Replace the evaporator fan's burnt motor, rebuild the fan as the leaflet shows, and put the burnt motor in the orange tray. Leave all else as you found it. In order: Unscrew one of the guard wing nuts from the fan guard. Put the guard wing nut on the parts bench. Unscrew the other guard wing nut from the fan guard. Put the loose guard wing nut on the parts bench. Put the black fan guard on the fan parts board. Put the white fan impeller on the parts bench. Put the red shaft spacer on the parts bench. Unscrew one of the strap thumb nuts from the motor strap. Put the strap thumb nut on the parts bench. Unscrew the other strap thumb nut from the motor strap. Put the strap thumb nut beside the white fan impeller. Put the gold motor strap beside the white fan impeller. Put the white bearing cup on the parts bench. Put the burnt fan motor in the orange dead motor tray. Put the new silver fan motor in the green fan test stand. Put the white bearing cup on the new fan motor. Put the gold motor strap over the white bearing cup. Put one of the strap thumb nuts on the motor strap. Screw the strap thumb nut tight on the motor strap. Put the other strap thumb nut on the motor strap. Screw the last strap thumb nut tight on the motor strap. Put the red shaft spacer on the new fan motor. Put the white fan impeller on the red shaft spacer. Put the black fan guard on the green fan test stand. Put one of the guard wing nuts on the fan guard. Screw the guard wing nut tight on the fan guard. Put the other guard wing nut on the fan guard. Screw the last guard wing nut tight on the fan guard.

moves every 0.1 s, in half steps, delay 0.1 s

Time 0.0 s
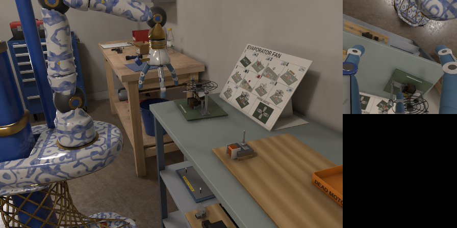C524 R483583496500600500483500598142t500418647i571541647m429541647e405501479

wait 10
Rt500506500i495497500m505497500
Rt500512500i490494500m510494500
R500498500t500511500i490494500m510494500
Rt500509499i491495499m509495499
Rt500506500i491495500m509495500
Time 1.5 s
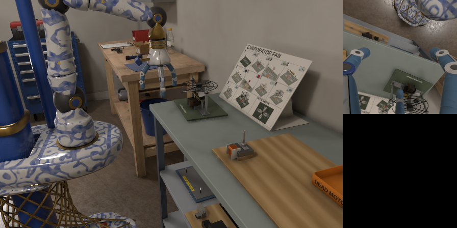C524 R483583496501600500483500598124t500430647i560535647m440535647e405501479

Rt500505500i490495500m510495500
Rt500506500i490494500m510494500
Rt500507500i490494500m510494500
Rt500508500i490494500m510494500
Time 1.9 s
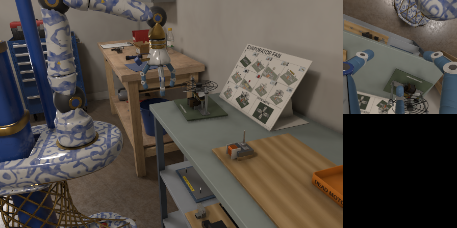C524 R483583496501600500483500598099t500439647i548528647m452528647e405501479

Rt500508500i490494499m510494499
Rt500508500i490494495m510494495
Rt500508500i490494491m510494491
Rt500509500i489494487m511494487
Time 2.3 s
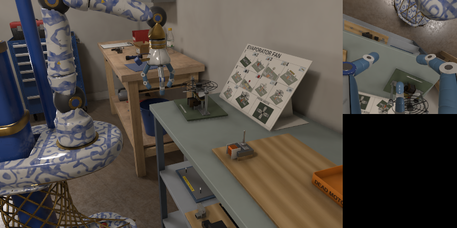C524 R483583496500600500483500598072t500449647i535520642m465520642e405501479

Rt500510497i496498494m504498494
Rt500512492i497498494m503498494
Rt500512489
Rt500510492i498499499m502499499
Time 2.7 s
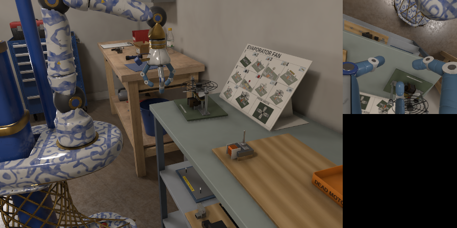C524 R483583496500600500483500598054t500461642i529517634m471517634e405501479

Rt500505500i495497498m505497498
Rt500497503i499500500m501500500
Rt500499498i501500500m499500500
Rt500501495
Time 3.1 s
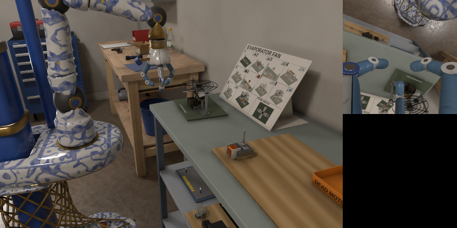C524 R483583496500600500483500598047t500466639i526515632m474515632e405501479

hold
hold
R500498500t500501499
R500488500t500500499e500488500
R500472500e500472500
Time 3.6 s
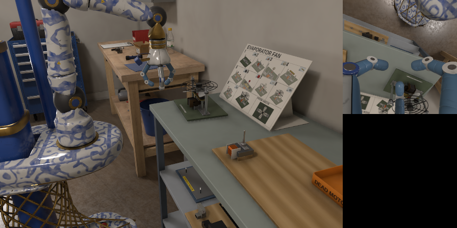C524 R483582496500600500483500598048t500468634i528516633m472516633e405501479

R500458500e500460500
R500452500e499458498
R500454500e500458500
R500464500e501458502
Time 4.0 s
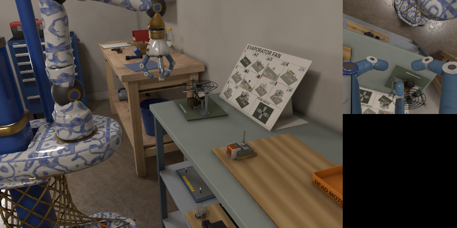C524 R483572496501600500483500598048t500468633i528516633m472516633e405492479

R500480500e501470502
hold
hold
hold
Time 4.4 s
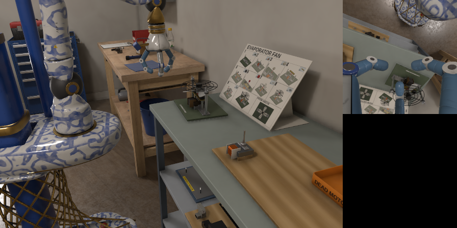C524 R483570496500600500483500598048t500468633i528516633m472516633e405488479

hold
hold
B504498503
B513495510
B524491518
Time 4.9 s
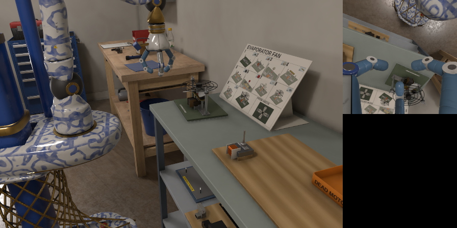C524 R483570496501600500482500598048t500468633i528516633m472516633e405488479

B532488524
R502500499 B536486527
B536487527
B531489523
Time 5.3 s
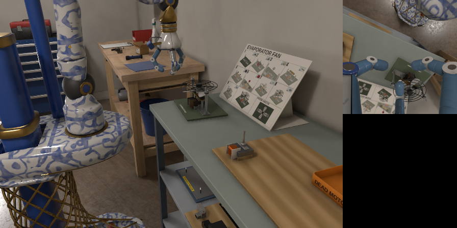C524 R495570500501600500476500597048t500468633i528516633m472516633e418488478

B522492516
B511495508
hold
hold
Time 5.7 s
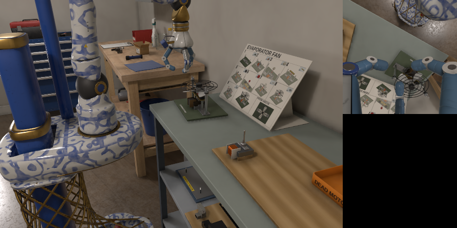C524 R504570504500600500471500596048t500468633i528516633m472516633e428488478

hold
hold
hold
hold
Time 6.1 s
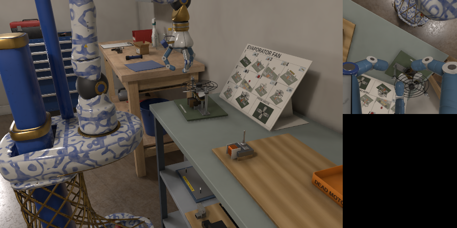C524 R504570504500600500471500596048t500468633i528516633m472516633e428488478

R506504526500530500500t500504500i497499500m503499500
R511508555500562500500t500502500i497499499m503499499
R518512583500590500500i498500500m502500500
R522514596500610500500t500499500i498499499m502499499
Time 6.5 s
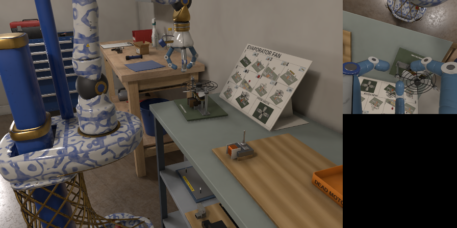C524 R505571511500600500501500600044t500470633i526515632m474515632e431489481

R522516605500620500500t500502499i495497498m505497498
R523516607502620499500t500502500i499499500m501499500
R523516607502620499500t500503499i497498499m503498499
R523516607502622499500t500501500i502501501m498501501e531526578
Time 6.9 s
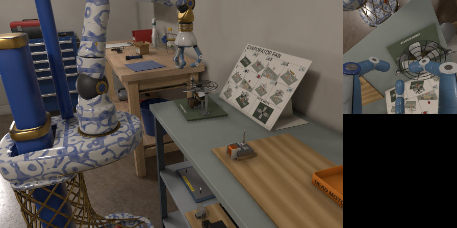C524 R510574533500600500577500564039t500471632i523513632m477513632e440491494

R521518608502622499500e526532585
R520516606501620497500t500499500
R522516605501620497500
R522516600502616499500
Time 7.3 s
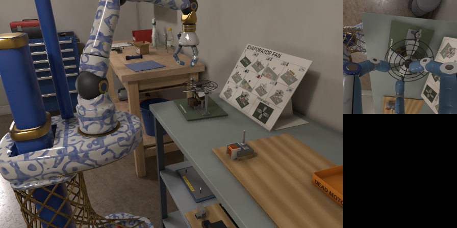C524 R515578559500600499595500469041t500472632i524514632m476514632e448501517

R517512581502592499500
R511508555501564497500
R505502529501532497500
R503500510502510499500
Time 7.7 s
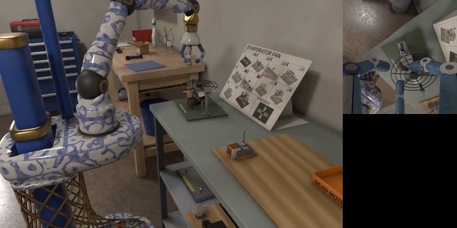C524 R518580571500600499569499428041t500471632i524514632m476514632e451508526

hold
hold
R502520499500546500500
R504540498500592500500
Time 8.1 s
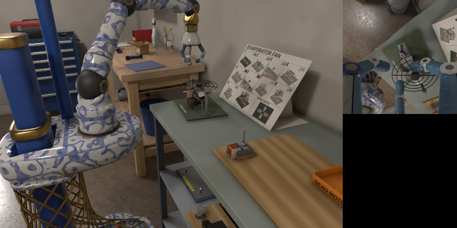C524 R518582572500600500558500419041t500471632i525514632m476514632e451509527

R506548499500612500500
R505548497499616498500e488524535
R506548499499616498500e487528537
R504548500500608500500
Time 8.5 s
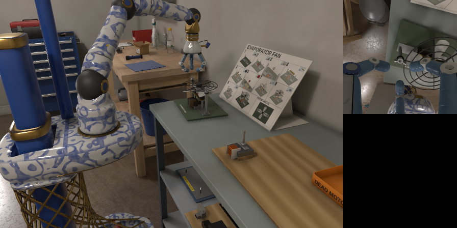C524 R519591571500600500488500401041t500471632i525514632m476514632e450512532

R504540498500568500500
R502532499t500504500i498499500m502499500
R500518500499504498500t500506500i496498500m504498500
hold
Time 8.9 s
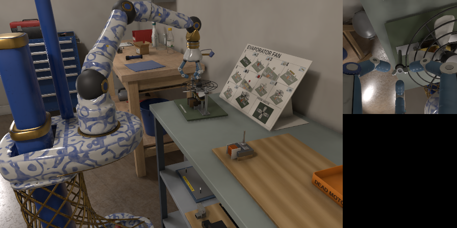C524 R520599571500600500449500414039t500473632i524514632m476514632e449517537

Rt500503500i496498500m504498500
Rt500502500i496498500m504498500
Rt500502500i496498500m504498500
Rt500503500i496498500m504497500
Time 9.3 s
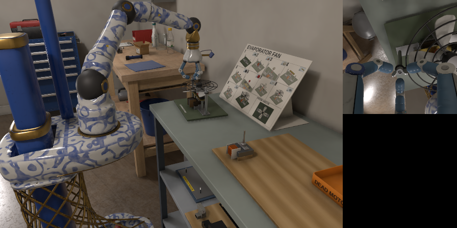C524 R520599571501600500449500414027t500478632i519511632m482511632e448517537

Rt500503500i500500501m504497500
Rt500503500i501500500m504497500
Rt500504500m504498500
Rm504498500
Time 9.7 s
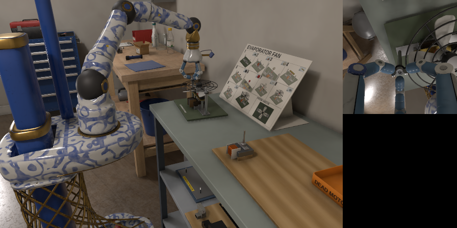C524 R520599571501600500449500414022t500481632i519511633m486508632e449517537

Rt500504500m504498500
Rt500504500m504498500
Rt500504500m504498500
R500500500t500504500m499500500
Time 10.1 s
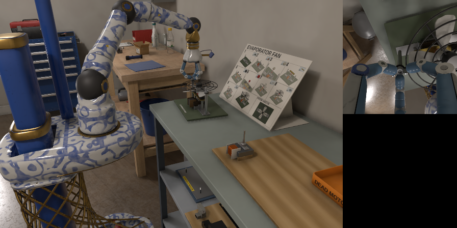C524 R520599571501600500449500414017t500486632i519511633m489506633e448517537

Rt500501501m499500500
Rt500501498i496498498m503498497
Rm505497497
Rt500501499m505497498
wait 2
R500500500500452500500t500502499
R500500500500404500500
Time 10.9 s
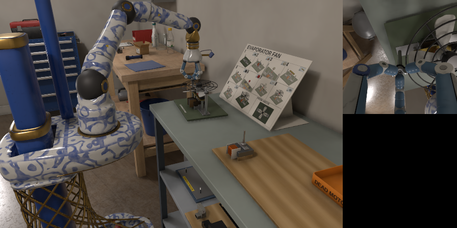C524 R520599571501600500452500412015t500487632i518510632m489506633e449516537

R500500500503384501500
R502500499503384501500t500502498i497499499m506498497
R502500499500384500500t500503498i496499499
R502500499500382500500
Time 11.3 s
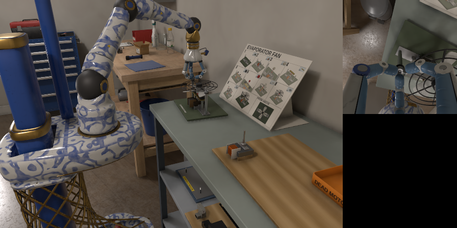C524 R520599571500600500534500406014t500487633i518509632m489506633e453513532

R502500499502382499500
R502500499503384501500e514492482
R502500499501384502500m507498496
R502502499500384500500
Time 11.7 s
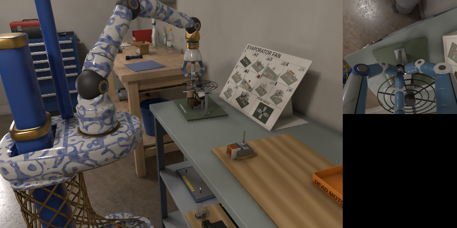C524 R520599571500600501589500455014t500487633i517509632m489505633e455512528

R501500497502384499500
R501500497501384502500
R501500497501384502500
R504500498500384500500
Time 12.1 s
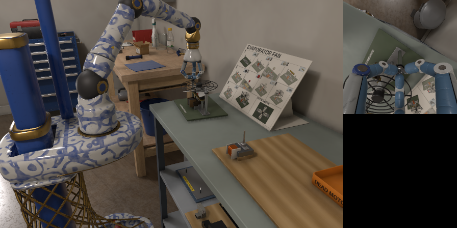C524 R519599572500600500592500538014t500487633i517509632m489506633e459510524

R503500496500384500500
R504500498500384500500
R504500498501384502500
R504500498501384502500
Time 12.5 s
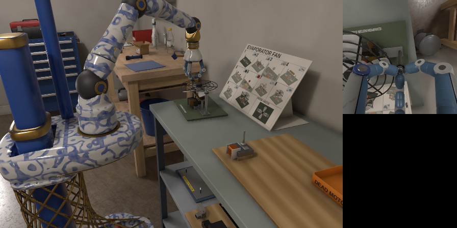C524 R519599572500600500531500595014t500487632i518509632m489506633e462510520

R504500498500384500500i497501499m506496497
R504500498500384500500e512502488
R504502498500384500500
R504502498500384500500
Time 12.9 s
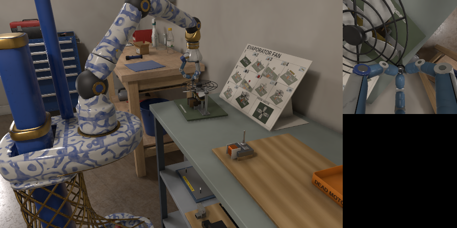C524 R519599572500600500448500586014t500488632i517510632m489507633e465510517

R503502496500384500500
R503502496498384501500t500502498i498500499m505496497
R503502496498384501500t500501500i500499500m502498499
R501502497500392500500t500499500i501500500m501500500
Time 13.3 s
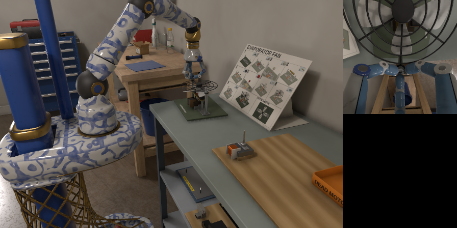C524 R520599572500600500401500517014t500488632i516510632m488507634e469510513

R501502497500430500500t500498500i502501500m500501500
R501504497t500497500i503502501m500501500
Rt500497500i503502500m499502499
Rt500492500i506503500m495505499
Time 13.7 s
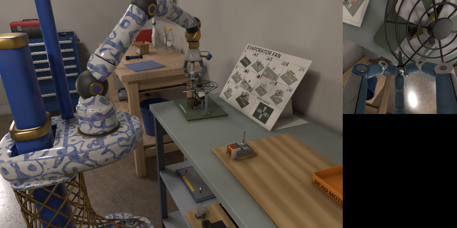C524 R520599572501600500406501465018t500486633i518511632m486507634e471511510

Rt500487500i509505501m488509499
Ri508504501m487509499
Ri504502500m492504500
Ri500500499m498500500
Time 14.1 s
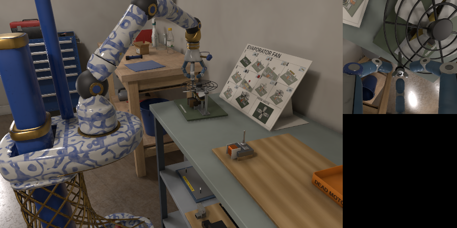C524 R520599571501600500406501465042t500473633i527515633m475515632e471511511

Ri497499499
hold
Ri498499500
Rm501500500
hold
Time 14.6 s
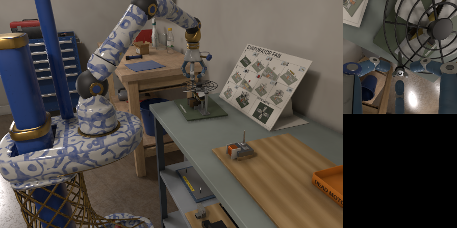C524 R520599571501600500406501465041t500472633i524514632m475514632e471511511

hold
R496498502501546502500
R495496503501594502500
R495496503500614500500
R498498501500616500500
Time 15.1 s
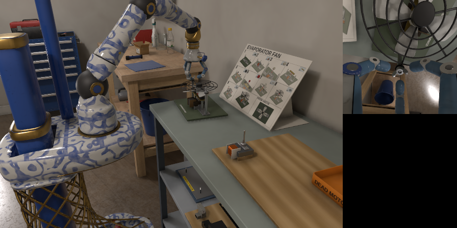C524 R519599572500600500402500519040t500472633i524514632m476514632e469510513

R500500500500614500500e479496521
R501500502500614500500
R499498503500614500500
R500500500500616500500
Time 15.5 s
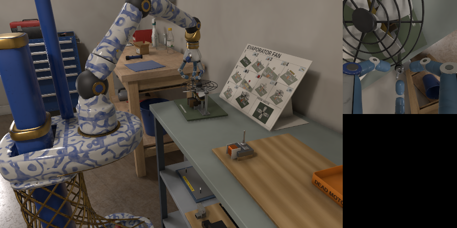C524 R519599572500600501450499586040t500472633i524514632m476514632e465509517

R499500498498616501500
R500500500498614501500
R500500500499614498500
R500500500499614498500
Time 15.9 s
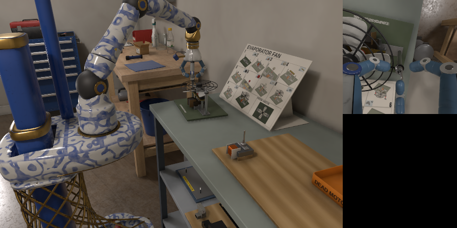C524 R519599572500600500532500595040t500472633i524514632m476514632e462510520

R498498501500616500500
R498500501500616500500e480504523
R500500500500616500500
R498500501500614500500
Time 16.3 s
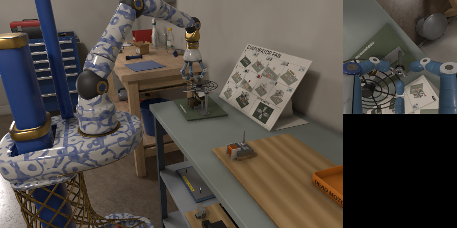C524 R519599572500600500588500547040t500472633i524514632m476514632e459510523

R500500500500614500500
R500500500500614500500
R500500500497614499500
R500500500497616499500
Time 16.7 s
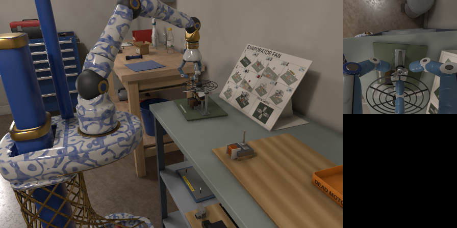C524 R519599572500600500594500465040t500472633i524514632m476514632e456511527

R500500500500616500500
R498500501500614500500e480510523
R498500501500614500500
R498500501499614498500t500503500i498499500m502499500
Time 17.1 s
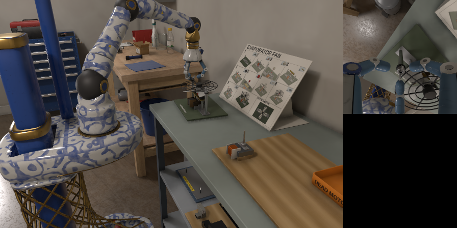C524 R519599572500600500525500403040t500472633i524514632m476514632e452514533

R499500498497614499500t500505500i496498500m504497500
R500498500498608501500
R500500500500568500500t500504500i496497500m504498500
R500500500500524500500t500503500i496497500m504498500
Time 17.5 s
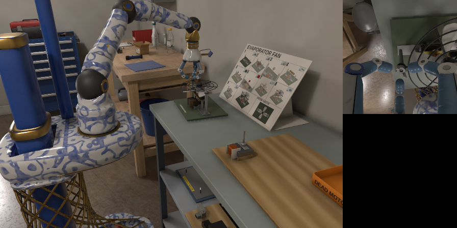C524 R519599572500600500456500410031t500477633i520512632m480512632e449516537

R500500500500504500500t500503500i496497500m504498500
Rt500503500i496498500m504498500
Rt500503500i496498500m504498500
Rt500504500i496498500m504498500
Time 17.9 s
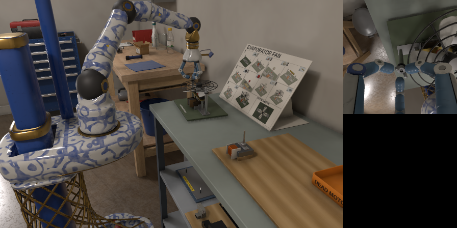C524 R519599572500600500454500411023t500480633i516509632m484510632e449516537

R499498498500496500500t500504500i496498500m504497500
R499498498500460500500t500504500i496498500m504497500
R502500499500414500500t500505500i501500500m504497500
R502500499502388499500t500505500i501500500m504498500e512490483
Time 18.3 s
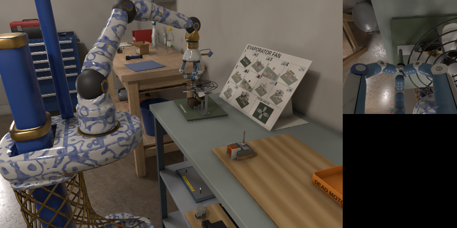C524 R519599572500600500473499404014t500485633i513508633m488507632e449516536

R500500500502382499500t500505500m505498500
R501498497500382500500t500505500m506499500
R504500498500382500500t500505500m506499500
R504500500500382500500t500505500m503501499
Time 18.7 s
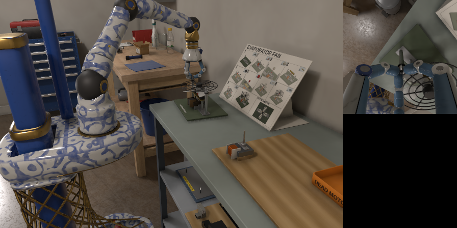C524 R519599572500600499556499417009t500491633i514508633m489504634e452513532

R504500500501382502500t500501498i497498498m506500496
R504502500501382502500t500501497m507499495
R505502502503382501500
R504500503502380499500m508501496
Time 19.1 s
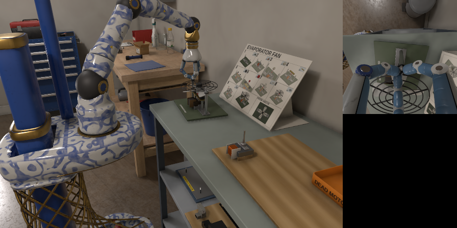C524 R519599571500600499599500490009t500491633i514507632m488503634e456511527

R504500503500380500500i498500499
R503500505501382502500
R503500505501382502500
R501500506501380502500e514500487
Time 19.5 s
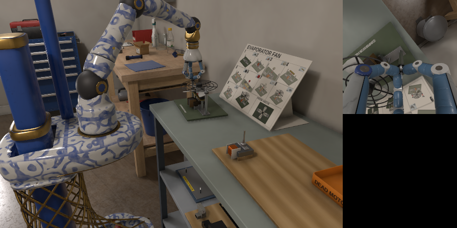C524 R519599571500600500572500570009t500490633i513507632m488502634e459510522

R498500505500380500500
R498500505500382500500
R498500505501382502500
R495500504501382502500
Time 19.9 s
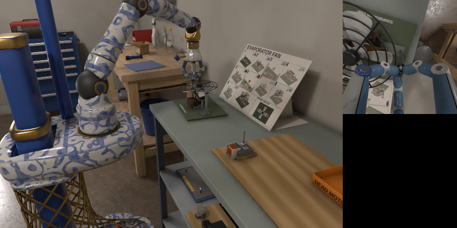C524 R520599571500600500482500598009t500490633i513507632m488502634e464509518

R495500504501380502500
R495500503500380500500
R495500503500380500500
R494500501500382500500
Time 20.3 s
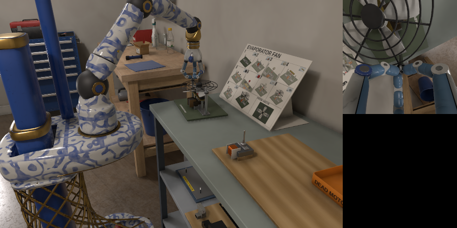C524 R520599572500600500412500548009t500490633i513507632m488502634e468510514

R495500498501382502500t500503499m506500497
R495500498499382503500t500501500i499500500m503501499
R496500497498384501500t500499500i501500500m499500500e513504489
R496502497500420500500i501501500m499501500
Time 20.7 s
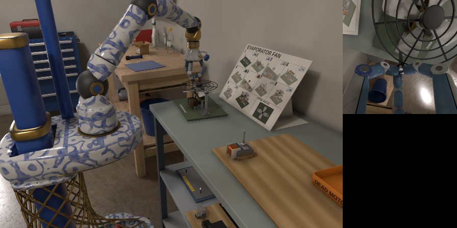C524 R519599572500600500403500475009t500489633i513508632m488502634e471511511

R496502497500466500500t500498500i502501500m498502500
Rt500497500i503502500m498503500
Rt500494500i505502500m496505500
R499500498t500489499i509505500m490510499
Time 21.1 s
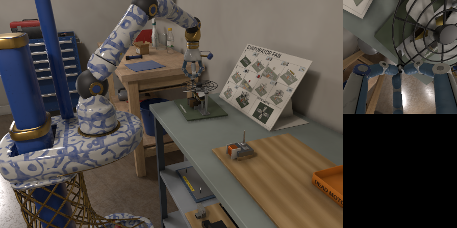C524 R519599572500600500413500451014t500487633i515509632m486501633e472511511

Rt500486501i512507501m485513499
Rt500490500i508505500m486513498
Ri503502500m493510499
Ri499500500m501502500
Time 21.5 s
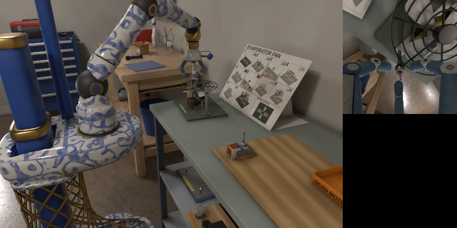C524 R519599572500600500413500451043t500473633i526515632m472514632e472511511

Rm504499501
Rm504497501
hold
hold
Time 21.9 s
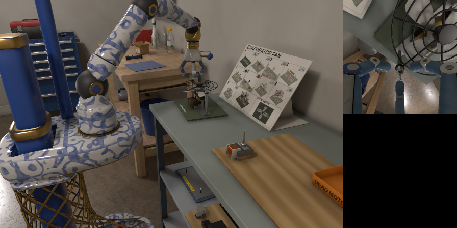C524 R519599572500600500413500451041t500472633i525514633m475515632e472511511

R500500500502548499500
R497500499502598499500
R497500499500618500500
R500500500500618500500
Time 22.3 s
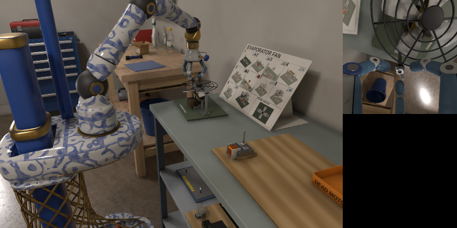C524 R519599572500600501400500495041t500472633i525514633m475514632e470510511

R501498502499618498500
R500498500499620498500
R498500501500620500500
R500500500500618500500
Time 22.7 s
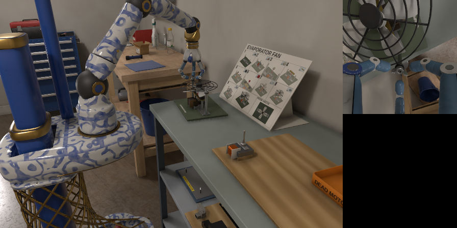C524 R519599572501600500432500574041t500472633i525514633m475514632e466509515

R500500500500618500500e480502523
R500500500500618500500
R498500501500618500500
R500500500500618500500
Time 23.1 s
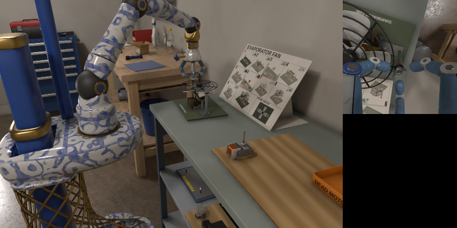C524 R519599572501600500524500597041t500472633i525514633m475514632e462510520

R500500500500618500500
R498500501500618500500
R498498501500618500500
R500498500500620500500
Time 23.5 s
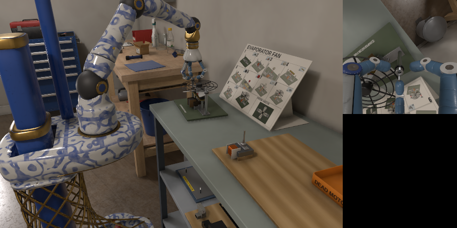C524 R519599572500600500590500544041t500472633i525514633m475514632e459510524

R499500498500620500500e483506524
R499500498498618501500
R500500500498618501500
R500500500500618500500t500503500i498498500m502499500
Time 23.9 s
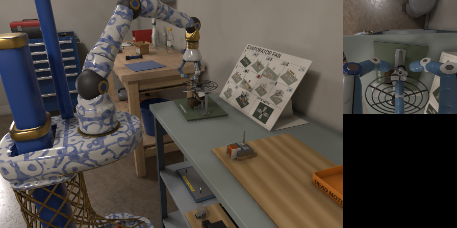C524 R519599572499600500595500469041t500472633i525514633m475514632e456511527

R500500500499618498500t500505500i496497500m504498500
R498500501499610498500m504498500
R498500501500570500500t500504500i496498500m504498500
R500500500500526500500t500503500i496498500m504498500
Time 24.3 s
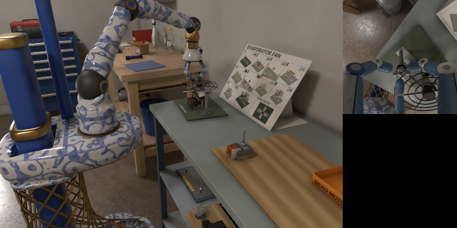C524 R519599572500600500542500409032t500477633i521512633m479512632e453513531

Rt500503500i496498500m504498500
Rt500503500i500501500m504498500
Rt500503500i501501500m504498500
Rt500504500m504498500
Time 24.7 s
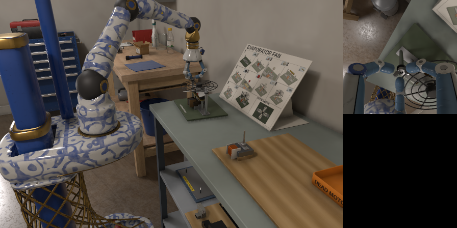C524 R519599572500600500538500407025t500480633i519511633m483510633e452513532

R499500498500470500500t500504500m504497500
R501498497500426500500t500504500m504497500
R502498499500396500500t500504500m504497500e511494486
R500498500500386500500t500499500m504498500
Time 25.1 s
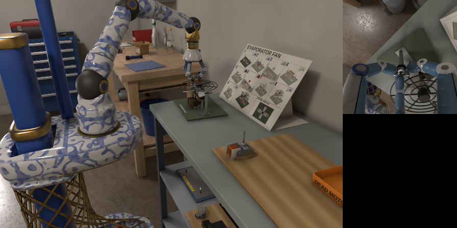C524 R519599572500600500575500434019t500484634i520511633m488507633e454512530

R500500500501386502500t500501498i498499499m501500499
R502500499501386502500t500502497i496498498m503499497
R502500499503386501500t500503498m503499498
R500500500502386499500i498499499
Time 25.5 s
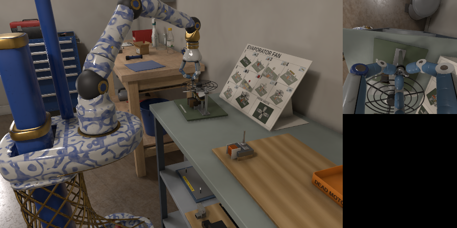C524 R519599572500600499600500501018t500484632i518510632m487506632e456511527

R500500500500386500500
R501500502500386500500
R501500502501388502500
R500500500501388502500
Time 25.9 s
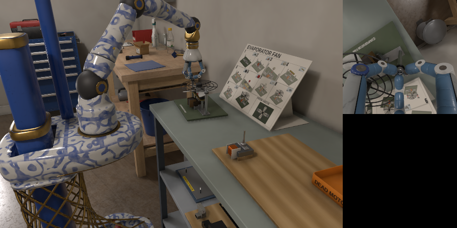C524 R519599572501600500566500575016t500485632i517510631m487506632e460510522

R500500500500386500500e512498488
R500500500500384500500
R499500503500386500500
R501500502500388500500
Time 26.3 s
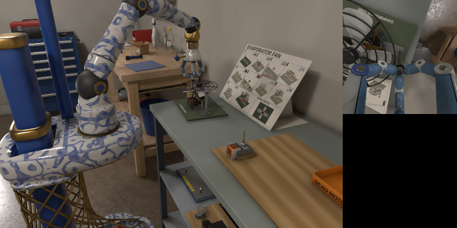C524 R519599572501600500477500597016t500485632i517510631m488506632e464509518

R500500500500386500500
R500500500498386501500
R500500500498386501500
R500500500501386502500
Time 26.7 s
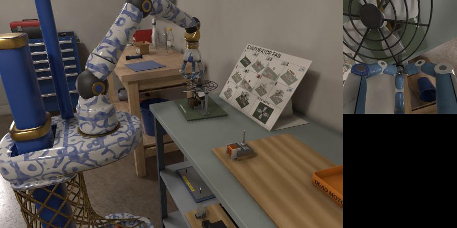C524 R519599572501600500418501557016t500485632i517510631m488506632e466509515

R500500500501386502500
R500500500500386500500
R500500500500386500500t500501500m501499500
R500500500500388500500t500499500m500499500e512504488
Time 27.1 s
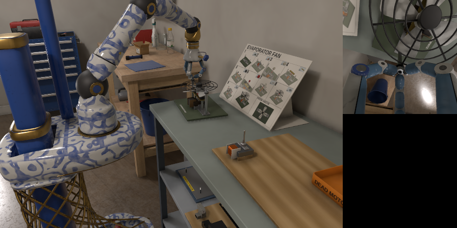C524 R519599572500600500403500476016t500485632i517510631m489506632e470510511

R500500500500416500500i501501500m499500500
R500502500500460500500t500498500i502501500m498501500
Rt500497500i503502500m498502500
R498500501t500496500i504502500m496503500
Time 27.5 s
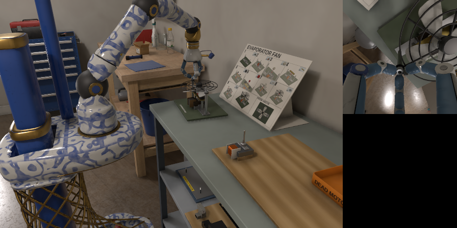C524 R519599572500600500425500433018t500484632i518510631m487506632e473511509

Rt500488500i508505501m489507500
Rt500486500
Rt500491500i504502501
Rt500498500i500500501
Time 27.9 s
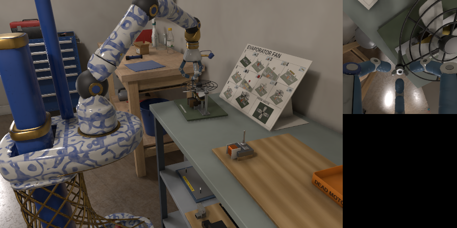C524 R519599572500600500425500434041t500470633i525515632m477513632e472511509

Rt500502500
Ri499499500
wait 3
R500500500500546500500
R502500499500592500500
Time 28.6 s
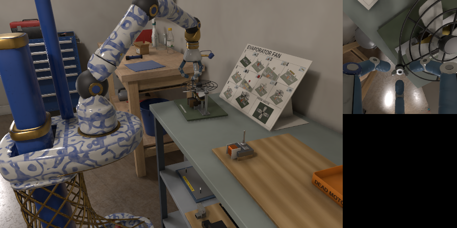C524 R519599572500600500425500434040t500472633i525514633m476513632e472511509

R500500500500612500500
R500500500500614500500
R500498500500614500500
R500498500500614500500
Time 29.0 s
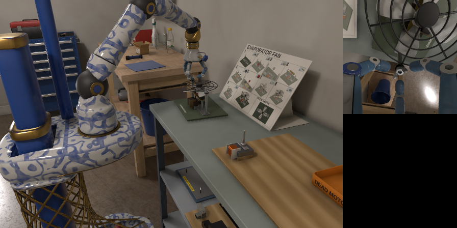C524 R519599572500600500400500503040t500472633i525514633m476514632e469510512

R500500500500614500500
R498500501498614501500
R498500501498612501500
R500500500499612498500e479498521
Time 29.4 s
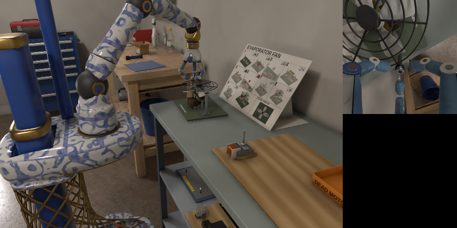C524 R519599572500600500436500576040t500472633i525514633m476514632e466510515

R500498500499612498500
R500498500500614500500
R500500500500614500500
R499500498500614500500
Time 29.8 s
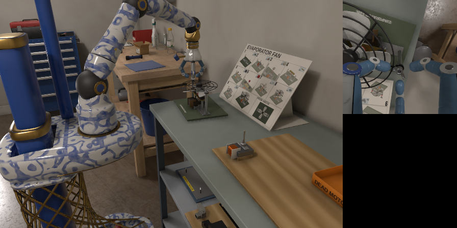C524 R519599572500600500514500599040t500472633i525514633m476514632e462510520

R497500499500614500500
R500500500500612500500
R500500500500612500500e481506525
R500500500500614500500
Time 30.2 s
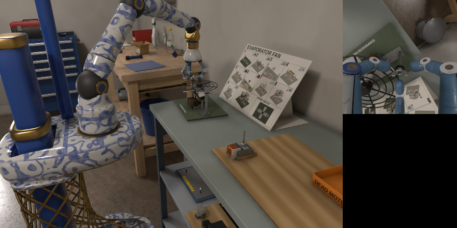C524 R519599572500600500588500547040t500472633i525514633m476514632e458510524

R498500501498614501500
R500500500498612501500
R500500500499612498500
R500498500499614498500
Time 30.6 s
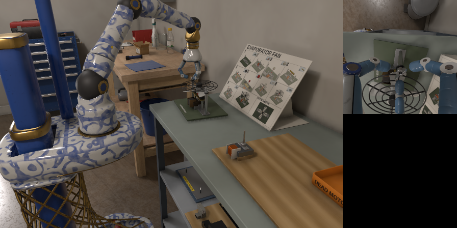C524 R519599572500600500594500466040t500472633i525514633m476514632e455512529

R500500500500614500500
R500500500500614500500t500503500i497499500m502499500
R498500501500614500500t500505500i496498500m504498500
R498500501498604501500i496498500
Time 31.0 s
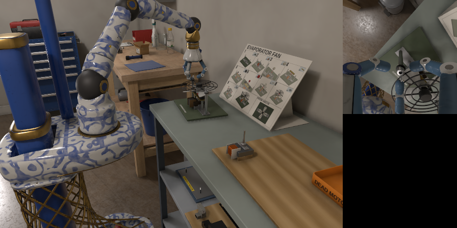C524 R519599572500600500537500407038t500473633i523514633m477513632e452513532

R500500500498566501500t500504500i496497500m504498500
Rt500503500i496497500m504498500
R499500498499504498500t500503500i496498500m504498500
Rt500503500i496498500m504498500
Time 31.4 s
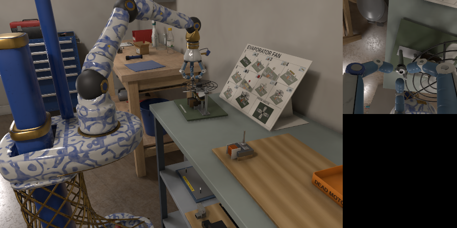C524 R519599572499600500497500400028t500478633i519511633m481511632e451515534

Rt500503500i496498500m504498500
R500498500t500504500i496498500m504498500
R500498500500498500500t500504500i496497500m504498500
R500500500500466500500t500499500i496497500m504497500e502500499
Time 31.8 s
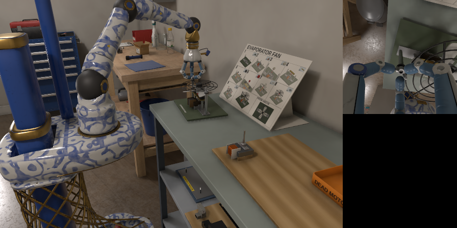C524 R519599572500600500497500400019t500481633i515508633m485509632e451514534

R500500500501422502500i500500499m504497501
R500500500501394502500i501500499m504497500
R500500500502386499500t500502499i498498499m501500499
R502500499502386499500t500504498i496497498m503500497
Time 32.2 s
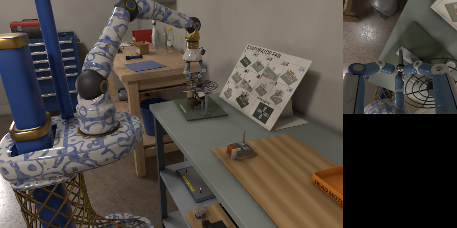C524 R519599572500600499553500415016t500481633i514508632m488505634e453513531

R502500499500386500500t500503499
R502500499501386502500
R502500499501386502500
R503500501500386500500
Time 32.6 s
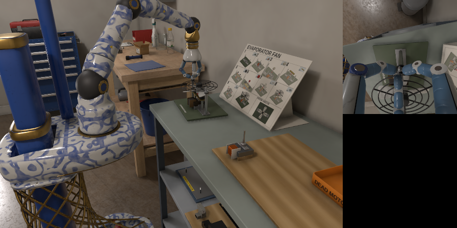C524 R519599572500600500596500473013t500484632i512507632m487504633e456511527

R501500502500384500500e512496488
R500500500501384502500
R500500500501386502500
R501500502500386500500
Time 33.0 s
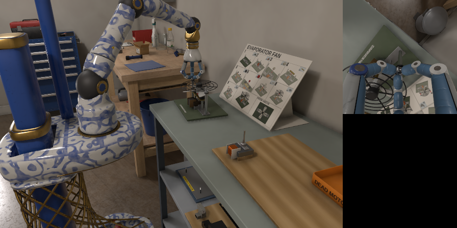C524 R519599572500600500584500554013t500484632i511506631m486504632e459510524

R501500502500386500500
R501500502500386500500
R500500500500386500500
R498500501500386500500
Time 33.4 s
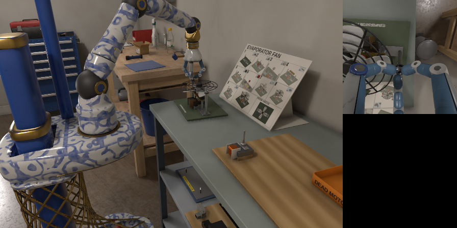C524 R519599572500600500505500600012t500484632i512505631m487503632e463509518

R498500501500386500500
R500500500501386502500
R500500500498386501500
R500500500500386500500e513504489
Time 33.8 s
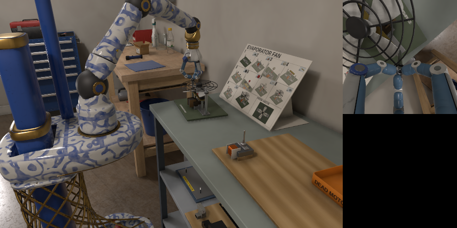C524 R519599572500600500437500577012t500484632i512506631m487503632e466509515

R498500501500386500500
R500500500500386500500
R499500498500386500500m504501499
R499500498500386500500t500499500i499501500m502502499
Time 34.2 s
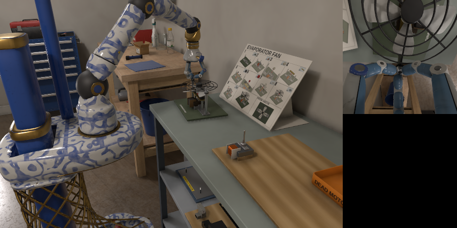C524 R519599572500600500400500493013t500484632i512506631m487503632e470510512

R499500498501388502500t500500501i500501501m501503500
R501500497501420502500t500495501i506505501m494507500
R501500497500464500500t500489501i512508501m488510500
Ri512507501m487511500
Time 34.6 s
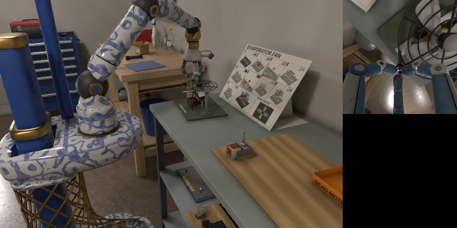C524 R519599572500600500424500435015t500483632i513507632m486504632e473511509

Rt500493500m490511500
Rm496505500
Rm501500501
hold
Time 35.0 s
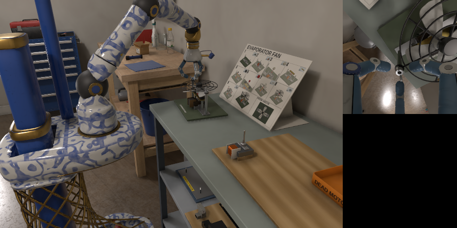C524 R519599572500600500427500432042t500472633i524514633m473516632e473511509

Rm502498500
hold
hold
R498500501500548500500
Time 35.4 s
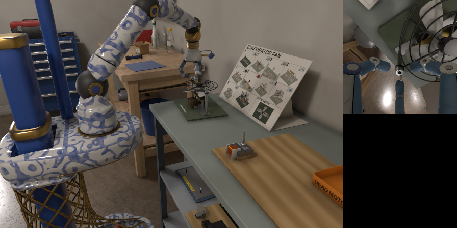C524 R519599572500600500427500432041t500472633i524514633m475514633e473511509

R499500503502598499500
R499498503502618499500
R498498501500618500500
R498500501498618501500
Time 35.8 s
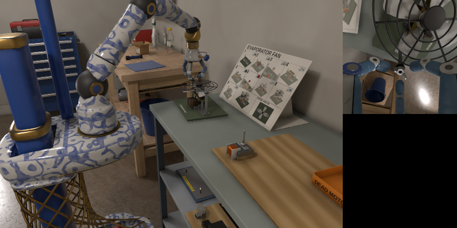C524 R519599572500600501400500493041t500472633i525514633m475514632e470510511

R500500500500620500500e478496524
R500500500499620498500
R498498501499618498500
R500500500500618500500
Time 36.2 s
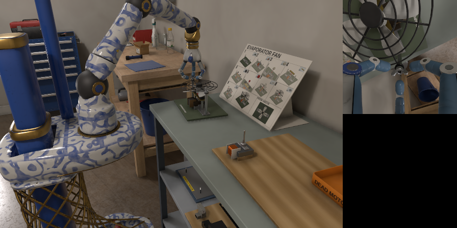C524 R519599572501600500431500572041t500472633i525514633m475514632e466509516

R500500500500618500500
R500500500500618500500
R498500501500620500500
R500500500500620500500
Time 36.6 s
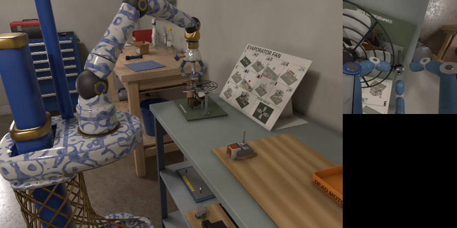C524 R519599572501600500512500599041t500472633i525514633m475514632e463509519

R500500500500618500500
R500500500500618500500
R500498500500618500500e480506523
R500498500500618500500
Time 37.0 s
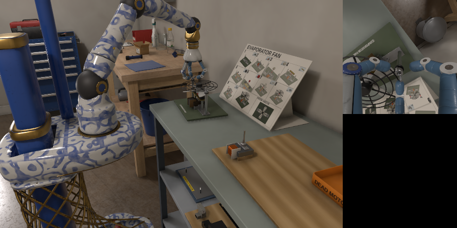C524 R519599572500600500584500554041t500472633i525514633m475514632e460510523

R498500501500618500500
R499500498500620500500
R500500500498620501500
R498500501498618501500
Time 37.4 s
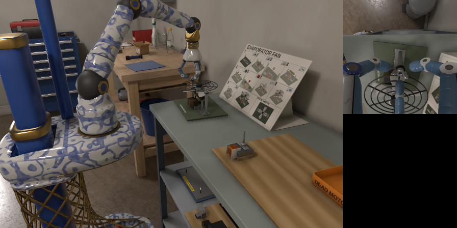C524 R519599572500600500595500470041t500472633i525514633m475514632e456511527

R500500500499618498500
R500500500499618498500
R498500501500618500500t500503500i497498500m502499500e481512525
R498500501500618500500t500505500i495497500m504498500
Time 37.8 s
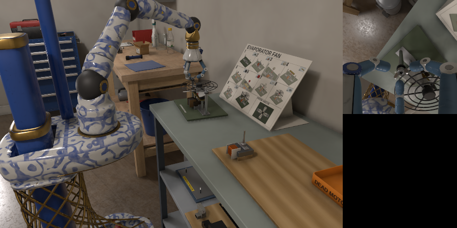C524 R519599572500600500538500407040t500472633i525514633m475514632e453513531

R500500500500610500500m504498500
R500500500500570500500t500504500i495497500m504498500
R500500500498526501500t500503500i495497500m504498500
Rt500503500i495497500m504498500
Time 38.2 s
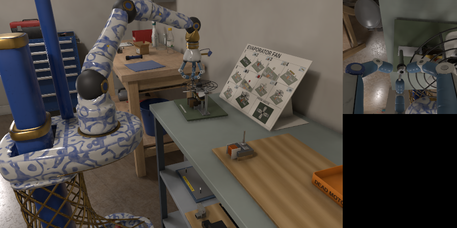C524 R519599572500600501475501403029t500477633i519511633m480512632e450515535

Rt500503500i495497500m504497500
Rt500503500i495497500m504497500
Rt500504500i499500500m499500500
R500500500502470499500t500504500i500500499m499501499
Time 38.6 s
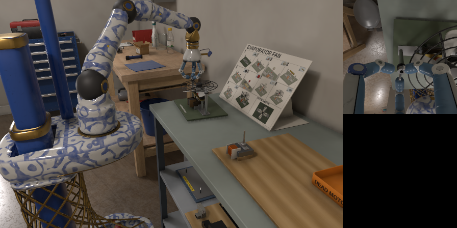C524 R519599572499600500475500403021t500481633i515508634m482510633e450516536

R500500500502424499500t500504500
R502500499500392500500t500504500
R502500499500382500500t500504500
R501500502500380500500t500504499
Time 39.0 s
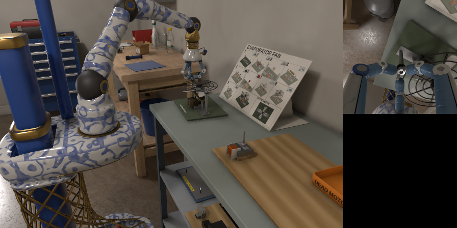C524 R519599572500600500532500405020t500486633i514511633m481511632e452514533

R500498500502380499500t500504500
R500498500501380502500t500504500
R500498500500382500500t500500499i499497499m501499499e514494487
R501500502500382500500t500500498i498496498m503498499
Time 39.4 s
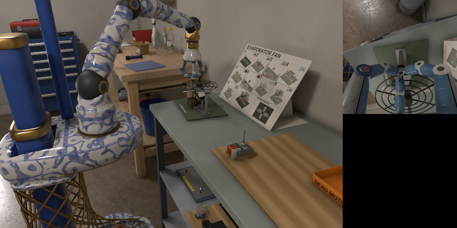C524 R519599572500600500597500474018t500489633i514511633m481511632e456511527

R501500502500382500500
R500500500501382502500t500502499i498496498
R500498500501380502500
R502500499500380500500
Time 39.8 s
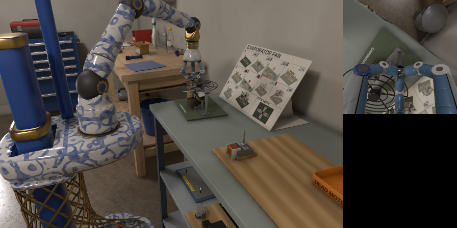C524 R519599572500600500587500549015t500488632i512510632m484509631e458510525

R502500499500382500500
R502500499501382502500
R503500501501382502500
R503500501500382500500
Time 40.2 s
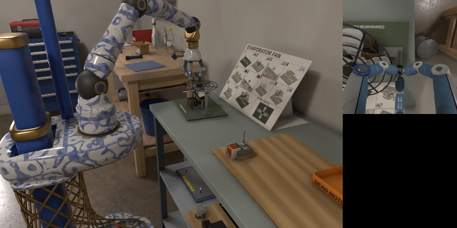C524 R519599572500600500508500600015t500487633i512509632m484509631e463510519

R503502501500382500500
R501502502501382502500e514502487
R501502502501382502500
R502502504500382500500
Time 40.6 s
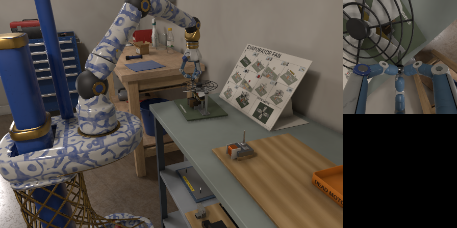C524 R519598572500600500437500577015t500487633i512508632m484509631e465509516

R501502502500380500500
R499502503501380502500
R499502503501382502500
R499502503500382500500t500501500i500499500
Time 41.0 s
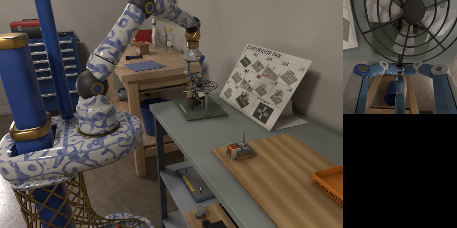C524 R519598572500600500401500490014t500488633i512509632m484509631e470510512

R498502501500382500500t500499500i500499500
R500504500498412501500i501500500m499500500
R500504500501458502500t500498500i502501500m498501500
Rt500497500i503502500m497502500
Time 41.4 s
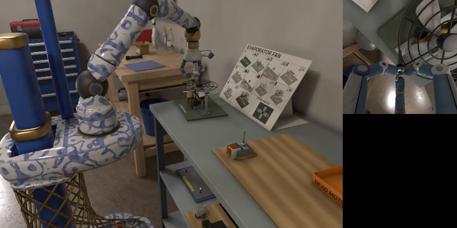C524 R519599572500600500425500434016t500487632i513509632m484510631e473511509

R499500498500500500500t500496500i504502500m496502500
Rt500488500i508504500m492504500
Rt500487501i509504501m491505501
R500500500t500490500m494503501
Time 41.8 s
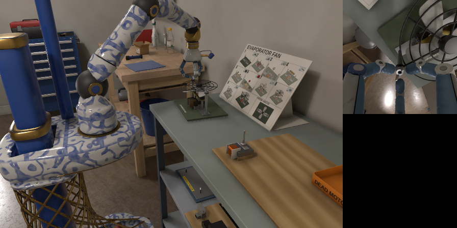C524 R519599572500600500425500434030t500479633i519512632m478513631e473511509

Rt500496500m498501501
Rm501499500
Rm501499500
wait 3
R500500500500538500500
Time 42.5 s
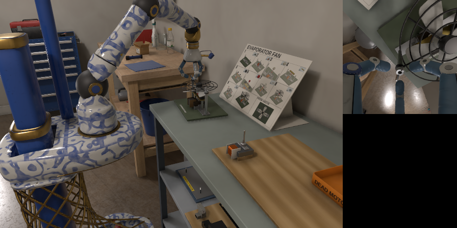C524 R519599572500600500425500434040t500472633i524514633m475514632e473511509

R500502500500574500500
R500502500500590500500
R500504500500592500500e483496519
R500504500500590500500
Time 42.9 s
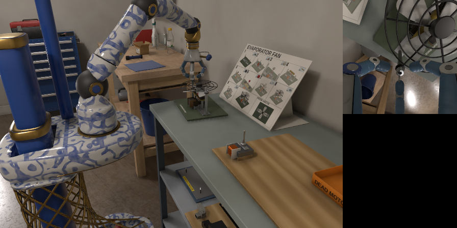C524 R519599572500600500402500480040t500472633i524514633m475514632e470510512

R498502501498584501500t500503500i498498500m502499500
R500500500498554501500t500505500i496497500m504498500
R500500500t500505500i496497500
Rt500504500i496497500m504498500
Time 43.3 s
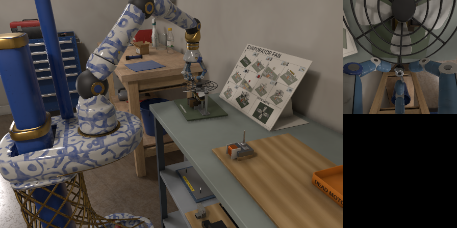C524 R519600572499600500404500529034t500475633i522512633m478513632e469510514

Rt500503500i495498500m504498500
Rt500503500i495498500m504498500
Rt500503500i495498500m504498500
Rt500503500i496497500m504498500
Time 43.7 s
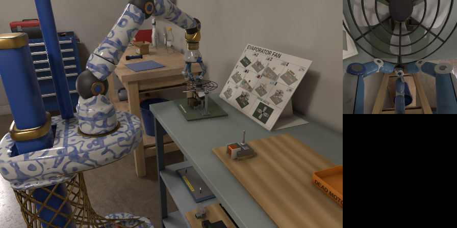C524 R519600572499600500404500528026t500479633i517510633m481511632e469510514

Rt500504500i496497500m504498500
Rt500504500i496497500m504497500
Rt500504500i495497500m504497501
Rt500500499i499499499m500499500
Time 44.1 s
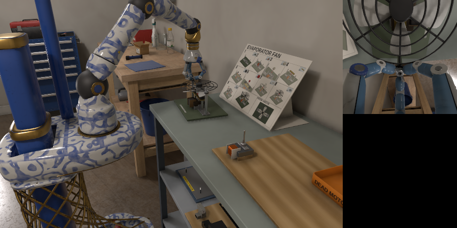C524 R519600572499600500404500528016t500483633i513507633m485509632e469510514

Rt500501498i496498497m503499498
Rt500502498i496498496m503500497
Rt500503499i495497497m504499498
hold
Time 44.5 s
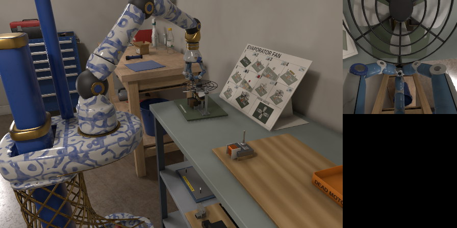C524 R519600572499600500404500528014t500484632i512507633m487507632e469510514

hold
R500492500t500502499
R500486500
R500484500
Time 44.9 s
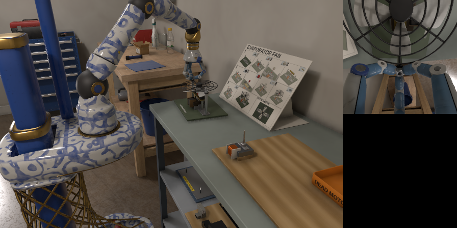C524 R519599572500600500404500528013t500485632i512507633m488506632e469510514

R499482498500508500500
R497470499499540498500
R490462498499578498500
R470472492500602500500
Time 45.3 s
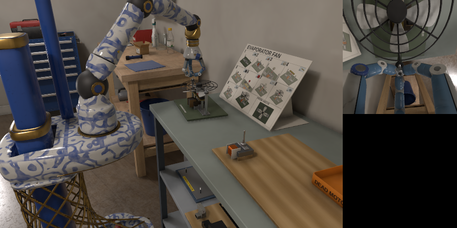C524 R519594572500600500412500547012t500485632i512507633m488506632e465508514

R454488487500612500500
R443496483500616500500
R440498482500616500500
R440498482500616500500
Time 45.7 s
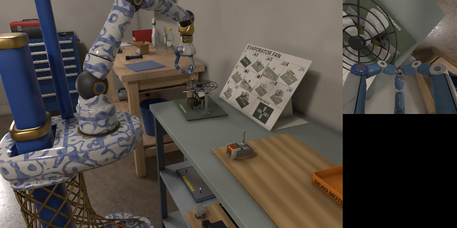C524 R509591569500600500474500597012t500485632i512507633m488506632e455501512

R440500482498618501500
R442510486498618501500
R446520486498616501500
R451530486500616500500e464490500
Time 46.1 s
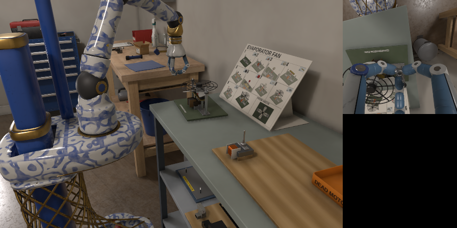C524 R496593565501600500557500582012t500485632i512507633m488506632e446497509

R455538486500616500500e470494506
R462548490500616500500e477500511
R469562491500610500500
R480586496500572500500
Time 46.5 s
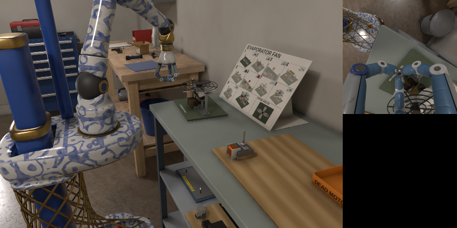C524 R488600563500600500598500522012t500485632i512507633m488506632e441496511

R493604499500530500500
R498604501
R500588500
R499564498
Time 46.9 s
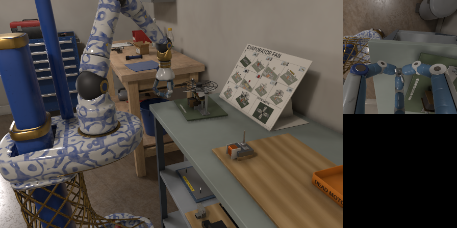C524 R486620562500600499599500488012t500485632i512507633m488506632e444502520

R500540500
R500518500
R500506500
hold
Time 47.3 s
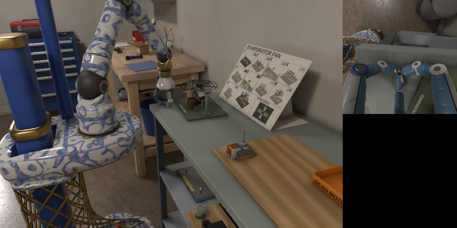C524 R486629562500600500599500489012t500485632i511507632m488506632e447506525

hold
R500502500t500501500i498499500m501500500
R500498500t500500501i499500500m501500500
Rt500499500i501500500m499501500
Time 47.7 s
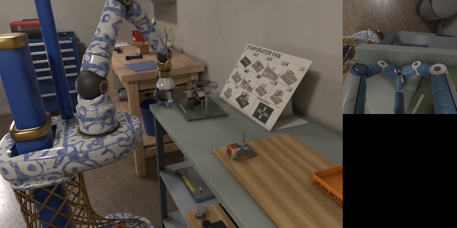C524 R485629562500600500599500489012t500485632i511507632m487505632e447505524

Rt500498500i502501500m499501500
Rt500497499m498502499
Rt500497500i502501500m497502500
Rt500491500i510505500m492506500
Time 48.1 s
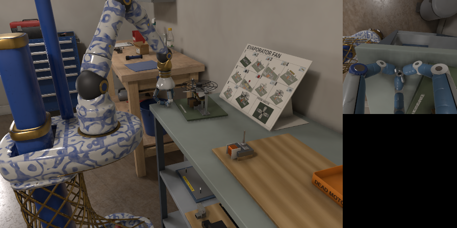C524 R485629562500600500599500489016t500482632i513508632m486506632e447506524

Rt500489501i515508500m490507501
Rt500492500i512506500
Rt500496501i505503501
Rt500494502i499500500m499501500
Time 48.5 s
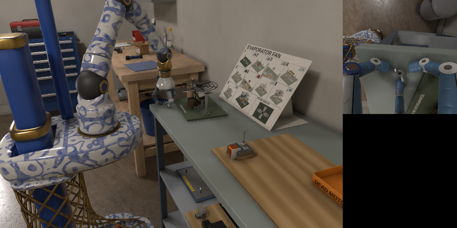C524 R486629562500600500599500489038t500473632i524514632m477512632e447505524

Rt500497501i495497499m503499499
Rt500498501
hold
Rt500501500
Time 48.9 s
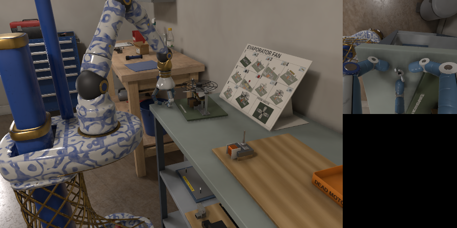C524 R486629562500600500599500489037t500470633i521512631m478513632e447505524

Rt500502499i504502501m497502501
hold
Rt500502500
R499494498t500500501
R501476497
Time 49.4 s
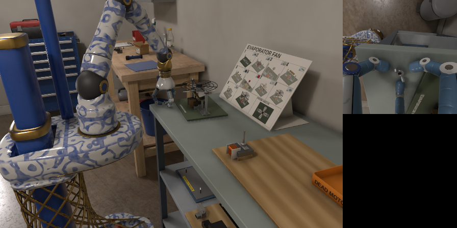C524 R485629562500600500599500489040t500472632i524514632m476514632e447505524

R502452499
R500428500
R500412500
R499404498
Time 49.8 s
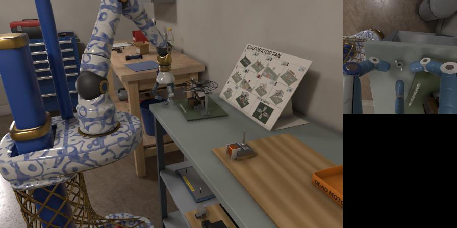C524 R486620562500600500599500489041t500471633i525514632m476514632e444501519

R503402496500506500500
R515404486498536501500
R533414471498566501500
R555438453498582501500
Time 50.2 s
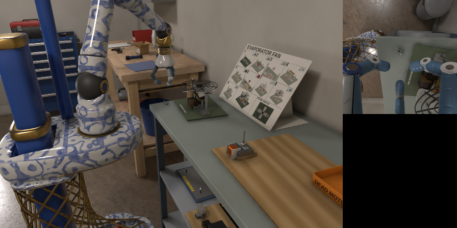C524 R487599561501600500598500479041t500471633i525514632m476514632e439495509

R570464439498586501500
R580482432500586500500
R581490429500584500500
R583492429500584500500
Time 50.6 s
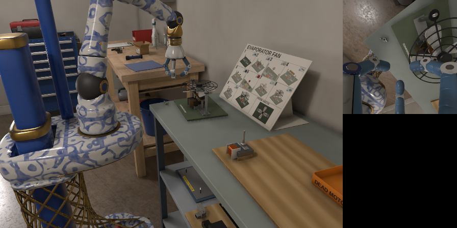C524 R501590549500600500567500426041t500471633i525514632m476514632e440494505

R583492429498584501500e529512519
R581494429497584499500e533516522
R579496433497582499500e536520520
R569502440499570498500e537522517
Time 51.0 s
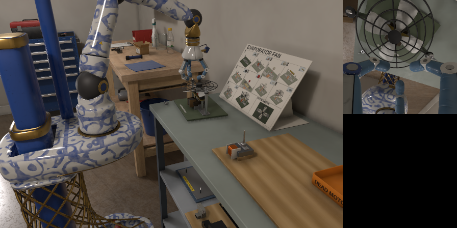C524 R518588534499600500511500401041t500471633i525514632m476514632e447497508

R553506454499554498500
R528504475499530498500
R509502491499510498500
hold
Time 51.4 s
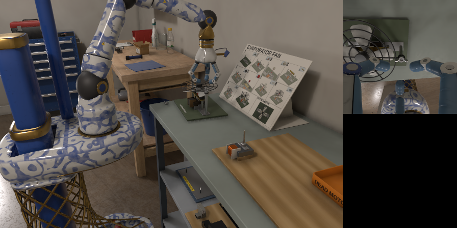C524 R530589524500600500470500405041t500471633i525514632m476514632e454501511

hold
R504522500500526500500
R506544499500548500500
R506548499500536500500
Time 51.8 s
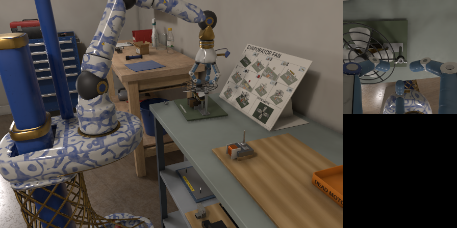C524 R530591524500600500463500407041t500471633i525514632m476514632e454501512

R502536499t500504499i498499500m502499500
R500520500t500506499i496498500m504497500
hold
Rt500504500i496498500m504498500
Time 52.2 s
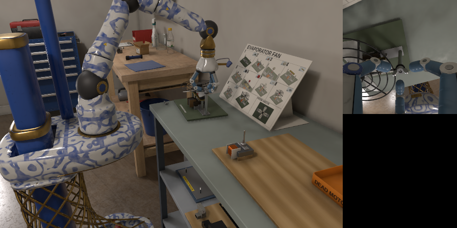C524 R531599524500600500449500414037t500475633i523513632m477513632e457504515

Ri496498500m504498500
Rt500502500i496498500m504498500
Rt500503500i496498500m504498500
Rt500503500i500500501m504498500
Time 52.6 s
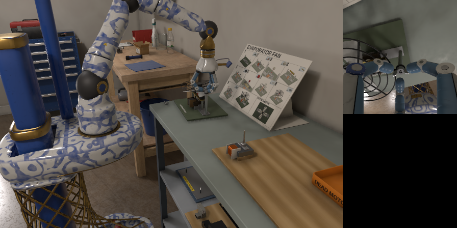C524 R531599524500600500449500414026t500479632i519511632m482510632e457504515

Rt500504500i501501500m504498500
Rt500504500m504497500
Rt500504500m504497500
Rt500504500m504497500
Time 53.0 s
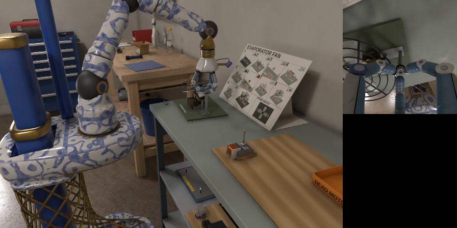C524 R531599524500600500449500414020t500483633i519511633m487508633e457504515

Rt500504500m504498500
Rt500504500m502499500
Rt500504500m500500499
Rt500504500m500500499
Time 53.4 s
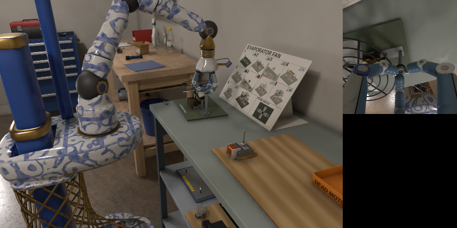C524 R531599524500600500449500414016t500488633i520511633m489506633e457504515

Rt500500499i497498499m504498498
Rt500500498i496498498m505497497
Ri497498498
Ri498499499
Ri498500499
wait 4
R502498499
hold
hold
R502500499500452500500t500502499i497500499m506497496
R502500499500404500500
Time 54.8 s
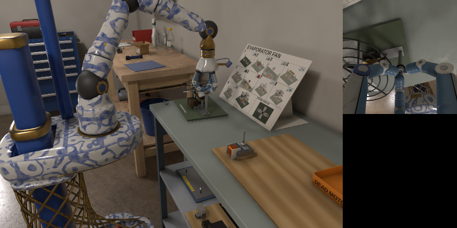C524 R531599524500600500452500412015t500488632i518510632m488506633e457504514

R502498499502386499500i497499499
R502500499502384499500i498499499m507497496
R502500499502382499500
R504500498500382500500i499500500
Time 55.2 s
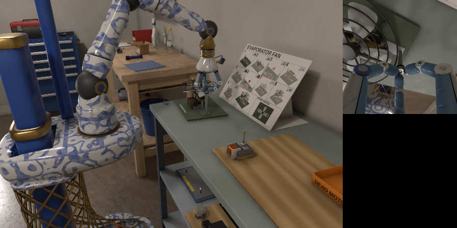C524 R531599524500600500523500403014t500488632i516510631m487505633e458502510

R504500498500382500500
R504500498502382499500
R504500498503382501500m509499495
R504500498501382502500
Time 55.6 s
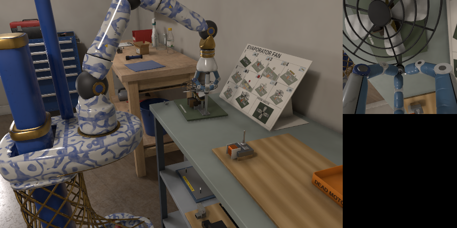C524 R531599524500600500589500454014t500487632i516510632m487504633e460501505

R504500498500382500500
R504500498500382500500
R504500498500382500500
R504500498501382502500
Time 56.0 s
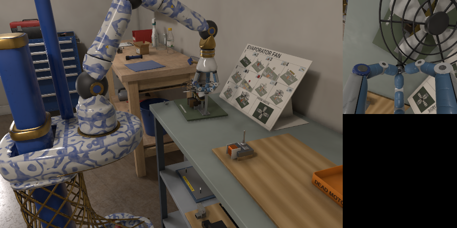C524 R531598524500600500588500548014t500487632i517509632m489505633e462500499

R504500498501382502500
R504500498500382500500i499501500m507497495
R504500500502382499500
R504500500501382502500
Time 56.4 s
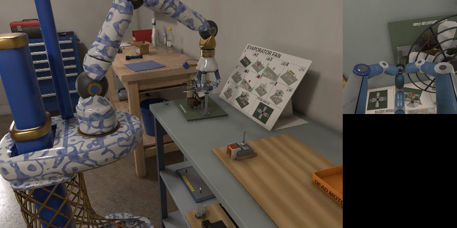C524 R531598524500600500531500595014t500488632i518509632m489506633e463500496

R504500500500382500500
R504500500500382500500e506500488
R502500499500382500500
R502500499500382500500t500502499m504496497
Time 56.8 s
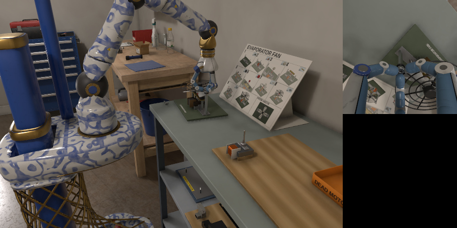C524 R531598524500600500447500585014t500488632i519510632m490507633e465500493

R502500499501382502500t500501500i499500500m501499499
R502502499501390502500t500499500i501500500m499500500
R502502499500432500500t500498500i502500500
R500500500500474500500t500497500i503501500m499501500
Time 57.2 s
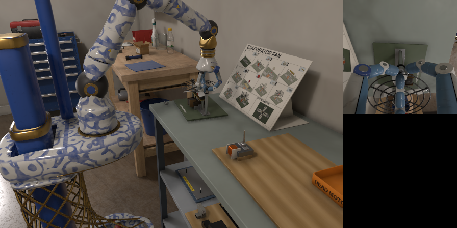C524 R531598524500600500401500517015t500488632i518510632m488507634e466501489

R499500498500496500500t500497500i503501500m499501499
Rt500492500i505503500m494504499
R500500500t500486500i509506503m488507499
Ri507505502
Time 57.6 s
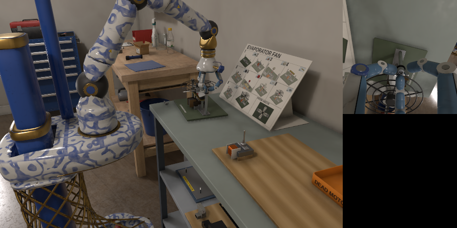C524 R531599524500600500400500505025t500482632i523512632m485509633e467501488

Rt500493500i504503500m493504500
Ri500500498m497501500
Ri498499498
Ri497498499
Ri497499500
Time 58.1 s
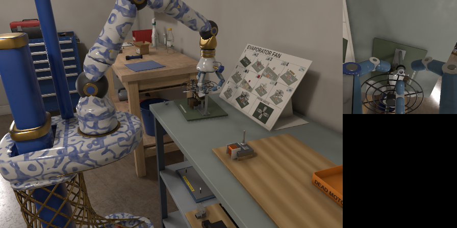C524 R531599524500600500400500506042t500472632i526515632m476514633e467501488

hold
hold
R496500502500546500500
R493502503500592500500
R495500503500612500500
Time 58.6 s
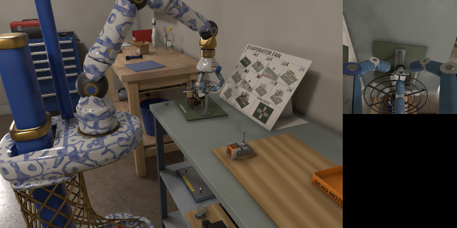C524 R530599524500600500407500538040t500472632i524514632m476514633e466500490

R498500501500614500500
R500500500499614498500
R500500500497612499500
R500500500500614500500
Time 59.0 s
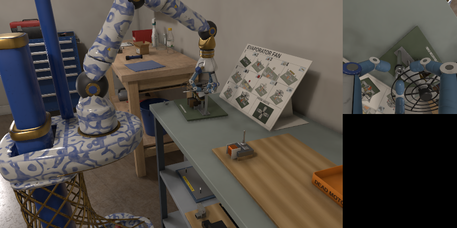C524 R530599524500600500466501594040t500472632i524514632m476514633e464500493

R501500502500614500500
R500500500500612500500
R500500500500612500500
R500500500500614500500
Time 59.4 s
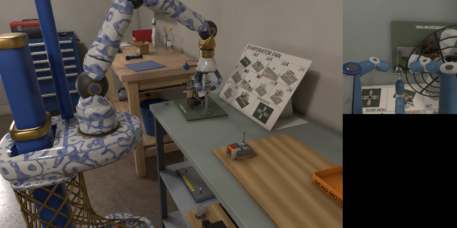C524 R530599524500600500538500593040t500472632i524514632m476514633e463500496

R500498500500614500500e490502525
R500500500500614500500
R498500501500614500500
R500500500500612500500
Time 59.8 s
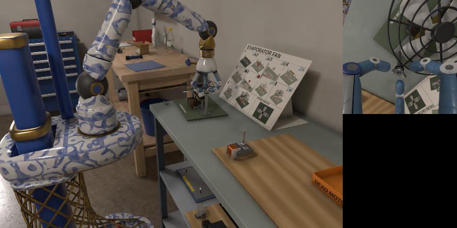C524 R530599524500600500594500533040t500472632i524514632m476514633e461500501

R500498500498612501500
R500498500498612501500
R500500500500614500500
R500500500500614500500
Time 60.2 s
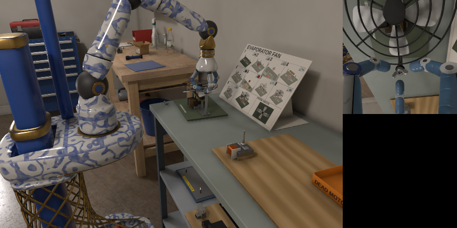C524 R530599524500600500582500443040t500472632i524514632m476514633e459501506

R498500501500612500500
R498500501497612499500
R500500500497614499500
R500500500500614500500
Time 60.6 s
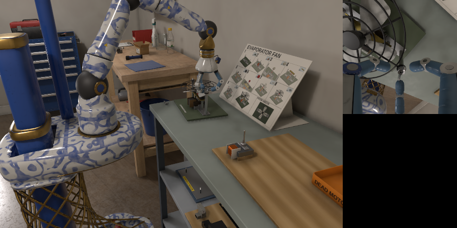C524 R530599524500600500524500403040t500472632i524514632m476514633e458502509

R500500500500614500500t500503500i498499500m502499500e491510531
R498500501500612500500t500505500i496497500m504498500
R499500503498604501500
R500500500498566501500t500503500i496497500m504497500
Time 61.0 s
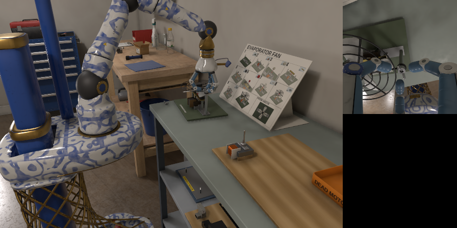C524 R530599524500600500437500423033t500476632i521512632m479513633e456504516

R502500499500526500500t500503500i496498500m504497500
Ri496498500m504497500
Rt500503500i496498500m505498500
Rt500503500i496498500m505498500
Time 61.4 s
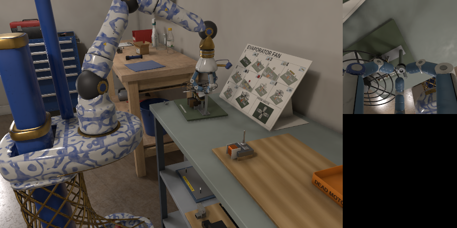C524 R530599524500600500428500431025t500479632i518510632m482510633e456505517

R500500500500498500500t500504500i496498500m505498500
R500500500500464500500t500504500i496498500m504497500
R500498500500418500500t500504500i496498500m504497500
R500498500500390500500t500504500i501500500m504497500
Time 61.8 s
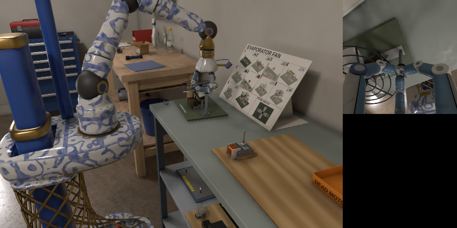C524 R530599524500600500442500418016t500483633i514509633m488507633e456504516

R500500500502382499500t500504500i501499500m505498500
R500500500502382499500t500505500m506498499
R502500499502382499500t500505500m507498499
R502500499500382500500t500505500m503501499
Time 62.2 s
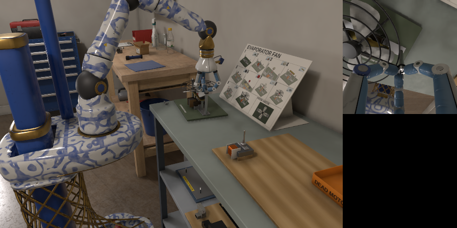C524 R530599524500600500535500406010t500489633i514508633m489503634e458502509

R504500500500382500500t500505500
R504500500503382501500t500505500m503502498
R504502500503380501500t500501498i497498498m508499496
R506502499500382500500
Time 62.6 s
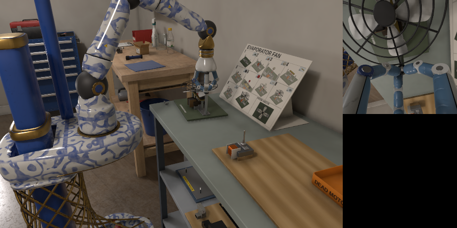C524 R529599524500600500590500456009t500492634i514508633m487504635e459501505

R505502502500382500500
R504500505500380500500t500502498m509501496
R503500505503380501500i498500499
R503500505503382501500
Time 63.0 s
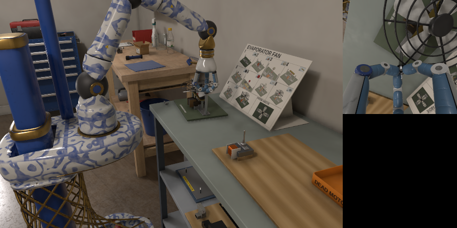C524 R530599523500600499591500542009t500490633i513507632m487502634e461500500

R501500506500382500500
R501500506500382500500
R499502507501382502500
R499502507501380502500
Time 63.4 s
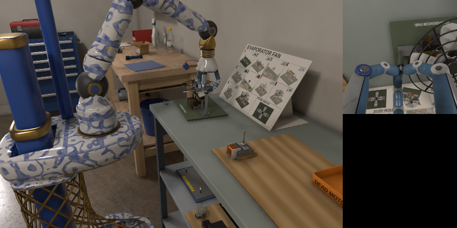C524 R531599523500600500517500599009t500490633i513507632m488502634e463500495

R496502506500380500500
R496502506500380500500e504500489
R495502504501380502500
R494502505501382502500
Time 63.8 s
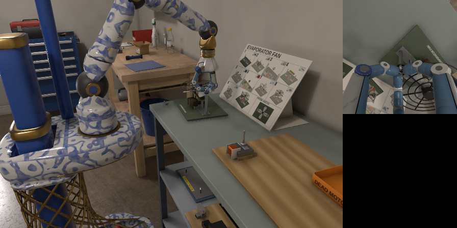C524 R531599524500600500443500582009t500490633i513507632m488502634e464500493

R495502503500382500500m506500497
R494502501500382500500t500502499i499500500m503500499
R494502501500384500500t500499500i501500500m499500500
R496502500499416503500t500499500i501501500
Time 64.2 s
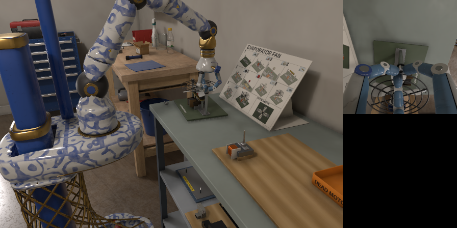C524 R531599525501600500400501509009t500489633i513507632m488502634e466500489

R496502500499462503500t500498500i502501500m498502500
R497502499500492500500t500497500i503502500m498503500
Rt500495500i504502500m496504500
Rt500490500i508505500m490510500
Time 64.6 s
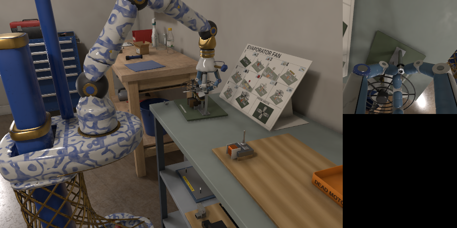C524 R530599525501600500402500481014t500486633i516508632m486501633e467501487

Rt500486500i512507501m484514499
Ri509506500m485514498
Ri504503501m493509499
Ri499500500m501502500
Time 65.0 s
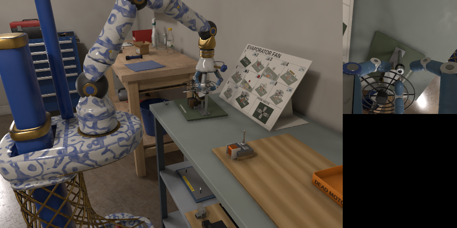C524 R530599524500600500402500482043t500473633i526515633m472515632e467501487

Rm504498501
Rm504497501
hold
hold
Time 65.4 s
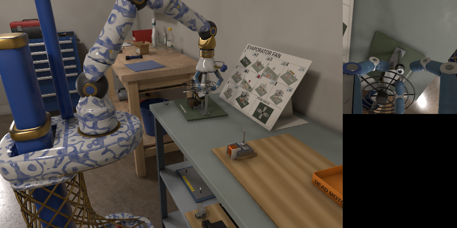C524 R530599524500600500402500482041t500472633i525514633m475514633e467501487

R500500500500548500500
R500498500500598500500
R500498500500618500500
R500500500500620500500
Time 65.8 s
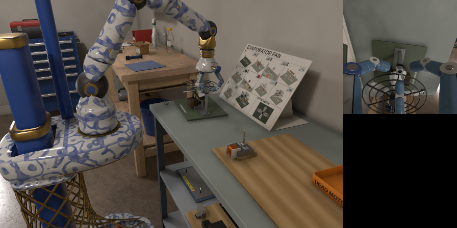C524 R530599524500600500404500527041t500472633i525514633m475514633e466500489

R500500500500618500500
R498500501500618500500
R498500501500620500500
R500500500500620500500
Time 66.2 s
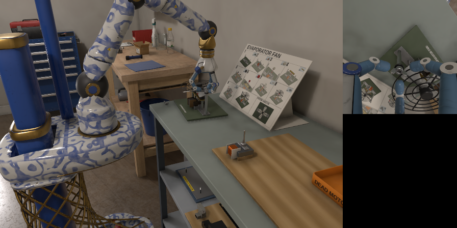C524 R530599524500600500470500595041t500472633i525514633m475514633e464500493

R500498500500618500500
R500498500500618500500e490500525
R500500500498620501500
R500500500498620501500
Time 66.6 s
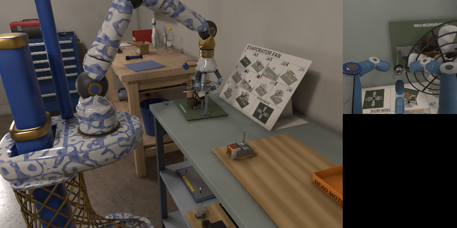C524 R530599524500600500555500584041t500472633i525514633m475514633e462500498

R500500500500618500500
R500500500500618500500
R500500500500618500500
R500500500498620501500
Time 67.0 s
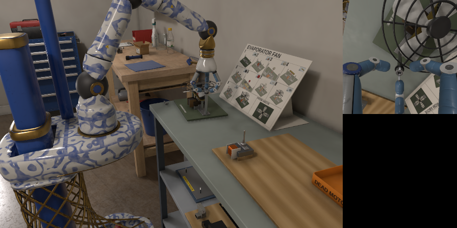C524 R530599524500600500598500522041t500472633i525514633m475514633e461500501

R500500500498620501500
R500500500499618498500
R499500498499618498500
R497500499500618500500t500503500i497499500m503499500
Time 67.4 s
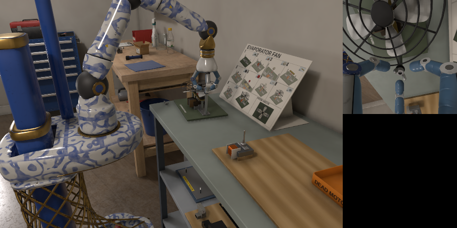C524 R530599524500600500579500439041t500472633i525514633m475514633e460501505

R498500501500620500500t500505500i496497500m505498500
R501500502498612501500t500505500i496497500e491508531
R500498500498570501500t500504500i496497500m505497500
R500500500500526500500t500503500i495498500m505497500
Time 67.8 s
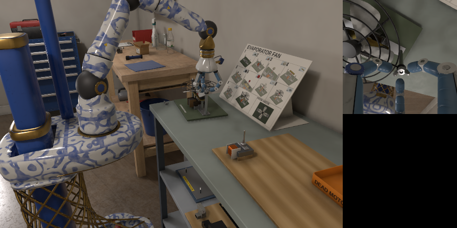C524 R530599524500600500509500400032t500476633i521512633m480512633e458502510

Rt500503500i495498500m505497500
Rt500503500i500501500m505497500
Rt500504500m505497500
Rt500504499i501501499m505497499
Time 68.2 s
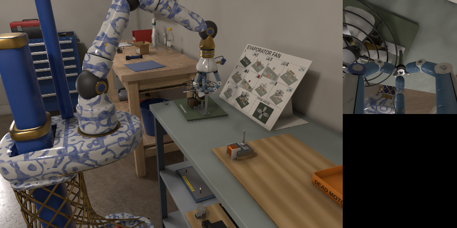C524 R530599524500600500504500400023t500480633i519510633m485509633e458502511

R500500500500470500500t500504500m505497500
R500500500500426500500t500504500m505497500
R500498500500396500500t500504500m500500499
R502500499502388499500t500500499i499500500m502500499
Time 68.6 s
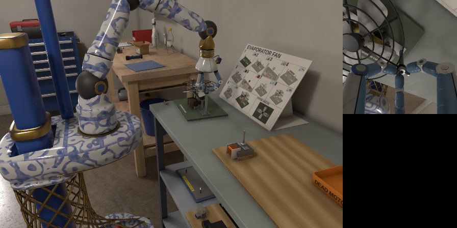C524 R530599524500600500538500408018t500484633i520511632m489506634e458502510

R502500499502388499500t500501498i497499499m505498497
R502500499500386500500
R503500501500386500500m506499497
R503500501503388501500
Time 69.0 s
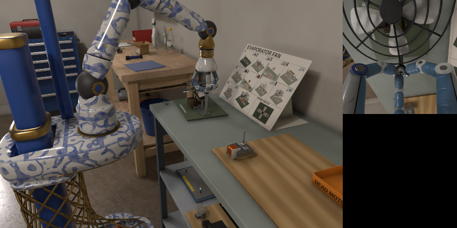C524 R530599524500600499594500467017t500484632i517510632m487505634e459501505

R501500502503388501500
R502500504500386500500m505499497
R502500504500386500500
R502500504500386500500
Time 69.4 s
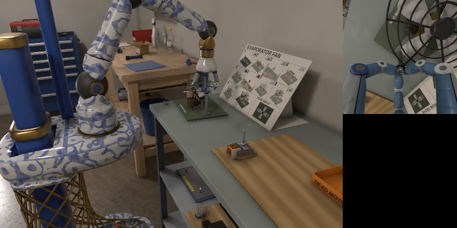C524 R530599524500600500583500556017t500485632i517510632m487504633e461500499

R499500503500388500500
R499500503501388502500
R499500503501386502500m505500498
R499500503500386500500
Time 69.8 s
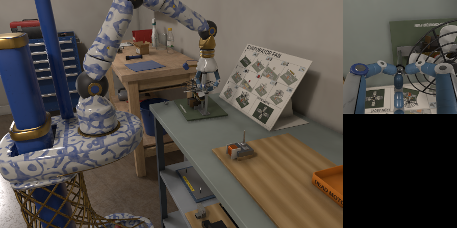C524 R530599524500600500514500599016t500484632i517510632m488504633e463500495

R498500501500386500500
R498500501501388502500
R498500501501388502500
R498500501500386500500
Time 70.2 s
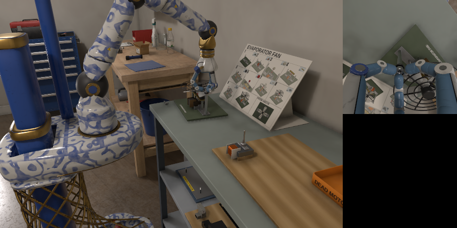C524 R530599524500600500445500583016t500484632i517510632m488504633e464500492

R500500500500386500500e506502488
R500500500500388500500m503499499
R500500500500388500500t500501500m501500500
R500500500500388500500t500499500m500499500
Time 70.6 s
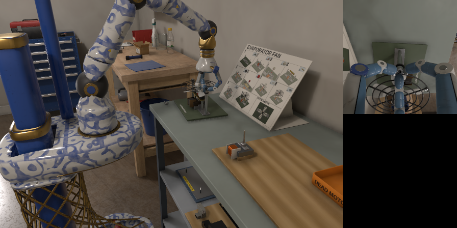C524 R530599524500600500401500515016t500484632i517510632m489505633e466500489

R500502500501416502500i501501500m499500500
R500502500500460500500t500498500i502501500m498501500
R500502500500490500500t500497500i503501500m497502500
R498500501t500496500i504502500m496502500
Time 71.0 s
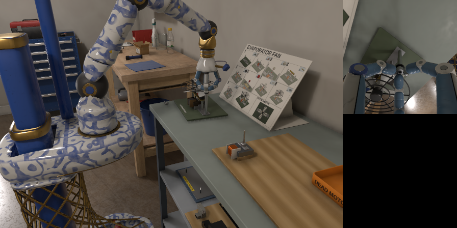C524 R530599524500600500406500466019t500483632i518511632m487505633e467501486

Rt500489500i508505500m489507500
Rt500488500i507504501m490508500
Rt500492500i504502501
Rt500498500i500500501
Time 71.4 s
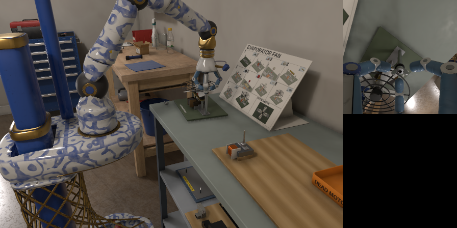C524 R530599524500600500406500466039t500471632i525515632m478512633e467501486

Rt500501500
hold
Rt500501500
Ri499500500
hold
R500500500500528500500
R502500499500574500500
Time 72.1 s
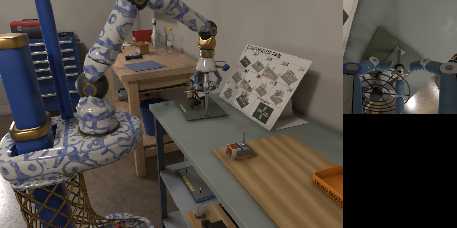C524 R530599524500600500405500469040t500472632i524514633m476514633e467501487

R501500502499604498500
R501500502499612498500
R498500501500612500500
R500498500500612500500
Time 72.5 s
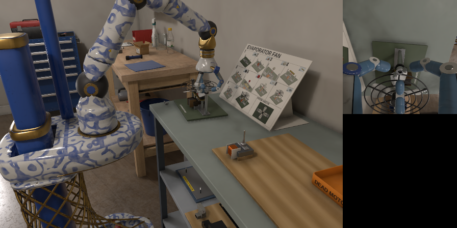C524 R530599524500600500409500541040t500472632i524514633m476514633e465500490

R500498500500614500500
R501500502500614500500
R500500500500612500500
R500500500500612500500
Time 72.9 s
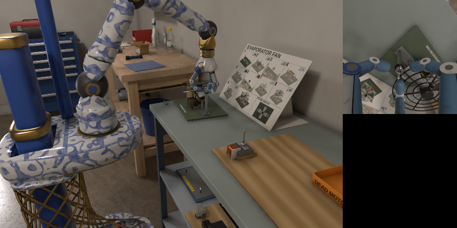C524 R530599524500600500460500592040t500472632i524514633m476514633e464500493

R498500501498614501500
R500500500498614501500
R500500500500612500500e490502525
R500500500500612500500
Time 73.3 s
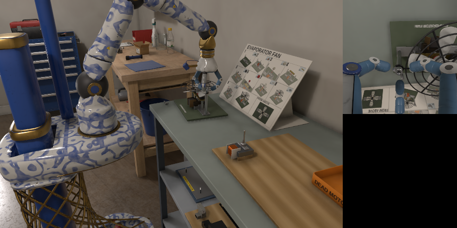C524 R530599524500600500542500591040t500472632i524514633m476514633e463500497

R498500501500612500500
R500500500500612500500
R500498500498614501500
R500498500498614501500
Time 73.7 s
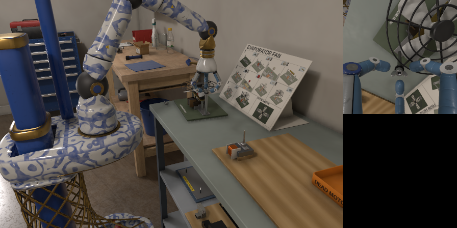C524 R530599524500600500595500531040t500472632i524514633m476514633e461500501

R500500500499612498500
R498500501499612498500
R498500501500612500500
R500500500500612500500
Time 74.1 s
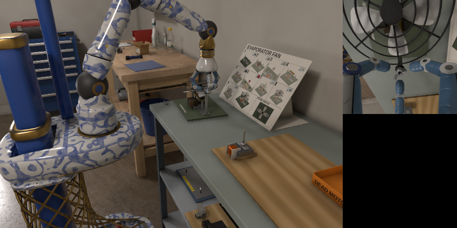C524 R530599524500600500586500450040t500472632i524514633m476514633e459501505

R500500500500614500500
R500500500500614500500i500499500m501500500
R500500500498612501500t500505500i496497500m504497500
R500500500498612501500e492510533
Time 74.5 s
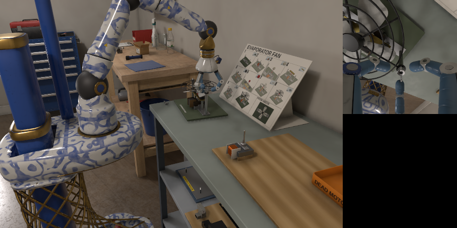C524 R530599524500600501520501402040t500472632i524514633m476514633e458502509

R500500500500584500500i495498500m504497500
R498500501500538500500t500503500i495498500m505498500
Ri495498500m505498500
Rt500503500i496497500m505498500
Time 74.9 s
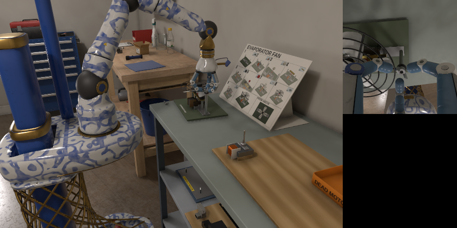C524 R530599524500600500462500407028t500477632i518511633m481511633e457503514

Rt500503500i496497500m504497500
Rt500504500i496497500m504497500
R502500499500484500500t500504500i495497500m504497500
R500500500500440500500t500504500i500500499m505497500
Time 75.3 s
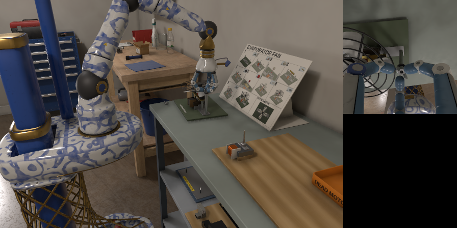C524 R530599524500600500463500407019t500481632i515508633m486508633e457503514

R500500500500404500500t500502500i501500499m505498500
R500500500502388499500t500499500i499499499m501500499
R502498499502386499500t500501499i495497498m503500497
R502500499502388499500t500501499
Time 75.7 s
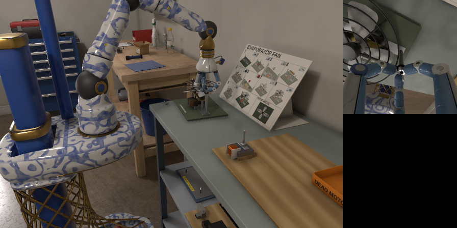C524 R530599524500600500522500402015t500484633i514508632m488505634e458502510

R502500499500386500500
R502498499500386500500m505500498
R502498499500386500500
R502500499500388500500
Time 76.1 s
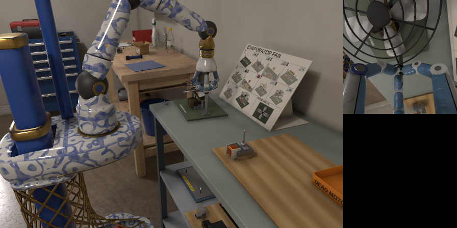C524 R530599524500600500587500451013t500484632i512506632m486504633e459501505

R503500501501388502500
R501500502501386502500
R501500502500386500500
R501500502500386500500
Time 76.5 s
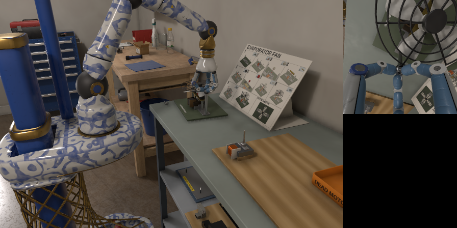C524 R530599524500600500595500532012t500484632i511506631m486503633e461500501

R501500502501386502500
R501500502501386502500
R501500502500388500500
R501500502502386499500
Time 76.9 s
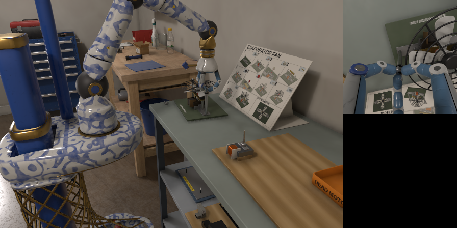C524 R530599524500600500540500592012t500484632i511505631m487503633e463500497

R501500502500386500500
R501500502500388500500
R499500503500388500500
R498500501501386502500
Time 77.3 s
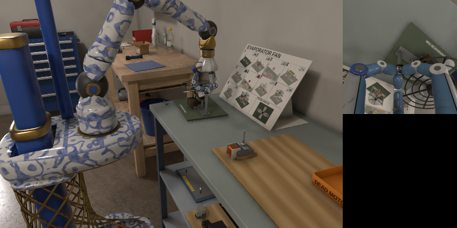C524 R531599524500600500459500591012t500484632i512505632m487503632e464500493

R498500501500386500500e506502488
R500500500500386500500
R500500500500386500500i498500500m503502499
R500500500501386502500t500496500i502502500m498504499
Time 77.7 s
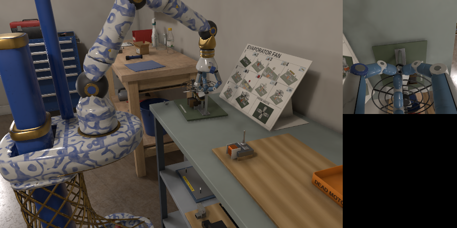C524 R530599524500600500402500520012t500484632i512506632m487503632e466501489

R500502500501404502500t500497501i503503501m497505500
R499502498502448499500t500491501i509506501m491508500
R497500499502484499500t500490501i513508501m488511501
Ri510506500m488511500
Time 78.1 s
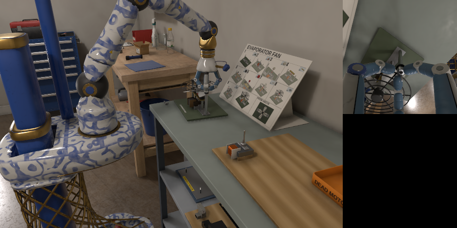C524 R531599525500600500406500466020t500480632i515509632m484505632e467501486

Ri505503500m493508500
Rm499502500
hold
Rm502498500
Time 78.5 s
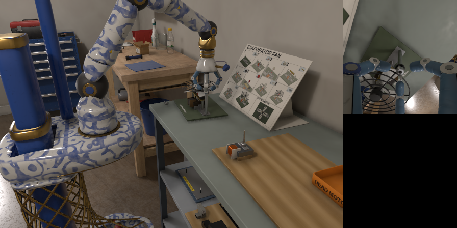C524 R530599524500600500406500466042t500472633i524514633m474516632e467501486

hold
hold
R500500500498546501500
R500500500497592499500
R500500500499612498500
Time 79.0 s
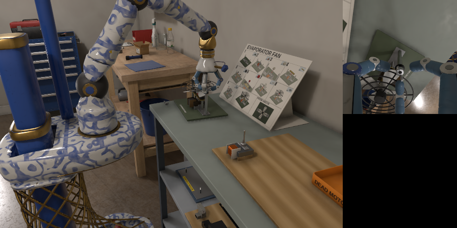C524 R530599524500600500401500488041t500472633i524514633m475514632e467501487

R500498500500614500500
R500498500500612500500
R500500500500612500500
R500500500500612500500
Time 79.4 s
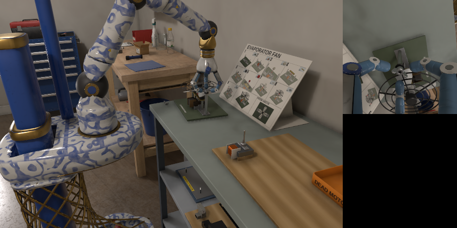C524 R530599524500600500431500573041t500472633i524514633m475514632e465500491

R500500500500614500500
R500500500498614501500
R500500500498612501500
R501500502500612500500e490500525
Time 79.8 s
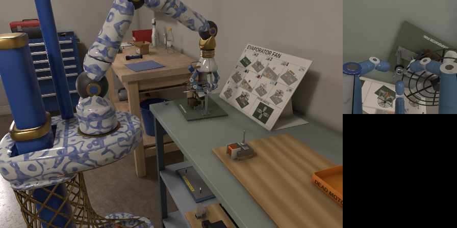C524 R530599524499600500498500600041t500472633i524514633m475514632e464500494

R500500500500612500500
R498498501500612500500
R500500500500612500500
R500500500498612501500
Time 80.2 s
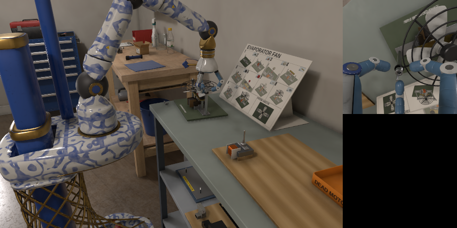C524 R530599524500600501572500569041t500472633i524514633m475514632e462500499

R500500500498612501500
R500498500499612498500
R498498501499612498500
R498500501500612500500
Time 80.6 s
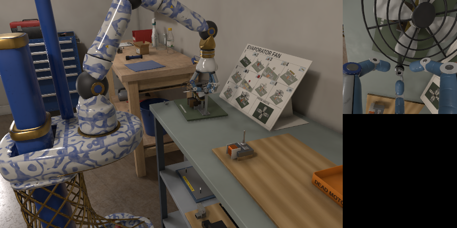C524 R530599524500600500599500483041t500472633i524514633m475514632e460501503

R500500500500612500500
R500500500500614500500
R498500501500612500500
R500500500498612501500
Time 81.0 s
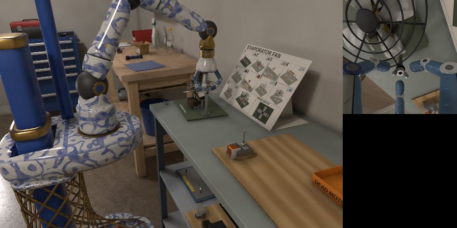C524 R530599524500600501562500421041t500472633i524514633m475514632e459501506

R500500500498612501500e491508531
R501500502500612500500
R499500503499612498500t500503500i498499500m502499500
R500500500498612501500t500505500i496497500m504498500
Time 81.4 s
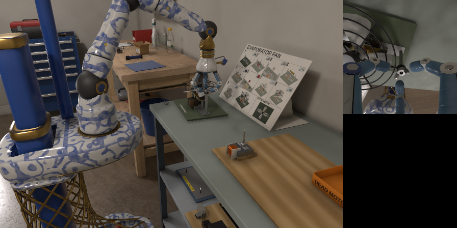C524 R530599524500600500473500404040t500472633i524514633m476514632e457503513

R498500501498604501500
R500500500500566500500t500504500i496497500m504498500
R499500498500524500500t500503500i496498500m504498500
R499500498500504500500t500503500i496498500m504498500
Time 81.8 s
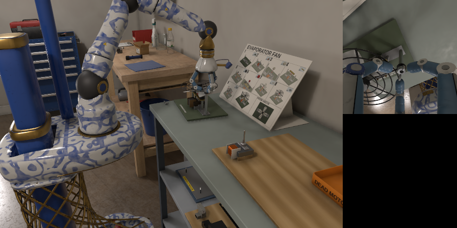C524 R530599524500600500430500429029t500478633i519511633m480511632e456504517

Rt500503500i496498500m504498500
Rt500503500i496498500m504498500
R500500500500498500500t500504500i496498500m501499500
R502500499500464500500t500504500i496498500m499500500
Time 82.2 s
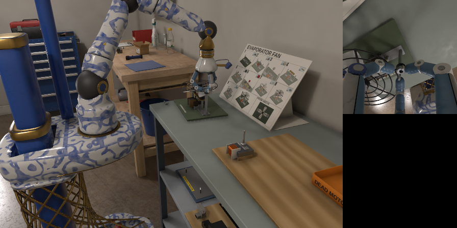C524 R530599524500600500430500428021t500482633i515509633m483510633e456504517

R502500499500418500500t500504500i498499500
R502498499500390500500t500504500i501500500
R501498502502382499500t500504500i502499500
R501500502502382499500t500505500
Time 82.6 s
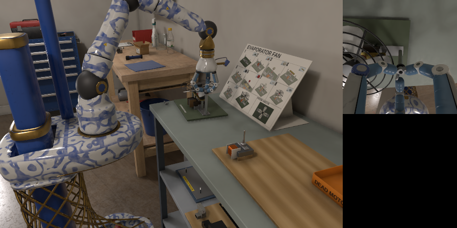C524 R530599524500600500494500400018t500487633i513511633m482510633e457502511

R500500500502382499500t500505500
R500500500500380500500t500500499i500497499m501500499
R503498501500380500500t500501498i498496498m503498498
R503498501500382500500
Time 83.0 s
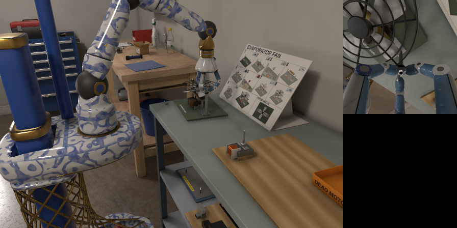C524 R530599524500600500565500424017t500488633i513511633m482510632e458501507

R500500500501382502500i498496498m503498499
R500500500501382502500
R500500500500382500500
R500500500502382499500
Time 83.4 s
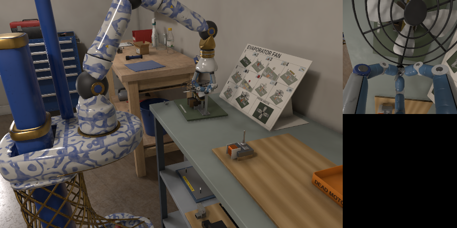C524 R530599524500600500599500512014t500488632i512510632m485508631e461500501

R500500500501382502500
R500500500500380500500
R501500502500382500500
R501500502500382500500
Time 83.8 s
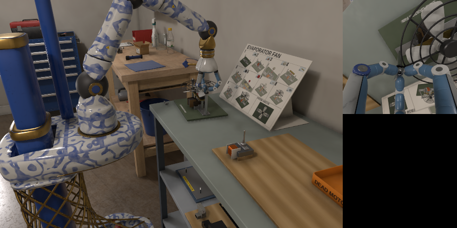C524 R530599524500600500554500584014t500487633i511510632m486508631e462500497

R503500501501382502500
R502500499501382502500e506500488
R500502500500380500500
R501502502500380500500
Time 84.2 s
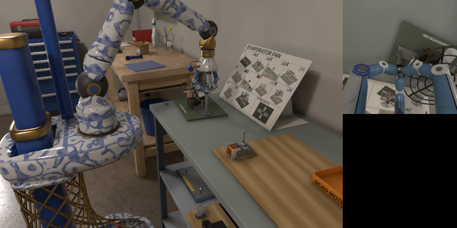C524 R530599524500600500470500595014t500487633i512509632m486508631e464500494

R501502502501382502500
R501502502501382502500
R500500500500382500500
R498500501500382500500t500500499i501498499m499501500
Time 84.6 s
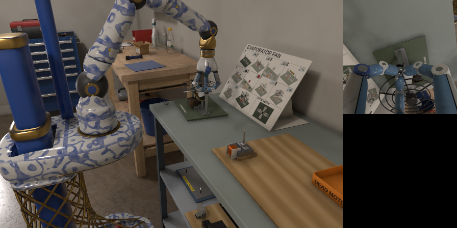C524 R530599524500600499408500538014t500487632i512509632m486508631e466500490

R500502500501384502500t500499500i501498500m500500501
R500502500501416502500t500492500i506501500m496503501
R500500500500462500500t500485502i511504501m491505502
Rt500485501i513505501m491505501
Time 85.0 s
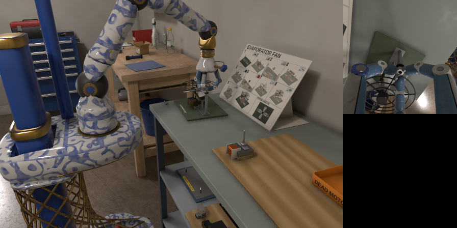C524 R530599524500600499402500481020t500483632i514510632m484509632e467501487

Rt500492500i512504501
Ri505502500
Ri501500500
Ri498499500
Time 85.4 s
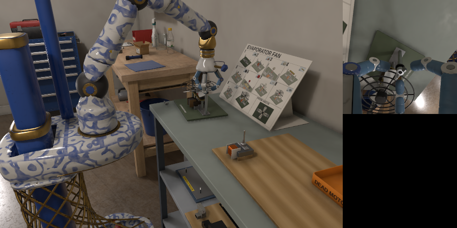C524 R530599524500600499402500480041t500472633i525514633m476514633e467501487

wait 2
R500500500502546499500
R499500498502592499500
R498500501502612499500
R499498503500614500500
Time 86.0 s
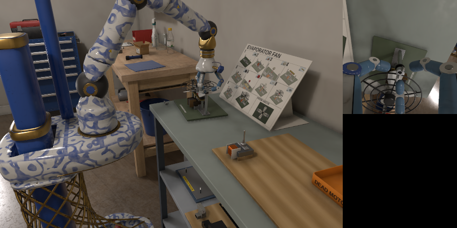C524 R530599524500600500401500512040t500472633i525514633m476514633e466500488

R500498500500614500500
R500500500500612500500
R500500500500612500500
R500500500498614501500
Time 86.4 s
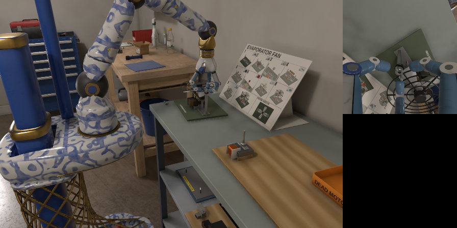C524 R530599524500600501452500588040t500472633i525514633m476514633e464500493

R500500500498614501500
R500500500500612500500t500503500i497499500m503499500
R500500500500612500500t500505500i495498500m504498500
R500500500500606500500t500505500m504497500e492502524
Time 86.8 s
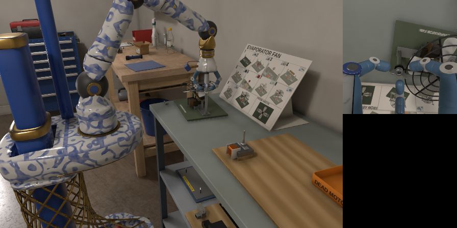C524 R530599524500600500523500597039t500472633i524514633m476514633e463500496

R501500502500568500500t500504500i495497500m504497500
Rt500503500i496497500m504497500
Rt500503500i496497500m505498500
Rt500503500i495497500m505498500
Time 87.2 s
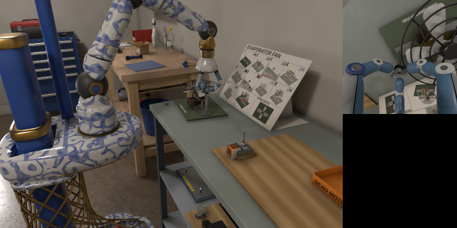C524 R530599524500600500568500574026t500478633i518510633m482510633e462500499

Rt500504500i499500500m505498500
Rt500504500m504497500
Rt500504500m504497500
R499500498500498500500t500504500i500500499m505497500
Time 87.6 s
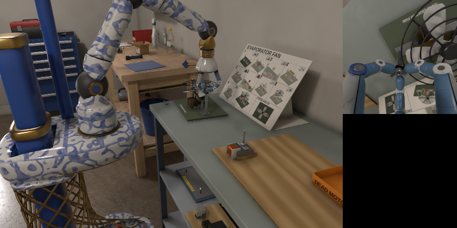C524 R530599524500600500567500574019t500483633i517510633m487508633e462500499

R499500498500464500500t500505499m500500499
R499500498500420500500t500505499
R500500500500396500500t500501498i497498498m504498497
R501500502500390500500i496498498m506497497
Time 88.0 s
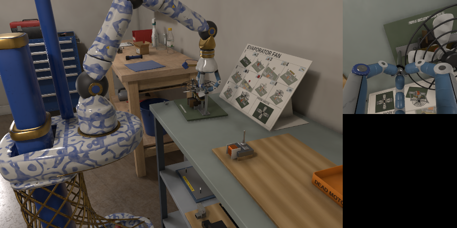C524 R530599524500600500544500590017t500486633i517510633m487508633e462500497

R501500502500390500500t500500499
R500498500500390500500m504498499
R500498500500390500500i499500500m501499500
R500500500500392500500t500501500i501501500m499500500
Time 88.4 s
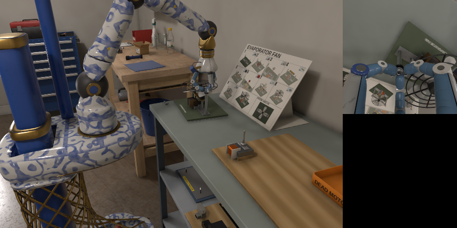C524 R530599524500600500465500594014t500485632i515508632m489507633e464500494

R500500500500426500500t500500499i502501500m498501499
R500500500500468500500t500498500i502502500
Rt500497500i502502500m498502500
Rt500494500i504503500m495503500
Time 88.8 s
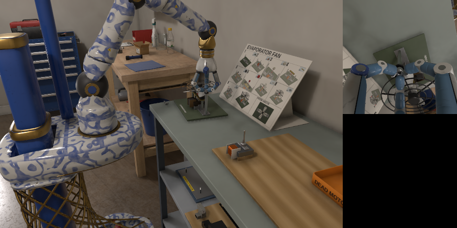C524 R530599524500600500422500563017t500485632i517509632m487508632e465500491

Rt500489500i509505500m490506500
Ri507505500m490505500
Ri504503500
hold
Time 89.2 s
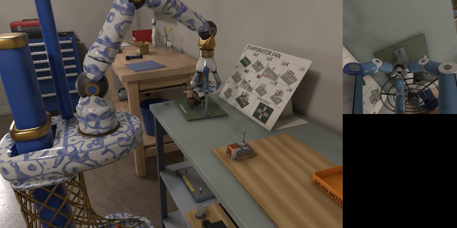C524 R530599524500600500422500562036t500475633i524513632m479512632e465500491

Rt500499500
hold
Ri499500501
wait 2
R502504499500488500500
R502508499501478502500t500503500i498498500m502499500
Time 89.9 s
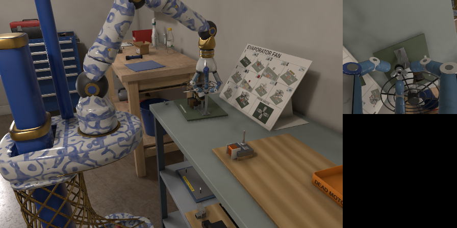C524 R530599524500600500422500563040t500472632i524514633m476514633e465500491

R502506499501484502500t500505500i496497500m504498500
R502500499500494500500i495497500m504498500
Rt500504500i495497500m504498500
Ri495497500m504498500
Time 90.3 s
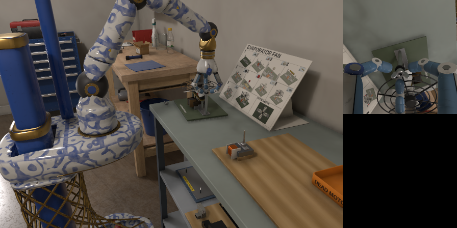C524 R531600524500600500416500554033t500476632i521512633m479512633e466501491

R500500500t500503500i495497500m504498500
Rt500503500i495497500m504498500
Rt500503500i495497500m504497500
Rt500504500i495497500m504497500
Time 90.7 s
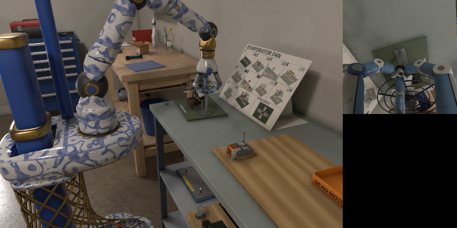C524 R531600524500600500416500554022t500480633i515508633m483510633e466501491

Rt500504500i495497499m504497500
Rt500499500i500500499m504498500
Rm505498500
Rt500502499i497499498m502499499
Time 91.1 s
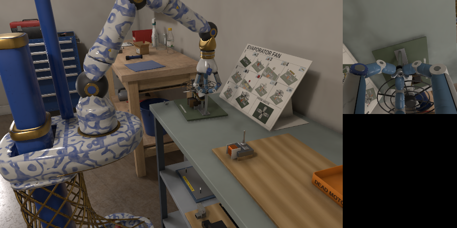C524 R530600524500600500416500554015t500483633i512507634m487507633e466501491

Rt500504498i495498497m501499498
Rm501499498
Rt500502499i495498498m502499498
Rm503499498
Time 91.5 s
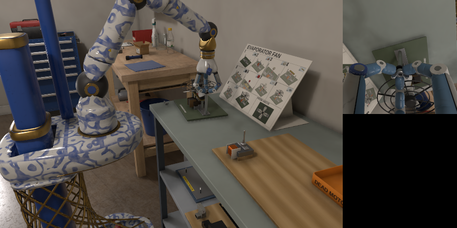C524 R530600524500600500416500554014t500483632i512506632m488507632e466501491

hold
hold
R500494500t500502499i495498497m504498498
R500486500
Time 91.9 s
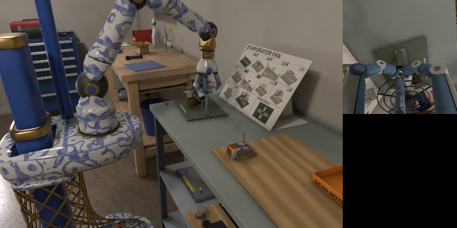C524 R530600524500600500416500554014t500483632i512506633m488507632e466500490

R500482500
R499482498i497499499m502499499
R492470488500504500500
R483464470500508500500
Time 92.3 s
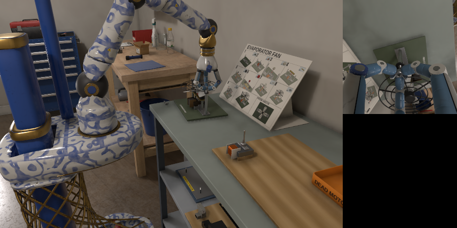C524 R530597524500600500416500554012t500484632i511505632m487507632e464500490

R466486439500510500500
R452522414501512502500
R451560413500514500500
R457586421498514501500m503499498
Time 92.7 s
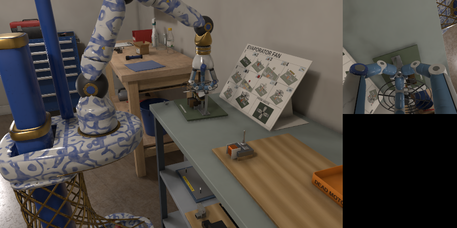C524 R524595512500600501420500560012t500484632i511505632m487507632e456495485

R464600435498512501500i497499498
R470606448500510500500i496499498m504499498
R482600468500506500500
R494586487
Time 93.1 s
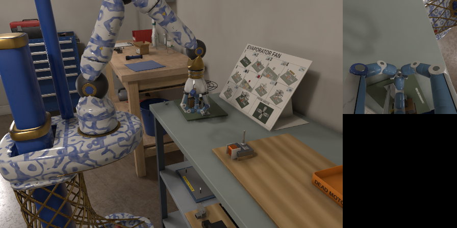C524 R516615498500600501426500567012t500484632i511505632m487507632e459496482

R499564498m503498498
R500540500
R500518500
Ri498500499m502498499
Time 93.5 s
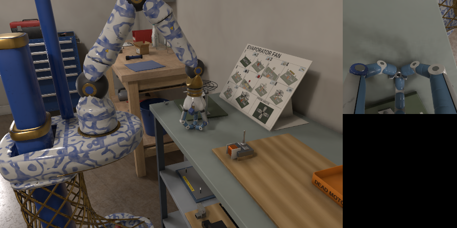C524 R515629496500600500426499568011t500484632i510504632m488507632e468501483

hold
Rm503498499
Rm502499500
R500502500i499500500m501499500
R500498500t500499500i501500500m499500500
Rt500498500i501501500m499501500
Rt500498500i502501500m498501500
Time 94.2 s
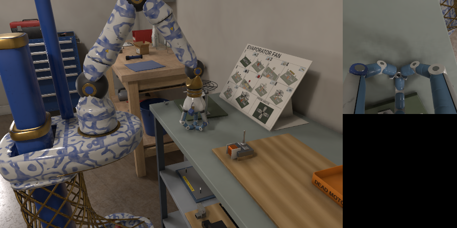C524 R515629496500600500426500568013t500484631i511504632m487507632e468501483

Rt500497500i502502500m498501500
Rt500494500i507504500m495503500
R500498500t500489501i512508501m489507501
Rt500492501i511508501m491506501
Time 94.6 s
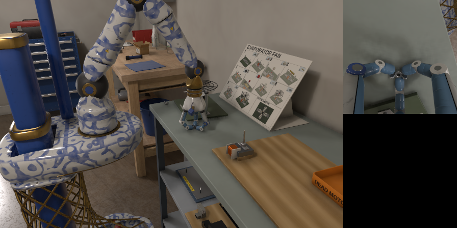C524 R515629496500600500426500568022t500479632i515507631m483509632e468501483

Rt500495501
Ri504503500
Rt500496501i499500499m501499499
Rt500498501i497498498m503498498
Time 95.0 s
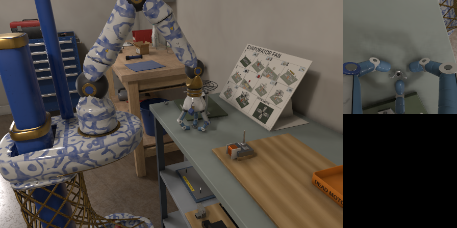C524 R515629496500600500426500568040t500472633i524514632m476514632e468501483

Rt500501499i497498499m503498499
Rt500501500i502501501m498501501
R500492500t500501500
R500450500
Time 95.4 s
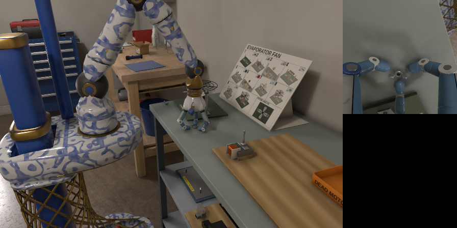C524 R515629496500600500426500568039t500471632i523513632m477513632e467501483

R499406503t500501500i500500501m500500501
R502390517500502500500m501500500
R506394535501504502500t500501500
R511402550501504502500t500501500
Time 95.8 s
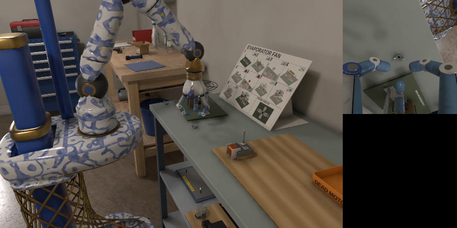C524 R516611499501600500427500568039t500472633i524514633m476514633e457495482

R512408561500504500500
R514426575498504501500
R516448588499504503500
R520474601501504502500
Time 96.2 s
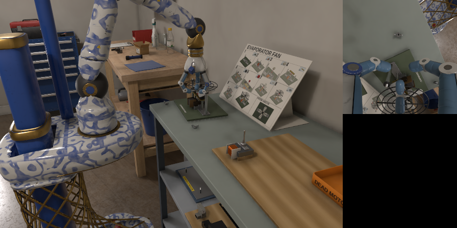C524 R518593513501600500429501570038t500473633i523513633m477514632e450493485

R521492608501504502500
R522500609500504500500e543526548
R521502608502504499500
R517504594502504499500
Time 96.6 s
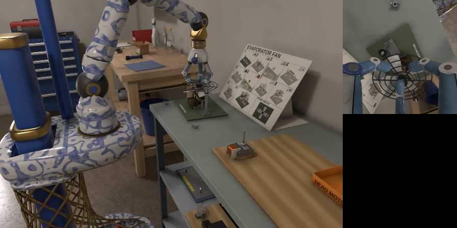C524 R523591535500600499431500573038t500473633i523513633m477514632e459497492

R514506571502504499500
R508506540
R503502514
hold
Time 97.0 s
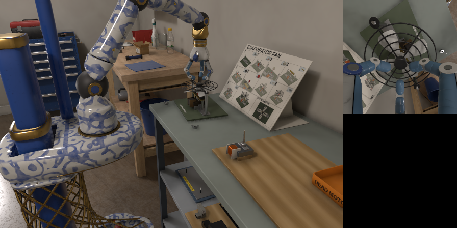C524 R525592548500600500433500574038t500473633i523513633m477514632e465502500

hold
R499532498
R496560497
R499548498t500505500i495497500m504497500
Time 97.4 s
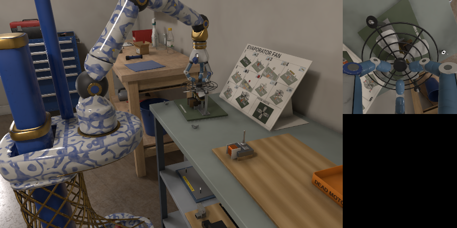C524 R525597548500600500433500574038t500473633i523513633m477514632e466503500

hold
Rm504497500
Rt500503500i495497499m504498500
Ri499500499m504498500
Rt500500501m500501500
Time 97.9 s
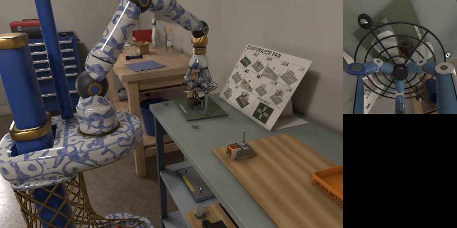C524 R525601548500600500433500574027t500478633i519511633m481511633e467504501

Rt500500499i497498498m503499498
Rt500502498i493496497m505497497
hold
Rt500503498m505497497
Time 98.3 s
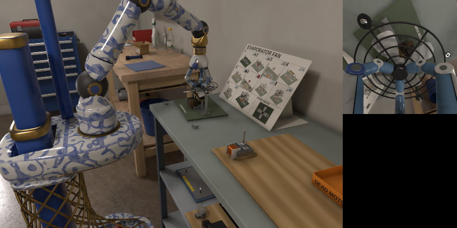C524 R525601548500600500433500574026t500478632i518510633m482510632e467504501

hold
hold
R500466500
R499438494500504500500
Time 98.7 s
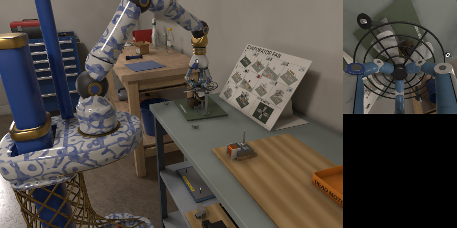C524 R525598548500600500433500574026t500479632i518510633m482510632e466503501

R505440469500524500500
R512464438500548500500
R520486408500562500500i494497496m506497497
R523498391500564500500t500504498i493496496m507497497
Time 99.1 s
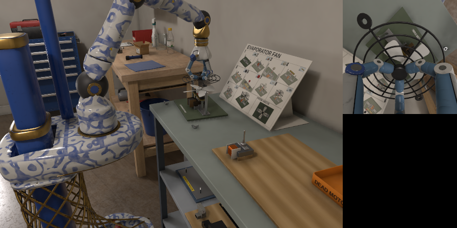C524 R527590536501600501457500590026t500479632i518510633m482510632e462499495

R524506384500564500500m508497496
R524508384498566501500
R524508384498566501500i492496496
R525508386500564500500
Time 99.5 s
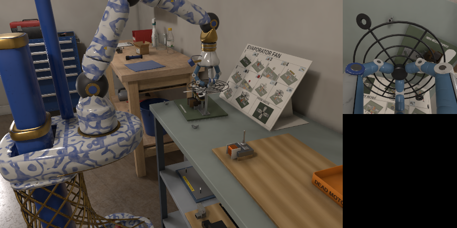C524 R532591515500600500498500600025t500479632i518510633m482510632e460498490

R525508386500564500500
R523506387498566501500
R523508387498564501500
R524508384498564501500
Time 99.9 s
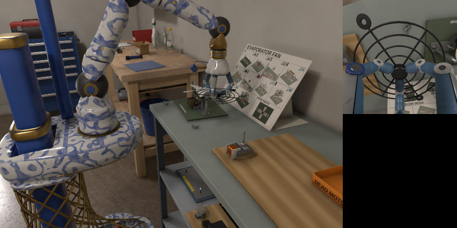C524 R538593487500600501550499586025t500479632i518509633m482510632e463498483

R524508384497564499500
R525508386499566498500
R523506387499566498500
R525506386500564500500
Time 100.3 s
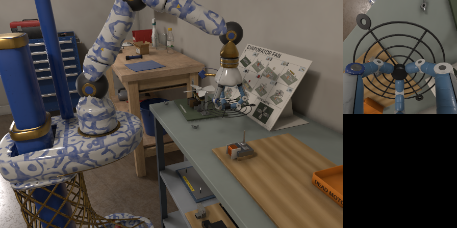C524 R542595465500600500582500558025t500479632i518509633m482510632e467501479

R525508386498564501500m506496497
R524508384498564501500
R523508387499564498500e544538467
R523510387499564498500
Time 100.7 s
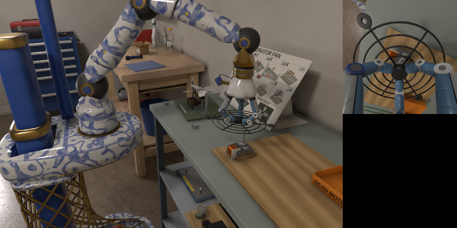C524 R548597438499600500600500507025t500479632i517510633m482509632e478509470

R523514387497564499500
R523520387497566499500
R522536394499566498500i493496496m508497496
R521552401499566498500
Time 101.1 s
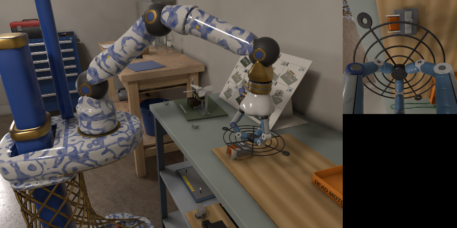C524 R552601416499600500594501465025t500479632i517510633m482509632e486518462

R519570411497564499500
R518582427497556499500
R511582455499536498500
R504574480499516498500
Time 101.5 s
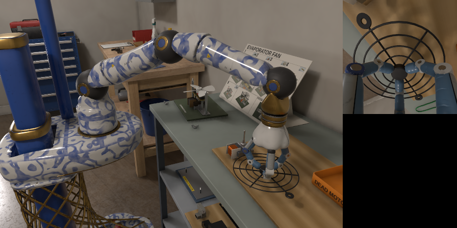C524 R556618398499600500569501427025t500479632i517509633m482509632e495540448

R501556497
R501538502
R501518502
hold
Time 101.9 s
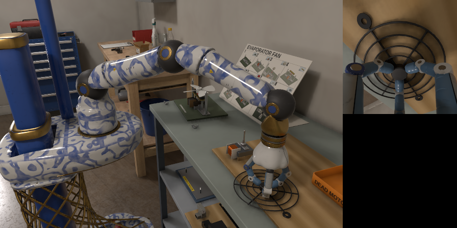C524 R556627398499600500567500426025t500479632i517509632m482509632e496543447

hold
R500500500t500502499i497498498m504498498
R500498500t500500501i499500500m501500500
Rt500499500i501500500m499501500
Rt500498500i501501500m499501500
Rt500498499i502501499m498501499
Rt500497500i502502500m498501500
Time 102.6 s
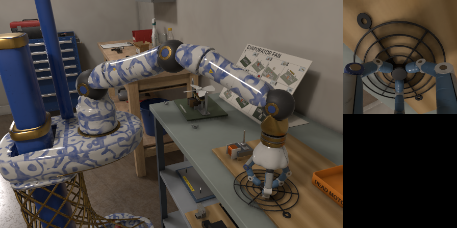C524 R557626398500600499568500426029t500476632i519510633m481510633e496543447

Rt500496500i505503500m496503500
Rt500498500
Ri504503500
hold
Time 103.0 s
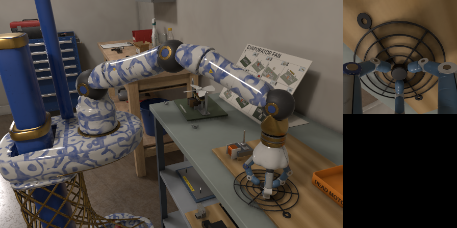C524 R557626398500600499568500426036t500473632i522512632m478512632e496543447

Ri502502501m499501501
Rt500500501
Ri502502502m499502501
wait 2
R500480500t500499500
R500458504t500497500i504503501m497502500
R494436529500504500500i502501500m498501500
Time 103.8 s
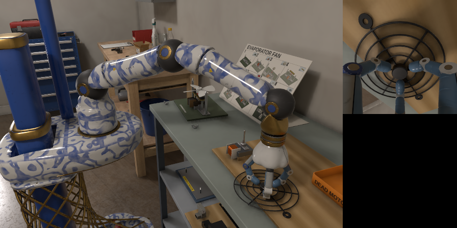C524 R556625398499600500568500426039t500473633i524514633m477514633e495542448

R487426560500508500500i500500499m499500500
R483424584500508500500
R480432596501508502500
R478436602501508502500
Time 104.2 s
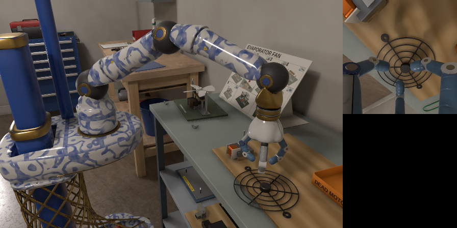C524 R554611409500600499564499424043t500471633i526515633m475515633e492528457

R477438604501508502500e462436576
R475452610501508502500
R475472614501508502500
R477484618501508502500
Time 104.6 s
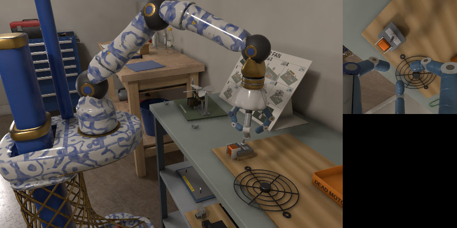C524 R550598431501600499560499420043t500471633i525515632m475515633e483514473

R476488620501508502500
R474490620501508502500
R474492620501508502500
R475492619501508502500
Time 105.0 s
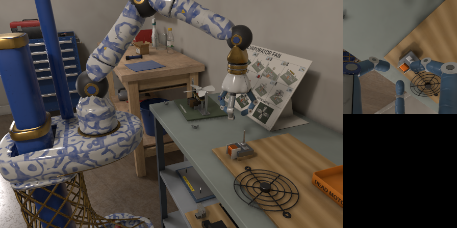C524 R544596456501600499555499416043t500471633i525515632m475515633e473505486

R477490618501508502500
R474490617501508502500
R474492617501508502500
R475492619501508502500
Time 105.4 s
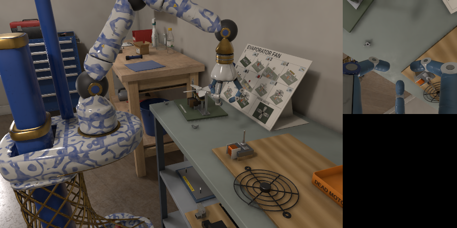C524 R539594481500600499550499413043t500471633i525515632m475515633e465501494

R475492619501508502500
R475492619501508502500
R475492619500508500500e477502540
R474496617500508500500e481504543
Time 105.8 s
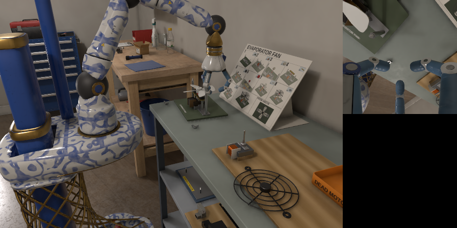C524 R533592510500600499544499410043t500471633i525515632m475515633e457499504

R475500619502508499500e484508541
R476506616503508501500
R475514612501508502500
R479522599500506500500
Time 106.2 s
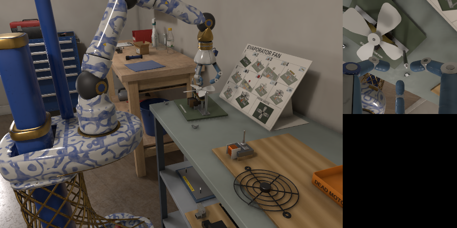C524 R528593534499600499538500407043t500471633i525515632m475515633e455502513

R484526577502504499500
R491518542
R497508512502502499500
hold
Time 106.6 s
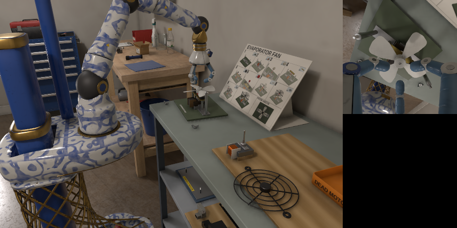C524 R525597548500600499536500407043t500471633i525515632m475515633e455505518

hold
R501516497
R502534495
R503540496
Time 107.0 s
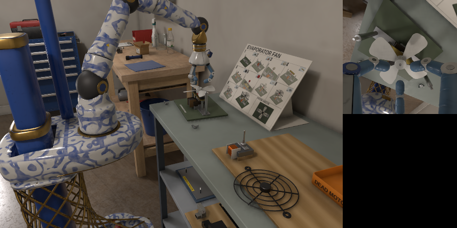C524 R525599548500600500535500406043t500471633i525515632m475515633e456506519

R502536499
R499522498
hold
hold
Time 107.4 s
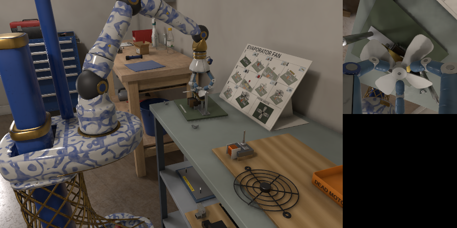C524 R525605547500600500535500406042t500471632i525515632m475515633e457507520

R500500500t500503500i498498500m503498500
Rt500506500i496497500m504497500
Rm504497500
Rt500504500i496498500m505497500
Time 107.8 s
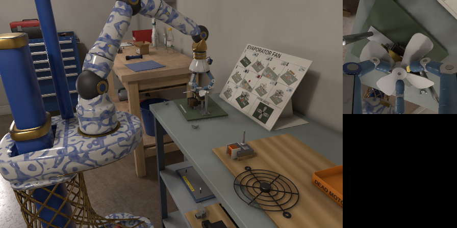C524 R525605547500600500535500406036t500475632i523513632m478513633e457507520

Rt500503500i496498500m505497499
Ri496498500m505497499
Rt500502500i496498500m505497499
Rt500498500i496498500
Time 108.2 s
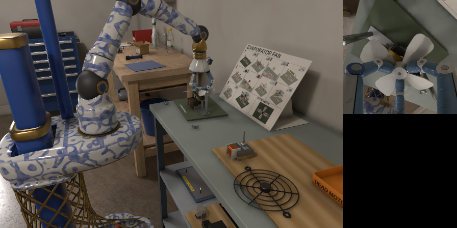C524 R525605547500600500535500406028t500478632i519511633m481511633e457507520

Ri496497500m505497499
Rt500501500i499499499m502499499
Rt500503499i496498497m504497497
Rt500505499i495497496m506497496
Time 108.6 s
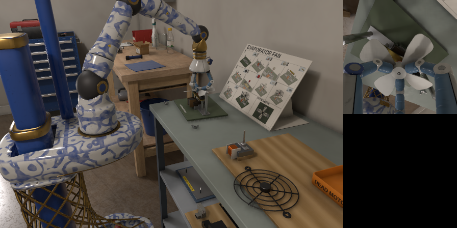C524 R525605547500600500535500406025t500477632i517509633m484510634e457507520

hold
Rt500503499
Rm506496496
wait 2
R500464500
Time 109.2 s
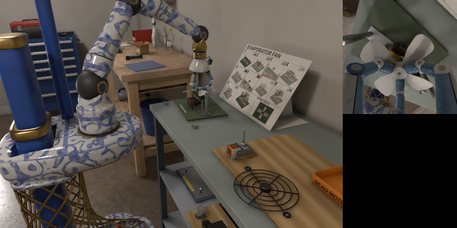C524 R525606547500600500535500406023t500479632i517509632m484510633e457507520

R502434495
R511432472
R524452444
R536472418
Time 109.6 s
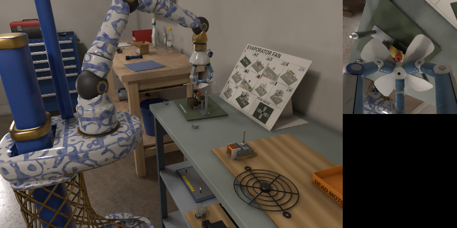C524 R527594544500600500535500406023t500479632i517509632m484509633e456503515

R543488401t500501499i497499499m504498497
R546496393
R548500392t500502499
R546506393
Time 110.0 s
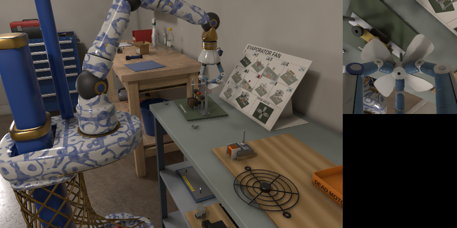C524 R535592526500600500535500406024t500478632i517509632m484509633e459503509

R543520397500500500500
R537552415
R529584437
R523602451
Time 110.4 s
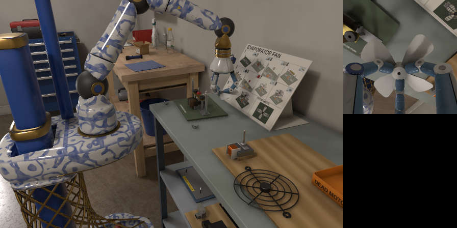C524 R544597504499600501535501406024t500478632i517510632m484509632e468505504

R518604460i496499498e549540505
R513592472t500503498i495498497m505498497e542538504
R508576480e532532502
R502554490
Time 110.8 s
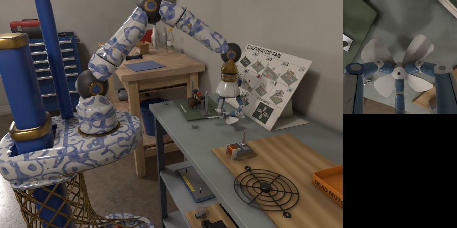C524 R548618495499600500535500406024t500478632i517510632m484510632e479514504

R500536500
R499520503
hold
hold
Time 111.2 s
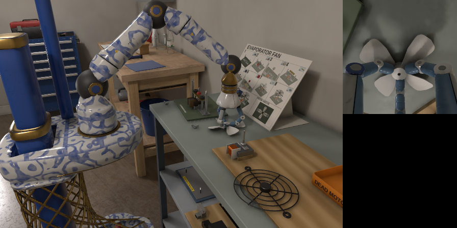C524 R548626494500600500535500406023t500479630i516510632m484510632e482518504

R500500500t500501500i498499499m503498499
R500496500t500500501i499500500m500500501
Rt500499500i501500500m499501500
Rt500498500i501501500m499501500
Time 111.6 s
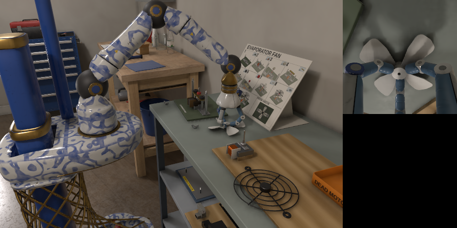C524 R548626494500600500535500406025t500478631i517510632m483510633e482517504

Rt500498499i502501499m498501499
Rt500497499i502501499m498501499
Rt500494500i506504500m493504499
Rt500495501i506503501
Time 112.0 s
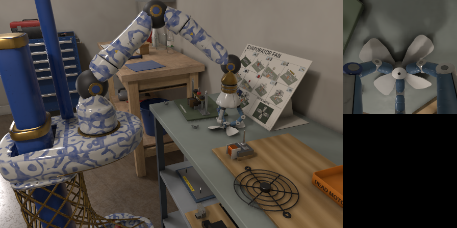C524 R548626494500600500535500406030t500476630i519511631m481511632e482517504

Rt500497502
hold
Rt500499501
hold
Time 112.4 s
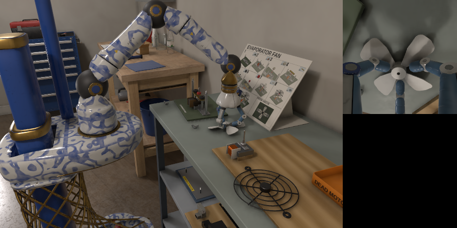C524 R548626494500600500535500406041t500472632i524514632m476515632e482517504

hold
hold
R500480500t500500501
R499458503t500503500i498499500m502498500
R490430520500494500500i498499499
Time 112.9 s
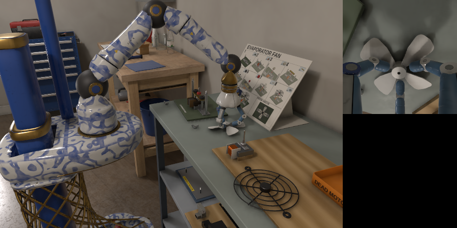C524 R548623494500600500535500406041t500471633i524514632m476515632e480515504

R481410543500486500500t500505498i495497498m505497498
R472402558500482500500t500500499i499500500m500499500
R469406569501482502500t500502499i496498499m503498499
R466412577501482502500t500499501i501501501m499501501
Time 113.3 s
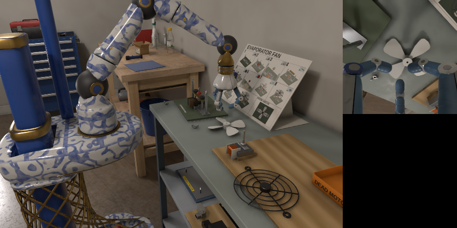C524 R545607502501600500542500409033t500475631i521512631m479512631e472508505

R465422584498482501500m499501501
R460452595498482501500i502501501
R456484606501482502500
R453506609501482502500
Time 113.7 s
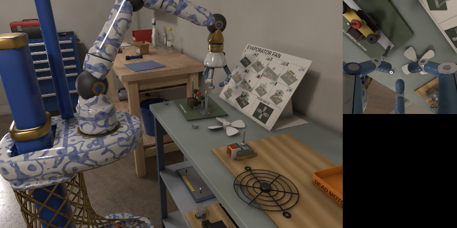C524 R536591523501600500556500417035t500474632i522513632m478513632e460502508

R452518608501482502500
R459524593501484502500
R469526573500488500500
R483516539500494500500
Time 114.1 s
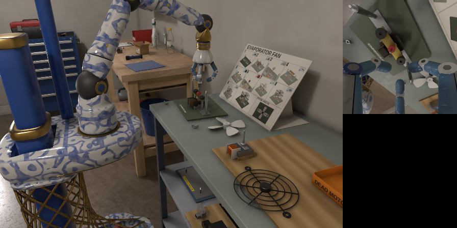C524 R527595542500600500565500424036t500474632i522513632m478513632e457503513

R494506514
hold
hold
R500528500502498499500
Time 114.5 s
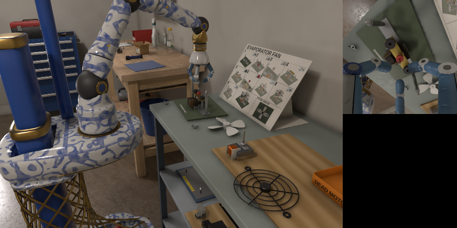C524 R525597547500600500567500425036t500474632i522513632m478513632e457504516

R499558503
R499568503502498499500
R500560500
R499536498
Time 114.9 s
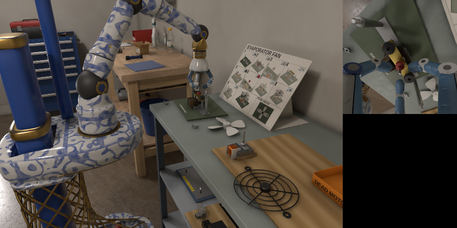C524 R525607548500600500567500426036t500474632i522513632m478513632e459507518

hold
R500500500
Rt500503500i498499500m502499500
Rt500506500i496498500m504498500
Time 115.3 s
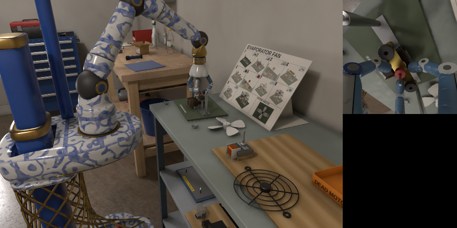C524 R525611548500600501568500426036t500474632i522513632m478513632e460508519

hold
Rt500504500i496498500m504497500
Rt500503500i496497500m504497500
Ri496497500m504497500
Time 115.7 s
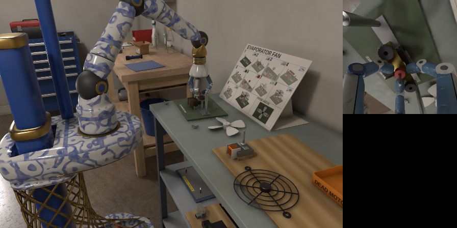C524 R525611548500600501568500426026t500480632i518511632m481511632e460508519

Rt500503500i496497500m504498500
Rt500503500i496498500m504498500
Rt500504500i496498500m504498500
Rt500504500i500501500m500501500
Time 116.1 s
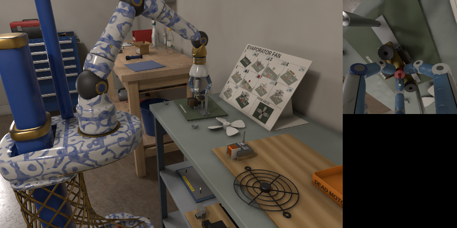C524 R525611548500600501568500426018t500483633i514508633m485508633e460508519

Rt500500499i497499498m502499498
Rt500502498i495497496m505497496
Rt500501498
Rt500503498i495497497
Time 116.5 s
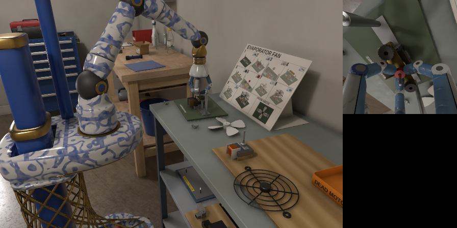C524 R525611548500600501568500426016t500484632i514508633m486508632e460508519

hold
hold
R500480500
R500460500t500502499
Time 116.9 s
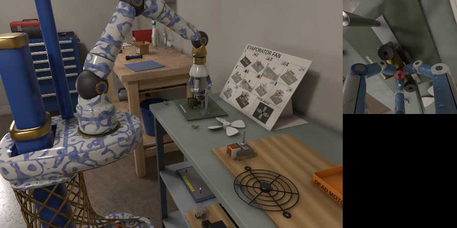C524 R525611548500600501568500426015t500485632i513508632m486508632e460507518

R500450500
R495450498500504500500
R476452487500528500500
R453462472498552501500e451468482
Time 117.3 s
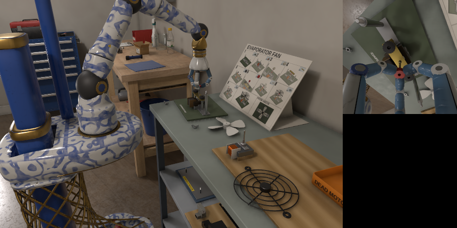C524 R525602548501600501567500426015t500484632i513507632m486508632e457505516

R434500461499564503500e447470481
R425542456501568502500
R425566454498570501500
R425572454498570501500
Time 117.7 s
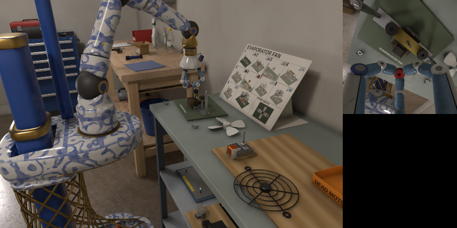C524 R510603539501600501523501403015t500484632i513507632m486508632e445498511

R426576458498570501500
R432576460500564500500
R454574474500544500500
R478568486498522501500
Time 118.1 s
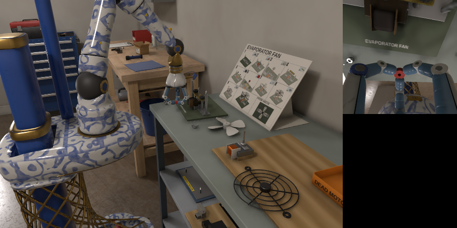C524 R497618531501600501479501402015t500484632i513507632m486508632e442497511

R494554496
R498536501
R498518501
R500506500
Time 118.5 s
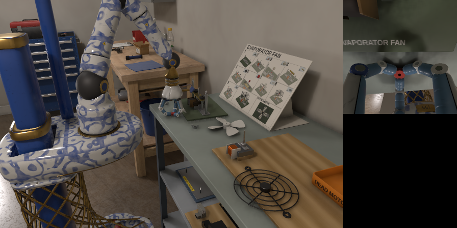C524 R494629529501600500470500405015t500484632i513507632m486508632e447501517

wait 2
R500502500t500501500i498499500m502499500
R500498500t500499500i499500500m501500500
Ri501500500m499500500
R500498500t500498500i501501500m499501500
Rt500498500i502501500m498501500
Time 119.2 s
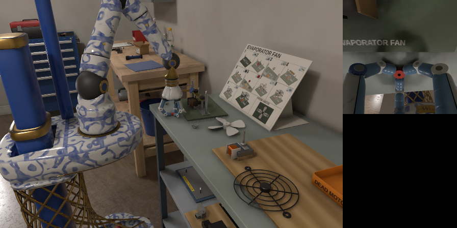C524 R494629529501600500470500405017t500483632i514507632m486508632e447501517

Rt500497500i503502500m498502500
Rt500493500i507505500m493504500
Ri507504500
hold
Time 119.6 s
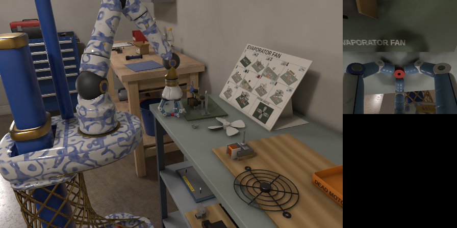C524 R494629529501600500470500405024t500479632i517510632m483510632e447501517

Rt500498501m498502501
Ri501501501
hold
hold
R500478500m499500500
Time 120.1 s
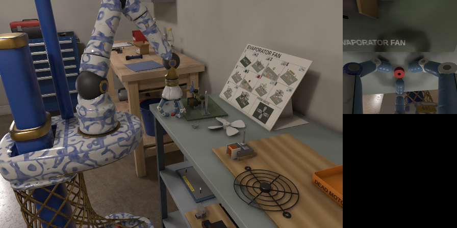C524 R494629529501600500470500405035t500474633i522513633m478513633e447501517

R499452498
R499428498
R499420498
R500430500
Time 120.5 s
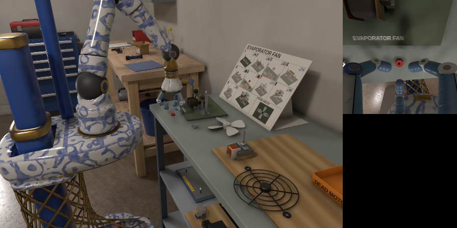C524 R494618529501600501470501405036t500474633i522513633m477513633e441497512

R500448500
R502472499
R502490499
hold
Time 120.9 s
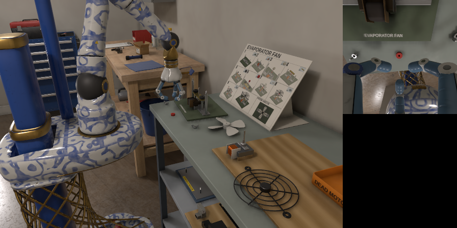C524 R494609529501600500470501405036t500474633i522513633m477513633e437493504

hold
Rt500499500i501500500
Rt500493505i506503505m495504505
Rt500477514i521512514m480512514
Rt500460515i533519515m467519515
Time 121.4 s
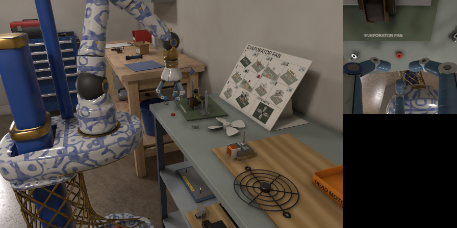C524 R494609529501600500470500405051t500466639i529517639m471517639e437493504

Rt500457509i538522509m462522509
Rt500467500i530518500m469518500
Rt500482498m482510498
Rt500492498
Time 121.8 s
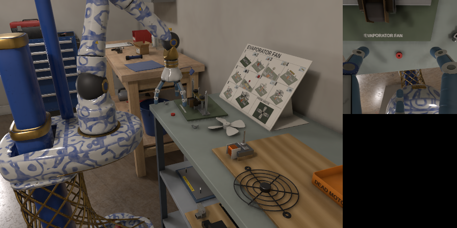C524 R494609529501600500470500405138t500423648i566538648m433539648e437493504

hold
R502494504t500505500i498498500m503499500
R519472520500504500500t500507500i495497500m505498500
R539446539500508500500t500505499
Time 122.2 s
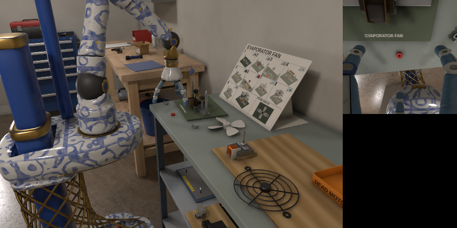C524 R495606531501600500469500405140t500423647i568539647m432540647e437493504

R557436559500510500500t500503499i496498500m503498499
R571438572500510500500t500502500i496497500m503498500
R580452583500510500500t500503500i496497500m504497500
R585468588500510500500t500503500i496497500m504497500
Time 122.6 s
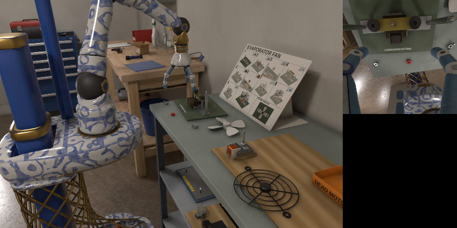C524 R509594545501600500462500407130t500427647i562536647m436537647e442498514

R577490581500508500500t500503500i496498500m504498500
R563504565502508499500t500503500i496498500m504498500
R535506536t500503500i496498500m504498500
R512504512t500503500i496498500m504498500
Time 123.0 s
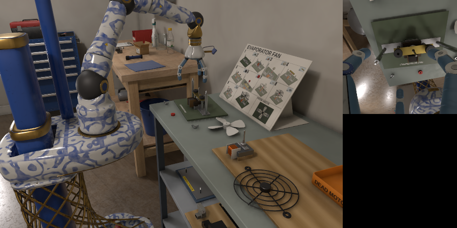C524 R522593558500600499457499410121t500430647i558533647m441534647e450507525

Rt500503500i496498500m504498500
Rt500503500i496498500m504498500
Rt500503500i496497500m504497500
Rt500504500i496497500m504497500
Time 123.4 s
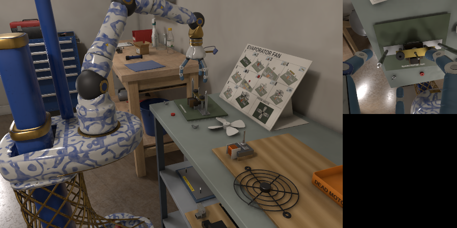C524 R522593559501600500457500410112t500434647i554531647m445532647e451508526

Rt500504500i495497500m504497500
Rt500504500i495498500m504498500
Rt500504500i495498500m504498500
Rt500504500i495498500m504498500
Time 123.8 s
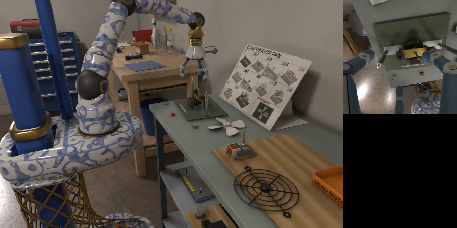C524 R522593559501600500457501410099t500439647i548528646m450529647e451508526

Rt500504500i496497500m504498500
Rt500504500i496497500m504498500
Rt500504500i496497500m504498500
Rt500504500i496498500m504497500
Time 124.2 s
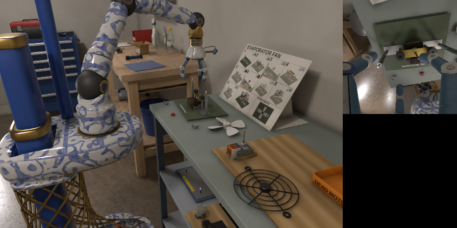C524 R522593559501600500457501410090t500444647i543525646m454527647e451508526

Rt500504500i496498500m504497500
Rt500504500i496498500m504497500
Rt500505500i496498500m504498500
Rt500505500i496498500m504498500
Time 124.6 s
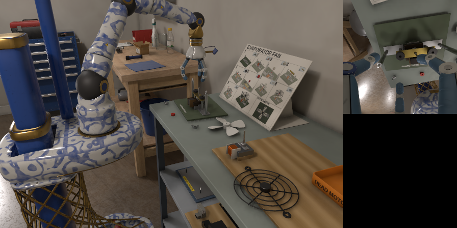C524 R522593559501600500457501410079t500449647i538522647m459523647e451508526

Rt500505500i496498500m505498500
Rt500505500i496497500m504498500
Rt500505500i496497500m504498500
Rt500505500i496497500m504497500
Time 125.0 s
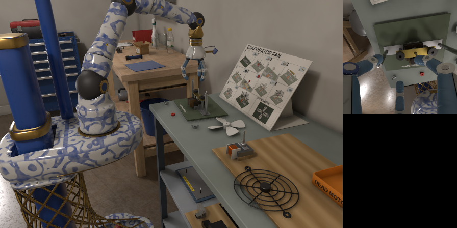C524 R522593559501600500457501410068t500456647i534519647m464521647e451508526

Rt500505500i496498500m504497500
Rt500505500i495498500m504497500
Rt500505500i496498500m505498500
Rt500505500i496498500m505498500
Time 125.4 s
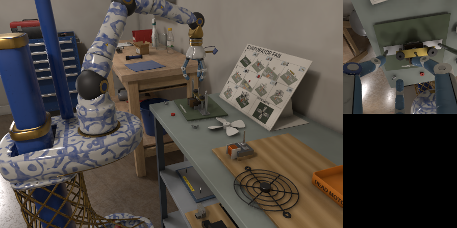C524 R522593559501600500457501410058t500461647i530517647m468518647e451508526

Rt500505500i496497500m505498500
Rt500505500i496498500m504497500
Rt500505500i496498500m504497500
Rt500505500i496498500m504497500
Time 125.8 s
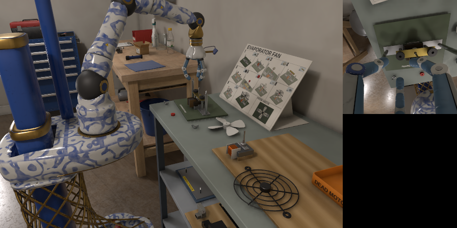C524 R522593559501600500457501410046t500467647i525515647m473516647e451508526

Rt500505500i496498500m505497500
Rt500505500i496497500m505498500
Rt500505500i496497500m505498500
Rt500505500i496497500m505497500
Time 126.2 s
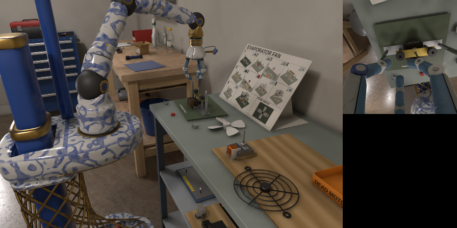C524 R522593559501600500457501410033t500474647i520511647m479512647e451508526

Rt500505500i496498500m505497500
Rt500505500i495498500m505497500
Rt500505500i495498500m505497500
Rt500505500i495497500m505497500
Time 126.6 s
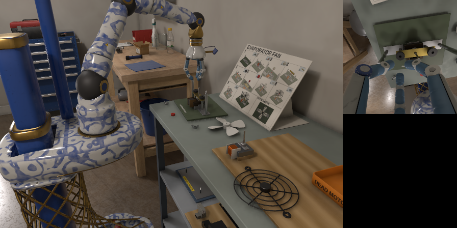C524 R522593559501600500457501410021t500480647i515509647m485509647e451508526

Rt500505500i496497500m505497500
Rt500505500i495497500m505497500
Rt500505500i495497500m505497500
Rt500505500i495497500m505497500
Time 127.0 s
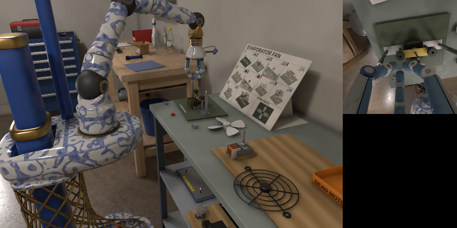C524 R522593559501600500457501410008t500487647i510506647m490506647e451508526

Rt500505500i495497500m505497500
Rt500505500i495497500m505497500
Rt500505500m504498499
Rt500502499i497499498
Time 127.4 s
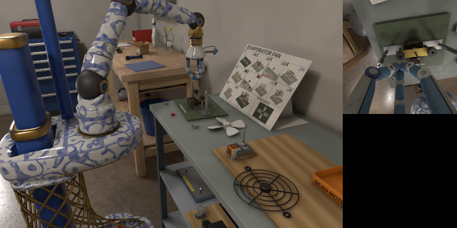C524 R522593559501600500457501410000t500492648i507504648m493504648e451508526

Rt500505498i492496496m508496496
hold
Rt500505498
Rm507496496
R500502500
R502522499
R502544499499500503500i493496496
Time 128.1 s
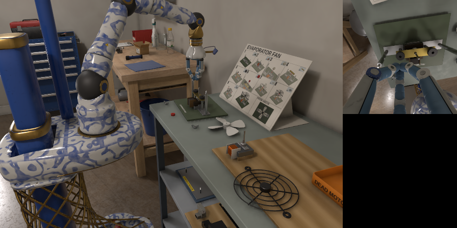C524 R522594559501600500457501410000t500492647i506503648m494503648e451508526

R502554499
R502552499m506496496
R500548500i494496496
R500544500500492500500
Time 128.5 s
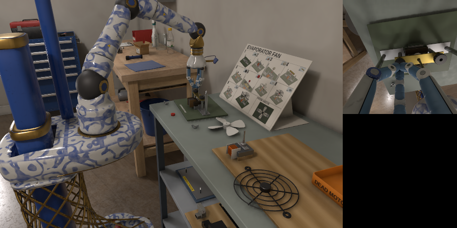C524 R523605559499600500457499410000t500492647i506503648m494503648e454511528

R500530500500450500500
R500530500500404500500t500508496i490494494m511494494
R500530500500382500500t500512493i485491490m516491490
R502528499498378501500t500512494i484491490m517491490
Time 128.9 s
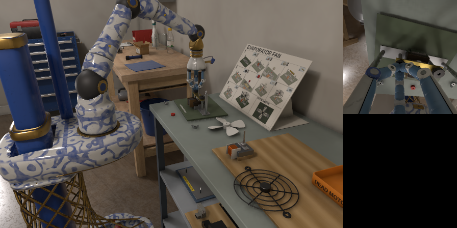C524 R523606559501600500502500400000t500492647i506503647m494503647e456511527

R502528499498378501500m518491490
R502528499500378500500e520502486
R504528498501376502500
R504528498498376501500
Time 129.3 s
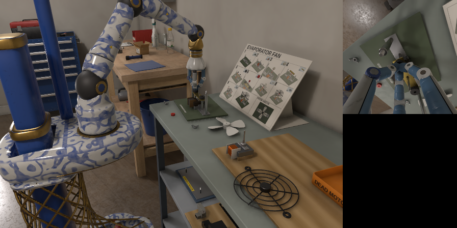C524 R522606559501600501585500448000t500492646i505502646m494502646e460509521

R504528498498376501500
R504528498498378501500
R504528498498378501500
R504528498498378501500
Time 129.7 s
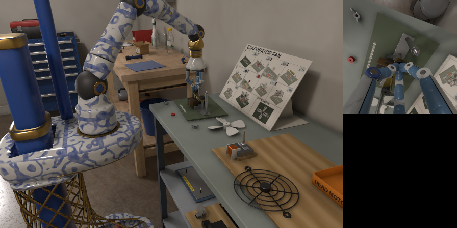C524 R522606559501600501597499523000t500492646i506502646m494502647e462508517

R504528498499376503500
R504528498499376503500
R504528498498378501500
R505528497498378501500
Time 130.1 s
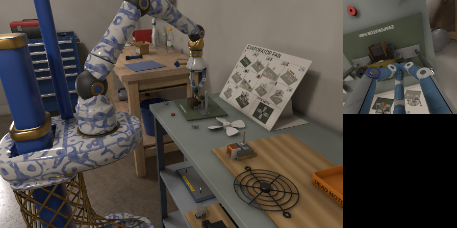C524 R522606559501600501532499595000t500492646i506502646m494502646e467508511

R505528497499376503500
R505528497499376503500
R505528497498378501500
R505528497498378501500
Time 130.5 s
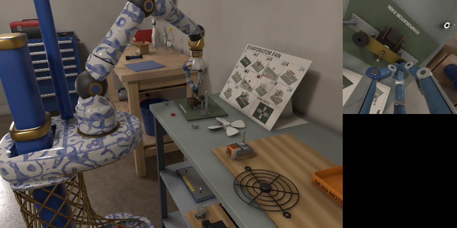C524 R522606559500600501456499590000t500493646i506502647m495502646e470508507

R505528497498378501500
R505524496498384501500
R505508496498426501500
R505490496
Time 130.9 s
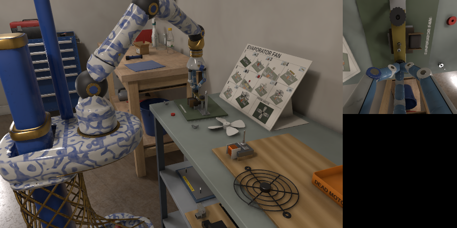C524 R522606559500600500404500527000t500493647i506503647m494502647e474510503

R503486496500494500500m516491490
hold
hold
hold
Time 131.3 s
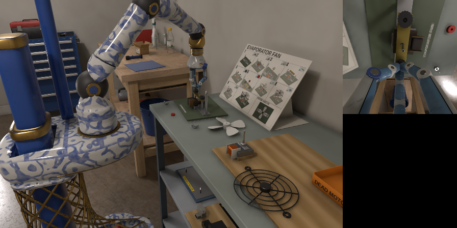C524 R523604559500600500402500522000t500493647i506503647m494503647e474509501

R498502501500550500500
R495502504499600498500
R495502504499620498500t500509495i487493492m513493492
R496500502500622500500t500503498i494497497m506497497
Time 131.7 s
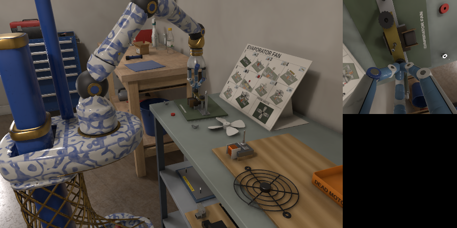C524 R522604559500600500423500563000t500493647i506503647m494503647e472508503

R500500500500622500500
R500500500500622500500i494497497m505497497
R498500501500620500500
R500500500500620500500
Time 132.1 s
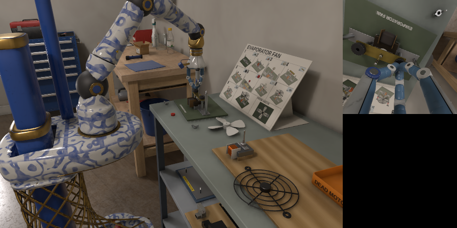C524 R522604559500600500512500599000t500491647i506503647m494503648e468507509

R500500500500622500500i494497497e480498527
R500500500500622500500
R498500501500620500500
R500500500498620501500
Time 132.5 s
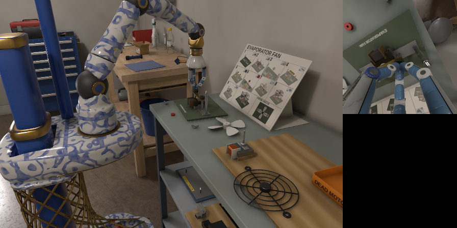C524 R522604559500600500579500561000t500491647i506503647m494503648e464507513

R500500500498622501500
R500500500499622498500i495497497
R500502500499622498500
R500500500500620500500t500504498
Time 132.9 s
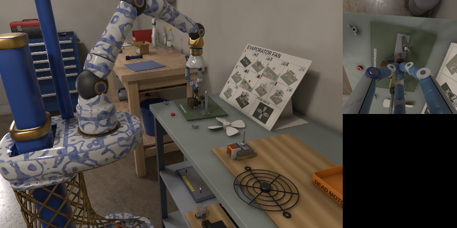C524 R522604559500600500594500466000t500491647i506503647m494503648e460508518

R500500500500620500500
R500500500499622498500
R498500501499622498500
R498500501500620500500
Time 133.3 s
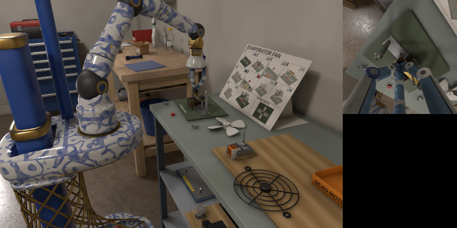C524 R522604560500600500532500405000t500491647i506503647m494503648e457509523

R499500498498620501500
R500504500498612501500
R500516500500572500500
R500528500500520500500
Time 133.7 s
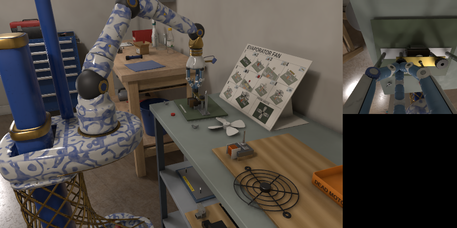C524 R522605559500600500459500409000t500491647i506502647m494503647e455511527

R500524500500454500500i495497497m505497497
R500524500500404500500t500508496i490495494m510495494
R500522500500382500500t500512494i485492491m515492491
R502522499500376500500t500510495i487493492m513493492
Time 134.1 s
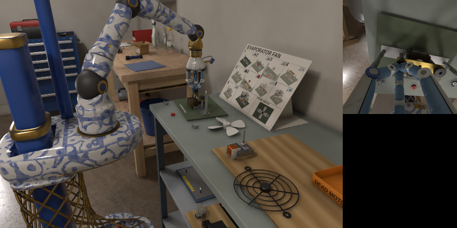C524 R522606559501600501501501400000t500492646i506503646m494502646e456510526

R503522501498374501500t500510495i486492492m515493492
R503522501498374501500t500511494i486491491m516492491
R503522501501376502500i485491491
R503522501501376502500
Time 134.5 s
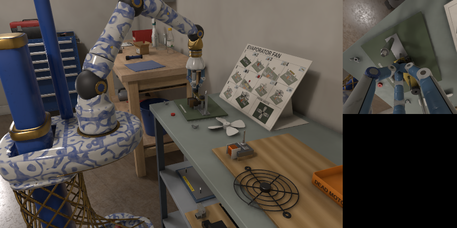C524 R522606559500600500579500438000t500492646i505503646m493502646e460508520

R504522503500374500500t500512495m517492491
R504522503500376500500
R502522504501376502500t500512494
R502522504499374503500
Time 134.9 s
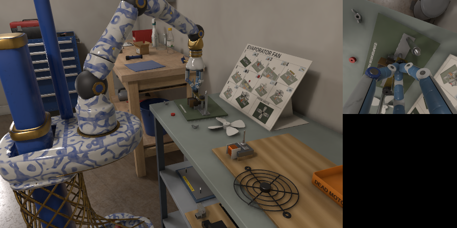C524 R522606559500600500597500522000t500492647i505502646m493501647e463507515

R503522505500374500500e519508489
R502522504500376500500
R500522504501376502500
R500522504499374503500
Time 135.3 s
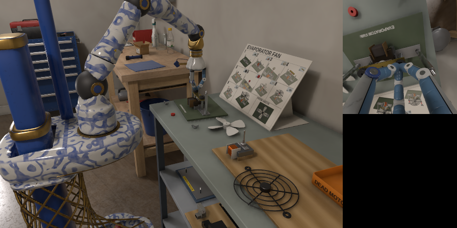C524 R522606559500600500533500594000t500492647i505502646m493501646e467508510

R500522504501374502500
R500522504501374502500
R499522503501376502500
R499522503499376503500
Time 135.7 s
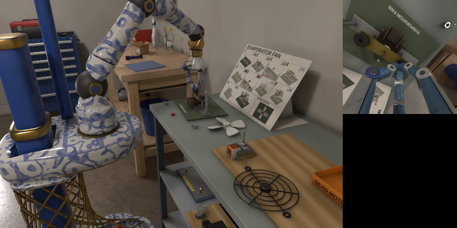C524 R522606559501600500447500585000t500492647i505502646m494501646e471509506

R499522503499376503500
R498520501499382503500
R498506501501424502500
R497494499
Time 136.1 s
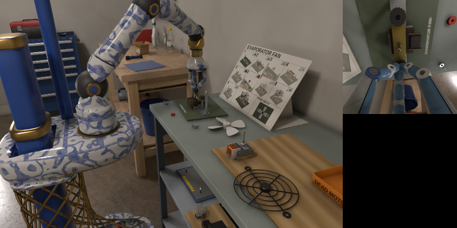C524 R522606559501600500404501528000t500492647i505502647m494501646e474510502

R497490499
R499492498500498500500i484492490
hold
R501500502
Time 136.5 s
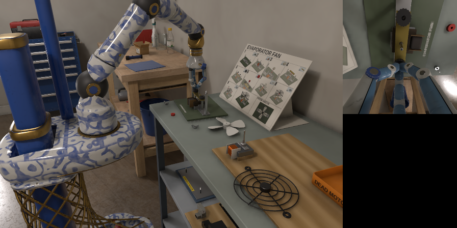C524 R522604559500600500403500523000t500492647i505502647m494502647e474509501

R501500502500508500500
R500498500500548500500
R500498500500594500500
R498498501499616498500t500506497i492496495m509496495
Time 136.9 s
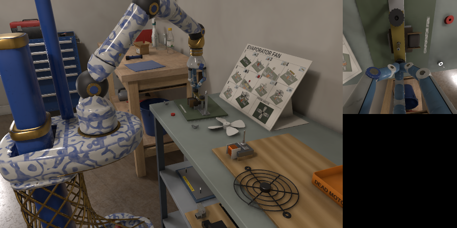C524 R522604559500600500416500555000t500492647i505502647m494502647e473509503

R500500500499620498500t500504498i495497497m506498497
R500500500500622500500
R500500500500622500500t500504498
R500500500500622500500
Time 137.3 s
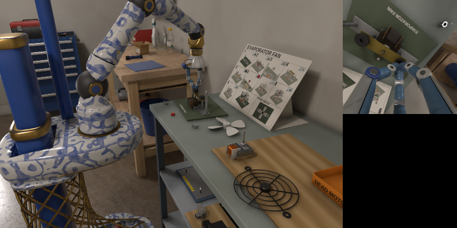C524 R522604559500600500490500600000t500491647i506503647m493502648e469508507

R500500500500622500500
R500500500500620500500
R498500501500620500500
R498500501500622500500
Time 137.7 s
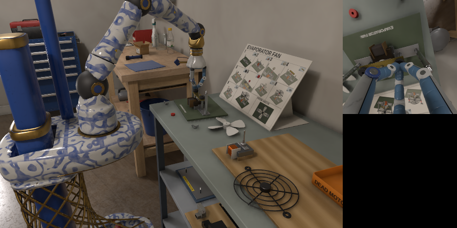C524 R522604559500600500563500577000t500491647i506503647m493502647e467507510

R500500500499622498500i495497497m506497497
R500500500499620498500
R498500501500620500500
R498500501500622500500
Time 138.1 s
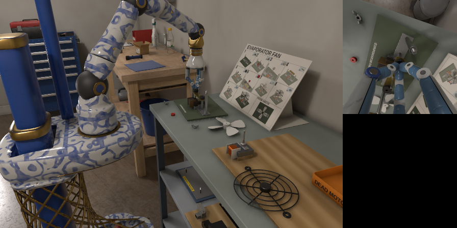C524 R522604559500600500599500488000t500491647i506503647m493502648e462507516

R500500500500622500500
R500500500500620500500e480504527
R500500500500620500500
R498500501500622500500t500504498
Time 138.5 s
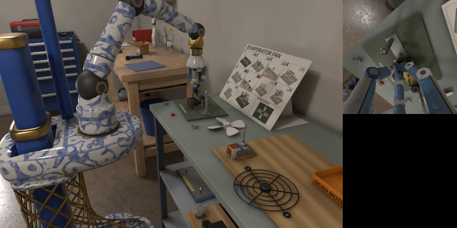C524 R522604559500600500552500415000t500491647i506503647m493502648e458508521

R498500501498622501500m505497497
R500500500498620501500
R500504500499612498500
R500516500499572498500
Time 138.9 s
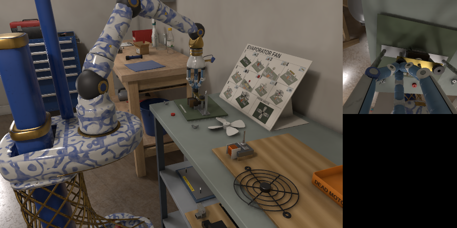C524 R522604559500600500477500403000t500491647i506503647m493502647e456509525

R498528501500518500500
R500524500500454500500
R500522500498404501500t500507496i492495495m509496495
R500522500498382501500t500507497
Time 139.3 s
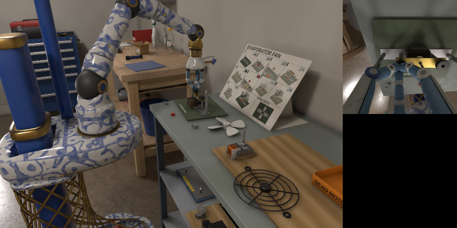C524 R522605559501600501479501402000t500491647i506503647m493502647e456510526

R500522500501376502500i491495495m511496495
R503522501501376502500t500508497i491494495m511495495
R503522501498374501500t500509496i489493494m513494494
R503522501500374500500i488493493m514494493
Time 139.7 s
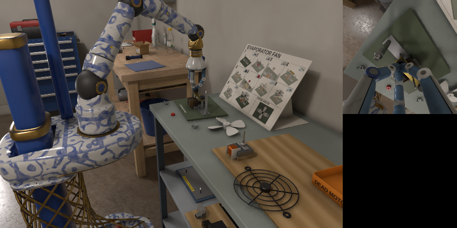C524 R522606559500600500563500422000t500492646i505503646m493502646e459508521

R503522501501376502500t500510495i487492492m515493492
R504522503501376502500t500511494i486492491m517493491
R504522503500374500500t500512494i485491490m518492490
R504522503500374500500m518493491
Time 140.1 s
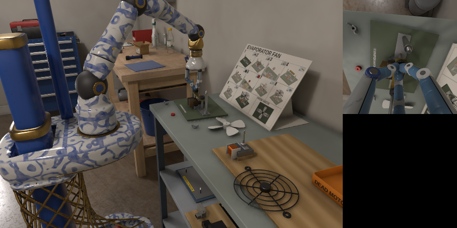C524 R522606559500600500599500512000t500492646i504502646m493501646e464508515

R504522503498376501500i485492491
R502522504499376503500
R502522504501376502500
R502522504501374502500
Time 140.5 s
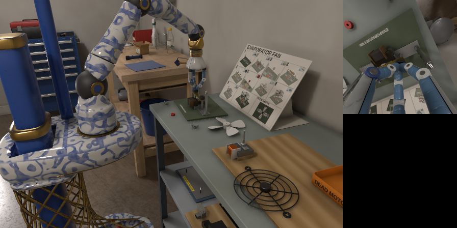C524 R522605559500600500553500585000t500492647i504502646m493500647e467508510

R502522504501374502500
R502522504499376503500
R499522503499376503500
R499522503501374502500
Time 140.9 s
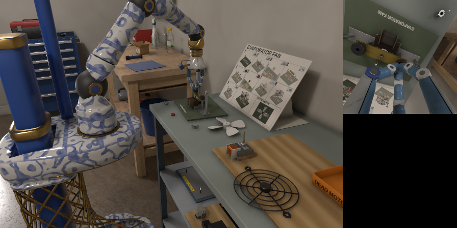C524 R522605559500600500478501598000t500492647i505502647m494500647e470508507

R499522503501374502500
R498522501499376503500
R500520500499384503500
R500506500499426503500
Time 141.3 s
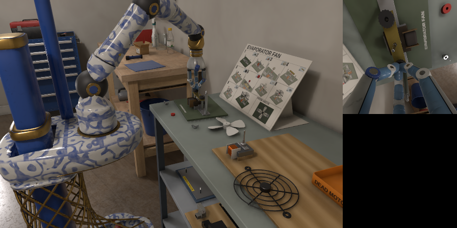C524 R522605559501600500410501544000t500492647i505502647m494500647e474509502

R499492498500470500500
R497490499500492500500i485492490
hold
hold
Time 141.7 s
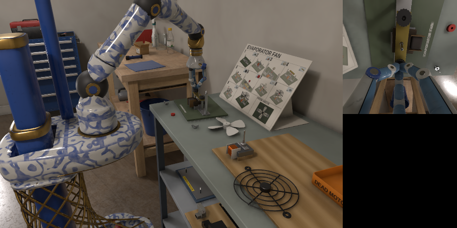C524 R522604559500600500403500523000t500492647i505502647m494501647e475510500

R503500501
R500498500500508500500
R500498500500550500500
R501500502500594500500
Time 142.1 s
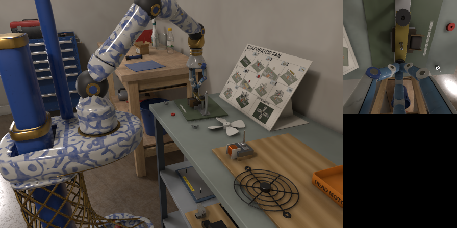C524 R522604559500600500407500537000t500492647i505502647m494501647e475509501

R501500502500616500500t500506497i492496495m510497495
R500500500500620500500t500504498i495497497m507498497
R499500498499622498500m506498497
R500500500499622498500t500504498
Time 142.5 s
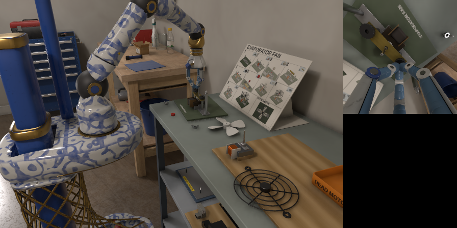C524 R522604559500600500458500591000t500491647i506503647m493502648e472508504

R500498500500622500500m506497496
R500500500500620500500
R498500501500620500500i495497496
R498500501500620500500
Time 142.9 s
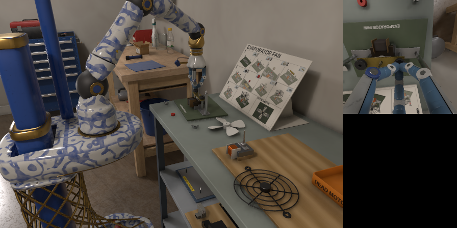C524 R522604559500600500554500584000t500491647i506503647m493502647e467507509

R500500500499622498500i495497497
R500500500499622498500
R498500501500622500500m506498497
R500500500500622500500
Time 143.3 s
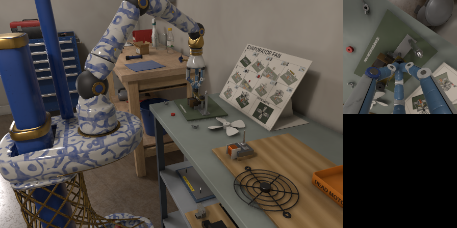C524 R522604559500600500600500510000t500491647i506503647m493502647e464507514

R500500500500620500500
R500500500500620500500t500504498
R498500501500622500500
R498500501499622498500e478506528
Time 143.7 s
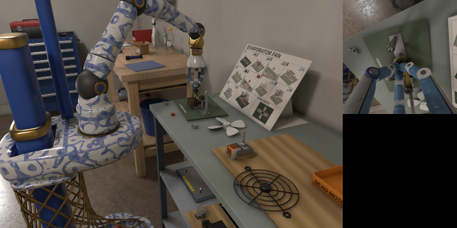C524 R522604559500600500578501437000t500491647i506503647m493502647e462507517

R498500501497620499500
R500500500500620500500
R500500500500620500500
R500502500500614500500
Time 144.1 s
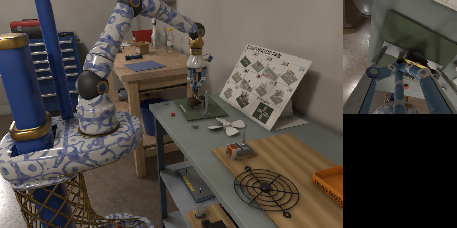C524 R522604559500600501499501400000t500491647i506503647m493502647e457509522

R499516503500572500500i495496497
R500528500500518500500
R501524497499454498500t500503498
R502522499498404501500
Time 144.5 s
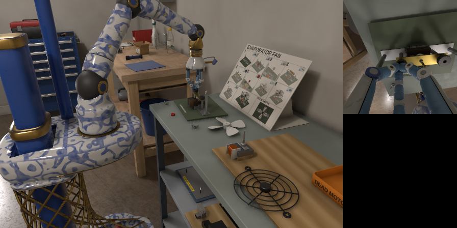C524 R522605559500600501463501407000t500491647i506502646m493501646e456510525

R502522499498382501500t500507497i492495496m510497496
R503522501500376500500
R503522501500376500500
R503522501499376503500m511497496
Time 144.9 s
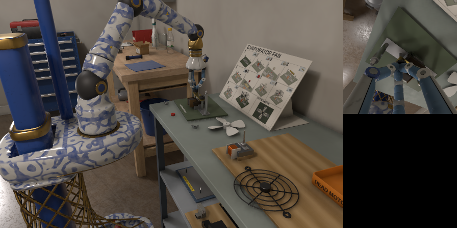C524 R522605559501600500554500416000t500491647i504503646m492501646e460508520

R504522500499374503500i492495496
R505522502500374500500
R504522503500376500500t500508497m512497496
R504522503501376502500
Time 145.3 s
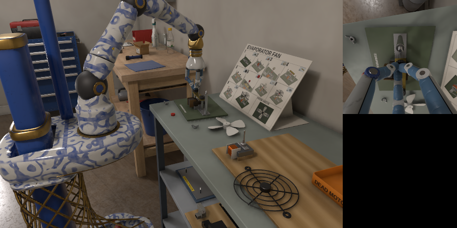C524 R522605559501600500599499489000t500490647i504502646m492500647e463508515

R504522503501376502500
R504522503501374502500
R502522504501376502500t500511495i490496495m513498495
R502522504501376502500i489495494m514497494
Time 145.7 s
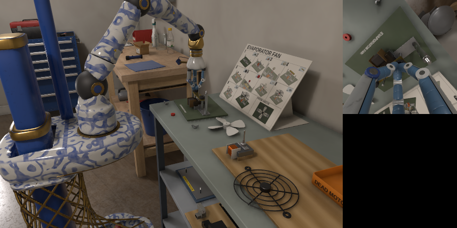C524 R522605559500600500578500563000t500489648i505501646m493498646e466508512

R502522504500376500500t500513494i488495493m515497493
R502522504498376501500t500514493i487494492m516496492
R502522504499374503500i486494491m517496491
R501522502499374503500t500515492i485493490m518495490
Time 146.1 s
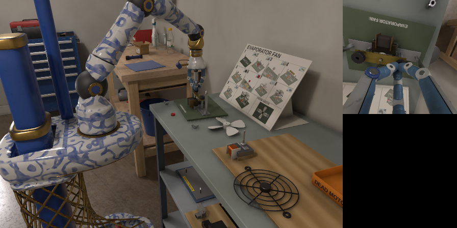C524 R522605559501600500489500599000t500489648i505501646m493499646e471508506

R499522503501376502500
R499522503501376502500
R500522500499376503500
R500518500499384503500
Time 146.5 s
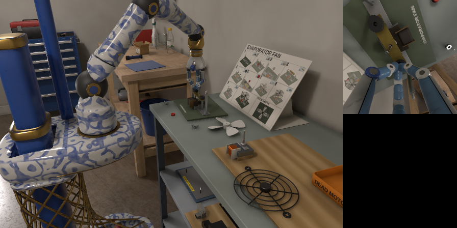C524 R522605559501600500415501553000t500490648i505501646m494499646e475510501

R500506500499424503500
R499492498
R497490499500492500500
Rt500512494i486493492m516495491
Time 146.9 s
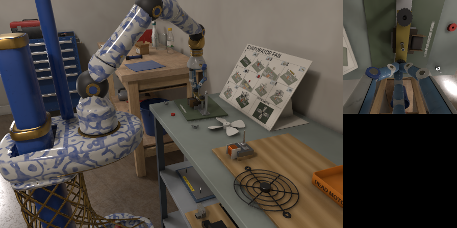C524 R522604559500600500403500523000t500491647i504502647m493500647e476510500

Rt500513493i485492490m517494490
Rm517493490
R500498500500508500500
R500498500500550500500
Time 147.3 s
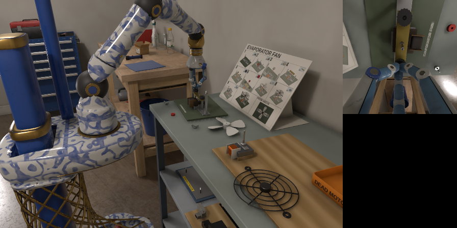C524 R522604559500600500403500523000t500492647i504502647m494501647e476510499

R500498500500594500500
R500498500500616500500t500510495i488493492m514495492
R500498500500620500500t500504498i495497497m507499497
R500500500500622500500i496497497m506499497
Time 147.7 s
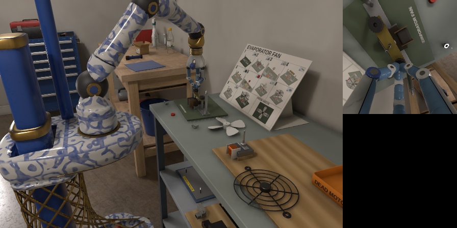C524 R522604559500600500439500579000t500491647i505502647m493501647e473509502

R500500500500622500500
R500500500500620500500
R500500500498620501500
R498500501498622501500m506498497
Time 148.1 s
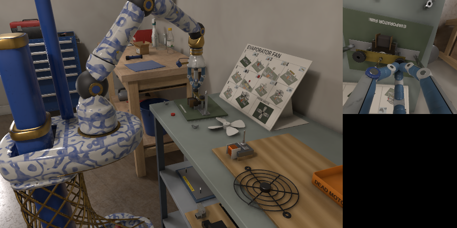C524 R522604559500600500534500594000t500491647i505503647m493501647e469507507

R498500501499622498500
R500500500499622498500
R500500500500620500500
R500500500500620500500
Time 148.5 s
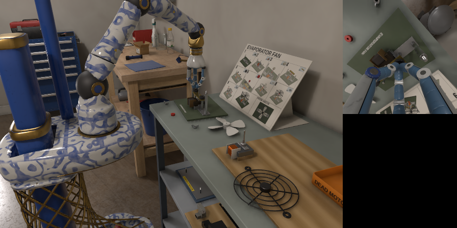C524 R522604559500600500595500532000t500491647i505503647m493501647e465507512

R500500500499622498500i496497497
R500500500499622498500
R500500500500620500500
R500500500500620500500t500504497
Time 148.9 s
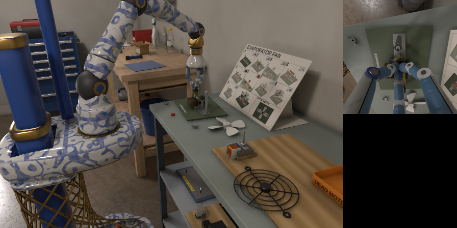C524 R522604559500600500584500446000t500491647i506503647m493501647e462507516

R500500500499620498500
R498500501499622498500
R498500501500622500500t500504498
R500500500500620500500
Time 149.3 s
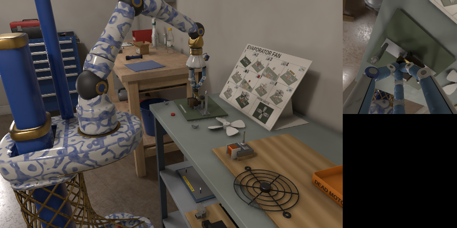C524 R522604559500600500521500402000t500491647i506503647m493501647e459508520

R500502500498612501500
R498516501500572500500
R500530500500518500500t500504498m505498497
R501522497500454500500
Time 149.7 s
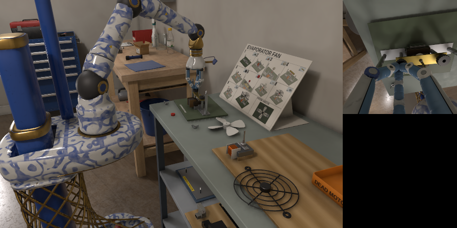C524 R522605560500600501458501409000t500490647i506503646m494501646e457509524

R502520499500404500500t500506497i494496497m508498497
R502520499500382500500t500508496i492495496m511497496
R502520499500376500500t500509496i491494495m512497495
R503518501498376501500t500508497i492496497m510498497
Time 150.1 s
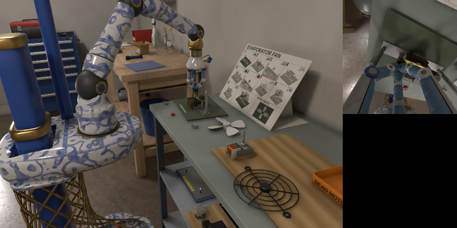C524 R522605559500600501534500406000t500490647i505502646m493499646e460508520

R503518501500376500500i491495496m511498496
R503518501500376500500t500510496i491495495m513498495
R503520501500374500500t500511495i490494494m514498494
R503520501499374503500t500512494i488493493m516497493
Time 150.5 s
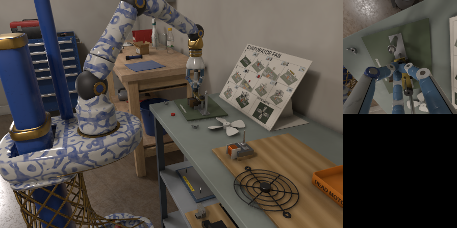C524 R522605559501600500590499457000t500490647i504502646m492498646e462508516

R503520501499376503500t500513494i487493493m517496493
R504520503501376502500i486492492m518496492
R504520503501374502500t500514493i486492491m519495491
R504520503500376500500
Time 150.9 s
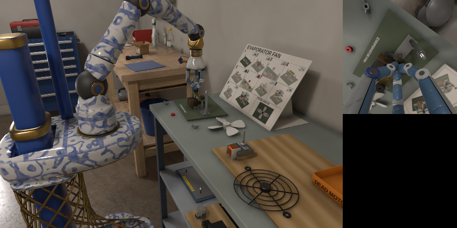C524 R522605559500600500584500554000t500489648i503501646m493498646e467508510

R504520503500376500500
R502520504501376502500
R502520504499376503500
R501520502501374502500
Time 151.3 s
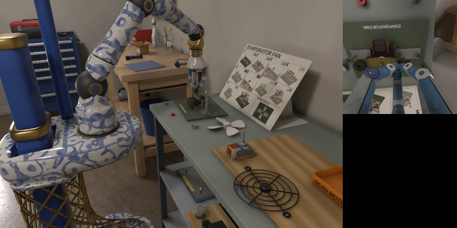C524 R522605559500600500522500597000t500489648i504501646m493497646e470508507

R501520502501374502500
R501520502501376502500
R501520502499376503500
R501520502499376503500
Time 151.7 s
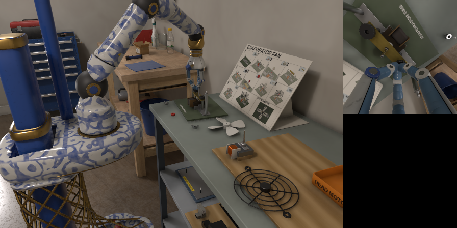C524 R522605559500600500429500571000t500489648i504501646m493498646e475510502

R500518500499384503500
R500504500500424500500m518496491
R500492500500470500500
R498490501m517496490
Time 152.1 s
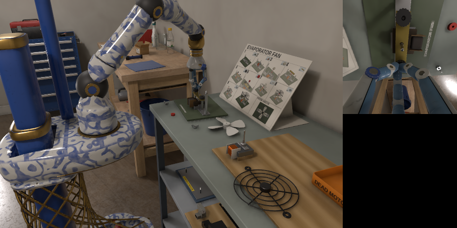C524 R522605559500600500403500523000t500491647i504502647m493499647e477511499

Rt500514493
hold
R502498499
R500498500500506500500
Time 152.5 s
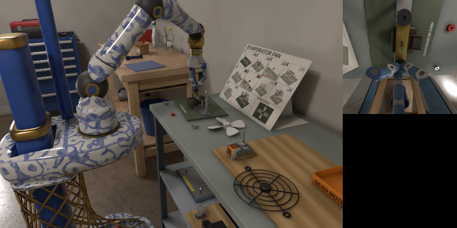C524 R522604559500600500403500523000t500491647i504503647m493500647e477511498

R499498498500544500500
R497498499500584500500t500510495i489493493m514496493
R498498501500604500500t500505497i496497497m507500497
R500498500502610499500t500504497m507501497
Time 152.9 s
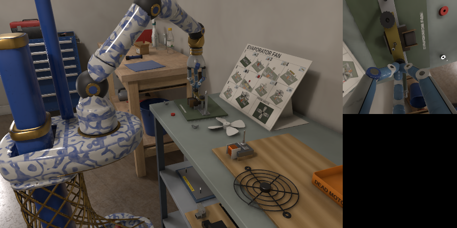C524 R522603559500600500420500560000t500491647i504503647m493500647e475510500

R500500500502610499500i496497497
R500500500500608500500i496496497
R500500500498608501500
R500500500500608500500
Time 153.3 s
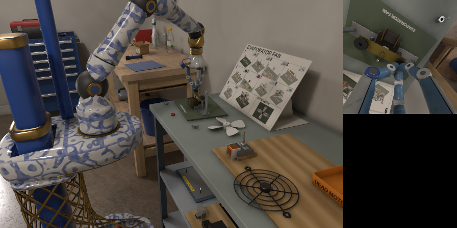C524 R522603559500600500488500599000t500491647i505503647m493501647e471508504

R500500500500610500500
R498500501500610500500
R498500501499608498500m506500497
R500500500499608498500t500504498i496496497
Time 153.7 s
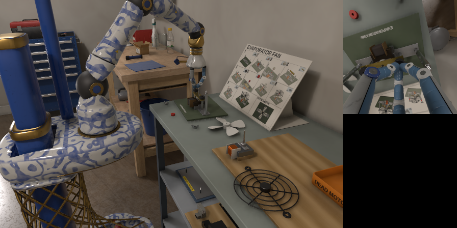C524 R522603559500600500563500577000t500491647i505503647m493501647e468507508

R500500500500610500500
R500500500500610500500
R500500500500608500500i497497497
R500498500500608500500
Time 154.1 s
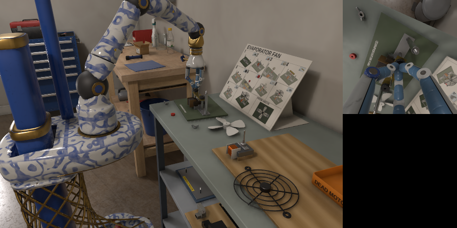C524 R522603559500600500600500507000t500491647i505503647m493501647e465507512

R500500500499608498500
R498500501499610498500
R498500501500610500500
R500502500500602500500
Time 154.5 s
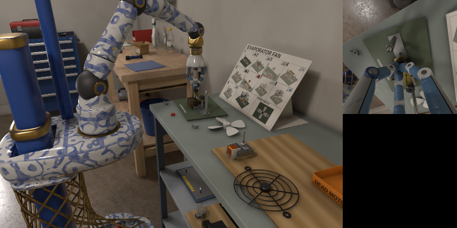C524 R522603559500600500567500426000t500491647i506503646m493501647e461507516

R500516500500564500500
R500528500500516500500
R500522500500458500500
R500518500500412500500t500506497i494495497m508498497
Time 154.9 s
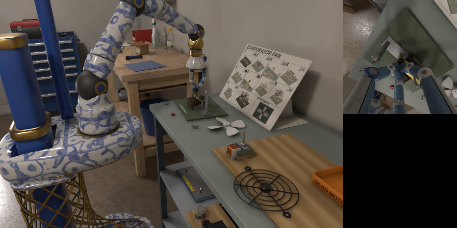C524 R522605559500600500548500412000t500490647i505503646m493501646e461508518

R500518500500392500500t500508496i491494496m511497496
R502518499498388501500t500510496i490493495m513496495
R502518499498386501500t500511495i489493494m514495494
R502518499499386503500t500512494i488493493m516495493
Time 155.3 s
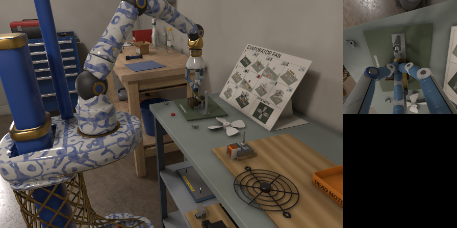C524 R522605559501600500595499470000t500490647i504502646m493500646e463507515

R503518501501386502500t500513493i486492491m517494491
R501518502501386502500t500514493m517494491
R501518502501388502500
R501518502498388501500i485492491m518494491
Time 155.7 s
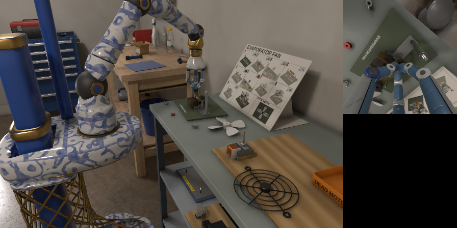C524 R522605559501600500587499549000t500490647i504501646m493500646e467507510

R501518502498386501500
R501518502501386502500
R501518502501386502500t500515493i485493491
R500518500499386503500
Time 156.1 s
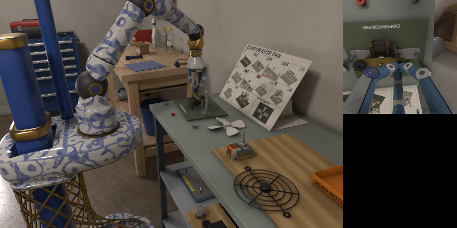C524 R522605559501600501514499599000t500489648i504501646m494499646e471508505

R501518502499386503500
R501520502499386503500
R500520500501386502500
R500518500501386502500
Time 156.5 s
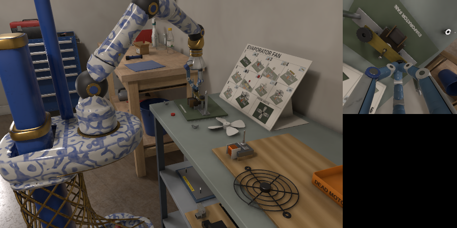C524 R522605559500600500437500578000t500490648i504501646m494499646e475509501

R500518500499386503500
R500520500498386501500
R500520500498386501500
R500516500499394503500
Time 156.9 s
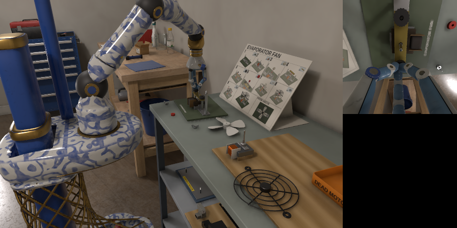C524 R522605559501600500402501518000t500490648i504501646m494499646e478511498

R500504500499432503500
R500490500
R499488498500494500500
hold
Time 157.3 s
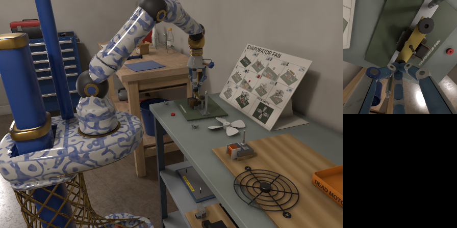C524 R522604559500600500402500478000t500491648i504502647m493500647e480512495

hold
hold
Ri486492490m517494490
Rt500505495i493496494m509498493
Rt500492498i508504498m495507498
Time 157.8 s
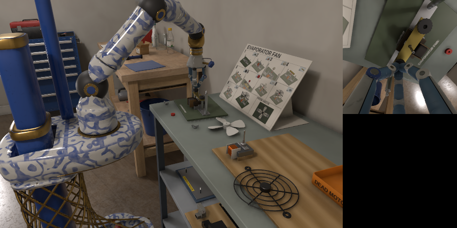C524 R522603559500600500403500478000t500491647i504503647m493500647e480512495

Rt500483499i518510500m484512499
Rt500483501i518510501m484512501
hold
Rt500496500
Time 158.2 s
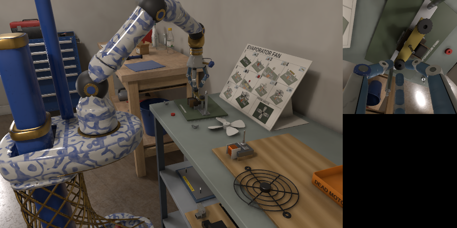C524 R522603559500600500403500478031t500475647i520511646m480511646e480512495

hold
Ri501501500m499501500
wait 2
R499516503
R499530503t500502500i497499500m503499500
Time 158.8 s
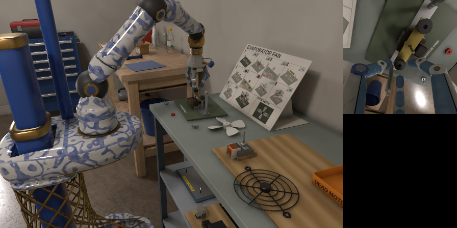C524 R522603559500600500403500478038t500473646i523513647m477513647e480512495

R499524503t500504500i496497500m505497500
R500508500t500504500i496497500
R499500498t500504500i496497500m505497500
Rt500504500i495498500m505497500
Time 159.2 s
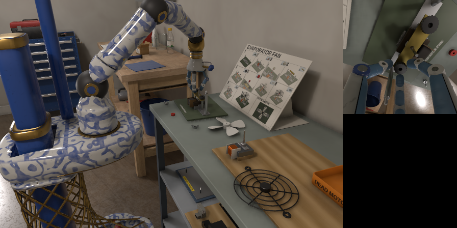C524 R522608560500600500403500478029t500477646i520511647m481511647e481513496

Rt500504500i495498500m505497500
Rt500504500i495498500m505497500
Rt500501500i499499499m502499499
Rt500503499i494497497m506497497
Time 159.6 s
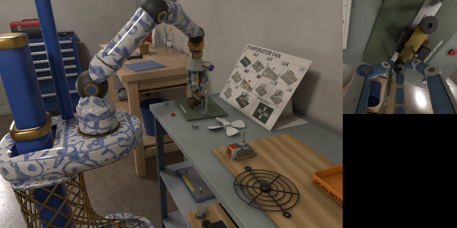C524 R522607560500600500403500478022t500481647i517510648m484509648e481513496

Rt500506497i490494495m510494494
Rt500509496i488493494m512493493
Rt500508496
hold
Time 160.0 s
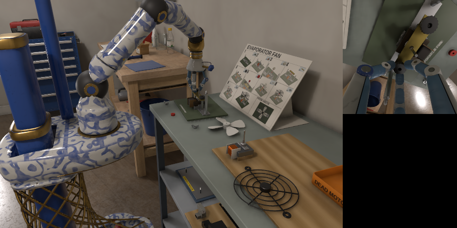C524 R522608560500600500403500478020t500481646i516509647m485508646e481513496

hold
R500486500i488494494m511494495
R500472500500508500500
R500454500500546500500
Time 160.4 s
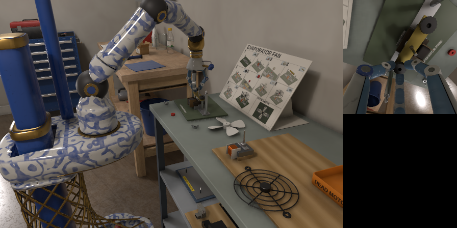C524 R522606560500600500402500478020t500481646i516509647m485508646e481513496

R497444499500588500500
R484456494500610500500
R468480489500614500500
R458506483500614500500
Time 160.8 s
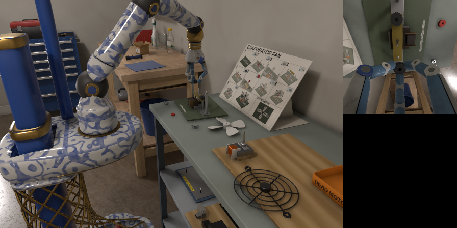C524 R520597559500600500409500541020t500481646i516509646m485508647e474508497

R451524477500614500500
R448534476500614500500
R447536479500614500500
R447536479498614501500
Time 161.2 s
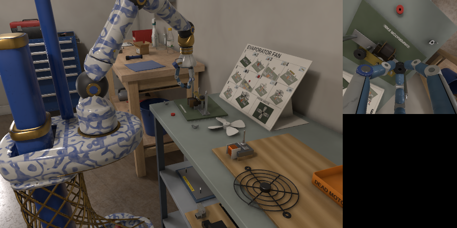C524 R509602554501600501470500595020t500481646i516509646m485508647e464501498

R449536478498614501500
R452538479500614500500
R452540479500614500500
R452540479500614500500
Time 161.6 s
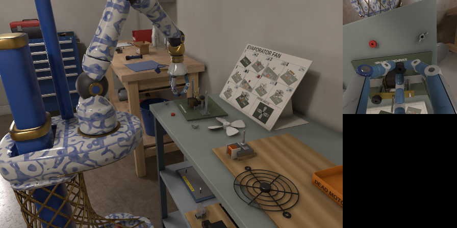C524 R497611549500600500560500580020t500481646i516509646m485508647e455498500

R455542480500610500500
R464546486500588500500
R475550490500562500500
R488544494500532500500
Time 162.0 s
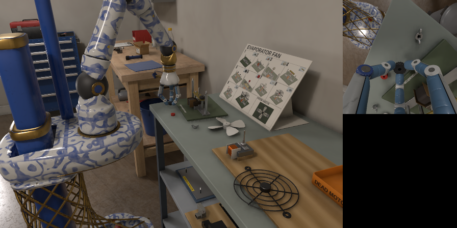C524 R490621545500600500596500527020t500481646i516509646m485508647e453498504

R496534497
R499518498
R500506500
hold
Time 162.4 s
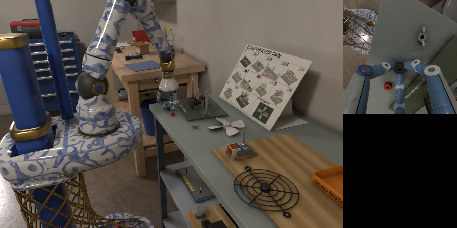C524 R489625545500600500597500522020t500482646i516509646m485508646e455499506

hold
R500500500t500506498i492495496m509496496
R500498500t500502499i497498499m503498499
R500498500t500499500i501500500m499500500
Rt500499500i501501500m499501500
Rt500498500i501501500m499501500
Rt500498500i502501500m498501500
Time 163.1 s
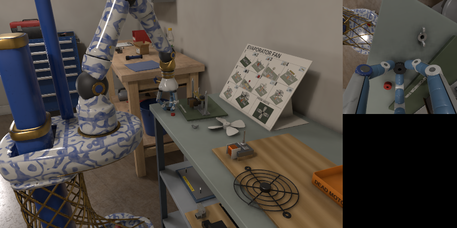C524 R489625545500600500597500523024t500480646i518510647m483509647e455499506

Rt500494500i505503500m494504500
Ri505503500m494504500
hold
hold
Ri501501500
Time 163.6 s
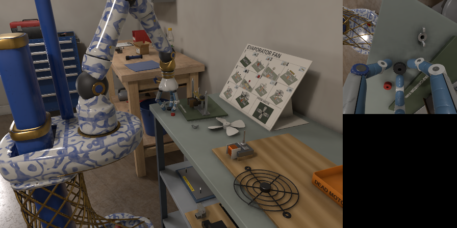C524 R489625545500600500597500523036t500474646i522513647m478513647e455499506

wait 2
R500494500
R502482499500508500500t500502501i498498500m503498500
R513454496500548500500t500504501i496497500m505497500
R528430493500590500500t500504500
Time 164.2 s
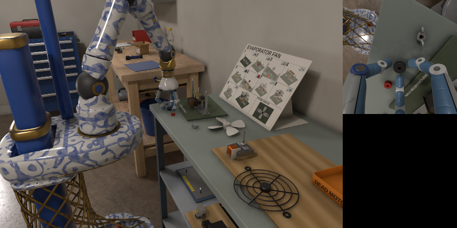C524 R490622545500600500599500516035t500474647i522513647m478513647e452498504

R548422490500612500500t500506500i495498500m505497500
R566426486500620500500t500506500i495498500m505497500
R577436485500622500500t500505500i495498500m505497500
R583442482498620501500t500505500i496497500m505497500
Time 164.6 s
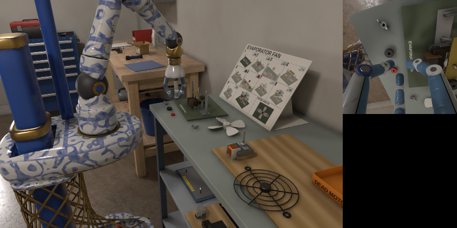C524 R499608543500600500585500448024t500480647i518510647m483510647e449496502

R586446480498620501500t500505500i496497500m506497500
R586452480499618498500t500505500i496497500m506497500
R581464483499608498500t500505500i495497500m506497499
R571476486499592498500t500505500i495497500m506497499
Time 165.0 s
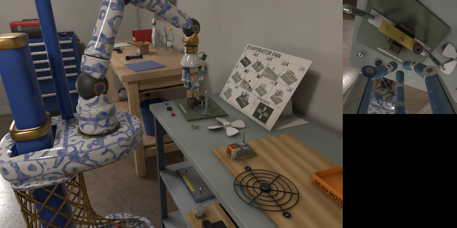C524 R517596539500600500514500401011t500487647i513507647m489506647e453498504

R544488490499556498500t500505500i495497500m505497500
Rt500505500i495497500m504497500
R502500499500502500500t500505500i495497500
R500500500500500500500t500505498i494497497m506496497
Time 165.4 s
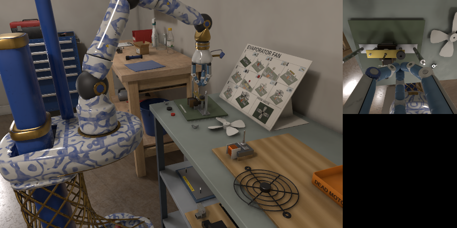C524 R527593537500600500470500405001t500492647i508504648m494504648e457501507

Rt500506497i493496496m507495496
Rm506496496
R500500500t500506497i493496496m507496496
hold
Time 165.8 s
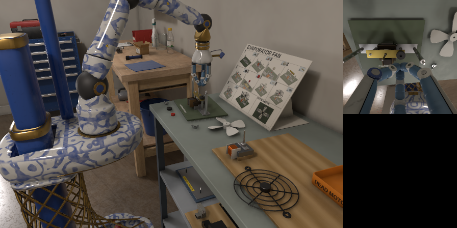C524 R527593537500600500470500405000t500493647i507504648m494504648e457501507

R502512499
R505534497
R505550497
R504552498
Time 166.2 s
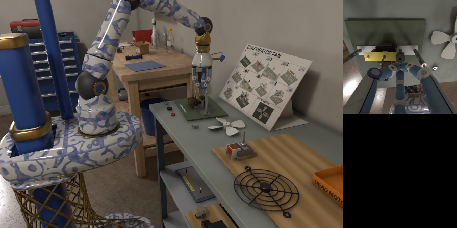C524 R528600537500600500470500405000t500493647i507504648m494504648e459503509

R500550500t500505497
R500548500m506496496
R500536500500474500500
R500530500500426500500t500507497i492495496m508495496
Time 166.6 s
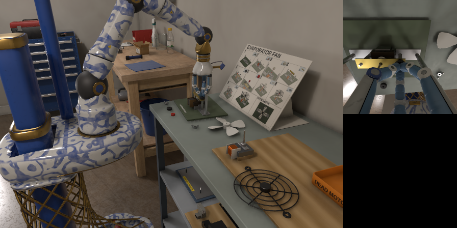C524 R528606537501600500471500404000t500493647i507504647m494503647e462504510

R500530500498390501500t500511495i487493493m513493493
R499530498498378501500t500513494i484491491m516490491
R501530497499378503500m516490490
R501530497499378503500
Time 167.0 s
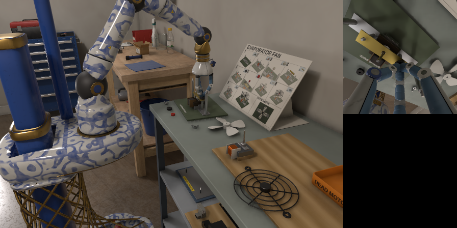C524 R528606537501600500546500411000t500494647i506504647m494503647e463504507

R504530498498376501500
R504530498498376501500
R504530498499376503500
R505530497499378503500
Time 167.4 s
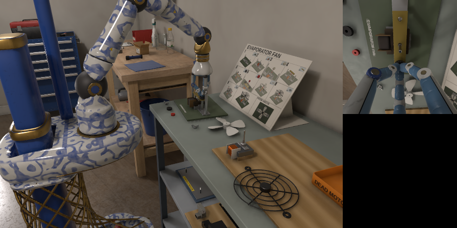C524 R527606537501600500598499481000t500494647i505503647m494503647e466503502

R505530497498378501500
R505530497498376501500
R505530497498376501500
R505530497501378502500e529512473
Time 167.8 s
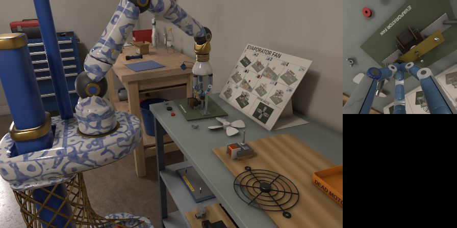C524 R527606537500600500568500573000t500493647i506503647m494503647e469504496

R506530499501378502500e531514472
R506530499498378501500
R506530499498378501500
R506530499500376500500
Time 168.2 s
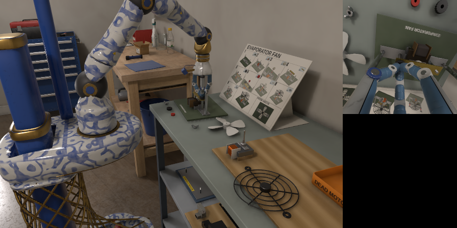C524 R527606537500600500497500600000t500494647i506503647m494503647e472505491

R506530499501376502500
R506530499499376503500
R506530499498378501500
R504530500500378500500
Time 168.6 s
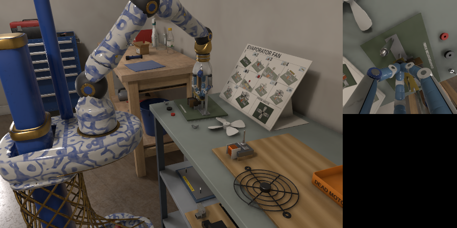C524 R527606537500600500420500560000t500494647i506504647m494503647e475507486

R504520500501404502500
R504500498499450503500
R502490499
R502490499i485491490
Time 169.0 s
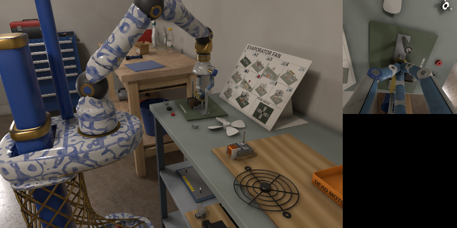C524 R528605537499600500400499509000t500494647i506504647m494503647e478509482

hold
Rt500513493
R500500500
R498498501500526500500
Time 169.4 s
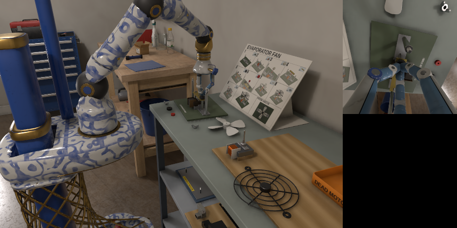C524 R528604537500600500400500509000t500494647i506504647m494503647e478508482

R495498503501574497500
R495500503501610497500t500510495i488493492m513492492
R496500502499620498500t500504498i495497497m506497497
R501500502500620500500
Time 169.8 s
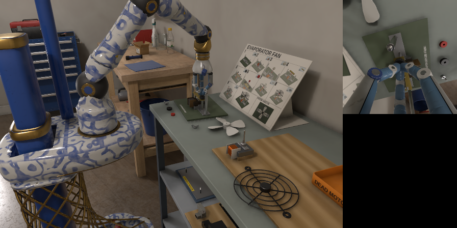C524 R527604537500600500429500570000t500493647i506504647m494504647e474505486

R501498502500620500500
R500500500500622500500
R500500500500622500500
R500500500500620500500
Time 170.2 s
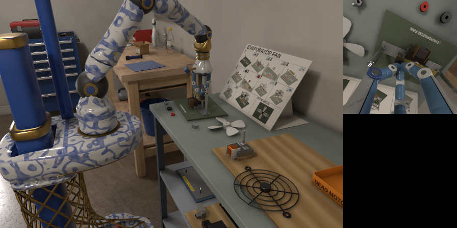C524 R527604537500600500511500599000t500493647i507504648m494504648e471504491

R500500500499620498500
R498500501499622498500m506497497
R498500501500622500500i495497497
R500500500500620500500t500504497
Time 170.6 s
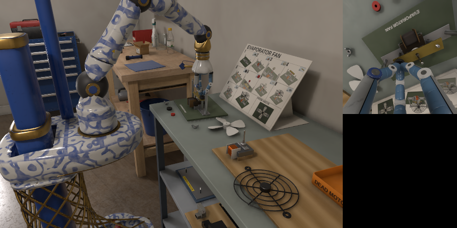C524 R527604537500600500584500554000t500493647i507504648m494504648e468503496

R502500499500620500500
R500500500500622500500
R498500501500622500500
R500500500500620500500
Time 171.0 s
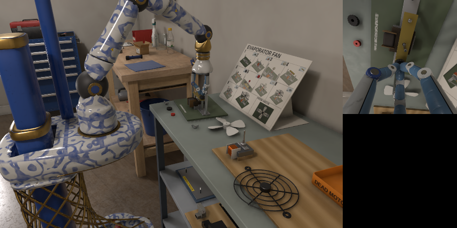C524 R527604537499600500598501478000t500493647i507504647m494504648e466503500

R500500500499620498500t500504498i495497497
R500500500497622499500e492500515
R498500501500622500500
R500500500500620500500
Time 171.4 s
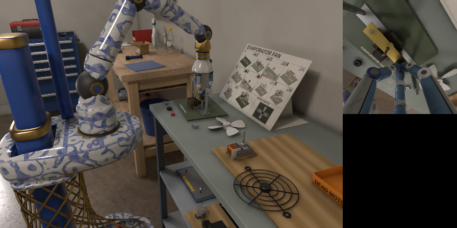C524 R527604537500600500534500406000t500493647i507504647m494504648e463503504

R500500500500620500500m505497497
R498508501500594500500
R500524500500548500500
R500528500500486500500
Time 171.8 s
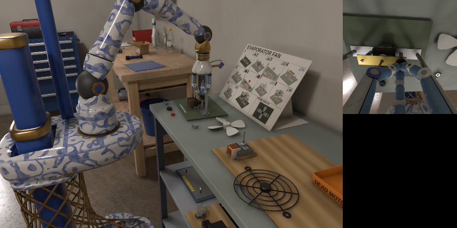C524 R527605537500600501471501404000t500492647i507504647m494504647e462503508

R500520500500426500500m505498497
R500520500498390501500t500508496i491495495m510495495
R502520499498378501500t500512494i486492491m515492491
R502520499500374500500t500510495i489493493m514493493
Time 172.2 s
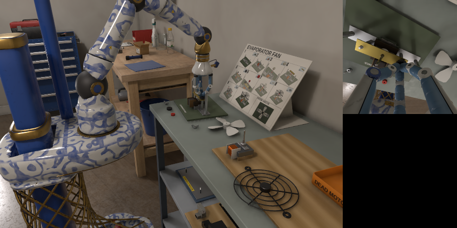C524 R527606537500600500525500403000t500493646i506504646m494503646e463503506

R503520501501374502500t500508497i491494495m511494495
R503520501501376502500t500509496i490493494m513494494
R503520501500376500500t500510495i488493493m514493493
R503520501500376500500t500512495i487492492m516492492
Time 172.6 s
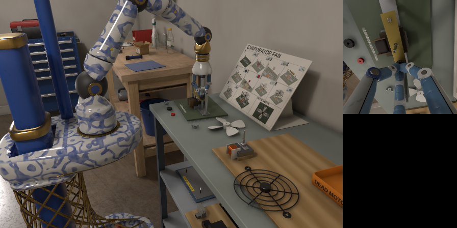C524 R527606537500600500591500459000t500493646i506504646m494503646e466503501

R504520503499374503500t500513494i486491491m517492491
R504520503499374503500i485491491
R504520503501376502500m517491490
R502520504501376502500
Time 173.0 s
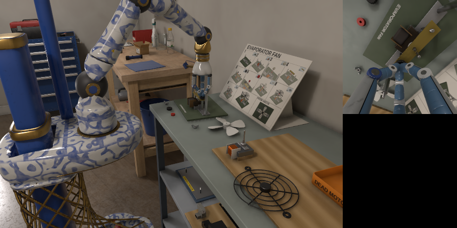C524 R527606536500600499589500546000t500494647i505503647m494502647e468504497

R502520504501376502500
R502520504501374502500e526512472
R502520504501374502500e527514469
R500520504501376502500
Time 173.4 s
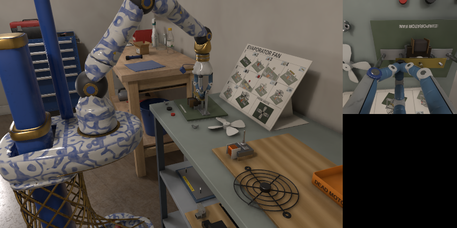C524 R527605536500600499520501598000t500493647i505503647m494502647e471504492

R500520504501376502500
R500520504501376502500
R499520503499374503500
R499520503499374503500
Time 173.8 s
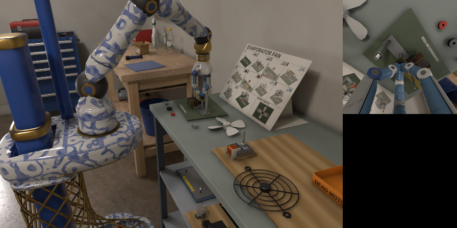C524 R528605537501600500436501577000t500493647i505503647m494502647e475506486

R498520501499376503500
R498512501501404502500
R497498499501450502500
R497490499
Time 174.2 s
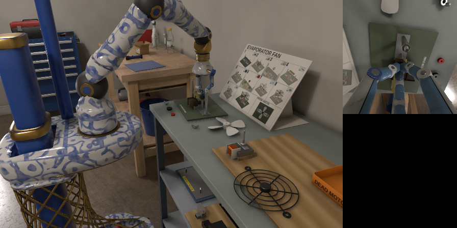C524 R527605537501600500401501511000t500493647i506503647m494503647e478509480

R498490501
hold
hold
hold
R499498498501548502500
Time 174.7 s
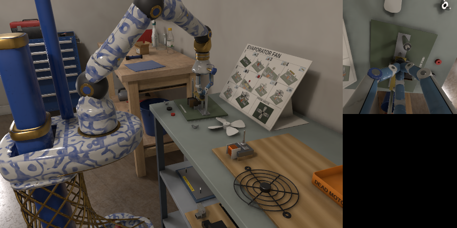C524 R527604537501600500400501510000t500494647i506504647m494503647e478508480

R500498500501598502500
R500498500500620500500t500510495i488493493m513493492
R500500500500622500500t500504498i495497497m506497497
R500500500500622500500
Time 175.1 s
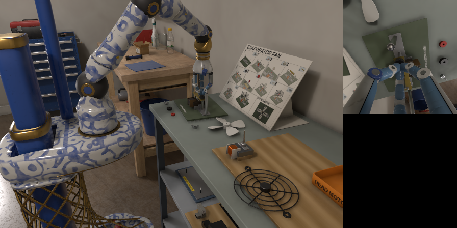C524 R527604537500600500421500562000t500494647i506504647m494503647e475506484

R500500500500620500500i495496496
R500500500500620500500
R500500500500622500500m506497496
R501500502498622501500i495496497
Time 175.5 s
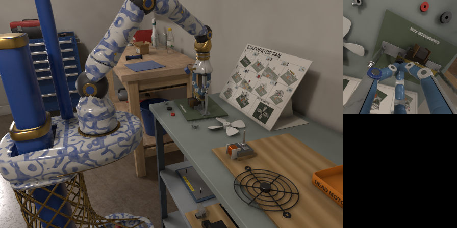C524 R527604537500600501510499599000t500493648i507504647m494504648e471504491

R498500501498620501500t500504497
R498500501499620498500
R500500500499622498500m506498497
R500500500500622500500e492498515
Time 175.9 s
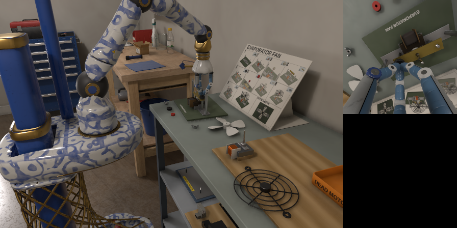C524 R527604537500600500578500563000t500493647i507504647m494504647e469503495

R500500500500620500500m506498497
R500500500499620498500
R498498501499622498500
R500500500500622500500
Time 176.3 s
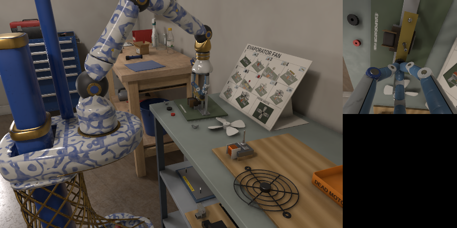C524 R527604537500600500595500468000t500492647i507504647m494504647e466502500

R500500500500620500500
R500500500499620498500
R498500501499622498500
R498500501500622500500
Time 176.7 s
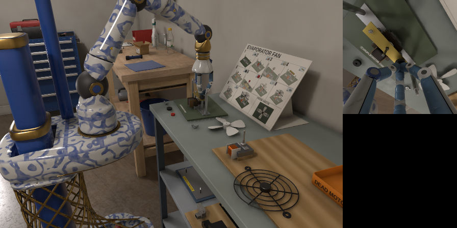C524 R527604537500600500545500411000t500492647i507504647m494504647e464503503

R500502500500612500500t500504498
R500516500500570500500
R500528500500518500500
R500522500500454500500
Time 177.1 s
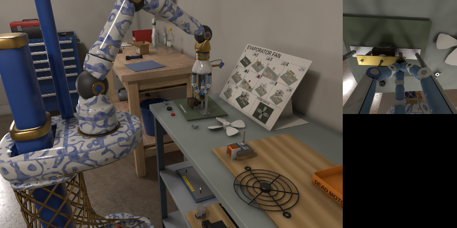C524 R527605537500600500472500404000t500492647i507504647m494504647e462503507

R500520500498406501500t500508496i491494494m510495494
R500520500498382501500t500512494i486491491m515492491
R502520499500376500500t500512494i486491491m516492491
R502520499501374502500m515492492
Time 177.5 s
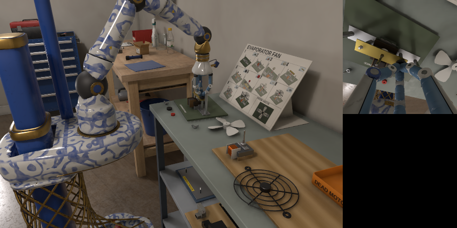C524 R527606537501600500525499403000t500493646i506504646m494503646e464503505

R502520499499374503500t500512494i486491491m516492491
R503520501498376501500
R503520501500376500500t500513494m517491491e523506473
R503520501501376502500i486491491
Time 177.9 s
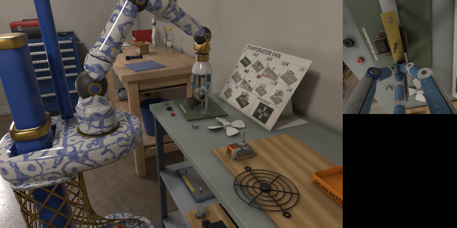C524 R527606537501600500591499459000t500494646i505504646m494503646e466503500

R503520501501376502500
R504520503501374502500
R504520503501374502500
R504520503501376502500i485491491
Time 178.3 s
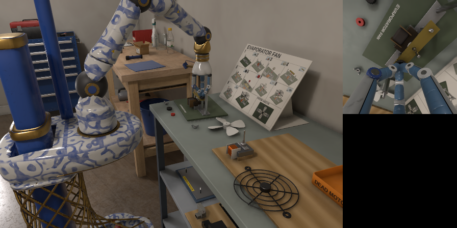C524 R527605536501600500589499546000t500494647i505503646m494502647e469503495

R502520504500376500500
R502520504500374500500
R502520504499376503500
R502522504499376503500e530520470
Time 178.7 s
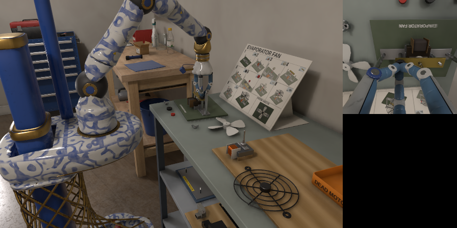C524 R527605537501600500520500598000t500493647i505503647m494502647e472505490

R499522503501374502500
R499522503501376502500
R499522503499376503500
R498522501499376503500
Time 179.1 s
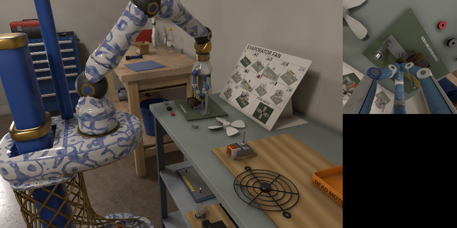C524 R527605537501600500428501569000t500493647i505503647m494502647e477508482

R500518500499384503500
R499506498499424503500
R497492499
R497490499
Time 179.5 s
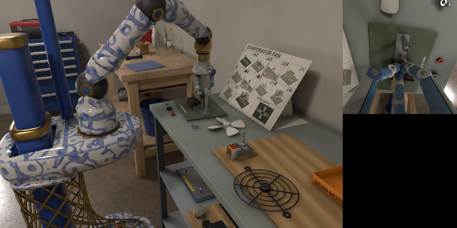C524 R527605537500600500401500510000t500493647i505503647m494502647e480510479

hold
Ri485491490
hold
R500498500500506500500
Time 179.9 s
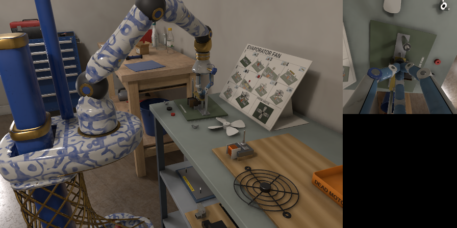C524 R527604537500600500400500510000t500494647i506503647m494503648e479510479

R500498500502548499500
R501498502502594499500
R501500502500616500500t500507497i492495496m509495495
R501500502499622498500t500505498i495497497m506497497
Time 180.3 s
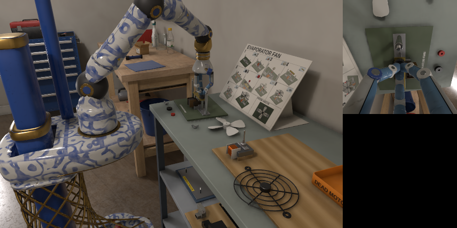C524 R527604537500600500410500543000t500494647i506504647m494503648e477508481

R500500500499622498500i495497497
R498498501500622500500t500504497i496497496m506498496
R500498500500620500500
R500500500499620498500t500505497
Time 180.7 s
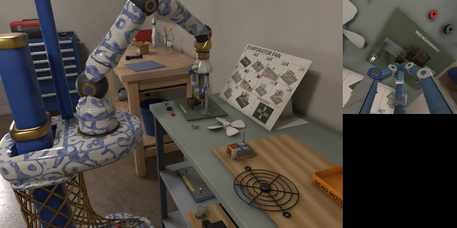C524 R527604537500600500477500597000t500493648i506504647m494504648e473505487

R500500500499622498500i495496497
R500500500500622500500
R500500500500620500500t500504498e490496516
R500500500500620500500
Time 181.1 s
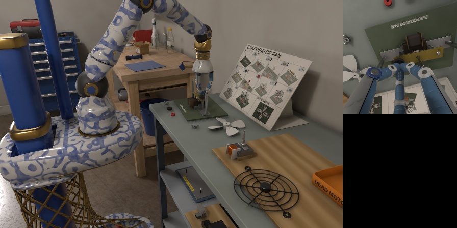C524 R527604537500600500570500571000t500493647i507504647m494504647e470503493

R498500501499622498500
R498500501499622498500
R500500500500620500500
R500500500500620500500
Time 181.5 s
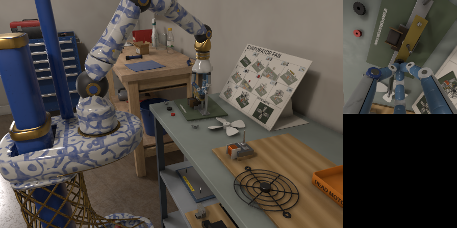C524 R527604537500600499600500501000t500493647i507504647m494504647e468503497

R500500500499620498500
R498500501499620498500
R499500498500622500500
R500500500500622500500m506498497
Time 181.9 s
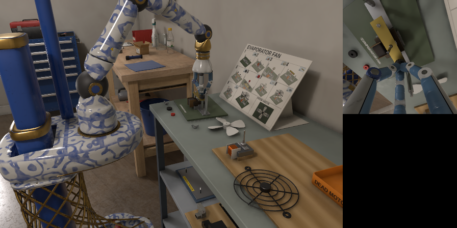C524 R527604537500600500563500423000t500493647i507504647m494504647e465503501

R500500500499622498500
R498502501499612498500
R500516500500570500500
R500528500500518500500
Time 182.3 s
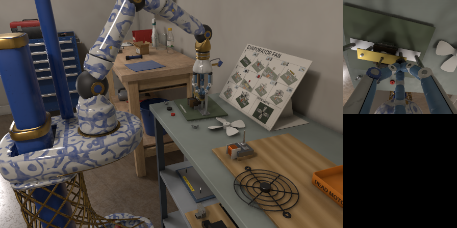C524 R527604537500600500481500402000t500493647i507504647m494504647e463503506

R500522500500456500500t500503498
R500520500498406501500t500507496i490493494m510495494
R502520499498382501500t500512494i485491491m515492491
R502520499501376502500t500511495i487492492m514493492e523506473
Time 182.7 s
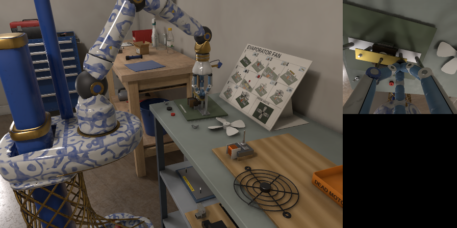C524 R527605537500600500503500400000t500493646i506504646m494503646e464503505

R502518499501374502500t500511495i487491492m515492492e523506473
R502518499498374501500t500512494i486491491m516492491e522506476
R503518501498374501500e521506479
R504520500501376502500m517491491
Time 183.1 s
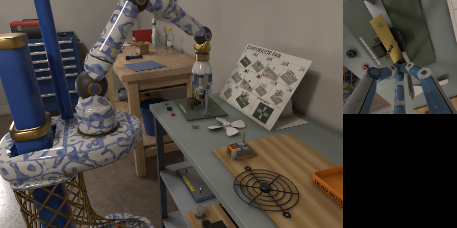C524 R527605537501600499586499449000t500494646i505504646m493503646e467503498

R504518500501376502500
R503518501501376502500t500513494i486491491
R503520501500376500500
R504520503500374500500
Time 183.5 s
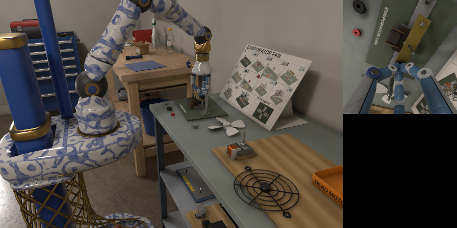C524 R527605537500600500597500525000t500493646i505503646m494502647e469504495

R504520503499376503500
R504520503499376503500m517492490
R504520503501376502500
R504520503501374502500
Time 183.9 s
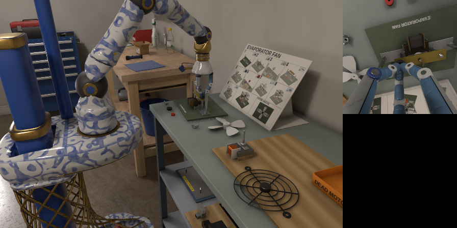C524 R527605537500600499542500591000t500493647i505503646m494502647e472505490

R504520503501374502500e529518468
R502520504501376502500e528520466
R502520504501376502500e527522469
R501520502501376502500e528524471
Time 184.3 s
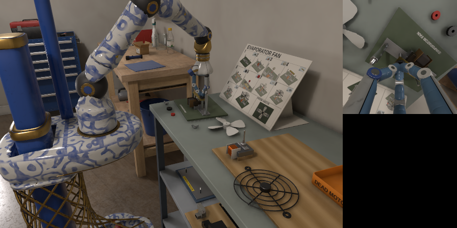C524 R527605537501600500455500589000t500494647i505503646m494502647e476507484

R501520502501374502500e530524470
R501518502501382502500e528524471
R499504503499426503500
R498492501499470503500
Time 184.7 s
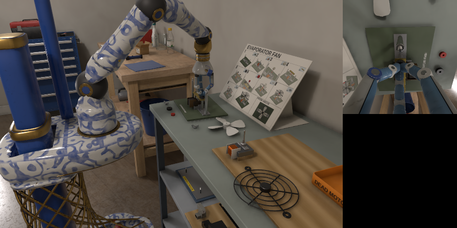C524 R527605537500600500401500515000t500494647i505504647m494502647e481511477

R498490501
hold
hold
hold
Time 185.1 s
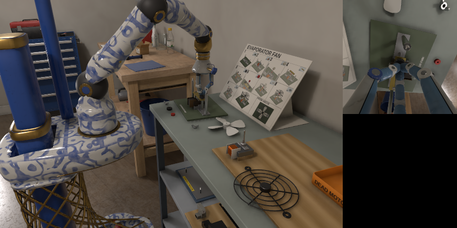C524 R527604537500600500400500509000t500494647i505504647m494503647e481511477

R502498499501550497500
R500498500501600497500
R498498501499618498500
R500498500500620500500t500507497i493495496m509495495
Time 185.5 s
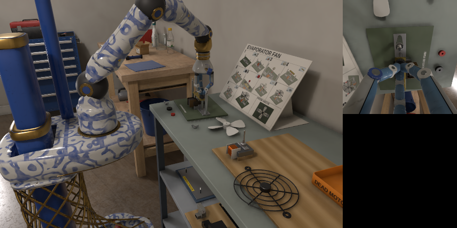C524 R527604537500600500410500543000t500494647i505504647m494503647e478509479

R500498500500622500500t500504498i495497498m507497497
R500500500500622500500i495497497
R501500502499620498500m507497496
R501500502499620498500
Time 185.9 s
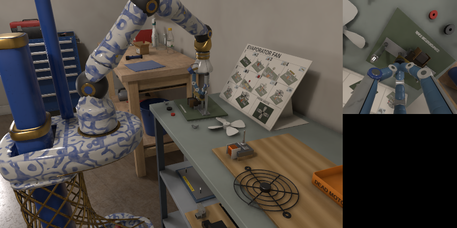C524 R527603537500600500477500597000t500493647i506504648m494504648e474506486

R498500501500622500500
R500500500500622500500t500504497i495496497
R500498500500620500500m506497497
R500500500500620500500
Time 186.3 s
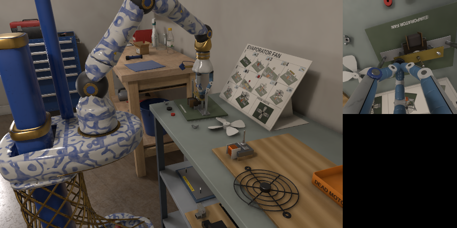C524 R527603537500600499570501571000t500493647i506504647m494504648e470504493

R500500500499620498500e490496516
R500500500499622498500
R498500501500622500500
R498500501500622500500
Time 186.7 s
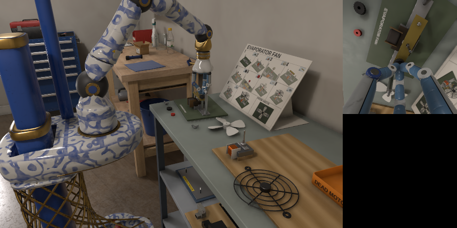C524 R528603537500600500600500501000t500493647i506504647m494503648e469503495

R500500500499620498500m506498497
R499500498499620498500t500504498
R497500499500620500500
R500500500500622500500
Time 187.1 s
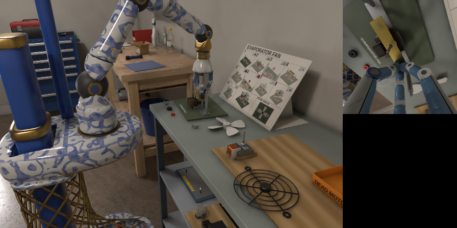C524 R527603537500600500563500423000t500493647i506504647m494504648e466503500

R500500500500622500500
R500502500499612498500
R500516500499572498500
R500528500500518500500
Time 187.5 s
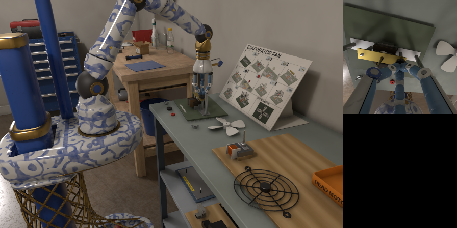C524 R527604537500600501475501403000t500493647i506504647m494504648e463503505

R500522500500454500500
R500520500498404501500t500506497i493496496m508497496
R500520500498382501500t500510495i488493493m514493493
R502520499499376503500t500507497i492495496m510495496e524508475
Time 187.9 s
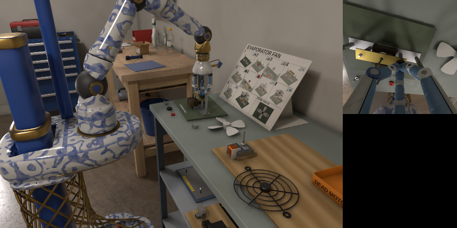C524 R527605537500600500503500400000t500493647i506504647m494503647e464503504

R503520501501374502500t500508497i492494495m510495495
R503520501501376502500t500509496i490494494m511495494
R503520501501376502500t500510496i489493494m513494494
R503520501498374501500t500511495i488493493m514493493
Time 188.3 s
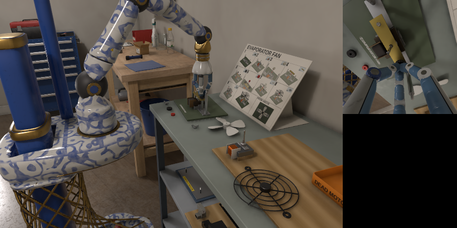C524 R527605537500600500586500449000t500493647i505504646m493503647e468503497

R504520503500374500500t500512495i487492492m516492492
R504520503501376502500t500513494i486491491m517492491
R504520503501376502500t500513493i485491490m517491490
R504520503501376502500e524514473
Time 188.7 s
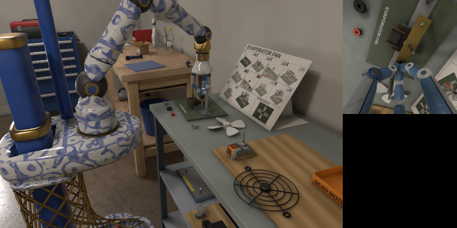C524 R527605537500600499594500535000t500493647i505503647m493502647e470504493

R504520503501376502500e526514472
R504520503501374502500m517492490e525514474
R502520504500376500500e525514474
R502520504500376500500
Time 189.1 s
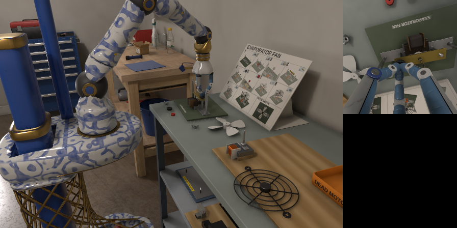C524 R527605537500600500541500591000t500493647i505503647m494502647e473505489

R501520502499374503500
R501520502499374503500
R501520502499376503500
R500520500501376502500
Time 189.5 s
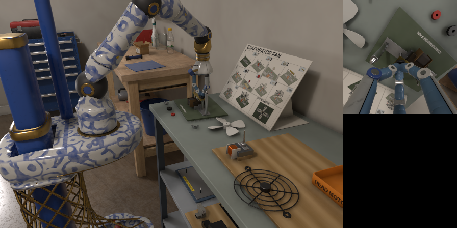C524 R527605537501600500445501583000t500493647i505503647m494502647e478508482

R500520500499376503500
R500518500499384503500e531530467
R500504500499424503500e519520475
R501492497
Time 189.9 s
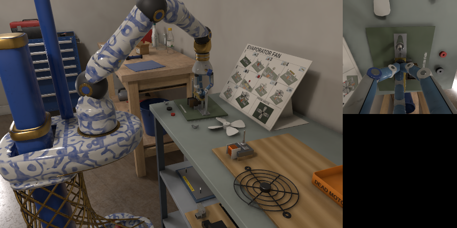C524 R527605537501600500401501515000t500493647i505503647m494502647e482512476

R499490498
R499492498500498500500
hold
hold
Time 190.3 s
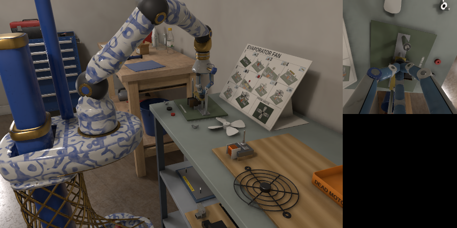C524 R527603537500600500400500509000t500493647i505504647m494503647e481512475

R501498502500546500500
R499498503500592500500
R499498503500610500500t500510495i489493493m514493492
R500500500501612497500t500505498i496497498m507497497
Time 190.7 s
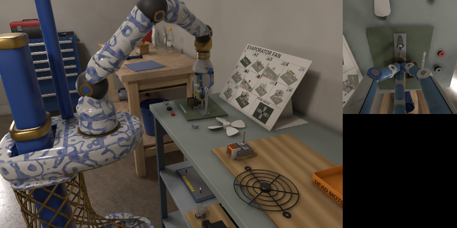C524 R527603537500600500413500550000t500493647i505504647m494503647e479509479

R500500500499614498500m507498497
R498498501500614500500t500505497i496496497
R500498500500612500500t500505497m507497496
R500500500500612500500
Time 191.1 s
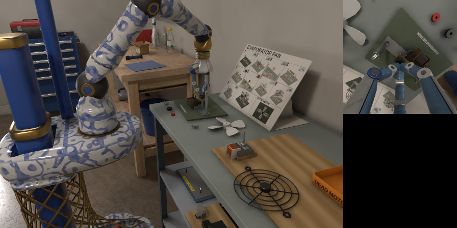C524 R527603537500600500469500595000t500493647i506504648m494503648e475506484

R500500500499612498500
R498500501499614498500m506498497
R498500501500612500500t500505498
R500500500502612499500
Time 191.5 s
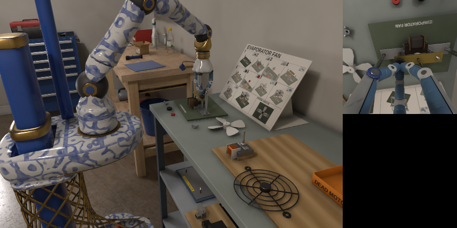C524 R527603537500600499550500587000t500493647i506504647m494503648e472504489

R500500500500612500500t500504498
R498500501500612500500e492496515
R500500500499614498500t500504497
R500500500499614498500
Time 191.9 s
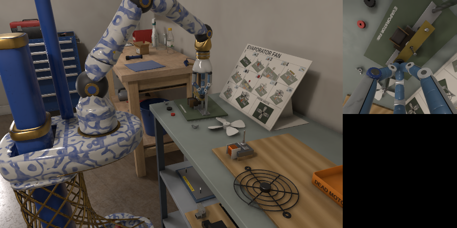C524 R527603537500600500598500522000t500492647i506504647m494503648e469503493

R498498501500612500500
R500500500500612500500
R500500500500612500500
R500502500499606498500
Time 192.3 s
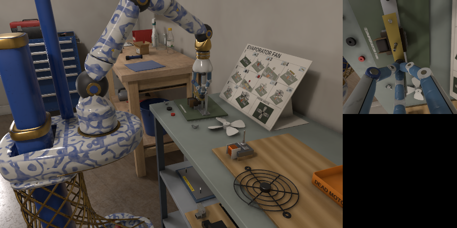C524 R527603537499600500575500434000t500492647i506504647m494503648e467503499

R498516501499566498500
R500530500500516500500
R502522499500458500500
R500520500500414500500t500507497i494496496m508497496
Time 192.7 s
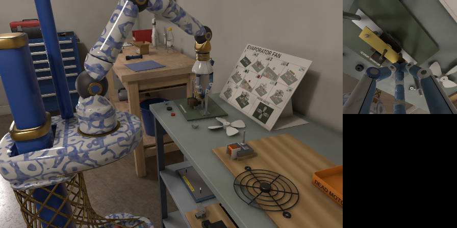C524 R527605537500600500548500412000t500492647i506503646m494503647e467503500

R500520500498392501500t500511495i488493493m513494493
R502520499499386503500t500513494i486491491m516492491e522510476
R503520501499386503500t500513494
R504518498501386502500i486491491
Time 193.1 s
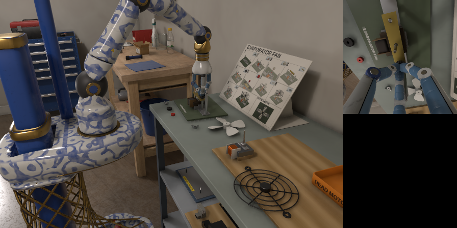C524 R527605537500600500595500470000t500493646i505503646m494502646e469504496

R504518500501386502500
R504520500500388500500t500513494m517492490
R504520500500386500500
R504520500500386500500
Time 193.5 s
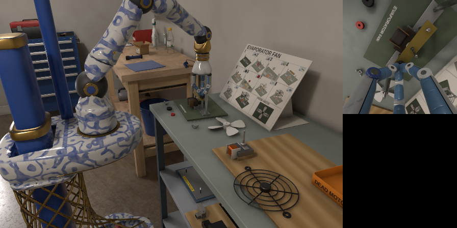C524 R527605537500600500587500549000t500493646i505503646m494502647e471504491

R507520501501386502500
R505520502501386502500i486491491e526516472
R505520502500388500500e525516470
R505520502500388500500
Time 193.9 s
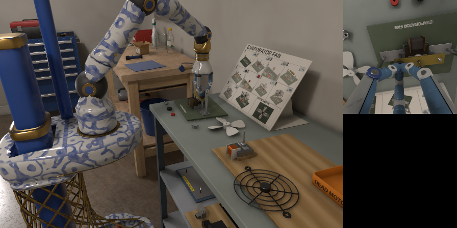C524 R527605537500600500533500594000t500493647i505503646m494502647e474506487

R505520502501386502500
R506520504501386502500
R506520504501386502500
R504520505501386502500
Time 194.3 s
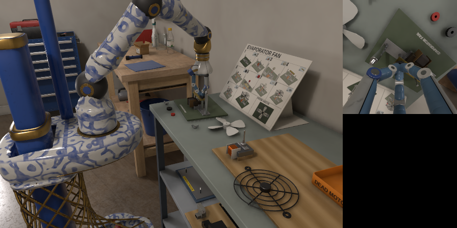C524 R527605537501600499446501584000t500493647i505503646m494502647e479509481

R504520505501386502500
R502520504501386502500e531530467
R502520504502386504500
R502516504502394504500
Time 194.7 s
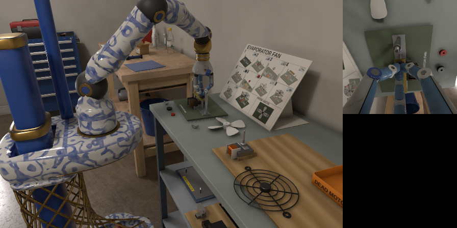C524 R527605537501600500402501518000t500494647i505504646m494502647e483513475

R500504504501432502500
R499490503501472502500
R499488503
hold
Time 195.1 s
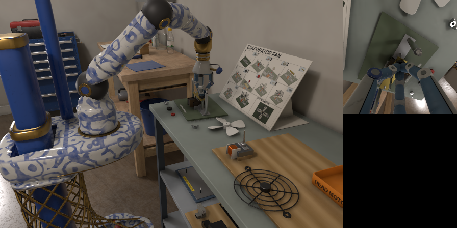C524 R527604537500600500402500478000t500494647i505504647m494503647e484515473

R500498500i485491490
hold
Rm516491490
Rt500505496i493495494m509495494
Rt500490499i507503498m494504498
Rt500481500i517509500m484510500
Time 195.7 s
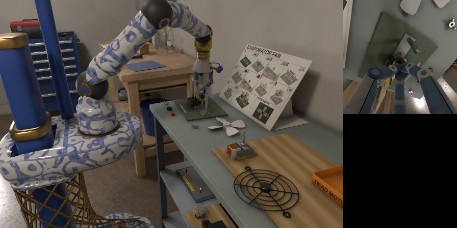C524 R527603537500600500403500477000t500494647i505504647m494503647e484514472

Rt500481500i517510501m483510500
Rm487508501
hold
Ri502501500
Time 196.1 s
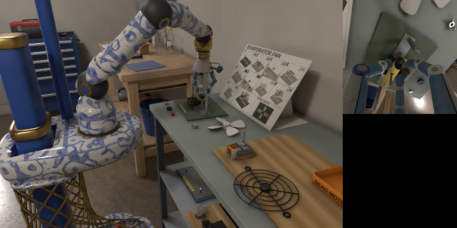C524 R527603537500600500403500477034t500474646i521512647m479512646e484514472

hold
hold
R500518500499500498500
R499532498499502498500t500502500i498498500m502499500
R499524498t500504500i496497500m504497500
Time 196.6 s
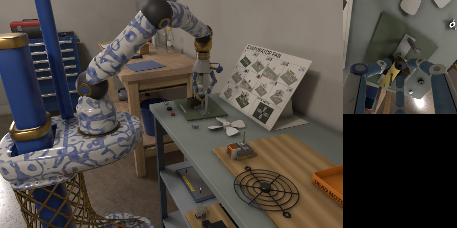C524 R527605537500600500403500477038t500473646i523513647m477514647e484515473

Rt500504500
R498500501t500504500i495498500m504497500
Rt500504500i495498500m505498500
R500500500t500504500i495498500m505498500
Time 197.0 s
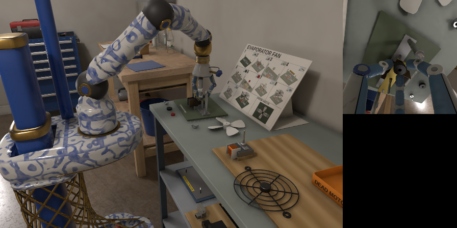C524 R527608537500600500402500478029t500477646i519511647m480511647e485515473

Rt500504500i495497500m505498500
Rt500504501i500500499m501500500
Rt500501499i496498498m504498498
Rt500504498i492495496m508495496
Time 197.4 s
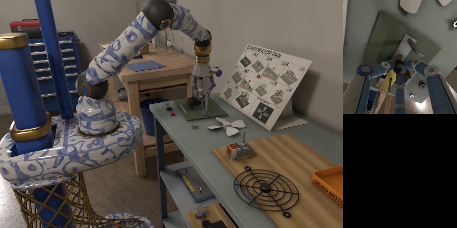C524 R527607537500600500402500478023t500481647i517510647m483510648e485515473

Rt500507496i487492494m512493494
Rt500508496m512493494
Rm512494494
Ri489494495
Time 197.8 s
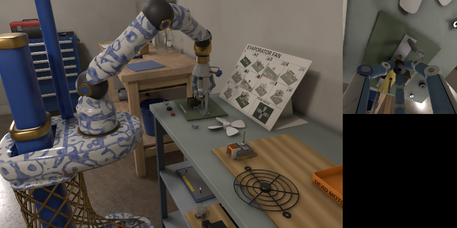C524 R527608537500600500402500478021t500481646i515509646m484509647e485515473

hold
Rt500507497
hold
R500498500
R500486500
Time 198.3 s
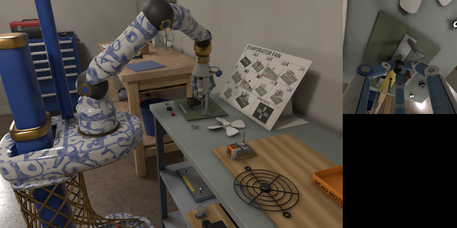C524 R527608537500600500402500478021t500482646i515510647m484509647e485515473

R500470500500502500500
R498440496500518500500
R496418487500538500500
R492434451500548500500
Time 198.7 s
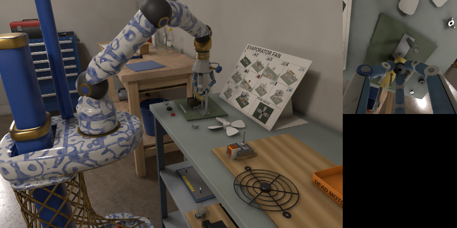C524 R527601537500600500401500483021t500482646i515509647m484509647e482513473

R486468411500552500500
R485496392500552500500
R484516390498552501500
R485542396499552503500i489493494m512495494
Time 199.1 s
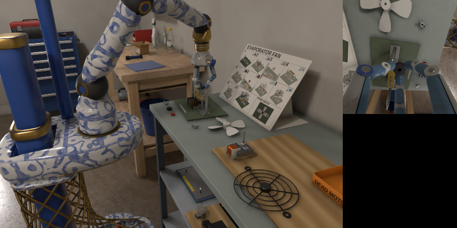C524 R524593518501600500403501525021t500482646i515509647m484509647e466501465

R486562402499552503500
R486568407498552501500
R486568407498552501500e491502473
R485568405500552500500
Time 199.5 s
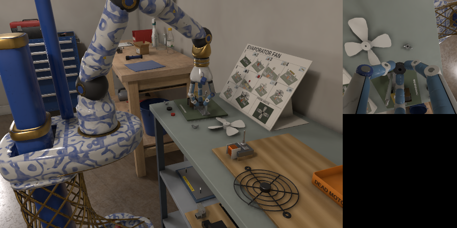C524 R521606497500600500420500560020t500481646i516509647m484509646e462501459

R487568409499550498500
R489564432497540499500
R492558457498526501500
R498546479
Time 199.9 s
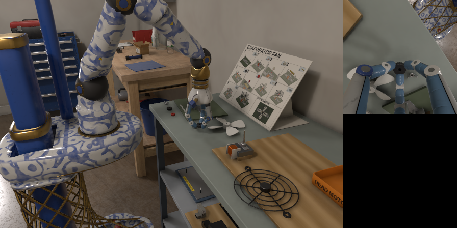C524 R519618482500600500442500581020t500481646i516509647m484509646e463502455

R499534494499502498500
R500518500499500498500
hold
hold
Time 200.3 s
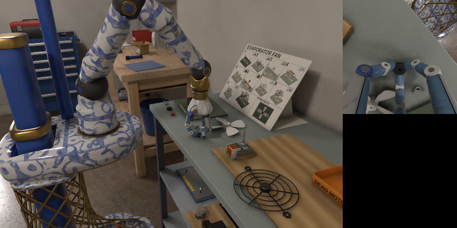C524 R519625479500600500446500584020t500481646i515509646m485509646e467505454

R500500500t500504499i495497498m506498498
R500498500t500499500i499500500m500500501
Ri501500500m499500500
Rt500498500i501501500m499501500
Rt500498500i502501500m499501499
Rt500497500i502501500m498501500
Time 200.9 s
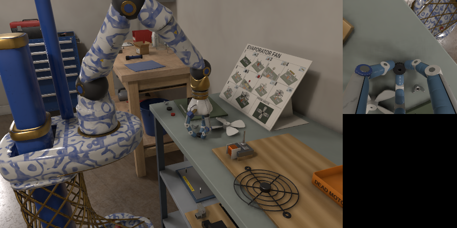C524 R519625479500600500446500584024t500479646i517510647m483510647e467505454

Rt500494500i506503500m494504500
Rt500496500
Ri504503500
Rt500499500
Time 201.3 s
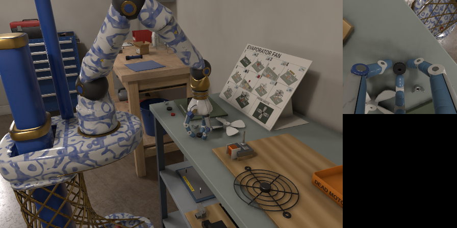C524 R519625479500600500446500584035t500474646i522512647m478513646e467505454

Ri501501500
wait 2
R498472501
R498450501
R498460501
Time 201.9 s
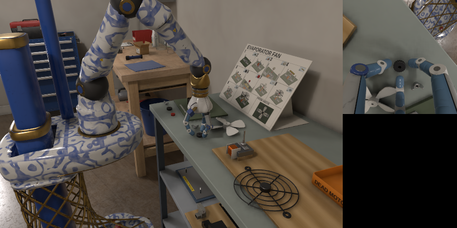C524 R519621479500600499446501584038t500473646i523514647m477514647e465504455

hold
hold
hold
hold
Rt500492503i507504502m493504502
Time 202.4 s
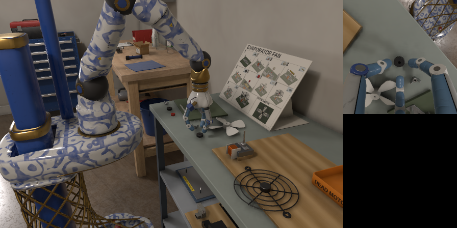C524 R519618479500600499446500584038t500473646i523514647m477514647e462502455

Rt500474506i522513505m478513505
Rt500459504i538522503m462522503
Rt500456498i540523498m460523498
Rt500469495i528516495m472516495
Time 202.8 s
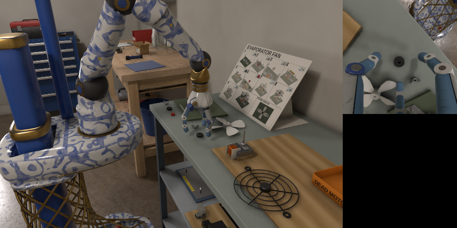C524 R519618479500600499446500584116t500434651i557533651m443533651e462502455

Rt500484495
hold
hold
hold
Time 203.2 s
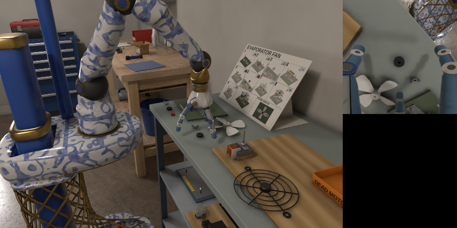C524 R519618479500600499446500584142t500418647i570541647m430541647e462502455

R499470521500524500500t500501500
R498440541500550500500
R496420560500568500500
R496414571502576499500
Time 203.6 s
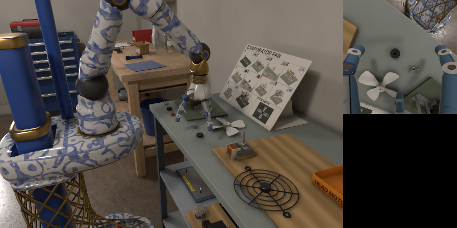C524 R518608487500600499474501597142t500419647i571541647m429541647e457497463

R496412580502580499500
R495420585500582500500
R496448597501582502500
R498478610501580502500
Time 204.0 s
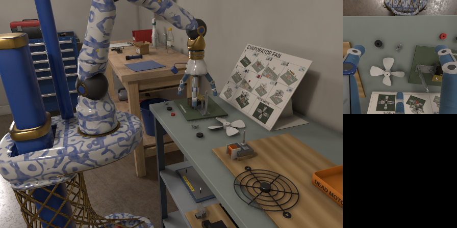C524 R517593502501600499526501596142t500419647i571541647m429541647e451493472

R497494617500580500500
R495498618502580499500
R494500616502582499500
R495502614502580499500
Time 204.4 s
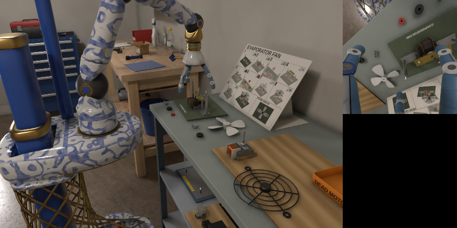C524 R516591530499600499581501559142t500419647i571541647m429541647e459496482

R495506600502570499500e533520542
R495508578501556497500e527518533
R499506543502532499500e514510520
R501502515502510499500
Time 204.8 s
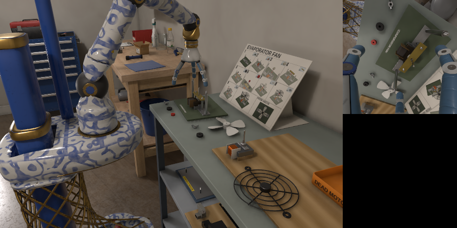C524 R515593546499600499597501524142t500419647i571541647m429541647e464499489

R500500500
hold
R500504500
R502526499502500499500
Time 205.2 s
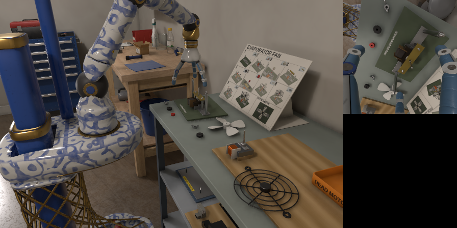C524 R515593546500600500597500522142t500419647i571541647m429541647e465500490

R503550496
R503562496
R501564497
R500560500
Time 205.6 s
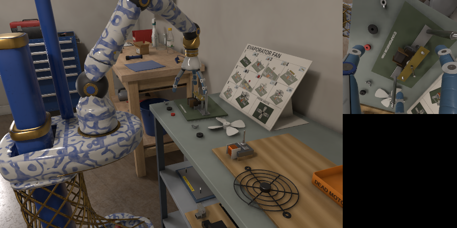C524 R516604546500600500598500522142t500419647i571541647m429541647e468502491

R500552500
R500530500
R500510500
hold
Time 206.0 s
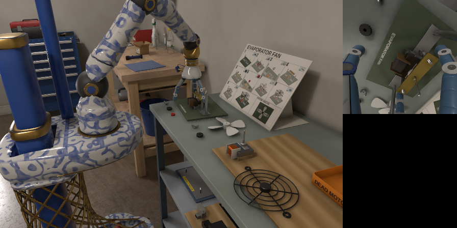C524 R516612546500600500597500522142t500419647i571541647m429541647e472505493

Rt500503500i498499500m502499500
Rt500509500i493496500m507496500
Rt500512500i490494500m510494500
Rt500510500i491495500m509495500
Rt500499501i500500501m500500501
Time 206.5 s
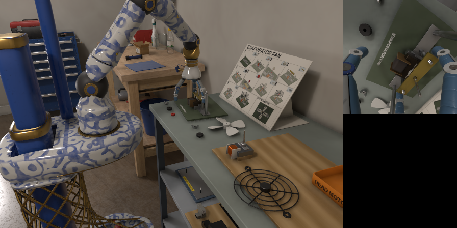C524 R516613546500600501598500522132t500427647i565537647m435537647e472505493

Rt500498502i496498503m505498503
Rt500501502i491496504m509496504
hold
Rt500505500i489495501m511495501
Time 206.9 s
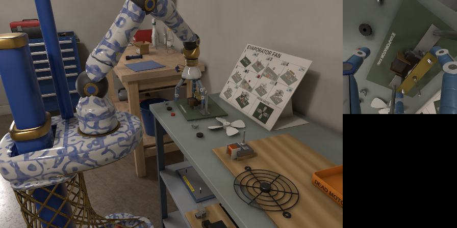C524 R516612546500600501598500522129t500429649i564536648m436536648e472505493

Rm511495501
R499500498500502500500
Rm510496502
Ri490497502
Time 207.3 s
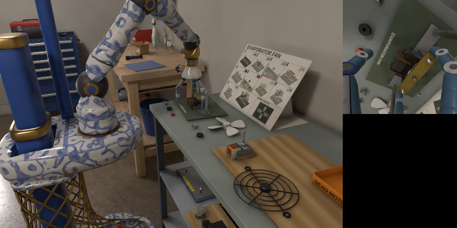C524 R516613546500600501598500522124t500434649i564534647m437534647e472505493

hold
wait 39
R500498500
R503498501
hold
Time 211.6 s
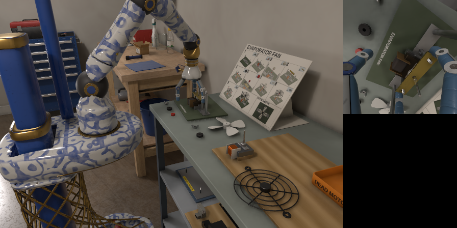C524 R516612546500600501598500521124t500434649i564534647m437534648e472505493

R503500501
R502500499
hold
hold
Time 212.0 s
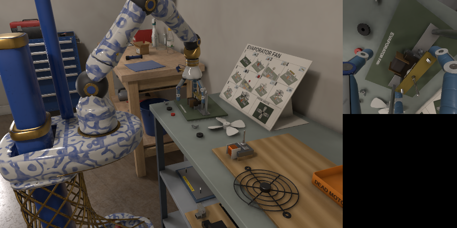C524 R516613546500600501598500521124t500434649i564533647m437533648e472505493

hold
hold
R500472500
R500446500
R500434500
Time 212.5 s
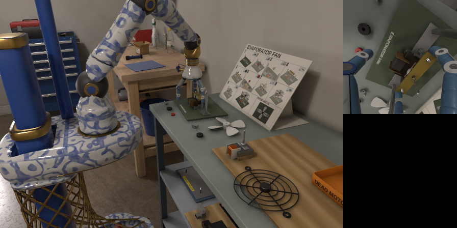C524 R517609546500600501598500521124t500434649i564533647m437533648e470503492

R501434497500498500500
R506434481500488500500
R517438458500478500500
R531462427498472501500e492490457
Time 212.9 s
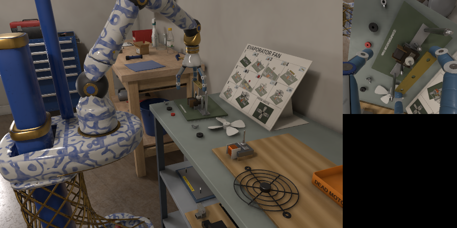C524 R517596545501600501597499525124t500434649i564533647m437533648e465500490

R544486403499468503500
R551498391501468502500
R551500389500468500500
R548500388498468501500
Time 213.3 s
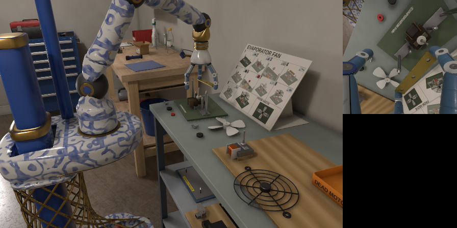C524 R526592526500600501589499546124t500434649i564533647m437533648e465499480

R549504390498468501500
R546524398500468500500
R542548408499468498500
R535576425499468498500
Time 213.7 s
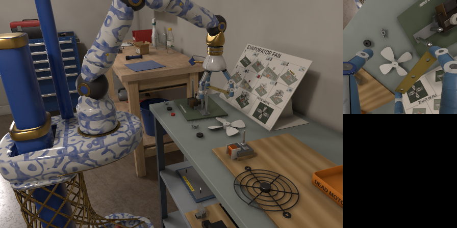C524 R536594503499600501575500566124t500434649i564533647m437533648e467501471

R528594440499468498500e545542460
R520588455499472498500e542540467
R516568468499480498500e532532475
R507538483499490498500
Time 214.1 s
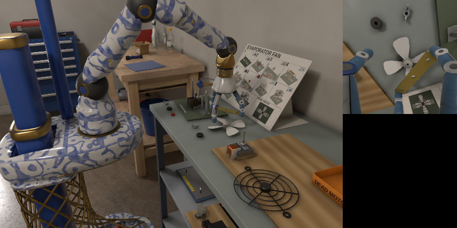C524 R543611489499600501558499581124t500434649i564533647m437533648e476509462

R502514495
hold
hold
hold
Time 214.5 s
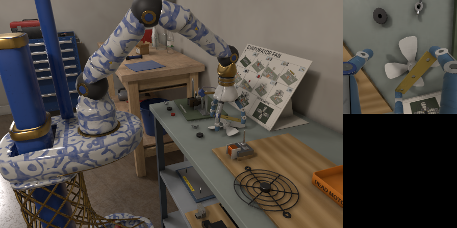C524 R543616487500600501555499584124t500434649i564533647m437533648e478511461

hold
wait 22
R501514506
R502528513500502500500
R503530510
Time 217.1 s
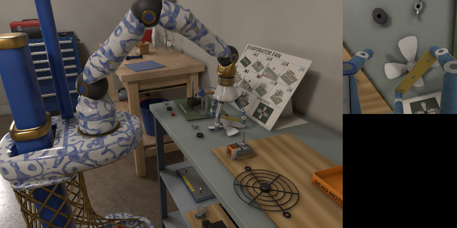C524 R543617488500600501555499584124t500434649i564533647m437533648e479512461

R502522504500502500500
R499516498
R500510500
R500504500
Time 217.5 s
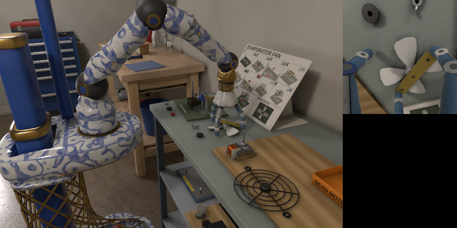C524 R544623489500600501556500583123t500434649i564533647m437533648e482514462

hold
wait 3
Rt500498500i492499502m508499502
Rt500492499i499503501m501503501
Rt500487499i505506500m495507500
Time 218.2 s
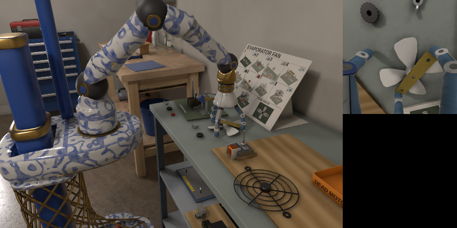C524 R544623489500600501556499583124t500433649i564533648m436533648e482514462

Rt500487498i506507499m493508499
Ri506506498m493506498
Ri503502499m497502499
hold
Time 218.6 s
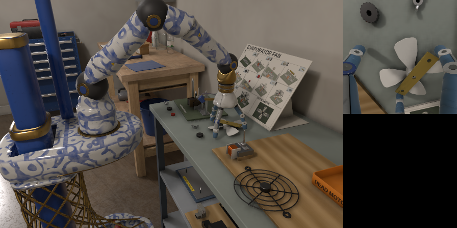C524 R544623489500600501556499583142t500419647i570541646m429541647e482514462

hold
hold
R498488501
R499472503t500504500i497498500m502499500
R497440508500496500500t500509500i492496500m507496500
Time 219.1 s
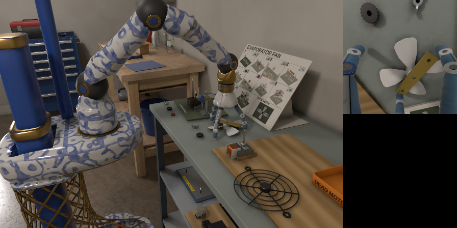C524 R544621489500600501556499583142t500418646i571541646m429541647e481513462

R494410516500490500500t500512500i489494500m510494500
R490394529500488500500t500511500i490494500m510494500
R485396543498488501500t500508500i490494500m509495500
R480414565499488503500t500505500i490494500m510495500
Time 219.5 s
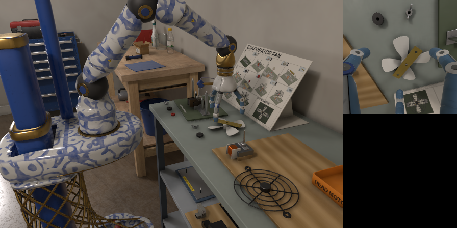C524 R542603493501600501551499586121t500432647i559534647m440534647e472505465

R472436585501488502500t500504500i490494500m510495500
R468466600500488500500t500505500i490494500m509495500
R465490610500488500500t500507500i490494500m509494500e506500535
R466500614500488500500t500508500i490494500m510494500
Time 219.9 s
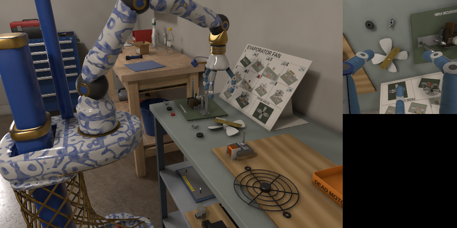C524 R537591509500600500544500590102t500437647i548528647m450529647e469502471

R466500612501488502500t500509500i490494496m510494499
R464500613501488502500t500509500i490494492m510494495
R465502610500488500500t500508500i489494488m510494490
R471512592500488500500t500508500i491495490m511494487
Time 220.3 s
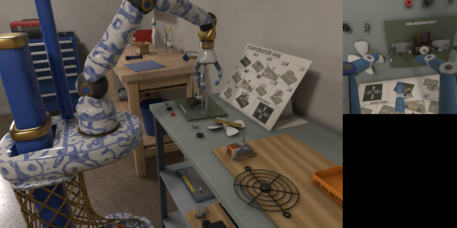C524 R529592536500600500535501594072t500449647i534519641m464521644e473505483

R480520568502490499500t500511494i496498494m509495490
R491516536t500512490i497498497m503498495
R496504511t500512488i498499499m503498499
Rt500510492i501500500m501499500
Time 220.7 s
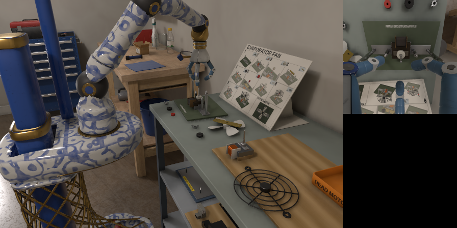C524 R525595548500600499529501596051t500461642i527516633m473515633e476507488

Rt500504500i497498498m505497498
R500500500t500496503i499500500m501500500
Rt500499498
Rt500503496
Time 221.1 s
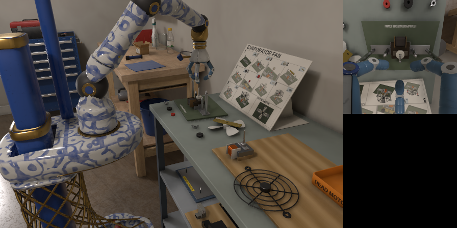C524 R525594548500600500529500596043t500468637i525514632m476514632e475507488

Rt500502497i498499499m501499499
Rt500504498i494496497m505497497
Rt500499500i500499500m499500500
Rt500501498i498498499m502499499
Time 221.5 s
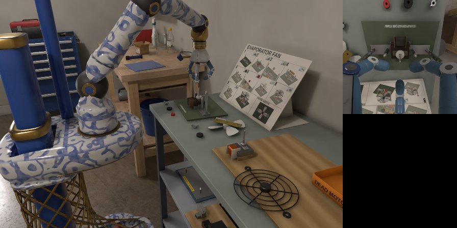C524 R525594548500600500529500596038t500470633i522513631m478513631e475507488

Rt500501500i503502502m497502502
Rt500501500
hold
R500504500
R500528500
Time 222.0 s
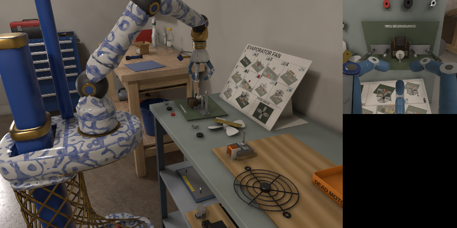C524 R525595548500600500529500596042t500471633i525514633m475514633e475507488

R500556500
R501570502
R501572502
R500566500e527526505
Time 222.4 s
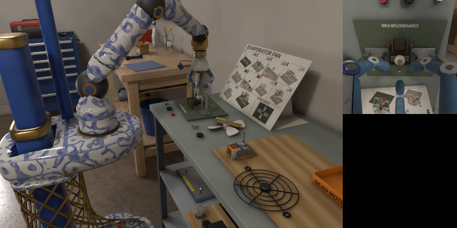C524 R525608548500600500529500596042t500471633i525514633m475515633e480511490

R500556500
R499534498
hold
hold
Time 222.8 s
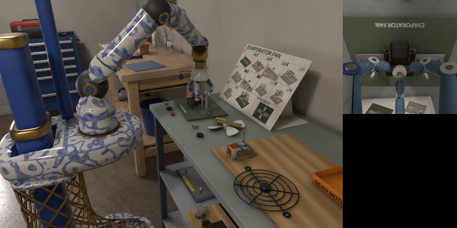C524 R525616548500600500529500596042t500471633i525514633m475515633e483514490

Rt500504500i497498500m503498500
Rt500506500i495497500m504497500
Rm505497500
Rt500504500i495497500m505497500
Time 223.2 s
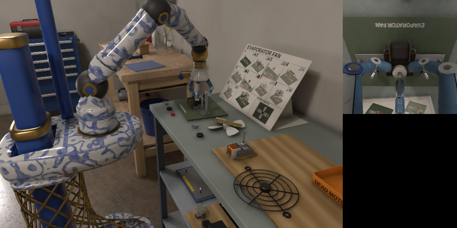C524 R525616548500600500529500596034t500475633i522513633m478513633e483514490

Rt500503500i495497500m505497500
Rt500503500i495497500m505497500
Rt500503500i495497500m505497500
Rt500504500i499500500m505497500
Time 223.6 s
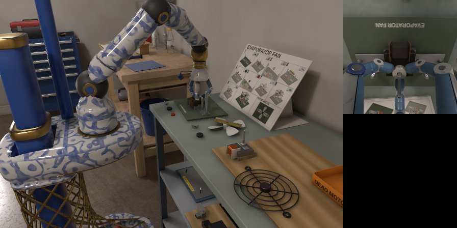C524 R525616548500600500529500596024t500479633i517510633m483510633e483514490

R500500500t500500499i497499498m502499498
Rt500502498i495497496m505497496
Ri494496496
Ri496497498m503498498
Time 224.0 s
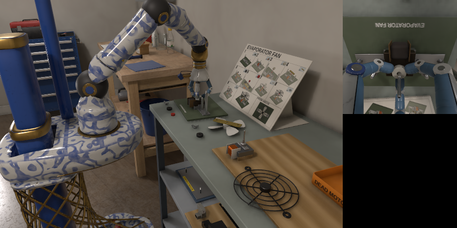C524 R525616548500600500529500596022t500479633i516509632m485509632e483514490

hold
hold
R500470500
R500442500t500502498
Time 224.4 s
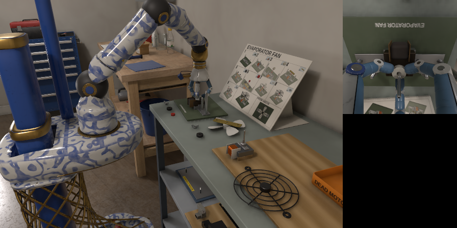C524 R525614549500600500529500596022t500479633i515509633m485509632e482513490

R497426499i497497497
R496428497498504501500t500503498i496497497m503498498
R484438481498524501500i496496497m504497497
R471454463500542500500t500504498
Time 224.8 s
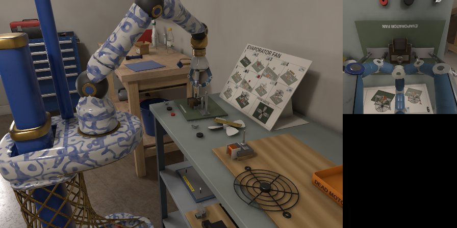C524 R524601548500600500532500595022t500478632i515509632m485509632e478509488

R455488444500552500500
R447524432500556500500m503497498
R445546427501558502500
R444554430501556502500
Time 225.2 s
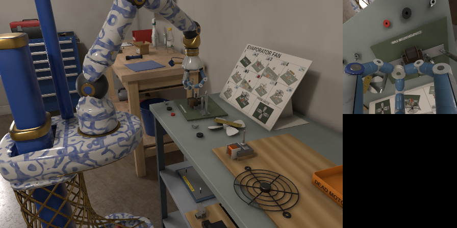C524 R514601535501600500566499575021t500478632i515508632m485508632e465500484

R444558430498556501500
R446560430498556501500
R448562434500556500500
R453564440500552500500
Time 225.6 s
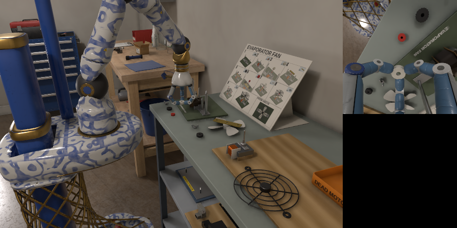C524 R501615519500600500593500537021t500478632i515508632m485508632e456495482

R469564459498532501500
R487560482498514501500
R498550496
R500536500500500500500
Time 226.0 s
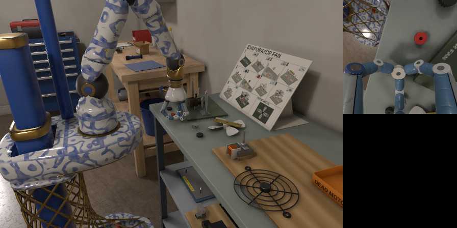C524 R497628513500600500598500521021t500478632i515508632m485508632e462498483

R500518500
Rt500503499i495498498m504498498
hold
hold
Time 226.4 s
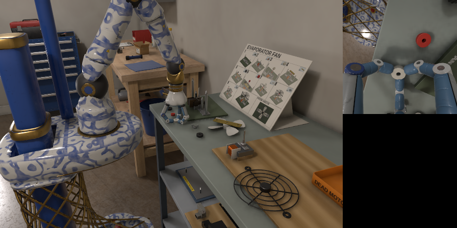C524 R497629513500600500598500522021t500479631i515509631m485508631e464499484

R500502500t500502500i498499499m502499499
R500498500t500499500i500499500m500499500
Ri501500500m499500500
Rt500498500i502500500m499501500
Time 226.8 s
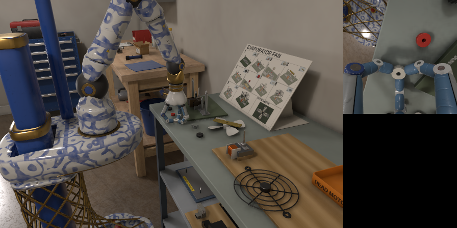C524 R497629513500600500598500522023t500478632i515509632m485508632e463499484

Rt500498500i502501500m498501500
Rt500497500i503501500m497502500
Rt500492501i509505500m492505500
Rt500494501i508505501
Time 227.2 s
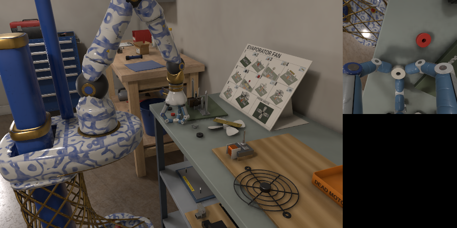C524 R497629513500600500598500522028t500475632i518510631m482510632e463498484

Rm494504501
Rt500498501
Rt500500501
Rt500499501i498499499m502499499
Rt500502500i495497498m505497498
R500500500
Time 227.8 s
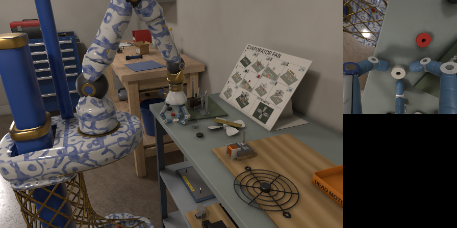C524 R497629513500600500598500522042t500470633i524514632m476514632e463498484

R500496500t500501500i502501501m498501501
R500472500
R497442499e455476480
R497414499
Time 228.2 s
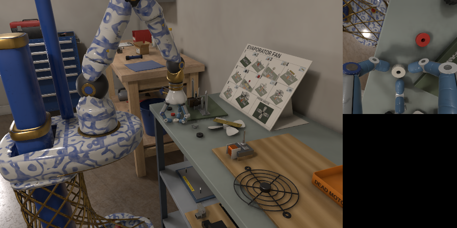C524 R497625513500600500598500522040t500471633i523514632m477514632e458496482

R500402500
R499414503
R498436501501500502500
R500464500
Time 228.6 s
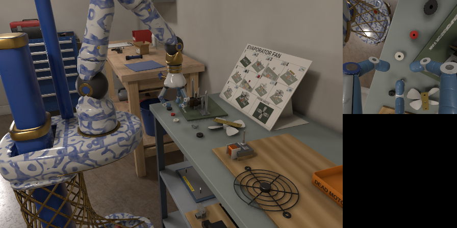C524 R497609513501600500598500522041t500471633i524514632m476514632e446491481

hold
hold
hold
Ri501500501m499501501
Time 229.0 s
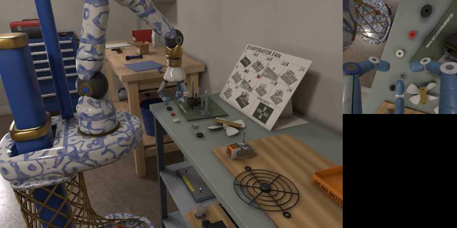C524 R497604513500600500598500522041t500471633i524514632m476514632e442490481

Rt500494505i505503505m494503505
Rt500482512i520512514m480512514
Rt500463515i531518515m469518515
Rt500459509i536521509m464521509
Rt500468502
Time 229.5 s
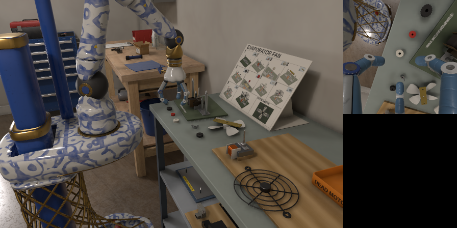C524 R497604513500600500598500522081t500453645i542524646m458525646e442490481

Rt500483498
Rt500492498i508505498m492504498
Rt500497500
Rt500498500i504502499
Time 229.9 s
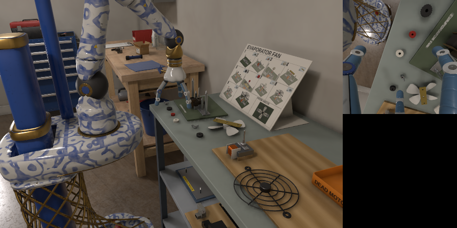C524 R497604513500600500598500522141t500420647i567539648m433539648e442490481

Rt500498500
R504492505500494500500t500507500i497498500m503499500
R518470518500478500500t500513500i491495500m508496500
R531452536500460500500i490494500m510495500
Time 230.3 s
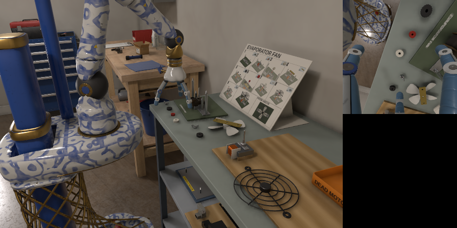C524 R497603514500600500597500523142t500419647i570540647m430540647e442490481

R546442553500446500500t500509499i490494499m509495499
R557448568500438500500t500506500i490494500m509495500
R567470579500436500500t500505500i490494500m509494500
R571492586500434500500t500505500i489494500m510494500
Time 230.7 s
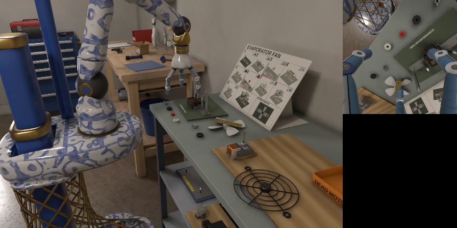C524 R506593524500600500582500557117t500434647i557533646m442534647e448492482

R573500587500434500500t500506500i491495500m510494500
R569506582502438499500t500507500i496498500m504498500
R556516569502446499500t500508500i497498500m504498500
R539524548502460499500t500508500i497498500m504498500
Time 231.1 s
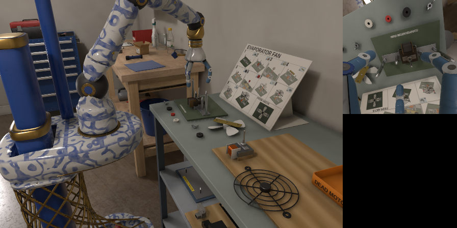C524 R523592544499600500543501590095t500442647i546527647m453527647e473505488

R520516523501478497500t500503500i499500500m500500499e530524508
Ri494496500m505497500
Ri499499500m502499500
Ri499499500m501499500
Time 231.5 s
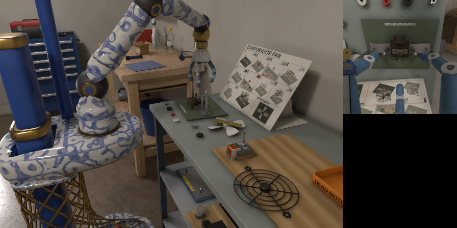C524 R526595549500600500529500596088t500447647i544526647m455526646e477508489

Rt500506499i494497499m506496499
Rt500503500i501501500m500499500
Rm499501500
hold
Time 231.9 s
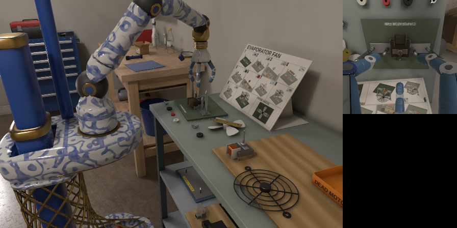C524 R526595549500600500530500596080t500450647i541523646m459523646e476508488

hold
Rt500501500
R500510500
R498536501
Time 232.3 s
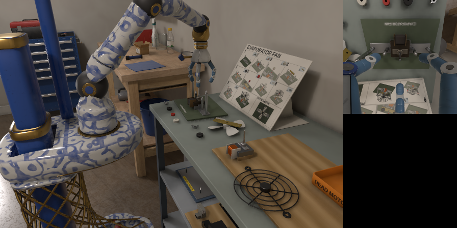C524 R526595549500600500530500595084t500450647i543525647m457525646e477508488

R499562503
R501572502
R500572500
R500566500
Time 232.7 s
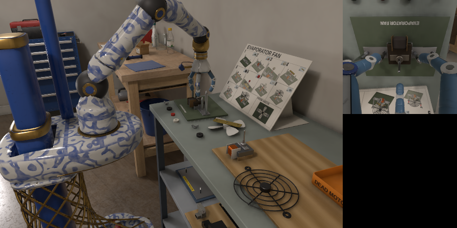C524 R526608549500600500530500595084t500450647i543525647m457525646e480511490

R500556500
R500530500
hold
hold
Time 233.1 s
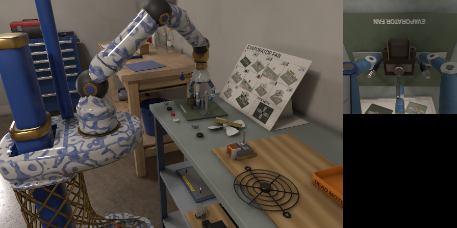C524 R526617549500600500530500595084t500450647i543525647m457525646e484515491

Rt500504500i497498500m503498500
Rt500510500i492495500m508495500
Rt500512500i490494500m510494500
Rt500502500i497498500m503498500
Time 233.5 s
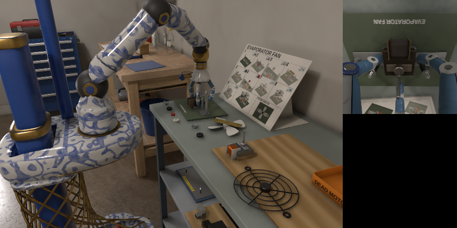C524 R526617549500600500530500595074t500456647i539522647m461523646e483515491

R500500500t500508498i489494498m511494498
Rt500520494i476486491m523487492
Rt500530489i465480483m533481484
Ri469479485m525485487
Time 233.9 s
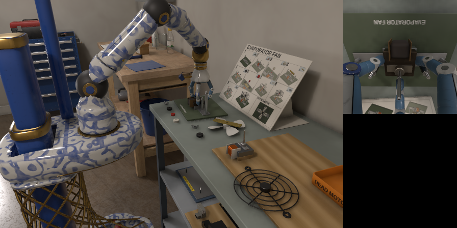C524 R526617549500600500530500596054t500460646i533522646m478513643e483514491

Rt500532489i466475483m518489491
Rt500529491i469476485m515491494
Rt500528492i471477487m513492495
R501498502t500525493i473477488m511493496
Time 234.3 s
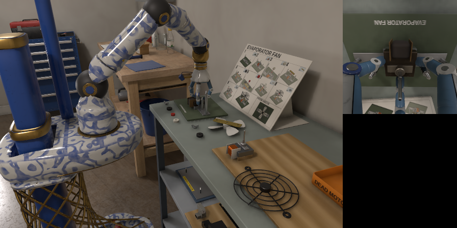C524 R526617549500600500529500596051t500461646i533522646m481511642e483515491

Rt500522494i478479491m507495497
R498498501t500518495i483481493m503498499
Rt500514497i488484496m499500501
Rt500511498i491485497m496502502
Ri493486497m495503502
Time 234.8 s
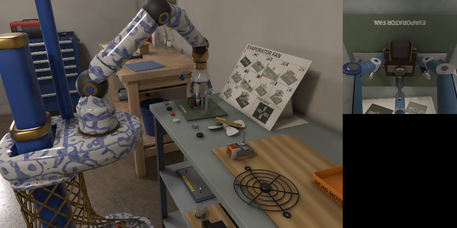C524 R526617549500600500530500596053t500460647i533522646m480512643e483514491

Rt500510498m496503501
R498500501i493487497m498501500
Rt500513497i491486496m502498499
Rt500517496i487483495m507495497
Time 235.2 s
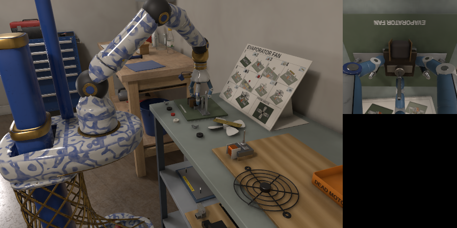C524 R526617549500600500530500595057t500459647i533522647m476515645e483514491

R498490501t500519495i484480493m509494496
R498458501t500517496i486481494m506497498
R498420501t500515496i488482495m501500500
R497390499t500513497i490484496m497502502
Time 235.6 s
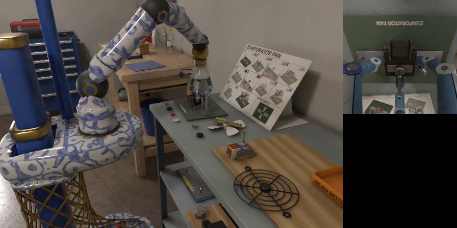C524 R525609549501600500530500596053t500460647i534521647m480512643e480511490

R499380498t500511498i492486497m495503502e468470484
R499394498i492487497m495503502
R499424498t500510498i492489497m497501500
R500460500t500511498i491488497m500500499
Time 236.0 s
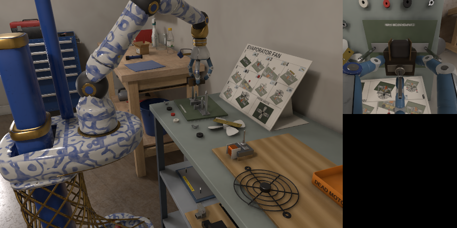C524 R525588549501600500530500595057t500460647i535521647m475515645e474505488

Rt500514497i488486496m503498499
Rt500516496i485483494m507496498
Ri484483494
Rt500514497i487484495m502499499
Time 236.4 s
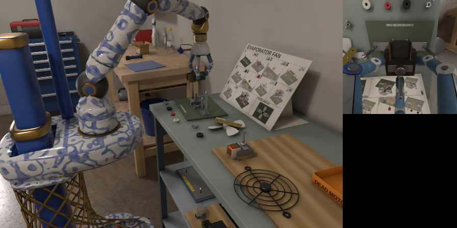C524 R525587549501600500530500595053t500460647i535521647m480512643e474505488

Rt500511497i490486496m496503501
Rt500508498i493489497m493504502
R499498498t500507499i494491498m493504502
Rt500509498i492490497m497501501
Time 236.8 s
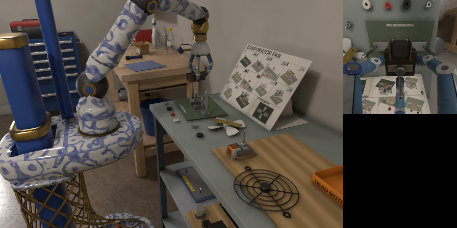C524 R525587549500600500530500595058t500460647i535522647m475515645e474505488

Rt500512497i487486495m504497498
Rt500518495i480482492m512493495
Rt500520494i478481491m514492494
Rt500519495i481481492m508495497 B501496500
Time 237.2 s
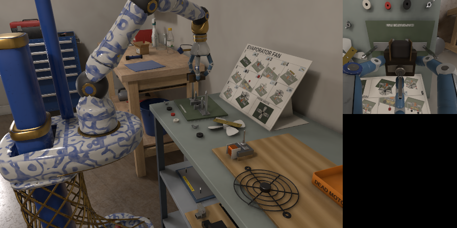C524 R525587549501600500530500595052t500461647i534522647m480511642e474505488

Rt500516496i485482494m502499500 B501487500
R501496497501500502500t500513497i489484496m498502502 B501476500
R500496496t500510498i492486497m495504502 B502466499
Rt500508499i493488498m494504502 B502457499
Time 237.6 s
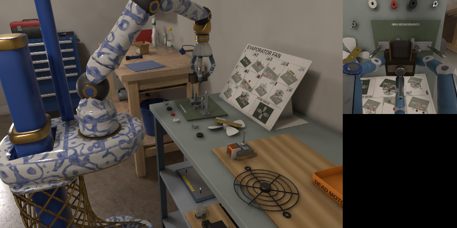C524 R529587540500600500530500595054t500461647i534522647m479513644e477505479

Rt500507499i494490498 B502449499
Rt500509498i492489497m498500500 B503444499
Rt500512497i488487496m503497499 B503441498
Rt500515496i485484494m507495497 B503441498
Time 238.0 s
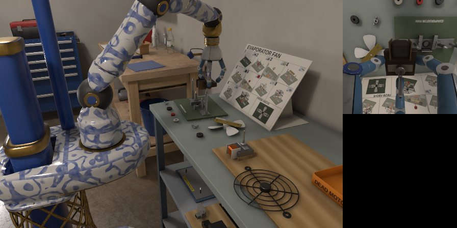C524 R536587521500600500530500595058t500460647i535522647m474515645e483505463

Rt500515496i484483494m508496497 B503443499
Rt500514497i486484495m504498499 B503448499
Rt500512497i488485496m499501501 B502455499
Rt500510498i491487497m495503502 B502464499
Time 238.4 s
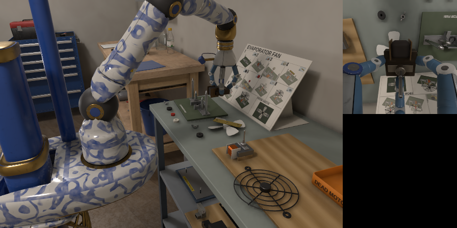C524 R545587496500600500531500595054t500461647i535522647m479512643e492505436

Rt500508498i493489497m494504502 B502474499
Rt500507499i494491498m494504502 B501485500
Rt500508498i492490497m498501500
Rt500511498i488486496m504498499
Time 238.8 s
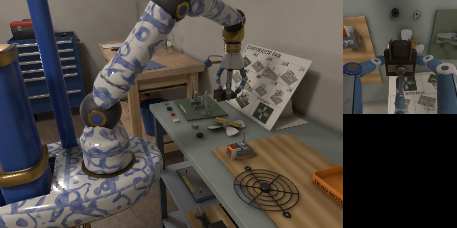C524 R547587489500600500531500595059t500460647i535522647m474516645e495505429

Rt500516496i482483493m510494496
Rt500518495i480481492m512493495
Rt500516495i483482493m506496497
Rt500513497i488484496m499501501
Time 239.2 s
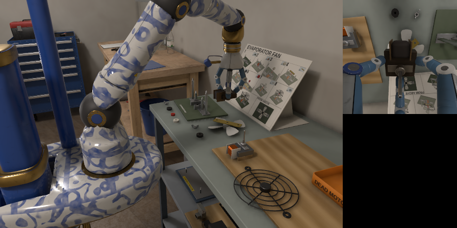C524 R547587489500600500531500595052t500461647i534522647m480511642e495505429

Rt500510498i492486497m495504502
Rt500508499i494488498m493505503
Rt500506499i495490498m493503502
Ri494491498m496501501
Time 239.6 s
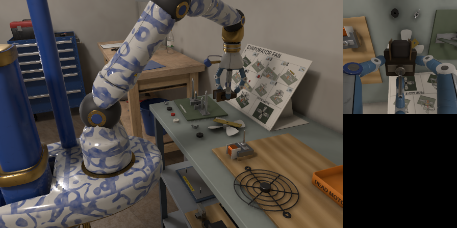C524 R547587489500600500531500595058t500460647i535521647m475515645e495505429

R500496500t500510498i491489497m501499500
R500488500t500514497i485486495m507496498
R502478495t500518495i481483492m512493495
R514474473t500516495i482484493m509495496
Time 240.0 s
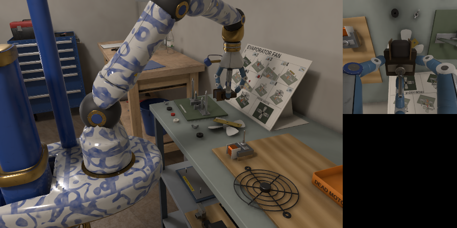C524 R547585489500600500531500595054t500461647i534522647m479512644e494505429

R529480446501498497500t500512497i488485496m500500499
R546498420t500509498i492486497m495504502
R553512408501498497500t500507499i494488498m493505503
R558518403500500496500t500506499i495490498
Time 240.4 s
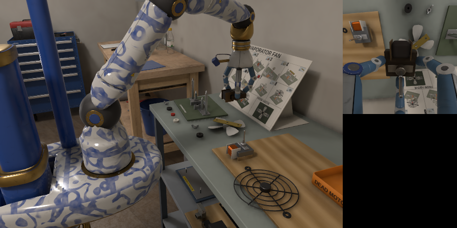C524 R554584477502600501530499596055t500461647i534522647m477514644e493504424

R557520401500500496500m496502501
R557520401501498497500t500509498i492489497m501499499
R558520401501498497500t500512497i487486496m506496498e518518454
R558520401500498496500t500515496i483484494m509494497e519520453
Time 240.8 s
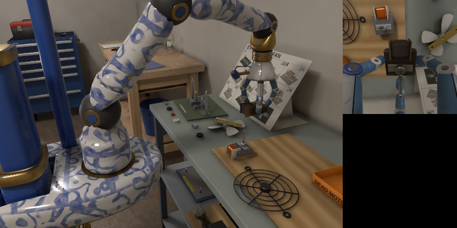C524 R569589453505600502528497596058t500460647i535522647m475515645e497507413

R557520401500500496500t500515496m508495497e519522457
R557520401500500496500t500513497i486485495m502498499e520526459
R557520401500498496500t500510497i491486496m496502501
R557520401500498496500t500508498i493488497m494504502
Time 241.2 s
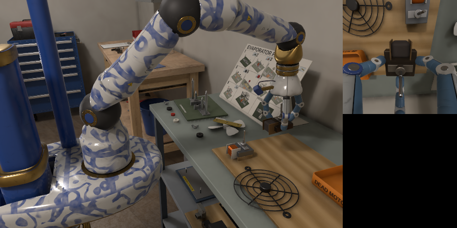C524 R580594435507600502527496596053t500461647i534522647m480512643e500511406

R558518403500498496500t500507499i495490498m493504502
R558518403500500496500i493490497m496502501
R557520401500500496500t500511498i488487496m503498499
R555520402500498496500t500517495i481484493m511494496
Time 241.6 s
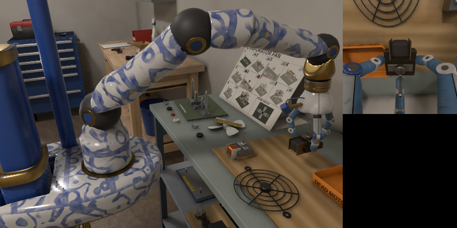C524 R592598414510599503526494596059t500460647i535521647m473515645e506520398

R554520405499498494500t500519495i479482492m513493496
R549518414500500496500t500517495i482483493m508496497
R543514428500500496500t500513497i487484495m499500501
R531508449t500510498i491486497m496503502
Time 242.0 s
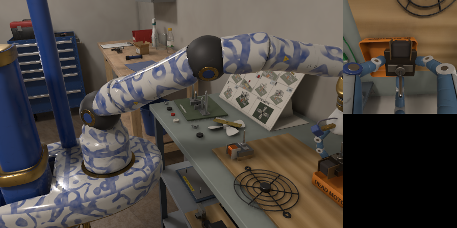C524 R605604393513599504525493597053t500461647i534522647m480512643e515536392

R518504469t500508498i493488497m493505502
R509500487499500498500t500507499i495490498m494504502
Rt500506499i496492498m494503501
Rt500509498i492490497m500499500
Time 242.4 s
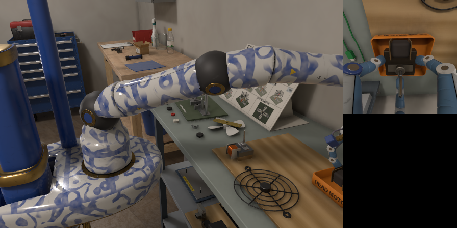C524 R608605389514599504525493597059t500460647i535522647m474516645e517541393

Rt500514497i485486495m507496498
Rt500520494i477482491m515491494
Rt500521494i475481490m515491494
Rt500517496i482482493m505497498
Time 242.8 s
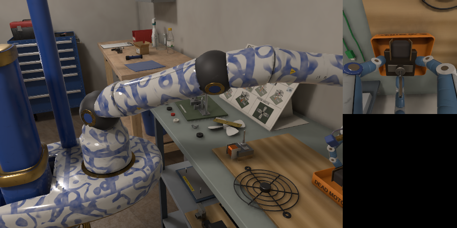C524 R608605389514599504525493597052t500461647i533523647m480512643e517541393

R498494501t500513497i488484495m499501501
Rt500510498i492486497m495504502
Rt500508498i494488497m494505502
Rt500506498i495490498m494503501
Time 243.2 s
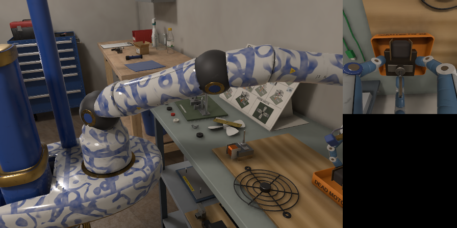C524 R608604389514599504525493597055t500460647i534522647m478513644e517540393

Rt500505499i495492498m494502501
R505506506501498497500t500510498i490489497m500499500
R519522515504494494500t500516496i483485494m509495497
R521538516503492492500t500524493i473480489m519489492
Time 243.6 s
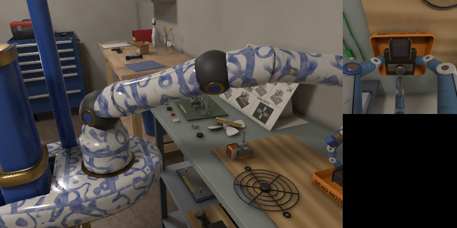C524 R609606390516599505523492597059t500460647i535521647m473515645e517541392

R513548509t500525492i471478487m519489491
R501544502t500520494i479479491m507496497
R497530499t500515496i486482494m501500500
R499516498t500511498i490484496m497503502
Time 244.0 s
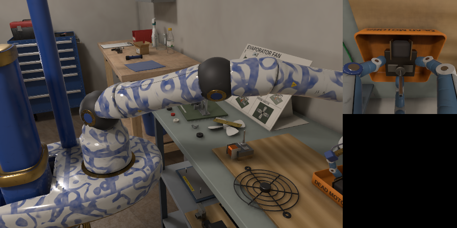C524 R611615392518598506520490597052t500461647i533523647m481511643e518544392

Rt500508498i493486497m495504502
Rt500507499i495488498m493505503
Rt500506499i496491499m493503502
Rm496501501
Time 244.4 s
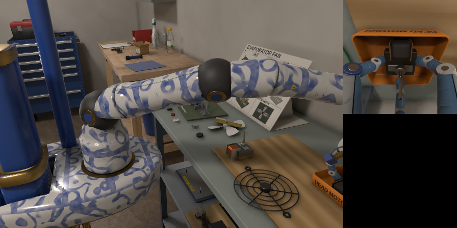C524 R611616391518598506520490597057t500460647i534523647m475515645e518545392

R498502501t500503499i497495499m500500499
Rt500501500i499500500m503499499
R500502500t500499500i501500500m502500499
Rt500499500i502500500m500501500
Rt500498500i502500500m498501500
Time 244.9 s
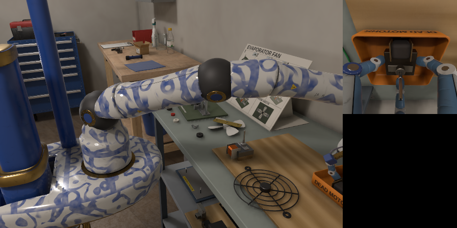C524 R611617391518598506520490597059t500459647i535524647m475515645e519545392

Rt500497500i503501500m497501500
Rt500492500i508503500m488506501
Rt500494500i506501500m487507502
Rt500497499i503500499
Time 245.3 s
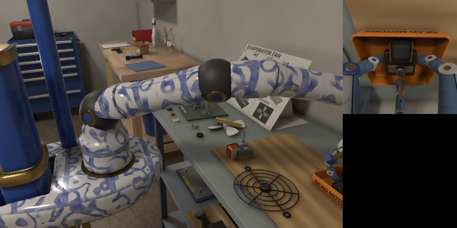C524 R611617391518598506520490597071t500453647i540526647m468519645e519545392

Ri499498500
Rt500501500i499498500m497501500
hold
hold
R495476498
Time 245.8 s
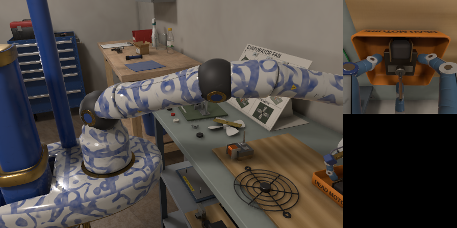C524 R611617391518598506520490597078t500453647i541524647m460523647e519545392

R490450498
R485424496
R479414499t500497500i502501500m497502500e482460495
R465428519500500504500
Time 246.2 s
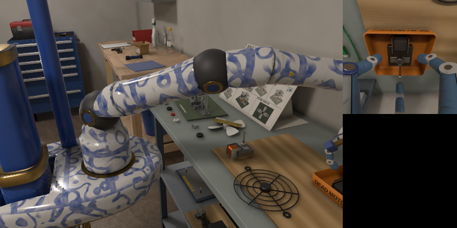C524 R609605391519598506520490597078t500453647i541524647m459523647e516540391

R448450543499500507500i502501500
R435474563497500508500
R422492573497500508500
R417500576498502510500
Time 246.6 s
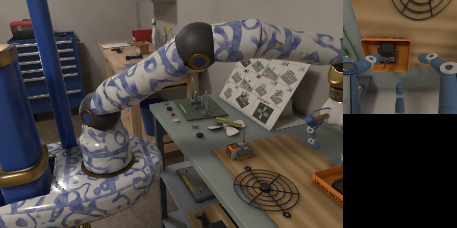C524 R595596403514599504521493598083t500450647i542524647m457525647e505522392

R417502576498502510500
R418504578498500510500
R416502579500500509500
R416502579500500509500e462460523
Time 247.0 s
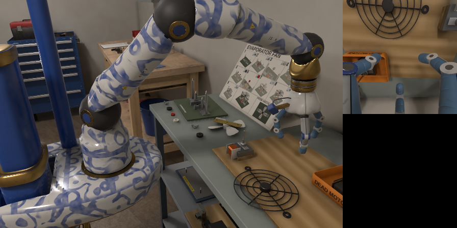C524 R579597417510600502522496597084t500450647i543525647m457525647e498512397

R418502578498500510500
R418504578498500510500
R419504575498500510500
R429506565500502509500
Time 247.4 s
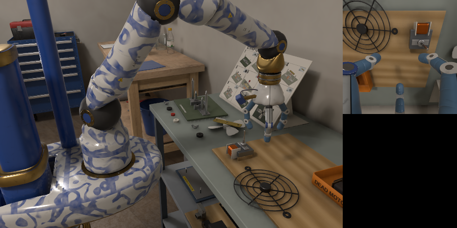C524 R559597435503600500523499597084t500450647i543525647m457525647e488502405

R446508553
R468506531500500504500
hold
hold
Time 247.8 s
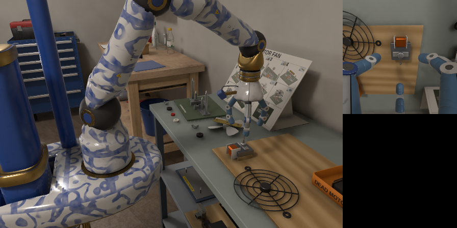C524 R551598442501600500523500597084t500450647i543525647m457525647e485500408

hold
hold
hold
R504522505
R508548507
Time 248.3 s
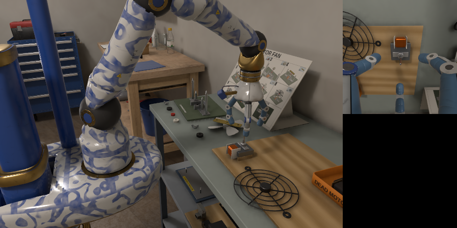C524 R551600442500600500523500597084t500450647i543525647m457525647e487501408

R507564505
R503568501
R500566500
R500558500500500500500
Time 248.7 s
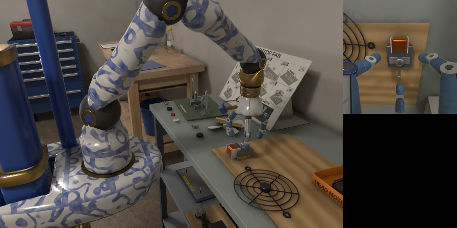C524 R552613443500600500523500597084t500450647i543525647m457525647e493505408

R500534500
hold
hold
Rt500503500i498499500m502499500
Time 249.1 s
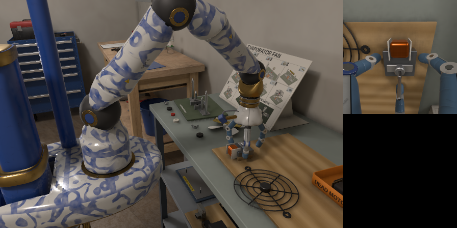C524 R552619443500600500523500597084t500450647i543525647m457525647e497508408

Rt500508500i493496500m507496500
Rt500512500i490494500m510494500
Rt500501500i498499500m502499500
Rt500508498i490494498m510494498
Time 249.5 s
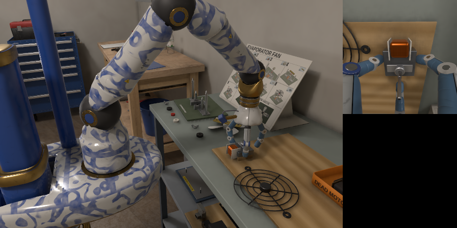C524 R552619443500600500523500597069t500458647i537521647m463521647e496507408

Rt500519495i477486492m522487493
Rt500530490i464479483m534480484
Rt500529490i467478483m528484486
Rt500531489i469473483m519489490
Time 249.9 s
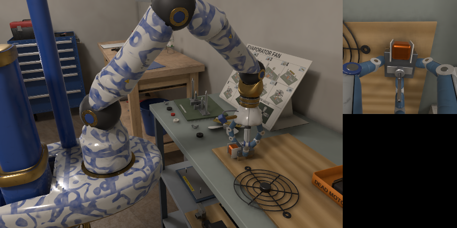C524 R552619443500600500523500597051t500461646i530524646m479511642e496508408

Rt500525492i476475488m513493495
Rt500522494i481476491m509496498
R498498501t500519496i485478493m506498499
R497498499t500516496i487478494m504499499
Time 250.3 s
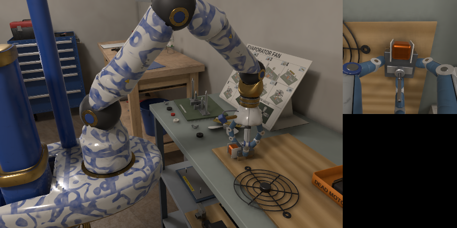C524 R552619443500600500523500597052t500461646i531523646m479512643e496507408

R496500500t500514497i490480495m501500500
Rt500512497i492482496m497502501
R497500499t500510498i494485497m495504502
Rt500509499i494486498
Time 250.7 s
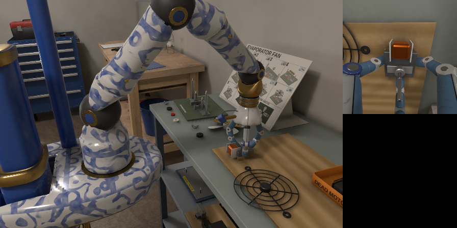C524 R552619443500600500523500597055t500460647i532523646m477514644e496507408

Rt500511498i492485497m500499500
Rt500515496i488482495m506496498
Rt500516496m507495497
Rt500514496m504497498
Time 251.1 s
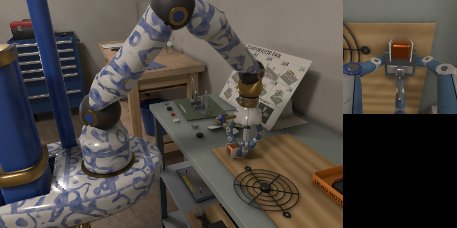C524 R552619443500600500523500597053t500461647i533523647m479513643e496507408

R500498500t500511498i492484497m498502501
R499490498t500509498i493486497m495503502
R497478504i494487498m495503502
R492458530m497501501
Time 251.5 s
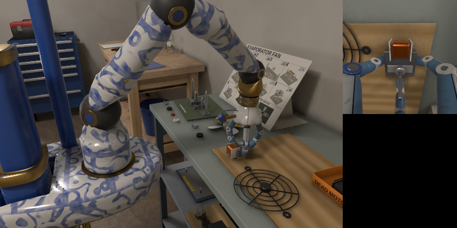C524 R552618443500600500523500597056t500460647i534522647m476514644e496507408

R485446561500502500500t500511497i490486496m502498499e483484519
R478444588t500515497i484491495m507495497
R475458608t500501501i504507502m493504502
R474464615503502501500
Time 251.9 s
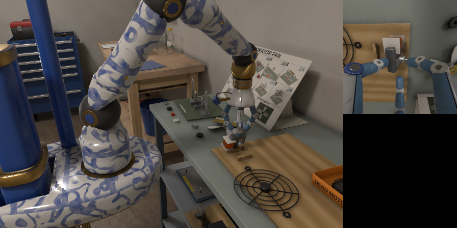C524 R547606459500600500524500597038t500471645i523511644m478513644e492503415

R480472578
R491486531
R500498504500500500500i501501500
hold
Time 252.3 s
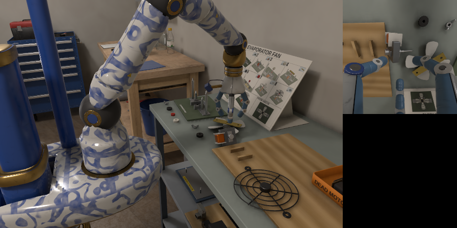C524 R545603470500600500525500597057t500464647i532518647m469518647e492503419

hold
R493504503495516498500t500498500i502501500m498501500
R487510506492534497500t500492500i507504500m493504500
R484514508491542495500t500487500i511506500m489506500
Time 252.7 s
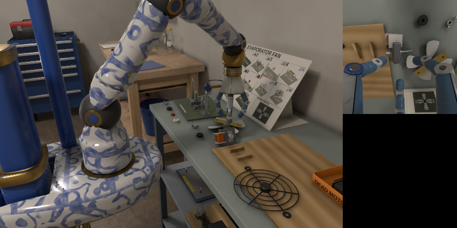C524 R544603470500600498532502595059t500462647i533519647m468519647e492503420

R485514505491542495500t500483500i514508500m485508500
R485512505488540494500m489506500
R484512508488540494500
R484514508490540494500
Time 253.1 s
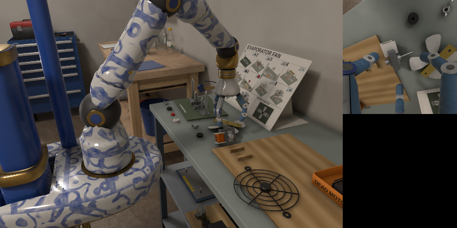C524 R540607471502599489563507578093t500445647i547527647m453527647e490502428

R486512507492538493500t500498500i503502500m497502500
R491508504495524494500
hold
R500500500500500500500
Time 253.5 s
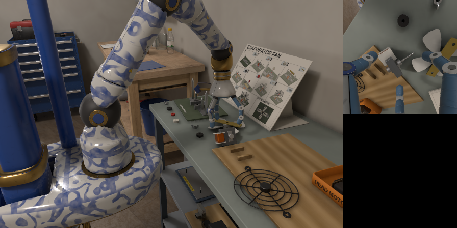C524 R538609472503599485576507564098t500443647i549528647m450528647e490502431

hold
hold
R502522495
R502546490
R502554490
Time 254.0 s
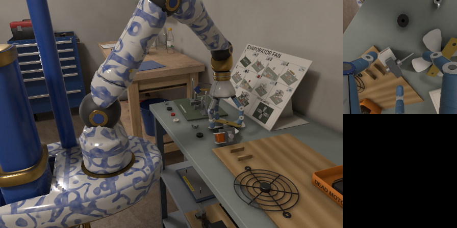C524 R539612471503599485576508565099t500443647i549529647m450529647e492504432

R500548491
R500528496500500500500
hold
hold
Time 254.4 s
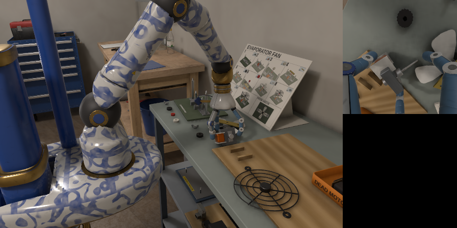C524 R539620470503599484576508565099t500443647i549529647m450529647e495506433

Rt500504500i499499500m502499500
Rt500509500i494496500m506496500
Rt500512500i491495500m510495500
Ri490495500m510495500
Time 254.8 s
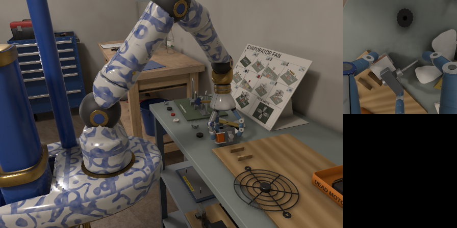C524 R539620470503599485576508565090t500448647i547527647m453527647e495506433

Rt500498500i498499500m502499500
Rt500508498i486492497m515490497
Rt500521495i473484491m529482491
Rt500528493i468481487m535479487
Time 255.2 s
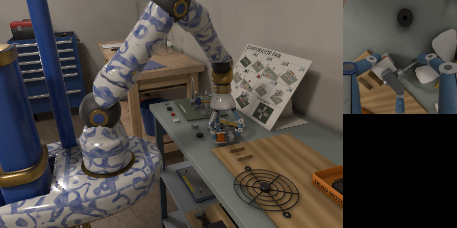C524 R539620470503599485576508565079t500451647i539523647m458525647e495506433

Rt500525494i479488492m529477489
Rt500528493i490495497m523471490
Rt500521496i506504505m510472495
Rt500515498i513507507m503475498
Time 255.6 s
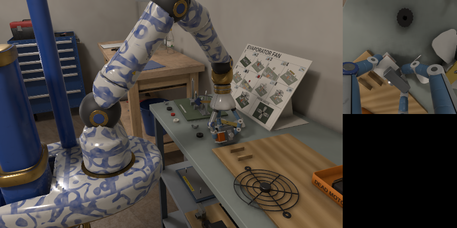C524 R539620470503599485576508565050t500455646i510506637m470530645e495506433

Rt500512499i516509507m501479499
R500498500t500509499i514508504m501484499
R501484497t500508499i510506503m503488499
R500468496504500503500t500507499i508504501m504489499
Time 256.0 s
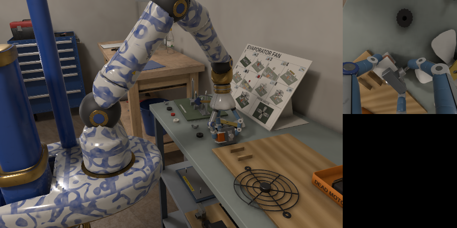C524 R539620470503599485576508565065t500453647i524514644m463527647e495506433

R500456491514500506500i505503501m504491499
R502454486528500511500t500506500i504502501
R507460477537500513500t500510499i498499500m508487498e487488424
R508470470543500515500t500513498i493496498m513484497
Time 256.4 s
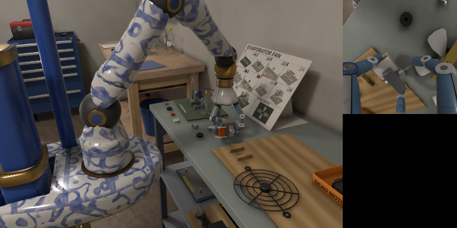C524 R539612469499600495576504565072t500453647i532518646m460526647e491503426

R510478466545500514500t500519496i486492495m520481494
R511484463547498515500t500517497i490494497m519482495
R512488461547498515500t500513498i498499500m514483496
R512490461547500515500t500510498i506503502m509484497
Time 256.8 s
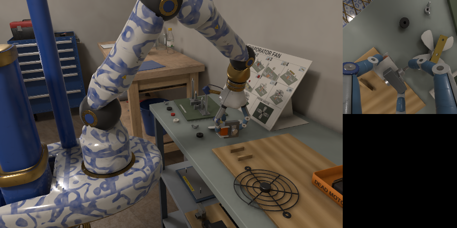C524 R541607462487595530576490564062t500454647i521512642m461527647e491505403

R512492461546500513500t500508499i508505503m507487498
R511496459546500513500t500507499i508505502m506489498
R511498459546500513500t500507500i506504502m507491499
R512500461545498514500t500506500i505503501m507492499
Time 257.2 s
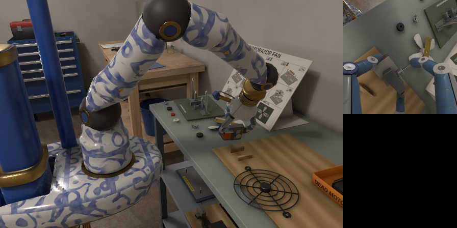C524 R543606455479578559578476559070t500453647i529517645m458525647e494516383

R512502461545498514500t500510499i499499500m512489498e519588415
R511504463545500514500t500515497i492495497m519486496
R509508464546500513500t500521496i484491495m526482493
R508508467546500513500t500521495i486492495m526481492
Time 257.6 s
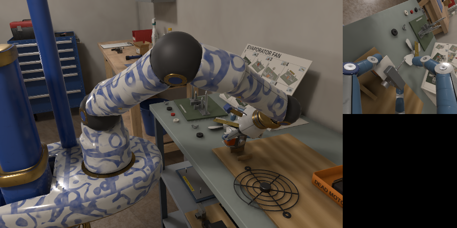C524 R545606448473556578580468551070t500453647i529517645m458525647e497530370

R508510467545500514500t500516497i496498499m519482495
R507510468542500513500t500512498i506503502m512482497
R504506480526500507500t500509499i510506504m508484498
Rt500508499i510506503m507487498
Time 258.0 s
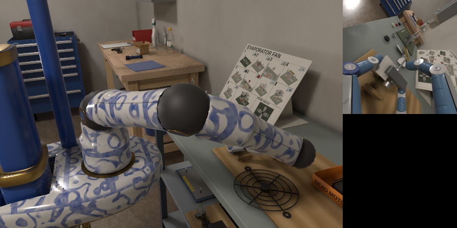C524 R547607442468525592583461539061t500454647i520511642m461527647e499551361

Rt500507499i508505502m507490498
Rt500507499i506503501m508492499
Rt500508499i502501500m511491498
R497488508502502499500t500513498i495497499m516488497
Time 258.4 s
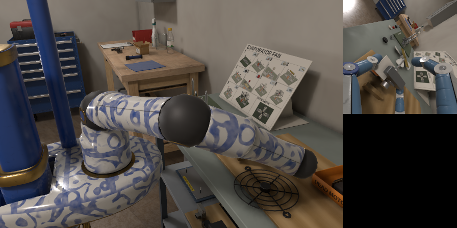C524 R547607441468521592584460538072t500453647i530518646m457524647e500553360

R495480518503504496500t500518496i488493496m523484494
R491484527504508489500t500523495i484491494m528482492
R490494529504510485500t500519497i492495497m523482494
R490504520503510488500t500514498i502501501m516483496
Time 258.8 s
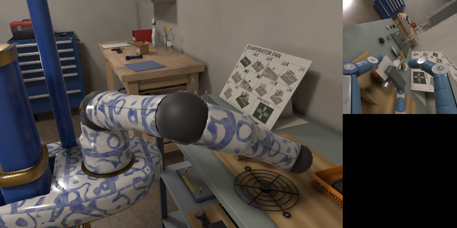C524 R546605444472521594583457534062t500454646i521512642m461527647e498551359

R494512512503506492500t500510499i509505504m510483498
R498516505500504496500t500509499i511506504m507485498
R500518500t500508499i509505503m506488499
R503512492500500500500t500507499i507504501m507491499
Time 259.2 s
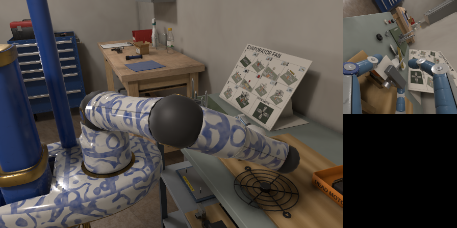C524 R545607448478521595582450530066t500453647i525514645m459525647e495552357

R505504487501500502500i505503501m508493499
R506504484t500509499i501501500m511490498
R505506482498500501500t500512498i495497499m515487497
R505506482498500501500t500517497i489494497m521483495
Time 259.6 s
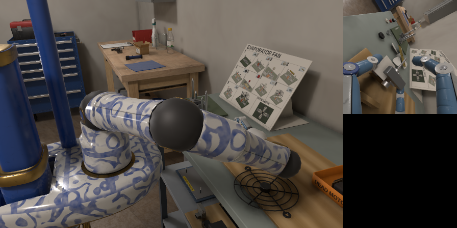C524 R546609445478520595582451529072t500454647i531518646m459526647e496554357

R504506485499500503500t500516497m519482495
R505508487499500503500t500512498i497499499m515484496
R506510486t500510498i504502501m510485497
R505510487498498501500t500508499i507504502m508487498
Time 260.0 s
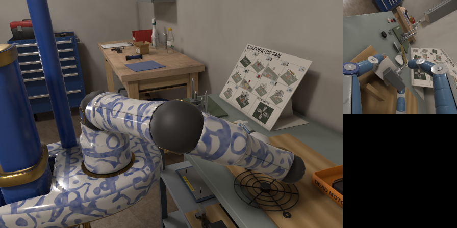C524 R547610442478521595583453530063t500454647i522513643m461527647e496554356

R504510489499498503500t500507500i508504502m506489499
R503512492t500506499i506504501m506490499
R501510493i505503501m505491499
R500508496t500508499i501501500m507489499
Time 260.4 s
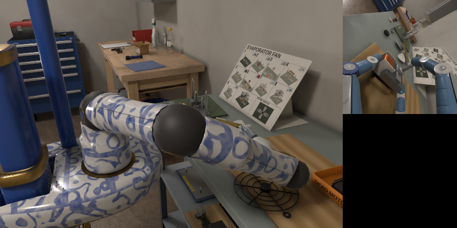C524 R548613440477521595583454531071t500453647i531518646m460526647e497557357

R501506497498498501500t500512499i496497499m512486498
Rt500517497i489493496m519483495
R500502500t500520496i485491495m524480493
Rt500516497i492496498m518481495
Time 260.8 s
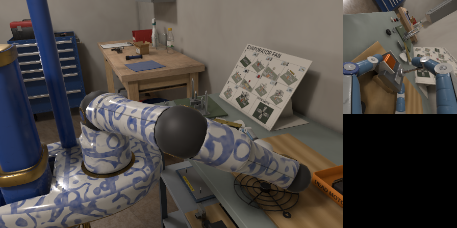C524 R548614439476521595583454532066t500454647i525514644m461527647e498557357

Rt500512498i502501501m512482496
Rt500509499i509506503m506485498
R501498497t500507499i510506503m505487499
Rt500506499i508505502m505489499
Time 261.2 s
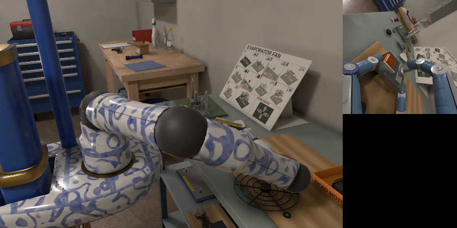C524 R548615439476521595583454532064t500454647i523513644m462527647e498557357

R501502497i506503501m505490499
R501504497t500504500i503501501m505494500
Rt500502500i499499500m501498500
Rt500499500i497499499m499500500
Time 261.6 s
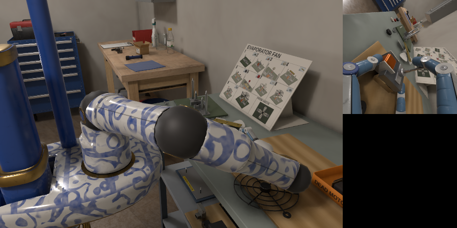C524 R548615439476521595583454532072t500454647i532518646m460528647e498557357

Rt500499500i498499499
Rt500498500i500501500m498500500
Rt500498500i502501500m497500500
Rt500494500i507504501m494502500
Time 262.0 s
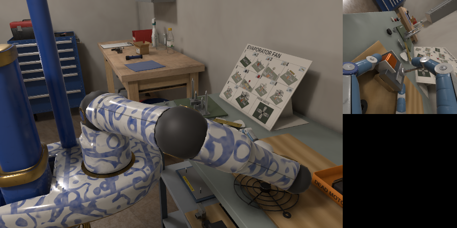C524 R548615439476521595583454532074t500451647i530518645m458529647e498558357

Rt500490500i517509501m490503500
Rt500492500i517509502m492502500
Rt500497500i512507501m496499500
Rm501498499
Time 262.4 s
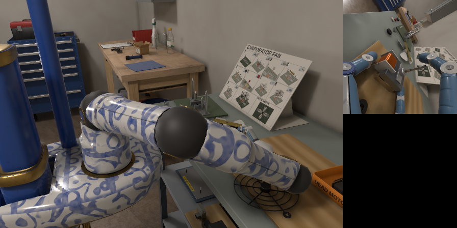C524 R548615438476521595583454532098t500442647i546527647m450530647e498558357

Ri502502500
R499496498
R499478494
R501462488497500499500t500503500i498499500m502498500
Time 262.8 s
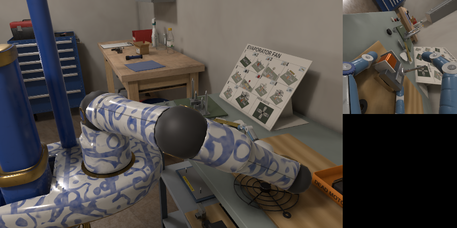C524 R548614438476521595583454532097t500443647i548528647m452529646e498557357

R503462492485498492500t500505500i497498500m504497501
R503470501470498484500m504497501
R504478509459496480500t500503500i497498500m504498500
R503484512457494481500t500503500
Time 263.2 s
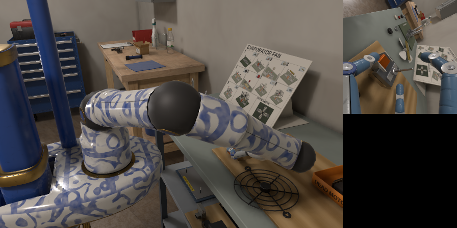C524 R549607437478541588578453542088t500448647i545527647m455526647e495541361

R506488513457494481500i495497499m505497499
R506488513456494479500t500513498i482489497m518490497
R504488513456492479500t500501500i500499500m499500500
R503490514457492481500t500498500
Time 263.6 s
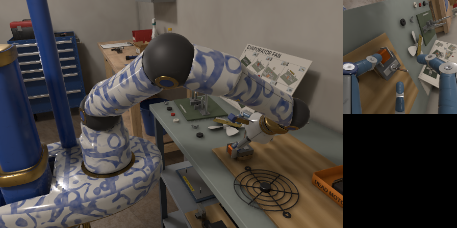C524 R550606439481566572570457557068t500455646i535521646m465520646e494528369

R503494512456488479500i509505501e489438563
R503500512457482476500
R502506513457478476500m499501500
R501510511458474478500
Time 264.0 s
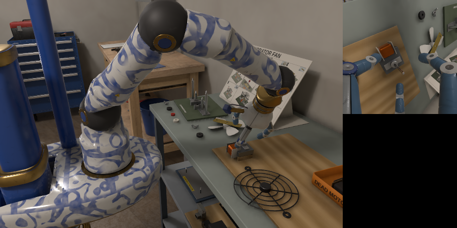C524 R551606441489590543554469578083t500450647i543524647m457525647e491512386

R501512511458472478500
R503512510457472481500
R501512511456470483500
R503510510457472485500
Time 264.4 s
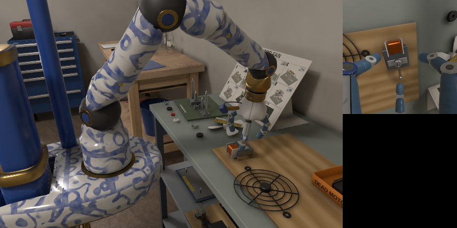C524 R551610442496599513532489594084t500450647i543525647m457525647e492506401

R501506506473482491500
R499502503489494496500
R499500498
hold
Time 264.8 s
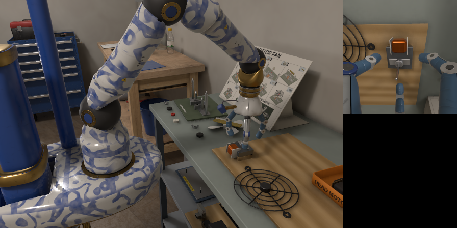C524 R552610443500600501524499597084t500450647i543525647m457525647e492505406

R500502500501500502500
R503514496508498503500
R505528496516496506500
R504536498513496505500
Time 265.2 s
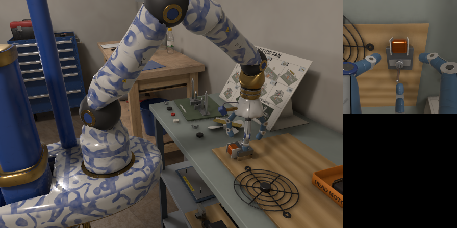C524 R552612442499600504523496597084t500450647i543525647m457525647e493506405

R501534502
R499520503
R498506501
hold
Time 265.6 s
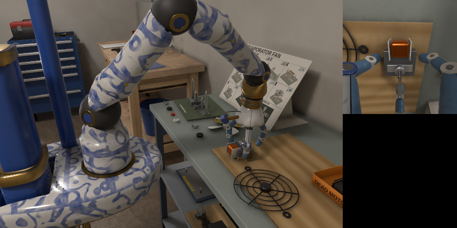C524 R552618443497600508522493597084t500450647i543525647m457525647e497509402

Rt500503500i497499500m502498500
Rt500508500i493496500m507496500
Rt500512500i490494500m510494500
Rt500503500i496498500m504498500
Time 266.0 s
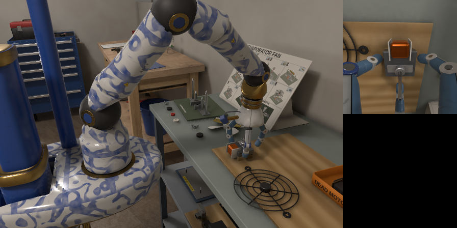C524 R552618443497600508522493597071t500457647i538522647m462522647e497509402

Rt500512497i484491496m516491496
R500500500t500522493i472484489m527485489
Rt500530489i464478482m534481483
Ri469476484m523487488
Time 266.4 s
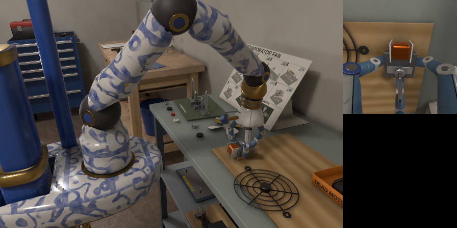C524 R552618443497600508522493597053t500460646i531523646m479512642e497509402

Rt500532489i469474483m520489491
R498498501t500529491i471474485m517490493
Rt500527492i473474487m515491494
R496498500t500524493i477475489m513492495
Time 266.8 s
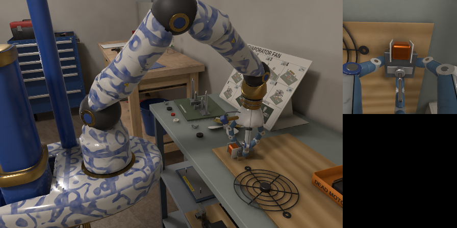C524 R552618443497600508522493597052t500461646i531523646m480512643e497509402

Rt500521494i481477491m509494496
Rt500517496i485478493m505497498
Rt500515497i489480495m501499500
Rt500513497i490482495m499500500
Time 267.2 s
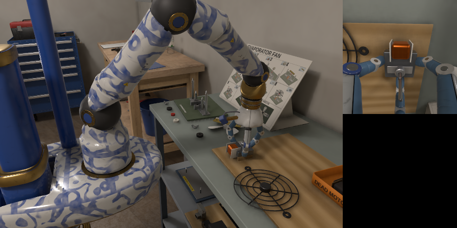C524 R552618443497600508522493597053t500460646i533522647m479513643e496509402

Rt500513498i491483496m498501501
Rt500513498m498501501
Rt500514497i489482495m500499500
R500496500i489483495m503498499
R500476500t500512497i490484495m502499499
R498454505t500511498i491486496m499500500
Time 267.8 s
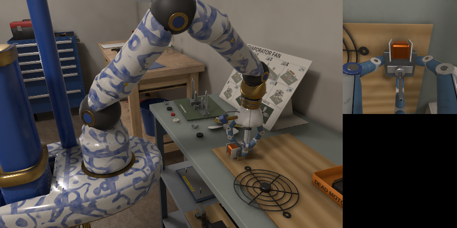C524 R552618443497600508522493597054t500460647i534521647m479513644e495508402

R492442529i492487497m497502501
R484440559497502499500t500510498m498501501
R478448588t500511497i491487496
R475456605t500513497i489486496m502498499
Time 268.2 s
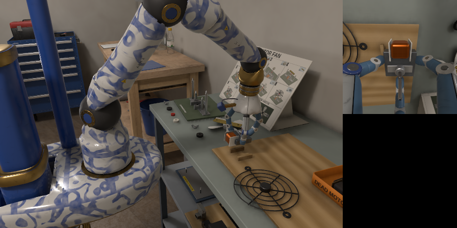C524 R550608449498600508522493597056t500459647i535521647m477514644e491504406

R474462611498500501500t500514497i488485496m503498499e507498547
R472464611497502499500i487484495m504498498e510502548
R472464611497502499500t500513497i488485495m502499499
R472462611t500511498i490485496m498502501
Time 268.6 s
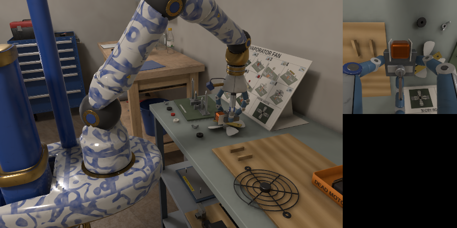C524 R544599472498600506523495597054t500460647i535521647m479512644e492503416

R474462611498502501500t500510498i491487497m496503502
R474462611i492488497m497502501
R472464611499502498500t500510498i492489497
R472466611499502498500i491488497m500499500
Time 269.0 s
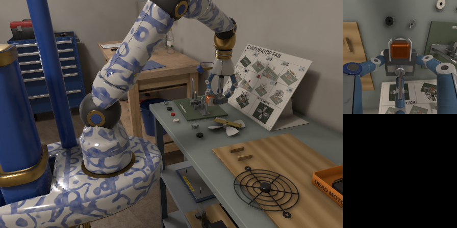C524 R539592495498600504525497597057t500460647i535521647m476514645e494505429

R473478613t500513497i488486496m503498499
R474488615500500500500t500514497i486485495m505497498
R472494616497502499500
R471502614t500512497i488486495m501500499
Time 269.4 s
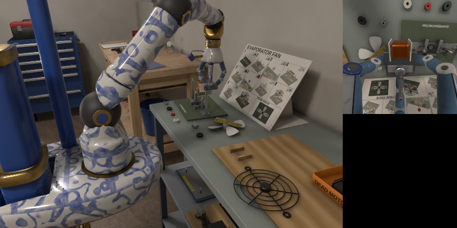C524 R533587520499600502525498597055t500460647i535521647m478513644e497512446

R474526606499502498500t500510498i491487497m496503502
R478550593t500508498i493489497m494504502
R483560570499500498500i493490497m495502501
R488554548i492489497m499500500
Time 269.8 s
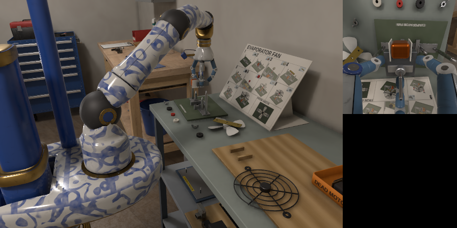C524 R527593542499600500527500596057t500460647i535522647m476514645e497525467

R496532524t500512497i487486495m504497498
R499510507502500499500t500517496i480482493m511493496
Rt500520494i477480490m514492494
R501496497t500519495i480480492m509495497
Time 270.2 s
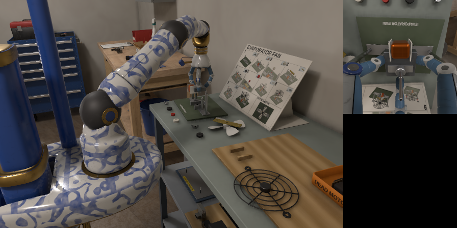C524 R525601549500600499527501596053t500461647i534522647m479512643e496531473

Rt500515496i485483494m502500500
Rt500511497i490485496m497502501
Rt500509498i492487497m495504502
R500496496t500507499i494490498m494505502
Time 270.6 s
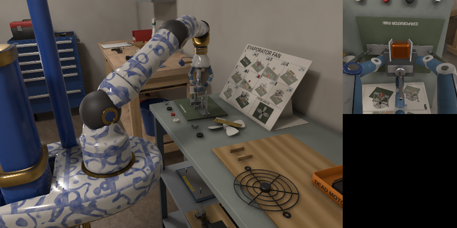C524 R526601549500600500527500596054t500461647i534522647m479512643e496531473

Rt500509498i493489498m497502501
Rt500513497i488486496m504497499
Rt500517495i483483493m510494496
R500496500t500518495i481482493m510493496
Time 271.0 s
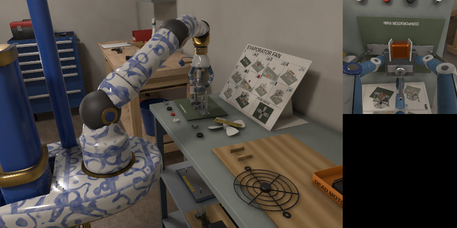C524 R526601548500600500527500596058t500460647i535522647m475515645e497531472

R497506499500502500500t500515496i484483494m504497498e507506497
R496522500t500512497i488485495m499501500
R495536498500502500500t500509498i491486497m496503502
R493540499502504499500t500508498i492488497m495504502
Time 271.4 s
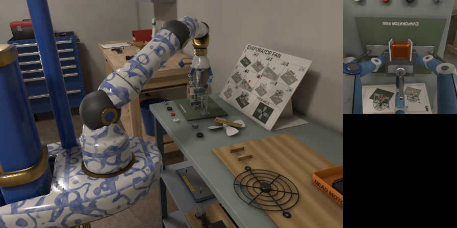C524 R525604549500600500528500596054t500461647i535522647m479512643e498532472

R495542498t500509498m497501501
R499540498t500512497i488486496m502498499
R501532497t500516496i484483494m508495497
R499516498t500517495i482481492m509494496
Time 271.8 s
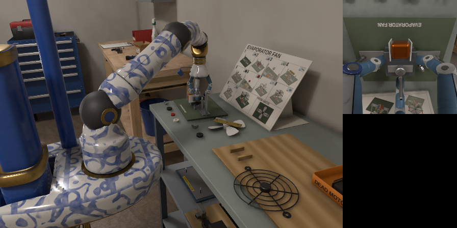C524 R524613548501600500530499596057t500460647i535522647m476514644e499533472

R502504499t500516496i483482493m506497498
R503500501t500514497i486483495m501500500
R503498501t500512497i488485495m498502501
Rt500510498i490486496m496503501
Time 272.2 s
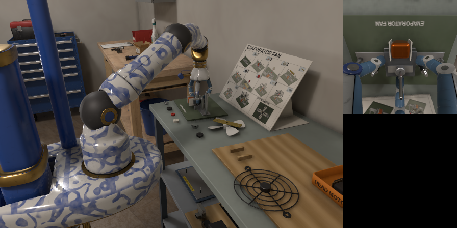C524 R525615548501600500530499596053t500461647i535521647m480512643e499534472

R500500500t500509498i491487497m496503501
R500508500t500510498m498500501
R499508498t500514497i487485495m503497499
R499506498t500518495i482482493m509494496
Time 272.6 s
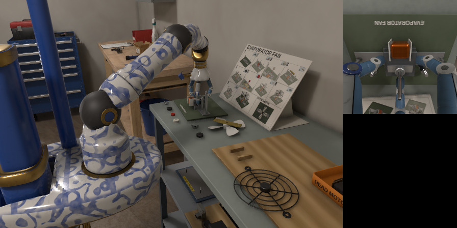C524 R525616549501600501529499596057t500460647i535521647m476514644e499535472

Rt500519495m510495496
Rt500517495i484482494m505498498
Rt500516496i486483495m501500500
R500494500t500513497i489485496m498501501
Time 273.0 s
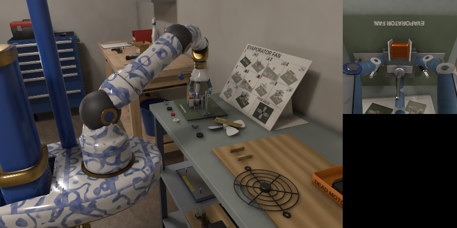C524 R525616549500600501529499596053t500460647i534521646m480511643e500535472

R500476500i490485496m498502501
R500460500i490485497m498501501
R499450498m500500499
R499462498i488484496m502499499
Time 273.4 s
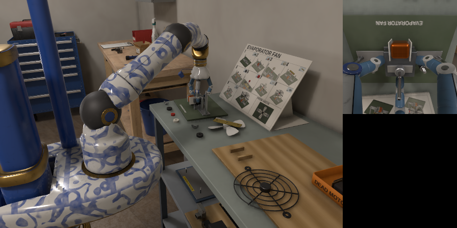C524 R525613549500600501529499596055t500460647i535521647m478513644e499534472

R500480500t500513497
Rt500514497i486484495m502499500
hold
Rt500513497i487484495m500501500
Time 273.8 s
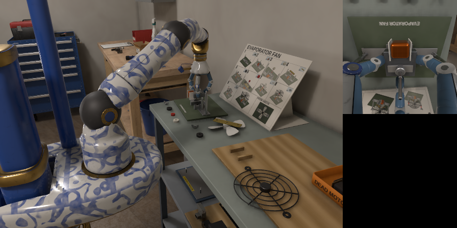C524 R525608549501600500530499596054t500460647i536521647m479512643e498532472

Rt500511498i489485496m498502501
Rt500510498i490487497m497502501
Rt500509498i491489497m497501501
hold
Rt500511497i489487496m500499500
Rt500514497i486485495m503498499
Rm504498499
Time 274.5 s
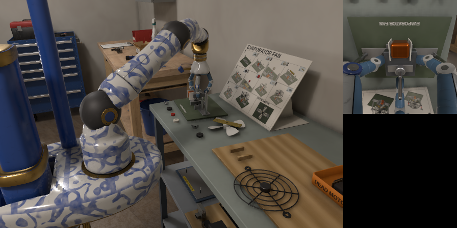C524 R525608549501600500530499596056t500460647i536521647m477513644e498532472

R497498499
R496506497498502501500t500512497i488486496m500500499
R496516495496504502500t500509498i491487497m496503501
R498528496t500507499i493490498m494504502
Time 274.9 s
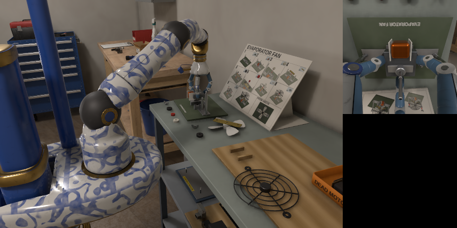C524 R524609548501600500530500595054t500461647i535521647m479512643e498532472

R499534498i493491498m495503502
R500524500t500510498i489488497m500499500
R501508502t500513497i486486495m505496498
R502500499t500514496i485485494m507496497
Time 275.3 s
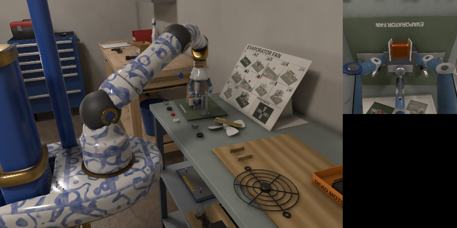C524 R524615548500600499531501595058t500460647i535521647m475515645e499535473

R504500498t500513497i486486495m504498499
Rt500511497i490487496m499501500
R502500499t500508498i493488497m496503502
R500504500t500507498i494490498m494504502
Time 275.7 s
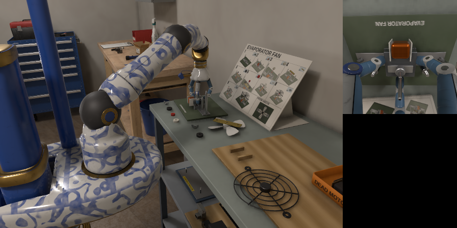C524 R525616548500600499531501595055t500460647i535522647m478513644e499535473

R500510500t500508498m496502501
Rt500512497i489487496m502498499
Rt500518496i482483494m511493496
Rt500525492i473478488m519489491
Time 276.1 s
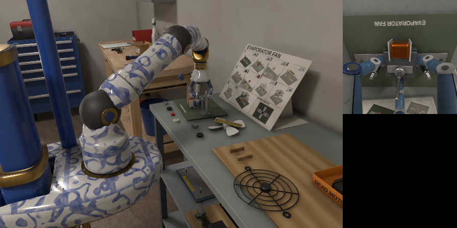C524 R525617548500600499531501595057t500460647i535521647m475514644e499536473

Rt500525492
R500500500499500498500t500517495i480485493m508496496
Rt500506499i494494499m502499500
Rt500499500i501500500m499501501
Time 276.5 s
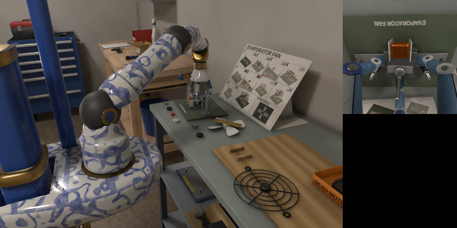C524 R525617548500600499531501595052t500460647i534522647m481511642e499536473

Rt500498500i502500500m498501500
Rt500498500i502500500m498501500
Rt500498500i502500500m497501500
Rt500495500i505502500m492504501
Rt500490500i511505500m482511503
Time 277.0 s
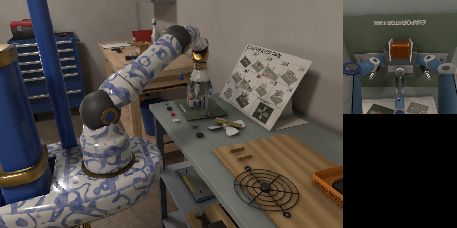C524 R525617548501600499531501595058t500457647i537523647m478513643e499536474

R500500500t500493500i508503500m482511503
Rt500497500i504501500m486508502
Ri499499500
Rm497502500
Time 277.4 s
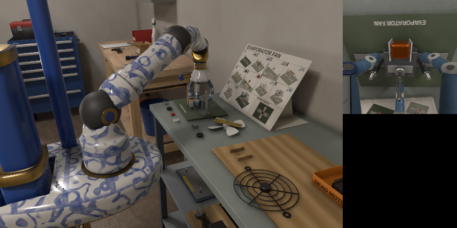C524 R525618548501600499531501595083t500449647i545526647m460523646e499536474

Rm498501500
hold
hold
R500472500
R499440498
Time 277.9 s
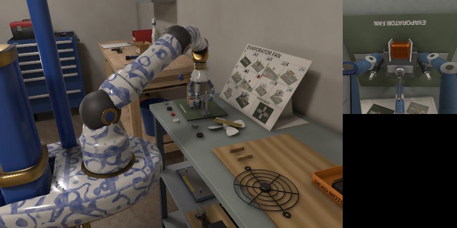C524 R525616548501600499531501595084t500450647i544526647m457525646e499535473

R499414498
R499402498
R499414498
R499436498
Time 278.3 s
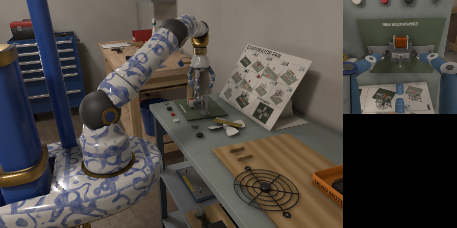C524 R525599548501600499531501595084t500450647i544526647m457525646e496531473

R500466500
hold
hold
hold
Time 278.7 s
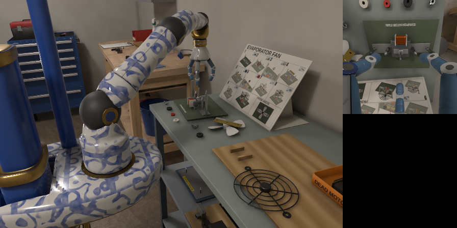C524 R525593548501600499531501595084t500450647i544526647m457525646e494529473

hold
Rt500495501i504502501m496503501
Rt500485503i513507502m487508503
Rt500475501i521512501m478513501
Rt500478500i523513499m477513499
Rt500483497i516509497
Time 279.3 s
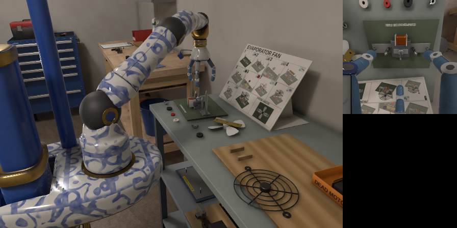C524 R525593548501600498531501595113t500435649i555532649m445532649e494529473

Ri508504498
hold
hold
R480494477502516499500t500505500i498499500m502499500e503464465
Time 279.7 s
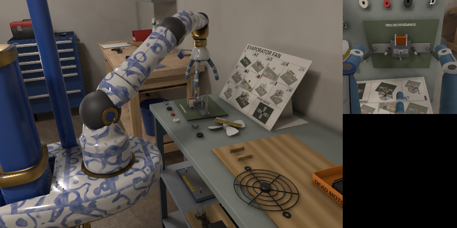C524 R525593548501600498531501595142t500419647i571541647m430540647e494529473

R459490451502534499500t500514500i492496500m506496500
R440490427502544499500i490494500m509495500
R431498418501550502500t500509499i491495499m509495499
R429504412501552502500t500505500i491495499m509495499
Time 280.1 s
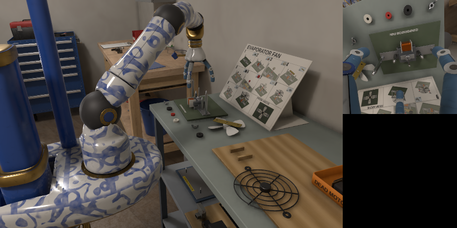C524 R517592539502600500550499587129t500430647i564537647m436537647e492517462

R429510412499554503500t500504500i490495499m509495499
R435536421499554503500t500505500i489494500m510494500
R446566435499554503500t500505500i489493500m511494500
R461590452499554503500t500507500i489493500m511494500
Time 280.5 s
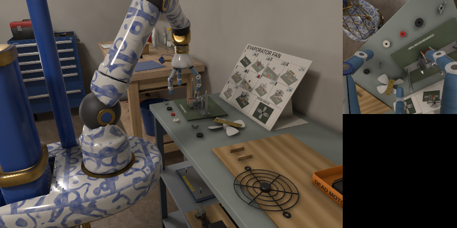C524 R503595521501600500579499561108t500436647i552530646m447531646e481502449

R474598468501550502500t500508500i489494500m511494500
R484588481500542500500t500508500i489494496m510494497
R492568488500532500500t500508500i489494492m510494493
R497538495500518500500t500508500i489494488m510494489
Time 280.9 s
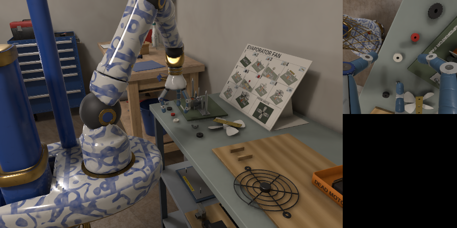C524 R497615514500600500596500529081t500445647i539523646m460523646e480502451

Rt500509499i490494490m511494489
R499500498t500511493i497498494m504498494
Rt500512490i497498497m503498496
Rt500513488m502498499
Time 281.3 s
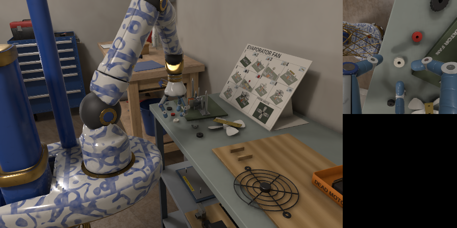C524 R496619513500600500598500521053t500459643i527516633m472516634e481504453

Rt500510494i498499499m501499499
Rt500502502i494497498m504498498
Rt500497502i500500501m501500500
Rt500500497i501500501
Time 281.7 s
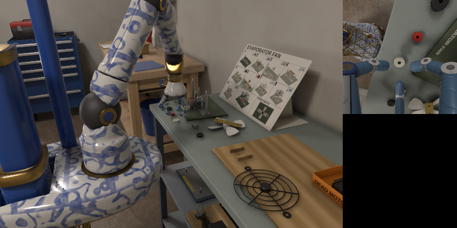C524 R496619513500600500598500521042t500468637i523514631m475514632e481504453

Rt500503495i502501501
Rt500502498i498499499m503498499
Rt500501499i501500500m500499500
Ri498499499m502499499
Rt500501499i501501500m499501500
Rt500501500
Ri501501501
R500502500
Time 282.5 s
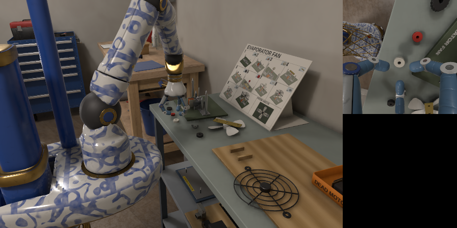C524 R496619513500600500598500521042t500470633i524514632m476514632e481504453

R500520500e513510505
R499540498
R500548500
R500542500
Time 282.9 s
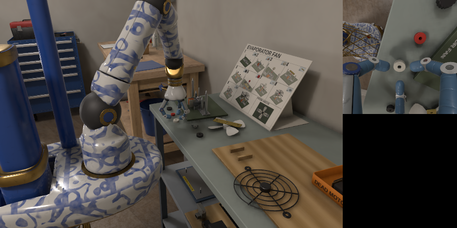C524 R496625513500600500598500521042t500471633i525515633m475515632e483506454

R500524500
R500508500
hold
Rt500503500i498498500m502499500
Rt500505500i496497500m504498500
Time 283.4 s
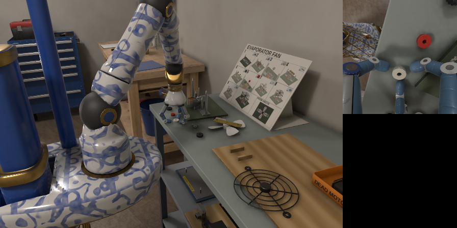C524 R496629513500600500598500521042t500471632i524515632m475515632e485508457

Rt500505500
Ri497498501m504498501
Rt500503501i497498501m503498501
Ri497498501m503498501
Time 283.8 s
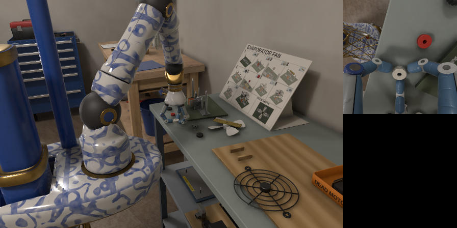C524 R496629513500600500598500521032t500476632i521512632m479513632e485508457

Rt500503500i496498500m504497500
Rt500503500i496498500m504497500
Rt500503500i496498500m504497500
Rt500499500i499500500m501500500
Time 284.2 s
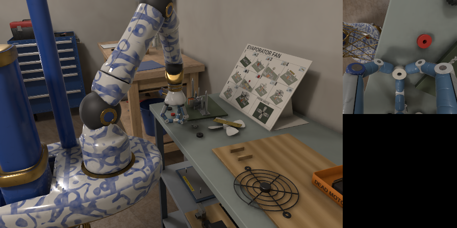C524 R496629513500600500598500521024t500479632i517510632m483510632e485508457

Rt500501499i497498498m503498498
Rt500503498i495497497m505497497
Ri496497497
Ri495497498
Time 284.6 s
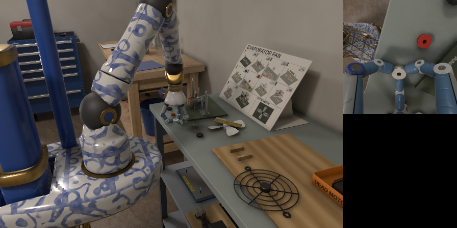C524 R496629513500600500598500521023t500479632i516509632m484509632e485508457

Ri496497498
hold
hold
R500490500
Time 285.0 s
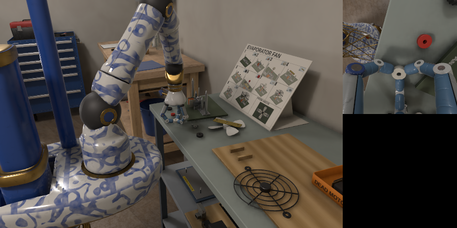C524 R496629513500600500598500521022t500479632i515509632m485509632e485508457

R503476501500504500500
R509446509500524500500
R518420524500546500500
R536416547500556500500
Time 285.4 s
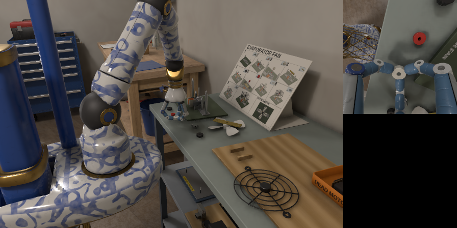C524 R497622514500600500600500509022t500479632i515509632m485509632e481505454

R552424566500560500500
R562430577500562500500
R563432580500562500500
R564436582500562500500
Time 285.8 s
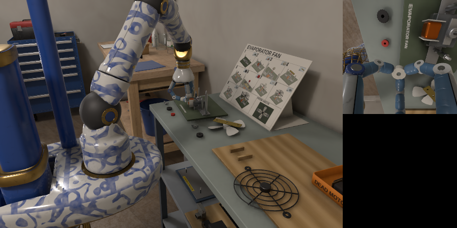C524 R507607526500600500596500471022t500479632i515509632m485509632e482507458

R564446582502560499500
R558470574501554497500t500504498i497496498m503496498
R549494561501544497500
R529504537499524498500
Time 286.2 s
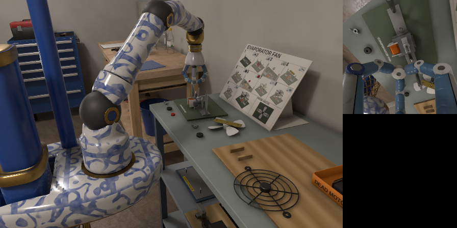C524 R521596545499600500572500431021t500479632i515509632m485509632e486522474

R511504514
R501500502502502499500
R500500500
hold
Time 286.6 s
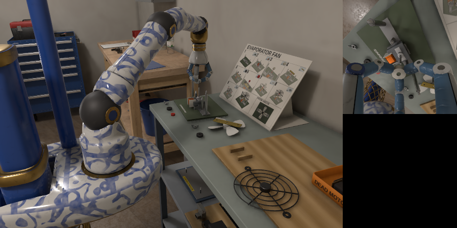C524 R523597548500600500567500426021t500479632i516508632m484508632e487525476

R502504499
R503516496501498497500
R505528496
R504526498
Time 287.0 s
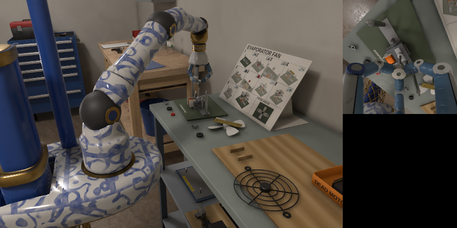C524 R524598548500600500567500426021t500479632i516508632m484508632e487525476

R502520499
R502518499
R500520500
R500532500
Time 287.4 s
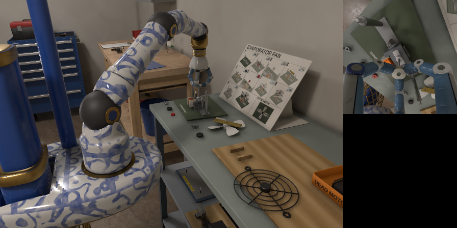C524 R524604548501600501568500426021t500479632i516508632m484508632e488526476

R500544500e512514503
R500550500
R502550499
R500536500
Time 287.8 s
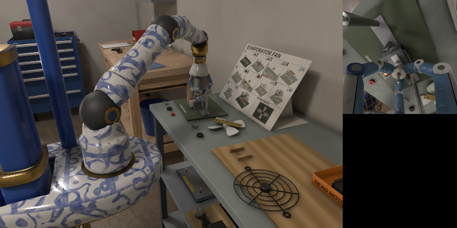C524 R524613548501600500568500426021t500480632i516508632m484508632e490529477

R500518500
R500508500
hold
hold
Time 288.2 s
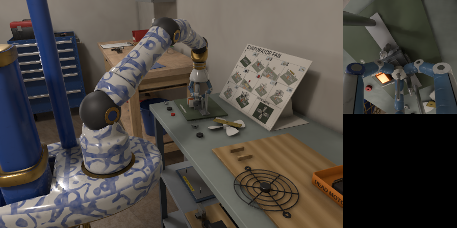C524 R524617548501600501568500426021t500480632i516508632m484508632e490530477

hold
R500502500498500501500t500502499i498499499m502499499
Rt500501500i499500500m501500500
Rt500499500i501500500m499500500
Rt500498500i502501500m499501500
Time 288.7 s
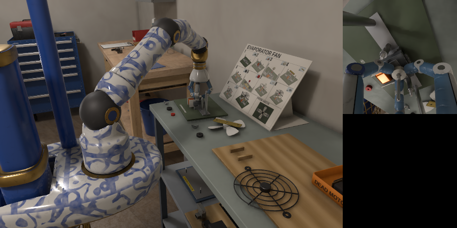C524 R524617548501600500568500426022t500479632i516508632m484508632e490530477

Rt500497500i502501500m498501500
Rt500497500i503501500m497501500
Rt500491501i507505500m491506500
Rt500490502m492506501
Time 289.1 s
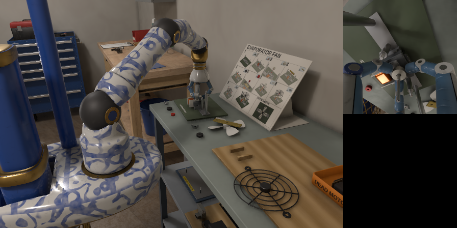C524 R524617548500600500568500426030t500475632i520510632m480510632e490530478

Rt500491502i505504501
Rt500494501m498502501
Rt500500501
Ri498499499m503499499
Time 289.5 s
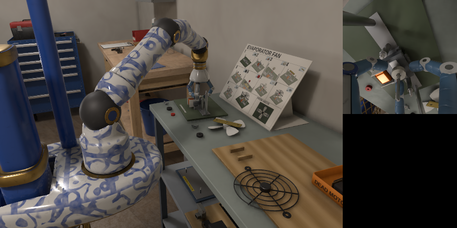C524 R524617548500600500568500426044t500467633i525514633m475514632e490530477

R500500500t500505499i495498497m506497497
Rt500504499m506497498
Rt500503498i495497498m504497498
Rt500501500i504502502m495502502
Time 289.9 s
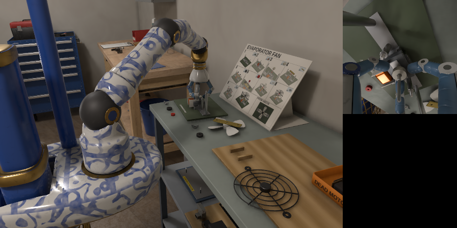C524 R524617548500600500568500426034t500471632i520511630m481512630e490530478

R502484499
R500458500
R499430498
R499408498
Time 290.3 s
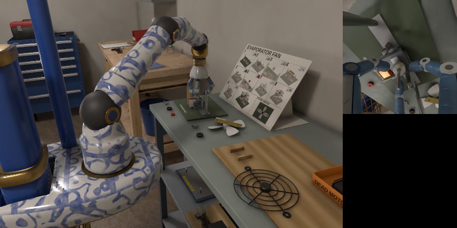C524 R524611548501600500568500426041t500471633i524514632m475514632e490529477

R499408498
R500426500
R500454500
R500480500
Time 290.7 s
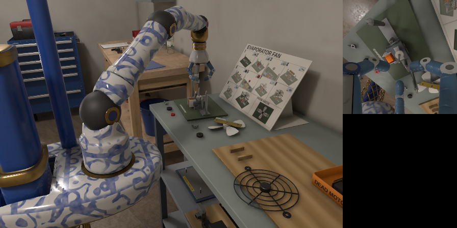C524 R524594548501600500568500426042t500471633i525514632m475514632e487524475

hold
hold
Ri501501501
Rt500494505i505503505m495503505
Rt500479513i520512514m481512514
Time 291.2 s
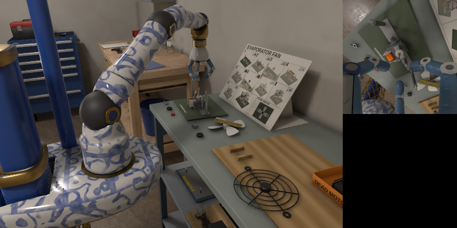C524 R524593548501600500568500426044t500470634i526515634m474515633e487524475

Rt500459515i531518515m469518515
Rt500459509i536521509m464521509
hold
Rt500486498
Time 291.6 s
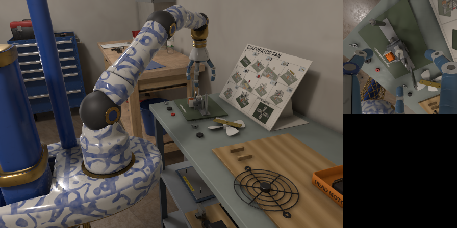C524 R524593548501600500568500426131t500426648i563536648m437536648e487524475

Rt500492498i508505498m492505498
Rt500496499m495503499
Rt500499500
Rt500499500
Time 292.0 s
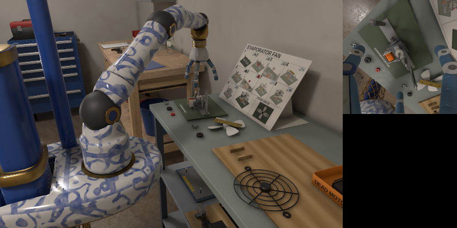C524 R524593548501600500568500426142t500419647i571541647m429541647e487524475

R505498482500486500500
R513494454500464500500
R523490424501444502500
R529494404501432502500
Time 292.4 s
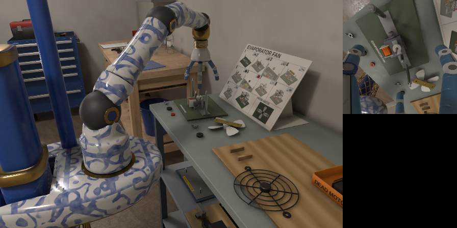C524 R527592539500600500583500444142t500418647i571541647m429541647e488518468

R531498394500426500500t500501500e516448414
R532498391500424500500
R534498390498424501500
R532500391498424501500
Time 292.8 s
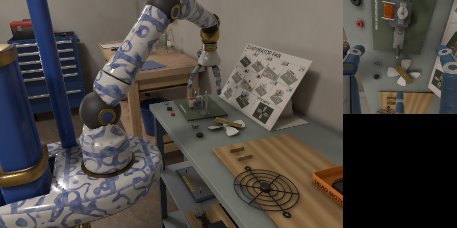C524 R534592516501600501600499497142t500419647i571541647m429541647e490507450

R532510396498424501500
R530528401499424503500
R526556416496422502500
R521580434498422501500
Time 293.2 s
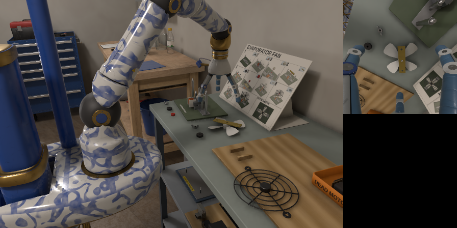C524 R539596497500600501589499545142t500419647i571541647m429541647e490504439

R516586455498432501500
R511576468500444500500e539526479
R505552482500462500500
R500522491
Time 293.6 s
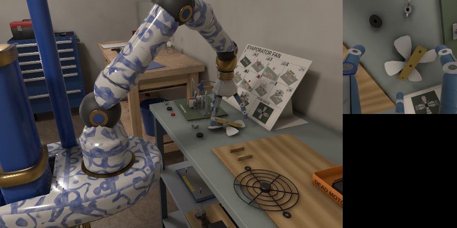C524 R542613488500600501559500581142t500419647i571541647m429541647e498508433

R499504498
R500498500500500500500
hold
R500500500
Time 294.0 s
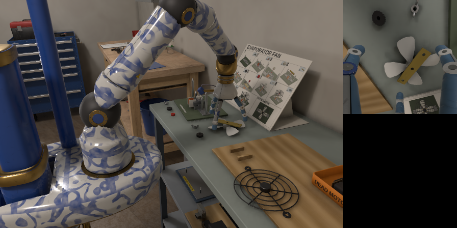C524 R542614488500600501556500583142t500419647i571541647m429541647e499509432

R500518500499502498500
R502546499497502499500
R503552501498502501500
R501528502500502500500
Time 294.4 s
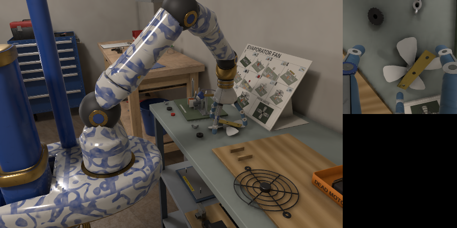C524 R543622488499600499557501582142t500419647i571541647m429541647e502513434

hold
hold
Rt500505500i495497500m505497500
Rt500511500i490494500m510494500
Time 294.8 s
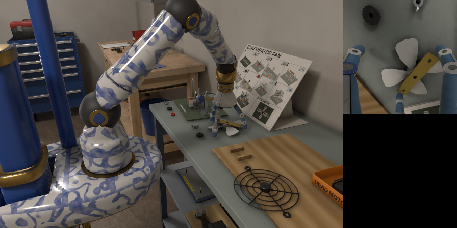C524 R542623488500600500557500582142t500420647i570541647m430540647e502513434

Rt500511500i490494500m510494500
Rt500508500
Rt500497501i497499502m503499502
Rt500499502i492497504m508497504
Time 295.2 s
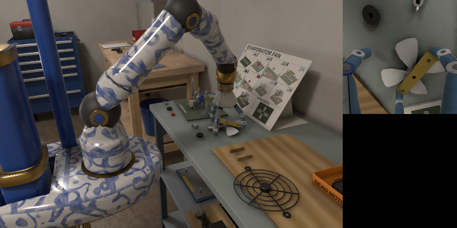C524 R542623488500600500557500582128t500431647i564535646m436535646e502513434

Rt500501502i490496504m509496504
Rt500506501i488494502m512495502
R499500498t500505500
hold
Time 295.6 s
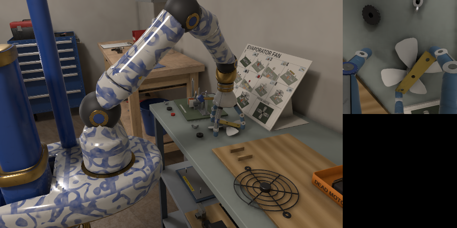C524 R542622488500600500557500582125t500432649i563533648m436533648e502513434

hold
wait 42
R501500502
R504500503
R504500505
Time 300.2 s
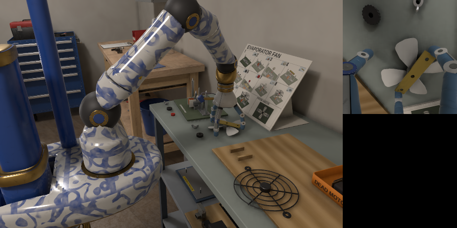C524 R543623488500600500557500582123t500434649i563531648m437532648e502513434

hold
hold
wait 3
R500490500
R499474503500502500500
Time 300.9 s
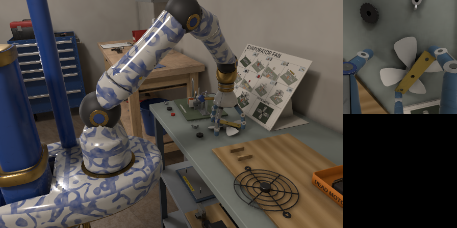C524 R543622488500600500557500582123t500434649i563531648m436532648e502513435

R494442512500510500500
R488414521500522500500
R483398533500528500500
R478398546500530500500
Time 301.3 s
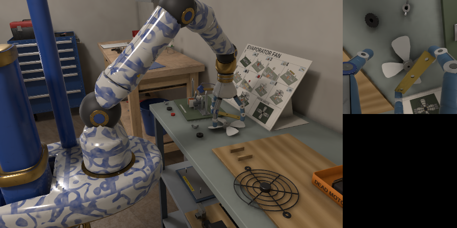C524 R542611491500600500564500577123t500434649i563531648m436532648e498509435

R469414564500530500500
R461436581500530500500
R457466594500530500500
R452488603500530500500
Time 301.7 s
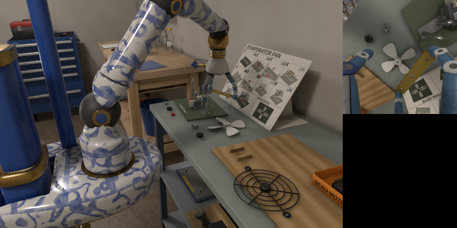C524 R535592506500600500581500559123t500434649i563531648m436532648e490506444

R448498608500530500500e504530567
R449500609500530500500
R450500607502530499500
R450504604502530499500
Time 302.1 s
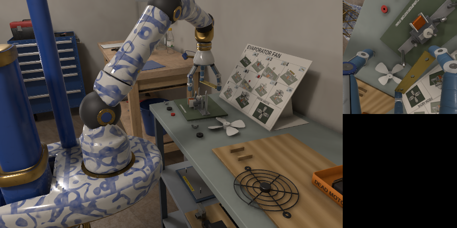C524 R525592526500600499591501542123t500434649i563531648m436532648e491511455

R459514584502526499500
R471524563502520499500
R484518532502512499500
hold
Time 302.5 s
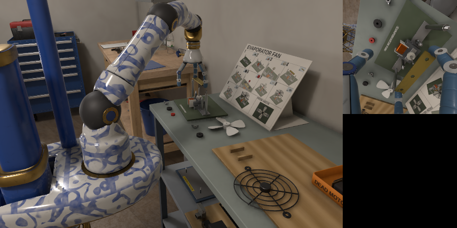C524 R516595545500600499597501523123t500434649i563531648m436532648e488519470

hold
R502498499
hold
hold
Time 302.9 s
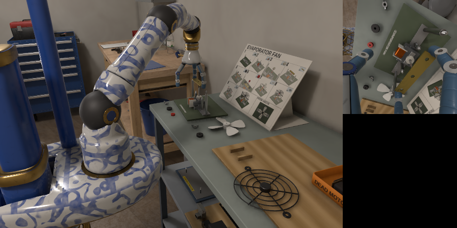C524 R516595546500600499598500522123t500434649i563531648m436532648e488520470

hold
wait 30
R504514503502502499500
R506528504
R504528503501500497500
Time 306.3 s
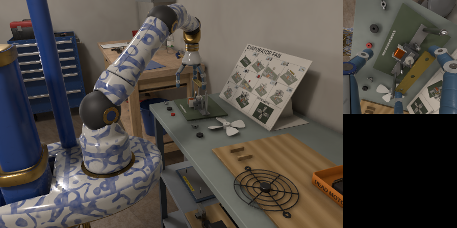C524 R516597546500600500598500521123t500434649i563531648m436532648e488520471

R501518502501500497500
R500512500
R502516499
R500526500
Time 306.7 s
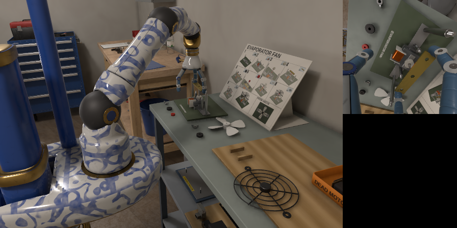C524 R516602547501600500598499521123t500434649i563531648m436532648e489521471

R500536500
R500540500
R500538500
R500528500
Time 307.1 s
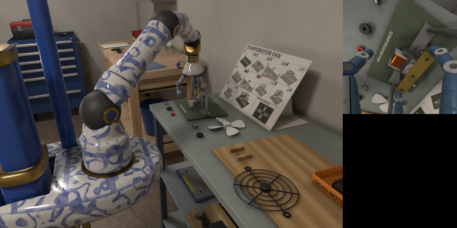C524 R517610547501600500598499521123t500434649i563531648m436532647e490524473

R500516500
R500506500
hold
hold
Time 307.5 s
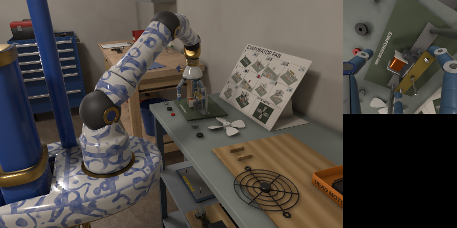C524 R517613547501600500598499521123t500434649i563531648m436532647e490525473

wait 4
Rm511497502
R500500500t500497500i493500502m508499502
Rt500491499i501504501m500504501
Rt500486498i507508499m494507499
Rt500488498i507508499m494508499
Ri506507499m495507499
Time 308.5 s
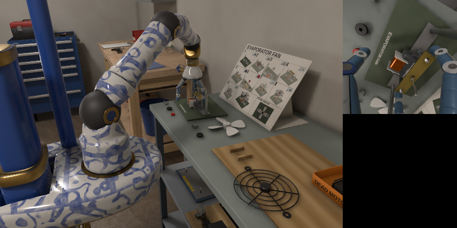C524 R516613547501600500598499521137t500423648i567537648m433537647e490525473

Ri502503499m498503499
hold
hold
hold
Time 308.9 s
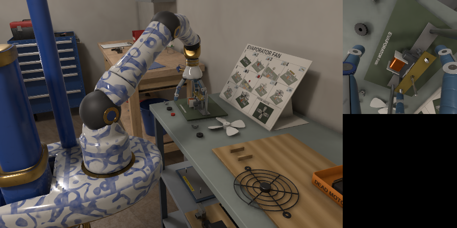C524 R517613547501600500598499521142t500419647i570541647m430541646e490525473

R499474498
R499446498
R499422498
R499412494500494500500t500503500i497498500m503498500
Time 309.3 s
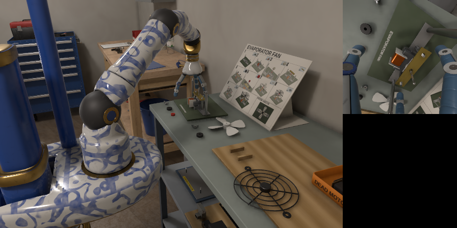C524 R516605546501600500598499521142t500419647i570541646m430541646e489523472

R500426464498468501500t500509500i492495500m508495500e500464460
R502450430498442501500t500512500i490494500m511493500
R504476403499430503500t500510500i490494500m510494500
R501492388499426503500t500507500i490494500m510494500
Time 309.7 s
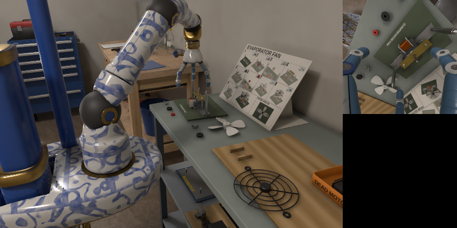C524 R517592537501600501588498548126t500429647i561535647m439535647e488514463

R501500384498426501500t500505500i490494500m511494500
R502502381498428501500t500505500i490494500m511494500
R501512384496428502500t500506500i490494500m511494500
R501526388497428504500t500507500i490494500m511494500
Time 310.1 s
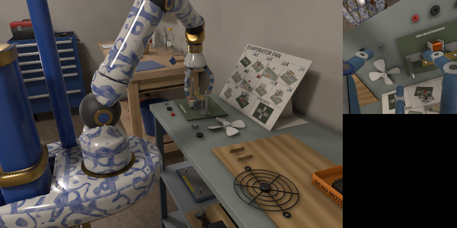C524 R517592512501600502551498586102t500436647i550528647m451528646e485502443

R503550401497428504500t500508500i490494500m511494500e500488440
R504572411496428502500t500509500i490494500m510494500e517502452
R503584419498428501500t500509500i489494500m510494500
R502582421498430501500t500509500i489494500m510494500
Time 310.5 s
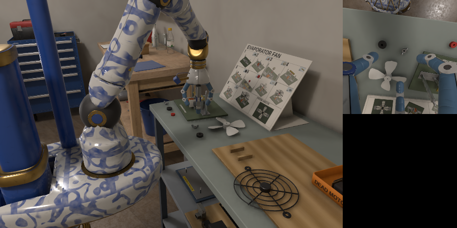C524 R518606490500600501494499600074t500448647i536521647m465521647e486499428

R502566435498442501500t500509500i489494500m510494500
R501548453498458501500t500512500i490495500m509495500
R499526476500478500500t500512500i495497500m504497500
Rt500513500i496498500m503498500
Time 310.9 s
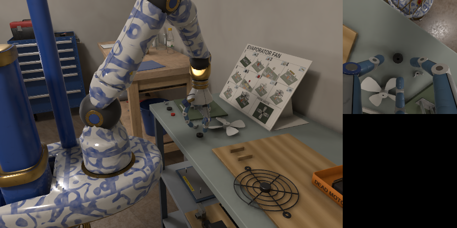C524 R518617480499600500463500593051t500459647i526515647m475515647e489501424

Rt500507500
R502498499t500503499i494496498m506496498
Rt500503500i499500500m501500500
Rt500503499i498499499m502499499
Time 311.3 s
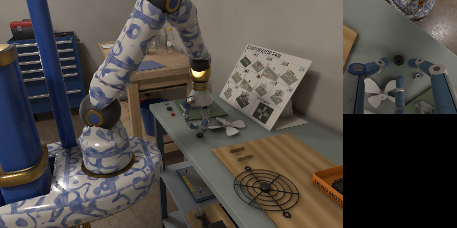C524 R518617479500600500462499592038t500468647i521512646m478512646e489501423

Rt500507498i495497498m505497498
Rt500503500i502501501m498501501
Rt500503499i498498499m502498499
Rt500499501i504502501m496502501
R500502500500496500500m497502501
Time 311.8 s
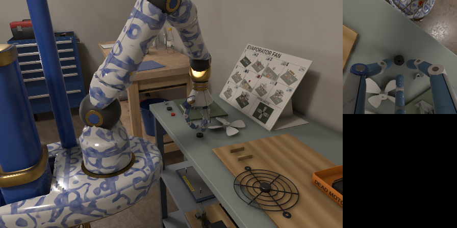C524 R518617479500600500462499592032t500474646i520511646m480511645e489501423

R501518497500480500500
R501534497497466499500
R501540497499474498500
R500536500t500502500i499499500m502499500
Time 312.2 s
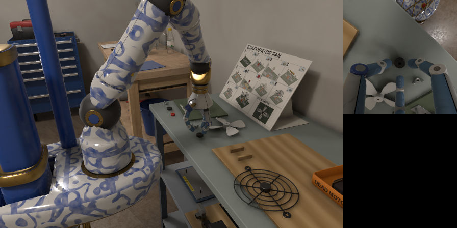C524 R518622479500600499448500585038t500473646i523513646m477513647e494504424

R499522498t500504500i497498500m504498500
Rt500504500
Rt500504500i497498500m504498500
Rt500504500i497498500m504498500
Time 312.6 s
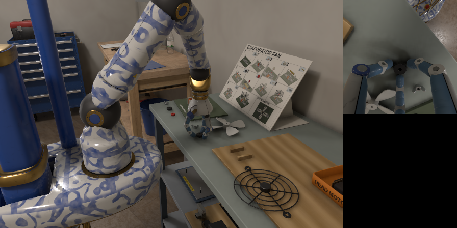C524 R518625479500600500446500584031t500477646i520511646m479512646e495505425

R499502498498500501500t500504500i497498500m504498500
Rt500504500i497499500m503498500
Rt500504500i497498500m503498500
Rt500499500i499500500m503498500
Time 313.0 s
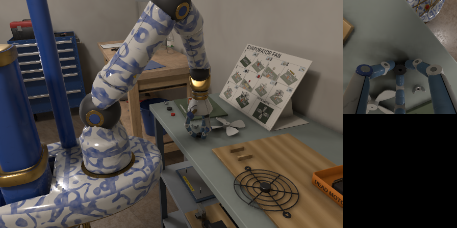C524 R518625479500600500446500584024t500481647i518510646m483510646e495505425

Rt500502499i498499499m502498499
R500502500t500505498i494496497m506496497
Rt500509496i490494495m509494495
Rm509495495
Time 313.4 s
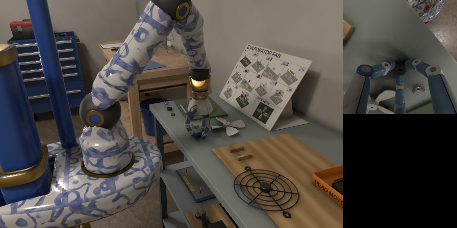C524 R518625479500600500446500584022t500481646i517509646m484509646e495505425

hold
Rm509495496
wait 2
R500490500
R500476504500496500500
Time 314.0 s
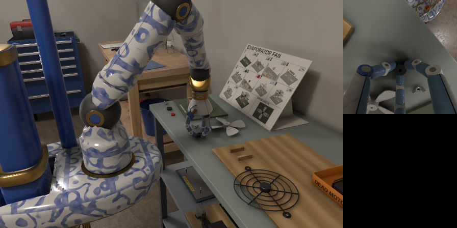C524 R518626479500600500446500584021t500482646i516509645m484509645e495506425

R503452525500478500500
R507432550500458500500
R512424574500446500500
R512424590501442502500
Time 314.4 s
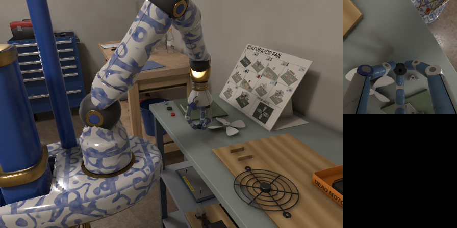C524 R519614486501600500430501572021t500482646i516509646m484509646e494504425

R514426598501440502500
R514428598500440500500
R514430602500440500500e537540553
R515438604500440500500
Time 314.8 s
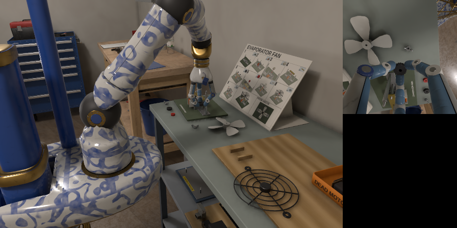C524 R522600503500600500408500540021t500482646i516509646m484509646e498508431

R517462612500440500500
R516488615500440500500
R515512599500448500500
R511526573502460499500
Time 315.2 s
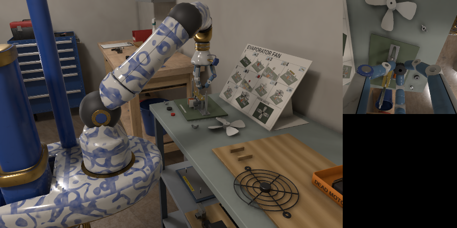C524 R525592527500600499400500497021t500482646i516509646m484509646e505520448

R506520539502476499500
hold
hold
R500500500
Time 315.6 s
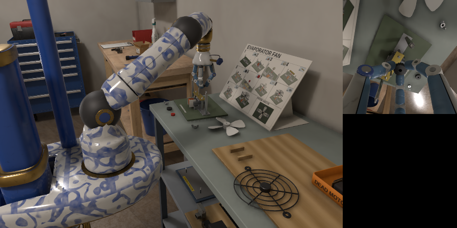C524 R526595537500600499403499478021t500482646i516509646m484509646e506528458

hold
hold
R500500500502500499500
hold
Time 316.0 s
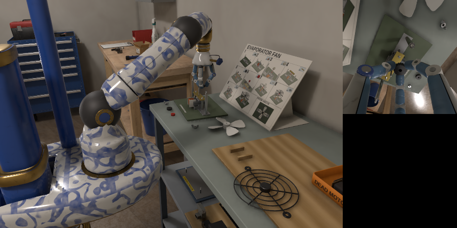C524 R526595537500600500402500478021t500482646i516509646m484509646e506528458

hold
R502526504
R503550505498500501500
R502554504
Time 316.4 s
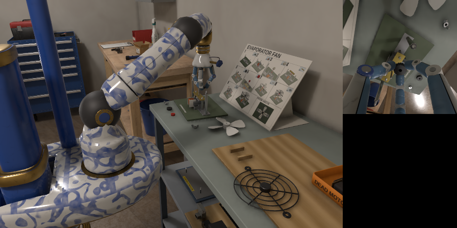C524 R526599537500600500402500478021t500482646i516509646m484509646e506528457

R501542502
R500528500
R498520501
R499512498
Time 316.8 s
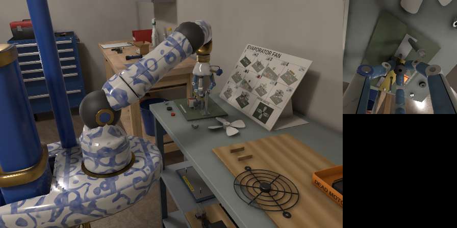C524 R527607538500600500403500478021t500482646i516509646m484509646e508532459

R500506500
hold
R501502502
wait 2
Rt500505498i492495496m506496497
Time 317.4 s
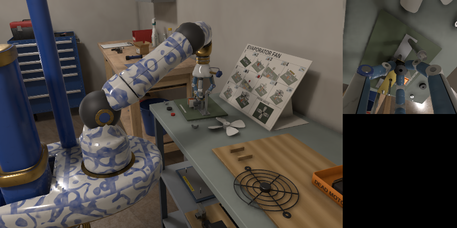C524 R526608537500600500402500478022t500482646i518510646m485510646e508533459

Rt500502499i497498499m502499499
Rt500499500i501500500m499500500
Ri501501500m499501500
Rt500498500i501501500m498501500
Rt500497500i502501500m498501500
Rt500494500i504502500m495502500
Rt500494501i505503500m495502501
Rt500495501i503502500m495502501
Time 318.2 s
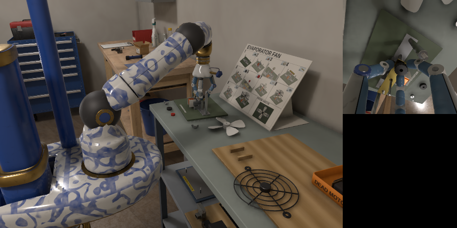C524 R526609538500600500402500478031t500477646i521512646m481512646e508533459

hold
hold
Rt500499500
Rm499500500
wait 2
R499478498
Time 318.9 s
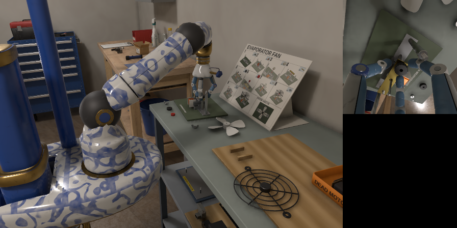C524 R526609538500600500402500478038t500473647i524514646m477513647e508533459

R498460496t500503500i498499500m502499500
R498468496t500505500i496498500m504498500
R499488498t500505500
Rt500505500i496498500m504498500
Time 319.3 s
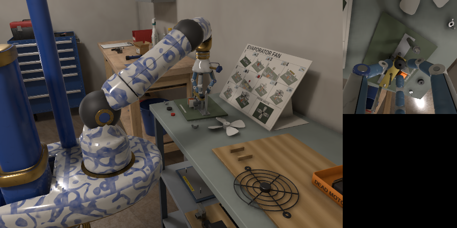C524 R526603537500600500402500478032t500477647i521512646m479512647e507530458

Rt500505500i496498500m504497500
Rt500505500i496498500m504497500
Rt500505500i496498500m504497500
Rt500505500i496498500m505498500
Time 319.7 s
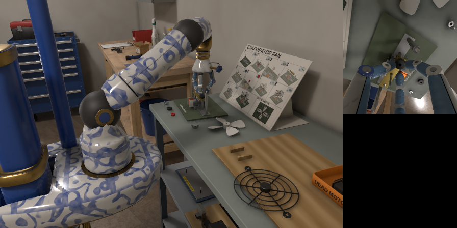C524 R526603537500600500402500478022t500483647i517510646m483509647e507530458

Rt500505500i496498500m505498500
Rt500505500i496497500m505498500
Rt500505500i496497500m505497500
Rt500505500i496497500m505497500
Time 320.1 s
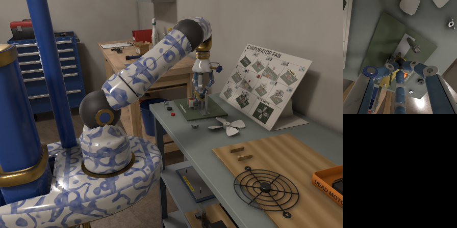C524 R526603537500600500402500478009t500489647i512507646m489506647e507530458

Rt500505500i496498500m505497500
Rt500505500i496498500m505497500
Ri496498500m505497500
Ri496497500m504497499
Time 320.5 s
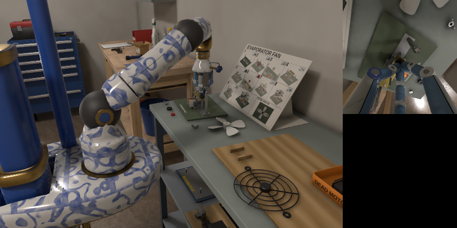C524 R526603537500600500402500478001t500493647i509505647m493505648e507530458

Ri497498499
Rt500506497i495497497m507495496
hold
Ri495497497
hold
R500512500e508510498
R500528500500504500500
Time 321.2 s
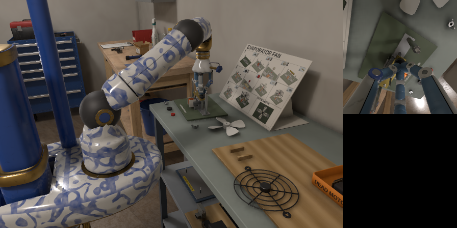C524 R526604537500600500403500478000t500494648i507504647m494504648e508531458

R502526499499540498500
R501520497499588498500t500506497i494496497m507495496
R501520497500616500500t500510494i489494493m512492492
R501520497500622500500t500513493i485492491m516490490
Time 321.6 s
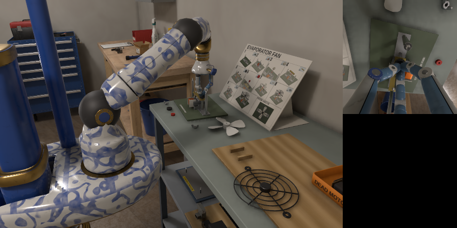C524 R526605537501600501402500519000t500494647i508504647m495504647e507530459

R501520497498622501500e486494511
R499518498498622501500i486492491e486494511
R499518498498624501500e485492514
R499518498498624501500e485490514
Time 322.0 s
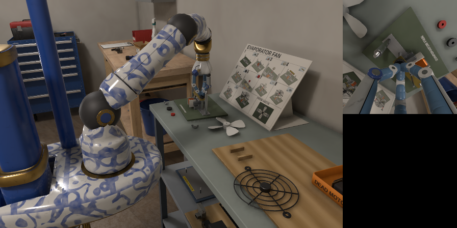C524 R527605537501600501464500593000t500495647i507504646m495505647e502525461

R497518499498622501500
R497518499499622503500
R496518500499624503500
R496518502498622501500
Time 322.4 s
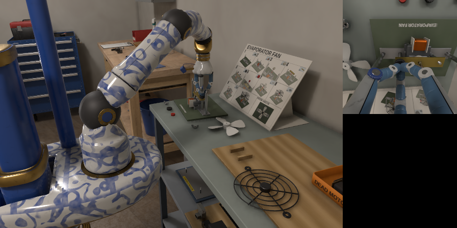C524 R527605537500600500540500592000t500495647i507504646m495505647e499523463

R496518502500622500500
R495518503500622500500
R495518503501622502500
R495518504501624502500e486498511
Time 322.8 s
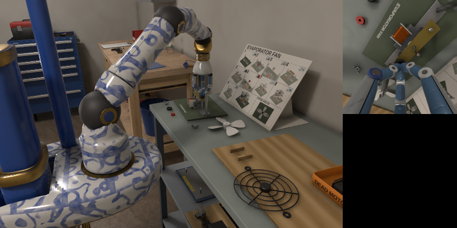C524 R527605536500600500599500515000t500495647i507504646m495505647e492520466

R495518504500624500500
R496518506500622500500
R496518506500622500500
R498518505501622502500
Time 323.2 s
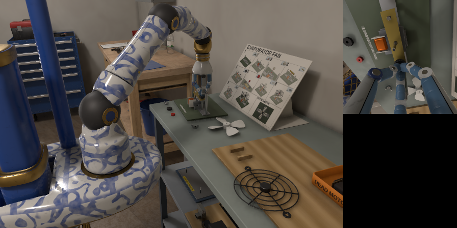C524 R526605536500600500581500441000t500495646i507504646m495505647e489519468

R498518505500622500500
R498518505500620500500
R498504505500584500500
R500488504500536500500
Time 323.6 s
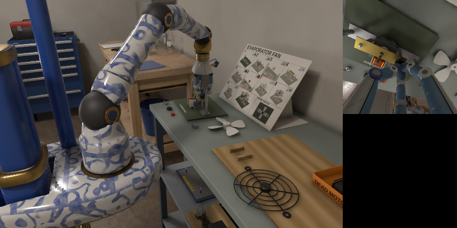C524 R526605536500600500508500400000t500495647i507504647m496505647e485518471

R499484503
hold
hold
hold
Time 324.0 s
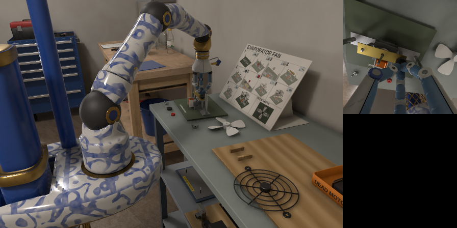C524 R526603537500600500500500400000t500495647i507504646m495505647e483517472

R504500498500450500500
R505500497500400500500e523502484
R505500497500380500500
R504500498500380500500t500506497i494496496m508494495
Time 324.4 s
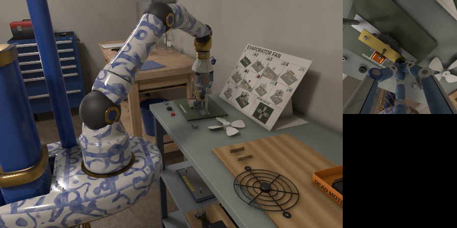C524 R527603537500600500545500411000t500495647i507504646m495505647e485518470

R500500500500378500500t500504498i496498498m505496497
R502500499501378502500t500503498
R502500499501380502500
R500500500501380502500
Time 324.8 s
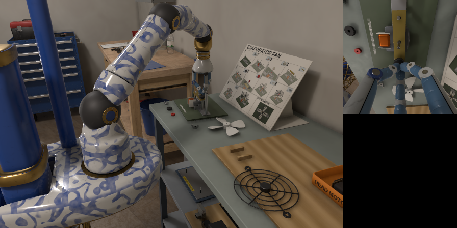C524 R527603537500600500600500491000t500494647i508504647m495505648e491519466

R499500498500378500500e526512485
R499500498500378500500
R502500499498378501500
R500500500499380503500m505497496
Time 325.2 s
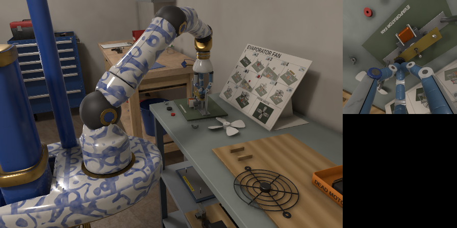C524 R527603536500600500577500564000t500494647i508504647m495505648e495520464

R500502500499380503500
R501502497500380500500m505497497
R500500500500378500500
R500500500501378502500e525518488
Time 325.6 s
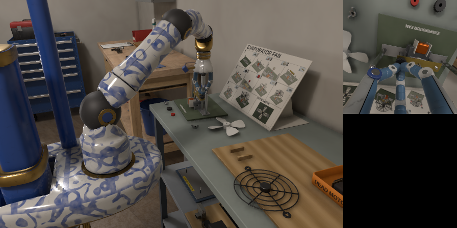C524 R527603537500600500487500599000t500494647i508505647m494505647e500523461

R500500500499380503500t500503498
R502500499500380500500
R500500500500378500500
R500500500500378500500
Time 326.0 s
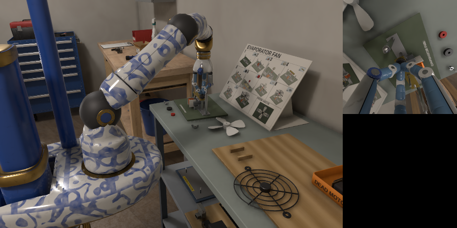C524 R527603537500600500415500552000t500493647i508504647m494505647e504527459

R500502500498378501500e521522492
R499504498500386500500
R501516497500430500500
R500528500500482500500
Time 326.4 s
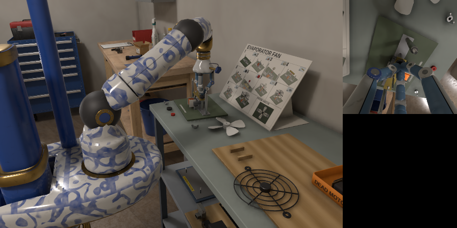C524 R527604537500600500402500483000t500493647i508504647m494505647e507530458

R499522503500546500500
R500520500500596500500t500506497i493497496m507496496
R501520502500618500500t500510495i488494493m512493493
R501518502500622500500t500512494i485492491m514491491e487492511
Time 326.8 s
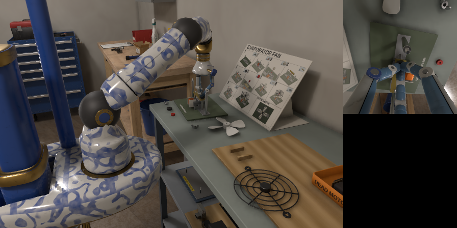C524 R527605536500600500406500534000t500494646i508503646m496505646e505528459

R501518502500624500500t500512494m514490491e489494510
R501518502498624501500t500510496i488495494m511492494
R502518504500624500500t500507497i491497496m507493496
R504518503500624500500
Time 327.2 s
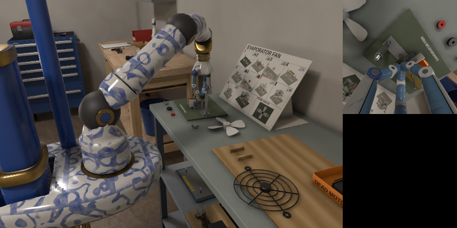C524 R527605536500600500467500594000t500494646i508503646m497505646e502525461

R504518503500626500500m507493496
R504518503500626500500t500508497i490496495m508492495
R504518503500624500500t500509496i489496495m510491494
R504518503500624500500t500510496i488495494
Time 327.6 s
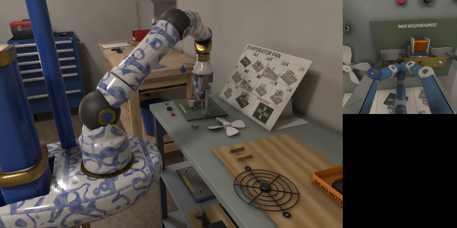C524 R526605536500600500544500590000t500494646i508503646m497505646e498523463

R504518503500624500500t500511495i487494493m512490493e486494511
R504518503499624498500t500512494i486494492m513490491e486496511
R505518502499624498500t500513493i485493491m514489490
R505518502501626497500
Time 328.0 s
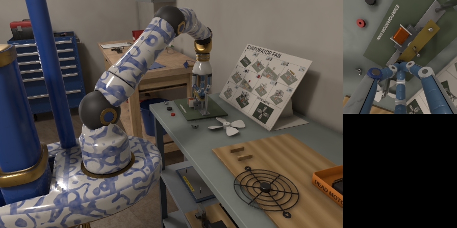C524 R526605536499600500599501512000t500494647i508503646m497505647e493520466

R505518502501626497500
R505518502499624498500
R505518502499624498500
R504518500499624498500
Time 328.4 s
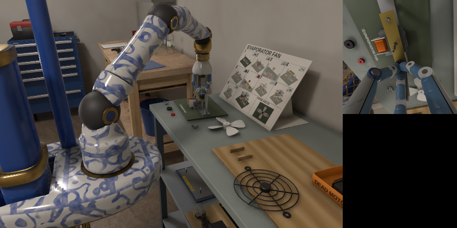C524 R526605537500600500578501438000t500494647i508503646m497505647e489519468

R504518500499624498500
R504516500500616500500
R504500498500576500500
R504486498497532499500
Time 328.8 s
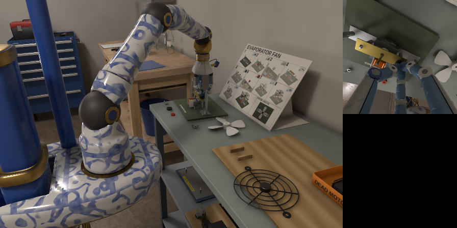C524 R527605537500600501504501400000t500494647i508503646m497505647e484518472

R502484499
Ri485493491
hold
hold
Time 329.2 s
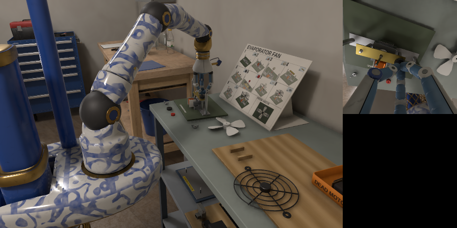C524 R527603537500600500500500400000t500494647i508503646m496505647e483518472

R500500500500450500500e514500489
R500500500501400502500
R502500499501380502500t500510495i488495494m511491493
R500500500501380502500t500504498i495498498m504495497
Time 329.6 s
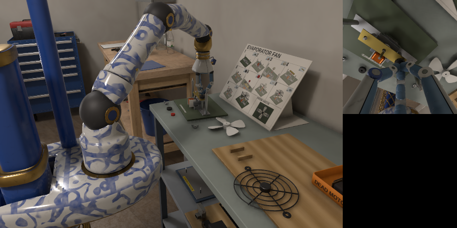C524 R527603537500600500555500416000t500494647i508503646m496505647e487518469

R500500500500380500500m504496497
R502500499500378500500
R501500497500378500500i495498497
R502500499501378502500
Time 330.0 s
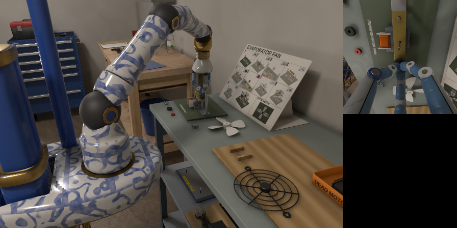C524 R527603537500600500600500491000t500494647i508503647m495505647e490519467

R500500500499380503500e527514487
R500500500498380501500
R502500499500378500500t500504497
R500500500501378502500
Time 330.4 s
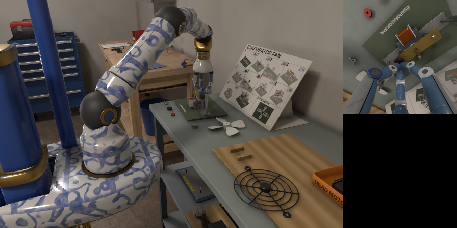C524 R527603537500600500577500564000t500494647i508503647m495505647e494521465

R499500498499380503500m504496497
R501502497498380501500t500504498
R500502500500378500500e523516487
R500500500500378500500
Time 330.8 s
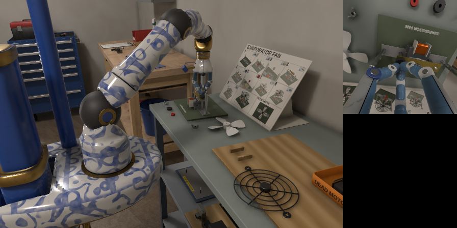C524 R527603537500600500487500599000t500493647i508503647m495505647e500524462

R502500499500380500500
R500500500500380500500
R500500500498378501500
R500500500498378501500m504497497e522520491
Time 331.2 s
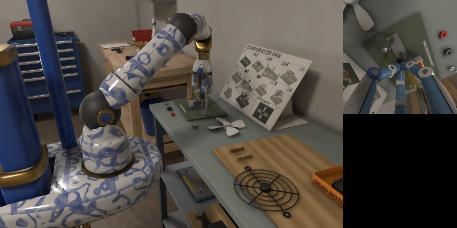C524 R527603537501600500421500561000t500493647i508503647m495505647e503526460

R500500500501380502500
R501504497501388502500
R500516500500428500500
R500528500500482500500
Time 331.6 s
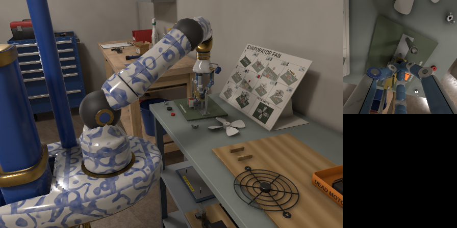C524 R527604537500600500401500483000t500493647i508503647m495505647e507530458

R500522500500546500500
R500518500500594500500t500506498i493497497m507495497
R500518500498618501500t500510495i488494493m512492493e486492509
R500518500498624501500t500512494i485493491m514490491e486492511
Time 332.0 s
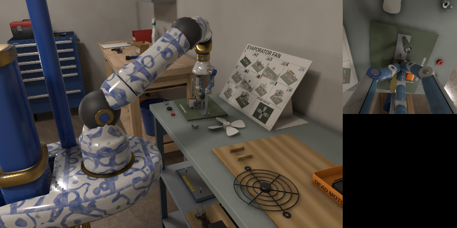C524 R527605537501600501406500533000t500494646i508503646m496505646e505528459

R500518500498624501500t500512494e486492511
R498518501500624500500t500510496i488495494m510491494e484490512
R498516501500624500500t500511495i487494493m511490493e484490512
R499516503500624500500i486494493m512489492
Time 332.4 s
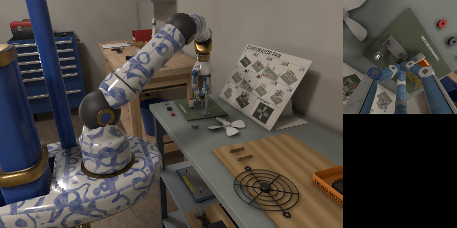C524 R527605536501600500457500590000t500495646i508503646m497506646e502526460

R500518504500624500500t500513494i485493492m514488491
R502518504500624500500
R502518504500624500500
R502518504500624500500t500511495i487495493m511490492
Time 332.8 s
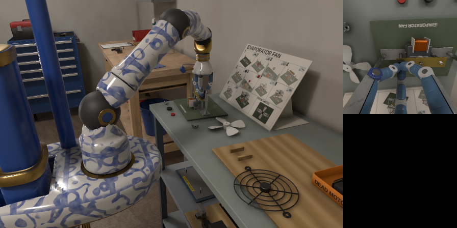C524 R527605536500600499553501585000t500495647i508502647m497505647e496522464

R502518504502624499500t500509496i490497495m508492495
R503518505502626499500t500508497i491497496m507492496
R504518505500624500500t500508496i490497495m507492495e486498513
R504518505500624500500t500509496i489496495m509491494e486498513
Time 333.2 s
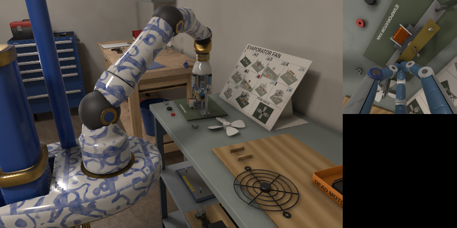C524 R526605536499600500599501511000t500494647i509503647m497505647e492520467

R504518503499624498500t500510495i488495494m510491493e482496513
R504518503499624498500t500511494i487495493m511491492
R504518503499624498500t500512494i486494492m512490491
R503518501499626498500t500512493i485493491m513489490
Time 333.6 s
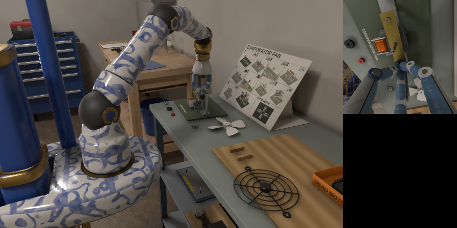C524 R526605537499600500571501430000t500495647i508503647m497505647e488519469

R503518501499626498500t500513493i484493491m514489490
R503516501499616498500
R502500499500574500500
R502486499498530501500
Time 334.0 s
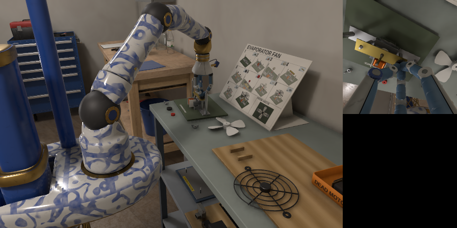C524 R527605537500600501507501400000t500495647i508503647m497505647e484518472

R502484499
R500490500
hold
hold
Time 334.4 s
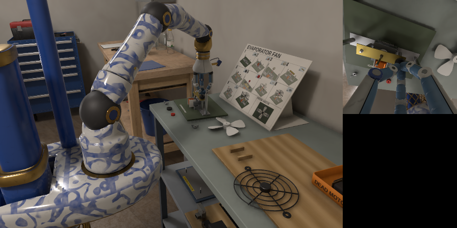C524 R527603537500600500501500400000t500495647i508503647m497505647e483518472

R499500498500450500500
R499500498500402500500
R502500499502382499500t500510495i488495493m511490493
R502500499500378500500t500504498i495499497m504495497e524504482
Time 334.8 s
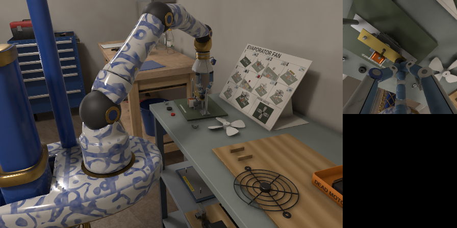C524 R527604537500600500555500416000t500495647i508503647m497505647e485517470

R502500499500378500500m504495497
R502500499501380502500
R500500500501380502500t500504497
R502500499500378500500m504495497
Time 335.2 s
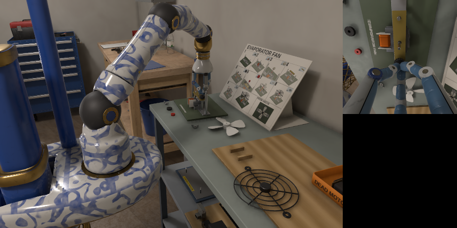C524 R527603537500600501600500490000t500494647i509504647m496506647e490519467

R502502499500378500500
R500500500498378501500
R500500500498380501500m504496497e527514487
R499500498501380502500t500504498
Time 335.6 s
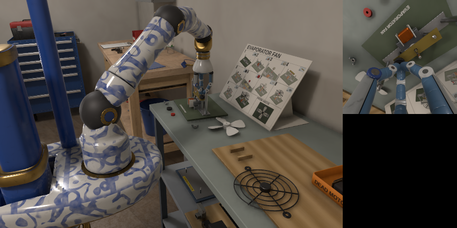C524 R527603537500600500577500564000t500494647i509503647m496505647e493520465

R501500497501378502500
R500500500498378501500
R500502500498380501500i495499498
R500500500500380500500
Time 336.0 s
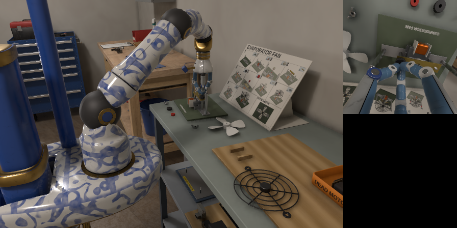C524 R527603537500600500498500600000t500494647i509503647m496506647e499523462

R501500497501378502500
R500500500499378503500e523522489
R502502499500380500500
R500500500500380500500
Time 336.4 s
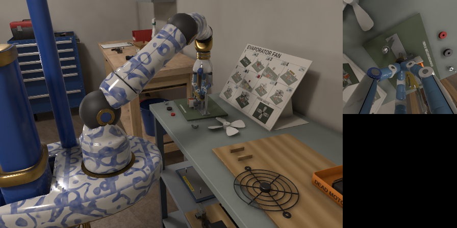C524 R527604537499600500421500561000t500494647i509503647m496506647e503526460

R500500500500378500500
R500504500500386500500
R501518497500428500500
R500528500500482500500
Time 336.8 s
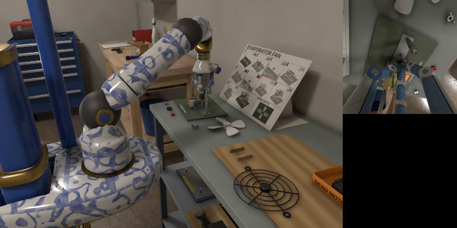C524 R527605537500600500402500480000t500494647i509503647m496506647e507530458

R500520500500546500500t500503498e500504504
R500518500500596500500t500507496i490496495m508493495e493496508
R501518502500618500500t500512494i485493492m513490491e487492511
R501518502500624500500i484493491e486490511
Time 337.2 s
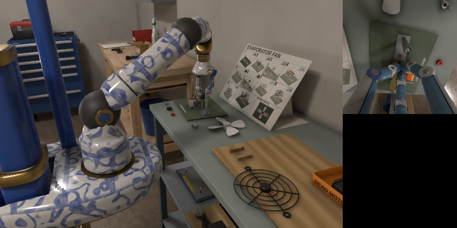C524 R527606536500600500403500523000t500494646i509503646m497505646e506529459

R501518502500626500500
R499518503500624500500m512489491
R502518504500624500500t500512494
R502518504500624500500i484494492
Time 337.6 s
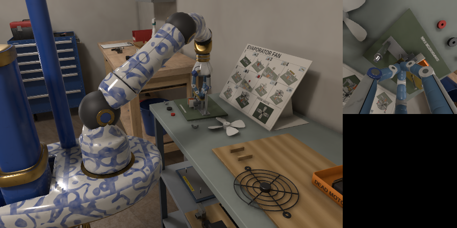C524 R527606536500600500467500594000t500495646i509502646m498506646e501525461

R502518504500624500500m513488491
R502518504500624500500i484494492
R503518505500624500500e486496513
R504518503500624500500
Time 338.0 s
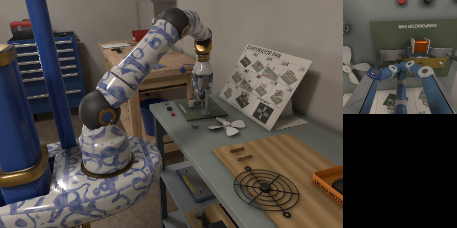C524 R526606536500600500553500585000t500494646i509502646m498505646e496522464

R504518503500624500500
R504518503499626498500
R504518503499626498500
R505518502499624498500
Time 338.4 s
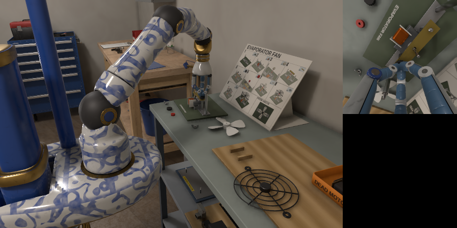C524 R526606537500600500597500522000t500494646i509502646m498505646e493520466

R504518500500624500500
R504518500499624498500
R504518500499624498500
R504518498499626498500e483500515
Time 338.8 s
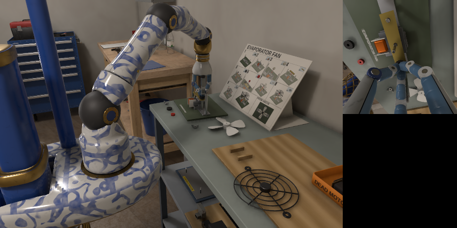C524 R526606537500600501578501438000t500494646i509502646m498505646e488519469

R504518498498626501500
R504514498498616501500
R501500497497574499500
R501486497497530499500
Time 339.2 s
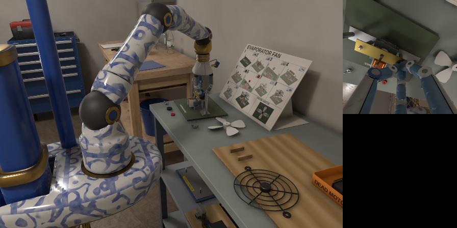C524 R527606537500600501507501400000t500494646i509502646m498505646e484518472

R501484497
R500488500
hold
hold
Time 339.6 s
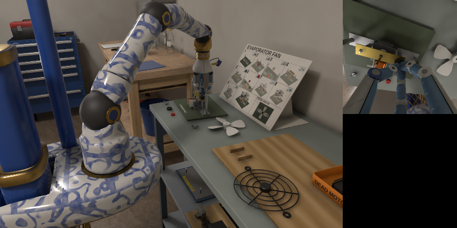C524 R527603537500600500501500400000t500494647i508502647m497505647e483518472

R500502500501452502500
R500502500501402502500
R502502499500380500500
R500500500500378500500t500506497i492498496m506494496
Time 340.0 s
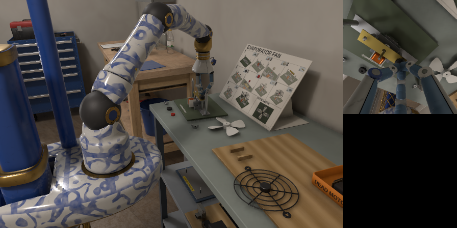C524 R527604537500600500545500411000t500494647i508502647m497505647e485518471

R500500500500378500500t500504498i495500497m503495497
R502500499501380502500i495500498e527506482
R500500500501380502500t500504498
R502500499500378500500m504495497
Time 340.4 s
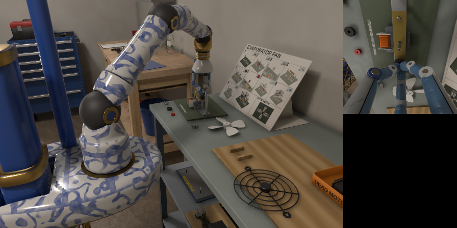C524 R527604537500600500600500490000t500494647i509503647m496506647e490519467

R500500500500378500500
R500500500498380501500
R502500499498378501500
R501502497500378500500e526512485
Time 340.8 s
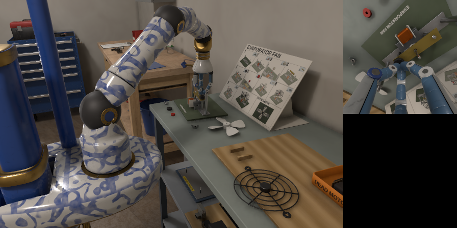C524 R527604537500600500577500564000t500494647i509503647m496506647e493520465

R500500500501380502500m504496497
R500500500499380503500
R500500500498378501500
R500500500500378500500t500503498
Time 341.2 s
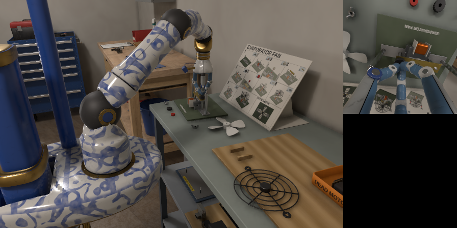C524 R527604537500600500499500600000t500494647i509503647m496506647e498523463

R499500498500378500500
R501500497500380500500
R502500499498380501500e525522488
R500502500498378501500
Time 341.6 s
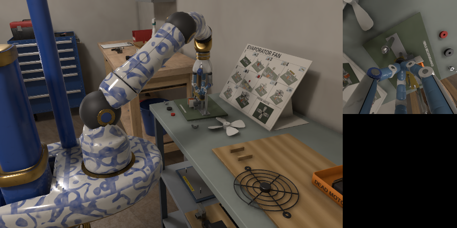C524 R527604537500600500415500552000t500494647i509503647m496506647e503526460

R502502499501378502500
R500502500501388502500
R500516500500430500500
R500528500500482500500
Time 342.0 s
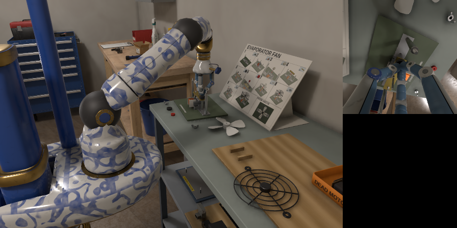C524 R527604537500600500401500483000t500494647i509503647m496506647e506529458

R500522500500544500500m503496498
R500520500500594500500t500507496i490497495m508493495
R500520500499618498500t500512494i485494492m513490491
R500518500500624500500i484494491m513489491e488492512
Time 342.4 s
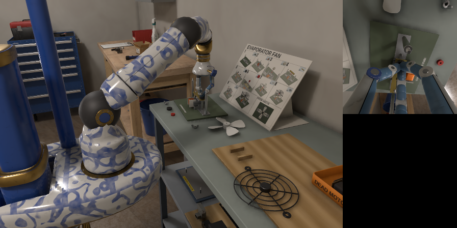C524 R527606537501600501403500522000t500494646i509502646m497506646e506529459

R501518502500626500500
R501518502500626500500t500512494i484494492
R499518503500624500500
R500518504500624500500m512488491
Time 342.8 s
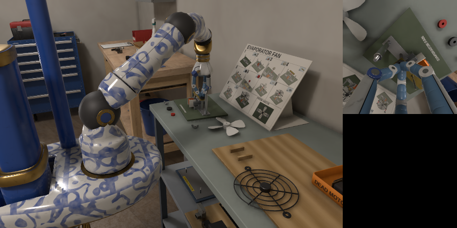C524 R527606536501600500468500595000t500495646i509502646m498506646e500524462

R502518504500624500500
R502518504500624500500
R503518505500624500500
R503518505500624500500e486498513
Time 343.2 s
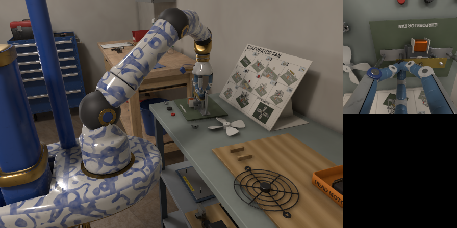C524 R526606536500600500543500590000t500494646i509502646m498505646e497522464

R503518505502624499500t500513494
R504518503501626497500
R504518503499626498500
R504518505500624500500
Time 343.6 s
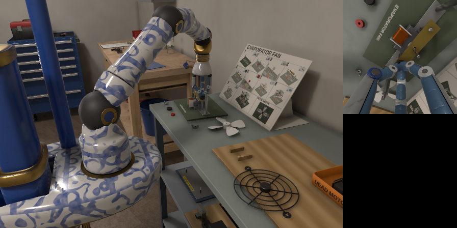C524 R526606537500600500598500522000t500495646i509502646m498505646e493520466

R505518502500624500500
R505518502499624498500
R505518502499624498500
R504518500499624498500
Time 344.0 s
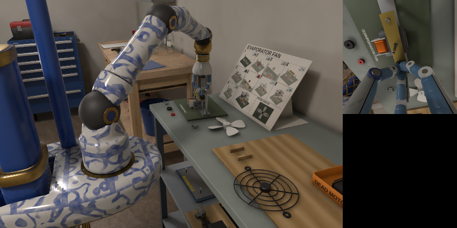C524 R526606537499600501578501438000t500495646i508502646m498506646e488519470

R503518501497624499500e483502515
R502516499497618499500
R502500499498576501500
R501486497498530501500
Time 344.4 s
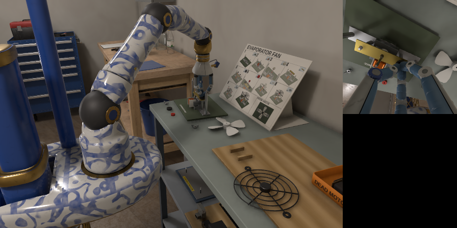C524 R527606537500600501507501400000t500495646i509502646m498506646e484518472

R502484499
hold
R500498500
hold
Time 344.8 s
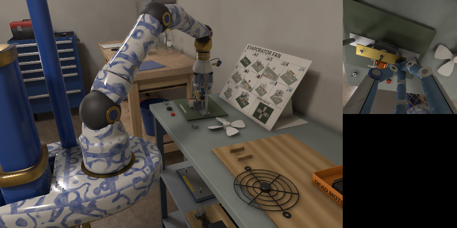C524 R527604537500600500501500400000t500495647i509502647m498506646e483518472

hold
hold
R499502498502452499500
R501502497502402499500t500506497i492498496m505493496
R501500497500382500500t500503498i494500498m503495498
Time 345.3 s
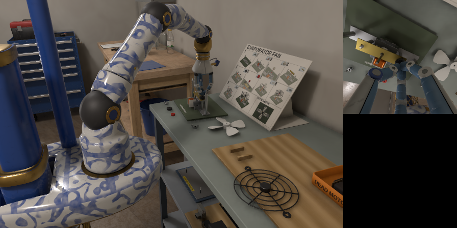C524 R527604537500600501535500406000t500495647i509503647m497506647e484517471

R502500499500382500500
R500500500500382500500i494500497
R500500500500382500500i494499497
R500500500501380502500e527508482
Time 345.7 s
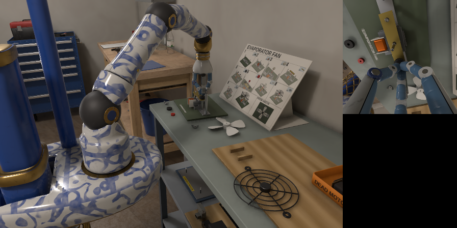C524 R527604537500600500590500456000t500494647i509503647m497506647e487518469

R502500499501380502500
R503500496500382500500
R500500500500382500500
R500500500498380501500
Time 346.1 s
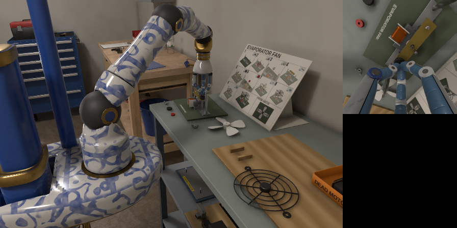C524 R527604537500600501586500551000t500494647i509503647m497506647e493520465

R500500500498380501500
R500500500499382503500
R500500500501382502500e526514485
R502502499500382500500
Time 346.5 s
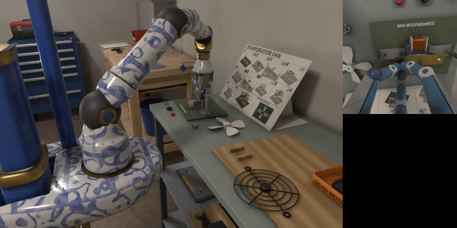C524 R527604537499600500515500599000t500494647i509503647m497506647e498522463

R501500497500380500500t500503498
R498500501498380501500m503495497
R500500500498382501500
R500500500501382502500
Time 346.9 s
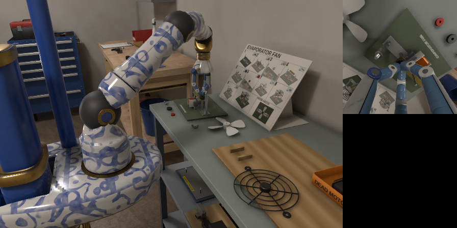C524 R527604537500600499442501581000t500493647i509503647m497506647e501524461

R499500498501382502500e523518487
R499500498500380500500i495499498
R500504500500390500500
R500520500500430500500
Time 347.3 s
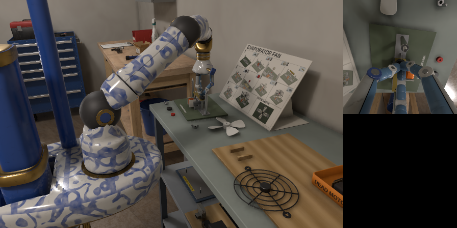C524 R527604537500600500400500508000t500493647i509503647m496506647e505528459

R502536499500482500500
R500528500500544500500
R500526500498594501500t500507496i490497495m508493495
R500526500498616501500t500512494i485494492m513490491e489496510
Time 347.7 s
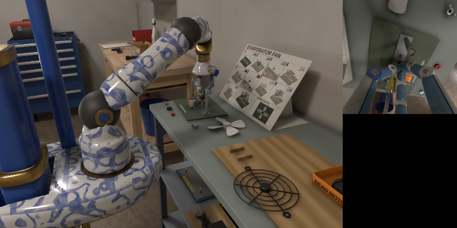C524 R527606536500600500400500510000t500494646i509503646m497506646e506529459

R501526502500622500500i484494492m513489491e489496510
R501526502500622500500e486492511
R501526502498622501500t500511495e485492514
R502526504498622501500i484494492e485494514
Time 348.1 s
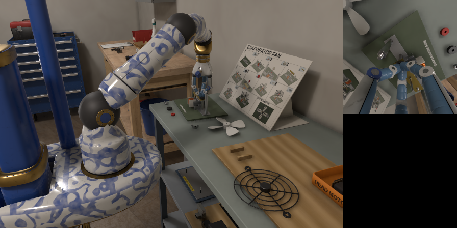C524 R527606536500600500443500582000t500495645i509502645m498506646e502526460

R502526504500622500500t500512495m512488492
R502526504500622500500
R504526505500622500500
R504526505500622500500m512488491
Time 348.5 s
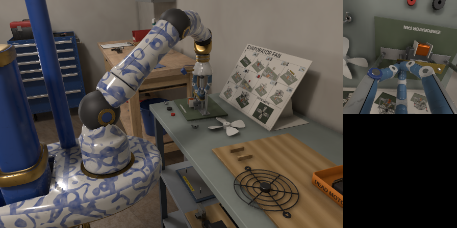C524 R526606536500600500527500596000t500495646i509502646m499506646e498523463

R504526505500624500500
R506526504500622500500
R506526504499622498500
R505526502499622498500
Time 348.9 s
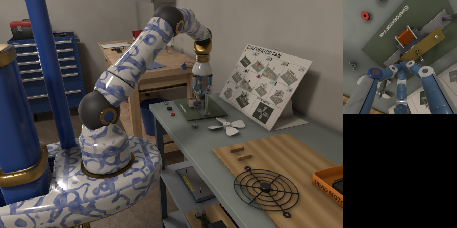C524 R526606536499600501591500540000t500495646i509502646m499506646e493520466

R505526502499622498500e485500514
R505526502500622500500
R505526502500624500500
R505526502497624499500
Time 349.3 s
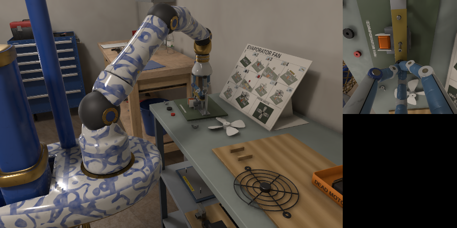C524 R526606537500600501589501455000t500496646i510501646m500507646e489519468

R504526500497622499500
R504526500497622499500
R504526498498616501500
R504526498498574501500
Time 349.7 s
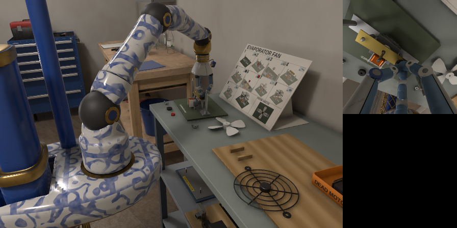C524 R526606537500600501523501403000t500496646i510501646m500507646e484518472

R504526498498530501500
hold
hold
R504494498
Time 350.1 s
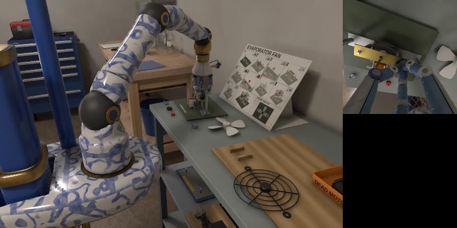C524 R526606537500600501501501400000t500497646i510500646m500507646e482518473

R501464497497494499500t500510495i484495492m510487492
R489434501500456500500t500503497i491499495m504494495
R471430505500414500500t500489499i504506499m490502499
R444474512500392500500t500479500i513511500m480508500
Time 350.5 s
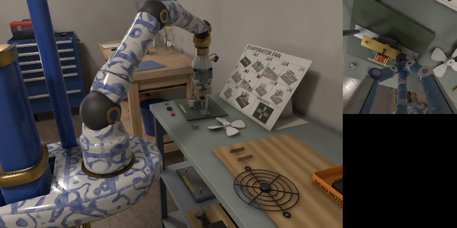C524 R525597537500600501523501403000t500494646i510501646m499507646e481516471

R418522520500386500500t500480501i514512501m480508501e490484489
R406548521500386500500m484505502
R408560520498388501500i505504501
R409566519499388503500
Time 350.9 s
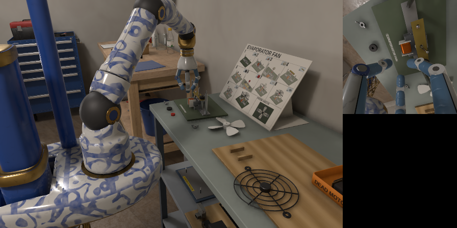C524 R505604541501600500592499461037t500474647i523513647m478513647e478512469

R414566520501390502500m499500500
R427558515501404502500
R444546512501424502500
R470526506501458502500
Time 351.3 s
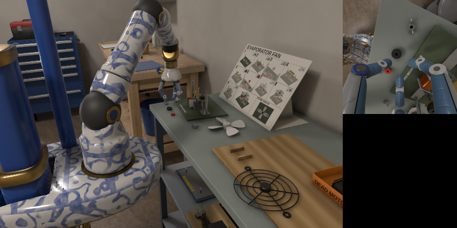C524 R490616545500600500595500531038t500473647i523514647m477513647e478515473

R490508503500486500500
hold
hold
R502534499500520500500
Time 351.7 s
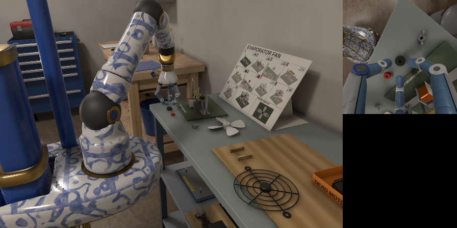C524 R488617545500600500593500537038t500473647i523514647m477513647e478516473

R503560501500536500500t500504500i497498500m503498500
R501548502500528500500t500506500i495497500m505497500
R500516500t500506500
Rt500506500i495497500m505497500
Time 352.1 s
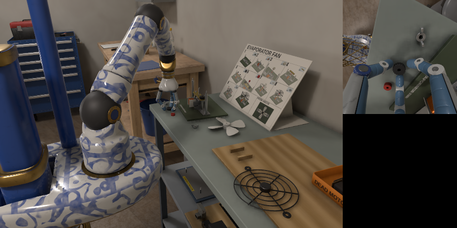C524 R489625545500600500598500520030t500478647i520512647m480512647e478519477

Rt500506500i495497500m505497500
Rt500506500i495497500m505497500
Rt500502499i498499499m502499499
Rt500504498i494497497m506497497
Rt500507495i490494494m510494494
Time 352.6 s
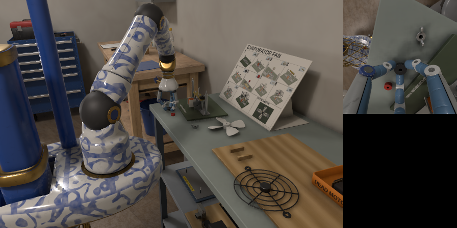C524 R488625545500600500598500520022t500482648i517510648m483510648e478519477

Rt500510496i488493494m512493494
Rt500509496
R500500500i489494495
hold
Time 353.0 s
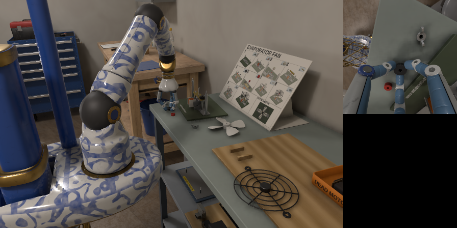C524 R488626545500600500598500520020t500483647i516509646m484509646e478519477

hold
R500476500
R500446500
R499418498
R500404500
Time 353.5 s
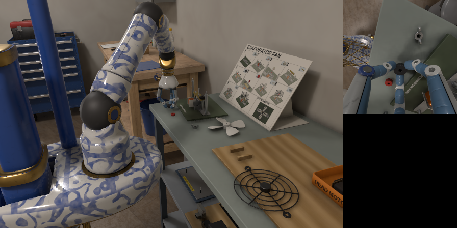C524 R488618545500600500598500520020t500483646i516509646m484509646e476515473

R500396500e492470470
R499400498
R502418499
R500442500
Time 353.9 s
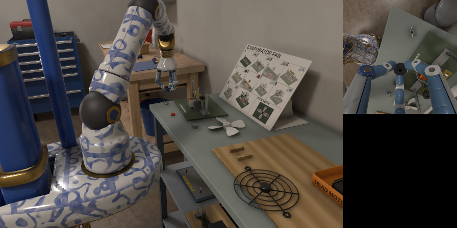C524 R488599545500600501598500520020t500483646i516509646m484509646e475510469

R500470500
hold
hold
hold
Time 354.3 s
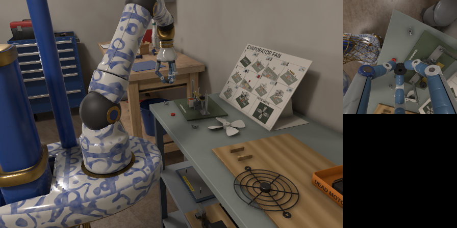C524 R488591545500600500598500520020t500483646i516509646m484509646e473508467

B500502500
B500506500
B499513500
B498520500
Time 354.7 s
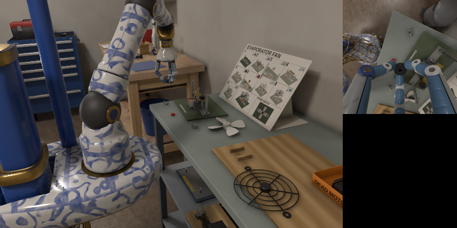C524 R488591547500600500598500520020t500483646i516509646m484509646e473508468

B498526499
B498531499
B497536500
B497540500
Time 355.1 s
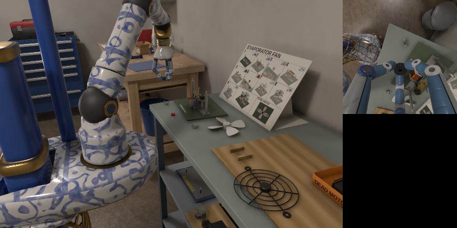C524 R484592557500600500598500520020t500483646i516509646m484509646e469508478

B497543499
B496545499
B496546499
B497545500
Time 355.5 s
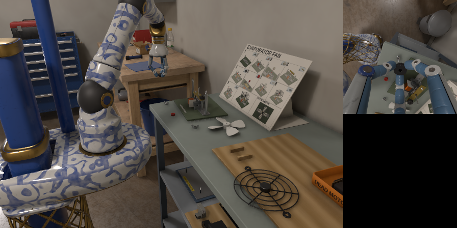C524 R477592575500600500598500520020t500483646i516509646m484509646e463508495

B497544500
B497541499
B497537499
B497532500
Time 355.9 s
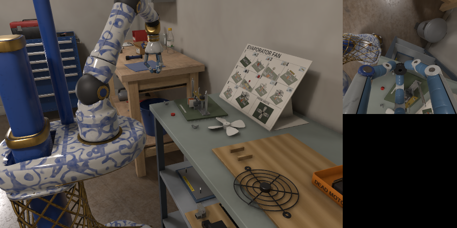C524 R471592594500600500598500520020t500483646i516509646m484509646e455508516

B498527500
B499521500
B499514500
B499507499
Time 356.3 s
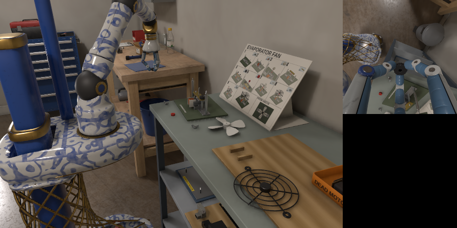C524 R468592602500600500598500520020t500483646i516509646m484509646e453508523

hold
hold
hold
hold
R500490500
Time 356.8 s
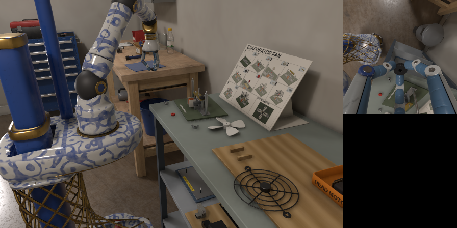C524 R467592603500600500598500519020t500483646i516509646m484509646e452508525

R503480496500492500500
R517474485500456500500
R535474472500418500500
R554486456500396500500
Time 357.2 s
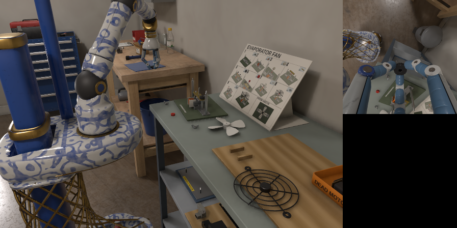C524 R470588601500600500592500540020t500483646i516509646m484509646e454507521

R565500446498390501500
R571508441498388501500
R572510443498390501500
R570508444498390501500
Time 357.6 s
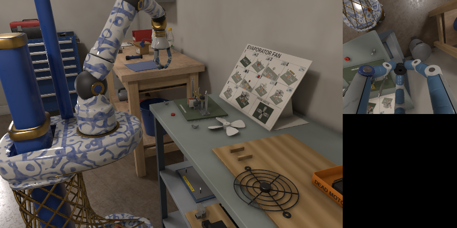C524 R484588589500600500534500594020t500483646i516509646m484509646e462506512

R570508442498388501500e546508453
R570508442498388501500
R571508441498388501500
R570508444500390500500
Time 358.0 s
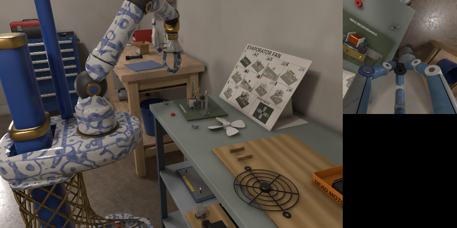C524 R497589578500600500464500593020t500483646i516509646m484509646e469507504

R570510442500390500500
R570508442498388501500
R569510444498390501500
R560522453500400500500e544532458
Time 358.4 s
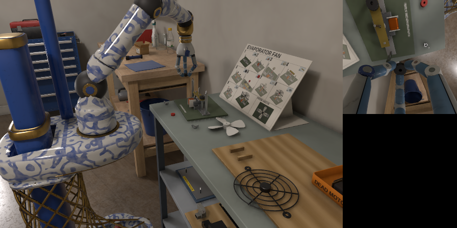C524 R512591566500600500407500537020t500483646i516510646m484509646e477510494

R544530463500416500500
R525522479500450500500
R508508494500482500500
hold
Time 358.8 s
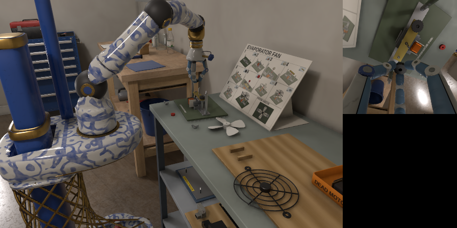C524 R522596559499600500402499480020t500483646i516510646m484509646e485516488

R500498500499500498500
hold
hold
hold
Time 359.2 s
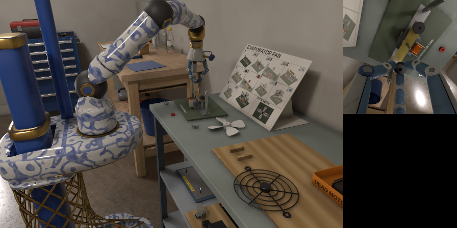C524 R522596559500600500402500478020t500483646i516510646m484509646e485516488

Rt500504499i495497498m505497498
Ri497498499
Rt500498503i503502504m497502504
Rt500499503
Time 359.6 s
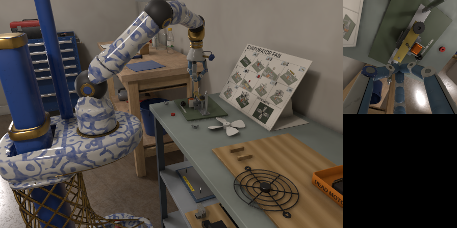C524 R522596559500600500402500478000t500491644i507504643m493504642e485516488

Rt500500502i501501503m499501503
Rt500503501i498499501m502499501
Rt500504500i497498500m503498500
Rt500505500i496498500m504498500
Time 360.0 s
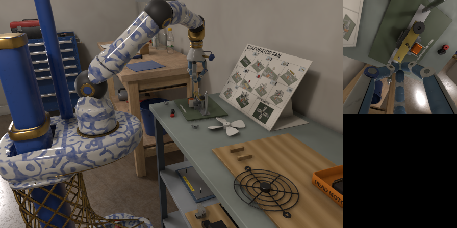C524 R522596559500600500402500478003t500491647i508505646m492505646e485516488

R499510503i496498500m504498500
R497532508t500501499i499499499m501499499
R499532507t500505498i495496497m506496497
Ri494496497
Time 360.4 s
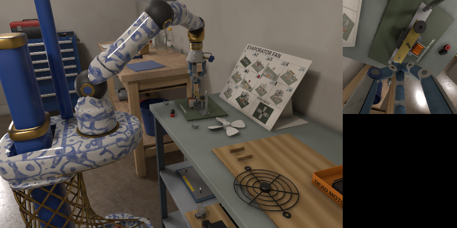C524 R522600560500600500402500478000t500493647i507505647m493504647e486518489

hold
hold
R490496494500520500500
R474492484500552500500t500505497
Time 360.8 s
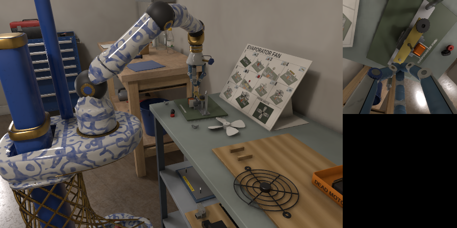C524 R522600560500600500402500478000t500493647i507504647m493504647e486518489

R451500468500580500500
R431522454500596500500
R421538443499604498500
R418542440500606500500
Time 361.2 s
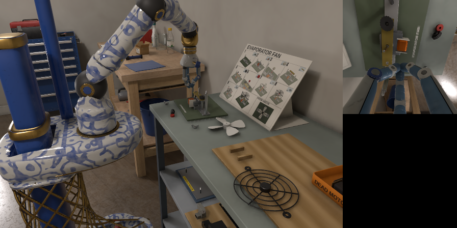C524 R510603552500600500408500539000t500493647i507504647m493504647e473505485

R417540443500606500500
R417540443500606500500
R427544451500590500500
R447548464501568502500
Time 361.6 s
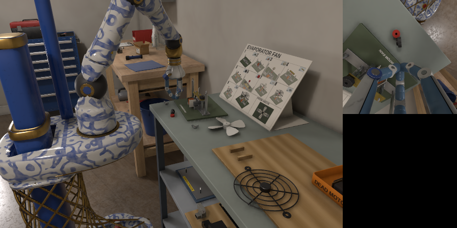C524 R495611541501600500454500589000t500493647i507504647m493504647e461498485

R472546478501540502500
R489540492i495497497m505497497
R503528496498502501500
R513512496
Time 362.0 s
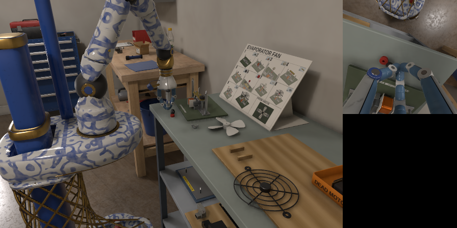C524 R487621535500600500486500599000t500493647i507504647m493504647e460497488

R517502494500500500500
R516498492
R514498493
R513498496
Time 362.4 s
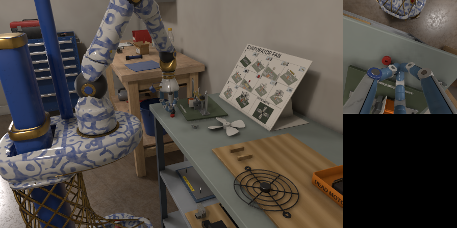C524 R490622534500600500486500599000t500493647i506504647m493504647e462499487

R513486496t500502499i498499498m502499498
R511468495t500492499i506503499m495503499
R514468493t500483500i513508500m487508500
R523484489
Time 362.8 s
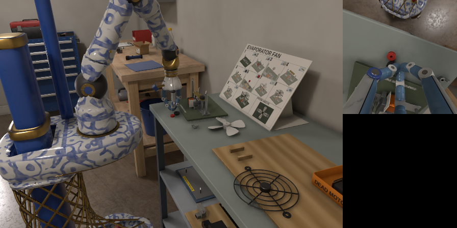C524 R493618533501600500486500599004t500490646i509505646m491505646e460497485

R522498491t500498500i502501501m498501501
R511502495t500499500i502501500m498501500
R502500499t500496500i505502500m495502500
Rt500492500i508504500m492504500
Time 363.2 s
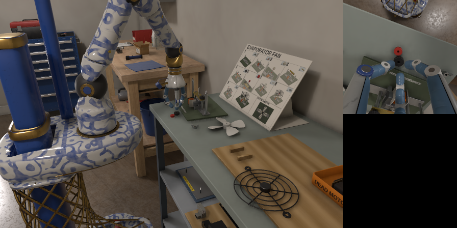C524 R497617532500600500486500599021t500481647i516510647m484510647e461498484

Ri506503500m494503500
hold
hold
hold
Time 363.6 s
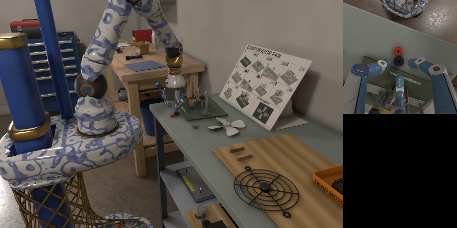C524 R497617532500600500486500599037t500473647i523513647m477513647e461498484

hold
R502514499501464502500t500501500i499499500m501499500
R505530497501432502500t500504499i495497498m505497498
R505540497500448500500t500503500i498499500m502499500
R502538499500480500500t500503499i496498499m504498499
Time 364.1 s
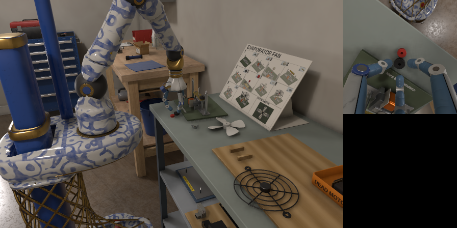C524 R497621531499600500457500590032t500475646i521512646m479512646e465500483

R498524501t500501501i500500501m500500501
Rt500504500i496498500m504498500
Rt500504500m502498501
Rt500505500i496498500m503497500
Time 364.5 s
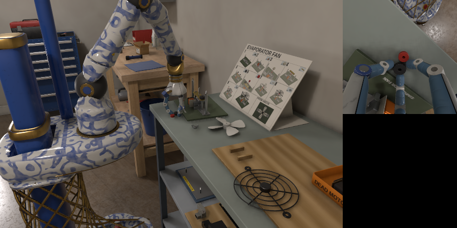C524 R497625531499600500454500589025t500479647i518510646m483510646e469502484

Rt500505500i496498500m504497500
Rt500501499i499499499m501499499
Rt500504498i495496497m505497497
Rt500507496i491494495m509494495
Rt500508496i489494495m510494495
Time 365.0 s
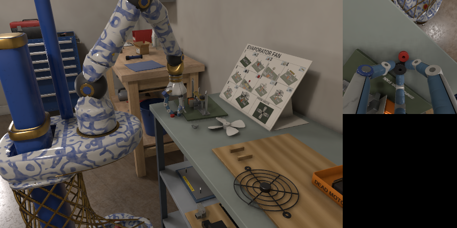C524 R497625531500600500454500589022t500481646i517509646m484510646e469502484

hold
hold
R500490500e498498492
R503476501500496500500
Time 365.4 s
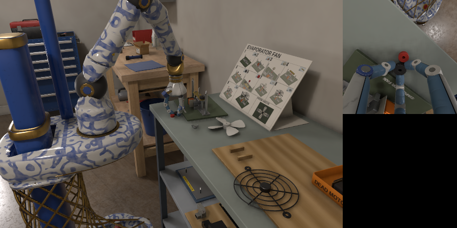C524 R497625531499600500454500589021t500482646i516509646m485509646e469502484

R507450505500472500500
R515428517500444500500
R530420534500428500500
R545426552500422500500
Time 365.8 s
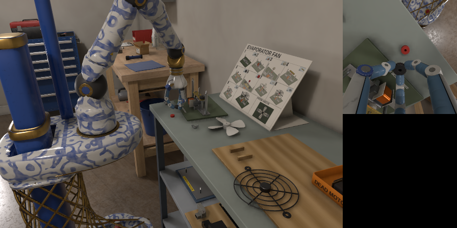C524 R499616533500600500437500577021t500482646i516509646m485509646e466500480

R553434563499420503500
R557440568499420503500
R561448570500420500500
R563458570500422500500
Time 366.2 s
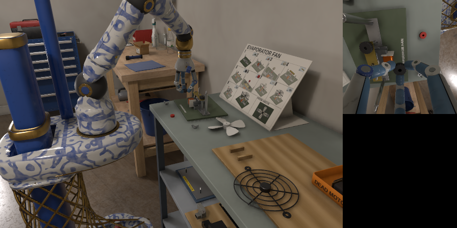C524 R509601545499600500405499530021t500482646i516509646m485509646e473505481

R556474564500432500500
R542490551502448499500
R523498529502472499500
hold
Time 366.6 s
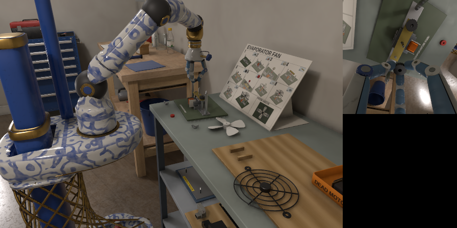C524 R520595558499600499402499482021t500482646i516509646m485509646e484515488

hold
hold
R503526501501500497500
R504550503501498497500
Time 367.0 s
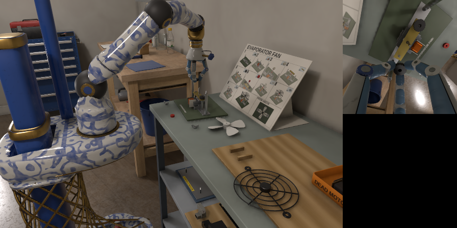C524 R521595560500600500402500478021t500482646i516509646m485509646e485516489

R503554501e518522500
R500544500
R500532500
R500522500
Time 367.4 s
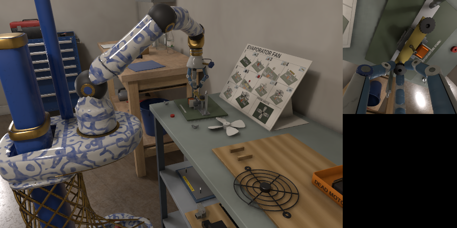C524 R522606560501600500403501477021t500482646i516509646m485509646e488521489

R500512500
hold
R500506500
hold
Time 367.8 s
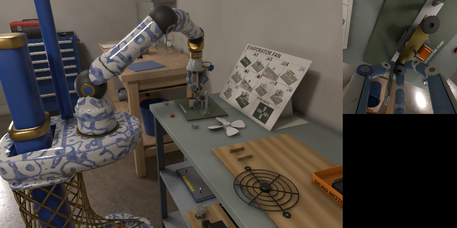C524 R522608560501600500403501477020t500481646i516509645m485509645e488521489

hold
R502498499
R500490500
R500490500
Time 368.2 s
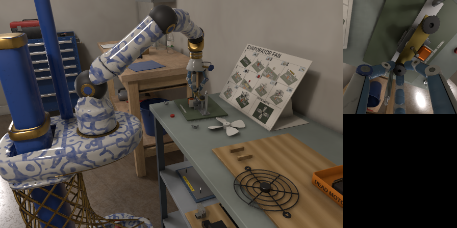C524 R522607560501600500403501477020t500481646i516509646m485509645e488521489

hold
hold
hold
Rt500504499i495497498m505497498
Rt500501500i499500500m501500500
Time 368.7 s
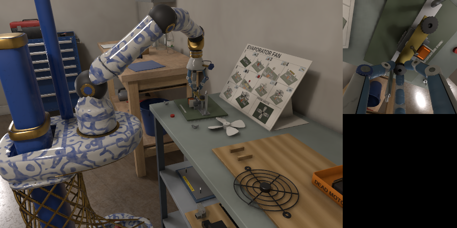C524 R522606560501600500403501477021t500481646i516509646m485509646e488520489

Rt500499500i501500500m499500500
Rt500498500i501501500m499501500
Rt500498499i502501499m498501499
Rt500497500i502501500m498501500
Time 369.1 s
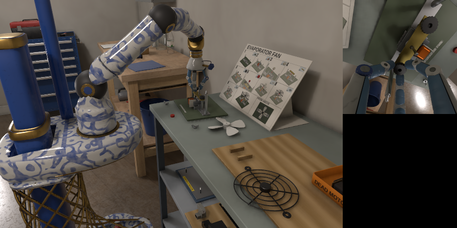C524 R522606560501600500403501477025t500479646i518510646m483510646e488520489

Rt500495500i505503500m495503500
Rm495503501
hold
Rt500498500i502501500
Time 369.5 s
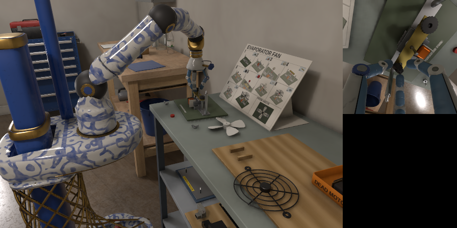C524 R522606560501600500403501477033t500475646i521512646m479512646e488520489

hold
Rm499500500
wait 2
R499486498
R498474496t500502500i498499500m502499500
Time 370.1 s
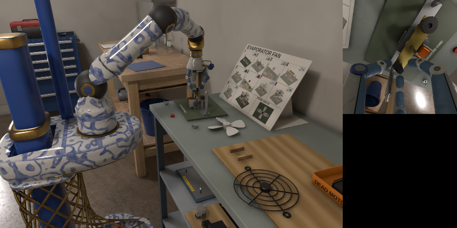C524 R522606560501600500403501477038t500473646i523513646m477513646e488520489

R498480496t500504500i496498500m504498500
hold
Rt500504500i496498500m504498500
Rt500504500i496498500m504498500
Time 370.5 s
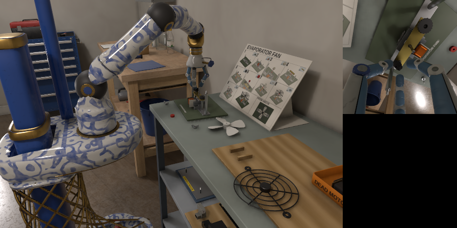C524 R522603560501600500403501477029t500477646i519511646m481511646e487519488

Ri496498500m504498500
Rt500504500i496498500m504498500
Rt500504500i496498500m504498500
R500498500i496498500m504497500
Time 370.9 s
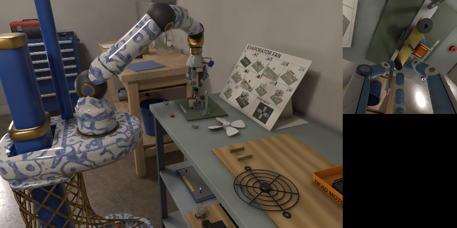C524 R522603560501600500403501477021t500481646i516509646m484509647e487519488

Rt500504500i496497500m504497500
Rt500504500i496497500m504497500
Ri496497500m505498500
Rt500504501i496498500m505498500
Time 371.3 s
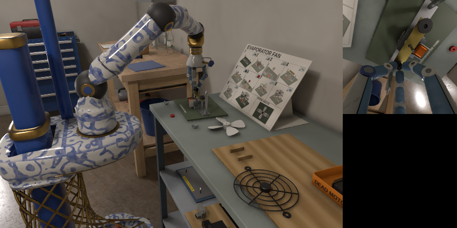C524 R522603560501600500403501477010t500486646i511506647m489506647e487519488

Rt500504501i496498500m505497500
Rt500504500i496498500m505497500
Rt500506500i496497500
Rt500506500i496498500
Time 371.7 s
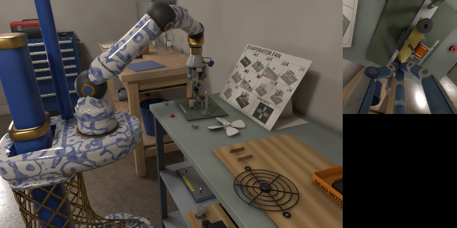C524 R522603560501600500403501477001t500490647i508504647m494504648e487519488

Rt500502499i497499498m504498498
Rt500505497i492496496m507496496
Rt500505497
hold
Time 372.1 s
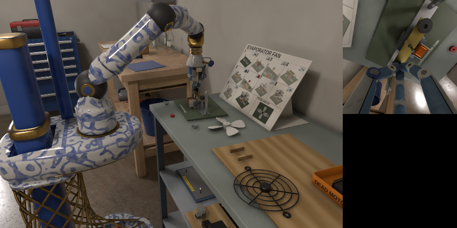C524 R522603560501600500403501477000t500492647i506504647m494504648e487519488

hold
R500518500
R500532500500508500500
R501532497500550500500
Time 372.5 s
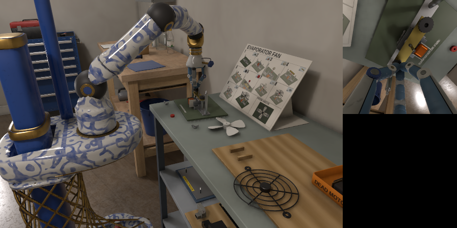C524 R521603560501600501403501477000t500492647i507503648m496503646e487519489

R504532498499596503500t500507497i490495495m507495497
R501530502499618503500t500510496i484492491m511491494
R500528500499622503500t500510495i483491490m513489493
R498528501501624502500t500506498i488495494m508492497
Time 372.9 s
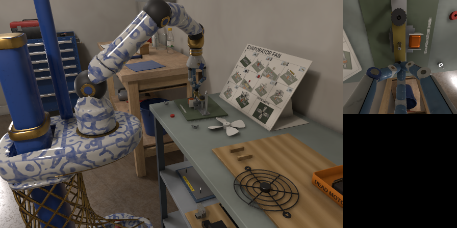C524 R522604560501600500410501543000t500494646i509503649m497504646e484516492

R497526504500624500500e488492521
R499524507500622500500i486496493e489494523
R503520507501622502500t500508497i484496492m508492495
R503520507503624501500t500509496i482496491m509492494
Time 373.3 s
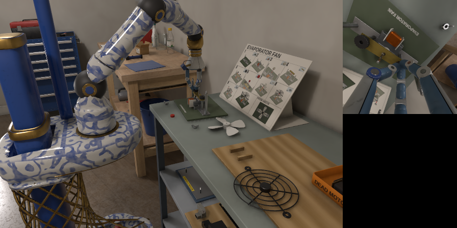C524 R521605559500600499489501599000t500493647i511501649m499504647e478512497

R505520506502624499500t500509495i481495490m510491493
R504520505500622500500t500510495i480494489m511491492
R504520505500622500500t500511494i479494488m512490491
R505520502502624499500t500512494i478493488m513490491
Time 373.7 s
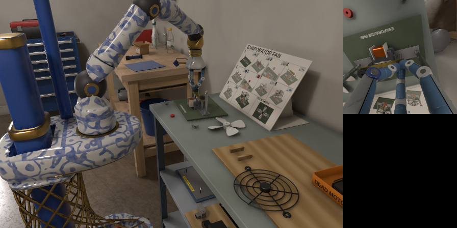C524 R521605560500600500562501578000t500493647i511501649m499504646e475510501

R504520500501624497500m513490490
R503520501499624498500
R502520499498622501500
R501520497500622500500
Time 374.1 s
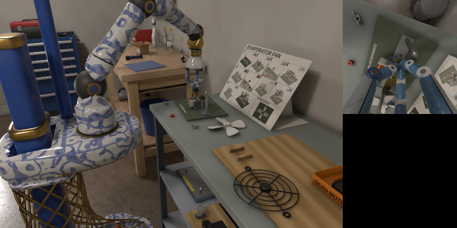C524 R522605560500600500600500500000t500493646i511501649m499504646e471509506

R501518497498624501500
R498518496498624501500
R496518497498624501500e488502521
R495518498498622501500e490504520
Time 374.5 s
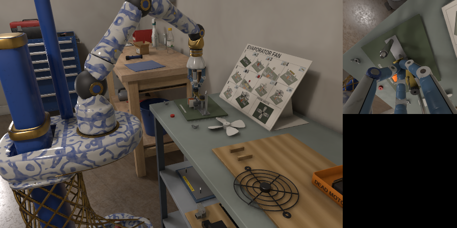C524 R522605560501600501563500422000t500494646i512500649m499504646e467508511

R495516498497614504500
R494502496497574504500
R492486497
R492484497498506501500
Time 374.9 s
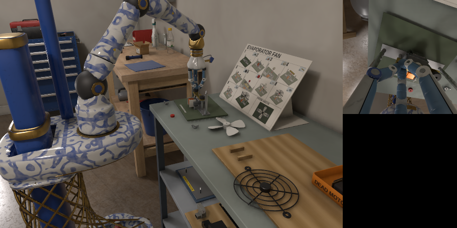C524 R523605560500600500502500400000t500494646i512498649m500505646e464508513

Ri478496488m511488491
R498498501i480496488m511489491
hold
R500500500500492500500
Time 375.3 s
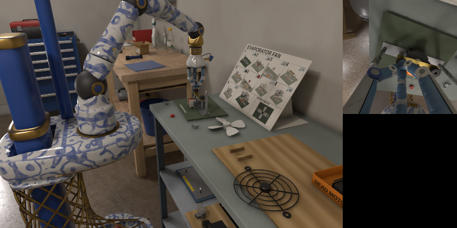C524 R522603560500600500501500400000t500494646i510499648m500505646e463507513

R502502499500450500500
R505504497501406502500
R505504496501384502500t500505498i487500495m503493497
R503502496500380500500t500502499i490502496m501495498
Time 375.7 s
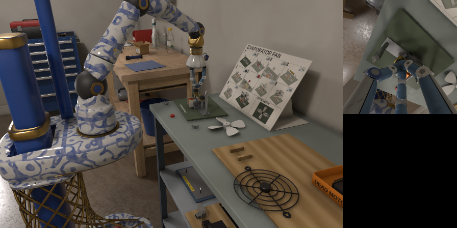C524 R522604559500600500556500417000t500494646i510499648m499506646e466508511

R502500499500378500500
R500500500501378502500t500502498i490501496
R500500500501380502500i491501496
R499498498500380500500
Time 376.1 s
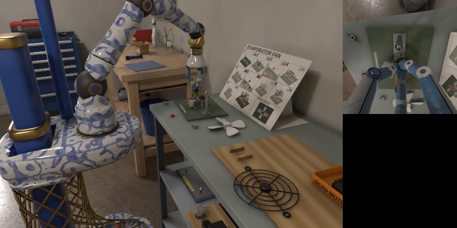C524 R522604559500600500600500492000t500493646i510500648m498506647e469508507

R501500497500380500500
R502500499501378502500e524508475
R500500500501378502500
R500500500500380500500m502496498
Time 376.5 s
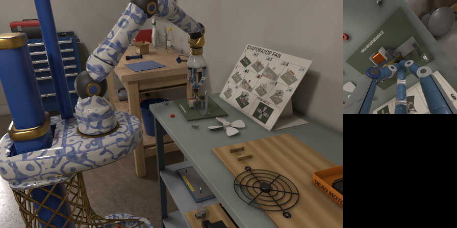C524 R522603559500600500576500565000t500493646i510500648m498506647e472509503

R500500500500380500500
R500500500498378501500t500502499
R501500497498378501500
R500500500500378500500i492501497e525516474
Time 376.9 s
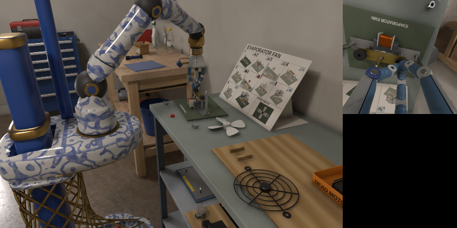C524 R522603559500600500497500600000t500493646i510500648m498506646e476511499

R502500499501380502500
R501502497499380503500i492502497
R500500500500378500500
R500500500500378500500t500501499
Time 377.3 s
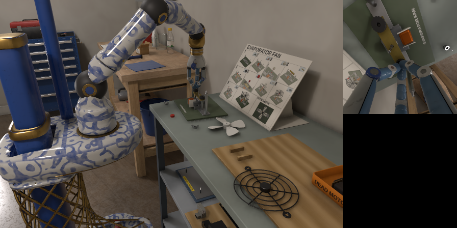C524 R522604559500600500420500561000t500493646i510501648m498506646e481514494

R499500498500378500500
R500504500500388500500
R500518500500430500500
R500528500500482500500
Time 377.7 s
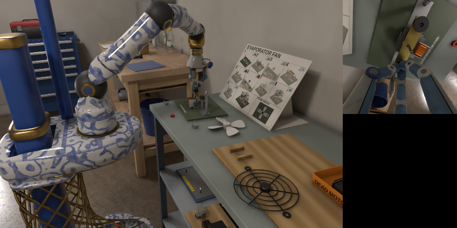C524 R522605559500600500402500479000t500493646i509501647m497506647e486518489

R500524500500544500500e503504507
R501522502500594500500m503497498
R501522502500620500500t500504498i491501497m505496497
R502520504500624500500t500509496i485498494m509492494
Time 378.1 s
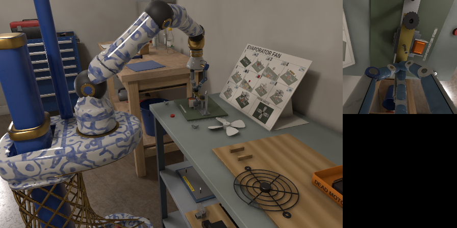C524 R522605559501600500402501521000t500492646i509500646m498505646e485517491

R502520504500624500500t500511495i482496492m512490492
R502520504502626499500i483496492m511491492
R502520504502624499500i481496492m511490492
R503520505500624500500t500511495
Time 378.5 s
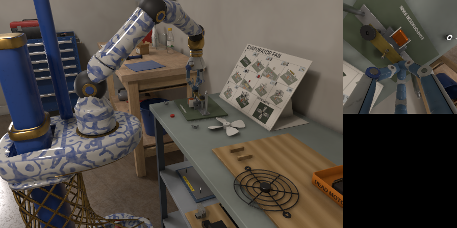C524 R522605559500600500456500590000t500493646i510499645m499505645e480513496

R503520505500624500500
R504520505501626497500t500512495i480496492m511489492
R504520505501626497500
R504520505500624500500e490500520
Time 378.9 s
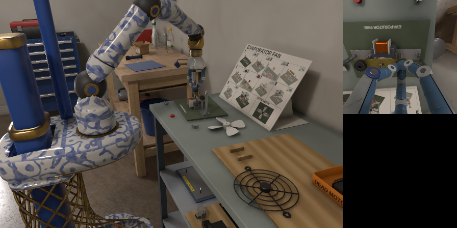C524 R522605559500600500543500590000t500493646i509497646m499504646e475511501

R505522502500624500500i481497491m511490491
R505522502499624498500
R505522502499626498500
R505522502499626498500
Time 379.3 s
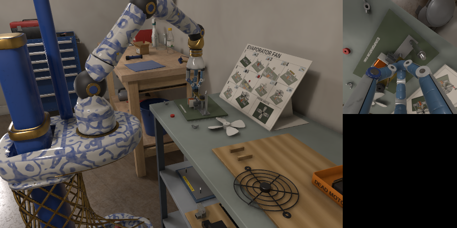C524 R522605559500600500597501523000t500493647i509497646m499504646e472509505

R504522500499624498500
R504522500499624498500
R504522500499624498500
R504522498497624499500
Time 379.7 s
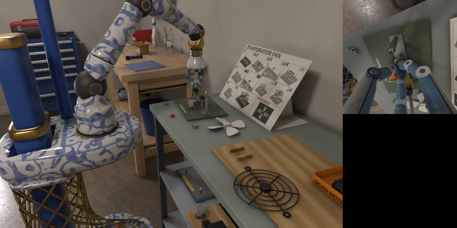C524 R522605560500600501572501430000t500493647i509498646m499504646e467508511

R502522499498626501500t500512494
R502518499498618501500
R501504497498574501500
R499490498498530501500
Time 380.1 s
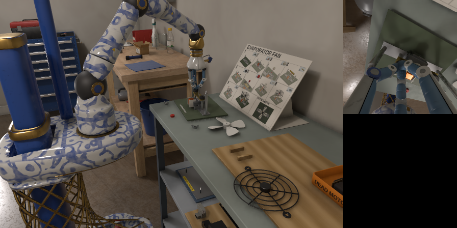C524 R522605560500600501505501400000t500493647i509498647m499505646e464508514

R501488497
hold
R500498500
hold
R500498500500492500500
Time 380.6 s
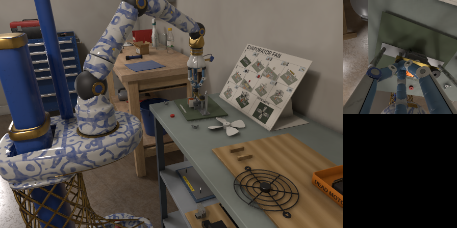C524 R522604559499600500501500400000t500493647i509499647m499505646e463508514

R500500500499450498500
R499500498499406498500t500509495i484497492m508491493
R499500498500384500500t500503498i491501497m501495498
R500500500500378500500i491502497e521500474
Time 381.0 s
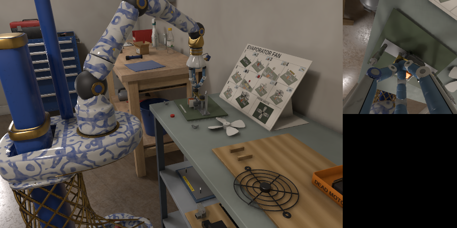C524 R522603559500600500536500407000t500493647i509499647m499505646e464507513

R502500499500378500500t500503498
R502500499501378502500
R500500500501380502500i492501496
R500500500501380502500
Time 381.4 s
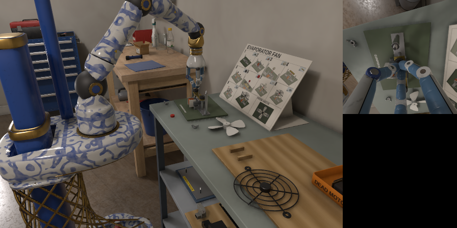C524 R522603559500600500595500470000t500492647i509500648m498505647e468508508

R501500497500378500500t500503498
R502500499500378500500
R500500500500378500500i492501497
R500500500501380502500
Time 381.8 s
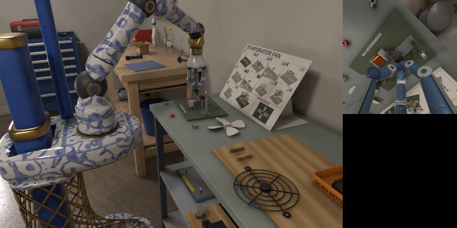C524 R522603559500600500576499565000t500492646i510500647m498505646e472509503

R499500498499380503500
R502500499500378500500e526512476
R502500499500378500500
R501500497500380500500
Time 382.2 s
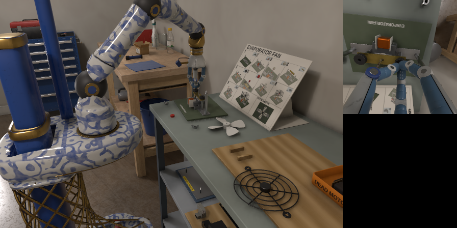C524 R522603559500600500508500600000t500492646i510500647m498505646e476510499

R500500500500380500500
R500502500498378501500i492502497
R500500500498378501500
R500500500501380502500t500502498
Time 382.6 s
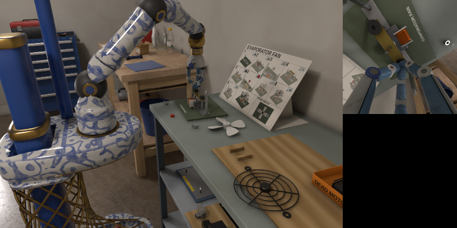C524 R522603559500600500427500569000t500492646i510501647m498505646e480513495

R499500498501380502500m502495497e526522476
R501504497500388500500
R502516499500428500500m502495498
R500528500500480500500t500503499
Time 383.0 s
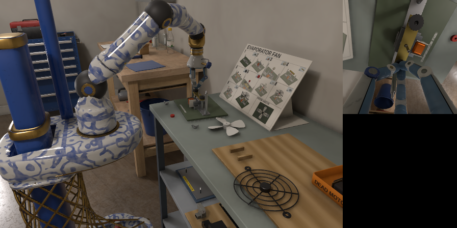C524 R522604559500600500401500489000t500492646i509501647m497505646e485517490

R498524501500546500500
R499518503500596500500t500505498i491500497m505495497
R499518503500620500500t500509496i485497494m510492494
R501518502500624500500t500512494i482495491m512490491
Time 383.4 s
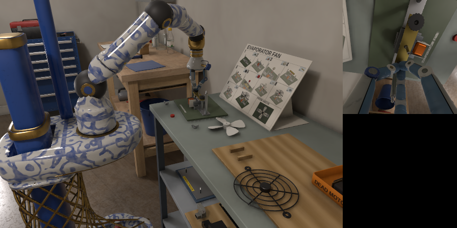C524 R522605559500600500402500522000t500492646i509500646m498504646e483516493

R501518502500624500500t500511495
R502518504500624500500t500511495
R502518504500624500500i481496492
R502518504500624500500t500511495
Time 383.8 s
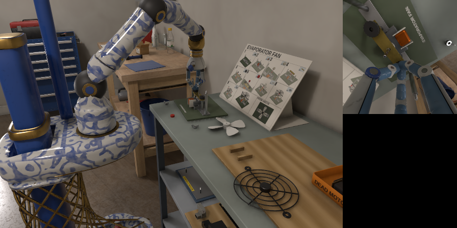C524 R522606559500600500446500584000t500493645i509499645m499505645e480513496

R502518504502624499500i481496492m511489492e485494520
R502518504502626499500t500512495e487496520
R504518503500626500500
R504520503500624500500
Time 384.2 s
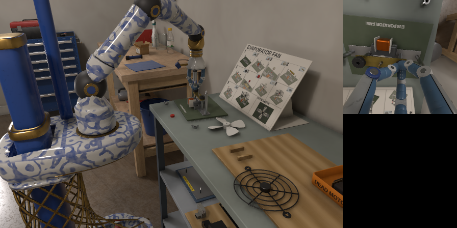C524 R522605559500600501532500595000t500493646i509498646m499504646e475510500

R504520503499624498500
R505520502499626498500i481496491
R505520502499624498500
R505520502499624498500
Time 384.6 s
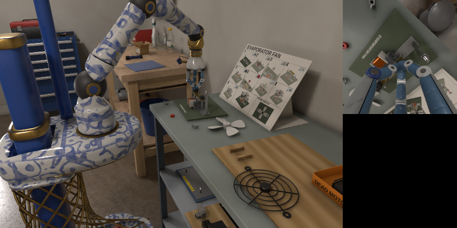C524 R522605559500600500597500523000t500493646i509498646m499504646e470509507

R504520500499626498500
R504520500499624498500
R504520500499624498500
R504520498500624500500
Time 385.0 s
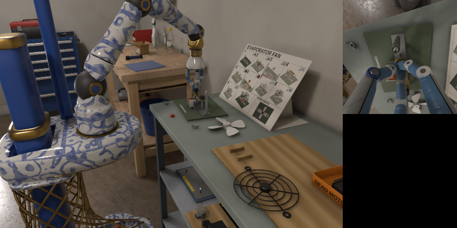C524 R522605560500600500579500439000t500493646i509498646m499505646e466508512

R504520498498626501500
R501516497498618501500
R501502497497574499500
R501488497497530499500
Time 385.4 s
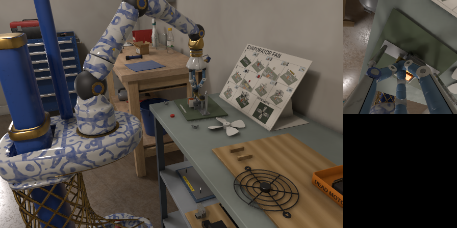C524 R522605560500600501515501401000t500493647i509498646m499505646e463508515

R501486497
Rm512489491
hold
hold
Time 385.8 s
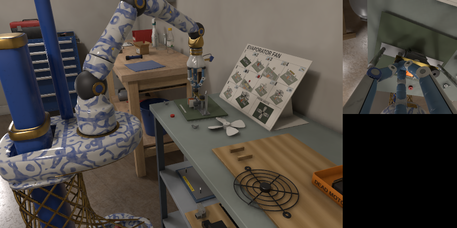C524 R522604559501600500502500400000t500493647i509499647m499505646e462508515

R500500500501450502500
R500500500501400502500
R502500499501382502500
R500498500500380500500t500505497i489500495m504493496e521500474
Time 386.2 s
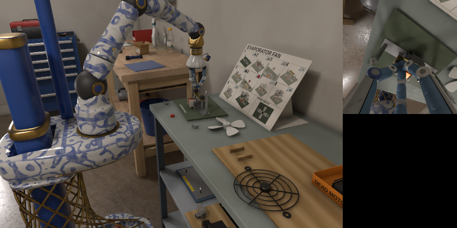C524 R522604559500600500546500411000t500493647i509499647m499505646e464508513

R499500498500378500500t500503498i491501497m501495498
R501500497500378500500i491502497
R502500499501380502500t500503498
R500500500501380502500i492501497
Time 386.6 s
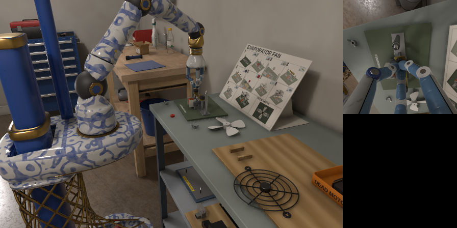C524 R522603559500600500598499481000t500492647i509500648m498505647e468508508

R500500500500380500500
R500500500500380500500
R501500497498378501500t500503498
R501500497498378501500i492501497
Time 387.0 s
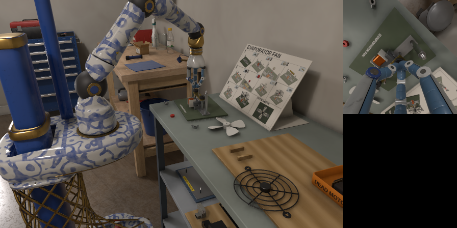C524 R522603559501600500583500555000t500492647i509500648m497505647e471508505

R500500500501378502500m502495497
R500500500501380502500
R502500499500380500500i492502497
R500500500500380500500t500503498e525514474
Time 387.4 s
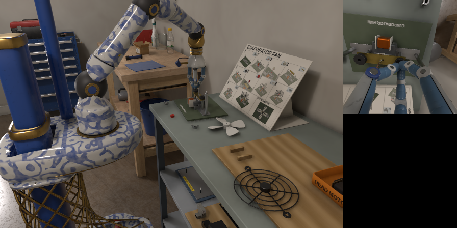C524 R522603559500600500509500600000t500492647i509500648m497505646e474510500

R500502500498378501500i493502497
R501500497500378500500
R499500498501380502500
R500500500499380503500
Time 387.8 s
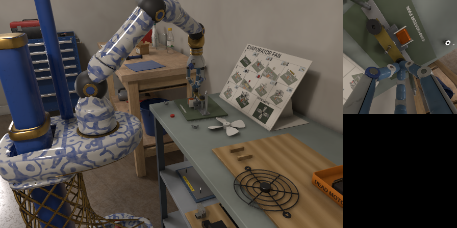C524 R522604559501600500427500569000t500492646i509501647m497505646e479513495

R502502499498378501500
R500504500500386500500
R500516500500430500500
R500528500500482500500
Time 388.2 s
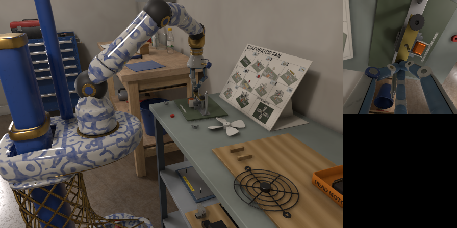C524 R522604559500600500401500489000t500492646i509501647m497505646e484516491

R500522500500546500500m502495498
R498518501500594500500t500505498i491500497m505494497
R498518501500618500500t500509496i485497494m510491494
R501518502500624500500t500511494i482495491m512490491e485488519
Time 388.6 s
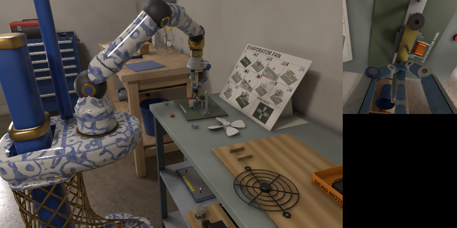C524 R522606559500600500401500511000t500492646i509500646m497504646e483516493

R501518502502626499500t500510496i484496493m511490493e485490520
R502518504502626499500t500506498i488499497m506493497
R502518504500624500500t500507498i487499496m506493496
R502518504500624500500t500508497i486499495m507493495
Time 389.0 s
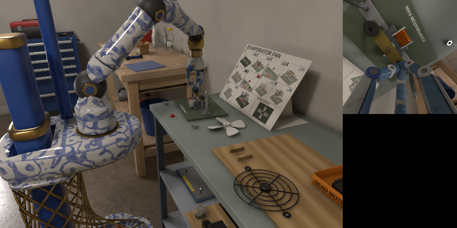C524 R522606559501600500446500584000t500493646i509499646m499504646e479512497

R504518503500624500500t500509496i484498494m508492494
R504518503500624500500t500510495i483497493m509491493
R504518503500624500500t500511495i482496492m510491492
R504518503501624497500t500512494i481496491m512490491
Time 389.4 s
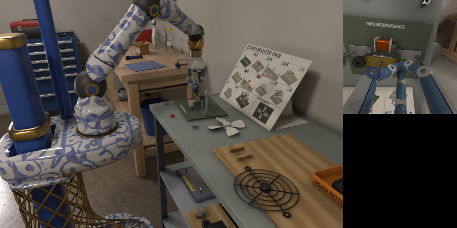C524 R522605559500600500542500591000t500492647i509498646m498504646e473510503

R504518500499626498500
R504518500500626500500
R504518500500624500500
R504518500499624498500
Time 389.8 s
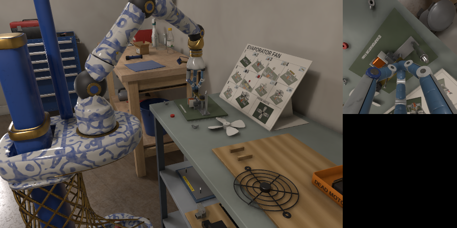C524 R522606559500600500594500534000t500493647i509498646m499504646e470509507

R504518498499624498500
R502518499497624499500
R502518499498624501500
R501518497498626501500
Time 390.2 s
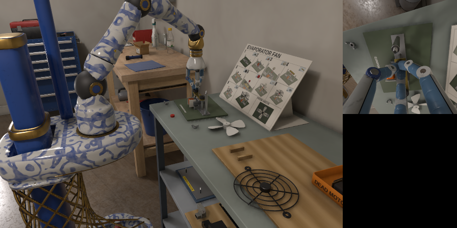C524 R522606560500600500579500439000t500493647i509499646m499504646e466508513

R501518497497626499500t500512494
R499516498497616499500
R499502498498574501500
R497486499499530503500
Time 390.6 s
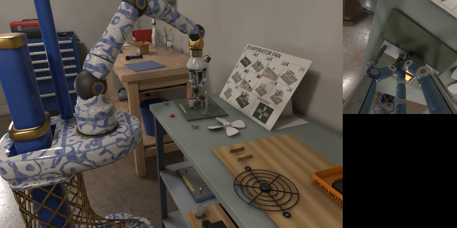C524 R522606559501600501515500401000t500493647i509499646m499504646e463508516

R499484498
hold
hold
hold
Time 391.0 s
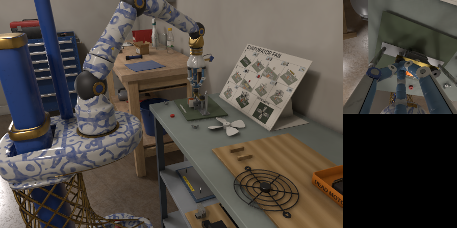C524 R522603559500600500502500400000t500493647i509499647m499505646e462508516

R500500500499452498500e509498487
R502502499499402498500
R503502496500380500500t500509495i484496492m509491493
R501502497500378500500t500504498i491501497m502495498
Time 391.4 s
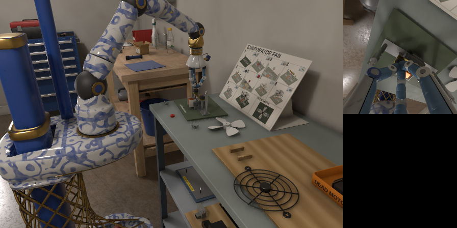C524 R522604559500600500536499407000t500493647i509499647m499505646e463508514

R500500500502378499500t500503498
R500500500501380502500i491501497m502495497
R502500499501380502500
R502500499500378500500i492501497
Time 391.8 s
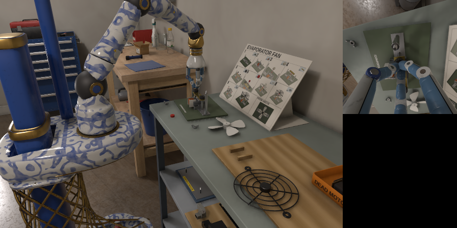C524 R522604559500600500598500480000t500492647i509500648m497505647e467508508

R499500498500378500500
R500500500501380502500
R502500499501380502500
R502500499500378500500t500503498
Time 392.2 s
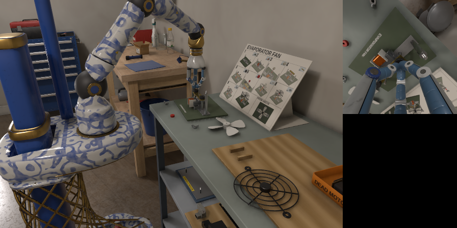C524 R522604559500600501583500555000t500492647i509501648m497505646e470508505

R499500498500378500500m503495498
R500500500498380501500
R500500500498380501500i492501497e526512476
R500500500501378502500m503495497
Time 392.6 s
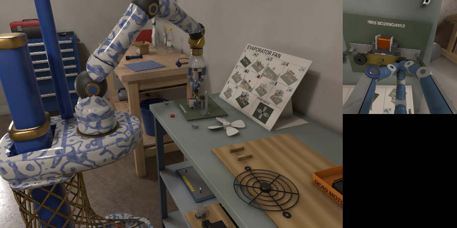C524 R522604559500600500509500600000t500492647i509501648m497505647e474510501

R499500498501378502500
R500500500500380500500
R500502500500380500500i493502497
R502500499500378500500t500503498m502495498
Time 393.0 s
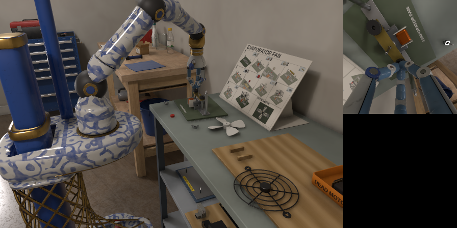C524 R522604559500600500428500569000t500492647i509501648m497505646e479512496

R502500499500378500500
R500502500500388500500
R500518500498430501500
R500530500500482500500
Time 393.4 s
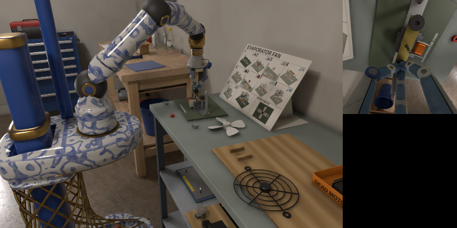C524 R522604559500600500401500489000t500492646i509501647m497504646e484516492

R498522501500544500500
R500520500500594500500t500505498i491500497m505494497
R500520500500620500500t500510495i486497493m510492493
R501520502500626500500t500512494i482495491m512490491
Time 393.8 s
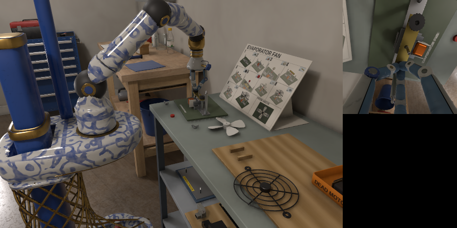C524 R522606559500600500401500510000t500492646i509501646m497504646e483515493

R501518502500624500500m512490491
R502518504500624500500t500511495i482495492m513490492
R502518504500624500500t500507498i487498496m508492496e487496520
R502518504500624500500m506494496
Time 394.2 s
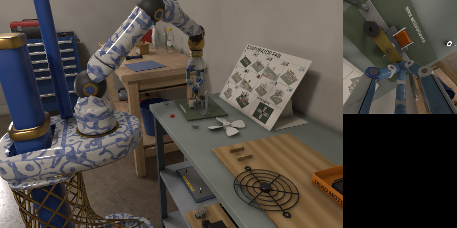C524 R522606559500600500456500590000t500493646i509499646m498504646e477512499

R504520503502624499500t500508497i486498495m507493495
R504520503502626499500t500509496i485497494m508492494
R504520503500626500500t500510495i483497493m510491493
R505520502500626500500t500511495i483496492m511491492
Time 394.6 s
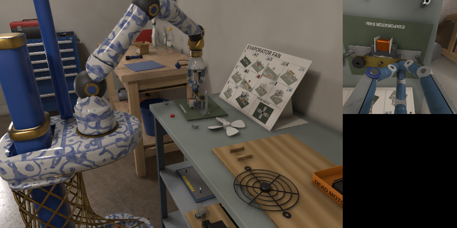C524 R522606559500600501532499595000t500493646i509499646m498504646e474510502

R505520502499624498500t500512494i482496491m512490491
R505520502499624498500i481496491
R507520501499624498500
R506520499499626498500
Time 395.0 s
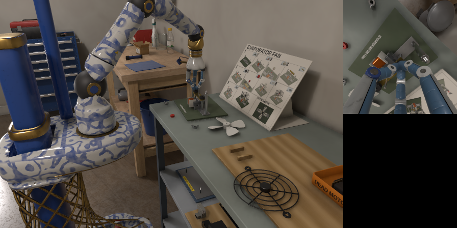C524 R521606559500600500594500534000t500492646i509498646m498504646e470509507

R506520499499626498500t500513494
R505520497500624500500
R505520497500624500500
R504520498497624499500
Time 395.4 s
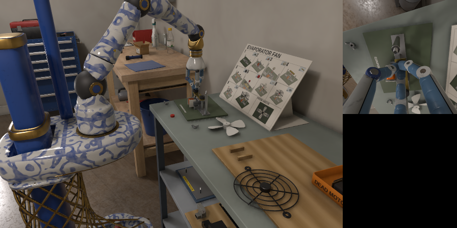C524 R522606560500600501579501439000t500493647i509499646m498504646e465508513

R503520496496626500500
R503518496497618499500
R500504496498576501500
R500488496498530501500
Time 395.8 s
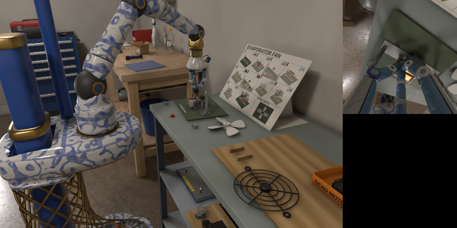C524 R522606560501600501514501401000t500493647i509499646m498504646e462508517

R501486497i481495490
hold
hold
hold
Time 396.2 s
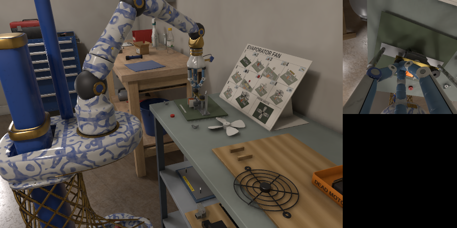C524 R522604559500600500502500400000t500493647i509500647m498505647e461508517

R500500500500452500500
R500500500500402500500
R500500500500382500500
R500500500501382502500t500506497i488498495m505493496
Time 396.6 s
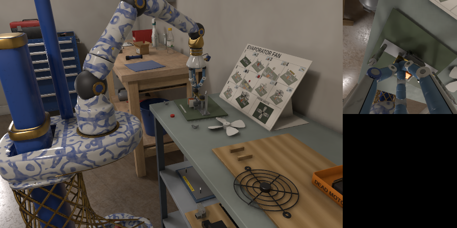C524 R522604559500600500535500406000t500493647i509500647m498505647e462508515

R500500500501382502500t500504498i491500497m502495498
R502500499500380500500t500503498i491501497
R502500499500380500500
R500500500501382502500i492500496e523504473
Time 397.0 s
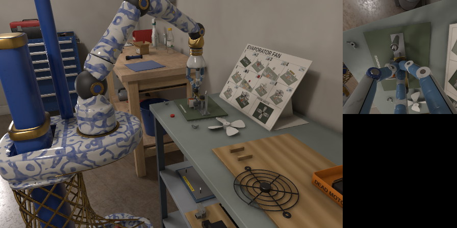C524 R522604559501600500595499468000t500492647i509501648m497505647e466508511

R499502498501382502500m503495497
R501500497500382500500
R500500500500382500500
R500500500500382500500
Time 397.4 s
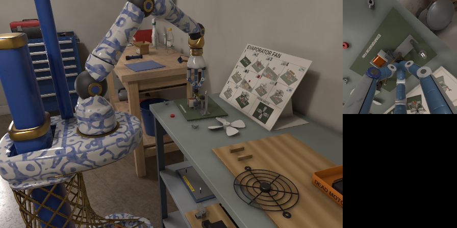C524 R522604559501600500579499561000t500492647i509501647m497505647e470508505

R502500499500380500500i492501497
R500500500498380501500t500503498m503495497
R500500500499380503500
R500500500501382502500
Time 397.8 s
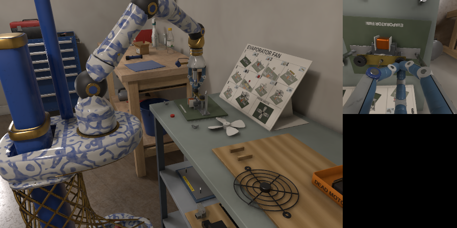C524 R522604559500600500503500600000t500492647i509501647m497505647e474510501

R501500497500382500500m503495497
R499500498500382500500t500503498
R500500500500380500500
R500500500500380500500e526518476
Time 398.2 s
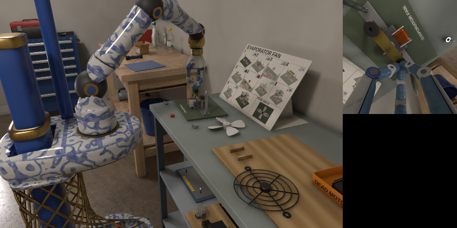C524 R522604559500600500425500566000t500492646i509501647m496505646e478512496

R500502500498380501500i493501497m503495498
R502504499500390500500
R500520500500430500500
R499534498500482500500m502495497
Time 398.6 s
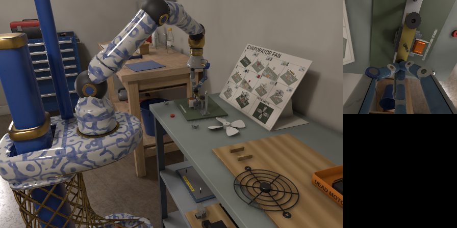C524 R523605559500600500400500491000t500492646i509501647m496505647e483516492

R500526500500546500500
R500526500500594500500t500507497i488498495m507493495
R501526502501616502500t500511495i483495492m512490492
R501526502501622502500t500511495i483494492m513490492
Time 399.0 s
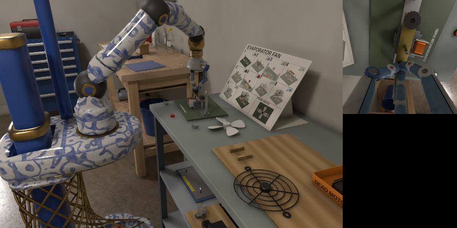C524 R522606559501600500402501519000t500492646i508501646m497505646e482514494

R502524504500624500500t500511495
R502524504500622500500i482494492
R502526504500622500500t500511495
R502526504500622500500
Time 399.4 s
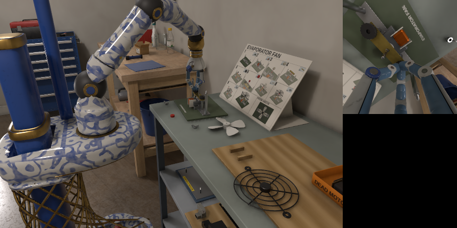C524 R522606559501600500452500588000t500493646i509500646m498504646e477511499

R504526505500622500500i481494491m512490491
R504526505500624500500t500512494
R506526504500624500500
R505526502502622499500
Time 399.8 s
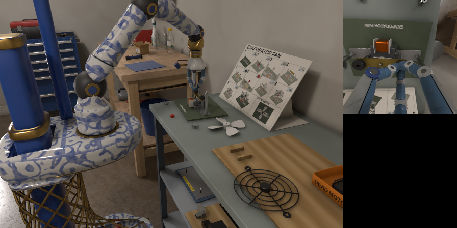C524 R522606559500600500547500588000t500492646i508499646m498504646e472510505

R505526502502622499500
R505526502500622500500
R505526502497622499500
R504526500497622499500
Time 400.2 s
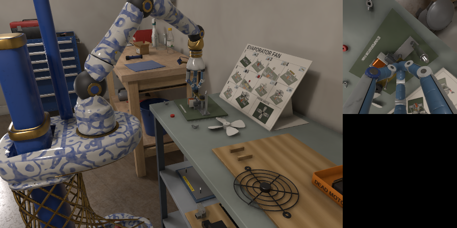C524 R522606559500600501595500531000t500492646i508499646m498504646e469509509

R504526500499624498500m513490491
R504526498500622500500
R504526498498622501500
R504526498498622501500
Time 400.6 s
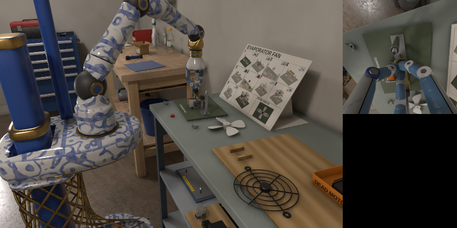C524 R522606560500600501584500446000t500493646i508499646m498504646e465509513

R501526497497624499500
R501526497496616502500
R499526498496574502500
hold
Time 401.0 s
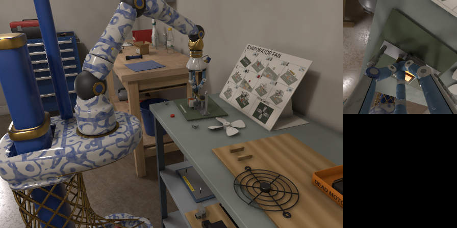C524 R522606559500600501514501401000t500493646i509499646m498504646e462509518

hold
hold
R499490498
R499456498
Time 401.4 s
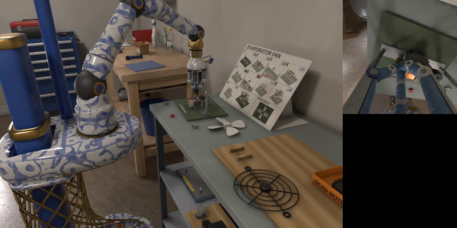C524 R522606559501600500503500400000t500493646i509499646m498504646e461509519

R502428499500504500500
R499426498
R500456500
hold
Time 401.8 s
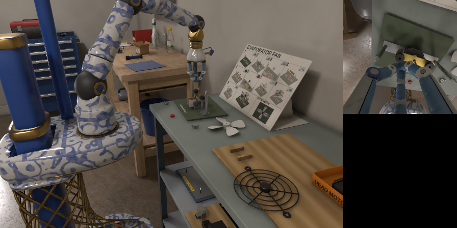C524 R522593559500600500501500400000t500493646i508500647m498504646e458506516

hold
hold
R500500500t500509496i486496493m509492494
Rt500497502i496502499m498498500
Rt500475507i522517507m473512507
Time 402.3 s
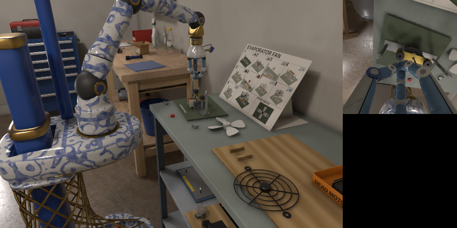C524 R522592559500600500501500400000t500492647i508500647m497504647e458506516

Rt500443505i545530505m449526505
Rt500439500i557536499m445531502
Ri545528494m453527494
Rt500475494i527517493m472516493
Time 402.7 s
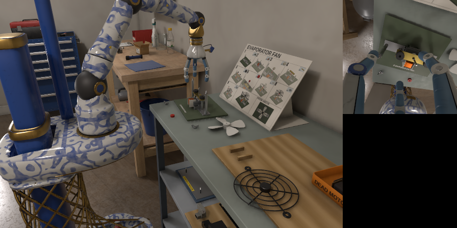C524 R522592559500600500501500400121t500430651i560534651m442533652e458506516

Rt500489496i511507496m487508495
Rt500492497
R496500495t500501498i498499499m501500499
R481496478500506500500t500508499i493496499m506496499
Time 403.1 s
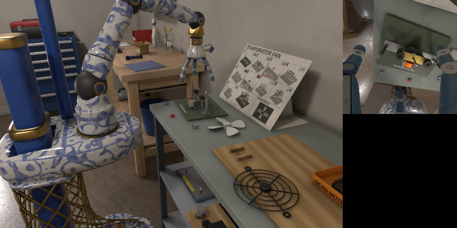C524 R522593559500600500501500400142t500419647i571541647m430541647e458506516

R461494457500512500500t500513499i491494499m509495499
R441500438500516500500t500512499i491495499m509495499
R431510427500520500500t500508500i491494500m510495500
R430524425500520500500t500505500i490494500m510494500
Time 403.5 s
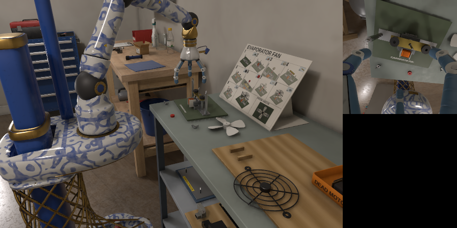C524 R511593547501600500490500401119t500434646i558534647m441534647e448497506

R431536427498520501500t500504500i490494500m511494500
R436552431499522503500t500505500i490494500m510494500
R441562438499520503500t500506500i490494500m510494500
R453560449498518501500t500508500i490494500m510494500
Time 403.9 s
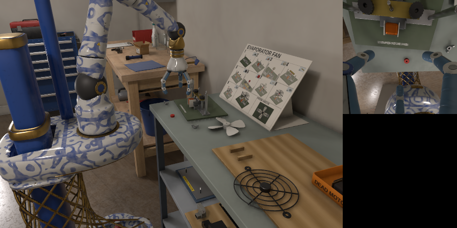C524 R497603532500600501475501403096t500440646i546527647m454527647e441493498

R466550463498514501500t500509500i490494497m510494497
R481528480t500509500i490494493m510494493
Rt500509500i490494489m510494489
R500500500t500509500i489494489m511494489
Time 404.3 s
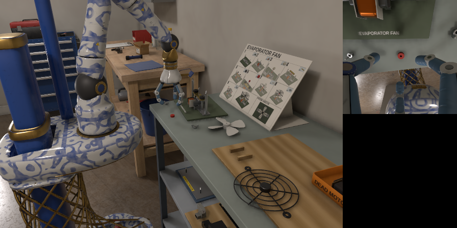C524 R492610527500600500469500405071t500449646i535520642m465520642e440492497

Rt500511494i490494493m510494493
Rt500512489i496498496m503498496
R500500500t500512488i498499499m502499499
Rt500511491i497499499m502499499
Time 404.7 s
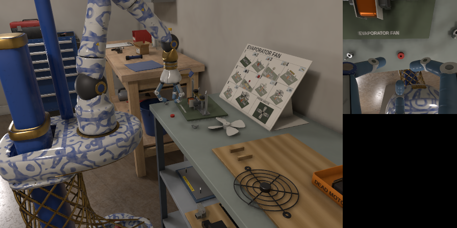C524 R492610527500600500469500405046t500466637i525514633m475515633e440492497

Rt500508496
Rt500499503i496498498m503498498
Rt500494503i499499500m501499500
Rt500499499
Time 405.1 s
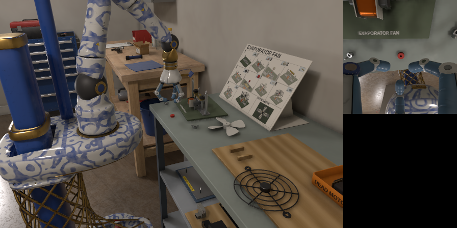C524 R492610527500600500469500405039t500469636i522513632m477513632e440492497

Rt500503497m500500501
Rt500505497
hold
Rt500503499i498499499m502499499
Rt500505498i494497497m506497497
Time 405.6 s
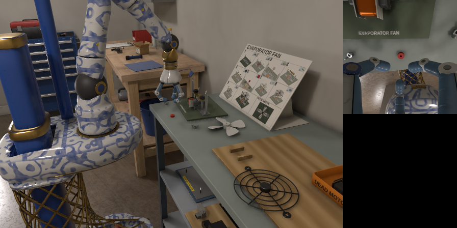C524 R492610527500600500469500405037t500472633i522513632m477513632e440492497

Rt500501500i501500500m500500501
Rt500500501i502501501m499501501
hold
hold
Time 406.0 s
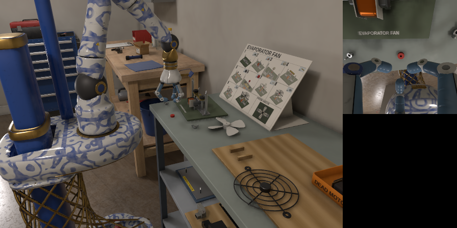C524 R492610527500600500469500405033t500475632i521512632m479512632e440492497

R501522497
R502546495m499500500
R500562496
R499568498
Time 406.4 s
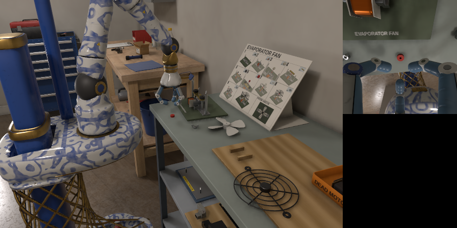C524 R493617526500600500469500405036t500474633i522513632m478513633e445495502

R500564500
R500554500
R499532498
hold
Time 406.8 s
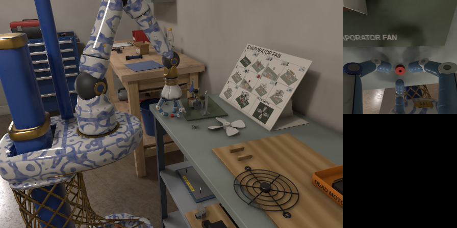C524 R493629526500600499469499405036t500474632i522513632m477513632e451499508

Rt500502501i498499501m502499501
R500504500t500504501i496498501m504498501
hold
Rt500504500i496498500m504498500
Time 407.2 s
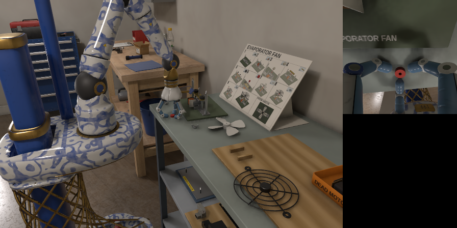C524 R493629526500600500469500405030t500477632i520511632m480511632e451499508

Ri496498500m504498500
Rt500503501i496498501m504498501
Ri497498501m504498501
Rt500503501i497498501m503498501
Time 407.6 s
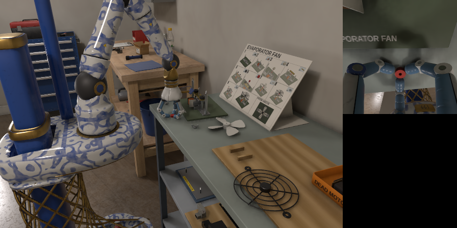C524 R493629526500600500469500405021t500481632i515509632m484509632e451499508

Rt500503501i496498501m504498501
Rt500504500i496498500m504498500
Rt500500499i499499499m502499499
Rt500502498i496498497m504498497
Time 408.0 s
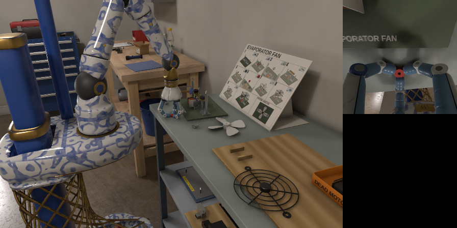C524 R493629526500600500469500405016t500483633i513508633m487508633e451499508

hold
Rt500502499i497498498m503498498
hold
hold
R500492500
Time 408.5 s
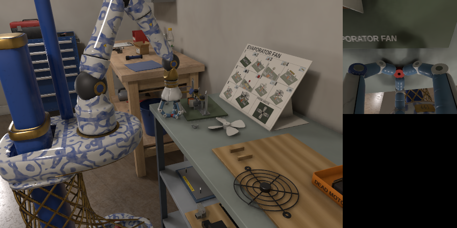C524 R493629526500600500469500405015t500483631i513507631m487507631e451499508

R500478500
R509448505
R521424512
R543418528500500500500
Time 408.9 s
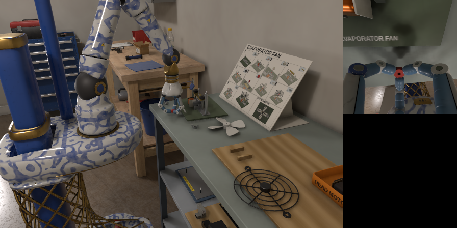C524 R495620528500600500469500405015t500483632i513507631m487507632e446496504

R562424541
R573428549
R575430548
R575432550
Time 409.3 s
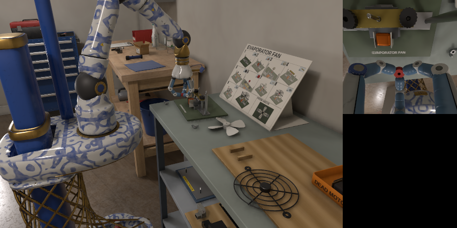C524 R507606536500600500469500405015t500483632i513507631m487507632e447496504

R575440550
R569466546e544528526
R559492538
R536504523
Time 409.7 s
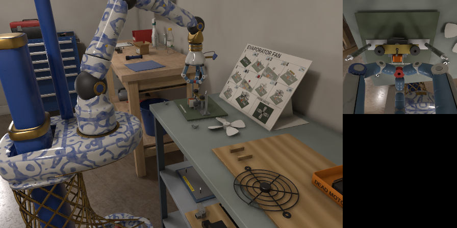C524 R523596547500600500469500405015t500483632i513507631m487507632e457503511

hold
hold
hold
R501514497501498497500
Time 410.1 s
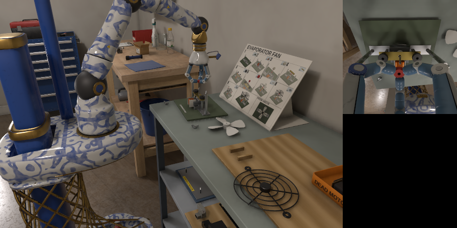C524 R525597548500600500469500405015t500483632i513507631m487507632e458504512

R502526495
R501526497
R500518500
R500516500
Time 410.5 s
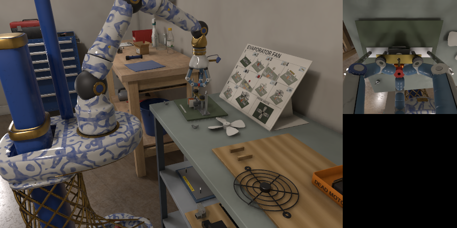C524 R525601547501600500470500405015t500483632i513507631m487507632e459505513

R500518500
R500512500
R500504500
hold
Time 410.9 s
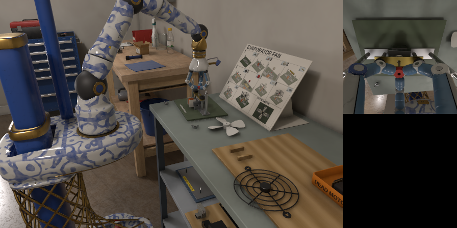C524 R525604547501600500470501405015t500483632i513507631m487507631e460505513

hold
R500522500
R500540500
R500536500
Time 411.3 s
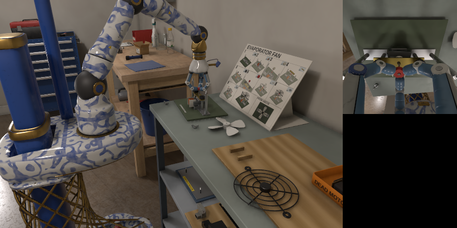C524 R525609547501600500470500405015t500483632i513507631m487507632e461507515

R500520500
hold
hold
hold
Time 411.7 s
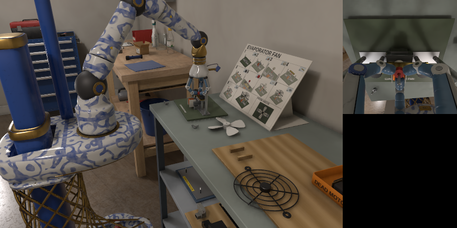C524 R525611547501600500470501405015t500483632i513507631m487507632e462507515

Ri499498499m502498499
Rt500501500i499499500m501499500
Rt500499500i501500500m499500500
Rt500498500i501501500m499501500
Rt500498500i502501500m498501500
Rt500497500i502502500m498501500
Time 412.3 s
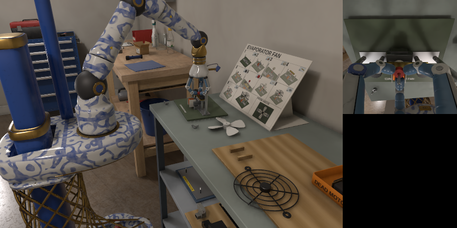C524 R525611547501600500470501405018t500482632i514508632m486508632e462507515

Rt500495500i506503500m494504500
Rt500494500i507504500m493504500
Rm494504500
Ri504502501
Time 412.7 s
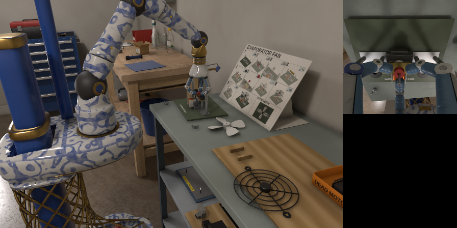C524 R525611547501600500470501405031t500476632i520511632m480511632e462507515

hold
hold
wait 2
R500456500
R502414495500498500500t500498500i502502500m497501500
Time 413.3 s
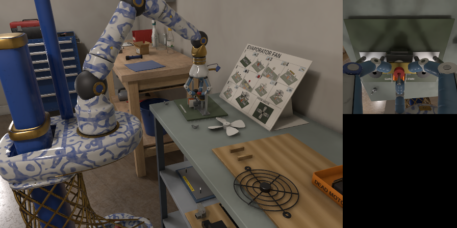C524 R525611547501600500470501405035t500474632i522513633m478513632e462507515

R513406467500486500500t500497500i503502500m497502500
R529428435501474502500
R542456408499468503500
R549478394498468501500
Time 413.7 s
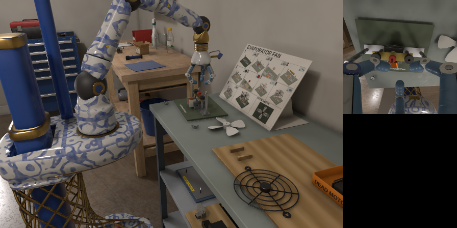C524 R529593538501600501482501402041t500472632i525514633m475515632e459502506

R551492389500470500500
R549506390500470500500
R544538403500470500500
R539570419500468500500
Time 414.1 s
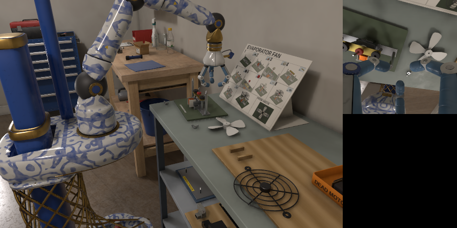C524 R540593515500600501505501400042t500471632i525515633m475515632e466503498

R534592428500468500500
R530596434499470498500
R523582447499476498500
R517562461499482498500
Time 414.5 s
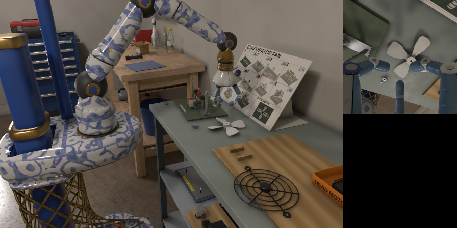C524 R546610502500600501525501403042t500471632i525515633m475515632e475508495

R510532480499490498500
R504510494
R500500500
hold
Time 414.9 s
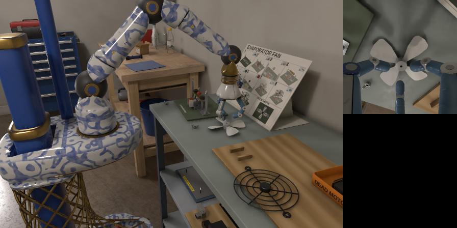C524 R548618496500600500533500406042t500471632i525515633m475515632e479512493

R499500498
R497508495
R497520490500502500500
R498536492
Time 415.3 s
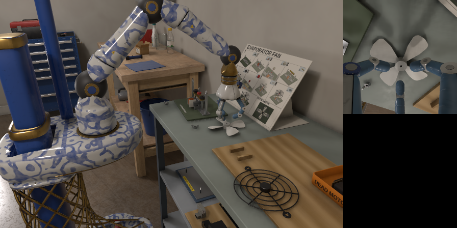C524 R548619496500600500533500406042t500471632i525515633m475515632e479512493

R500546496
R500532500
hold
Rt500499501
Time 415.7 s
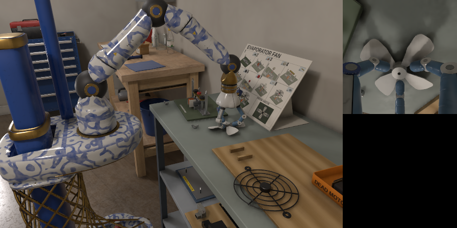C524 R548626495500600500532500405042t500472632i525515633m475515632e482515493

Rt500503501i498499500m502499500
Rt500506501i496497500m504497500
hold
R499502498i496497500m504497500
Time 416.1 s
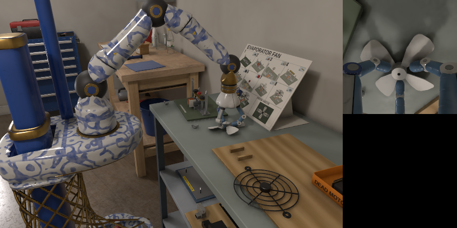C524 R548626495500600500532500405038t500474632i524514633m476514632e482515493

Rt500502500i496498500m504498500
Ri496498500m504498500
Rt500502501i496498500m504497500
Rt500498501i496498500m504497500
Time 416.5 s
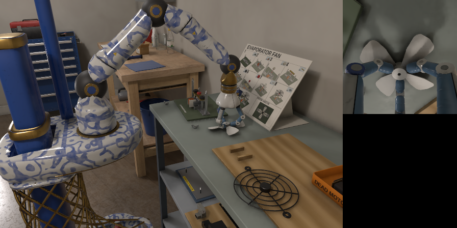C524 R548626495500600500532500405027t500478632i518510632m481512633e482515493

Ri496498500m504497500
Rt500499500i499500499m501499499
Rt500502499i497498497m503498497
Rt500504499i495497497m505497496
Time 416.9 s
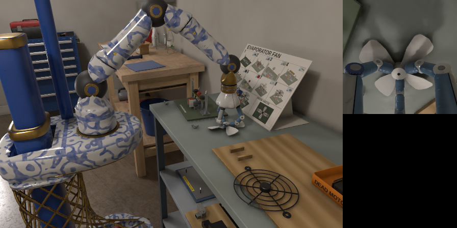C524 R548626495500600500532500405025t500478632i517509633m483510633e482515493

hold
hold
R500490500
R499476503
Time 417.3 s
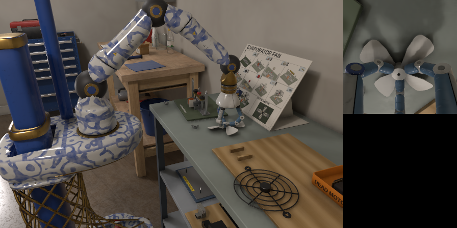C524 R548626495500600500532500405024t500479631i516509632m483510632e482515493

R496446511i497498498
R492418520t500502499i498498498m504498498
R485402529
R481398538t500503499i497498498
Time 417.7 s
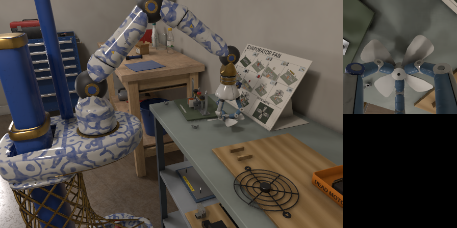C524 R547613498501600500532500405024t500479632i516509632m483510632e475508494

R479400548500498500500i496497498m505497498
R475410559i495497497m505497497
R466440577
R460472595499498503500
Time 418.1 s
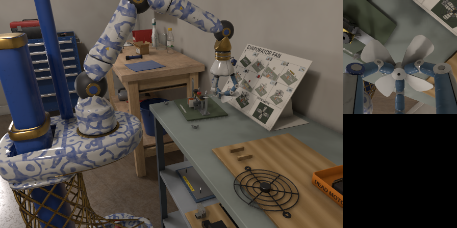C524 R543595507501600501533500406024t500479632i516509632m483510633e467503495

R457492603i497498498m504497498
R455498604t500502499i498498499m503498498
R455502604
R456506601500498500500
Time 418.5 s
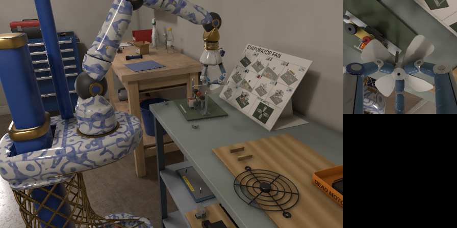C524 R533591528501600500534500406024t500479632i516509632m483510633e461501501

R462514587
R471516565
R486512536
hold
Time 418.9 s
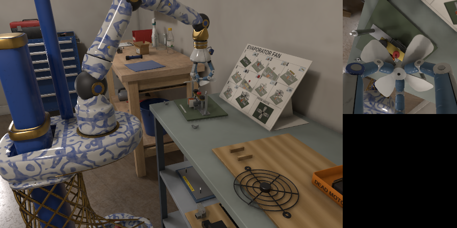C524 R525594546501600499535499406024t500479632i517509632m483510633e459503508

R500500500
hold
hold
hold
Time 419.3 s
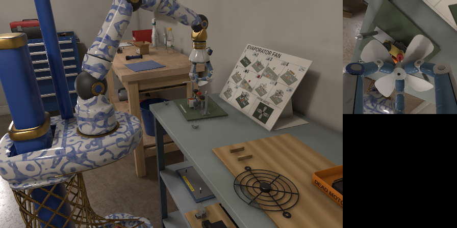C524 R525595548500600500535500406024t500479632i517509632m483510633e459503509

R502512499512500501500
R504522500520498504500
R504520498515498504500
R502514499t500503498i496498497m503497498
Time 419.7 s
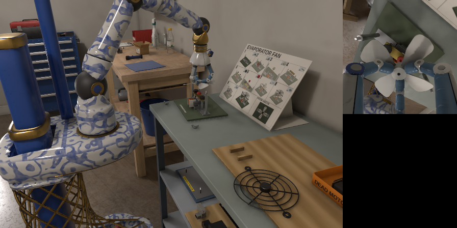C524 R525598548499600508535508407024t500479632i517509632m483510633e460503507

R500514500i497498498m502497499
R500518500
R500512500t500502499
Rm504498498
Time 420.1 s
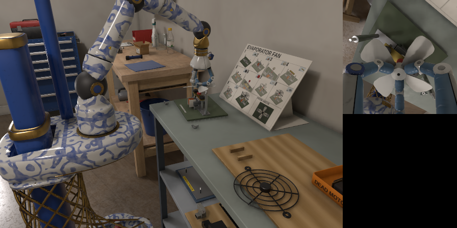C524 R525601548498600509535509407024t500479632i516509632m482509633e462504507

hold
hold
R501512502
R501524502
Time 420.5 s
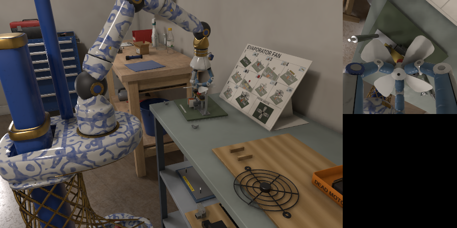C524 R525601548499600509535509407024t500479632i516509632m483510633e462504507

R500524500
R500516500
R500508500t500503498
Rt500503499i498498499m503498499
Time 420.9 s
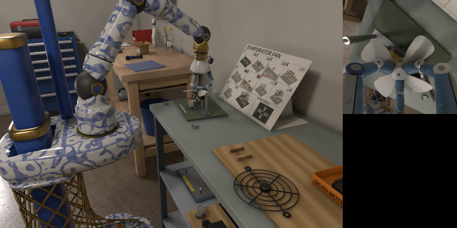C524 R525606548498600509535509407024t500479632i516509632m483510633e463505508

hold
hold
Rt500501499i499499499m502499499
Rt500500499i500500499m501500500
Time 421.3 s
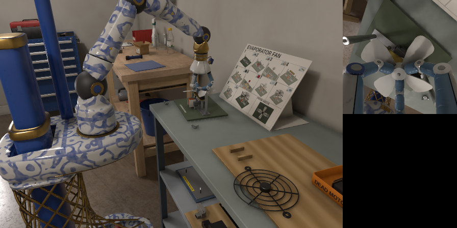C524 R525606548499600509535509407024t500479632i516509632m482510633e463505508

Rt500499500i501500500m499500500
Rt500498500i501501500m498501500
Rt500497500i502501500m498501500
Rt500497500i503502500m497501500
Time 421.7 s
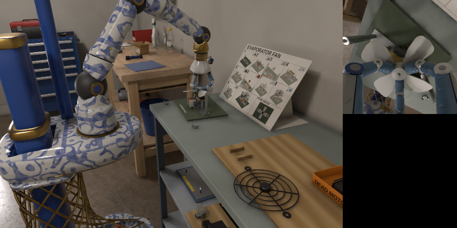C524 R525606548499600509535509407027t500477632i517509632m481511633e463505508

Rt500494500i507504500m494504500
Rt500496500i507504500
R500500500
hold
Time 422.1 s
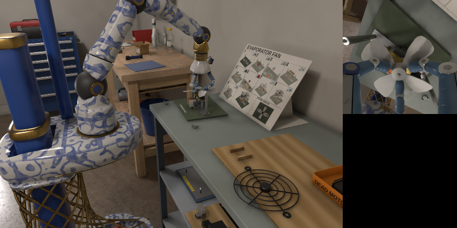C524 R525606548499600509535509407040t500472632i524513632m476514633e463505508

hold
hold
R500476500
R499452494t500502500i498499500m502499499
R504440467500496500500t500503500i497499499m504498498
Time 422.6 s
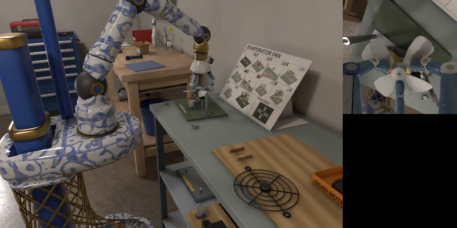C524 R526604548499600509535509407042t500471632i525514632m475515633e463504507

R513440436497494499500t500501501i498500501m502499500
R522456407497492499500t500502500i497499499m503498499
R524478393497492499500t500499501i500500501m499500501
R523492387498492501500
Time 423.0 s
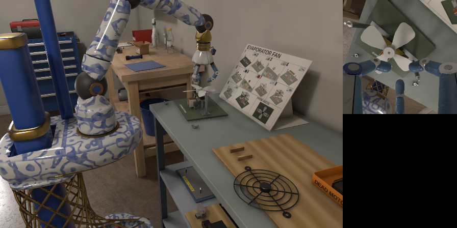C524 R528592536499600509539508408037t500473632i523514632m477513632e459500501

R525500386498492501500t500499500
R525510386497492499500
R523516387497492499500
R524520388497492499500
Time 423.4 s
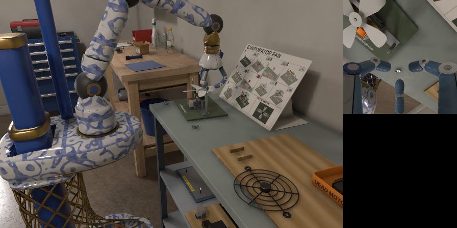C524 R533592512499600508545507411038t500473633i523513633m477513633e460498493

R524524388497492499500
R524526388497492499500
R524526388497492499500
R525526388497492499500
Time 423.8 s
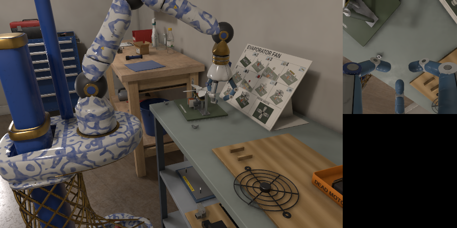C524 R539598485499600506551506414038t500473632i523513633m477513633e467501484

R525524386497492499500
R523524387497492499500
R524526388496492497500
R524526388496492497500
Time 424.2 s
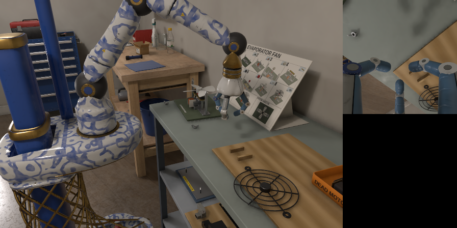C524 R544603460499600505556505417038t500473632i523513633m477513633e475507475

R524526388497492499500
R522524389497492499500
R524524388496492497500
R523524387496492497500
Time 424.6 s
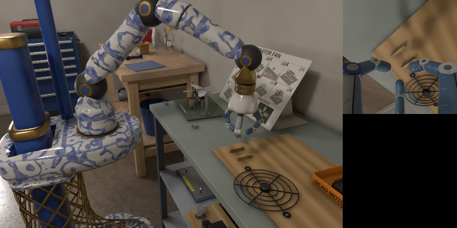C524 R549608439499600503560503420038t500473632i523513633m477513633e481513467

R523526387497492499500
R524526388497492499500
R523526391496492497500
R520524404496492497500
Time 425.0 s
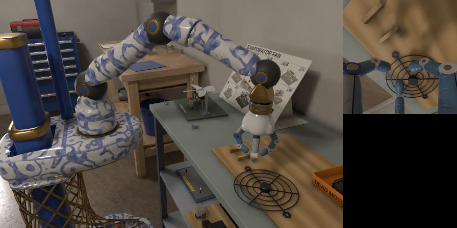C524 R554614412499600502566502425038t500473632i523513633m477513633e489529450

R516520423
R510512457
R504504485499498498500
R502500499
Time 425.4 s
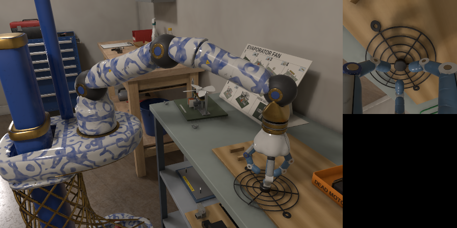C524 R557618399499600501568501427038t500473632i523513633m477513633e491539443

hold
hold
R499508498497502499500
R498520496497504499500
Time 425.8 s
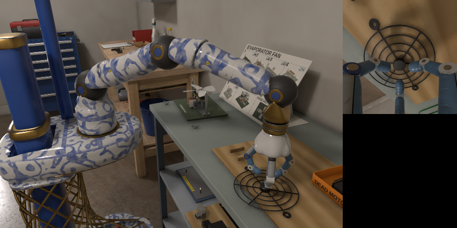C524 R557618399500600501569500427038t500473632i523513633m477513633e491539443

R499538498
R499546498
R500530500
R500510500
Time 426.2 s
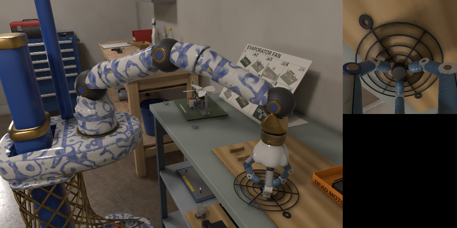C524 R557626398500600500567500426038t500473632i523513633m477513633e492541443

hold
Rt500503500i498499500m503499500
Rt500505500i496498500m505498500
Rt500505500
Rt500504500i496498500m504497500
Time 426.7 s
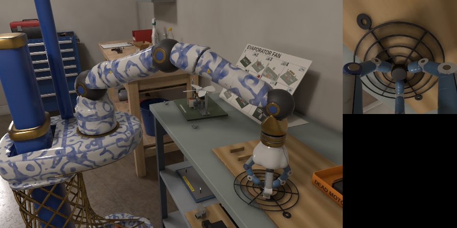C524 R557626398500600500567500426031t500476632i520512632m480512633e492541443

Rt500498500i496498500m504497500
Ri496497500m500500499
Rt500500499i499499499m502499498
Rt500504498i497498497m504498497
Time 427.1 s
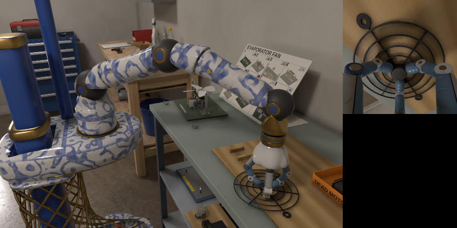C524 R557627398500600500567500426027t500476632i517510632m482511632e492541443

Rt500505498i496498497m506497497
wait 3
R500490500
R498478505
R492462530
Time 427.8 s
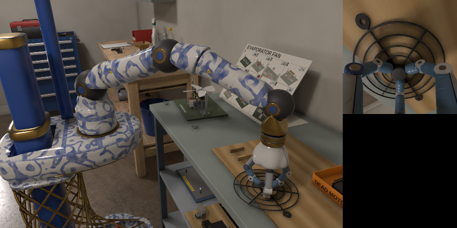C524 R557625398500600500567500426026t500477632i517510632m483511632e492540443

R488452562
R481454589t500504498i495497497m505496497
R477462604i494497497m506496497
R476466612t500505498m507496496
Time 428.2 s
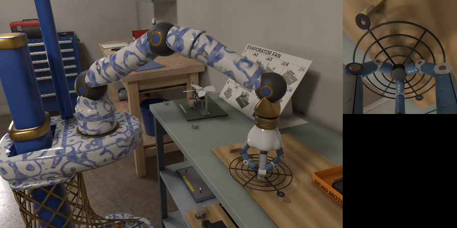C524 R554618410501600499567499426026t500477632i517510632m483511632e489528451

R477468613
R477468613
R475468614i494497496
R475468614
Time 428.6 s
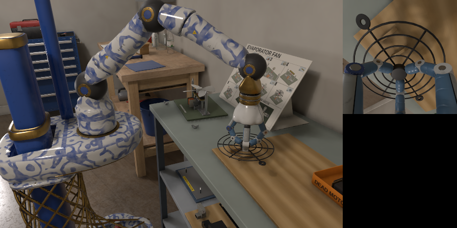C524 R549610437501600499567499426025t500478632i517510632m483511632e480511469

R477468613
R477468613
R475468614
R475468614
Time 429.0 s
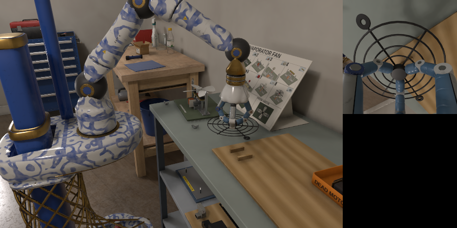C524 R544604461501600499567499426025t500478632i516510632m483511632e471504479

R475468612
R476470612
R477470613
R477472613
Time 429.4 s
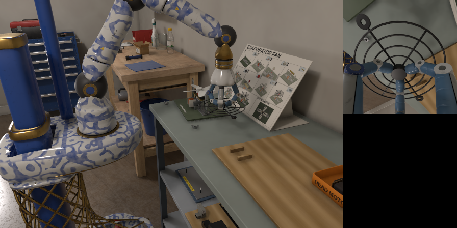C524 R538597485501600499567499426025t500478632i516510632m483511632e463499487

R475476614
R476480616500502500500
R476484616
R476488616
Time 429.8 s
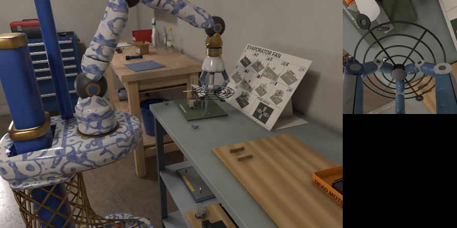C524 R533593510501600499567499426025t500478632i516510632m483511632e459498495

R476494616
R474502617
R475508614
R480512596
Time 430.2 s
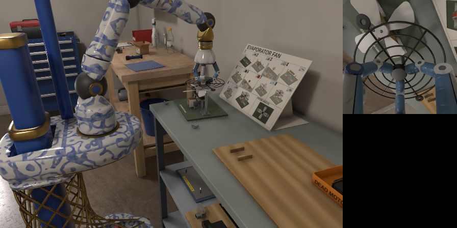C524 R529592532500600499567499426025t500478632i516510632m483511632e459500501

R485512574
R491508540t500505497i494497497
hold
R500498500
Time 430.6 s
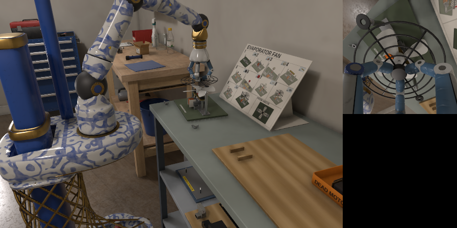C524 R525594548500600499567499426025t500478632i516510632m483511632e460503508

hold
R500500500
R501508497502500504500
R503516496503502505500
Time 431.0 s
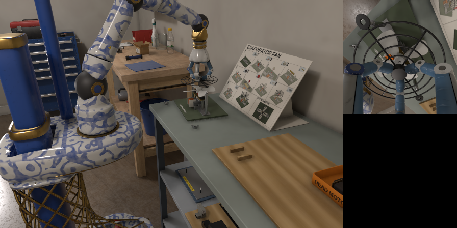C524 R525594548500600500567499426025t500478632i517510632m483511632e460503508

R504514498
R502506499
R499508498
R499514498
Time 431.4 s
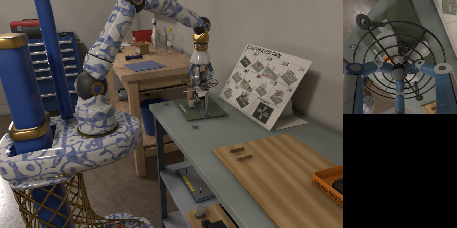C524 R526597548498600501566502425025t500478632i517510632m483511632e462504508

R500518500
R500516500
R500510500
hold
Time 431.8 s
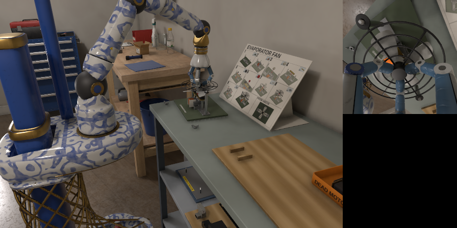C524 R525601548498600501566502425025t500478632i517510632m483511632e463505509

hold
Rt500503499i497499499m503498499
Rt500499500i499500500m501500500
Ri501500500m499500500
Rt500498500i501501500m499501500
Rt500498500i502501500m498501500
Rt500497500i503502500m497501500
Rt500497500i504502500m496502500
Ri504502500m496502500
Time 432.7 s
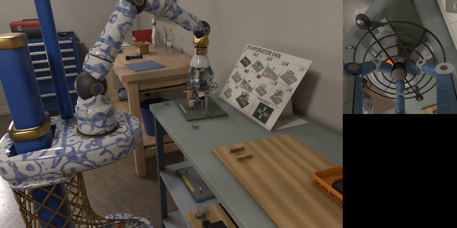C524 R525601548498600501566502425030t500475632i518511632m481512632e463505509

Ri504502501m496502500
Rt500499500m497502500
Ri503502501
hold
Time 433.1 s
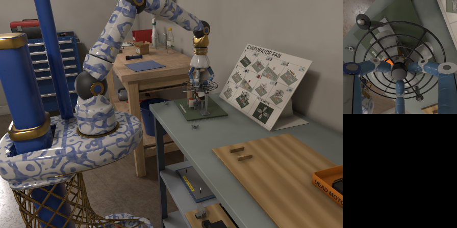C524 R525601548498600501566502425036t500473632i521512631m478514631e463505509

Rm499501501
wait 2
R502480499
R499458494501494502500t500498501i504502502m497501502
R494452470502458499500t500499501i502501501m498500501
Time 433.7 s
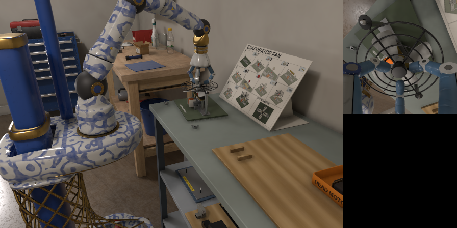C524 R526598548498600501566502425039t500473632i523514632m477514632e462505508

R488460439502420499500
R482476413502400499500
R480492399500398500500
R479500392500396500500
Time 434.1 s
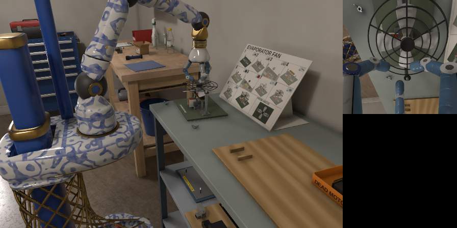C524 R523591533499600501597501474041t500472633i525514633m475514633e458499499

R479504392500396500500
R479516397500396500500
R481536405500398500500
R486562420500398500500
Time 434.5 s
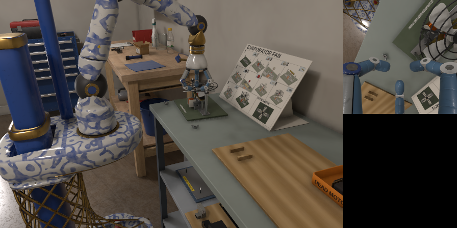C524 R518594511499600501588500548041t500472633i525514633m475514633e451494488

R489580436499400498500
R490578452497414499500
R491562464497432499500
R495534480500460500500
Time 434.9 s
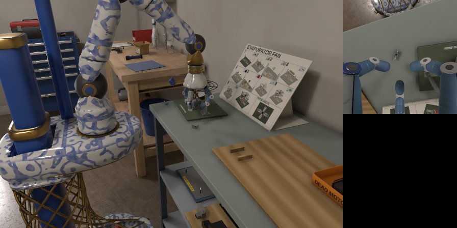C524 R516609498500600500539500592041t500472633i525514633m475514633e454494483

R497510495500486500500
R500500500
hold
hold
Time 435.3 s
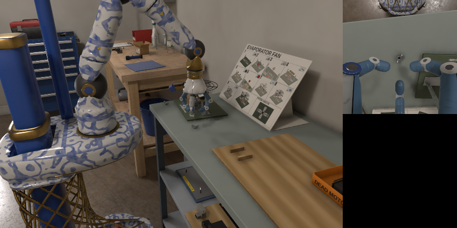C524 R515612497500600500528500596041t500472633i525514633m475514633e456495483

hold
R502520499
R505544497
R506558499
R503562501
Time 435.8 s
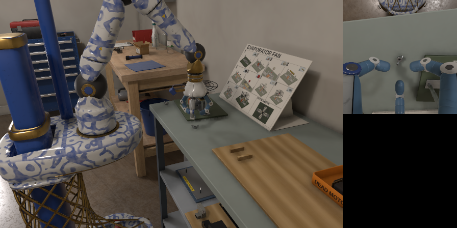C524 R516616497500600500528500596041t500472633i525514633m475514633e459497483

R500560500
R499552498
R499530498
hold
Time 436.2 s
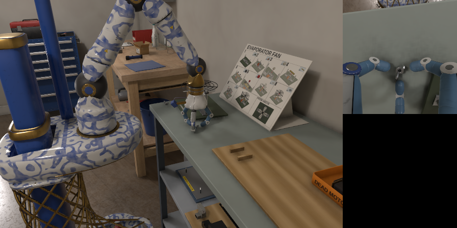C524 R516629497500600500528500596040t500472632i524514632m476514632e468502484

hold
Rt500505501i497498501m504498501
hold
Ri497498501
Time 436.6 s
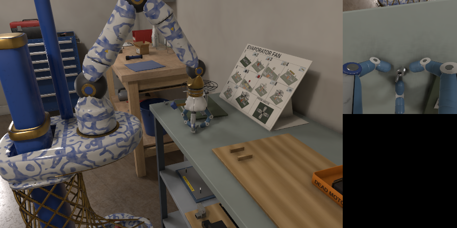C524 R516629497500600500528500596037t500474632i523514632m477513632e468502484

Rt500503501i496498501m504498501
hold
Ri496498501m504498501
Rt500502501i496498501m504498501
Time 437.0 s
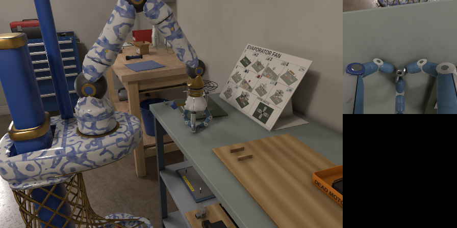C524 R516629497500600500528500596027t500478632i519511632m482511632e468502484

Rt500503501i496498501
Ri496498501m504498501
Rt500503500i496498500m504498500
Rt500503500i496497500m504498500
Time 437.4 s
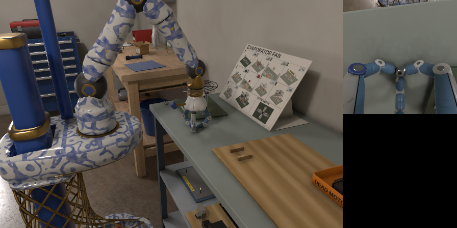C524 R516629497500600500528500596019t500481632i514509632m486508632e468502484

Rt500504501i496498501m504498501
Rt500503501i497498501m503498501
Rt500499501i501500501m499500501
Rt500500499i498498498m502499498
Rt500501499m502498498
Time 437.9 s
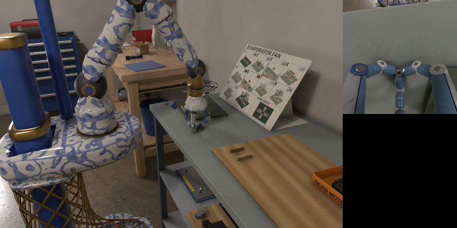C524 R516629497500600500528500596012t500484632i511507632m489507632e468502484

Rt500502499i497498498m503498498
R500504500i497498499m502498499
hold
hold
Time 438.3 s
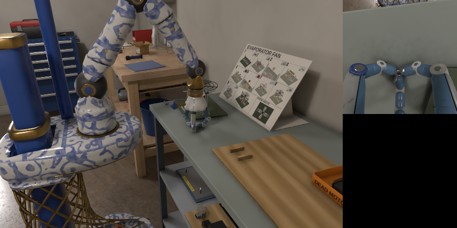C524 R516630497500600500528500596011t500484631i511507631m490506631e468502484

R500494500
R500478500500494500500
R500444500500462500500
R501414502500424500500
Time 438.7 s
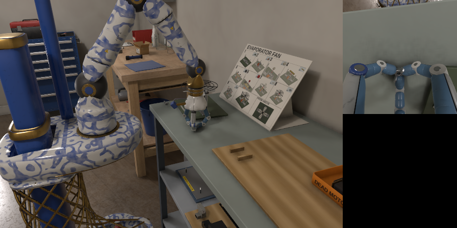C524 R516628497500600500526500596011t500484632i511507632m489506631e467501484

R510400515500402500500m502499499
R518402532500392500500
R526404550501390502500
R532410562501390502500
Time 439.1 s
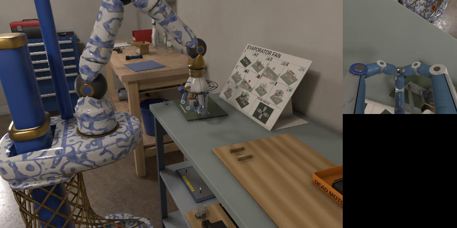C524 R518609500501600500462500593011t500484632i510507632m490506631e457496480

R538426573501388502500
R540444578500390500500
R539472576500406500500t500503499i499497499
R533496564500426500500
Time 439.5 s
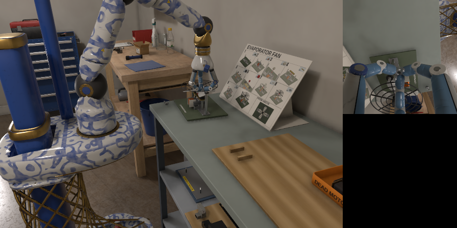C524 R526593515500600500407500536011t500484632i510507632m490506631e459497481

R521504539501458502500
R507502514502484499500
hold
hold
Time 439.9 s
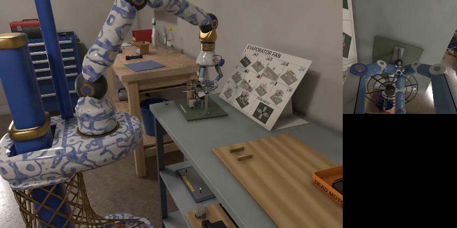C524 R530592524500600500400500501011t500484632i511506632m490506631e466500482

R497514504499462507500i498497498m501499500
R495528504498430514500
R497528504499446512500
R498520501
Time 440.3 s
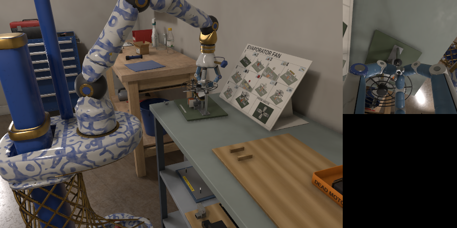C524 R529596524494600498404494471011t500484632i511506632m490506632e471504481

R497514499
R500514500
R500512500
R500508500
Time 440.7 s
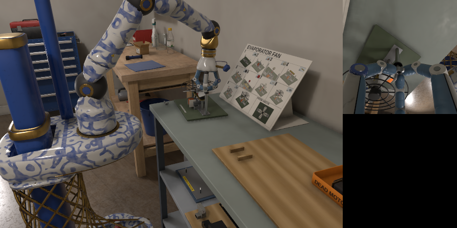C524 R529599524494600498406493468011t500484632i511506632m490506632e472504481

hold
hold
R499502503500548500500
R499502503500596500500
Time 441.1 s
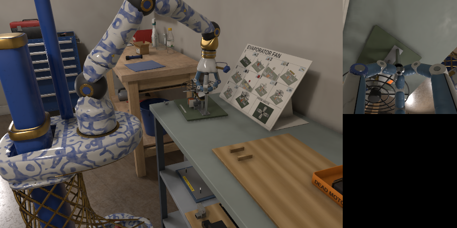C524 R529600524494600498406494468011t500484632i511506632m490506632e472505481

R500502504499618498500
R500502504500620500500
R502502504500620500500
R502502504500620500500
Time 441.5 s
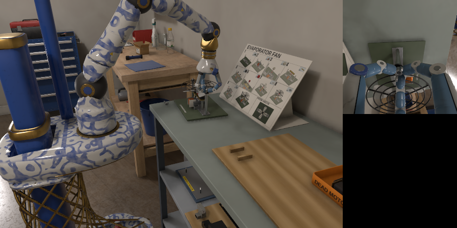C524 R530600525495600503410494543011t500484632i512505632m491507632e470503484

R501502502500620500500
R501502502500620500500m499498500
R503502501500620500500
R503502501500620500500
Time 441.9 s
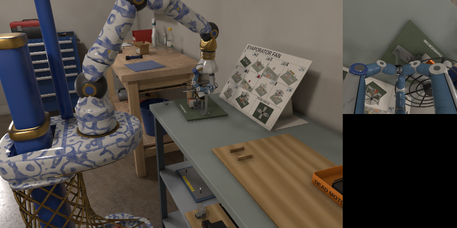C524 R530600525499600506475494597011t500483632i511505631m491507632e466501488

R503500501500620500500
R502500499500620500500
R502502499500618500500t500503498i498500499m500496499
R501502497500618500500
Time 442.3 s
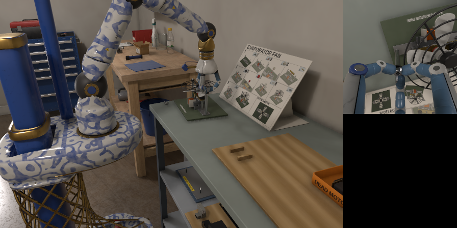C524 R531600525504600505567494574011t500484632i511505631m490507632e462499493

R501500497500620500500
R499500498498620501500
R496500497498618501500
R496500497499618498500
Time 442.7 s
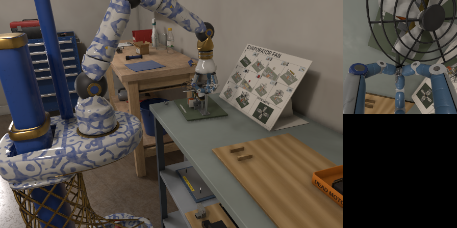C524 R531600524506600500600494495011t500484632i510506631m489507632e460500499

R496502497499618498500
R495502498500618500500
R494500501500620500500
R494500501498618501500
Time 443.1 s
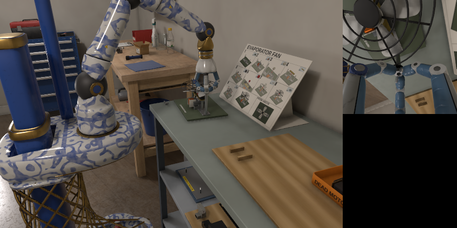C524 R531600523504600496569494428011t500484632i511506631m490507632e459501503

R492500502498618501500
R493502503500618500500
R494502505500620500500
R494500505498610501500
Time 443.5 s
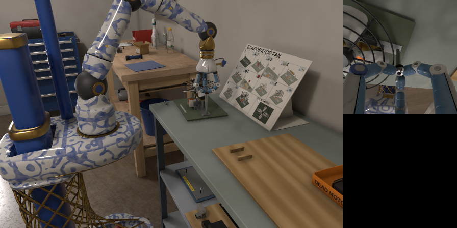C524 R530600523499600494478494403011t500484631i511506632m490507632e459503509

R495496504498570501500
R495490504500526500500
hold
hold
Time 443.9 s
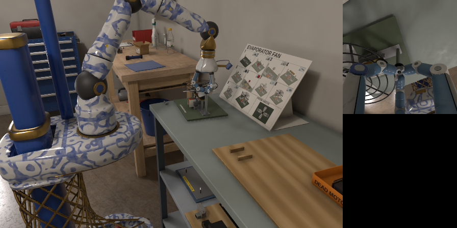C524 R529599524496600495439494421012t500484632i512507633m490506632e459504511

hold
Rt500501500i498499499m500499500
Rt500499500i500499500m501500500
Ri501500500m499500500
Rt500498500i502501500m498501500
Rt500497500m497501500
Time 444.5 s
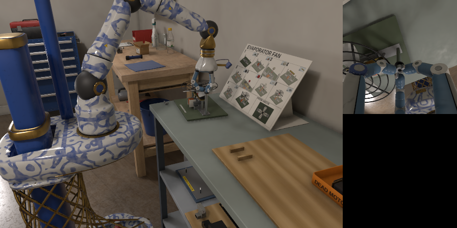C524 R529599524496600495440494421014t500483632i514507633m490506632e459504511

Rt500497500i502502500m496501500
Rt500492500i508505499m489506500
Ri509505499m489506500
Ri506504499m492505500
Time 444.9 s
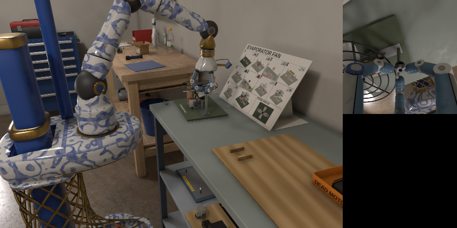C524 R529599524496600495440494420026t500477632i518510633m483510632e459504511

Ri502502500
hold
Rt500500501
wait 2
R504498498504500498500
R508496498508500494500
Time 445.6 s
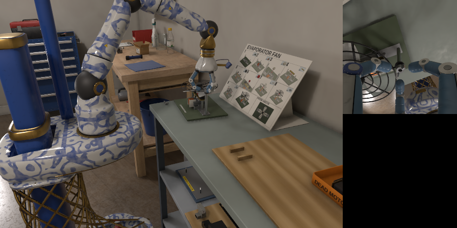C524 R529599524496600495440494420036t500474633i522513632m477513632e459504511

R508496498508500494500t500498499i502501500m498501500
R504498498505500496500
Rt500498500
hold
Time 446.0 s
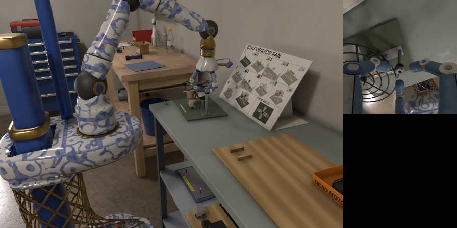C524 R531598524500600500440500420039t500473632i523514632m476514632e458503509

hold
R500502500500452500500
R500502500502402499500
R500502500503382501500
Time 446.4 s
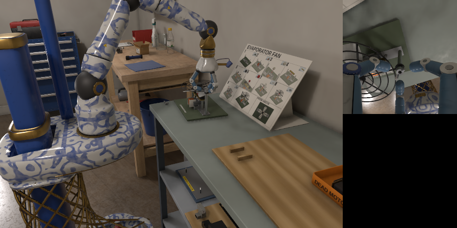C524 R531599524500600500451500413040t500472633i524514632m476514632e458502508

R500500500500382500500
R500498500500380500500
R500498500500380500500
R502500499501382502500
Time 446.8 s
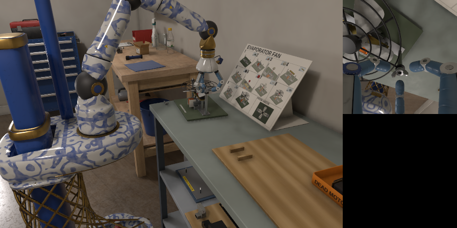C524 R531599524500600500546500411040t500472633i524514632m476514632e460501502

R502500499501382502500
R500500500502380499500
R499500498502380499500
R499498498500382500500
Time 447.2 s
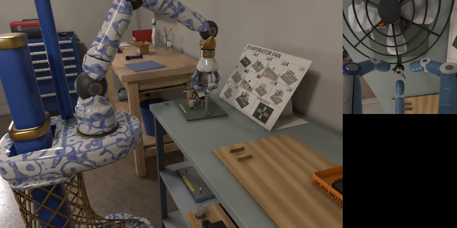C524 R531599524500600500598500479040t500472633i524514632m476514632e462501498

R500498500501382502500
R500500500501380502500
R502500499500380500500
R500500500500382500500
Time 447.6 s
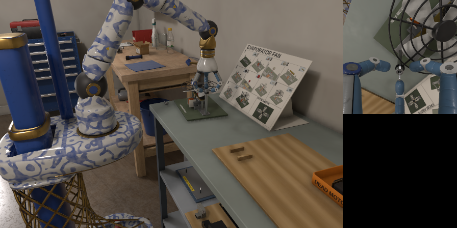C524 R531599524500600500585500553040t500472633i524514632m476514632e463501495

R500500500500382500500
R499500498500382500500
R499500498500380500500t500504500i498499500m502499500
R500498500500380500500t500506500i496497500m504498500
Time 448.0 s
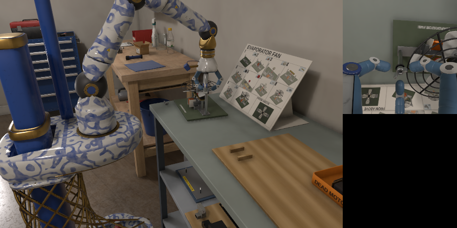C524 R531599524500600500502500600040t500472633i524514632m476514632e465501490

R502500499501390502500
R500500500500430500500t500504500i496497500m504498500
R500500500500474500500i496498500m504497500
Rt500502500i496498500m504497500
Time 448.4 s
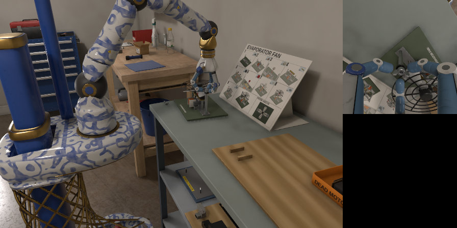C524 R531599524500600500443500582031t500478633i520512632m479512632e466501487

Rt500503500i496498500m504498500
Rt500504500i496498500m504498500
Rt500501500i496498500m504498500
Rt500498499i496498500m504498500
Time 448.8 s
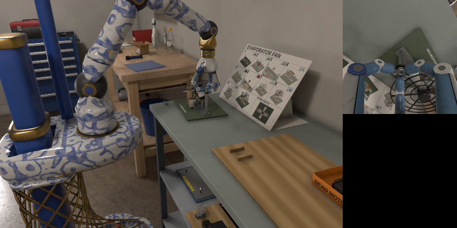C524 R531599524500600500442500581021t500481633i515509632m484509632e466501487

R498500501500510500500t500498499i496498500m504498500
R498500501500550500500i496497500m504497500
R500500500500590500500i501500500m504497500
R500500500500608500500t500502500i498500499m501499499
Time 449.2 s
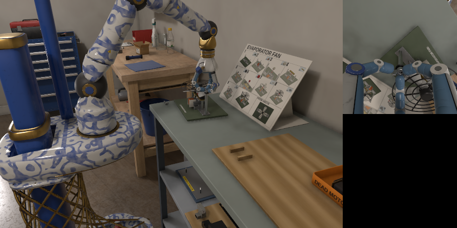C524 R531599524500600500463500593017t500479632i513506633m488507633e466501489

R502500499500612500500t500503499i496500498m502499498
R500500500500612500500
R501500502500612500500t500502499i495500498m502498498
R503500501498614501500i495500498
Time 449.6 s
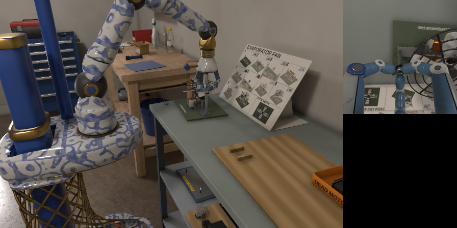C524 R530599524500600500543500590015t500482631i513505633m489507632e464501493

R503498501498612501500t500501500m503498499
R502498499500612500500
R500500500499612498500
R500500500500612500500
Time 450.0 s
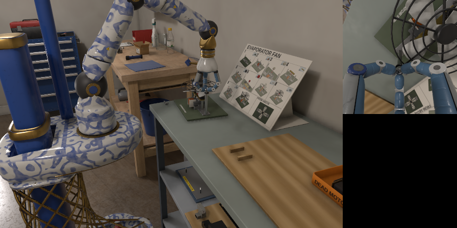C524 R531599524500600500596500529013t500483631i513504633m489505632e463501497

R500500500500612500500
R500500500500612500500
R500500500500612500500
R500500500500612500500
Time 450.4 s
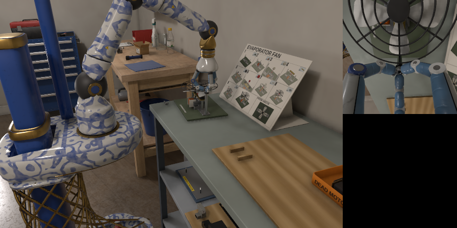C524 R531599524500600500591500458013t500483631i513504633m489506632e462501499

R500500500500612500500
R500500500500614500500e491504527
R500500500498612501500
R501500502498612501500
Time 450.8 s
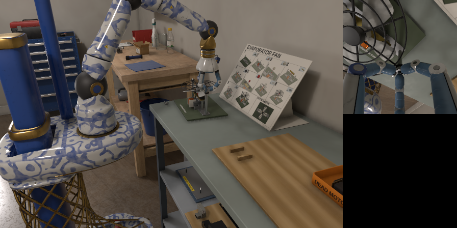C524 R531599524499600501520501402013t500483631i513504633m489506633e460502505

R501500502499612498500
R500502500499612498500m503498498
R500502500498612501500
R500500500498612501500t500498501i500503499m499500499
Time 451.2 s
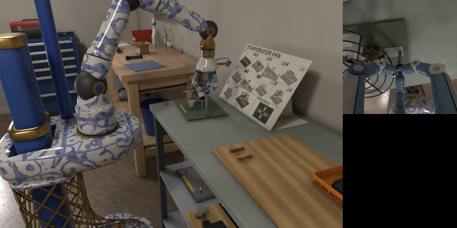C524 R531599524500600501442500419013t500483631i512504632m489507632e458503510

R499500503500602500500t500499501i502504500m497501500
R499500503500562500500t500493501i508508500m491505500
R498500501500522500500t500490501i511510500m488507501
Ri511511500
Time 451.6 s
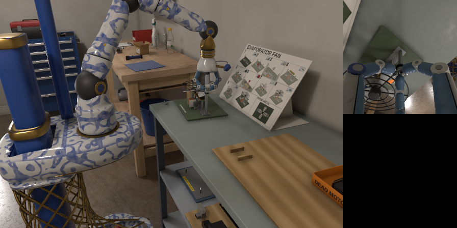C524 R531599524500600501407500464024t500478632i517507632m484509632e457504513

Ri509509500
Rt500499500i503502500
Ri499499501
hold
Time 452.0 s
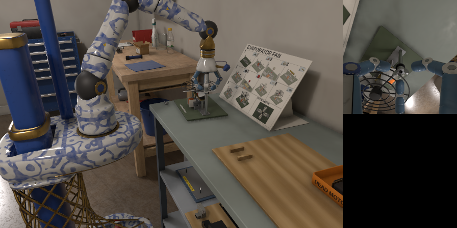C524 R531599524500600501407500464042t500472633i526516633m476514633e457504513

Ri498498500
hold
hold
R501500497497452499500
R500500496497404499500
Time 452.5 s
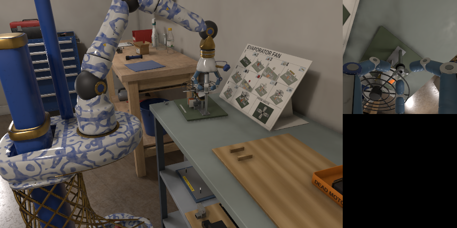C524 R531599524500600500412500453040t500472633i524514633m476514633e457503512

R500500496500384500500
R499500498500382500500
R500498500502382499500
R500498500502382499500
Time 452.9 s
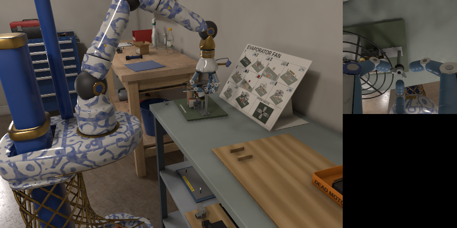C524 R531599524501600499469500405040t500472633i524514633m476514633e458502508

R502498499501382502500
R499500498500382500500
R500500500500382500500
R499500498500382500500
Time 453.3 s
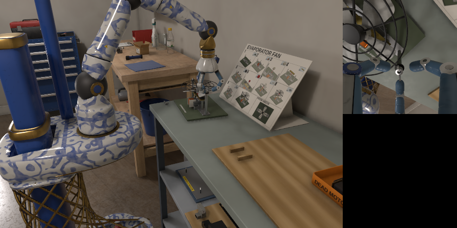C524 R531599523501600500553500415040t500472633i524514633m476514633e460501503

R502500499501382502500
R502500499501380502500
R500498500501382502500
R500498500502382499500
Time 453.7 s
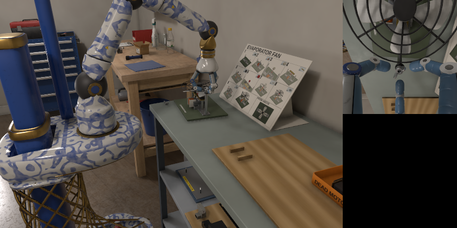C524 R531599523500600500599500487040t500472633i524514633m476514633e462501499

R500500500502382499500
R499500498500382500500
R500500500500382500500
R500500500501382502500
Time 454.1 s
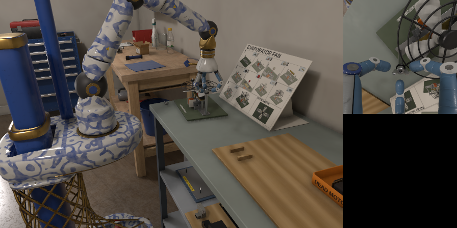C524 R531599523500600500574500567040t500472633i524514633m476514633e463500494

R502500499501382502500
R502500499500382500500
R500498500500382500500
R499500498500382500500
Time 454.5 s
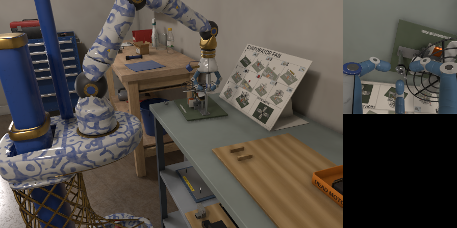C524 R531599524500600500485500599040t500472633i524514633m476514633e466501490

R499500498500382500500
R500500500500382500500t500503500i497499500m503498500
R500500500500382500500t500505500i496497500m505497500
R500500500500390500500i496497500
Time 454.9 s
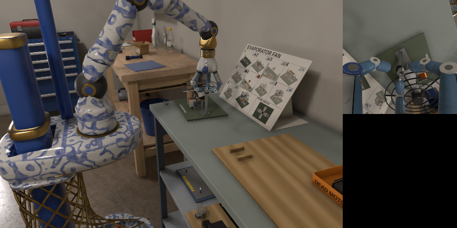C524 R531599524500600500421500561037t500474633i523514633m477513633e467501486

R500498500500430500500t500504500i496497500m505497500
Rt500503500i495498500m505497500
R500500500t500503500i495498500m505497500
Rt500503500i499500500m505497500
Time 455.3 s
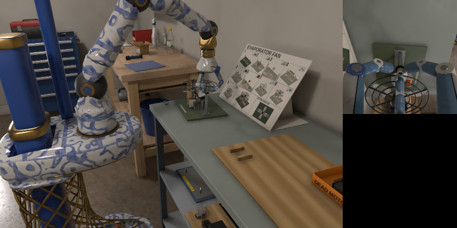C524 R531599523500600499403500523026t500479633i519511633m483510633e468502484

R500500500500500500500t500504500m505497500
R501500502500502500500t500504499m501500499
R500500500500534500500t500504500m500500499
R500500500500582500500t500504500
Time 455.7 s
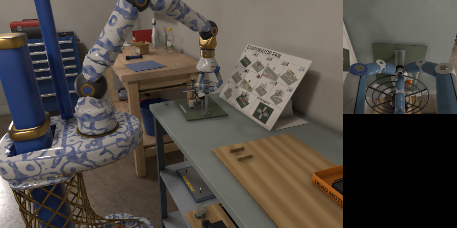C524 R531599524500600500405500532021t500484632i519511633m486509633e468502484

R500500500500610500500t500504500
R502500499500618500500t500504500
R502500499500620500500t500504500
R502498499500620500500t500504500
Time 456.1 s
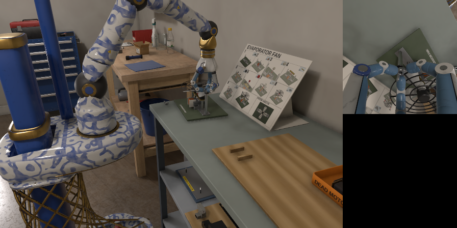C524 R531599524500600500460500592018t500488633i519511633m486511633e466501488

R502500499500620500500t500499500
R500500500500620500500t500501498i497498498m502496498
R500500500498620501500
R502500499498618501500i497498498
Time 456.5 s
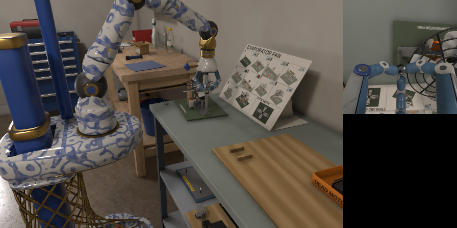C524 R531599524500600500546500589016t500488632i517510632m487510632e464501492

R500500500500618500500
R500500500500618500500
R500500500500618500500
R502500499499620498500
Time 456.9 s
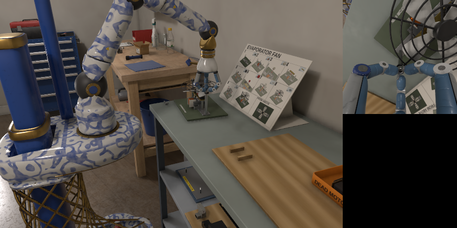C524 R531599523499600501594500533015t500488632i515509631m488510632e463501495

R502500499499620498500
R501500502500618500500
R503500501500618500500
R503500501498618501500
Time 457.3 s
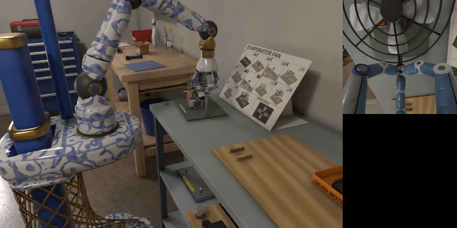C524 R530599524500600501586501448015t500487633i515509631m488509632e461501499

R502500499497618499500
R502502499499620498500
R502502499500618500500
R502502499498618501500e492506530
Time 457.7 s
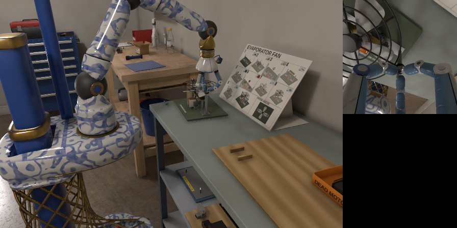C524 R531599524501600500515500401015t500487633i515509631m488509632e460501503

R502502499498618501500
R500500500498620501500
R501500497498618501500t500500499i501501500m500498499
R500502500497616499500t500499500i499500501m499498500
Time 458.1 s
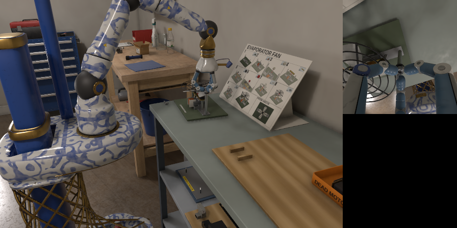C524 R531599524500600500426500433015t500487632i515509631m487509632e458503510

R500500500499584498500t500492500i504502501m494501500
R501500502500538500500t500485502i509505502m489505501
Rt500486501m487505500
Rt500492500m488504500
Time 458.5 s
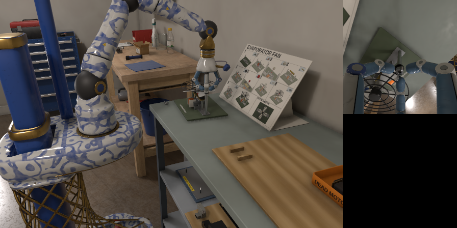C524 R531599523500600500406500465035t500475634i522513633m479513633e457504513

Rm495502500
Rm500500501
hold
Rm502499500
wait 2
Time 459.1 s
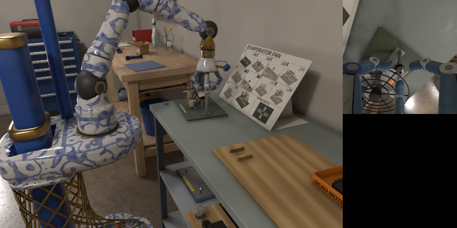C524 R531599524500600500406500465041t500472633i524514633m475514633e457504513

R499500498500452500500
R497500499502404499500
R499500498502384499500
R500498500500382500500
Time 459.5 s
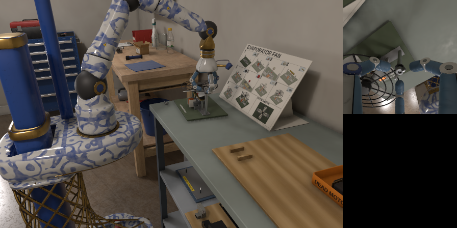C524 R531599524500600500431500428041t500472633i524514633m475514633e457503511

R500498500500382500500
R501500497501384502500
R501500497501384502500
R500500500502384499500
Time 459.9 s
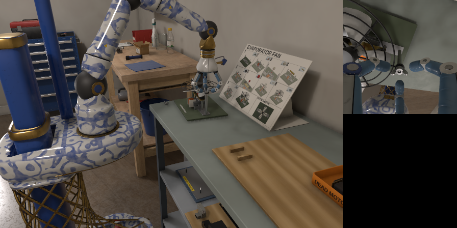C524 R531599523500600500521500402041t500472633i524514633m475514633e460501504

R500498500502382499500
R500498500500382500500
R500500500500384500500
R500500500501384502500
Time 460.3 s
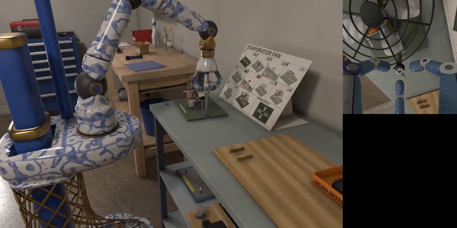C524 R531599524500600500583500444041t500472633i524514633m475514633e461501501

R500500500501382502500
R502500499500382500500
R500498500500384500500
R499498498501384502500
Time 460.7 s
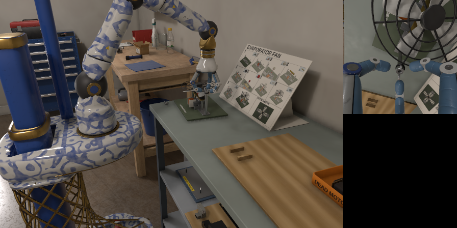C524 R531599524500600500593500537041t500472633i524514633m475514633e463500496

R501500497501384502500
R502500499500382500500
R500500500500382500500
R500500500500384500500
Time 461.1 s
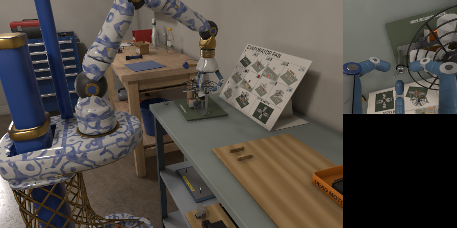C524 R531599524500600500541500591041t500472633i524514633m475514633e464500493

R500500500501384502500
R500500500501382502500
R499500498500382500500
R499500498500384500500t500503500i497498500m503499500
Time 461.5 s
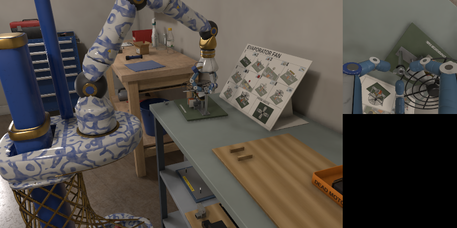C524 R531599524500600500457500590041t500472633i524514633m475514633e466501489

R500500500500384500500t500505500i495497500m505498500
R500500500501392502500
R500498500500430500500t500504500i495497500m504497500
R500498500t500503500i495497500m504497500
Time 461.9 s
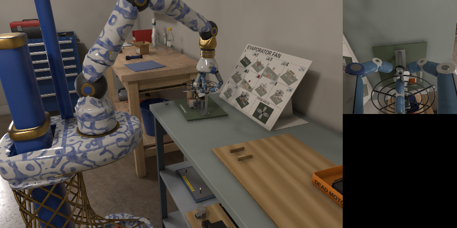C524 R531599524500600500405500532031t500477633i520512633m479512633e468502484

Rt500503500i495497500m500500499
Rt500503499i495497499m500501499
Rt500504499i495497499
Rt500504500i495497500
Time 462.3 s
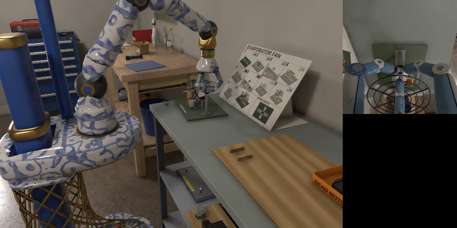C524 R531599524500600500404501528024t500480632i514508633m479512633e468502484

R500500500500534500500t500503500i496498500
R500500500500582500500t500503500i496498500
R500500500500610500500t500504500i495497500
R498500501500618500500t500500499i498499499m501499500
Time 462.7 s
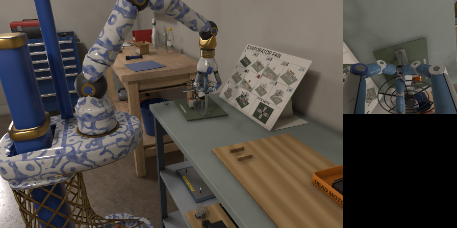C524 R531599523500600500422500562019t500484633i511506633m479512632e467501485

R501500502500618500500t500500499i496498497m503498499
R501502502500618500500
R501500502500618500500i495499497
R503500501499618498500
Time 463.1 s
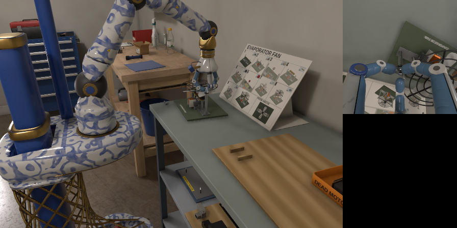C524 R530599524500600500508500600018t500483633i512505633m482511632e465501490

R503500501499620498500
R502500499500620500500i494500497
R502500499500618500500
R504500498500618500500
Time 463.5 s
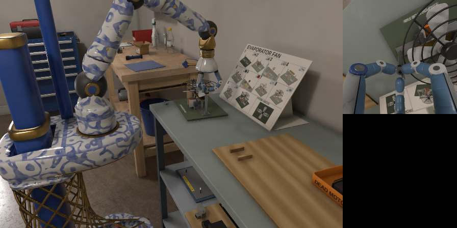C524 R530599524500600500575500566018t500483632i512505633m482510632e464500493

R504500498500620500500
R504500498500618500500
R501500497498618501500i496499498
R501500497498620501500
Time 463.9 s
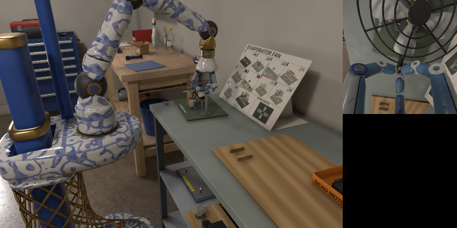C524 R531599524500600500597501474017t500483632i511505633m482510632e462501498

R501500497497620499500
R499500498499618498500
R499500498500618500500t500502499
R499500498500618500500e491504527
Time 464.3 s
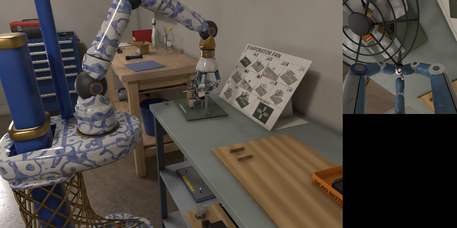C524 R531599524500600500551500414017t500483633i511505633m482510632e461501501

R500500500498618501500
R498500501498618501500
R500500500500618500500
R500500500499618498500t500501499
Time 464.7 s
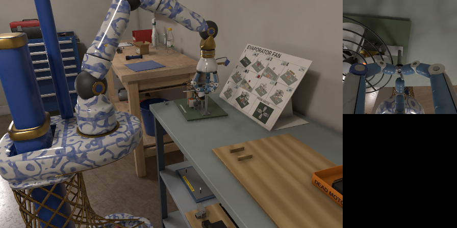C524 R531599523500600500457500410017t500483632i511505633m482510632e459502508

R500500500497618499500i499500499
R498500501498618501500t500499500i501500500
R500500500500584500500m499501500
R500500500500538500500t500498500i502501500m498501500
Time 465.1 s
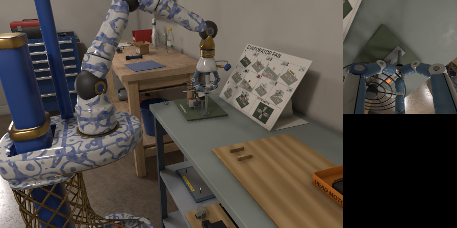C524 R531599524500600500406500466018t500483632i512505633m482510632e457503513

Rt500497500i502502500m497502500
Rt500495500i504503500m496502500
Rt500489500i512508500m492505502
Rt500491500m494504501
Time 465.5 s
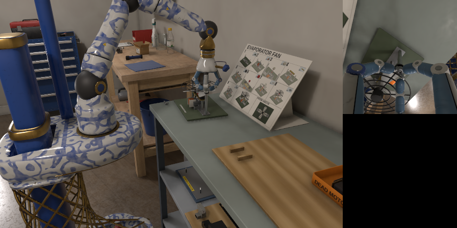C524 R531599524500600500405500470026t500479632i515507633m479512632e457504513

Rt500495500m496502501
Rm500499500
Ri501501500m502499500
hold
hold
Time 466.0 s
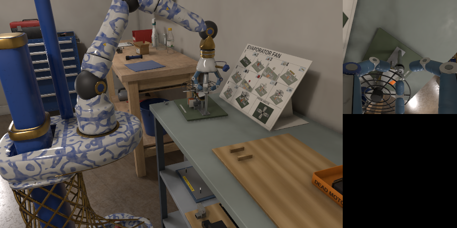C524 R531599524500600500405500470041t500472632i525514633m475514633e457504513

R500498500500452500500
R500498500500406500500
R501500497502388499500
R500500500502386499500
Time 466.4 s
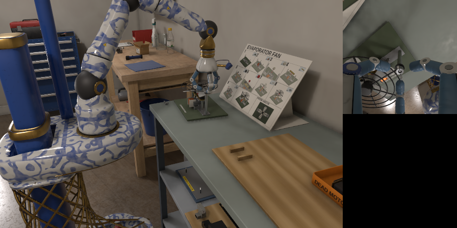C524 R531599524500600500434500425040t500472632i524514633m476514633e458502510

R500498500500384500500
R500500500500386500500
R500500500501386502500
R499498498501386502500
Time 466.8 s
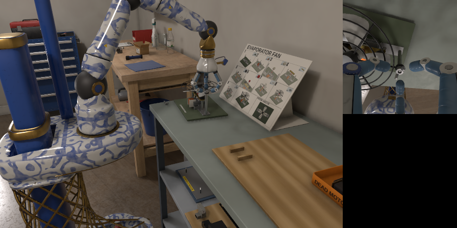C524 R531599524500600500502500400040t500472632i524514633m476514633e459501506

R501498497502386499500
R502500499502386499500
R500500500500386500500
R500500500500386500500
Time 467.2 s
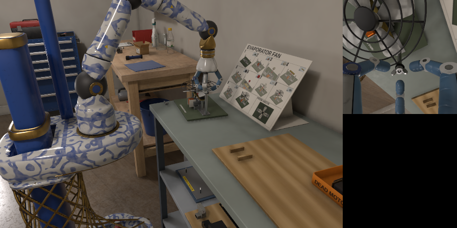C524 R531599524500600500583500444040t500472632i524514633m476514633e461501500

R499500498501386502500
R501500497501386502500
R500500500500386500500
R500498500500386500500
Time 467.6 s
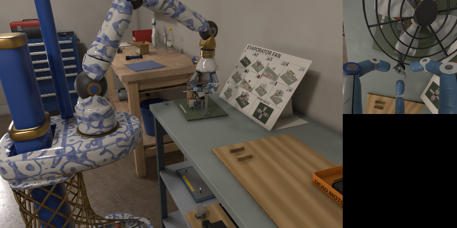C524 R531599524500600500599500515040t500472632i524514633m476514633e462500497

R500498500500386500500
R500500500501384502500
R500500500501384502500
R500500500500386500500
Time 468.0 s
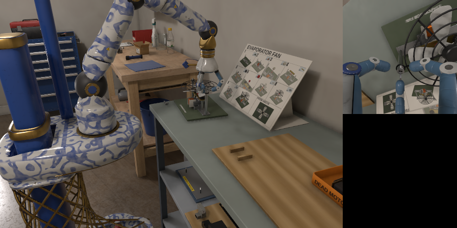C524 R531599524500600500554500584040t500472632i524514633m476514633e464500493

R500500500500386500500
R500500500500386500500
R502500499501386502500
R499500498501386502500t500503500i497499500m502498500
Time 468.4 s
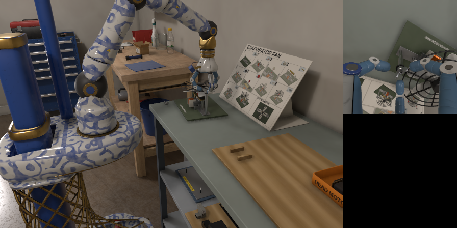C524 R531599524500600500463500593040t500472632i524514633m476514633e466501488

R499500498500386500500t500505500i495497500m504497500
R500498500500394500500m504497500
R500498500500434500500t500504500i495497500m505497500
R500500500500476500500t500503500i495497500m505498500
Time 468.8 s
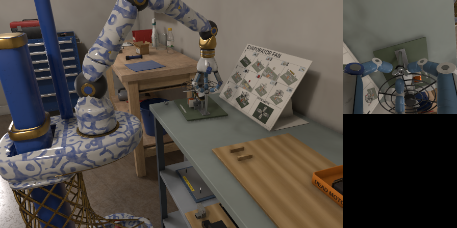C524 R531599524500600500413500549031t500476632i520511633m479512633e467501485

Rt500503500i495497500m505498500
R500500500500500500500t500503500i495497500m505497500
Rt500503500i495497500m504497500
Rt500504500i495497500m504497500
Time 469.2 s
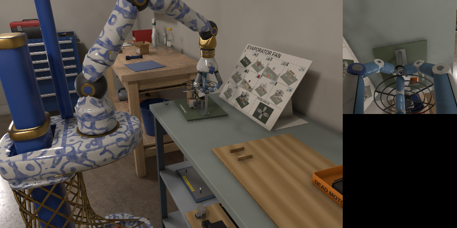C524 R531599524500600500411500545020t500480633i515508633m485509633e468501485

R500500500500502500500t500504500i495497500m505497500
R500500500500534500500t500499500i495497500m505497500
R500500500500578500500i497499500m500500499
R500500500500606500500t500502498i496499497m503498497
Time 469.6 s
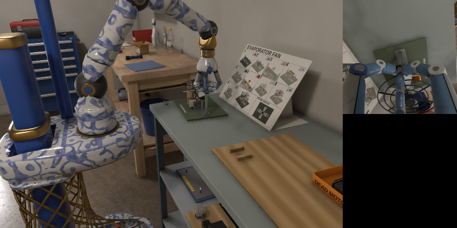C524 R530599524500600500420500560014t500482633i511505634m488507634e467501485

R502500499500616500500m503497497
R501500502499618498500t500503499
R501500502499618498500
R503500501500616500500
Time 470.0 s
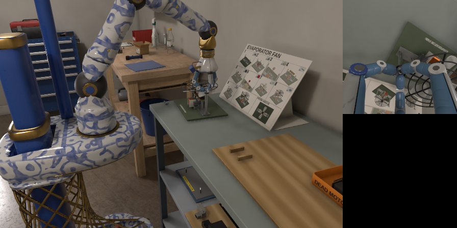C524 R530599524500600500501500600012t500484631i513504634m488507633e465500490

R502500499500616500500
R502500499500616500500
R502500499500616500500
R502498499500616500500
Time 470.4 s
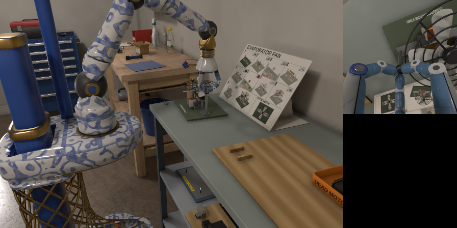C524 R530599524500600500575500566012t500484631i513504633m489506633e463500494

R502498499500618500500
R502500499500616500500
R502500499499616498500
R502498499498616501500
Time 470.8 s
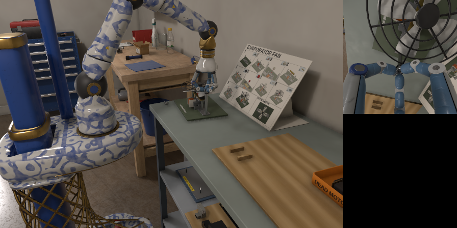C524 R530599524500600500600500497012t500484631i513503633m489506632e462500497

R501498497500616500500
R501500497500616500500
R501500497500616500500
R499500498500616500500
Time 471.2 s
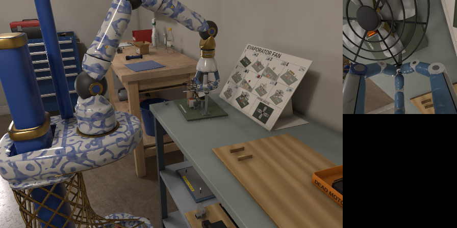C524 R531599524500600500555501416012t500484631i512503633m488506633e461501502

R499498498498614501500
R499498498498614501500e490506529
R500500500499614498500
R498500501499614498500
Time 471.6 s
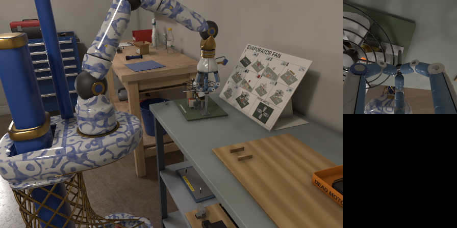C524 R531599524499600500484500401012t500484631i512503633m488506633e460502506

R500500500500616500500i496501498
R500500500498616501500t500499500i498502498m501500498
R498500501498612501500t500500501i499503499m500500499
R498500501500580500500t500495501i506507500m494503500
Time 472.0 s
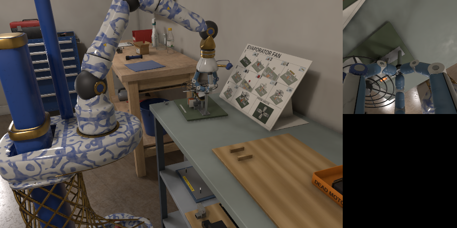C524 R531599524500600500415500447012t500484631i512503633m488507632e458503511

R498498501500536500500t500489501i511510500m488506500
Rt500489501i514512500m488507501
Rt500493500i512512499
Ri505507500
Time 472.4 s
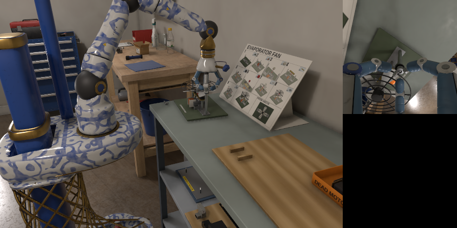C524 R531599524500600500404500470039t500473633i525513632m477513633e457504513

Ri500501500m499501500
Ri497499501
Ri497498500
hold
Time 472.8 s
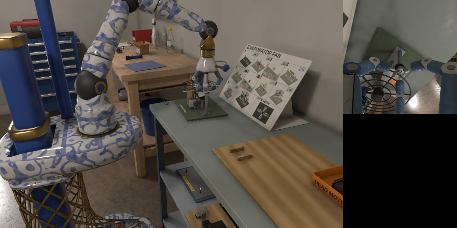C524 R531599524500600500405500470041t500472632i525515632m476514633e457504513

Ri499499500
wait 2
R499500498500452500500
R499500498499406498500
R501500497502388499500
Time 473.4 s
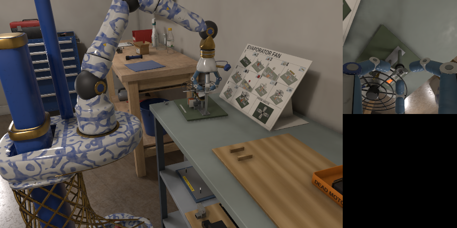C524 R531599524500600500414500449040t500472632i524514632m476514633e457503513

R500500500502386499500
R500498500500384500500
R500498500500384500500t500503500i498499500m503498500
R500500500500386500500t500505500i496498500m504497500
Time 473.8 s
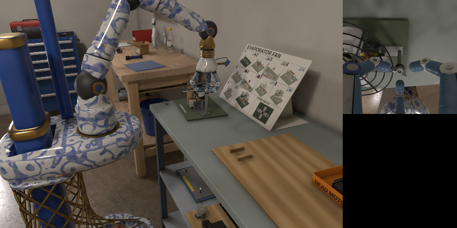C524 R531599524500600500482500402040t500472632i524514632m476514633e459502507

R502500499502394499500m504497500
R500500500503432501500t500503500i496498500m505497500
R499500498501474502500t500503500i496497500m505498500
Ri496497500m505498500
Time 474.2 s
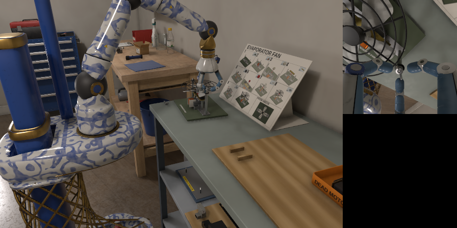C524 R531599524500600501542501409029t500477632i520512632m481511633e460501503

Rt500503500i496497500m500500499
Rt500503500i496498500
R501500502t500504500i496498500m499501499
Rt500504500i496498500
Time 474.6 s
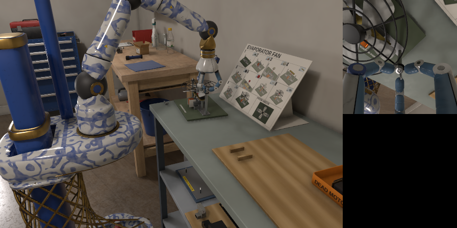C524 R531599524500600500542500409022t500481633i515508633m481511633e460501503

Rt500504500i496498500
R500500500500530500500t500504500i496498500
R500500500500574500500t500504500i496498500
R500500500500602500500t500499500i496497500
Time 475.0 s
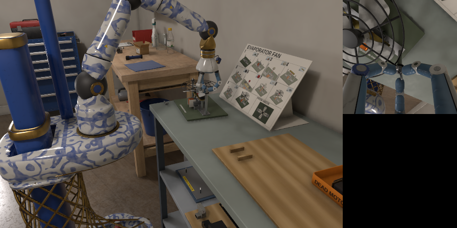C524 R531599524500600501528501404017t500485633i511506633m481511633e460501504

R502500499497612499500t500500499i498499498m501499499
R502500499498614501500t500502498i495498496m504497498
R503500501500612500500t500506496i492497494m507496496
R504500498499584498500m506497497
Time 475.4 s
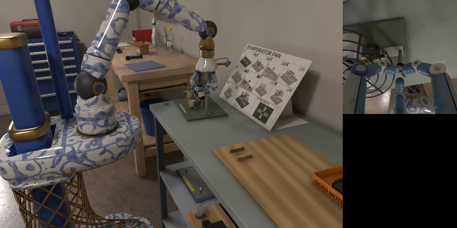C524 R530599524500600500441500419016t500485633i514506634m484509631e458502509

R503500496499540498500
R505500496500512500500
hold
R504500494
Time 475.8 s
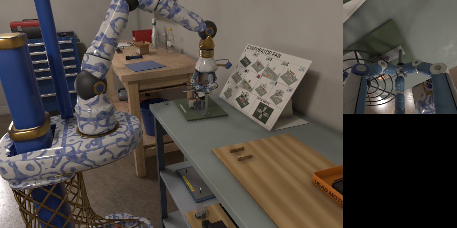C524 R530599524500600500428500431014t500485633i514506634m488507629e457503510

Rt500502497i492498495m498501501
Rt500496499i500502497m494503502
Rt500488501i507507499m490506503
Rt500487501i510509500m490506503
Rt500488501
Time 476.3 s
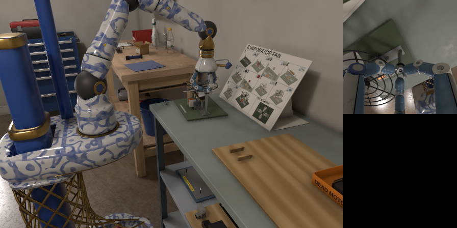C524 R530599524500600500427500431026t500478633i517509632m481511631e457502510

Rt500495499
Rt500499499i502501500
Rt500501500
hold
Rt500501500
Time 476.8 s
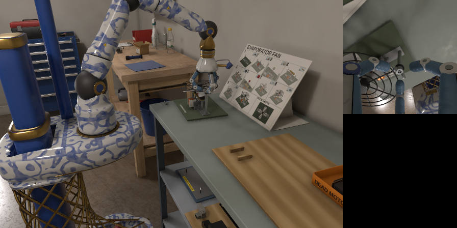C524 R531599524500600500427500431040t500472633i524514633m476514632e458502510

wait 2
R500474500
R495450504500492500500m499500500
R472448520500454500500
R449460541500414500500
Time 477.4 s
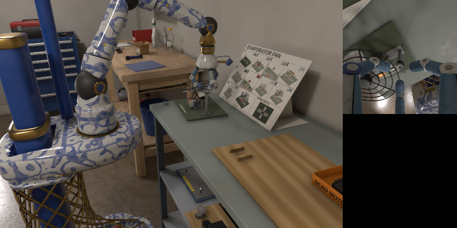C524 R530594524501600500429501430040t500472633i524514633m476514632e456501509

R430480558500396500500
R419496571498392501500
R412506576498392501500
R411508574501392502500
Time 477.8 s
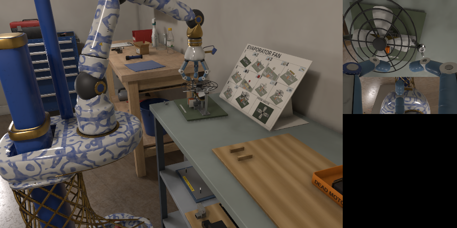C524 R517589535501600500491500400040t500472633i524514633m475514633e447496504

R411510574501392502500
R413512573501392502500
R417526571501392502500
R426544563499396503500
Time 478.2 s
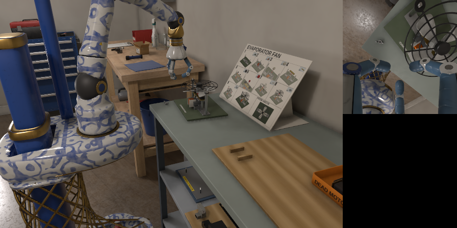C524 R498591552501600500566499425040t500472633i524514633m475514633e441494503

R445556547501410502500
R466554530501428502500
R482534513501460502500
R494512505503486501500
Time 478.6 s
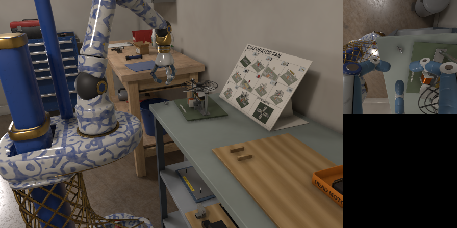C524 R485601562500600499598500482040t500472633i524514633m475514633e442496508

hold
hold
R502500499
hold
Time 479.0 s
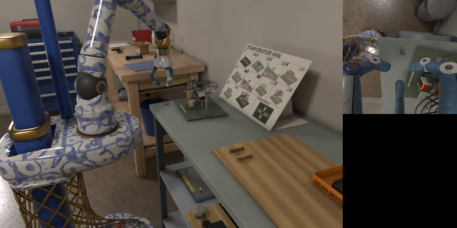C524 R484603562500600500599500488040t500472633i524514633m475514633e442496508

R501500497
R501500497
hold
hold
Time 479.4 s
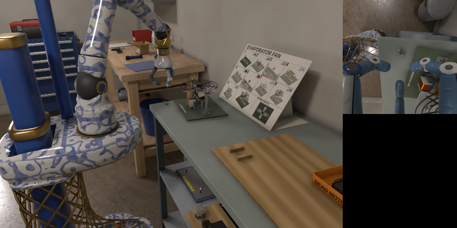C524 R485603562500600500599500488040t500472633i524514633m475514633e442496508

R504530503
R507562505497502499500
R506572504
R503566501500500500500
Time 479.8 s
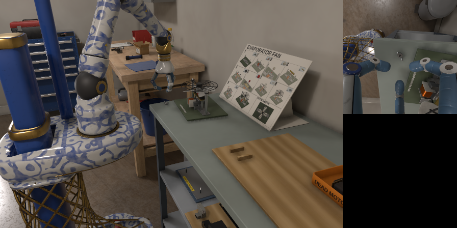C524 R486612563500600499599500487040t500472633i524514633m475514633e445498512

R499562498
R500562500
R500556500
R500546500
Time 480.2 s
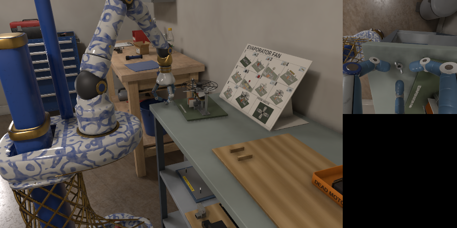C524 R486625563500600499599500488040t500472633i524514633m475514633e450503518

R500528500
hold
Rt500502501i498500501m502499501
Rt500505501i496498501m504498501
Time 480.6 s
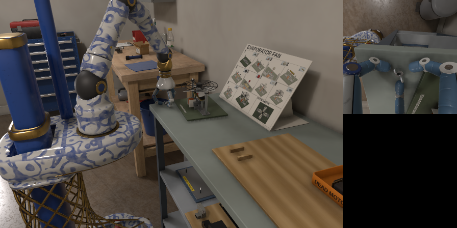C524 R486629563500600500599500488039t500473632i523513632m476514632e452506521

hold
Ri496498501m504498501
Rt500502501i496498501m504498501
Rt500502501m504498501
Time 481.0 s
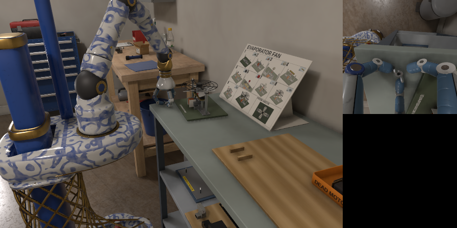C524 R486629563500600500599500488030t500477632i519511632m480512632e452506521

Rt500503501i496498501m504498501
Rt500503500i496498500m504498500
Rt500503500m504498500
Rt500503500i496498500m504498500
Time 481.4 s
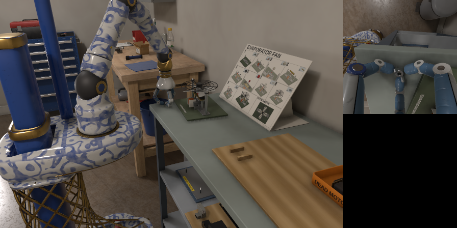C524 R486629563500600500599500488020t500481632i515508632m485509632e452506521

Rt500503501i497498501m503498501
Rt500503501i497498501m503498501
Rt500499500i500500501m501500500
Rt500500499i498499498m502499498
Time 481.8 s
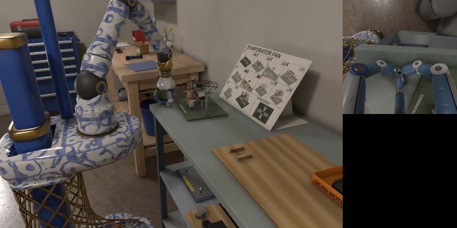C524 R486629563500600500599500488014t500484632i513507632m488507632e452506521

hold
Rt500502500i496498499m503499499
Rt500502500
hold
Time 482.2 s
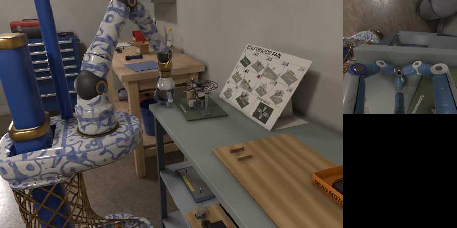C524 R486630563500600500599500488013t500484631i512507631m488506631e452506521

hold
R499494498
R499480498500492500500
R500454500500452500500
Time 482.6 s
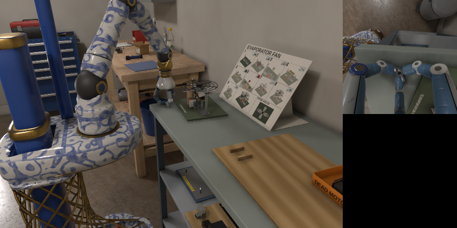C524 R486628563500600500599500490013t500484632i512507632m489506631e451505520

R502432499500408500500
R501424497500386500500
R502424499500382500500
R505424502498380501500
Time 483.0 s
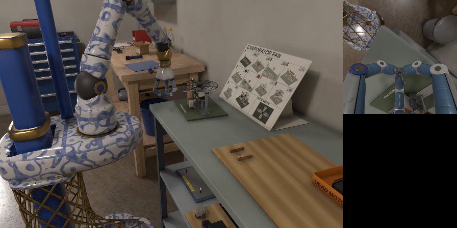C524 R486613563501600501579499561013t500484632i512507632m489506632e450499510

R512426503498380501500
R525432506499382503500
R537436508499382503500
R550444511498382501500
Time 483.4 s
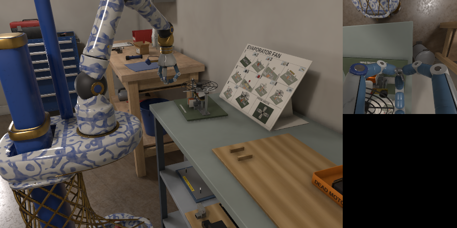C524 R491598564500600500503500600013t500484632i512507632m489506632e451497503

R556454515500380500500
R566472517500380500500e544522508
R572488516500382500500
R573498518500382500500
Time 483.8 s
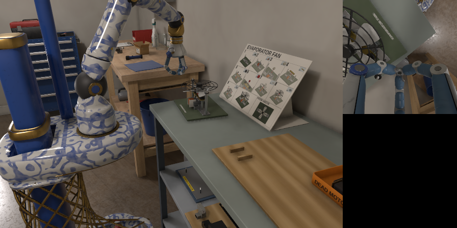C524 R504591567500600500425500566013t500484632i512507632m489506632e460501504

R573502518500382500500
R570504517500388500500
R561508515500400500500
R537506508502438499500
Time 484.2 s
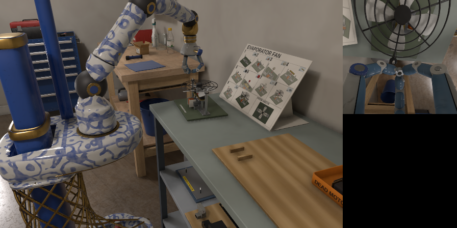C524 R519592571499600500400499491013t500484632i512507632m489506632e473511506

R512502503502478499500
R500500500
hold
hold
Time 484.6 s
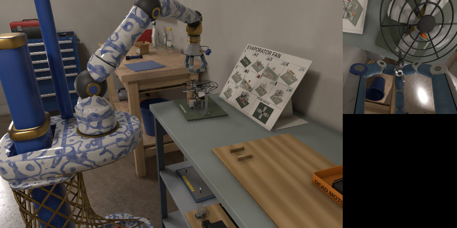C524 R520592572499600500402499481013t500484632i512507632m489506632e475512506

hold
R498498501
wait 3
R496508502496470497500
R493516503494438496500
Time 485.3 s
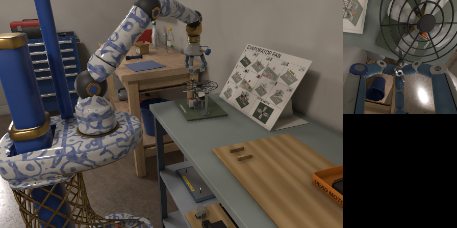C524 R520592572500600500402500479013t500484632i512507632m489506632e475512506

R491520504490426498500
R494518501490432498500
R496516500495458498500
R497516499
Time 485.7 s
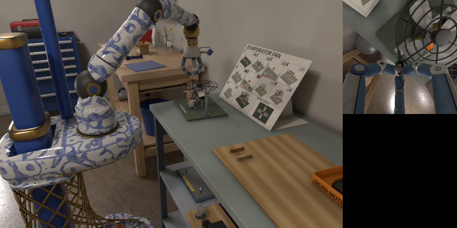C524 R519596572503600495422499438013t500484632i512507632m489506632e476514507

R500516500500498500500
R500514500
R500510500
R500506500
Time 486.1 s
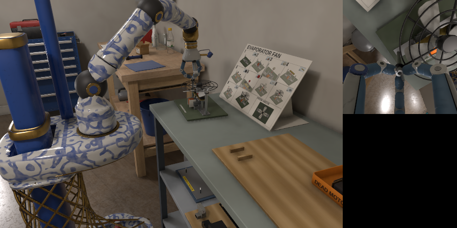C524 R519599572503600494426499433013t500484632i512507632m489506632e477515507

hold
hold
R501500502500548500500
R501500502500598500500
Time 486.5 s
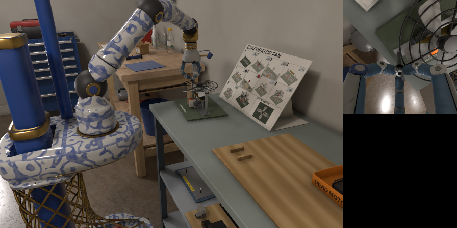C524 R518600572503600494424499435012t500484632i512507633m489506631e477515508

R501500502500618500500m502499499
R501500502500618500500
R501500502500618500500
R501500502499618498500
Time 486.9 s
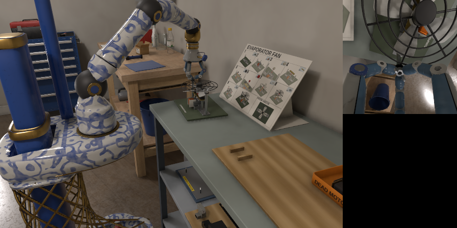C524 R519600572498600494400498504012t500484632i513507633m490506631e475515511

R500500500499618498500
R500500500500618500500
R500500500500618500500
R500500500500618500500
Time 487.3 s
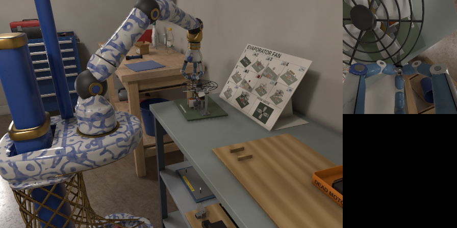C524 R519600573494600498448499586012t500484632i512506632m489505631e472514514

R500500500500618500500
R497500499500618500500
R497500499500620500500
R497500499500618500500
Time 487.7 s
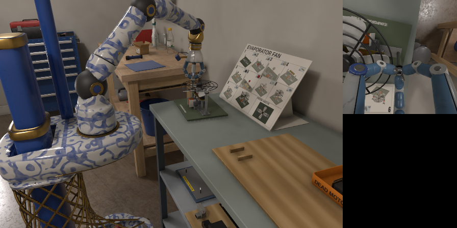C524 R519600572494600503522499597012t500483632i512506632m489505631e469512515

R496500502499618498500
R496502502499618498500
R496500502500618500500
R495500503500618500500
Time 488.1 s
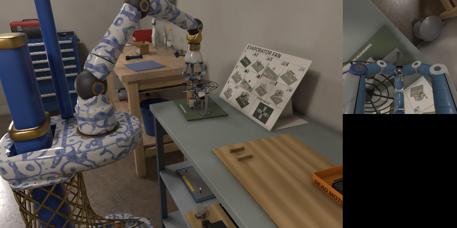C524 R520600572498600506589499545012t500484632i511507632m488505631e464510516

R495502503500618500500e466496526
R495502503499618498500
R495502504497618499500
R495502504498618501500
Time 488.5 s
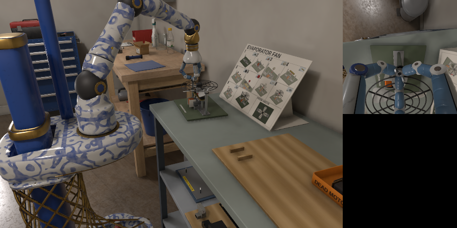C524 R519600571504600506592499460012t500485631i512508632m489506631e457508521

R495502504500618500500
R495500504499618498500
R495502504497618499500
R495500504497610499500
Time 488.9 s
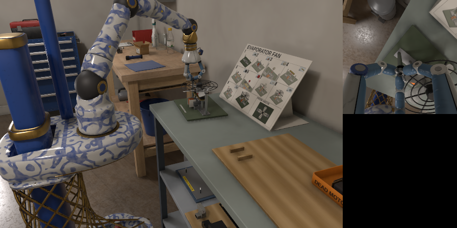C524 R519600572506600501529500404012t500485631i512508633m489507631e453510527

R497496504498570501500
R496492502500526500500
hold
hold
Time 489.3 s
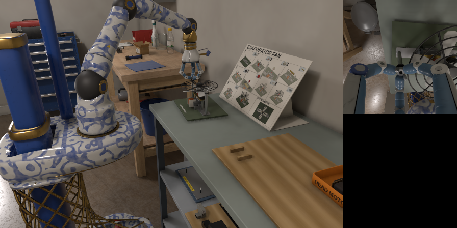C524 R519599572506600498476499403013t500485631i514508634m490506631e450512531

Ri495497496
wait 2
Rt500498500i498499498m497502500
R499500503t500493501i505503499m491505501
Rt500490502i508505500m488507502
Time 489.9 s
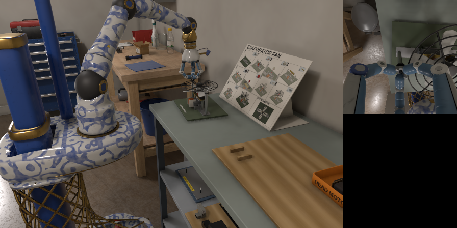C524 R519599572506600498475499403012t500484631i514508633m490506631e450512530

Rt500492501i509505500m489506502
hold
Ri503502500
Rt500499500
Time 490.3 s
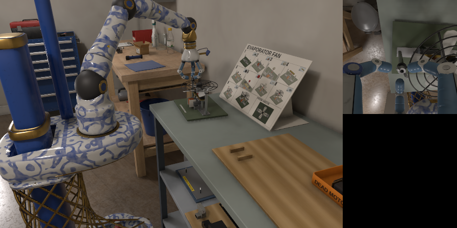C524 R519599572506600498476499403035t500475633i523513633m478513633e450512531

hold
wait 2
R504498498503500505500
R507496497506500513500t500498500i501501500m499501500
R507498497
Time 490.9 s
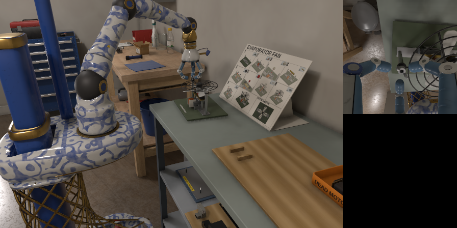C524 R519599572504600499476500403037t500474633i523513633m477513633e453513530

R504498498502500504500m499501500
hold
hold
hold
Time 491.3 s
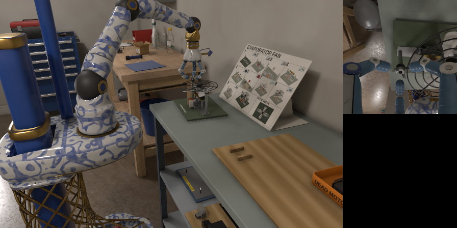C524 R520599572500600500476500403040t500472633i524514633m476514633e454513530

R501500497500454500500
R501500497500408500500
R503500496500388500500
R502500499500386500500
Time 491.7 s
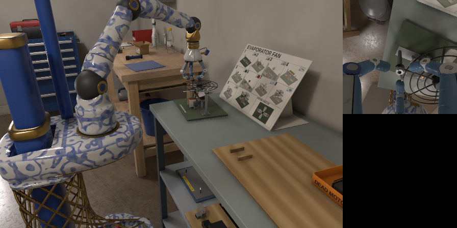C524 R520599571500600500529500404040t500472633i524514633m476514633e456512527

R500500500500386500500
R500498500500388500500
R501498497501388502500
R501500497501388502500
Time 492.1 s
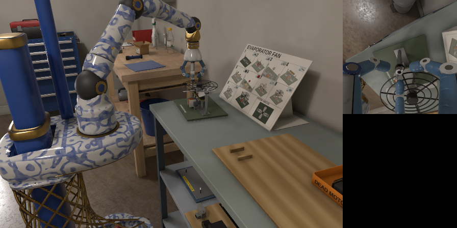C524 R520599571500600500591500458040t500472633i524514633m476514633e459511523

R502500499500386500500
R500500500500386500500
R500500500500388500500
R499500498501388502500
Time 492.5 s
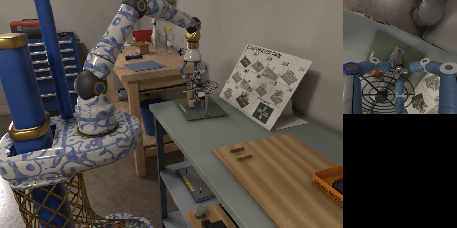C524 R520599571500600500596500529040t500472633i524514633m476514633e462510520

R500498500501388502500
R502498499500386500500
R500500500500386500500
R500500500500388500500
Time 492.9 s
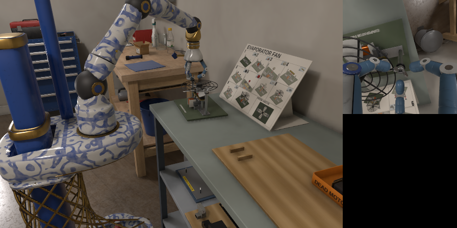C524 R520599571500600500542500591040t500472633i524514633m476514633e465510516

R500500500500388500500
R499500498500388500500
R499500498500388500500
R502500499498388501500t500504500i498498500m503498500
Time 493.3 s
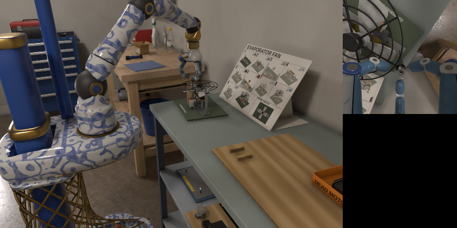C524 R520599571500600500461500592040t500472633i524514633m476514633e469511512

R502500499498386501500t500506500i496497500m505497500
R500500500501394502500i496497500
R499498498501434502500t500504500i496497500m505497500
R500498500500476500500t500503500i496498500m505497500
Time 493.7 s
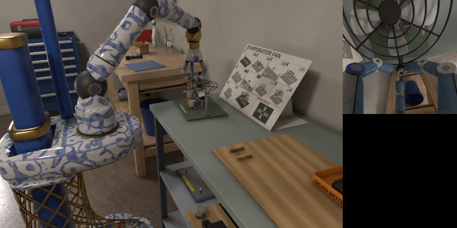C524 R520599571500600500408500538030t500477633i521512633m480511633e473512509

Ri499500500m505497500
Rt500503500m505497500
Rt500504500i500500499m505497499
Rt500504500m500500499
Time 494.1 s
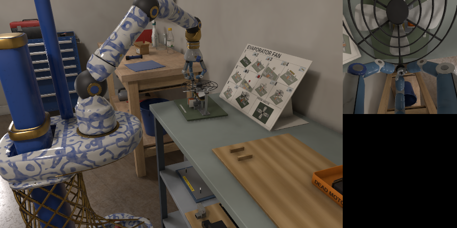C524 R520599572500600500406500534023t500481633i520512633m486509634e473512509

R500500500500522500500t500504500
R500500500500568500500t500504500
R500500500500602500500t500504500e478492519
R500500500500616500500t500504500
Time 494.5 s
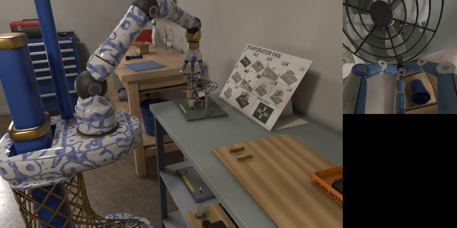C524 R519599572500600500428500570021t500487633i520511633m486511633e471511511

R502498499499618498500t500504500
R502500499500618500500t500502500
R500500500500618500500t500501499i497498499m502496499
R500500500500618500500t500500498m502496498
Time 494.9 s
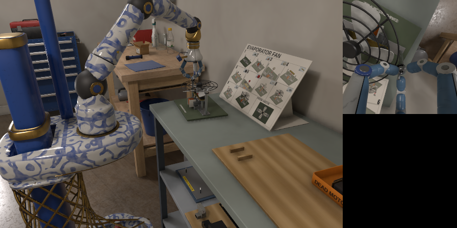C524 R520599571500600500496500600019t500489633i520511633m486511633e468511514

R500500500500618500500
R500500500500618500500m501497499
R500500500499618498500t500502499m500498499
R498500501499618498500
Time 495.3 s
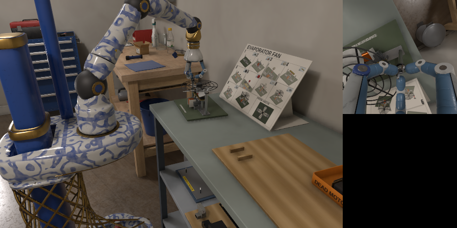C524 R520599571500600500581500558017t500487632i517510632m487510632e464510518

R499500503500616500500
R501500502500616500500
R501500502499618498500
R501500502499618498500
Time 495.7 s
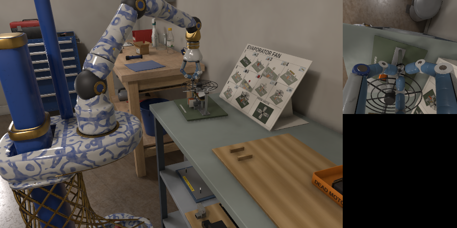C524 R519599571500600500597500476017t500487633i517510632m486509632e460510522

R503502501500618500500
R503502501500618500500m501498499
R503502501499616498500
R503502501499616498500
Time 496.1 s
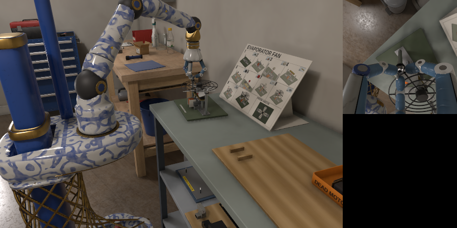C524 R519599571500600500554500416017t500487633i517510632m486509632e458511525

R502502499500618500500
R502500499498618501500e482514527
R500500500498618501500t500501499
R500502500498618501500t500496500i502502500m497500500
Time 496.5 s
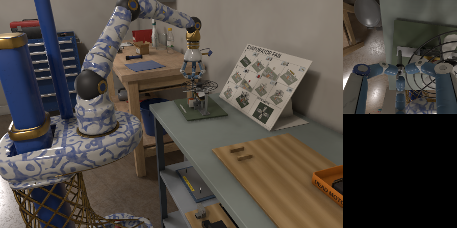C524 R520599571500600500460500408017t500488632i517510632m486510632e453514531

R500502500500596500500t500493500i501501500
R500500500499550498500t500486501i506504501m491503501
Rt500488501i506503501m489504501
Rt500492500m489504501
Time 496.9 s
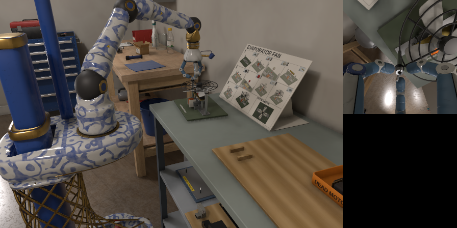C524 R520599571500600500425500434030t500477633i520512632m481512632e451515533

Rm495502500
Rm499500500
Rm501499500
hold
Rm501500500
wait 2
R500500500501452502500
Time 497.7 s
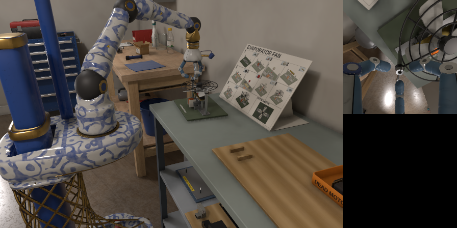C524 R520599571500600500425500434040t500472633i524514633m475514633e451515533

R500500500501404502500
R502498499500384500500
R502498499500384500500
R500500500500384500500
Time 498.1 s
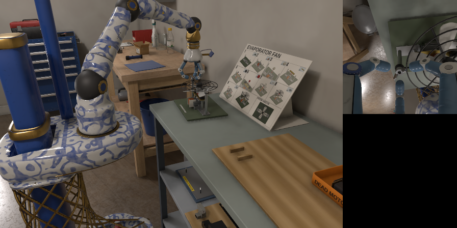C524 R520599571500600500472500404040t500472633i524514633m475514633e454513530

R502500499500382500500
R499498498501382502500
R500498500501384502500
R500500500503384501500
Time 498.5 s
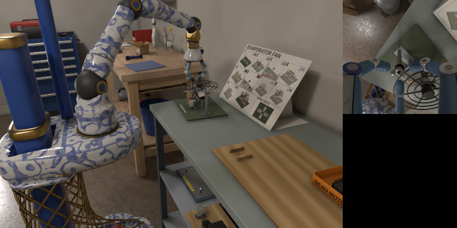C524 R520599571500600499563500423040t500472633i524514633m475514633e458512525

R500500500502382499500
R501500497500382500500
R500500500500384500500
R500500500501384502500
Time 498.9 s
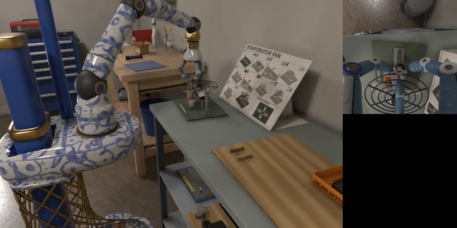C524 R520599571501600500599499488040t500472633i524514633m475514633e460511521

R499498498501382502500
R502498499500382500500
R502500499500384500500
R502500499500384500500
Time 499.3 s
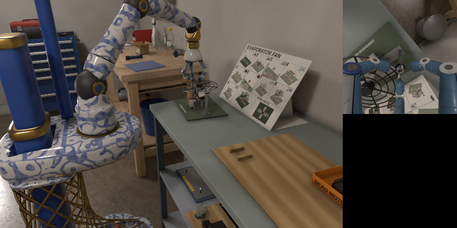C524 R520599571501600500573500568040t500472633i524514633m475514633e464510517

R500500500500384500500
R500498500500382500500
R500498500501382502500
R501500497501384502500
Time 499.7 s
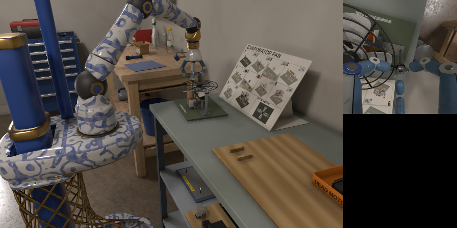C524 R520599572501600501485500599040t500472633i524514633m475514633e469511512

R501502497500384500500
R500500500500384500500
R500500500500382500500t500503500i497499500m502499500
R502500499500382500500t500505500i495498500m504498500
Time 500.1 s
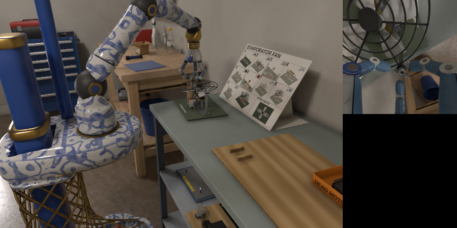C524 R520599571500600501421499562040t500472633i524514633m475514633e472511510

R499500498500390500500m504498500e513506489
R500500500500432500500t500504500i496497500m504497500
R500498500500474500500t500503500i496497500m504497500
Ri496497500m500500499
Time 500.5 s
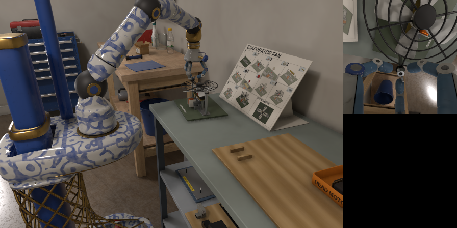C524 R520599571500600500400500493031t500477633i520512633m479512633e475513507

R499500498t500503500i495497500m499501500
Rt500503500i495497500
R500500500500502500500t500504500i495497500m500501500
R500498500500536500500t500504500i495497500
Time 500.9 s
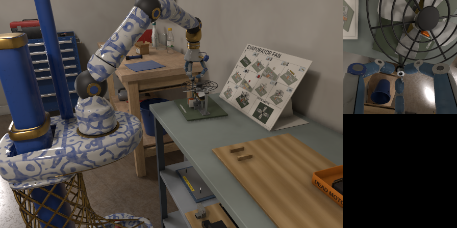C524 R520599571500600500400500491023t500481633i514508633m479512633e475513507

R498500501500582500500t500504500i495497500
R498500501500610500500t500504500i495497500
R498500501500618500500t500500499i498500499m501499500
R501500502499618498500t500501498i495499496m503498498
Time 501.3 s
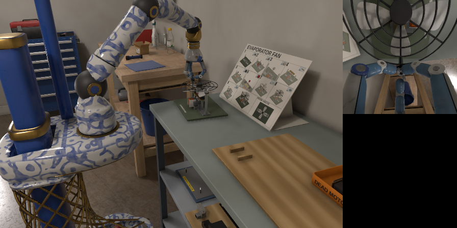C524 R520599571500600501413499550019t500485633i512505634m479512633e471511510

R501502502499618498500
R502500504500618500500m502499499
R502500504500618500500i493500497
R502500504500620500500
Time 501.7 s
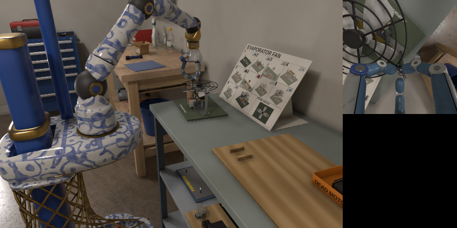C524 R519599571500600500472500596019t500484632i513505634m482511631e468511513

R503500501499620498500i493500497
R504500500499618498500
R504498500499618498500
R504498500500618500500
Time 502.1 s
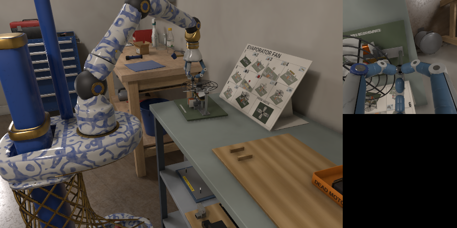C524 R519599572500600500556500583018t500485632i513504633m482511631e465510517

R502500499500620500500
R502500499499620498500
R502500499499618498500i496500498
R502500499500618500500i496499498
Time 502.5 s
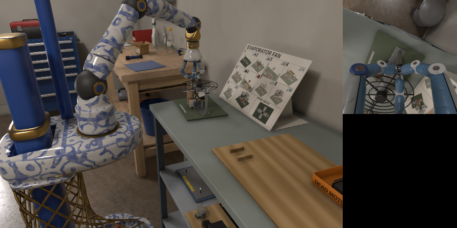C524 R520599572500600500600500499017t500484632i511505633m482511631e461511521

R501500497500618500500
R502500499499618498500e481506525
R500500500499618498500
R500500500500618500500i498499499
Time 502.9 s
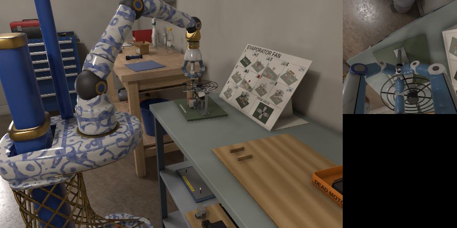C524 R520599571500600500572500430017t500484632i511505633m482510631e458511525

R500500500500618500500
R500500500498618501500
R501500502498618501500i499498499
R501500502500618500500t500501500i499499499
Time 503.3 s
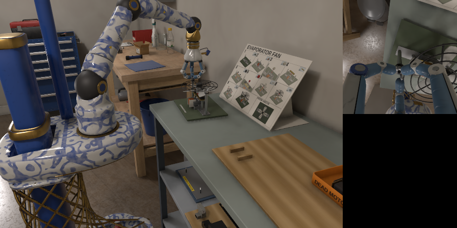C524 R520599571499600500492500400017t500484632i510505633m481511631e455513529

R500500500499618498500t500499500i500499500
R500502500498584501500i501500500m499501500
R500502500500536500500t500497500m498501500
R502502499500508500500t500497500i502502500m497502500
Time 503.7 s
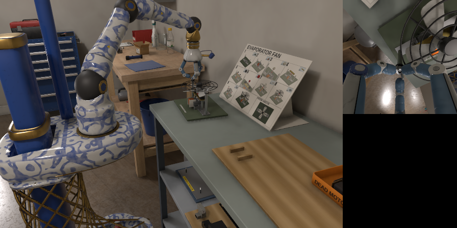C524 R520599571499600500424500435018t500484632i512505633m482511631e452515533

R500500500t500495500i504502500m496502500
Rt500489502i513508500m491505503
Rt500490500m493504501
Rt500494500m496502500
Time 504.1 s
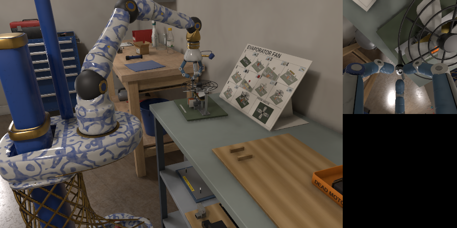C524 R520599572499600500422500438034t500475633i519510633m475514633e452515533

Rm501500499
Ri501501500m503498500
Rt500501500
hold
hold
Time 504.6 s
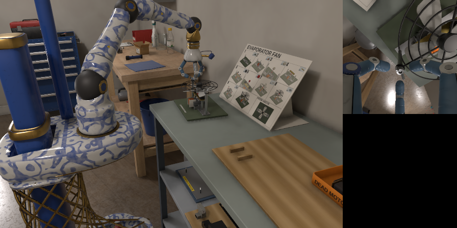C524 R520599572499600500422500437041t500472632i524514633m475514633e452515533

hold
R501500497500454500500
R501500497501406497500
R501498497502388499500
R499498498500388500500
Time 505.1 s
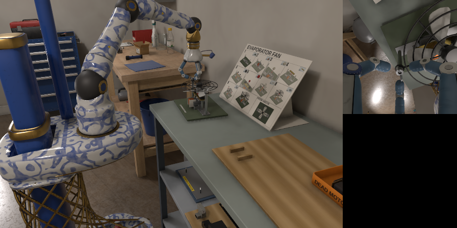C524 R520599571500600500456500410040t500472632i524514633m476514633e454513530

R502498499500386500500
R500498500502386499500
R500500500503386501500
R500500500501386502500
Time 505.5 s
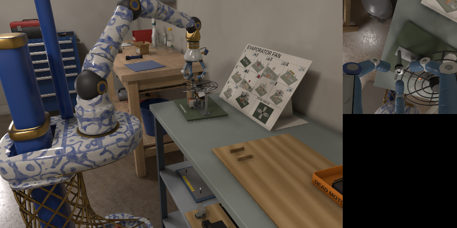C524 R520599571500600500538500407040t500472632i524514633m476514633e457512525

R502498499500386500500
R502498499500388500500
R499500498500388500500
R500500500501386502500
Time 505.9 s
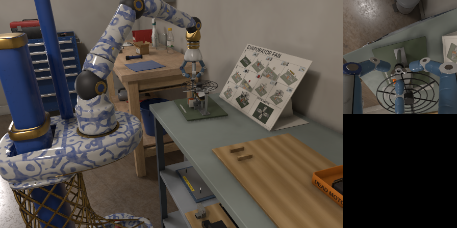C524 R520599571500600500590500457040t500472632i524514633m476514633e460511523

R500500500501386502500e512498488
R501500497501386502500
R499500498500386500500
R502500499500388500500
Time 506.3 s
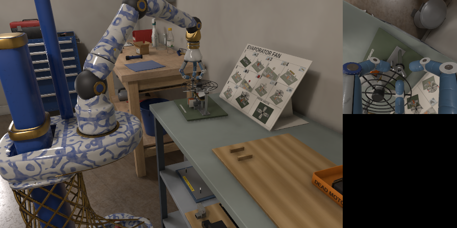C524 R520599571500600500592500538040t500472632i524514633m476514633e463510519

R500500500500388500500
R500500500501386502500
R500498500501386502500
R502498499500388500500
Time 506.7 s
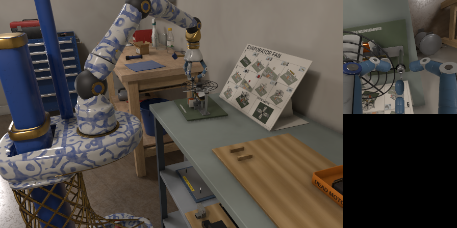C524 R520599571500600500533500594040t500472632i524514633m476514633e466510516

R501500497500388500500
R499500498500386500500
R500500500500386500500
R500500500500386500500t500502500i497498499m503499500
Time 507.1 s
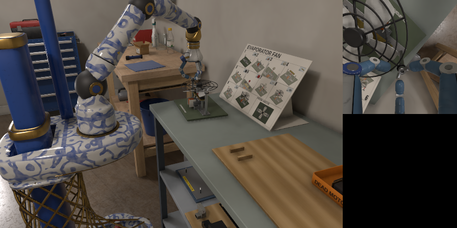C524 R520599571500600500452500588040t500472632i524514633m476514633e469511512

R500500500500386500500t500505500i495497499m504498500
R500500500500394500500m504498500
R500500500500434500500t500504500i496498500m504497500
R502500499500476500500t500503500i496498500m504497500
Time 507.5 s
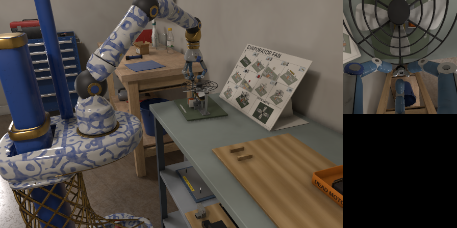C524 R520599571500600500402500518031t500477632i520511632m479512633e474512508

Ri496498500m504497500
Rt500503500i496498500m505498500
Rt500503500i496498500m505498500
Rt500504500i496498500m505498500
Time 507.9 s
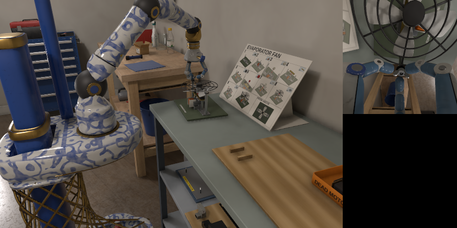C524 R520599571500600500401500514022t500480633i516509632m484509633e474512508

R498498501500534500500t500504500i496498500m504497500
R499498498500580500500t500504500i496498500m500500499
R499500498500606500500t500504500i496498500m499500499
R500500500500612500500t500504500i496498500
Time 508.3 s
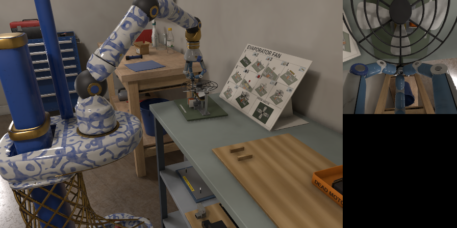C524 R520599571500600500408500540014t500484633i512507632m487508633e472512509

R501500502500614500500t500504500i499500500
R502500504500614500500t500505500
R502500504500614500500t500505500
R501500502500614500500t500505500
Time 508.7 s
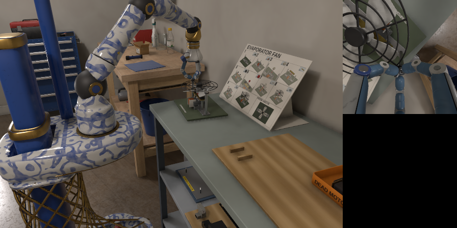C524 R520599571500600500478500598012t500490633i515505634m486508632e468511513

R501500502499616498500t500500499
R502502504499616498500t500501498i493500497m503499499
R504502503500614500500
R505500502500614500500
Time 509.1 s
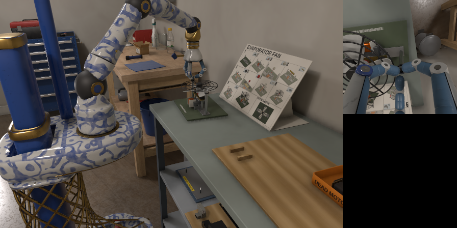C524 R519599571500600500559500581011t500490633i514504633m487508632e464510517

R505500502500614500500i495501498m501499499
R504500500500614500500
R506500499499614498500
R506500499499614498500e480504523
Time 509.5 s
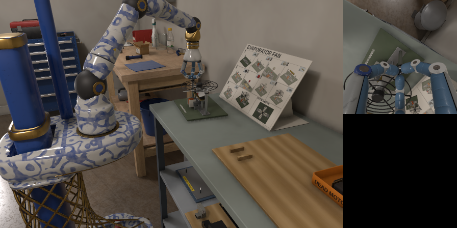C524 R519599572499600500599501510010t500489633i513503633m488507631e461510521

R505500497500614500500
R505500497500616500500
R505500496500614500500
R505500496499614498500
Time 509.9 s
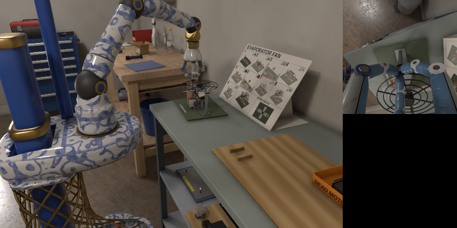C524 R519599572500600501580501441009t500489633i513503633m488507631e458511524

R503500496497614499500
R503500496498616501500
R503500496500616500500
R500500496499614498500i496501498
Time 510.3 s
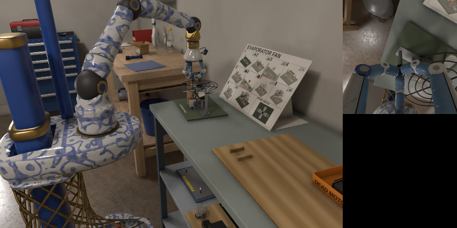C524 R520599572500600501498501400008t500489633i512504633m488507631e455513529

R498500496497614499500t500501499i499502499m498501501
R498500496498612501500t500500499m500500501
R498500496500582500500t500493499i504505500m496502501
R497500499500536500500t500486500i509509500m491505501
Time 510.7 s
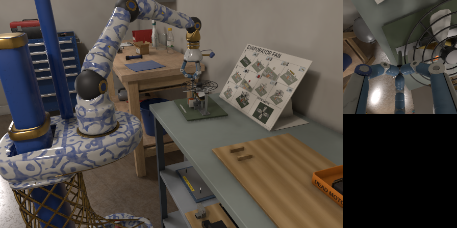C524 R520599571500600500426500432009t500489633i512504632m488507631e452514532

R497500499t500483500i514512500m485509501
Rt500489501i513512500m489507501
Rt500495500i509507500m495503501
Ri502501500
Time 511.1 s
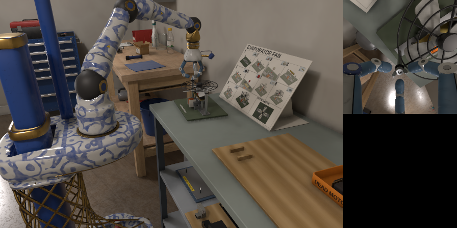C524 R520599571500600500421500439039t500473633i524514632m476514632e451515533

Ri498498501
hold
hold
Ri499499500
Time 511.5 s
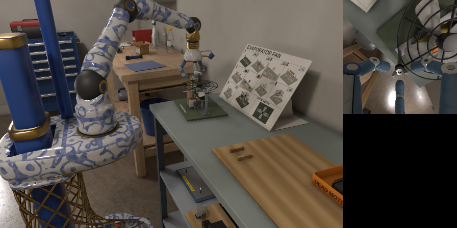C524 R520599571500600500421500438041t500472633i525515633m476514633e451515533

hold
hold
R500500500500452500500
R500500500500402500500
R502498499500382500500
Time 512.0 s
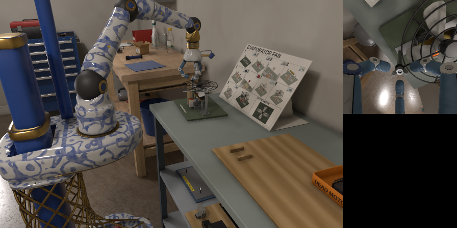C524 R520599571500600500438500422041t500472633i525514633m476514633e452514532

R502500499500380500500
R500500500501380502500
R499498498501380502500e512494483
R499498498503380501500
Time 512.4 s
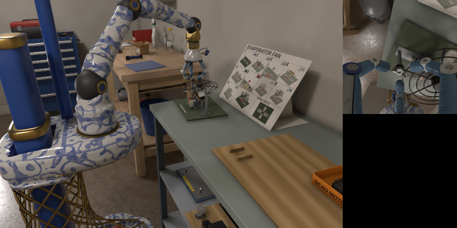C524 R520599571500600500522500402041t500472633i525514633m476514633e456512528

R500500500500380500500
R502500499500380500500
R502500499501380502500
R502498499501380502500
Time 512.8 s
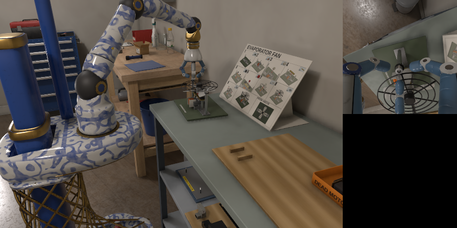C524 R520599571500600500590500455041t500472633i525514633m476514633e459511524

R502498499500380500500
R500500500500380500500
R499500498501380502500
R499500498501380502500
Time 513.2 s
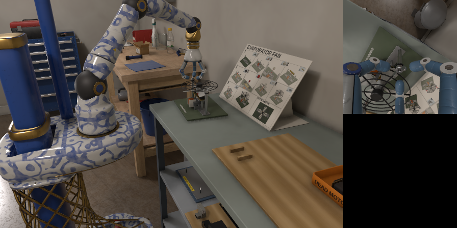C524 R520599571500600500591500542041t500472633i525514633m476514633e462511520

R500500500501380502500
R500500500500380500500
R502500499500380500500
R501498497500380500500
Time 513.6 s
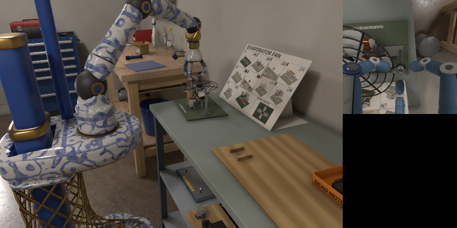C524 R520599571500600500525500597041t500472633i525514633m476514633e466511516

R500498500501380502500
R500500500501382502500
R500500500500382500500
R501500497500380500500
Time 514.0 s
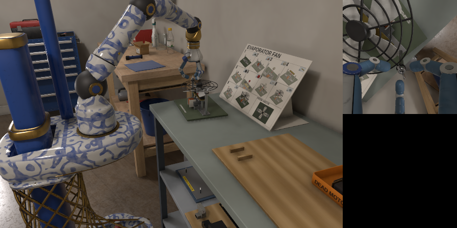C524 R520599571500600500441500581041t500472633i525514633m476514633e470511512

R500500500500380500500t500503500i497498500m503498500
R500500500500380500500t500505500i495497500m505497500
R500500500500388500500
R499500498500430500500t500504500i495497500m505497500
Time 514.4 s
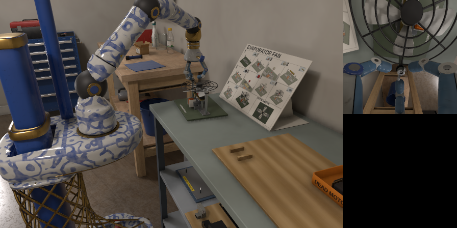C524 R520599572500600500400500505033t500475633i521512633m479512633e474512508

R500500500500474500500i495497500m505497500
R500498500t500503500i495497500m505497500
Rt500503500i499500500m505497500
Rt500504500i500500499m505497499
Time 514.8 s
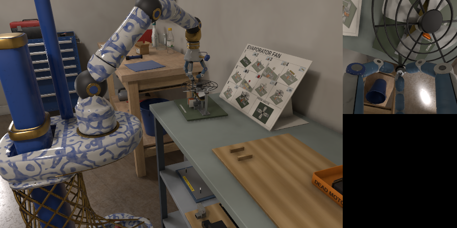C524 R520599571500600500401500484024t500479633i518510634m484509633e475513507

Rt500504500m501500499
R500500500500530500500t500504500
R500500500500578500500t500504500m499500499
R500500500500608500500t500504500
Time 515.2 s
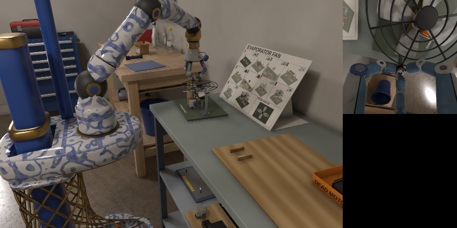C524 R520599571500600500400500500021t500484633i519510633m485510633e475513507

R501500502500618500500t500504500
R503500501500620500500t500504500
R502498499500620500500t500504500
R502498499500620500500t500504500
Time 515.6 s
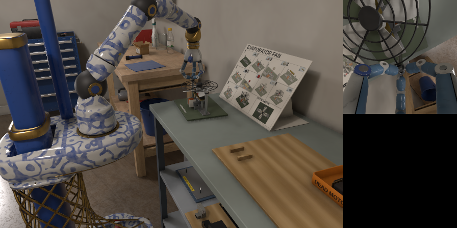C524 R520599572500600500435500576018t500489633i518510633m486511633e471512510

R502500499500620500500t500505500
R502500499500620500500t500501498i497498498m502496498
R500500500500618500500t500501497
R501502502500618500500
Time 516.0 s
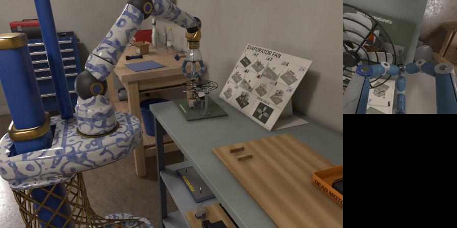C524 R520599571500600500517500599016t500489634i517510632m486511632e468511514

R500500500500618500500m501497499e478500524
R500500500500618500500
R498500501497618499500
R501500502499620498500
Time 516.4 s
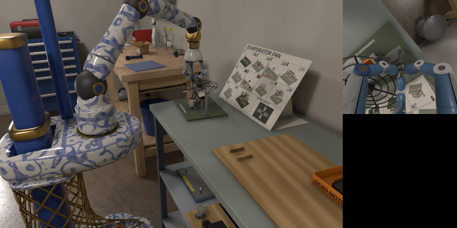C524 R520599571500600500591500541016t500487633i515509631m487510632e462511519

R501500502500620500500
R501500502500618500500
R501500502500618500500t500505497m500498500
R501500502499618498500
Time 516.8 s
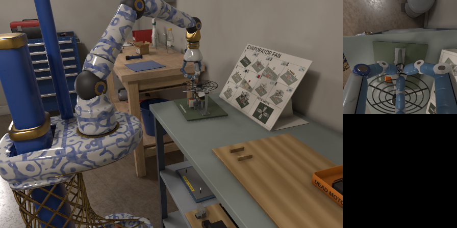C524 R519599571500600500590501456016t500487634i515509631m486510632e459511523

R503500501499618498500
R503500501499618498500
R503500501500618500500
R503500501500618500500
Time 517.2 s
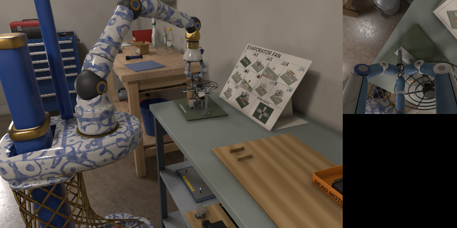C524 R519599571500600500534500406017t500487633i515509631m485510633e456512526

R502500499498620501500
R502502499498618501500t500502499m501498499
R502502499497618499500t500499500m500499500
R502500499497588499500t500498500i501501500m499500500
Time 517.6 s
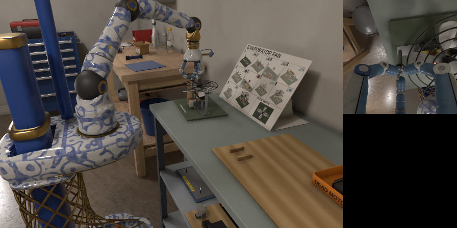C524 R520598571500600500440500420017t500488633i515509631m484512634e453514531

R500502500500542500500t500497500i502501500m499499500
Rt500497500i503502500m498499499
Rt500496500i504502500m496499499
Rt500488500i508505501m490501500
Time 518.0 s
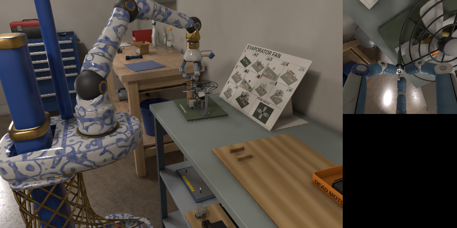C524 R520599571500600501426500432022t500485633i517510631m484514633e452514532

Rt500488500i509505501m488502499
Ri506504501m490502499
Rt500496499i502501501m498500500
Ri499499500m503499500
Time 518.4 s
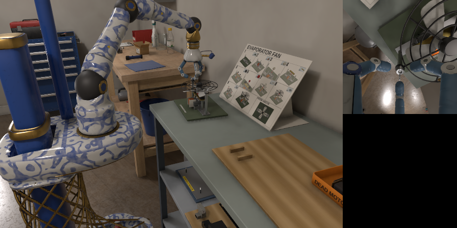C524 R520599571500600500427500432044t500472633i526515632m472515632e452515532

Ri499499501
hold
hold
R500498500500452500500
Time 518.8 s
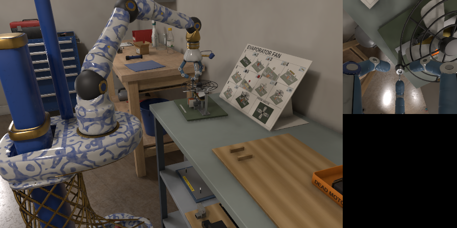C524 R520599571500600500427500432041t500472632i525514633m476514632e452515532

R500498500500404500500
R500498500500384500500
R501500497500382500500
R502500499502382499500e510492484
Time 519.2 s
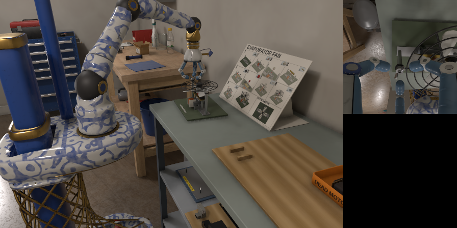C524 R520599571500600500485500401041t500472632i525514633m476514632e454513529

R502498499502384499500t500503500i497499499m502499500
R500498500500384500500t500505500i495498499m504498500
R499500498500390500500m504498500
R500500500500430500500t500504500i496498500m504497500
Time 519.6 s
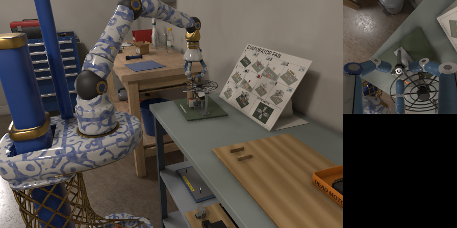C524 R520599571501600500572499431033t500476632i521512632m479513632e457511525

R500498500500474500500i496498500m504497500
Rt500503500i496498500m504497500
Rt500503500i496497500m504498500
Rt500498500i496497500m504498500
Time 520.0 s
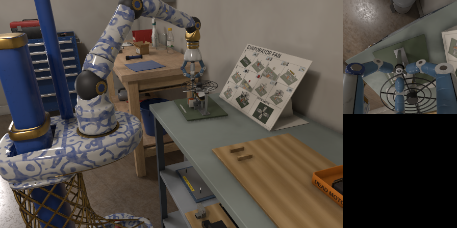C524 R520598572501600500580499439026t500478633i517510632m483510632e458511524

Rt500498500i496497501m504498501
Ri496498500m504498500
Ri496498500m504497500
Ri495497500m505497500
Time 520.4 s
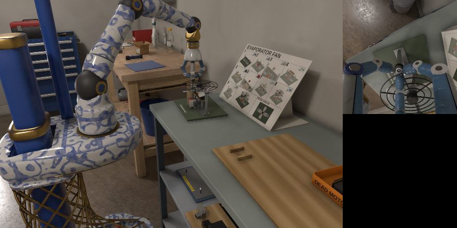C524 R520598571501600500579499439019t500476633i512507633m488507633e458511524

R500500500500510500500
R500500500500550500500i500500499m504498500
R499502498500588500500t500503500i498499499m501499499
R498502501500606500500t500505498i494499496m504497496
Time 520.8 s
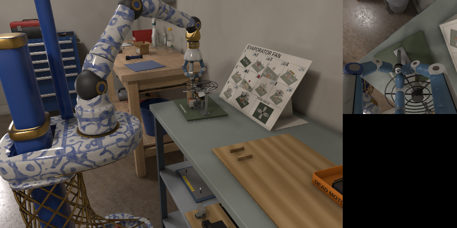C524 R520598571501600500555500416016t500477633i513504633m490507633e457512526

R498502501500610500500t500505498i492499496m505496496
R497502499500612500500t500504498i491499496
R496500497500602500500t500503499i491499496m504498498
R496498497500562500500t500503499i490500496m504498498
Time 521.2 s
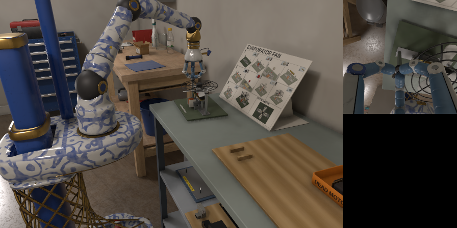C524 R520599572500600500488500401008t500482631i511500632m494503630e455513529

R495498498500522500500t500503499
Ri491502497
Rt500502500i491502497m504498499
Rt500502500m504498499
Ri493499497
Rt500499500i496501498m500500499
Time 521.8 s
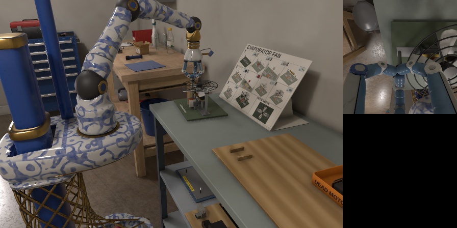C524 R520598571500600500470500404003t500486630i509497631m496502630e454513530

Rt500493503i506507501m490506502
Rt500488503i515513502m481511503
Rt500488502i517514502m480511503
Ri516515503m482509502
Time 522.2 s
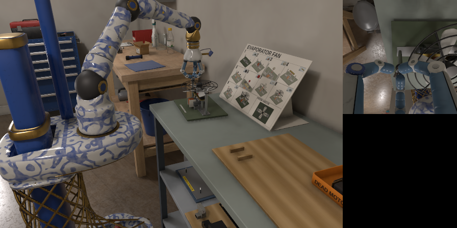C524 R520598572500600500470500404027t500475633i520503631m482510632e453513530

Ri511513501m492504500
Ri502508500m498501500
Ri497503500
Ri496500500
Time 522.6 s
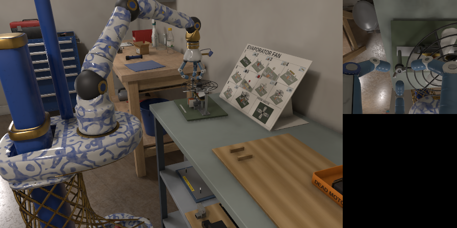C524 R520599571500600500470500405043t500472633i528516632m475514632e453513530

Ri497498500
hold
hold
R500478500
R497456499500494500500t500497500i503501500m498502500
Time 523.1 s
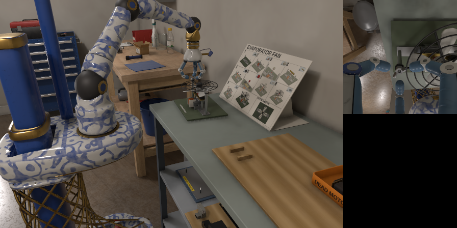C524 R520599571500600500470500404040t500472633i524514632m476514633e453513530

R478436491500454500500t500493504i508504506m493504506
R455428482500410500500t500489509i512507512m488507512
R431430471500388500500t500488512i510506512m489506512
R417438467498386501500i506504507
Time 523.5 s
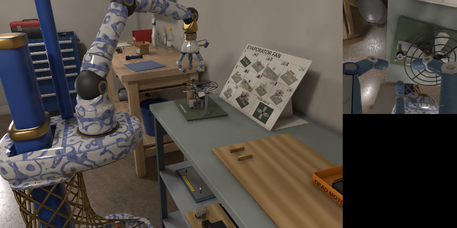C524 R515587570501600500503500400055t500465637i531518638m469518638e450507523

R407444465498384501500
R408446467499388503500
R423456470499408503500
R445468478496430502500
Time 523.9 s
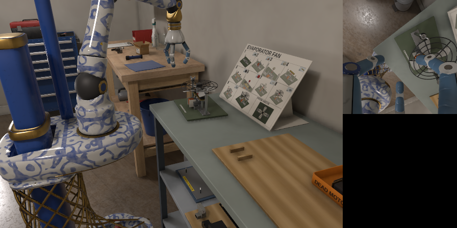C524 R497574563501600501576500435070t500458646i537522645m462522646e439495507

R471482490496462502500
R490494498499486503500
hold
hold
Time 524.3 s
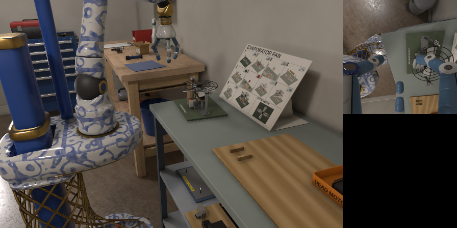C524 R489570560501600500593499464070t500457646i537522645m462522646e435492500

hold
hold
hold
hold
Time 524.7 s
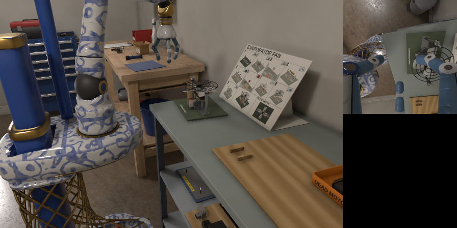C524 R489570560500600500593500464070t500457646i537522645m462522646e435492500

hold
hold
hold
hold
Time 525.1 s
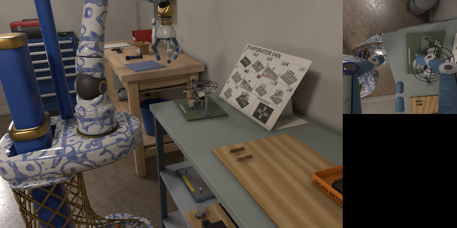C524 R489570560500600500593500464070t500457646i537522645m462522646e435492501

done
